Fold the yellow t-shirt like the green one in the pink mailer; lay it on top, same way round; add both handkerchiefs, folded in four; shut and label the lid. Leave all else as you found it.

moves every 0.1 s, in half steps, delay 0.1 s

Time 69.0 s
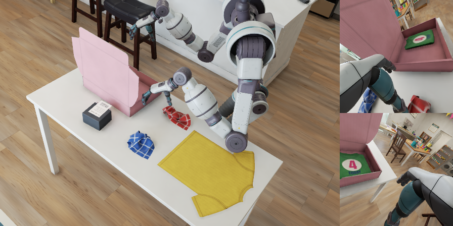C544 R484816744499600500400499506119t521486652i530630654m506630655e597835745 L513834608501600500600499493119t521514652i530370654m506370654e620837549

hold
B499500503
B495501510
B491502520
B486502530
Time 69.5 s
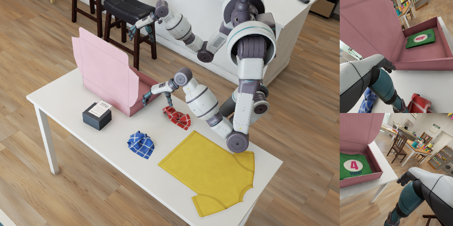C544 R483817741500600500400500504119t521486652i530630654m506630655e596835744 L515834605501600500600499495119t521514652i530370654m506370654e622837549

B481503540
B477503549
B474504557
B470504563
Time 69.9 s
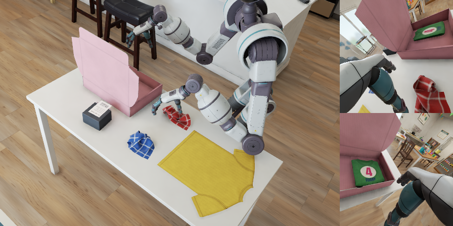C544 R481816719500600500400500492119t521486652i530630654m506630655e593835738 L530834589501600500600499508119t521514652i530370654m506370654e641837547

B468504569
B466504574
B464504578
B462504580
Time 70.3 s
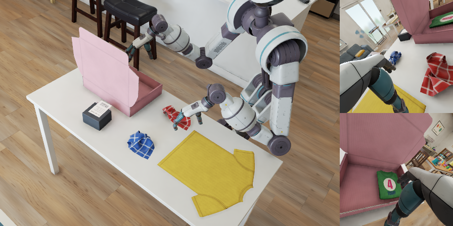C544 R483816683500600500404500471119t521486652i530630654m506630655e589835726 L559834566501600501596499529119t521514652i530370654m506370654e675837548

B462504581
B463504581
B464504579
B465504576
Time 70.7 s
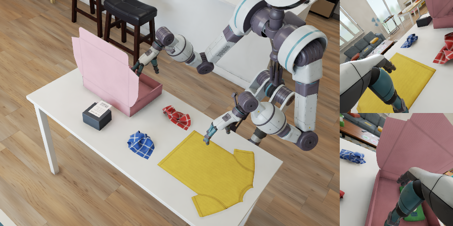C544 R496816644500600500414500449119t521486652i530630654m506630655e588835710 L598834548500600501586499551119t521514652i530370654m506370654e714837559

B467504571
B469504566
B472504559
B476503552
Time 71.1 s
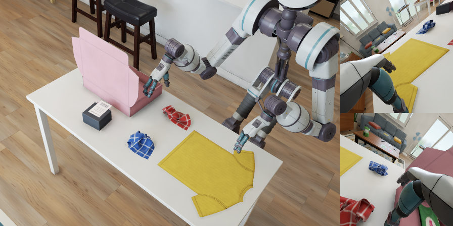C544 R514816613500600500427500432119t521486652i530630654m506630655e590835697 L634834541500600501573500568119t521514652i530370654m506370654e746837576

B480503544
B484502535
B489502524
B494501514
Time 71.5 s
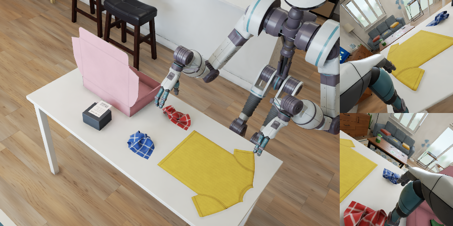C544 R527816597499600500436500423119t521486652i530630654m506630655e593835689 L655834540500600501564500576119t521514652i530370654m506370654e764837591

hold
hold
hold
hold
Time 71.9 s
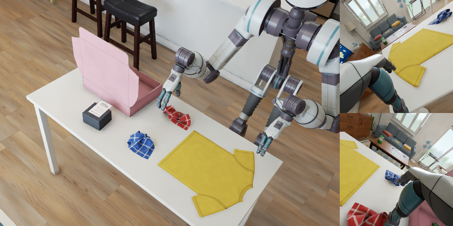C544 R529816595500600500437500422119t521486652i530630654m506630655e594835688 L657834540500600501563499577119t521514652i530370654m506370654e767837594

hold
hold
hold
hold
R510500495t500502501i500498501m500498500 L496500501t500498501i500502501m500502500
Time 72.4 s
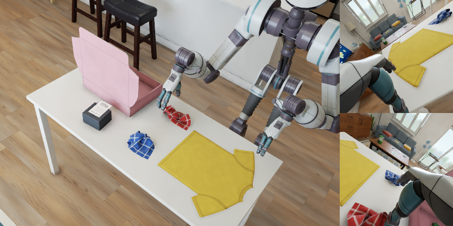C544 R529816595500600500437499422119t521486652i530630654m506630655e594835688 L657834540500600500563499577119t521514652i530370654m506370654e767837593

R523500486t500505501i500494501m500494500 L491502501t500495501i500506501m500506500
R536502480t500509501i500491501m500491500 L485504501t500492501i500509501m500509500
R541504475t500510501i500490500m500489500 L481504500t500490501i500510500m500511500
R544506472t500511500i500491500m500489500 L481506500t500489500i500509500m500511500
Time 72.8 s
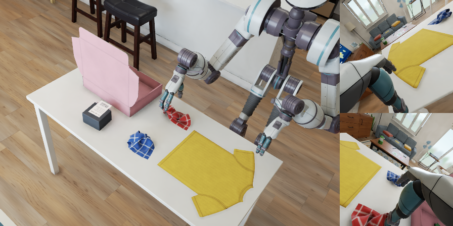C544 R533817593500600500437499422112t522492653i530623655m506625654e595836686 L655834541500600501563499577112t522508653i530377655m506375654e765838593

R544508472t500510500i500490500m500489500 L481506500t500489500i500510500m500511500
R544512474t500511500i500490500m500489500 L482508503t500489500i500510500m500511500
R541512475t500511500i500489500m500489500 L483508501t500489500i500511500m500511500
R539514477t500511500i500489500m500489500 L483508501t500489500i500511500m500511500
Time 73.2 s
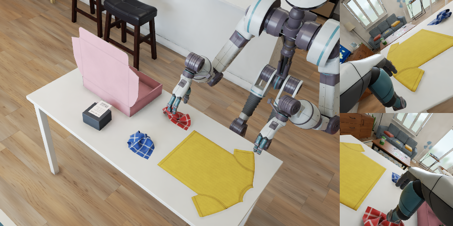C544 R543818587500600500437500422085t522505653i530610655m506611654e600838684 L651836541500600501563499577085t522495653i530390655m506389654e761839593

R538514479t500510500i500489500m500489500 L485508501t500490500i500511500m500511500
R536518480t500510500i500489500m500489500 L485510501t500490500i500511500m500511500
R533520481t500509500i500489500m500489500 L485510501t500491500i500511500m500511500
R531520482t500509500i500495500m500495500 L487510500t500491500i500505500m500505500
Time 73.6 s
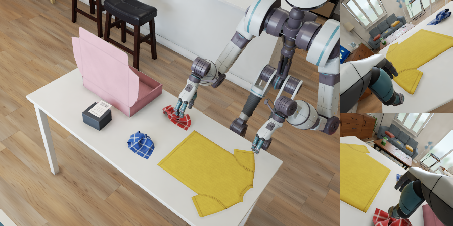C544 R552822581500600500437500422055t522519653i530595655m506595655e606840682 L647838541500600501563499577055t522481653i530405655m506405654e758840593

R531520482t500502500i500495500m500495500 L489510501t500498500i500505500m500505500
R528520484t500503500e505502510 L490510499t500495499i500506499m500503499
R526522485t500499500i500498500m500499500e488496524 L492510499t500501500i500502500m500501500
R523524488t500508499i500494499m500498499e493498521 L491512501t500497500m500501500
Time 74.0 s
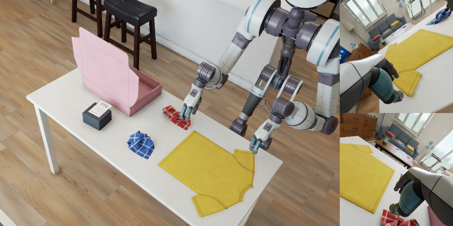C544 R558826578500600500437500422044t522524653i530589655m506589655e608841682 L645840541500600500563499577043t522475653i530412655m506411654e757840594

R520526490t500501500i500500499m500499500e509504511 L491514501t500492499i500504499m500503500
R520526490t500503500i500499500e519506506 L492514499t500499500i500499500m500501500
R518526491t500499500i500503500e519506506 L492512499t499500500
R518532491e520506510 L494514500t500503501
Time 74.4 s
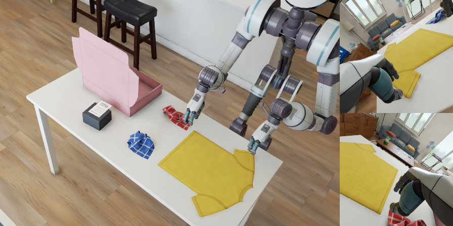C544 R562832575500600500437500422039t522528653i530587654m506588654e609841686 L643843541501600500563499577035t522470653i530415654m506413654e756840594

R517538493i500501500 L494518500i500499500
R514538494 L494516500
R514544494 L496518501
R513546493 L496520501
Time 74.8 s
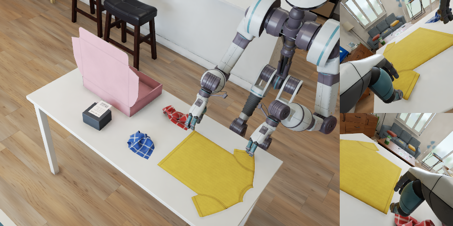C544 R565839574500600500437500422040t522528653i530588654m506588654e614843688 L642846541500600500563499577040t522473654i530412654m506412654e756841595

R510546495 L496520501
R507538498 L496514499
R504528499 L498510499
R503514499 L500506500
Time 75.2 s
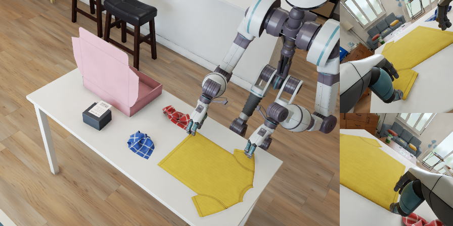C544 R568849573500600500437500422040t522528653i530588654m506588654e618844691 L641850541500600501563499577040t522473654i530412654m506412654e757841597

hold
hold
hold
R498508499 L500508500497500501500
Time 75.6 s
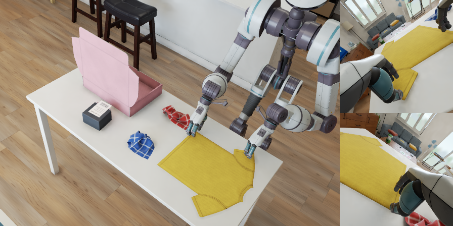C544 R568851572500600500437500422040t522528653i530588654m506588654e619844692 L641851541500600500563499577040t522473654i530412654m506412654e757841597

R498518499497500501500 L500516500
R500522500495500503500 L500520500497500501500
R500518500 L500518500497500503500
R500512500497502501500 L502512501
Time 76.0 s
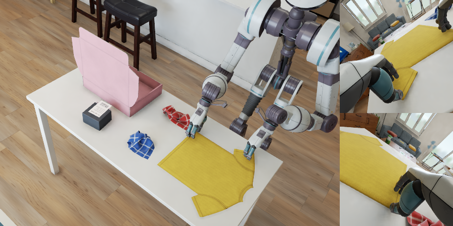C544 R568855572499600498437497422040t522528653i530588654m506588654e621844694 L641854541499600498563502577040t522473654i530412654m506412654e759841600

hold
hold
hold
L500502500
R500504500 L500504500
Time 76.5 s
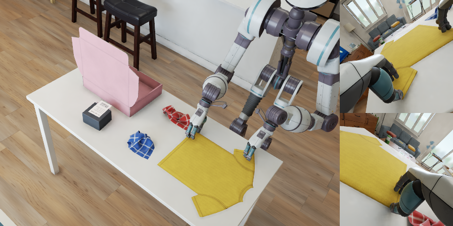C544 R568855572498600497436497423040t522528653i530588654m506588654e621844695 L641855541499600498563502577040t522473654i530412654m506412654e760841600

R500506500 L500506500
R500506500 L500506500
R500506500 L498506499
R500508500 L498506499
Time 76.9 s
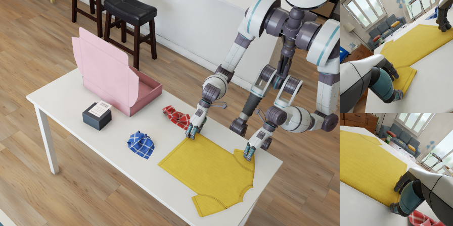C544 R568856572498600497436497423040t522528653i530588654m506588654e621844695 L641856541499600498563502577040t522473654i530412654m506412654e760841600

L500506500
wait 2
Rt500500501m500501500
hold
Lt500500499
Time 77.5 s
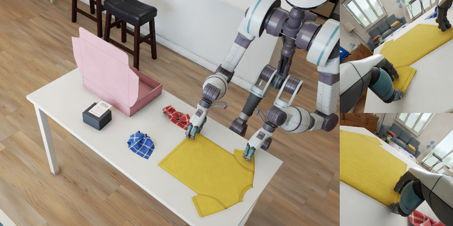C544 R568856572499600497436497423040t521528653i530588654m506588654e621844695 L641857541499600498563502577040t522472654i530412654m506412654e761841601

L498502499
Rt500499500 L498504499
L498504499t499500500
hold
L499504497
L501506498
hold
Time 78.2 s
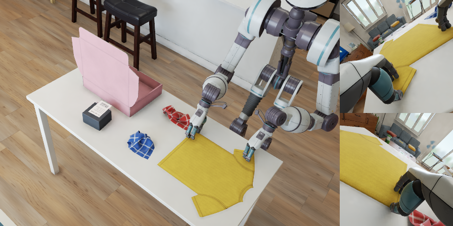C544 R568856572499600497436497423040t521528653i530588654m506589654e621844695 L641857541499600498563502577040t521472653i530412654m506412654e760841601

hold
Rt500498500 Lt500500501
hold
Rt500503500i500497500m500497500 L499506497t500498500i500503500m500503500
R497506497t500504500i500496500m500495500 L497506495t500495500i500505500m500504500
R495506494i500496500 L495506494m500504500
R494506494t500505500i500496500m500495500 L494504494t500495500i500505500m500504500
R494506494i500496500m500495500 L494506492t500495500i500505500m500504500
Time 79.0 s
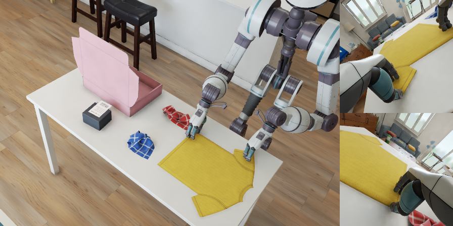C544 R567856572499600497436497423034t521530653i530585654m506585654e621844694 L641857541499600499563502577034t521470653i530416654m506416654e760841600

R495506494t500504500i500496500m500495500 L494506492t500495500i500505500m500504500
R495506494t500504500i500496500m500495500 L496506492t500495500i500505500m500504500
R495506494t500505500i500496500m500495500 L495506494t500495500i500505500m500504500
R494506494t500505500i500496500m500495500 L494506494t501494500i500505500m500504500
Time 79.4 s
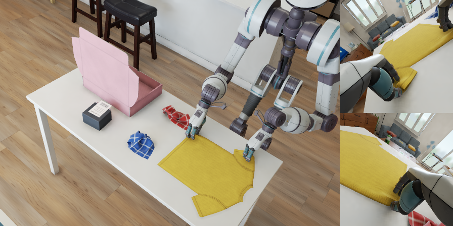C544 R566856571498600497436497423026t521533653i530580654m506579655e620844693 L640857540499600498563502577024t521466654i530422655m506421654e759841599

R495508494t500505500i500496500m500495500 L494506494t501494500i500505500m500504500
R495506494t500505500i500496500m500495500 L496506492t501494500i500505500m500504500
R495506494t500505500i500496500m500495500 L496506492t500494500i500505500m500504500
R494508494t500505500i500496500m500494500 L496506492t500494500i500506500m500504500
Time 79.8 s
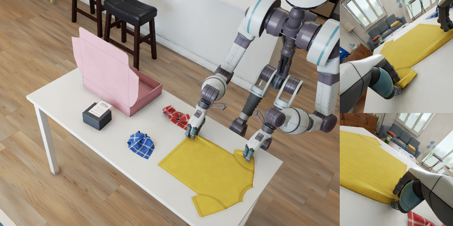C544 R566856570498600497436497423014t521539653i530574654m506573655e620844692 L639857539499600498563502577012t521459654i530428655m506426654e758841598

R495506494t500506500i500496500m500494500 L495506494t500494499i500506500m500504500
R495508494t500506500i500496500m500494500 L495506494t500493499i500506499m500505500
R497508497t500506499i500496500m500494499 Li500506499m500505500
Rt500507499i500495500m500494499 Lt500495500i500506499m500505500
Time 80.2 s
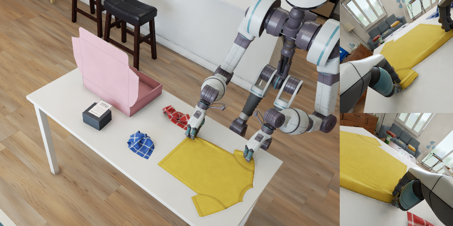C544 R565856569498600497436497423004t521543654i530570654m506567655e619844691 L638857538499600498563502577002t521454653i530434655m506431654e757841598

R500506500t500507499i500495500 Lt501500500m500505500
Rt500501500i500495500m500496500 Li500502499m500505500
R498508499i500494499m500500499 L500508500t500496499i500504499m499500500
Rt502515496i500492497m500495498 Lt502484495i499510496m500503498
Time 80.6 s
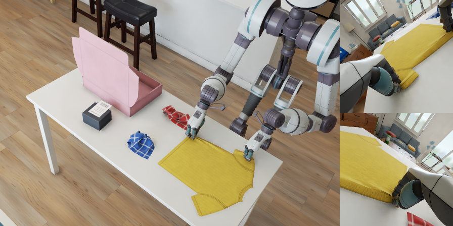C544 R565856568498600497436497423000t521545654i530566655m506563655e619844691 L638857537499600498563502577000t521455654i530435655m506436655e757841598

Rt503528490i499485493m501492496 Lt503472490i499518493m500506496
Rt504537484i499479489m501488494 Lt505464485i498525489m501510495
Lm501509495
hold
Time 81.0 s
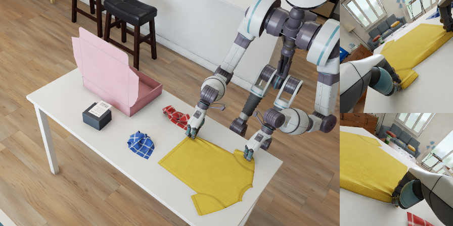C544 R565856569498600497436497423000t521547654i529565655m506561654e619844691 L638857538499600498563502577000t521452653i531436656m506437654e757841598

Lm501509495
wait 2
R498504499503500499500 L497496497503498499500
R496500499506498495500 L495486494503498497500
R495496496511498493500 L493472489506500494500
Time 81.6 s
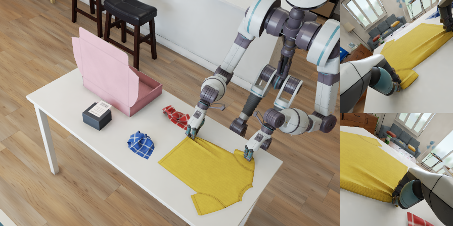C544 R565856569498600497436497423000t521547654i529565655m505561654e619844691 L638857538499600499563502578000t521452654i531436655m506437654e756841598

R495492496513500493500 L491462489509500492500
R495490494511500491500e467490471 L486460485511500493500
R495490494512500489500e455486475 L485462483511500491500
R494490494513500492500e452484474 L482464478511500491500
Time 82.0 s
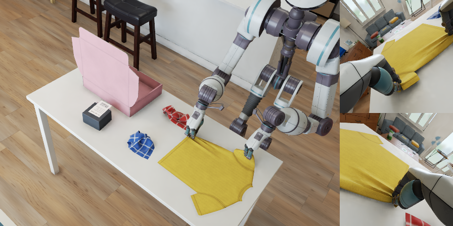C544 R564854568504600505437507423000t521547653i529565655m505560654e614843685 L636850535504600504563494578000t521452654i531436655m506437654e748842591

R494494492513500492500e458484474 L479466474511500491500
R494496494512500489500e467488471 L476470471511500491500
R494494492512500489500e475490467 L474472469511500491500
R494496492511500491500 L474480469511500491500
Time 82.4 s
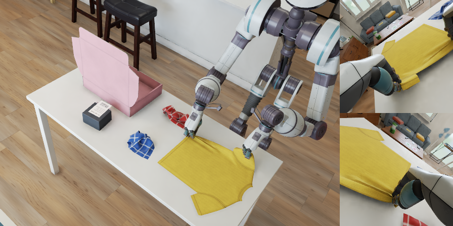C544 R563852567512598515438520424000t521548653i529565655m505560654e604839678 L631841530511598513562483577000t521452654i531436655m506437654e732839578

R492494491511500491500 L474484469511500491500
R494496492512500489500 L473488466512500489500
R494498494512500489500 L471490466514500490500
R492498493513500492500 L469492465514500490500
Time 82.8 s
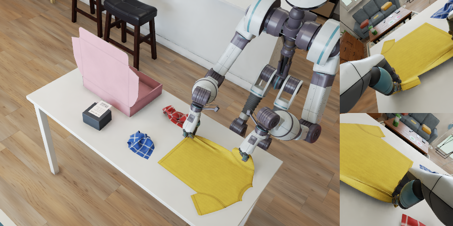C544 R562851566518596523440529426000t521548653i529565655m505560654e601837672 L627838524517596521560473575000t521452654i531436655m506437654e722837571

R494498494513500492500 L471494466514500490500
R494498492509500492500 L476496471509500490500t505466485e464474461
R495500494506500495500 L481498479506500494500e484478465
L491500489e496488480
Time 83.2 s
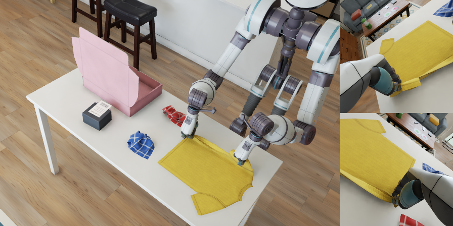C544 R561850565525592530442539429000t521548653i529565655m505560654e598835666 L621836517525592530558461571000t521452653i531436655m506437654e711831563

hold
hold
hold
R500500500501500498500
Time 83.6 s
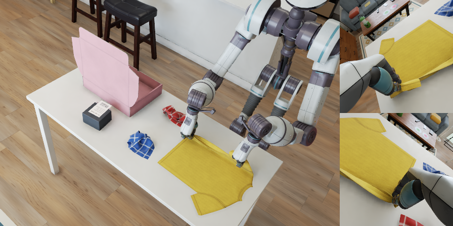C544 R561850564525592532442540429000t521548653i529565655m505560654e597835665 L619836516526591531557459571000t521452653i531436655m506437654e711830560

hold
hold
hold
R499500497503500499500e488494498 L494500492503500497500
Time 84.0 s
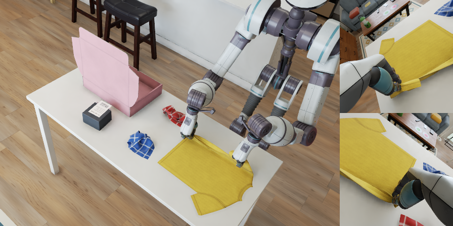C544 R561850564526591532443541429000t521548653i529565655m505560654e597834664 L619836516526591531557460571000t521452653i531436655m506437654e711830560

R497500495506500495500e475488492 L485502481508500496500
R492500491509500492500e469482486 L474508471511500493500e476474463
R490500491511500491500e469480478 L469514465511500491500e478462449
R490498491514500490500e476480471 L470512461511500491500e470462455
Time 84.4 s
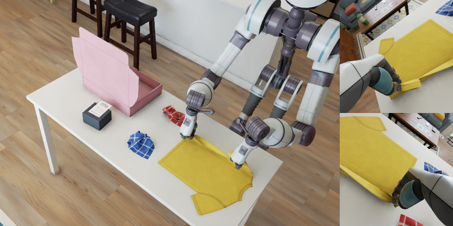C544 R560850563529588536444547431000t521548653i529565655m505560654e591831662 L616837512530588536556453569000t521452653i531436655m506437654e706824553

R494500492514500490500e483482467 L472516462513500492500e460468468
R492500491512500489500 L473520466513500492500e458470474
R492500491512500489500 L472520468511500491500e466464468
R493500489512500489500e474476477 L474524471511500491500e474460462
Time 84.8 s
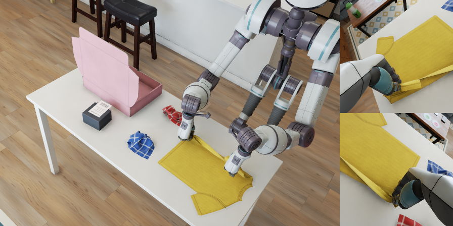C544 R559849562536582544449557436000t521548653i529565655m505560654e588827655 L610841504536582545552442563000t521451653i531436655m506437654e697817546

R495504490511500491500e456470486 L476528471511500491500e473462466
R492504491513500492500e448464492 L477534472511500491500e472464470
R492506493512500489500e450464493 L476536476511500493500e474462471
R493504496509502490500e463470492 L481530479508498494500e481466475
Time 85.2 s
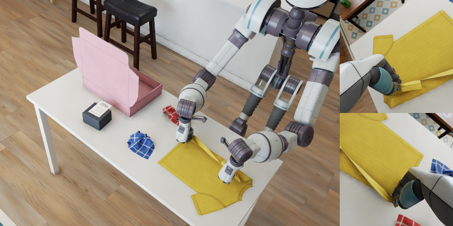C544 R558850560542574552453567442000t521548653i529565655m505560654e578820652 L605847499543574552547433557000t521451653i531436655m506437654e691808539

R497504497506502494500e477480495 L490524486506498495500e486476483
L496514492
hold
R499498502500500500500
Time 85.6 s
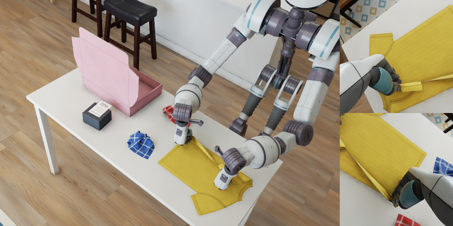C544 R557850560545570555456571445000t521548653i529565655m505560654e575818651 L603851496545570555544429555000t521451653i531436655m506437654e688805537

hold
R498500499
hold
hold
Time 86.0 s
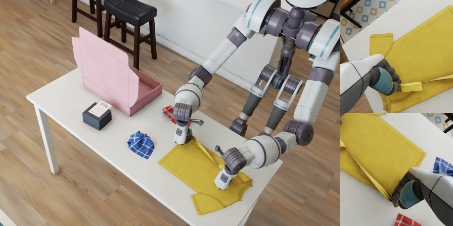C544 R557850560545570555456571445000t521548653i529565655m505560654e575817651 L603851496544571555544429555000t521451653i531436655m506437654e689805537

hold
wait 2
R499500497497500503500t504530487i500481491m501493496e493498508 L498500499497500503500t504469487i497521490m501507496
R499500496492500506500t502513494i500496497m500506499e486496517 L497500497494500506500t502487494i498505496m500495499
R497498497489500509500t500489499i498515500m500522502e481494527 L495500494489500509500t501511499i498486500m500482500
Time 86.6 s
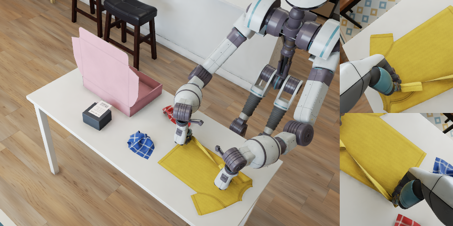C544 R557850559544571554455570445000t522548653i531564655m505560654e574817652 L603851496544572554545430556000t521451653i531436655m506437654e689805537

R497498497486500510500t499478500i495523500m500526501 L495498494486500510500t501522500i499480500m500478501
R495498494484500512500t500474502i498522500m501522501 L495498494486500512500t502526501i499477499m500479501
R496500492484500512500t500485501m501510499 L494500492486500512500t500516501i500486499m500489501
R495500494486500512500t500496500i500504500m500503500 L494500492484500512500t500505500i500495499
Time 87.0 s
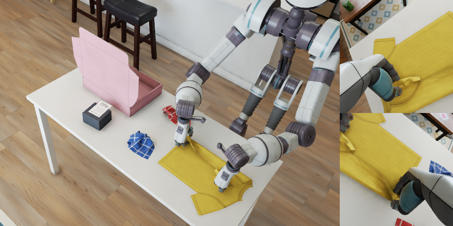C544 R556850558537581546449559437038t521528653i530587654m506587655e572818659 L601851494537581546551441563037t522471653i530414655m506413654e695809538

R495500494486500512500t500501500 L494498492484500512500t500499500
R495500494484500512500 L494502494486500512500
R495500494483500514500 L494502494485500514500
R495500494483500514500 L494500494483500514500
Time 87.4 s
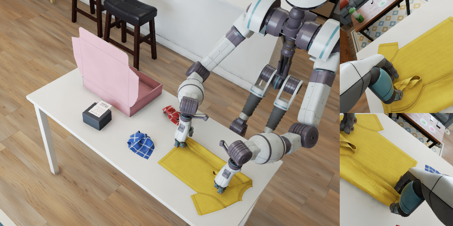C544 R554850556531587538445549432041t521527653i530588654m506588655e573819663 L600852492530588538555452568041t522473653i530412654m506411655e699811539

R495500494484500512500 L495500494484500512500
R495500494484500512500 L494500492486500512500
R495500494486500512500 L494502492486500512500
R497502497489500509500 L495502494488500511500
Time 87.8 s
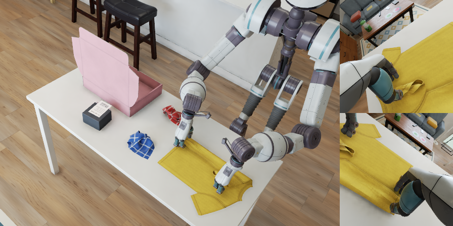C544 R553850554521595525440533427040t521528653i530588654m506588655e574822670 L598852490520594526560467573040t522472653i530412654m506411655e705815542

R499500497491500508500 L497500497491500508500
R499500497494500505500
L500502500497500501500
hold
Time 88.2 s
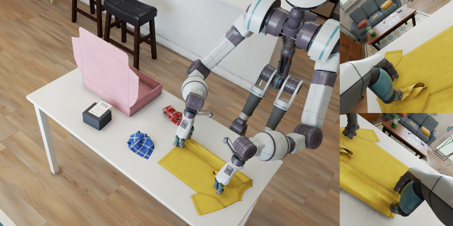C544 R552851553516597520439526425040t521528653i530588654m506588655e575823672 L597852489516597520561474575040t522472653i530412654m506411655e707817543

hold
R495498496t500502500i500499500m500498500 L501498504497500501500
R490496491497500501500t500504500i500496500m500496500 L503494509494500505500
R486494483497500503500t500508498m500497499 L507494517491500508500
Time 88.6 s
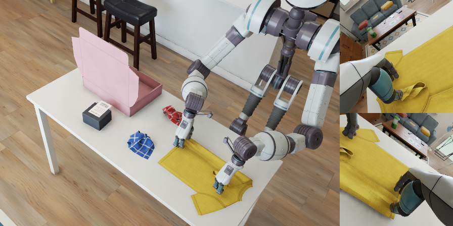C544 R552851553516597520439526425040t521528653i530588654m506588655e575823672 L597852489516597519561475575040t522472653i530412654m506411655e708817543

R485494481497500503500t500501500i500500501m500499500 L509494519489500509500
R483492480494500505500t500499500i500501500 L509496519486500510500
R481492479494500505500t501508498i500493498m500496499 L509496518486500510500
R479494479494500505500t500499501i500498500m500499500 L507498519486500510500
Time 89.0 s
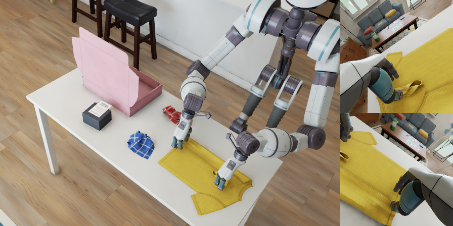C544 R548849549514598517439522424034t521532653i530586655m506585654e574822669 L598851493509599511562486577040t522472653i530412654m506411655e714821546

R480494477494500505500t500503500i500497500m500499500 L505498516488500511500
R482496478495500503500t499496502i500503501m500501501e493492489 L505502516488500511500
R482498478495500503500t500498500e493492489 L508504515486500510500
R481498479494500505500e495494490 L506506514486500510500
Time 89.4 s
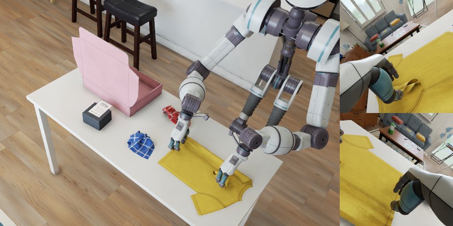C544 R543848544511598514438518424030t522533653i530583654m506584655e572820666 L599850496500600500563500578040t522472653i530412654m506411655e724825552

R483500480494500505500t500499500 L504506514486502510500
R481500479494500505500 L501514509486500510500e532512518
R480500477494500505500 L498518499488500511500
R480500477494500505500 L490516486491500508500
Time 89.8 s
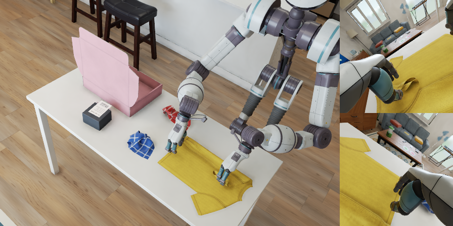C544 R539848539508599510438513423032t521532653i530584655m506584655e572819664 L600853498492599490563513577040t522472653i530412654m506411655e730828555

R481502479494500505500 L483508474
R481504479494500505500 L475504465
R479506479494502505500 L473500460
R480504477494500505500 L473500460
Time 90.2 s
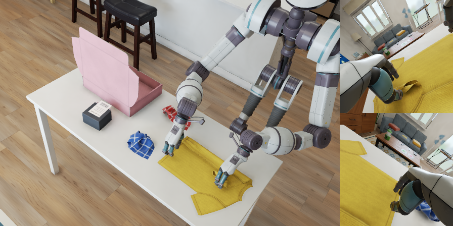C544 R535848534505600506437508423032t521532653i530584655m506584655e572818661 L595854492490599487563517576040t522472653i530412654m506411655e725827553

R481504479494500505500 L474500462
R481504479494500505500 L476500463499500502500
R481506479494500505500 L477500461
R482506478494500505500 L477498461
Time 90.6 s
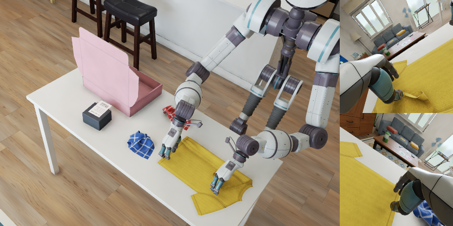C544 R530849529502600502437503423032t521532653i530584655m506584655e572817658 L590854484489599487562517576040t522472653i530412654m506411655e718824550

R484508478494500505500 L475498465
R485506483 L479500472
R488504490497500503500 L486500479
R493502496
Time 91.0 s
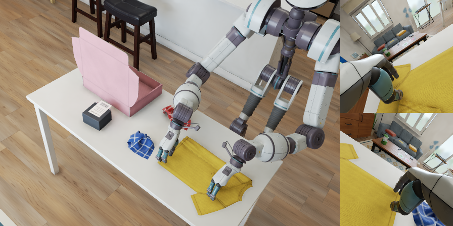C544 R527851525500600500437500422032t521532653i530584655m506584655e572817656 L585854477489599487562517576040t522472653i530412654m506411655e713822548

L499500497
hold
hold
R500502500 L494498492501500498500t500499500m500502500
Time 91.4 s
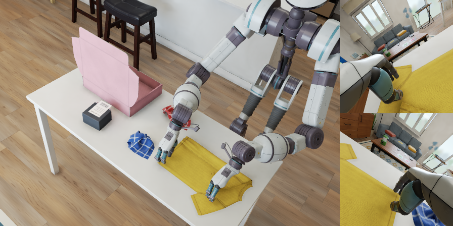C544 R526851525499600499437498422032t521532653i530584655m506584655e572817656 L585854476489599487562517576040t522472653i530412654m506411655e712822548

L488494484503500497500t500496500i500503500m500505500e483484482
R501504498 L479490474506500495500m500504500
R499506497 L472492468508500494500i500503500
R499508497 L469492467508500494500t500498500i500501500m500501500
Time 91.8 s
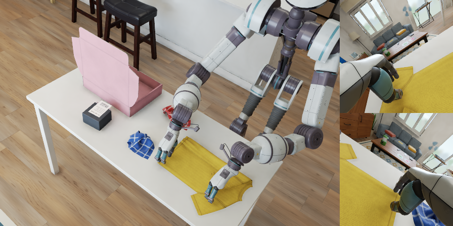C544 R526851525499600499437498422032t521532653i530584655m506584655e572817656 L582853473491599489563514577035t522469653i530414654m506415655e709819545

R499508497 L469496465508500494500t500490498i500505499m500504499
R501508498 L468500463506500494500t499500500i500501500m500501500
R501506498498500499500 L466500462506500495500t500496499i500503499m500502499
R498506499 L469504465506500495500t500505501i500498501m500498500
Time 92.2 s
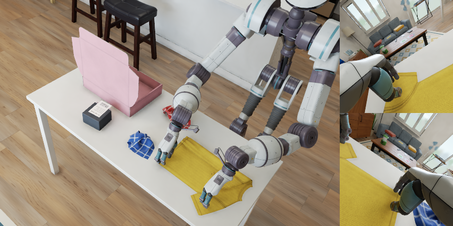C544 R526853524499600499437498422032t521532653i530584655m506584655e573817655 L575853465496600495563506577025t522463652i530417654m506418654e697811540

R498508499 L475510473505500497500
R500506500499500502500 L485514483501500498500m500498501
L495518494
R500500500 L502512501500500500500
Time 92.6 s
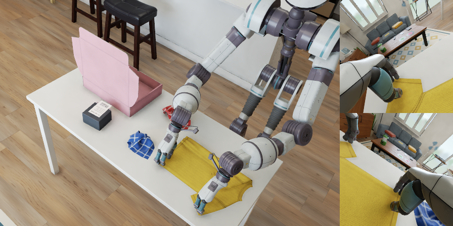C544 R526855524498600498437497422032t521532653i530584655m506584655e573818656 L570855460499600499564502577032t522468653i530415655m506416654e687805538

hold
hold
hold
hold
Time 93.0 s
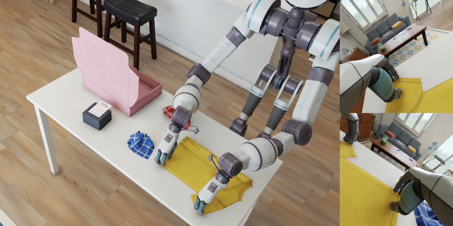C544 R526854524498600498437497423032t521532653i530584655m506584655e573818656 L570856460499600499563502577032t522468653i530415655m506416655e687805538

R501502498 L500502500
R501506498 L500506500
R500508500 L500508500
R500508500 L500508500
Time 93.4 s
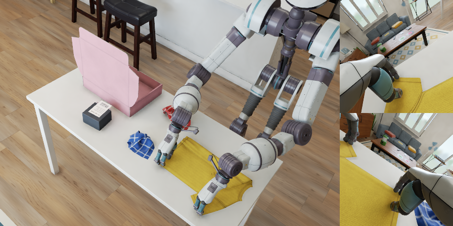C544 R526855524498600498437497423032t521532653i530584655m506584655e573818656 L570857460499600499563502577032t522468653i530415655m506416655e687805538

L498508499
R500508500 L498508499
hold
hold
R501508503t500503500i500497500m500496500 L502508501t500497500i500503500m500504500
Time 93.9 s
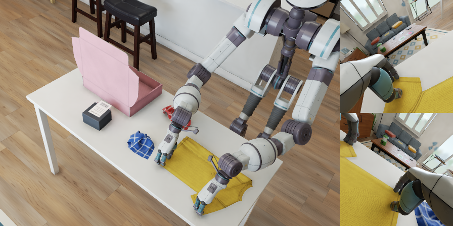C544 R526855524498600498437498422032t521532653i530584655m506584655e573818655 L570857460499600499563502577032t521468653i530416655m506416655e687805539

R503508505t500505500i500495500m500494500 L503508503t500495500i500505500m500505500
R505508506i500495500 L505508506m500505500
R505508506t500503500i500495500m500494500 L505508506t500496500i500505500m500505500
R503508505t500503500i500495500m500494500 L505508504i500505500m500505500
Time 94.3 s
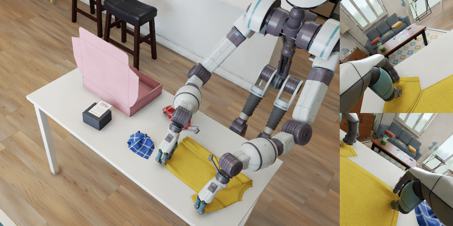C544 R527855525498600498437497422020t521538653i530579655m506578655e574818657 L571857461499600499563502577022t521463653i530420655m506421655e688807539

R501508504i500495500m500494500 L503508503t500498501i500505500m500506500
R503508505t500502501i500495500m500494500 L503508503t500498501i500506500m500506500
R503508505t500502501i500494500m500494500 L505508506t500497501i500506500m500506500
R503506505t500502501i500494500m500494500 L505508506t500496500i500506500m500506500
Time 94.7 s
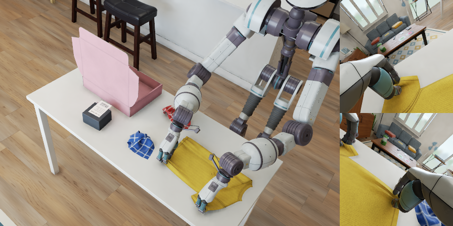C544 R528855526498600498437497423008t521543653i530573655m506570655e574819658 L572857462499600499563502577010t521458653i530427655m506428655e689808539

R503508505t500503501i500494500m500494500 L505508504t500496500i500506500m500506500
Rt500503500i500494499m500494499 L503508503t500496500i500506500m500506500
R501508503t500504500i500494499m500494499 Lt500496500i500506499m500506499
Rt500505500i500494500 Lt500496500i500507499m500506499
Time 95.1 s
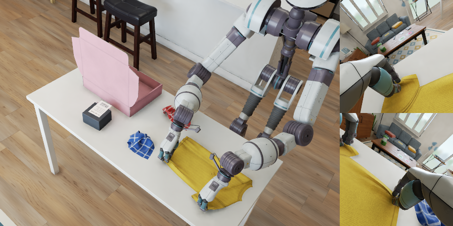C544 R528855526498600498437497423000t521547653i530566655m505564655e574819659 L573857463498600498563502577000t521454653i530433655m506436655e690808540

Ri500495500 Lt500495500i500506499
Rt500506500i500495499 Lt500494500
R497510501t501508498i500493498m501497499 Lt501492498i500506498m500502499
Rt502520493i499485495m501492497 Lt502479492i499515494m500507496
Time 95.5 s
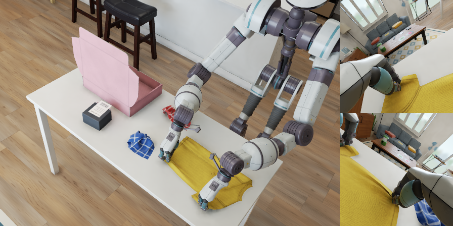C544 R528855526498600498437497423000t521548654i530564655m505562655e574819659 L573857463499600499563502577000t521453654i530434656m506438655e690808540

Rt504532486i498477490m501489494 Lt503468486i498524490m501511494
Rt504535484i498476489m501488494 Lt504464484i498526489m501512494
hold
hold
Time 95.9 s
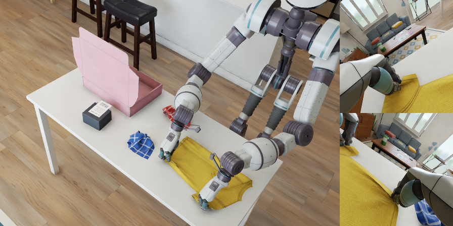C544 R528855526498600498437497423000t520553653i530561654m506558653e574819659 L573857463499600499563502577000t521452654i531437655m505441654e690808540

Lm503508495
hold
hold
Lm500510495
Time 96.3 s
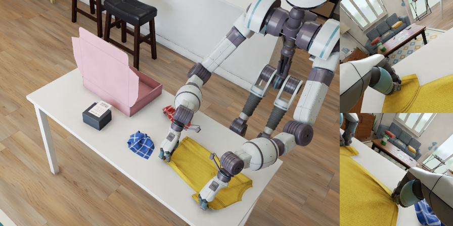C544 R528855526498600498437497423000t520553653i530561654m506558654e574819659 L573857463499600499563502577000t522452654i531437655m507440654e690808539

hold
R499504502500500500500 L501498503
R501498503499500502500 L503488503497500501500
R503492505497500503500 L506472506495498503500
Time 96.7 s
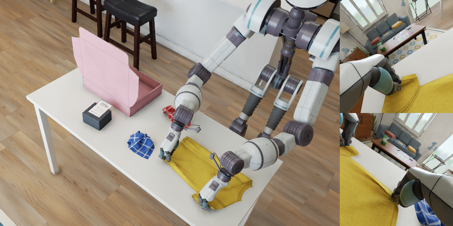C544 R528855527498600497437497423000t520553653i530561654m506558654e574819659 L573857463499600499564502577000t521452654i531437655m505442653e690808540

R504488508494500505500 L511458512495498503500
R505488510492500506500 L515454517494500505500
R508488509492500506500 L518458522494500506500
R508492509494500506500 L521464528494500506500
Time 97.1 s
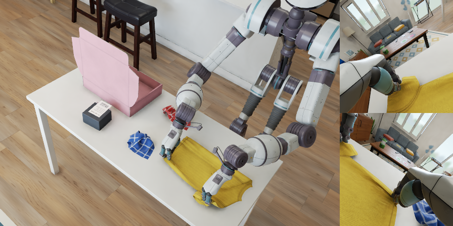C544 R529852528494600492437490423000t520553653i530561654m506558654e575821664 L576847466495600494563508577000t521452654i531437655m505442653e697812540

R506494506494500506500 L523464528492500506500
R506496508492500506500 L526472531492500504500
R508496509492500506500 L527476534494500506500
R507496511492500506500 L529482534492500506500
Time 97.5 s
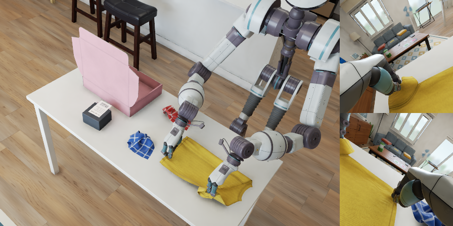C544 R531850529489599487438483424000t520553653i530561654m506558654e577824668 L581840472490599488562516577000t521452654i531437655m505442653e706817543

R507494511494500506500 L531486535492500506500
R509498511494500506500t501498500i500504500m499507501 L532488539492500506500e550520516
R508496509492500506500t501497500 L533490540492500506500
R510500509492500504500i501503500 L532494539492500506500
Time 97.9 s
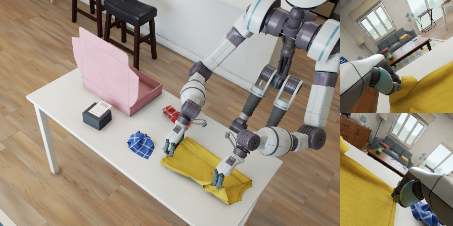C544 R532849531485597482439477425000t520552652i530564655m506560654e578825672 L587837479486597482561523576000t521452654i531437655m505442653e714820545

R509500511492500506500t501506497i500496498m500500499 L532500539492500506500
R509500511492500506500t501503499i500498500m500499500 L532506539492500506500
R509502511494500506500t502512496i499492497m500496498 L533510540494500506500
R510502509494500506500t502507498i500494498m500498499 L532516537493500508500
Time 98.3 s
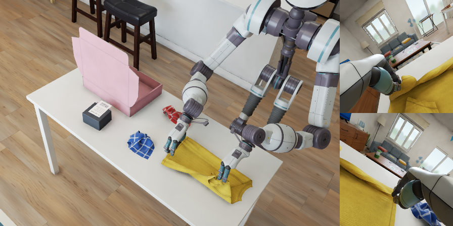C544 R534849533481595476440469426000t520552652i531564655m505564654e581828678 L594837489480595475560531574000t521452654i531437655m505442653e727827553

R510504509492500506500t501501500i500499499m501500500 L533520536491500508500
R512504510492500506500 L531524535492500506500
R511502512492500506500 L529522534492500506500e547516532
R509504511494500506500i500499500m500499500 L525526533492500506500
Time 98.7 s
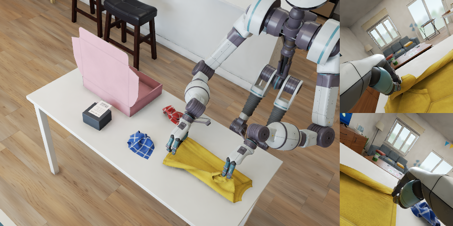C544 R536849535477593471441463428000t520552652i531565654m506564654e584830681 L600840495476592470558538572000t521452654i531437655m505442653e735830559

R509506511494500506500 L526532531492500504500
R509506511492500506500 L524536529494500505500
R509508511492500506500 L523538526494500505500
R507508511494500505500 L518534522494500505500
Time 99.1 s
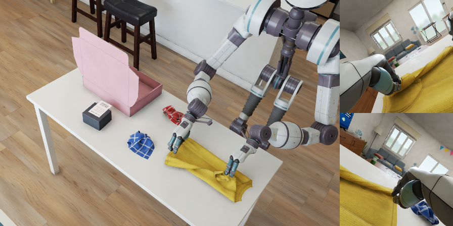C544 R537850537473590466443457430000t520552652i531565655m506564655e588832686 L606847501472590466557544570000t521452654i531437655m505442653e744833567

R505504506494500505500i499498499 L512526516
R503504503 L506514508
hold
hold
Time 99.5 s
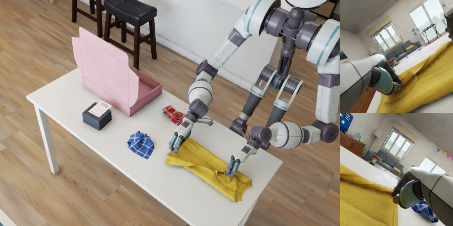C544 R538851538470588463444453432000t520552652i531565655m506564655e591834689 L608851504471589464556546569000t521452654i531437655m505442653e748836573

L500502500
L500502500
hold
R500498500503500499500 Lt504468486i498520491m502505496
R500490500503500497500 L500500500506500495500t502486494i499504497m501493500
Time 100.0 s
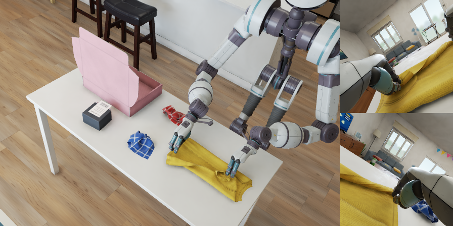C544 R538851538470588464444453432000t520552652i531565655m506564655e591834689 L608851504471589464556546569000t521452654i531437655m505442653e748836573

R499480497506500495500e475486492 L498500499511500491500t501510499i499485501m500480501
R497474495508500494500 L496498499519500487500t500521500i500482499m500477501
R495472494511500491500 L498500499522502484500t501525501i500477499m501481500
R494474494511500491500 L498500499522502482500t500515500i500485499m501486500
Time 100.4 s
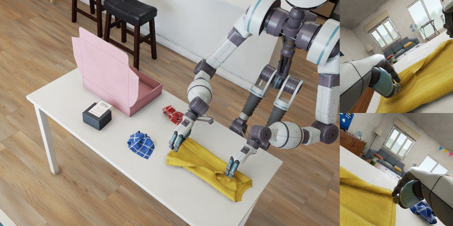C544 R538847538473590467443457430000t520552652i531565655m506564655e587832687 L608852504476593471558538572013t522459653i530426655m505425654e746834569

R492476491511500491500 L497500501522500482500t500504500i500493500e468482456
R493480489511500491500 L497498503525500481500
R490482484511500491500 L497498501523500480500
R486486479511500491500 L497500501522500482500
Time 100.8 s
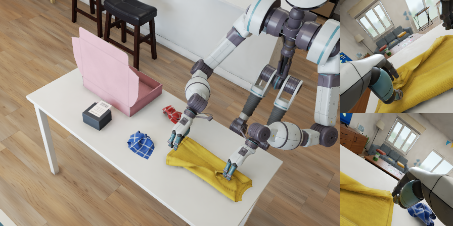C544 R537842536480595476440468426000t520552652i531565655m506564655e580827679 L608852505491599489563514577041t521473653i530411655m506411654e737830558

R481488475513500492500 L497504501522500482500
R476490469511500491500 L497504501522500482500
R476492469509500490500 L497506501520500483500
R481494473508500494500 L499506502516500488500
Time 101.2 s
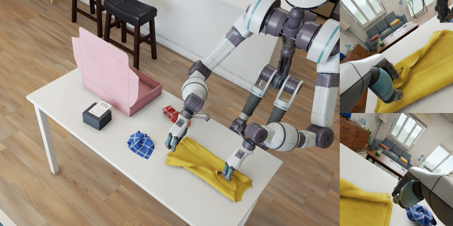C544 R533839532486597483438478424000t520552652i531565655m506564655e576824671 L608852506503600503563496577041t521472653i530412655m506411654e731828555

R486496479506500495500 L503502505511500493500
R485498481503500497500 L512502510506500495500
R482500478503500499500 L518500516
R478504470505500497500 L526500523501500498500
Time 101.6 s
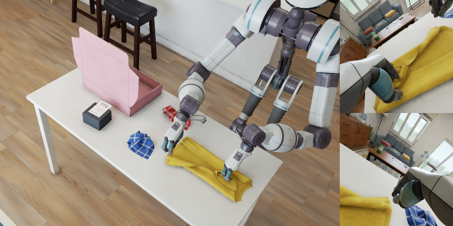C544 R530839527490599488438484424000t520552652i531565655m506564655e574820663 L609853508509599512563485576041t521472653i530412655m506411654e727827553

R477506466505500497500 L531502529
R477506466505500497500 L530500531503500499500
R479508472506500495500 L531500533m500501500
R482508478504500495500 L531500533
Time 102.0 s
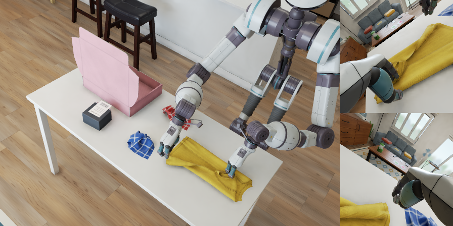C544 R525840519493599492437489423000t520552652i531565655m506564655e572816652 L616853515510599513562484576041t521472653i530412655m506411654e735829556

R485512481506500495500 L532500531
R486516483508500494500 L532498531
R490516486509500492500e493478470 L528496530e531498508
R494516492508500494500e494482479 L522496524
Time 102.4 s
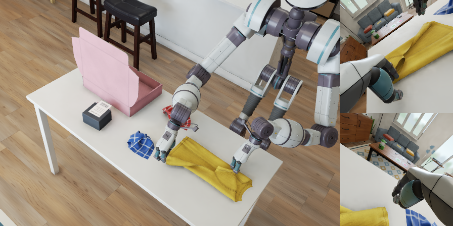C544 R522843516497600496437495422000t520552652i531565655m506564655e571813647 L622853521510599513562484576040t521472653i530412655m506412654e740830559

R495510494505500497500e496490486 L515498513
L506500506
hold
hold
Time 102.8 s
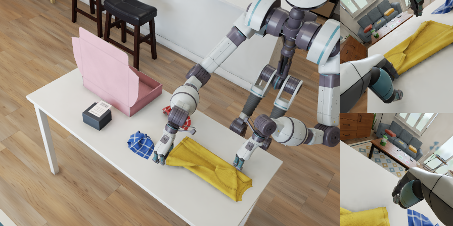C544 R521845515500600500437500422000t520552652i531565655m506564655e570810644 L626852524510599513562483576040t521472653i530412655m506412654e744829560

hold
R501502503503500497500t501499500i500501500m500502500
R503500503506500495500t501486502i501513502m500509501
R506500502508500494500t500470502i502527502m499524503
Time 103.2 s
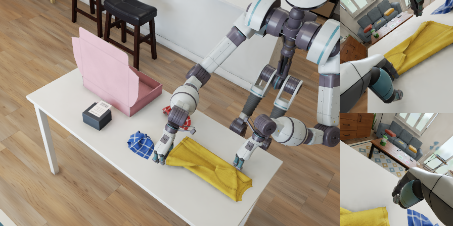C544 R521845515501600501437501422000t520551652i531565655m506564655e570810644 L626852524511599513562483576040t521472653i530412655m506412654e744829560

R510502503511502493500t500468501i500529501m500527501
R511502504511502491500t500478499i499519499m501519499
R512500502511500491500i498510498m501514498
R512502502511500491500t501497499
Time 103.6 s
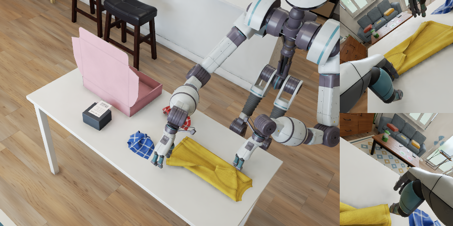C544 R523845516506600508437510423052t520520654i531594656m506590656e570808641 L626852524511599513562483576040t521472653i530412655m506412654e744829560

R515502500512500489500
R515504500512500489500
R515502500511500491500
R516502501511500491500
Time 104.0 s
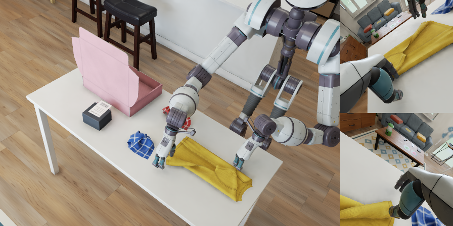C544 R526846517514598516438521424060t521517653i530598655m506598655e570805636 L626852524511599513562483576040t521472653i530412655m506412654e744829560

R518504502511500491500
R516504501511500493500
R516506501511500493500
R519514500
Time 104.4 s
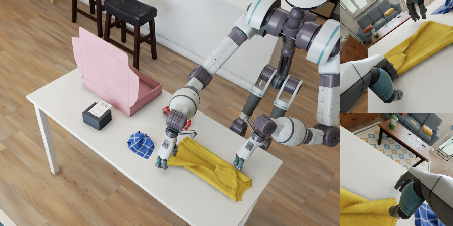C544 R530847517520595524440531427061t521517653i530598655m506598655e571803632 L626852524511599513562483576040t521472653i530412655m506412654e744829560

R523522499
R521526500
R515518500
R511510506
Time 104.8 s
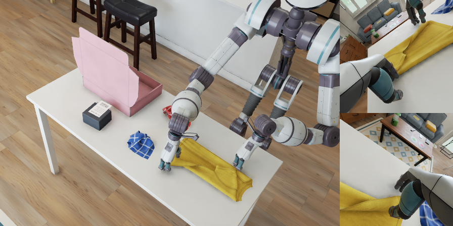C544 R535850517522594526440534427061t521517653i530598655m506598655e573805631 L626852524511599513562483576040t521472653i530412655m506412654e744829560

R513504512
R517500520
R519500525
R521498526501500498500
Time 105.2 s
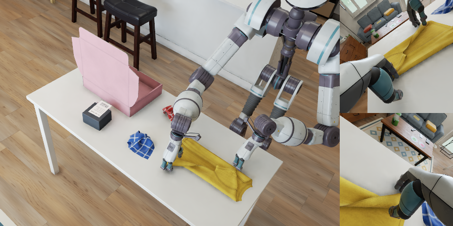C544 R538852520521594526440534427061t521517653i530598655m506598655e574808634 L626852524511599513562483576040t521472653i530412655m506412654e744829560

R521498528
R519492525
R519488525
R517484524
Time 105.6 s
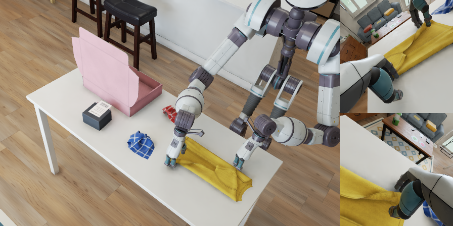C544 R543851526522594526440534427061t521517653i530598655m506598655e575812641 L626852524511599513562483576040t521472653i530412655m506412654e744829560

R517486526
R518492529
R518494529e495510530
R516496530
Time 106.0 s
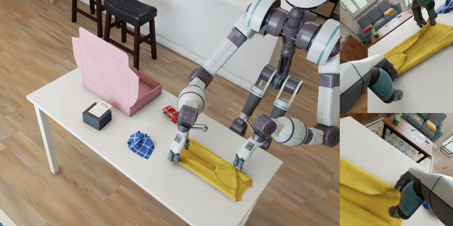C544 R546848531522594526440534427061t521517653i530598655m506598655e575815645 L626852524510599513562483576040t521472653i530412655m506412654e744829560

R516500530
R516504530
R516504530
R515504532
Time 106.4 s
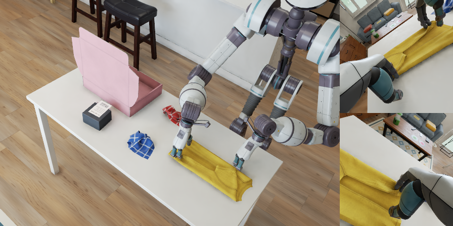C544 R550848537522594526440534427061t521517653i530598655m506598655e574817652 L626852524511599513562483576040t521472653i530412655m506412654e744829560

R513502531
R515502532
R516500530
R518498531
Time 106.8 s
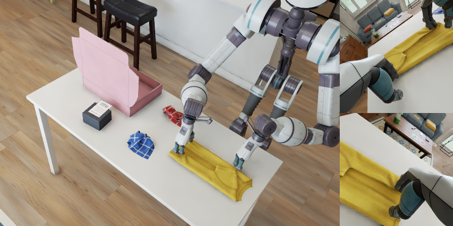C544 R553849544522594526440534427061t521517653i530598655m506598655e575820658 L626852524510599513562483576040t521472653i530412655m506412654e744829560

R516496528
R512496523
R510498516
R506496508
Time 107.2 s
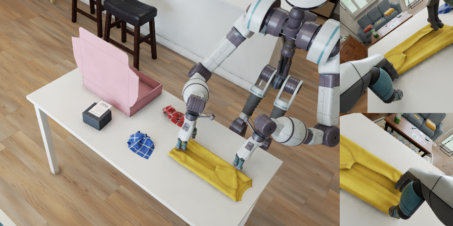C544 R557848551522594526440534427061t521517653i530598655m506598655e576822664 L626852524510599513562483576040t521472653i530412655m506412654e744829560

hold
hold
hold
hold
R505496491497494501500t500505501i500496500m500496500 L503496499500508500500t500501500i500499500m500499500
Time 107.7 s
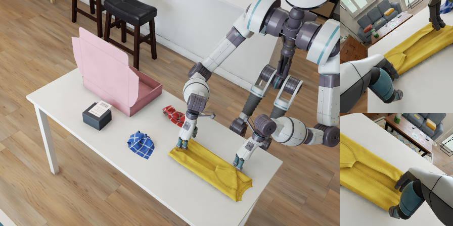C544 R557848551522594527441535427061t521517653i530598655m506598655e576822665 L626852524511599513562483576040t521472653i530412655m506412654e744829560

R509488480496486501500t500507501i500495500m500494500 L503490497499514502500
R515480465493476502500t500506500i500495500 L505484491497522503500
R522478457493470502500t500505500i500495500m500494500 L508482488497528503500
R525478455493468502500i500498500m500499500 L508482488499532504500
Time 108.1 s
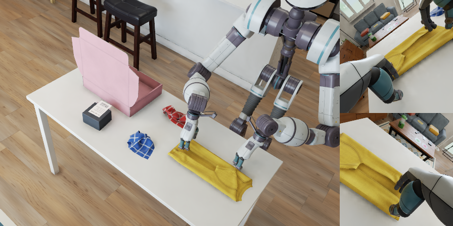C544 R559845547518595526448532421050t521523654i530594655m506593655e575821662 L626850523511599511570485570042t521473653i530411655m506411654e746828557

R525480453491468501500t501512498i500492499m500496499 L506484487499532504500
R525482453489468501500t500501500i500498500m500499500 L504484487498532506500
R525484453489468501500t500507499i500495499m500496499 L506486487498532506500
R528486452491468503500t499496500i500502500m499500500 L506488487499532504500
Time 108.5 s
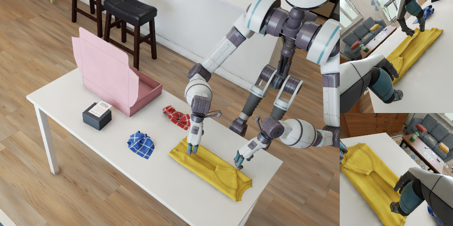C544 R564841537511597524468526409037t522531653i530588654m506589654e574818656 L627847520510599506585488552042t521473653i530411655m506411654e752822551

R530490453491470503500t500497500m500501500 L504490487499532504500
R530490451491470501500 L504494487499532504500
R530494451491468501500 L504496487499532504500
R532494451491468501500 L502496486499530504500
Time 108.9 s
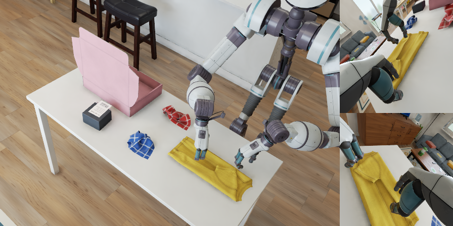C544 R570839526503598519490520402041t521528653i530589654m506589654e574816649 L628845517509600502595491530042t521473653i530411655m506411654e756817546

R532496451491468501500 L502500486501530504500
R533500450492468499500 L502502488503532505500
R533502450490468497500 L502502486501532504500
R533506448493468496500 L500502485501532503500
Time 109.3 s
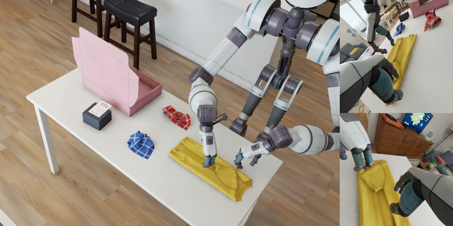C544 R577838514498599513517513402042t521527653i530589654m506590654e576812639 L629844514505600500600495503042t521473653i530411655m506411654e758812541

R534506446493468496500 L500506485501532503500
R535508444493468496500 L500504485501532503500
R539510443493468496500 L500506485503532503500
R541512444492468498500 L499506485503532503500
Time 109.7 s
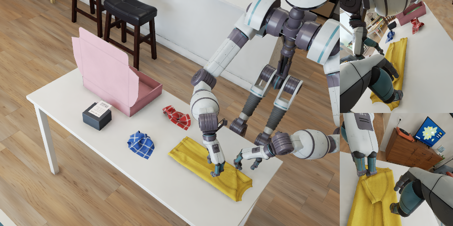C544 R584839503498600508538508408042t521527653i530589654m506590654e578809631 L629845511504600500598496482042t521473653i530411655m506411654e757809537

R540514446492468498500 L499510485501532503500
R543516449493468496500 L499512485501532503500
R546516447493468496500 L499512483501530504500
R550522449493468496500 L499514483501530504500
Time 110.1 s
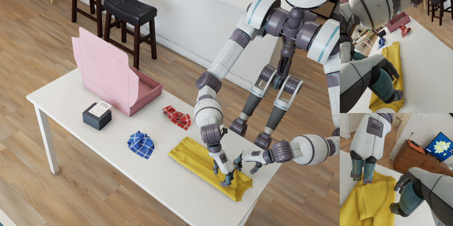C544 R594843489500600502562502421042t521527653i530589654m506590654e585802615 L628848508501600500590499456042t521473653i530411655m506411654e752807534

R553526452495470496500 L497514484501530503500
R546528460494478498500e527470454 L497512489502526501500
R534522471496484499500e510470468 L496510492500518500500
R514512488e501482484 L499506496500510500500
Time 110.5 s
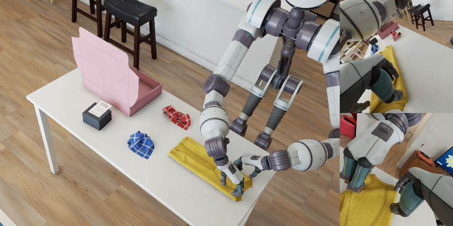C544 R604848480502600499575498434042t521527653i530589654m506590654e591797606 L628850505499600501580502440042t521473653i530411655m506411654e747806532

hold
R497498501498500499500
hold
R500502500
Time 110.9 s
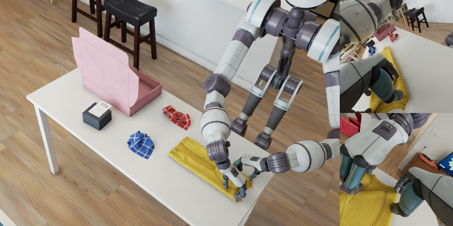C544 R605849479502600498578497437042t521527653i530589654m506590654e591795604 L628851504499600501577502436042t521473653i530411655m506411654e746806531

hold
hold
R502504501 L498506499
R501510503e494496500 L498512499
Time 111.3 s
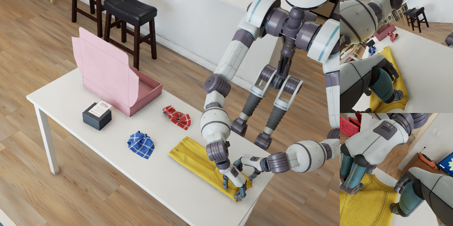C544 R606849478502600498578497437042t521527653i530589654m506590654e591795604 L628851504499600501577502436042t521473653i530411655m506411654e746806531

R503516503e489494501 L499516497
R501514503e491494501 L499514497498498499500
R501514503e497500501 L498514499
R501512503e500502500 L498512499
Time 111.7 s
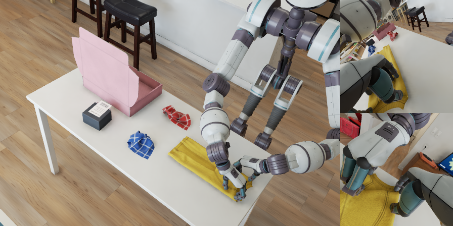C544 R606852479502600498578497437042t521527653i530589654m506590654e590794604 L627854504499600501578501437042t521473653i530411655m506411654e745806532

Re500504500 L500508500
R500502500502500501500
R500500500 L501500498
hold
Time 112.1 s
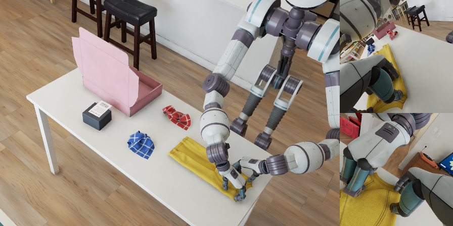C544 R606853479502600499578498437042t521527653i530589654m506590654e590794604 L627855504499600501578501437042t521473653i530411655m506411654e745807532

hold
hold
R500502500 L500502500
R500504500 L500504500
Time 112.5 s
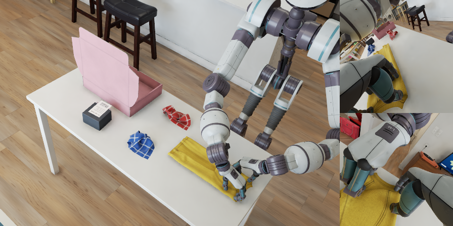C544 R606854479502600499578498437042t521527653i530589654m506590654e590794604 L627855504499600501578501437042t521473653i530411655m506411654e745807532

R500506500 L500506500
R500508500 L500508500
R500508500 L500508500
R500508500m500499500 L500508500
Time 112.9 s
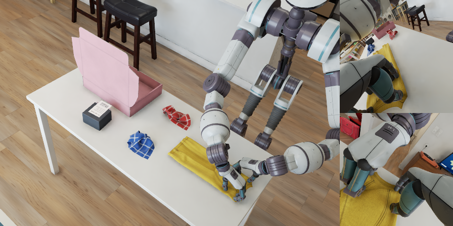C544 R606855479502600499578498437042t521527653i530589654m506590654e590794604 L627857504499600501578501437042t521473653i530411655m506411654e745807532

L500508500
R500508500t500499501 Lm500499501
L500506500500500500500
Lm499499501
Lm499498501
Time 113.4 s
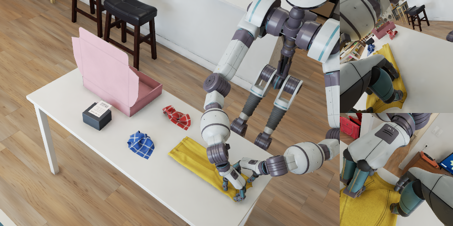C544 R606855479501600499578498437042t521527653i530589654m506589654e591794604 L627857504498600501578502437041t521473653i530411654m506412654e745807533

Rt501503500i500498501m500498501 Lt500496500i500503500m500502500
R495508503t501506500i500496501m500496501 L495506503t500494500i500505500m500505500
R494508505m500495500 L492506504
R494508505t500506500i500494500m500494500 L494506505t500495500i500505500m500504500
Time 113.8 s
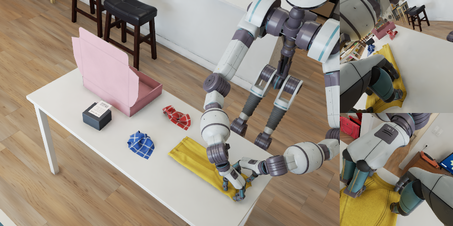C544 R606854480501600499578498437037t521529654i530587655m506586655e590794604 L627857504498600501578502437034t521469653i530415654m506415654e745808533

R495508503t500505500i500493500m500494500 L495506503t500495500i500504501m500504501
R495508503t501505500i500493500m500495500 L495506503i500504501m500504501
R495508503t501505500i500493500m500494500 L495508503t500495500i500505500m500504501
R495508503t501506500i500493500m500495500 L495508503t500495500i500506500m500505500
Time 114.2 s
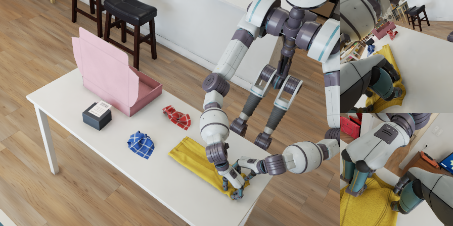C544 R605854480501600499578498437025t521534654i530579655m506580655e590795605 L625857505498600501578502437024t521465654i530421655m506421654e744808533

R495508503t500506500i500493500m500495500 L495508503t500495500i500506500m500505500
R494508505t500506499i500492499m500494499 Lt500494500i500505500m500505500
R495510503t500507499i500492499m500494499 L497506501t500494499i500506499m500505500
R495508503t500506500i500493500m500495500 L495508503t500493499i500506499m500505500
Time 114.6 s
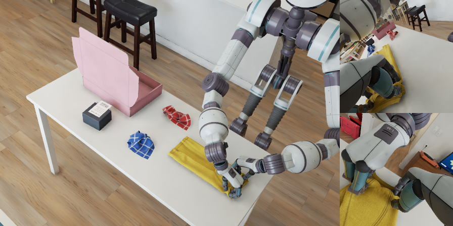C544 R604854481501600499578498437012t521539653i530571655m506573654e589795606 L624857506498600501578502437013t521460654i529426655m506427654e743808533

R495508503t501500500i500494500m500495500 L495508503t500494500i500506500m500505500
R495508503i500493499m500495500 L496506501m500505500
R495510503i500493498m500494499 L495508503t500499499i500505500m500505500
R492510504m500494500 L495508503i500507500m500505500
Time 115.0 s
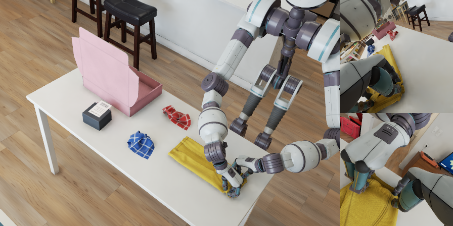C544 R604854482502600499578498437006t521540653i530565655m506568655e588796607 L623857507498600501578502437005t521458655i530433655m506432655e742808533

Rm500494500 L495508503m500506500
Rt500501500i500498500m500494500 Li500505499m500506500
Rt500508498i499495498m500498498 Lt501491498m500501499
Rt501520494i499487495m500495496 Lt502477494i500511496m501504497
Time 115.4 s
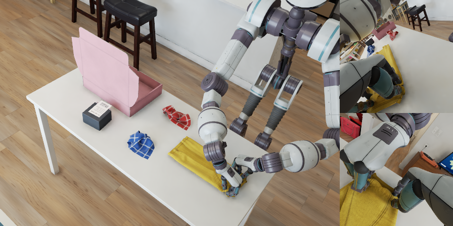C544 R603854482502600499578498437005t522539654i530564655m506563655e588796607 L622857508498600500578502437003t521461654i530437655m506437655e742809533

Rt503532489i498479491m501491494 Lt504466488i499518492m501508495
R497510501t504534487i498477490m501490495 L501506498t504464486i499521490m501510495
Lt504464486i498522490m501511495
Rt503533487i497477489m501491496 Lt504464485
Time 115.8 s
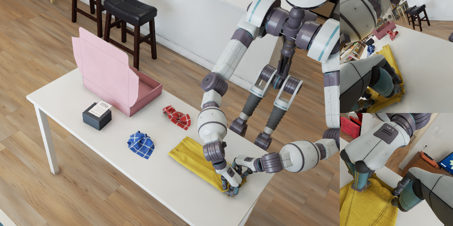C544 R603855482502600499578498437000t522542653i531562655m506562653e588796607 L622857507498600500578501437000t521457654i529437655m506437654e742809533

Rm501490495 Li500523489
Rt504534486 Lt505464485i500524489
Ri498476489
R498506499 L500502500m500511494
R497496501499500497500 L500492500499500497500
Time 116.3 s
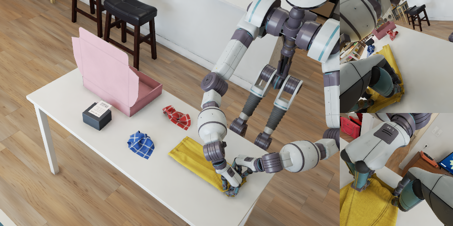C544 R603855482502600499578498437000t522543653i530562655m507562654e588796607 L623857507499600500578501437000t520457654i529437655m507438654e742809533

R495480503 L497478501497500495500
R492464506 L492460506496500492500
R489452509497502497500 L489450509496500492500
R486452512497500495500 L488452513496500492500
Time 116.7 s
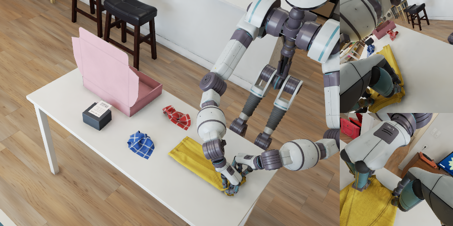C544 R602850483503600498578497437000t522543653i531562655m507561653e586796608 L622852508502600498578498437000t520457654i529437655m506438654e741807531

R481454515497500495500 L484454516496500492500
R478456516495500494500 L479456519495500494500
R474462521495500494500 L474458521495500494500
R471464524497500495500 L472462523495500494500
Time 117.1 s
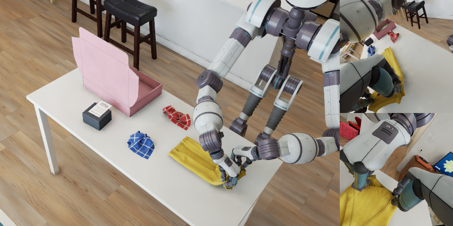C544 R598839486506600494577492437000t522543653i531562655m507561653e579796614 L618840511507600495577491437000t520457654i529437655m506438654e735803528

R469464524497500495500 L469462524495500494500
R467468525497500495500 L468466528497500495500
R466474529497500495500 L466470529497500495500
R463474530495500494500 L464476528495500494500
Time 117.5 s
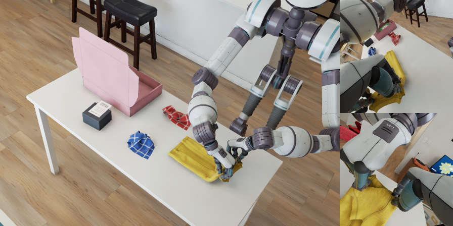C544 R591831492510599492577487437000t522543653i531562655m507561653e574797620 L611832517511599492577486438000t520457654i529437655m506438654e727801526

R463478530495500494500 L461476530495500494500
R459482531497500495500 L463480532497500495500
R461486532497498495500 L460484533497500495500
R459492531497500495500e476500530 L460492533495500494500
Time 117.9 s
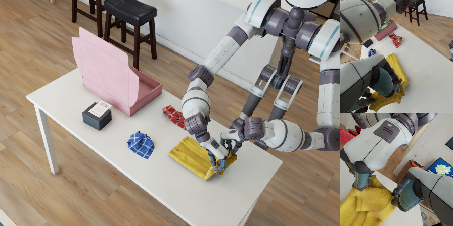C544 R583826498513598489576483438000t522543653i531562655m507561654e569798627 L603827523515598489576482438000t520457654i529437655m506438654e717800525

R459494531497500495500e475502532 L458494535495500494500
R458496535497500495500e480504531 L458496533495500494500
R463500532497500495500e485504529 L461498532
R469498524 L469496526497500497500
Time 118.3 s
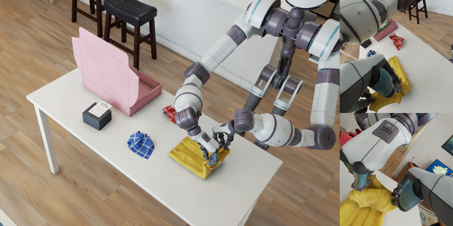C544 R574825506517598486575478438000t522543653i531562655m507561654e565798634 L595826530519597485575476439000t520457654i529437655m506438654e707799526

R480500517499500497500 L482500517
R491502508 L491502508
hold
hold
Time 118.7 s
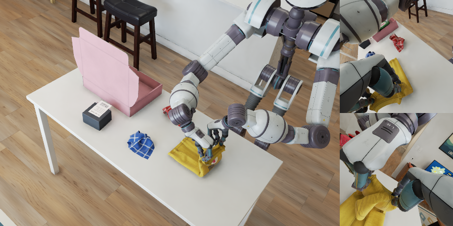C544 R571824509518597485575476438000t522543653i531562655m507561654e564799636 L591826533520597484575474439000t520457654i529437655m506438654e703799527

hold
hold
hold
hold
hold
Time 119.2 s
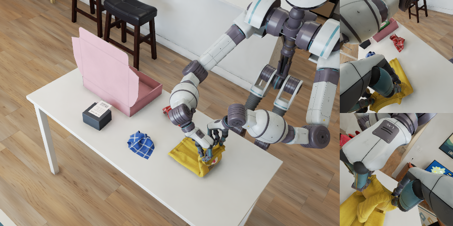C544 R571824508518597485575477438000t522543653i531562655m507561654e564799636 L591826533520597484575475439000t520457654i529437655m506438654e703799527

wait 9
R492502506 L494500506498500499500
R484502512 L485500514
R474502521499500497500 L476502522497500497500
R469502526497498497500 L468504528497500495500
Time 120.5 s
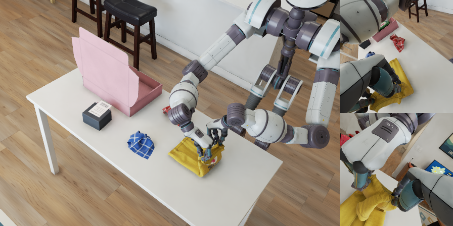C544 R569825510518597485575476438000t522543653i531562655m507561654e563799638 L589826535520597484575474439000t520457654i529437655m506438654e700799528

R464504526497498497500 L465504531497500495500t505463485
R465504525497500495500 L468504528497500497500
R467506525497500495500 L469508526495500496500
R469510526497500497500 L469510526495500496500
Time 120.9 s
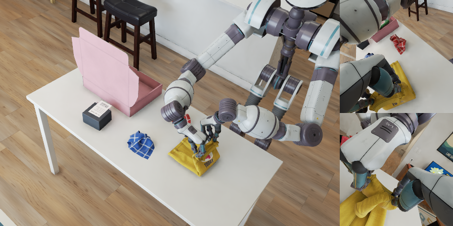C544 R562825515521596483575473439000t522543653i531562655m507561654e561799642 L583827540523595482574470440000t520457654i529437655m506438654e694799530

R469514526497500497500 L469512526497500497500
R469518526497500497500 L469518526497500497500
R470520522497500495500 L469522526497500497500
R470522522 L471522524497500495500
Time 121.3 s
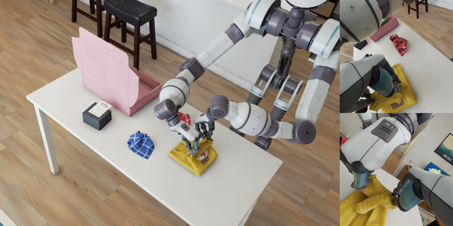C544 R556828521524595481574469440000t522543653i531562655m507561654e560801646 L576830546526594479573466441000t520457654i529437655m506438654e686798533

R472526523497500497500 L474524523495500494500
R474528521497500495500 L474526521495500496500
R477530520497500495500 L474528521495500496500
R478530518497500497500 L477532520497500495500
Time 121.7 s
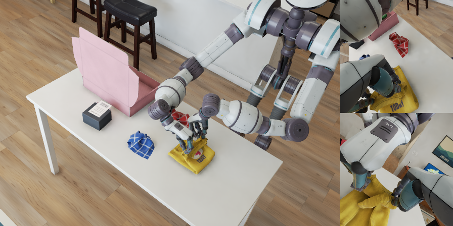C544 R549834526527594478572465441000t522543653i531562655m507561654e560803650 L570836551530592476572461442000t520457654i529437655m506438654e677799538

R480534517497500497500 L480534517495500494500
R483538514495500494500 L483536515495500496500
R486540510495500494500 L486538512495500496500
R489538507497500497500 L489538507495500494500
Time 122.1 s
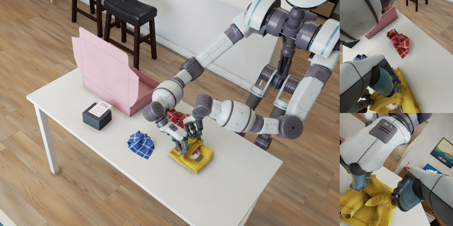C544 R545842529531592475571460442000t522543653i531562655m507561654e561805651 L566843555534590473570457443000t520457654i529437655m506438654e673799541

R494530505497500497500 L494532506
R497524503 L497524503496500499500
hold
R500504500
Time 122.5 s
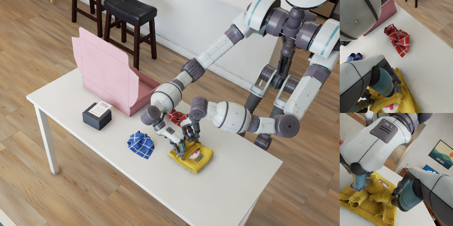C544 R544848530533591474570458443000t522543653i531562655m507561654e563806651 L564849556536588470569453444000t520457654i529437655m506438654e671800543

L500500500
hold
hold
hold
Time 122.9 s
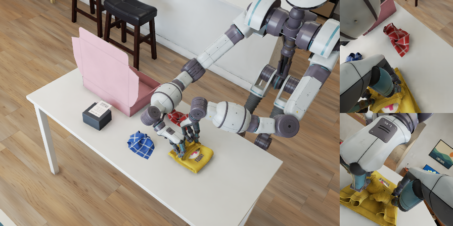C544 R544848530533591474570458443000t522543653i531562655m507561654e563806651 L564849556536588470569453444000t520457654i529437655m506438654e671800543

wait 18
R501500498501500503500t503528489i498482492m499494496 L503500499503500503500t504469488i500519492m500506497
R501498498506500508500t501510496i499501498m499508500 L503498499508500509500t502489495i501499499m500492500
R503494499510500514500t500490500i500520500m499517500 L503496497512500514500t502510499i502481500m500483500
R503492497512500516500t501483501i503523500m500523501 L504494495514500517500t503516500i503477501m500477501
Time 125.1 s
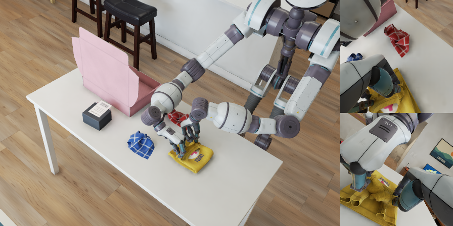C544 R544848530529593476572463441000t520545652i528566655m506566653e562805651 L564849556532591474571459443001t519456653i527435655m506434654e675802543

R503496497514500517500t501480501i501523499m500518500 L504496495515500517500t501520501i502478500m500482500
R503496497515500517500t500489501i500512500m500512501e484482499 L504498495517500520500t500511500i501488499m500488500
R505498497515500517500t500497500i500503500 L504500495517500520500t500503500i501496499m500495500
R505498497513498519500t500501500 L504500495515500519500
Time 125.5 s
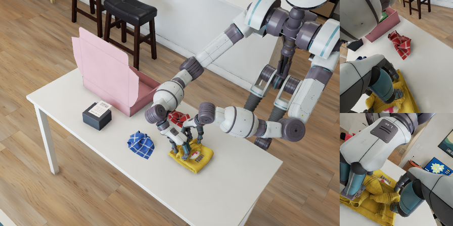C544 R544847530518597485575477438041t521527653i530589654m506586654e559803651 L564849555521596483575473439040t521473653i530412655m506413654e681806542

R504498499513498519500 L504500495515500519500
R503498499514500517500 L503500497517500520500t500499500i500501500
R503500499515500517500 L501502496517500520500
R503502499515500519500 L499504496515500519500
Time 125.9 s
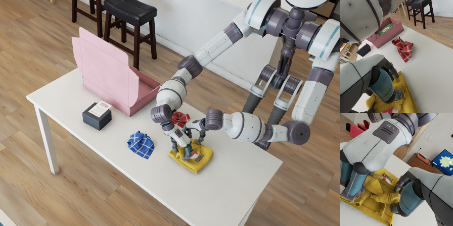C544 R545847530504600497578496437041t521527653i530588655m506589655e557799649 L564849555504600497577494437041t522473653i530412654m506411654e691812543

R503504503513500519500 L499506497515500519500
R501506504514500517500 L498508499515500519500
R501504504512500514500 L498506499514500515500
R499504504508500509500 L498506499509500511500
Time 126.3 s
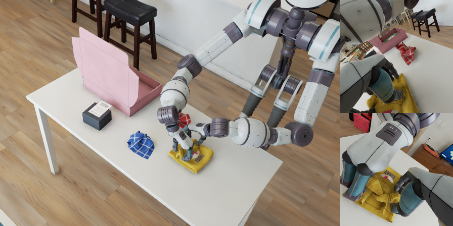C544 R544848531491599507577511437041t521527653i530588655m506589655e556797647 L564850555492599507577510437040t522472653i530412654m506411654e695816546

R493504508505500504500 L492504504505500506500
R486504512 L486504510
R480502517 L476500516
R474504523 L472504523
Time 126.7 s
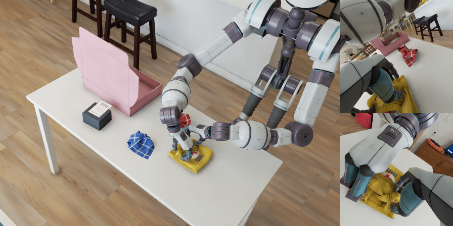C544 R543848533487599511577517438041t521528653i530588655m506589655e555796647 L562850556487598511576517438040t522472653i530412654m506411654e696817548

R471504524 L469504524
R471504524 L470504522
R471504524 L470502522
R473504525 L468504521
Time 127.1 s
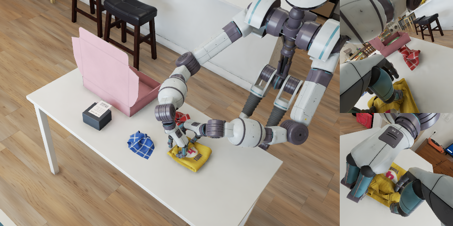C544 R537849538487599511577517438041t521528653i530588655m506589655e554796651 L556851561487599511576517438040t522472653i530412654m506411654e690817550

R473504527 L468504521t499500500
R471504526 L467502523
R471502526 L468502521
R473502525 L468502521
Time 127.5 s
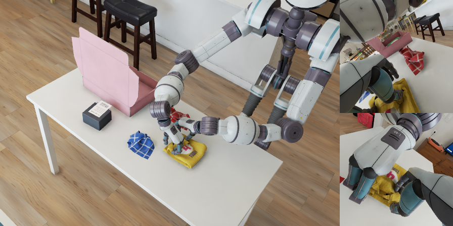C544 R531850544487599511577517438041t521528653i530588655m506589655e552795655 L549852565488599511576517438040t521473653i530412654m506411654e684816553

R473502525m500499500 L471502520
R471502526 L470500522
R471500526 L468498521
R473498525 L470498522
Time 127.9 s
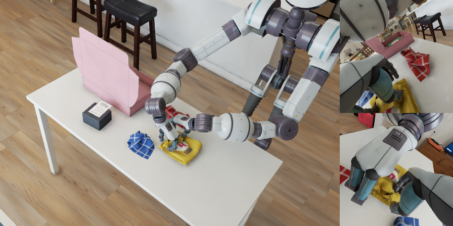C544 R525850550487599511577517438040t521527653i530588655m506588655e550794660 L542852571487599511576517438041t521473653i530412654m506411654e676815556

R477498520 L475496519t500499500
R483498514e490490512 L484498512
R492498506 L490498505
hold
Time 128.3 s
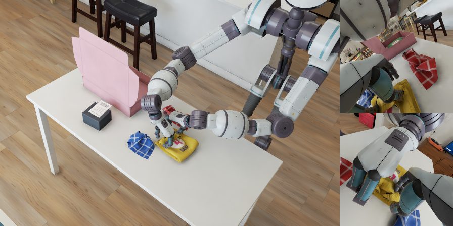C544 R520849554487599511577517438040t521527653i530588655m506588655e548793663 L537851574487599511576517438040t521472653i530412654m506411654e672814558

L500500500
hold
R500498500
R502492501 L500490500
R502482501498500499500 L503476499498500499500t501500500
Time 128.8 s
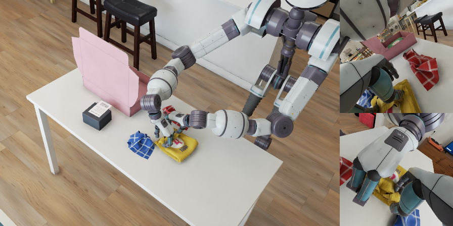C544 R520849554487599511577517438040t521527653i530588655m506588655e548793663 L537851574487599511576517438040t521472653i530412654m506411654e672814558

R503472499496500499500m500501500 L505464497497500497500
R503466497497500497500 L508460496495500494500
R506466495497500495500 L511460493495500494500
R507468492495500494500 L516464488495500494500
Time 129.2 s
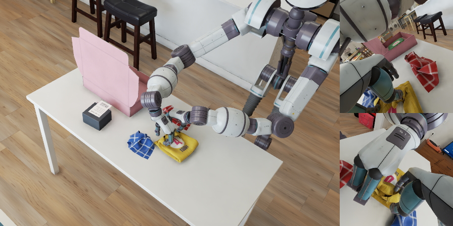C544 R521844553488599509577515438041t521527653i530588655m506588655e547792664 L538845574489599509577514438040t522472653i530412654m506411654e672812556

R508470488495500494500 L526470485495500494500t499500500
R509472484496500492500 L531470482495500494500
R513472479494500492500 L536472480496502492500
R514474475494500492500 L540474479496502492500
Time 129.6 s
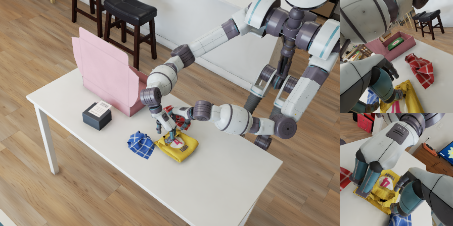C544 R523837551493600506577509437041t521527653i530588655m506589655e547791662 L543837570493600505577509437040t521472653i530412654m506411654e674810551

R513476471495502494500 L548480475496500492500
R516478469495502494500 L550484474495500494500
R515482473495500494500 L545490477495500494500
R510488480 L533494481497500495500
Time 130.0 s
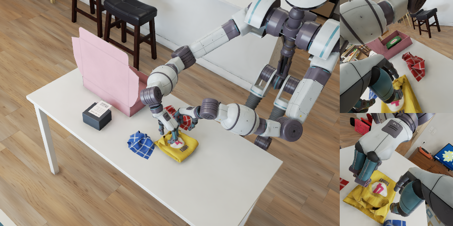C544 R526832545498600502577503437041t521527653i530588655m506589655e547790658 L553833565497600502577503437040t521472653i530412654m506411654e680809546

R503496490499500497500 L518500491
R501500496
hold
L498498499
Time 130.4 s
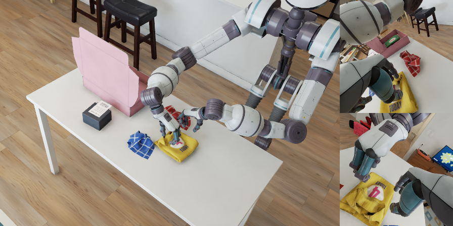C544 R528830542500600500577500437041t521527653i530588655m506589655e548790656 L557832563499600500577501437040t521472653i530412654m506411654e683809544

hold
hold
hold
R499500502500506500500t500499500i500501500m500501500 L508498496500498500500
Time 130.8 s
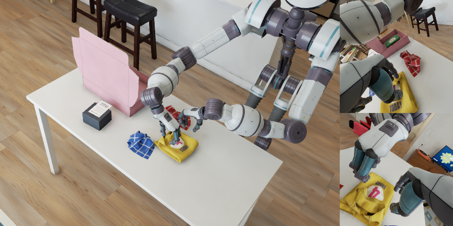C544 R528830542500600500577500437041t521527653i530588655m506589655e548790656 L557832563499600500577501437040t521472653i530412654m506411654e683808543

R501500503500514500500t500498500i500502500m500502500 L515496492500496500500
R503498505499522502500 L523494488500492500500e525500487
R505496504497526501500 L530492486500490500500
R505496506498528499500i500501500 L532490485500490500500
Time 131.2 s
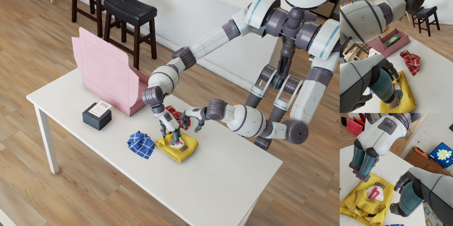C544 R528830542499600500571501430044t521526653i530590655m506590655e548792659 L560831561500600500579501439040t521472653i530412654m506411654e686809542

R505500506500530500500 L532492485500492500500
R503500505500530500500 L530492484500492500500
R503500505498530499500 L533492483501490498500
R505500504498530499500 L532492485501490498500
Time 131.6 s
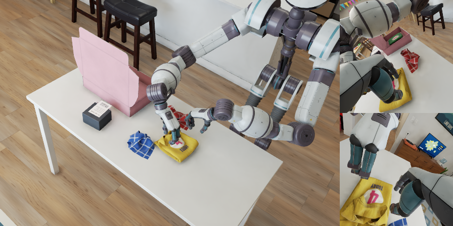C544 R529829543500600500554501416045t521526653i530591655m506591655e549795666 L567829558499600500583501445040t521472653i530412654m506411654e693810540

R505498504500530500500 L532492485500490500500
R505498506500530500500 L532492485500490500500
R503500505497530501500 L533494483500490500500
R503500505497530501500e501506530 L533492483500490500500
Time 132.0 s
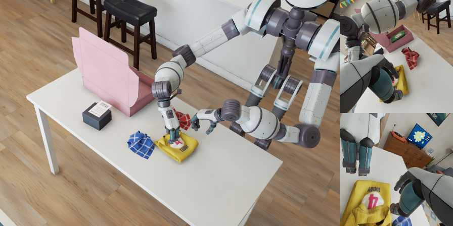C544 R530829544500600500533500406045t521526653i530591655m506591655e549798673 L574827554499600500587501451040t521472653i530412654m506411654e701811538

R505500504500530500500 L532492485501490498500
R503498503500530500500 L532492485501490498500
R505502506500530500500 L532496485500492500500
R503500505499530502500 L533496483498492499500
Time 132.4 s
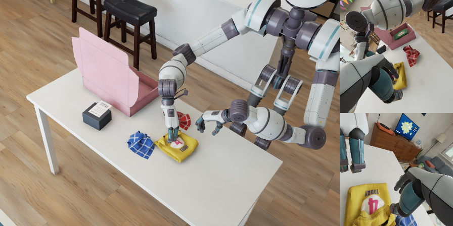C544 R530829545500600500508500400045t521526653i530591655m506591655e551800679 L582826550500600500591500459040t521472653i530412654m506411654e710812537

R505498504499528502500 L530492484498490499500
R505502504500528500500 L532494485500490500500
R506502502500530500500 L532496485500490500500
R508502501500530500500 L533496483501490498500
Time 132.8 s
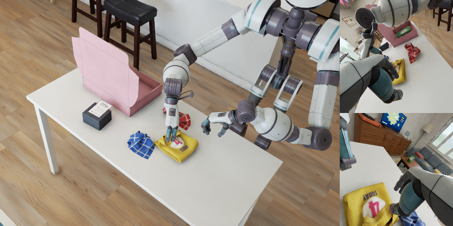C544 R531829546500600500489500401045t521526653i530591655m506591655e552802681 L588824547500600500594500465040t521472653i530412654m506411654e715812536

R508502501499530502500 L532494485501490498500
R508502501499530502500 L532496485500490500500
R508502501500530500500 L532496485500490500500
R511504499500530500500 L532496485500490500500
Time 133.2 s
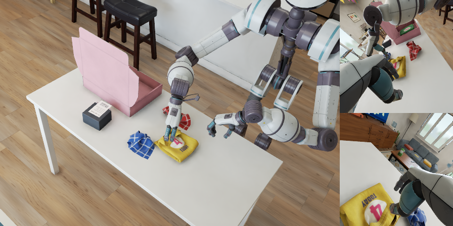C544 R533830546500600499464499407045t521526653i530591655m506591655e556807681 L596823543500600500596500473040t521472653i530412654m506411654e725812535

R509502499499530502500 L533496483500490500500
R511502499501530503500 L533498483500490500500
R511502497502530501500 L533498483500488500500
R511504497500528500500 L535498484501488498500
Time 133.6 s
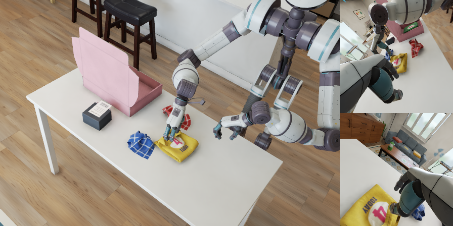C544 R535830546500600499446499416045t521526653i530591655m506591655e559810679 L602822540500600500598500479040t521472653i530412654m506411654e731812535

R511504497500528500500 L535496484501488498500
R511504499502530501500 L535496484500486500500
R511504497502530501500 L534498486500486500500
R511504497499530502500 L535498484500488500500
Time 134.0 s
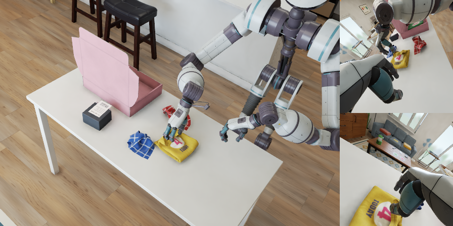C544 R537831546500600499427500432045t521526653i530591655m506591655e565815673 L610822536500600500600500491040t521472653i530412654m506411654e741811536

R511504497499530502500e519512474 L535498484500488500500
R511506497502530501500e517510472 L535498484500488500500
R511506497502530501500 L535498484498488499500
R511504497502530501500 L535496484498488499500
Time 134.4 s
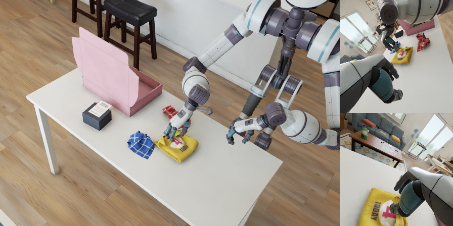C544 R540832545500600499413500450045t521526653i530591655m506591655e570818668 L618821533500600500600500500040t521472653i530412654m506411654e749811536

R511504497502530501500 L536498484500488500500
R511506497501530503500 L535498484500488500500
R511506497501528503500 L533498483501488498500
R511506497499528502500 L532498485501488498500e529500509
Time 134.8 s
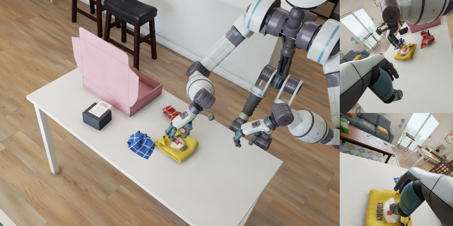C544 R542834545499600499404499471045t521526653i530591655m506591655e575820661 L625821529500600499600500509040t521472653i530412654m506411654e756809537

R509506497500530500500 L531500487500488500500
R511510497502530501500 L531500487500486500500
R511508497501530503500e519502466 L530498484500486500500
R511510497501530503500 L528500484500488500500
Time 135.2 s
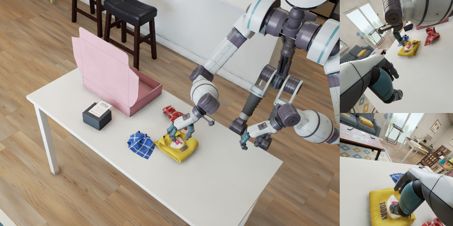C544 R544835544499600499400499493045t521526653i530591655m506591655e580822654 L632820526500600500598500519040t521472653i530412654m506411654e763809540

R509508497502530501500 L527500488500488500500
R510510495500530500500 L525500487500488500500
R509510497499530502500e548514461 L525500487500488500500
R511510497501530503500e597532447 L524500489500486500500
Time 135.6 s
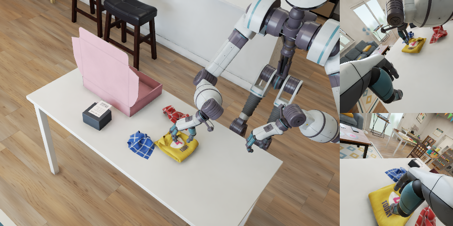C544 R546837544499600499401499513045t521526653i530591655m506591655e584823649 L637820523500600500596500527040t521472653i530412654m506411654e768808541

R511510497502530501500e623534436 L524500489500486500500
R514512496502530501500e614520439 L523500488500486500500
R511514497501530503500e595508444 L523500488498486499500
R511514497501530503500e583500449 L520500490498486499500
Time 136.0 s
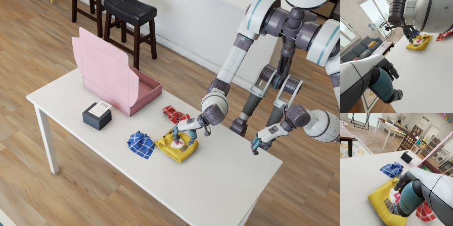C544 R549839543499600500406499535045t521526653i530591655m506591655e606828637 L642820520500600500593500536040t521472653i530412654m506411654e772807543

R511516497503530503500e575494450 L520500490500486500500
R509512497503530505500e566488450 L520498490500486500500
R509514497501528503500e561486454 L518502491501486498500
R508510496501524503500e545486464 L513500492501490498500
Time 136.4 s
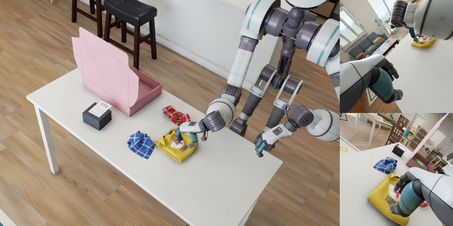C544 R551842543498600501417498555045t521526653i530591655m506591655e622827625 L647820518500600500589500546040t521472653i530412654m506411654e776807545

R505506497501516503500e529488474 L510500495500494500500
R503504499501508503500 L505500497500496500500
hold
R500500500500500500500
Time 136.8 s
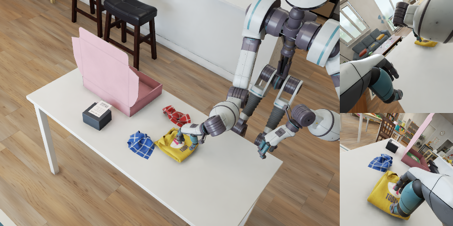C544 R552844542497600502425497566045t521526653i530591655m506591655e629825619 L649820517500600500586500551040t521472653i530412654m506411654e778807545

hold
R500502500
R499510502
R499520502e490506512
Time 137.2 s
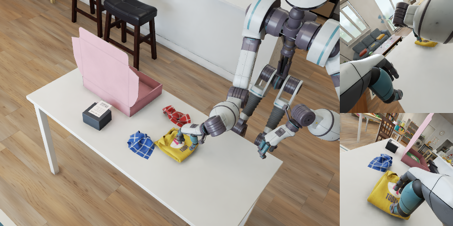C544 R552844542498600501425497566045t521526653i530591655m506591655e629825619 L649820517500600500586500551040t521472653i530412654m506411654e777807545

R497526501e483506514
R497526501e483506514
R500524500e486504512
R500524500e488504511
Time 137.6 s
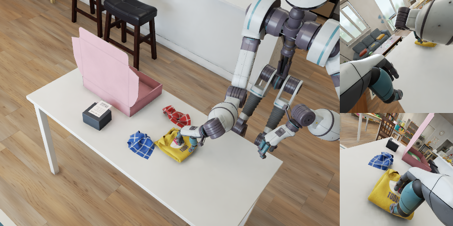C544 R552850542498600502425497566045t521526653i530591655m506591655e626827623 L649820517500600500586500551040t521472653i530412654m506411654e777807546

R500514500e492502506
hold
hold
hold
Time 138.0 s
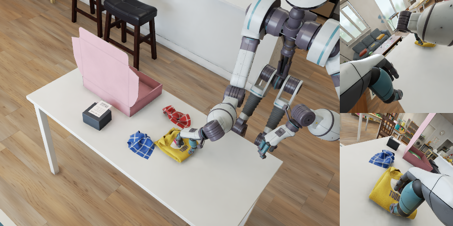C544 R552852543498600502425497566045t521526653i530591655m506591655e625827624 L649820517500600500586500551040t521472653i530412654m506411654e777807546

R500502500
R500506500
R500508500
R500508500
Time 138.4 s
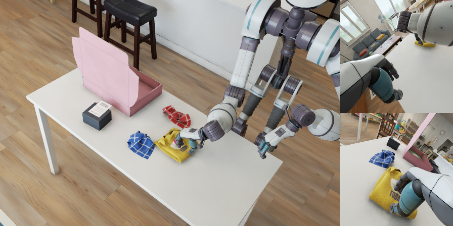C544 R552853543498600501425497566045t521526653i530591655m506591655e625827624 L649820517500600500586500551040t521472653i530412654m506411654e777807546

R500506500
R500504500501500498500
R500504500t500499500
hold
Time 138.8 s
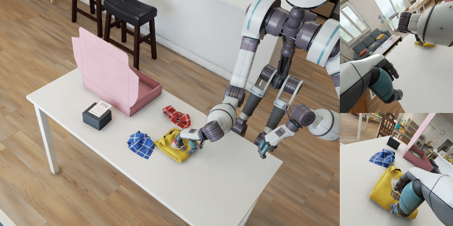C544 R552854543498600502425498566045t521526653i530591655m506591655e625827624 L649820517500600500586500551040t521472653i530412654m506411654e777807546

Ri500499500
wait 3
R500504500
R500506500
R500506500t500499501
R500506500
hold
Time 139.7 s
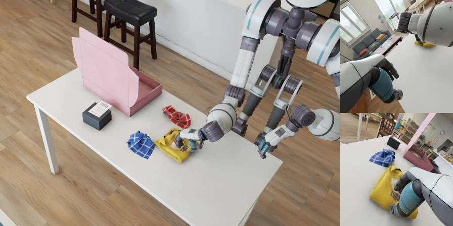C544 R552854543498600502425498566046t521525653i530591655m506591655e625827624 L649820517500600500586500551040t521472653i530412654m506411654e777807546

Ri500499499
Rt501501500m501500500
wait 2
Rt500501499
R500506500
Rt500501499i499500500m500501499
R500506500i499500501
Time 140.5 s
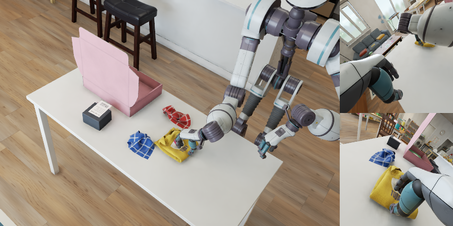C544 R552854543498600502425497566045t522526653i529591654m506591654e625827624 L649820517500600500586500551040t521472653i530412654m506411654e777807546

Rm499501500
Rt500502500
R500508500t500507499i500497499m500498500
Rt501511499i500494499m500496500
Rt500508499i500495499m500497500
Rt500503500i500497500
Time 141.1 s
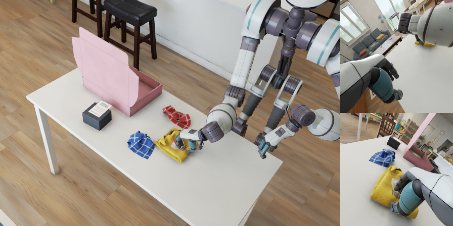C544 R552855543498600502425497566036t522533652i529589654m506589654e625827624 L649820517500600500586500551040t521472653i530412654m506411654e777807546

Rt500499500m500499500
R500506500t500504500i500495500m500497500
R497506501t501515497i500488498m500493499
R494508505t502526492i500481495m500489497
R494506505t502525491i500481495m500489497
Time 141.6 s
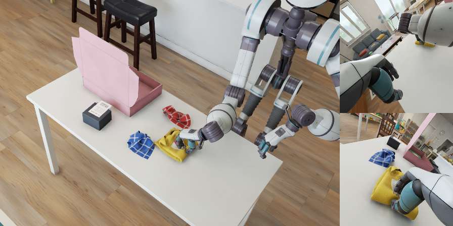C544 R551855543498600502425497566021t522542651i529582653m506584653e625827624 L649820517500600500586500551040t521472653i530412654m506411654e777807546

R494506505t502518493i500485496m500491498
hold
R497506503t502513495i500487496m500495499
R494506505t502515495i500486496m501495500
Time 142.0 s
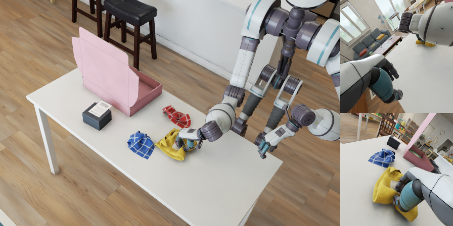C544 R551855544498600502425497566002t523552648i529575652m506574651e625827625 L649820517500600500586500551040t521472653i530412654m506411654e777807546

R492508506i500485496
R492508506t502516494i500484495m500495499
R494508506t502518493i500483494m500494498
R494508506i499483494
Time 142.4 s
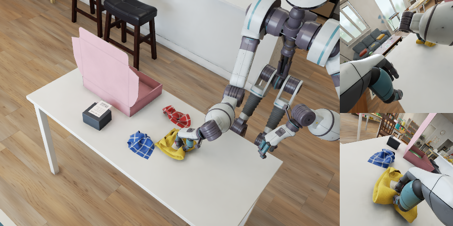C544 R550855545498600502425498566000t523552649i530574653m506571652e624828625 L649820517500600500586500551040t521472653i530412654m506411654e778807546

R492508506t502519493
R491508508i499482493m500495498
R493508508t502520492m500494498
R494508506i500481493
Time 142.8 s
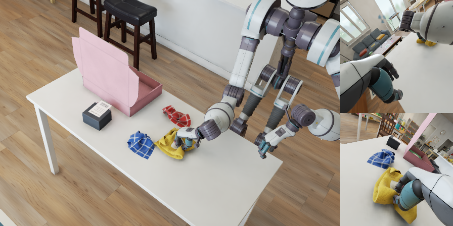C544 R549855546498600502425498566000t522553649i529574653m506571652e624828626 L649820517500600500586500551040t521472653i530412654m506411654e778807546

R494508506
hold
Rt503521491i500481493m501494498
hold
R497508501i499480493
Rm500494497
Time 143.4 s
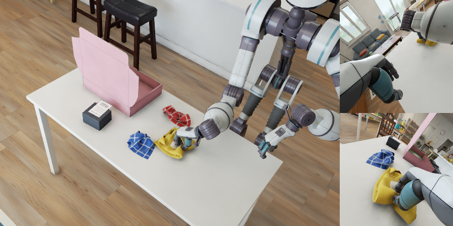C544 R548854546498600502425497566000t523552650i530574654m506570653e624828626 L649820517500600500586500551040t521472653i530412654m506411654e777807546

Rt502522491m500493497
Ri500480492
hold
Rt503523490
Ri500479492
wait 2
R497494501500500500500m500493497e491500503
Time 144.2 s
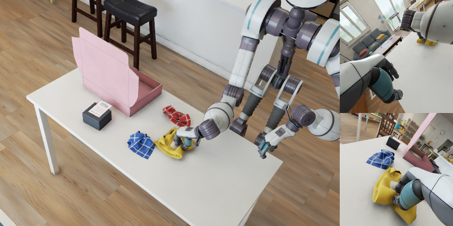C544 R548854546498600502425497566000t522552650i529573654m506569653e623828626 L649820517500600500586500551040t521472653i530412654m506411654e777807546

R497484501502500501500e484498503
R495468503503500503500e499494491
R497454503505500504500t503523490m501493497e519490479
R499446504505500506500e527488473
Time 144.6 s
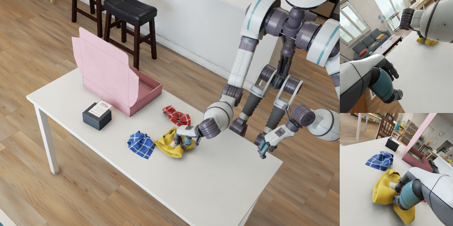C544 R547849547496600503425495566000t522552650i530574655m505569653e624827625 L649820517500600500586500551040t521472653i530412654m506411654e777807545

R496446505505500506500e526488472 L502502501
R494446506505500506500e520488475
R491448508506502506500t503523490e515488478
R493448508506500506500e513488479
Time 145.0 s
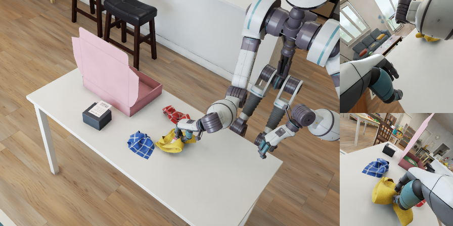C544 R546837548493600506425490566000t523553650i530574655m506569653e628824619 L649820517500600500586500551040t521472653i530412654m506411654e777807546

R493450510506500506500i499478491e512488483
R493448508506500506500e509488484
R495446509506500506500t503523490e507490485
R496448511506496506500e503494490
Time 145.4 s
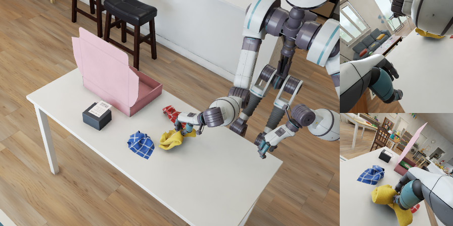C544 R544827550489599510426485565000t522553650i528574655m506569653e630822616 L649820517500600500586500551040t521472653i530412654m506411654e777806546

R497446510505492506500e497498497
R497444510505490506500e494498498
R498446512505492506500m501492497e494498498
R501448511503492505500
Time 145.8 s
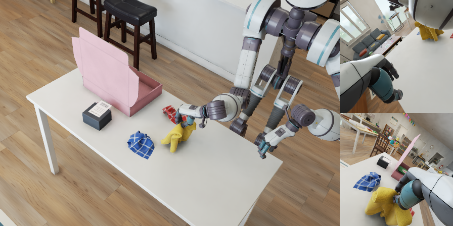C544 R543815552484598513423480561000t522553650i528574655m506569653e630821615 L649820517500600500586500551040t521472653i530412654m506411654e777807546

R503454509503490505500i501477491
R505458510503484503500t503524489m500492496
R508462509502480501500e482508517
R507464511502480501500e474510521
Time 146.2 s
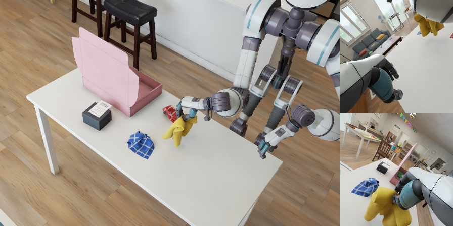C544 R544805555480597513419476553000t523553651i529574655m506569653e628822615 L649820517500600500586500551040t521472653i530412654m506411654e778807546

R507466511502480501500e477510520
R509470511500480500500e481512521
R510472509499480502500e481510521
R507480511500484500500e483510520
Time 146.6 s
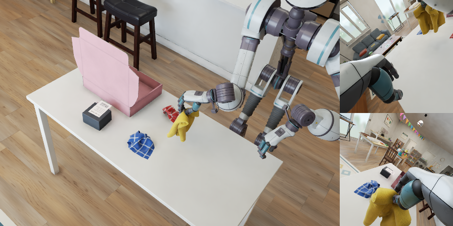C544 R546797557477597510412475540000t523553650i529574655m506568653e623824620 L649820517500600500586500551040t521472653i530412654m506411654e778807546

R506486508500488500500e488506513
hold
R500498500
hold
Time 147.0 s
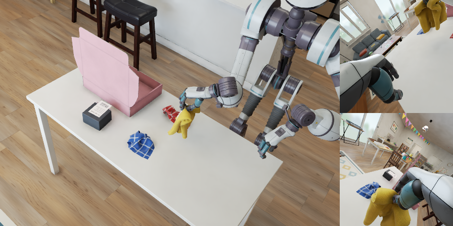C544 R547794558476597508409474532000t523553650i529574655m506568653e621825623 L649820517500600500586500551040t521472653i530412654m506411654e778807546

hold
hold
hold
hold
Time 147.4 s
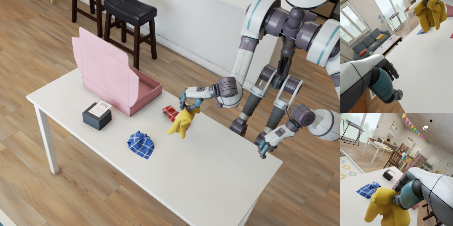C544 R547794558476597508409474532000t523553650i529574655m506568653e621825623 L649820517500600500586500551040t521472653i530412654m506411654e777807546

hold
R497496510500492500500e487506515
R494492519500486500500e474512529
R488488532499480502500e458516546
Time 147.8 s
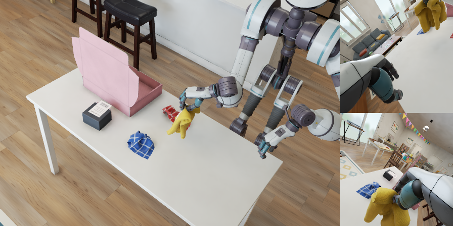C544 R547794559476597508408474530000t523553650i529574655m506568653e620826624 L649820517500600500586500551040t521472653i530412654m506411654e778807546

R484486539499474502500e448518557
R480486542500470500500e456518559
R480486542500470500500
R481484540499470502500
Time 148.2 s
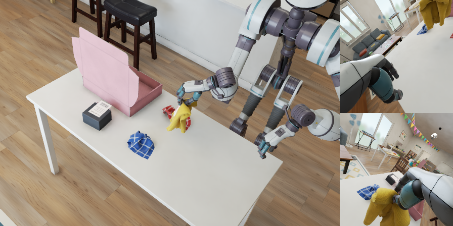C544 R543791567473596503404473510000t523553650i529574655m506568653e609830638 L649820517500600500586500551040t521472653i530412654m506411654e778807546

R481488540501470503500
R477488541499470502500e460510561
R477492541500470500500e457508564
R475492540500472500500
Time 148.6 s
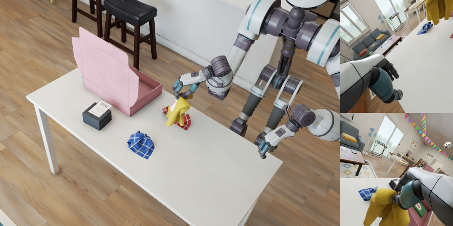C544 R539788574472596498404472491000t523553650i529574655m506568653e605832647 L649820517500600500586500551040t521472653i530412654m506411654e778807546

R473492538499472502500
R473496538499470502500e465504571
R473496538500470500500e462502574
R471496539498470499500e472500562
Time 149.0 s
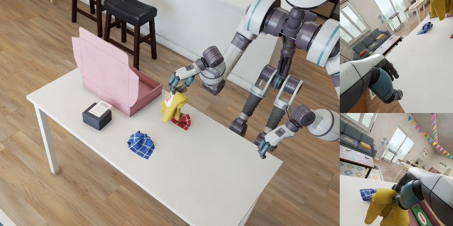C544 R534787582472596492409471471000t523553650i529574655m506568653e598834660 L649820517500600500586500551040t521472653i530412654m506411654e778807546

R471498537498470499500e479502560
R471500537500470500500e469496572
R470496537499470502500e467492571
R467496538498472499500e476492564
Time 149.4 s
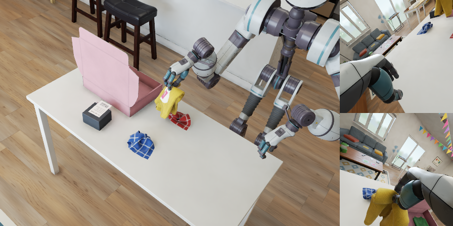C544 R527786591474595485419470449000t524553650i529574655m506568653e590833678 L649820517500600500586500551040t521472653i530412654m506411654e778807546

R467500538498472499500e482494555
R466498535498470499500
R466502533500470500500
R473498527500476500500
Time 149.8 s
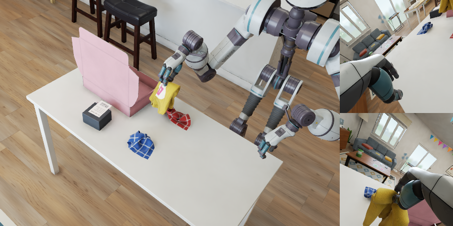C544 R521786598478595480431470434000t524553650i529574655m506568653e587831687 L649820517500600500586500551040t521472653i530412654m506411654e778807546

R481500519498484499500
R491500510498492499500
hold
R500500500
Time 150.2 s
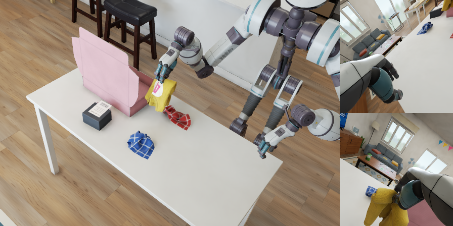C544 R517785603481595476440469426000t524553650i529574655m506568653e584830693 L649820517500600500586500551040t521472653i530412654m506411654e778807546

hold
hold
B500498500
B500495500
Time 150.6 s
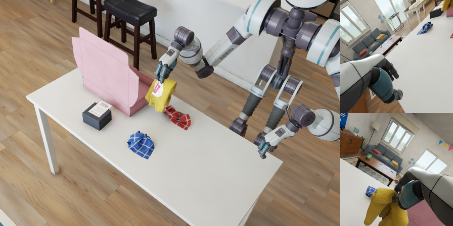C544 R517785603481595476440469426000t524553650i529574655m506568653e584830693 L649820517500600500586500551040t521472653i530412654m506411654e777807546

B500492500
B500489500
B500485500
B500482500
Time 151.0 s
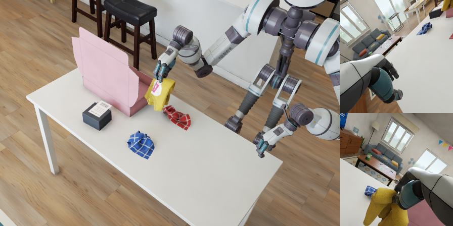C544 R514785604481595476440469426000t524553650i529574655m506568653e582830695 L647820519500600500586500551040t521472653i530412654m506411654e775807548

B500479500
B500476500
B500473500
B500471500
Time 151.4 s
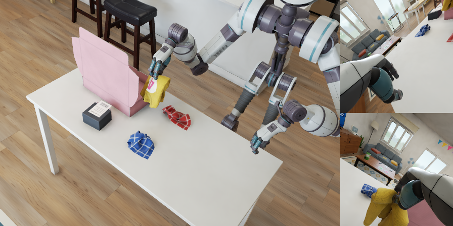C544 R508785610481595476440469426000t524553650i529574655m506568653e575830701 L640820524500600500586500551040t521472653i530412654m506411654e768807553

B500469499
B500467499
B500465500
B500463500
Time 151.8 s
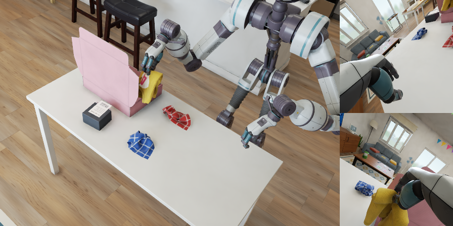C544 R496785620481595476440469426000t524553650i529574655m506568653e562830712 L628820534500600500586500551040t521472653i530412654m506411654e755807564

B500462500
B500462500
B500461500
B500461499
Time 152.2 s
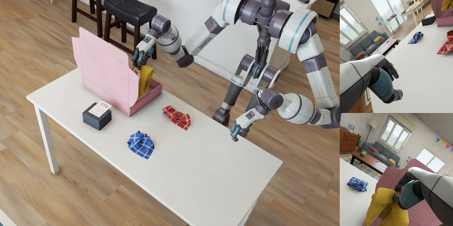C544 R483785631481595476440469426000t524553650i529574655m506568653e549830722 L615820545500600500586500551040t521472653i530412654m506411654e742807574

B500461499
B500461500
B500461500
B500462500
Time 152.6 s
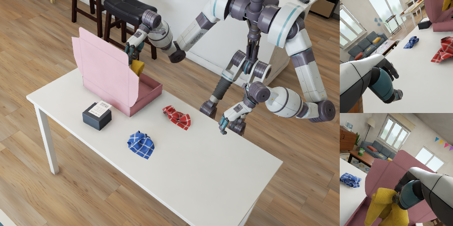C544 R470785641481595476440469426000t524553650i529574655m506568653e536830733 L602820555500600500586500551040t521472653i530412654m506411654e729807585

B500463500
B500465500
B500467500
B500469500
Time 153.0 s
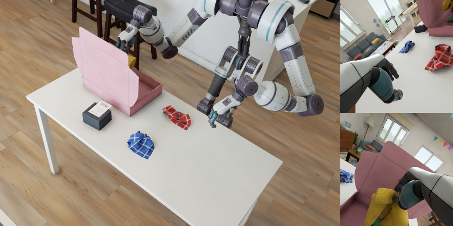C544 R459785650481595476440469426000t524553650i529574655m506568653e527830740 L591820564500600500586500551040t521472653i530412654m506411654e719807593

B500471500
B500473499
B500476499
B500479500
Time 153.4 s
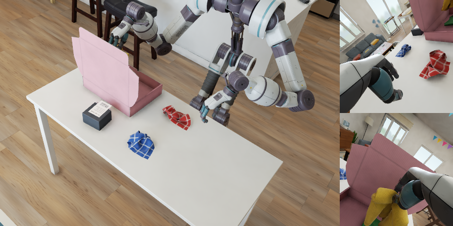C544 R449785659481595476440469427000t524553650i529574655m506568653e517830749 L581820572500600500586500551040t521472653i530412654m506411654e710807601

B500482500
B500485500
B500488500
B500491500
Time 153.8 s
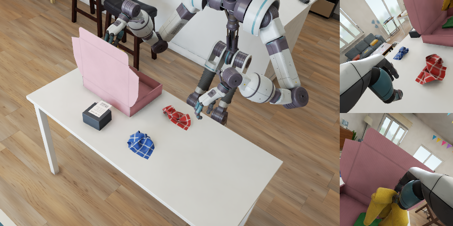C544 R442785664481595476439469427000t524553650i529574655m506568653e511830754 L575820578500600500586500551040t521472653i530412654m506411654e703807606

B500495500
hold
hold
hold
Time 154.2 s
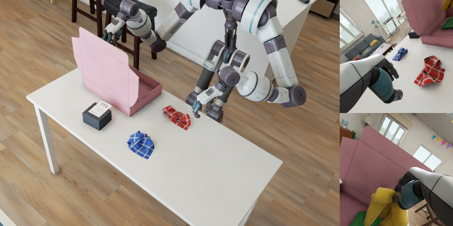C544 R440785666481595476439469427000t524553650i529574655m506568653e509830755 L573820579500600500586500551040t521472653i530412654m506411654e701807607

hold
hold
hold
hold
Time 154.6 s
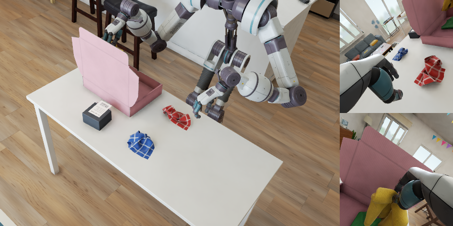C544 R441785665481595476439469427000t524553650i529574655m506568653e509830755 L573820579500600500586500551040t521472653i530412654m506411654e701807607

hold
hold
hold
hold
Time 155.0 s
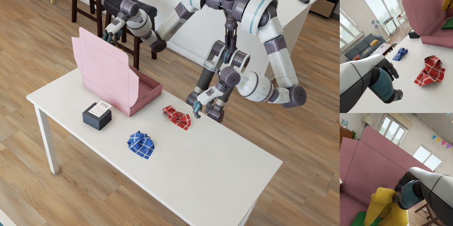C544 R441785665481595476440469427000t524553650i529574655m506568653e509830755 L573820579500600500586500551040t521472653i530412654m506411654e701807607

hold
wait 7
R503500499
R516500488 L508500496
R535500475 L516498490
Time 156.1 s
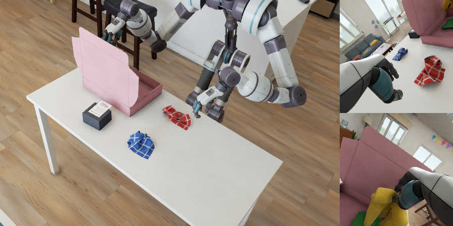C544 R441785665481595476440469427000t524553650i529574655m506568653e509830755 L573820579500600500586500551040t521472653i530412654m506411654e701807607

R559498460 L526496483500502500500
R573498450 L536496478500504500500
R579498443 L539498475
R579498443e523512453 L537498476500502500500
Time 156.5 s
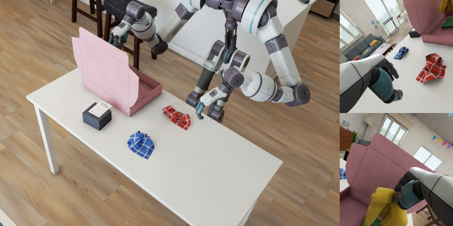C544 R452785657480595476440469427000t524553650i529574655m506568653e512832751 L578820576500600500587500550040t521472653i530412654m506411654e707803607

R577498443 L534496477500502500500
R576500440 L535496475500502500500
R576500440 L535498475500502500500
R578500441 L535498475500502500500
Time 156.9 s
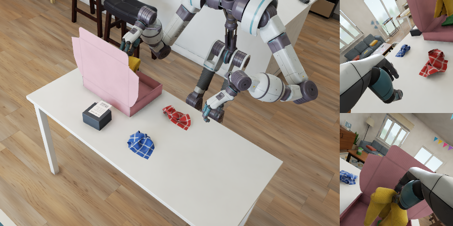C544 R470786643480595477439469427000t524553650i529574655m506568653e517834738 L587819570500600500588500548040t521472653i530412654m506411654e717795608

R576498440498498499500 L535498475500504500500
R576500440 L535496475
R574500439e494492465 L533496475500502500500
R574500438e486488466 L533498475500502500500
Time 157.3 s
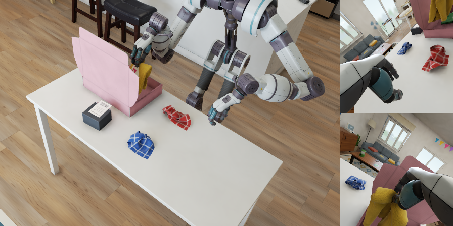C544 R485786632480595476440469426000t524553650i529574655m506568653e522835730 L593818565500600500589500546040t521472653i530412654m506411654e723791609

R572502437e482484463 L533498475500502500500
R574502433e484482457 L536500474500502500500
R572502431e478476455 L534498473
R570504430e475472452 L534500473500502500500
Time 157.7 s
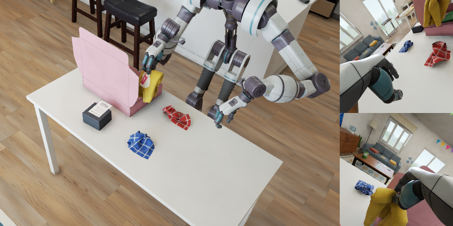C544 R501786617480595476440469427000t524553650i529574655m506568653e518831721 L601818559500600500589500545040t521472653i530412654m506411654e728786611

R568504431e467466452 L534500473502504501500
R569504429e464460447 L534500473500504500500
R565504428e476462442 L534500473500504500500
R562504429e507476439 L532500472500504500500
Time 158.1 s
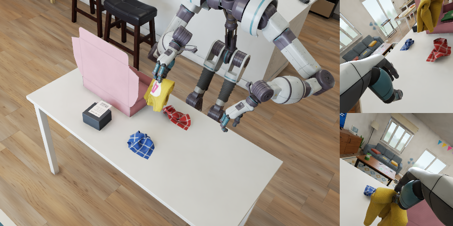C544 R516787602480595476440469427000t524553650i529574655m506568653e511824710 L608818553500600500590500543040t521472653i530412654m506411654e733781612

R562504431e530488438 L532500472500504500500
R560504431e540492439 L534500473500504500500
R556506428e540490441 L532500470500504500500
R553506425e540488441 L532500470500504500500
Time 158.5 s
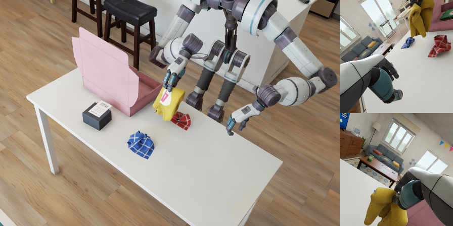C544 R530788585480595477440469426000t524553650i529574655m506568653e518819693 L616818547500600500592500540040t521472653i530412654m506411654e736778614

R549508419e540484441 L531500470500504500500
R547510412e539480443 L530500472500504500500
R542512406498498499500e518464443 L531500470500504500500
R537514403e481440440 L532500470500504500500
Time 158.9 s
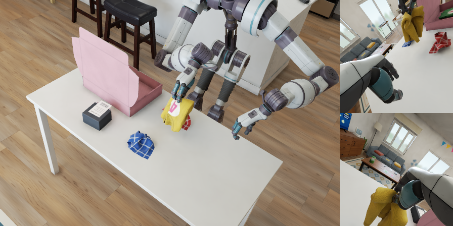C544 R541790566481595477440470426000t524553650i529574655m506568653e525814680 L623818540500600500593500537040t521472653i530412654m506411654e737777615

R529516400e459420437 L531500470500504500500
R523516400e457410436 L529500469498504499500
R516518402498498499500e462406440 L529500469498504499500
R511520405e468404442 L531500470500504500500
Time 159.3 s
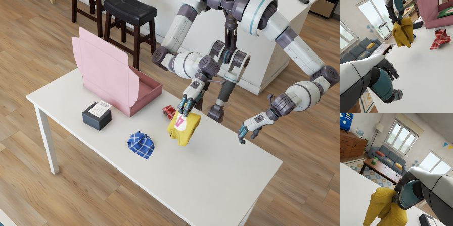C544 R546793547480595477440469426000t524553650i529574655m506568653e519800669 L629818534500600500594501534040t521472653i530412654m506411654e738776615

R504520409e475404446 L531498468500504500500
R496524415e482404450 L531500468500504500500
R486528418e489406455 L529500467500504500500
R480532418e497410457 L529500467
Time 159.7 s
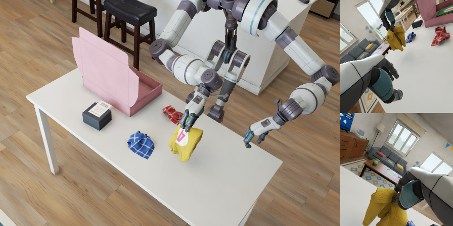C544 R547798528480595477440469426000t524553650i529574655m506568653e514779656 L635818528499600500595501531040t521472653i530412654m506411654e738775614

R473538420499498497500e507416458 L529500469501504498500
R466542422e521426460 L529500469
R468534435e525446468 L521498473500504500500
R477526455e524474478 L516500482
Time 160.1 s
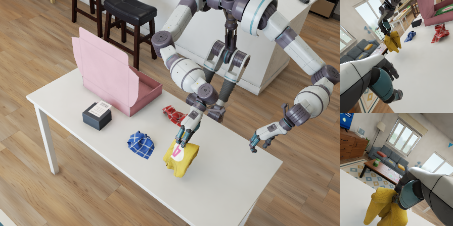C544 R542806510480595477440469426000t524553650i529574655m506568653e517761647 L641818521500600500596500529040t521472653i530412654m506411654e737773612

R492522485 L509500492
R508516509 L503498499498500499500
R516522528
R525530535
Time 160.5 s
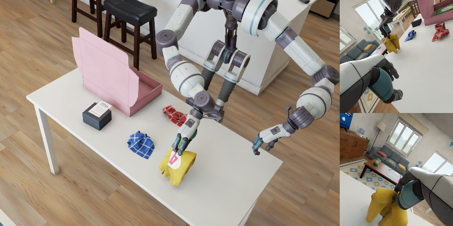C544 R540811505481595476440469426000t524553650i529574655m506568653e520759645 L644818518500600500596500527040t521472653i530412654m506411654e737773611

R530534537
R528532536e490520512 L501500498
R528532536e491516510
R530532537
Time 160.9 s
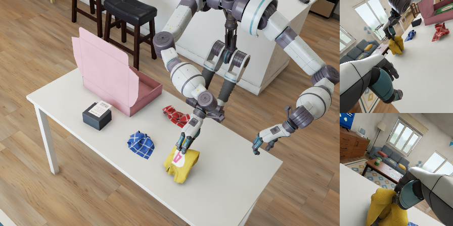C544 R546818514481595476440469426000t524553650i529574655m506568653e517765649 L644818518500600500596500527040t521472653i530412654m506411654e737773611

R528536536503500499500
R527532534503500497500
R527534534505500497500
R529534534505500497500e504534514
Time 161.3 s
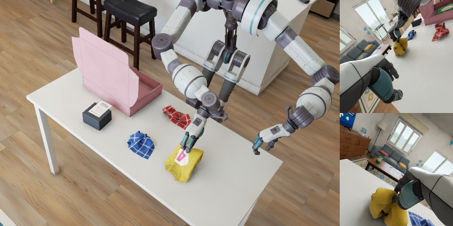C544 R552825521482595476440470426000t524553650i529574655m506568653e516769651 L644818518500600500596500527040t521472653i530412654m506411654e737773611

R529534534505500497500e504534514
R529534534503500497500e503528511
R527532534503500497500e501522511
R526532536505500497500e501520511
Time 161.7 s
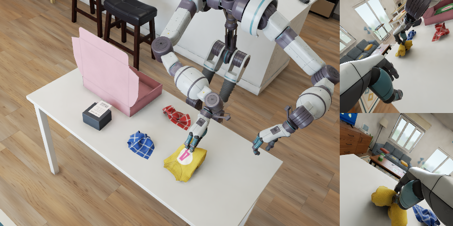C544 R558832528483596479439473425000t524553650i529574655m506568653e516776654 L644818518500600500596500527040t521472653i530412654m506411654e737773611

R528532536506500495500e501520509
R528534536508500494500
R528532536508500494500
R528528536508500494500
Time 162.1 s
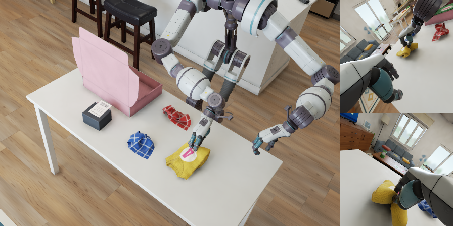C544 R565840536487598483438478424000t524553651i529574655m506568653e516781656 L644818518500600500596500527040t521472653i530412654m506411654e737773611

R528528536508500494500
R530526537509500492500e504514508
R532524537511500493500e502512507
R532520539510500495500e504514508
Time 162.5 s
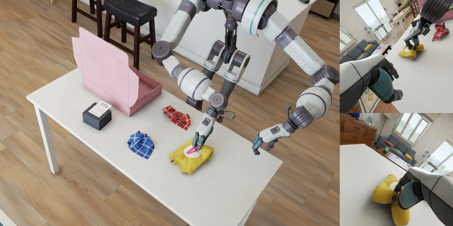C544 R571846544491599488437485423000t524553651i529574655m506567653e517785658 L644818518500600500596500527040t521472653i530412654m506411654e737773611

R533518540509500492500e503518509
R530514537509500492500
R525512533508498494500
R519510525506498495500
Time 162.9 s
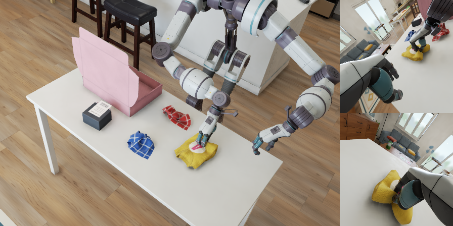C544 R579850554497600495437494423000t524553651i529574655m506567653e518790661 L644818518500600500596500527040t521472653i530412654m506411654e737773611

R511504512
R503502503502502501500
hold
hold
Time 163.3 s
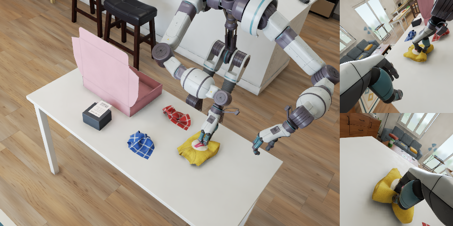C544 R581851556498600497437496423000t524553651i529574655m506567653e519791661 L644818518500600500596500527040t521472653i530412654m506411654e737773611

hold
hold
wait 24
R499508502
R499516502501498498500
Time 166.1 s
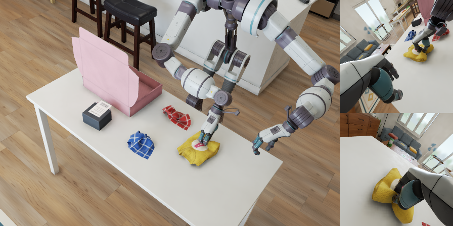C544 R581851556497600497437496423000t524553651i529574655m506567653e519791661 L644818518500600500596500527040t521472653i530412654m506411654e737773611

R499514502
hold
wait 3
R500504500
hold
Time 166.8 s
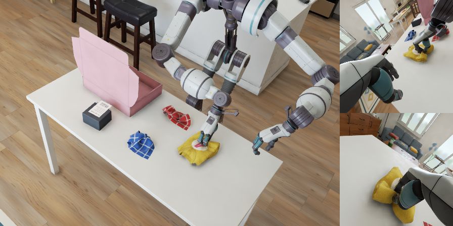C544 R581853556498600497437497422000t524553651i529574655m506567653e518792662 L644818518500600500596500527040t521472653i530412654m506411654e737773611

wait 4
Rt501522490i500478491m501494497
R503502503t500508496i500489495m500503499
R505502506t498485502i501507499m500516502
R506502506t498473503i501516500m500523502
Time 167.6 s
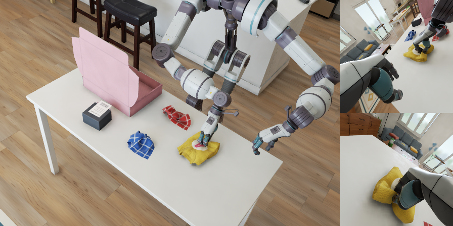C544 R581853557498600497437497422000t524552650i529575655m506570652e519792662 L644818518500600500596500527040t521472653i530412654m506411654e737773611

R505502506t498471503i501518501
R505500506t499480501i500516500m500514500
R503500505t500493500i500510500m500508500
R503502503m500506500
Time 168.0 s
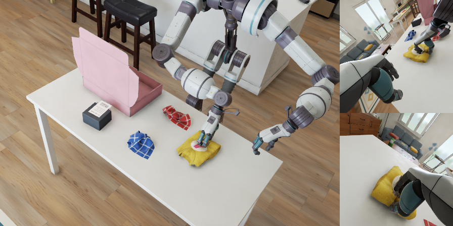C544 R582853558498600497437497422046t521525653i530591655m506591654e519792663 L644818518500600500596500527040t521472653i530412654m506411654e737773611

R503502503t500502500i500503500m500499500
R505502506i500501500m500497500
R505502506t500501500i500499500m500496500
R505502506i500498500m500497500
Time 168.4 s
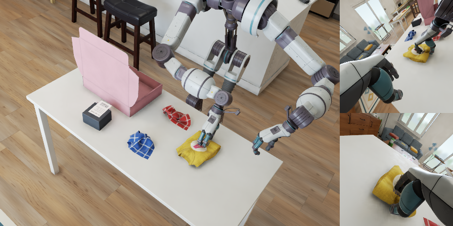C544 R583854559498600497437497422050t521524653i530597654m506594654e519793663 L644818518500600500596500527040t521472653i530412654m506411654e737773611

Ri500496500
R503502505i500496500m500498501
R505502506i500496500
R505504506i500496500
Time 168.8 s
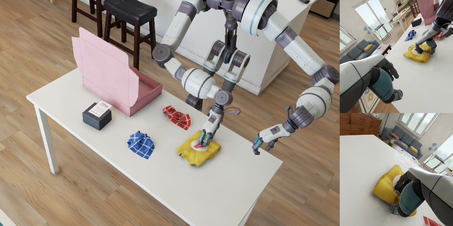C544 R584854560498600497437497422048t521525653i530594654m506591654e519793663 L644818518500600500596500527040t521472653i530412654m506411654e737773611

R505502504m499500500
R503502503i500497500
Ri500497500
hold
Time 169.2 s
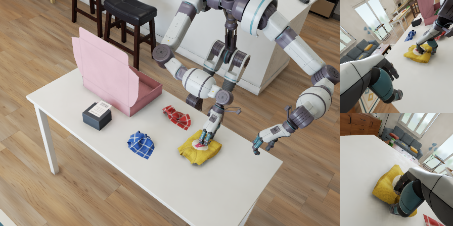C544 R585854561498600497437497422046t521525653i530592655m505590655e519794663 L644818518500600500596500527040t521472653i530412654m506411654e737773611

Rm500501500
R500500500 L497500501
R500488500500498500500 L494502506
R498474499500496500500m501501499 L488504511
R498458499502494501500 L482506517
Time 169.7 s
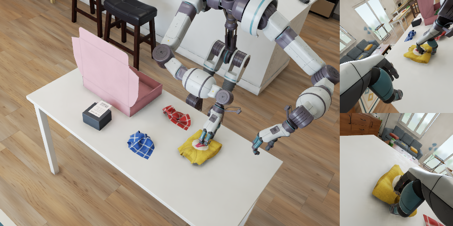C544 R585853561498600497438497422045t521525653i530591655m505591655e519794663 L643818519500600500596500527040t521472653i530412654m506411654e737773611

R500448500502490501500i500501500m500501500e482472490 L476508522
R500452500500488500500e479472493 L474510523
R497462501500486500500e478478497 L476510524
R496470505503484499500e474482502 L476510524
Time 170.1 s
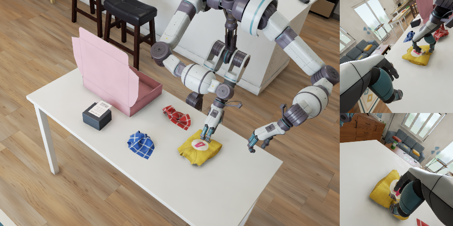C544 R585842561498600497444496417046t521525653i530591655m506592655e514788662 L638820523500600500596500528040t521472653i530412654m506411654e737775612

R493472510503482499500m500499500e468482509 L476508524
R484474518503480499500e459482516 L474508523
R480476523501480498500e454482521 L473508525
R475480532503480499500 L473510525
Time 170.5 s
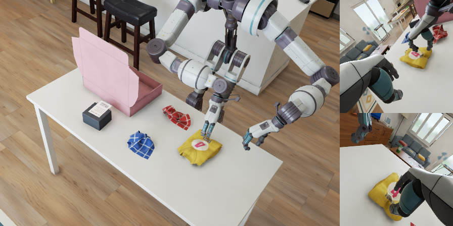C544 R583837563498600498455498411046t522525653i530591655m506591655e508785664 L633821528500600500596500527040t521472653i530412654m506411654e737776613

R472480535503480499500 L476508524
R466482540503480499500 L476508524
R465486545503480499500 L475510526
R461490551503480499500e438482550 L474510523
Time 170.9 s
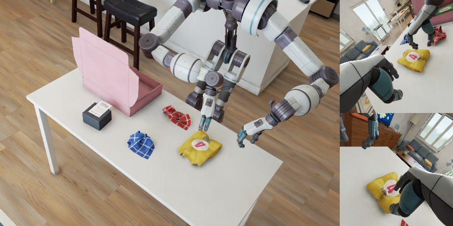C544 R576832572499600499470499405046t521525653i530591655m506591654e494781674 L627824534500600500596500527040t521472653i530412654m506411654e736777613

R458494552503482499500e439480552 L474508523
R465496544503486499500 L479506519
R475498532503490499500 L488504513
R489500515 L496502505
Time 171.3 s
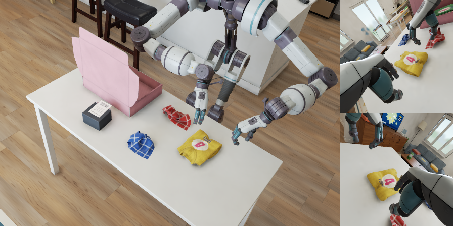C544 R569831581499600500481500402046t521525653i530591655m506591654e485778682 L622825538500600500596500527040t521472653i530412654m506411654e735779613

L500502500
hold
R500500500500500500500
R498500499t500502500i500498500m500498500 L497500501
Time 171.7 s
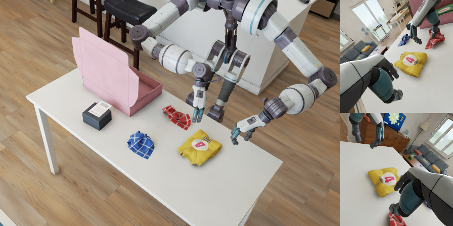C544 R568831583500600500483500401046t521525653i530591655m506591654e483778684 L622826539500600500596500527040t521472653i530412654m506411654e735779613

R500502494499502497500t500504500i500497500m500499500 L487502507502498501500
R502506488499504496500t501513498i500492499m500496499 L475506513503494503500
R502510480497506495500t500501500i500499500m500499500 L463514518503490503500
R503512476496508492500m500499500 L458518520505488504500
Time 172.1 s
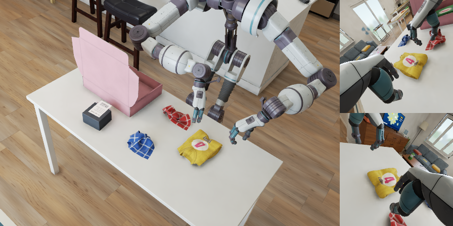C544 R568831582501600500482500402039t522529653i530587655m506589654e484779684 L619826540499600501596501529040t521472653i530412654m506411654e734780613

R505514477496510492500t499495501 L455522522505486504500
R505516478496510492500 L456524520505486504500
R507518479496510492500 L459528518505486504500
R506520481498510493500e514514496 L461530517505488504500
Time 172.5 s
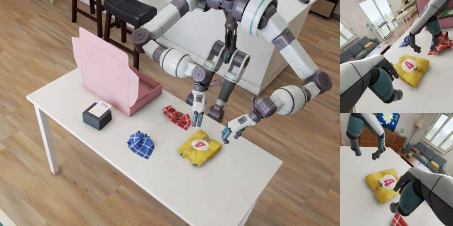C544 R569835576507600497475499403040t521528653i530588655m506588654e488784683 L608831545496600505592501540040t521472653i530412654m506411654e728788613

R507522483 L464532516505488504500
R509522484498502499500 L467534513505488504500
R511528485 L471540512503492503500
R509528486 L474540511
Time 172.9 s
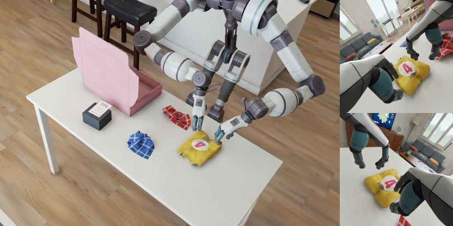C544 R571840572510599496471499404040t521528653i530588655m506588654e491787682 L601839549494599509588501548040t521472653i530412654m506411654e723796615

R507524490 L481534509
R506516494 L486526506
R503508497 L493514502
hold
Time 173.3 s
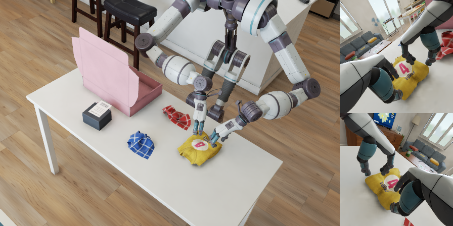C544 R572844570509599496471499404040t521528653i530588655m506588654e493789681 L597845550493599509588502548040t521472653i530412654m506411654e721799616

hold
R501510498 L500510500
R499520496e502504501 L501520498
R501524496e502506501 L501524498
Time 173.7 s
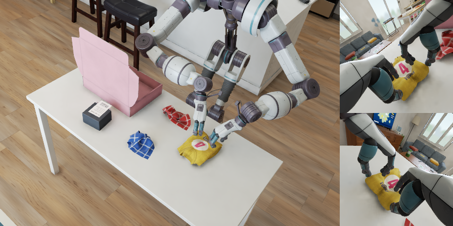C544 R572846570510599496471499404040t521528653i530588655m506588654e494790681 L597847550493599509588502548040t521472653i530412654m506411654e720800616

R499522496e504508501 L501522498498500499500
R501522496498502499500e505510504 L500524500
R501520498 L500522500
R501512498 L500514500
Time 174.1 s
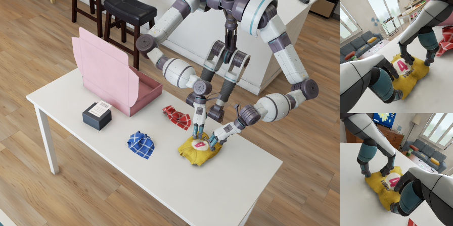C544 R573850569510599495470498405040t521528653i530588655m506588654e495791681 L597852550494599508588502548040t521472653i530412654m506411654e719802618

R500506500
hold
hold
R500502500
R500504500 L500504500
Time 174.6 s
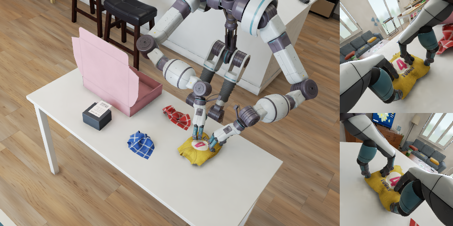C544 R573851569510599495470498405040t521528653i530588655m506588654e495792681 L597853550493599508588502548040t521472653i530412654m506411654e719802618

R501506498 L500506500
R501508498 L500508500
R500506500 L500508500
R500506500 L499508502
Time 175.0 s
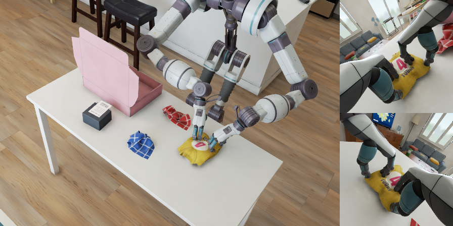C544 R573853569510599495470498405040t521528653i530588655m506588654e495792681 L597854550493599508588502548040t521472653i530412654m506411654e719803618

L499506502m500501500
R500504500 Lt501501500
hold
hold
R501502498
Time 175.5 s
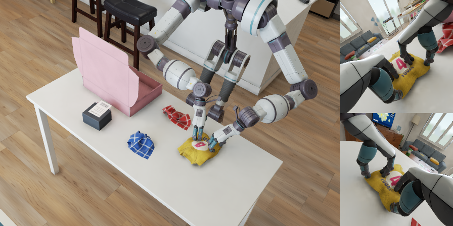C544 R573853569510599494470498405040t521528653i530588655m506588654e496793682 L597855550493599508588502548040t521472653i530412654m506412654e719803618

Rt500499500m501500501 L500504500m500499501
R501504498
L500506500
R502506501
Rm500501500 L500506500
L498506499
hold
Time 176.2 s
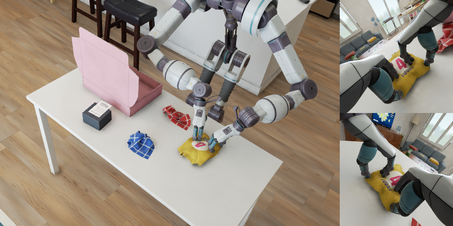C544 R573854569509599494470497405040t521527653i530588655m506588655e496793682 L597856550493599508588502548040t521473653i530412654m506412655e719803618

R501506498 L500506500i500499500
Rt500501500m499501501 Lm500498500
Lt500500501
hold
Rt500503500i500497500m500498500 L499506497t500497500i500502500m500503500
R497506495t500505500i500495500m500495500 L495506496t500494499i500504500m500504500
R496506492t500505500m500495500 L494508494t500493499i500504500
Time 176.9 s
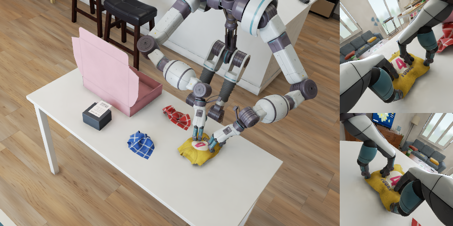C544 R573854569509599494470497405038t521529653i530587655m506587654e496793682 L597856550494599508588502548039t522472654i530413654m506413654e719803618

R496506492t500505500i500495500m500495500 L494508494t500495500i500504501m500504501
R496506492t500505500i500495500m500495500 L494506494t500496500i500504500m500503501
R495506494t500505500i500495500m500496500 L494506494t500497500i500505500m500503501
R495508494t500505500i500495500m500496501 L495506494t500496500i500506500m500504501
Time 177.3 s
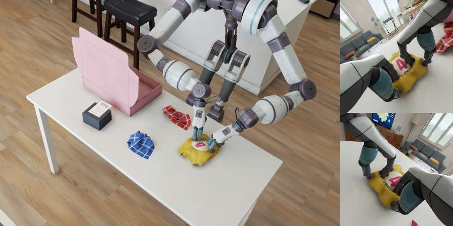C544 R572854567510599494470497405028t521533653i530581655m506581654e496793681 L595856549493599508588502548029t522467653i530418655m506418654e718804618

R495508494t500505500i500495500m500496501 L495506494t500495500m500504501
R495508494t500506500i500495500m500496501 L496508492t500495500i500505500m500504501
R495508494t500506500i500494500m500495500 L496508492t500494500i500506500m500504501
R494508494t500507500i500494500m500495500 L496508492t499494500i500506500m500504501
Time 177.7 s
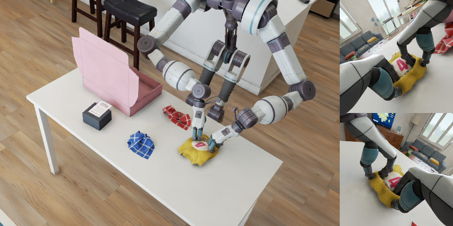C544 R571854566510599494470497405018t522537654i530576655m506576655e496793681 L594856548493599508588502548019t522464654i530424655m506424654e716804617

R494508492t499508499i500494500m500495500 L495508494t499493499i500506499m500504500
R496508492t499503499i500493500m500495500 L495508494t499493499i500507499m500505500
R495508494i500493500m500495500 L496508492t500497499i500506500m500505500
R495510494i500492499m500494500 L496508492
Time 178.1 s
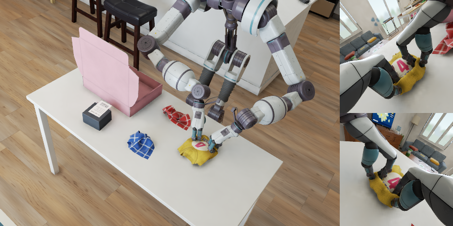C544 R571854565510599494470497405010t522539655i530569656m506570655e496792680 L593856548493599508588502548010t522460654i530431655m506430654e715805616

Rt500504499i500492499m500494500 Li500506500m500505500
R496508499m500494500 Li500507499m500505500
Rt500512497i499494497m500497498 Lm500502500
R498510499t501525493i499486495m500493496 L501508498t500484496i499509496m500503498
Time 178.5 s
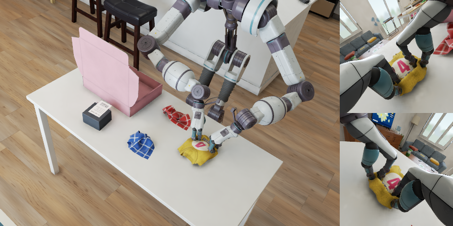C544 R570853564510599494470497405008t522537655i530564655m506566656e496792680 L593856547493599508588502548008t522462654i530435656m506434655e715805616

Rt503537487i498480491m501490494 Lt502471491i499516493m500507496
Rt504541484i498478489m501489494 Lt503462485i498522489m500511494
hold
Lm501509496
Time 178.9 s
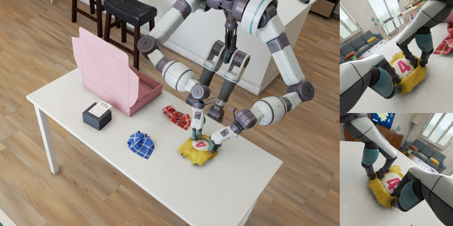C544 R570854564510599494470497405004t522539654i531562655m506565654e496792680 L593856547493599508588502548002t523459654i531437655m505436653e715805616

L501506498t503465486
Ri497477489 Li497523489
Lt503464486
Li497524489m501509496
R500506500m501489495
R498496499499500502500 L499496497499498502500
R498484499499502502500 L499482496497498503500t503464485
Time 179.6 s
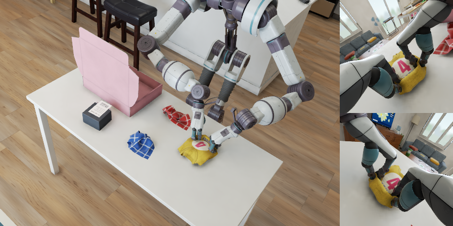C544 R570853565510599494470497405003t522540654i531563655m506565654e496792680 L593856547493599508588502548001t523459654i531436655m506437653e715805616

R496468499497504503500 L498466493497498503500t503463485m500509495
R496452499494504505500 L499450491494496505500
R496446499494502505500e490476491 L498444493494496506500
R496446499494502505500i497476489e488474490 L497446495496498505500
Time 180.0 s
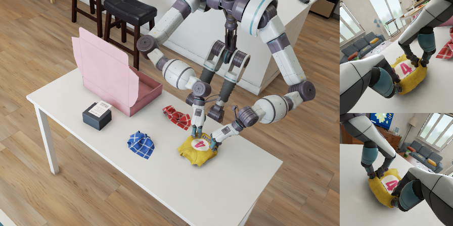C544 R569847564507599492468494405003t522540654i531563655m506564655e495791680 L592849545491599505586506550001t523458654i531436655m506438653e716803616

R494448494494502505500e488476492 L496448492496498505500
R494450494495500503500m501489494e489480494 L497448491496500505500
R492448493493500502500t504538485e489480496 L497448491496500507500i497525488
R492446493493500502500e489478496 L497446491496500507500
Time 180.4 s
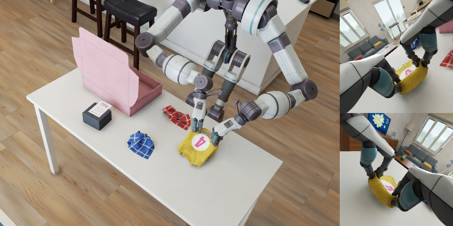C544 R568835563504599487468489406003t522541654i530563655m506564655e493786678 L592837544486599502585511551001t523458654i531436655m506438653e718801614

R493450496495500503500e489480496 L497450495498500506500
R495448496495500503500e489480496 L497446495498500506500
R494448498493500502500e489480496 L499446497496500505500
R496446501493500502500e488478498 L500446500496500505500
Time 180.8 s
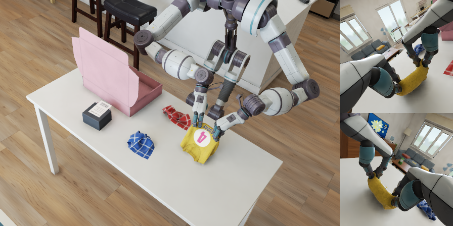C544 R566822562503598482468483407002t522541654i530563655m506564655e490780677 L591824542481598499585517551000t523458654i532436655m506438653e719797612

R496446505495500503500e488478498 L499446504496502505500
R496444505495500503500e489476496 L498444506498502506500
R494446506496500501500e488478498 L498446506498500506500
R492448506496500501500e485478500 L496446505496500505500
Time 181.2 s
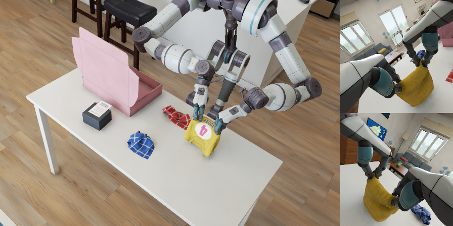C544 R566811562501597478468479408002t522541654i530563655m506564655e488776677 L590813542478597497584521550000t523458654i532436655m506438653e720795611

R491450508495500503500e485478500 L494450506496500505500
R489452509495500503500e487480502 L491450508498500506500
R488454513e485480508 L488454513
R484456518e482478511 L484456518
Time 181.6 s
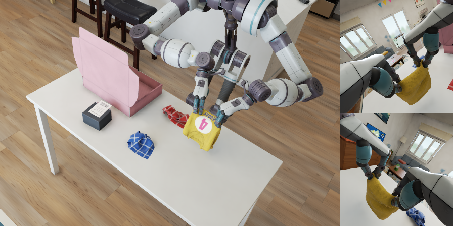C544 R564799564500596473469475408002t522541654i530564655m506564655e484771678 L588800544473596495583526550000t523458654i532436655m506438653e720792608

R479462527e476480517 L479462527
R475466532e472482523 L478464531
R476472528e476486522 L480472529
R483480522e482488517 L485478522
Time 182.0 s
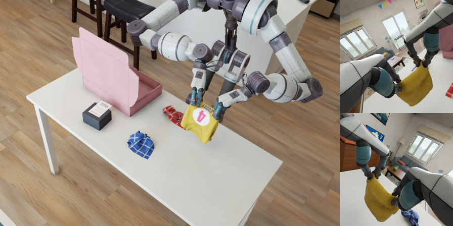C544 R560792569500596473469475409002t522541654i530564655m506564655e480768681 L584793549473596495583526550000t523458654i532436655m506438653e718791605

R490492512 L492492512500500500500
L497498503
hold
hold
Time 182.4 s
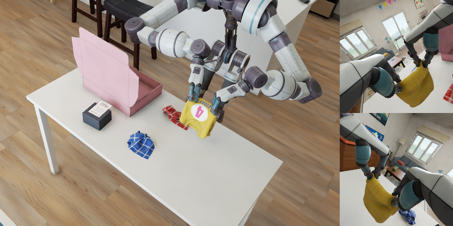C544 R557789572500596473469475408002t522541654i530564655m506564655e477766683 L582790552473596494583526550000t523458654i532436655m506438653e716791604

hold
hold
hold
hold
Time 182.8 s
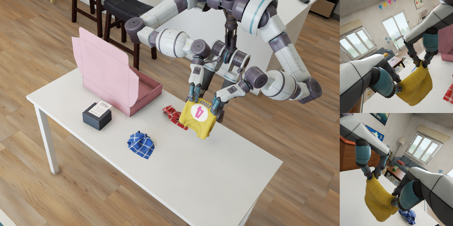C544 R557789572500596474469475408002t522541654i530564655m506564655e478766683 L582790552473596494583526550000t523458654i532436655m506438653e716791604

R486498512 L486498510
R468496528 L471496526
R448494546e460494559 L450494545
R436492557498500499500e451490575 L436492555
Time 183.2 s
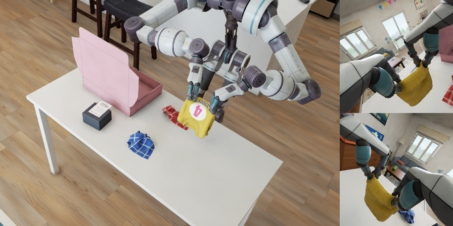C544 R555789574500596474469475408002t522541654i530564655m506564655e475766687 L579790555473596495583526550000t523458654i532436655m506438653e714792603

R428492561e448488584 L431490560
R428494561e453490588 L431492560
R429492557e456486591 L431492560499500502500
R429492557e460484592 L431492558
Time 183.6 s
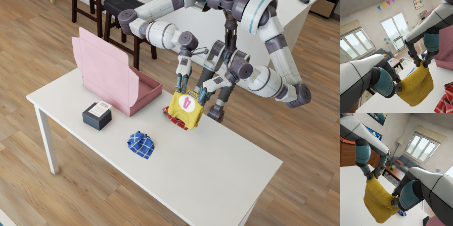C544 R540787587500596472469474409002t522541654i530564655m506564655e465764704 L565788567473596494583526550000t523458654i532436655m506438653e701798599

R429494559e463484595 L431494558
R429494559499500502500e469482599 L429494557
R429494559e474478603 L429494559
R429498559e478478604 L431496560497502501500e410530501
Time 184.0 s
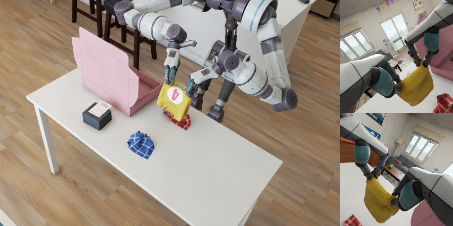C544 R525785600499596472469473409002t522541654i530564655m506564655e457761725 L550787580473596494583527550000t523457654i532436655m506438653e682805596

R429498559e481478605 L431496558
R429498557e486474605 L432496556
R427496557e491470606 L432496556
R429500557e496472606 L429500557
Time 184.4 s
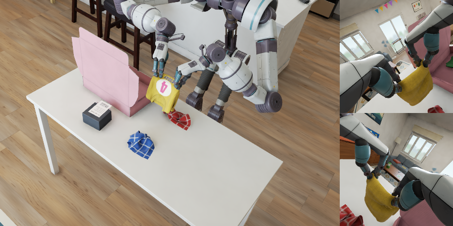C544 R510785613499596472469473409002t522541654i530564655m506564655e453756747 L535786593472596493583528549000t523457654i532436655m506438653e663810596

R429498557498500499500e502470606 L429498557
R427500559e507468605 L429500557499500502500
R427500559e512466600 L429500557
R427502557e515468597 L429500557
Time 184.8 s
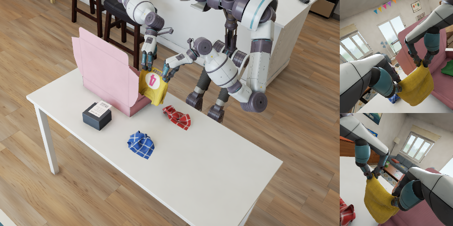C544 R493784627499596471469472409002t522541654i530564655m506564655e455748775 L517786607472596493583528549000t523457654i532436655m506438653e639814600

R427500557e519464592 L429496557499500502500
R427504559500500500500e522464589 L429504557
R426500556497500501500e526464584 L427500557499500502500
R424500556 L427500557e428494523
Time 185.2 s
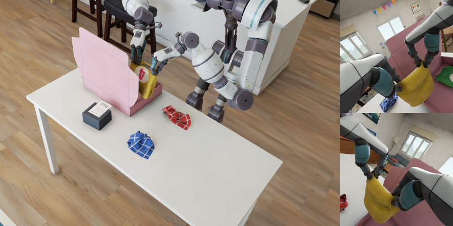C544 R479785638499596470469472409002t522541654i530564655m506564655e458742790 L504786618471596493583528549000t523457654i532436655m506438653e625815604

R426502556 L427500557499500502500e438470491
R427504557 L428502555e444446465
R428502555 L429502553499500502500e441454481
R426504554497500501500 L429504553499502502500e436480516
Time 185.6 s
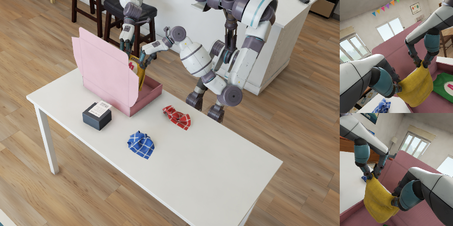C544 R461785652498595469469470410002t522541654i530564655m506564655e466733808 L486786632471595492582529549000t523457654i532436655m506438653e606806604

R428506555 L430504555499502502500e435494534
R426504556 L428502555499500504500e436494536
R427508552498502499500 L427508550499500504500e442494538
R428516549497500501500 L428516549499500504500e447496540
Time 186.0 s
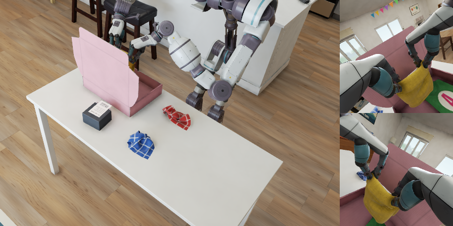C544 R447785662498595468469469410002t522541654i530564655m506564655e470729816 L472787643470595491582531549000t523457654i532436655m506438653e595805610

R425526544497500501500 L427524544499500504500e454498540
R427532540497500501500 L427530540499502504500e459486523
R437530533497500501500 L438530531499502504500e468470496
R455520523497500501500 L456520520499500504500e478464483
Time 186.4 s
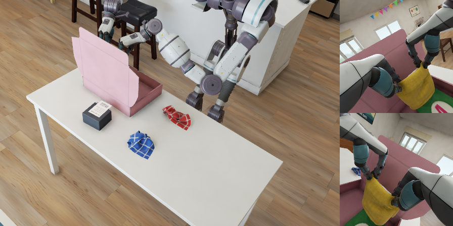C544 R430791673498594466469467411002t522541654i530564655m506564655e474727821 L455792654468594490581533548000t523457654i532436655m506438653e582800617

R478510510 L481510509e490478486
R495502503499502502500 L496502501e501494492
L503502497
hold
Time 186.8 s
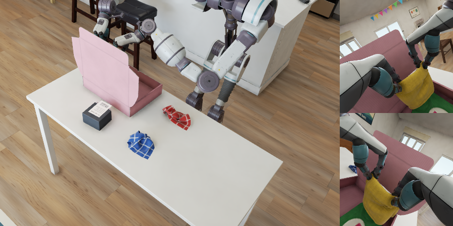C544 R425793675497594465469466411002t522541654i530564655m506564655e474727821 L451794656467594490581534548000t523457654i532436655m506438653e580797615

hold
hold
hold
hold
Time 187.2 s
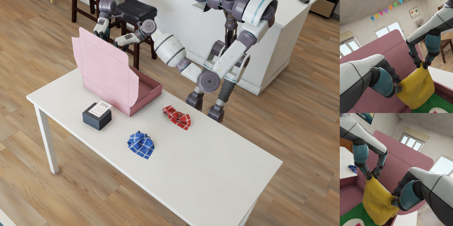C544 R426793675497594465469466411002t522541654i530564655m506564655e474727821 L451794655466594490581534548000t523457654i532436655m506438653e581798615

hold
hold
hold
hold
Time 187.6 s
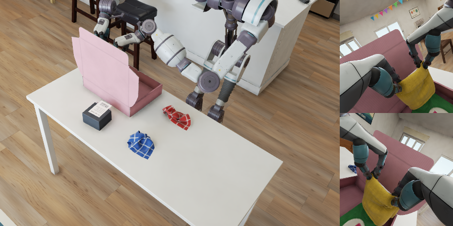C544 R426793675497594465469466411002t522541654i530564655m506564655e474727821 L451794655466594490581534548000t523457654i532436655m506438653e581798615

hold
hold
hold
hold
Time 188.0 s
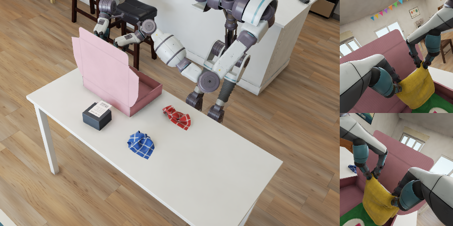C544 R426793675497594465469466411002t522541654i530564655m506564655e474727821 L451794655466594490581534548000t523457654i532436655m506438653e581798615

hold
hold
hold
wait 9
Re502508501 Le499500502
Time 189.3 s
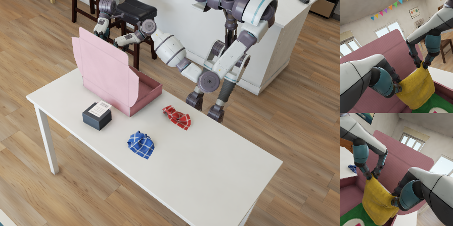C544 R426793675497594465469466411002t522541654i530564655m506564655e474727821 L451794655466594490581534548000t523457654i532436655m506438653e581798615

hold
hold
hold
L500500500
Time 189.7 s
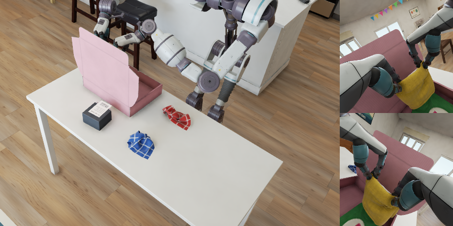C544 R426793675497593465469465412002t522541654i530564655m506564655e474728821 L451794655466594490581534548000t523457654i532436655m506438653e581798615

hold
hold
Re502504501
hold
hold
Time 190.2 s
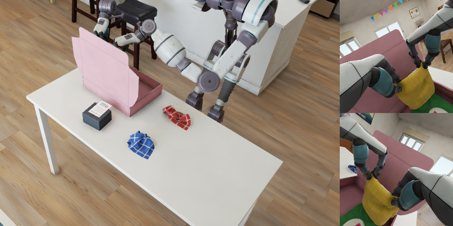C544 R426793675497594465469465412002t522541654i530564655m506564655e474728821 L451794655466594490581534548000t523457654i532436655m506438653e581798615

Re502500501
Re501500498
Re501502498
Re501512503 Le505494497
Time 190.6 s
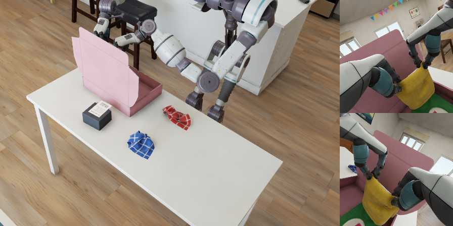C544 R426793675497594465469466412002t522541654i530564655m506564655e474729821 L451795655466594490581534548000t523457654i532436655m506438653e580798615

hold
hold
hold
R498504499
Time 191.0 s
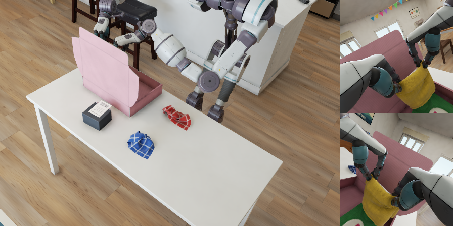C544 R426793675497593465469465412002t522541654i530564655m506564655e474730822 L451795656466594490581534548000t523457654i532436655m506438653e581798615

Re503510499
hold
hold
Re502502501
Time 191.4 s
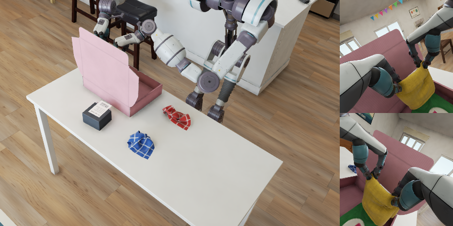C544 R426793675497594465469466412002t522541654i530564655m506564655e474731822 L451795655467594490581534548000t523457654i532436655m506438653e581798615

Re502504501
Re503516503 Le502502501
hold
hold
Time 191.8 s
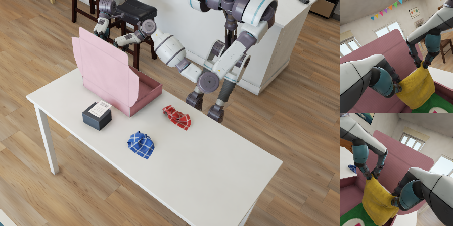C544 R426793675497594465469466412002t522541654i530564655m506564655e475732822 L451794655466594490581534548000t523457654i532436655m506438653e580798615

hold
hold
hold
R497506497 L497506495499500502500
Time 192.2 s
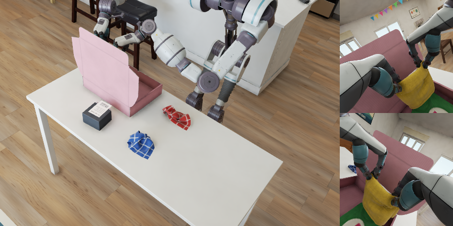C544 R426793675497593465469465412002t522541654i530564655m506564655e475733822 L451794655466594490581534548000t523457654i532436655m506438653e581798615

R492514491497500501500 L493514489499500504500
R488524486495498503500 L488524484499500504500
R487530481495498503500 L485528481496500505500
R487534481495500503500 L484532478496500505500
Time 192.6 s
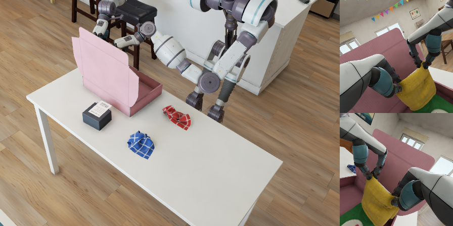C544 R424796674496593463469464412002t522541654i530564655m506564655e473731820 L449797654465593489580536548000t523457654i532436656m506438653e582799615

R486534483493500502500 L485532481498500506500
R490534486493500502500e486496479 L488534484498500508500e516512497
R491536489493500502500e488504479 L492536487496500507500e518512497
R493542489m500488494e486506479 L493538489e515512500
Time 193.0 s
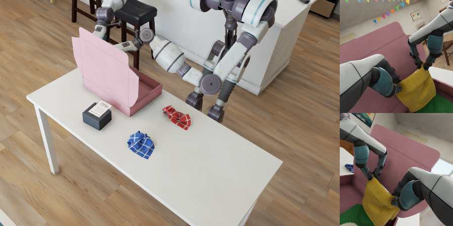C544 R421803670495591459470460413002t522542654i530564655m506564655e469728815 L446804649461591487578540547000t523457654i532436656m506438653e585802615

R491546489e485508474 L492538491e511512504
R492544491m501488494 L494538492e511512504
R497536497t504538485 L497536495e509512505
R506530508503500499500 L505532506503500499500e508512507
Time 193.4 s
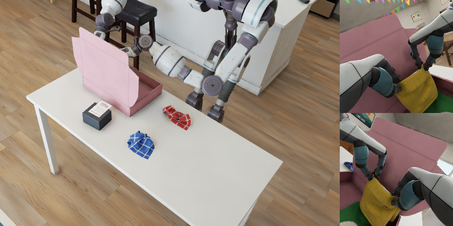C544 R419813667495590458470458414002t522541654i530564655m505564655e466730809 L444813647460590486578542547000t523457654i532436656m506438653e588805616

R515524517504500499500 L514528517503500497500
R521518526506500500500 L519522525502500494500
R524522529507500498500e514504521 L524522531502500492500
R521524528508500496500e511510518 L521522528504500493500
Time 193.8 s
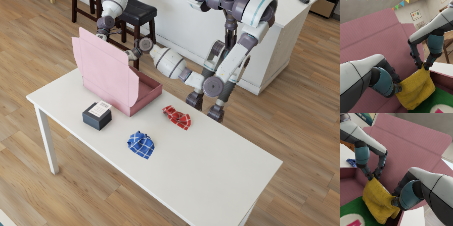C544 R422817670495592460470461413002t522542654i530564655m506564655e467730811 L447819650462592487579539547000t523457654i532436656m506438653e589807617

R519528525509500497500 L518526522505500491500
R517524520509500497500 L516528522505502491500
R517526520511500497500 L516526522505500491500
R519530521511500497500 L517528520507500492500e504506508
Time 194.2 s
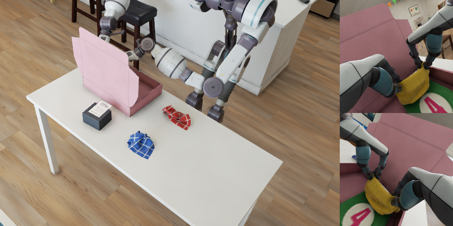C544 R427823676497594466469467411002t522542654i530564655m506564655e469731814 L451824656467594490581533548000t523457654i532436656m506438653e590810620

R517528520509500497500 L514528521507500492500
R515528519509500497500 L515530519505500491500m501509496
R517530520511500497500 L516532522506500489500
R515528519512500495500 L515528519506500489500
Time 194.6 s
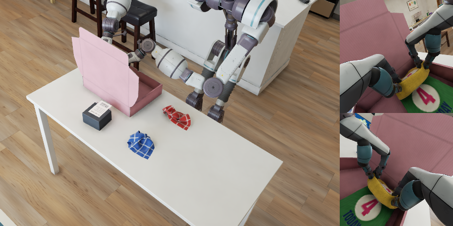C544 R430829680500596473468474409002t522542654i530564655m506564655e469731814 L455831660473596494583526550000t523457654i532436655m506438653e591812622

R515528519510500495500 L515528519506500489500
R517530520509500497500 L515530519506500489500
R517530520511498497500 L515530519507502490500e503506505
R515528517511498497500 L514530517507500492500e503504505
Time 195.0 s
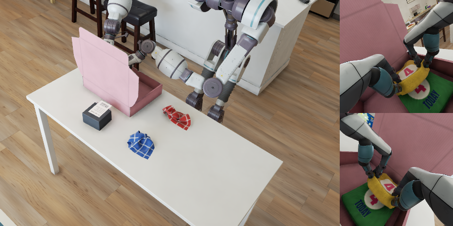C544 R434836685503598480468482407002t522541654i530564655m506564655e469732814 L458837665481598498584517551000t523457654i532436655m506439653e591815625

R514530517512500495500 L514530515505500491500
R514530517512500495500 L514532517506500489500
R514530517511500497500 L514530517506500489500
R512526514509500497500 L510524514505500491500
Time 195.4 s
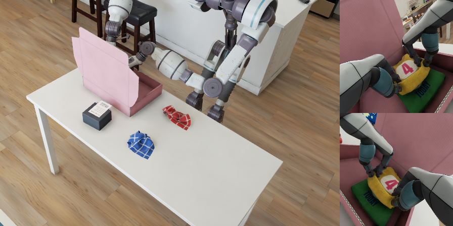C544 R437843689506599489468491406002t522541654i530564655m506564655e468732813 L462844669488599503586509551000t523457654i532436655m506439653e592816627

R510518509507500498500 L507518511504500493500
R503508505504500499500
R501506503
hold
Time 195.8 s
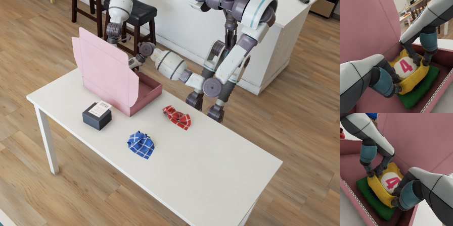C544 R439846691507600494468496405002t522541654i530563655m506564655e468732812 L463848671492600506586504551000t523457654i532436655m506439653e592817629

hold
L500502500
hold
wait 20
R503504505t503536486i498477490m501490495 L503502503t502466486i497523490m501506496
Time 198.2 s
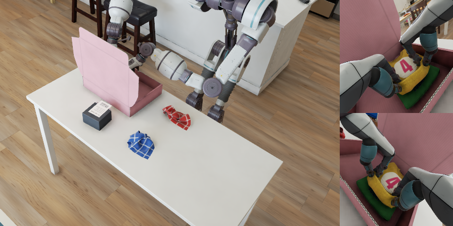C544 R439846691507600494468497405002t522541654i530563655m506563654e468732812 L464848671492600506586504551000t523457654i532436655m506439653e592817629

R504504508t502520492i499493496m500502498 L506502506t500482493i498507496m500495499
R506504508t500497498i500513500m499518500 L508502509t499504498i499487499m500482501
R506504508t499487499i499523501m499524501 L506502506t500515499i500478499m500479501
R504502508t500483500i500524499m500521500 L506502506t500519501i499479500m500482501
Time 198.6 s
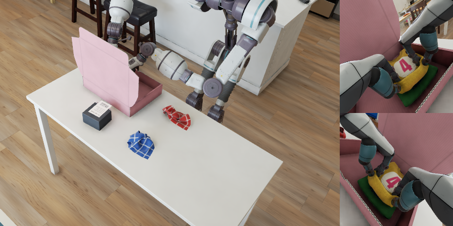C544 R440846692507600494468497405009t522542653i530569656m506573654e468732813 L465848673493600506586504551008t522456652i530429655m506428653e592818629

R503500505t500486500i500522497m500515499 L505500506i499481499m500482501
R503500503t500495500i500514496m500510499 L505500506t500505500i500494499m500486500
R505500504i500503499m500506500 L505500506i500500499m500491500
R505502506t500505500i500502501m500505500 L506502506t500499500m500501500
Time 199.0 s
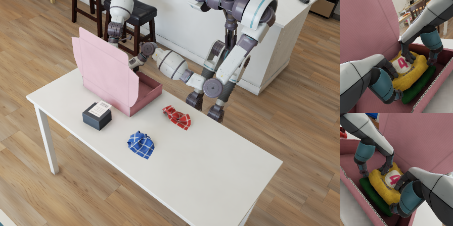C544 R441846694507600494468497405047t521527653i530594652m506594653e469732814 L466848674493600506586503551044t522473653i529410654m506406654e593819630

R505502506t501513498i500494501m500497500 L506500506i500502501m500505501
R505500506t502523495i500488499m500492499 L506500506
R503500505t503530491i500481497m500488498 L505502506m500503500
R505500506t502522493 L505502506m500502500e501500496
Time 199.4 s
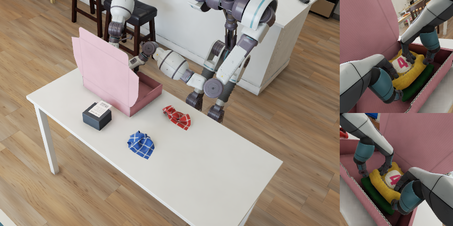C544 R442846695507600494468497405024t523543650i530586653m506589653e470732815 L467848675492600506586504551041t522472653i529412655m506411655e594819630

R505500506t500508498i500493499m500495500 L505502506e501498496
Rt499497502i500499500 L503500503m500502500e501500498
Rt499494503i500501501m500499501
Rt499493503i500502501m500500501
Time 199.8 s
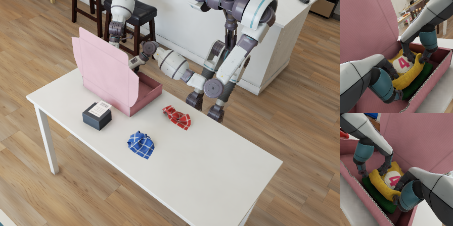C544 R442846696507600494468497405011t523551649i530580653m506583653e471732816 L468848676493600506586503551040t522472653i529412655m506412655e594819630

Rt499494503i500502501
Rt499495502i500502501
R500500500t499495502i500502501m500500501 L499494502m500500499
R500492500 L500476500
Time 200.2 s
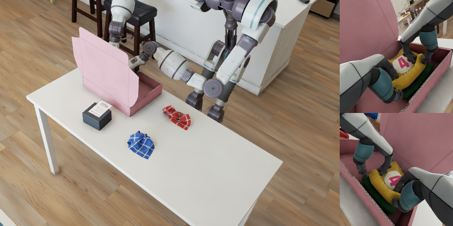C544 R442846696507600494468497405019t522544652i530583654m506584654e471732816 L468848676493600506586503551040t522472653i529412655m506413654e594819630

R500484500i500501500 L499454497m500499500
R500476500m500499500 L499438497e474464469
R498470499 L502432492e469448452
R497468497t500499500 L510432480497500497500e476454457
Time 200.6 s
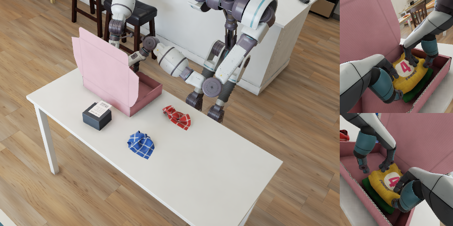C544 R442842696507600494468497405022t521542653i530584654m506583654e472732818 L468838675492600505586504551040t522472653i529412655m506412654e591816627

R499470496t500491500i500499500 L524442470496500492500e492468466
R499470497t500488500i500503500m500504500 L537448457496500492500e508476463
R498478499t500488500i500504500m500505500 L530466465497500495500
L513488485
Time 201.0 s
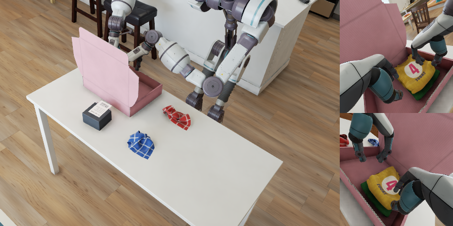C544 R442836695507600494468497405032t521533653i530585654m506585654e474732821 L474825668496600503586502551040t522472653i529412655m506412654e589808618

hold
hold
hold
hold
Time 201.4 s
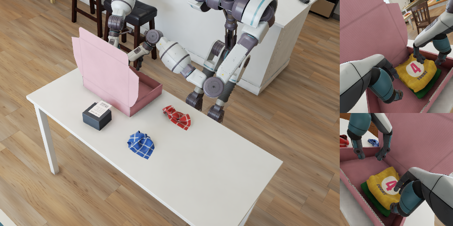C544 R442836695507600494468497405039t521528653i530588654m506588654e474732821 L474825668497600503586501551040t522472653i529412655m506412654e590807617

R501496498 L503498497
R501486498501502503500 L514494488500498500500
R501472498503504503500 L529488476
R506454495505506504500 L546480462499496497500
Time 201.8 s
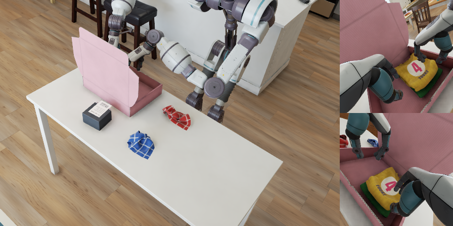C544 R442834695506600495467497406039t521528653i530588654m506588654e474732821 L476824666497600503585501552040t522472653i529412655m506412654e591807616

R509442490505508506500 L560472450497494497500e539494462
R510446488506510508500 L566472443497492497500e546492456
R509456486506510508500 L567478441497492495500e549494457
R511472485505508506500 L565484441499494496500e554496461
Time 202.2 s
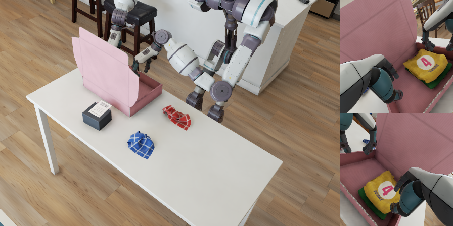C544 R444821693501600499460499408040t521528653i530588654m506588654e476731824 L491818653498600501583501556040t522472653i529412655m506412654e602807606

R514484483503506503500 L563490440499494497500e560496462
R516490482502506501500 L563494440499494497500e566496464
R519490479500506500500 L565496441e570496464
R522490476500504500500 L567498440499498497500e574494465
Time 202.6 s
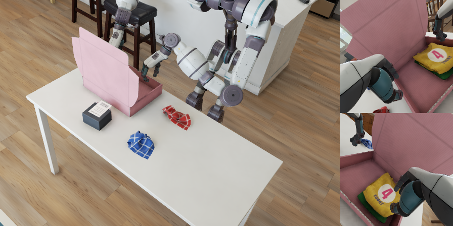C544 R447818689500600500456500410040t521528653i530588654m506588654e474731822 L504816640499600500581501559040t522472653i529412655m506412654e617806598

R527492475500504500500 L565500439499496497500e577494468
R530492472500506500500 L564496438e579490468
R533496469500506500500 L564498438500498500500e583488470
R539496464500506500500 L564500438500496500500e586486473
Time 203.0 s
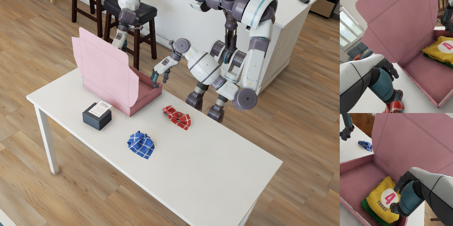C544 R453817683500600500452500412040t521528653i530588654m506588654e471730817 L518816627499600500579501561040t522472653i529412655m506412654e634804591

R539494462500506500500 L564498436e585482477
R542494459500504500500 L564498436501496498500e586480479
R545496458500504500500 L564502436e588478482
R548496454500506500500 L562498436500498500500e590474482
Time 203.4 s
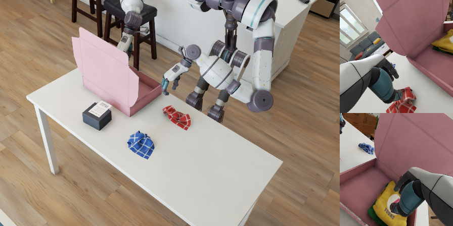C544 R462816674500600500449500414040t521528653i530588654m506588654e465729808 L532815613500600500578500563040t522472653i529412655m506412654e653800586

R551498453500506500500 L564500436500498500500e592470487
R556498450500504500500 L563500434500496500500e592468489
R554498450500504500500 L560498435500496500500e587464492
R547502458500504500500 L550502449
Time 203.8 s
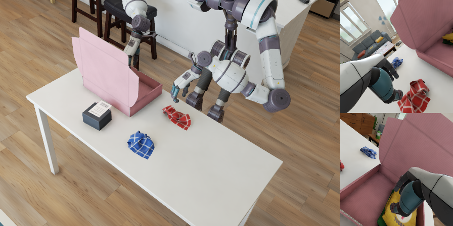C544 R472815665500600500446500416040t521528653i530588654m506588654e460728797 L544815600500600500576500564040t522472653i529412655m506412654e668795584

R533498469500504500500 L535498463500498500500
R517500485 L518500483
L506500495
hold
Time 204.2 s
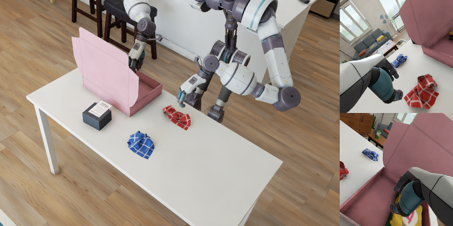C544 R478815659500600500444500417040t521528653i530588654m506588654e456728786 L551815594500600500576500565040t522472653i529412655m506412654e680790583

hold
hold
B500502500
B500507500
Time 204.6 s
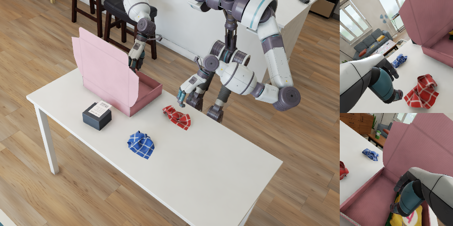C544 R478815659500600500444500417040t521528653i530588654m506588654e456728786 L551815594500600500576500565040t522472653i529412655m506412654e680790583

B500512500
B500517500
B501521500
B501525500
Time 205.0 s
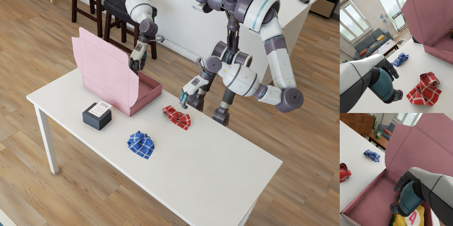C544 R482815656500600500444500417040t521528653i530588654m506588654e459728783 L555815590500600500576500565040t522472653i529412655m506412654e683790580

B500528501
B500531501
B501534500
B501536500
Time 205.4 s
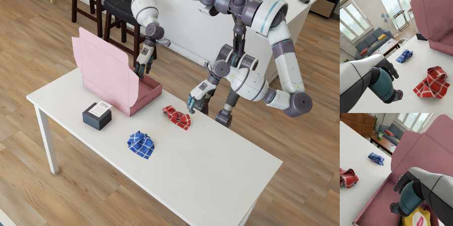C544 R492815647500600500444500417040t521528653i530588654m506588654e468728775 L565815582500600500576500565040t522472653i529412655m506412654e693790573

B500537500
B500537501
B501537501
B501537500
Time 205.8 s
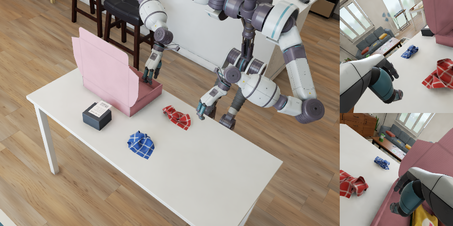C544 R505815637500600500444500417040t521528653i530588654m506588654e480728765 L577815571500600500576500566040t522472653i529412655m506412654e705790563

B501536500
B500534500
B500531501
B500528500
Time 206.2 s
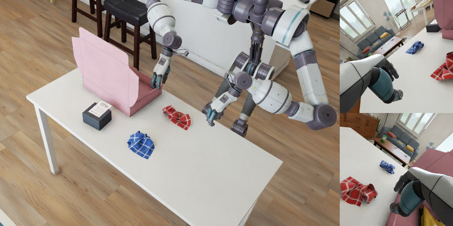C544 R516815627500600500444500417040t521528653i530588654m506588654e492728755 L589816561500600500576500566040t522472653i529412655m506412654e717790553

B501524500
B501520500
B500516500
B500511500
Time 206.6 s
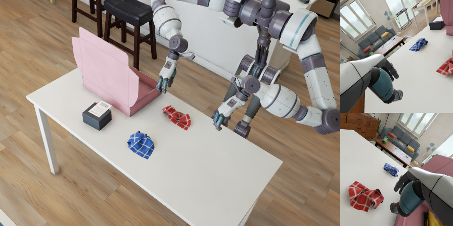C544 R525815620500600500444500417040t521528653i530588654m506588654e501728747 L597816554500600500575500566040t522472653i529412655m506412654e726790545

B500506500
hold
hold
hold
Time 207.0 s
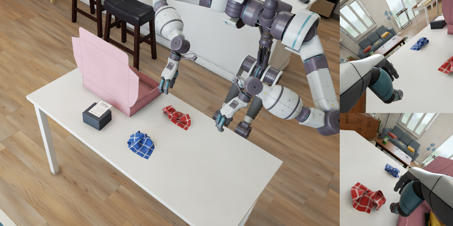C544 R526815619500600500444500417040t521528653i530588654m506588654e503728746 L598815554500600500575500566040t522472653i529412655m506412654e728790544

hold
hold
R504500499500494500500t500501500m500499500 L498502499500506500500t500499500i500502500m500501500
R508502501500486500500t500502500 L491504501500512500500t500496500i500505500m500504500
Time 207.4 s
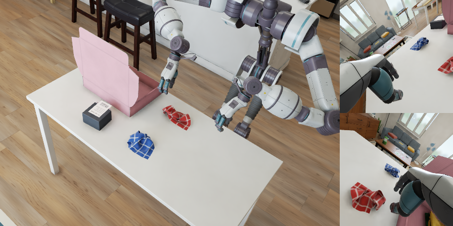C544 R526815619500600500446500416039t521528653i530588654m506588654e503728746 L598816554500600500577500564040t522472653i529412655m506412654e728790544

R511506499500480500500t501509499i500496499m500497499 L485506501500516500500t500495500m500505500
R515508499500474500500t500501500i500498500m500499500 L483508501500522500500i500503499m500501499
R517510499500472500500t500506499i500497500m500498500 L481510500500524500500t501487498i500509498m500504499
R518510497500470500500t499497501i500501501m500500501 L481510500500524500500t500499500i501500500m500501500
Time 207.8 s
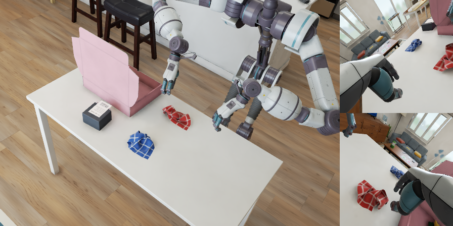C544 R528817619499600500459500409033t522533653i530585654m506586654e503728747 L595817554500600500584500554031t522468653i529417654m506416654e727789543

R516512497499470497500t500497501 L480510502501526503500t500495499i500504500m500502500
R515512499499470497500t500496501m500501500 L482510503501526503500t499506501i500496501m500499501
R515514500501472498500 L483510501500524500500t499504501
R515514499500472500500e497492495 L480510502500524500500
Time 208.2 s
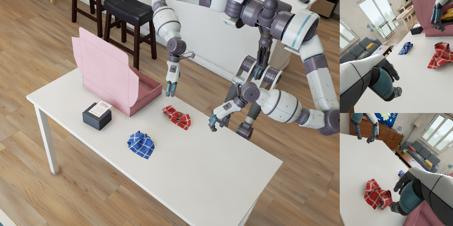C544 R532819618500600500480500402035t521530653i530586655m506586655e503728748 L591819554500600500593500537026t522465653i530419654m506417654e727788542

R515514499500470500500e497490491 L480512502502524501500
R515516499501470498500e495490488 L482512503502524501500
R513518498501472498500 L483512501500524500500
R511516497500472500500 L482510503499526502500
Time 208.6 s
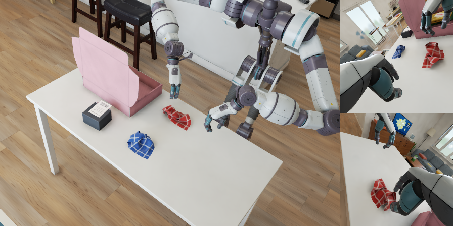C544 R535823618500600500502500400036t521530653i530586655m506586654e503727746 L587822555500600500598500520030t521467654i530417655m506416655e725788541

R513516498500472500500e496502486 L482512503500526500500
R513518498501472498500e496508486 L482512505502524501500
R513520500501470498500e495506482 L480510504502524501500
R513520500501470498500 L482514505500524500500
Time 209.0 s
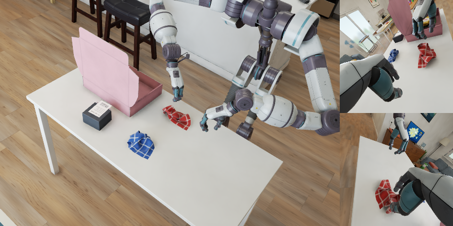C544 R538826617500600500524500403036t521530653i530586655m506586654e502727743 L583824556500600500600500501030t521467654i530417655m506416655e722787540

R511520497498470499500e495508482 L482512503500524500500
R511518497498470499500e497516484 L482510503500524500500
R511522499501472498500 L482512505500524500500
R511522499501472498500 L481516507502524501500
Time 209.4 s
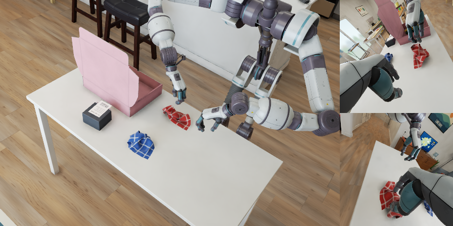C544 R541831617500600500545500411036t521530653i530586655m506586654e501729739 L579827556500600500598500482030t521467654i530417655m506416655e717787539

R511524497498470499500 L482514505502526501500
R511526497498470499500 L482514505500526500500
R509526499501470498500 L482512505500524500500
R509526499501470498500 L482514505500524500500
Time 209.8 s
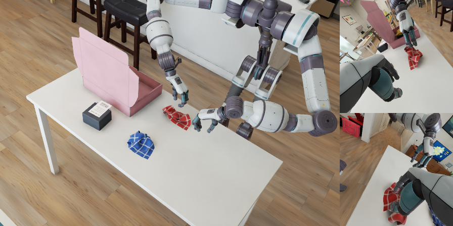C544 R543836616501600499563499422036t521530653i530586655m506586654e499732733 L575830558500600500593500464030t521467654i530417655m506416655e711787538

R509530499499472497500 L482514505500524500500
R509532499498472499500 L483516507500524500500
R507532498498470499500 L484514505500524500500e468498496
R507530498500472500500e497516463 L482514505500524500500
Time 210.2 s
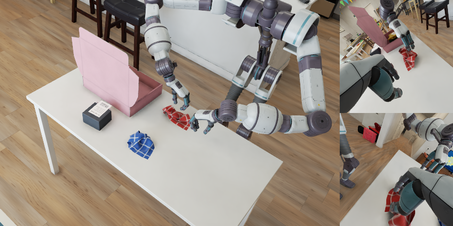C544 R545842616502600499579498438036t521530653i530586655m506586654e498736727 L571833559500600500585500448030t521467654i530417655m506416655e705788538

R507526498500478500500e498512468 L484510503500520500500
R504518499500484500500 L490510505500514500500
R502510501500490500500
L497500501500502500500
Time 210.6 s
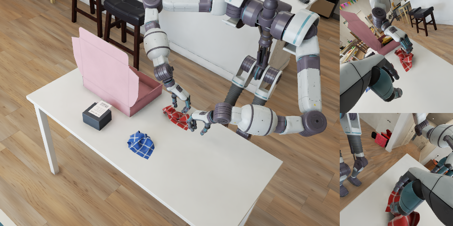C544 R546847615502600499587497451036t521530653i530586655m506586654e498740721 L568836560500600500578500437030t521467654i530417655m506416655e699788538

L500498500
hold
hold
hold
R500510500
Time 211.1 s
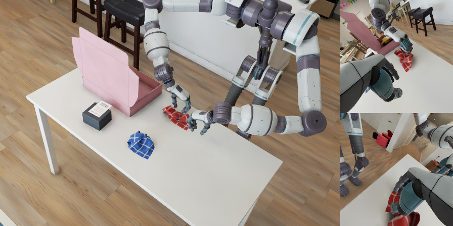C544 R546847615502600499587498452036t521530653i530586655m506586654e498740721 L568835560500600500577500437030t521467654i530417655m506416655e698788538

R498518499
R498522499
R497520497
R499522497
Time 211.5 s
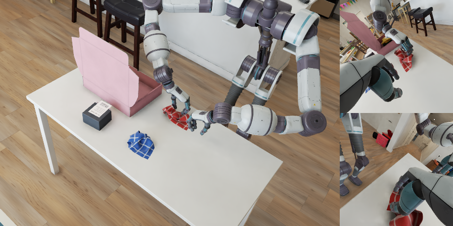C544 R546851615502600499587498451036t521530653i530586655m506586654e498742720 L568835560500600500577500437030t521467654i530417655m506416655e698788538

R498520499501502498500
R498512499
hold
hold
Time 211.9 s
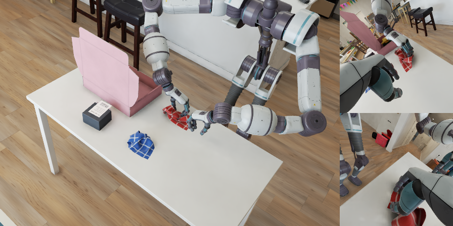C544 R545854615503600499587497451036t521530653i530586655m506586654e498744719 L568835560500600500577500437030t521467654i530417655m506416655e698788538

hold
R500502500
R500504500
R500506500
R500506500
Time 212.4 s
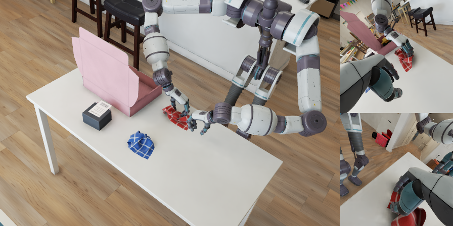C544 R545855615503600499587497451036t521530653i530586655m506586654e498745718 L568835560500600500577500437030t521467654i530417655m506416655e698788538

hold
R502506501
hold
hold
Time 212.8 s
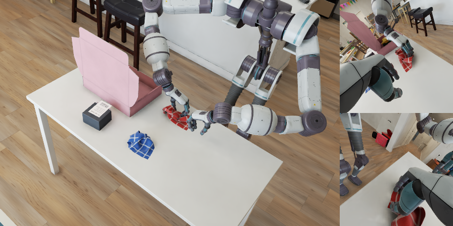C544 R545855615503600499587497451036t521530653i530586655m506586654e498745718 L569835560500600500577500437030t521467654i530417655m506416655e698788538

hold
Rt500504500i500496500m500497500
R503506499t500506500i500495500m500495500
R505504497i500495500
R507504498t500506500i500495500m500495500
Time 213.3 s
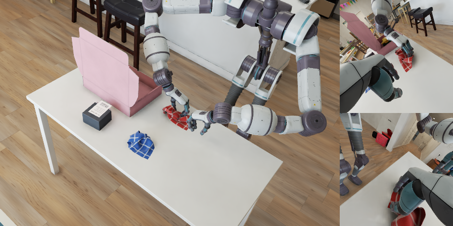C544 R545855615502600499587498451032t521531653i530583655m506584654e498745718 L569835560500600500577500437030t521467654i530417655m506416655e698788538

R507504498t500505500i500495500m500495500
R505504497t500505500i500495500m500495500
R505506497t500506500i500495500m500495500
R505506497t500506500i500495500m500495500
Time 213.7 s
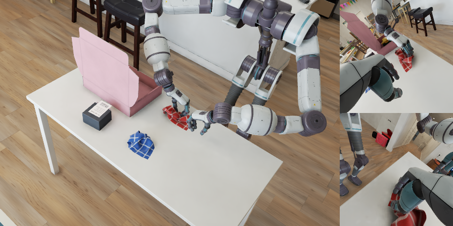C544 R547855614502600499587498451021t521536654i530577655m506578654e498745717 L569835560500600500577500437030t521467654i530417655m506416655e698788538

R507504498t500507499i500494500m500495500
Rt500508499i500494500m500495500
R505506497i500494500m500495500
R505504497t500505500i500494500m500495500
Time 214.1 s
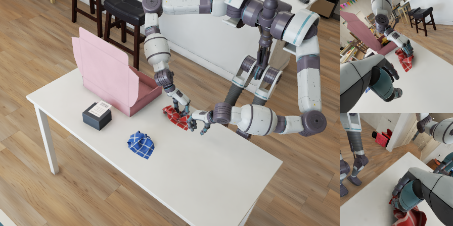C544 R547855614502600499587497451007t521543653i530570655m506571655e498745717 L568836560500600500577500437030t521467654i530417655m506416655e698788538

Rt500505500i500494500m500495500
R503504499t500505500i500493499m500495500
R503506499t500506500m500495500
R502506501t500507500m500495500
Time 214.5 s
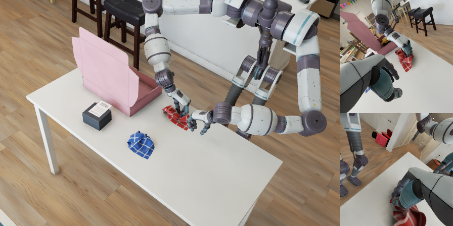C544 R548855613503600499587497451000t521546654i530564655m506566655e498745716 L569835560500600500577500437030t521467654i530417655m506416655e698788538

Rt501509498i499493498m500498499
Rt502522492i499485494m501493497
Rt504534485i498477490m501490494
Rt505537483i498475488m501489494
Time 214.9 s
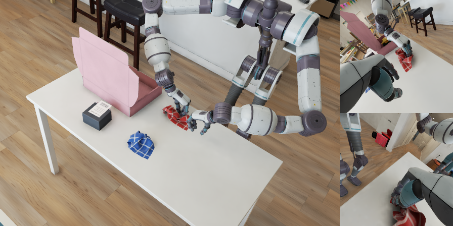C544 R548855613502600499587497451000t521548654i531563655m506561654e498745716 L569835560500600500577500437030t521467654i530417655m506416655e698788538

R502504501i497476489
Rt505535484
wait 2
R499500502 L496502507t500502500i500498500m500498500
R498494506 L491502516
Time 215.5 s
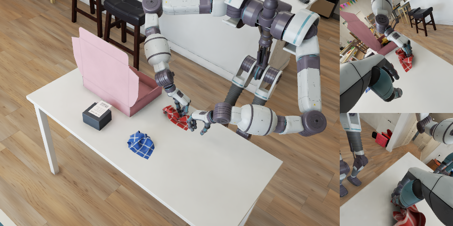C544 R548855613503600499587497451000t520549654i530562655m505560653e498745716 L568835560500600500577500437030t521467654i530417655m506416655e698788538

R497488510500502500500 L485504527
R496484513499504502500 L481506534i500499500
R495488517499506502500 L480510538501500503500
R496490518498506499500 L480510536
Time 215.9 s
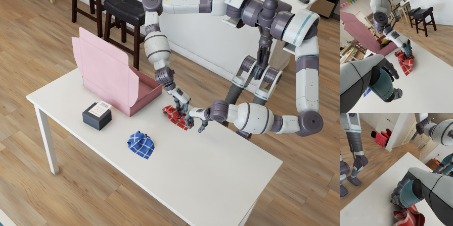C544 R547852616502600499586498449000t520549654i530562655m505560653e498743721 L564837567499600500577501437034t521469653i530415655m506415655e694790540

R496492518500506500500 L480512536
R496494518500506500500 L480514536
R496496518500508500500 L481516534
R495498522501508498500 L481516534
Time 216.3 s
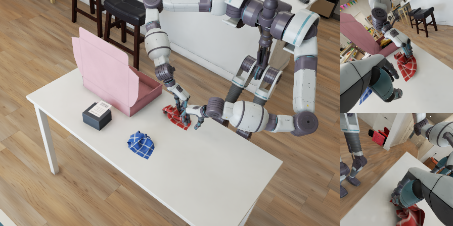C544 R547851620502600498584498445000t520549654i530562655m505560653e499742725 L561839574499600501577501437034t521469654i530415655m506415655e691793541

R497496524500506500500 L482516532
R498498525500506500500 L482520530
R498498518500506500500 L484518524
R500500515 L490514518
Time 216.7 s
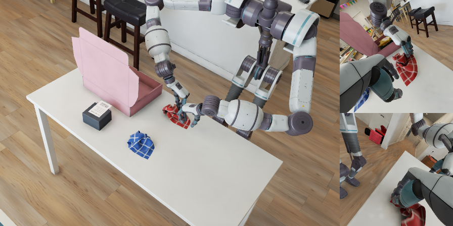C544 R546850625502600498581497441000t520549654i530562655m505560653e500741732 L557843581499600501577501437034t521469654i530415655m506415655e687796544

R499500508500502500500 L495506509
R499502502
hold
hold
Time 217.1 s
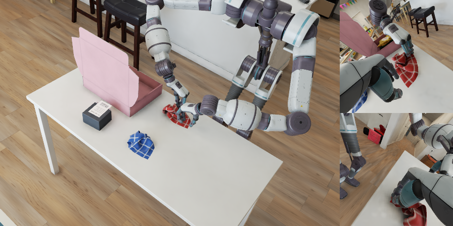C544 R546851626502600498580497440000t520549654i530562655m505560653e500741734 L556844582499600501577501437034t521469654i530415655m506415655e685797545

hold
L496506511502496501500
L495512523502490501500
L492522533500486500500e499516510
Re499494497 L489528536499482502500
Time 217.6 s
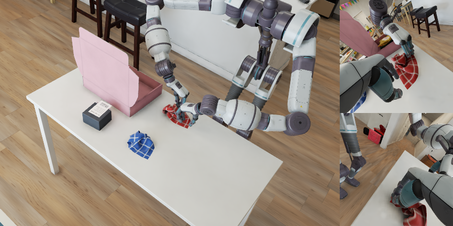C544 R546851626502600498580497440000t520549654i530562655m505560653e500741734 L555846585499600502579502439034t521469654i530415655m506415655e685799546

L492536533499482502500
L495538523500486500500
L498536514500490500500
L498528508
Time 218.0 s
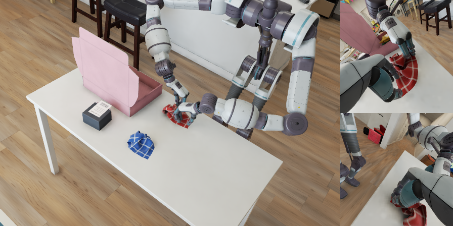C544 R546851626502600498580497440000t520549654i530562655m505560653e500740734 L553853591499600501586502449034t521469654i530415655m506415655e685803550

L499516504
hold
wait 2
L500502500
L500504500
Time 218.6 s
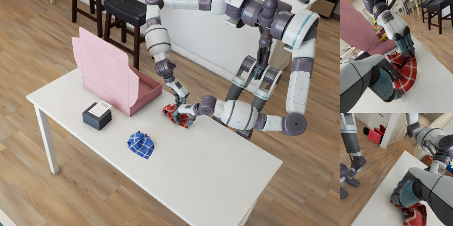C544 R546851626502600498580497440000t520549654i530562655m505560653e500740734 L553856592498600501587502451034t521469654i530415655m506415655e686805551

L500506500
L500506500
L500508500
hold
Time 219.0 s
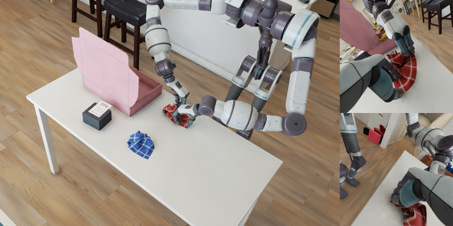C544 R546850626502600498580497440000t520549654i530562655m505560653e500740734 L553857592498600501587502451034t521469653i530415655m506415655e685805552

hold
hold
Lt500496500i500504500m500504500
L497506501t500494500i500505500m500505500
Li500505500m500505500
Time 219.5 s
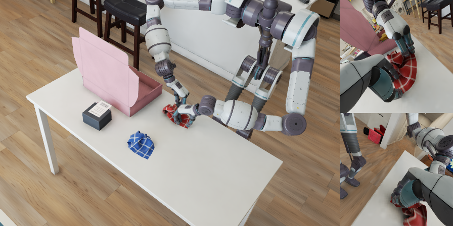C544 R546851626502600498580497440000t520549654i530562655m505560653e500740734 L553857593499600501587502451032t521469654i530417655m506416655e685805552

L495506503t500494500i500505500m500506500
Lt500494500i500505500m500505500
L497506501t500494500i500505500m500506500
Lt501494500i500506500m500506500
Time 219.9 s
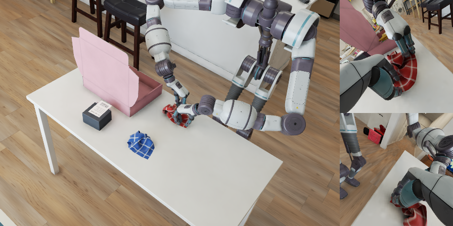C544 R546851626502600498580497440000t520549654i530562655m505560653e500740734 L552857593499600501587502451018t521462654i530424655m506424655e684806552

L497508501t501493500i500506500m500506500
Lt501493500i500506500m500506500
L497506501t500493500i500506500m500506500
L497506501t500492499i500506500m500506500
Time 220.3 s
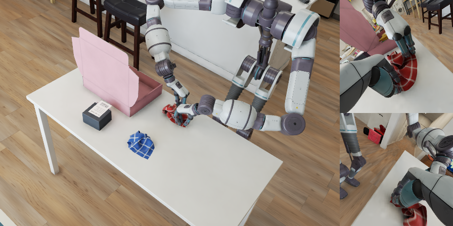C544 R546850626502600498580497440000t520549654i530562655m505560653e500740734 L552857593498600501587502451007t521457654i530430655m506431655e684806552

L497506501t500492499i500507500m500506500
Lt500492499i500507499m500506499
L500506500
Lt501492498i500507498
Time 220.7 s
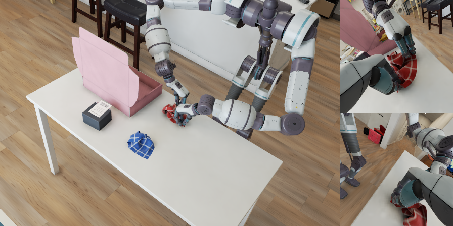C544 R546850626502600498580497440000t520549654i530562655m505560653e500740734 L551857594498600501587502451000t521451654i530436655m506438654e684806552

Lt502480492i499514494m500506497
Lt504469487i499521491m501509495
L498506499t505467484i498523489m501510494
L500506500t506468485m501509495
hold
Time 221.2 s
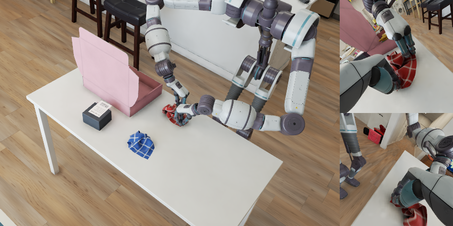C544 R546850626502600498580497440000t520549654i530562655m505560653e500740734 L551857594498600501587502451000t519447653i530438655m506440653e684806552

hold
L500506500
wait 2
R490490497 L503498499500494500500
R483480493 L504488495500488500500
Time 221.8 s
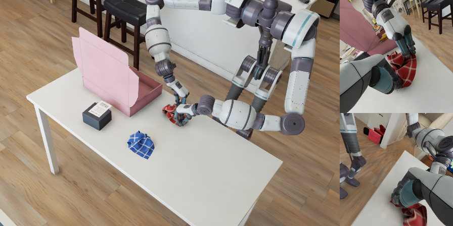C544 R546850626502600498580497440000t520549654i530562655m505560653e500740734 L551857593498600501587502452000t520447653i531439655m505441653e684806552

R475468486502502501500 L505474491500482500500
R470460482 L507464490500476500500
R472454476502502501500 L508462488500474500500
R477456472502504501500e495480488 L511462487500476500500
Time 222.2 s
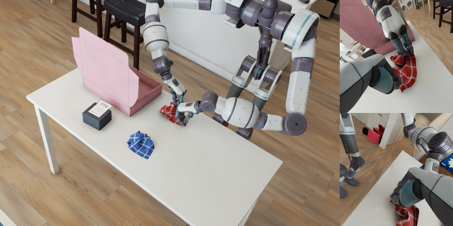C544 R540843623502600499579498439000t520549654i530562655m505560653e500738734 L552851592498600501594502465000t520447653i531439655m505441653e686806552

R481458467501506503500e495478484 L509458484500476500500
R484456464499506502500e495482482 L510458482500474500500t502502501i498497500m501495502
R487456460500506500500 L511456478499474502500
R489456461502506501500 L514456477499476502500
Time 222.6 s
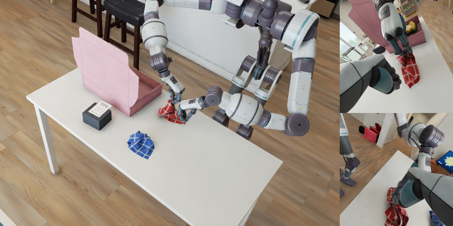C544 R536833616501600499577499436000t520549654i530562655m505560653e499734732 L555842588498600501599502483000t520448653i531436655m505439654e689807552

R492456460502506501500 L512452475499476502500t502496499i499504499m500499500
R493456456499506502500 L513454473500476500500t502494498i500505498m500501499
R493460456499508502500 L515456471500474500500t502496499i500504499m500500499
R494460458500506500500e496480472 L516454469499474502500t501499500i500502499
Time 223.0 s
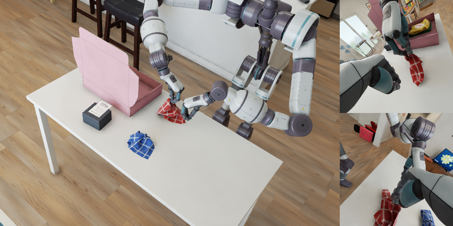C544 R534822605500600500573500432000t520549654i530562655m505560653e498731725 L558831581496600500600504504000t520448653i530435655m506437654e693806551

R496460459500506500500e497478470 L515454467499476502500i500501499
R499460458e497480470 L515454465500476500500t501499499
R501462458500504500500e497482463 L515458465500476500500
R501462458500504500500e498484468 L515458465499478502500t501498499i500503499
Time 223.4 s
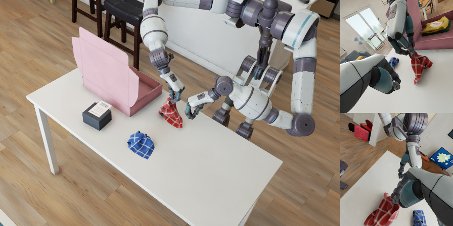C544 R534814597501600500571500430000t520549654i530562655m505560653e497726718 L561821574495600500597505523000t520448653i530434655m506436654e694804549

R506460456499504502500 L516456461497480501500t501497499m500501500
R510460455499504502500 L517454459497484501500
R512464456500504500500 L520458458500486500500
R513462454500504500500 L518458455500486500500e510474480
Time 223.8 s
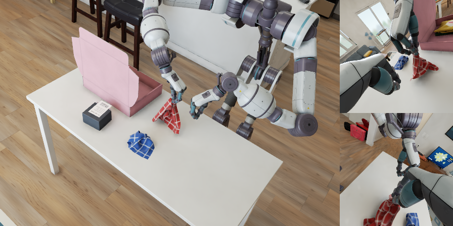C544 R535806588500600500569500428000t520549654i530562655m505560653e497724712 L564813566494600498594506534000t520448653i530434655m506437654e696802547

R513462452 L519456454498486499500
R515464452500502500500 L520456452497486501500
R515468452500504500500e504478455 L520460450499486502500
R518468451e505474458 L521460448500486500500
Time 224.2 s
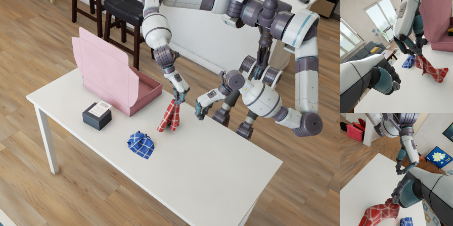C544 R539797577500600501568500426000t521549654i530562655m505560653e497719700 L569802554493600497589507545000t520448653i530434655m506437654e699795543

R516468450497504501500 L521462448500486500500t501498499
R514472450500504500500 L518464445497486501500
R514476450500504500500 L517470447497486501500
R512476447 L516470444499486502500
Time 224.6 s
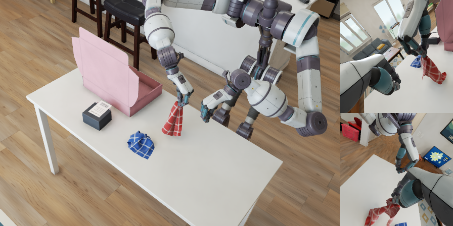C544 R542792567500600501566500425000t521549654i530562655m505560653e498716693 L572795544493600496585508553000t520448652i530435655m506437654e701792541

R511480447498504499500e511484453 L514476443500488500500
R509484446 L512478441500492500500
R505484445499504502500 L510480440498494499500
R507486444 L509482440498494499500
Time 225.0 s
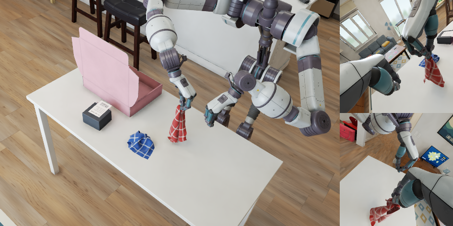C544 R544787556501600500564500424000t521549654i530562655m505560653e500713683 L575790532493600496580508559000t520449652i530435655m506437654e703788538

R506486441 L507484437
R505490443500502500500 L505488437500496500500
R504492453500504500500e515492461 L504492447
R502494467 L501494463499496502500
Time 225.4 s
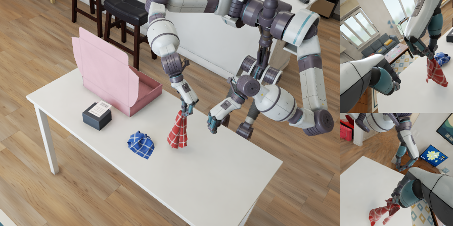C544 R545784542500600501563500422000t521549654i530562655m505560653e504713669 L577787517494600495578508562000t520449652i530435655m506437654e705784536

R499496483 L502496482
hold
hold
Li500502500
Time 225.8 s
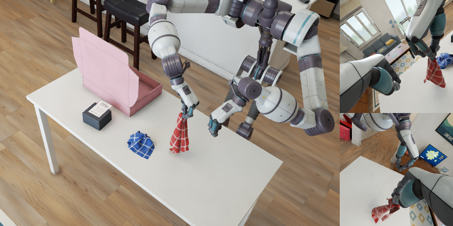C544 R545784540500600500562500422000t521549654i530562655m505560653e505713667 L577786515493600495577509563000t520449652i530435655m506437654e705784536

hold
hold
hold
hold
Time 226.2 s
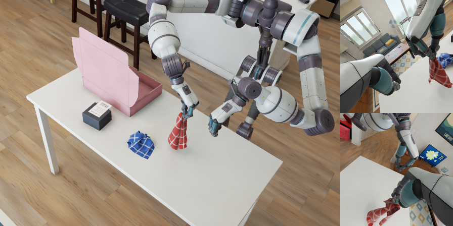C544 R545784540500600500562500422000t521549654i530562655m505560653e505713667 L577786515493600495577509563000t520449652i531435655m506437654e705784536

hold
hold
hold
hold
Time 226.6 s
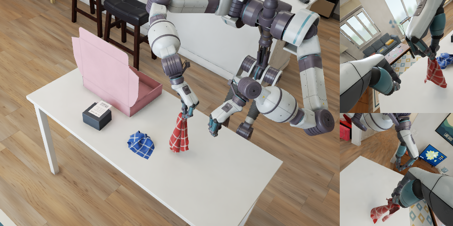C544 R545784540500600500562500422000t521549654i530562655m505560653e505713667 L577786515493600495577509563000t520449652i531435655m506437654e705784536

hold
hold
hold
hold
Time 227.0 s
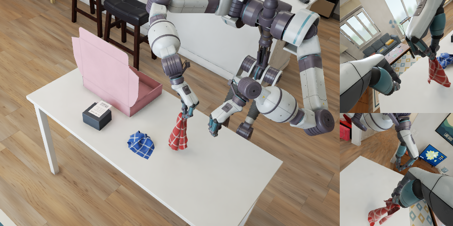C544 R545784540500600500562500422000t521549654i530562655m505560653e505713667 L577786515493600495577509563000t520449652i531435655m506437654e705784536

hold
hold
hold
hold
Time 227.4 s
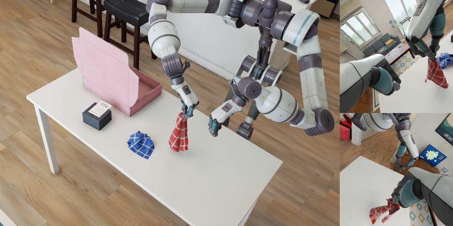C544 R545784540500600500562500422000t521549654i530562655m505560653e505713667 L577786515493600495577509563000t520449652i531435655m506437654e705784536

hold
hold
hold
hold
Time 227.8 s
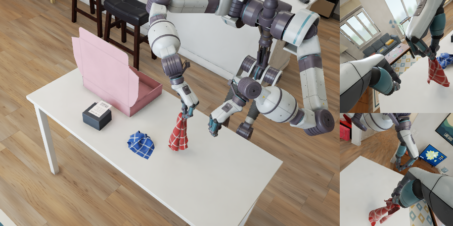C544 R545784540500600500562500422000t521549654i530562655m505560653e505713667 L577786515493600495577509563000t520449652i531435655m506437654e705784536

hold
hold
hold
hold
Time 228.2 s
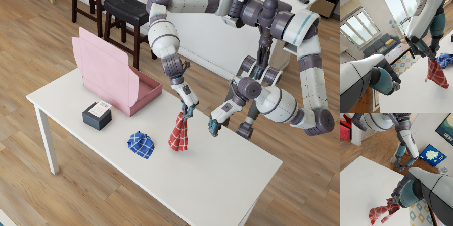C544 R545784540500600500562500422000t521549654i530562655m505560653e505713667 L577786515493600495577509563000t520449652i531435655m506437654e705784536

Li500501499
hold
hold
hold
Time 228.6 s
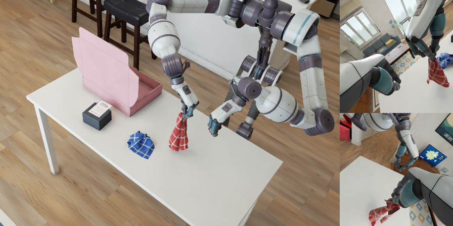C544 R545784540500600500562500422000t521549654i530562655m505560653e505713667 L577786515493600495577509563000t520449652i531435655m506437654e705784536

hold
hold
hold
hold
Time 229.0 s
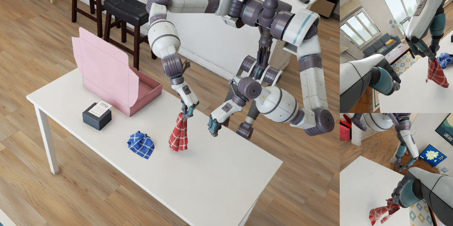C544 R545784540500600500562500422000t521549654i530562655m505560653e505713667 L577786515493600495577509563000t520448652i531434655m506437654e705784536

hold
hold
hold
hold
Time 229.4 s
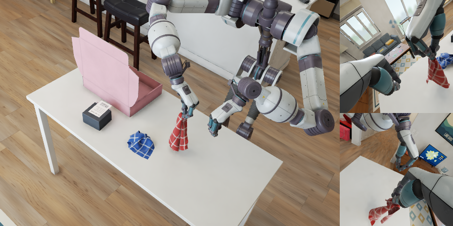C544 R545784540500600500562500422000t521549654i530562655m505560653e505713667 L577786515493600495577509563000t520448652i531434655m506437654e705784536

hold
hold
R502498501500504500500 L507504498503498503500t501498500m500499500
R505496504500508500500 L515510499508494507500t501505500i500495500m500494500
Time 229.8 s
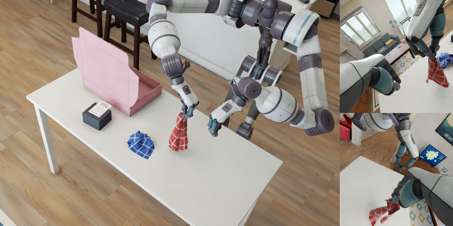C544 R545784540500600500562500422000t521549654i530562655m505560653e505713667 L577786515493600495577509563000t520448652i531434655m506437654e705784536

R509496505500514500500 L524516497513490512500t500516501i501485502m500487501e539514510
R511494506500518500500 L528518496518488516500t500521501i500480502m500484500
R510494507500520500500 L528522496520486517500t500518500i499484500m500485500
R511492506498518499500e503464511 L525520500519486519500m500489500
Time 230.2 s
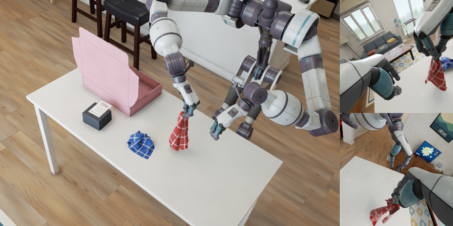C544 R547783541500600500553500415000t521549654i530562655m505560653e505709669 L581790514483598505571508570024t520465653i531418656m506423654e713787538

R508496507500518500500e504466508 L523522501519486519500t501503500
R508494507500520500500e504468508 L520522502520486517500
R510494507500520500500e506464506 L520524504520486517500i500501499
R508492507499518502500 L518522504518486516500
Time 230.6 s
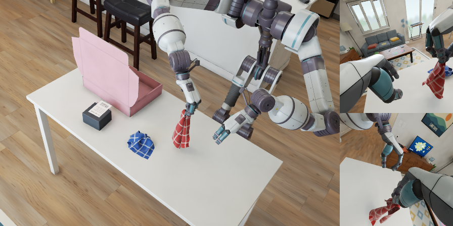C544 R549782542501600500541500409000t521549654i530562655m505559653e506702671 L586794515470594517562506578036t521470653i530413655m506414655e722793544

R511492506499518502500 L515522505518486516500
R510496507500518500500 L515526507519486519500
R509494505500520500500 L513524506519484519500
R509494505500520500500 L510522507517484518500
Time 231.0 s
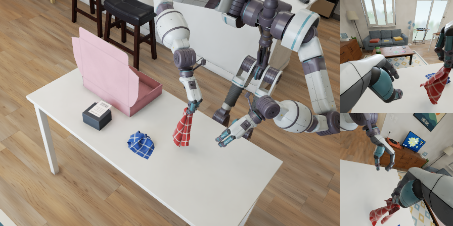C544 R551780544500600500528500404000t521550654i530562655m505559653e507695672 L589799517455586526553502585035t521470653i530415654m506414655e730798550

R511494506500518500500e513462498 L507522511510484520500
R510494507499518502500 L507524513508484521500
R508494507501520503500 L503524516506482521500
R509490505500520500500 L501518515505482523500
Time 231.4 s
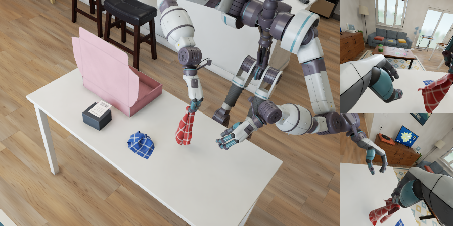C544 R553779545500600499512499401000t521550654i530562655m505559653e511685671 L589804519438574525540502592035t521470653i530415654m506414655e736809562

R510496507500518500500 L498524520505482523500
R508494507500518500500 L493524521505480523500
R509492505500520500500e512476495 L490522524505480523500
R511494506502520501500e513476493 L488524524505482523500
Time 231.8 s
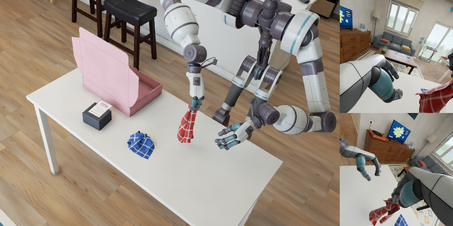C544 R555778546501600499500499400000t521550654i530562655m505559653e512682671 L588808523425563520528503596035t521470653i530415654m506414655e737818573

R511492506501518503500e511482493 L486524525505482523500
R511498506499518502500e509488492 L485526529507482523500
R509492505499520502500 L480520529507482523500
R508494507500518500500 L478522529506482521500
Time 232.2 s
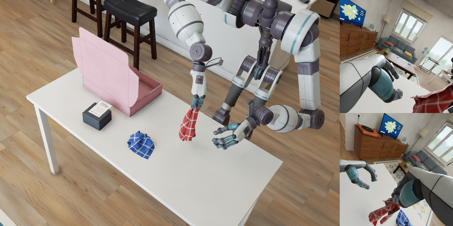C544 R557776548500600499483499401000t521550654i530562655m505559653e515678669 L584812529412547511513502599035t521470653i530415654m506414655e731834597

R509496505500514500500 L482520524505484518500
R505496504500510500500 L486514519502488513500e469530566
R502498501500506500500 L493508510502494507500e483516533
Le493506510
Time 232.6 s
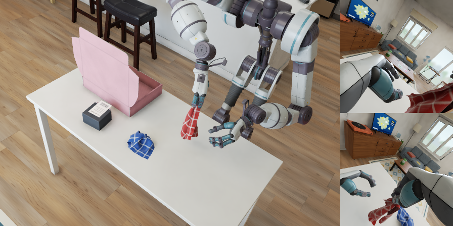C544 R559776549500600499476499403000t521550654i530562655m505559653e515677669 L581815533407538504504500600035t521470653i530415654m506414655e724841611

hold
hold
L500500500
hold
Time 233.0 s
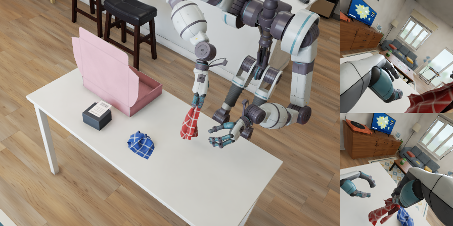C544 R559776548500600499476499403000t521550654i530562655m505559653e515677669 L581815533407538504504500600035t521470653i530415654m506414655e724841612

hold
hold
hold
hold
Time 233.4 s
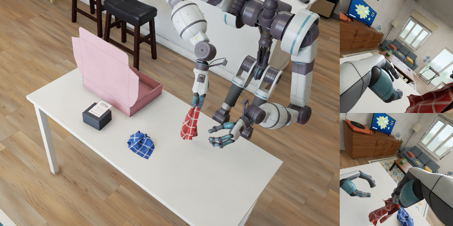C544 R559776548500600499476499403000t521550654i530562655m505559653e515677669 L581815533407538504504500600035t521470653i530415654m506414655e724841612

hold
hold
hold
hold
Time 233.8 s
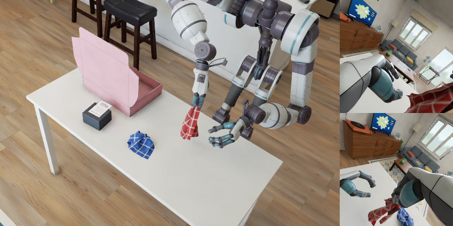C544 R559776548500600499476499403000t521550654i530562655m505559653e515677669 L581815533407538504504500600035t521470653i530415654m506414655e724841611

hold
hold
hold
hold
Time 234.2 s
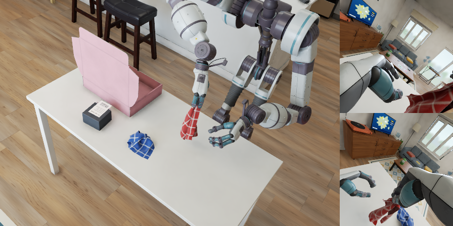C544 R559776548500600499476499403000t521550654i530562655m505559653e515677669 L581815533407538504504500600035t521470653i530415654m506414655e724841611

hold
hold
hold
hold
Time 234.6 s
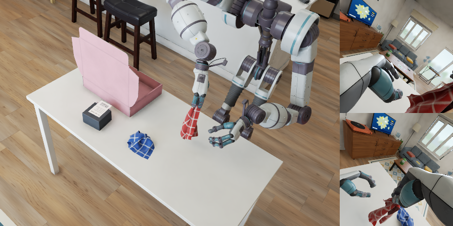C544 R559776548500600499476499403000t521550654i530562655m505559653e515677669 L581815533407538504504500600035t521470653i530415654m506414655e724841611

hold
hold
hold
hold
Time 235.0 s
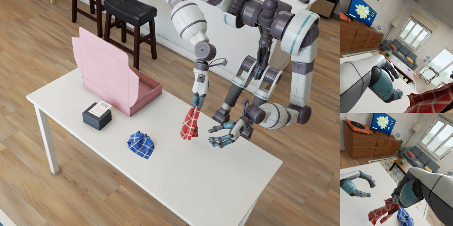C544 R559776548500600499476499403000t521550654i530562655m505559653e515677669 L581815533407538504504500600035t521470653i530415654m506414655e724841611

hold
hold
hold
hold
hold
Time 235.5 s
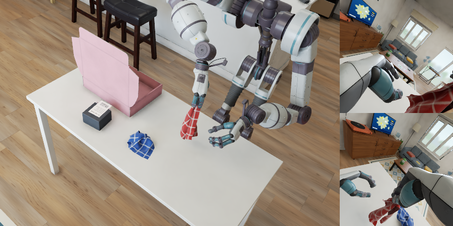C544 R559776548500600499476499403000t521550654i530562655m505559653e515677669 L581815533407538504504500600035t521470653i530415654m506414655e724841611

hold
hold
hold
hold
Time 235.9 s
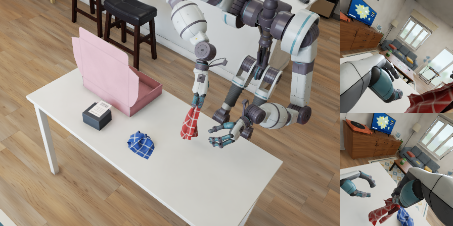C544 R559776548500600499476499403000t521550654i530562655m505559653e515677669 L581815533407538504504500600035t521470653i530415654m506414655e724841611

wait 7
L492500504t500497500m500502500
L484500510t500499500m500501500
L475502513t501492498i500504499m500503499
L470504516t500499500i500500501m500501500
L466504514t500499500i500502501m500502500
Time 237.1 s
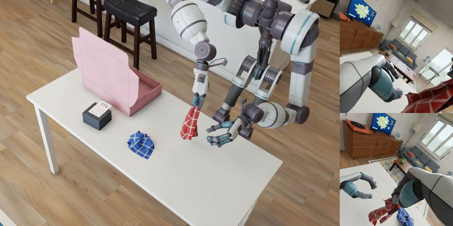C544 R559776548500600499476499403000t521550654i530562655m505559653e515677669 L578815535407538504505500600032t522468653i530415654m506416654e721842613

L466504514t500493499i500503500m500503500
L467504513t500501500i500501500m500501500e468506509
L467506511t500501500i500501500e470504507
L468506509e470504507
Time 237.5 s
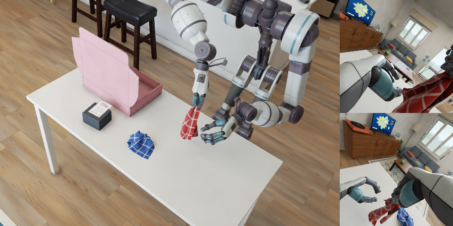C544 R559776548500600499476499403000t521550654i530562655m505559653e515677669 L571816538407538504505500600024t522462652i530418654m506419654e713844615

L468508509e471504506
L467512504e480500490
L466512502e489496476
L467514498e485496481
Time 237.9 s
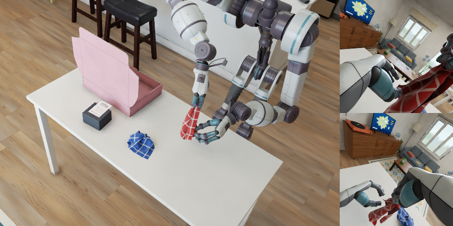C544 R559776548500600499476499403000t521550654i530562655m505559653e515677669 L563818540407538504505500600027t522466653i530418655m506418654e708844616

L467516498e477500493
L471512499e482500492
L480512498e492498487
Le499496489
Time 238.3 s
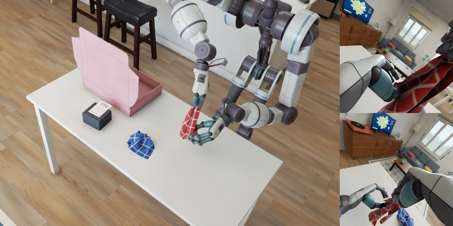C544 R559776548500600499476499403000t521550654i530562655m505559653e515677669 L556821539407538504505500600028t522466653i530418655m506418654e704844613

L498502499
hold
hold
hold
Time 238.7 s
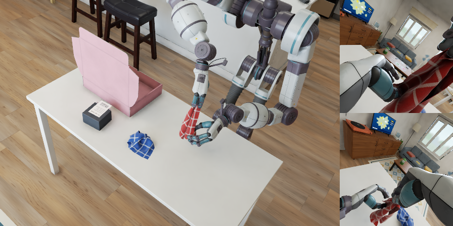C544 R559776548500600499476499403000t521550654i530562655m505559653e515677669 L555822539407538504505500600028t522466653i530418655m506418654e704843611

hold
hold
hold
hold
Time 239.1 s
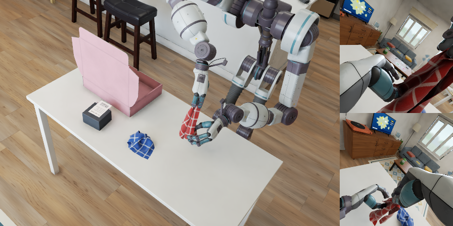C544 R559776548500600499476499403000t521550654i530562655m505559653e515677669 L555822539407538504505500600028t522466653i530418655m506418654e704843611

hold
hold
hold
hold
hold
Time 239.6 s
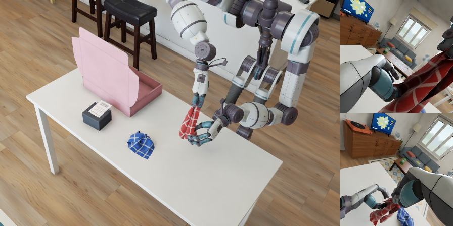C544 R559776548500600499476499403000t521550654i530562655m505559653e515677669 L555822539407538504505500600027t522466653i530418655m506418654e704843611

hold
Li500502500m500501500
Lt500497500i500505500m500505500
Li500505500
Li500506500m500505500
Lt500497501i500506500m500505500
Li500506500m500505500
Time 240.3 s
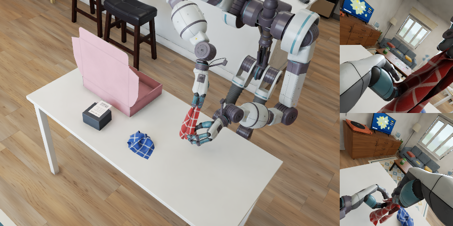C544 R559776548500600499476499403000t521550654i530562655m505559653e515677669 L555822539407538504505500600020t522463653i530423655m506423654e704843611

Lt500496500i500506500m500505500
Lt499494500i500506500m500505500
Lt499494500i500506500m500505500
Lt500495500i500506500m500505500
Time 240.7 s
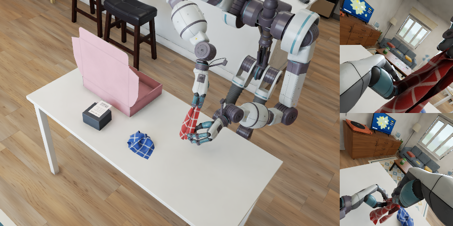C544 R559776548500600499476499403000t521550654i530562655m505559653e515677669 L555822539407538504505500600009t522459653i530431655m506429654e704843611

Lt500494500i500507499m500505500
Lt500494500m500505500
Lt500494500m500505500
Lt500493499m500505500
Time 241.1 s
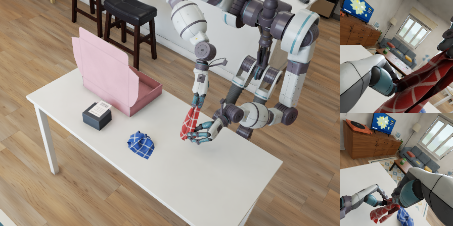C544 R559776548500600499476499403000t521550654i530562655m505559653e515677669 L555822539407538504505500600000t521454654i530436655m506435655e704843611

Li500503499m500501500
Lt502484495i499511496m500504498
Lt503472489i498520492m501508495
Lt504464484i498526489m501511494
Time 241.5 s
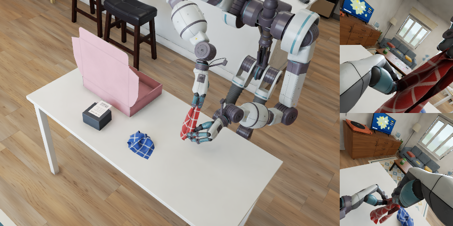C544 R559776548500600499476499403000t521550654i530562655m505559653e515677669 L555822539407538504505500600000t521451654i530436655m506438655e704843611

hold
hold
Lt505464484
hold
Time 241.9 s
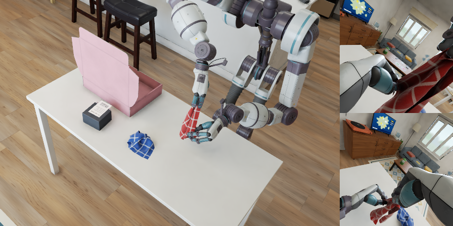C544 R559776548500600499476499403000t521550654i530562655m505559653e515677669 L555822539407538504505500600000t521451654i529437655m505441653e704843611

hold
hold
hold
hold
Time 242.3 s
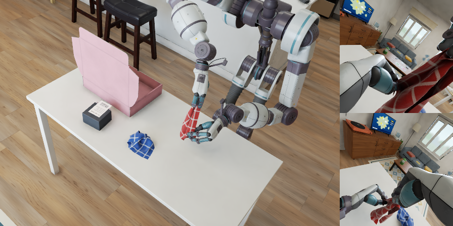C544 R559776548500600499476499403000t521550654i530562655m505559653e515677669 L555822539407538504505500600000t521451654i530437655m505441653e704843611

hold
hold
hold
hold
R500502500500498500500 L506498494499500496500
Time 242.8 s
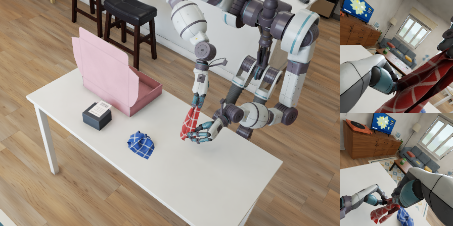C544 R559776548500600499476499403000t521550654i530562655m505559653e515677669 L555822539407538504505500600000t521451654i530437655m505441653e704843611

R498504499500496500500 L512494489499502491500
R494506498500492500500 L518492483498506487500e528480439
R492508498500490500500 L524492478499510483500e535472423
R490510497502488501500 L525488474500510481500e531468422
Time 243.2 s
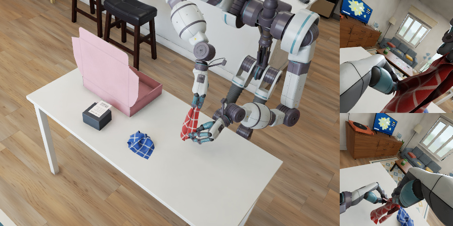C544 R558776548500600499480499402000t521550654i530562655m505559653e514678669 L558821537411544506507501600000t521450654i530437655m505441653e708840601

R492510498500488500500 L522486476498510480500
R492508498500488500500 L520486477498510480500
R492508498501488498500 L519488479498510479500
R491508495501488498500 L517484478498510480500
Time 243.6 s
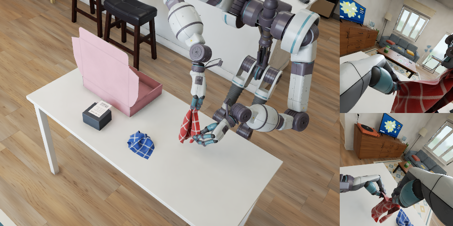C544 R556778548500600500488500401000t521550654i530562655m505559653e514680670 L563819532417555511513501599000t521450654i530437655m505441653e712835590

R491508495500488500500 L517484478498510480500
R491506495500488500500 L515486480497512482500
R491506495500488500500e491520501 L512484481494516486500
R489508494500488500500e486530504 L512482481494516486500
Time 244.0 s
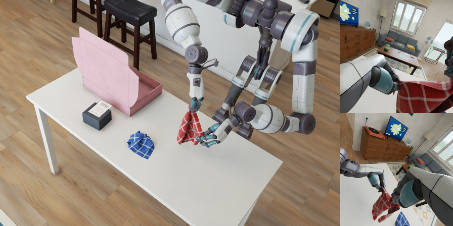C544 R555780547500600500497500400000t521550653i530562655m505559653e512682670 L567816528427566515521500598000t521450654i530437655m505441653e714827577

R489508494500488500500e483536507 L512480481496516486500
R490506493500488500500e489528501 L510480480496516486500
R488508492500488500500e495518496 L508482482494516486500
R490508491501488498500e495518496 L508480482494516486500
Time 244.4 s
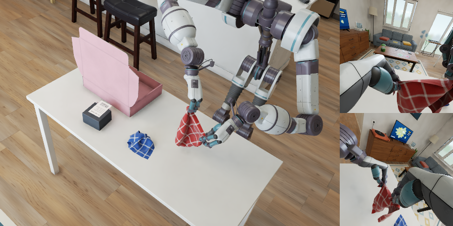C544 R552782545500600500508500400000t520550653i530562655m505559653e509689671 L570812523437575521534502594000t521450654i530437655m505441653e717816563

R488504490500488500500e494518500 L508476482494516486500
R488504490498488499500e494518500 L507476483496516486500
R488508492500488500500e495520496 L505480485496516486500
R488510492500488500500e495520496 L505480485494514486500
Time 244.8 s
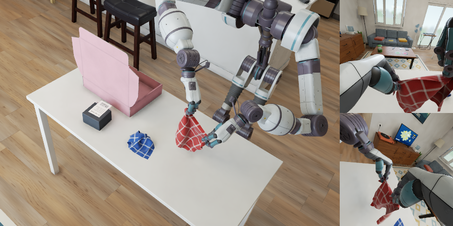C544 R550782543500600500516500401000t520550653i530562655m505560653e509692671 L572808520447581524544502590000t521450654i530437655m505441653e717810556

R487502488498486499500 L504474482493514487500
R489506488500488500500 L503480484494516486500
R490508491500488500500 L500478485494514486500
R489504488500488500500 L500474487492512487500
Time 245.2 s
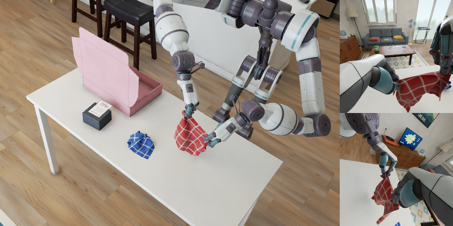C544 R547784541500600500526500403000t520550653i530561655m505560653e507698669 L573804516460588525555501584000t520450654i530437655m505441653e713800548

R488506492500488500500 L502478488490512486500
R490504491500488500500 L500476487488510486500
R490504491500488500500m502491495 L500474487488510486500
R490504491500488500500 L499476489488510486500
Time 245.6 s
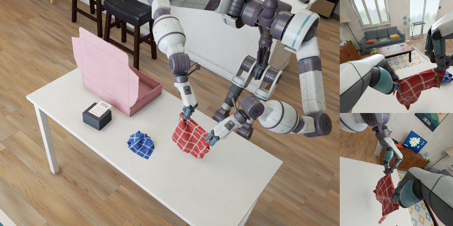C544 R545785539500600500534500406000t519550653i530561654m505560653e506704668 L573799513471593521561501579000t520450654i530437655m505441653e709794542

R488506490500488500500 L498476487488510486500
R489504488500488500500 L497476489488510484500
R490506491500488500500 L497474489488510484500
R490504491500486500500e502516488 L495474488488510486500
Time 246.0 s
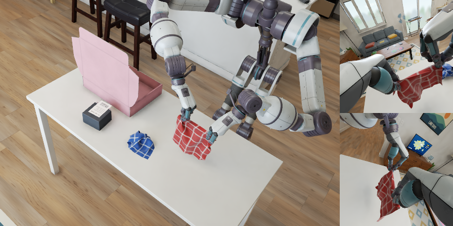C544 R543786537500600500542500409000t520550653i531561654m507561654e506708667 L573794511482597515567501575000t520450654i530437655m505441653e706789539

R488504492500488500500 L495474488489510488500
R490502493500490500500 L497480491491508489500
R491504495 L498484493494506492500
R494504498501496503500 L499490496497504495500
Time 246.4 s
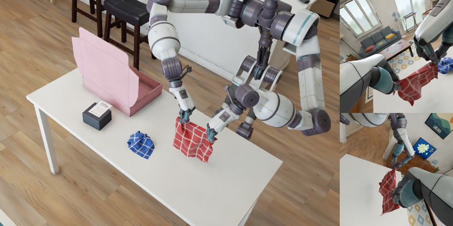C544 R541786535501600500550499413000t519550653i531561654m507561654e506711665 L573790509492599508572500570000t520450654i530437655m505441653e700783535

hold
hold
hold
hold
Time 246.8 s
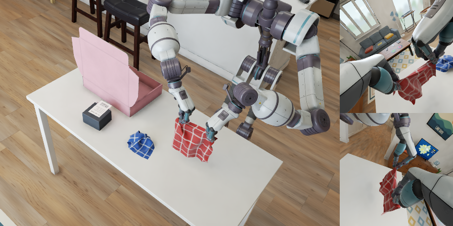C544 R541786534500600500551500414000t519550653i531561654m507561654e506712664 L572789508495600506573499568000t520449654i530437655m505441653e699782535

hold
hold
hold
hold
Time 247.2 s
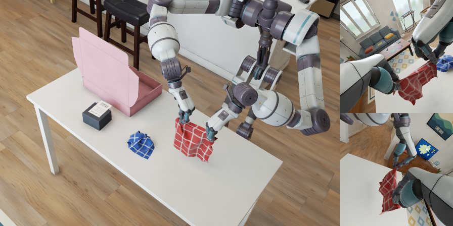C544 R541786534500600500551500414000t519550653i531561654m507561654e506712664 L572789508495600506573499568000t520449654i530437655m505441653e699782535

hold
hold
hold
hold
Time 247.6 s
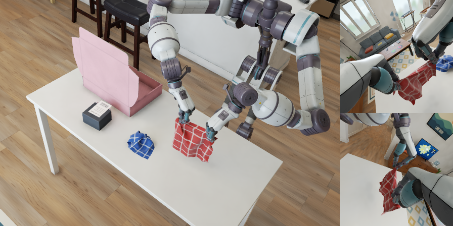C544 R541786534500600500551500414000t519550653i531561654m507561654e506712664 L572788508495600506573499568000t520449654i530437655m505441653e699782535

hold
hold
hold
R495504496500496500500 L497500489498498499500
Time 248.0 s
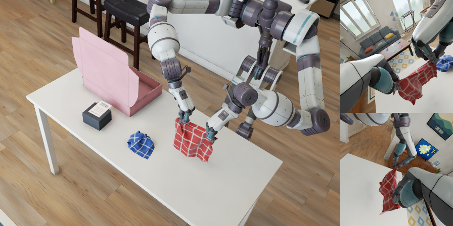C544 R541786534500600500551500414000t519550653i531561654m507561654e506712664 L572789508495600506573499568000t520449654i530437655m505441653e699782535

R493504489500492500500 L491502481495496496500
R491508481502486501500 L482504469494494494500
R488508471502482501500 L479506462492492493500
R488512465502480501500 L477510459e477486495
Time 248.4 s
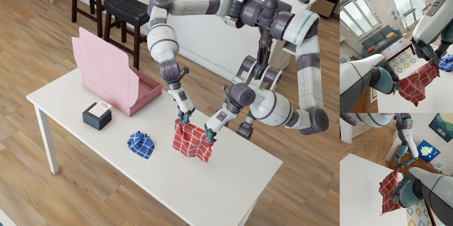C544 R540787531500600500558500418000t519550653i530561654m507561654e508717659 L570789504498600502571500571000t520450654i530437655m505441653e694780534

R487512462499478502500 L480512458496498499500
R485512460499480502500 L482512457
R485514460500482500500 L484514459
R482518457500482500500e536524440 L482516459
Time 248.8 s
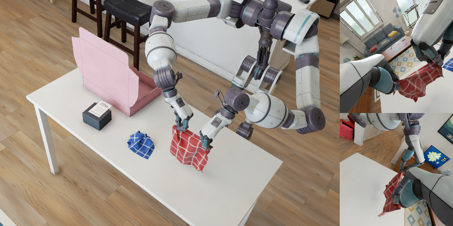C544 R537789524500600500568500427000t519550653i530561654m507562654e512722651 L566791496500600500570500572000t520449654i530437655m505441653e690778533

R481524454501482503500 L484520457
R480524450499482502500 L487522456
R482528452500482500500 L488524458
R484522459499484502500 L490520465
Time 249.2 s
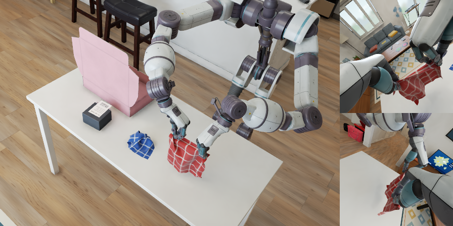C544 R533793514501600500577500437000t519550653i530561654m507562654e520729637 L563795488500600500570500572000t520449654i530437655m505441653e687778534

R488516471501488503500 L495514477
R496516492 L504514495496500505500
R507522511 L512520510493500508500
R515528526e471504533 L520530523491500510500
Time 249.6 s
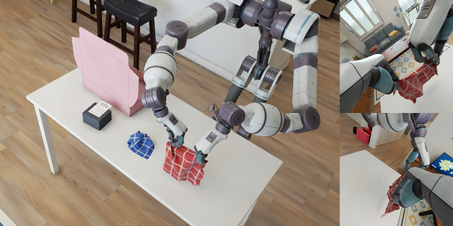C544 R531799508501600501583500444000t519550653i530560654m507562654e529734627 L562800483498600499570502572000t520449654i530437655m505441653e688780535

R523534533e465504539 L526536531488500511500
R525540535e466510542 L529542534488500511500
R526540536e468512540 L529540534490500512500
R526538536e471512539 L529540534495500509500
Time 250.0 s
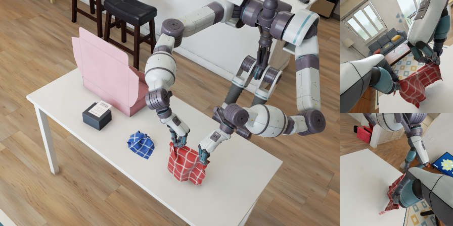C544 R536806514500600501582501443000t519550653i530560654m507562654e522736635 L566807489491599490569513571000t520450654i530437655m505441653e700789538

R528538538e474512536 L528540536496500505500
R528538538e476512535 L529538534496500505500
R528538538e479512533 L528538536496500505500
R530538539e482512532 L530540537496500505500
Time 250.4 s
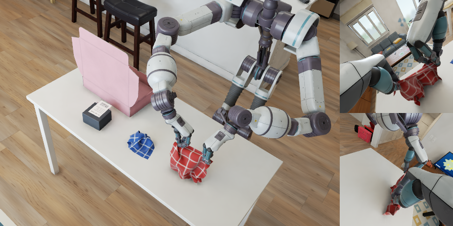C544 R542814521500600501582501443000t519550653i530560654m507562654e517739642 L572815496487598486569519570000t520450654i530437655m505441653e710794542

R528536538e482510532 L530538537496500505500
R530536539e482510530 L530538537496500505500
R530536539e484512531 L530538537496500505500
R530532539e485510529 L530534537
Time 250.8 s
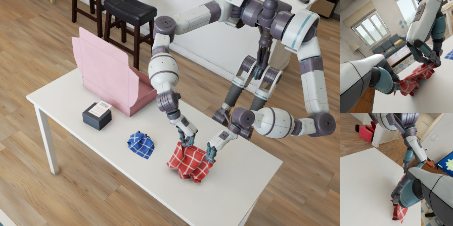C544 R548822529500600501582501443000t519550653i530560654m507562654e514741648 L578823504483597483568524569000t520450654i530437655m505441653e720799547

R529532541e485508529 L532534537497500503500
R531536541e485508527 L532536537e543510522
R531532541e488508525 L530534537e540508519
R531532541e488506525 L530532537e536506520
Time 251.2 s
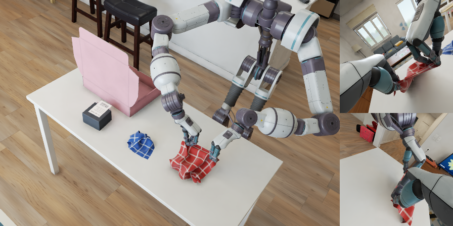C544 R554829536499600501582501443000t519550653i530560654m507562654e511742653 L585830512482596481567527569000t520450654i530437655m505441653e728801552

R532534544e488508525 L530536539e537510522
R533530542e488506524 L530532539e537508522
R532530544e488506524 L532532539e537506522
R535528542e489504522 L534530538e537506522
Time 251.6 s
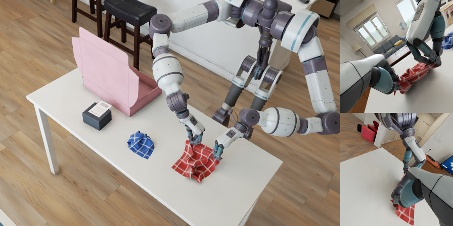C544 R560835543499600501582501443000t519550653i530560654m507562654e510743657 L590837519482596481567526569000t520450654i530437655m505441653e734803555

R535526542e491502522 L532526539e537504522
R532526544e491502520 L532528539e535504522
R532522544499500497500e491500520 L532526539502500501500e534502519
R536524547 L533526540503500499500e534500517
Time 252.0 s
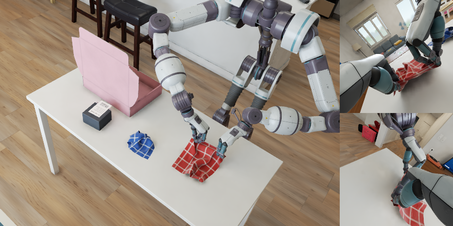C544 R567841552499600501582501443000t519550653i530560654m507562654e508744660 L597842527481596481567527569000t520450654i530437655m505441653e741804560

R536520545 L533520542503500499500
R534520544 L533520540503500497500
R536518545 L533520540503500497500
R536518547e495492509 L533520542503500497500
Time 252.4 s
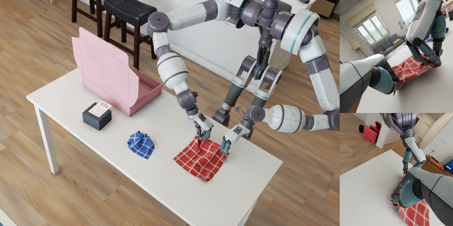C544 R574846560500600500582500443000t519550653i530560654m507562654e507744664 L605848536483597483568525569000t520450654i530437655m505441653e748804564

R534516544 L533518542503500497500
R528512536 L527514534
R521510528 L520508523503500499500
R510504516 L509504511
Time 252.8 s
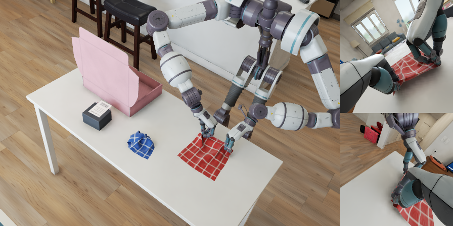C544 R581850569500600500582500443000t519550653i530560654m507562654e506743666 L611851545484597484568522570000t520450654i530437655m505441653e754804568

L501502503
hold
hold
R502500501
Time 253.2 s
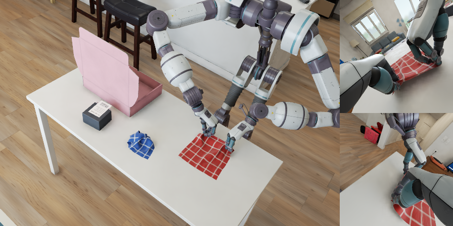C544 R583850571500600500582500443000t519550653i530560654m507562654e505743666 L613852546485598485568521570000t520450654i530437655m505441653e755803568

R501496498 L501496498503500499500
R497490495 L499490497506500495500
R493480489499498502500 L496484492506500494500e486486477
R492474485 L495480490509500490500
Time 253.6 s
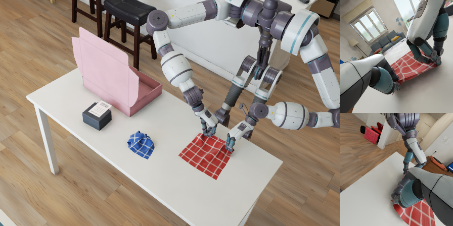C544 R582849570500600500582500443000t519550653i530560654m507562654e505742666 L612851546487598487568518571000t520450654i530437655m505441653e754802566

R491470481 L493476487512500487500
R490472478 L490476486514500488500
R484474476503498499500e502492492 L488476484512500487500
R483474474506498495500e503498490 L489476482512500487500
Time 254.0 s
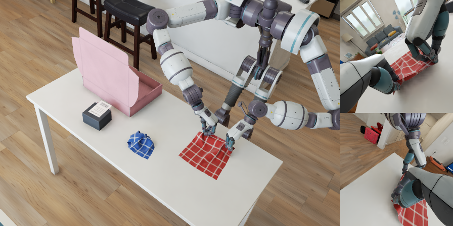C544 R581843567500600500583500444000t519550653i530560654m507562654e505740665 L611847544494600495569508572000t520450654i530437655m505441653e749800561

R484474472509500492500e506506489 L488476479514500488500
R482476471511500493500e506510487 L484476478514500488500
R480478471511500493500e507508483 L481474475514500488500
R480484471511500493500e510512480 L479478472514502488500
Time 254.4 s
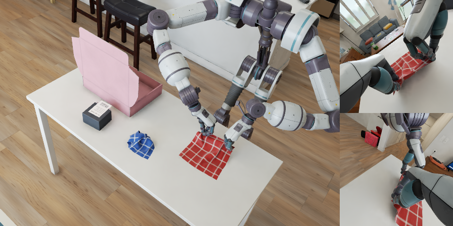C544 R577837561504600506583500444000t519550653i530560654m507562654e507741663 L609841540503600504569495572000t520449654i530437655m505441653e741799555

R479488468509500492500e511514478 L479478468514500490500
R477492467509500492500e514514475 L477482467514500490500
R479502468511500493500e517520472 L478490470514500488500
R477500466511500493500e518518468 L477492467512500489500
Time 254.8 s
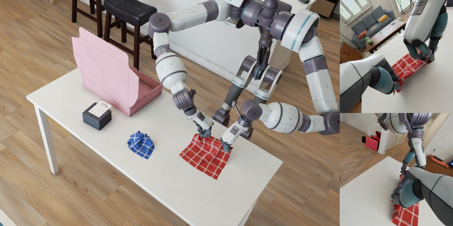C544 R572834554511598514583499444000t519550653i530560654m507562654e510745657 L604837534513598516568479570000t520449654i530437655m505441653e728797548

R479506466511500493500e521520467 L479500468512500489500
R477508466509500492500e522520465 L477504467514500490500
R476502463509500492500 L475500465514500490500
R477508467511500493500 L477506467514500490500
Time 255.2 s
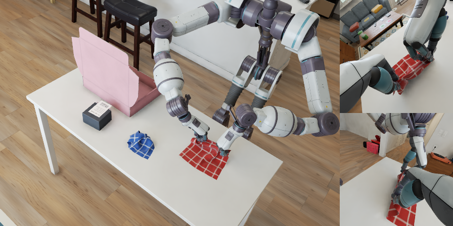C544 R568835548516597520583498444000t519550653i530560654m507562654e513748651 L600836528520595525566469568000t520449654i530437655m505441653e720797546

R479510468510500495500 L475506465512500489500
R478510470508500494500 L475508465512500489500
R477514472508500496500 L475510465514500490500
R477522472508500496500 L475514467514500490500
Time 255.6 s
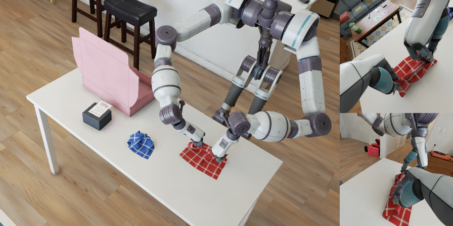C544 R563837541522593528583497444000t519550653i530560654m507562654e521755641 L594838520528589535563455563000t520449654i530437655m505441653e705795543

R480524471508500496500 L472518468512500489500
R481528475508500494500e544522455 L475526467512500489500
R482528478508502494500e547522456 L475532467511500491500
R482528478506500495500e549524457 L478534470511500491500
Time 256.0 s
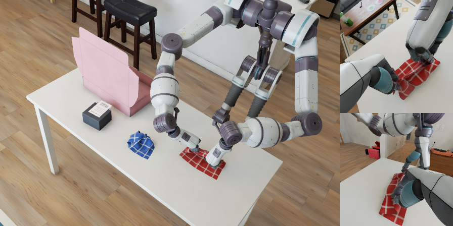C544 R559841536526591533583496444000t519550653i530560654m507562654e528759634 L590841514535583543559445559000t520449654i530437655m505441653e695794542

R485532481505500497500e554528454 L479534474509500490500
R488536484507500498500e561530454 L483542480509500492500
R490528486505500497500e563526455 L485534481506500494500
R492524491e556522461 L492530487504500495500
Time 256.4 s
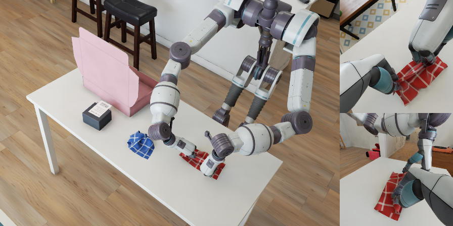C544 R556848532530588537582496443000t519550653i530560654m507562654e540765624 L585849509540576550555436553000t520449653i530437655m505441653e682792542

R495516494502500501500e539512475 L494518494
Re519506487 L498508499500500500500
hold
hold
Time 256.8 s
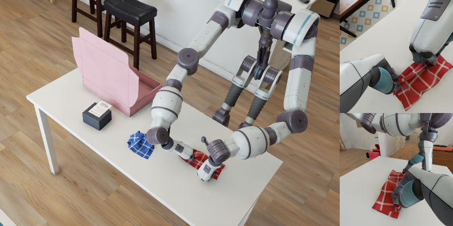C544 R555852531531587538582496443000t519550653i530560654m507562654e549768619 L584854508542574552553433552000t520449653i530437655m505441653e678792543

hold
hold
hold
R501492503
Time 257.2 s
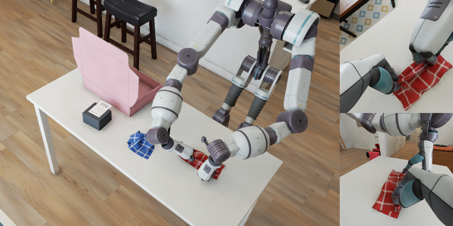C544 R555851531530587538582496443000t519550653i530560654m507562654e548768619 L584853508542574552553433552000t520449653i530437655m505441653e678792543

R506484506497500501500
R509476511494500505500
R514474517492500504500
R519476521492500504500
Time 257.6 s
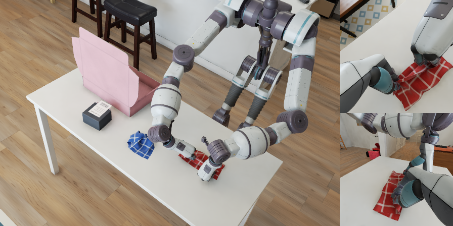C544 R556848532528589536583497444000t519550653i530560654m507562654e537764627 L584853508542574552554433552000t520449653i530437655m505441653e678792543

R522482524495502503500e444476545
R525486527e454480540
R524490529e464488535
R521492526e477492526 L501498498
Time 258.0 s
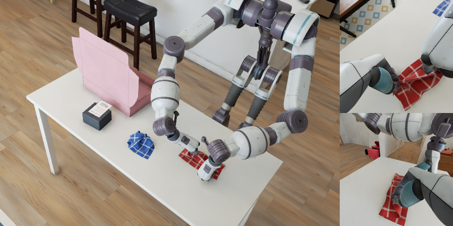C544 R561844537526591533582497443000t519550653i530560654m507562654e527759635 L584853508542574552554433552000t520449653i530437655m505441653e678792543

R515500519e486498517
R507514511e498508508
R502530507e506518500
R501532503e509518497
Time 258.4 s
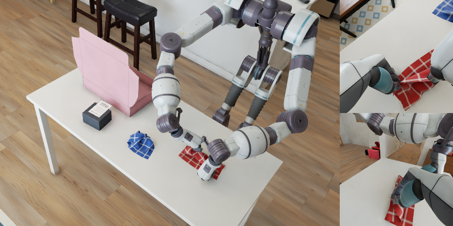C544 R564845540527591533582497443000t519550653i530560654m507562654e526761638 L584853508542574552554433552000t520449653i530437655m505441653e678792543

R499528502e509516497
R499520504e505512497
hold
R499502504500498500500
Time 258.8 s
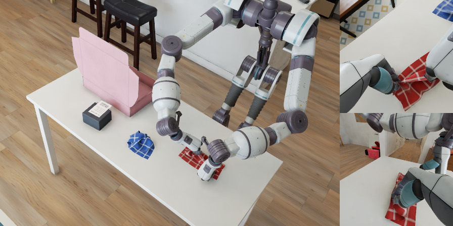C544 R564850540527590533582496443000t519550653i530560654m507562654e527763637 L584854508542574552554433552000t520449653i530437655m505441653e678792543

hold
R499502502 L501498496
R499494504497500501500 L504490499497500501500
R500482506497500503500 L509480505494500505500
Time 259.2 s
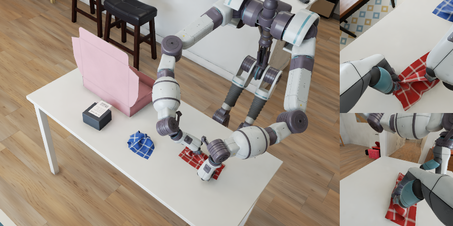C544 R564849540527591533582496443000t519550653i530560654m507562654e527763637 L584853508542574552554433552000t520449653i530437655m505441653e678792543

R500470513494498506500 L515468513491500510500
R505464516491498508500 L519462519488500511500
R507464519489500507500e466464533 L524462522486500510500
R509470519489500507500e469464532 L524464524486500512500
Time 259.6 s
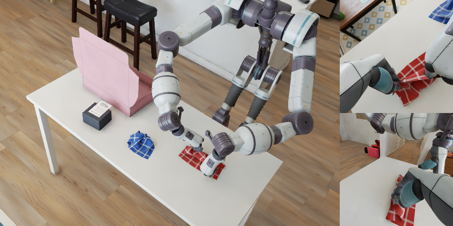C544 R565844541523593528582497444000t519550653i530560654m507562654e522758642 L586848510538580546557440556000t520449654i530437655m505441653e687794542

R512476521491498508500e471470531 L523470526488500513500
R517482524491498508500e474476529 L524476529488500511500
R519484527491500508500e475474534 L526478529488498511500
R522480530490500505500e476472535 L526476529486498512500
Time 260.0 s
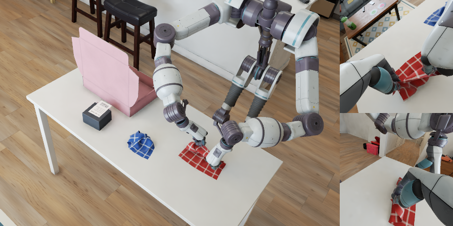C544 R568839546517596522583498444000t519550653i530560654m507562654e515751649 L591842516531588537562452562000t520449654i530437655m505441653e700796543

R525486535490500505500 L529484534486500510500
R526490538491500508500 L530484537488500511500
R526492536491498508500 L532484537488500513500e565498508
R525496533491498508500 L532488539486500512500
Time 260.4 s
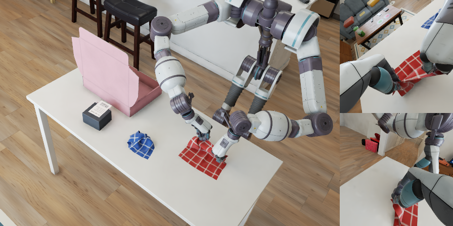C544 R574835553511598514583498444000t519550653i530560654m507562654e510744657 L597837523522594526566466567000t520450654i530437655m505441653e717796545

R525502533492500506500e487480521 L532492537486500510500
R521504532492500504500e488480519 L530494537488500511500
R519510531494500505500 L528498536488500513500
R521518532494500506500 L528506536488500513500
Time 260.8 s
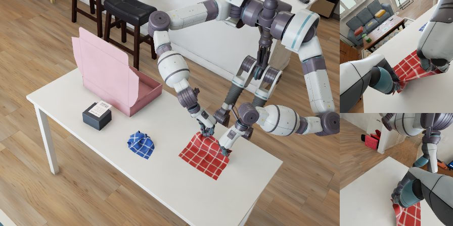C544 R578835559507599508583498444000t519550653i530560654m507562654e507741661 L603836530514597517568478570000t520450654i530437655m505441653e727796547

R519516531494500506500 L529510534486500512500
R519520531494498505500 L529516534486500510500
R521524534492498504500 L527520534486500510500
R519522531492500506500e496484507 L528522532486500512500
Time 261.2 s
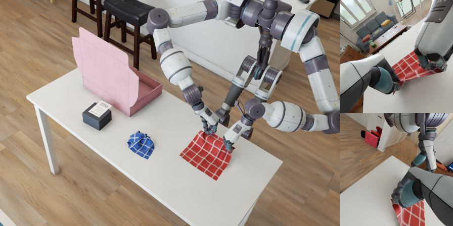C544 R583839565503600504583499444000t519550653i530560654m507562654e506739663 L608838537506600507569491571000t520450654i530437655m505441653e739797552

R519520531e500482500 L529522534486500512500
R520518529e500490500 L531522535488500511500
R522520530499500502500 L529522534491500510500
R520520529 L527522534491500508500
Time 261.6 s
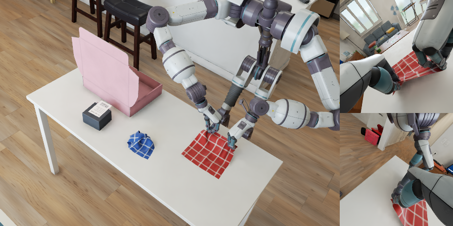C544 R587843571501600500583499444000t519550653i530560654m507562654e506736664 L614842544497600496570505572000t520450654i530437655m505441653e750797559

R520516529 L527518534492500506500
R520518529 L529522534494500505500
R520518529e501500498 L529522534494500505500e536490520
R519518527e501500496 L528520532494500505500e534490519
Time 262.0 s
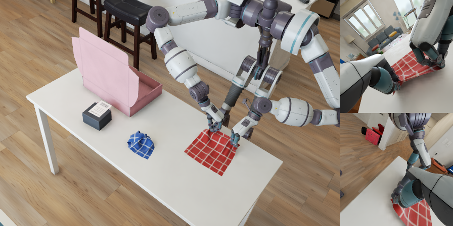C544 R592847578500600500583500444000t519550653i530560654m507562654e505737664 L621848552492599490569513571000t520450654i530437655m505441653e760797566

R516514522e501502498 L523516526496500505500
R512512516e500504500 L517514520497500503500
R506504508e500502500 L509508511
R501500503e500498500
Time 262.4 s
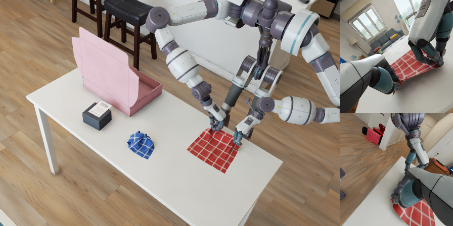C544 R595850582500600500583500444000t519550653i530560654m507562654e506737664 L625851557489599487569517571000t520450654i530437655m505441653e764796569

hold
hold
hold
R499494497503500499500 L499494497503500499500
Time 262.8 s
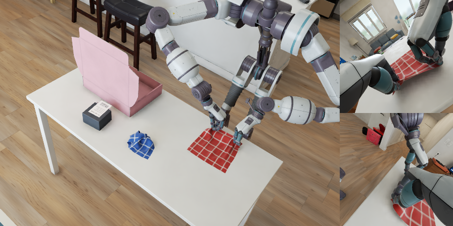C544 R595850582500600500583500444000t519550653i530560654m507562654e506737664 L625851557489599487569517571000t520450654i530437655m505441653e765796569

R497488495506500495500 L496486492506500495500
R497480491511500493500 L492478487511500493500
R495476488513500492500 L490476486514502490500
R493476483514500490500 L488474486514502490500
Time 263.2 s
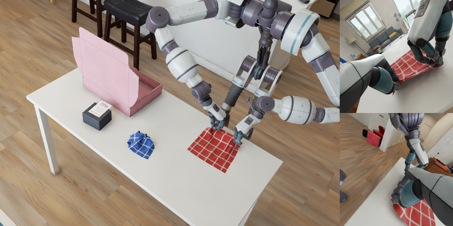C544 R595846581504600505583500444000t519550653i530560654m507562654e506737664 L624848556493599492569510571000t520450654i530437655m505441653e761795565

R492478485514500490500 L486476483514500490500
R490480484514500490500e503514499 L485478481514500490500
R491480482512500489500e503512497 L484480478512500489500
R490482480512500489500 L484482478512500489500
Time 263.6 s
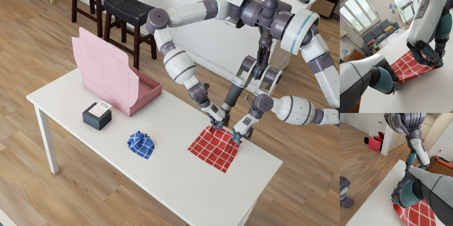C544 R594842579511598514583499444000t519550653i530560654m507562654e506740665 L622843553500600501570499571000t520450654i530437655m505441653e756794560

R487484481514500490500 L482482478514500488500
R484484478514500490500 L481482475514500488500
R484486478514500490500 L479486474514500490500
R484490478514500490500 L479488472514500490500
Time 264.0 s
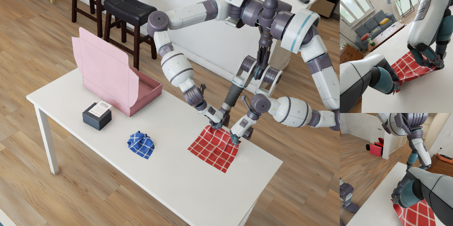C544 R592838575519595523583497444000t519550653i530560654m507562654e507744664 L618839548509599511569486571000t520450654i530437655m505441653e747795555

R484492478514500490500 L479490472514500490500
R484498478513500492500 L479494474512500489500
R484500478513500492500e514514475 L479500474512500489500
R486504477514500490500e515516473 L479504472514500490500
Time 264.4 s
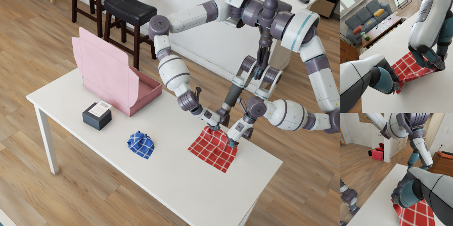C544 R588836571526591532583497444000t519550653i530560654m507562654e509748660 L614837543516597520568474569000t520449654i530437655m505441653e738795551

R484506476514500490500 L479506472514500490500
R484510478514500490500 L479506472512500489500
R482508478513500492500 L477506472512500489500
R486510479514500490500 L477510474514500490500
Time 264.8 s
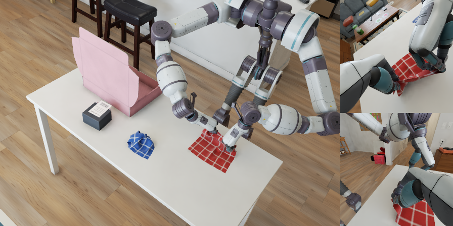C544 R585837566534584542582495443000t519550653i530560654m507562654e514754653 L609838537525592531565460565000t520449654i530437655m505441653e725797547

R484512476514500490500 L477510474514500490500
R484514476513500492500 L479512472512500489500
R484514476513500492500 L478514470512500489500
R484518476512500489500 L476518469511500491500
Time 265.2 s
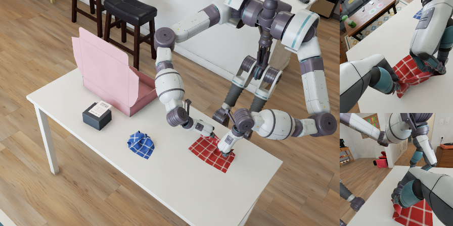C544 R582838562539578549582495443000t519550653i530560654m507562655e518759648 L605840533532586539561450561000t520449654i530437655m505441653e717797546

R484524476514500490500e539546470 L476524471514500490500e451494491
R483526476513500492500e544548468 L477528472514500490500
R484530476513500492500e549548463 L479528472512500489500
R484532478513500492500e558552462 L484532478511500491500
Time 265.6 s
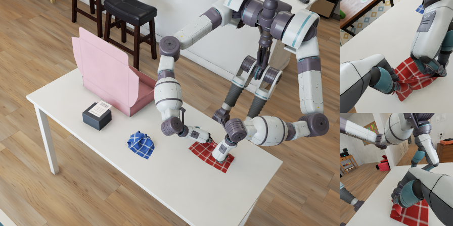C544 R579843557546569556581494442000t519550653i530560654m507563655e526768641 L600845527538579548557439555000t520449654i530437655m505441653e706796544

R487534481513500492500e563552461 L486536483511500491500
R490530486511500493500e558540464 L490530486509500492500
R494524492508498494500e547530471 L494524494506500494500
R497514495 L497512497
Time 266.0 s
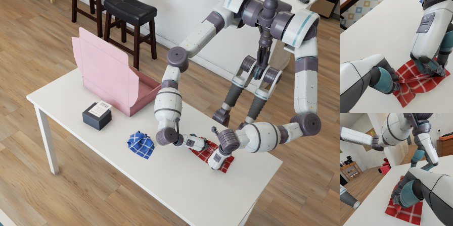C544 R576849553551560562580493441000t519550653i530560654m507563655e538778634 L597852523544572554552431550000t520449654i530437655m505441653e696797544

R501504498
hold
L502498501500500500500
hold
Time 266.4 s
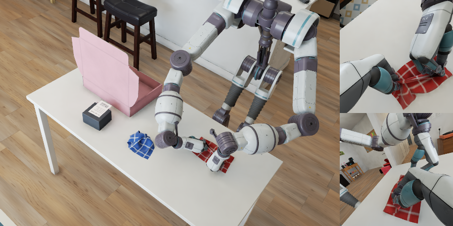C544 R575850552551559563581493442000t519550653i530560654m507563655e542780631 L597853523545571555551430549000t520449654i530437655m505441653e694797544

hold
hold
hold
R494500494 L495500494
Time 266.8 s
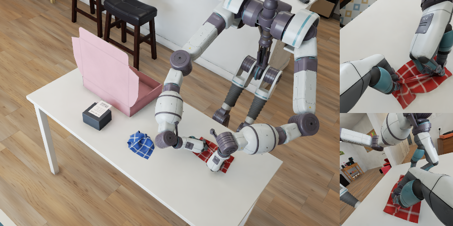C544 R575851552551559563581493442000t519550653i530560654m507563655e542780631 L597853523545571555551429549000t520449654i530437655m505441653e694797544

R485502487 L491502489
R483502482 L490502484
R484502484502502501500 L492502487
R490502491 L494500492
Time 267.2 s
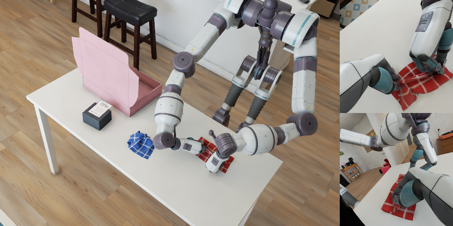C544 R573851550551559563581493441000t519550653i530560654m507563655e546780627 L596853521545570555551429549000t520449654i530437655m505441653e692796544

hold
hold
hold
hold
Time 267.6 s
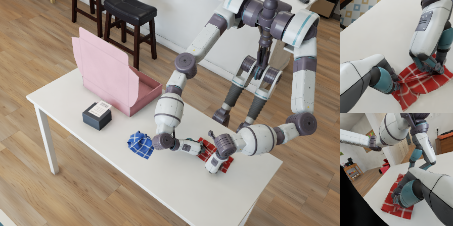C544 R572851549551558563580493441000t519550653i530560654m507563655e548780625 L595853520545571555551429549000t520449654i530437655m505441653e691796544

R500500500
Rt506530487i498483492m500490495 Lt505469486i499522490m501506496
R498498499t505512494i499498498m499502498 L501498498t503487494i499507497m501495499
R496500499497500501500t503490500i500517501m499514500 L499498497497500501500t501510499i500489499m500482501
R494500500t503481501i501523501m499519500 L497496497t502517500i501481499m500477502
R494498500t503476501i499521500m500517499 L497496497497500501500t502521501i501479499m501479502
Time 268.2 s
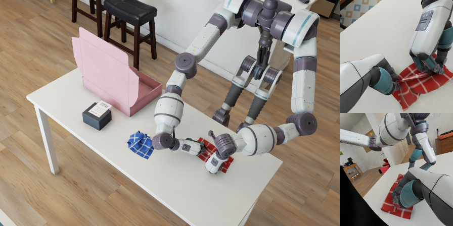C544 R571851549551559562580493441001t521548652i530568655m506571654e547780626 L595853520544571554552430550000t520452652i529432654m505430653e691796543

R494498498t500485501i499514500m500512500 L497496497t501514501i500486500m501490501
R494498498497498501500t500495500i499505500 L499496497497498503500t500505500i500496500m500498500
R494500500m500502501 L499496497i500501501
R494498500497500501500 L499496497t500499500
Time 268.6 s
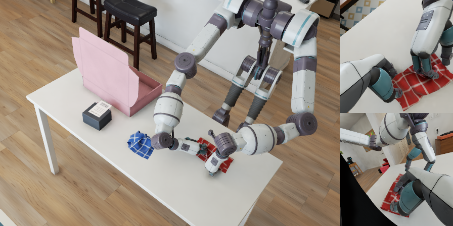C544 R570851549550560562581493441037t522529653i530586655m506586654e548779625 L594852519543573553552432551033t522468653i530415654m506416655e692796543

R494498498 L497496497497500501500i500501500
R492498498 L497498497
R496500499499500502500 L499498497
R494500498497500503500 L499498497497500503500
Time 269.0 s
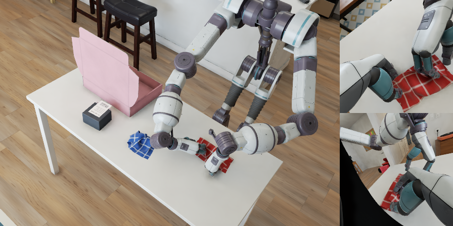C544 R569850548550561561581493441036t522530653i530586655m506586655e547779625 L594852519542574552553433552031t522468653i530417655m505417655e692796543

R490498493494500505500 L495498494494500506500
R483496486489500507500 L494498492491500508500
R476498482486500512500 L491498489486500510500
R471498480483500514500 L490496486483500514500
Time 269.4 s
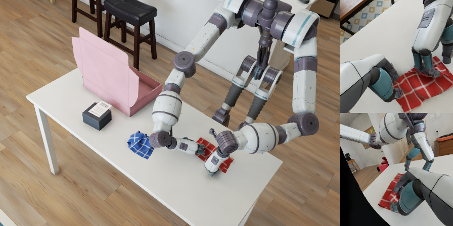C544 R566850547548565559581493442036t522530653i530586655m506586655e546778626 L593851517540578549555437555031t522468653i530417654m505417655e694796543

R474498483481500513500e471476512 L490496484481500515500
R475494486481500515500 L491494482481500515500
R476488488481500515500 L492494485483500515500
R480482491481500515500 L492492485483500515500
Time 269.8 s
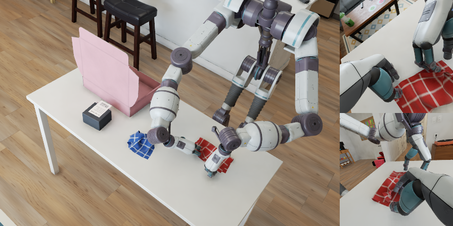C544 R560850543540577549582495442036t522530653i530586655m506586655e540773628 L590851513531587538561451562031t522468653i530417654m505417655e699796544

R479474493481500515500 L495484484481500515500
R478464495481500513500 L496470480481500515500
R482462498481500513500 L498462480483500515500
R483460501483500514500 L500458481485500514500
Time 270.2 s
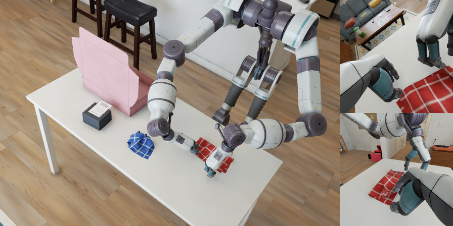C544 R555845541531587538582496443036t522530653i530586655m506586655e530767636 L588847509521594525566467568031t522468653i530417654m505417655e705797544

R487466502486500510500e463468530 L501462484488500511500
R491478501492500506500 L501476490492500506500
L502490494
hold
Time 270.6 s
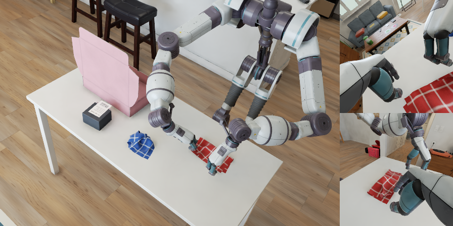C544 R552838540523593529583497444036t522530653i530586655m506586655e522760642 L588840505513598516568479570031t522468653i530417654m505417655e710795543

L498500499
hold
hold
R495496509497502501500 L500500515497504501500t500499500i500501500m500502500
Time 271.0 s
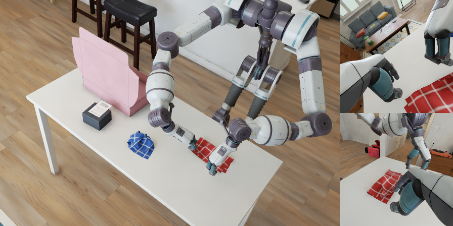C544 R552838540523593529583497444036t522530653i530586655m506586655e522761642 L588840505513598516568479570031t522468653i530417654m505417655e710795543

R490492518495502503500 L499500529497510503500t500496500i500504500m500505500
R484486531492502506500 L498500547496516505500t500492500i500508500m500509500
R483482541491504508500 L498500560494520506500t500490500i500510500m500506500e529504507
R482480545491504508500 L498502565494520506500t500496500i500505500m500506500e529504507
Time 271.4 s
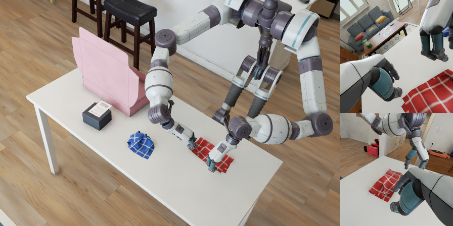C544 R549836545520595525582498443036t522530653i530586655m506586655e515758652 L587840512512599512574483565019t522462653i530422655m505423655e714796545

R482482545491504508500 L495502561493520508500t500496500i500504500
R482484545491502508500e466476563 L493504561496522507500t500498499i500502499m500502499
R484486545491502508500e468476561 L494504559496522507500t501489497i500508498m501504498
R484484543491504508500e471478560 L493500556494522506500t499499500i500501500m500501500
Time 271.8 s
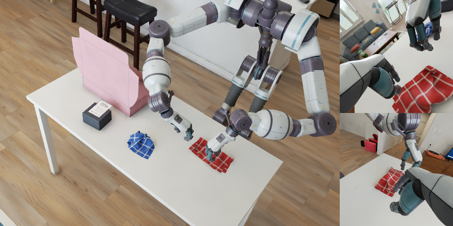C544 R546833553515597519581499441036t522530653i530586655m506586655e509754663 L587840524508599506583489554010t522458653i530427654m505427655e718798546

R487488546492504506500e474484561 L492506558494522506500t500496499i500502500m500502500
R487486546492502506500 L489506562498520508500t499505502i500497501m500499501
R488486544492502506500 L486510563500522506500t500503501
R490490545492502506500 L486518565498522506500
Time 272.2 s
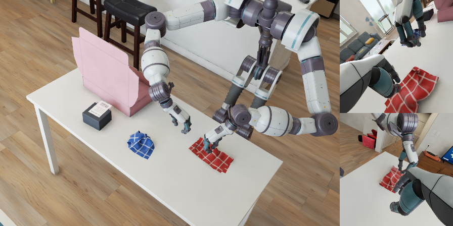C544 R542829564509599511579500439036t522530653i530586655m506586655e502749680 L584841538503600501592497539005t522455653i530429654m506429654e721800549

R489490547492502506500 L486518558498522506500t500501500m500499500
R491488548492502504500 L487522548498522506500
R493488548494502505500e488482559 L487528536499522504500
R495490549494502506500e488480559 L485540520501514503500
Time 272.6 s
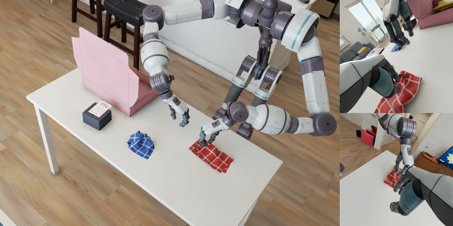C544 R541828573505600506578499438036t522530653i530586655m506586655e500748690 L581845549499600499597501525008t522456653i530428654m506428654e721802551

R496492547492502506500e490484560 L485546508501504503500
R498496539494500505500 L489548501
R495492528495500503500 L489534494
R498496514 L495520494
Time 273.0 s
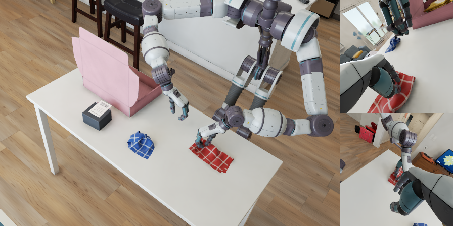C544 R540826582501600500577500437036t522530653i530586655m506586655e498744702 L578854552498600499598502519008t522457653i530428654m506428654e720806553

R501502504
hold
hold
hold
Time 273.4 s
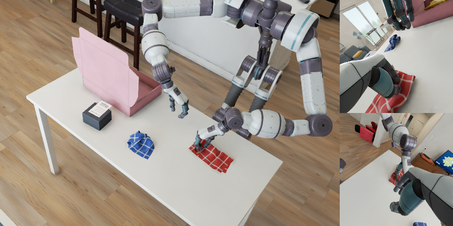C544 R539825584500600499577499437036t522530653i530586655m506586655e498744705 L578856551498600499598502519008t522457653i530428654m506428654e719806553

hold
R497500501
hold
hold
hold
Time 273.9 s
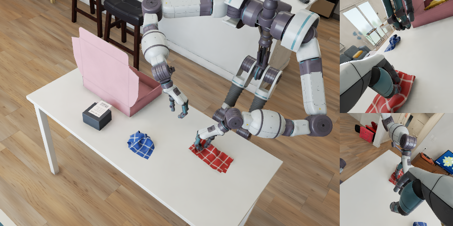C544 R539825584501600500577499437036t522530653i530586655m506586655e498744705 L578856551498600499598502519008t522457653i530428654m506428654e719806553

hold
L500502500
hold
L500504500
hold
L500502500
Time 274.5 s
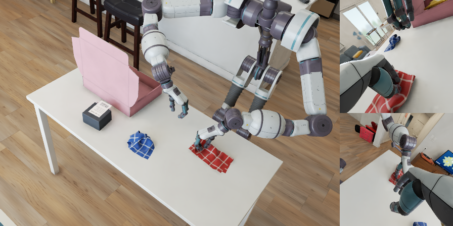C544 R539825584501600500577499437036t522530653i530586655m506586655e498744705 L578857551498600499598502519008t522457653i530428654m506428654e719807554

L498502499
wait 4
L500502500t500499500
hold
hold
hold
L500502500
hold
hold
L498502499t500504500i500496500m500496500
L494502498t500509500i500492500m500493500
L492502498t500514500i500489500m500490500
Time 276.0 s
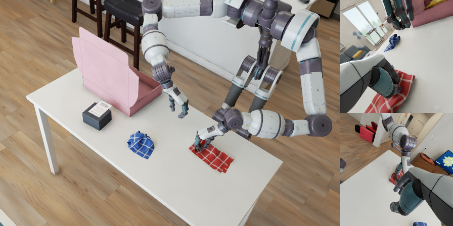C544 R539825584500600500577499437036t522530653i530586655m506586655e498744705 L578857551498600499598502519009t521457653i530428654m506427654e719807554

L492502499t500517500i500488500m500489500
L494502500t500519500i500489500m500489500
L494502498t500520499i500489500m500489500
L494502498t500520499i500489500m500489500
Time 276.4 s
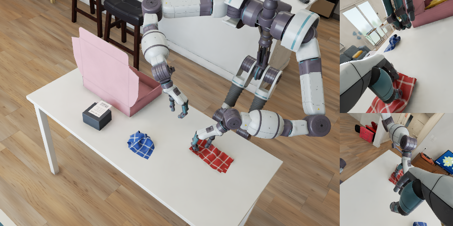C544 R539825584500600500577499437036t522530653i530586655m506586655e498744705 L576857551498600499598502519038t521472653i530414654m506414654e717807554

L494502498t500520498i500489500m500489500
L494500498t501519498i500488500m500488500
L494500498t501517499i500489500m500487500
L494502498t500504501m500488500
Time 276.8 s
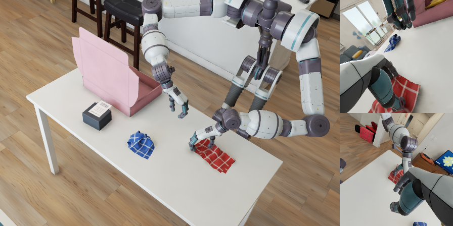C544 R539825584500600500577499437036t522530653i530586655m506586655e498744705 L575857550498600500598502519075t521496651i530400654m506401654e716807554

L494502498t500493502m500491500
L494500498t500489503i500507500m500503500
L492502498t500479502i500514500m500511500
L492502499t501470500i500521499m500516499
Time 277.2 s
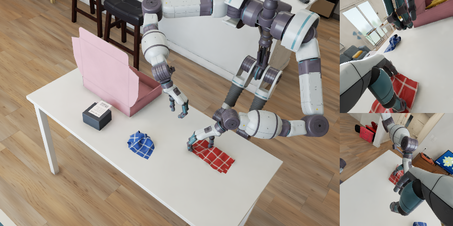C544 R539825584500600500577499437036t522530653i530586655m506586655e498744705 L574857550498600499598502519085t521498653i530395654m506390654e715808554

L494504500i500516498m500512498
L494504500t501484498i500511498m500510499
L492504498i500507499m500510500
L492502498t500501500i500504501m500509501
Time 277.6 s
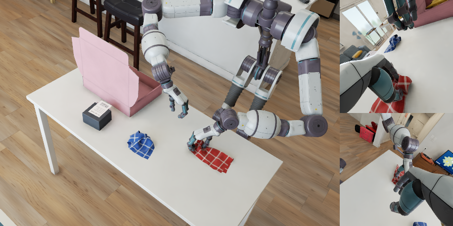C544 R539825584501600500577499437036t522530653i530586655m506586655e498744705 L572857550498600499598502519037t522470652i530417652m506408653e713808553

L494500498t500503500
L494502500m500504500
L494502500i500501500m500504500
L494502498t499501501i500500501m500502501
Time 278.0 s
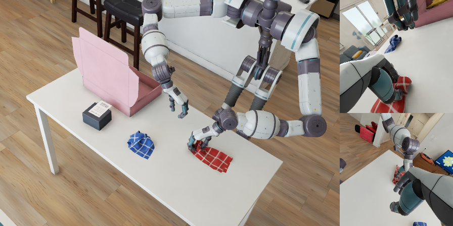C544 R539825584500600500577499437036t522530653i530586655m506586655e498744705 L571857550498600499598502519034t522472652i530420654m506416653e712808553

L494502498t500501501
L494502498i500500501m500501501
L492502498t500499500i500502500m500502500
hold
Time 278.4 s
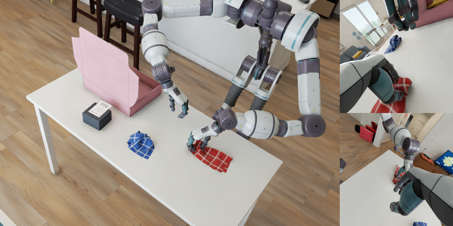C544 R539825584500600500577499437036t522530653i530586655m506586655e498744705 L570857550498600499598502519035t522474653i530419655m506418655e711808553

Lm500502500
Li500501500
hold
Lt500498500
L500492500
L499474502i500496500m500496500
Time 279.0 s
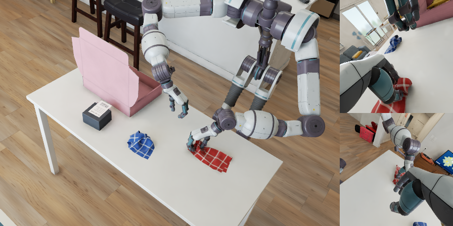C544 R539825584500600500577499437036t522530653i530586655m506586655e498744705 L569857549498600499598502519032t522474653i530422655m506421655e710808553

L498456499i500492500m500492500
L500442500i500491500m500492500
L506440495500498500500
L514448488501496498500
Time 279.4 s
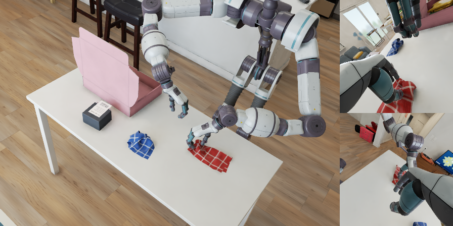C544 R539825584501600500577499437036t522530653i530586655m506586655e498744705 L569849549498600499598502519038t522472653i530415654m506414655e710806551

R500502500 L526454479501496498500m500499500
L539458470501496498500
L550462461501496498500
L561466454501494498500
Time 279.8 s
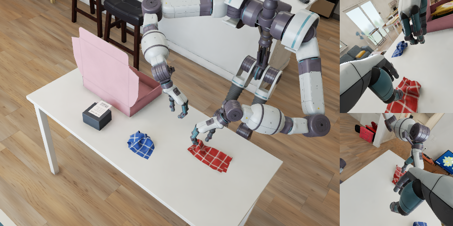C544 R539826584501600500577499437036t522530653i530586655m506586655e498744705 L574838545499600499598502522040t522472653i530412655m506412655e714801548

L569472446
L578480439503496499500e577454489
L576486440503496499500e574454492
L562492450500496500500
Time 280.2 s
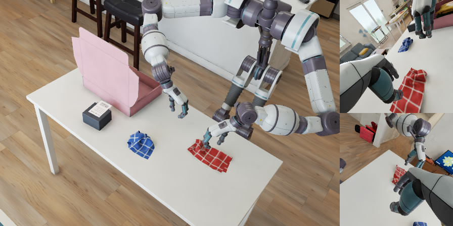C544 R539826584501600499577499437036t522530653i530586655m506586655e498744705 L589832534499600500597501525040t522472653i530412655m506412655e728793545

L542498467
hold
L503500497501500498500
hold
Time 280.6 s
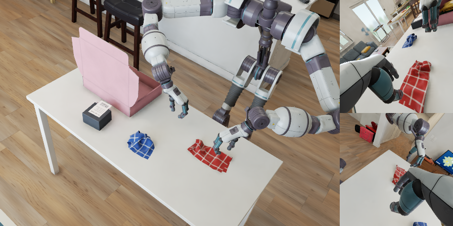C544 R539826584500600500577499437036t522530653i530586655m506586655e498744705 L598831526499600500596501527040t522472653i530412655m506412655e737788545

hold
R514500488t500499500i500501500m500502500 L509500497500498500500
R530500472500498500500 L522496490
R547502456 L535492482500496500500
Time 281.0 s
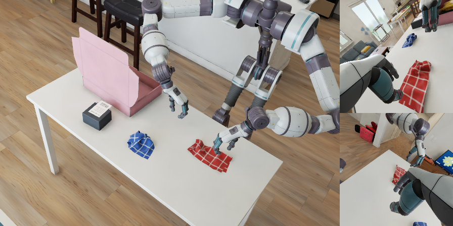C544 R541826582501600500578499437036t522530653i530586655m506586655e498745701 L599831525500600500596500528040t522472653i530412655m506412655e739787545

R557506445500496500500e508506435 L545490477500494500500
R560510442e510506428 L549490478
R560510443498496499500e512508428 L548492480501496498500
R557514447498496499500e515512433 L550494482501494498500
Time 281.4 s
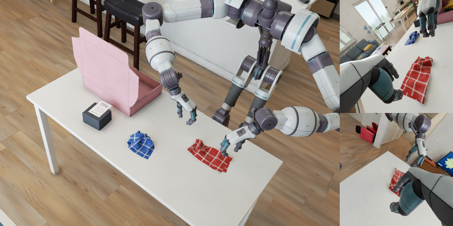C544 R551827572501600500579499439038t522529653i530587655m506587655e499746690 L608829521499600500595501530040t522472653i530412655m506412655e746783546

R555514446498496499500e519514435 L548492482500494500500
R554516448498496499500e521516435 L550492482500494500500
R556520450498496499500e522518438 L551496485
R553522452498496499500e523518440 L551494485500494500500
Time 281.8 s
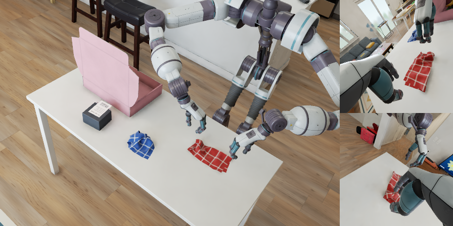C544 R563830560501600499581499441038t522529653i530587655m506587655e503749675 L618827517500600500594500535040t522472653i530412655m506412655e755776548

R551522453498496499500e527518441 L550492487500494500500
R549530457e528522444 L551498491501494498500
R549534457498498499500e530522446 L551496491500492500500
R547544458e531528447 L553498492500492500500
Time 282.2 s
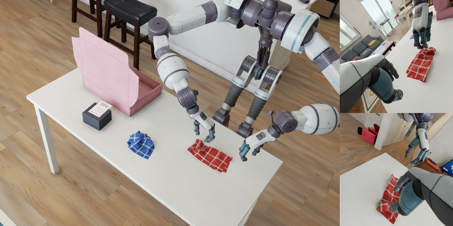C544 R576836549502600499582498443038t522529653i530587655m506587655e510754659 L631826514501600500592500539040t522472653i530412655m506412655e767766551

R544550461e532532451 L552496494500494500500
R534548471e529530463 L543500497502496501500
R524534478e520520475 L530498497500496500500
R512518489 L515498499
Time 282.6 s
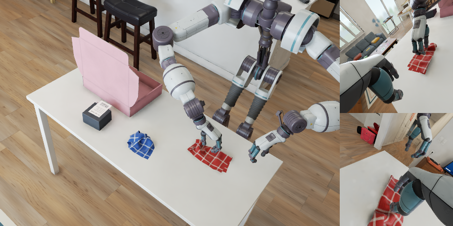C544 R584845542502600499583498444038t522529653i530587655m506588655e515759652 L640826513500600500590500543040t522472653i530412655m506412655e774758553

hold
hold
hold
hold
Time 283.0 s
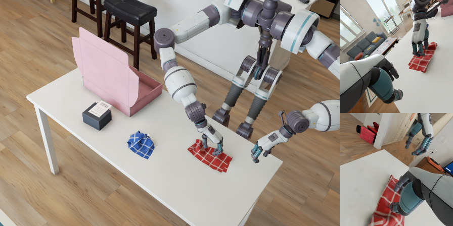C544 R585847540502600498583498444038t522529653i530587655m506588655e517760650 L642825513500600499590500544040t522472653i530412655m506412655e775756554

hold
hold
R501500498
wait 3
R500508500
R498516499
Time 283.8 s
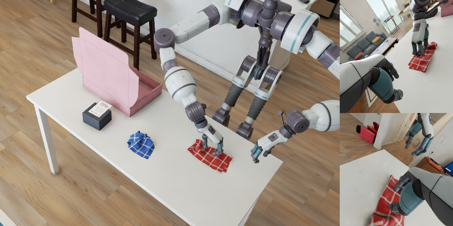C544 R585848540502600498583498444038t522529653i530587655m506588655e517761650 L642825513500600499590500544040t522472653i530412655m506412655e775756554

R498522499
R499520497
R499522497
R498520499
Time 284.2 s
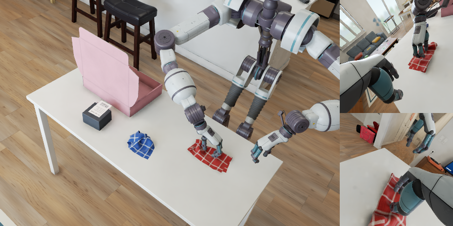C544 R585852540502600498583497444038t522529653i530587655m506588655e518764650 L642825513500600499590500544040t522472653i530412655m506412655e775756554

R500512500
hold
hold
hold
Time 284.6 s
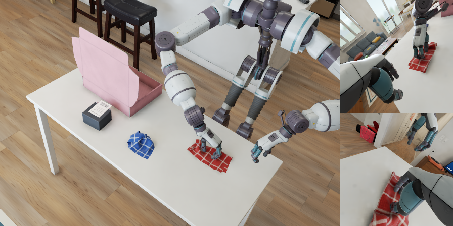C544 R585854539502600498583498444038t522529653i530587655m506588655e519765650 L642825513500600499590500544040t522472653i530412655m506412655e775756554

hold
R500504500
R500506500
R500508500
hold
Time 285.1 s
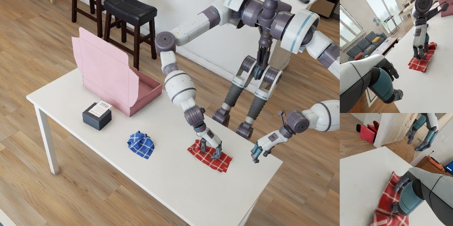C544 R584855539502600498583498444038t522529653i530587655m506588655e519765650 L642825513500600499590500544040t522472653i530412655m506412655e775756554

R499508502501500498500t499500500
hold
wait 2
R500506500t500503500i500496500m500497500
Rt500505500i500494500m500495500
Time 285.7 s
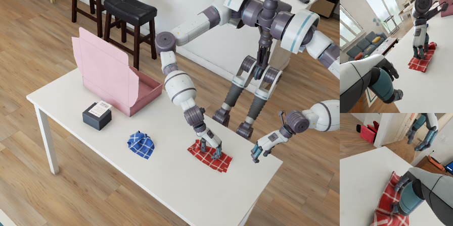C544 R584855540502600499583498444038t521529653i530587655m506587655e519765650 L642825513500600499590500544040t522472653i530412655m506412655e775756554

Ri500494500m500495500
Rt500505500i500493500m500495500
Rt500505500i500494500m500495500
Rt500505500i500493500m500495500
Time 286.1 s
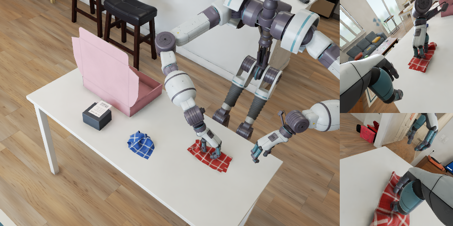C544 R584855540502600499583498444027t521533653i530579655m506581655e519765650 L642825513500600499590500544040t522472653i530412655m506412655e775756554

Rt500505500i500493500m500495500
Rt500506500i500493500m500495500
Rt500506500i500493500m500495500
Rt500506500i500493500m500494500
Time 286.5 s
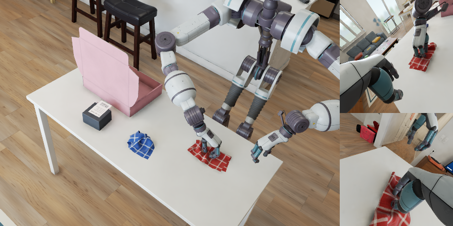C544 R584855539502600499583498444016t521537654i530571655m506576655e519765650 L642825513500600499590500544040t522472653i530412655m506412655e775756554

Rt500507499i500492499m500494499
Rt500507500i500493499m500494500
Rt500507500m500495500
Rt500504500m500495500
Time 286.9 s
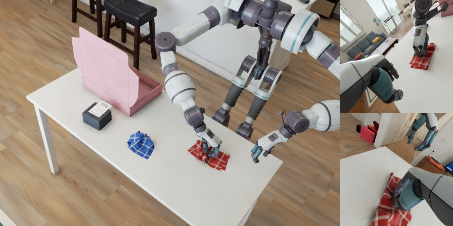C544 R584855539502600499583497444003t521543654i530564655m506569654e519766650 L642825513500600499590500544040t522472653i530412655m506412655e775756554

Rt500501499m500494499
Rm500494499
Rt502515496i499491497m500497498
Rt503528491i499484493m500495496
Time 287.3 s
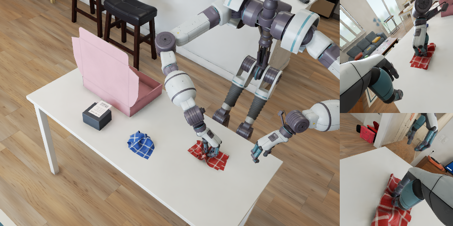C544 R585855539502600499583497444000t521542654i530562655m506563655e519766650 L642825513500600499590500544040t522472653i530412655m506412655e775756554

Rt505539484i498477489m501492494
hold
Ri495478489
Rt505534485i497477489
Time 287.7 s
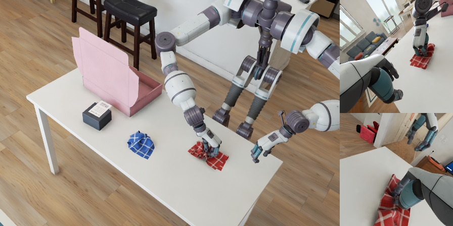C544 R585855539502600499583497444000t520547653i531562655m507562652e519766650 L642825513500600499590500544040t522472653i530412655m506412655e775756554

hold
R498508499
Ri498476489 L500500500
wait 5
R499506502
hold
hold
R498508499
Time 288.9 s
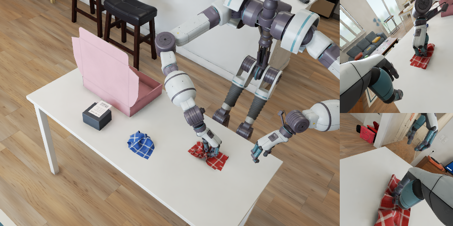C544 R585855539503600499583497444000t520547653i531562655m507562652e519766650 L642825513500600499590500544040t522472653i530412655m506412655e775756554

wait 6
R500496500
R498488499
R498478499
R499468502
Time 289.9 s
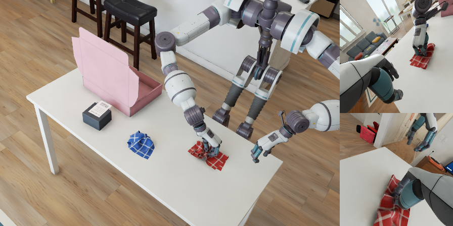C544 R584853539502600499583497444000t520547653i531562655m507562652e518765650 L642825513500600500590500544040t522472653i530412655m506412655e775756554

R499460502
R498460499m500493497e490470499
R498462499e492470498
R498464499501502503500e491474501
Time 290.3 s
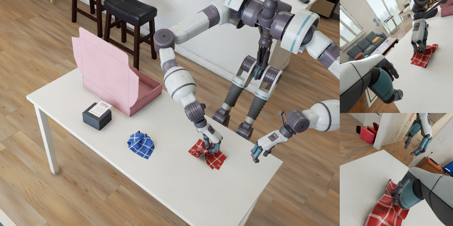C544 R584846540502600498583497444000t520547653i531562655m507562652e517761651 L642825513500600499590500544040t522472653i530412655m506412655e775756554

R499462502501504503500e491476503
R501464504502506501500e490474505
R497460503502506501500e490470505
R498464506502506501500e489472507
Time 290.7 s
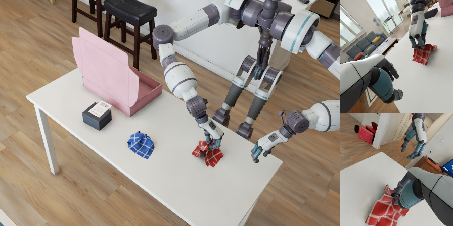C544 R584836540501600499581499441000t520547653i531562655m506562652e514753652 L642825513500600499590500544040t522472653i530412655m506412655e775755554

R498464506502508501500e489472509
R498462506500508500500e489470509
R498462508499506502500
R499466510502506501500
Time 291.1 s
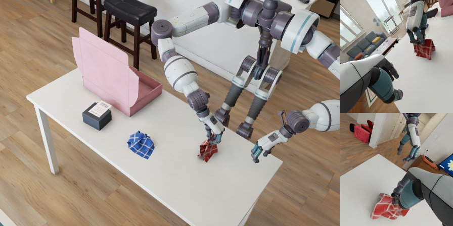C544 R584829541501600499578499437000t520547653i531562655m506562652e512748653 L642825513500600499590500544040t522472653i530412655m506412655e775756554

R498470508502506501500
R498478506
R499490504500502500500
hold
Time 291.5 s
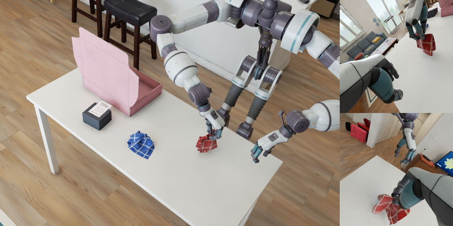C544 R583823543500600500576500435000t520547653i531562655m506562652e511744655 L642825513500600499590500544040t522472653i530412655m506412655e775756554

hold
hold
hold
hold
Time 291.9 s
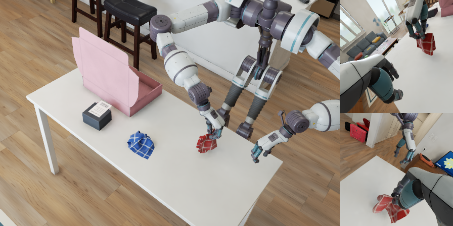C544 R583822543500600500575500434000t520547653i531562655m506562652e510744655 L642825513500600499590500544040t522472653i530412655m506412655e775756554

hold
hold
hold
hold
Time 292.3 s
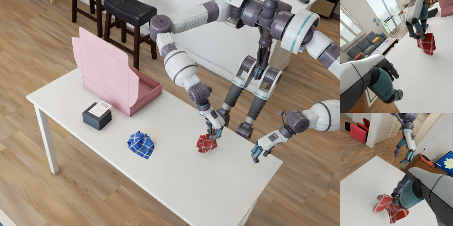C544 R583823543500600500575500434000t520547653i531562655m506562652e510744655 L642825513500600499590500544040t522472653i530412655m506412655e775756554

hold
R494490513500504500500 L491498503
R485478527500510500500 L481496507
R476464543500516500500 L469494511
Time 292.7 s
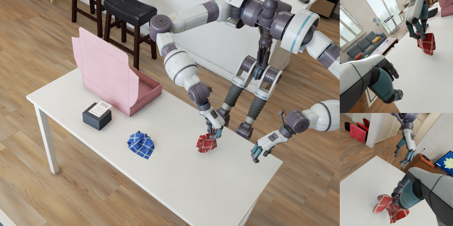C544 R583822544500600500575500433000t520547653i531562655m506562652e510743656 L642825513500600500590500544040t522472653i530412655m506412655e775756554

R470456554500522500500e468456561 L462494515
R467458559500524500500e468454569 L457492516
R464462560500522500500e473462573 L457492516
R462472559500522500500e476474574 L455494515
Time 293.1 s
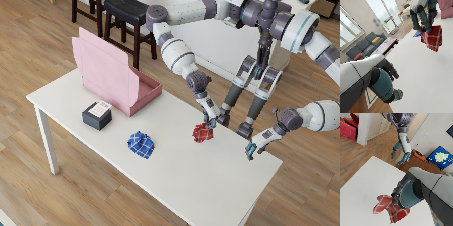C544 R577813555500600500564500423000t520547653i531562655m506562652e503735669 L634824516500600500590500544040t522472653i530412655m506412655e769764552

R460480559502524501500e478480575 L456494513
R458490560503524499500e482490576 L457496516
R456490559500522500500e486490577 L458492514
R456492559500522500500 L457494516
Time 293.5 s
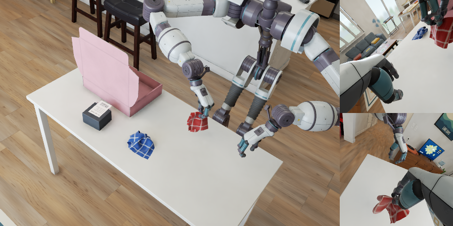C544 R569809568500600500549500413000t520547653i531563655m506562652e499731686 L624822519500600500590500544040t522472653i530412655m506412655e761771549

R455494561502524501500 L457496516
R453492561502524501500 L458494514500500500500
R453492561500524500500 L458494514
R451496562500524500500e500496586 L457494516
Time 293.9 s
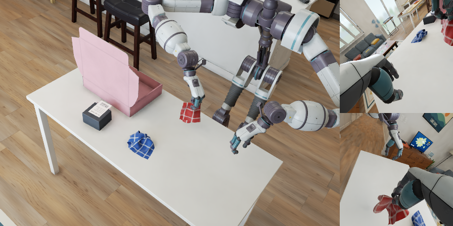C544 R559807581500600500533500406000t520547653i531563655m506561652e497730704 L615821522500600500590500544040t522472653i530412655m506412655e752778547

R451496562500524500500e503494585 L457494516
R449494561502524501500e505494583 L456494513
R449496561502524501500 L458496514
R447496561500524500500 L457494511
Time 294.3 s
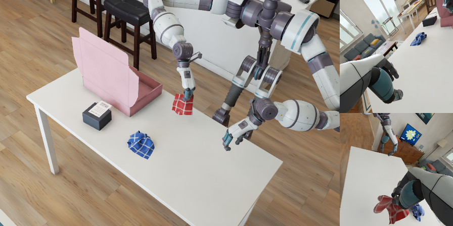C544 R548806595500600500516500401000t520547653i531563655m506561652e497730723 L606820526501600500590499544040t522472653i530412655m506412655e743784545

R449498561500524500500 L458496514
R449498561502524501500 L458496514
R448498559502524501500 L458494514
R448500557502524501500e523494574 L455496515
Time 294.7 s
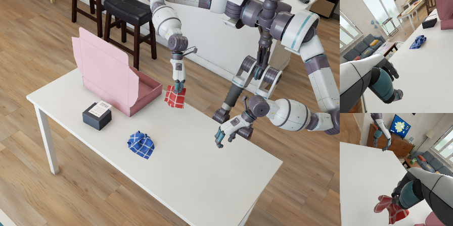C544 R536805610500600500495500400000t520547653i531563655m506561652e502731746 L595819529501600500590500544040t522472653i530412655m506412655e730789543

R448500559499522502500e528494572 L456496513
R446498558499522502500 L456496513
R443502560502522501500 L458498514
R439502560502522501500 L458496514
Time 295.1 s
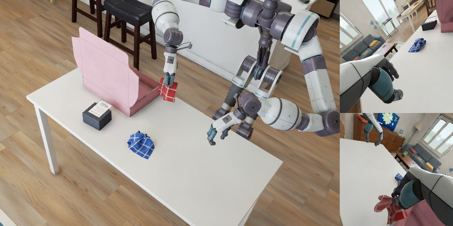C544 R524805623500600500478500402000t521547653i531563655m506561652e509730761 L586818532501600500590499544040t522472653i530412655m506412655e720792543

R436502562500522500500 L458498514
R438502562500522500500 L456496513e457504497
R441502561502522501500 L456494513
R442504557502522501500 L456496513
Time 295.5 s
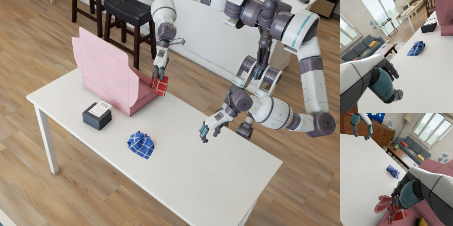C544 R511806636500600500463500407000t521547653i531563655m506561652e517730775 L576817535500600500590500544040t522472653i530412655m506412655e709793542

R445508556500522500500 L458500514
R448506553499524502500 L456496513
R453506550501522503500 L456496513
R461514544502518501500 L458498514
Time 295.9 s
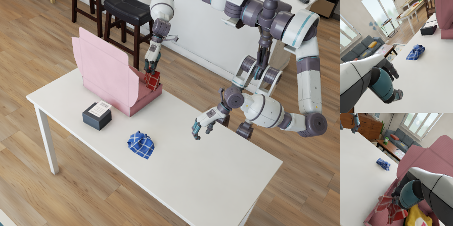C544 R501807647500600500449500414000t521547653i531563655m506561652e522729783 L568816538501600500590499544040t522472653i530412655m506412655e702795542

R466524540500516500500 L456498513
R471548537500514500500e514506517 L456498513
R480568536500510500500e509510511 L457498511e460500502
R496574532 L457500511
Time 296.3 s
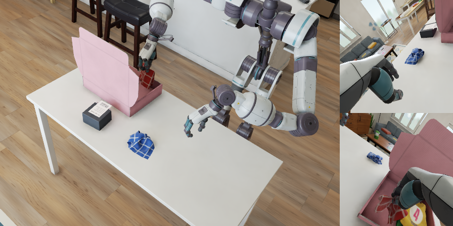C544 R493815657501600500438501421000t521547653i531563655m506561652e527730788 L558816541501600500590499544040t522472653i530412655m506412655e689797543

R510562528499502502500 L455490511499500502500
R518558529 L469504513
R516536522 L477498507
R510516514 L489498503
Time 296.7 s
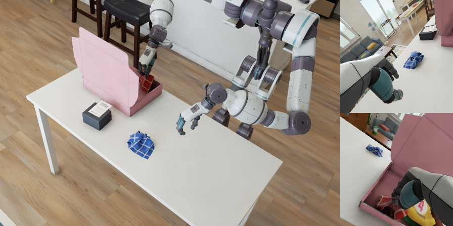C544 R494827663500600500437500422000t521547653i531563655m506561652e528730789 L550816544501600500590499544040t522472653i530412655m506412655e683796544

hold
L500500500
R501500498
hold
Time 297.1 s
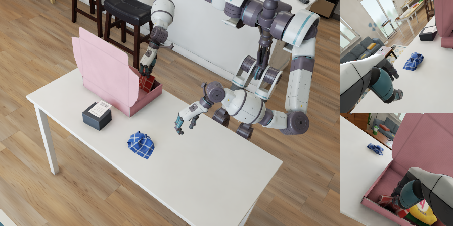C544 R495829665500600500437500422000t521547653i531563655m506561652e529730790 L549816544500600500590500544040t522472653i530412655m506412655e681796545

hold
hold
hold
R497506495
R492514491503500499500
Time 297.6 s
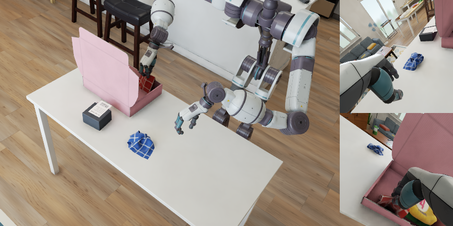C544 R495830664500600500437500422000t521547653i531563655m506561652e528730789 L549815544500600500590500544040t522472653i530412655m506412655e681796544

R488520486503500497500
R483520480506500495500 L498500499
R481516475506500495500
R477510472506502495500
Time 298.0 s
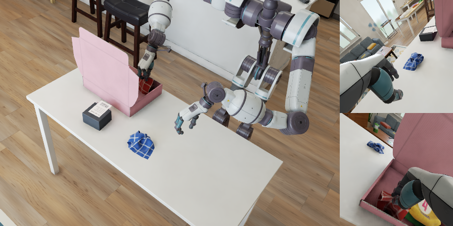C544 R492833661502600503437504422000t521547653i531563655m506561652e524731785 L548815544500600500590500544040t522472653i530412655m506412655e681796545

R477508472506500495500
R478508470506500495500
R476512471506500495500
R476514471508500494500
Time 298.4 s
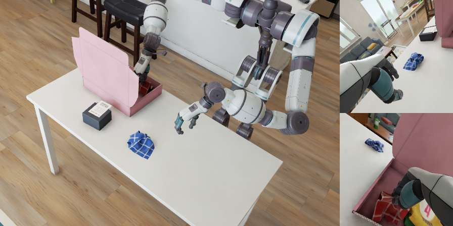C544 R488835655506600507437510423000t521547653i531563655m506561652e518732777 L548815544500600500590500544040t522472653i530412655m506412655e681796544

R477516472508500494500
R479516472508500494500
R481518475508500494500
R479520474508500496500
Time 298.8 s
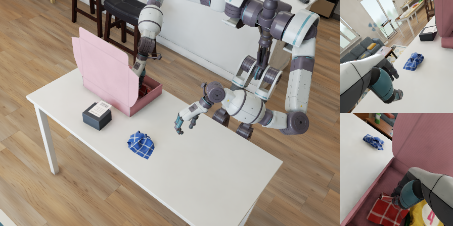C544 R483839649511598513438518424000t521547653i531563655m506561652e512733767 L548815544500600500590500544040t522472653i530412655m506412655e681796545

R479520474508500496500e477500453
R480520477506500495500
R480520477506500495500
R482526478508500496500
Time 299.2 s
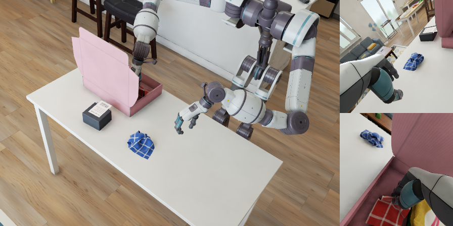C544 R479843644515597518439524424000t521547653i531563655m506561652e507734757 L548815544500600500590500544040t522472653i530412655m506412655e681796545

R481522475508500496500
R480522477506500495500
R480522477506500495500
R483520476506500495500
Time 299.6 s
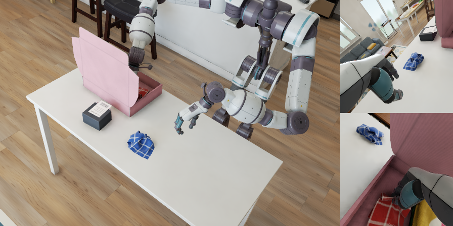C544 R474849639520595524440531426000t521547653i531563655m506561652e503736745 L548815544500600500590500544040t522472653i530412655m506412655e681796545

R484514478505500497500
R488510486503502499500
R494506494
R498502499500500500500e497494491
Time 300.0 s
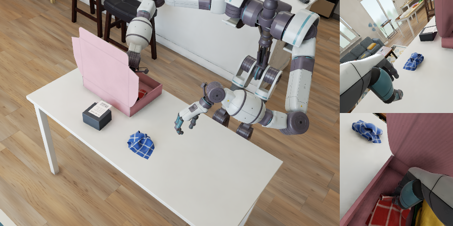C544 R472851635522594526440534427000t521547653i531563655m506561652e501738739 L548816544500600500590500544040t522472653i530412655m506412655e681796545

Re497494495
hold
hold
hold
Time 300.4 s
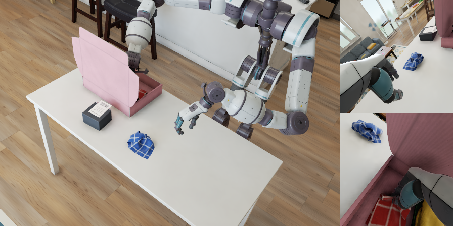C544 R472851635521594526440534427000t521547653i531563655m506561652e501737739 L548816544500600500590500544040t522472653i530412655m506412655e681796544

hold
R500500500497500501500
R500500500494500505500t503524491i498486494m500499499
R498500499491500510500t501505497i499504500m500510501
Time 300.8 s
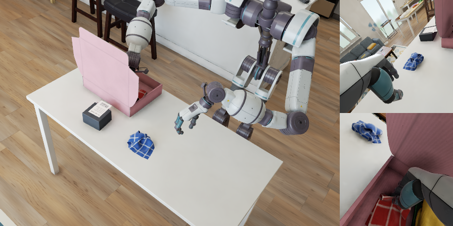C544 R471851635520595524440531426000t521547653i530564655m506561653e501737740 L548815544500600500590500544040t522472653i530412655m506412655e681796544

R499500497488500511500t501491500i500514500m500515502
R497500497486500510500t501487501i500511499m500516502
R497500497486500510500t501486501i500514498m500511501
R499500497489500509500t500494500i500506499m500505500
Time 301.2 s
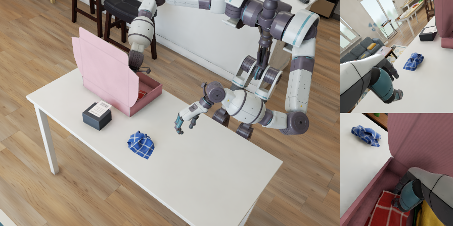C544 R470851634512598515438519424020t521538653i530577654m506579655e502738744 L548815544500600500590500544040t522472653i530412655m506412655e681796544

R501502498489500507500t500499500i500503500m500501500
R499502497491500508500
R495500496491500508500
R494500492489500509500i500499500
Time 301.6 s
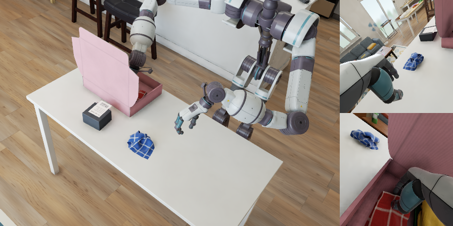C544 R470851633507599509437512423023t521536653i530580654m506580654e503738747 L548815544500600500590500544040t522472653i530412655m506412655e681796544

R492502491484500512500
R494500492481500513500
R495498494481500513500
R497498495483500515500
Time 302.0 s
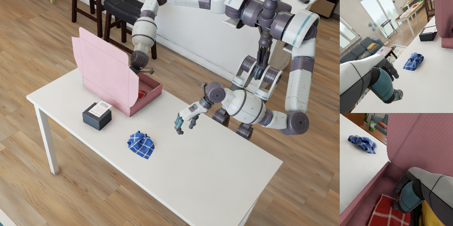C544 R468851631498600498437498423023t521536653i530579654m506580655e505740750 L548815544500600500590500544040t522472653i530412655m506412655e681796544

R499500497483500515500
R501498498484500512500
R502490501487500508500
R501468503492500506500
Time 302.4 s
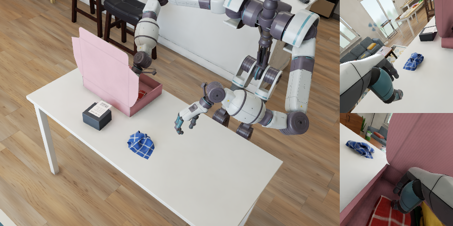C544 R467850630488598486438481424023t521536653i530579654m506580655e507743756 L548815544500600500590500544040t522472653i530412655m506412655e681796544

R501446504
R505440506503500497500e505468518
R509446511508500494500
R515450517511500493500
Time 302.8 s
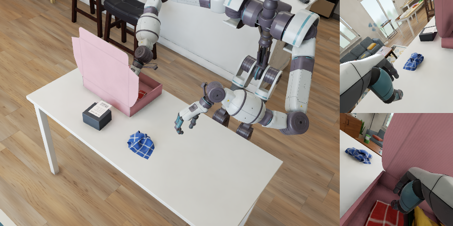C544 R468840632488598486438481424023t521536653i530579654m506580654e509739759 L548815544500600500590500544040t522472653i530412655m506412655e681796544

R521456526511500491500
R519464525509498492500
R515476519506498494500
R507488511
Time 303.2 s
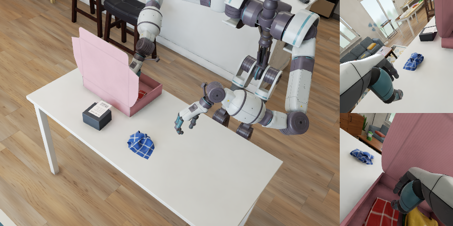C544 R473831637493599492437490423023t521536653i530579654m506580654e511735765 L548815544500600500590500544040t522472653i530412655m506412655e681796544

hold
hold
hold
R505510506
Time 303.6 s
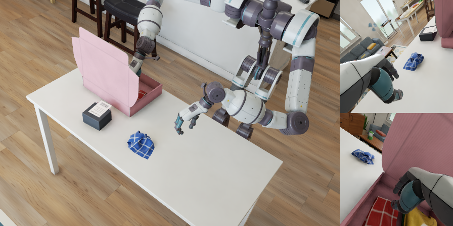C544 R473830637494600493437491422023t521536653i530579654m506580654e512734766 L548816544500600500590500544040t522472653i530412655m506412655e681796544

R507522511502502501500
R510536514503502499500
R510544514
R508550513503500499500
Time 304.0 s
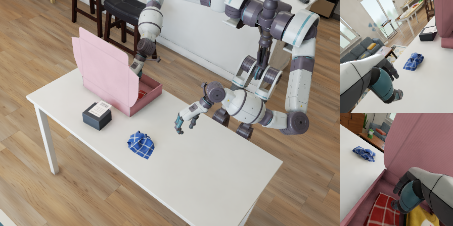C544 R475837640495600494437493423023t521536653i530579654m506580654e512735766 L548815544500600500590500544040t522472653i530412655m506412655e681796544

R505550510
R505552506501500498500
R503550503501500498500
R501542503503500499500
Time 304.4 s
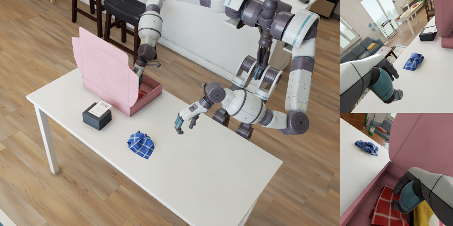C544 R476847642496600495437494423023t521536653i530579654m506580654e511738764 L548815544500600500590500544040t522472653i530412655m506412655e681796544

R501530503
R500514500
R500504500
hold
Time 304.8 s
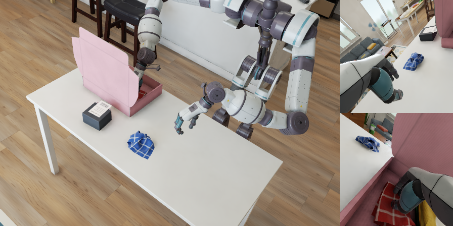C544 R476852642496600496437495423023t521536653i530579654m506580654e510740761 L548815544500600500590500544040t522472653i530412655m506412655e681796544

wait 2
R500502500
hold
R500502500
hold
R500502500
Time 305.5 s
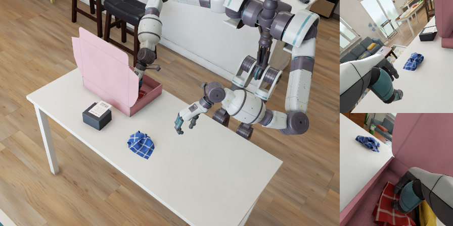C544 R476853642496600496437495423023t521536653i530579654m506580654e509740761 L548815544500600500590500544040t522472653i530412655m506412655e681796544

R500502500
hold
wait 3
R500502500
hold
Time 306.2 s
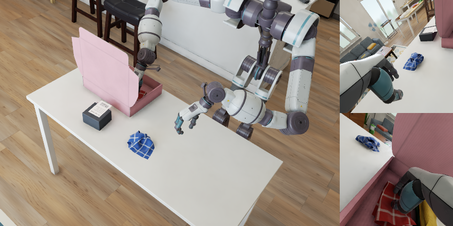C544 R476853642496600496437495423023t521536653i530579654m506580654e509740761 L548815544500600500590500544040t522472653i530412655m506412655e681796544

R500502500
R500502500
hold
hold
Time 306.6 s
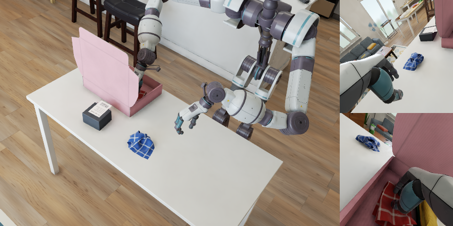C544 R476854642496600496437495423023t521537653i530579654m506580654e509740761 L548815544500600500590500544040t522472653i530412655m506412655e681796544

hold
R500502500
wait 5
Rt501500500
hold
hold
R497502497t501500500
R494502494
R492502491
R493500489
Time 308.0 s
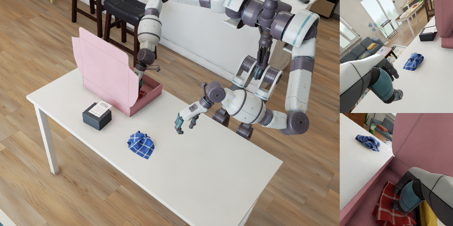C544 R476854641497600497437495423023t522536653i530579654m506580654e509740760 L548815544500600500590500544040t522472653i530412655m506412655e681796544

R493500489t500501500
R493502489
R492500491t500501500
R492500491
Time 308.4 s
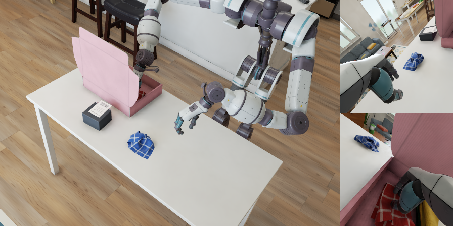C544 R474854639497600497437495423023t522536653i530579654m506580654e508741759 L548815544500600500590500544040t522472653i530412655m506412655e681796544

R492502493t500502500
hold
hold
hold
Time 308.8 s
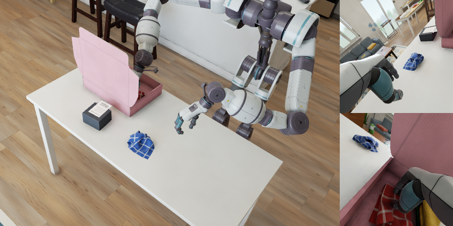C544 R473854638497600497437495423022t522537653i530579654m506580654e508741757 L548815544500600500590500544040t522472653i530412655m506412655e681796544

hold
hold
R502500501t499500499
R503500503
R505502506t499499500
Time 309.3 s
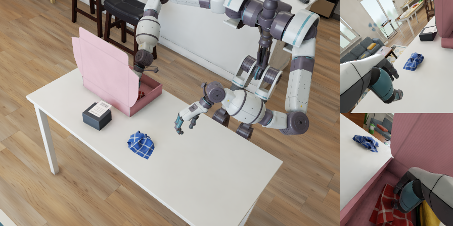C544 R473854638497600496437495423021t521538653i530579654m506580654e508741757 L548815544500600500590500544040t522472653i530412655m506412655e681796544

R505500506
R505500506t500499501
R504500508
R506500508
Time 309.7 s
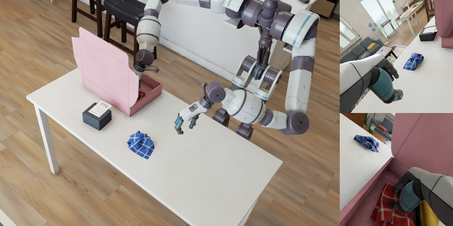C544 R474854639496600496437495423021t521538653i530579654m506580654e508741759 L548815544500600500590500544040t522472653i530412655m506412655e681796544

R506500508t501498500
R506500506
R505502506
R503502503
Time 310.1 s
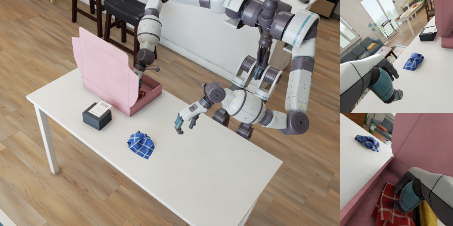C544 R475854641496600496437495423023t522536653i530579654m506580654e509741760 L548815544500600500590500544040t522472653i530412655m506412655e681796544

hold
R502500501
hold
Rt499500500
hold
R500498500
R500486500
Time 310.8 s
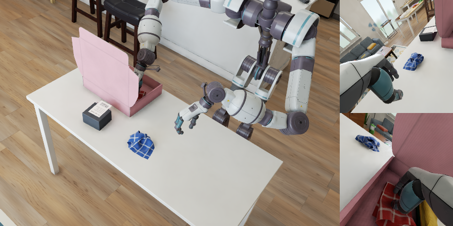C544 R476853641496600496437495423022t521537653i530579654m506580654e509740761 L548815544500600500590500544040t522472653i530412655m506412655e681796544

R498470499
R497452501
R500440500
R505434497
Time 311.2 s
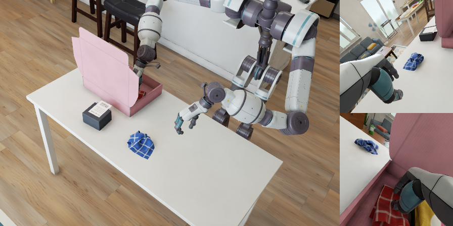C544 R476846641496600496437495423022t521537653i530579654m506580654e510739763 L548815544500600500590500544040t522472653i530412655m506412655e681796544

R508432496
R512434495
R517436493
R521436492
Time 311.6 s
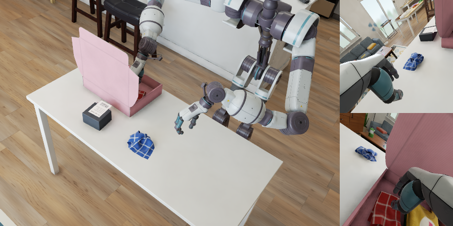C544 R478830640496600496437495423022t521537653i530579654m506580654e513734769 L548815544500600500590500544040t522472653i530412655m506412655e681796544

R526438491
R523450493
R516464495
R509484497
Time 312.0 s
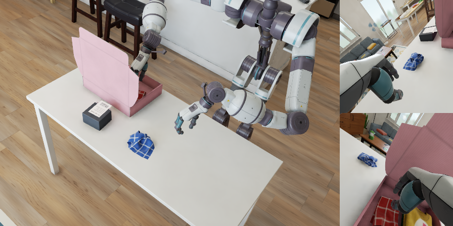C544 R483819639496600496437495423022t521537653i530579654m506580654e514733771 L548815544500600500590500544040t522472653i530412655m506412655e681796544

hold
hold
hold
R508492496497504497500t500498500i500503500m500502500 L490502499500498500500m500501500
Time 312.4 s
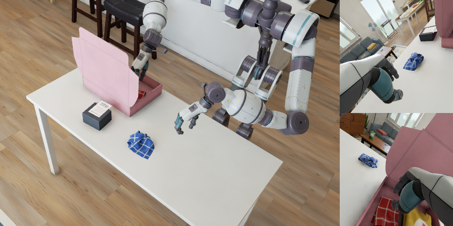C544 R484818639497600496437495423022t521537653i530579654m506580654e514733771 L548816544500600500590500544040t522472653i530412655m506412655e681796544

R516484495494508492500t500496500i500504500m500504500 L480504498500492500500t499499500i500501500
R526476491489512488500m500503500 L467508498500488500500
R533470489486516485500 L458512495500484500500
R535470488485518483500 L455516496500484500500
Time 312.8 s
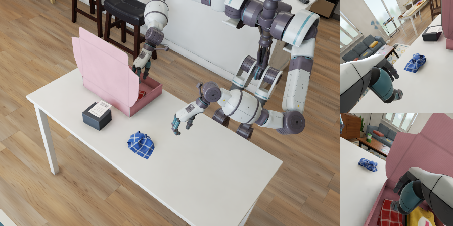C544 R489813637504599489430495429030t521533653i530583654m506583655e516732773 L542817543500600501586499551038t521471653i530413655m506413655e674797547

R535472488485518483500 L456516494499484502500
R538474487485518483500 L458518495499482502500
R536476484485516483500 L459518497500482500500
R536482484485516483500 L459520497498484499500
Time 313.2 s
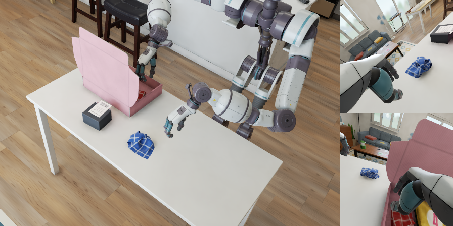C544 R498807633514596476421497439030t521533653i530583654m506583655e517731775 L533821543500600501579499561038t521471653i530413655m506413655e664798551

R536488484483518482500 L459520496497484501500
R536494484482516484500 L459522496499482502500e461500517
R536498484481514486500 L462522494499482502500
R536500484479512487500 L464522495498484499500
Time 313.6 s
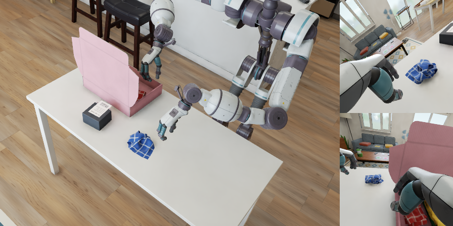C544 R505805629521591463414499448030t521533653i530583654m506583655e517731776 L525825542500600501571499570038t521471653i530413655m506413655e658799554

R536504484476512488500 L465524497498484499500
R536504484475512488500 L466524495499486502500
R537502482474512490500 L466526495499488502500
R537502482474510490500 L468528496500488500500
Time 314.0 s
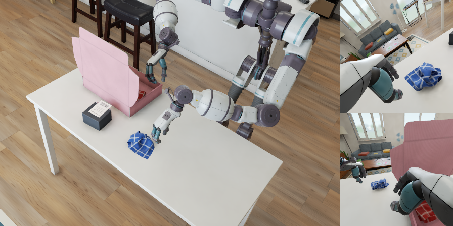C544 R513806625524581446410498457030t521533653i530583654m506583655e518732776 L517830541500600501563499577038t521471653i530413655m506413655e649799558

R537504482474510490500 L468530496498488499500
R537504482475512488500 L468534496497488501500
R538504480475512488500 L470534497499488502500
R538504479474510490500e484512472 L472536495500488500500
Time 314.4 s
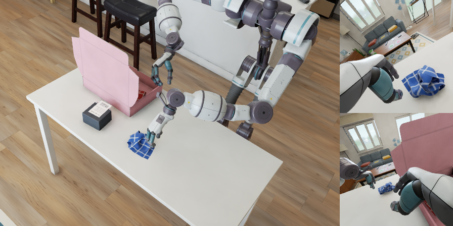C544 R521806620525567430406498465030t521533653i530583654m506583655e517734775 L510837540500600501556500583038t521471653i530413655m506413655e641799563

R538504479474510490500e482514469 L471536497498488499500
R537500476474512490500 L471538497497488501500
R536506478476512488500 L473538498499488502500
R527502481483506493500e491532476 L482526496500492500500
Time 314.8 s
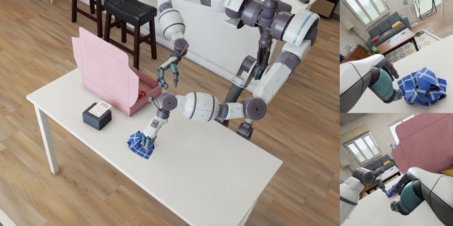C544 R529806614522549416404499474030t521533653i530583654m506583655e512739767 L504846539500600501547499588038t521471653i530413655m506413655e632798570

R516502488491502495500e501530492 L490514497500496500500
R510502495493502496500e506528502 L496508501499498502500
R507500498494504498500e506528506 L497508501499498502500
R504500499496504499500e508526507 L498508499498498499500
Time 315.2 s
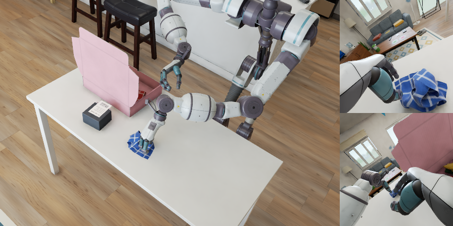C544 R532806612522544413403500476030t521533653i530583654m506583655e513745766 L502848539499600501545500589038t521471653i530413655m506413655e631798572

R503500499496502499500 L498506499
hold
hold
hold
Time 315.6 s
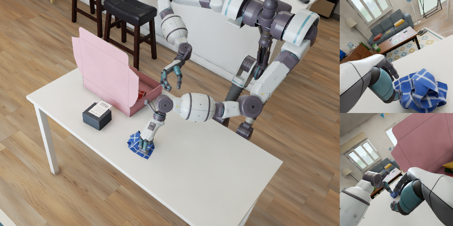C544 R532806612521542412403500477030t521533653i530583654m506583655e514747767 L502849539500600500545500589038t521471653i530413655m506413655e630797572

R500500500 L500504500
L500510500
L500518500
L498520499
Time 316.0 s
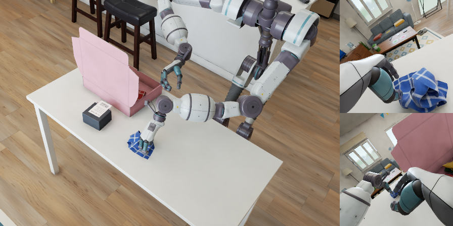C544 R532806612521542412403500477030t521533653i530583654m506583655e514747767 L502851539500600500545500589038t521471653i530413655m506413655e630798573

L498522499
L500522500e500502500
L500520500
L500512500
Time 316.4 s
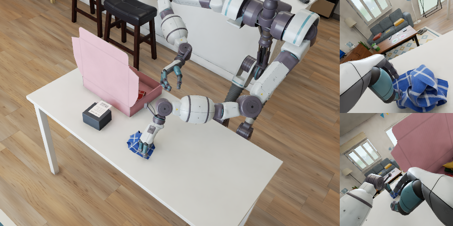C544 R532806612521542412403500477030t521533653i530583654m506583655e514747767 L502855539500600500545500589038t521471653i530413655m506413655e630799574

L500506500
hold
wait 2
L500502500
L500504500
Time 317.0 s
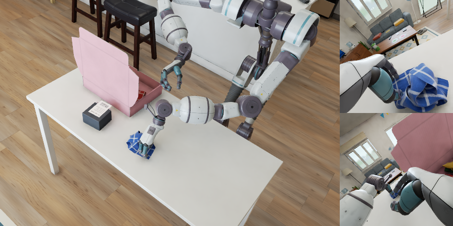C544 R532806612521542412403500477030t521533653i530583654m506583655e514747767 L502857539500600500545500589038t521471653i530413655m506413655e630799574

L500506500
L500508500
L500508500
L500510500
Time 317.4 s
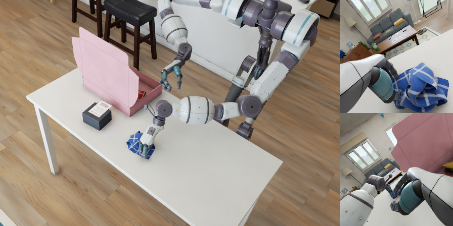C544 R532806612521542412403500477030t521533653i530583654m506583655e514747767 L502857539500600500545500589038t521471653i530413655m506413654e630799574

hold
Lt501500500
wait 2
Lt501497500i500503500m500503500
L501508503t500496500i500505500m500505500
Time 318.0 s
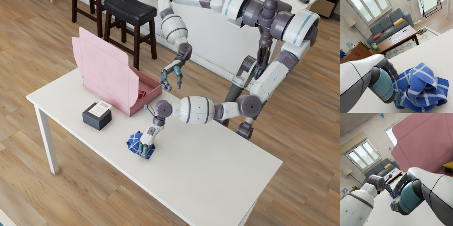C544 R532806612521542412403500477030t521533653i530583654m506583655e514747767 L502857539500600500545500589038t521471653i530413655m506413654e629799574

hold
L503506503t501496500i500505500m500505500
L503508503500498500500t501496500i500505500m500505500
L503508505t501496500i500505500m500505500
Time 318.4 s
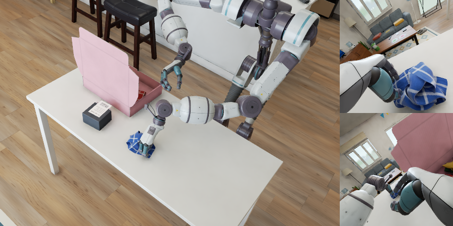C544 R532806612521542412403500477030t521533653i530583654m506583655e514747767 L502857539500600500545500589029t521468653i530418655m506419654e630799574

L503508505t500496500i500506500m500505500
L503506505t501496500i500506500m500505500
L503508505t501496500i500506500m500505500
L504508508t500496500i500507499m500505500
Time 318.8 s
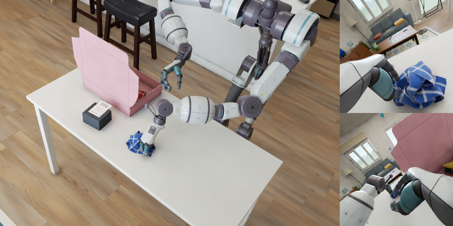C544 R532806612521542412403500477030t521533653i530583654m506583655e514747767 L502857540499600500544500590019t521464653i530424655m506425654e630800574

L504508508t500496500i500507499m500505500
L505506506t500496500i500507499m500505500
L505506506t500497500i500505500m500505500
L503508505t500497500i500505500m500505500
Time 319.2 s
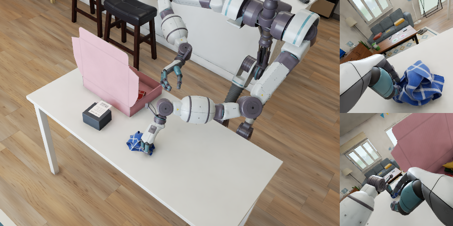C544 R532806612521542412403500477030t521533653i530583654m506583655e514747767 L503857542500600500544500590005t522458653i530431655m506432654e631801575

L503508505t500497500i500505500m500505500
Lt500496500i500506500m500505500
L503508503t500496500i500506499m500505500
Lt499497500
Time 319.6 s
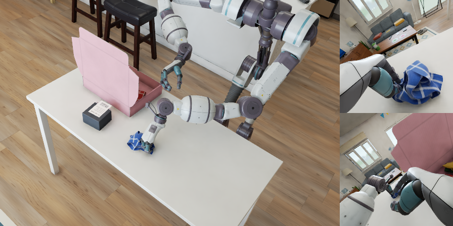C544 R532806612521542412403500477030t521533653i530583654m506583655e514747767 L503857542499600500544500590000t522457654i530436655m506436655e632801575

Lt500486496i499510496m500505497
Lt502473490i499516493m501509495
Lt503463485i498522490m501512494
Li498520490m501510495
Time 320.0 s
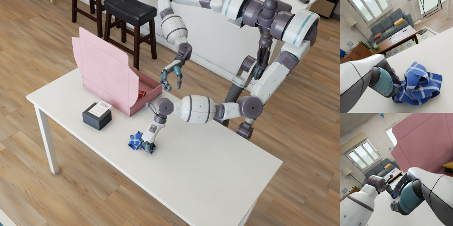C544 R532806612521542412403500477030t521533653i530583654m506583655e514747767 L503857542499600500544500590000t520457654i531443653m506442653e632801575

hold
Lt505464485
L503508499
L501498498
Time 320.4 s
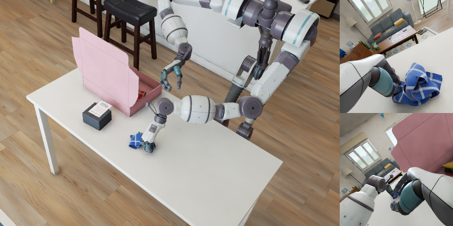C544 R532806612521542412403500477030t521533653i530583654m506583655e514747767 L503857543499600500544500590000t520455654i530441654m505442653e632801575

L501488498
L503474499
L503456499
L502442501500502500500
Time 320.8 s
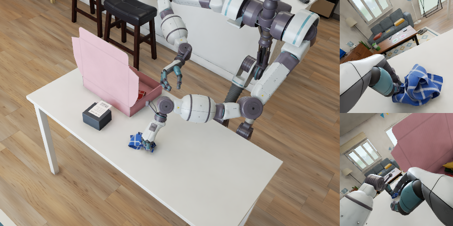C544 R532806612521542412403500477030t521533653i530583654m506583655e514747767 L504853542500600500544500590000t520454653i530443653m505441653e632801574

L502438501
L504438501500504500500e502482480
L508440502501506498500e508482475
L515442500501506498500e512486476
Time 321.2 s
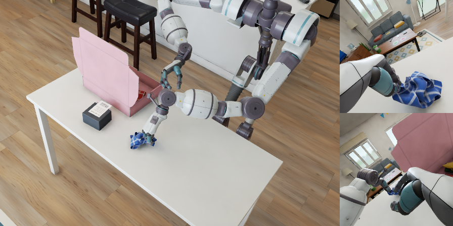C544 R532806612521542412403500477030t521533653i530583654m506583655e514747767 L504838543500600500547500588000t519454653i530443653m505441653e633797569

L520442502503506499500e515490478
L522438503500506500500
L528442505500506500500
L530444503501506498500
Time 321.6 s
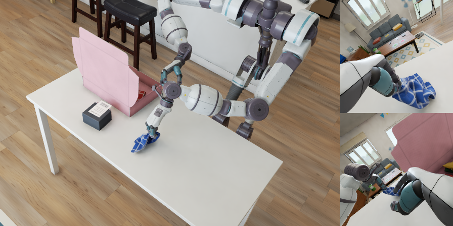C544 R532806612521542412403500477030t521533653i530583654m506583655e514747767 L510825543500600500551501586000t519454653i530443653m505441653e637796564

L530444503501506498500
L532444504501506498500
L534446505503506499500e520488475
L533444502500506500500e520484475
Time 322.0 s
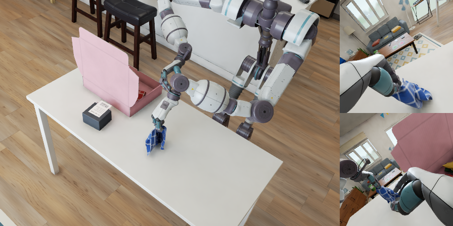C544 R532806612521542412403500476030t521533653i530583654m506583655e514747767 L515814544500600500554500584000t519454653i530443653m505441653e640795561

L531446501500506500500e520486477
L530446503500506500500
L531450501497506501500
L533448502495506503500e529470461
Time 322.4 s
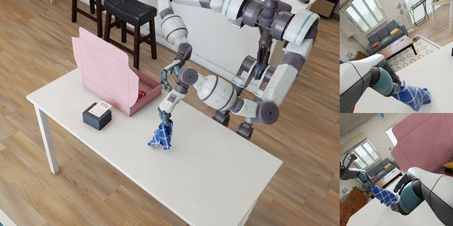C544 R532806612521542412403500476030t521533653i530583654m506583655e514747767 L522803544499600499558501582000t519454653i530443653m505441653e645792556

L535448501495506503500e533460454
L536448499497506503500e530470463
L538450499497506503500e528484477
L538450499497506503500e528486479
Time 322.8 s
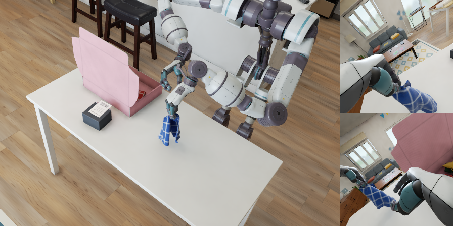C544 R532806612521542412403500476030t521533653i530583654m506583655e514747767 L530791544496600495561506579000t519454653i530443653m505441653e651786548

L538448499497506503500
L540454498497506501500
L540452498497506503500
L543452497495504503500
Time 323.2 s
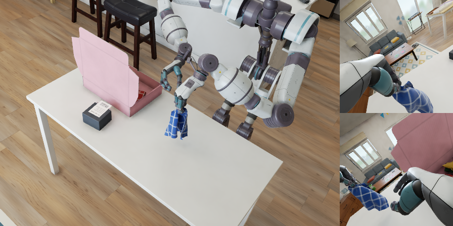C544 R532806612521542412403500477030t521533653i530583654m506583655e514747767 L539779544492599492565511575000t519454653i530443653m505441653e659783543

L545454497495504503500
L545454497497506503500
L545454497497506503500
L541458496497506501500
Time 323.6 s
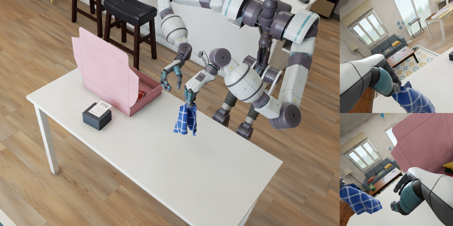C544 R532806612521542412403500476030t521533653i530583654m506583655e514747767 L549769543489599489567515572000t519454653i530443653m505441653e666781539

L535468496497504501500e526482483
L522480497497502501500
L511490499
hold
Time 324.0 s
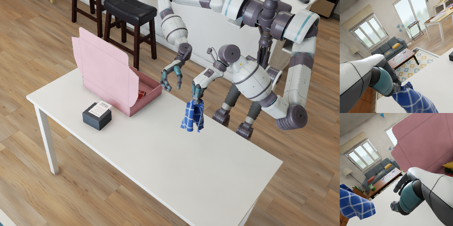C544 R532806612521542412403500477030t521533653i530583654m506583655e514747767 L554764542488598488569517571000t519454653i530443653m505441653e670778536

hold
hold
hold
hold
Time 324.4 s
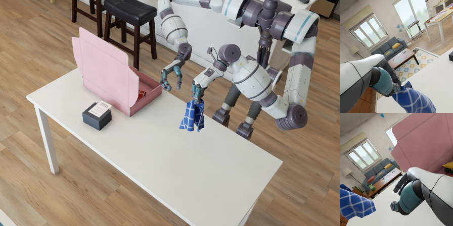C544 R532806612521542412403500477030t521533653i530583654m506583655e514747767 L554764542488599488569517571000t519454653i530443653m505441653e670778537

hold
hold
hold
hold
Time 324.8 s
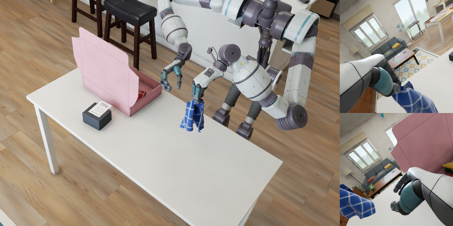C544 R532806612521542412403500477030t521533653i530583654m506583655e514747767 L554764542488599488569517571000t519454653i530443653m505441653e670778537

hold
hold
hold
hold
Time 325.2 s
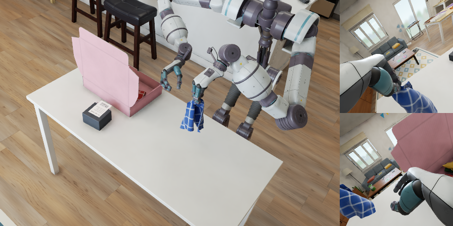C544 R532806612521542412403500477030t521533653i530583654m506583655e514747767 L554764542488599488569517571000t519454653i530443653m505441653e670778536

hold
hold
hold
hold
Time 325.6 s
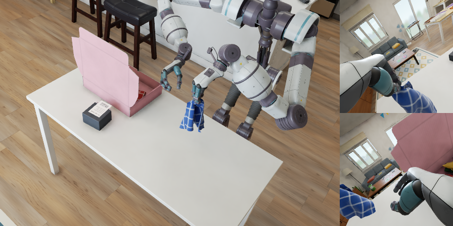C544 R532806612521542412403500477030t521533653i530583654m506583655e514747767 L554764542488599488569517571000t519454653i530443653m505441653e670778536

hold
hold
hold
hold
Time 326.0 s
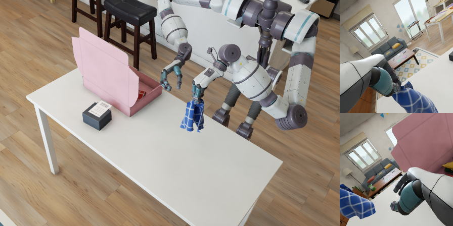C544 R532806612521542412403500477030t521533653i530583654m506583655e514747767 L554764542488599488569517571000t519454653i530443653m505441653e670778536

hold
hold
hold
hold
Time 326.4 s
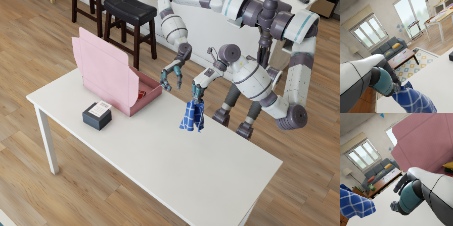C544 R532806612521542412403500477030t521533653i530583654m506583655e514747767 L554764542488599488569517571000t519454653i530443653m505441653e670778536

hold
hold
hold
hold
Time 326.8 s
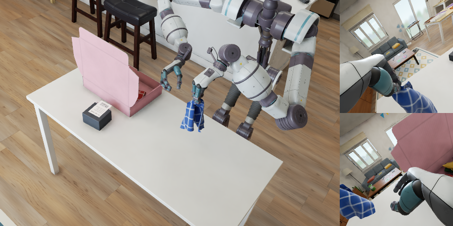C544 R532806612521542412403500477030t521533653i530583654m506583655e514747767 L554764542488599488569517571000t519454653i530443653m505441653e670778536

hold
hold
hold
hold
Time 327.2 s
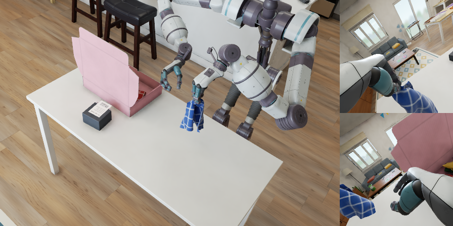C544 R532806612521542412403500477030t521533653i530583654m506583655e514747767 L554764542488599488569517571000t519454653i530443653m505441653e670778537

hold
hold
L500500500500508500500
L500500500500514500500
L502500501500522500500
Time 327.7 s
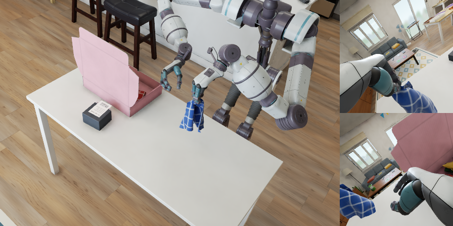C544 R532806612521542412403500477030t521533653i530583654m506583655e514747767 L554764542488599488570517569000t519454653i530443653m505441653e671778536

L502498501500528500500
L502500501500530500500
L502500501500532500500
L502500501502532501500
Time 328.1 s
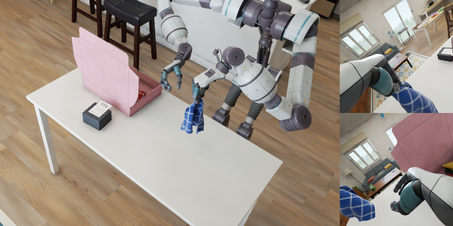C544 R532806612521542412403500477030t521533653i530583654m506583655e514747767 L554764543486599490583517552000t519453653i530443653m504440653e677779535

L502500501502532501500
L502500501500530500500
L502498501500530500500
L502498501502532501500
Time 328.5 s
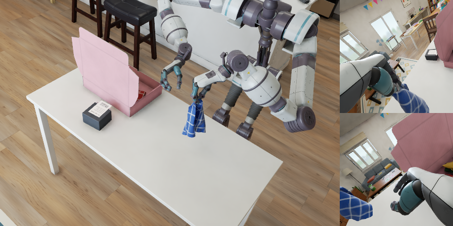C544 R532806612521542412403500477030t521533653i530583654m506583655e514747767 L554764543484599494593517532000t519453653i530444653m504440653e681779534

L502500501502532501500
L502500501500530500500
L500500500500530500500
L500498500502532501500
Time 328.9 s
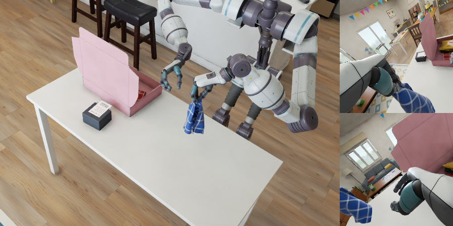C544 R532806612521542412403500477030t521533653i530583654m506583655e514747767 L555764543483599498598517512000t519453653i530444653m504440654e683778534

L502500501502532501500
L502500501500530500500
L500498500500530500500
L499498502500530500500
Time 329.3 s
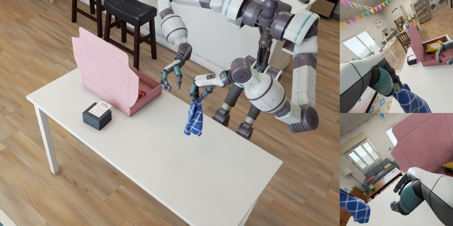C544 R532806612521542412403500477030t521533653i530583654m506583655e514747767 L555763544483599502598517489000t519453653i530444653m504440654e683778534

L499500502500530500500
L500500500501532498500
L500500500503532499500
L502500501502530501500
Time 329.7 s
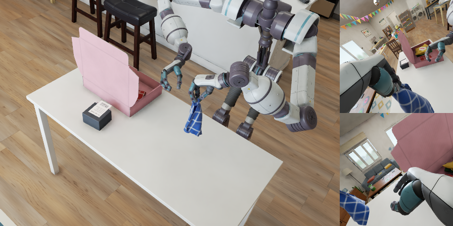C544 R532806612521542412403500477030t521533653i530583654m506583655e514747767 L555763544484599505593517466000t519453653i530444653m504440654e680776533

L500500500500528500500
L500498500498524499500
L499498502501518498500
L500500500501510498500
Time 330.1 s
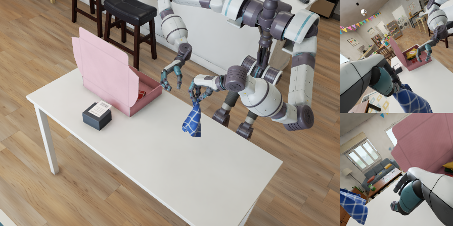C544 R532806612521542412403500477030t521533653i530583654m506583655e514747767 L555763544485598509584517448000t519453653i530444653m504440654e676775534

L500500500
hold
hold
hold
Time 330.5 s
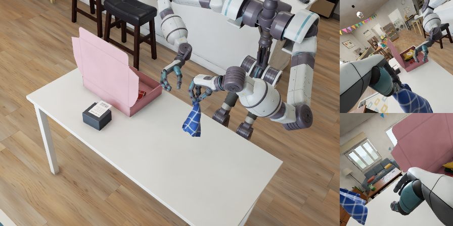C544 R532806612521542412403500477030t521533653i530583654m506583655e514747767 L555763544486599510581517444000t519452653i530444653m504440654e675775534

hold
hold
hold
hold
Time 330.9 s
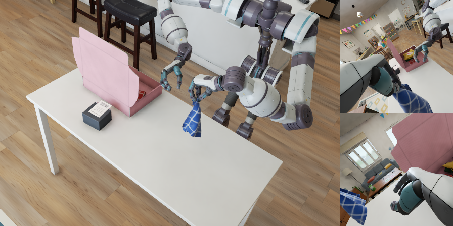C544 R532806612521542412403500477030t521533653i530583654m506583655e514747767 L555763544486599510581517444000t519452653i530444653m504440654e675775534

hold
hold
hold
hold
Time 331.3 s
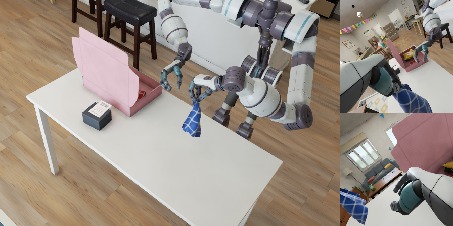C544 R532806612521542412403500477030t521533653i530583654m506583655e514747767 L555763544486599510581517444000t519452653i530444653m504440654e675775534

hold
hold
hold
hold
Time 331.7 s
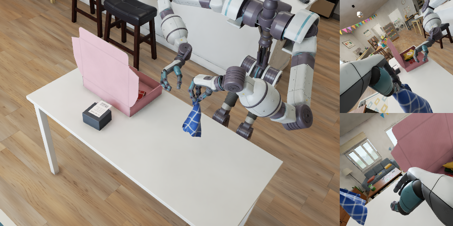C544 R532806612521542412403500477030t521533653i530583654m506583655e514747767 L555763544486599510581517444000t519452653i530444653m504440654e675775534

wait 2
R506498489500502500500t501501500m500499500
R513496479500504500500i500499500
R519492466500508500500
R525490455498510499500
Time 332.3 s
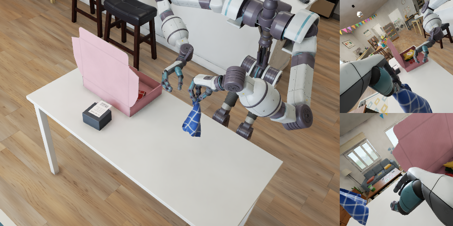C544 R534805609519542411402500479029t521533653i530583654m506582655e513749765 L555763545486599510581517444000t519452653i530444653m504440654e675775534

R526490450498512499500
R525492449497512501500
R522492450497512501500
R520496450498512499500
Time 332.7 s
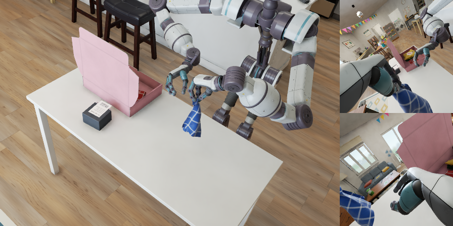C544 R539803598512541409401500487028t522533653i530582654m506582654e510761752 L555763544486599510581517444000t519452653i530444653m504440654e675775534

R520496450498512499500
R519498447497512501500e507568431
R519500447497510501500e517574438
R516500449498508499500e524576445
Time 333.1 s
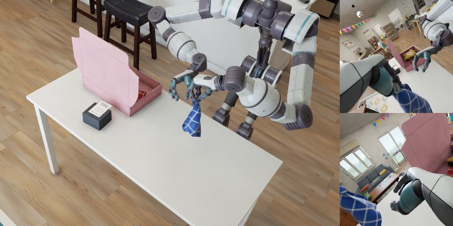C544 R543802587504539408400500495028t522534653i530582654m506582654e509774736 L555763544486599510581517444000t519452653i530444653m504440654e675774534

R514500448498508499500e528574446
R512502447498508499500e530572445
R511500447497508501500
R511504447499508502500
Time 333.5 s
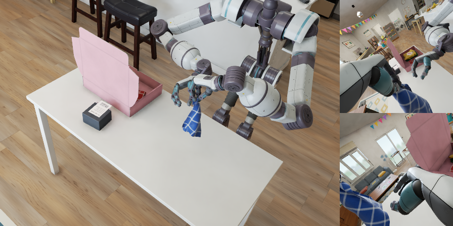C544 R545803576500539408400501501028t522534653i530582654m506582654e515789724 L555763545486599510581517444000t519452653i530444653m504440654e675774534

R509500444499506502500
R507502445498506499500
R505502458498506499500
R505502470500504500500e508512463
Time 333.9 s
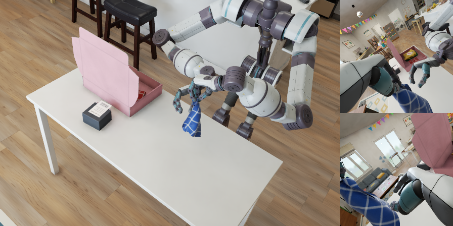C544 R547803564495538408400500505028t522534653i530582654m506582654e519798710 L555763544486599510581517444000t519452653i530444653m504440654e675774534

R502502486e503502478
R499500496e501500492
Re501500498
hold
hold
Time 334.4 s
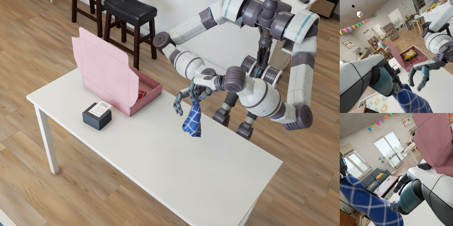C544 R547803561494538408400500507028t522534653i530582654m506582654e520799705 L555763545486599510581517444000t519452653i530444653m504440654e675775534

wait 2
R501502496
R501504492
R500504485
R501506484498502499500e518520491
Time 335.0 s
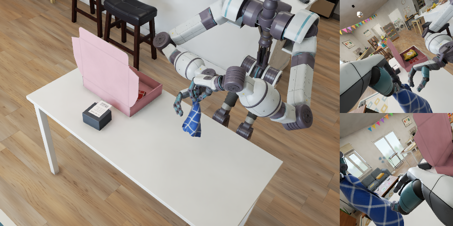C544 R547804560494538408400500506028t522534653i530582654m506582654e521800705 L555763545486599510581517444000t519452653i530444653m504440654e675775534

R502506482e524528491
R501508484e521526492
R499508483
R500506481499500502500
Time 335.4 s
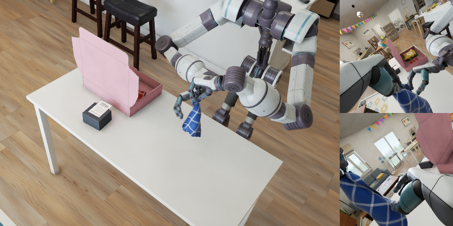C544 R547805557493537408400500507028t522534653i530582654m506582654e524804702 L555763544486599510581517444000t519452653i530444653m504440654e675775534

R500506481
R500508481
R499508483
R499506483
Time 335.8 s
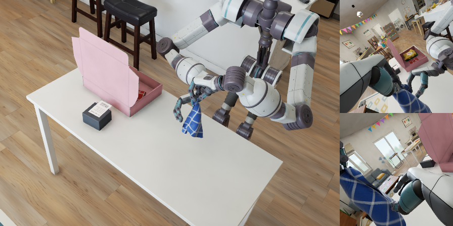C544 R547807552493537407400500507028t522534653i530582654m506582654e526806699 L555763544486599510581517444000t519452653i530444653m504440654e675775534

R498506487
R499504489
hold
hold
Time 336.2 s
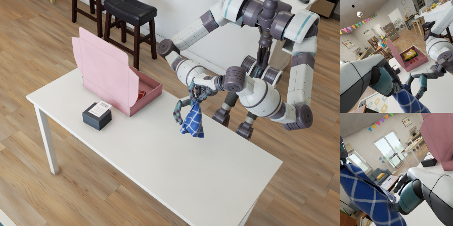C544 R547808549493537407400500507028t522534653i530582654m506582654e527807697 L555763544486599510581517444000t519452653i530444653m504440654e675775534

hold
hold
hold
hold
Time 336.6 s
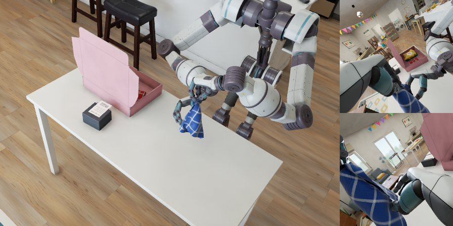C544 R547808549493537407400500507028t522534653i530582654m506582654e527807697 L555763545486599510581517444000t519452653i530444653m504440654e675775534

hold
hold
hold
hold
hold
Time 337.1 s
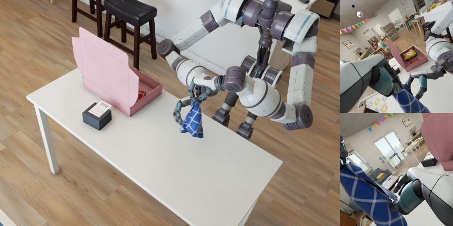C544 R547808549493537407400500507028t522534653i530582654m506582654e527807697 L555763544486599510581517444000t519452653i530444653m504440654e675775534

hold
R499500497500502500500
R499500496
R498500493500504500500
R497500491500506500500
R499500491501506498500
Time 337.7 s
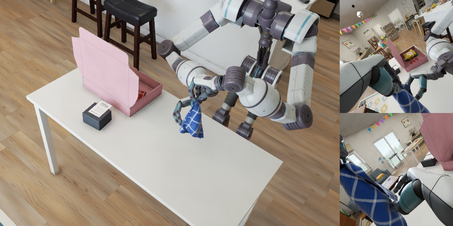C544 R546808548491537408400500510028t522534653i530582654m506582654e528808695 L555763545486599510581517444000t519452653i530444653m504440654e675775534

R499500491500506500500e504500482
R497500491500506500500
R497500491500506500500
R498502493
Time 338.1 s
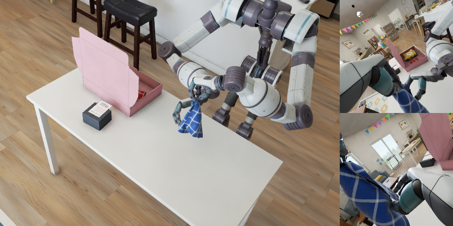C544 R545808547487537408401500514028t522534653i530582654m506582654e529808692 L555763544486599510581517444000t519452653i530444653m504440654e675774534

R497502495500504500500
R499500497
hold
hold
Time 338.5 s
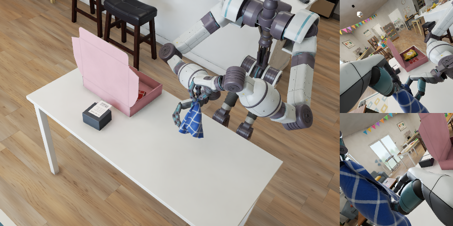C544 R545808545485537408401500516028t522534653i530582654m506582654e530809690 L555763544486599510581517444000t519452653i530444653m504440654e675775534

hold
Rm500499500
Rt500504500i500497500m500496500
Ri500496500m500495500
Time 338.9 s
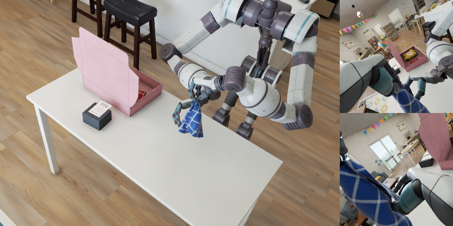C544 R545808545485537408401500516028t522534653i530582654m506582654e530809690 L555763544486599510581517444000t519452653i530444653m504440654e675775534

Rt500504500i500496500m500495500
Rt500504500i500496500m500495500
Rt500504500i500496500m500495500
Ri500496500m500495500
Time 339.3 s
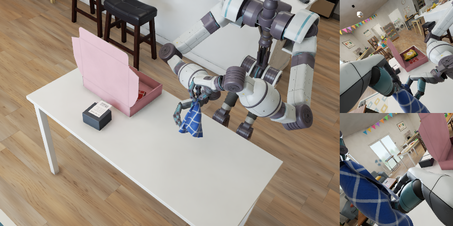C544 R545808545485537408401500516017t522539653i530577654m506575655e530809690 L555763544486599510581517444000t519452653i530444653m504440654e675775534

Rt499504500i500496500m500495500
Rt499504500i500496500m500495500
Rt500504500i500496500m500495500
Rt500504500i500495500m500495500
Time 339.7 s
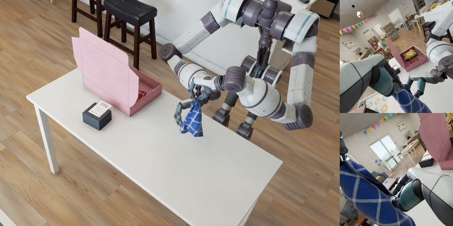C544 R545808545485537408401500516008t521543653i530573654m506570655e530809690 L555763544486599510581517444000t519452653i530444653m504440654e675775534

Rt500504500i500495500m500495500
Rt500504500i500495500m500495500
Rt500504500i500495500m500495500
Rt500505500i500494500
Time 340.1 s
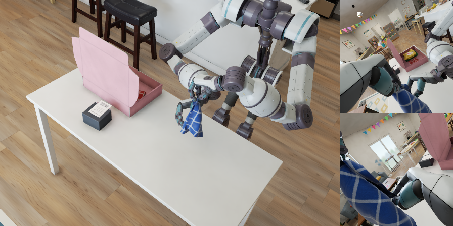C544 R545808545485537408401500516000t521547653i530567655m506564655e530809690 L555763544486599510581517444000t519452653i530444653m504440654e675775534

Rt500506500i500493499
Rt500510497i500492497m500496498
Rt502523491i499484493m500492495
Rt504534484i498477489m501489493
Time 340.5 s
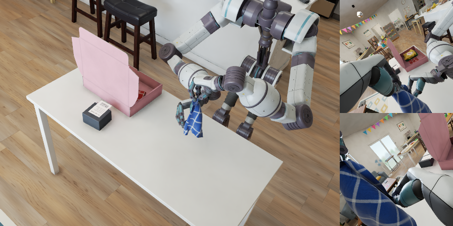C544 R545808545485537408401500516000t522548654i530565655m506561655e530809690 L555763544486599510581517444000t519452653i530444653m504440654e675775534

Rt504535484i498475489m501489494
hold
Rt503533485
hold
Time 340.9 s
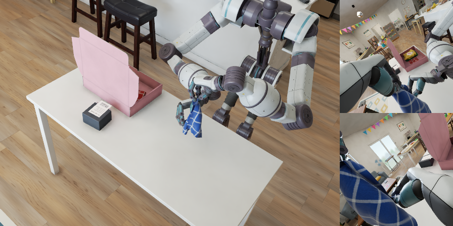C544 R545808545485537408401500516000t522550653i531564655m504558653e530809690 L555763544486599510581517444000t519452653i530444653m504440654e675775534

hold
hold
hold
hold
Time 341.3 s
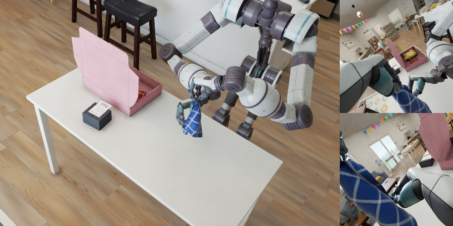C544 R545808545485537408401500516000t522550653i531564655m504558653e530809690 L555763544486599510581517444000t519452653i530444653m504440654e675775534

hold
hold
hold
hold
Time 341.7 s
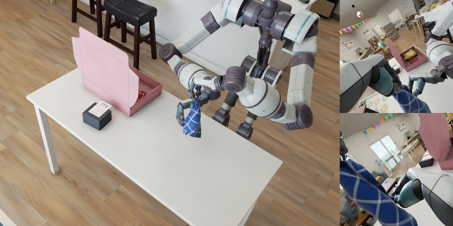C544 R545808545485537408401500516000t522550653i531564655m504558653e530809690 L555763544486599510581517444000t519452653i530444653m504440654e675775534

hold
hold
hold
hold
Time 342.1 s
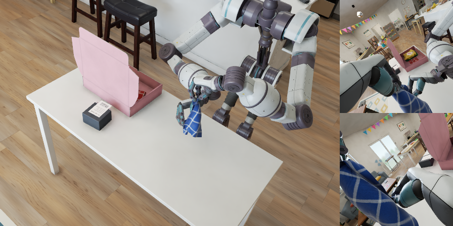C544 R545808545485537408401500516000t522550653i531564655m504558653e530809690 L555763544486599510581517444000t519452653i530444653m504440654e675775534

hold
hold
hold
hold
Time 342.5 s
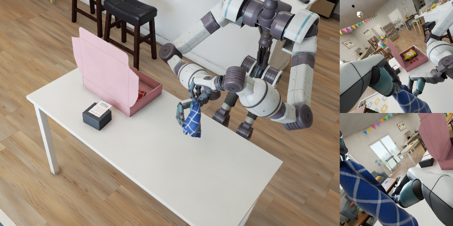C544 R545808545485537408401500516000t522550653i531564655m504558653e530809690 L555763544486599510581517444000t519452653i530444653m504440654e675775534

hold
hold
hold
hold
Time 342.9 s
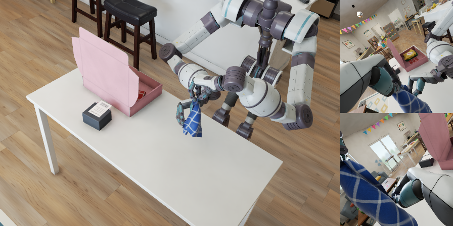C544 R545808545485537408401500516000t522550653i531564655m504558653e530809690 L555763544486599510581517444000t519452653i530444653m504440654e675775534

hold
hold
hold
hold
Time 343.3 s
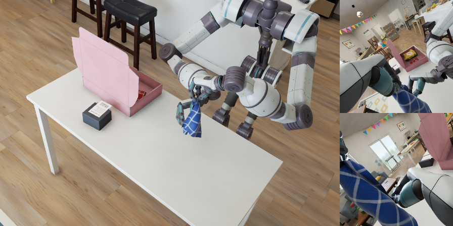C544 R545808545485537408401500516000t522550653i531564655m504558653e530809690 L555763544486599510581517444000t519452653i530444653m504440654e675775534

R497498497504496501500 L502504494500496500500
R494498494507492504500 L502506488502490501500
R488496490510488507500 L502508480502484501500
R487494488513484511500 L504510474502482501500
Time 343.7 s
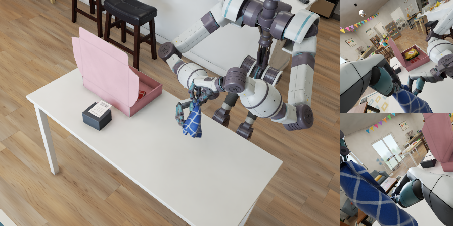C544 R544808545488540409401498512000t522550653i531564655m504558653e529807690 L555764543486598510584517449000t519452653i530444653m504440654e676775534

R485490487515482511500e466460502 L507512473502480501500
R487494489517482512500e466458502 L507512473502478501500
R485492489515482511500 L505512470500478500500
R485490487515484511500 L505512470502480501500
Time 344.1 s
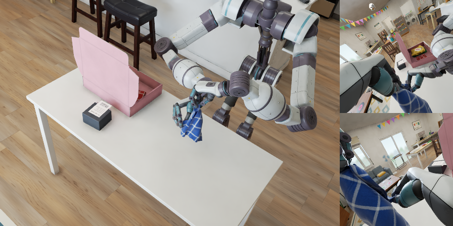C544 R541806542496551414401487497000t521551653i531564655m504558653e521798691 L557767536484598508592518464000t519452653i530444653m504440654e682777533

R485492489515484511500 L507514473502480501500
R485492487515482511500 L505514470502478501500
R485492489515482511500 L505512470500478500500
R484490491516482509500m503492495e472454502 L507514471500480500500
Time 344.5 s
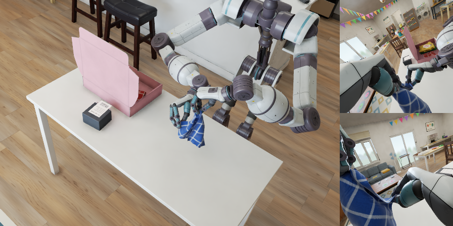C544 R538805539501559419403481485000t521552653i531564655m504558653e517793691 L558769530483598508596518477000t519452653i530443653m504440654e685778534

R484490491516482509500e471452499 L509516471501480503500
R482488490515482511500 L508514469501480503500e527504500
R483492488517482512500 L508516469502480501500
R483486486515482511500m501490495 L508512469500478500500
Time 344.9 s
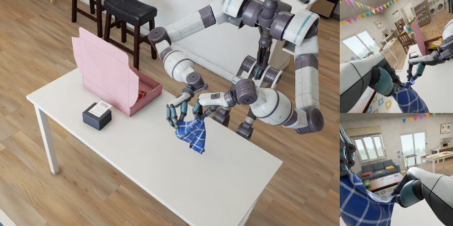C544 R535804538506569427408476470000t521552653i531564655m506560654e512783691 L559772523481598506598519492000t519452653i530443653m504440654e690780534

R487490488515482511500 L505520470502478501500
R487488488515482511500 L505518472502480501500
R488486486517482512500 L505518472502480501500
R490486486518482510500 L505518472500478500500
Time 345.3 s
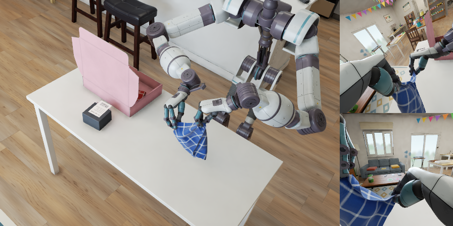C544 R532801535509578439416473453000t521552653i531564655m506560654e507773688 L560777516480598505598519510000t519452653i530443653m504440654e695781534

R490484486516484509500 L503522471500478500500
R490482486515484511500 L503522471502480501500
R490484484515482511500 L502522473502480501500
R490482484515482511500e488450479 L500520473500478500500
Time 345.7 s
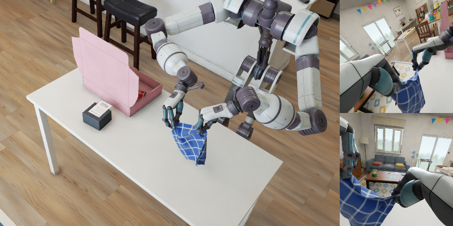C544 R530798533509585448423473442000t521553653i531564655m506560654e505766686 L561781511480598503595519524000t519452653i530443653m504440654e696783535

R490482484515482511500 L500520475500478500500
R490484486515482511500 L500520475502480501500
R492486485515482511500 L499520477502480501500
R493486481517484512500 L497520476500478500500
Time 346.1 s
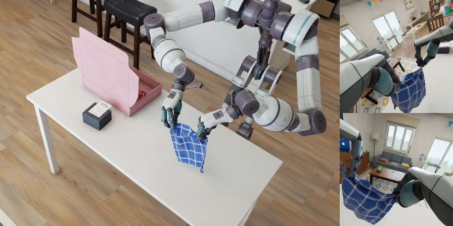C544 R528795529508592461436474428000t521553653i531564655m506560654e503755680 L561786504479598501590518540000t519452653i530443653m504440654e697786537

R496488480517484512500 L497520476500478500500
R498486480515482511500 L497518476500480500500
R496486480515482511500 L497520476502480501500
R498488479515484511500 L496518480502480501500
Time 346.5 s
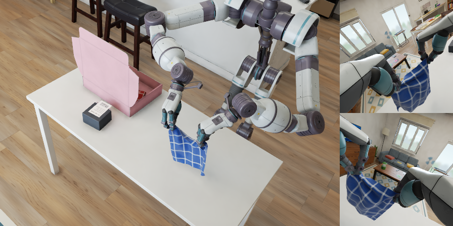C544 R527792526505596471446478419000t521553653i531564655m506560654e503749675 L560789500479598499583518552000t519452653i530443653m504440654e696788537

R499490483512486508500 L497514484500482500500
R500492487509490505500 L497510489500488500500
R499496496505494504500e502482488 L497504495498494499500
hold
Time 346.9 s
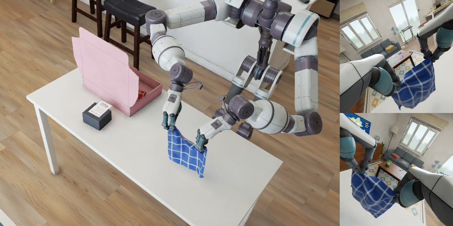C544 R527791523502598480455483412000t520553652i531564655m506561654e504744669 L560792497479598498577517561000t519452653i530443653m504440654e694789539

L500498500
R500500500
hold
hold
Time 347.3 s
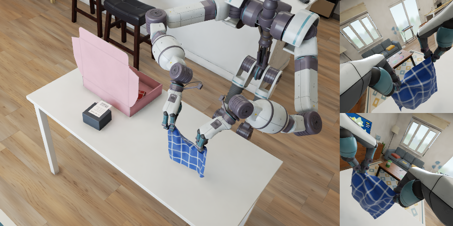C544 R527790523501598480455483412000t520553652i531564655m506561654e504742668 L560792497480598497577518562000t519452653i530443653m504440654e694789539

hold
hold
hold
hold
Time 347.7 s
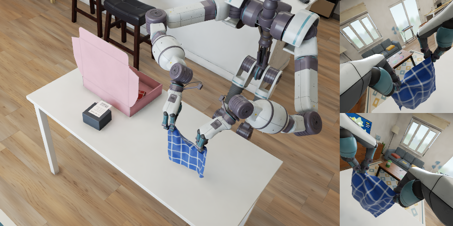C544 R527790523501598480455483412000t520553652i531564655m506561654e504742668 L560792496480598497577518562000t519452653i530443653m504440654e694789539

hold
hold
hold
hold
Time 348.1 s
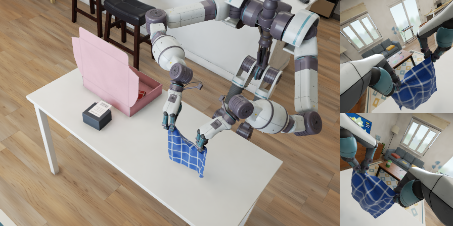C544 R527790523501598480455483412000t520553652i531564655m506561654e504742668 L560792496480598497577518562000t519452653i530443653m504440654e694789539

hold
hold
hold
hold
R490502486500502500500 L492508491500498500500
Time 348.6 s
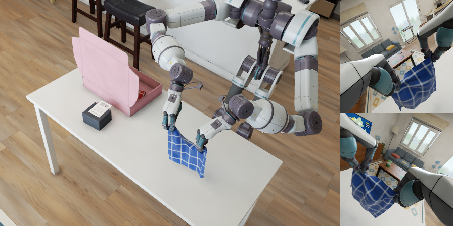C544 R527790523501598480455483412000t520553652i531564655m506561654e504742668 L560792496480598497577518562000t519452653i530443653m504440654e694789539

R479506472499504502500 L485516481
R472512462499504504500 L478526470499498502500
R471516459497504503500 L475532467497496501500
R477520467497506503500 L478536470
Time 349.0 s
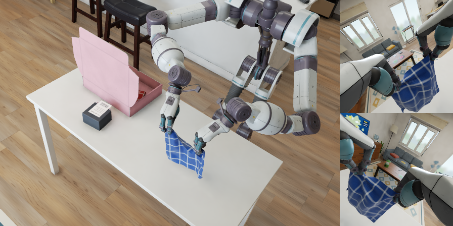C544 R523792518500598480454482413000t521553653i531565656m506561655e506743664 L557795493479598497576518562000t519452653i530443653m504440654e691790539

R487524481497506503500e509510486 L483534476497496501500
R499530497494504505500e504514499 L486534483497496501500
R508536509492502504500e500524513 L492538491496496501500
R514546517492500504500m501488493e498534520 L497540497495496503500
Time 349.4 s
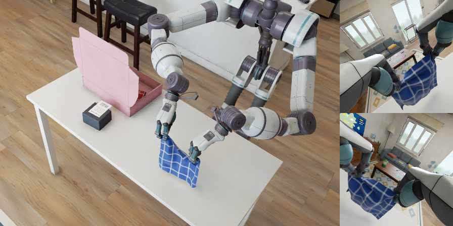C544 R519797513497597477451479416000t521553653i531565656m506561655e508746661 L553803487479598495574519564000t519452653i530443653m504440654e687791541

R514548521492500504500e497536522 L499542502495496503500
R516544522494500505500e497532522 L505542506494498505500
R520538523495500503500e498530520 L511542512494500506500
R523540526495500503500e499530523 L515544517496500507500
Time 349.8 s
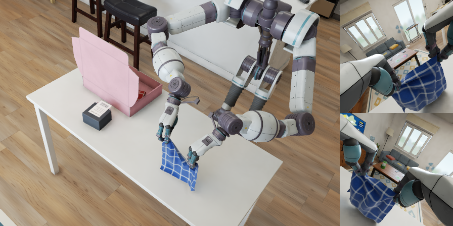C544 R522806517494596472451473417000t520553652i531565656m503561655e507753666 L552812487478597491572523565000t519452653i530443653m504440654e689796544

R523536526495500503500 L515540517496500505500
R523534528495500503500 L515538519496500505500
R522538530495500503500 L518542522497500503500
R523536528495500503500 L519540525497500503500
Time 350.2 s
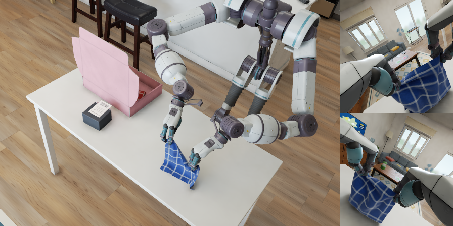C544 R528816524492595469452469418000t520553653i531565656m503561655e507761672 L556822491473596488571528564000t519452653i530443653m504440654e698804549

R523530528495500503500 L519534525496500505500e536520518
R524532531 L521536526494500505500
R526532529e500520519 L521534526496500505500
R524530529498500499500e500518519 L521532528497500503500
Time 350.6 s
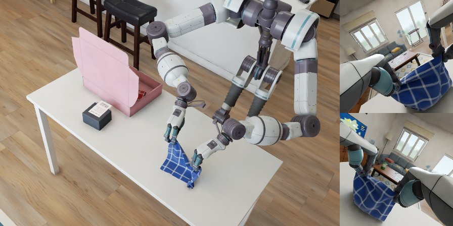C544 R532822529490594466453466419000t520553653i531565656m503561655e508766676 L560829496471594485570532563000t519452653i530443653m504440654e704807552

R524530531497500501500e502520521 L521532526497500501500
R523530533e502522521 L521532528497500501500
R526528531e502522520 L523532526499500502500
R528526532498500499500e504522520 L524532529499500502500
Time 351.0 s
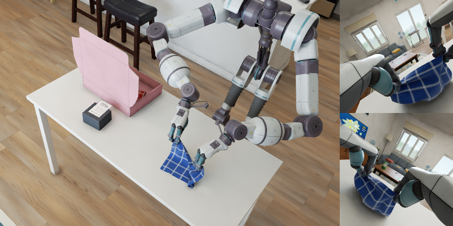C544 R537828535489593465453464419000t520553653i531564656m503561655e508770681 L564835502469593483570535563000t519452653i530443653m504440654e710812557

R528524532e503520522 L523528528
R527526534e504520520 L524528531499500502500
R525528533499500502500e504520520 L524528531
R525522533e504518520 L524524531497500501500
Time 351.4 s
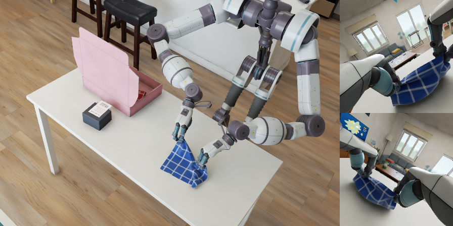C544 R544835543489593464453463420000t520553653i531564656m503561655e509776686 L570843509467593483569536563000t519452653i530443653m504440654e719817564

R527522534e504518520 L526522531
R529522534e504518520 L528520532
R527520534e505516518 L525516533
R529520534e504514520 L525516533
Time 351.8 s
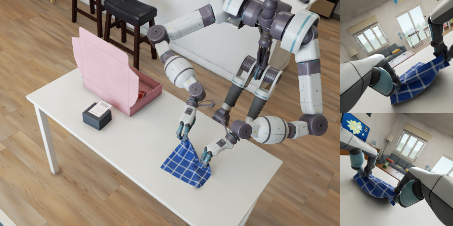C544 R549839549489592464453463420000t520553653i531564656m503561655e510779690 L575846515466592482569537562000t519452653i530443653m504440654e724819567

R528520536e504516520 L527516534
R528518536e504516520 L527514534
R529518534e505516518 L528516536
R529514534498500499500e505514518 L529512534
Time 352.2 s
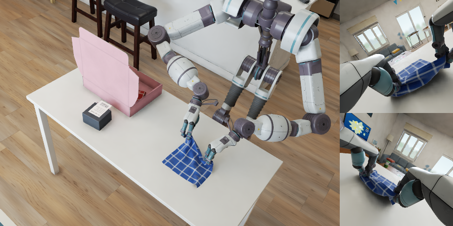C544 R556843558488592464453463420000t520553653i531564656m503561655e511783695 L582850523466592482569537562000t519452653i530443653m504440654e732821574

R529516534e505514518 L527512534
R523512528e506510514 L522506530
R516508522 L516502522
R509506511
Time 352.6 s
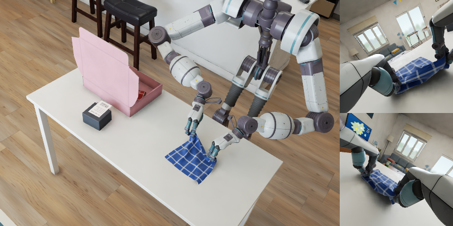C544 R561846564489592463453462420000t520553653i531564656m503561655e512785698 L587852529466592482569537562000t519452653i530443653m504440654e737821577

R503504503 L503504503
hold
hold
hold
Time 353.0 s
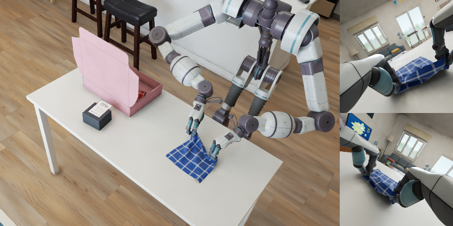C544 R562847565489592463453462420000t520553653i531564656m503561655e512786698 L588852531467592482569537562000t519452653i530443653m504440654e738821578

R497492497503500499500 L499498497501500498500
R492486491505500497500 L499494496503500497500
R486478483506500495500 L498490493504500495500
R482476478508500496500 L496488492506500494500
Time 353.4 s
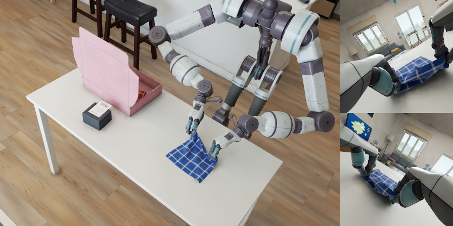C544 R561845565490593465453464419000t520553653i531564656m503561655e512785698 L588852530468593483569536562000t519452653i530443653m504440654e737821577

R480476477509500497500 L494488492506500494500
R479480474510500495500e487470475 L494490492506502494500
R479486474510500495500e488470473 L494492492506502494500
R476488471510500495500 L492492491507500492500
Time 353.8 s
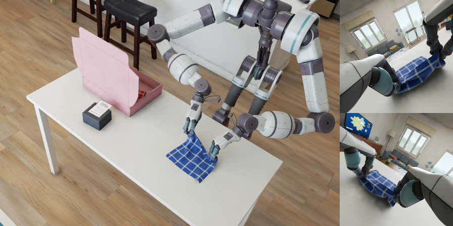C544 R558841560493595471452471417000t520553652i531565656m503561655e509779693 L587849529472595487571530564000t519452653i530443653m504440654e735818572

R474490469511500493500 L490492491506500494500
R472492468513500493500 L490492491506500494500
R474494469513500493500 L493494489506500494500
R474496471513500493500e496474472 L491492489506500494500
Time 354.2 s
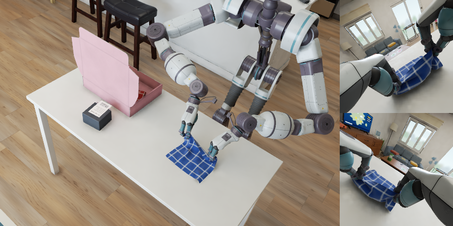C544 R552839554497598478451480415000t520553652i531565656m503561655e508774687 L586848527477597491573523565000t519452653i530443653m504440654e731817568

R475500473513500493500e497474470 L491494489507500492500
R477504474513500493500e499480470 L489496488506500494500
R478512476513500493500e503488471 L490500486506500494500
R479512474511500493500e505488472 L488498484506500494500
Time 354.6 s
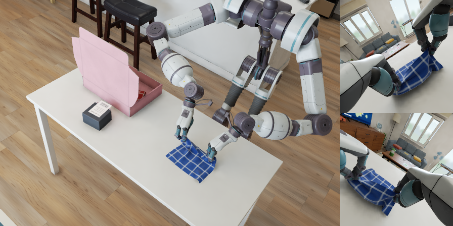C544 R547839548503599489450492414000t520553652i531565656m503561655e508769679 L583847525483598496574515566000t519452653i530443653m504440654e725815563

R480514477511500493500 L487500481504500493500
R481520479513500493500 L485506483506500494500
R481518479513500493500 L485510481506500494500
R482516478513500493500 L486510479504500495500
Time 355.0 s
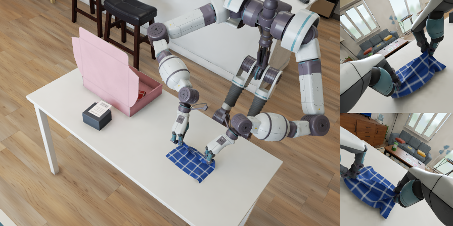C544 R543842544508600497450501414000t520553652i531565656m503561655e509768675 L581847522487599500574510566000t519452653i530443653m504440654e720813561

R483518480513500493500 L485510481504500495500
R485520483513500493500 L484512484506500495500
R482520484513502493500 L486512485504500495500
R485522483513502493500 L488514486504500495500
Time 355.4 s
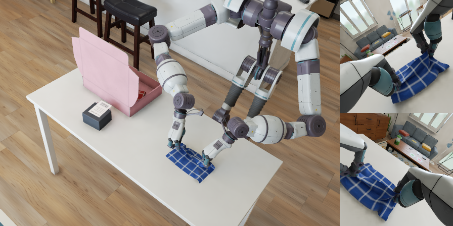C544 R540846540513599506450512414000t520553652i531565656m503561655e511767668 L578850518491600504575504566000t519452653i530443653m504440654e714813558

R490518486510500495500 L489512488503500497500
R492512491506500495500 L492510491
R495506496503500499500 L497504497501500498500
hold
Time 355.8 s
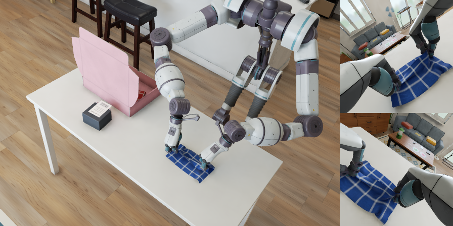C544 R537850537518597514451521416000t520553652i531565656m503561655e513768663 L576853515494600506575500566000t519452653i530443653m504440654e710812557

hold
hold
hold
L499502497500498500500
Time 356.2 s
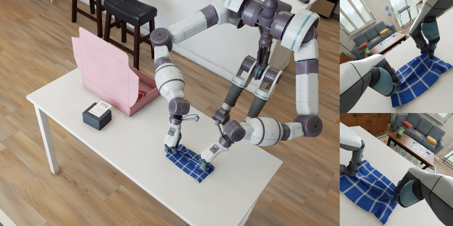C544 R537850537518597514451521416000t520553652i531565656m503561655e513768662 L576852515495600506575500566000t519452653i530443653m504440654e710812557

R498502499502502501500 L499504497
R497506497504502499500 L497506495498496499500
R497508495504502499500 L495506494
R497506495504502501500 L495506494499496497500
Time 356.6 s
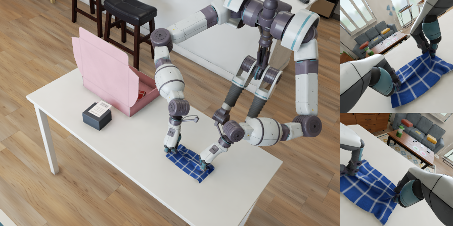C544 R536851537519597516450523417000t520553652i531565656m503561655e514768661 L575854514495600506573500568000t519452653i530443653m504440654e709813558

R497506497506504502500 L496506492497496497500
R497506497e503494484 L494506494496496499500
R497508497504502501500 L494508494498496499500
R497506497504502501500 L495508494499496497500
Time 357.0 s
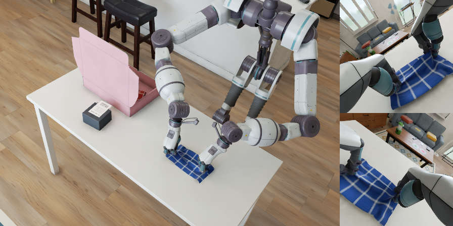C544 R536853536518597518448525419000t520554652i531565656m503561655e515767658 L574855513496600504571500570000t519452653i530443653m504440654e706814558

R497506495504504499500 L496504492499496497500
R499508497504504499500 L497506495498496499500
R498506499504502501500 L497506497498498499500
hold
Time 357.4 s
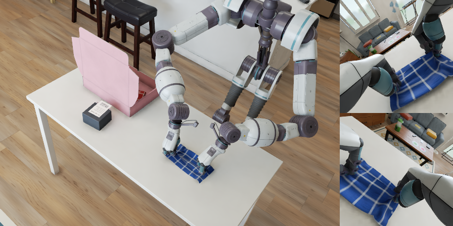C544 R535854536519596521446528420000t520554652i531565656m503561655e516767656 L573856512497600503569500572000t519452653i530443653m504440654e705814558

hold
R500502500
hold
hold
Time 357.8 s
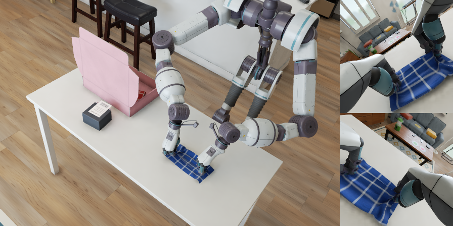C544 R535854536518596521446528421000t520554652i531565656m503561655e516767656 L573856511497600502570500572000t519452653i530443653m504440654e704814558

hold
Lt505474489i498514494m502507496
L499502497t503493497i500492502m501492500
L497502495t502514500i501476503m501478502
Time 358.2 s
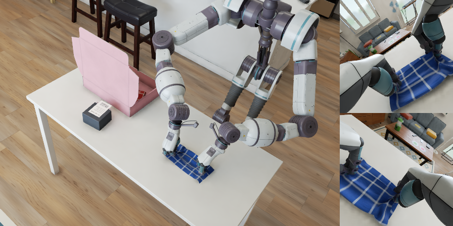C544 R535854536518596521446527421000t520554652i531565656m503561655e516767656 L573856511497600502570500572000t520451653i532443653m505439654e704814558

L497500495t501522501i499473501m500473502
L497500497t501525501i499478500m501480500
L495500496t500514500i498486499m501488499
L495500494t500505500m501495499e495494494
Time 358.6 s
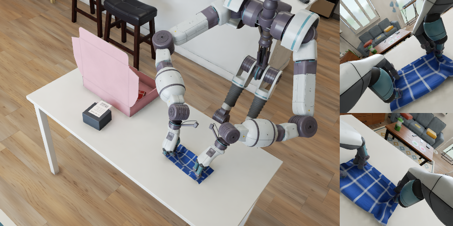C544 R535854536518596521446527421000t520554652i531565656m503561655e516767656 L572856510497600502570500572038t521472653i531415655m506413655e704814558

R497500501 L495500494m500498500e497494495
R496500501 L497500495e497496497
R495500503 L497500497
L495498494
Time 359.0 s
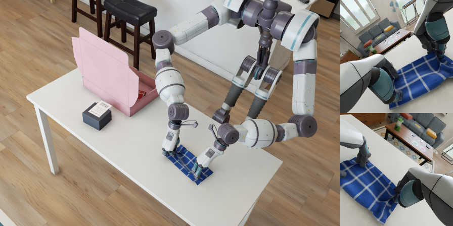C544 R535854536518596521446528421000t520554652i531565656m503561655e516767656 L572857509497600503570500572044t521475653i529410654m506410654e703813557

R496500501 L495500494
R496500501 L495500494
R496500501 L495500494
R496500501 L495500494
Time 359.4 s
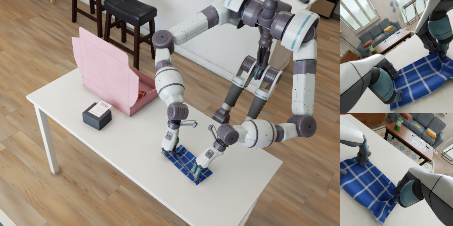C544 R534854536518596521446528421000t520554652i531565656m503561655e516767656 L571856508497600502570500572044t521475653i529410654m506410654e702813557

R495500503 L497500497
L497500497
R497500501 L495500494
hold
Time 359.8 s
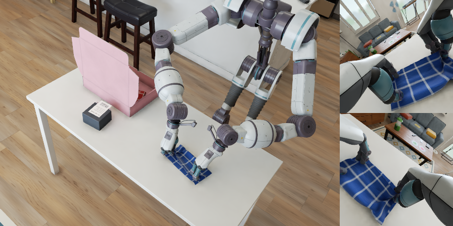C544 R533854537518596521446527421000t520554652i531565656m503561655e516767657 L570856507497600502570500572044t521475653i529410654m506410654e701813557

L499500497
hold
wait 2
R498500499t505526488i498479490m503492494
Rt503508496i499496498m502503498
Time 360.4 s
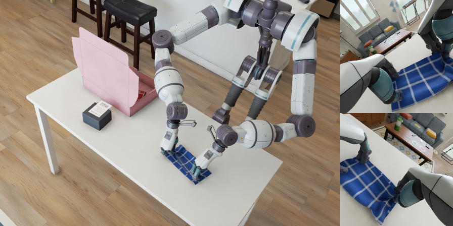C544 R533854536518596521446527420000t520554652i530565656m503561655e516767657 L570856507497600502570500572044t521475653i529410654m506410654e700812557

R497500497t502486501i500511499m501515500
R497500497t503480502i501516500m500521501
R497498497t503476502i500520500m502517500
R497498497t500487501i500511500
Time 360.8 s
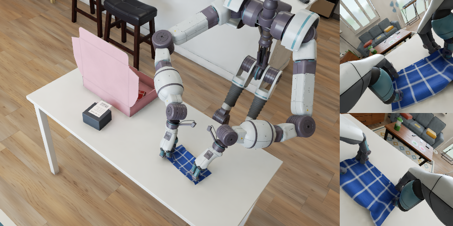C544 R532854536518596521446528420016t522540653i529576655m504578655e516767657 L570856507497600502570500572044t521475653i529410654m506410654e700812557

R497502497t500495500i501507499
R497504495t499501500
R495502494m499500500
Rt500501500
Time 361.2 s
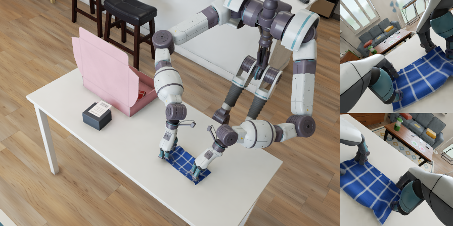C544 R532853535518596521446527421031t521532653i530584654m506584654e516767656 L570856507497600502570500572044t521475653i529410654m506410654e700812557

R497500497
R497500497i500502501
R497500497
Ri500501501
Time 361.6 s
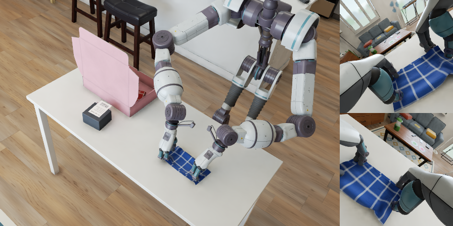C544 R531853534518596521446527420031t521533653i530585654m505584654e517767655 L570856507497600502570500572044t521475653i529410654m506410654e700812557

hold
Ri500500501
R500498500t500498500i499503501m500502500
R501484498t500494500i499507500m500505500 L500490500
R499470497t500493500i499510500m500507500 L500478500
R499458497497496501500i500505500 L500464500
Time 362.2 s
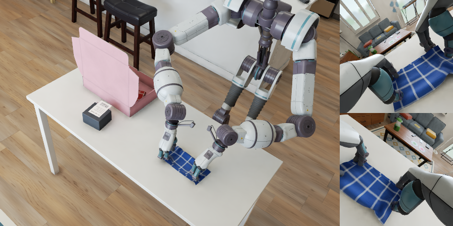C544 R531852534518596521446528421035t521531653i529587655m505586654e516767655 L570856507497600502570500572044t521475653i529410654m506410654e700812557

R501456498495490503500i501500500e487474508 L502458501
R507462498494482505500 L504454499500506500500
R513470498492478506500 L508456496499512497500
R518480497492476506500 L516460495499514497500
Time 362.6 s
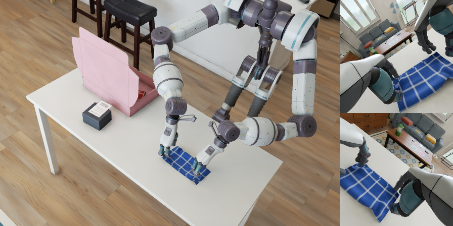C544 R532842534514597519453523415045t521526653i530591655m505591654e513761658 L570846507497600502572501570044t521475653i529410654m506410654e701809553

R518480497490476505500 L524460491499514497500
R520484496490478505500 L528458490498514499500
R522490497490478505500 L531460489500514500500
R521492494492476504500 L535464488501514498500
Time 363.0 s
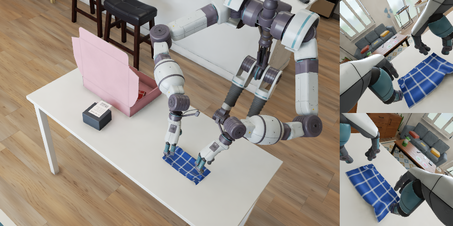C544 R535839533506599513468514406045t521526653i530591655m505591654e512761660 L575837505498600501579501562044t521475653i529410654m506410654e707804549

R516496495493474502500 L536464486499514497500
R514498494494474500500 L535468488499512497500
R514500496496476499500e497494501 L533470489501512498500
R514496494496476499500e497490497 L532470493500516500500
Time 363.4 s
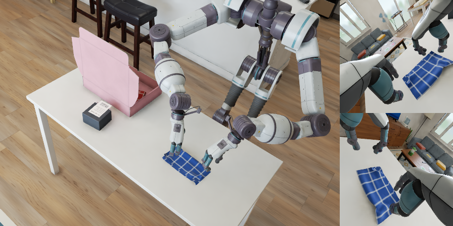C544 R538838531502600509484510402045t521526653i530591655m505591654e512761661 L582831502500600500584500555044t521475653i529410654m506410654e712800547

R514496494496474499500 L532472493499518502500e540472487
R514500494496474499500 L532476491499518504500
R513498492496474499500 L532472491501518504500
R514500494496474499500 L533476496501518504500
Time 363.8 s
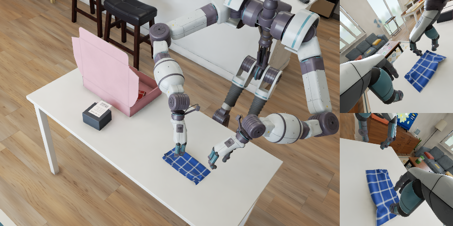C544 R542837530500600507503507400045t521526653i530591655m505591654e511759661 L589824500498600499590502544044t521475653i529410654m506410654e720794544

R514500494497474497500 L533476496499518502500
R514498494497474497500 L533478496499518502500
R514500494496474499500 L535478496501518504500
R515500492496474499500 L536482499501518504500
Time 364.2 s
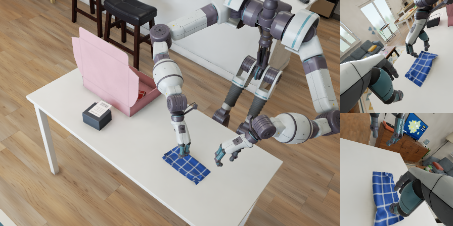C544 R544837528500600504522504403045t521526653i530591655m505591654e512760660 L596819499496600498595504531044t521475653i529410654m506410654e728790543

R514498490498474499500 L537482497499518502500
R514498490498474499500 L537482497499518502500
R513500492496476499500 L534484498501516504500
R510502495496480499500 L528490498501514503500
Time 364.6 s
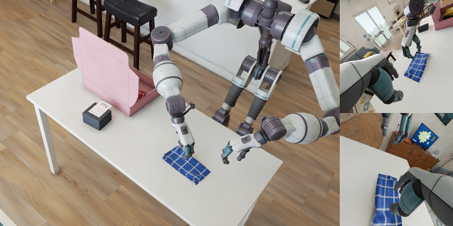C544 R548837526500600502543502410045t521526653i530591655m505591654e515763656 L605814499493600498598508516044t521475653i529410654m506410654e738785544

R508500496498486499500 L519492500499510502500
R503500499500492500500 L511496499
hold
R500500500
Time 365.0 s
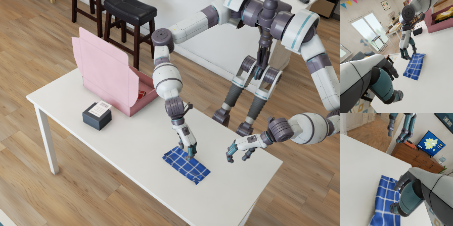C544 R549837525500600500551500414045t521526653i530591655m505591654e515764655 L608813498491600498599509511044t521475653i529410654m506410654e740784544

hold
hold
R503502499500498500500
R504504495500494500500
R506508494500488500500
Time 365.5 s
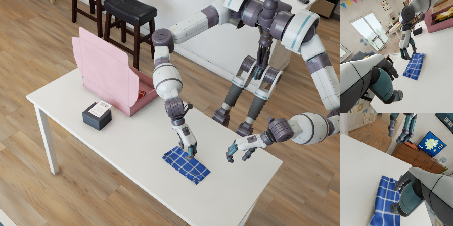C544 R550837525500600500553500415045t521526653i530591655m505591654e516764655 L608813499491600499599509511044t521475653i529410654m506410654e740784544

R507512492500486500500e512506483 L500500500
R509518492500484500500e512508481
R507520492500484500500e514512481
R506524494500484500500e517516485
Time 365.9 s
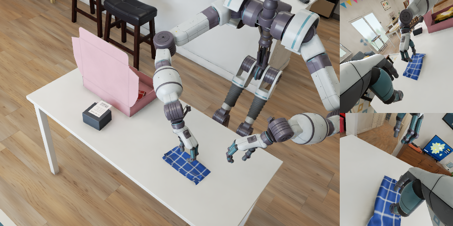C544 R551841523500600500563500422045t521526653i530591655m505591654e519767651 L608813499491600499599509511044t521475653i529410654m506410654e740784544

R506524495500484500500 L500498500500502500500
R505528497500486500500
R505532497500490500500
R504534495500492500500
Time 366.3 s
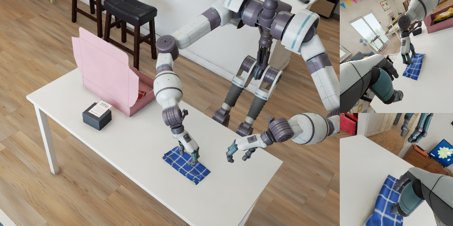C544 R552846523500600500570500428045t521526653i530591655m505591654e522770648 L608813499491600499599509510044t521475653i529410654m506410654e740784544

R503538497500494500500
R502534501
R500524500500498500500
R500514500
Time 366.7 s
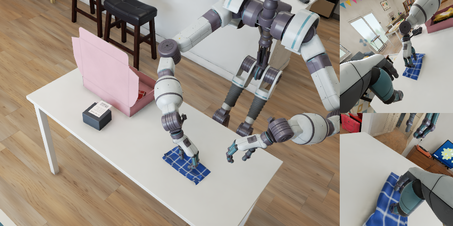C544 R553854522500600500573500431045t521526653i530591655m505591654e526775646 L608813499491600499599509510044t521475653i529410654m506410654e740784544

hold
hold
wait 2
R500502500
R500506500
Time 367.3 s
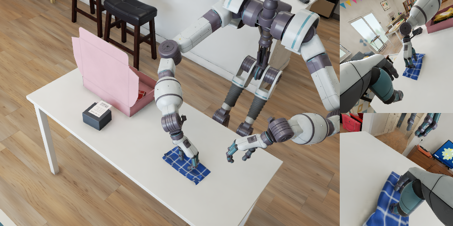C544 R553854522500600500573500431045t521526653i530591655m505591654e526775646 L608813499491600499599509510044t521475653i529410654m506410654e740784544

R500508500
R500510500m501500500
hold
Ri499501500
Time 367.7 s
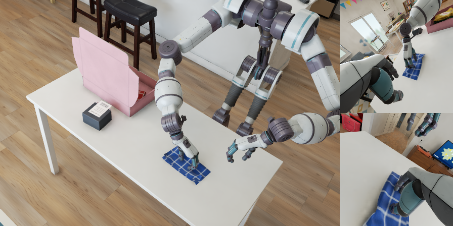C544 R553855522500600500573500431045t521525653i530590655m506591654e527776646 L608813499491600499599509510044t521475653i529410654m506410654e740784544

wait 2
Rt500502500i500498500m500499501
Rt500506500i500495500m500496500
R499508502m500495500
Rt500506500i500495500m500495500
Rt501505500i500495500m500496500
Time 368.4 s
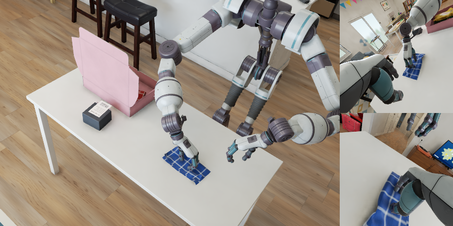C544 R553855522500600500573500431037t521529654i529587655m506587654e526776646 L608813499491600499599509510044t521475653i529410654m506410654e740784544

R498508499t501505500i500495500m500495500
Rt500506500i500495500m500495500
Rt500506500i500494500m500496500
Rt500506500i500494500m500495500
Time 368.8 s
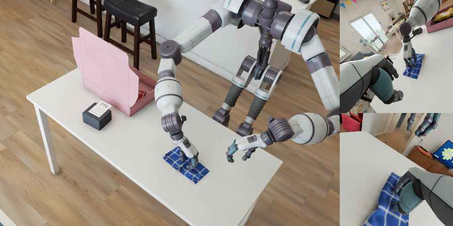C544 R553855522500600500573500431029t521532654i529582655m506582654e526776646 L608813499491600499599509510044t521475653i529410654m506410654e740784544

Rt500506499i500494500m500495500
Rt500507499i500494499
Ri500494499m500495500
R499506502t500504500i500495500m500496500
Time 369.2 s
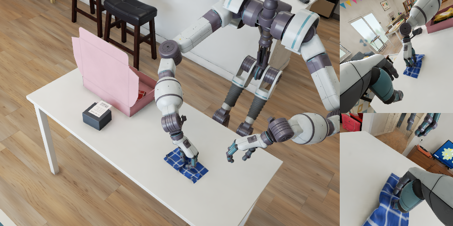C544 R553855522500600500573500431015t521540653i529575654m506575654e527776646 L608813499491600499599509510044t521475653i529410654m506410654e740784544

R499506502t500504500i500496500m500496500
R500508500t500504500i500496500m500496500
Rt500505500i500495500m500496500
Rt500506500m500496500
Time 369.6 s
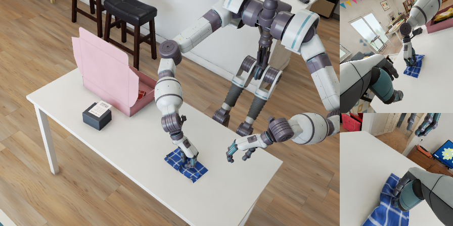C544 R553855522500600500573500431008t521542653i529570654m506571654e526776646 L608813499491600499599509510044t521475653i529410654m506410654e740784544

Rt500507499i500495500m500495500
Rt500508499i500494500m500495500
Rt500503499i500493499m500495500
R499508502m500495500
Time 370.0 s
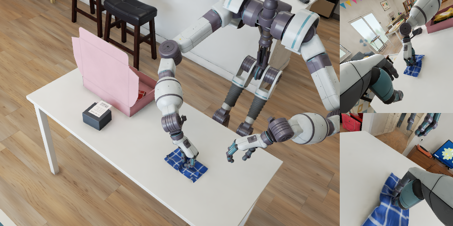C544 R553855522500600500573500431002t521544654i530566656m506567655e526776645 L608813499491600499599509510044t521475653i529410654m506410654e740784544

Rt501505499i500496499m500499500
Rt502518495i500490496m500497498
Rt503530489i499482492m500493495
Rt505538484i498476489m500489494
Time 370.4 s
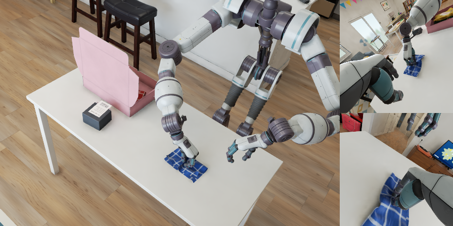C544 R553855522500600500573500431000t521544654i530564655m506565655e526776646 L608813499491600499599509510044t521475653i529410654m506410654e740784544

Rm501489494
Ri499476489
R499510502
hold
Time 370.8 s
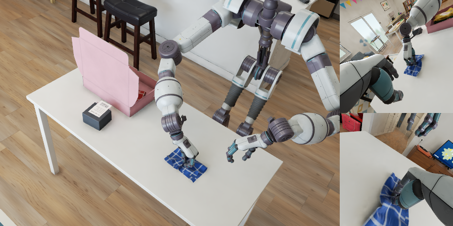C544 R553855522500600500573500431000t521546654i531563655m506565654e526776646 L608813499491600499599509510044t521475653i529410654m506410654e740784544

R499508502
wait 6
R500510500
hold
R499508502
hold
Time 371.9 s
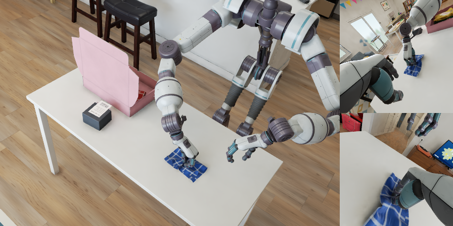C544 R553855522500600500573500431000t521546654i530564655m507565654e527776646 L608813499491600499599509510044t521475653i529410654m506410654e740784544

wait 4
R500510500
hold
hold
R500500500
hold
R498494499
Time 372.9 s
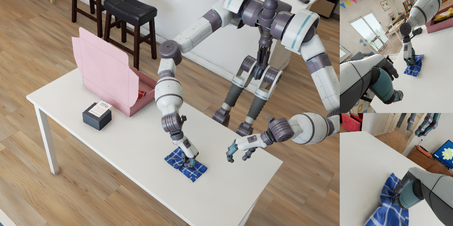C544 R553854522500600500573500431000t521546654i530564655m507565654e526776646 L608813499491600499599509510044t521475653i529410654m506410654e740784544

R499484502
R499478502
R500480500
R500482500
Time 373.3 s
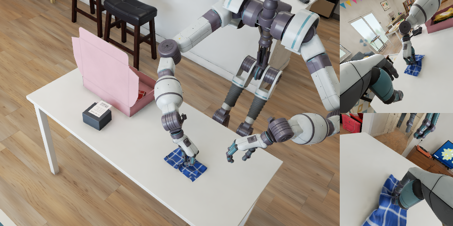C544 R553851522500600500573500431000t521546654i530564655m507565654e525774646 L608813499491600499599509510044t521475653i529410654m506410654e740784544

R500480500
R500480500
R501480498
R500484500
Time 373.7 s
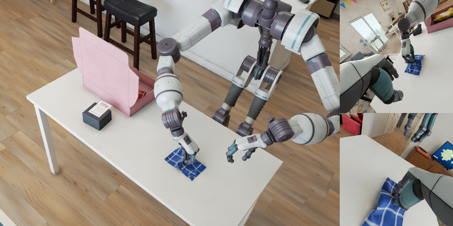C544 R553847522500600500573500431000t521546654i530564655m507565654e524772647 L608813498491600499599509510044t521475653i529410654m506410654e740784544

R500488500
hold
hold
R500500500
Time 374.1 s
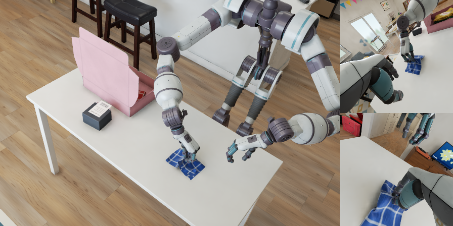C544 R553845522500600500573500431000t521546654i530564655m507565654e523772647 L608813499491600499599509510044t521475653i529410654m506410654e740784544

hold
R500498500
R500488500 L504500501
R500474500e491480501 L508498501500498500500
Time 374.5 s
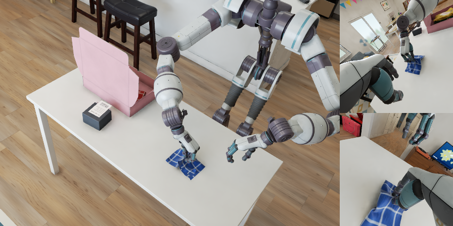C544 R553843522500600500573500431000t521546654i530564655m507565654e523771647 L608813499491600499599509510044t521475653i529410654m506410654e740784544

R500456500 L512494502499498502500
R500446500 L516492503501498503500
R500442500 L518494504501498503500
R500446500 L518494504499498502500
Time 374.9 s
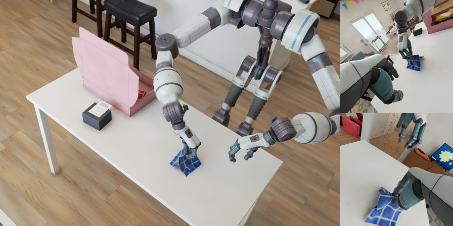C544 R553834522500600500573500431000t521546654i530564655m507565654e521767647 L611812499490600499599510511044t521475653i529410654m506410654e743783545

R500454500 L516494503499498502500
R500460500500502500500e489474503 L515494505499498502500
R501466503500510500500 L515494505499498502500
R503470503500516500500 L518494504501498503500
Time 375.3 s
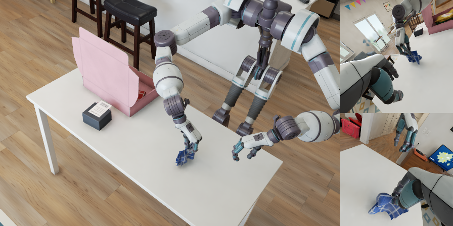C544 R553824522500600500572500430000t521546654i530564655m507565654e519762648 L615810500489599498598512513044t521475653i529410654m506410654e747781546

R506472506500520500500 L517492505501498503500
R510472509500520500500 L515492505499498502500
R510474514500520500500 L515494505499498502500
R512476514500520500500 L515496505499498502500
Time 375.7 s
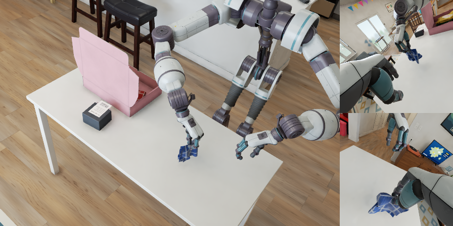C544 R554818524500600500561500421000t521546654i530564655m507565654e515757652 L618809501487599498598513515044t521475653i529410654m506410654e752779548

R516478516500520500500 L515494505499498502500
R515478517500520500500e483476522 L517492505499498502500
R519478519500520500500e483476520 L517494507501498503500
R519480521500520500500e485480520 L514494509501498503500
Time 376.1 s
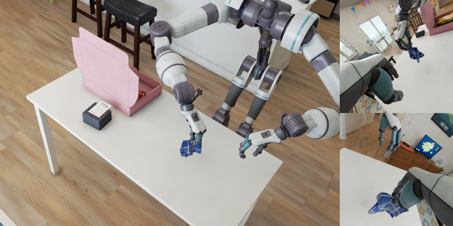C544 R558813528500600500546500411000t521546654i530564655m507565654e511752657 L622807502485599497597515516044t521475653i529410654m506410654e758777550

R521484521500520500500e488484519 L515494507499496502500
R519484521500520500500e490486518 L515494507
R519488521500520500500e491490516 L514496509499498502500
R519490521500520500500e491492514 L512494508
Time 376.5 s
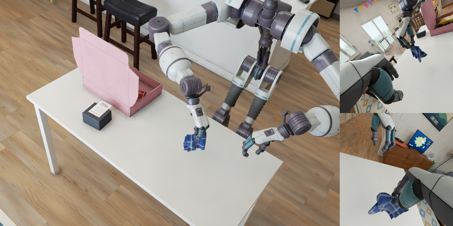C544 R562810532500600500534500406000t521546654i530564655m507564654e509749660 L625806503484599497597516518044t521475653i529410654m506410654e761774551

R521492521500520500500e494496511 L512494508501498503500
R517492518500520500500e495496509 L514492509501498504500
R515496517500520500500 L516496509499498504500
R517498518500520500500 L514496509499498504500
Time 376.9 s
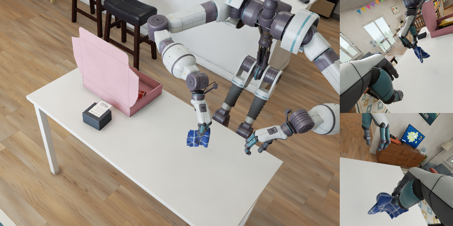C544 R566808536500600500519500402000t521546654i530564655m507564654e508748663 L627805505481598496596519520044t521475653i529410654m506410654e766771553

R515496517500520500500 L514494509499498504500
R515498517500520500500 L514494509
R515500517500520500500 L514496509501498504500
R515498517502520501500 L514494509
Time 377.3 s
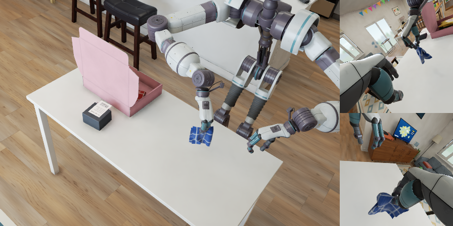C544 R570808540500600499502499400000t521546654i530564655m507564654e507750664 L631803507479598495595522521044t521474653i529410654m506410654e772766555

R517498518502520501500 L513496511499498504500
R518498516500520500500 L513494511499498504500
R515498517500520500500e504502495 L515496511499498504500
R515498517500520500500e504500493 L513496511
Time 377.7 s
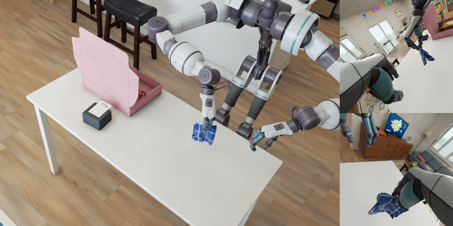C544 R573807544500600500487500401000t521546654i530564655m507564654e508751664 L634802509476597494594525522044t521474653i529410654m506410654e777760557

R517498518499520502500 L513494511499500504500
R517502518502520501500 L513496511501498504500
R515498517502520501500 L513496511501498504500
R515498519500522500500 L513496511499498504500
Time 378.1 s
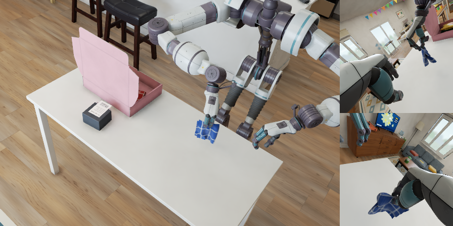C544 R577807547500600500474500403000t521546654i530564655m507564654e509752663 L636801511474596494593527523044t521474653i529410654m506410654e781755559

R517500520500520500500 L513496511
R515500517501520503500 L513494512499498504500
R515498517501520503500e508500482 L515494513
R517498518500520500500e507502483 L513496512501500504500
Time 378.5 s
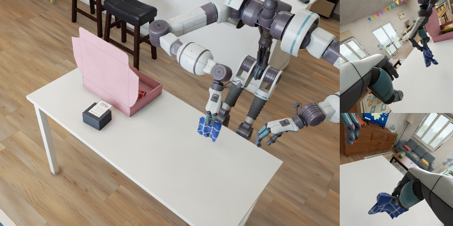C544 R580807551500600500459500409000t522546654i530564655m507564654e510754660 L639800514471595492592530524044t521474653i529410654m506410654e785743560

R517498520500520500500e509506484 L511496512501498504500
R515500519502520501500e512508481 L510498514e480366490
R515500517502520501500e513508479 L510494514499498502500e484404497
R517502518500520500500e512510481 L512496514499498504500e496448505
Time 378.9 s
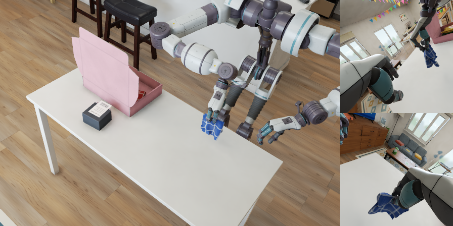C544 R584807556500600500445500417000t522546654i530564655m507564654e512756656 L642798517469595491591532525044t521474653i529410654m506410654e783711558

R516500516500516500500 L513498511e503476509
R512498510501512503500 L510496507499500502500e504486508
R505500506
hold
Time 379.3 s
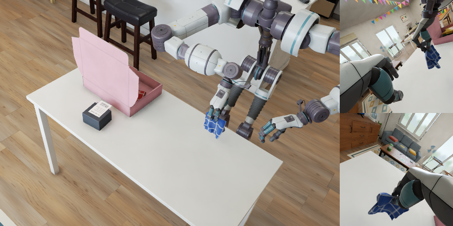C544 R586807558500600500437499422000t522546654i530564655m507564654e514757654 L644798518467594491590534526044t521474653i529410654m506410654e783708559

hold
hold
hold
L502500501
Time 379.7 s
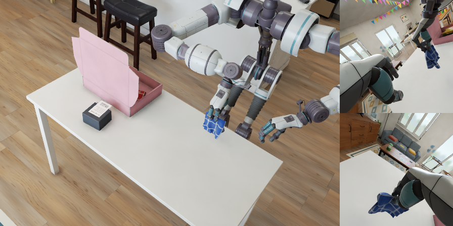C544 R586807559499600500437500422000t522546654i530564655m507564654e514757653 L644798518467594491590534526044t521474653i529410654m506410654e783707559

hold
hold
B500498500
B500495500
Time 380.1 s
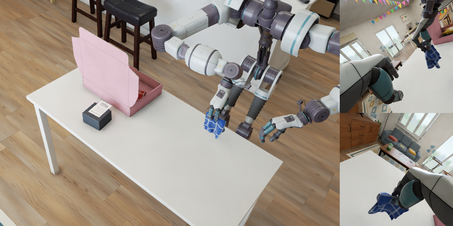C544 R586807559499600500437500422000t522546654i530564655m507564654e514757653 L644798518467594491590534526044t521474653i529410654m506410654e783707559

B500492500
B500490500
B500488500
B500485500
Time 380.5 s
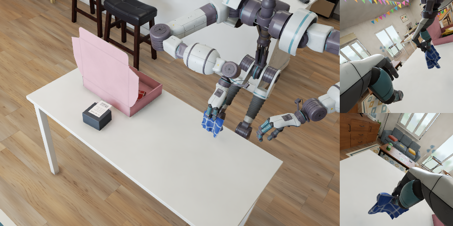C544 R583807561499600500437500422000t522546654i530564655m507564654e511757656 L641798521467594491590534526044t521474653i529410654m506410654e780707562

B500483500
B500481500
B500479500
B500476500
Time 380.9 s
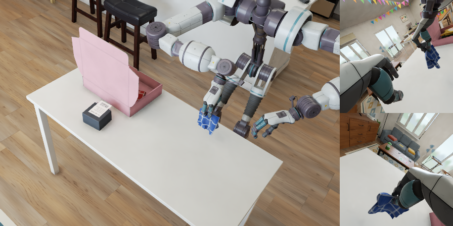C544 R577807566499600500437500422000t522546654i530564655m507564654e506757660 L635798525467594491590534526044t521474653i529410654m506410654e776707566

B500474500
B500472500
B500471500
B500469500
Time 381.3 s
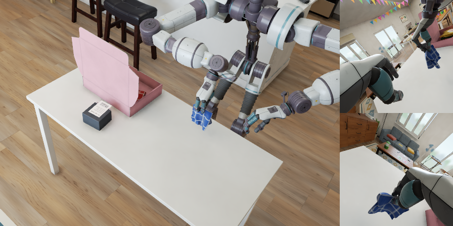C544 R567807574499600500437500422000t522546654i530564655m507564654e495757669 L625798534467594491590534526044t521474653i529410654m506410654e765707575

B500468500
B500466500
B500465499
B500463499
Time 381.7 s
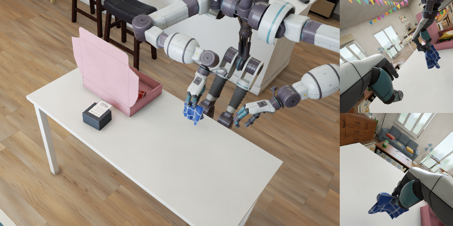C544 R558807582499600500437500422000t522546654i530564655m507564654e487757676 L615798541467594491590534526044t521474653i529410654m506410654e756707581

B500462500
B500462500
B500461500
B500460500
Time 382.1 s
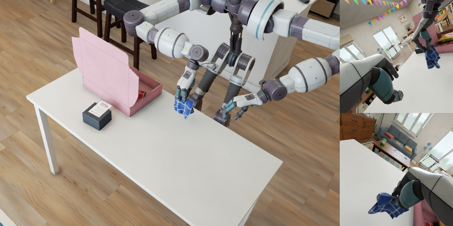C544 R543807594499600500437500422000t522546654i530564655m507564654e471757689 L601798553467594491591534525044t521474653i529410654m506410654e740707594

B500460500
B500460500
B500460500
B500459500
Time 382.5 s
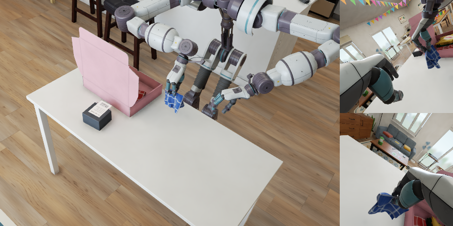C544 R531807603499600500437500422000t522546654i530564655m507564654e461757697 L589798563467594491591534525044t521474653i529410654m506410654e730707603

B500459500
B500460500
B500461500
B500462500
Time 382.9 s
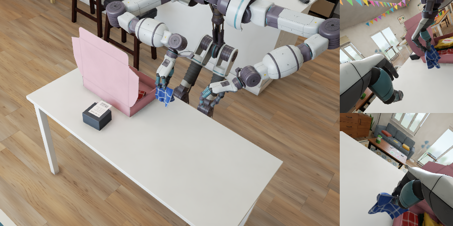C544 R518807615500600500437500422000t522546654i530564655m507564654e448757708 L575798574467594491591534525044t521474653i529410654m506410654e717707614

B500462500
B500463500
B500464500
B500466500
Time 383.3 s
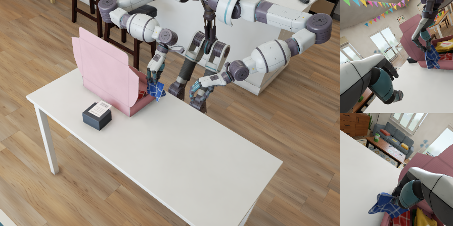C544 R505807625499600500437500422000t522546654i530564655m507564654e435757719 L563798584467594491591534525044t521474653i529410654m506410654e704707624

B500467500
B500469499
B500470499
B500472500
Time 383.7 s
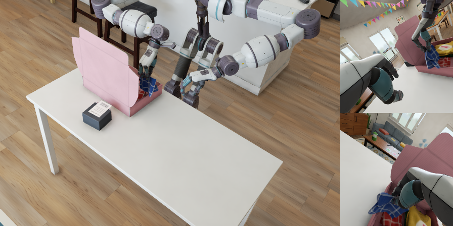C544 R493807635499600500437500422000t522546654i530564655m507564654e421757730 L551798594467594491591534525044t521474653i529410654m506410654e690707635

B500474501
B500476500
B500478500
B500480500
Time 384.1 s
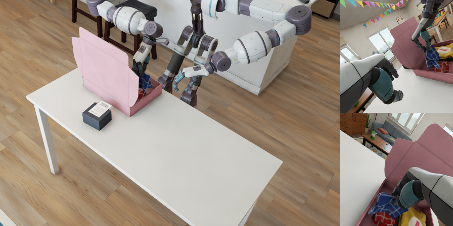C544 R485807642500600500437500422000t522546654i530564655m507564654e413757737 L542798601467594491591534525044t521474653i529410654m506410654e682707642

B500482500
B500484500
B500487500
B500490500
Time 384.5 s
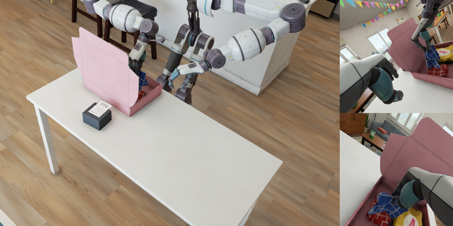C544 R479807646500600500437500422000t522546654i530564655m507564654e408757741 L537798606467594491591534525044t521474653i529410654m506410654e677707646

B500492500
B500494500
hold
hold
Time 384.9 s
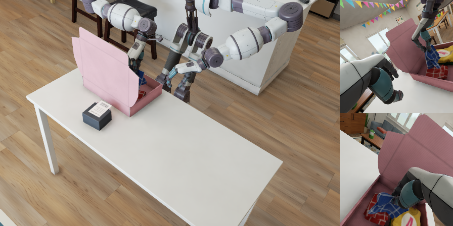C544 R477807648500600500437500422000t522546654i530564655m507564654e406757743 L535798607467594491591534525044t521474653i529410654m506410654e675707648

hold
R509504505
R515508511
R522512517
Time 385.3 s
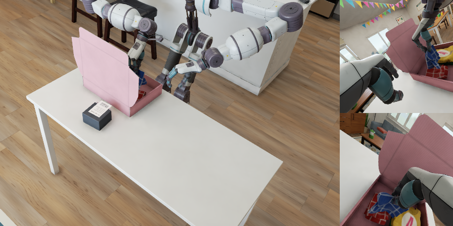C544 R479808649499600500437500422000t522546654i530564655m507564654e406758742 L535798607467594491591534525044t521474653i529410654m506410654e675707648

R527516521
R529520520
R526524517
R520526515e505512497
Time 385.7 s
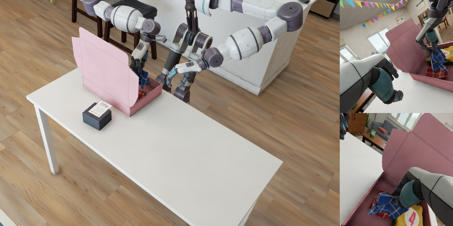C544 R484811652499600500437499422000t522546654i530564655m507564654e408761741 L535798607467594491591534525044t521474653i529410654m506410654e675707648

R515526513501500498500
R508526507
R505530506
R503532503503502499500
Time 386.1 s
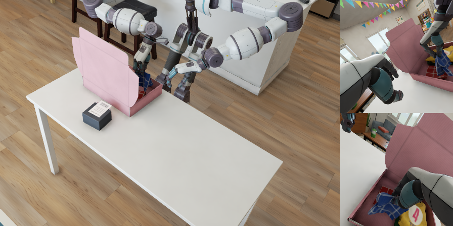C544 R487817654500600500437500422000t522546654i530564655m507564654e409764741 L535798607467594491591534525044t521474653i529410654m506410654e675707648

R501536503
R502536501501500498500e503512505
R500534500
R495532494503500497500
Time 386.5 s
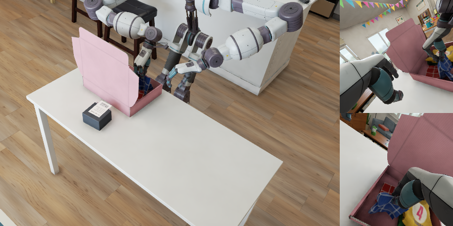C544 R487825655501600501437502423000t522546654i530564655m507564654e410768743 L535798607467594491591534525044t521474653i529410654m506410654e675707648

R490532491505500497500
R486528483503500497500
R484526478503500497500
R482526478504500495500
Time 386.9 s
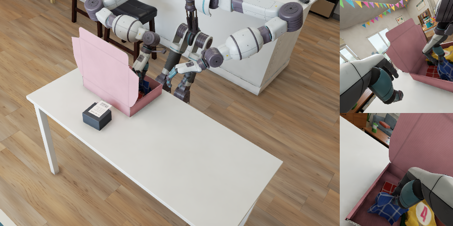C544 R485832652503600505437506423000t522546654i530564655m507564654e410771744 L535798607467594491591534525044t521474653i529410654m506410654e675707648

R482526478503500497500e500500500
R482524478503500497500
R482522478503500497500
R482524478505500497500
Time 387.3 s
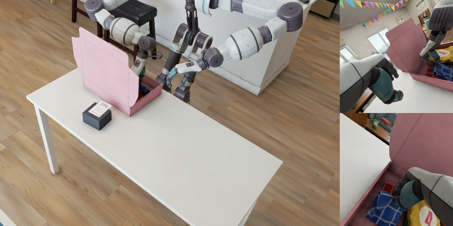C544 R481837647506600508437510423000t522546654i530564655m507564654e411772743 L535798607467594491591534525044t521474653i529410654m506410654e675707648

R482522478505500497500
R480520477504500495500
R480520477504500495500
R480520477503500497500
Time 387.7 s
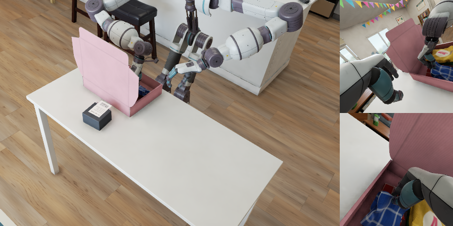C544 R477841643509599511438514423000t522546654i530564655m507564654e411773743 L535798607467594491591534525044t521474653i529410654m506410654e675707648

R483520476503500497500e503498490
R483522476506500495500
R483520476506500495500
R485516483
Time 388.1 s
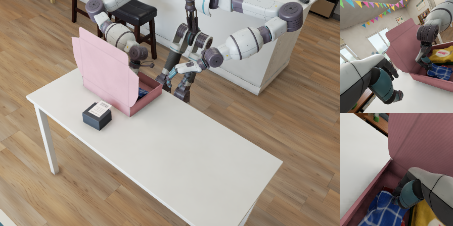C544 R473846638512598515438519424000t522547654i530564655m507564654e412773741 L535798607467594491591534525044t521474653i529410654m506410654e675707648

R489512488501500498500
R494506494
hold
hold
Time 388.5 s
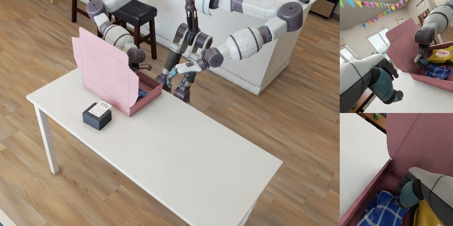C544 R471848635513598516439521424000t522547654i530564655m507564654e413774740 L535798607467594491591534525044t521474653i529410654m506410654e675707648

hold
Rt503531487i499479491m500492496
R500500500499500502500t502516494i500496498m499501498
R499502497t500497498i501508499m499511500
R499502497497500503500t501490500i502514500m500515501
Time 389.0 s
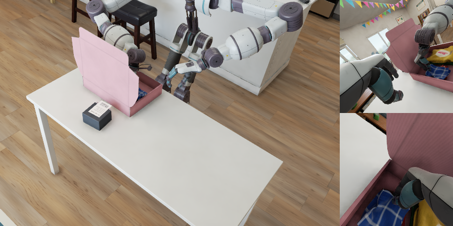C544 R471848635512598515438520424000t521548653i529567655m506568653e413774740 L535798607467594491591534525044t521474653i529410654m506410654e675707648

R499502497497502503500t500487500i501515499m500514501
R499502497497502503500t500490501i500510500m500507501
R497502497495500503500t500497500i500503500m500501500
R499502497495500503500i500499500
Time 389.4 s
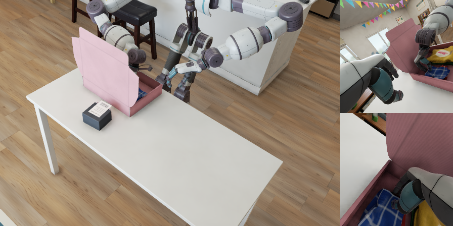C544 R471848634511599513437517424024t521536653i530581655m506581655e414774740 L535798607467594491591534525044t521474653i529410654m506410654e675707648

R499502497497500503500
R499502497497500503500
R496502499497500503500
hold
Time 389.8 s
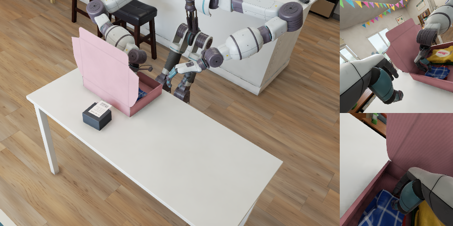C544 R470849634508599510437513423023t521536653i530579655m506579655e414775741 L535798607467594491591534525044t521474653i529410654m506410654e675707648

R500500500
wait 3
R500492500
R499484497
R499474497e495482496
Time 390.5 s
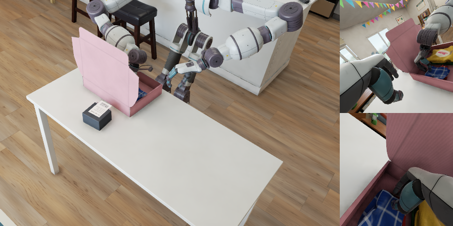C544 R470848634508599510437513423023t521536653i530579655m506579655e413775741 L535798607467594491591534525044t521474653i529410654m506410654e675707648

R500468500e493478496
R500464500497500501500e492480498
R499466502497500503500
R499466504497500503500
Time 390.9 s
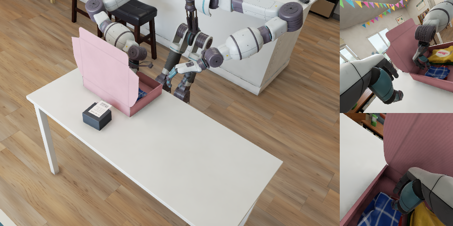C544 R470842634507599509437512423023t521536653i530579655m506579655e412771740 L535798607467594491591534525044t521474653i529410654m506410654e675707648

R500464506497500503500
R499466508494500505500
R499466510494500505500
R500468515495500503500e489482507
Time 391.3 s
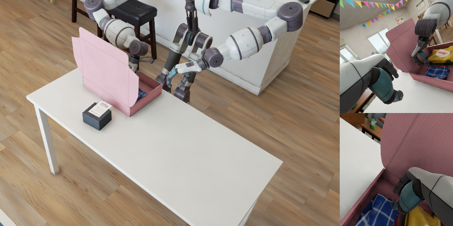C544 R470833635504600505437506423023t521536653i530579655m506579655e410768742 L535798607467594491591534525044t521474653i529410654m506410654e675707648

R499468516495498503500
R498468518496498505500
R498468518496500505500
R500474515497500503500
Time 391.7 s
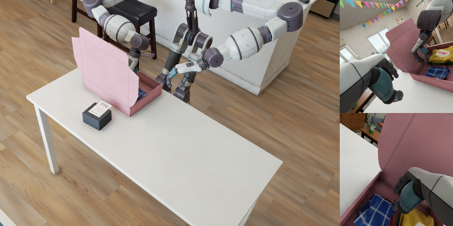C544 R470827638502600502437502422023t521536653i530579655m506579655e408765744 L535798607467594491591534525044t521474653i529410654m506410654e675707648

R498482512497500501500
hold
R499498502
hold
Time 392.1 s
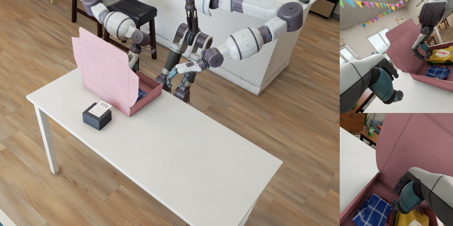C544 R469823641500600500437500422023t521536653i530579655m506579655e406763746 L535798607467594491591534525044t521474653i529410654m506410654e675707648

hold
R501486504t500496500i500504500m500504500 L495498496502498501500t500496500i500503500m500503500
R499470510499500502500t500493500i500507500m500507500e493480502 L489494494506496502500t500495500i500502500m500501500
R498452514497500503500e488470505 L482490492509492505500t501486498i500508499m500504499
R495442517e487468508 L478488489511490506500t500499500i500502500m500502500
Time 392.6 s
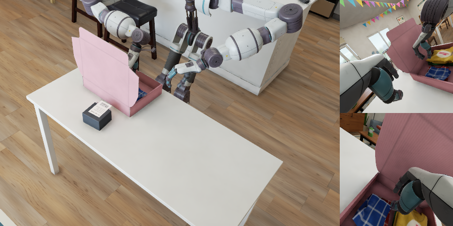C544 R469819642499600499437499422032t521532653i530584655m506584655e405760746 L534797606467594493590534528038t522471653i529412654m506412654e676712647

R494438519497500501500e486470510 L476486488511490506500t500493499i500505500m500503500
R491434516497500503500e486466510 L475484488510490507500t499505501i500498501m500500501
R491436516497500503500e487466508 L475486488512488508500
R491436514e487466508 L475486486513488506500
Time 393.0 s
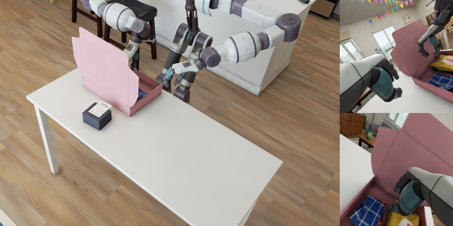C544 R468807645497600497437496422036t521530653i530586655m506586655e402755748 L529794605463593497586535537030t522465653i529416654m506414654e677725647

R489436513499500502500e489466509 L475488486511490506500
R488436513497500503500e489466509 L475486486510490507500
R486436512497500503500e491466510 L475486488510490507500
R485438514497500503500e491468510 L475488488511488506500
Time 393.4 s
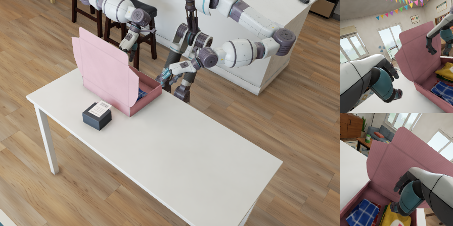C544 R466791649495600494437492423036t521530653i530586655m506586655e399746751 L523791602458591504580535548035t521470653i529414655m506413655e674750648

R484434510497500503500e490462512 L475484486511488506500
R484438510497500503500e493464510 L476488488513490506500
R483432507496500505500e492462512 L476486488511490506500
R483432507497500503500e492464512 L476490488511488506500
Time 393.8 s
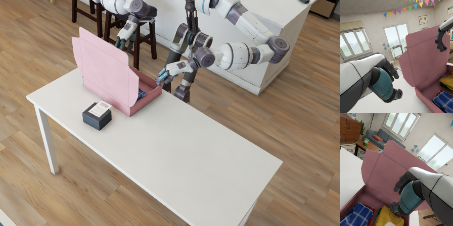C544 R462779651493599491437489423036t521530653i530586655m506586655e397740753 L517788599454589508575534556036t521470653i529414655m506413655e670759647

R480430504495500503500e494462513 L475486488510488507500
R478434503495500503500e493464515 L475488488512490508500
R476434503494500505500 L476486488511490506500
R476440503496500505500 L476488488511490506500
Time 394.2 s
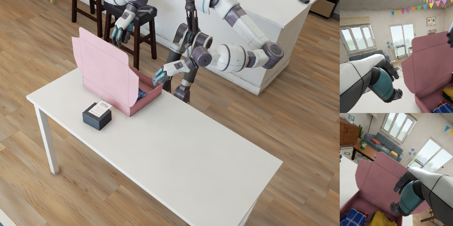C544 R458762652490599487438484423036t521530653i530586655m506586655e395730757 L511785597449585512568532566036t521470653i529414655m506413655e663769645

R475442500496500505500 L475488488511488506500
R473448498495502503500 L476488488513488506500
R466452494495502503500e494474519 L476486488513490506500
R459456489494500505500 L476488488511490506500
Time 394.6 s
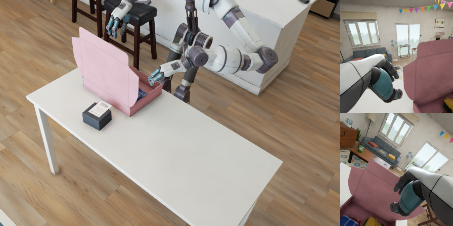C544 R452750652487598484438480424036t521530653i530586655m506586655e394725761 L506783594444581516561528574036t521470653i529414655m506413655e657776643

R452460480494500505500 L474488490510488507500
R448470471494500505500 L474488490510488507500
R449484463 L475486488511490506500
R452496460e499498502 L477488486511490506500
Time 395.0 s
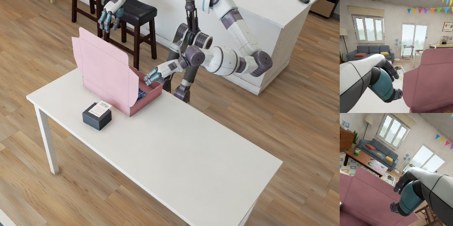C544 R441742647484597481439475425036t521530653i530586655m506586655e393723764 L500779592439577518554524581036t521470653i529414655m506413655e650782641

R461506463 L482492490511492506500
R473504473497500501500 L487494494507494504500
R488502486 L492494498
L497496501500498500500
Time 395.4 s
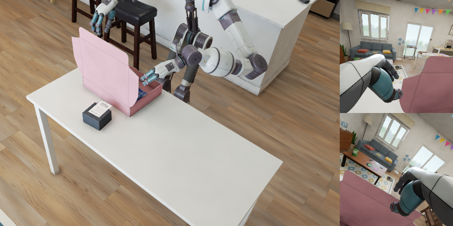C544 R434742640484597481439475425036t521530653i530586655m506586655e393723763 L496778590436574520549520585036t521470653i529414655m506413655e646784640

hold
hold
R498506499 L501502498
R497510497
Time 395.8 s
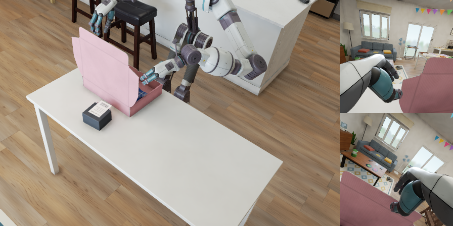C544 R434742640484597480439474425036t521530653i530586655m506586655e393724763 L496777591436574519548520585036t521470653i529414655m506413655e645785640

R495514494
R494516494
R494518494
R493520496
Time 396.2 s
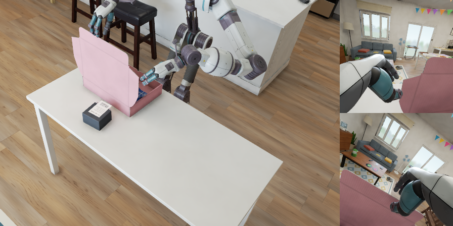C544 R433745639484597480439474425036t521530653i530586655m506586655e393725763 L496778590436574519548520585036t521470653i529414655m506413655e645785640

R495520496
R495520494
R497520495e499504502
R497520497
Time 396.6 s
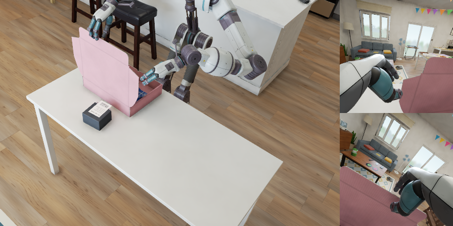C544 R432749638484597480439474425036t521530653i530586655m506586655e393728763 L496778590436574519548520585036t521470653i529414655m506413655e645785640

R497514497
R498512499
R500506500
hold
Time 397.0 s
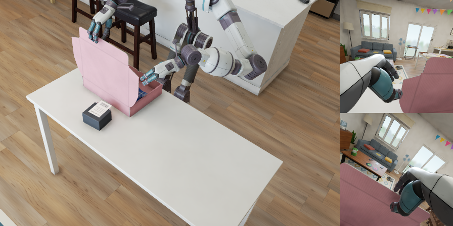C544 R431753637484597480439474425036t521530653i530586655m506586655e393729763 L496778590436574519548520585036t521470653i529414655m506413655e645785640

hold
Rt500502500i500498500m500498500
Rt500505500i500495500m500495500
Ri500495500m500495500
Rt500504500i500495500m500495500
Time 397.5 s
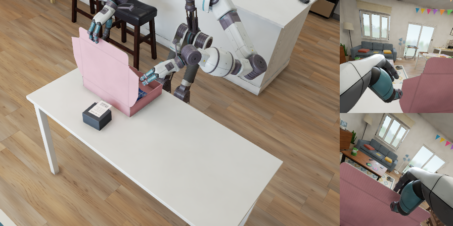C544 R431753637484597480439474425029t521533653i530582655m506582655e393729764 L496778590436574519548520585036t521470653i529414655m506413655e645785640

Rt500503500i500495500m500495500
Rt500503500i500495500m500495500
Rt500503500i500494500m500495500
Rt500504500i500494500m500495500
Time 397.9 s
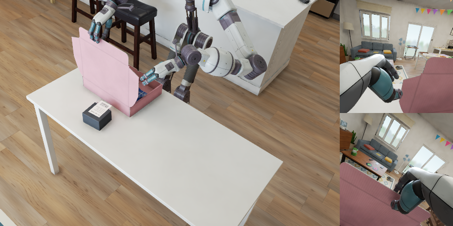C544 R431753637484597480439474425019t522537653i530576655m506576655e393729764 L496778590436574519548520585036t521470653i529414655m506413655e645785640

Rt500504500i500494500m500495500
Rt500504500i500494500m500495500
Rt500504500i500494500m500494500
Rt500504500i500494500m500494500
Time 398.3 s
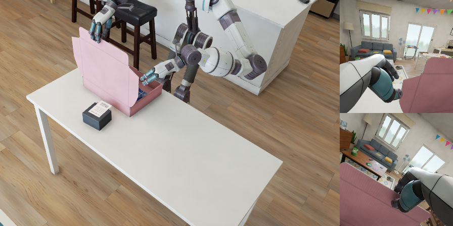C544 R431753637484597480439474425008t522541653i530569655m506570655e393729764 L496778590436574519548520585036t521470653i529414655m506413655e645785640

Rt500504500i500495499m500494499
Rt500504500
Rt499500500m500499500
Rt500504499i500496499m500499500
Rt500508497i500493498m500497499
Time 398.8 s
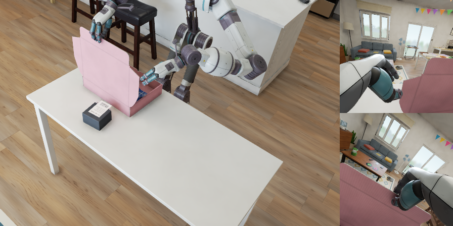C544 R431753637484597480439474425001t522544653i530565655m506566655e393729764 L496778590436574519548520585036t521470653i529414655m506413655e645785640

Rt501511496i499492497m500496498
hold
Rt501511497i499492497m501496498
R501500503497500503500
R503500505494498506500
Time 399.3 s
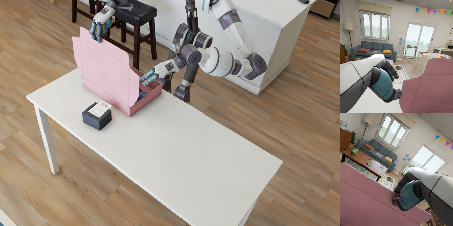C544 R431753637483596480439474425000t522545653i529564654m506565654e393729763 L496778590436574519548520585036t521470653i529414655m506413655e645785640

R506500508491498508500
R509502511489500509500
R510504514486500510500
R512504514484500512500
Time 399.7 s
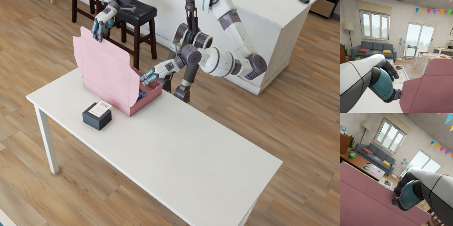C544 R432753639477594473441465427000t522545653i529564655m506565654e393731765 L496778590436574519548520585036t521470653i529414655m506413655e645784640

R514506515483500514500
R514508515483500514500e496512513
R512510514483500514500e495514515
R512514514483500514500e498520512 L500500500
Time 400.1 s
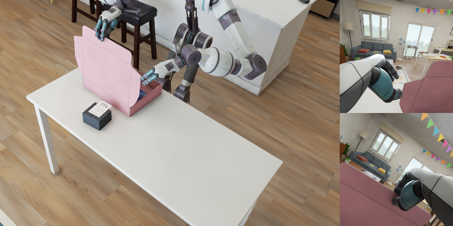C544 R435754642469587461445450433000t522545653i530565655m506565654e392734769 L496778591436574519548520585036t521470653i529414655m506413655e645785640

R511516512483500514500e499524510
R511518512483500514500e499526508
R510522509483500514500e499528508
R508524509483500514500e501528509
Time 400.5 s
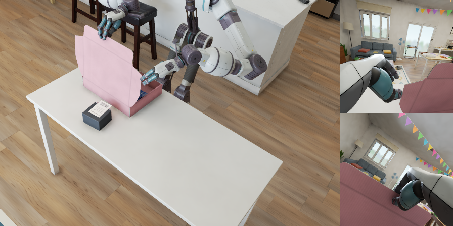C544 R437755645459576449452435441000t521547652i530566655m506566655e392739771 L496778591436574519548520585036t521470653i529414655m506413655e645785640

R506526506486500512500
R505528504489500509500
R502526501494500506500
R499524497496500505500
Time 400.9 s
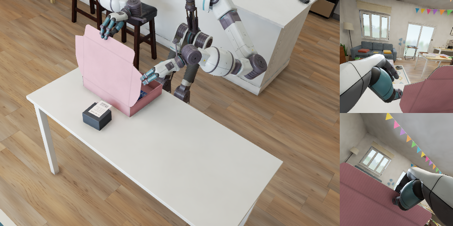C544 R439756647454568443457427447000t521548652i530568656m506567655e392742773 L496777591436574519548520585036t521470653i529414655m506413655e645784640

hold
R496522492
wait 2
R495522494
R497524497
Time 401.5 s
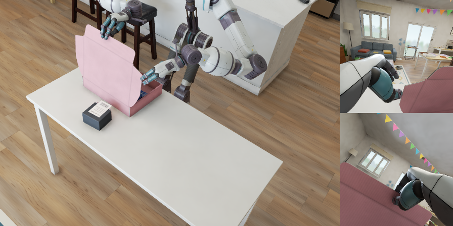C544 R439756647453567442458425449000t521548652i530568656m506567655e392743773 L496777591436574519548520585036t521470653i529414655m506413655e645784640

R501526498
R502528501
R502530501501500503500
R502530501499500504500
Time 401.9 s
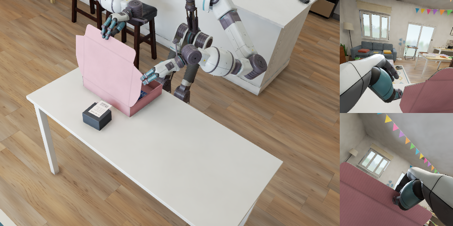C544 R440757648453567442458425449000t521549651i530569656m506568655e392744773 L496777591436574519548520585036t521470653i529414655m506413655e645784640

R501530503496500505500
R501528503494500505500
R501530503492500506500e502516501
R501534503491500510500
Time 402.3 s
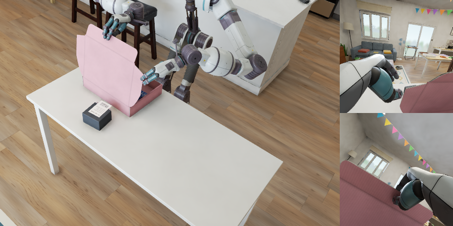C544 R441759650451563439460422451000t521550651i530568656m506568656e392747774 L496777591436574519548520585036t521470653i529414655m506413655e645784640

R500534500490500512500
R498532499488500511500
R498532499486500512500
R498534499486502512500
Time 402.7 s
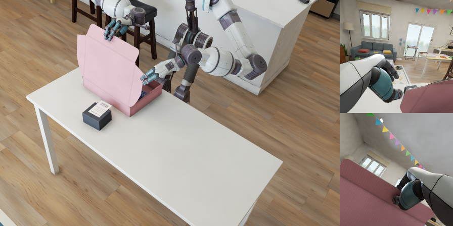C544 R443762651447553434467415459000t521550651i530568656m506568656e393752774 L496777591436574519548520585036t521470653i529414655m506413655e645785640

R497530497486502512500e507524498
R497532497486500510500e506520500
R495530494488500511500
R495530494491500510500
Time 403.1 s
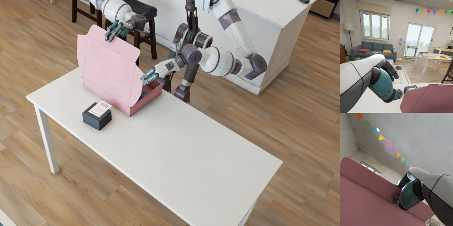C544 R443764652443542429473409468000t522550651i530568656m506568656e394755774 L496777591435574519548520585036t521470653i529414655m506413655e645784640

R495524494
R495520494499500502500
hold
hold
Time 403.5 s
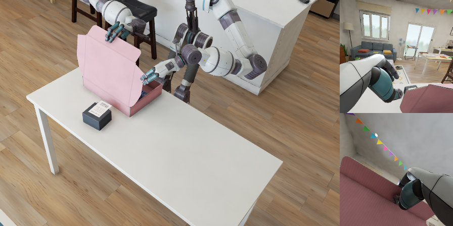C544 R443766652441535427478406473000t522551651i530569656m506569656e395758774 L496777591436574519548520585036t521470653i529414655m506413655e645784640

Rt501507497i500485495m500491496
Rt502513495i499481493m500489495
Rt502514495
hold
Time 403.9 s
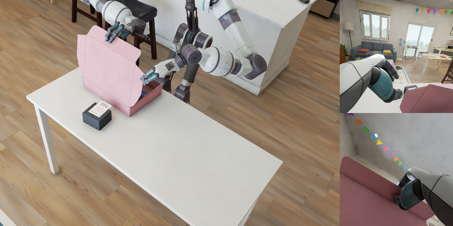C544 R443766652441535427478406473000t522551651i530568656m505569656e395758774 L496777591436574519548520585036t521470653i529414655m506413655e645784640

hold
R495516496500500500500
R496518499499500502500
R497520497497502503500
R494520494494502505500
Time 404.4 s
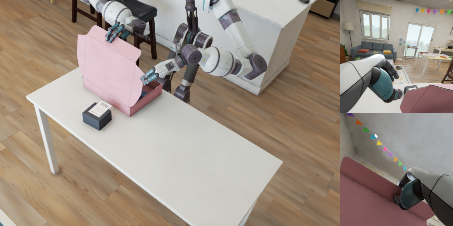C544 R444766652441534426479406474000t521552651i529568656m505569656e395758775 L496777591436574519548520585036t521470653i529414655m506413655e645784640

R490522491494500506500
R489524488491500508500
R489526488491500508500e505512491
R489526488491502510500e505512491
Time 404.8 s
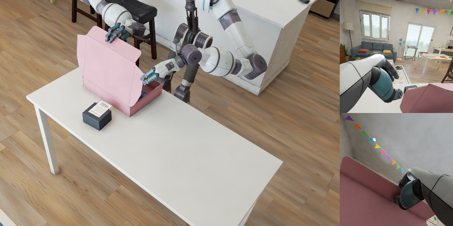C544 R443767652440526425483403480000t521552651i529569656m505569656e395760774 L496777591436574519548520585036t521470653i529414655m506413655e645784640

R488526486489502509500e505514491
R486528485489500509500
R488530486488500511500
R488530486488500511500
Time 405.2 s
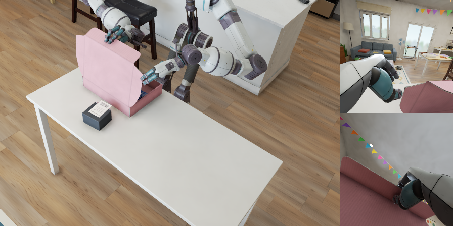C544 R442768650438514423491401489000t521552651i529569656m505570656e396762773 L496777591436574519548520585036t521470653i529414655m506413655e645785640

R487528488489500509500
R489526488491502508500
R491524489494502506500
R492522491495500503500
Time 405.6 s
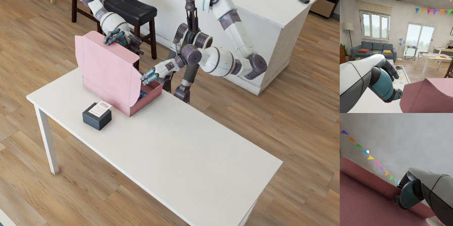C544 R440770648437501422499400499000t521552651i529569656m505570656e398766771 L496777591436574519548520585036t521470653i529414655m506413655e645785640

R494518494497500501500
Re501498496
hold
hold
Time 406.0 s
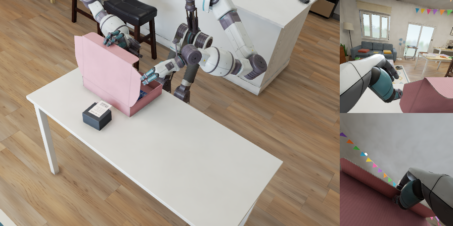C544 R440771648437496422502400503000t521551651i529569656m505569656e398766770 L496777591436574519548520585036t521470653i529414655m506413655e645784640

R497518497500500500500
R495520496497500503500
R494520494494500505500
R494522494494502506500e508528501
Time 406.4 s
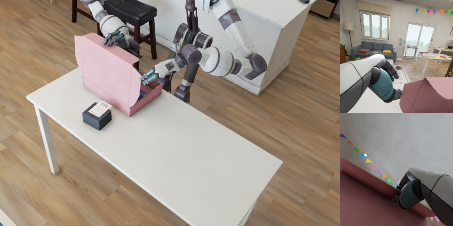C544 R440771648438493422505400506000t521551651i529569656m505569656e399767769 L496777591436574519548520585036t521470653i529414655m506413655e645784640

R494524494491502508500e511536504
R495524494492500506500e511534504
R495518494494500506500
R495520496494500505500
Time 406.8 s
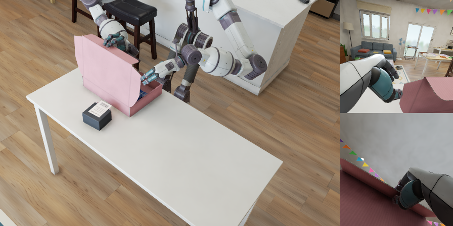C544 R439772647438484423510401512000t521551652i529569656m505569656e401772769 L496777591436574519548520585036t521470653i529414655m506413655e645785640

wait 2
R497514497
hold
Rt502511496i500485495m501491496
R497512497t501504499i500495499m500497499
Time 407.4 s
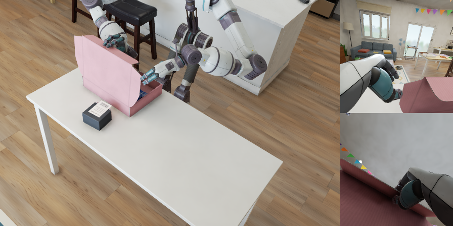C544 R439773647439479424513402516000t521551652i529569656m505570656e401773769 L496777591436574519548520585036t521470653i529414655m506413655e645785640

R497510497t500499500i500501500m500501500
R497506497
R497502497t500498500i500499499m500499499
R498500499t500498500m500498498
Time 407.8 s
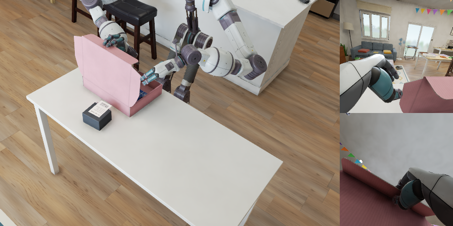C544 R439773647438480424512402515004t521550652i529574657m505575658e401773769 L496777591436574519548520585036t521470653i529414655m506413655e645785640

R498500499t500496500i500499498m500499498
R498500499t500492501i500503498m501504498
R498500499t500488501i500508497m501507498
Rt500487501i500509496m502508497
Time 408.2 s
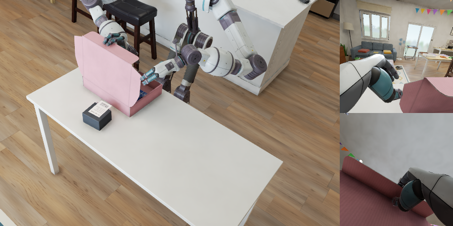C544 R439772647438481424512402515014t521544652i529578656m505578656e401773769 L496777591436574519548520585036t521470653i529414655m506413655e645785640

R498502499t500491501i501506497m501505497
Rt500496501m501502498
Rt500500501i501500500m500500499
Rt500501500i500498500m500497501
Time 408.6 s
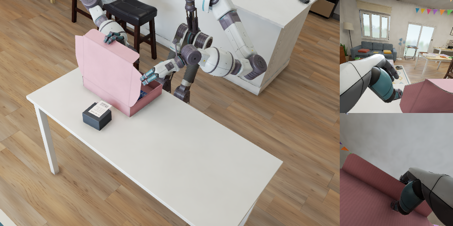C544 R439772647438481424512402515031t521534654i530586653m506585653e401773769 L496777591436574519548520585036t521470653i529414655m506413655e645785640

Ri500497501
Ri500496501m499497501
Ri500496501m499497501
Ri500495500
Ri500496500
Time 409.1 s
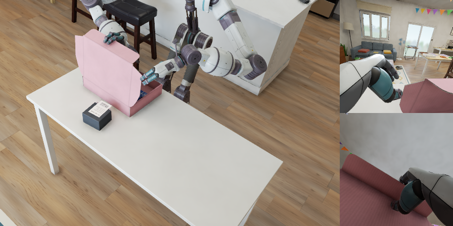C544 R439772647438481424512402515028t521535653i530583654m505582655e401773769 L496777591436574519548520585036t521470653i529414655m506413655e645785640

Ri500496500m500498499
hold
Ri500497500
R500500500503500499500t500496500i500501500m501502499
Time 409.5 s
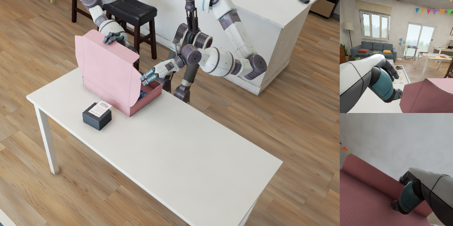C544 R439772647438481424512402515026t521535653i530581655m505581655e401773769 L496777591436574519548520585036t521470653i529414655m506413655e645785640

R500494500506500495500t500493500i500506500m501507499
R501486503511500493500t500490500i500511500m501512499
R505478504514500490500t500489500i500514500m500513500
R505474506517500486500t500489500i500516499m500511500e488478513
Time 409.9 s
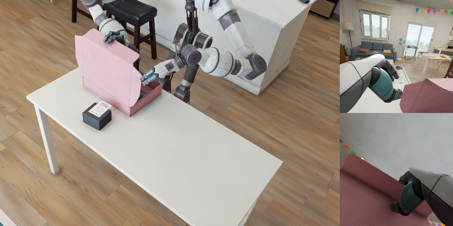C544 R439770647438486423509401510038t521529653i530587655m506588654e400772771 L496778590436574519548520585036t521470653i529414655m506413655e645785640

R505476506519500485500i500508500e488474513
R503478505519500485500i500502500e489478513
R501482503519500485500e493482510
R501486503519500485500i500498500m500500501e491482508
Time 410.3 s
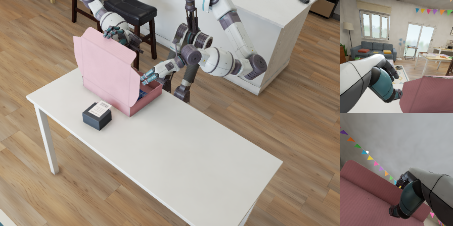C544 R440766648437503422498400497061t521518653i530600654m506598654e398767774 L496777590436574519548520585036t521470653i529414655m506413655e645784640

R501486503519500485500
R500486500519500485500
R500486500519500485500
R502486501519500485500
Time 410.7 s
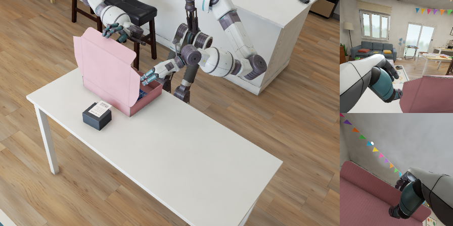C544 R440764649438522424486402483061t521518653i530598655m506599655e396763775 L496778590436574519548520585036t521470653i529414655m506413655e645785640

R503486503519500485500e494476500
R505482506519500485500e492470498
R507474511519500485500e492470498
R512472516519500485500e494472498
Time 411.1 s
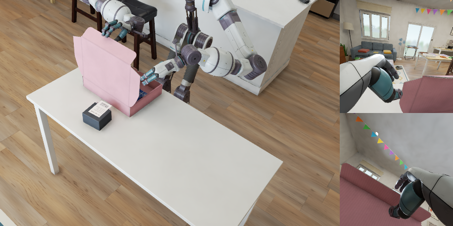C544 R441761650442539429476408469060t521518653i530598655m506598655e394758775 L496777590436574519548520585036t521470653i529414655m506413655e645785640

R514466521517500486500e495472496
R518464529514500490500e497474497
R520466538509500492500e496478501
R519464540506500495500e494478505
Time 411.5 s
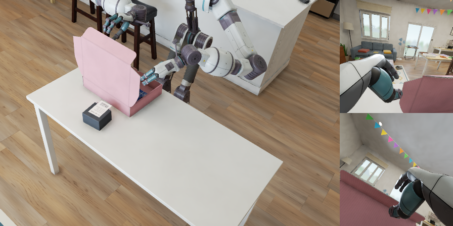C544 R444755654447554434467416458060t521518653i530598655m506598655e393753775 L496778591436574519548520585036t521470653i529414655m506413655e645785640

R514474534505502497500e495484503
R508480521503502499500
R503494509
hold
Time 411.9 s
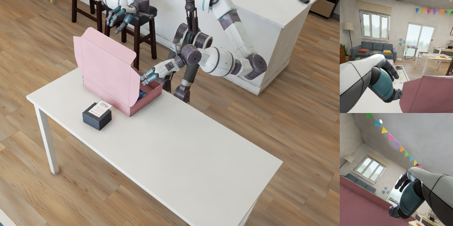C544 R448749662448557436464418455060t521518653i530598655m506598655e392749776 L496777591436574519548520585036t521470653i529414655m506413655e645785640

hold
R501500498
R498496499503500499500t500503500i500497500m500496500 Lt500503500i500498500m500498500
R496490499506500495500t500505500i500495500m500494500 L500502500499500502500t500505500i500495500m500496500
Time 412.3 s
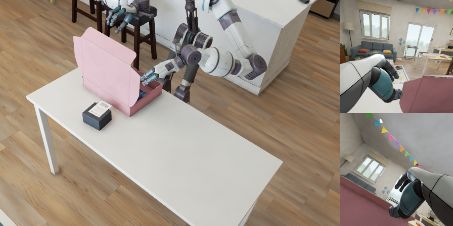C544 R448749662448557437464418455060t521518653i530598655m506598655e392749776 L496778590436574519548520585036t521470653i529414655m506413655e645785640

R490484499511500491500i500495500 L500502500499498502500
R480480496517500486500t500504500i500495500m500496500 L501504498497498503500
R471476497517500485500t500499500i499500500m500499500 L501504498497496503500
R466480500519500485500t501504499i500497499m500498499e493462523 L500506500497496503500
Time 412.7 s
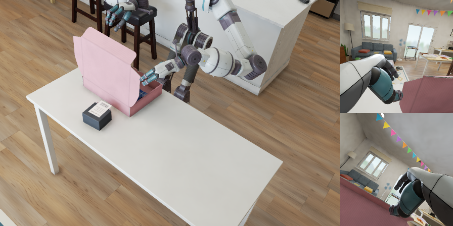C544 R446746662452565441459424449050t521522653i530593655m506592655e391745777 L496778590434573518547522586044t521474653i529409655m506410655e646785641

R465486504517500485500t501500500i500499500m500499500e490466532 L500506500497498503500
R460490506511500485500t500501500i501500500e489480547 L500506500497498503500
R454496513505498485500t500508500i500496500m500497500e493492563 L501506498497496503500
R445498520501498484500t500501500i500500501m499500500e493494582 L501504498497496503500
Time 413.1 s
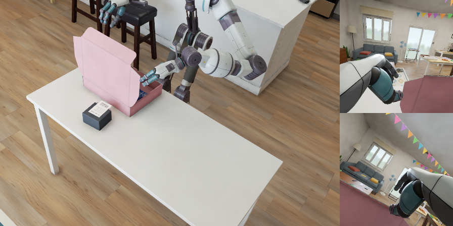C544 R439743662460577450451436441048t522523653i530591654m506591655e390739784 L496779590432572515545524586045t521474653i529409655m506410655e646787643

R438498529499498485500t500503500i500498500m500499500e498496592 L500504500
R431498533499500485500t500497500i500501500m500501500e500494601 L499504502497498503500
R428500534500498485500m500501500e505492602 L500506500497496503500
R431500533500498485500e507490597 L498506499497496503500
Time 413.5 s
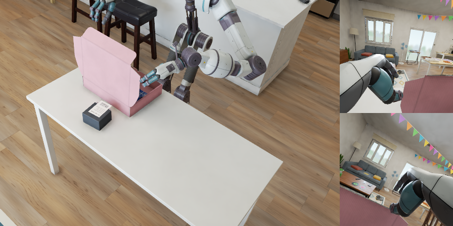C544 R424743669471581450444443440044t522526653i530590654m506590655e389737808 L496780590430571511542528587045t521474653i529409655m506410655e647790645

R433500531498498487500e511490590 L498504499497496503500
R435504528494500486500e513494584 L501508498497498503500
R433506527490500484500 L501502498497498503500
R432516529490500484500 L501506498497496503500
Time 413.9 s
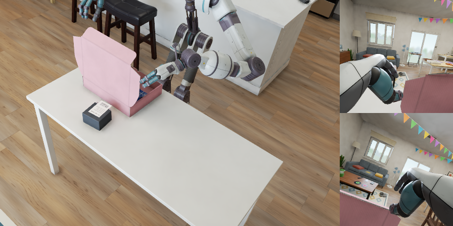C544 R412743675479583448439447441045t522525653i530590654m506591655e391736823 L496781589428569508539530587045t521474653i529409655m506410655e647793647

R430524528488498486500 L500506500497496503500
R430530528488498486500 L500506500497496503500
R433538527488500486500 L498506499
R438542522488500486500 L499506497497498503500
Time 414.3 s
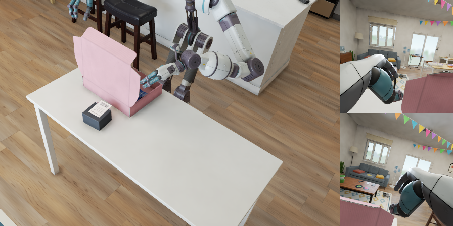C544 R397748681489580441434450444045t522525653i530590654m506591655e396736840 L496782589426568505536533587045t521474653i529409655m506410655e646796649

R449544515488500486500 L501504496497496503500
R460546508488500486500 L501506498497496503500
R470548501488500486500 L500506500497498503500
R480552496488500486500 L500506500497498503500
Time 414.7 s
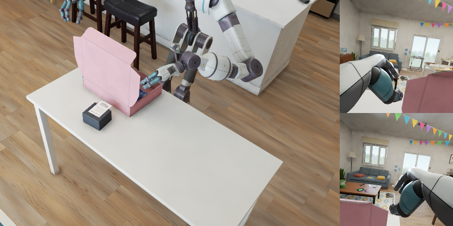C544 R386757684497575434429452448045t522525653i530590654m506591655e400737849 L496783588425566502533536587045t521474653i529409655m506410655e646799651

R487556494490500486500e502510501 L501504498499496504500
R490560493490500486500 L499506497499496504500
R492564493489500488500 L498506499497498503500
R492574493490500486500 L500508500497498503500
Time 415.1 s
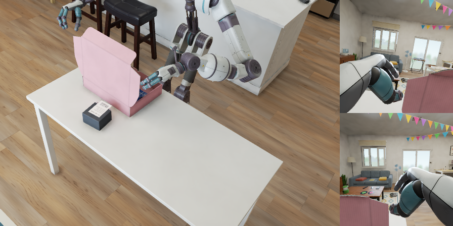C544 R383768683505569428425455452046t522525653i530590654m506591655e401739850 L496784588423564499531538587045t521474653i529409655m506410655e645802654

R492568493489500488500 L501502498497496503500
R493554496492500491500 L500502500
R499536497495500494500 L500504500497498501500
R500514500 L500502500
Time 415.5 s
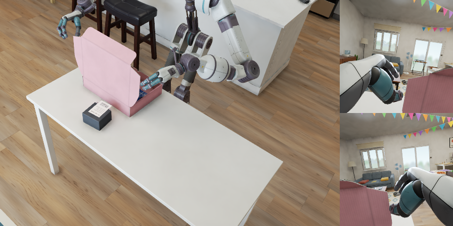C544 R382782681511563423421459455046t522525653i530590654m506591655e401746848 L496785588422563496528540587045t521474653i529409655m506410655e644805656

hold
hold
hold
R504502495 L496502505
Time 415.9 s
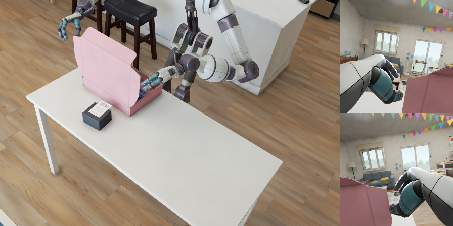C544 R382784681511562423421459455046t522525653i530590654m506591655e401747848 L496785588422562496528541587045t521474653i529409655m506410655e644806657

R509504492 L491504508
R514506488 L486506512
R517506486 L481506515
R517506485 L480508517
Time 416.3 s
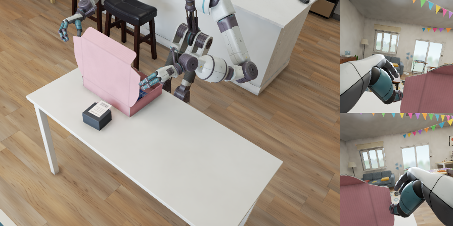C544 R384785679511562423421459455046t522525653i530590654m506591655e401748847 L494786590422562496528541587045t521474653i529409655m506410655e642807657

R517506485e495506484 L481508515
R520506483 L481508515
R520506483 L480508517
R519510485 L480508517
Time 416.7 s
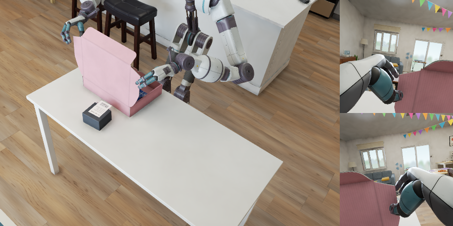C544 R388786676511562423421459455046t522525653i530590654m506591655e400750844 L489788593422562496528541587045t521474653i529409655m506410655e638811659

R519508485 L480506517e485510501
R519506485 L482508517e487508502
R519506485 L483508515e484512505
R517506486 L485506514e484512505
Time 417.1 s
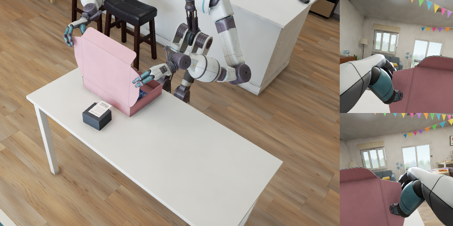C544 R392788672511562423421459455046t522525653i530590654m506591655e399754840 L485790597422562495528541587045t521474653i529409655m506410655e634814660

R511506491 L489504509e488510505
R506502495 L494502505
hold
hold
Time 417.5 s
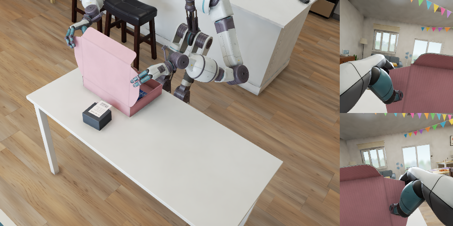C544 R394789671511562423421459455046t522525653i530590654m506591655e399755838 L483790599422562496528541587045t521474653i529409655m506410655e631816661

hold
Rt500503500i500497500m500496500 Lt500495500i500505500m500504500
Rt500505500i500495500m500495500 Lt500493500i500506500m500506500
Rm500495500 Li500506500
Rt500504500i500499500m500495500 Lt500495500i500507500m500506500
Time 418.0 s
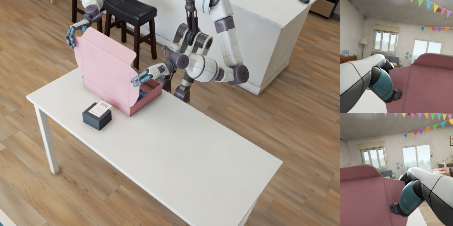C544 R394789671511562423421459455039t522528653i530587654m506587655e399755838 L483790599422562496528541587035t521470653i529414655m506414655e632816661

Rt500503500i500502500m500495500 Lt500496500i500506500m500506500
Rt500503500i500502500m500495500 Lt500496500i500507500m500506500
Rt500503500m500495500 Lt500496500i500507500m500506500
Rt500504500m500495500 Lt500496500i500501500m500506500
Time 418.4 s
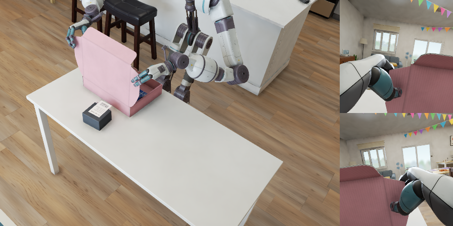C544 R394789671511562423421459455033t522532653i530588654m506581655e399755838 L483790599422562496528541587023t521465653i529421655m506421655e632816661

Rm500495500 Lt500495500m500506500
Rt499504500m500495500 Lt500495500m500506500
Rt499503500m500495500 Lt500495500m500506500
Rt500503500m500495500 L500500500502500501500t500495500m500506500
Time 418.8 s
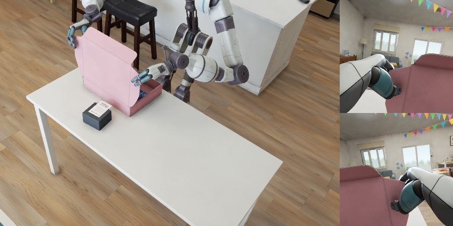C544 R394789671511562423421459455025t522536653i530588654m506575655e399755838 L483790599422562496528541587014t521459653i529421655m506428655e632816661

Rt500503500m500494500 Lt500495500m500506500
Rt500504500m500494500 Lt500495500
Rm500494500 Lt500496499i500505499m500502499
Rt500504500m500499499 Lt501486495i500511497m500505497
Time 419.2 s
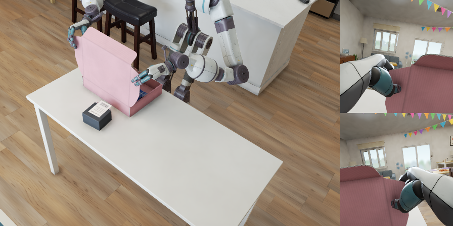C544 R394789671511562423421459455017t521540653i530588654m506568655e399755838 L483790599422562496528540587008t521455654i529422655m506433656e632816661

Rt500503500 Lt503477491i500517495m500508495
Rt500504500 Lt503474489i500514495m501510495
Rt500504500 Lt503475490m501511495
Li500508497m501511495
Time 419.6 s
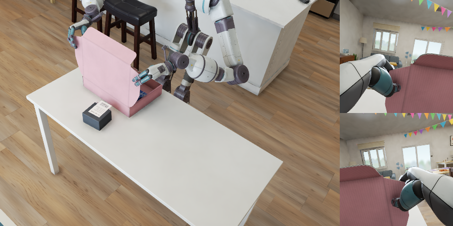C544 R394789671511562423421459455014t522545653i530588654m506569654e399755838 L483790599422562497528540587000t522452652i530431652m506434655e632816661

Rt500504500
Rt500507498i500494499m500497499
Rt502516494i500488498m500493497
Rt503524490i499484496m501490496 L500500500
Rt502521491m501490495
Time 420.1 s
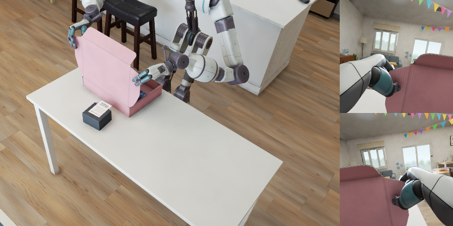C544 R394789671511562423421459455007t522549652i530583654m506569655e399755838 L483790599422562497528540587000t522452652i530431653m506435655e632816660

Rt502520492i500493498m501487494
Ri500497499m501486493
hold
Rm501486493
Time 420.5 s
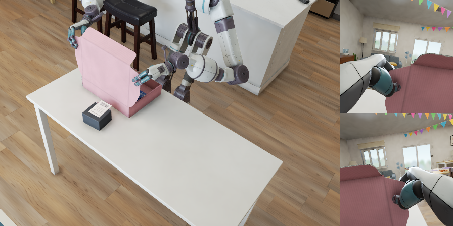C544 R394789671512563423421459455000t522552651i530574651m506569655e399755838 L483790599422562497528540587000t522451652i530431653m506435655e632816660

Rt501519492i500497500
hold
R497498501
Rt501520492m500485493 Lt502476490m501511494
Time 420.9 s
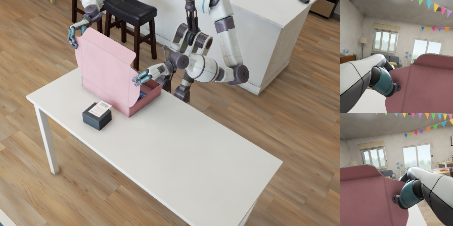C544 R394789671512563423421459455000t523552651i530574652m507568655e399755838 L483790599422562497528540587000t522451652i530431653m506435655e632816660

hold
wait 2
R499502502493504502500i500496499m501484492 L502500501494498505500
R501502503489508507500 L503502503489494509500
R503502505487512508500 L503502505488488511500
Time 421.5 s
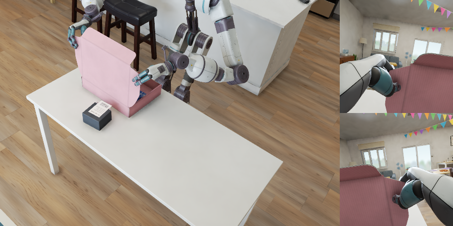C544 R394789671510561421421457457000t522552652i530574652m505567655e400757839 L483791599421561495527543586000t522452652i530431653m506435654e631818664

R503502503487516508500 L503502505488482511500
R503500503487520507500 L503502503491480510500
R505500504491522503500 L503502505494478506500
R506500506495524503500e502524482 L505500506496476505500i499507498
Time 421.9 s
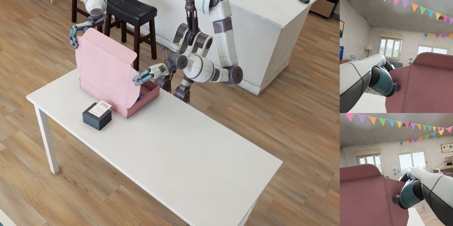C544 R395789671500555417420450467000t522551652i530573652m505567655e401763838 L483791600418555484516549586000t522452653i530431653m506435654e626827674

R506500506497526501500 L504500508497474503500
R507500504498530499500 L504500508499472504500
R507500504498532499500 L504500508499470504500
R509500505498534499500t500522491i500497499m502484491 L503502509499466502500e413540584
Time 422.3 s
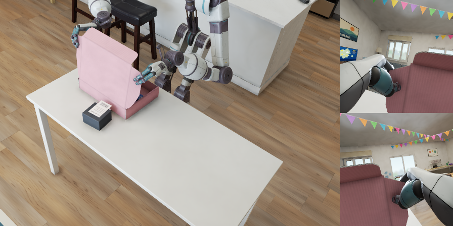C544 R396789672484553417415450485000t522551652i530573652m505567655e402771831 L484791601422553468498550587000t523452653i529431653m506435655e608840692

R511500506498536499500 L505502512499464502500e418530573
R511498506498536499500 L503500511499462502500e430520555
R511500506500536500500 L503502511499462502500t499475490m501512493e439514540
R510500503500534500500 L501498509500466500500e450506524
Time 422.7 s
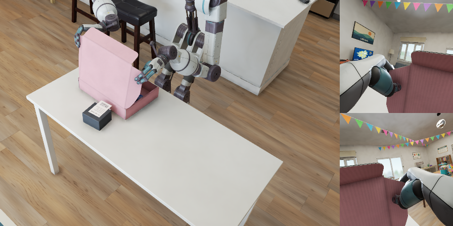C544 R398789673468552421413451502000t522551652i530573652m505567655e403778824 L484791604429553453480548585000t524452653i529431653m506435655e597844701

R508502502501532498500 L502502507502470501500e459502510
R506498502503526497500 L501498504502474501500e466500500
R503502503503522497500t499523491i500498500m503483490 L501502504501478498500e471500497
R501498503502516501500 L501498503499484497500e484498491
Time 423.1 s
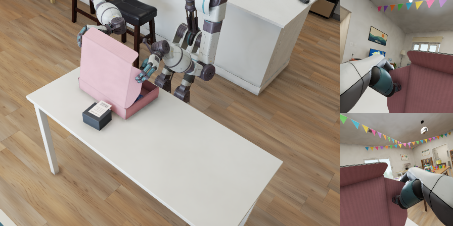C544 R400789673455554429414454520000t522550652i530573652m505567656e406788810 L484791605440554441462545581000t524453653i529431653m507435655e588844703

R499500504502512501500 L504500501499490497500e498498487
R499498502 L503498499
hold
Rt497524490i499500500 Lt498475489i500505498
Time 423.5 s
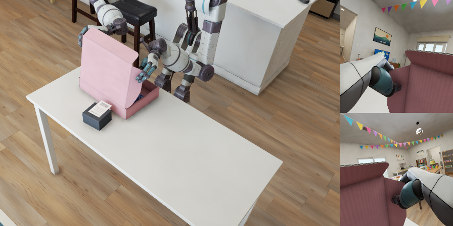C544 R401790673452555432414455524000t524549653i530572652m512567655e406790808 L484791606442554439459545579000t524453653i529431653m507435655e588844702

hold
hold
R497500503499504502500 L503500499498494499500e501496490
R499500502498506499500t498524490m495482489 L502500501500494500500e504494482
R503500505499510496500 L503500505504492499500e495496484
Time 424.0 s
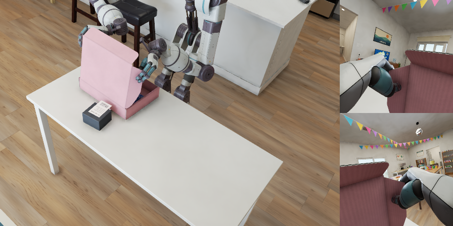C544 R401790673451554432414455525000t524549653i530573652m512567655e406790808 L484791606443554439458545579000t524452653i529431652m507435655e588844701

R508500507501514492500 L503500509508488501500e485496487
R512498510500514487500 L504500514512486502500t497475490e481494479
R512498510499514483500 L506498514516486503500e480492471
R514500509498514479500 L505500516519486506500i501504499m499514492e477490466
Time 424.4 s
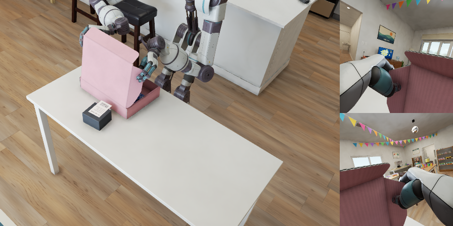C544 R402790674451557434413460531000t522550653i530573652m509568656e408792804 L485791608445557439452539579000t523452652i529431652m507433655e587843697

R517500507497514478500 L503500516523486507500e475488467
R517500507495512475500t503521492i500494498m498481490 L501500515524488510500i500504499m500517490e475486467
R515500505494510473500 L501500517524490512500e475488473
R513500504492510472500i500497499m499480489 L503502516525492512500e466496494
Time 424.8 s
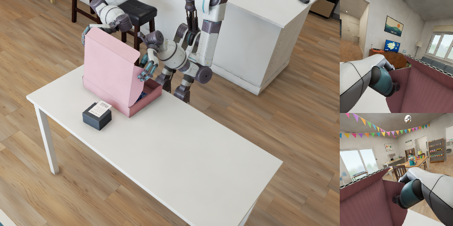C544 R406790676456564436411478540000t521551652i529570651m506570656e411797799 L486792612447563444443521579000t519450652i530432653m502432655e582840689

R513500504489510474500 L502502513525492514500e456502513
R510502503489510476500e514518488 L501502511524492516500e453504523
R508504502489510476500t506522491i500498499m505483491e516518490 L499502510522490517500e454502527
R508502501486508477500e517522493 L499502510519490519500t502477490i500502499m505518490e458502527
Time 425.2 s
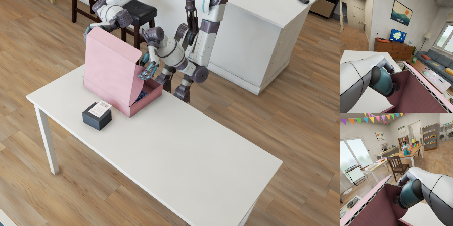C544 R409790677464566434411498546000t518550653i529569651m502568655e414801796 L486792615442566452437501578000t519451652i529433652m502432654e573840693

R508502501486508479500e518524495 L497502510517492518500
R506502500487508481500t505523491i500501500 L498502506514494515500
R504502499490506486500 L499502504513494512500
R503502499493504489500t505523491i500499500 L499502502510496509500t502475490i500501500
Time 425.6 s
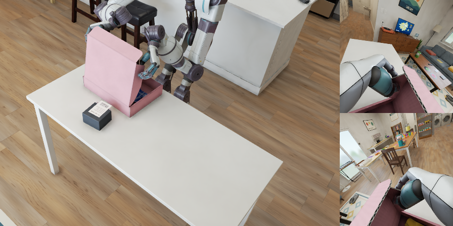C544 R411791677470564429415515550000t519549653i530568650m503568655e417806796 L486792617437564457434485574000t519452652i529433652m502433654e567841698

L499500502505498506500
R501500498497502497500 L498500499503498505500
hold
hold
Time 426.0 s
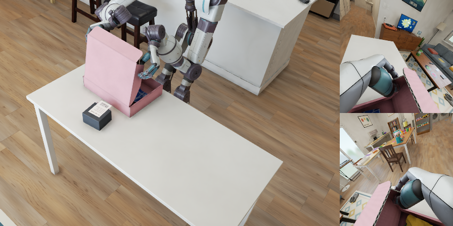C544 R411791677471564428416518550000t520549653i530568650m503568655e418806796 L485792617436564458434482573000t519452653i529433652m502433654e566841699

hold
Li500499500m505518490
L500500500501500503500
R501502498 L500500500
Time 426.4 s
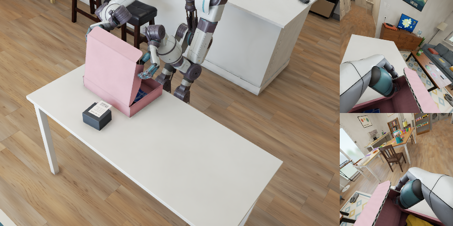C544 R411791677471563428416518550000t520549653i530568650m503568655e418806795 L485793617436564458434481573000t520451652i530433652m507432654e566841699

Li500501500m498516492
hold
Ri500501500m504482491
Lt503476490m501518491
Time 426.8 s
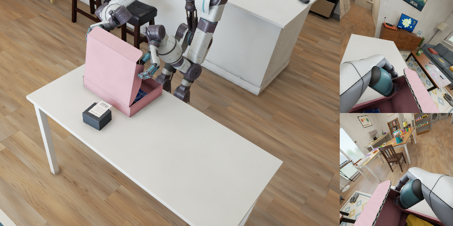C544 R412791677471564429416518551000t520549653i530568650m504568655e418806795 L485792617435563458434481573000t519451652i530432653m505432654e566841699

hold
Rm496481490
hold
Lm505519490
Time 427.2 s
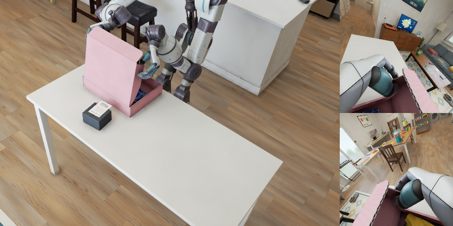C544 R411791677471563428416519550000t521549653i530568650m508568655e418807795 L485792617435563457434482573000t517452652i530432653m502432654e566841699

Lt506475490
Rt505523491i500499500m500482491
R501500503 L502504501
R505502506496500499500 L503504503501500504500
R508508509494500500500 L508508509498500506500
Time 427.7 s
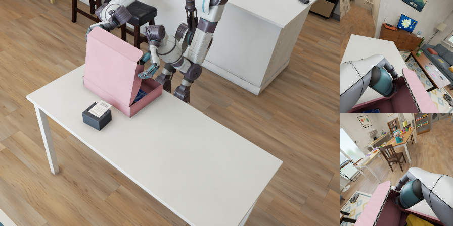C544 R411791677471563428416518550000t519548653i530568650m502568655e418807796 L485792617435563457434482573000t518452652i530432653m502432654e566841699

R510510514492500504500 L510510514496498507500
R515514519490500505500 L515514519493498510500e553514517
R518518522486500506500 L518518522490500512500t507474489m505519489e584512501
R523522526485500508500e524522552 L521522526489500513500e600508496
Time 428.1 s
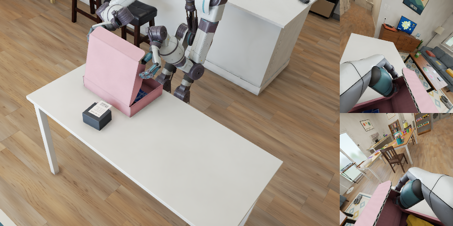C544 R414793680468557424414517549000t519548653i530568650m501568655e420809803 L488794621433557453435483574000t518452652i530432653m502432654e579844702

R523524526483500507500e540536553 L521524526489500515500e601504498
R521526528483500507500e553544557 L519524525487500515500e594502515
R521528528482500509500e561546559 L519524525487500515500e581504534
R519530525482500509500e565544560 L519526525487500515500e573504548
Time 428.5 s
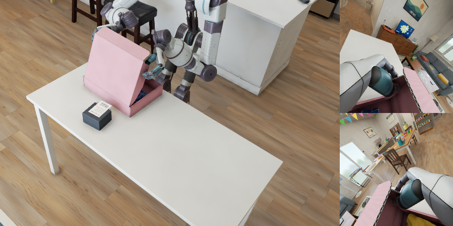C544 R418796685464546419413515547000t520548653i530568650m502568655e430816815 L492798626428546448436485575000t520451652i530432653m505432654e599844705

R519532525482500509500e567542559 L519528525487500515500e562506568
R518532522482500509500e571538560 L518528522487500515500e559502573
R518534522482500509500t505524491e573534561 L516530522487500515500
R516534522483500507500e560522557 L515530519488500513500
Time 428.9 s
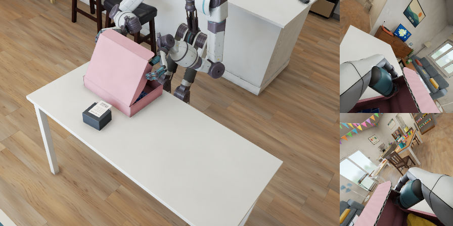C544 R422801689461534415412512546000t520548653i530568650m502568655e440823824 L496803630425534444437487577000t520451652i530432653m505432654e609845715

R517534520485500508500e555516553 L515530517488500513500
R512530516486500506500e553514544 L512526514488500511500
R510530514488500505500e551514539 L510526514491502510500
R509526511491500503500e545512531 L507522511493502508500
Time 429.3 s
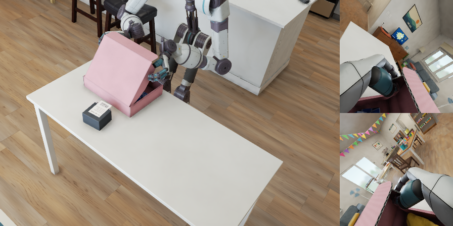C544 R425806694458522412411510545000t519548653i530568650m502568655e452827834 L499808634422522441438490578000t520451652i530432653m505432654e621843724

R506520508491498501500e538510525 L504516508496500507500
R503514503494498500500e534510517 L501510503498500506500
R501510503e532512510 L501506503
Rt504524491m505482490 L500502500
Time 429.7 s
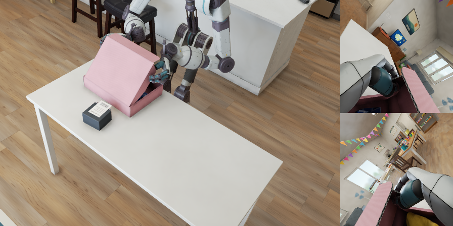C544 R427810695458516411411508544000t520548653i530568650m502568655e460829839 L501812636421516440439492579000t520451652i530432653m505432654e626842728

R500506500499500497500
hold
Lt506475489i500502499
hold
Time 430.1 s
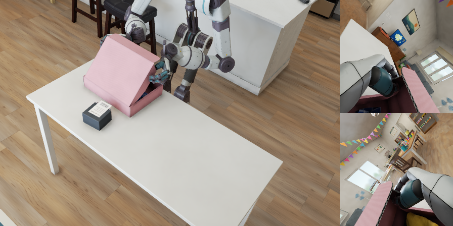C544 R427810695457515411411508545000t519548653i530568650m502568655e463830839 L501812636421516440439491579000t520451652i530433652m505432654e626842728

hold
hold
L496500499
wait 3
R499506502e512502508 L502502501501500503500
R501508503499498497500t503523491e526506510 L503506503
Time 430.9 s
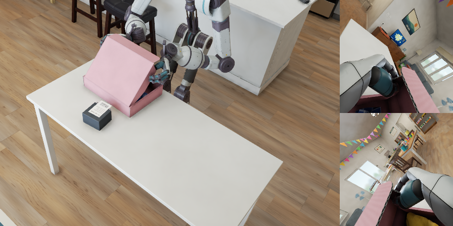C544 R427810695457515411411508545000t519548653i530568650m502568655e463831839 L501812636421516440439491579000t520451652i530432652m505432654e625842728

R505512506496498499500e533508515 L505512506499502504500
R506518508494498498500e536508518 L506516508499502504500t507474489
R507522511494498500500e540506521 L508520509498502506500
R507524511m505481489e541504522 L508522509498500506500
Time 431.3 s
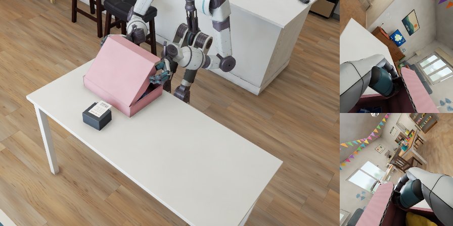C544 R428812696457513411411508544000t519548653i530568650m502568655e470832842 L502814637421514440439492579000t520451652i530433652m505432654e628841729

R507526511496498501500e544504520 L508524509498500506500
R507526511494498500500e542504520 L506526508498502506500
R508524509493500502500e541504517 L508528509498502506500
R506524508493500502500e542502513 L506526508499502504500
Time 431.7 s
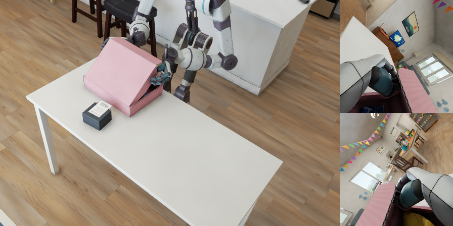C544 R429817699458509410410507543000t522549653i530568650m509568655e479833846 L503818639420508440440492579000t520451652i530433652m505432654e632840733

R506522506e540502513 L506526506499502504500
R505522506496498501500e539504510 L505524506499500504500
R503516503e537506508 L503520505
R503514503496500501500e535504503 L501516503501502503500
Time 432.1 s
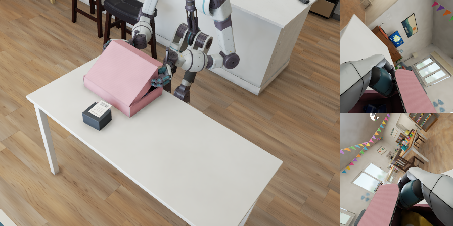C544 R431822700458505409410507542000t522549653i530568650m510569655e489834849 L504823641420504440440493580000t521451652i530433652m505432654e634839736

Re534504500 L502510501
R500506500e529504501
Re517504499 L500506500502500501500
L500504500
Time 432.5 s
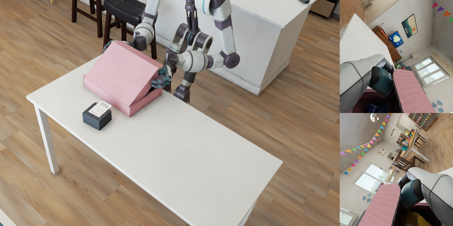C544 R431823701457503410410507543000t522549653i530568650m510569655e495835848 L505824641420503441440493580000t521451652i530433652m505432654e635838736

hold
hold
Lt505480492m502515492
Lt502493498i500501500m501505498
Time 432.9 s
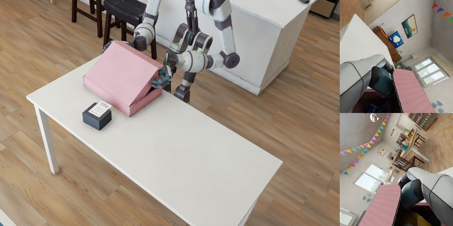C544 R431823701457503410410507543000t522549653i530568650m510569655e495835848 L505824641420503440440494580000t521451652i530433652m506432654e635839736

Lt500501500i500499500m499500500
Rt502522491m498480488 Lm498500500
Lt500501500i500499500m499500500
Li500498500m500500499
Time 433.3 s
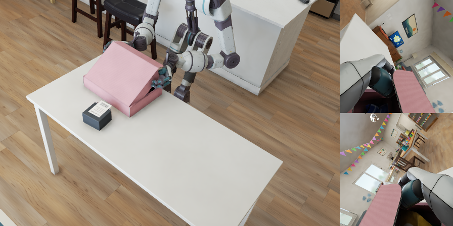C544 R431823701457503410410507543000t520549653i530568650m505568655e495835848 L505825641420503440440493580002t521454653i530432652m505430655e635838736

Rt505523491m504483490 Lt500502499i500496500m500497499
Lt500507500i500491501m500491499
Lt500513500i500487502m500487500
Lt501513501i500487502
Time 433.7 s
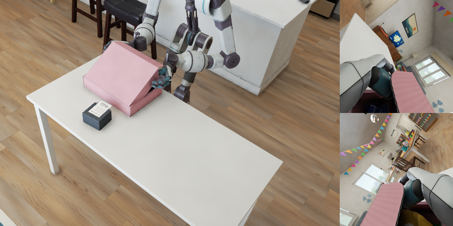C544 R431823701457503410410506543000t520548653i530568650m502567654e496836848 L505825641420503441440493580013t521458652i530425653m505425654e635838736

Lt501507500i500492501
Lt500502500i500497500m501498500
Li500501500
hold
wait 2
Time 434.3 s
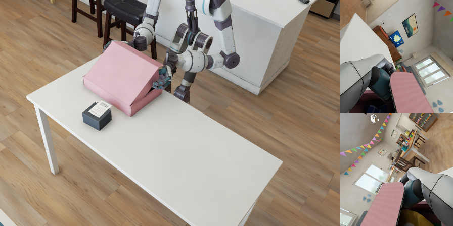C544 R431823701457503410410506543000t520549653i530568651m502567654e495836848 L505825641420503441440493580031t521468653i530416654m506417654e635838736

L501500503
L509498511
Rm505482490 L518496522
L528496536
L537494548
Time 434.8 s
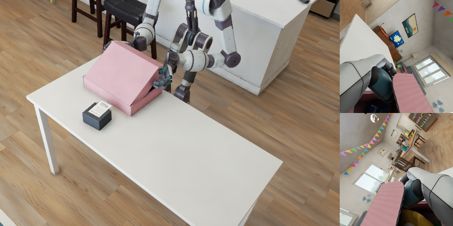C544 R431823701457503410410506543000t521549653i530569651m505568654e496836848 L507824644420503441440492580031t521468653i530417654m506417654e637837738

L546494552e553468538
L550494547e559464531
L553496523e558466514
L554496494
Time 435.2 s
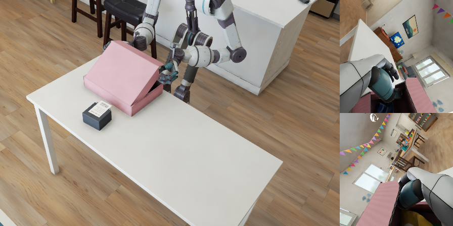C544 R431823701457503410410507543000t525549653i530567650m512568654e495835848 L516823654420504441440493580031t521468653i530417654m506417654e648831746

L552496476499502497500
L548496469497502495500
L532494470495506488500e546472462
L515492471495508482500e540476448
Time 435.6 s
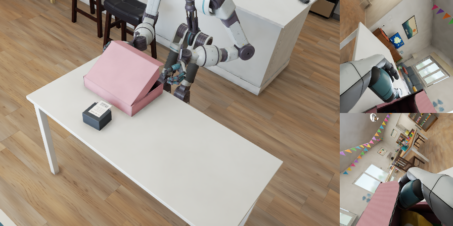C544 R431823701457503410410507543000t525549653i530568650m512568654e495836848 L528822651419504442441494581031t521468653i530417654m506417654e660824744

L505492470495510477500
L500492468495510477500
L494492465493510477500
L491492463493510477500
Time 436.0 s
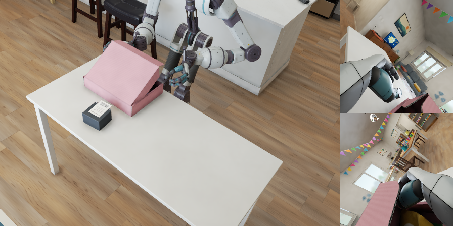C544 R431823701457503410410507543000t525549653i530568650m512568654e495835848 L530821644416515447448506585031t521468653i530417654m506416654e667819732

L486492464495512477500
L486490466495512477500e513480420
L485490468493510477500e511478420
L482490469493510477500
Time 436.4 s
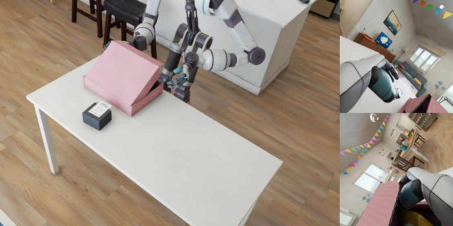C544 R431823701457503410410507543000t525549653i530568650m512568654e495836848 L527820636416528454458520589031t521468653i530417654m506416654e670815712

Rm495481489 L481488473495512475500
L481488479497512476500
L481488481497512478500
L479488481498512479500
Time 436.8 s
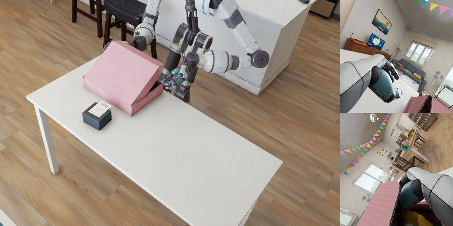C544 R431823701457503410410507543000t524549653i530568650m511567654e495835848 L523818631418541460470530591031t521468653i530417654m506416654e671809697

L487492488
L495498494499502496500
hold
hold
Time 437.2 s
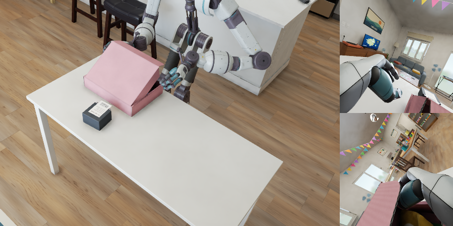C544 R431823701457503410410507543000t524549653i530568651m511567654e495835848 L520817629420547463477533592031t521468653i530417654m506416654e671807691

hold
L495496494499502496500t500503500i500497500m500497500e500486475
L489492488499506489500t500506500i500494500m500494500e497478455
L479486479499510483500t500509500i500491500m500491500e492474439
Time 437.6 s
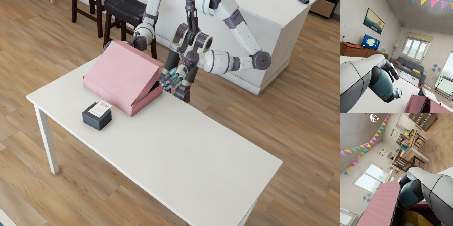C544 R431823701457503410410507543000t524549653i530568651m511567654e495835848 L520817628420548463478534591032t521468653i530416654m506416654e671806689

L476484478498512479500t500511500i500489500m500489500e487470429
Rt500522491i500499499m497481490 L471480478498512479500t500509500i500491500m500491500e484466426
L471480480498512479500e481466429
Rm499483491 L471482485497512478500
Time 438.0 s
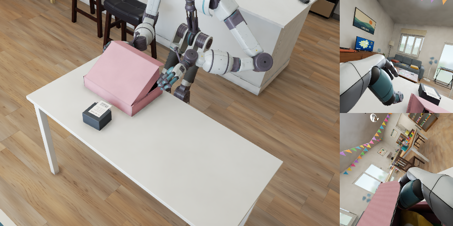C544 R431823701457503410410507543000t523549653i530568650m508567654e495836848 L515814624425558468490537592055t521479653i530404654m506404654e668800675

Rm504487494 L471484487497512476500
L469482490499512477500
Rm500484492 L471482493499514477500
L471482497498514479500
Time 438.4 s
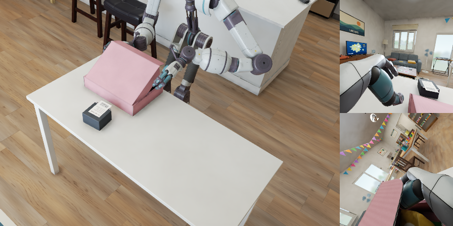C544 R431823701457503410410507543000t523549653i530568650m506567654e495835848 L509810621433569473504539592059t521482653i530402654m506402654e662795662

L473482500497512478500
L473484504497512478500
L473484506498512479500
L474484509499512477500
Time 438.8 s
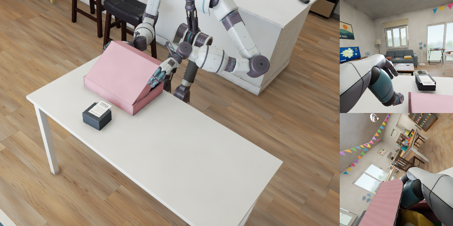C544 R431823701457503410410507543000t523549653i530568650m506567654e495835848 L503807621443579478520540590059t521482653i530402654m506402654e655793653

L475484513499512477500e456490459
L471484520501512477500
L467484525503510478500
Rt500522492 L460484533505510477500
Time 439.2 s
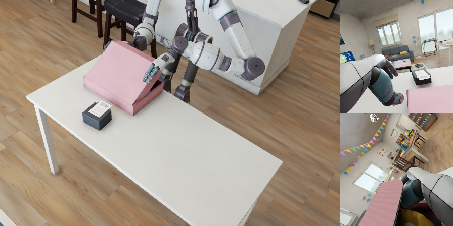C544 R431823701457503410410507543000t523549653i530568650m506567654e495835848 L497804625457589482535535587059t521482653i530402654m506402654e641793643

L454484538503510476500
L449484543503510476500e394516464
L448484546503510476500
L448484546503510476500
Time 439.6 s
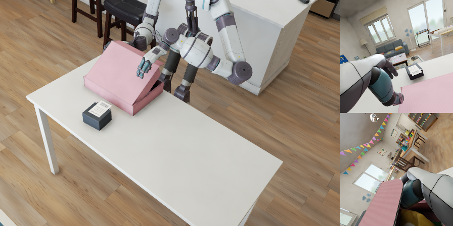C544 R431823701457503410410507543000t523549653i530568650m506567654e495836848 L489801633470595487546526585059t521482653i530402654m506402654e625796638

L447488548503510476500
L449490547503510476500
L452490546505508478500e391494486
L458490547502506486500e410496493
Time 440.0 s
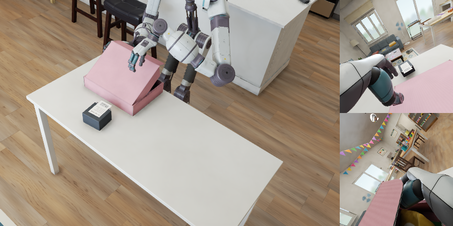C544 R431823701457503410410507543000t523549653i530568650m506567654e495836848 L478798645489599491557514581059t521482653i530402654m506402654e594797633

L465494550501506492500e426502502
L471496558e438510510
L476494564500502500500e441512513
L480494569500502500500
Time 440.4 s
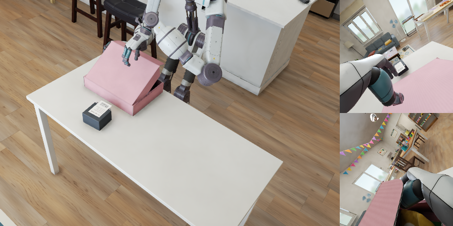C544 R431823701457503410410507543000t522549653i530568650m506567654e495835848 L471797655494599492560510579059t521482653i530402654m506402654e582798634

L486498571500504500500
L490496572e453484498
L494498572500504500500e458434461
L500496565e461406446
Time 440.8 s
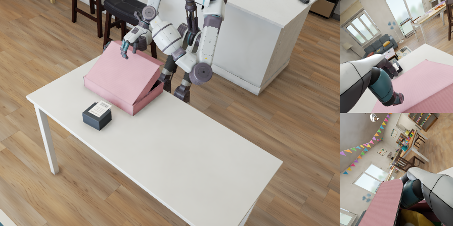C544 R431823701457503410410507543000t522549653i530568650m506567654e495835848 L468796670493599491561511578059t521482653i530402654m506402654e571799636

L507502559503502499500e464410453
L512514554e472434468
L514530548e480460483
L513534538e488482492
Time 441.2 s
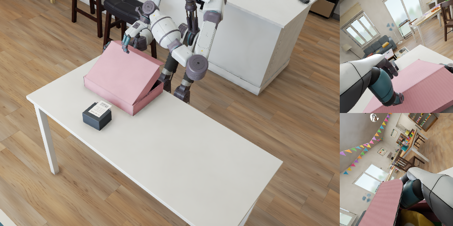C544 R431823701457503410410507543000t523549653i530568650m506567654e495835848 L469797683493599491563512577059t521482653i530402654m506402654e563781627

L511526526e492494498
L507514513e498500499
L503504505e501500498
hold
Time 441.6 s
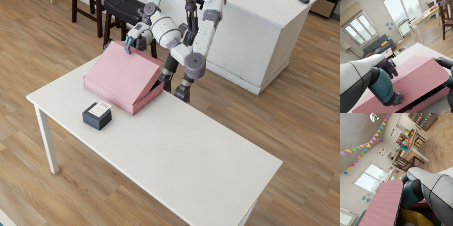C544 R431823701457503410410507543000t522549653i530568650m506567654e495835848 L472803690493599491563511577059t521482653i530402654m506402654e561779626

hold
Rt499516494i500499500m501488494 L500502500e499492496
Rt500506498m500496498 L500504500e499482491
Rt500499500i500501500m499500500 L501506503e499478489
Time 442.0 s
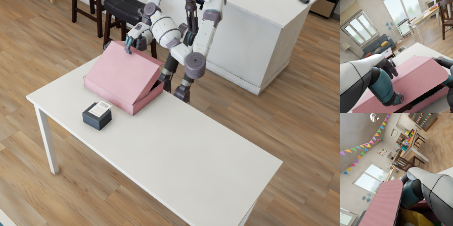C544 R431823701457503410410507543000t523549653i530569650m506567654e495835848 L472803690493599492563511577059t521482653i530402654m506402654e561778626

Rm500501500 L501506503e499478491
Rt500499500i500501500 L502506501e499480491
R502500501i500502500m501500499 L502504501503500499500e499482491
R511498512t500498499i500503500m500501499 Le498488493
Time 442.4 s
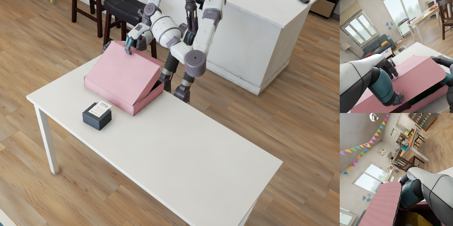C544 R431823701458503409410507542003t522547653i530570650m506570655e495835849 L472804690493599492563510577059t521482653i530402654m506402654e560773623

R519496525t500491499i500510502m500508499 L500500500
R533496542t499484499i500517503m500512499
R540492553t499487500i500517503m500513500e525472554
R543492558t499493500i500511502m500507500e522466562
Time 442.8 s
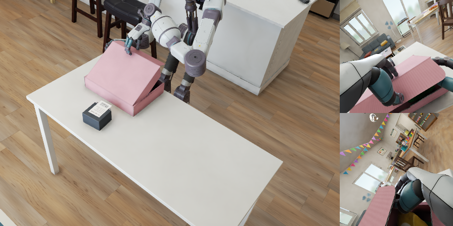C544 R436822707458503409410507542025t522536652i530583653m506579654e498833854 L472804690494600493563510577059t521482653i530402654m506402654e560772623

R532492558t500499501m500502501e522462562
R502496559i500500501e534464557
R472498556e554468549
R460498548503498503500i500498500e533470542
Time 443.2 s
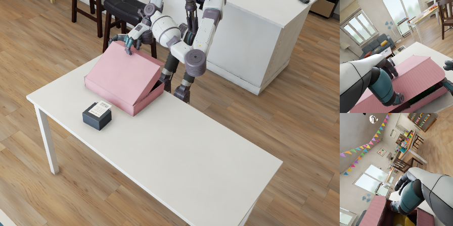C544 R439821722458503409410507542034t521532653i530590655m506584655e507824869 L472804690494600493563510577059t521482653i530402654m506402654e560772623

R459494537511496506500i500498500e508472536
R461496525517492507500i500497500e497478529
R462494515520490510500i500497500e495484522
R464492508521490513500i500497500e487488515
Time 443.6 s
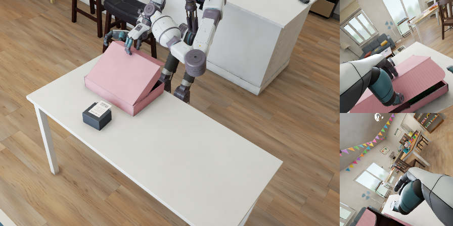C544 R432820727462510408407500538032t521533653i530587655m506584655e508819875 L472804690494600493563510577059t521482653i530402654m506402654e560772623

R464492501521490513500i500497500e478490510
R463494497524488512500e466490508
R462494494524488512500e439484512
R463494490521488513500i500499500e414474515
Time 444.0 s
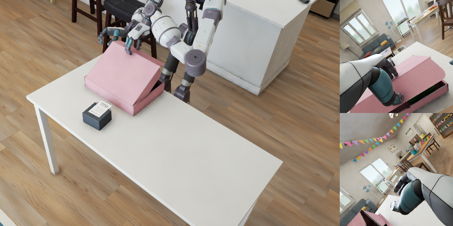C544 R423819727470524408405484527031t521532653i530584654m506584655e499815879 L472804690494600493563510577059t521482653i530402654m506402654e560772623

R462494486521490513500
R465494485524490512500
R470494482524488512500
R473492481522488511500e399458502
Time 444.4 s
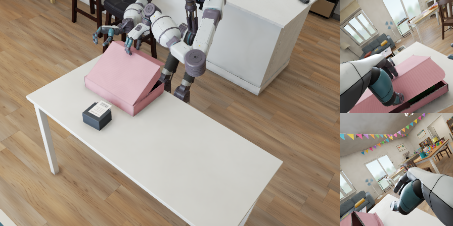C544 R416818725474535410405473517031t521533653i530583654m506584655e483811880 L472804690494600493563510577059t521482653i530402654m506402654e560772623

R475494480522488511500e400456498
R478494478524488512500e406454493
R482492478524490512500e411454489
R484492476524490512500e413454483
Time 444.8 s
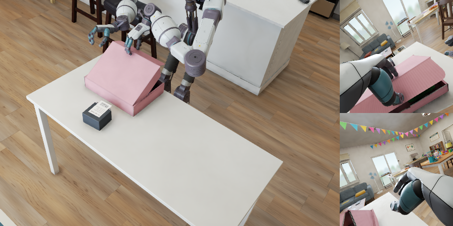C544 R411817720478547415407463503030t521533653i530583654m506584655e463802880 L472804690494600493563510577059t521482653i530402654m506402654e560772623

R484494476524490512500
R485492474524490510500
R486490477522490509500
R492494487515494507500
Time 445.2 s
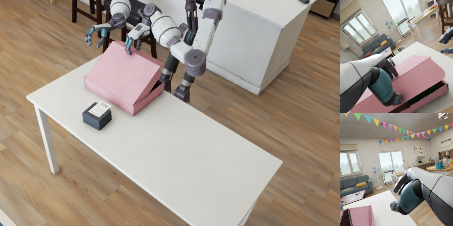C544 R408816715480560423411456490030t522533653i530583654m506584655e445793876 L472804690494600493563510577059t521482653i530402654m506402654e560772623

R497498495
hold
hold
hold
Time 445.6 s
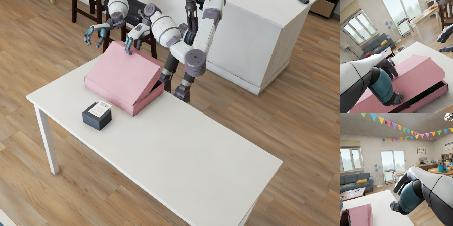C544 R407816714480563425412455486030t522533653i530583654m506584655e440789874 L472804690494600493563510577059t521482653i530402654m506402654e560772623

hold
R493498487509496505500t500497500i500503500m500503500 Le497490497
R489494476518492508500t500493500i500507500m500507500 L502502501497500501500e494480492
R486490470524490512500t500491500i500510500m500509500 L501504503e494476492
R486492470524488512500i500507500 L501506503497500501500e495480494
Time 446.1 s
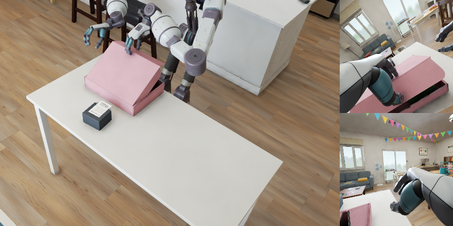C544 R406815712480567428414453481036t521530653i530586654m506586655e434787871 L472804690493599492563511577060t521482653i530402654m506401654e559770622

R488492473524488512500 L501506503497500501500e497490497
R489492474524490510500 L503508503497500501500e499500497
R491492470524490510500 L503508503497500501500t501501501m500500501
R489492467524490512500 L501506503497500503500
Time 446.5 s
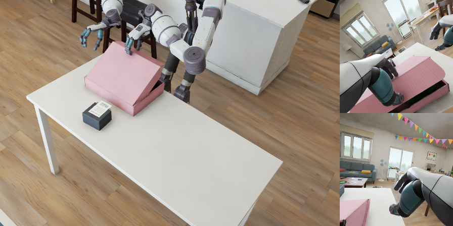C544 R403814706479577440420451466049t521523653i530593655m506593655e424782863 L473806691492599490563513577060t521482653i530402654m506401654e558767622

R489492467524490512500 L501506503
R491494470524490512500 L503506503499500502500
R493494468524490512500 L503506503497500501500m499501500
R493494468522490511500 L501508503497500503500
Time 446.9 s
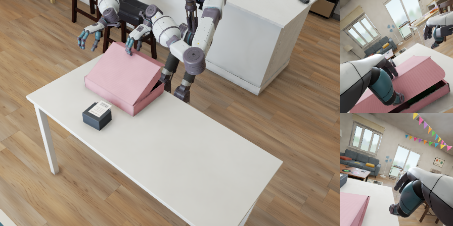C544 R401813700476585453427452451049t521523653i530593655m506593655e418782854 L473807691490599488562516577061t522483654i530402654m506401655e558768622

R493496468522490509500 L501508503
R493498468522488509500e475498452 L501506503499500502500t500499499
R493498470518484508500 L501506503497500501500m500501499
R492498472511480504500 L501508503497500501500
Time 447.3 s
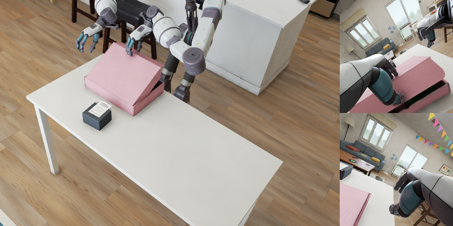C544 R399812693472590467436457436049t521523653i530593655m506593655e411783842 L473808692488598486562518576061t522483653i530402654m505401655e557769623

R493502470506476500500 L501508503497500503500
R495502469503474497500 L503506503m501502500
R496502467501472496500 L502506501497500501500
R498502466501472496500 L502508501497500501500
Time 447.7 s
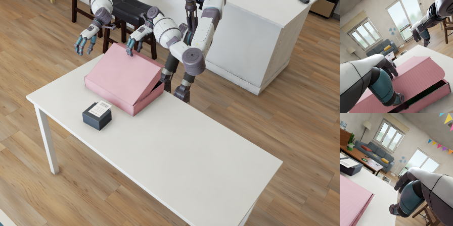C544 R398812687476592468447460425049t521523653i530593655m506593655e409780840 L474809692487598484562521576061t522482653i530402654m505401654e557770623

R501504463502472494500 L501508503497500503500t499500501
R502504461502472494500 L501508503
R504504461502472494500 L501508503497500501500
R506506462503472497500 L502508501497500501500t500499500
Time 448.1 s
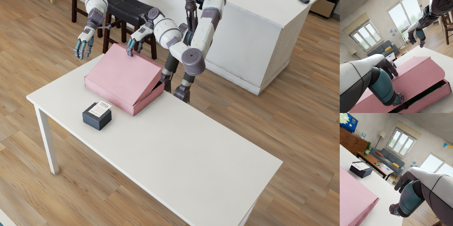C544 R398813679486593466463463415049t521523653i530593655m506593655e406777835 L474811693485597482561523575060t521483653i530402654m506402654e557771623

R508506461503472497500 L502506501497500501500
R509506459502474494500 L502508501497500503500
R509506459502474494500 L502508501e498498499
R511508459503472497500 L502508501499500502500m499500500
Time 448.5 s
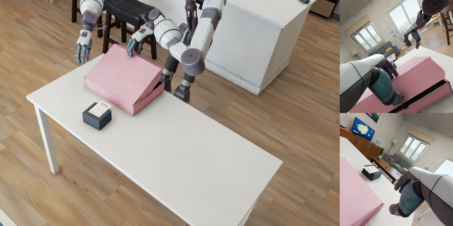C544 R400814669497594466482466408049t521523653i530593655m506593655e401774825 L475812693483596479561527575060t521482654i530402654m506403654e556772624

R512508462503472497500 L499506502497500501500
R514508462502472494500 L501508503497500503500
R514508462502472494500 L502508501
R513508464503474497500 L502508501497500501500m500499500
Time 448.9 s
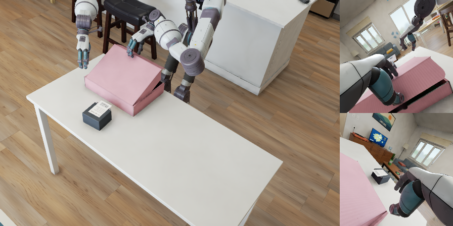C544 R404816661506595468501468405049t521523653i530593655m506593655e398772815 L475813693481596478561529574060t521482653i530402654m505402654e556772624

R518510464505474497500 L500508500497500501500e492492499
R518510464505472497500 L500508500497500503500e489482496
R520512462504472499500 L500508500t500500499m501500500e487478496
R523514461504474499500 L501508503497500501500e484476497
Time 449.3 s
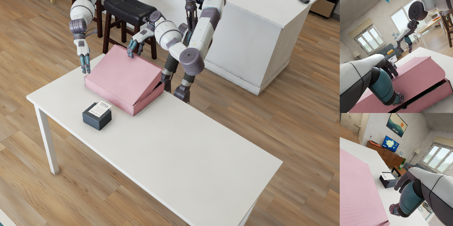C544 R407818654513595473517471406049t521523653i530593655m506593655e398774806 L475814693480595476560531574060t521482653i530402654m505401654e554770624

R525518460505474497500 L501508503497500501500e480474498
R525518460505474497500 L499506502497500501500e478468497
R527524462504472499500 L499508502497500501500e478470497
R525522462504472499500 L500506500e476468497
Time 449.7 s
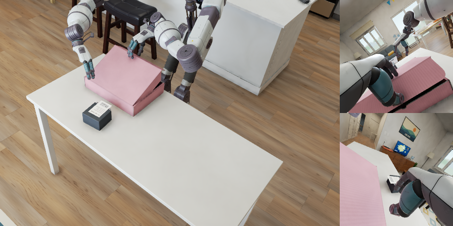C544 R413822645520596480538474411049t521523653i530593655m506593655e400779788 L475816694479594474559534573061t521483653i530402654m506401654e549763623

R526528464507474498500 L501508503499500502500e475468498
R525530468506474500500 L501508503497500503500t501499500e475468500
R524528472504474499500 L500506500t501499501m499501500e474464502
R523538480504476499500 L502510501497500501500e472466504
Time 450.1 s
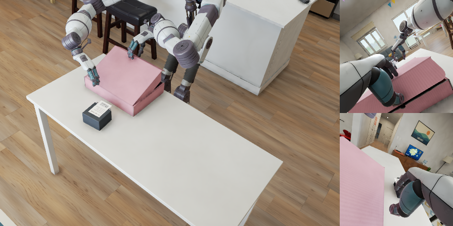C544 R419828638524596488555477420049t521523653i530593655m506593655e404781772 L475817694477593472559537572061t521483653i530402654m506401654e543756624

R521550486504478501500 L501508503497500501500t501498501e470468503
R519556491503482503500 L499506502497500501500e471468506
R518556495502488501500 L500506500e477474505
R513542498502492501500 L500506500t500499500m501500500e484482505
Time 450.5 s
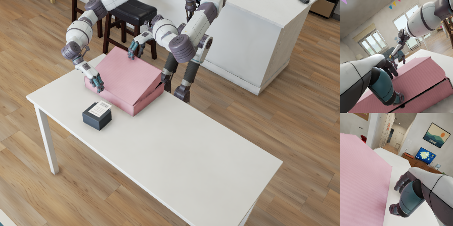C544 R424839635525597494567479429049t521523653i530593655m506593655e409785763 L476819694475592470559538571060t522482654i530402654m505402654e538749625

R508524502 L500504500499500502500e491490503
R504506501499498502500
hold
hold
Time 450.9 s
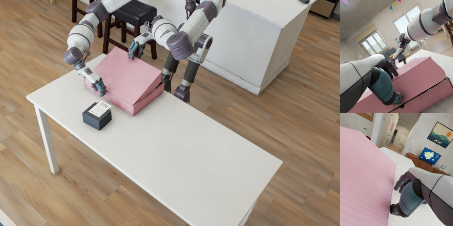C544 R425843635524597495569479431049t521523653i530593655m506593655e410786763 L476819694475592470558539571060t521482654i530402654m506401654e536748625

L498500499498500499500e493492502
R501502503 L498502499e484482505
R503500505 L498502499497500501500e472468510
R505502506 L498504499497500503500e460458515
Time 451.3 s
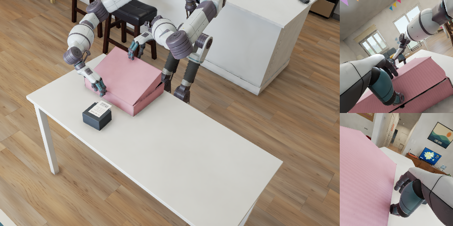C544 R425843636524597495569479431049t521523653i530593655m506593655e410786763 L475819694475592469558540571061t521482654i530402654m506401654e535746625

R503498503 L497506501494500505500e438438529
R501500503 L498508499492500506500e419422544
L498508499489500507500e405412562
Rt500499500 L497512497489498507500t501498499e400414577
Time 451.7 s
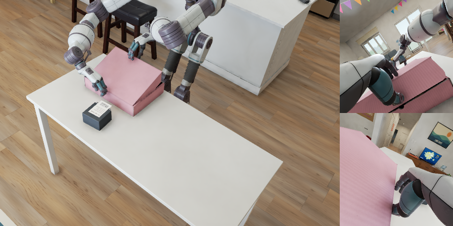C544 R426843636524597495569479431049t521523653i530593655m506593655e409786764 L475820694471590466557545569061t521483654i530402654m506401654e523733631

R499498502 L495510496489498507500e404424585
L495510494489498507500e414440586
L495510494489500507500e429458578
Rt502499500 L494508492490500505500e447472569
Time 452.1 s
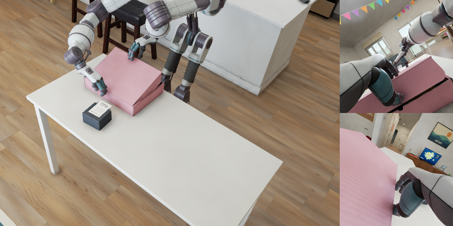C544 R426843637524597495569479431049t520523653i530593655m506593655e409787764 L475822693466585460553553566061t521482653i530402654m506401654e503717648

Rt503499500 L492508491492498504500e460480552
L492508491492498504500e472492535
L492510491e486502519
Rt504499500 L492508491t501497501
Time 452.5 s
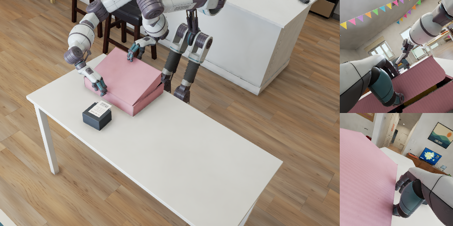C544 R426843637524597495569479431050t520523653i530593655m506593655e409787764 L473823691462581455551559563061t521483653i530402654m506401654e494713659

L492508491
Rt504500500 L494506492497500501500e505512491
L494504492e508516488
L495504494
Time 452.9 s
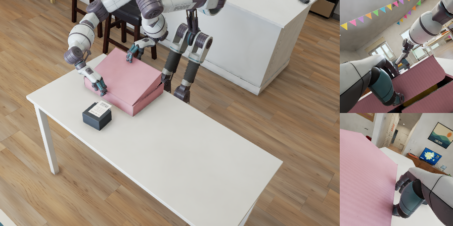C544 R426843637524597495569479431050t520522653i530593655m506593655e409786764 L472824690462580454551559562061t521483653i530402654m506401654e494713659

Rt504500500 Lt500496500
hold
Rt504500500 Lt500495500
Rt505500501
hold
L497504497
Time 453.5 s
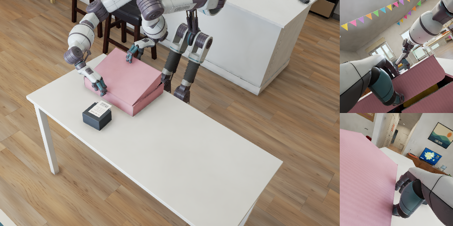C544 R426843637524597495569479431050t521522653i530593655m506593655e409786764 L472825690462580454551560562061t521483653i530402654m506401654e495714658

L495502494e507508490
L494502494t501495500e511510485
Rt505500500 L494502492e511510485
L494502492e509508486
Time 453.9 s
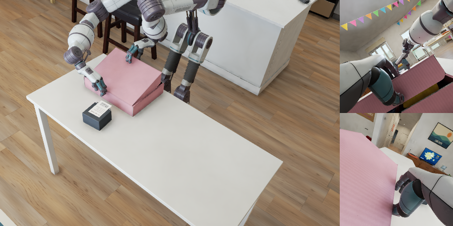C544 R426843637524597495570479431050t521523654i530593655m506593655e409786764 L471825689462580454551560562061t521483654i530402654m506401654e496715657

L494502494e508508488
Lt500494499
L495502496
L497502497
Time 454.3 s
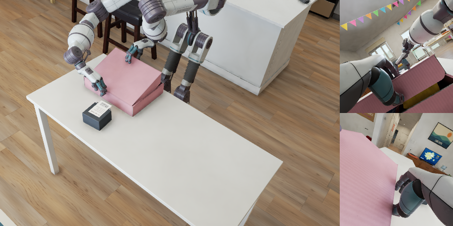C544 R426843637524597495570479431050t521522653i530593655m506593655e409786764 L471825688462580454551559562061t521483653i530402654m506401654e498716654

hold
Lt501494500
Rt505501500
hold
L497502497t501493500
L497504497
L498506499
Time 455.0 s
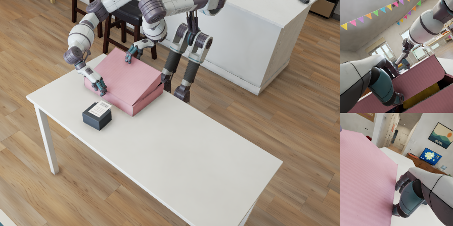C544 R426843637524597495570479431050t521523653i530593655m506593655e409786764 L471825688462580454551560562061t521483653i530402654m506401654e498716654

Rt506501500 L498508499
L496512499
L497512497t501496500
L499512497t502497500e494508505
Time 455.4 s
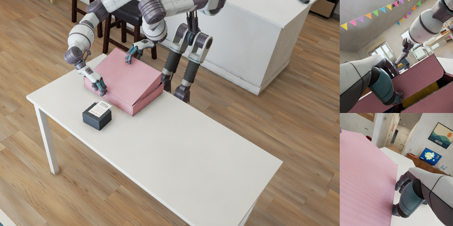C544 R426843637524597495570479431050t521523653i530593655m506593655e409786764 L471826688462580454551560562058t521480653i530402654m506401654e498717654

L498512499e494508506
L496512499
L496512499t501498500
L498510499502500501500
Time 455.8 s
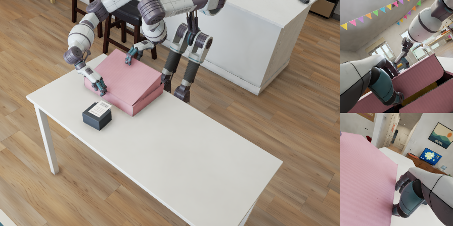C544 R426843637524597495570479431050t521523653i530593655m506593655e410786764 L471828688462580454551560562059t521481653i530402654m506401654e497719655

L496508499
L496506499i500500501e504510493
hold
Lt502497500m499500500
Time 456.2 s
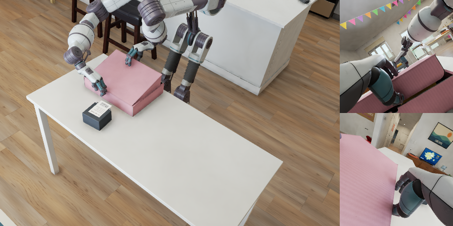C544 R426843637524597495570479431050t521523653i530593655m506593655e409786764 L471830689462581455551559562060t521482653i530402655m506401654e497720655

hold
hold
Lt502496500e507510490
L499504497503498499500i500501499e517514480
Rt505501500 L497504497506498495500e524508472
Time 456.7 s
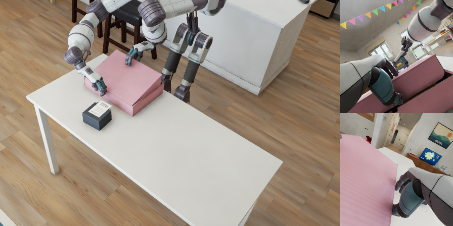C544 R426843637524597495570479431050t522523653i530593655m506593655e409786764 L471830689462581455551559562061t521483653i530401655m505401654e499722652

L497504497508500494500m501500500e529502469
L497504497509500492500t502495500m501501500e532502466
L495506494511500493500e534500465
L495506496513500492500t500494499i500502500m500501500e539502462
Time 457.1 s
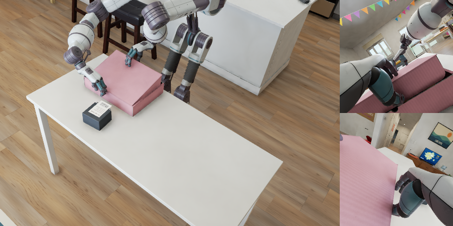C544 R426843637524597495570479431050t522523653i530593655m506593655e409786764 L471830688466584458553554565064t522485653i530402654m506400654e503722648

L495504496513502492500t500491499i500503500m500502500e541500463
L497506497511502493500t499491499e538506466
L497506497508500494500e532510470
L496504499508500496500e531514474
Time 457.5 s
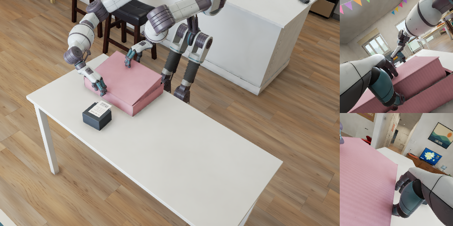C544 R426843637524597495570479431050t522523653i530593655m506593655e409786764 L471831688471589465556546569063t522485653i530403654m506401654e510722641

Le526514477
hold
L499504497503500499500
Rt504502501
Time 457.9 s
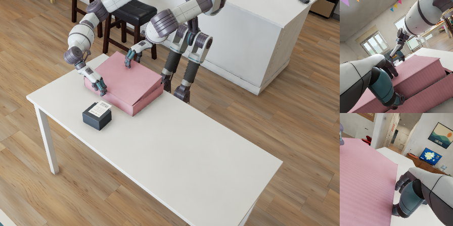C544 R426843637524597495570479431050t522522653i530593655m506593655e409786764 L471831688473590467557543570063t521485653i530403654m506401654e515725637

hold
Lt500491500
L498504499e512510489
L500504500503500497500e522520482
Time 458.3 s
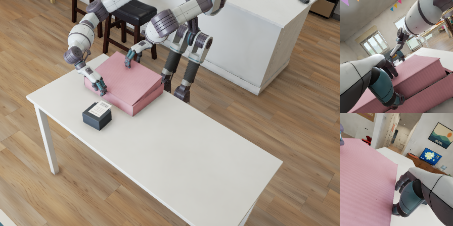C544 R426843637524597495570479431050t522523654i530593655m506593655e409786764 L471831688473591467557542570063t521485653i530403654m506400654e515726636

Rt504501500 L501504503505502497500e528522479
Rt504501499 L503504503508502496500e530518478
L503504505508500494500t500493499e530518478
L503504505511500493500e534518477
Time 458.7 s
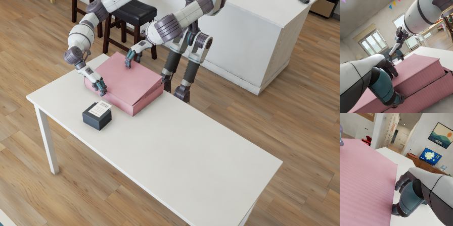C544 R426843637524597495570479431050t522523653i530593655m506593655e409786764 L472832689475592470558539571062t521483654i530403654m506399654e519729633

L501506503511500491500m500504499e539516475
Rt502501500 L501508503514500490500i500503500m500503500e542512473
L500508500516500488500t500495500m500504500e539502477
Rt501500500 L500508500516502488500i500504500
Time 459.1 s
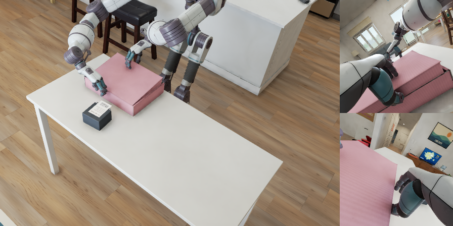C544 R426843637524597495569479431049t524523653i530593655m506593655e409786764 L472833690482596477560529574059t521480653i530403654m506399654e526732629

Rt500500501 L500506500516502488500t500497500i500503500
R500500500 L498506499516500488500t500498500i500502500m500504500
Rt499500500 L499508497514500488500t500499500
L499508497514500488500
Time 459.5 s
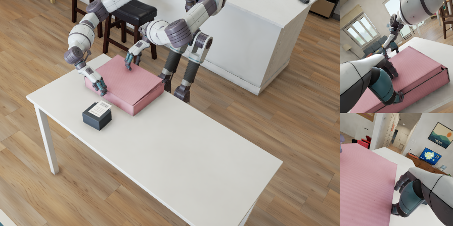C544 R426843637524597495569479431049t523523654i530593655m506593655e409786764 L472834690490599488562516577055t522479653i530405654m506401655e532730625

L498506499514500490500e520488490
Rt499500500 L498504499513500492500t500502500i500498500m500501500
L499504497511500493500t500504500i500496500m501500500
Rt499499500 L501506498508500494500
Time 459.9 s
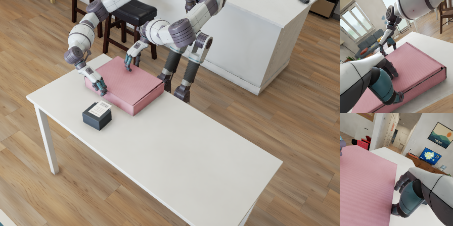C544 R426843637524597495569479431049t522523653i530593655m506593655e409786764 L472835690498600497563503577057t522480653i530404654m506402655e537728623

Li500498500
hold
L500500500500500500500m499500500
hold
R500500500
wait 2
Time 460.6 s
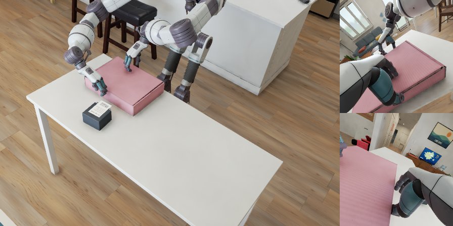C544 R426843637524597495569479431050t522522653i530593655m506593655e409786764 L472835690499600499563502577060t522482653i530402654m505402654e538728622

hold
L500502500
L500504500
L500506500
hold
L500508500m501500500
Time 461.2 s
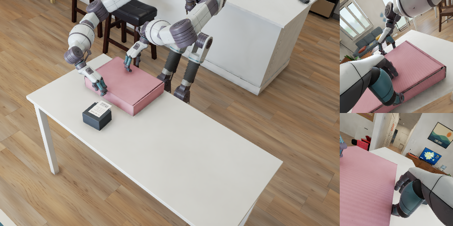C544 R426843637524597495569479431050t522522653i530593655m506593655e409786764 L472836690499600499563502577060t522482653i530402654m505402654e538728622

L500508500
L500508500
L500508500
L500508500
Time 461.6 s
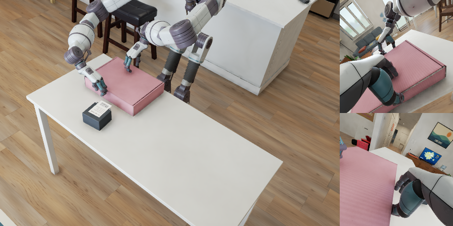C544 R426843637524597495569479431050t522522653i530593655m506593655e409786764 L472837690498600499563502577060t522482653i530402654m506402654e538729622

L500508500
hold
Lm499499501
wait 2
R499494497t500503500i500498500m500497500 L499486497t500498500i500502500m500502500
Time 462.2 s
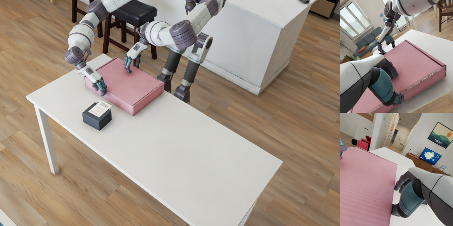C544 R426843637524597495569479431050t522522653i530593655m506593655e409786764 L472837690498600499563502577060t522482653i530402654m506402654e538730622

R495486496t500506500i500494500m500494500 L497466495500500500500t500494500i500506500m500506500e505470497
R493476496t500505500i500495500 L495448488497506503500t500491500i500509500m500509500e514452494
R492472498t500504500i500495500m500494500 L496444480494514506500t500489500i500511500m500511500e528446490
R494472500t500504500i500495500m500495500 L498446461493520508500t500490500i500511500m500511500e552442483
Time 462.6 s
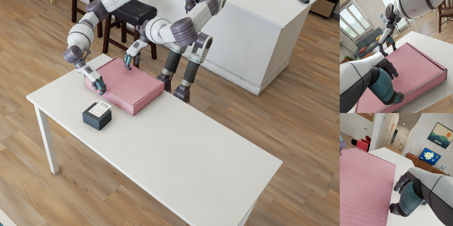C544 R425840636524597495569479431041t522527653i530588655m506588655e409785764 L472831689498600498564503576050t522477653i530407654m506407655e540724622

R493474502 L500454441491524510500t500491500i500505500m500506500e575442475
R493474502t500504500 L499462424490526512500t500498500i500505500m500505500
R495472503499502502500t500505499i500497499m500498499 L501470416489526513500t500497500i500503500m500503500e629496465
R497478510499504502500t499500500i500499500m499500500 L502482421491526514500t500499500i500502500m500501500e648542463
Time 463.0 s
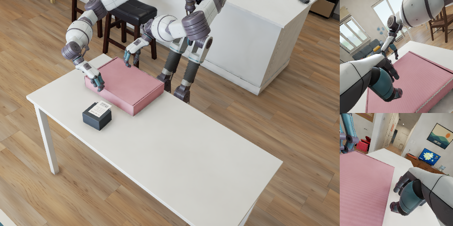C544 R423834636524597495569479431032t522531653i530584655m506583655e407783764 L470821677490599492576513564030t522467653i530417655m506417655e554712617

R496478513497506501500t499501500 L503492425493526515500t501490498i500506499m500504499e643550472
R494478519497506501500m500501500 L503500430495526517500t500498500i500501500m500501500e640550481
R492476525497506501500i500501500 L503502432496526520500t500495499i500504499m500503499e635546492
R495478528497506501500 L505502432496524520500t499503501i500498500m500499500
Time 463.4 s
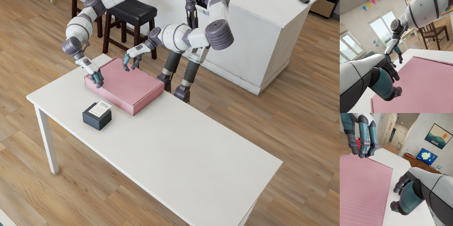C544 R422828640522597493566480428030t521533653i530583654m506583654e404780772 L470818659476596489586526545020t522462653i530422654m506421654e590722610

R497480529497506501500 L507502433498524520500
R497482529497506501500 L507504431498526520500
R497486529497506501500 L507504431498526518500
R497490529499506504500 L507506433498526518500e579532515
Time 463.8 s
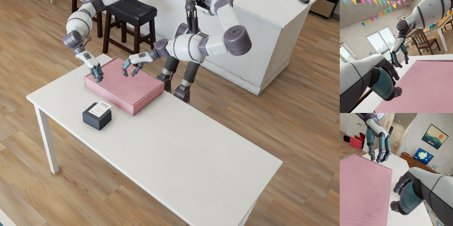C544 R421824646520597490563479425030t521533653i530583654m506583654e401779781 L471818644461592493588539527023t522464653i530420654m506420654e611727612

R498494527499506502500 L503506436496524520500
R501496523499504502500 L504506442496522518500
R499500523499504502500 L502506446499520516500
R500498519499504502500 L500502454500520515500
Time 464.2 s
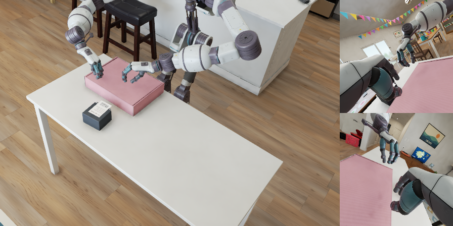C544 R421823651517598488561480423030t521533653i530583654m506583654e400778786 L471818633451587497586549512024t522464653i530420654m506420654e621735615

R501500517 L499504462498516512500
R500498515502502501500 L498504468497512510500
R500500513502502501500 L497504470497512510500
R500500515501504503500 L495502469499514510500
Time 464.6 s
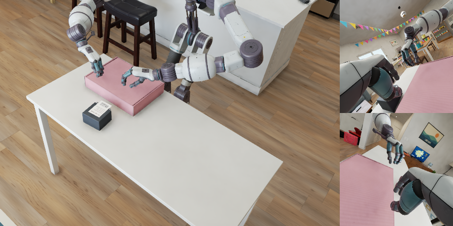C544 R421822655516598488559481422030t521533653i530583654m506583654e400777791 L471819625444583503583556501024t521464653i530420654m506420654e629749619

R501500517 L494506465499514510500
R502498520499502502500e493488523 L493504462498516512500
R502498521499504502500 L489508457500518515500
R502498526501506503500 L483512448503520518500
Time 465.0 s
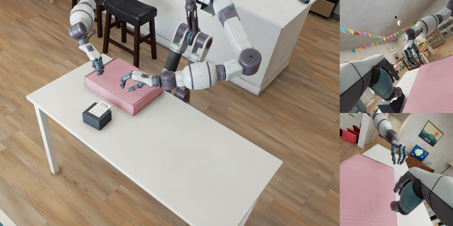C544 R421822658514598488558482420030t521533653i530583654m506583654e399776795 L470819618439579509578562490024t521464653i530420654m506420654e631767625

R504498528501506503500 L478522443504522520500
R505500531501504503500 L476534442506522521500
R505500531501504503500 L474544443507522519500
R503500530501504503500 L473550445507522519500
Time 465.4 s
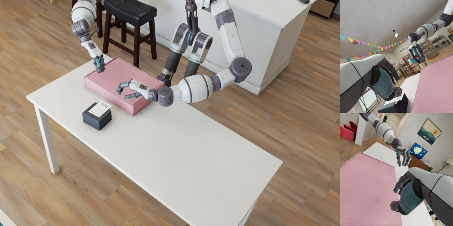C544 R422822665511599488555484418030t521533653i530583654m506583654e398773804 L465825605430568524565574480024t521464653i530420654m506420654e615788630

R504498533499504502500 L471554451507522519500
R506500533499506502500 L472556462505522518500
R506500529501504503500 L471550474505520516500
R505500523501502503500 L469544490505516510500
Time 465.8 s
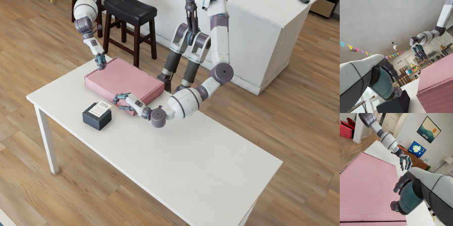C544 R423822672508599488552485416030t521533653i530583654m506583654e397771811 L460836597426555539549583474024t521464653i530420654m506420654e589797632

R504498514499502502500 L475530500503510505500
R502500507 L485512501
hold
hold
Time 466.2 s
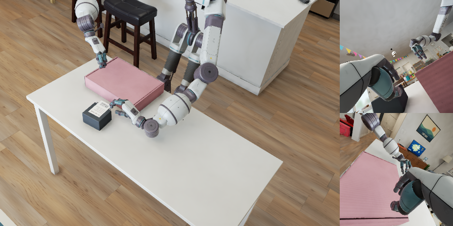C544 R424822674507599488551486415030t521533653i530583654m506583654e397770814 L456841597426551545543586474024t521464653i530420654m506420654e579798634

hold
L496500501
L492502504
L492504506
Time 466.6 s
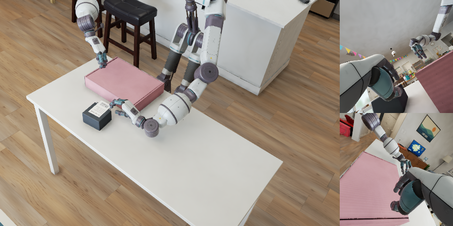C544 R424822674507599488551486415030t521533653i530583654m506583654e398770814 L456841597427551544544586473024t521464653i530420654m506420654e579797633

L492504506
L490504505
L490504505
L490502505
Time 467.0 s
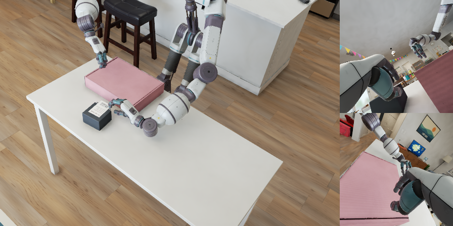C544 R424822674507599488551486415030t521533653i530583654m506583654e398770814 L454842598427551544544586473024t521464653i530420654m506420654e577798634

L490502505
L490502505
L490502505
L490500505
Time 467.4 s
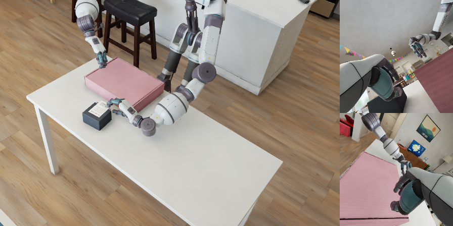C544 R424822674507599488551486415030t521533653i530583654m506583654e398770814 L452843599427551544544586473024t521464653i530420654m506420654e576798634

L490500505
L490500505
L490500505
L489500507
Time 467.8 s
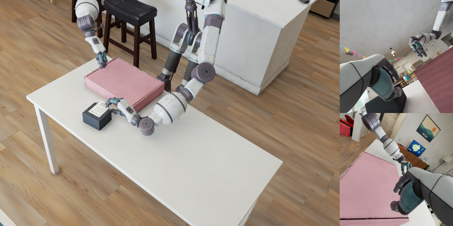C544 R424822674507599488551486415030t521533653i530583654m506583654e398770814 L449843600427552544544586473024t521464653i530420654m506420654e574798635

L489500507
L491502508
L490500505
L490500505
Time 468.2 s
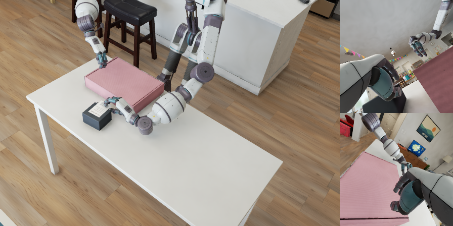C544 R424822674507599488551486415030t521533653i530583654m506583654e398771814 L447843602427552544544586473024t521464653i530420654m506420654e573799635

L490500505
hold
hold
hold
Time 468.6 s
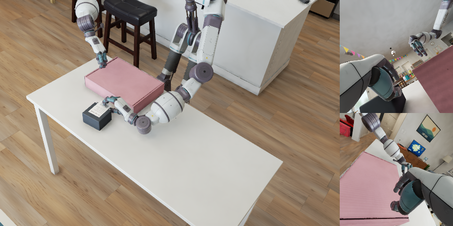C544 R424822674507599488551486415030t521533653i530583654m506583654e398771814 L446843603427552544544586473024t521464653i530420654m506420654e573799636

hold
hold
hold
L502500501
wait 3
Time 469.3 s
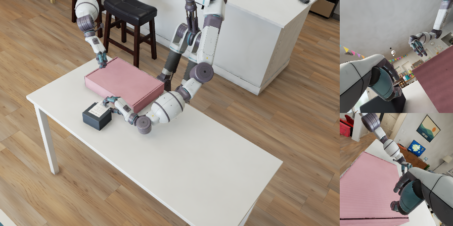C544 R424822674507599488551486415030t521533653i530583654m506583654e398771814 L446843603427552544544586473024t521464653i530420654m506420654e573799636

L500498500t500497500m500502500
L500496500t500494500i500503500m500504500
L500496500m500505500
Lt500495500i500503500m500505500
Lt500496500i500503500m500505500
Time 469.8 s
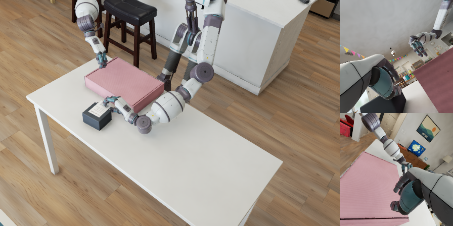C544 R424822674507599488551486415030t521533653i530583654m506583654e398770814 L446842603427552544544586473016t522459653i530422654m506423654e573799635

Lt500496500i500503500m500505500
Lt500496500i500503500m500505500
Lt500495500i500504500m500505500
Lt500496500m500505500
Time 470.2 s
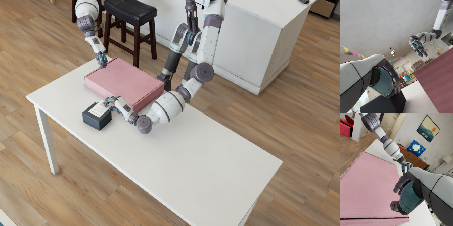C544 R424822674507599488551486415030t521533653i530583654m506583654e398771814 L446842603427552544544586473007t522455653i530425654m506429654e573799635

Lt500495500i500504500m500505500
Lt499500500i500504501m500500499
Li500504500m500499499
R500500500 Li500505500
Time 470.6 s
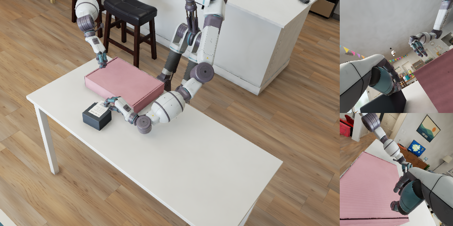C544 R424822674507599488551486415030t521533653i530583654m506583654e398770814 L446842603427551544544586473000t522452654i530430655m506432655e573799635

Lt500496499i500502499m500502499
Lt501492498i500503499m500504499
Lt501488497i500505498m500505499
Li500506498
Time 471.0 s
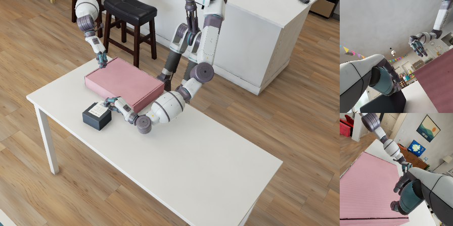C544 R424822674507599488551486415030t521533653i530583654m506583654e398770814 L446842603427552544544586473000t521451653i530432655m505431654e573799635

Lm501505498
Lt501490496i500507497m501506497
L500496500t501489496i499508497
L500492500t501489496
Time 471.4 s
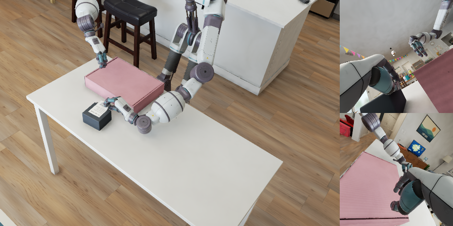C544 R424822674507599488551486415030t521533653i530583654m506583654e398770814 L446842603427551544544586473000t521449653i530432655m506431655e573799635

L501488498
L501486498i500508497
L501486498
L501488496
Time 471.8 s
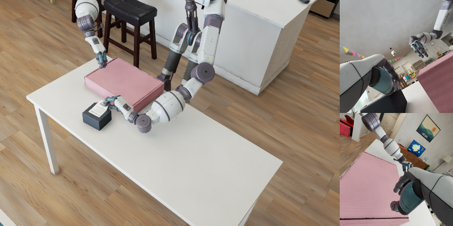C544 R424822674507599488551486415030t521533653i530583654m506583654e398770814 L446840603427552544544586473000t521449653i529432654m506432654e575798635

L501488496
L499488497
L497488497
L497490497
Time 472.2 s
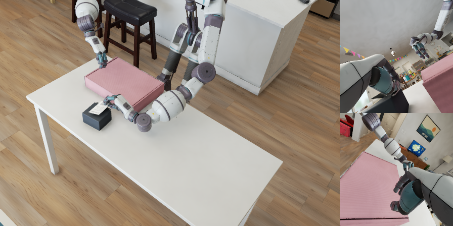C544 R424822674507599488551486415030t521533653i530583654m506583654e398770814 L446838602427552544544586473000t521449653i530432654m506432654e575798634

L499490496
L499490496
L499492497
hold
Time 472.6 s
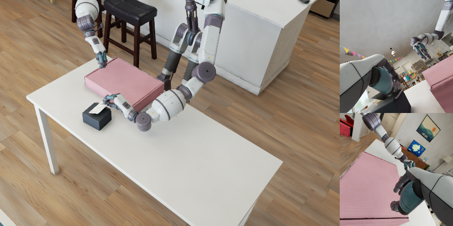C544 R424822674507599488551486415030t521533653i530583654m506583654e398770814 L445835601427552544544586473000t521449653i530432654m506432654e575796633

L500500500
hold
hold
R500500500500504500500t500504500i500497500m500496500 L501492503
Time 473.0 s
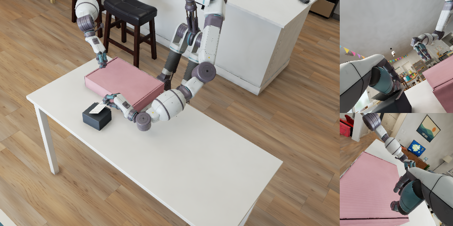C544 R424822674507599488551486415030t521533653i530583654m506583654e398770814 L445835601427552544544586473000t521449653i530432654m506432654e575796633

R502500501502508501500t500505500i500496500m500495500 L503480505
R506500500502514501500i500496500 L507468511
R507498498502520501500t500504500i500496500m500495500 L514460517
R509500499502524501500t500504500i500496500m500495500 L519462525500502500500
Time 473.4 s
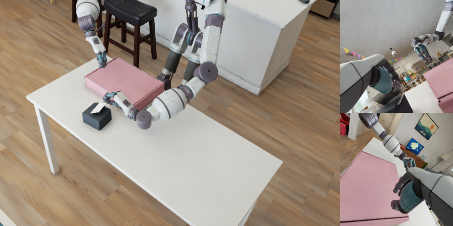C544 R425822674506599488544487411021t521538653i530580654m506579654e398770815 L446830603427552544544586473000t521449653i530432654m506432654e582796632

R511500497502524501500t500504500i500496500m500495500e498492506 L521466532
R511500497502524501500t500504500i500495500m500495500 L521474540500504500500
R508498496504524501500t500504500i500495500m500495500 L523478547
R509500497504524501500t500504500i500495500 L525486554
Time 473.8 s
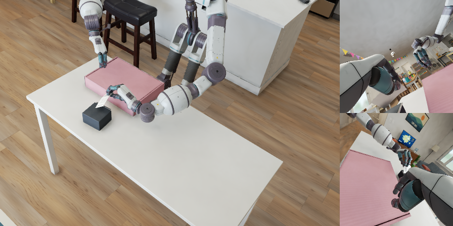C544 R426822674504599489529489405012t521542653i530575655m506573654e397769816 L450824609428552545544585472000t521449653i530432654m506432654e590795631

R509500497502524501500t500503499i500498499m500499499 L525488554500502500500
R511498497501524503500t501511497i500493498m500496499 L523492553500504500500
R511500497503524503500t500499500i500501500m499500500 L521496553
R512500495502524501500t500506498i500496499m500498499 L521502553502504501500
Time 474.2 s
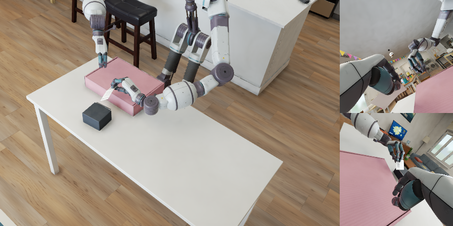C544 R428822673502600491512491401002t522547652i530570654m506569654e398771815 L455821620428553546544585471000t521449653i530432654m506432654e601795632

R510500495502524501500t501512496i500492497m500496498 L520502550500504500500
R510500495504524501500t500498501i500501501m500500501 L520502550500504500500
R513500493504524501500t500503499i500499499m500499500 L519502552500504500500
R514500494502524501500t500496501i500501500m500503501 L521502553500504500500
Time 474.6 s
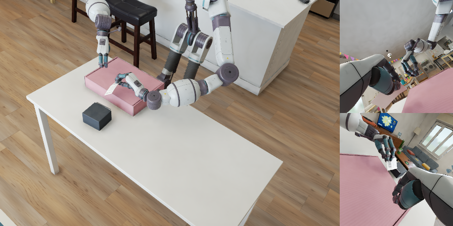C544 R430822672500600493493493400000t522552651i530567653m506566653e399775812 L459821632430553547544585470000t521449653i530432654m506432654e609796634

R513502493502524501500t500496502i500502501m500503501 L519502552500504500500
R513502493504524499500 L519502552501504498500
R513504493504524499500i500501501e507516473 L517502552501504498500
R515504492502522501500t500499500e507516473 L517502552500504500500
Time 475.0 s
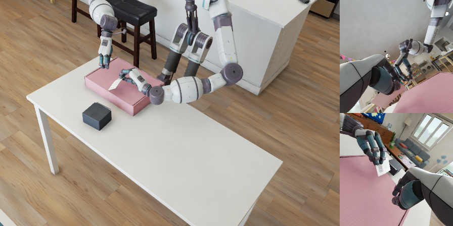C544 R434822671500600496473496404003t521547653i530570655m506570655e401780806 L464822645431554549544584469000t521449653i530432654m506432654e617797636

R515504492502522501500 L519506552
R517506493504524499500 L521508553500502500500
R515504492504524501500 L519506552500504500500
R516506490504524501500 L517512552
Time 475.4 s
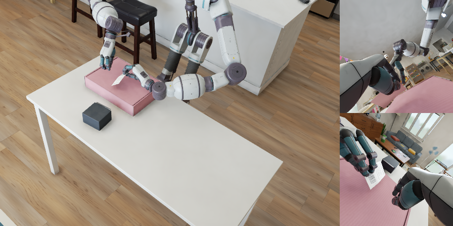C544 R436823670500600497459498409003t521546653i530570655m506570655e403784801 L468823655432554550543584468000t521449653i530432654m506432654e621797638

R516508490503524499500 L518514550
R515506492503520499500 L516514543500502500500
R513504493502516501500 L513510533
R508502496501510503500 L509508519
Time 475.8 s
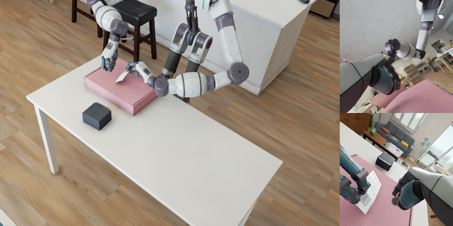C544 R440825668501600499444500417003t521546653i530570655m506570655e406789794 L472825665433554551543584467000t521449653i530432654m506432654e626799641

hold
hold
hold
R500500500
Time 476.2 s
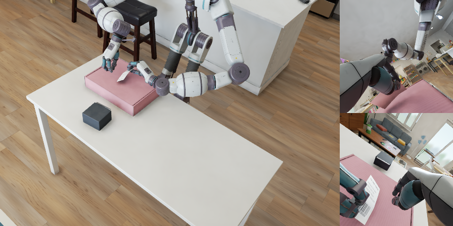C544 R441825667500600500440500420003t521546653i530570655m506570655e407791792 L473826668433554551543584467000t521449653i530432654m506433654e627799641

R503500497 L499502502
R506502495 L500504500
R511504493 L500508500
R513506492 L500508500t502489496m500506497
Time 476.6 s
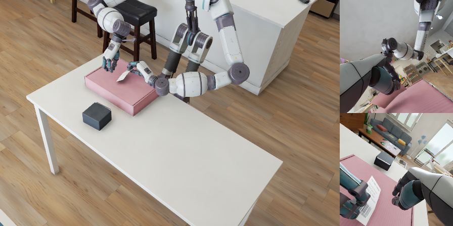C544 R441825667500600500440500420003t521546653i530570655m506570655e407791791 L473827668433554551543584467000t521449653i530432654m506433654e627799642

R514506490 L500510500
R514506490e502502486 L501510498
R513506492 L503510499
R513506492 L503510499
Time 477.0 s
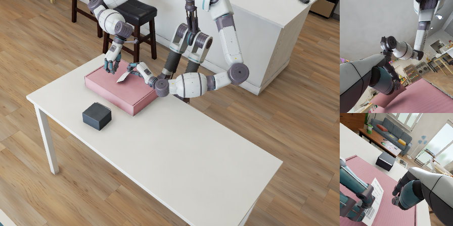C544 R444826665500600500440500420003t521546653i530570655m506570655e408792788 L473829668433554551543584467000t521449653i530432654m505433654e626800642

R514506490 L505510497
R514506490 L505508497
R514506490 L506508495
R516506490 L506508495
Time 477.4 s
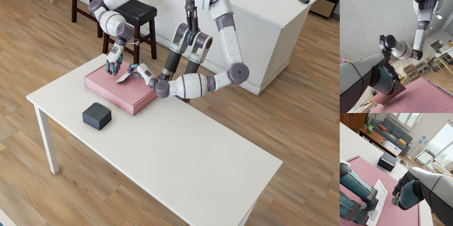C544 R447827663500600500440500420003t521546653i530570655m506570655e409794785 L474831667433554551543584467000t521449653i530432654m505433654e627801643

R514506490 L508508496
R513506492 L508508496
R511506493 L508506496
R508504494 L505504497
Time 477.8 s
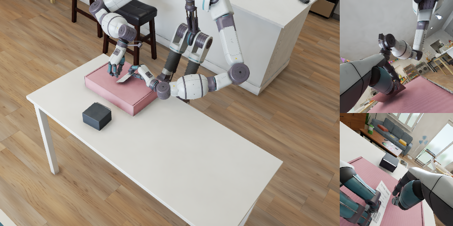C544 R450829660500600500440500420003t521546653i530570655m506570655e411796782 L476833666433554551543584467000t521449653i530432654m505433654e628801643

hold
hold
hold
R500502500
R505506497
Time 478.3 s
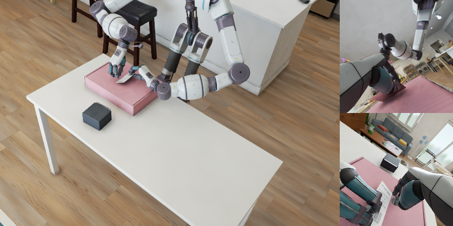C544 R451829660500600500440500420003t521546653i530570655m506570655e412796781 L476833666433554551543584467000t521449653i530432654m505433654e628801643

R508508496
R508508494
R508508496
R507508498
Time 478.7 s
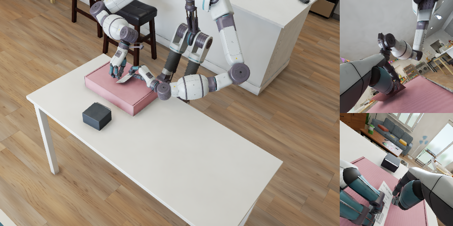C544 R452831659500600500440500420003t521546653i530570655m506570655e412797780 L476833666433554551543584467000t521449653i530432654m505433654e628801643

R507508498
R504508499
R502508501
R500508500
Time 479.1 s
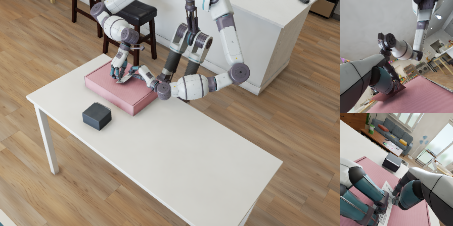C544 R453833659500600500440500420003t521546653i530570655m506570655e413799780 L476833666433554551543584467000t521449653i530432654m505433654e628801643

R500508500
R500508500
R498506499e496496501
R498506499
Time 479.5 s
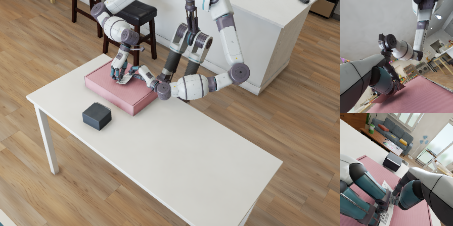C544 R454834659500600500440500420003t521546653i530570655m506570655e414799780 L476833666433554551543584467000t521449653i530432654m505433654e628801643

R500506500
R500508500
R500508500
R500498500
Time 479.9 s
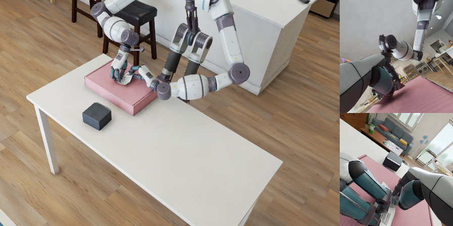C544 R453835658500600500440500420002t522548653i530570655m506570655e413799780 L476833666433554551543584467000t521449653i530432654m505433654e628801643

Rt500497501
Lt501489496
Rt500499500
hold
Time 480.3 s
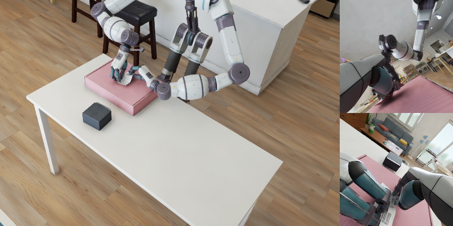C544 R453835658500600500440500420003t521546653i530570655m506570655e413799780 L476833666433554551543584467000t521449653i530432654m505433654e628801643

hold
Lt500493498i500505498m501503498
Lt500498500i500501500m500501500
Lt500501500i500499500m500499500
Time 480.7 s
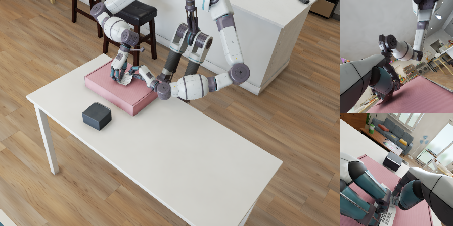C544 R453835658500600500440500420003t521546653i530570655m506570655e413799780 L476833666433554551543584467000t521449653i530432654m506433654e628801643

hold
Lt500501500i500499500m500499500
Lt500501500i500499500m500499500
Lt500504500i500496500m500496500
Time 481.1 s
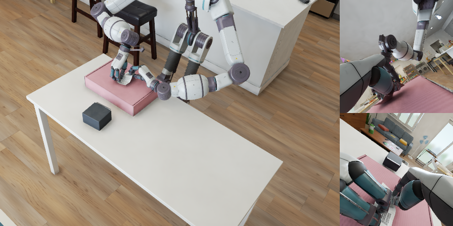C544 R453835658500600500440500420003t521546653i530570655m506570655e413799780 L476833666433554551543584467000t521450653i530431655m506432654e628801643

Lt500510500i500493500m500492500
Lt500512500
Lt500511499
hold
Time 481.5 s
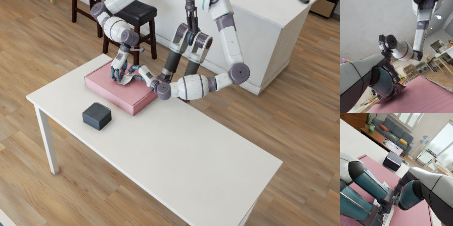C544 R453835658500600500440500420003t521546653i530570655m506570655e413799780 L476833666433554551543584467013t521458653i530425654m505425654e628801643

Lt500504500
hold
Lt500500501
L503500499t501498501
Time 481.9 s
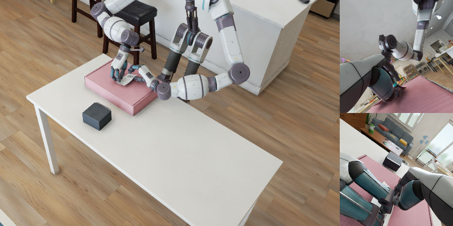C544 R453835658500600500440500420003t521546653i530570655m506570655e413799780 L476833666433554551543584467022t521466653i530424655m505424654e628801643

L504500499t501497500
L508500501t501496500
L513500500
L519500500t500497500
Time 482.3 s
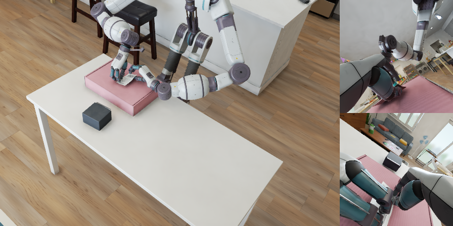C544 R453835658500600500440500420003t521546653i530570655m506570655e413799780 L477833666433554551543584467018t522462653i530424655m505424654e630800643

L521500500
L519500500t499498500
L520498498
L520498498
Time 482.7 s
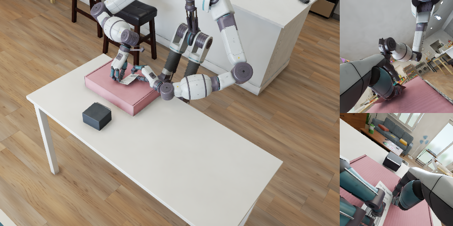C544 R453835658500600500440500420003t521546653i530570655m506570655e413799780 L481833666433554551543584467016t522460653i530424655m505424654e633799644

L520500498
L519500500
L519500500t500501500
L519500500
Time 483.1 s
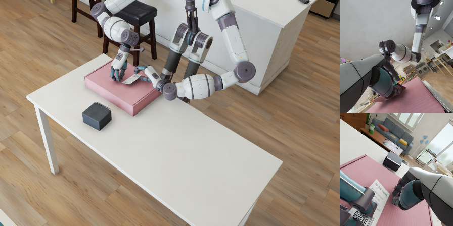C544 R453835658500600500440500420003t521546653i530570655m506570655e413799780 L485833665433554551543584467015t521459653i530424655m505424654e636797644

L520500498
L517500499
L511500499
hold
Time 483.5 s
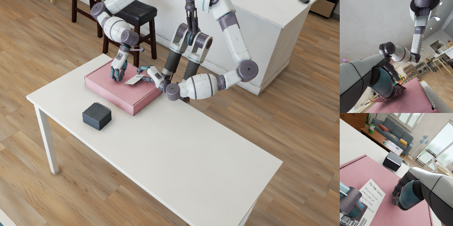C544 R453835658500600500440500420003t521546653i530570655m506570655e413799780 L489833665433554551543584467016t521460653i530424655m505424654e640796645

hold
R497492501501498498500 Li500501500
R495482503501494498500 Li500504500m500504500
R492472504500490500500 Li500505500
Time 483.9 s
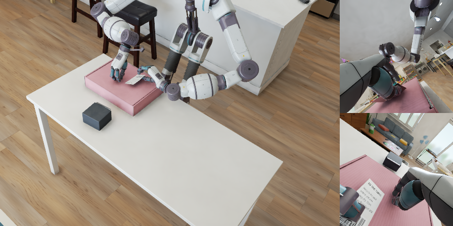C544 R453834659500600500441500419004t521546653i530570655m506570655e413798780 L490833665433554551543584467016t521460653i530424655m505424654e640796645

R492466506500486500500 Li500505500m500504500
R490468505500486500500 Li500505500m500505500
R488474505500486500500 Li500505500
R489484507501486498500 Li500506500m500505500
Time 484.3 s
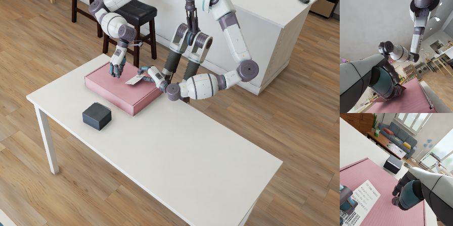C544 R451828660500600500448500414004t521546653i530570655m506570655e410794783 L490833665433554551543584467011t521460653i530430655m505429654e640796645

R489488507501486498500 L500496500m500505500
R487490508500486500500 L497486501t500498500i500501499m501500500
R487490507500486500500 L496478501t501493498i500502498m500500499
R486492506500486500500 L489474501t501489497i500504497m500500498
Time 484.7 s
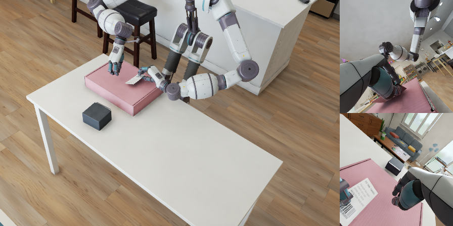C544 R449825661500600500458500409004t521546653i530570655m506570655e407791786 L490831665433554551543584467005t521460653i530435655m506434654e640795645

R486494506500484500500 L481474500t501489497i500506498m500502499
R487496507501484498500e485478520 L470480503t501492498
R487496507501486498500 L460488506m500502499
R489496507498486499500 L455492511t501492498i499506498m500503499
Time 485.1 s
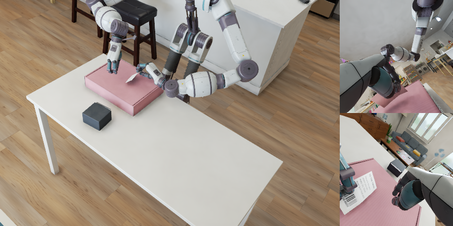C544 R446823662500600500468500405004t521546653i530570655m506570655e404787790 L486826666433554551543584467000t522454652i530437653m506433653e638794643

R492498506498486499500 L451494510
R495498503500486500500 L453500508
R498500499500486500500 L458504506t501491497m500503499
R501500498501486498500 L467508504i500507497
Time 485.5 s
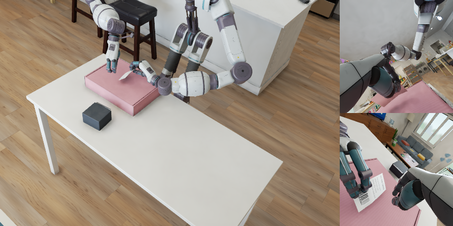C544 R444823664500600500479500402004t521546653i530570655m506570655e402784794 L475825668433554551543584467000t522453652i529437653m506434653e629798641

R501502498501486498500 L476508503
R503500497500486500500 L487510502
R507502498500486500500 L494514500i500506498
R510502495500486500500 L503516497
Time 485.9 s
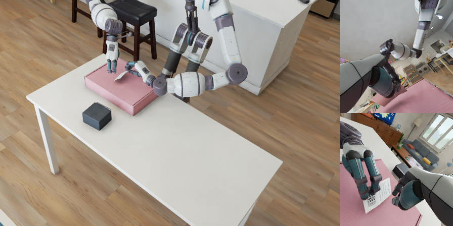C544 R445823663500600500489500401004t521546653i530570655m506570655e402782794 L470827669433554551543584467000t522453652i530438653m505435653e624800641

R510504495500486500500 L508516494
R511506491500488500500 L511516493
R515508492501492498500 L510516495
R517510493501496498500 L508516494
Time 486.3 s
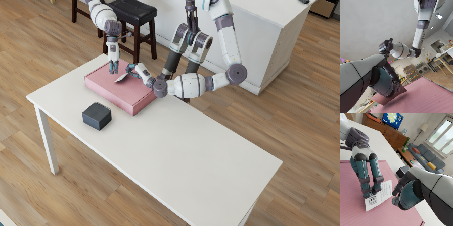C544 R447824661500600500500500400004t521546653i530570655m506570655e402782792 L471831667433554551543584467000t522453652i530438654m505435653e625802643

R517510493 L508512496
R510508495 L505508497
hold
hold
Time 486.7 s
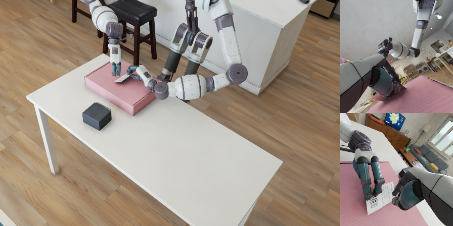C544 R450826660501600501501501400004t521546653i530570655m506570655e403784791 L473833667433554551543584467000t522453652i530438654m505435653e625802643

hold
R504500499 Lt500495499i500503499m500501500
R508502496 Lt500501500i500501500m500501500
R510506495 Li500499500m500499500
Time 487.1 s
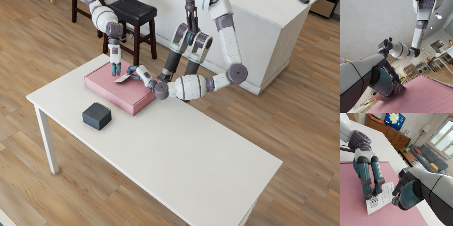C544 R450826660501600501501501400004t521546653i530570655m506570655e403784791 L473833667433554551543584467000t522453652i530437654m505435654e625802643

R513508493
R513508493 Lt500501500i500498500m500498500
R512508495 Li500498500m500498500
R509510497e502500494 Lt500506500i500495500m500494500
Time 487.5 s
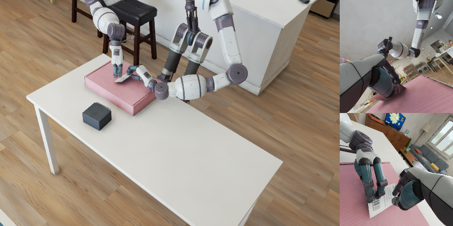C544 R453827659501600501501501400004t521546653i530570655m506570655e404786788 L473833667433554551543584467000t522455652i530436654m505433654e625802643

R508510496 Lt500508500i500490500m500492500
R506510495 Lt500509501i500490501m500493501
R505516497 Lt500508501
R503516499 Lt500506501m500498501
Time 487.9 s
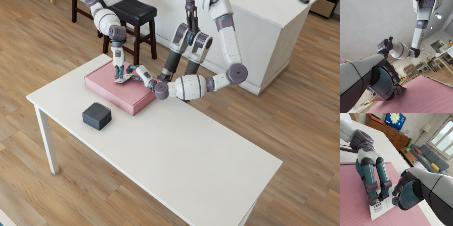C544 R455829658501600501501501400004t521546653i530570655m506570655e404786787 L473833667433554551543584467015t521462652i530427654m505426654e625802643

R503514499 Li500499500
R504514499 Li500499500
R504514499 Lt500500501
R503512499 Lt500499500
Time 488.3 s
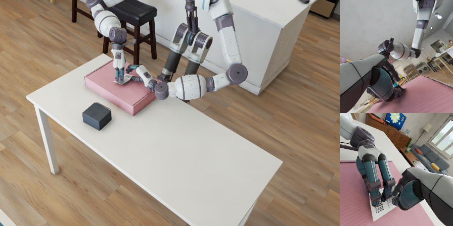C544 R455833658501600501501501400004t521546653i530570655m506570655e405788787 L473833667433554551543584467023t521468653i530425655m505424655e625802643

R501508498 Lt500497500
R501506498
Lt500497500
hold
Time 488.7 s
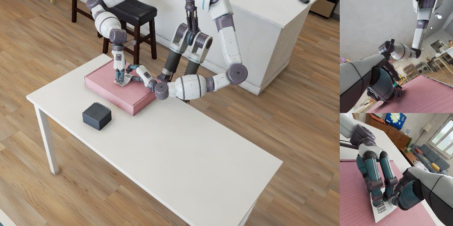C544 R455835657501600501501501400003t521546653i530570655m506570655e406789787 L473833667433554551543584467021t521466653i530424655m505424655e625802643

Lt500498500
hold
R500502500
R500504500
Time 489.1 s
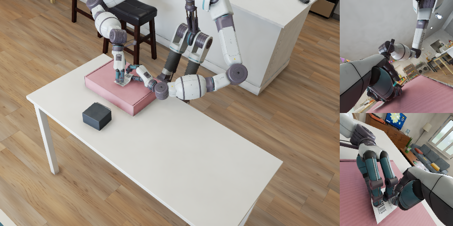C544 R455835657501600501501501400003t521546653i530570655m506570655e406789787 L473833667433554551543584467019t522464654i530424655m505424655e625802643

R500506500 Lt500499499
R500506500
hold
R500506500
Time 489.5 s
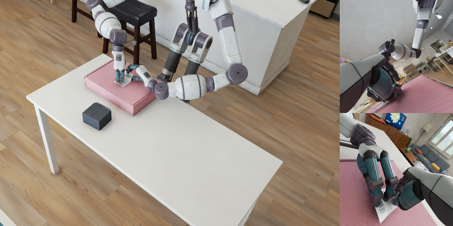C544 R456835657501600501501501400003t521546653i530569654m506570655e406789787 L473833667433554551543584467020t521464653i530424655m505424655e625802643

hold
Rt500501501 Lt501498500
R499506502 L500498500
Lt501497500
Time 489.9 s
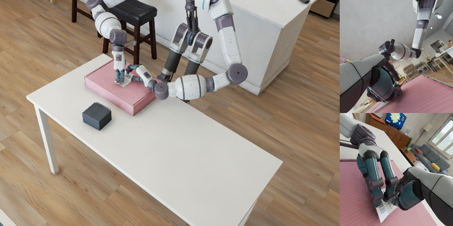C544 R456835657501600501501501400003t521546653i530569654m506570655e406789787 L473833667433554551543584467020t520465653i530424655m505424655e625802643

Lt502497500
Lt502496500
Rt500499500
Lt502497499
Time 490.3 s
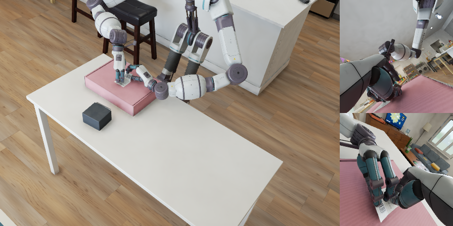C544 R456835658501600501501501400002t522547654i530569654m506570655e406789787 L473833667433554551543584467020t520464654i530424655m505424655e625802643

Rt500499499
Lt503497499
Rt499499499
L502500501t502498500
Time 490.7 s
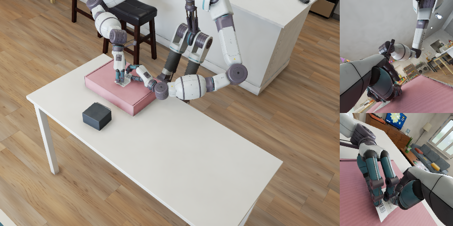C544 R456835657501600501501501400003t522547653i530569654m506570655e406789787 L473833667433554551543584467019t521464653i530424655m505424655e625802643

L506500502t499501500
Rt500500501 L508500502t498501500
R500506500 L508500502t499500500
Rt501499500 L508502502t499498500
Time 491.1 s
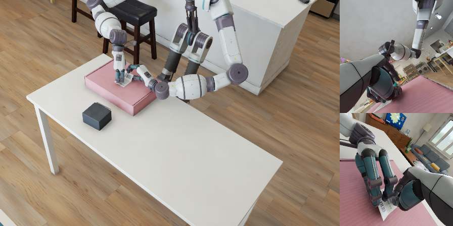C544 R456835657501600500501500400003t521546653i530569654m506570655e406789788 L474833667433554551543584467018t522462653i530424655m505424655e626802643

Rt501503499i500498499m500498499 L510502501
Rt501506498i500496499 L512500502
L511500504
Rt501506498i500497499m500499499 L509500505
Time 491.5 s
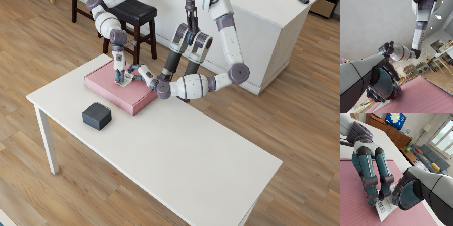C544 R456836657501600501501501400000t521547653i530568654m506569654e406789788 L476833668433554551543584467016t521460653i530424655m505424655e628801644

Rm500499500 L510500503
R500506500t500501500i500499500 L511500504
Rt500495502i500504501m500502501 L511502504
Ri500505502 L511502504
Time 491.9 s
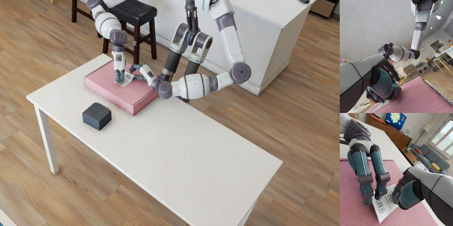C544 R456836657501600500501500400000t522551652i530566653m506567653e406789788 L478833669433554551543584467016t521460653i530424655m505424655e630800644

Ri500505502m500503502 L510500503
Rt500495501i500505501m500503501 L510500503
Rt500496501i500505501 L510500503
Rt500496501m500503501 L510500503
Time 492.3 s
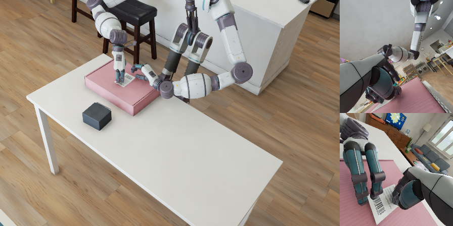C544 R456836657501600500501500400000t522548653i530568654m506569654e406789788 L480833669433554551543584467016t521460653i530424655m505424655e632800645

L510500503
L506502502
Ri500504501
Rt499496501i500504502 L500500500
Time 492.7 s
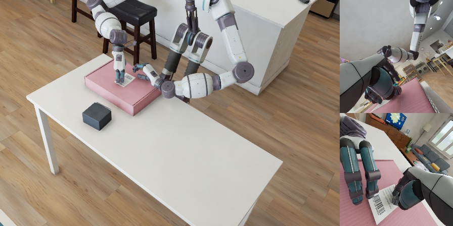C544 R456836657501600500501500400003t522547653i530570654m506570654e406789787 L482833670433554551543584467016t521460653i530424655m505424655e634799645

Ri500503502
hold
hold
L509494492499500497500
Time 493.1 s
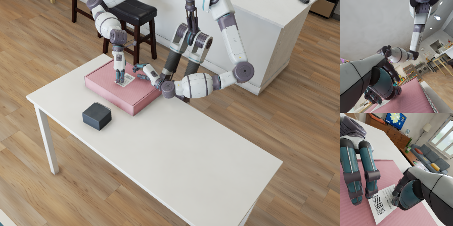C544 R456835657501600500501500400006t521544654i530569655m506571655e406789788 L483833670433554551543584467016t521460653i530424655m505424655e634799645

Rt500501500 L519488487496498492500
L528486479491498489500
Ri501504500m500500501 L529488474488498486500
R498506499t500502500 L524490465486498483500
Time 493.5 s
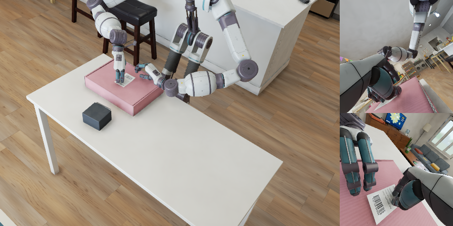C544 R456835657501600500501500400006t521544654i530570655m506571655e406789788 L488831666437562547549579463016t521460653i530424655m505424655e640791641

Rm500499500 L518494464487498481500
L514494462487500481500
R499508502500500500500t501502499 L510494461487500481500
Ri499499500 L511498459487498481500
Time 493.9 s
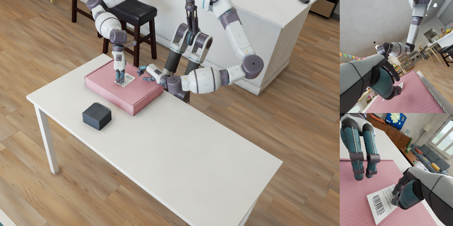C544 R456835657501600500501500400006t521545654i531573655m506570655e406789788 L491830658446574539560567456016t521460653i530424655m505424655e641779635

R500506500t501502499 L513502458487498481500
Rt500501500i499498500 L513508458487498481500
Rt499500500i500498500 L509514459487498481500
R497506501t500499500i500498500 L505520470492498487500
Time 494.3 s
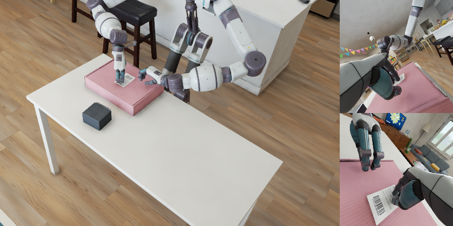C544 R456835657501600500501500400003t522547653i530572655m506570655e406789788 L494832649455583532568555452016t521460653i530424655m505424655e641773632

L501520484496498492500
Ri500498499 L502514494
Ri500498499 L501502498498500499500
Ri500498499 L500500500
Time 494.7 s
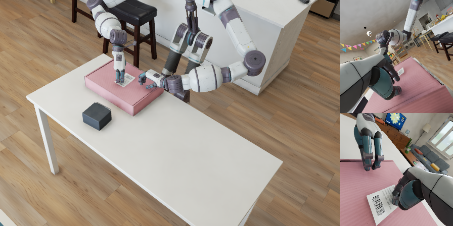C544 R456836657501600500501500400003t522546653i530569654m506570655e406789788 L495835646459586529571550450016t521460653i530424655m505424655e640771630

R499506502
hold
Ri500501500 L498504499
Rt499500500 L498506499
R499508502 L500508500
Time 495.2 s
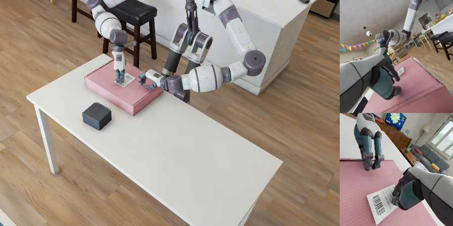C544 R456836657500600500501500400003t522546653i530569654m506570654e406789788 L495836646459586529571550450016t521460653i530424655m505424655e640771630

L500508500
R499506502t499500501 L500508500
L498508499t500502501
hold
R498508499 Lt500504502
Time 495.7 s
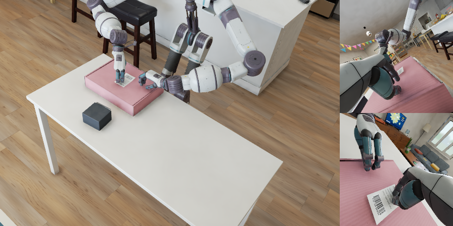C544 R456836657501600500501500400002t521548654i530570654m506570655e406789788 L495836646459587529571550450013t521457653i530424655m505424655e640771630

Rt500498500 L497508501
Lt500505502
R498506499t500497500 Lt500506501
L497508501t500507501
Lt500508501
Rm500501500
Lt500509502
hold
R499508502 Lt500509502
R501506504i500500501 Lt499510502
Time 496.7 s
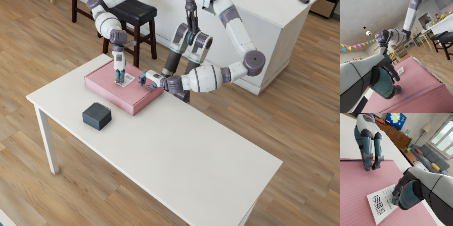C544 R456836657501600500501500400003t521547653i530570654m506570654e406789788 L495836646459587529571550450014t522458653i530424655m505424655e640771630

R502506507t500497501
R505506512
R510506516t500501500i500499500 Lt499511502
R511506518i500498499
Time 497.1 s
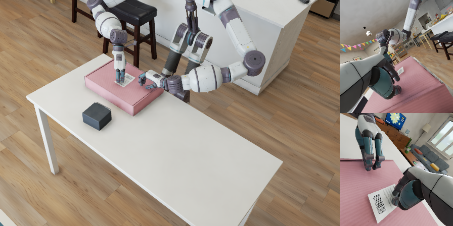C544 R456835659501600500501500400006t521544654i530571655m506570654e406790789 L495836646459587529571550450014t522458653i530424655m505424655e640771630

R509504518 L500508500
R509504518 Lt499511502
R509504518 L500508500t499512502
R511504518i500501500
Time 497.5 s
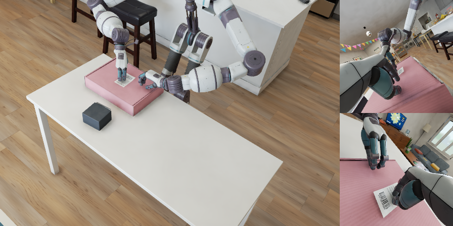C544 R458836662501600500501500400002t521547653i530569654m506570654e406790791 L495836646459586529571550450014t522459653i530424655m505424655e640771630

R510504516 L500508500
R507504511t501498500
Lt499512503
Rt501497500
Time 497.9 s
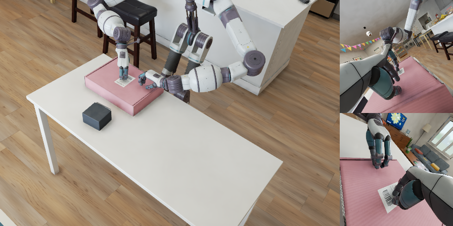C544 R460836666501600500501500400002t521548653i530570654m506570654e406790794 L495836646459586529571550450015t521460653i530424655m505424655e640771630

hold
hold
R503504503t500501500
R506506506 L501508498
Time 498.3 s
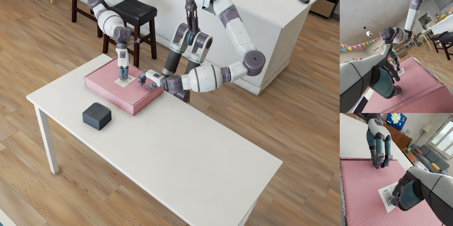C544 R461836666501600500501500400005t522545653i530570654m506570654e406790794 L495836646459586529571550450015t521460654i530424655m505424655e640771630

R507506511m500499500 Lt499513501
R508506513i500500501
R510506514t499500501
R510506514
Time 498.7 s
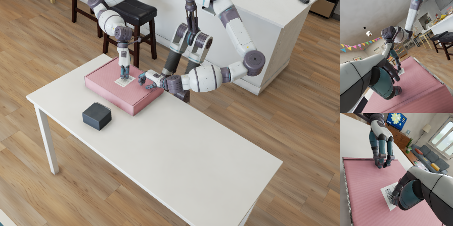C544 R462836668501600500501500400003t522546653i530570655m506569654e407791795 L495836646459586529571550450016t521461653i530424655m505424655e640771630

R510508514
R509508511m500501500 L503508499
R510506509
R510506509t500500499i500499499
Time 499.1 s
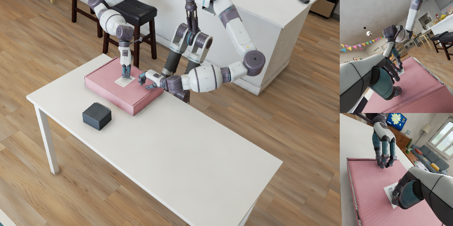C544 R464836670501600500501500400003t521547654i530570655m506570654e407791797 L495836646459586529571550450016t521461653i530424655m505424655e640771630

R511506506 Lt500511502
R512506502
R514506496
R514506494i501501500
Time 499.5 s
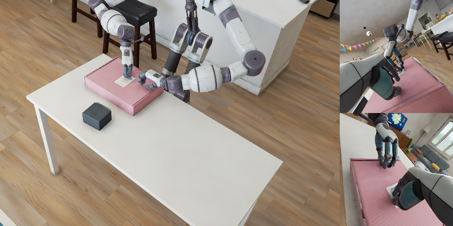C544 R467836671501600500501500400002t521547653i530568654m506570654e408792796 L495836646459586529571550450016t521461653i530424655m505424655e640771630

R515506492i501502501m500500501
R513506492t500500501i501503501 Lt500511503
R513506492t501500501
R511506491i500504501 L501510498
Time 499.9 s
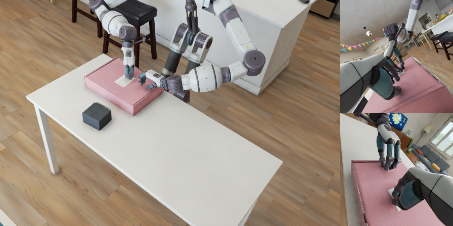C544 R469836670500600500501500400002t520546653i530568654m506568654e408793795 L495836646459586529571550450016t521461653i530424655m505424655e640771630

R509506490t502500500i500504501m500502501 Lt500511502
R506506487 L501510498
R502506486
R499506485t502501500i500503501
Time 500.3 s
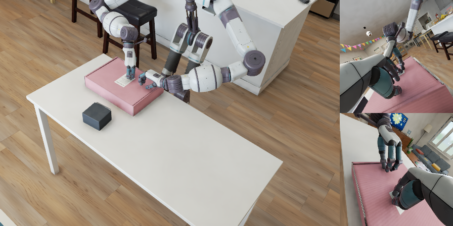C544 R471836668501600501501500400004t521545654i530570654m506569654e409795792 L495835646459586529571550450016t521460654i530424655m505424655e640771630

R493506483 L501508498
R489506482t501502499i499503501m499503501 Lt500511501
R487506481t500503499
R487506481 L501510498
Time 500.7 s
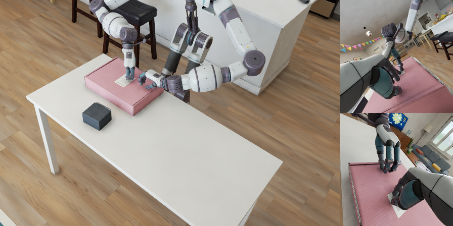C544 R469836666501600501501501400004t523545654i530571655m506570655e409795790 L495836646459586529571550450016t521461653i530424655m505424655e640771630

R485506481t499502499i500502501m500502501
R485506481t499501500
R485506481t499499500
R485506481
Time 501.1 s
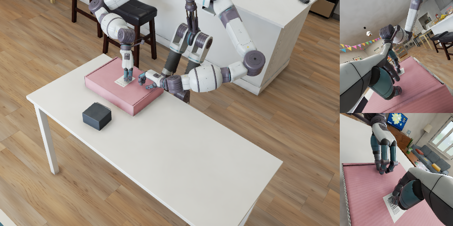C544 R467836662501600500501500400002t522547653i530569655m506570654e409794788 L495836646459586529571550450016t522461653i530424655m505424655e640771630

R485508481
R488508479 Lt499510502
R486506479
R486506479m500503501
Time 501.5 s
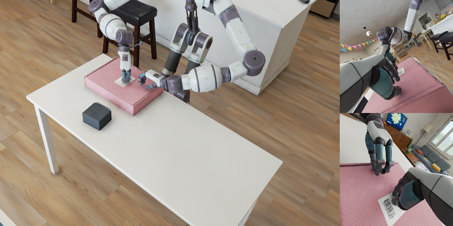C544 R464836658501600500501500400003t522546653i530569654m506569654e409794786 L495836646459586529571550450016t521461653i530424655m505424655e640771630

R485508481 Lt500510502
R485508481i501504501
R485506481
R486506483
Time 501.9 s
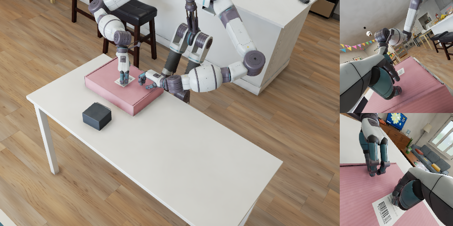C544 R462836655501600500501500400004t522546653i530569654m506570654e409794783 L495836646459586529571550450016t521461653i530424655m505424655e640771630

R486508483t499501500i500504501 Lt500509502
R488506486
R488506490
R490506493m500501501
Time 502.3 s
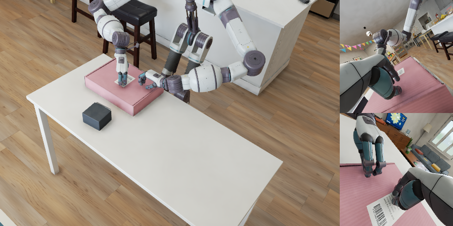C544 R460836652501600500501500400004t521546653i530570655m506571654e409793782 L495836646459586529571550450016t521460653i530424655m505424655e640771630

R491508495
hold
hold
R494506498
R493506502i499502501
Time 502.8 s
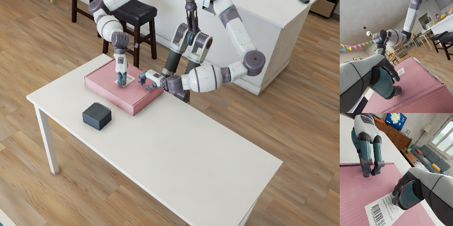C544 R459836652501600500501500400003t521547653i530570655m506570654e409793781 L495836646459586529571550450016t521460653i530424655m505424655e640771630

R490508505t500500501
R487508508t501500500
R484508510m500500501
R484508512i500499500
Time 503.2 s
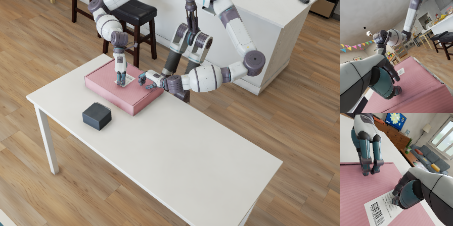C544 R457835653501600500501500400004t521547653i529572656m506571655e409792784 L495836646459586529571550450016t522460653i530424655m505424655e640771630

R483508514t500499500m500499500 Lt499509501
R483508514
R484508512i500498499
R486508512
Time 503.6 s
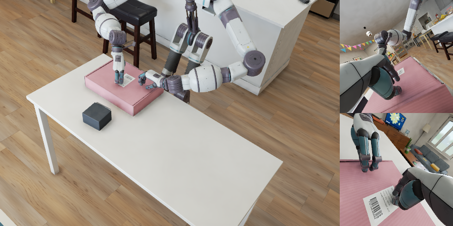C544 R454835656501600500501500400004t521546653i530571655m506570655e407791787 L495836646459586529571550450016t521460653i530424655m505424655e640771630

R488508511 L500510500
R491506508i500499500
R492506504m500501500
hold
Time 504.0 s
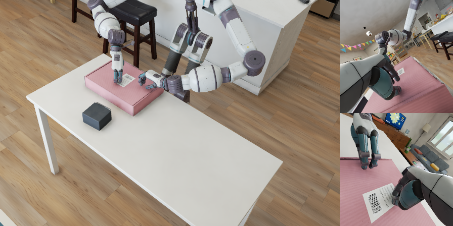C544 R453835657501600500501500400003t521546653i530570655m506569655e407791789 L495836646459586529571550450015t521460653i530424655m505424655e640771630

L500508500t500509502
hold
R497506501
hold
Ri501500500 Le503520509
Le505534518
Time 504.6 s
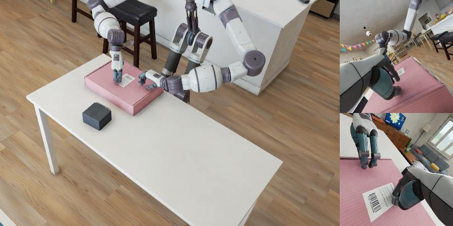C544 R452835658501600500501500400003t521546653i530569655m506570655e407791790 L495836646459586529571550450016t521460653i530424655m505424655e640771630

Rm500499500 Le506538521
Lt500509502e503540522
Le503542524
Ri499500499 Le502542526
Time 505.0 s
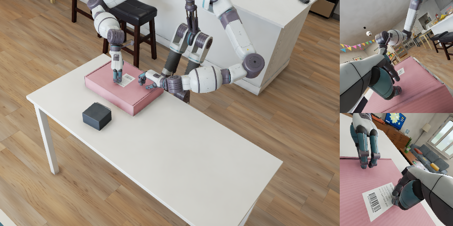C544 R452835658501600500501500400003t522546653i531569655m506569655e407791790 L495836646459586529571550450016t521460653i530424655m505424655e641780635

Lt500508502e500544527
Rm500501500 Le500544527
L501510498e499546529
Ri500501501 Le497548530
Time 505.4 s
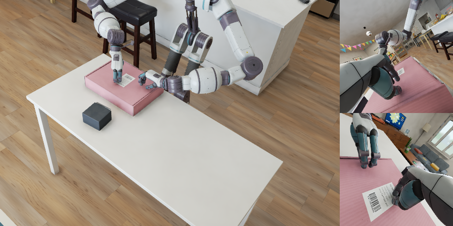C544 R452836658501600500501500400003t522546653i530569654m506569654e407791789 L495836646459586529571550450015t521460653i530424655m505424655e641786639

Le495548534
Le493550536
Le490552537
L500508500500500500500t499509502e488552538
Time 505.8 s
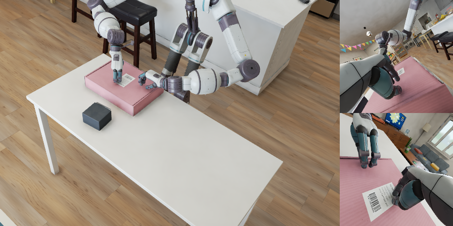C544 R452836658501600500501500400003t521546653i530569654m506570654e407790789 L495836646459586529571551450015t522459653i530424655m505424655e640796646

Le485552539
Le483552541
Rt499499500 L501510498t499509502e480554544
Le477554545
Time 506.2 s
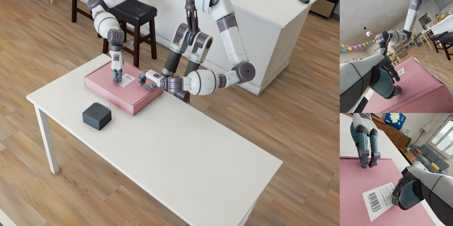C544 R452836658501600500501500400003t521546653i530569654m506570654e407791789 L495836646458586529570551450015t522459653i530424655m505424655e638807654

Le473554546
Le470552549
Ri501501500 Lt498511502e465552550
Rt500500501 Lt498511501e463550551
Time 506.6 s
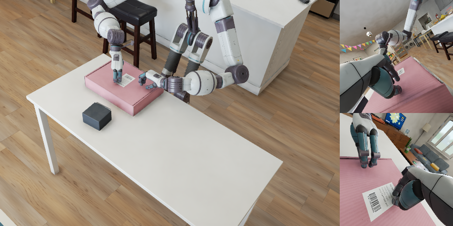C544 R452836658501600500501500400003t521546653i530569654m506570654e407791789 L495836646458586529570551450015t522459654i530424655m505424655e632818663

Lt498511501e459548550
Ri500501501 Le455546551
L501508498e452546552
Rt500499500i499499500 Lt498511502e448542551
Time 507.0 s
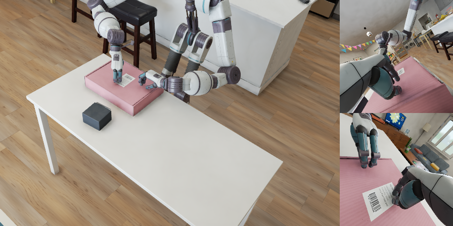C544 R452835658501600500501500400003t521547654i530570655m506570654e407790789 L495836646458586529570551451015t522460653i530424655m505424655e624827673

Le446540550
L499508496e443536549
Le441532548
Rt501499500 Le438530550
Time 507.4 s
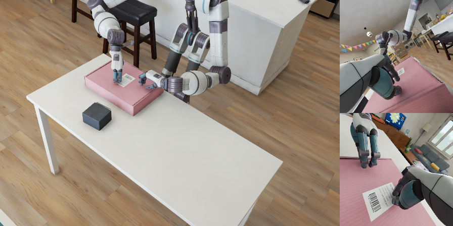C544 R452835658501600500501500400003t521547653i530569655m506570654e407791789 L495836646458586530570551451015t522460653i530424655m505424655e612836684

L501510498499500497500e436526549
Rt501498500i500501500 Lt498512502i500499500m500499500e427526552
R500496500t501495500i500505500m500503500 L501500498t498517502i500495500m500495500
R498480499t501490500i500510500m500507500 L501486498t498522501i500492500m500492500e511496487
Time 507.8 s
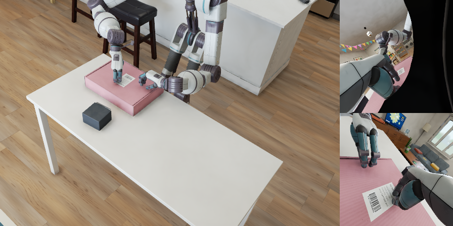C544 R452835658501600500501500400004t521546653i530570655m506570654e407790789 L495836646458586529570551451016t522460653i530424655m505424655e599841694

R496460499t500489500i500512500m500510500 L506470494t498525500i500490500m500490500e526490471
R495446503497502501500t500490500i500511500m500511500 L511456493500498500500t499523499i500489500m500489500
R488444513496506501500t500491500i500510500m500511500 L513452493500490500500t501508499i500489500m500489500
R480452525494510500500t500490500i500509500m500511500 L514458494499482497500t502500500i500489500m500489500
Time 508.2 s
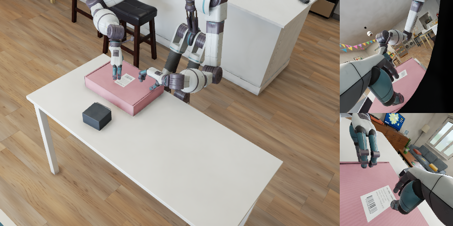C544 R451825659500600498499498400031t522532653i530584654m506583654e404787790 L497827644458587528572550453058t520488653i530409655m505410655e601840689

R472458535493512502500t500489500i500510500m500511500 L519466491499480497500t502498500i500489500m501489500
R466460542493512502500t500488500i500511500m500511500 L523468486499478497500t501503500i500489500m501489500
R460462548494512500500t500488500i500511500m500511500 L528474486499478497500t500507500i500489500m500489500
R456466553494512500500t500488500i500511500m500511500e487464575 L532476485499478497500t500509500i500490500m500490500
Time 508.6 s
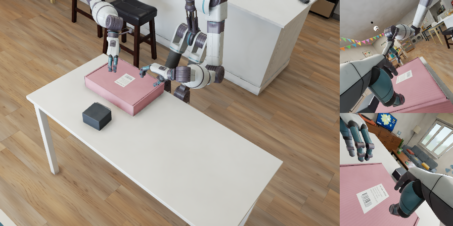C544 R443816667499600493490493401058t521519653i530597655m506597654e402782802 L502820641456588520580548464073t521489653i530396655m506396655e606840691

R455470555491512501500t500489500i500511500m500511500e487460580 L535476484499478496500t500506500e518502516
R455476555491512501500t500490500i500510500m500510500 L535478482499478496500
R456484553494510500500 L536482480499478497500
R457482549496510501500 L534480477499478497500
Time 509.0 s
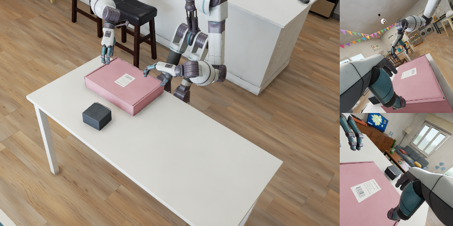C544 R435811678497599487482487402081t521507653i530609655m506609654e400776815 L508816638456589513586546476085t521494653i530389655m506389655e609840694

R462486549497510501500 L536482480499478496500
R462488549497510501500 L536484480499478496500
R462488549497510501500 L536484478499478496500
R460488548495510503500 L536484478501478496500
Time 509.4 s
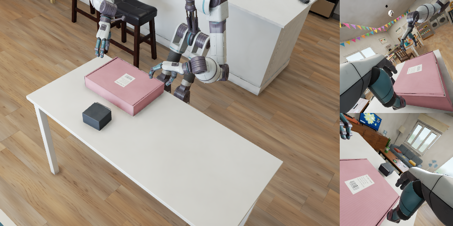C544 R426807688495599485475484404085t521505653i530611655m506610654e400768830 L516812632457590505590543491085t521494653i530389655m506389655e613840696

R461490551497510501500 L539484477502478494500e494504513
R461488551497510501500 L541486475500478494500e488506513
R459490550497510501500 L539484475499476496500e499502508
R458492552497510501500 L542486473502476494500e512500502
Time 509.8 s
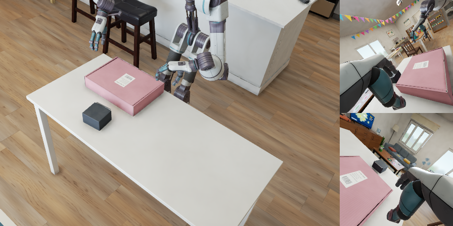C544 R418805699493598482469481407085t521505653i530611655m506610654e402758844 L525808627460592499591540507085t521495653i530389655m506389655e614840698

R460490552496510501500 L544486472500478494500
R460490552496510501500 L547486471499478496500
R460494554497510501500 L547488471501478496500
R458494554497510503500 L547488471502478494500
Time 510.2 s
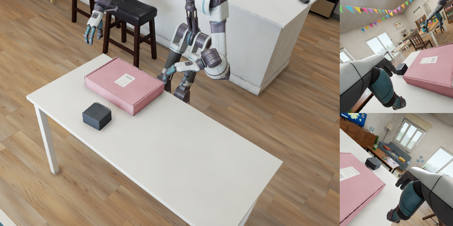C544 R409802711491597480462478410085t521505653i530611655m506611654e406745857 L535805620463593493590537523085t521495653i530389655m506389655e617840699

R458496554497510501500 L548490469500478494500
R457496556497510501500 L550490468500478494500
R457496556496510501500 L553492466499478496500
R457496556496510501500 L553494464499478496500
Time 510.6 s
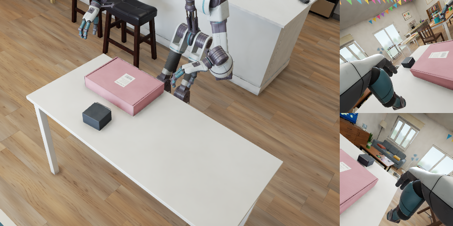C544 R400801723488597478456475414085t521505653i530611655m506611654e411728868 L545803613469594488587533537085t521495653i530389655m506389655e620839698

R463500549497508501500 L545496470501480496500
R473500538499506502500 L534496477501486496500
R485502522500504500500 L519498487499492496500
L506500494499496497500
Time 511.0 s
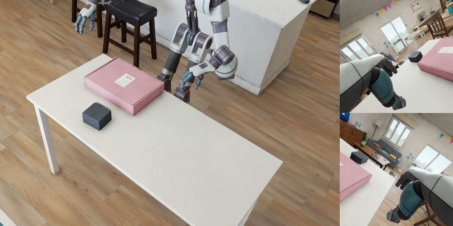C544 R392801732486596477451473417085t521505653i530611655m506611654e417714874 L555802607473595485582531548085t521495653i530389655m506389655e623838697

hold
hold
R500500500
hold
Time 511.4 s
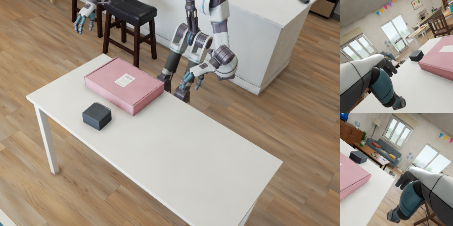C544 R392801732486596477451473417085t521505653i530611655m506611654e417714874 L555802607474595484582531549085t521495653i530389655m506389655e623838697

hold
hold
hold
hold
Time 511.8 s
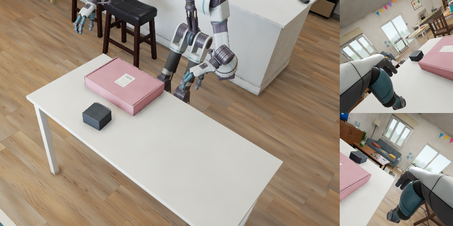C544 R392801732486596477451473417085t521505653i530611655m506611654e417714874 L555802607474595484582531549085t521495653i530389655m506389655e623838697

hold
hold
hold
hold
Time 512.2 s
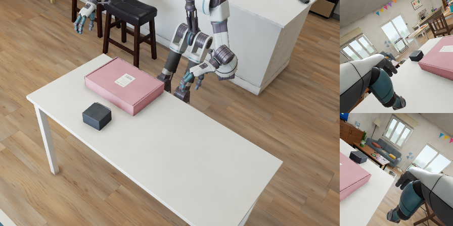C544 R392801732486596477451473417085t521505653i530611655m506611654e417714874 L555802607474595484582531549085t521495653i530389655m506389655e623838697

done
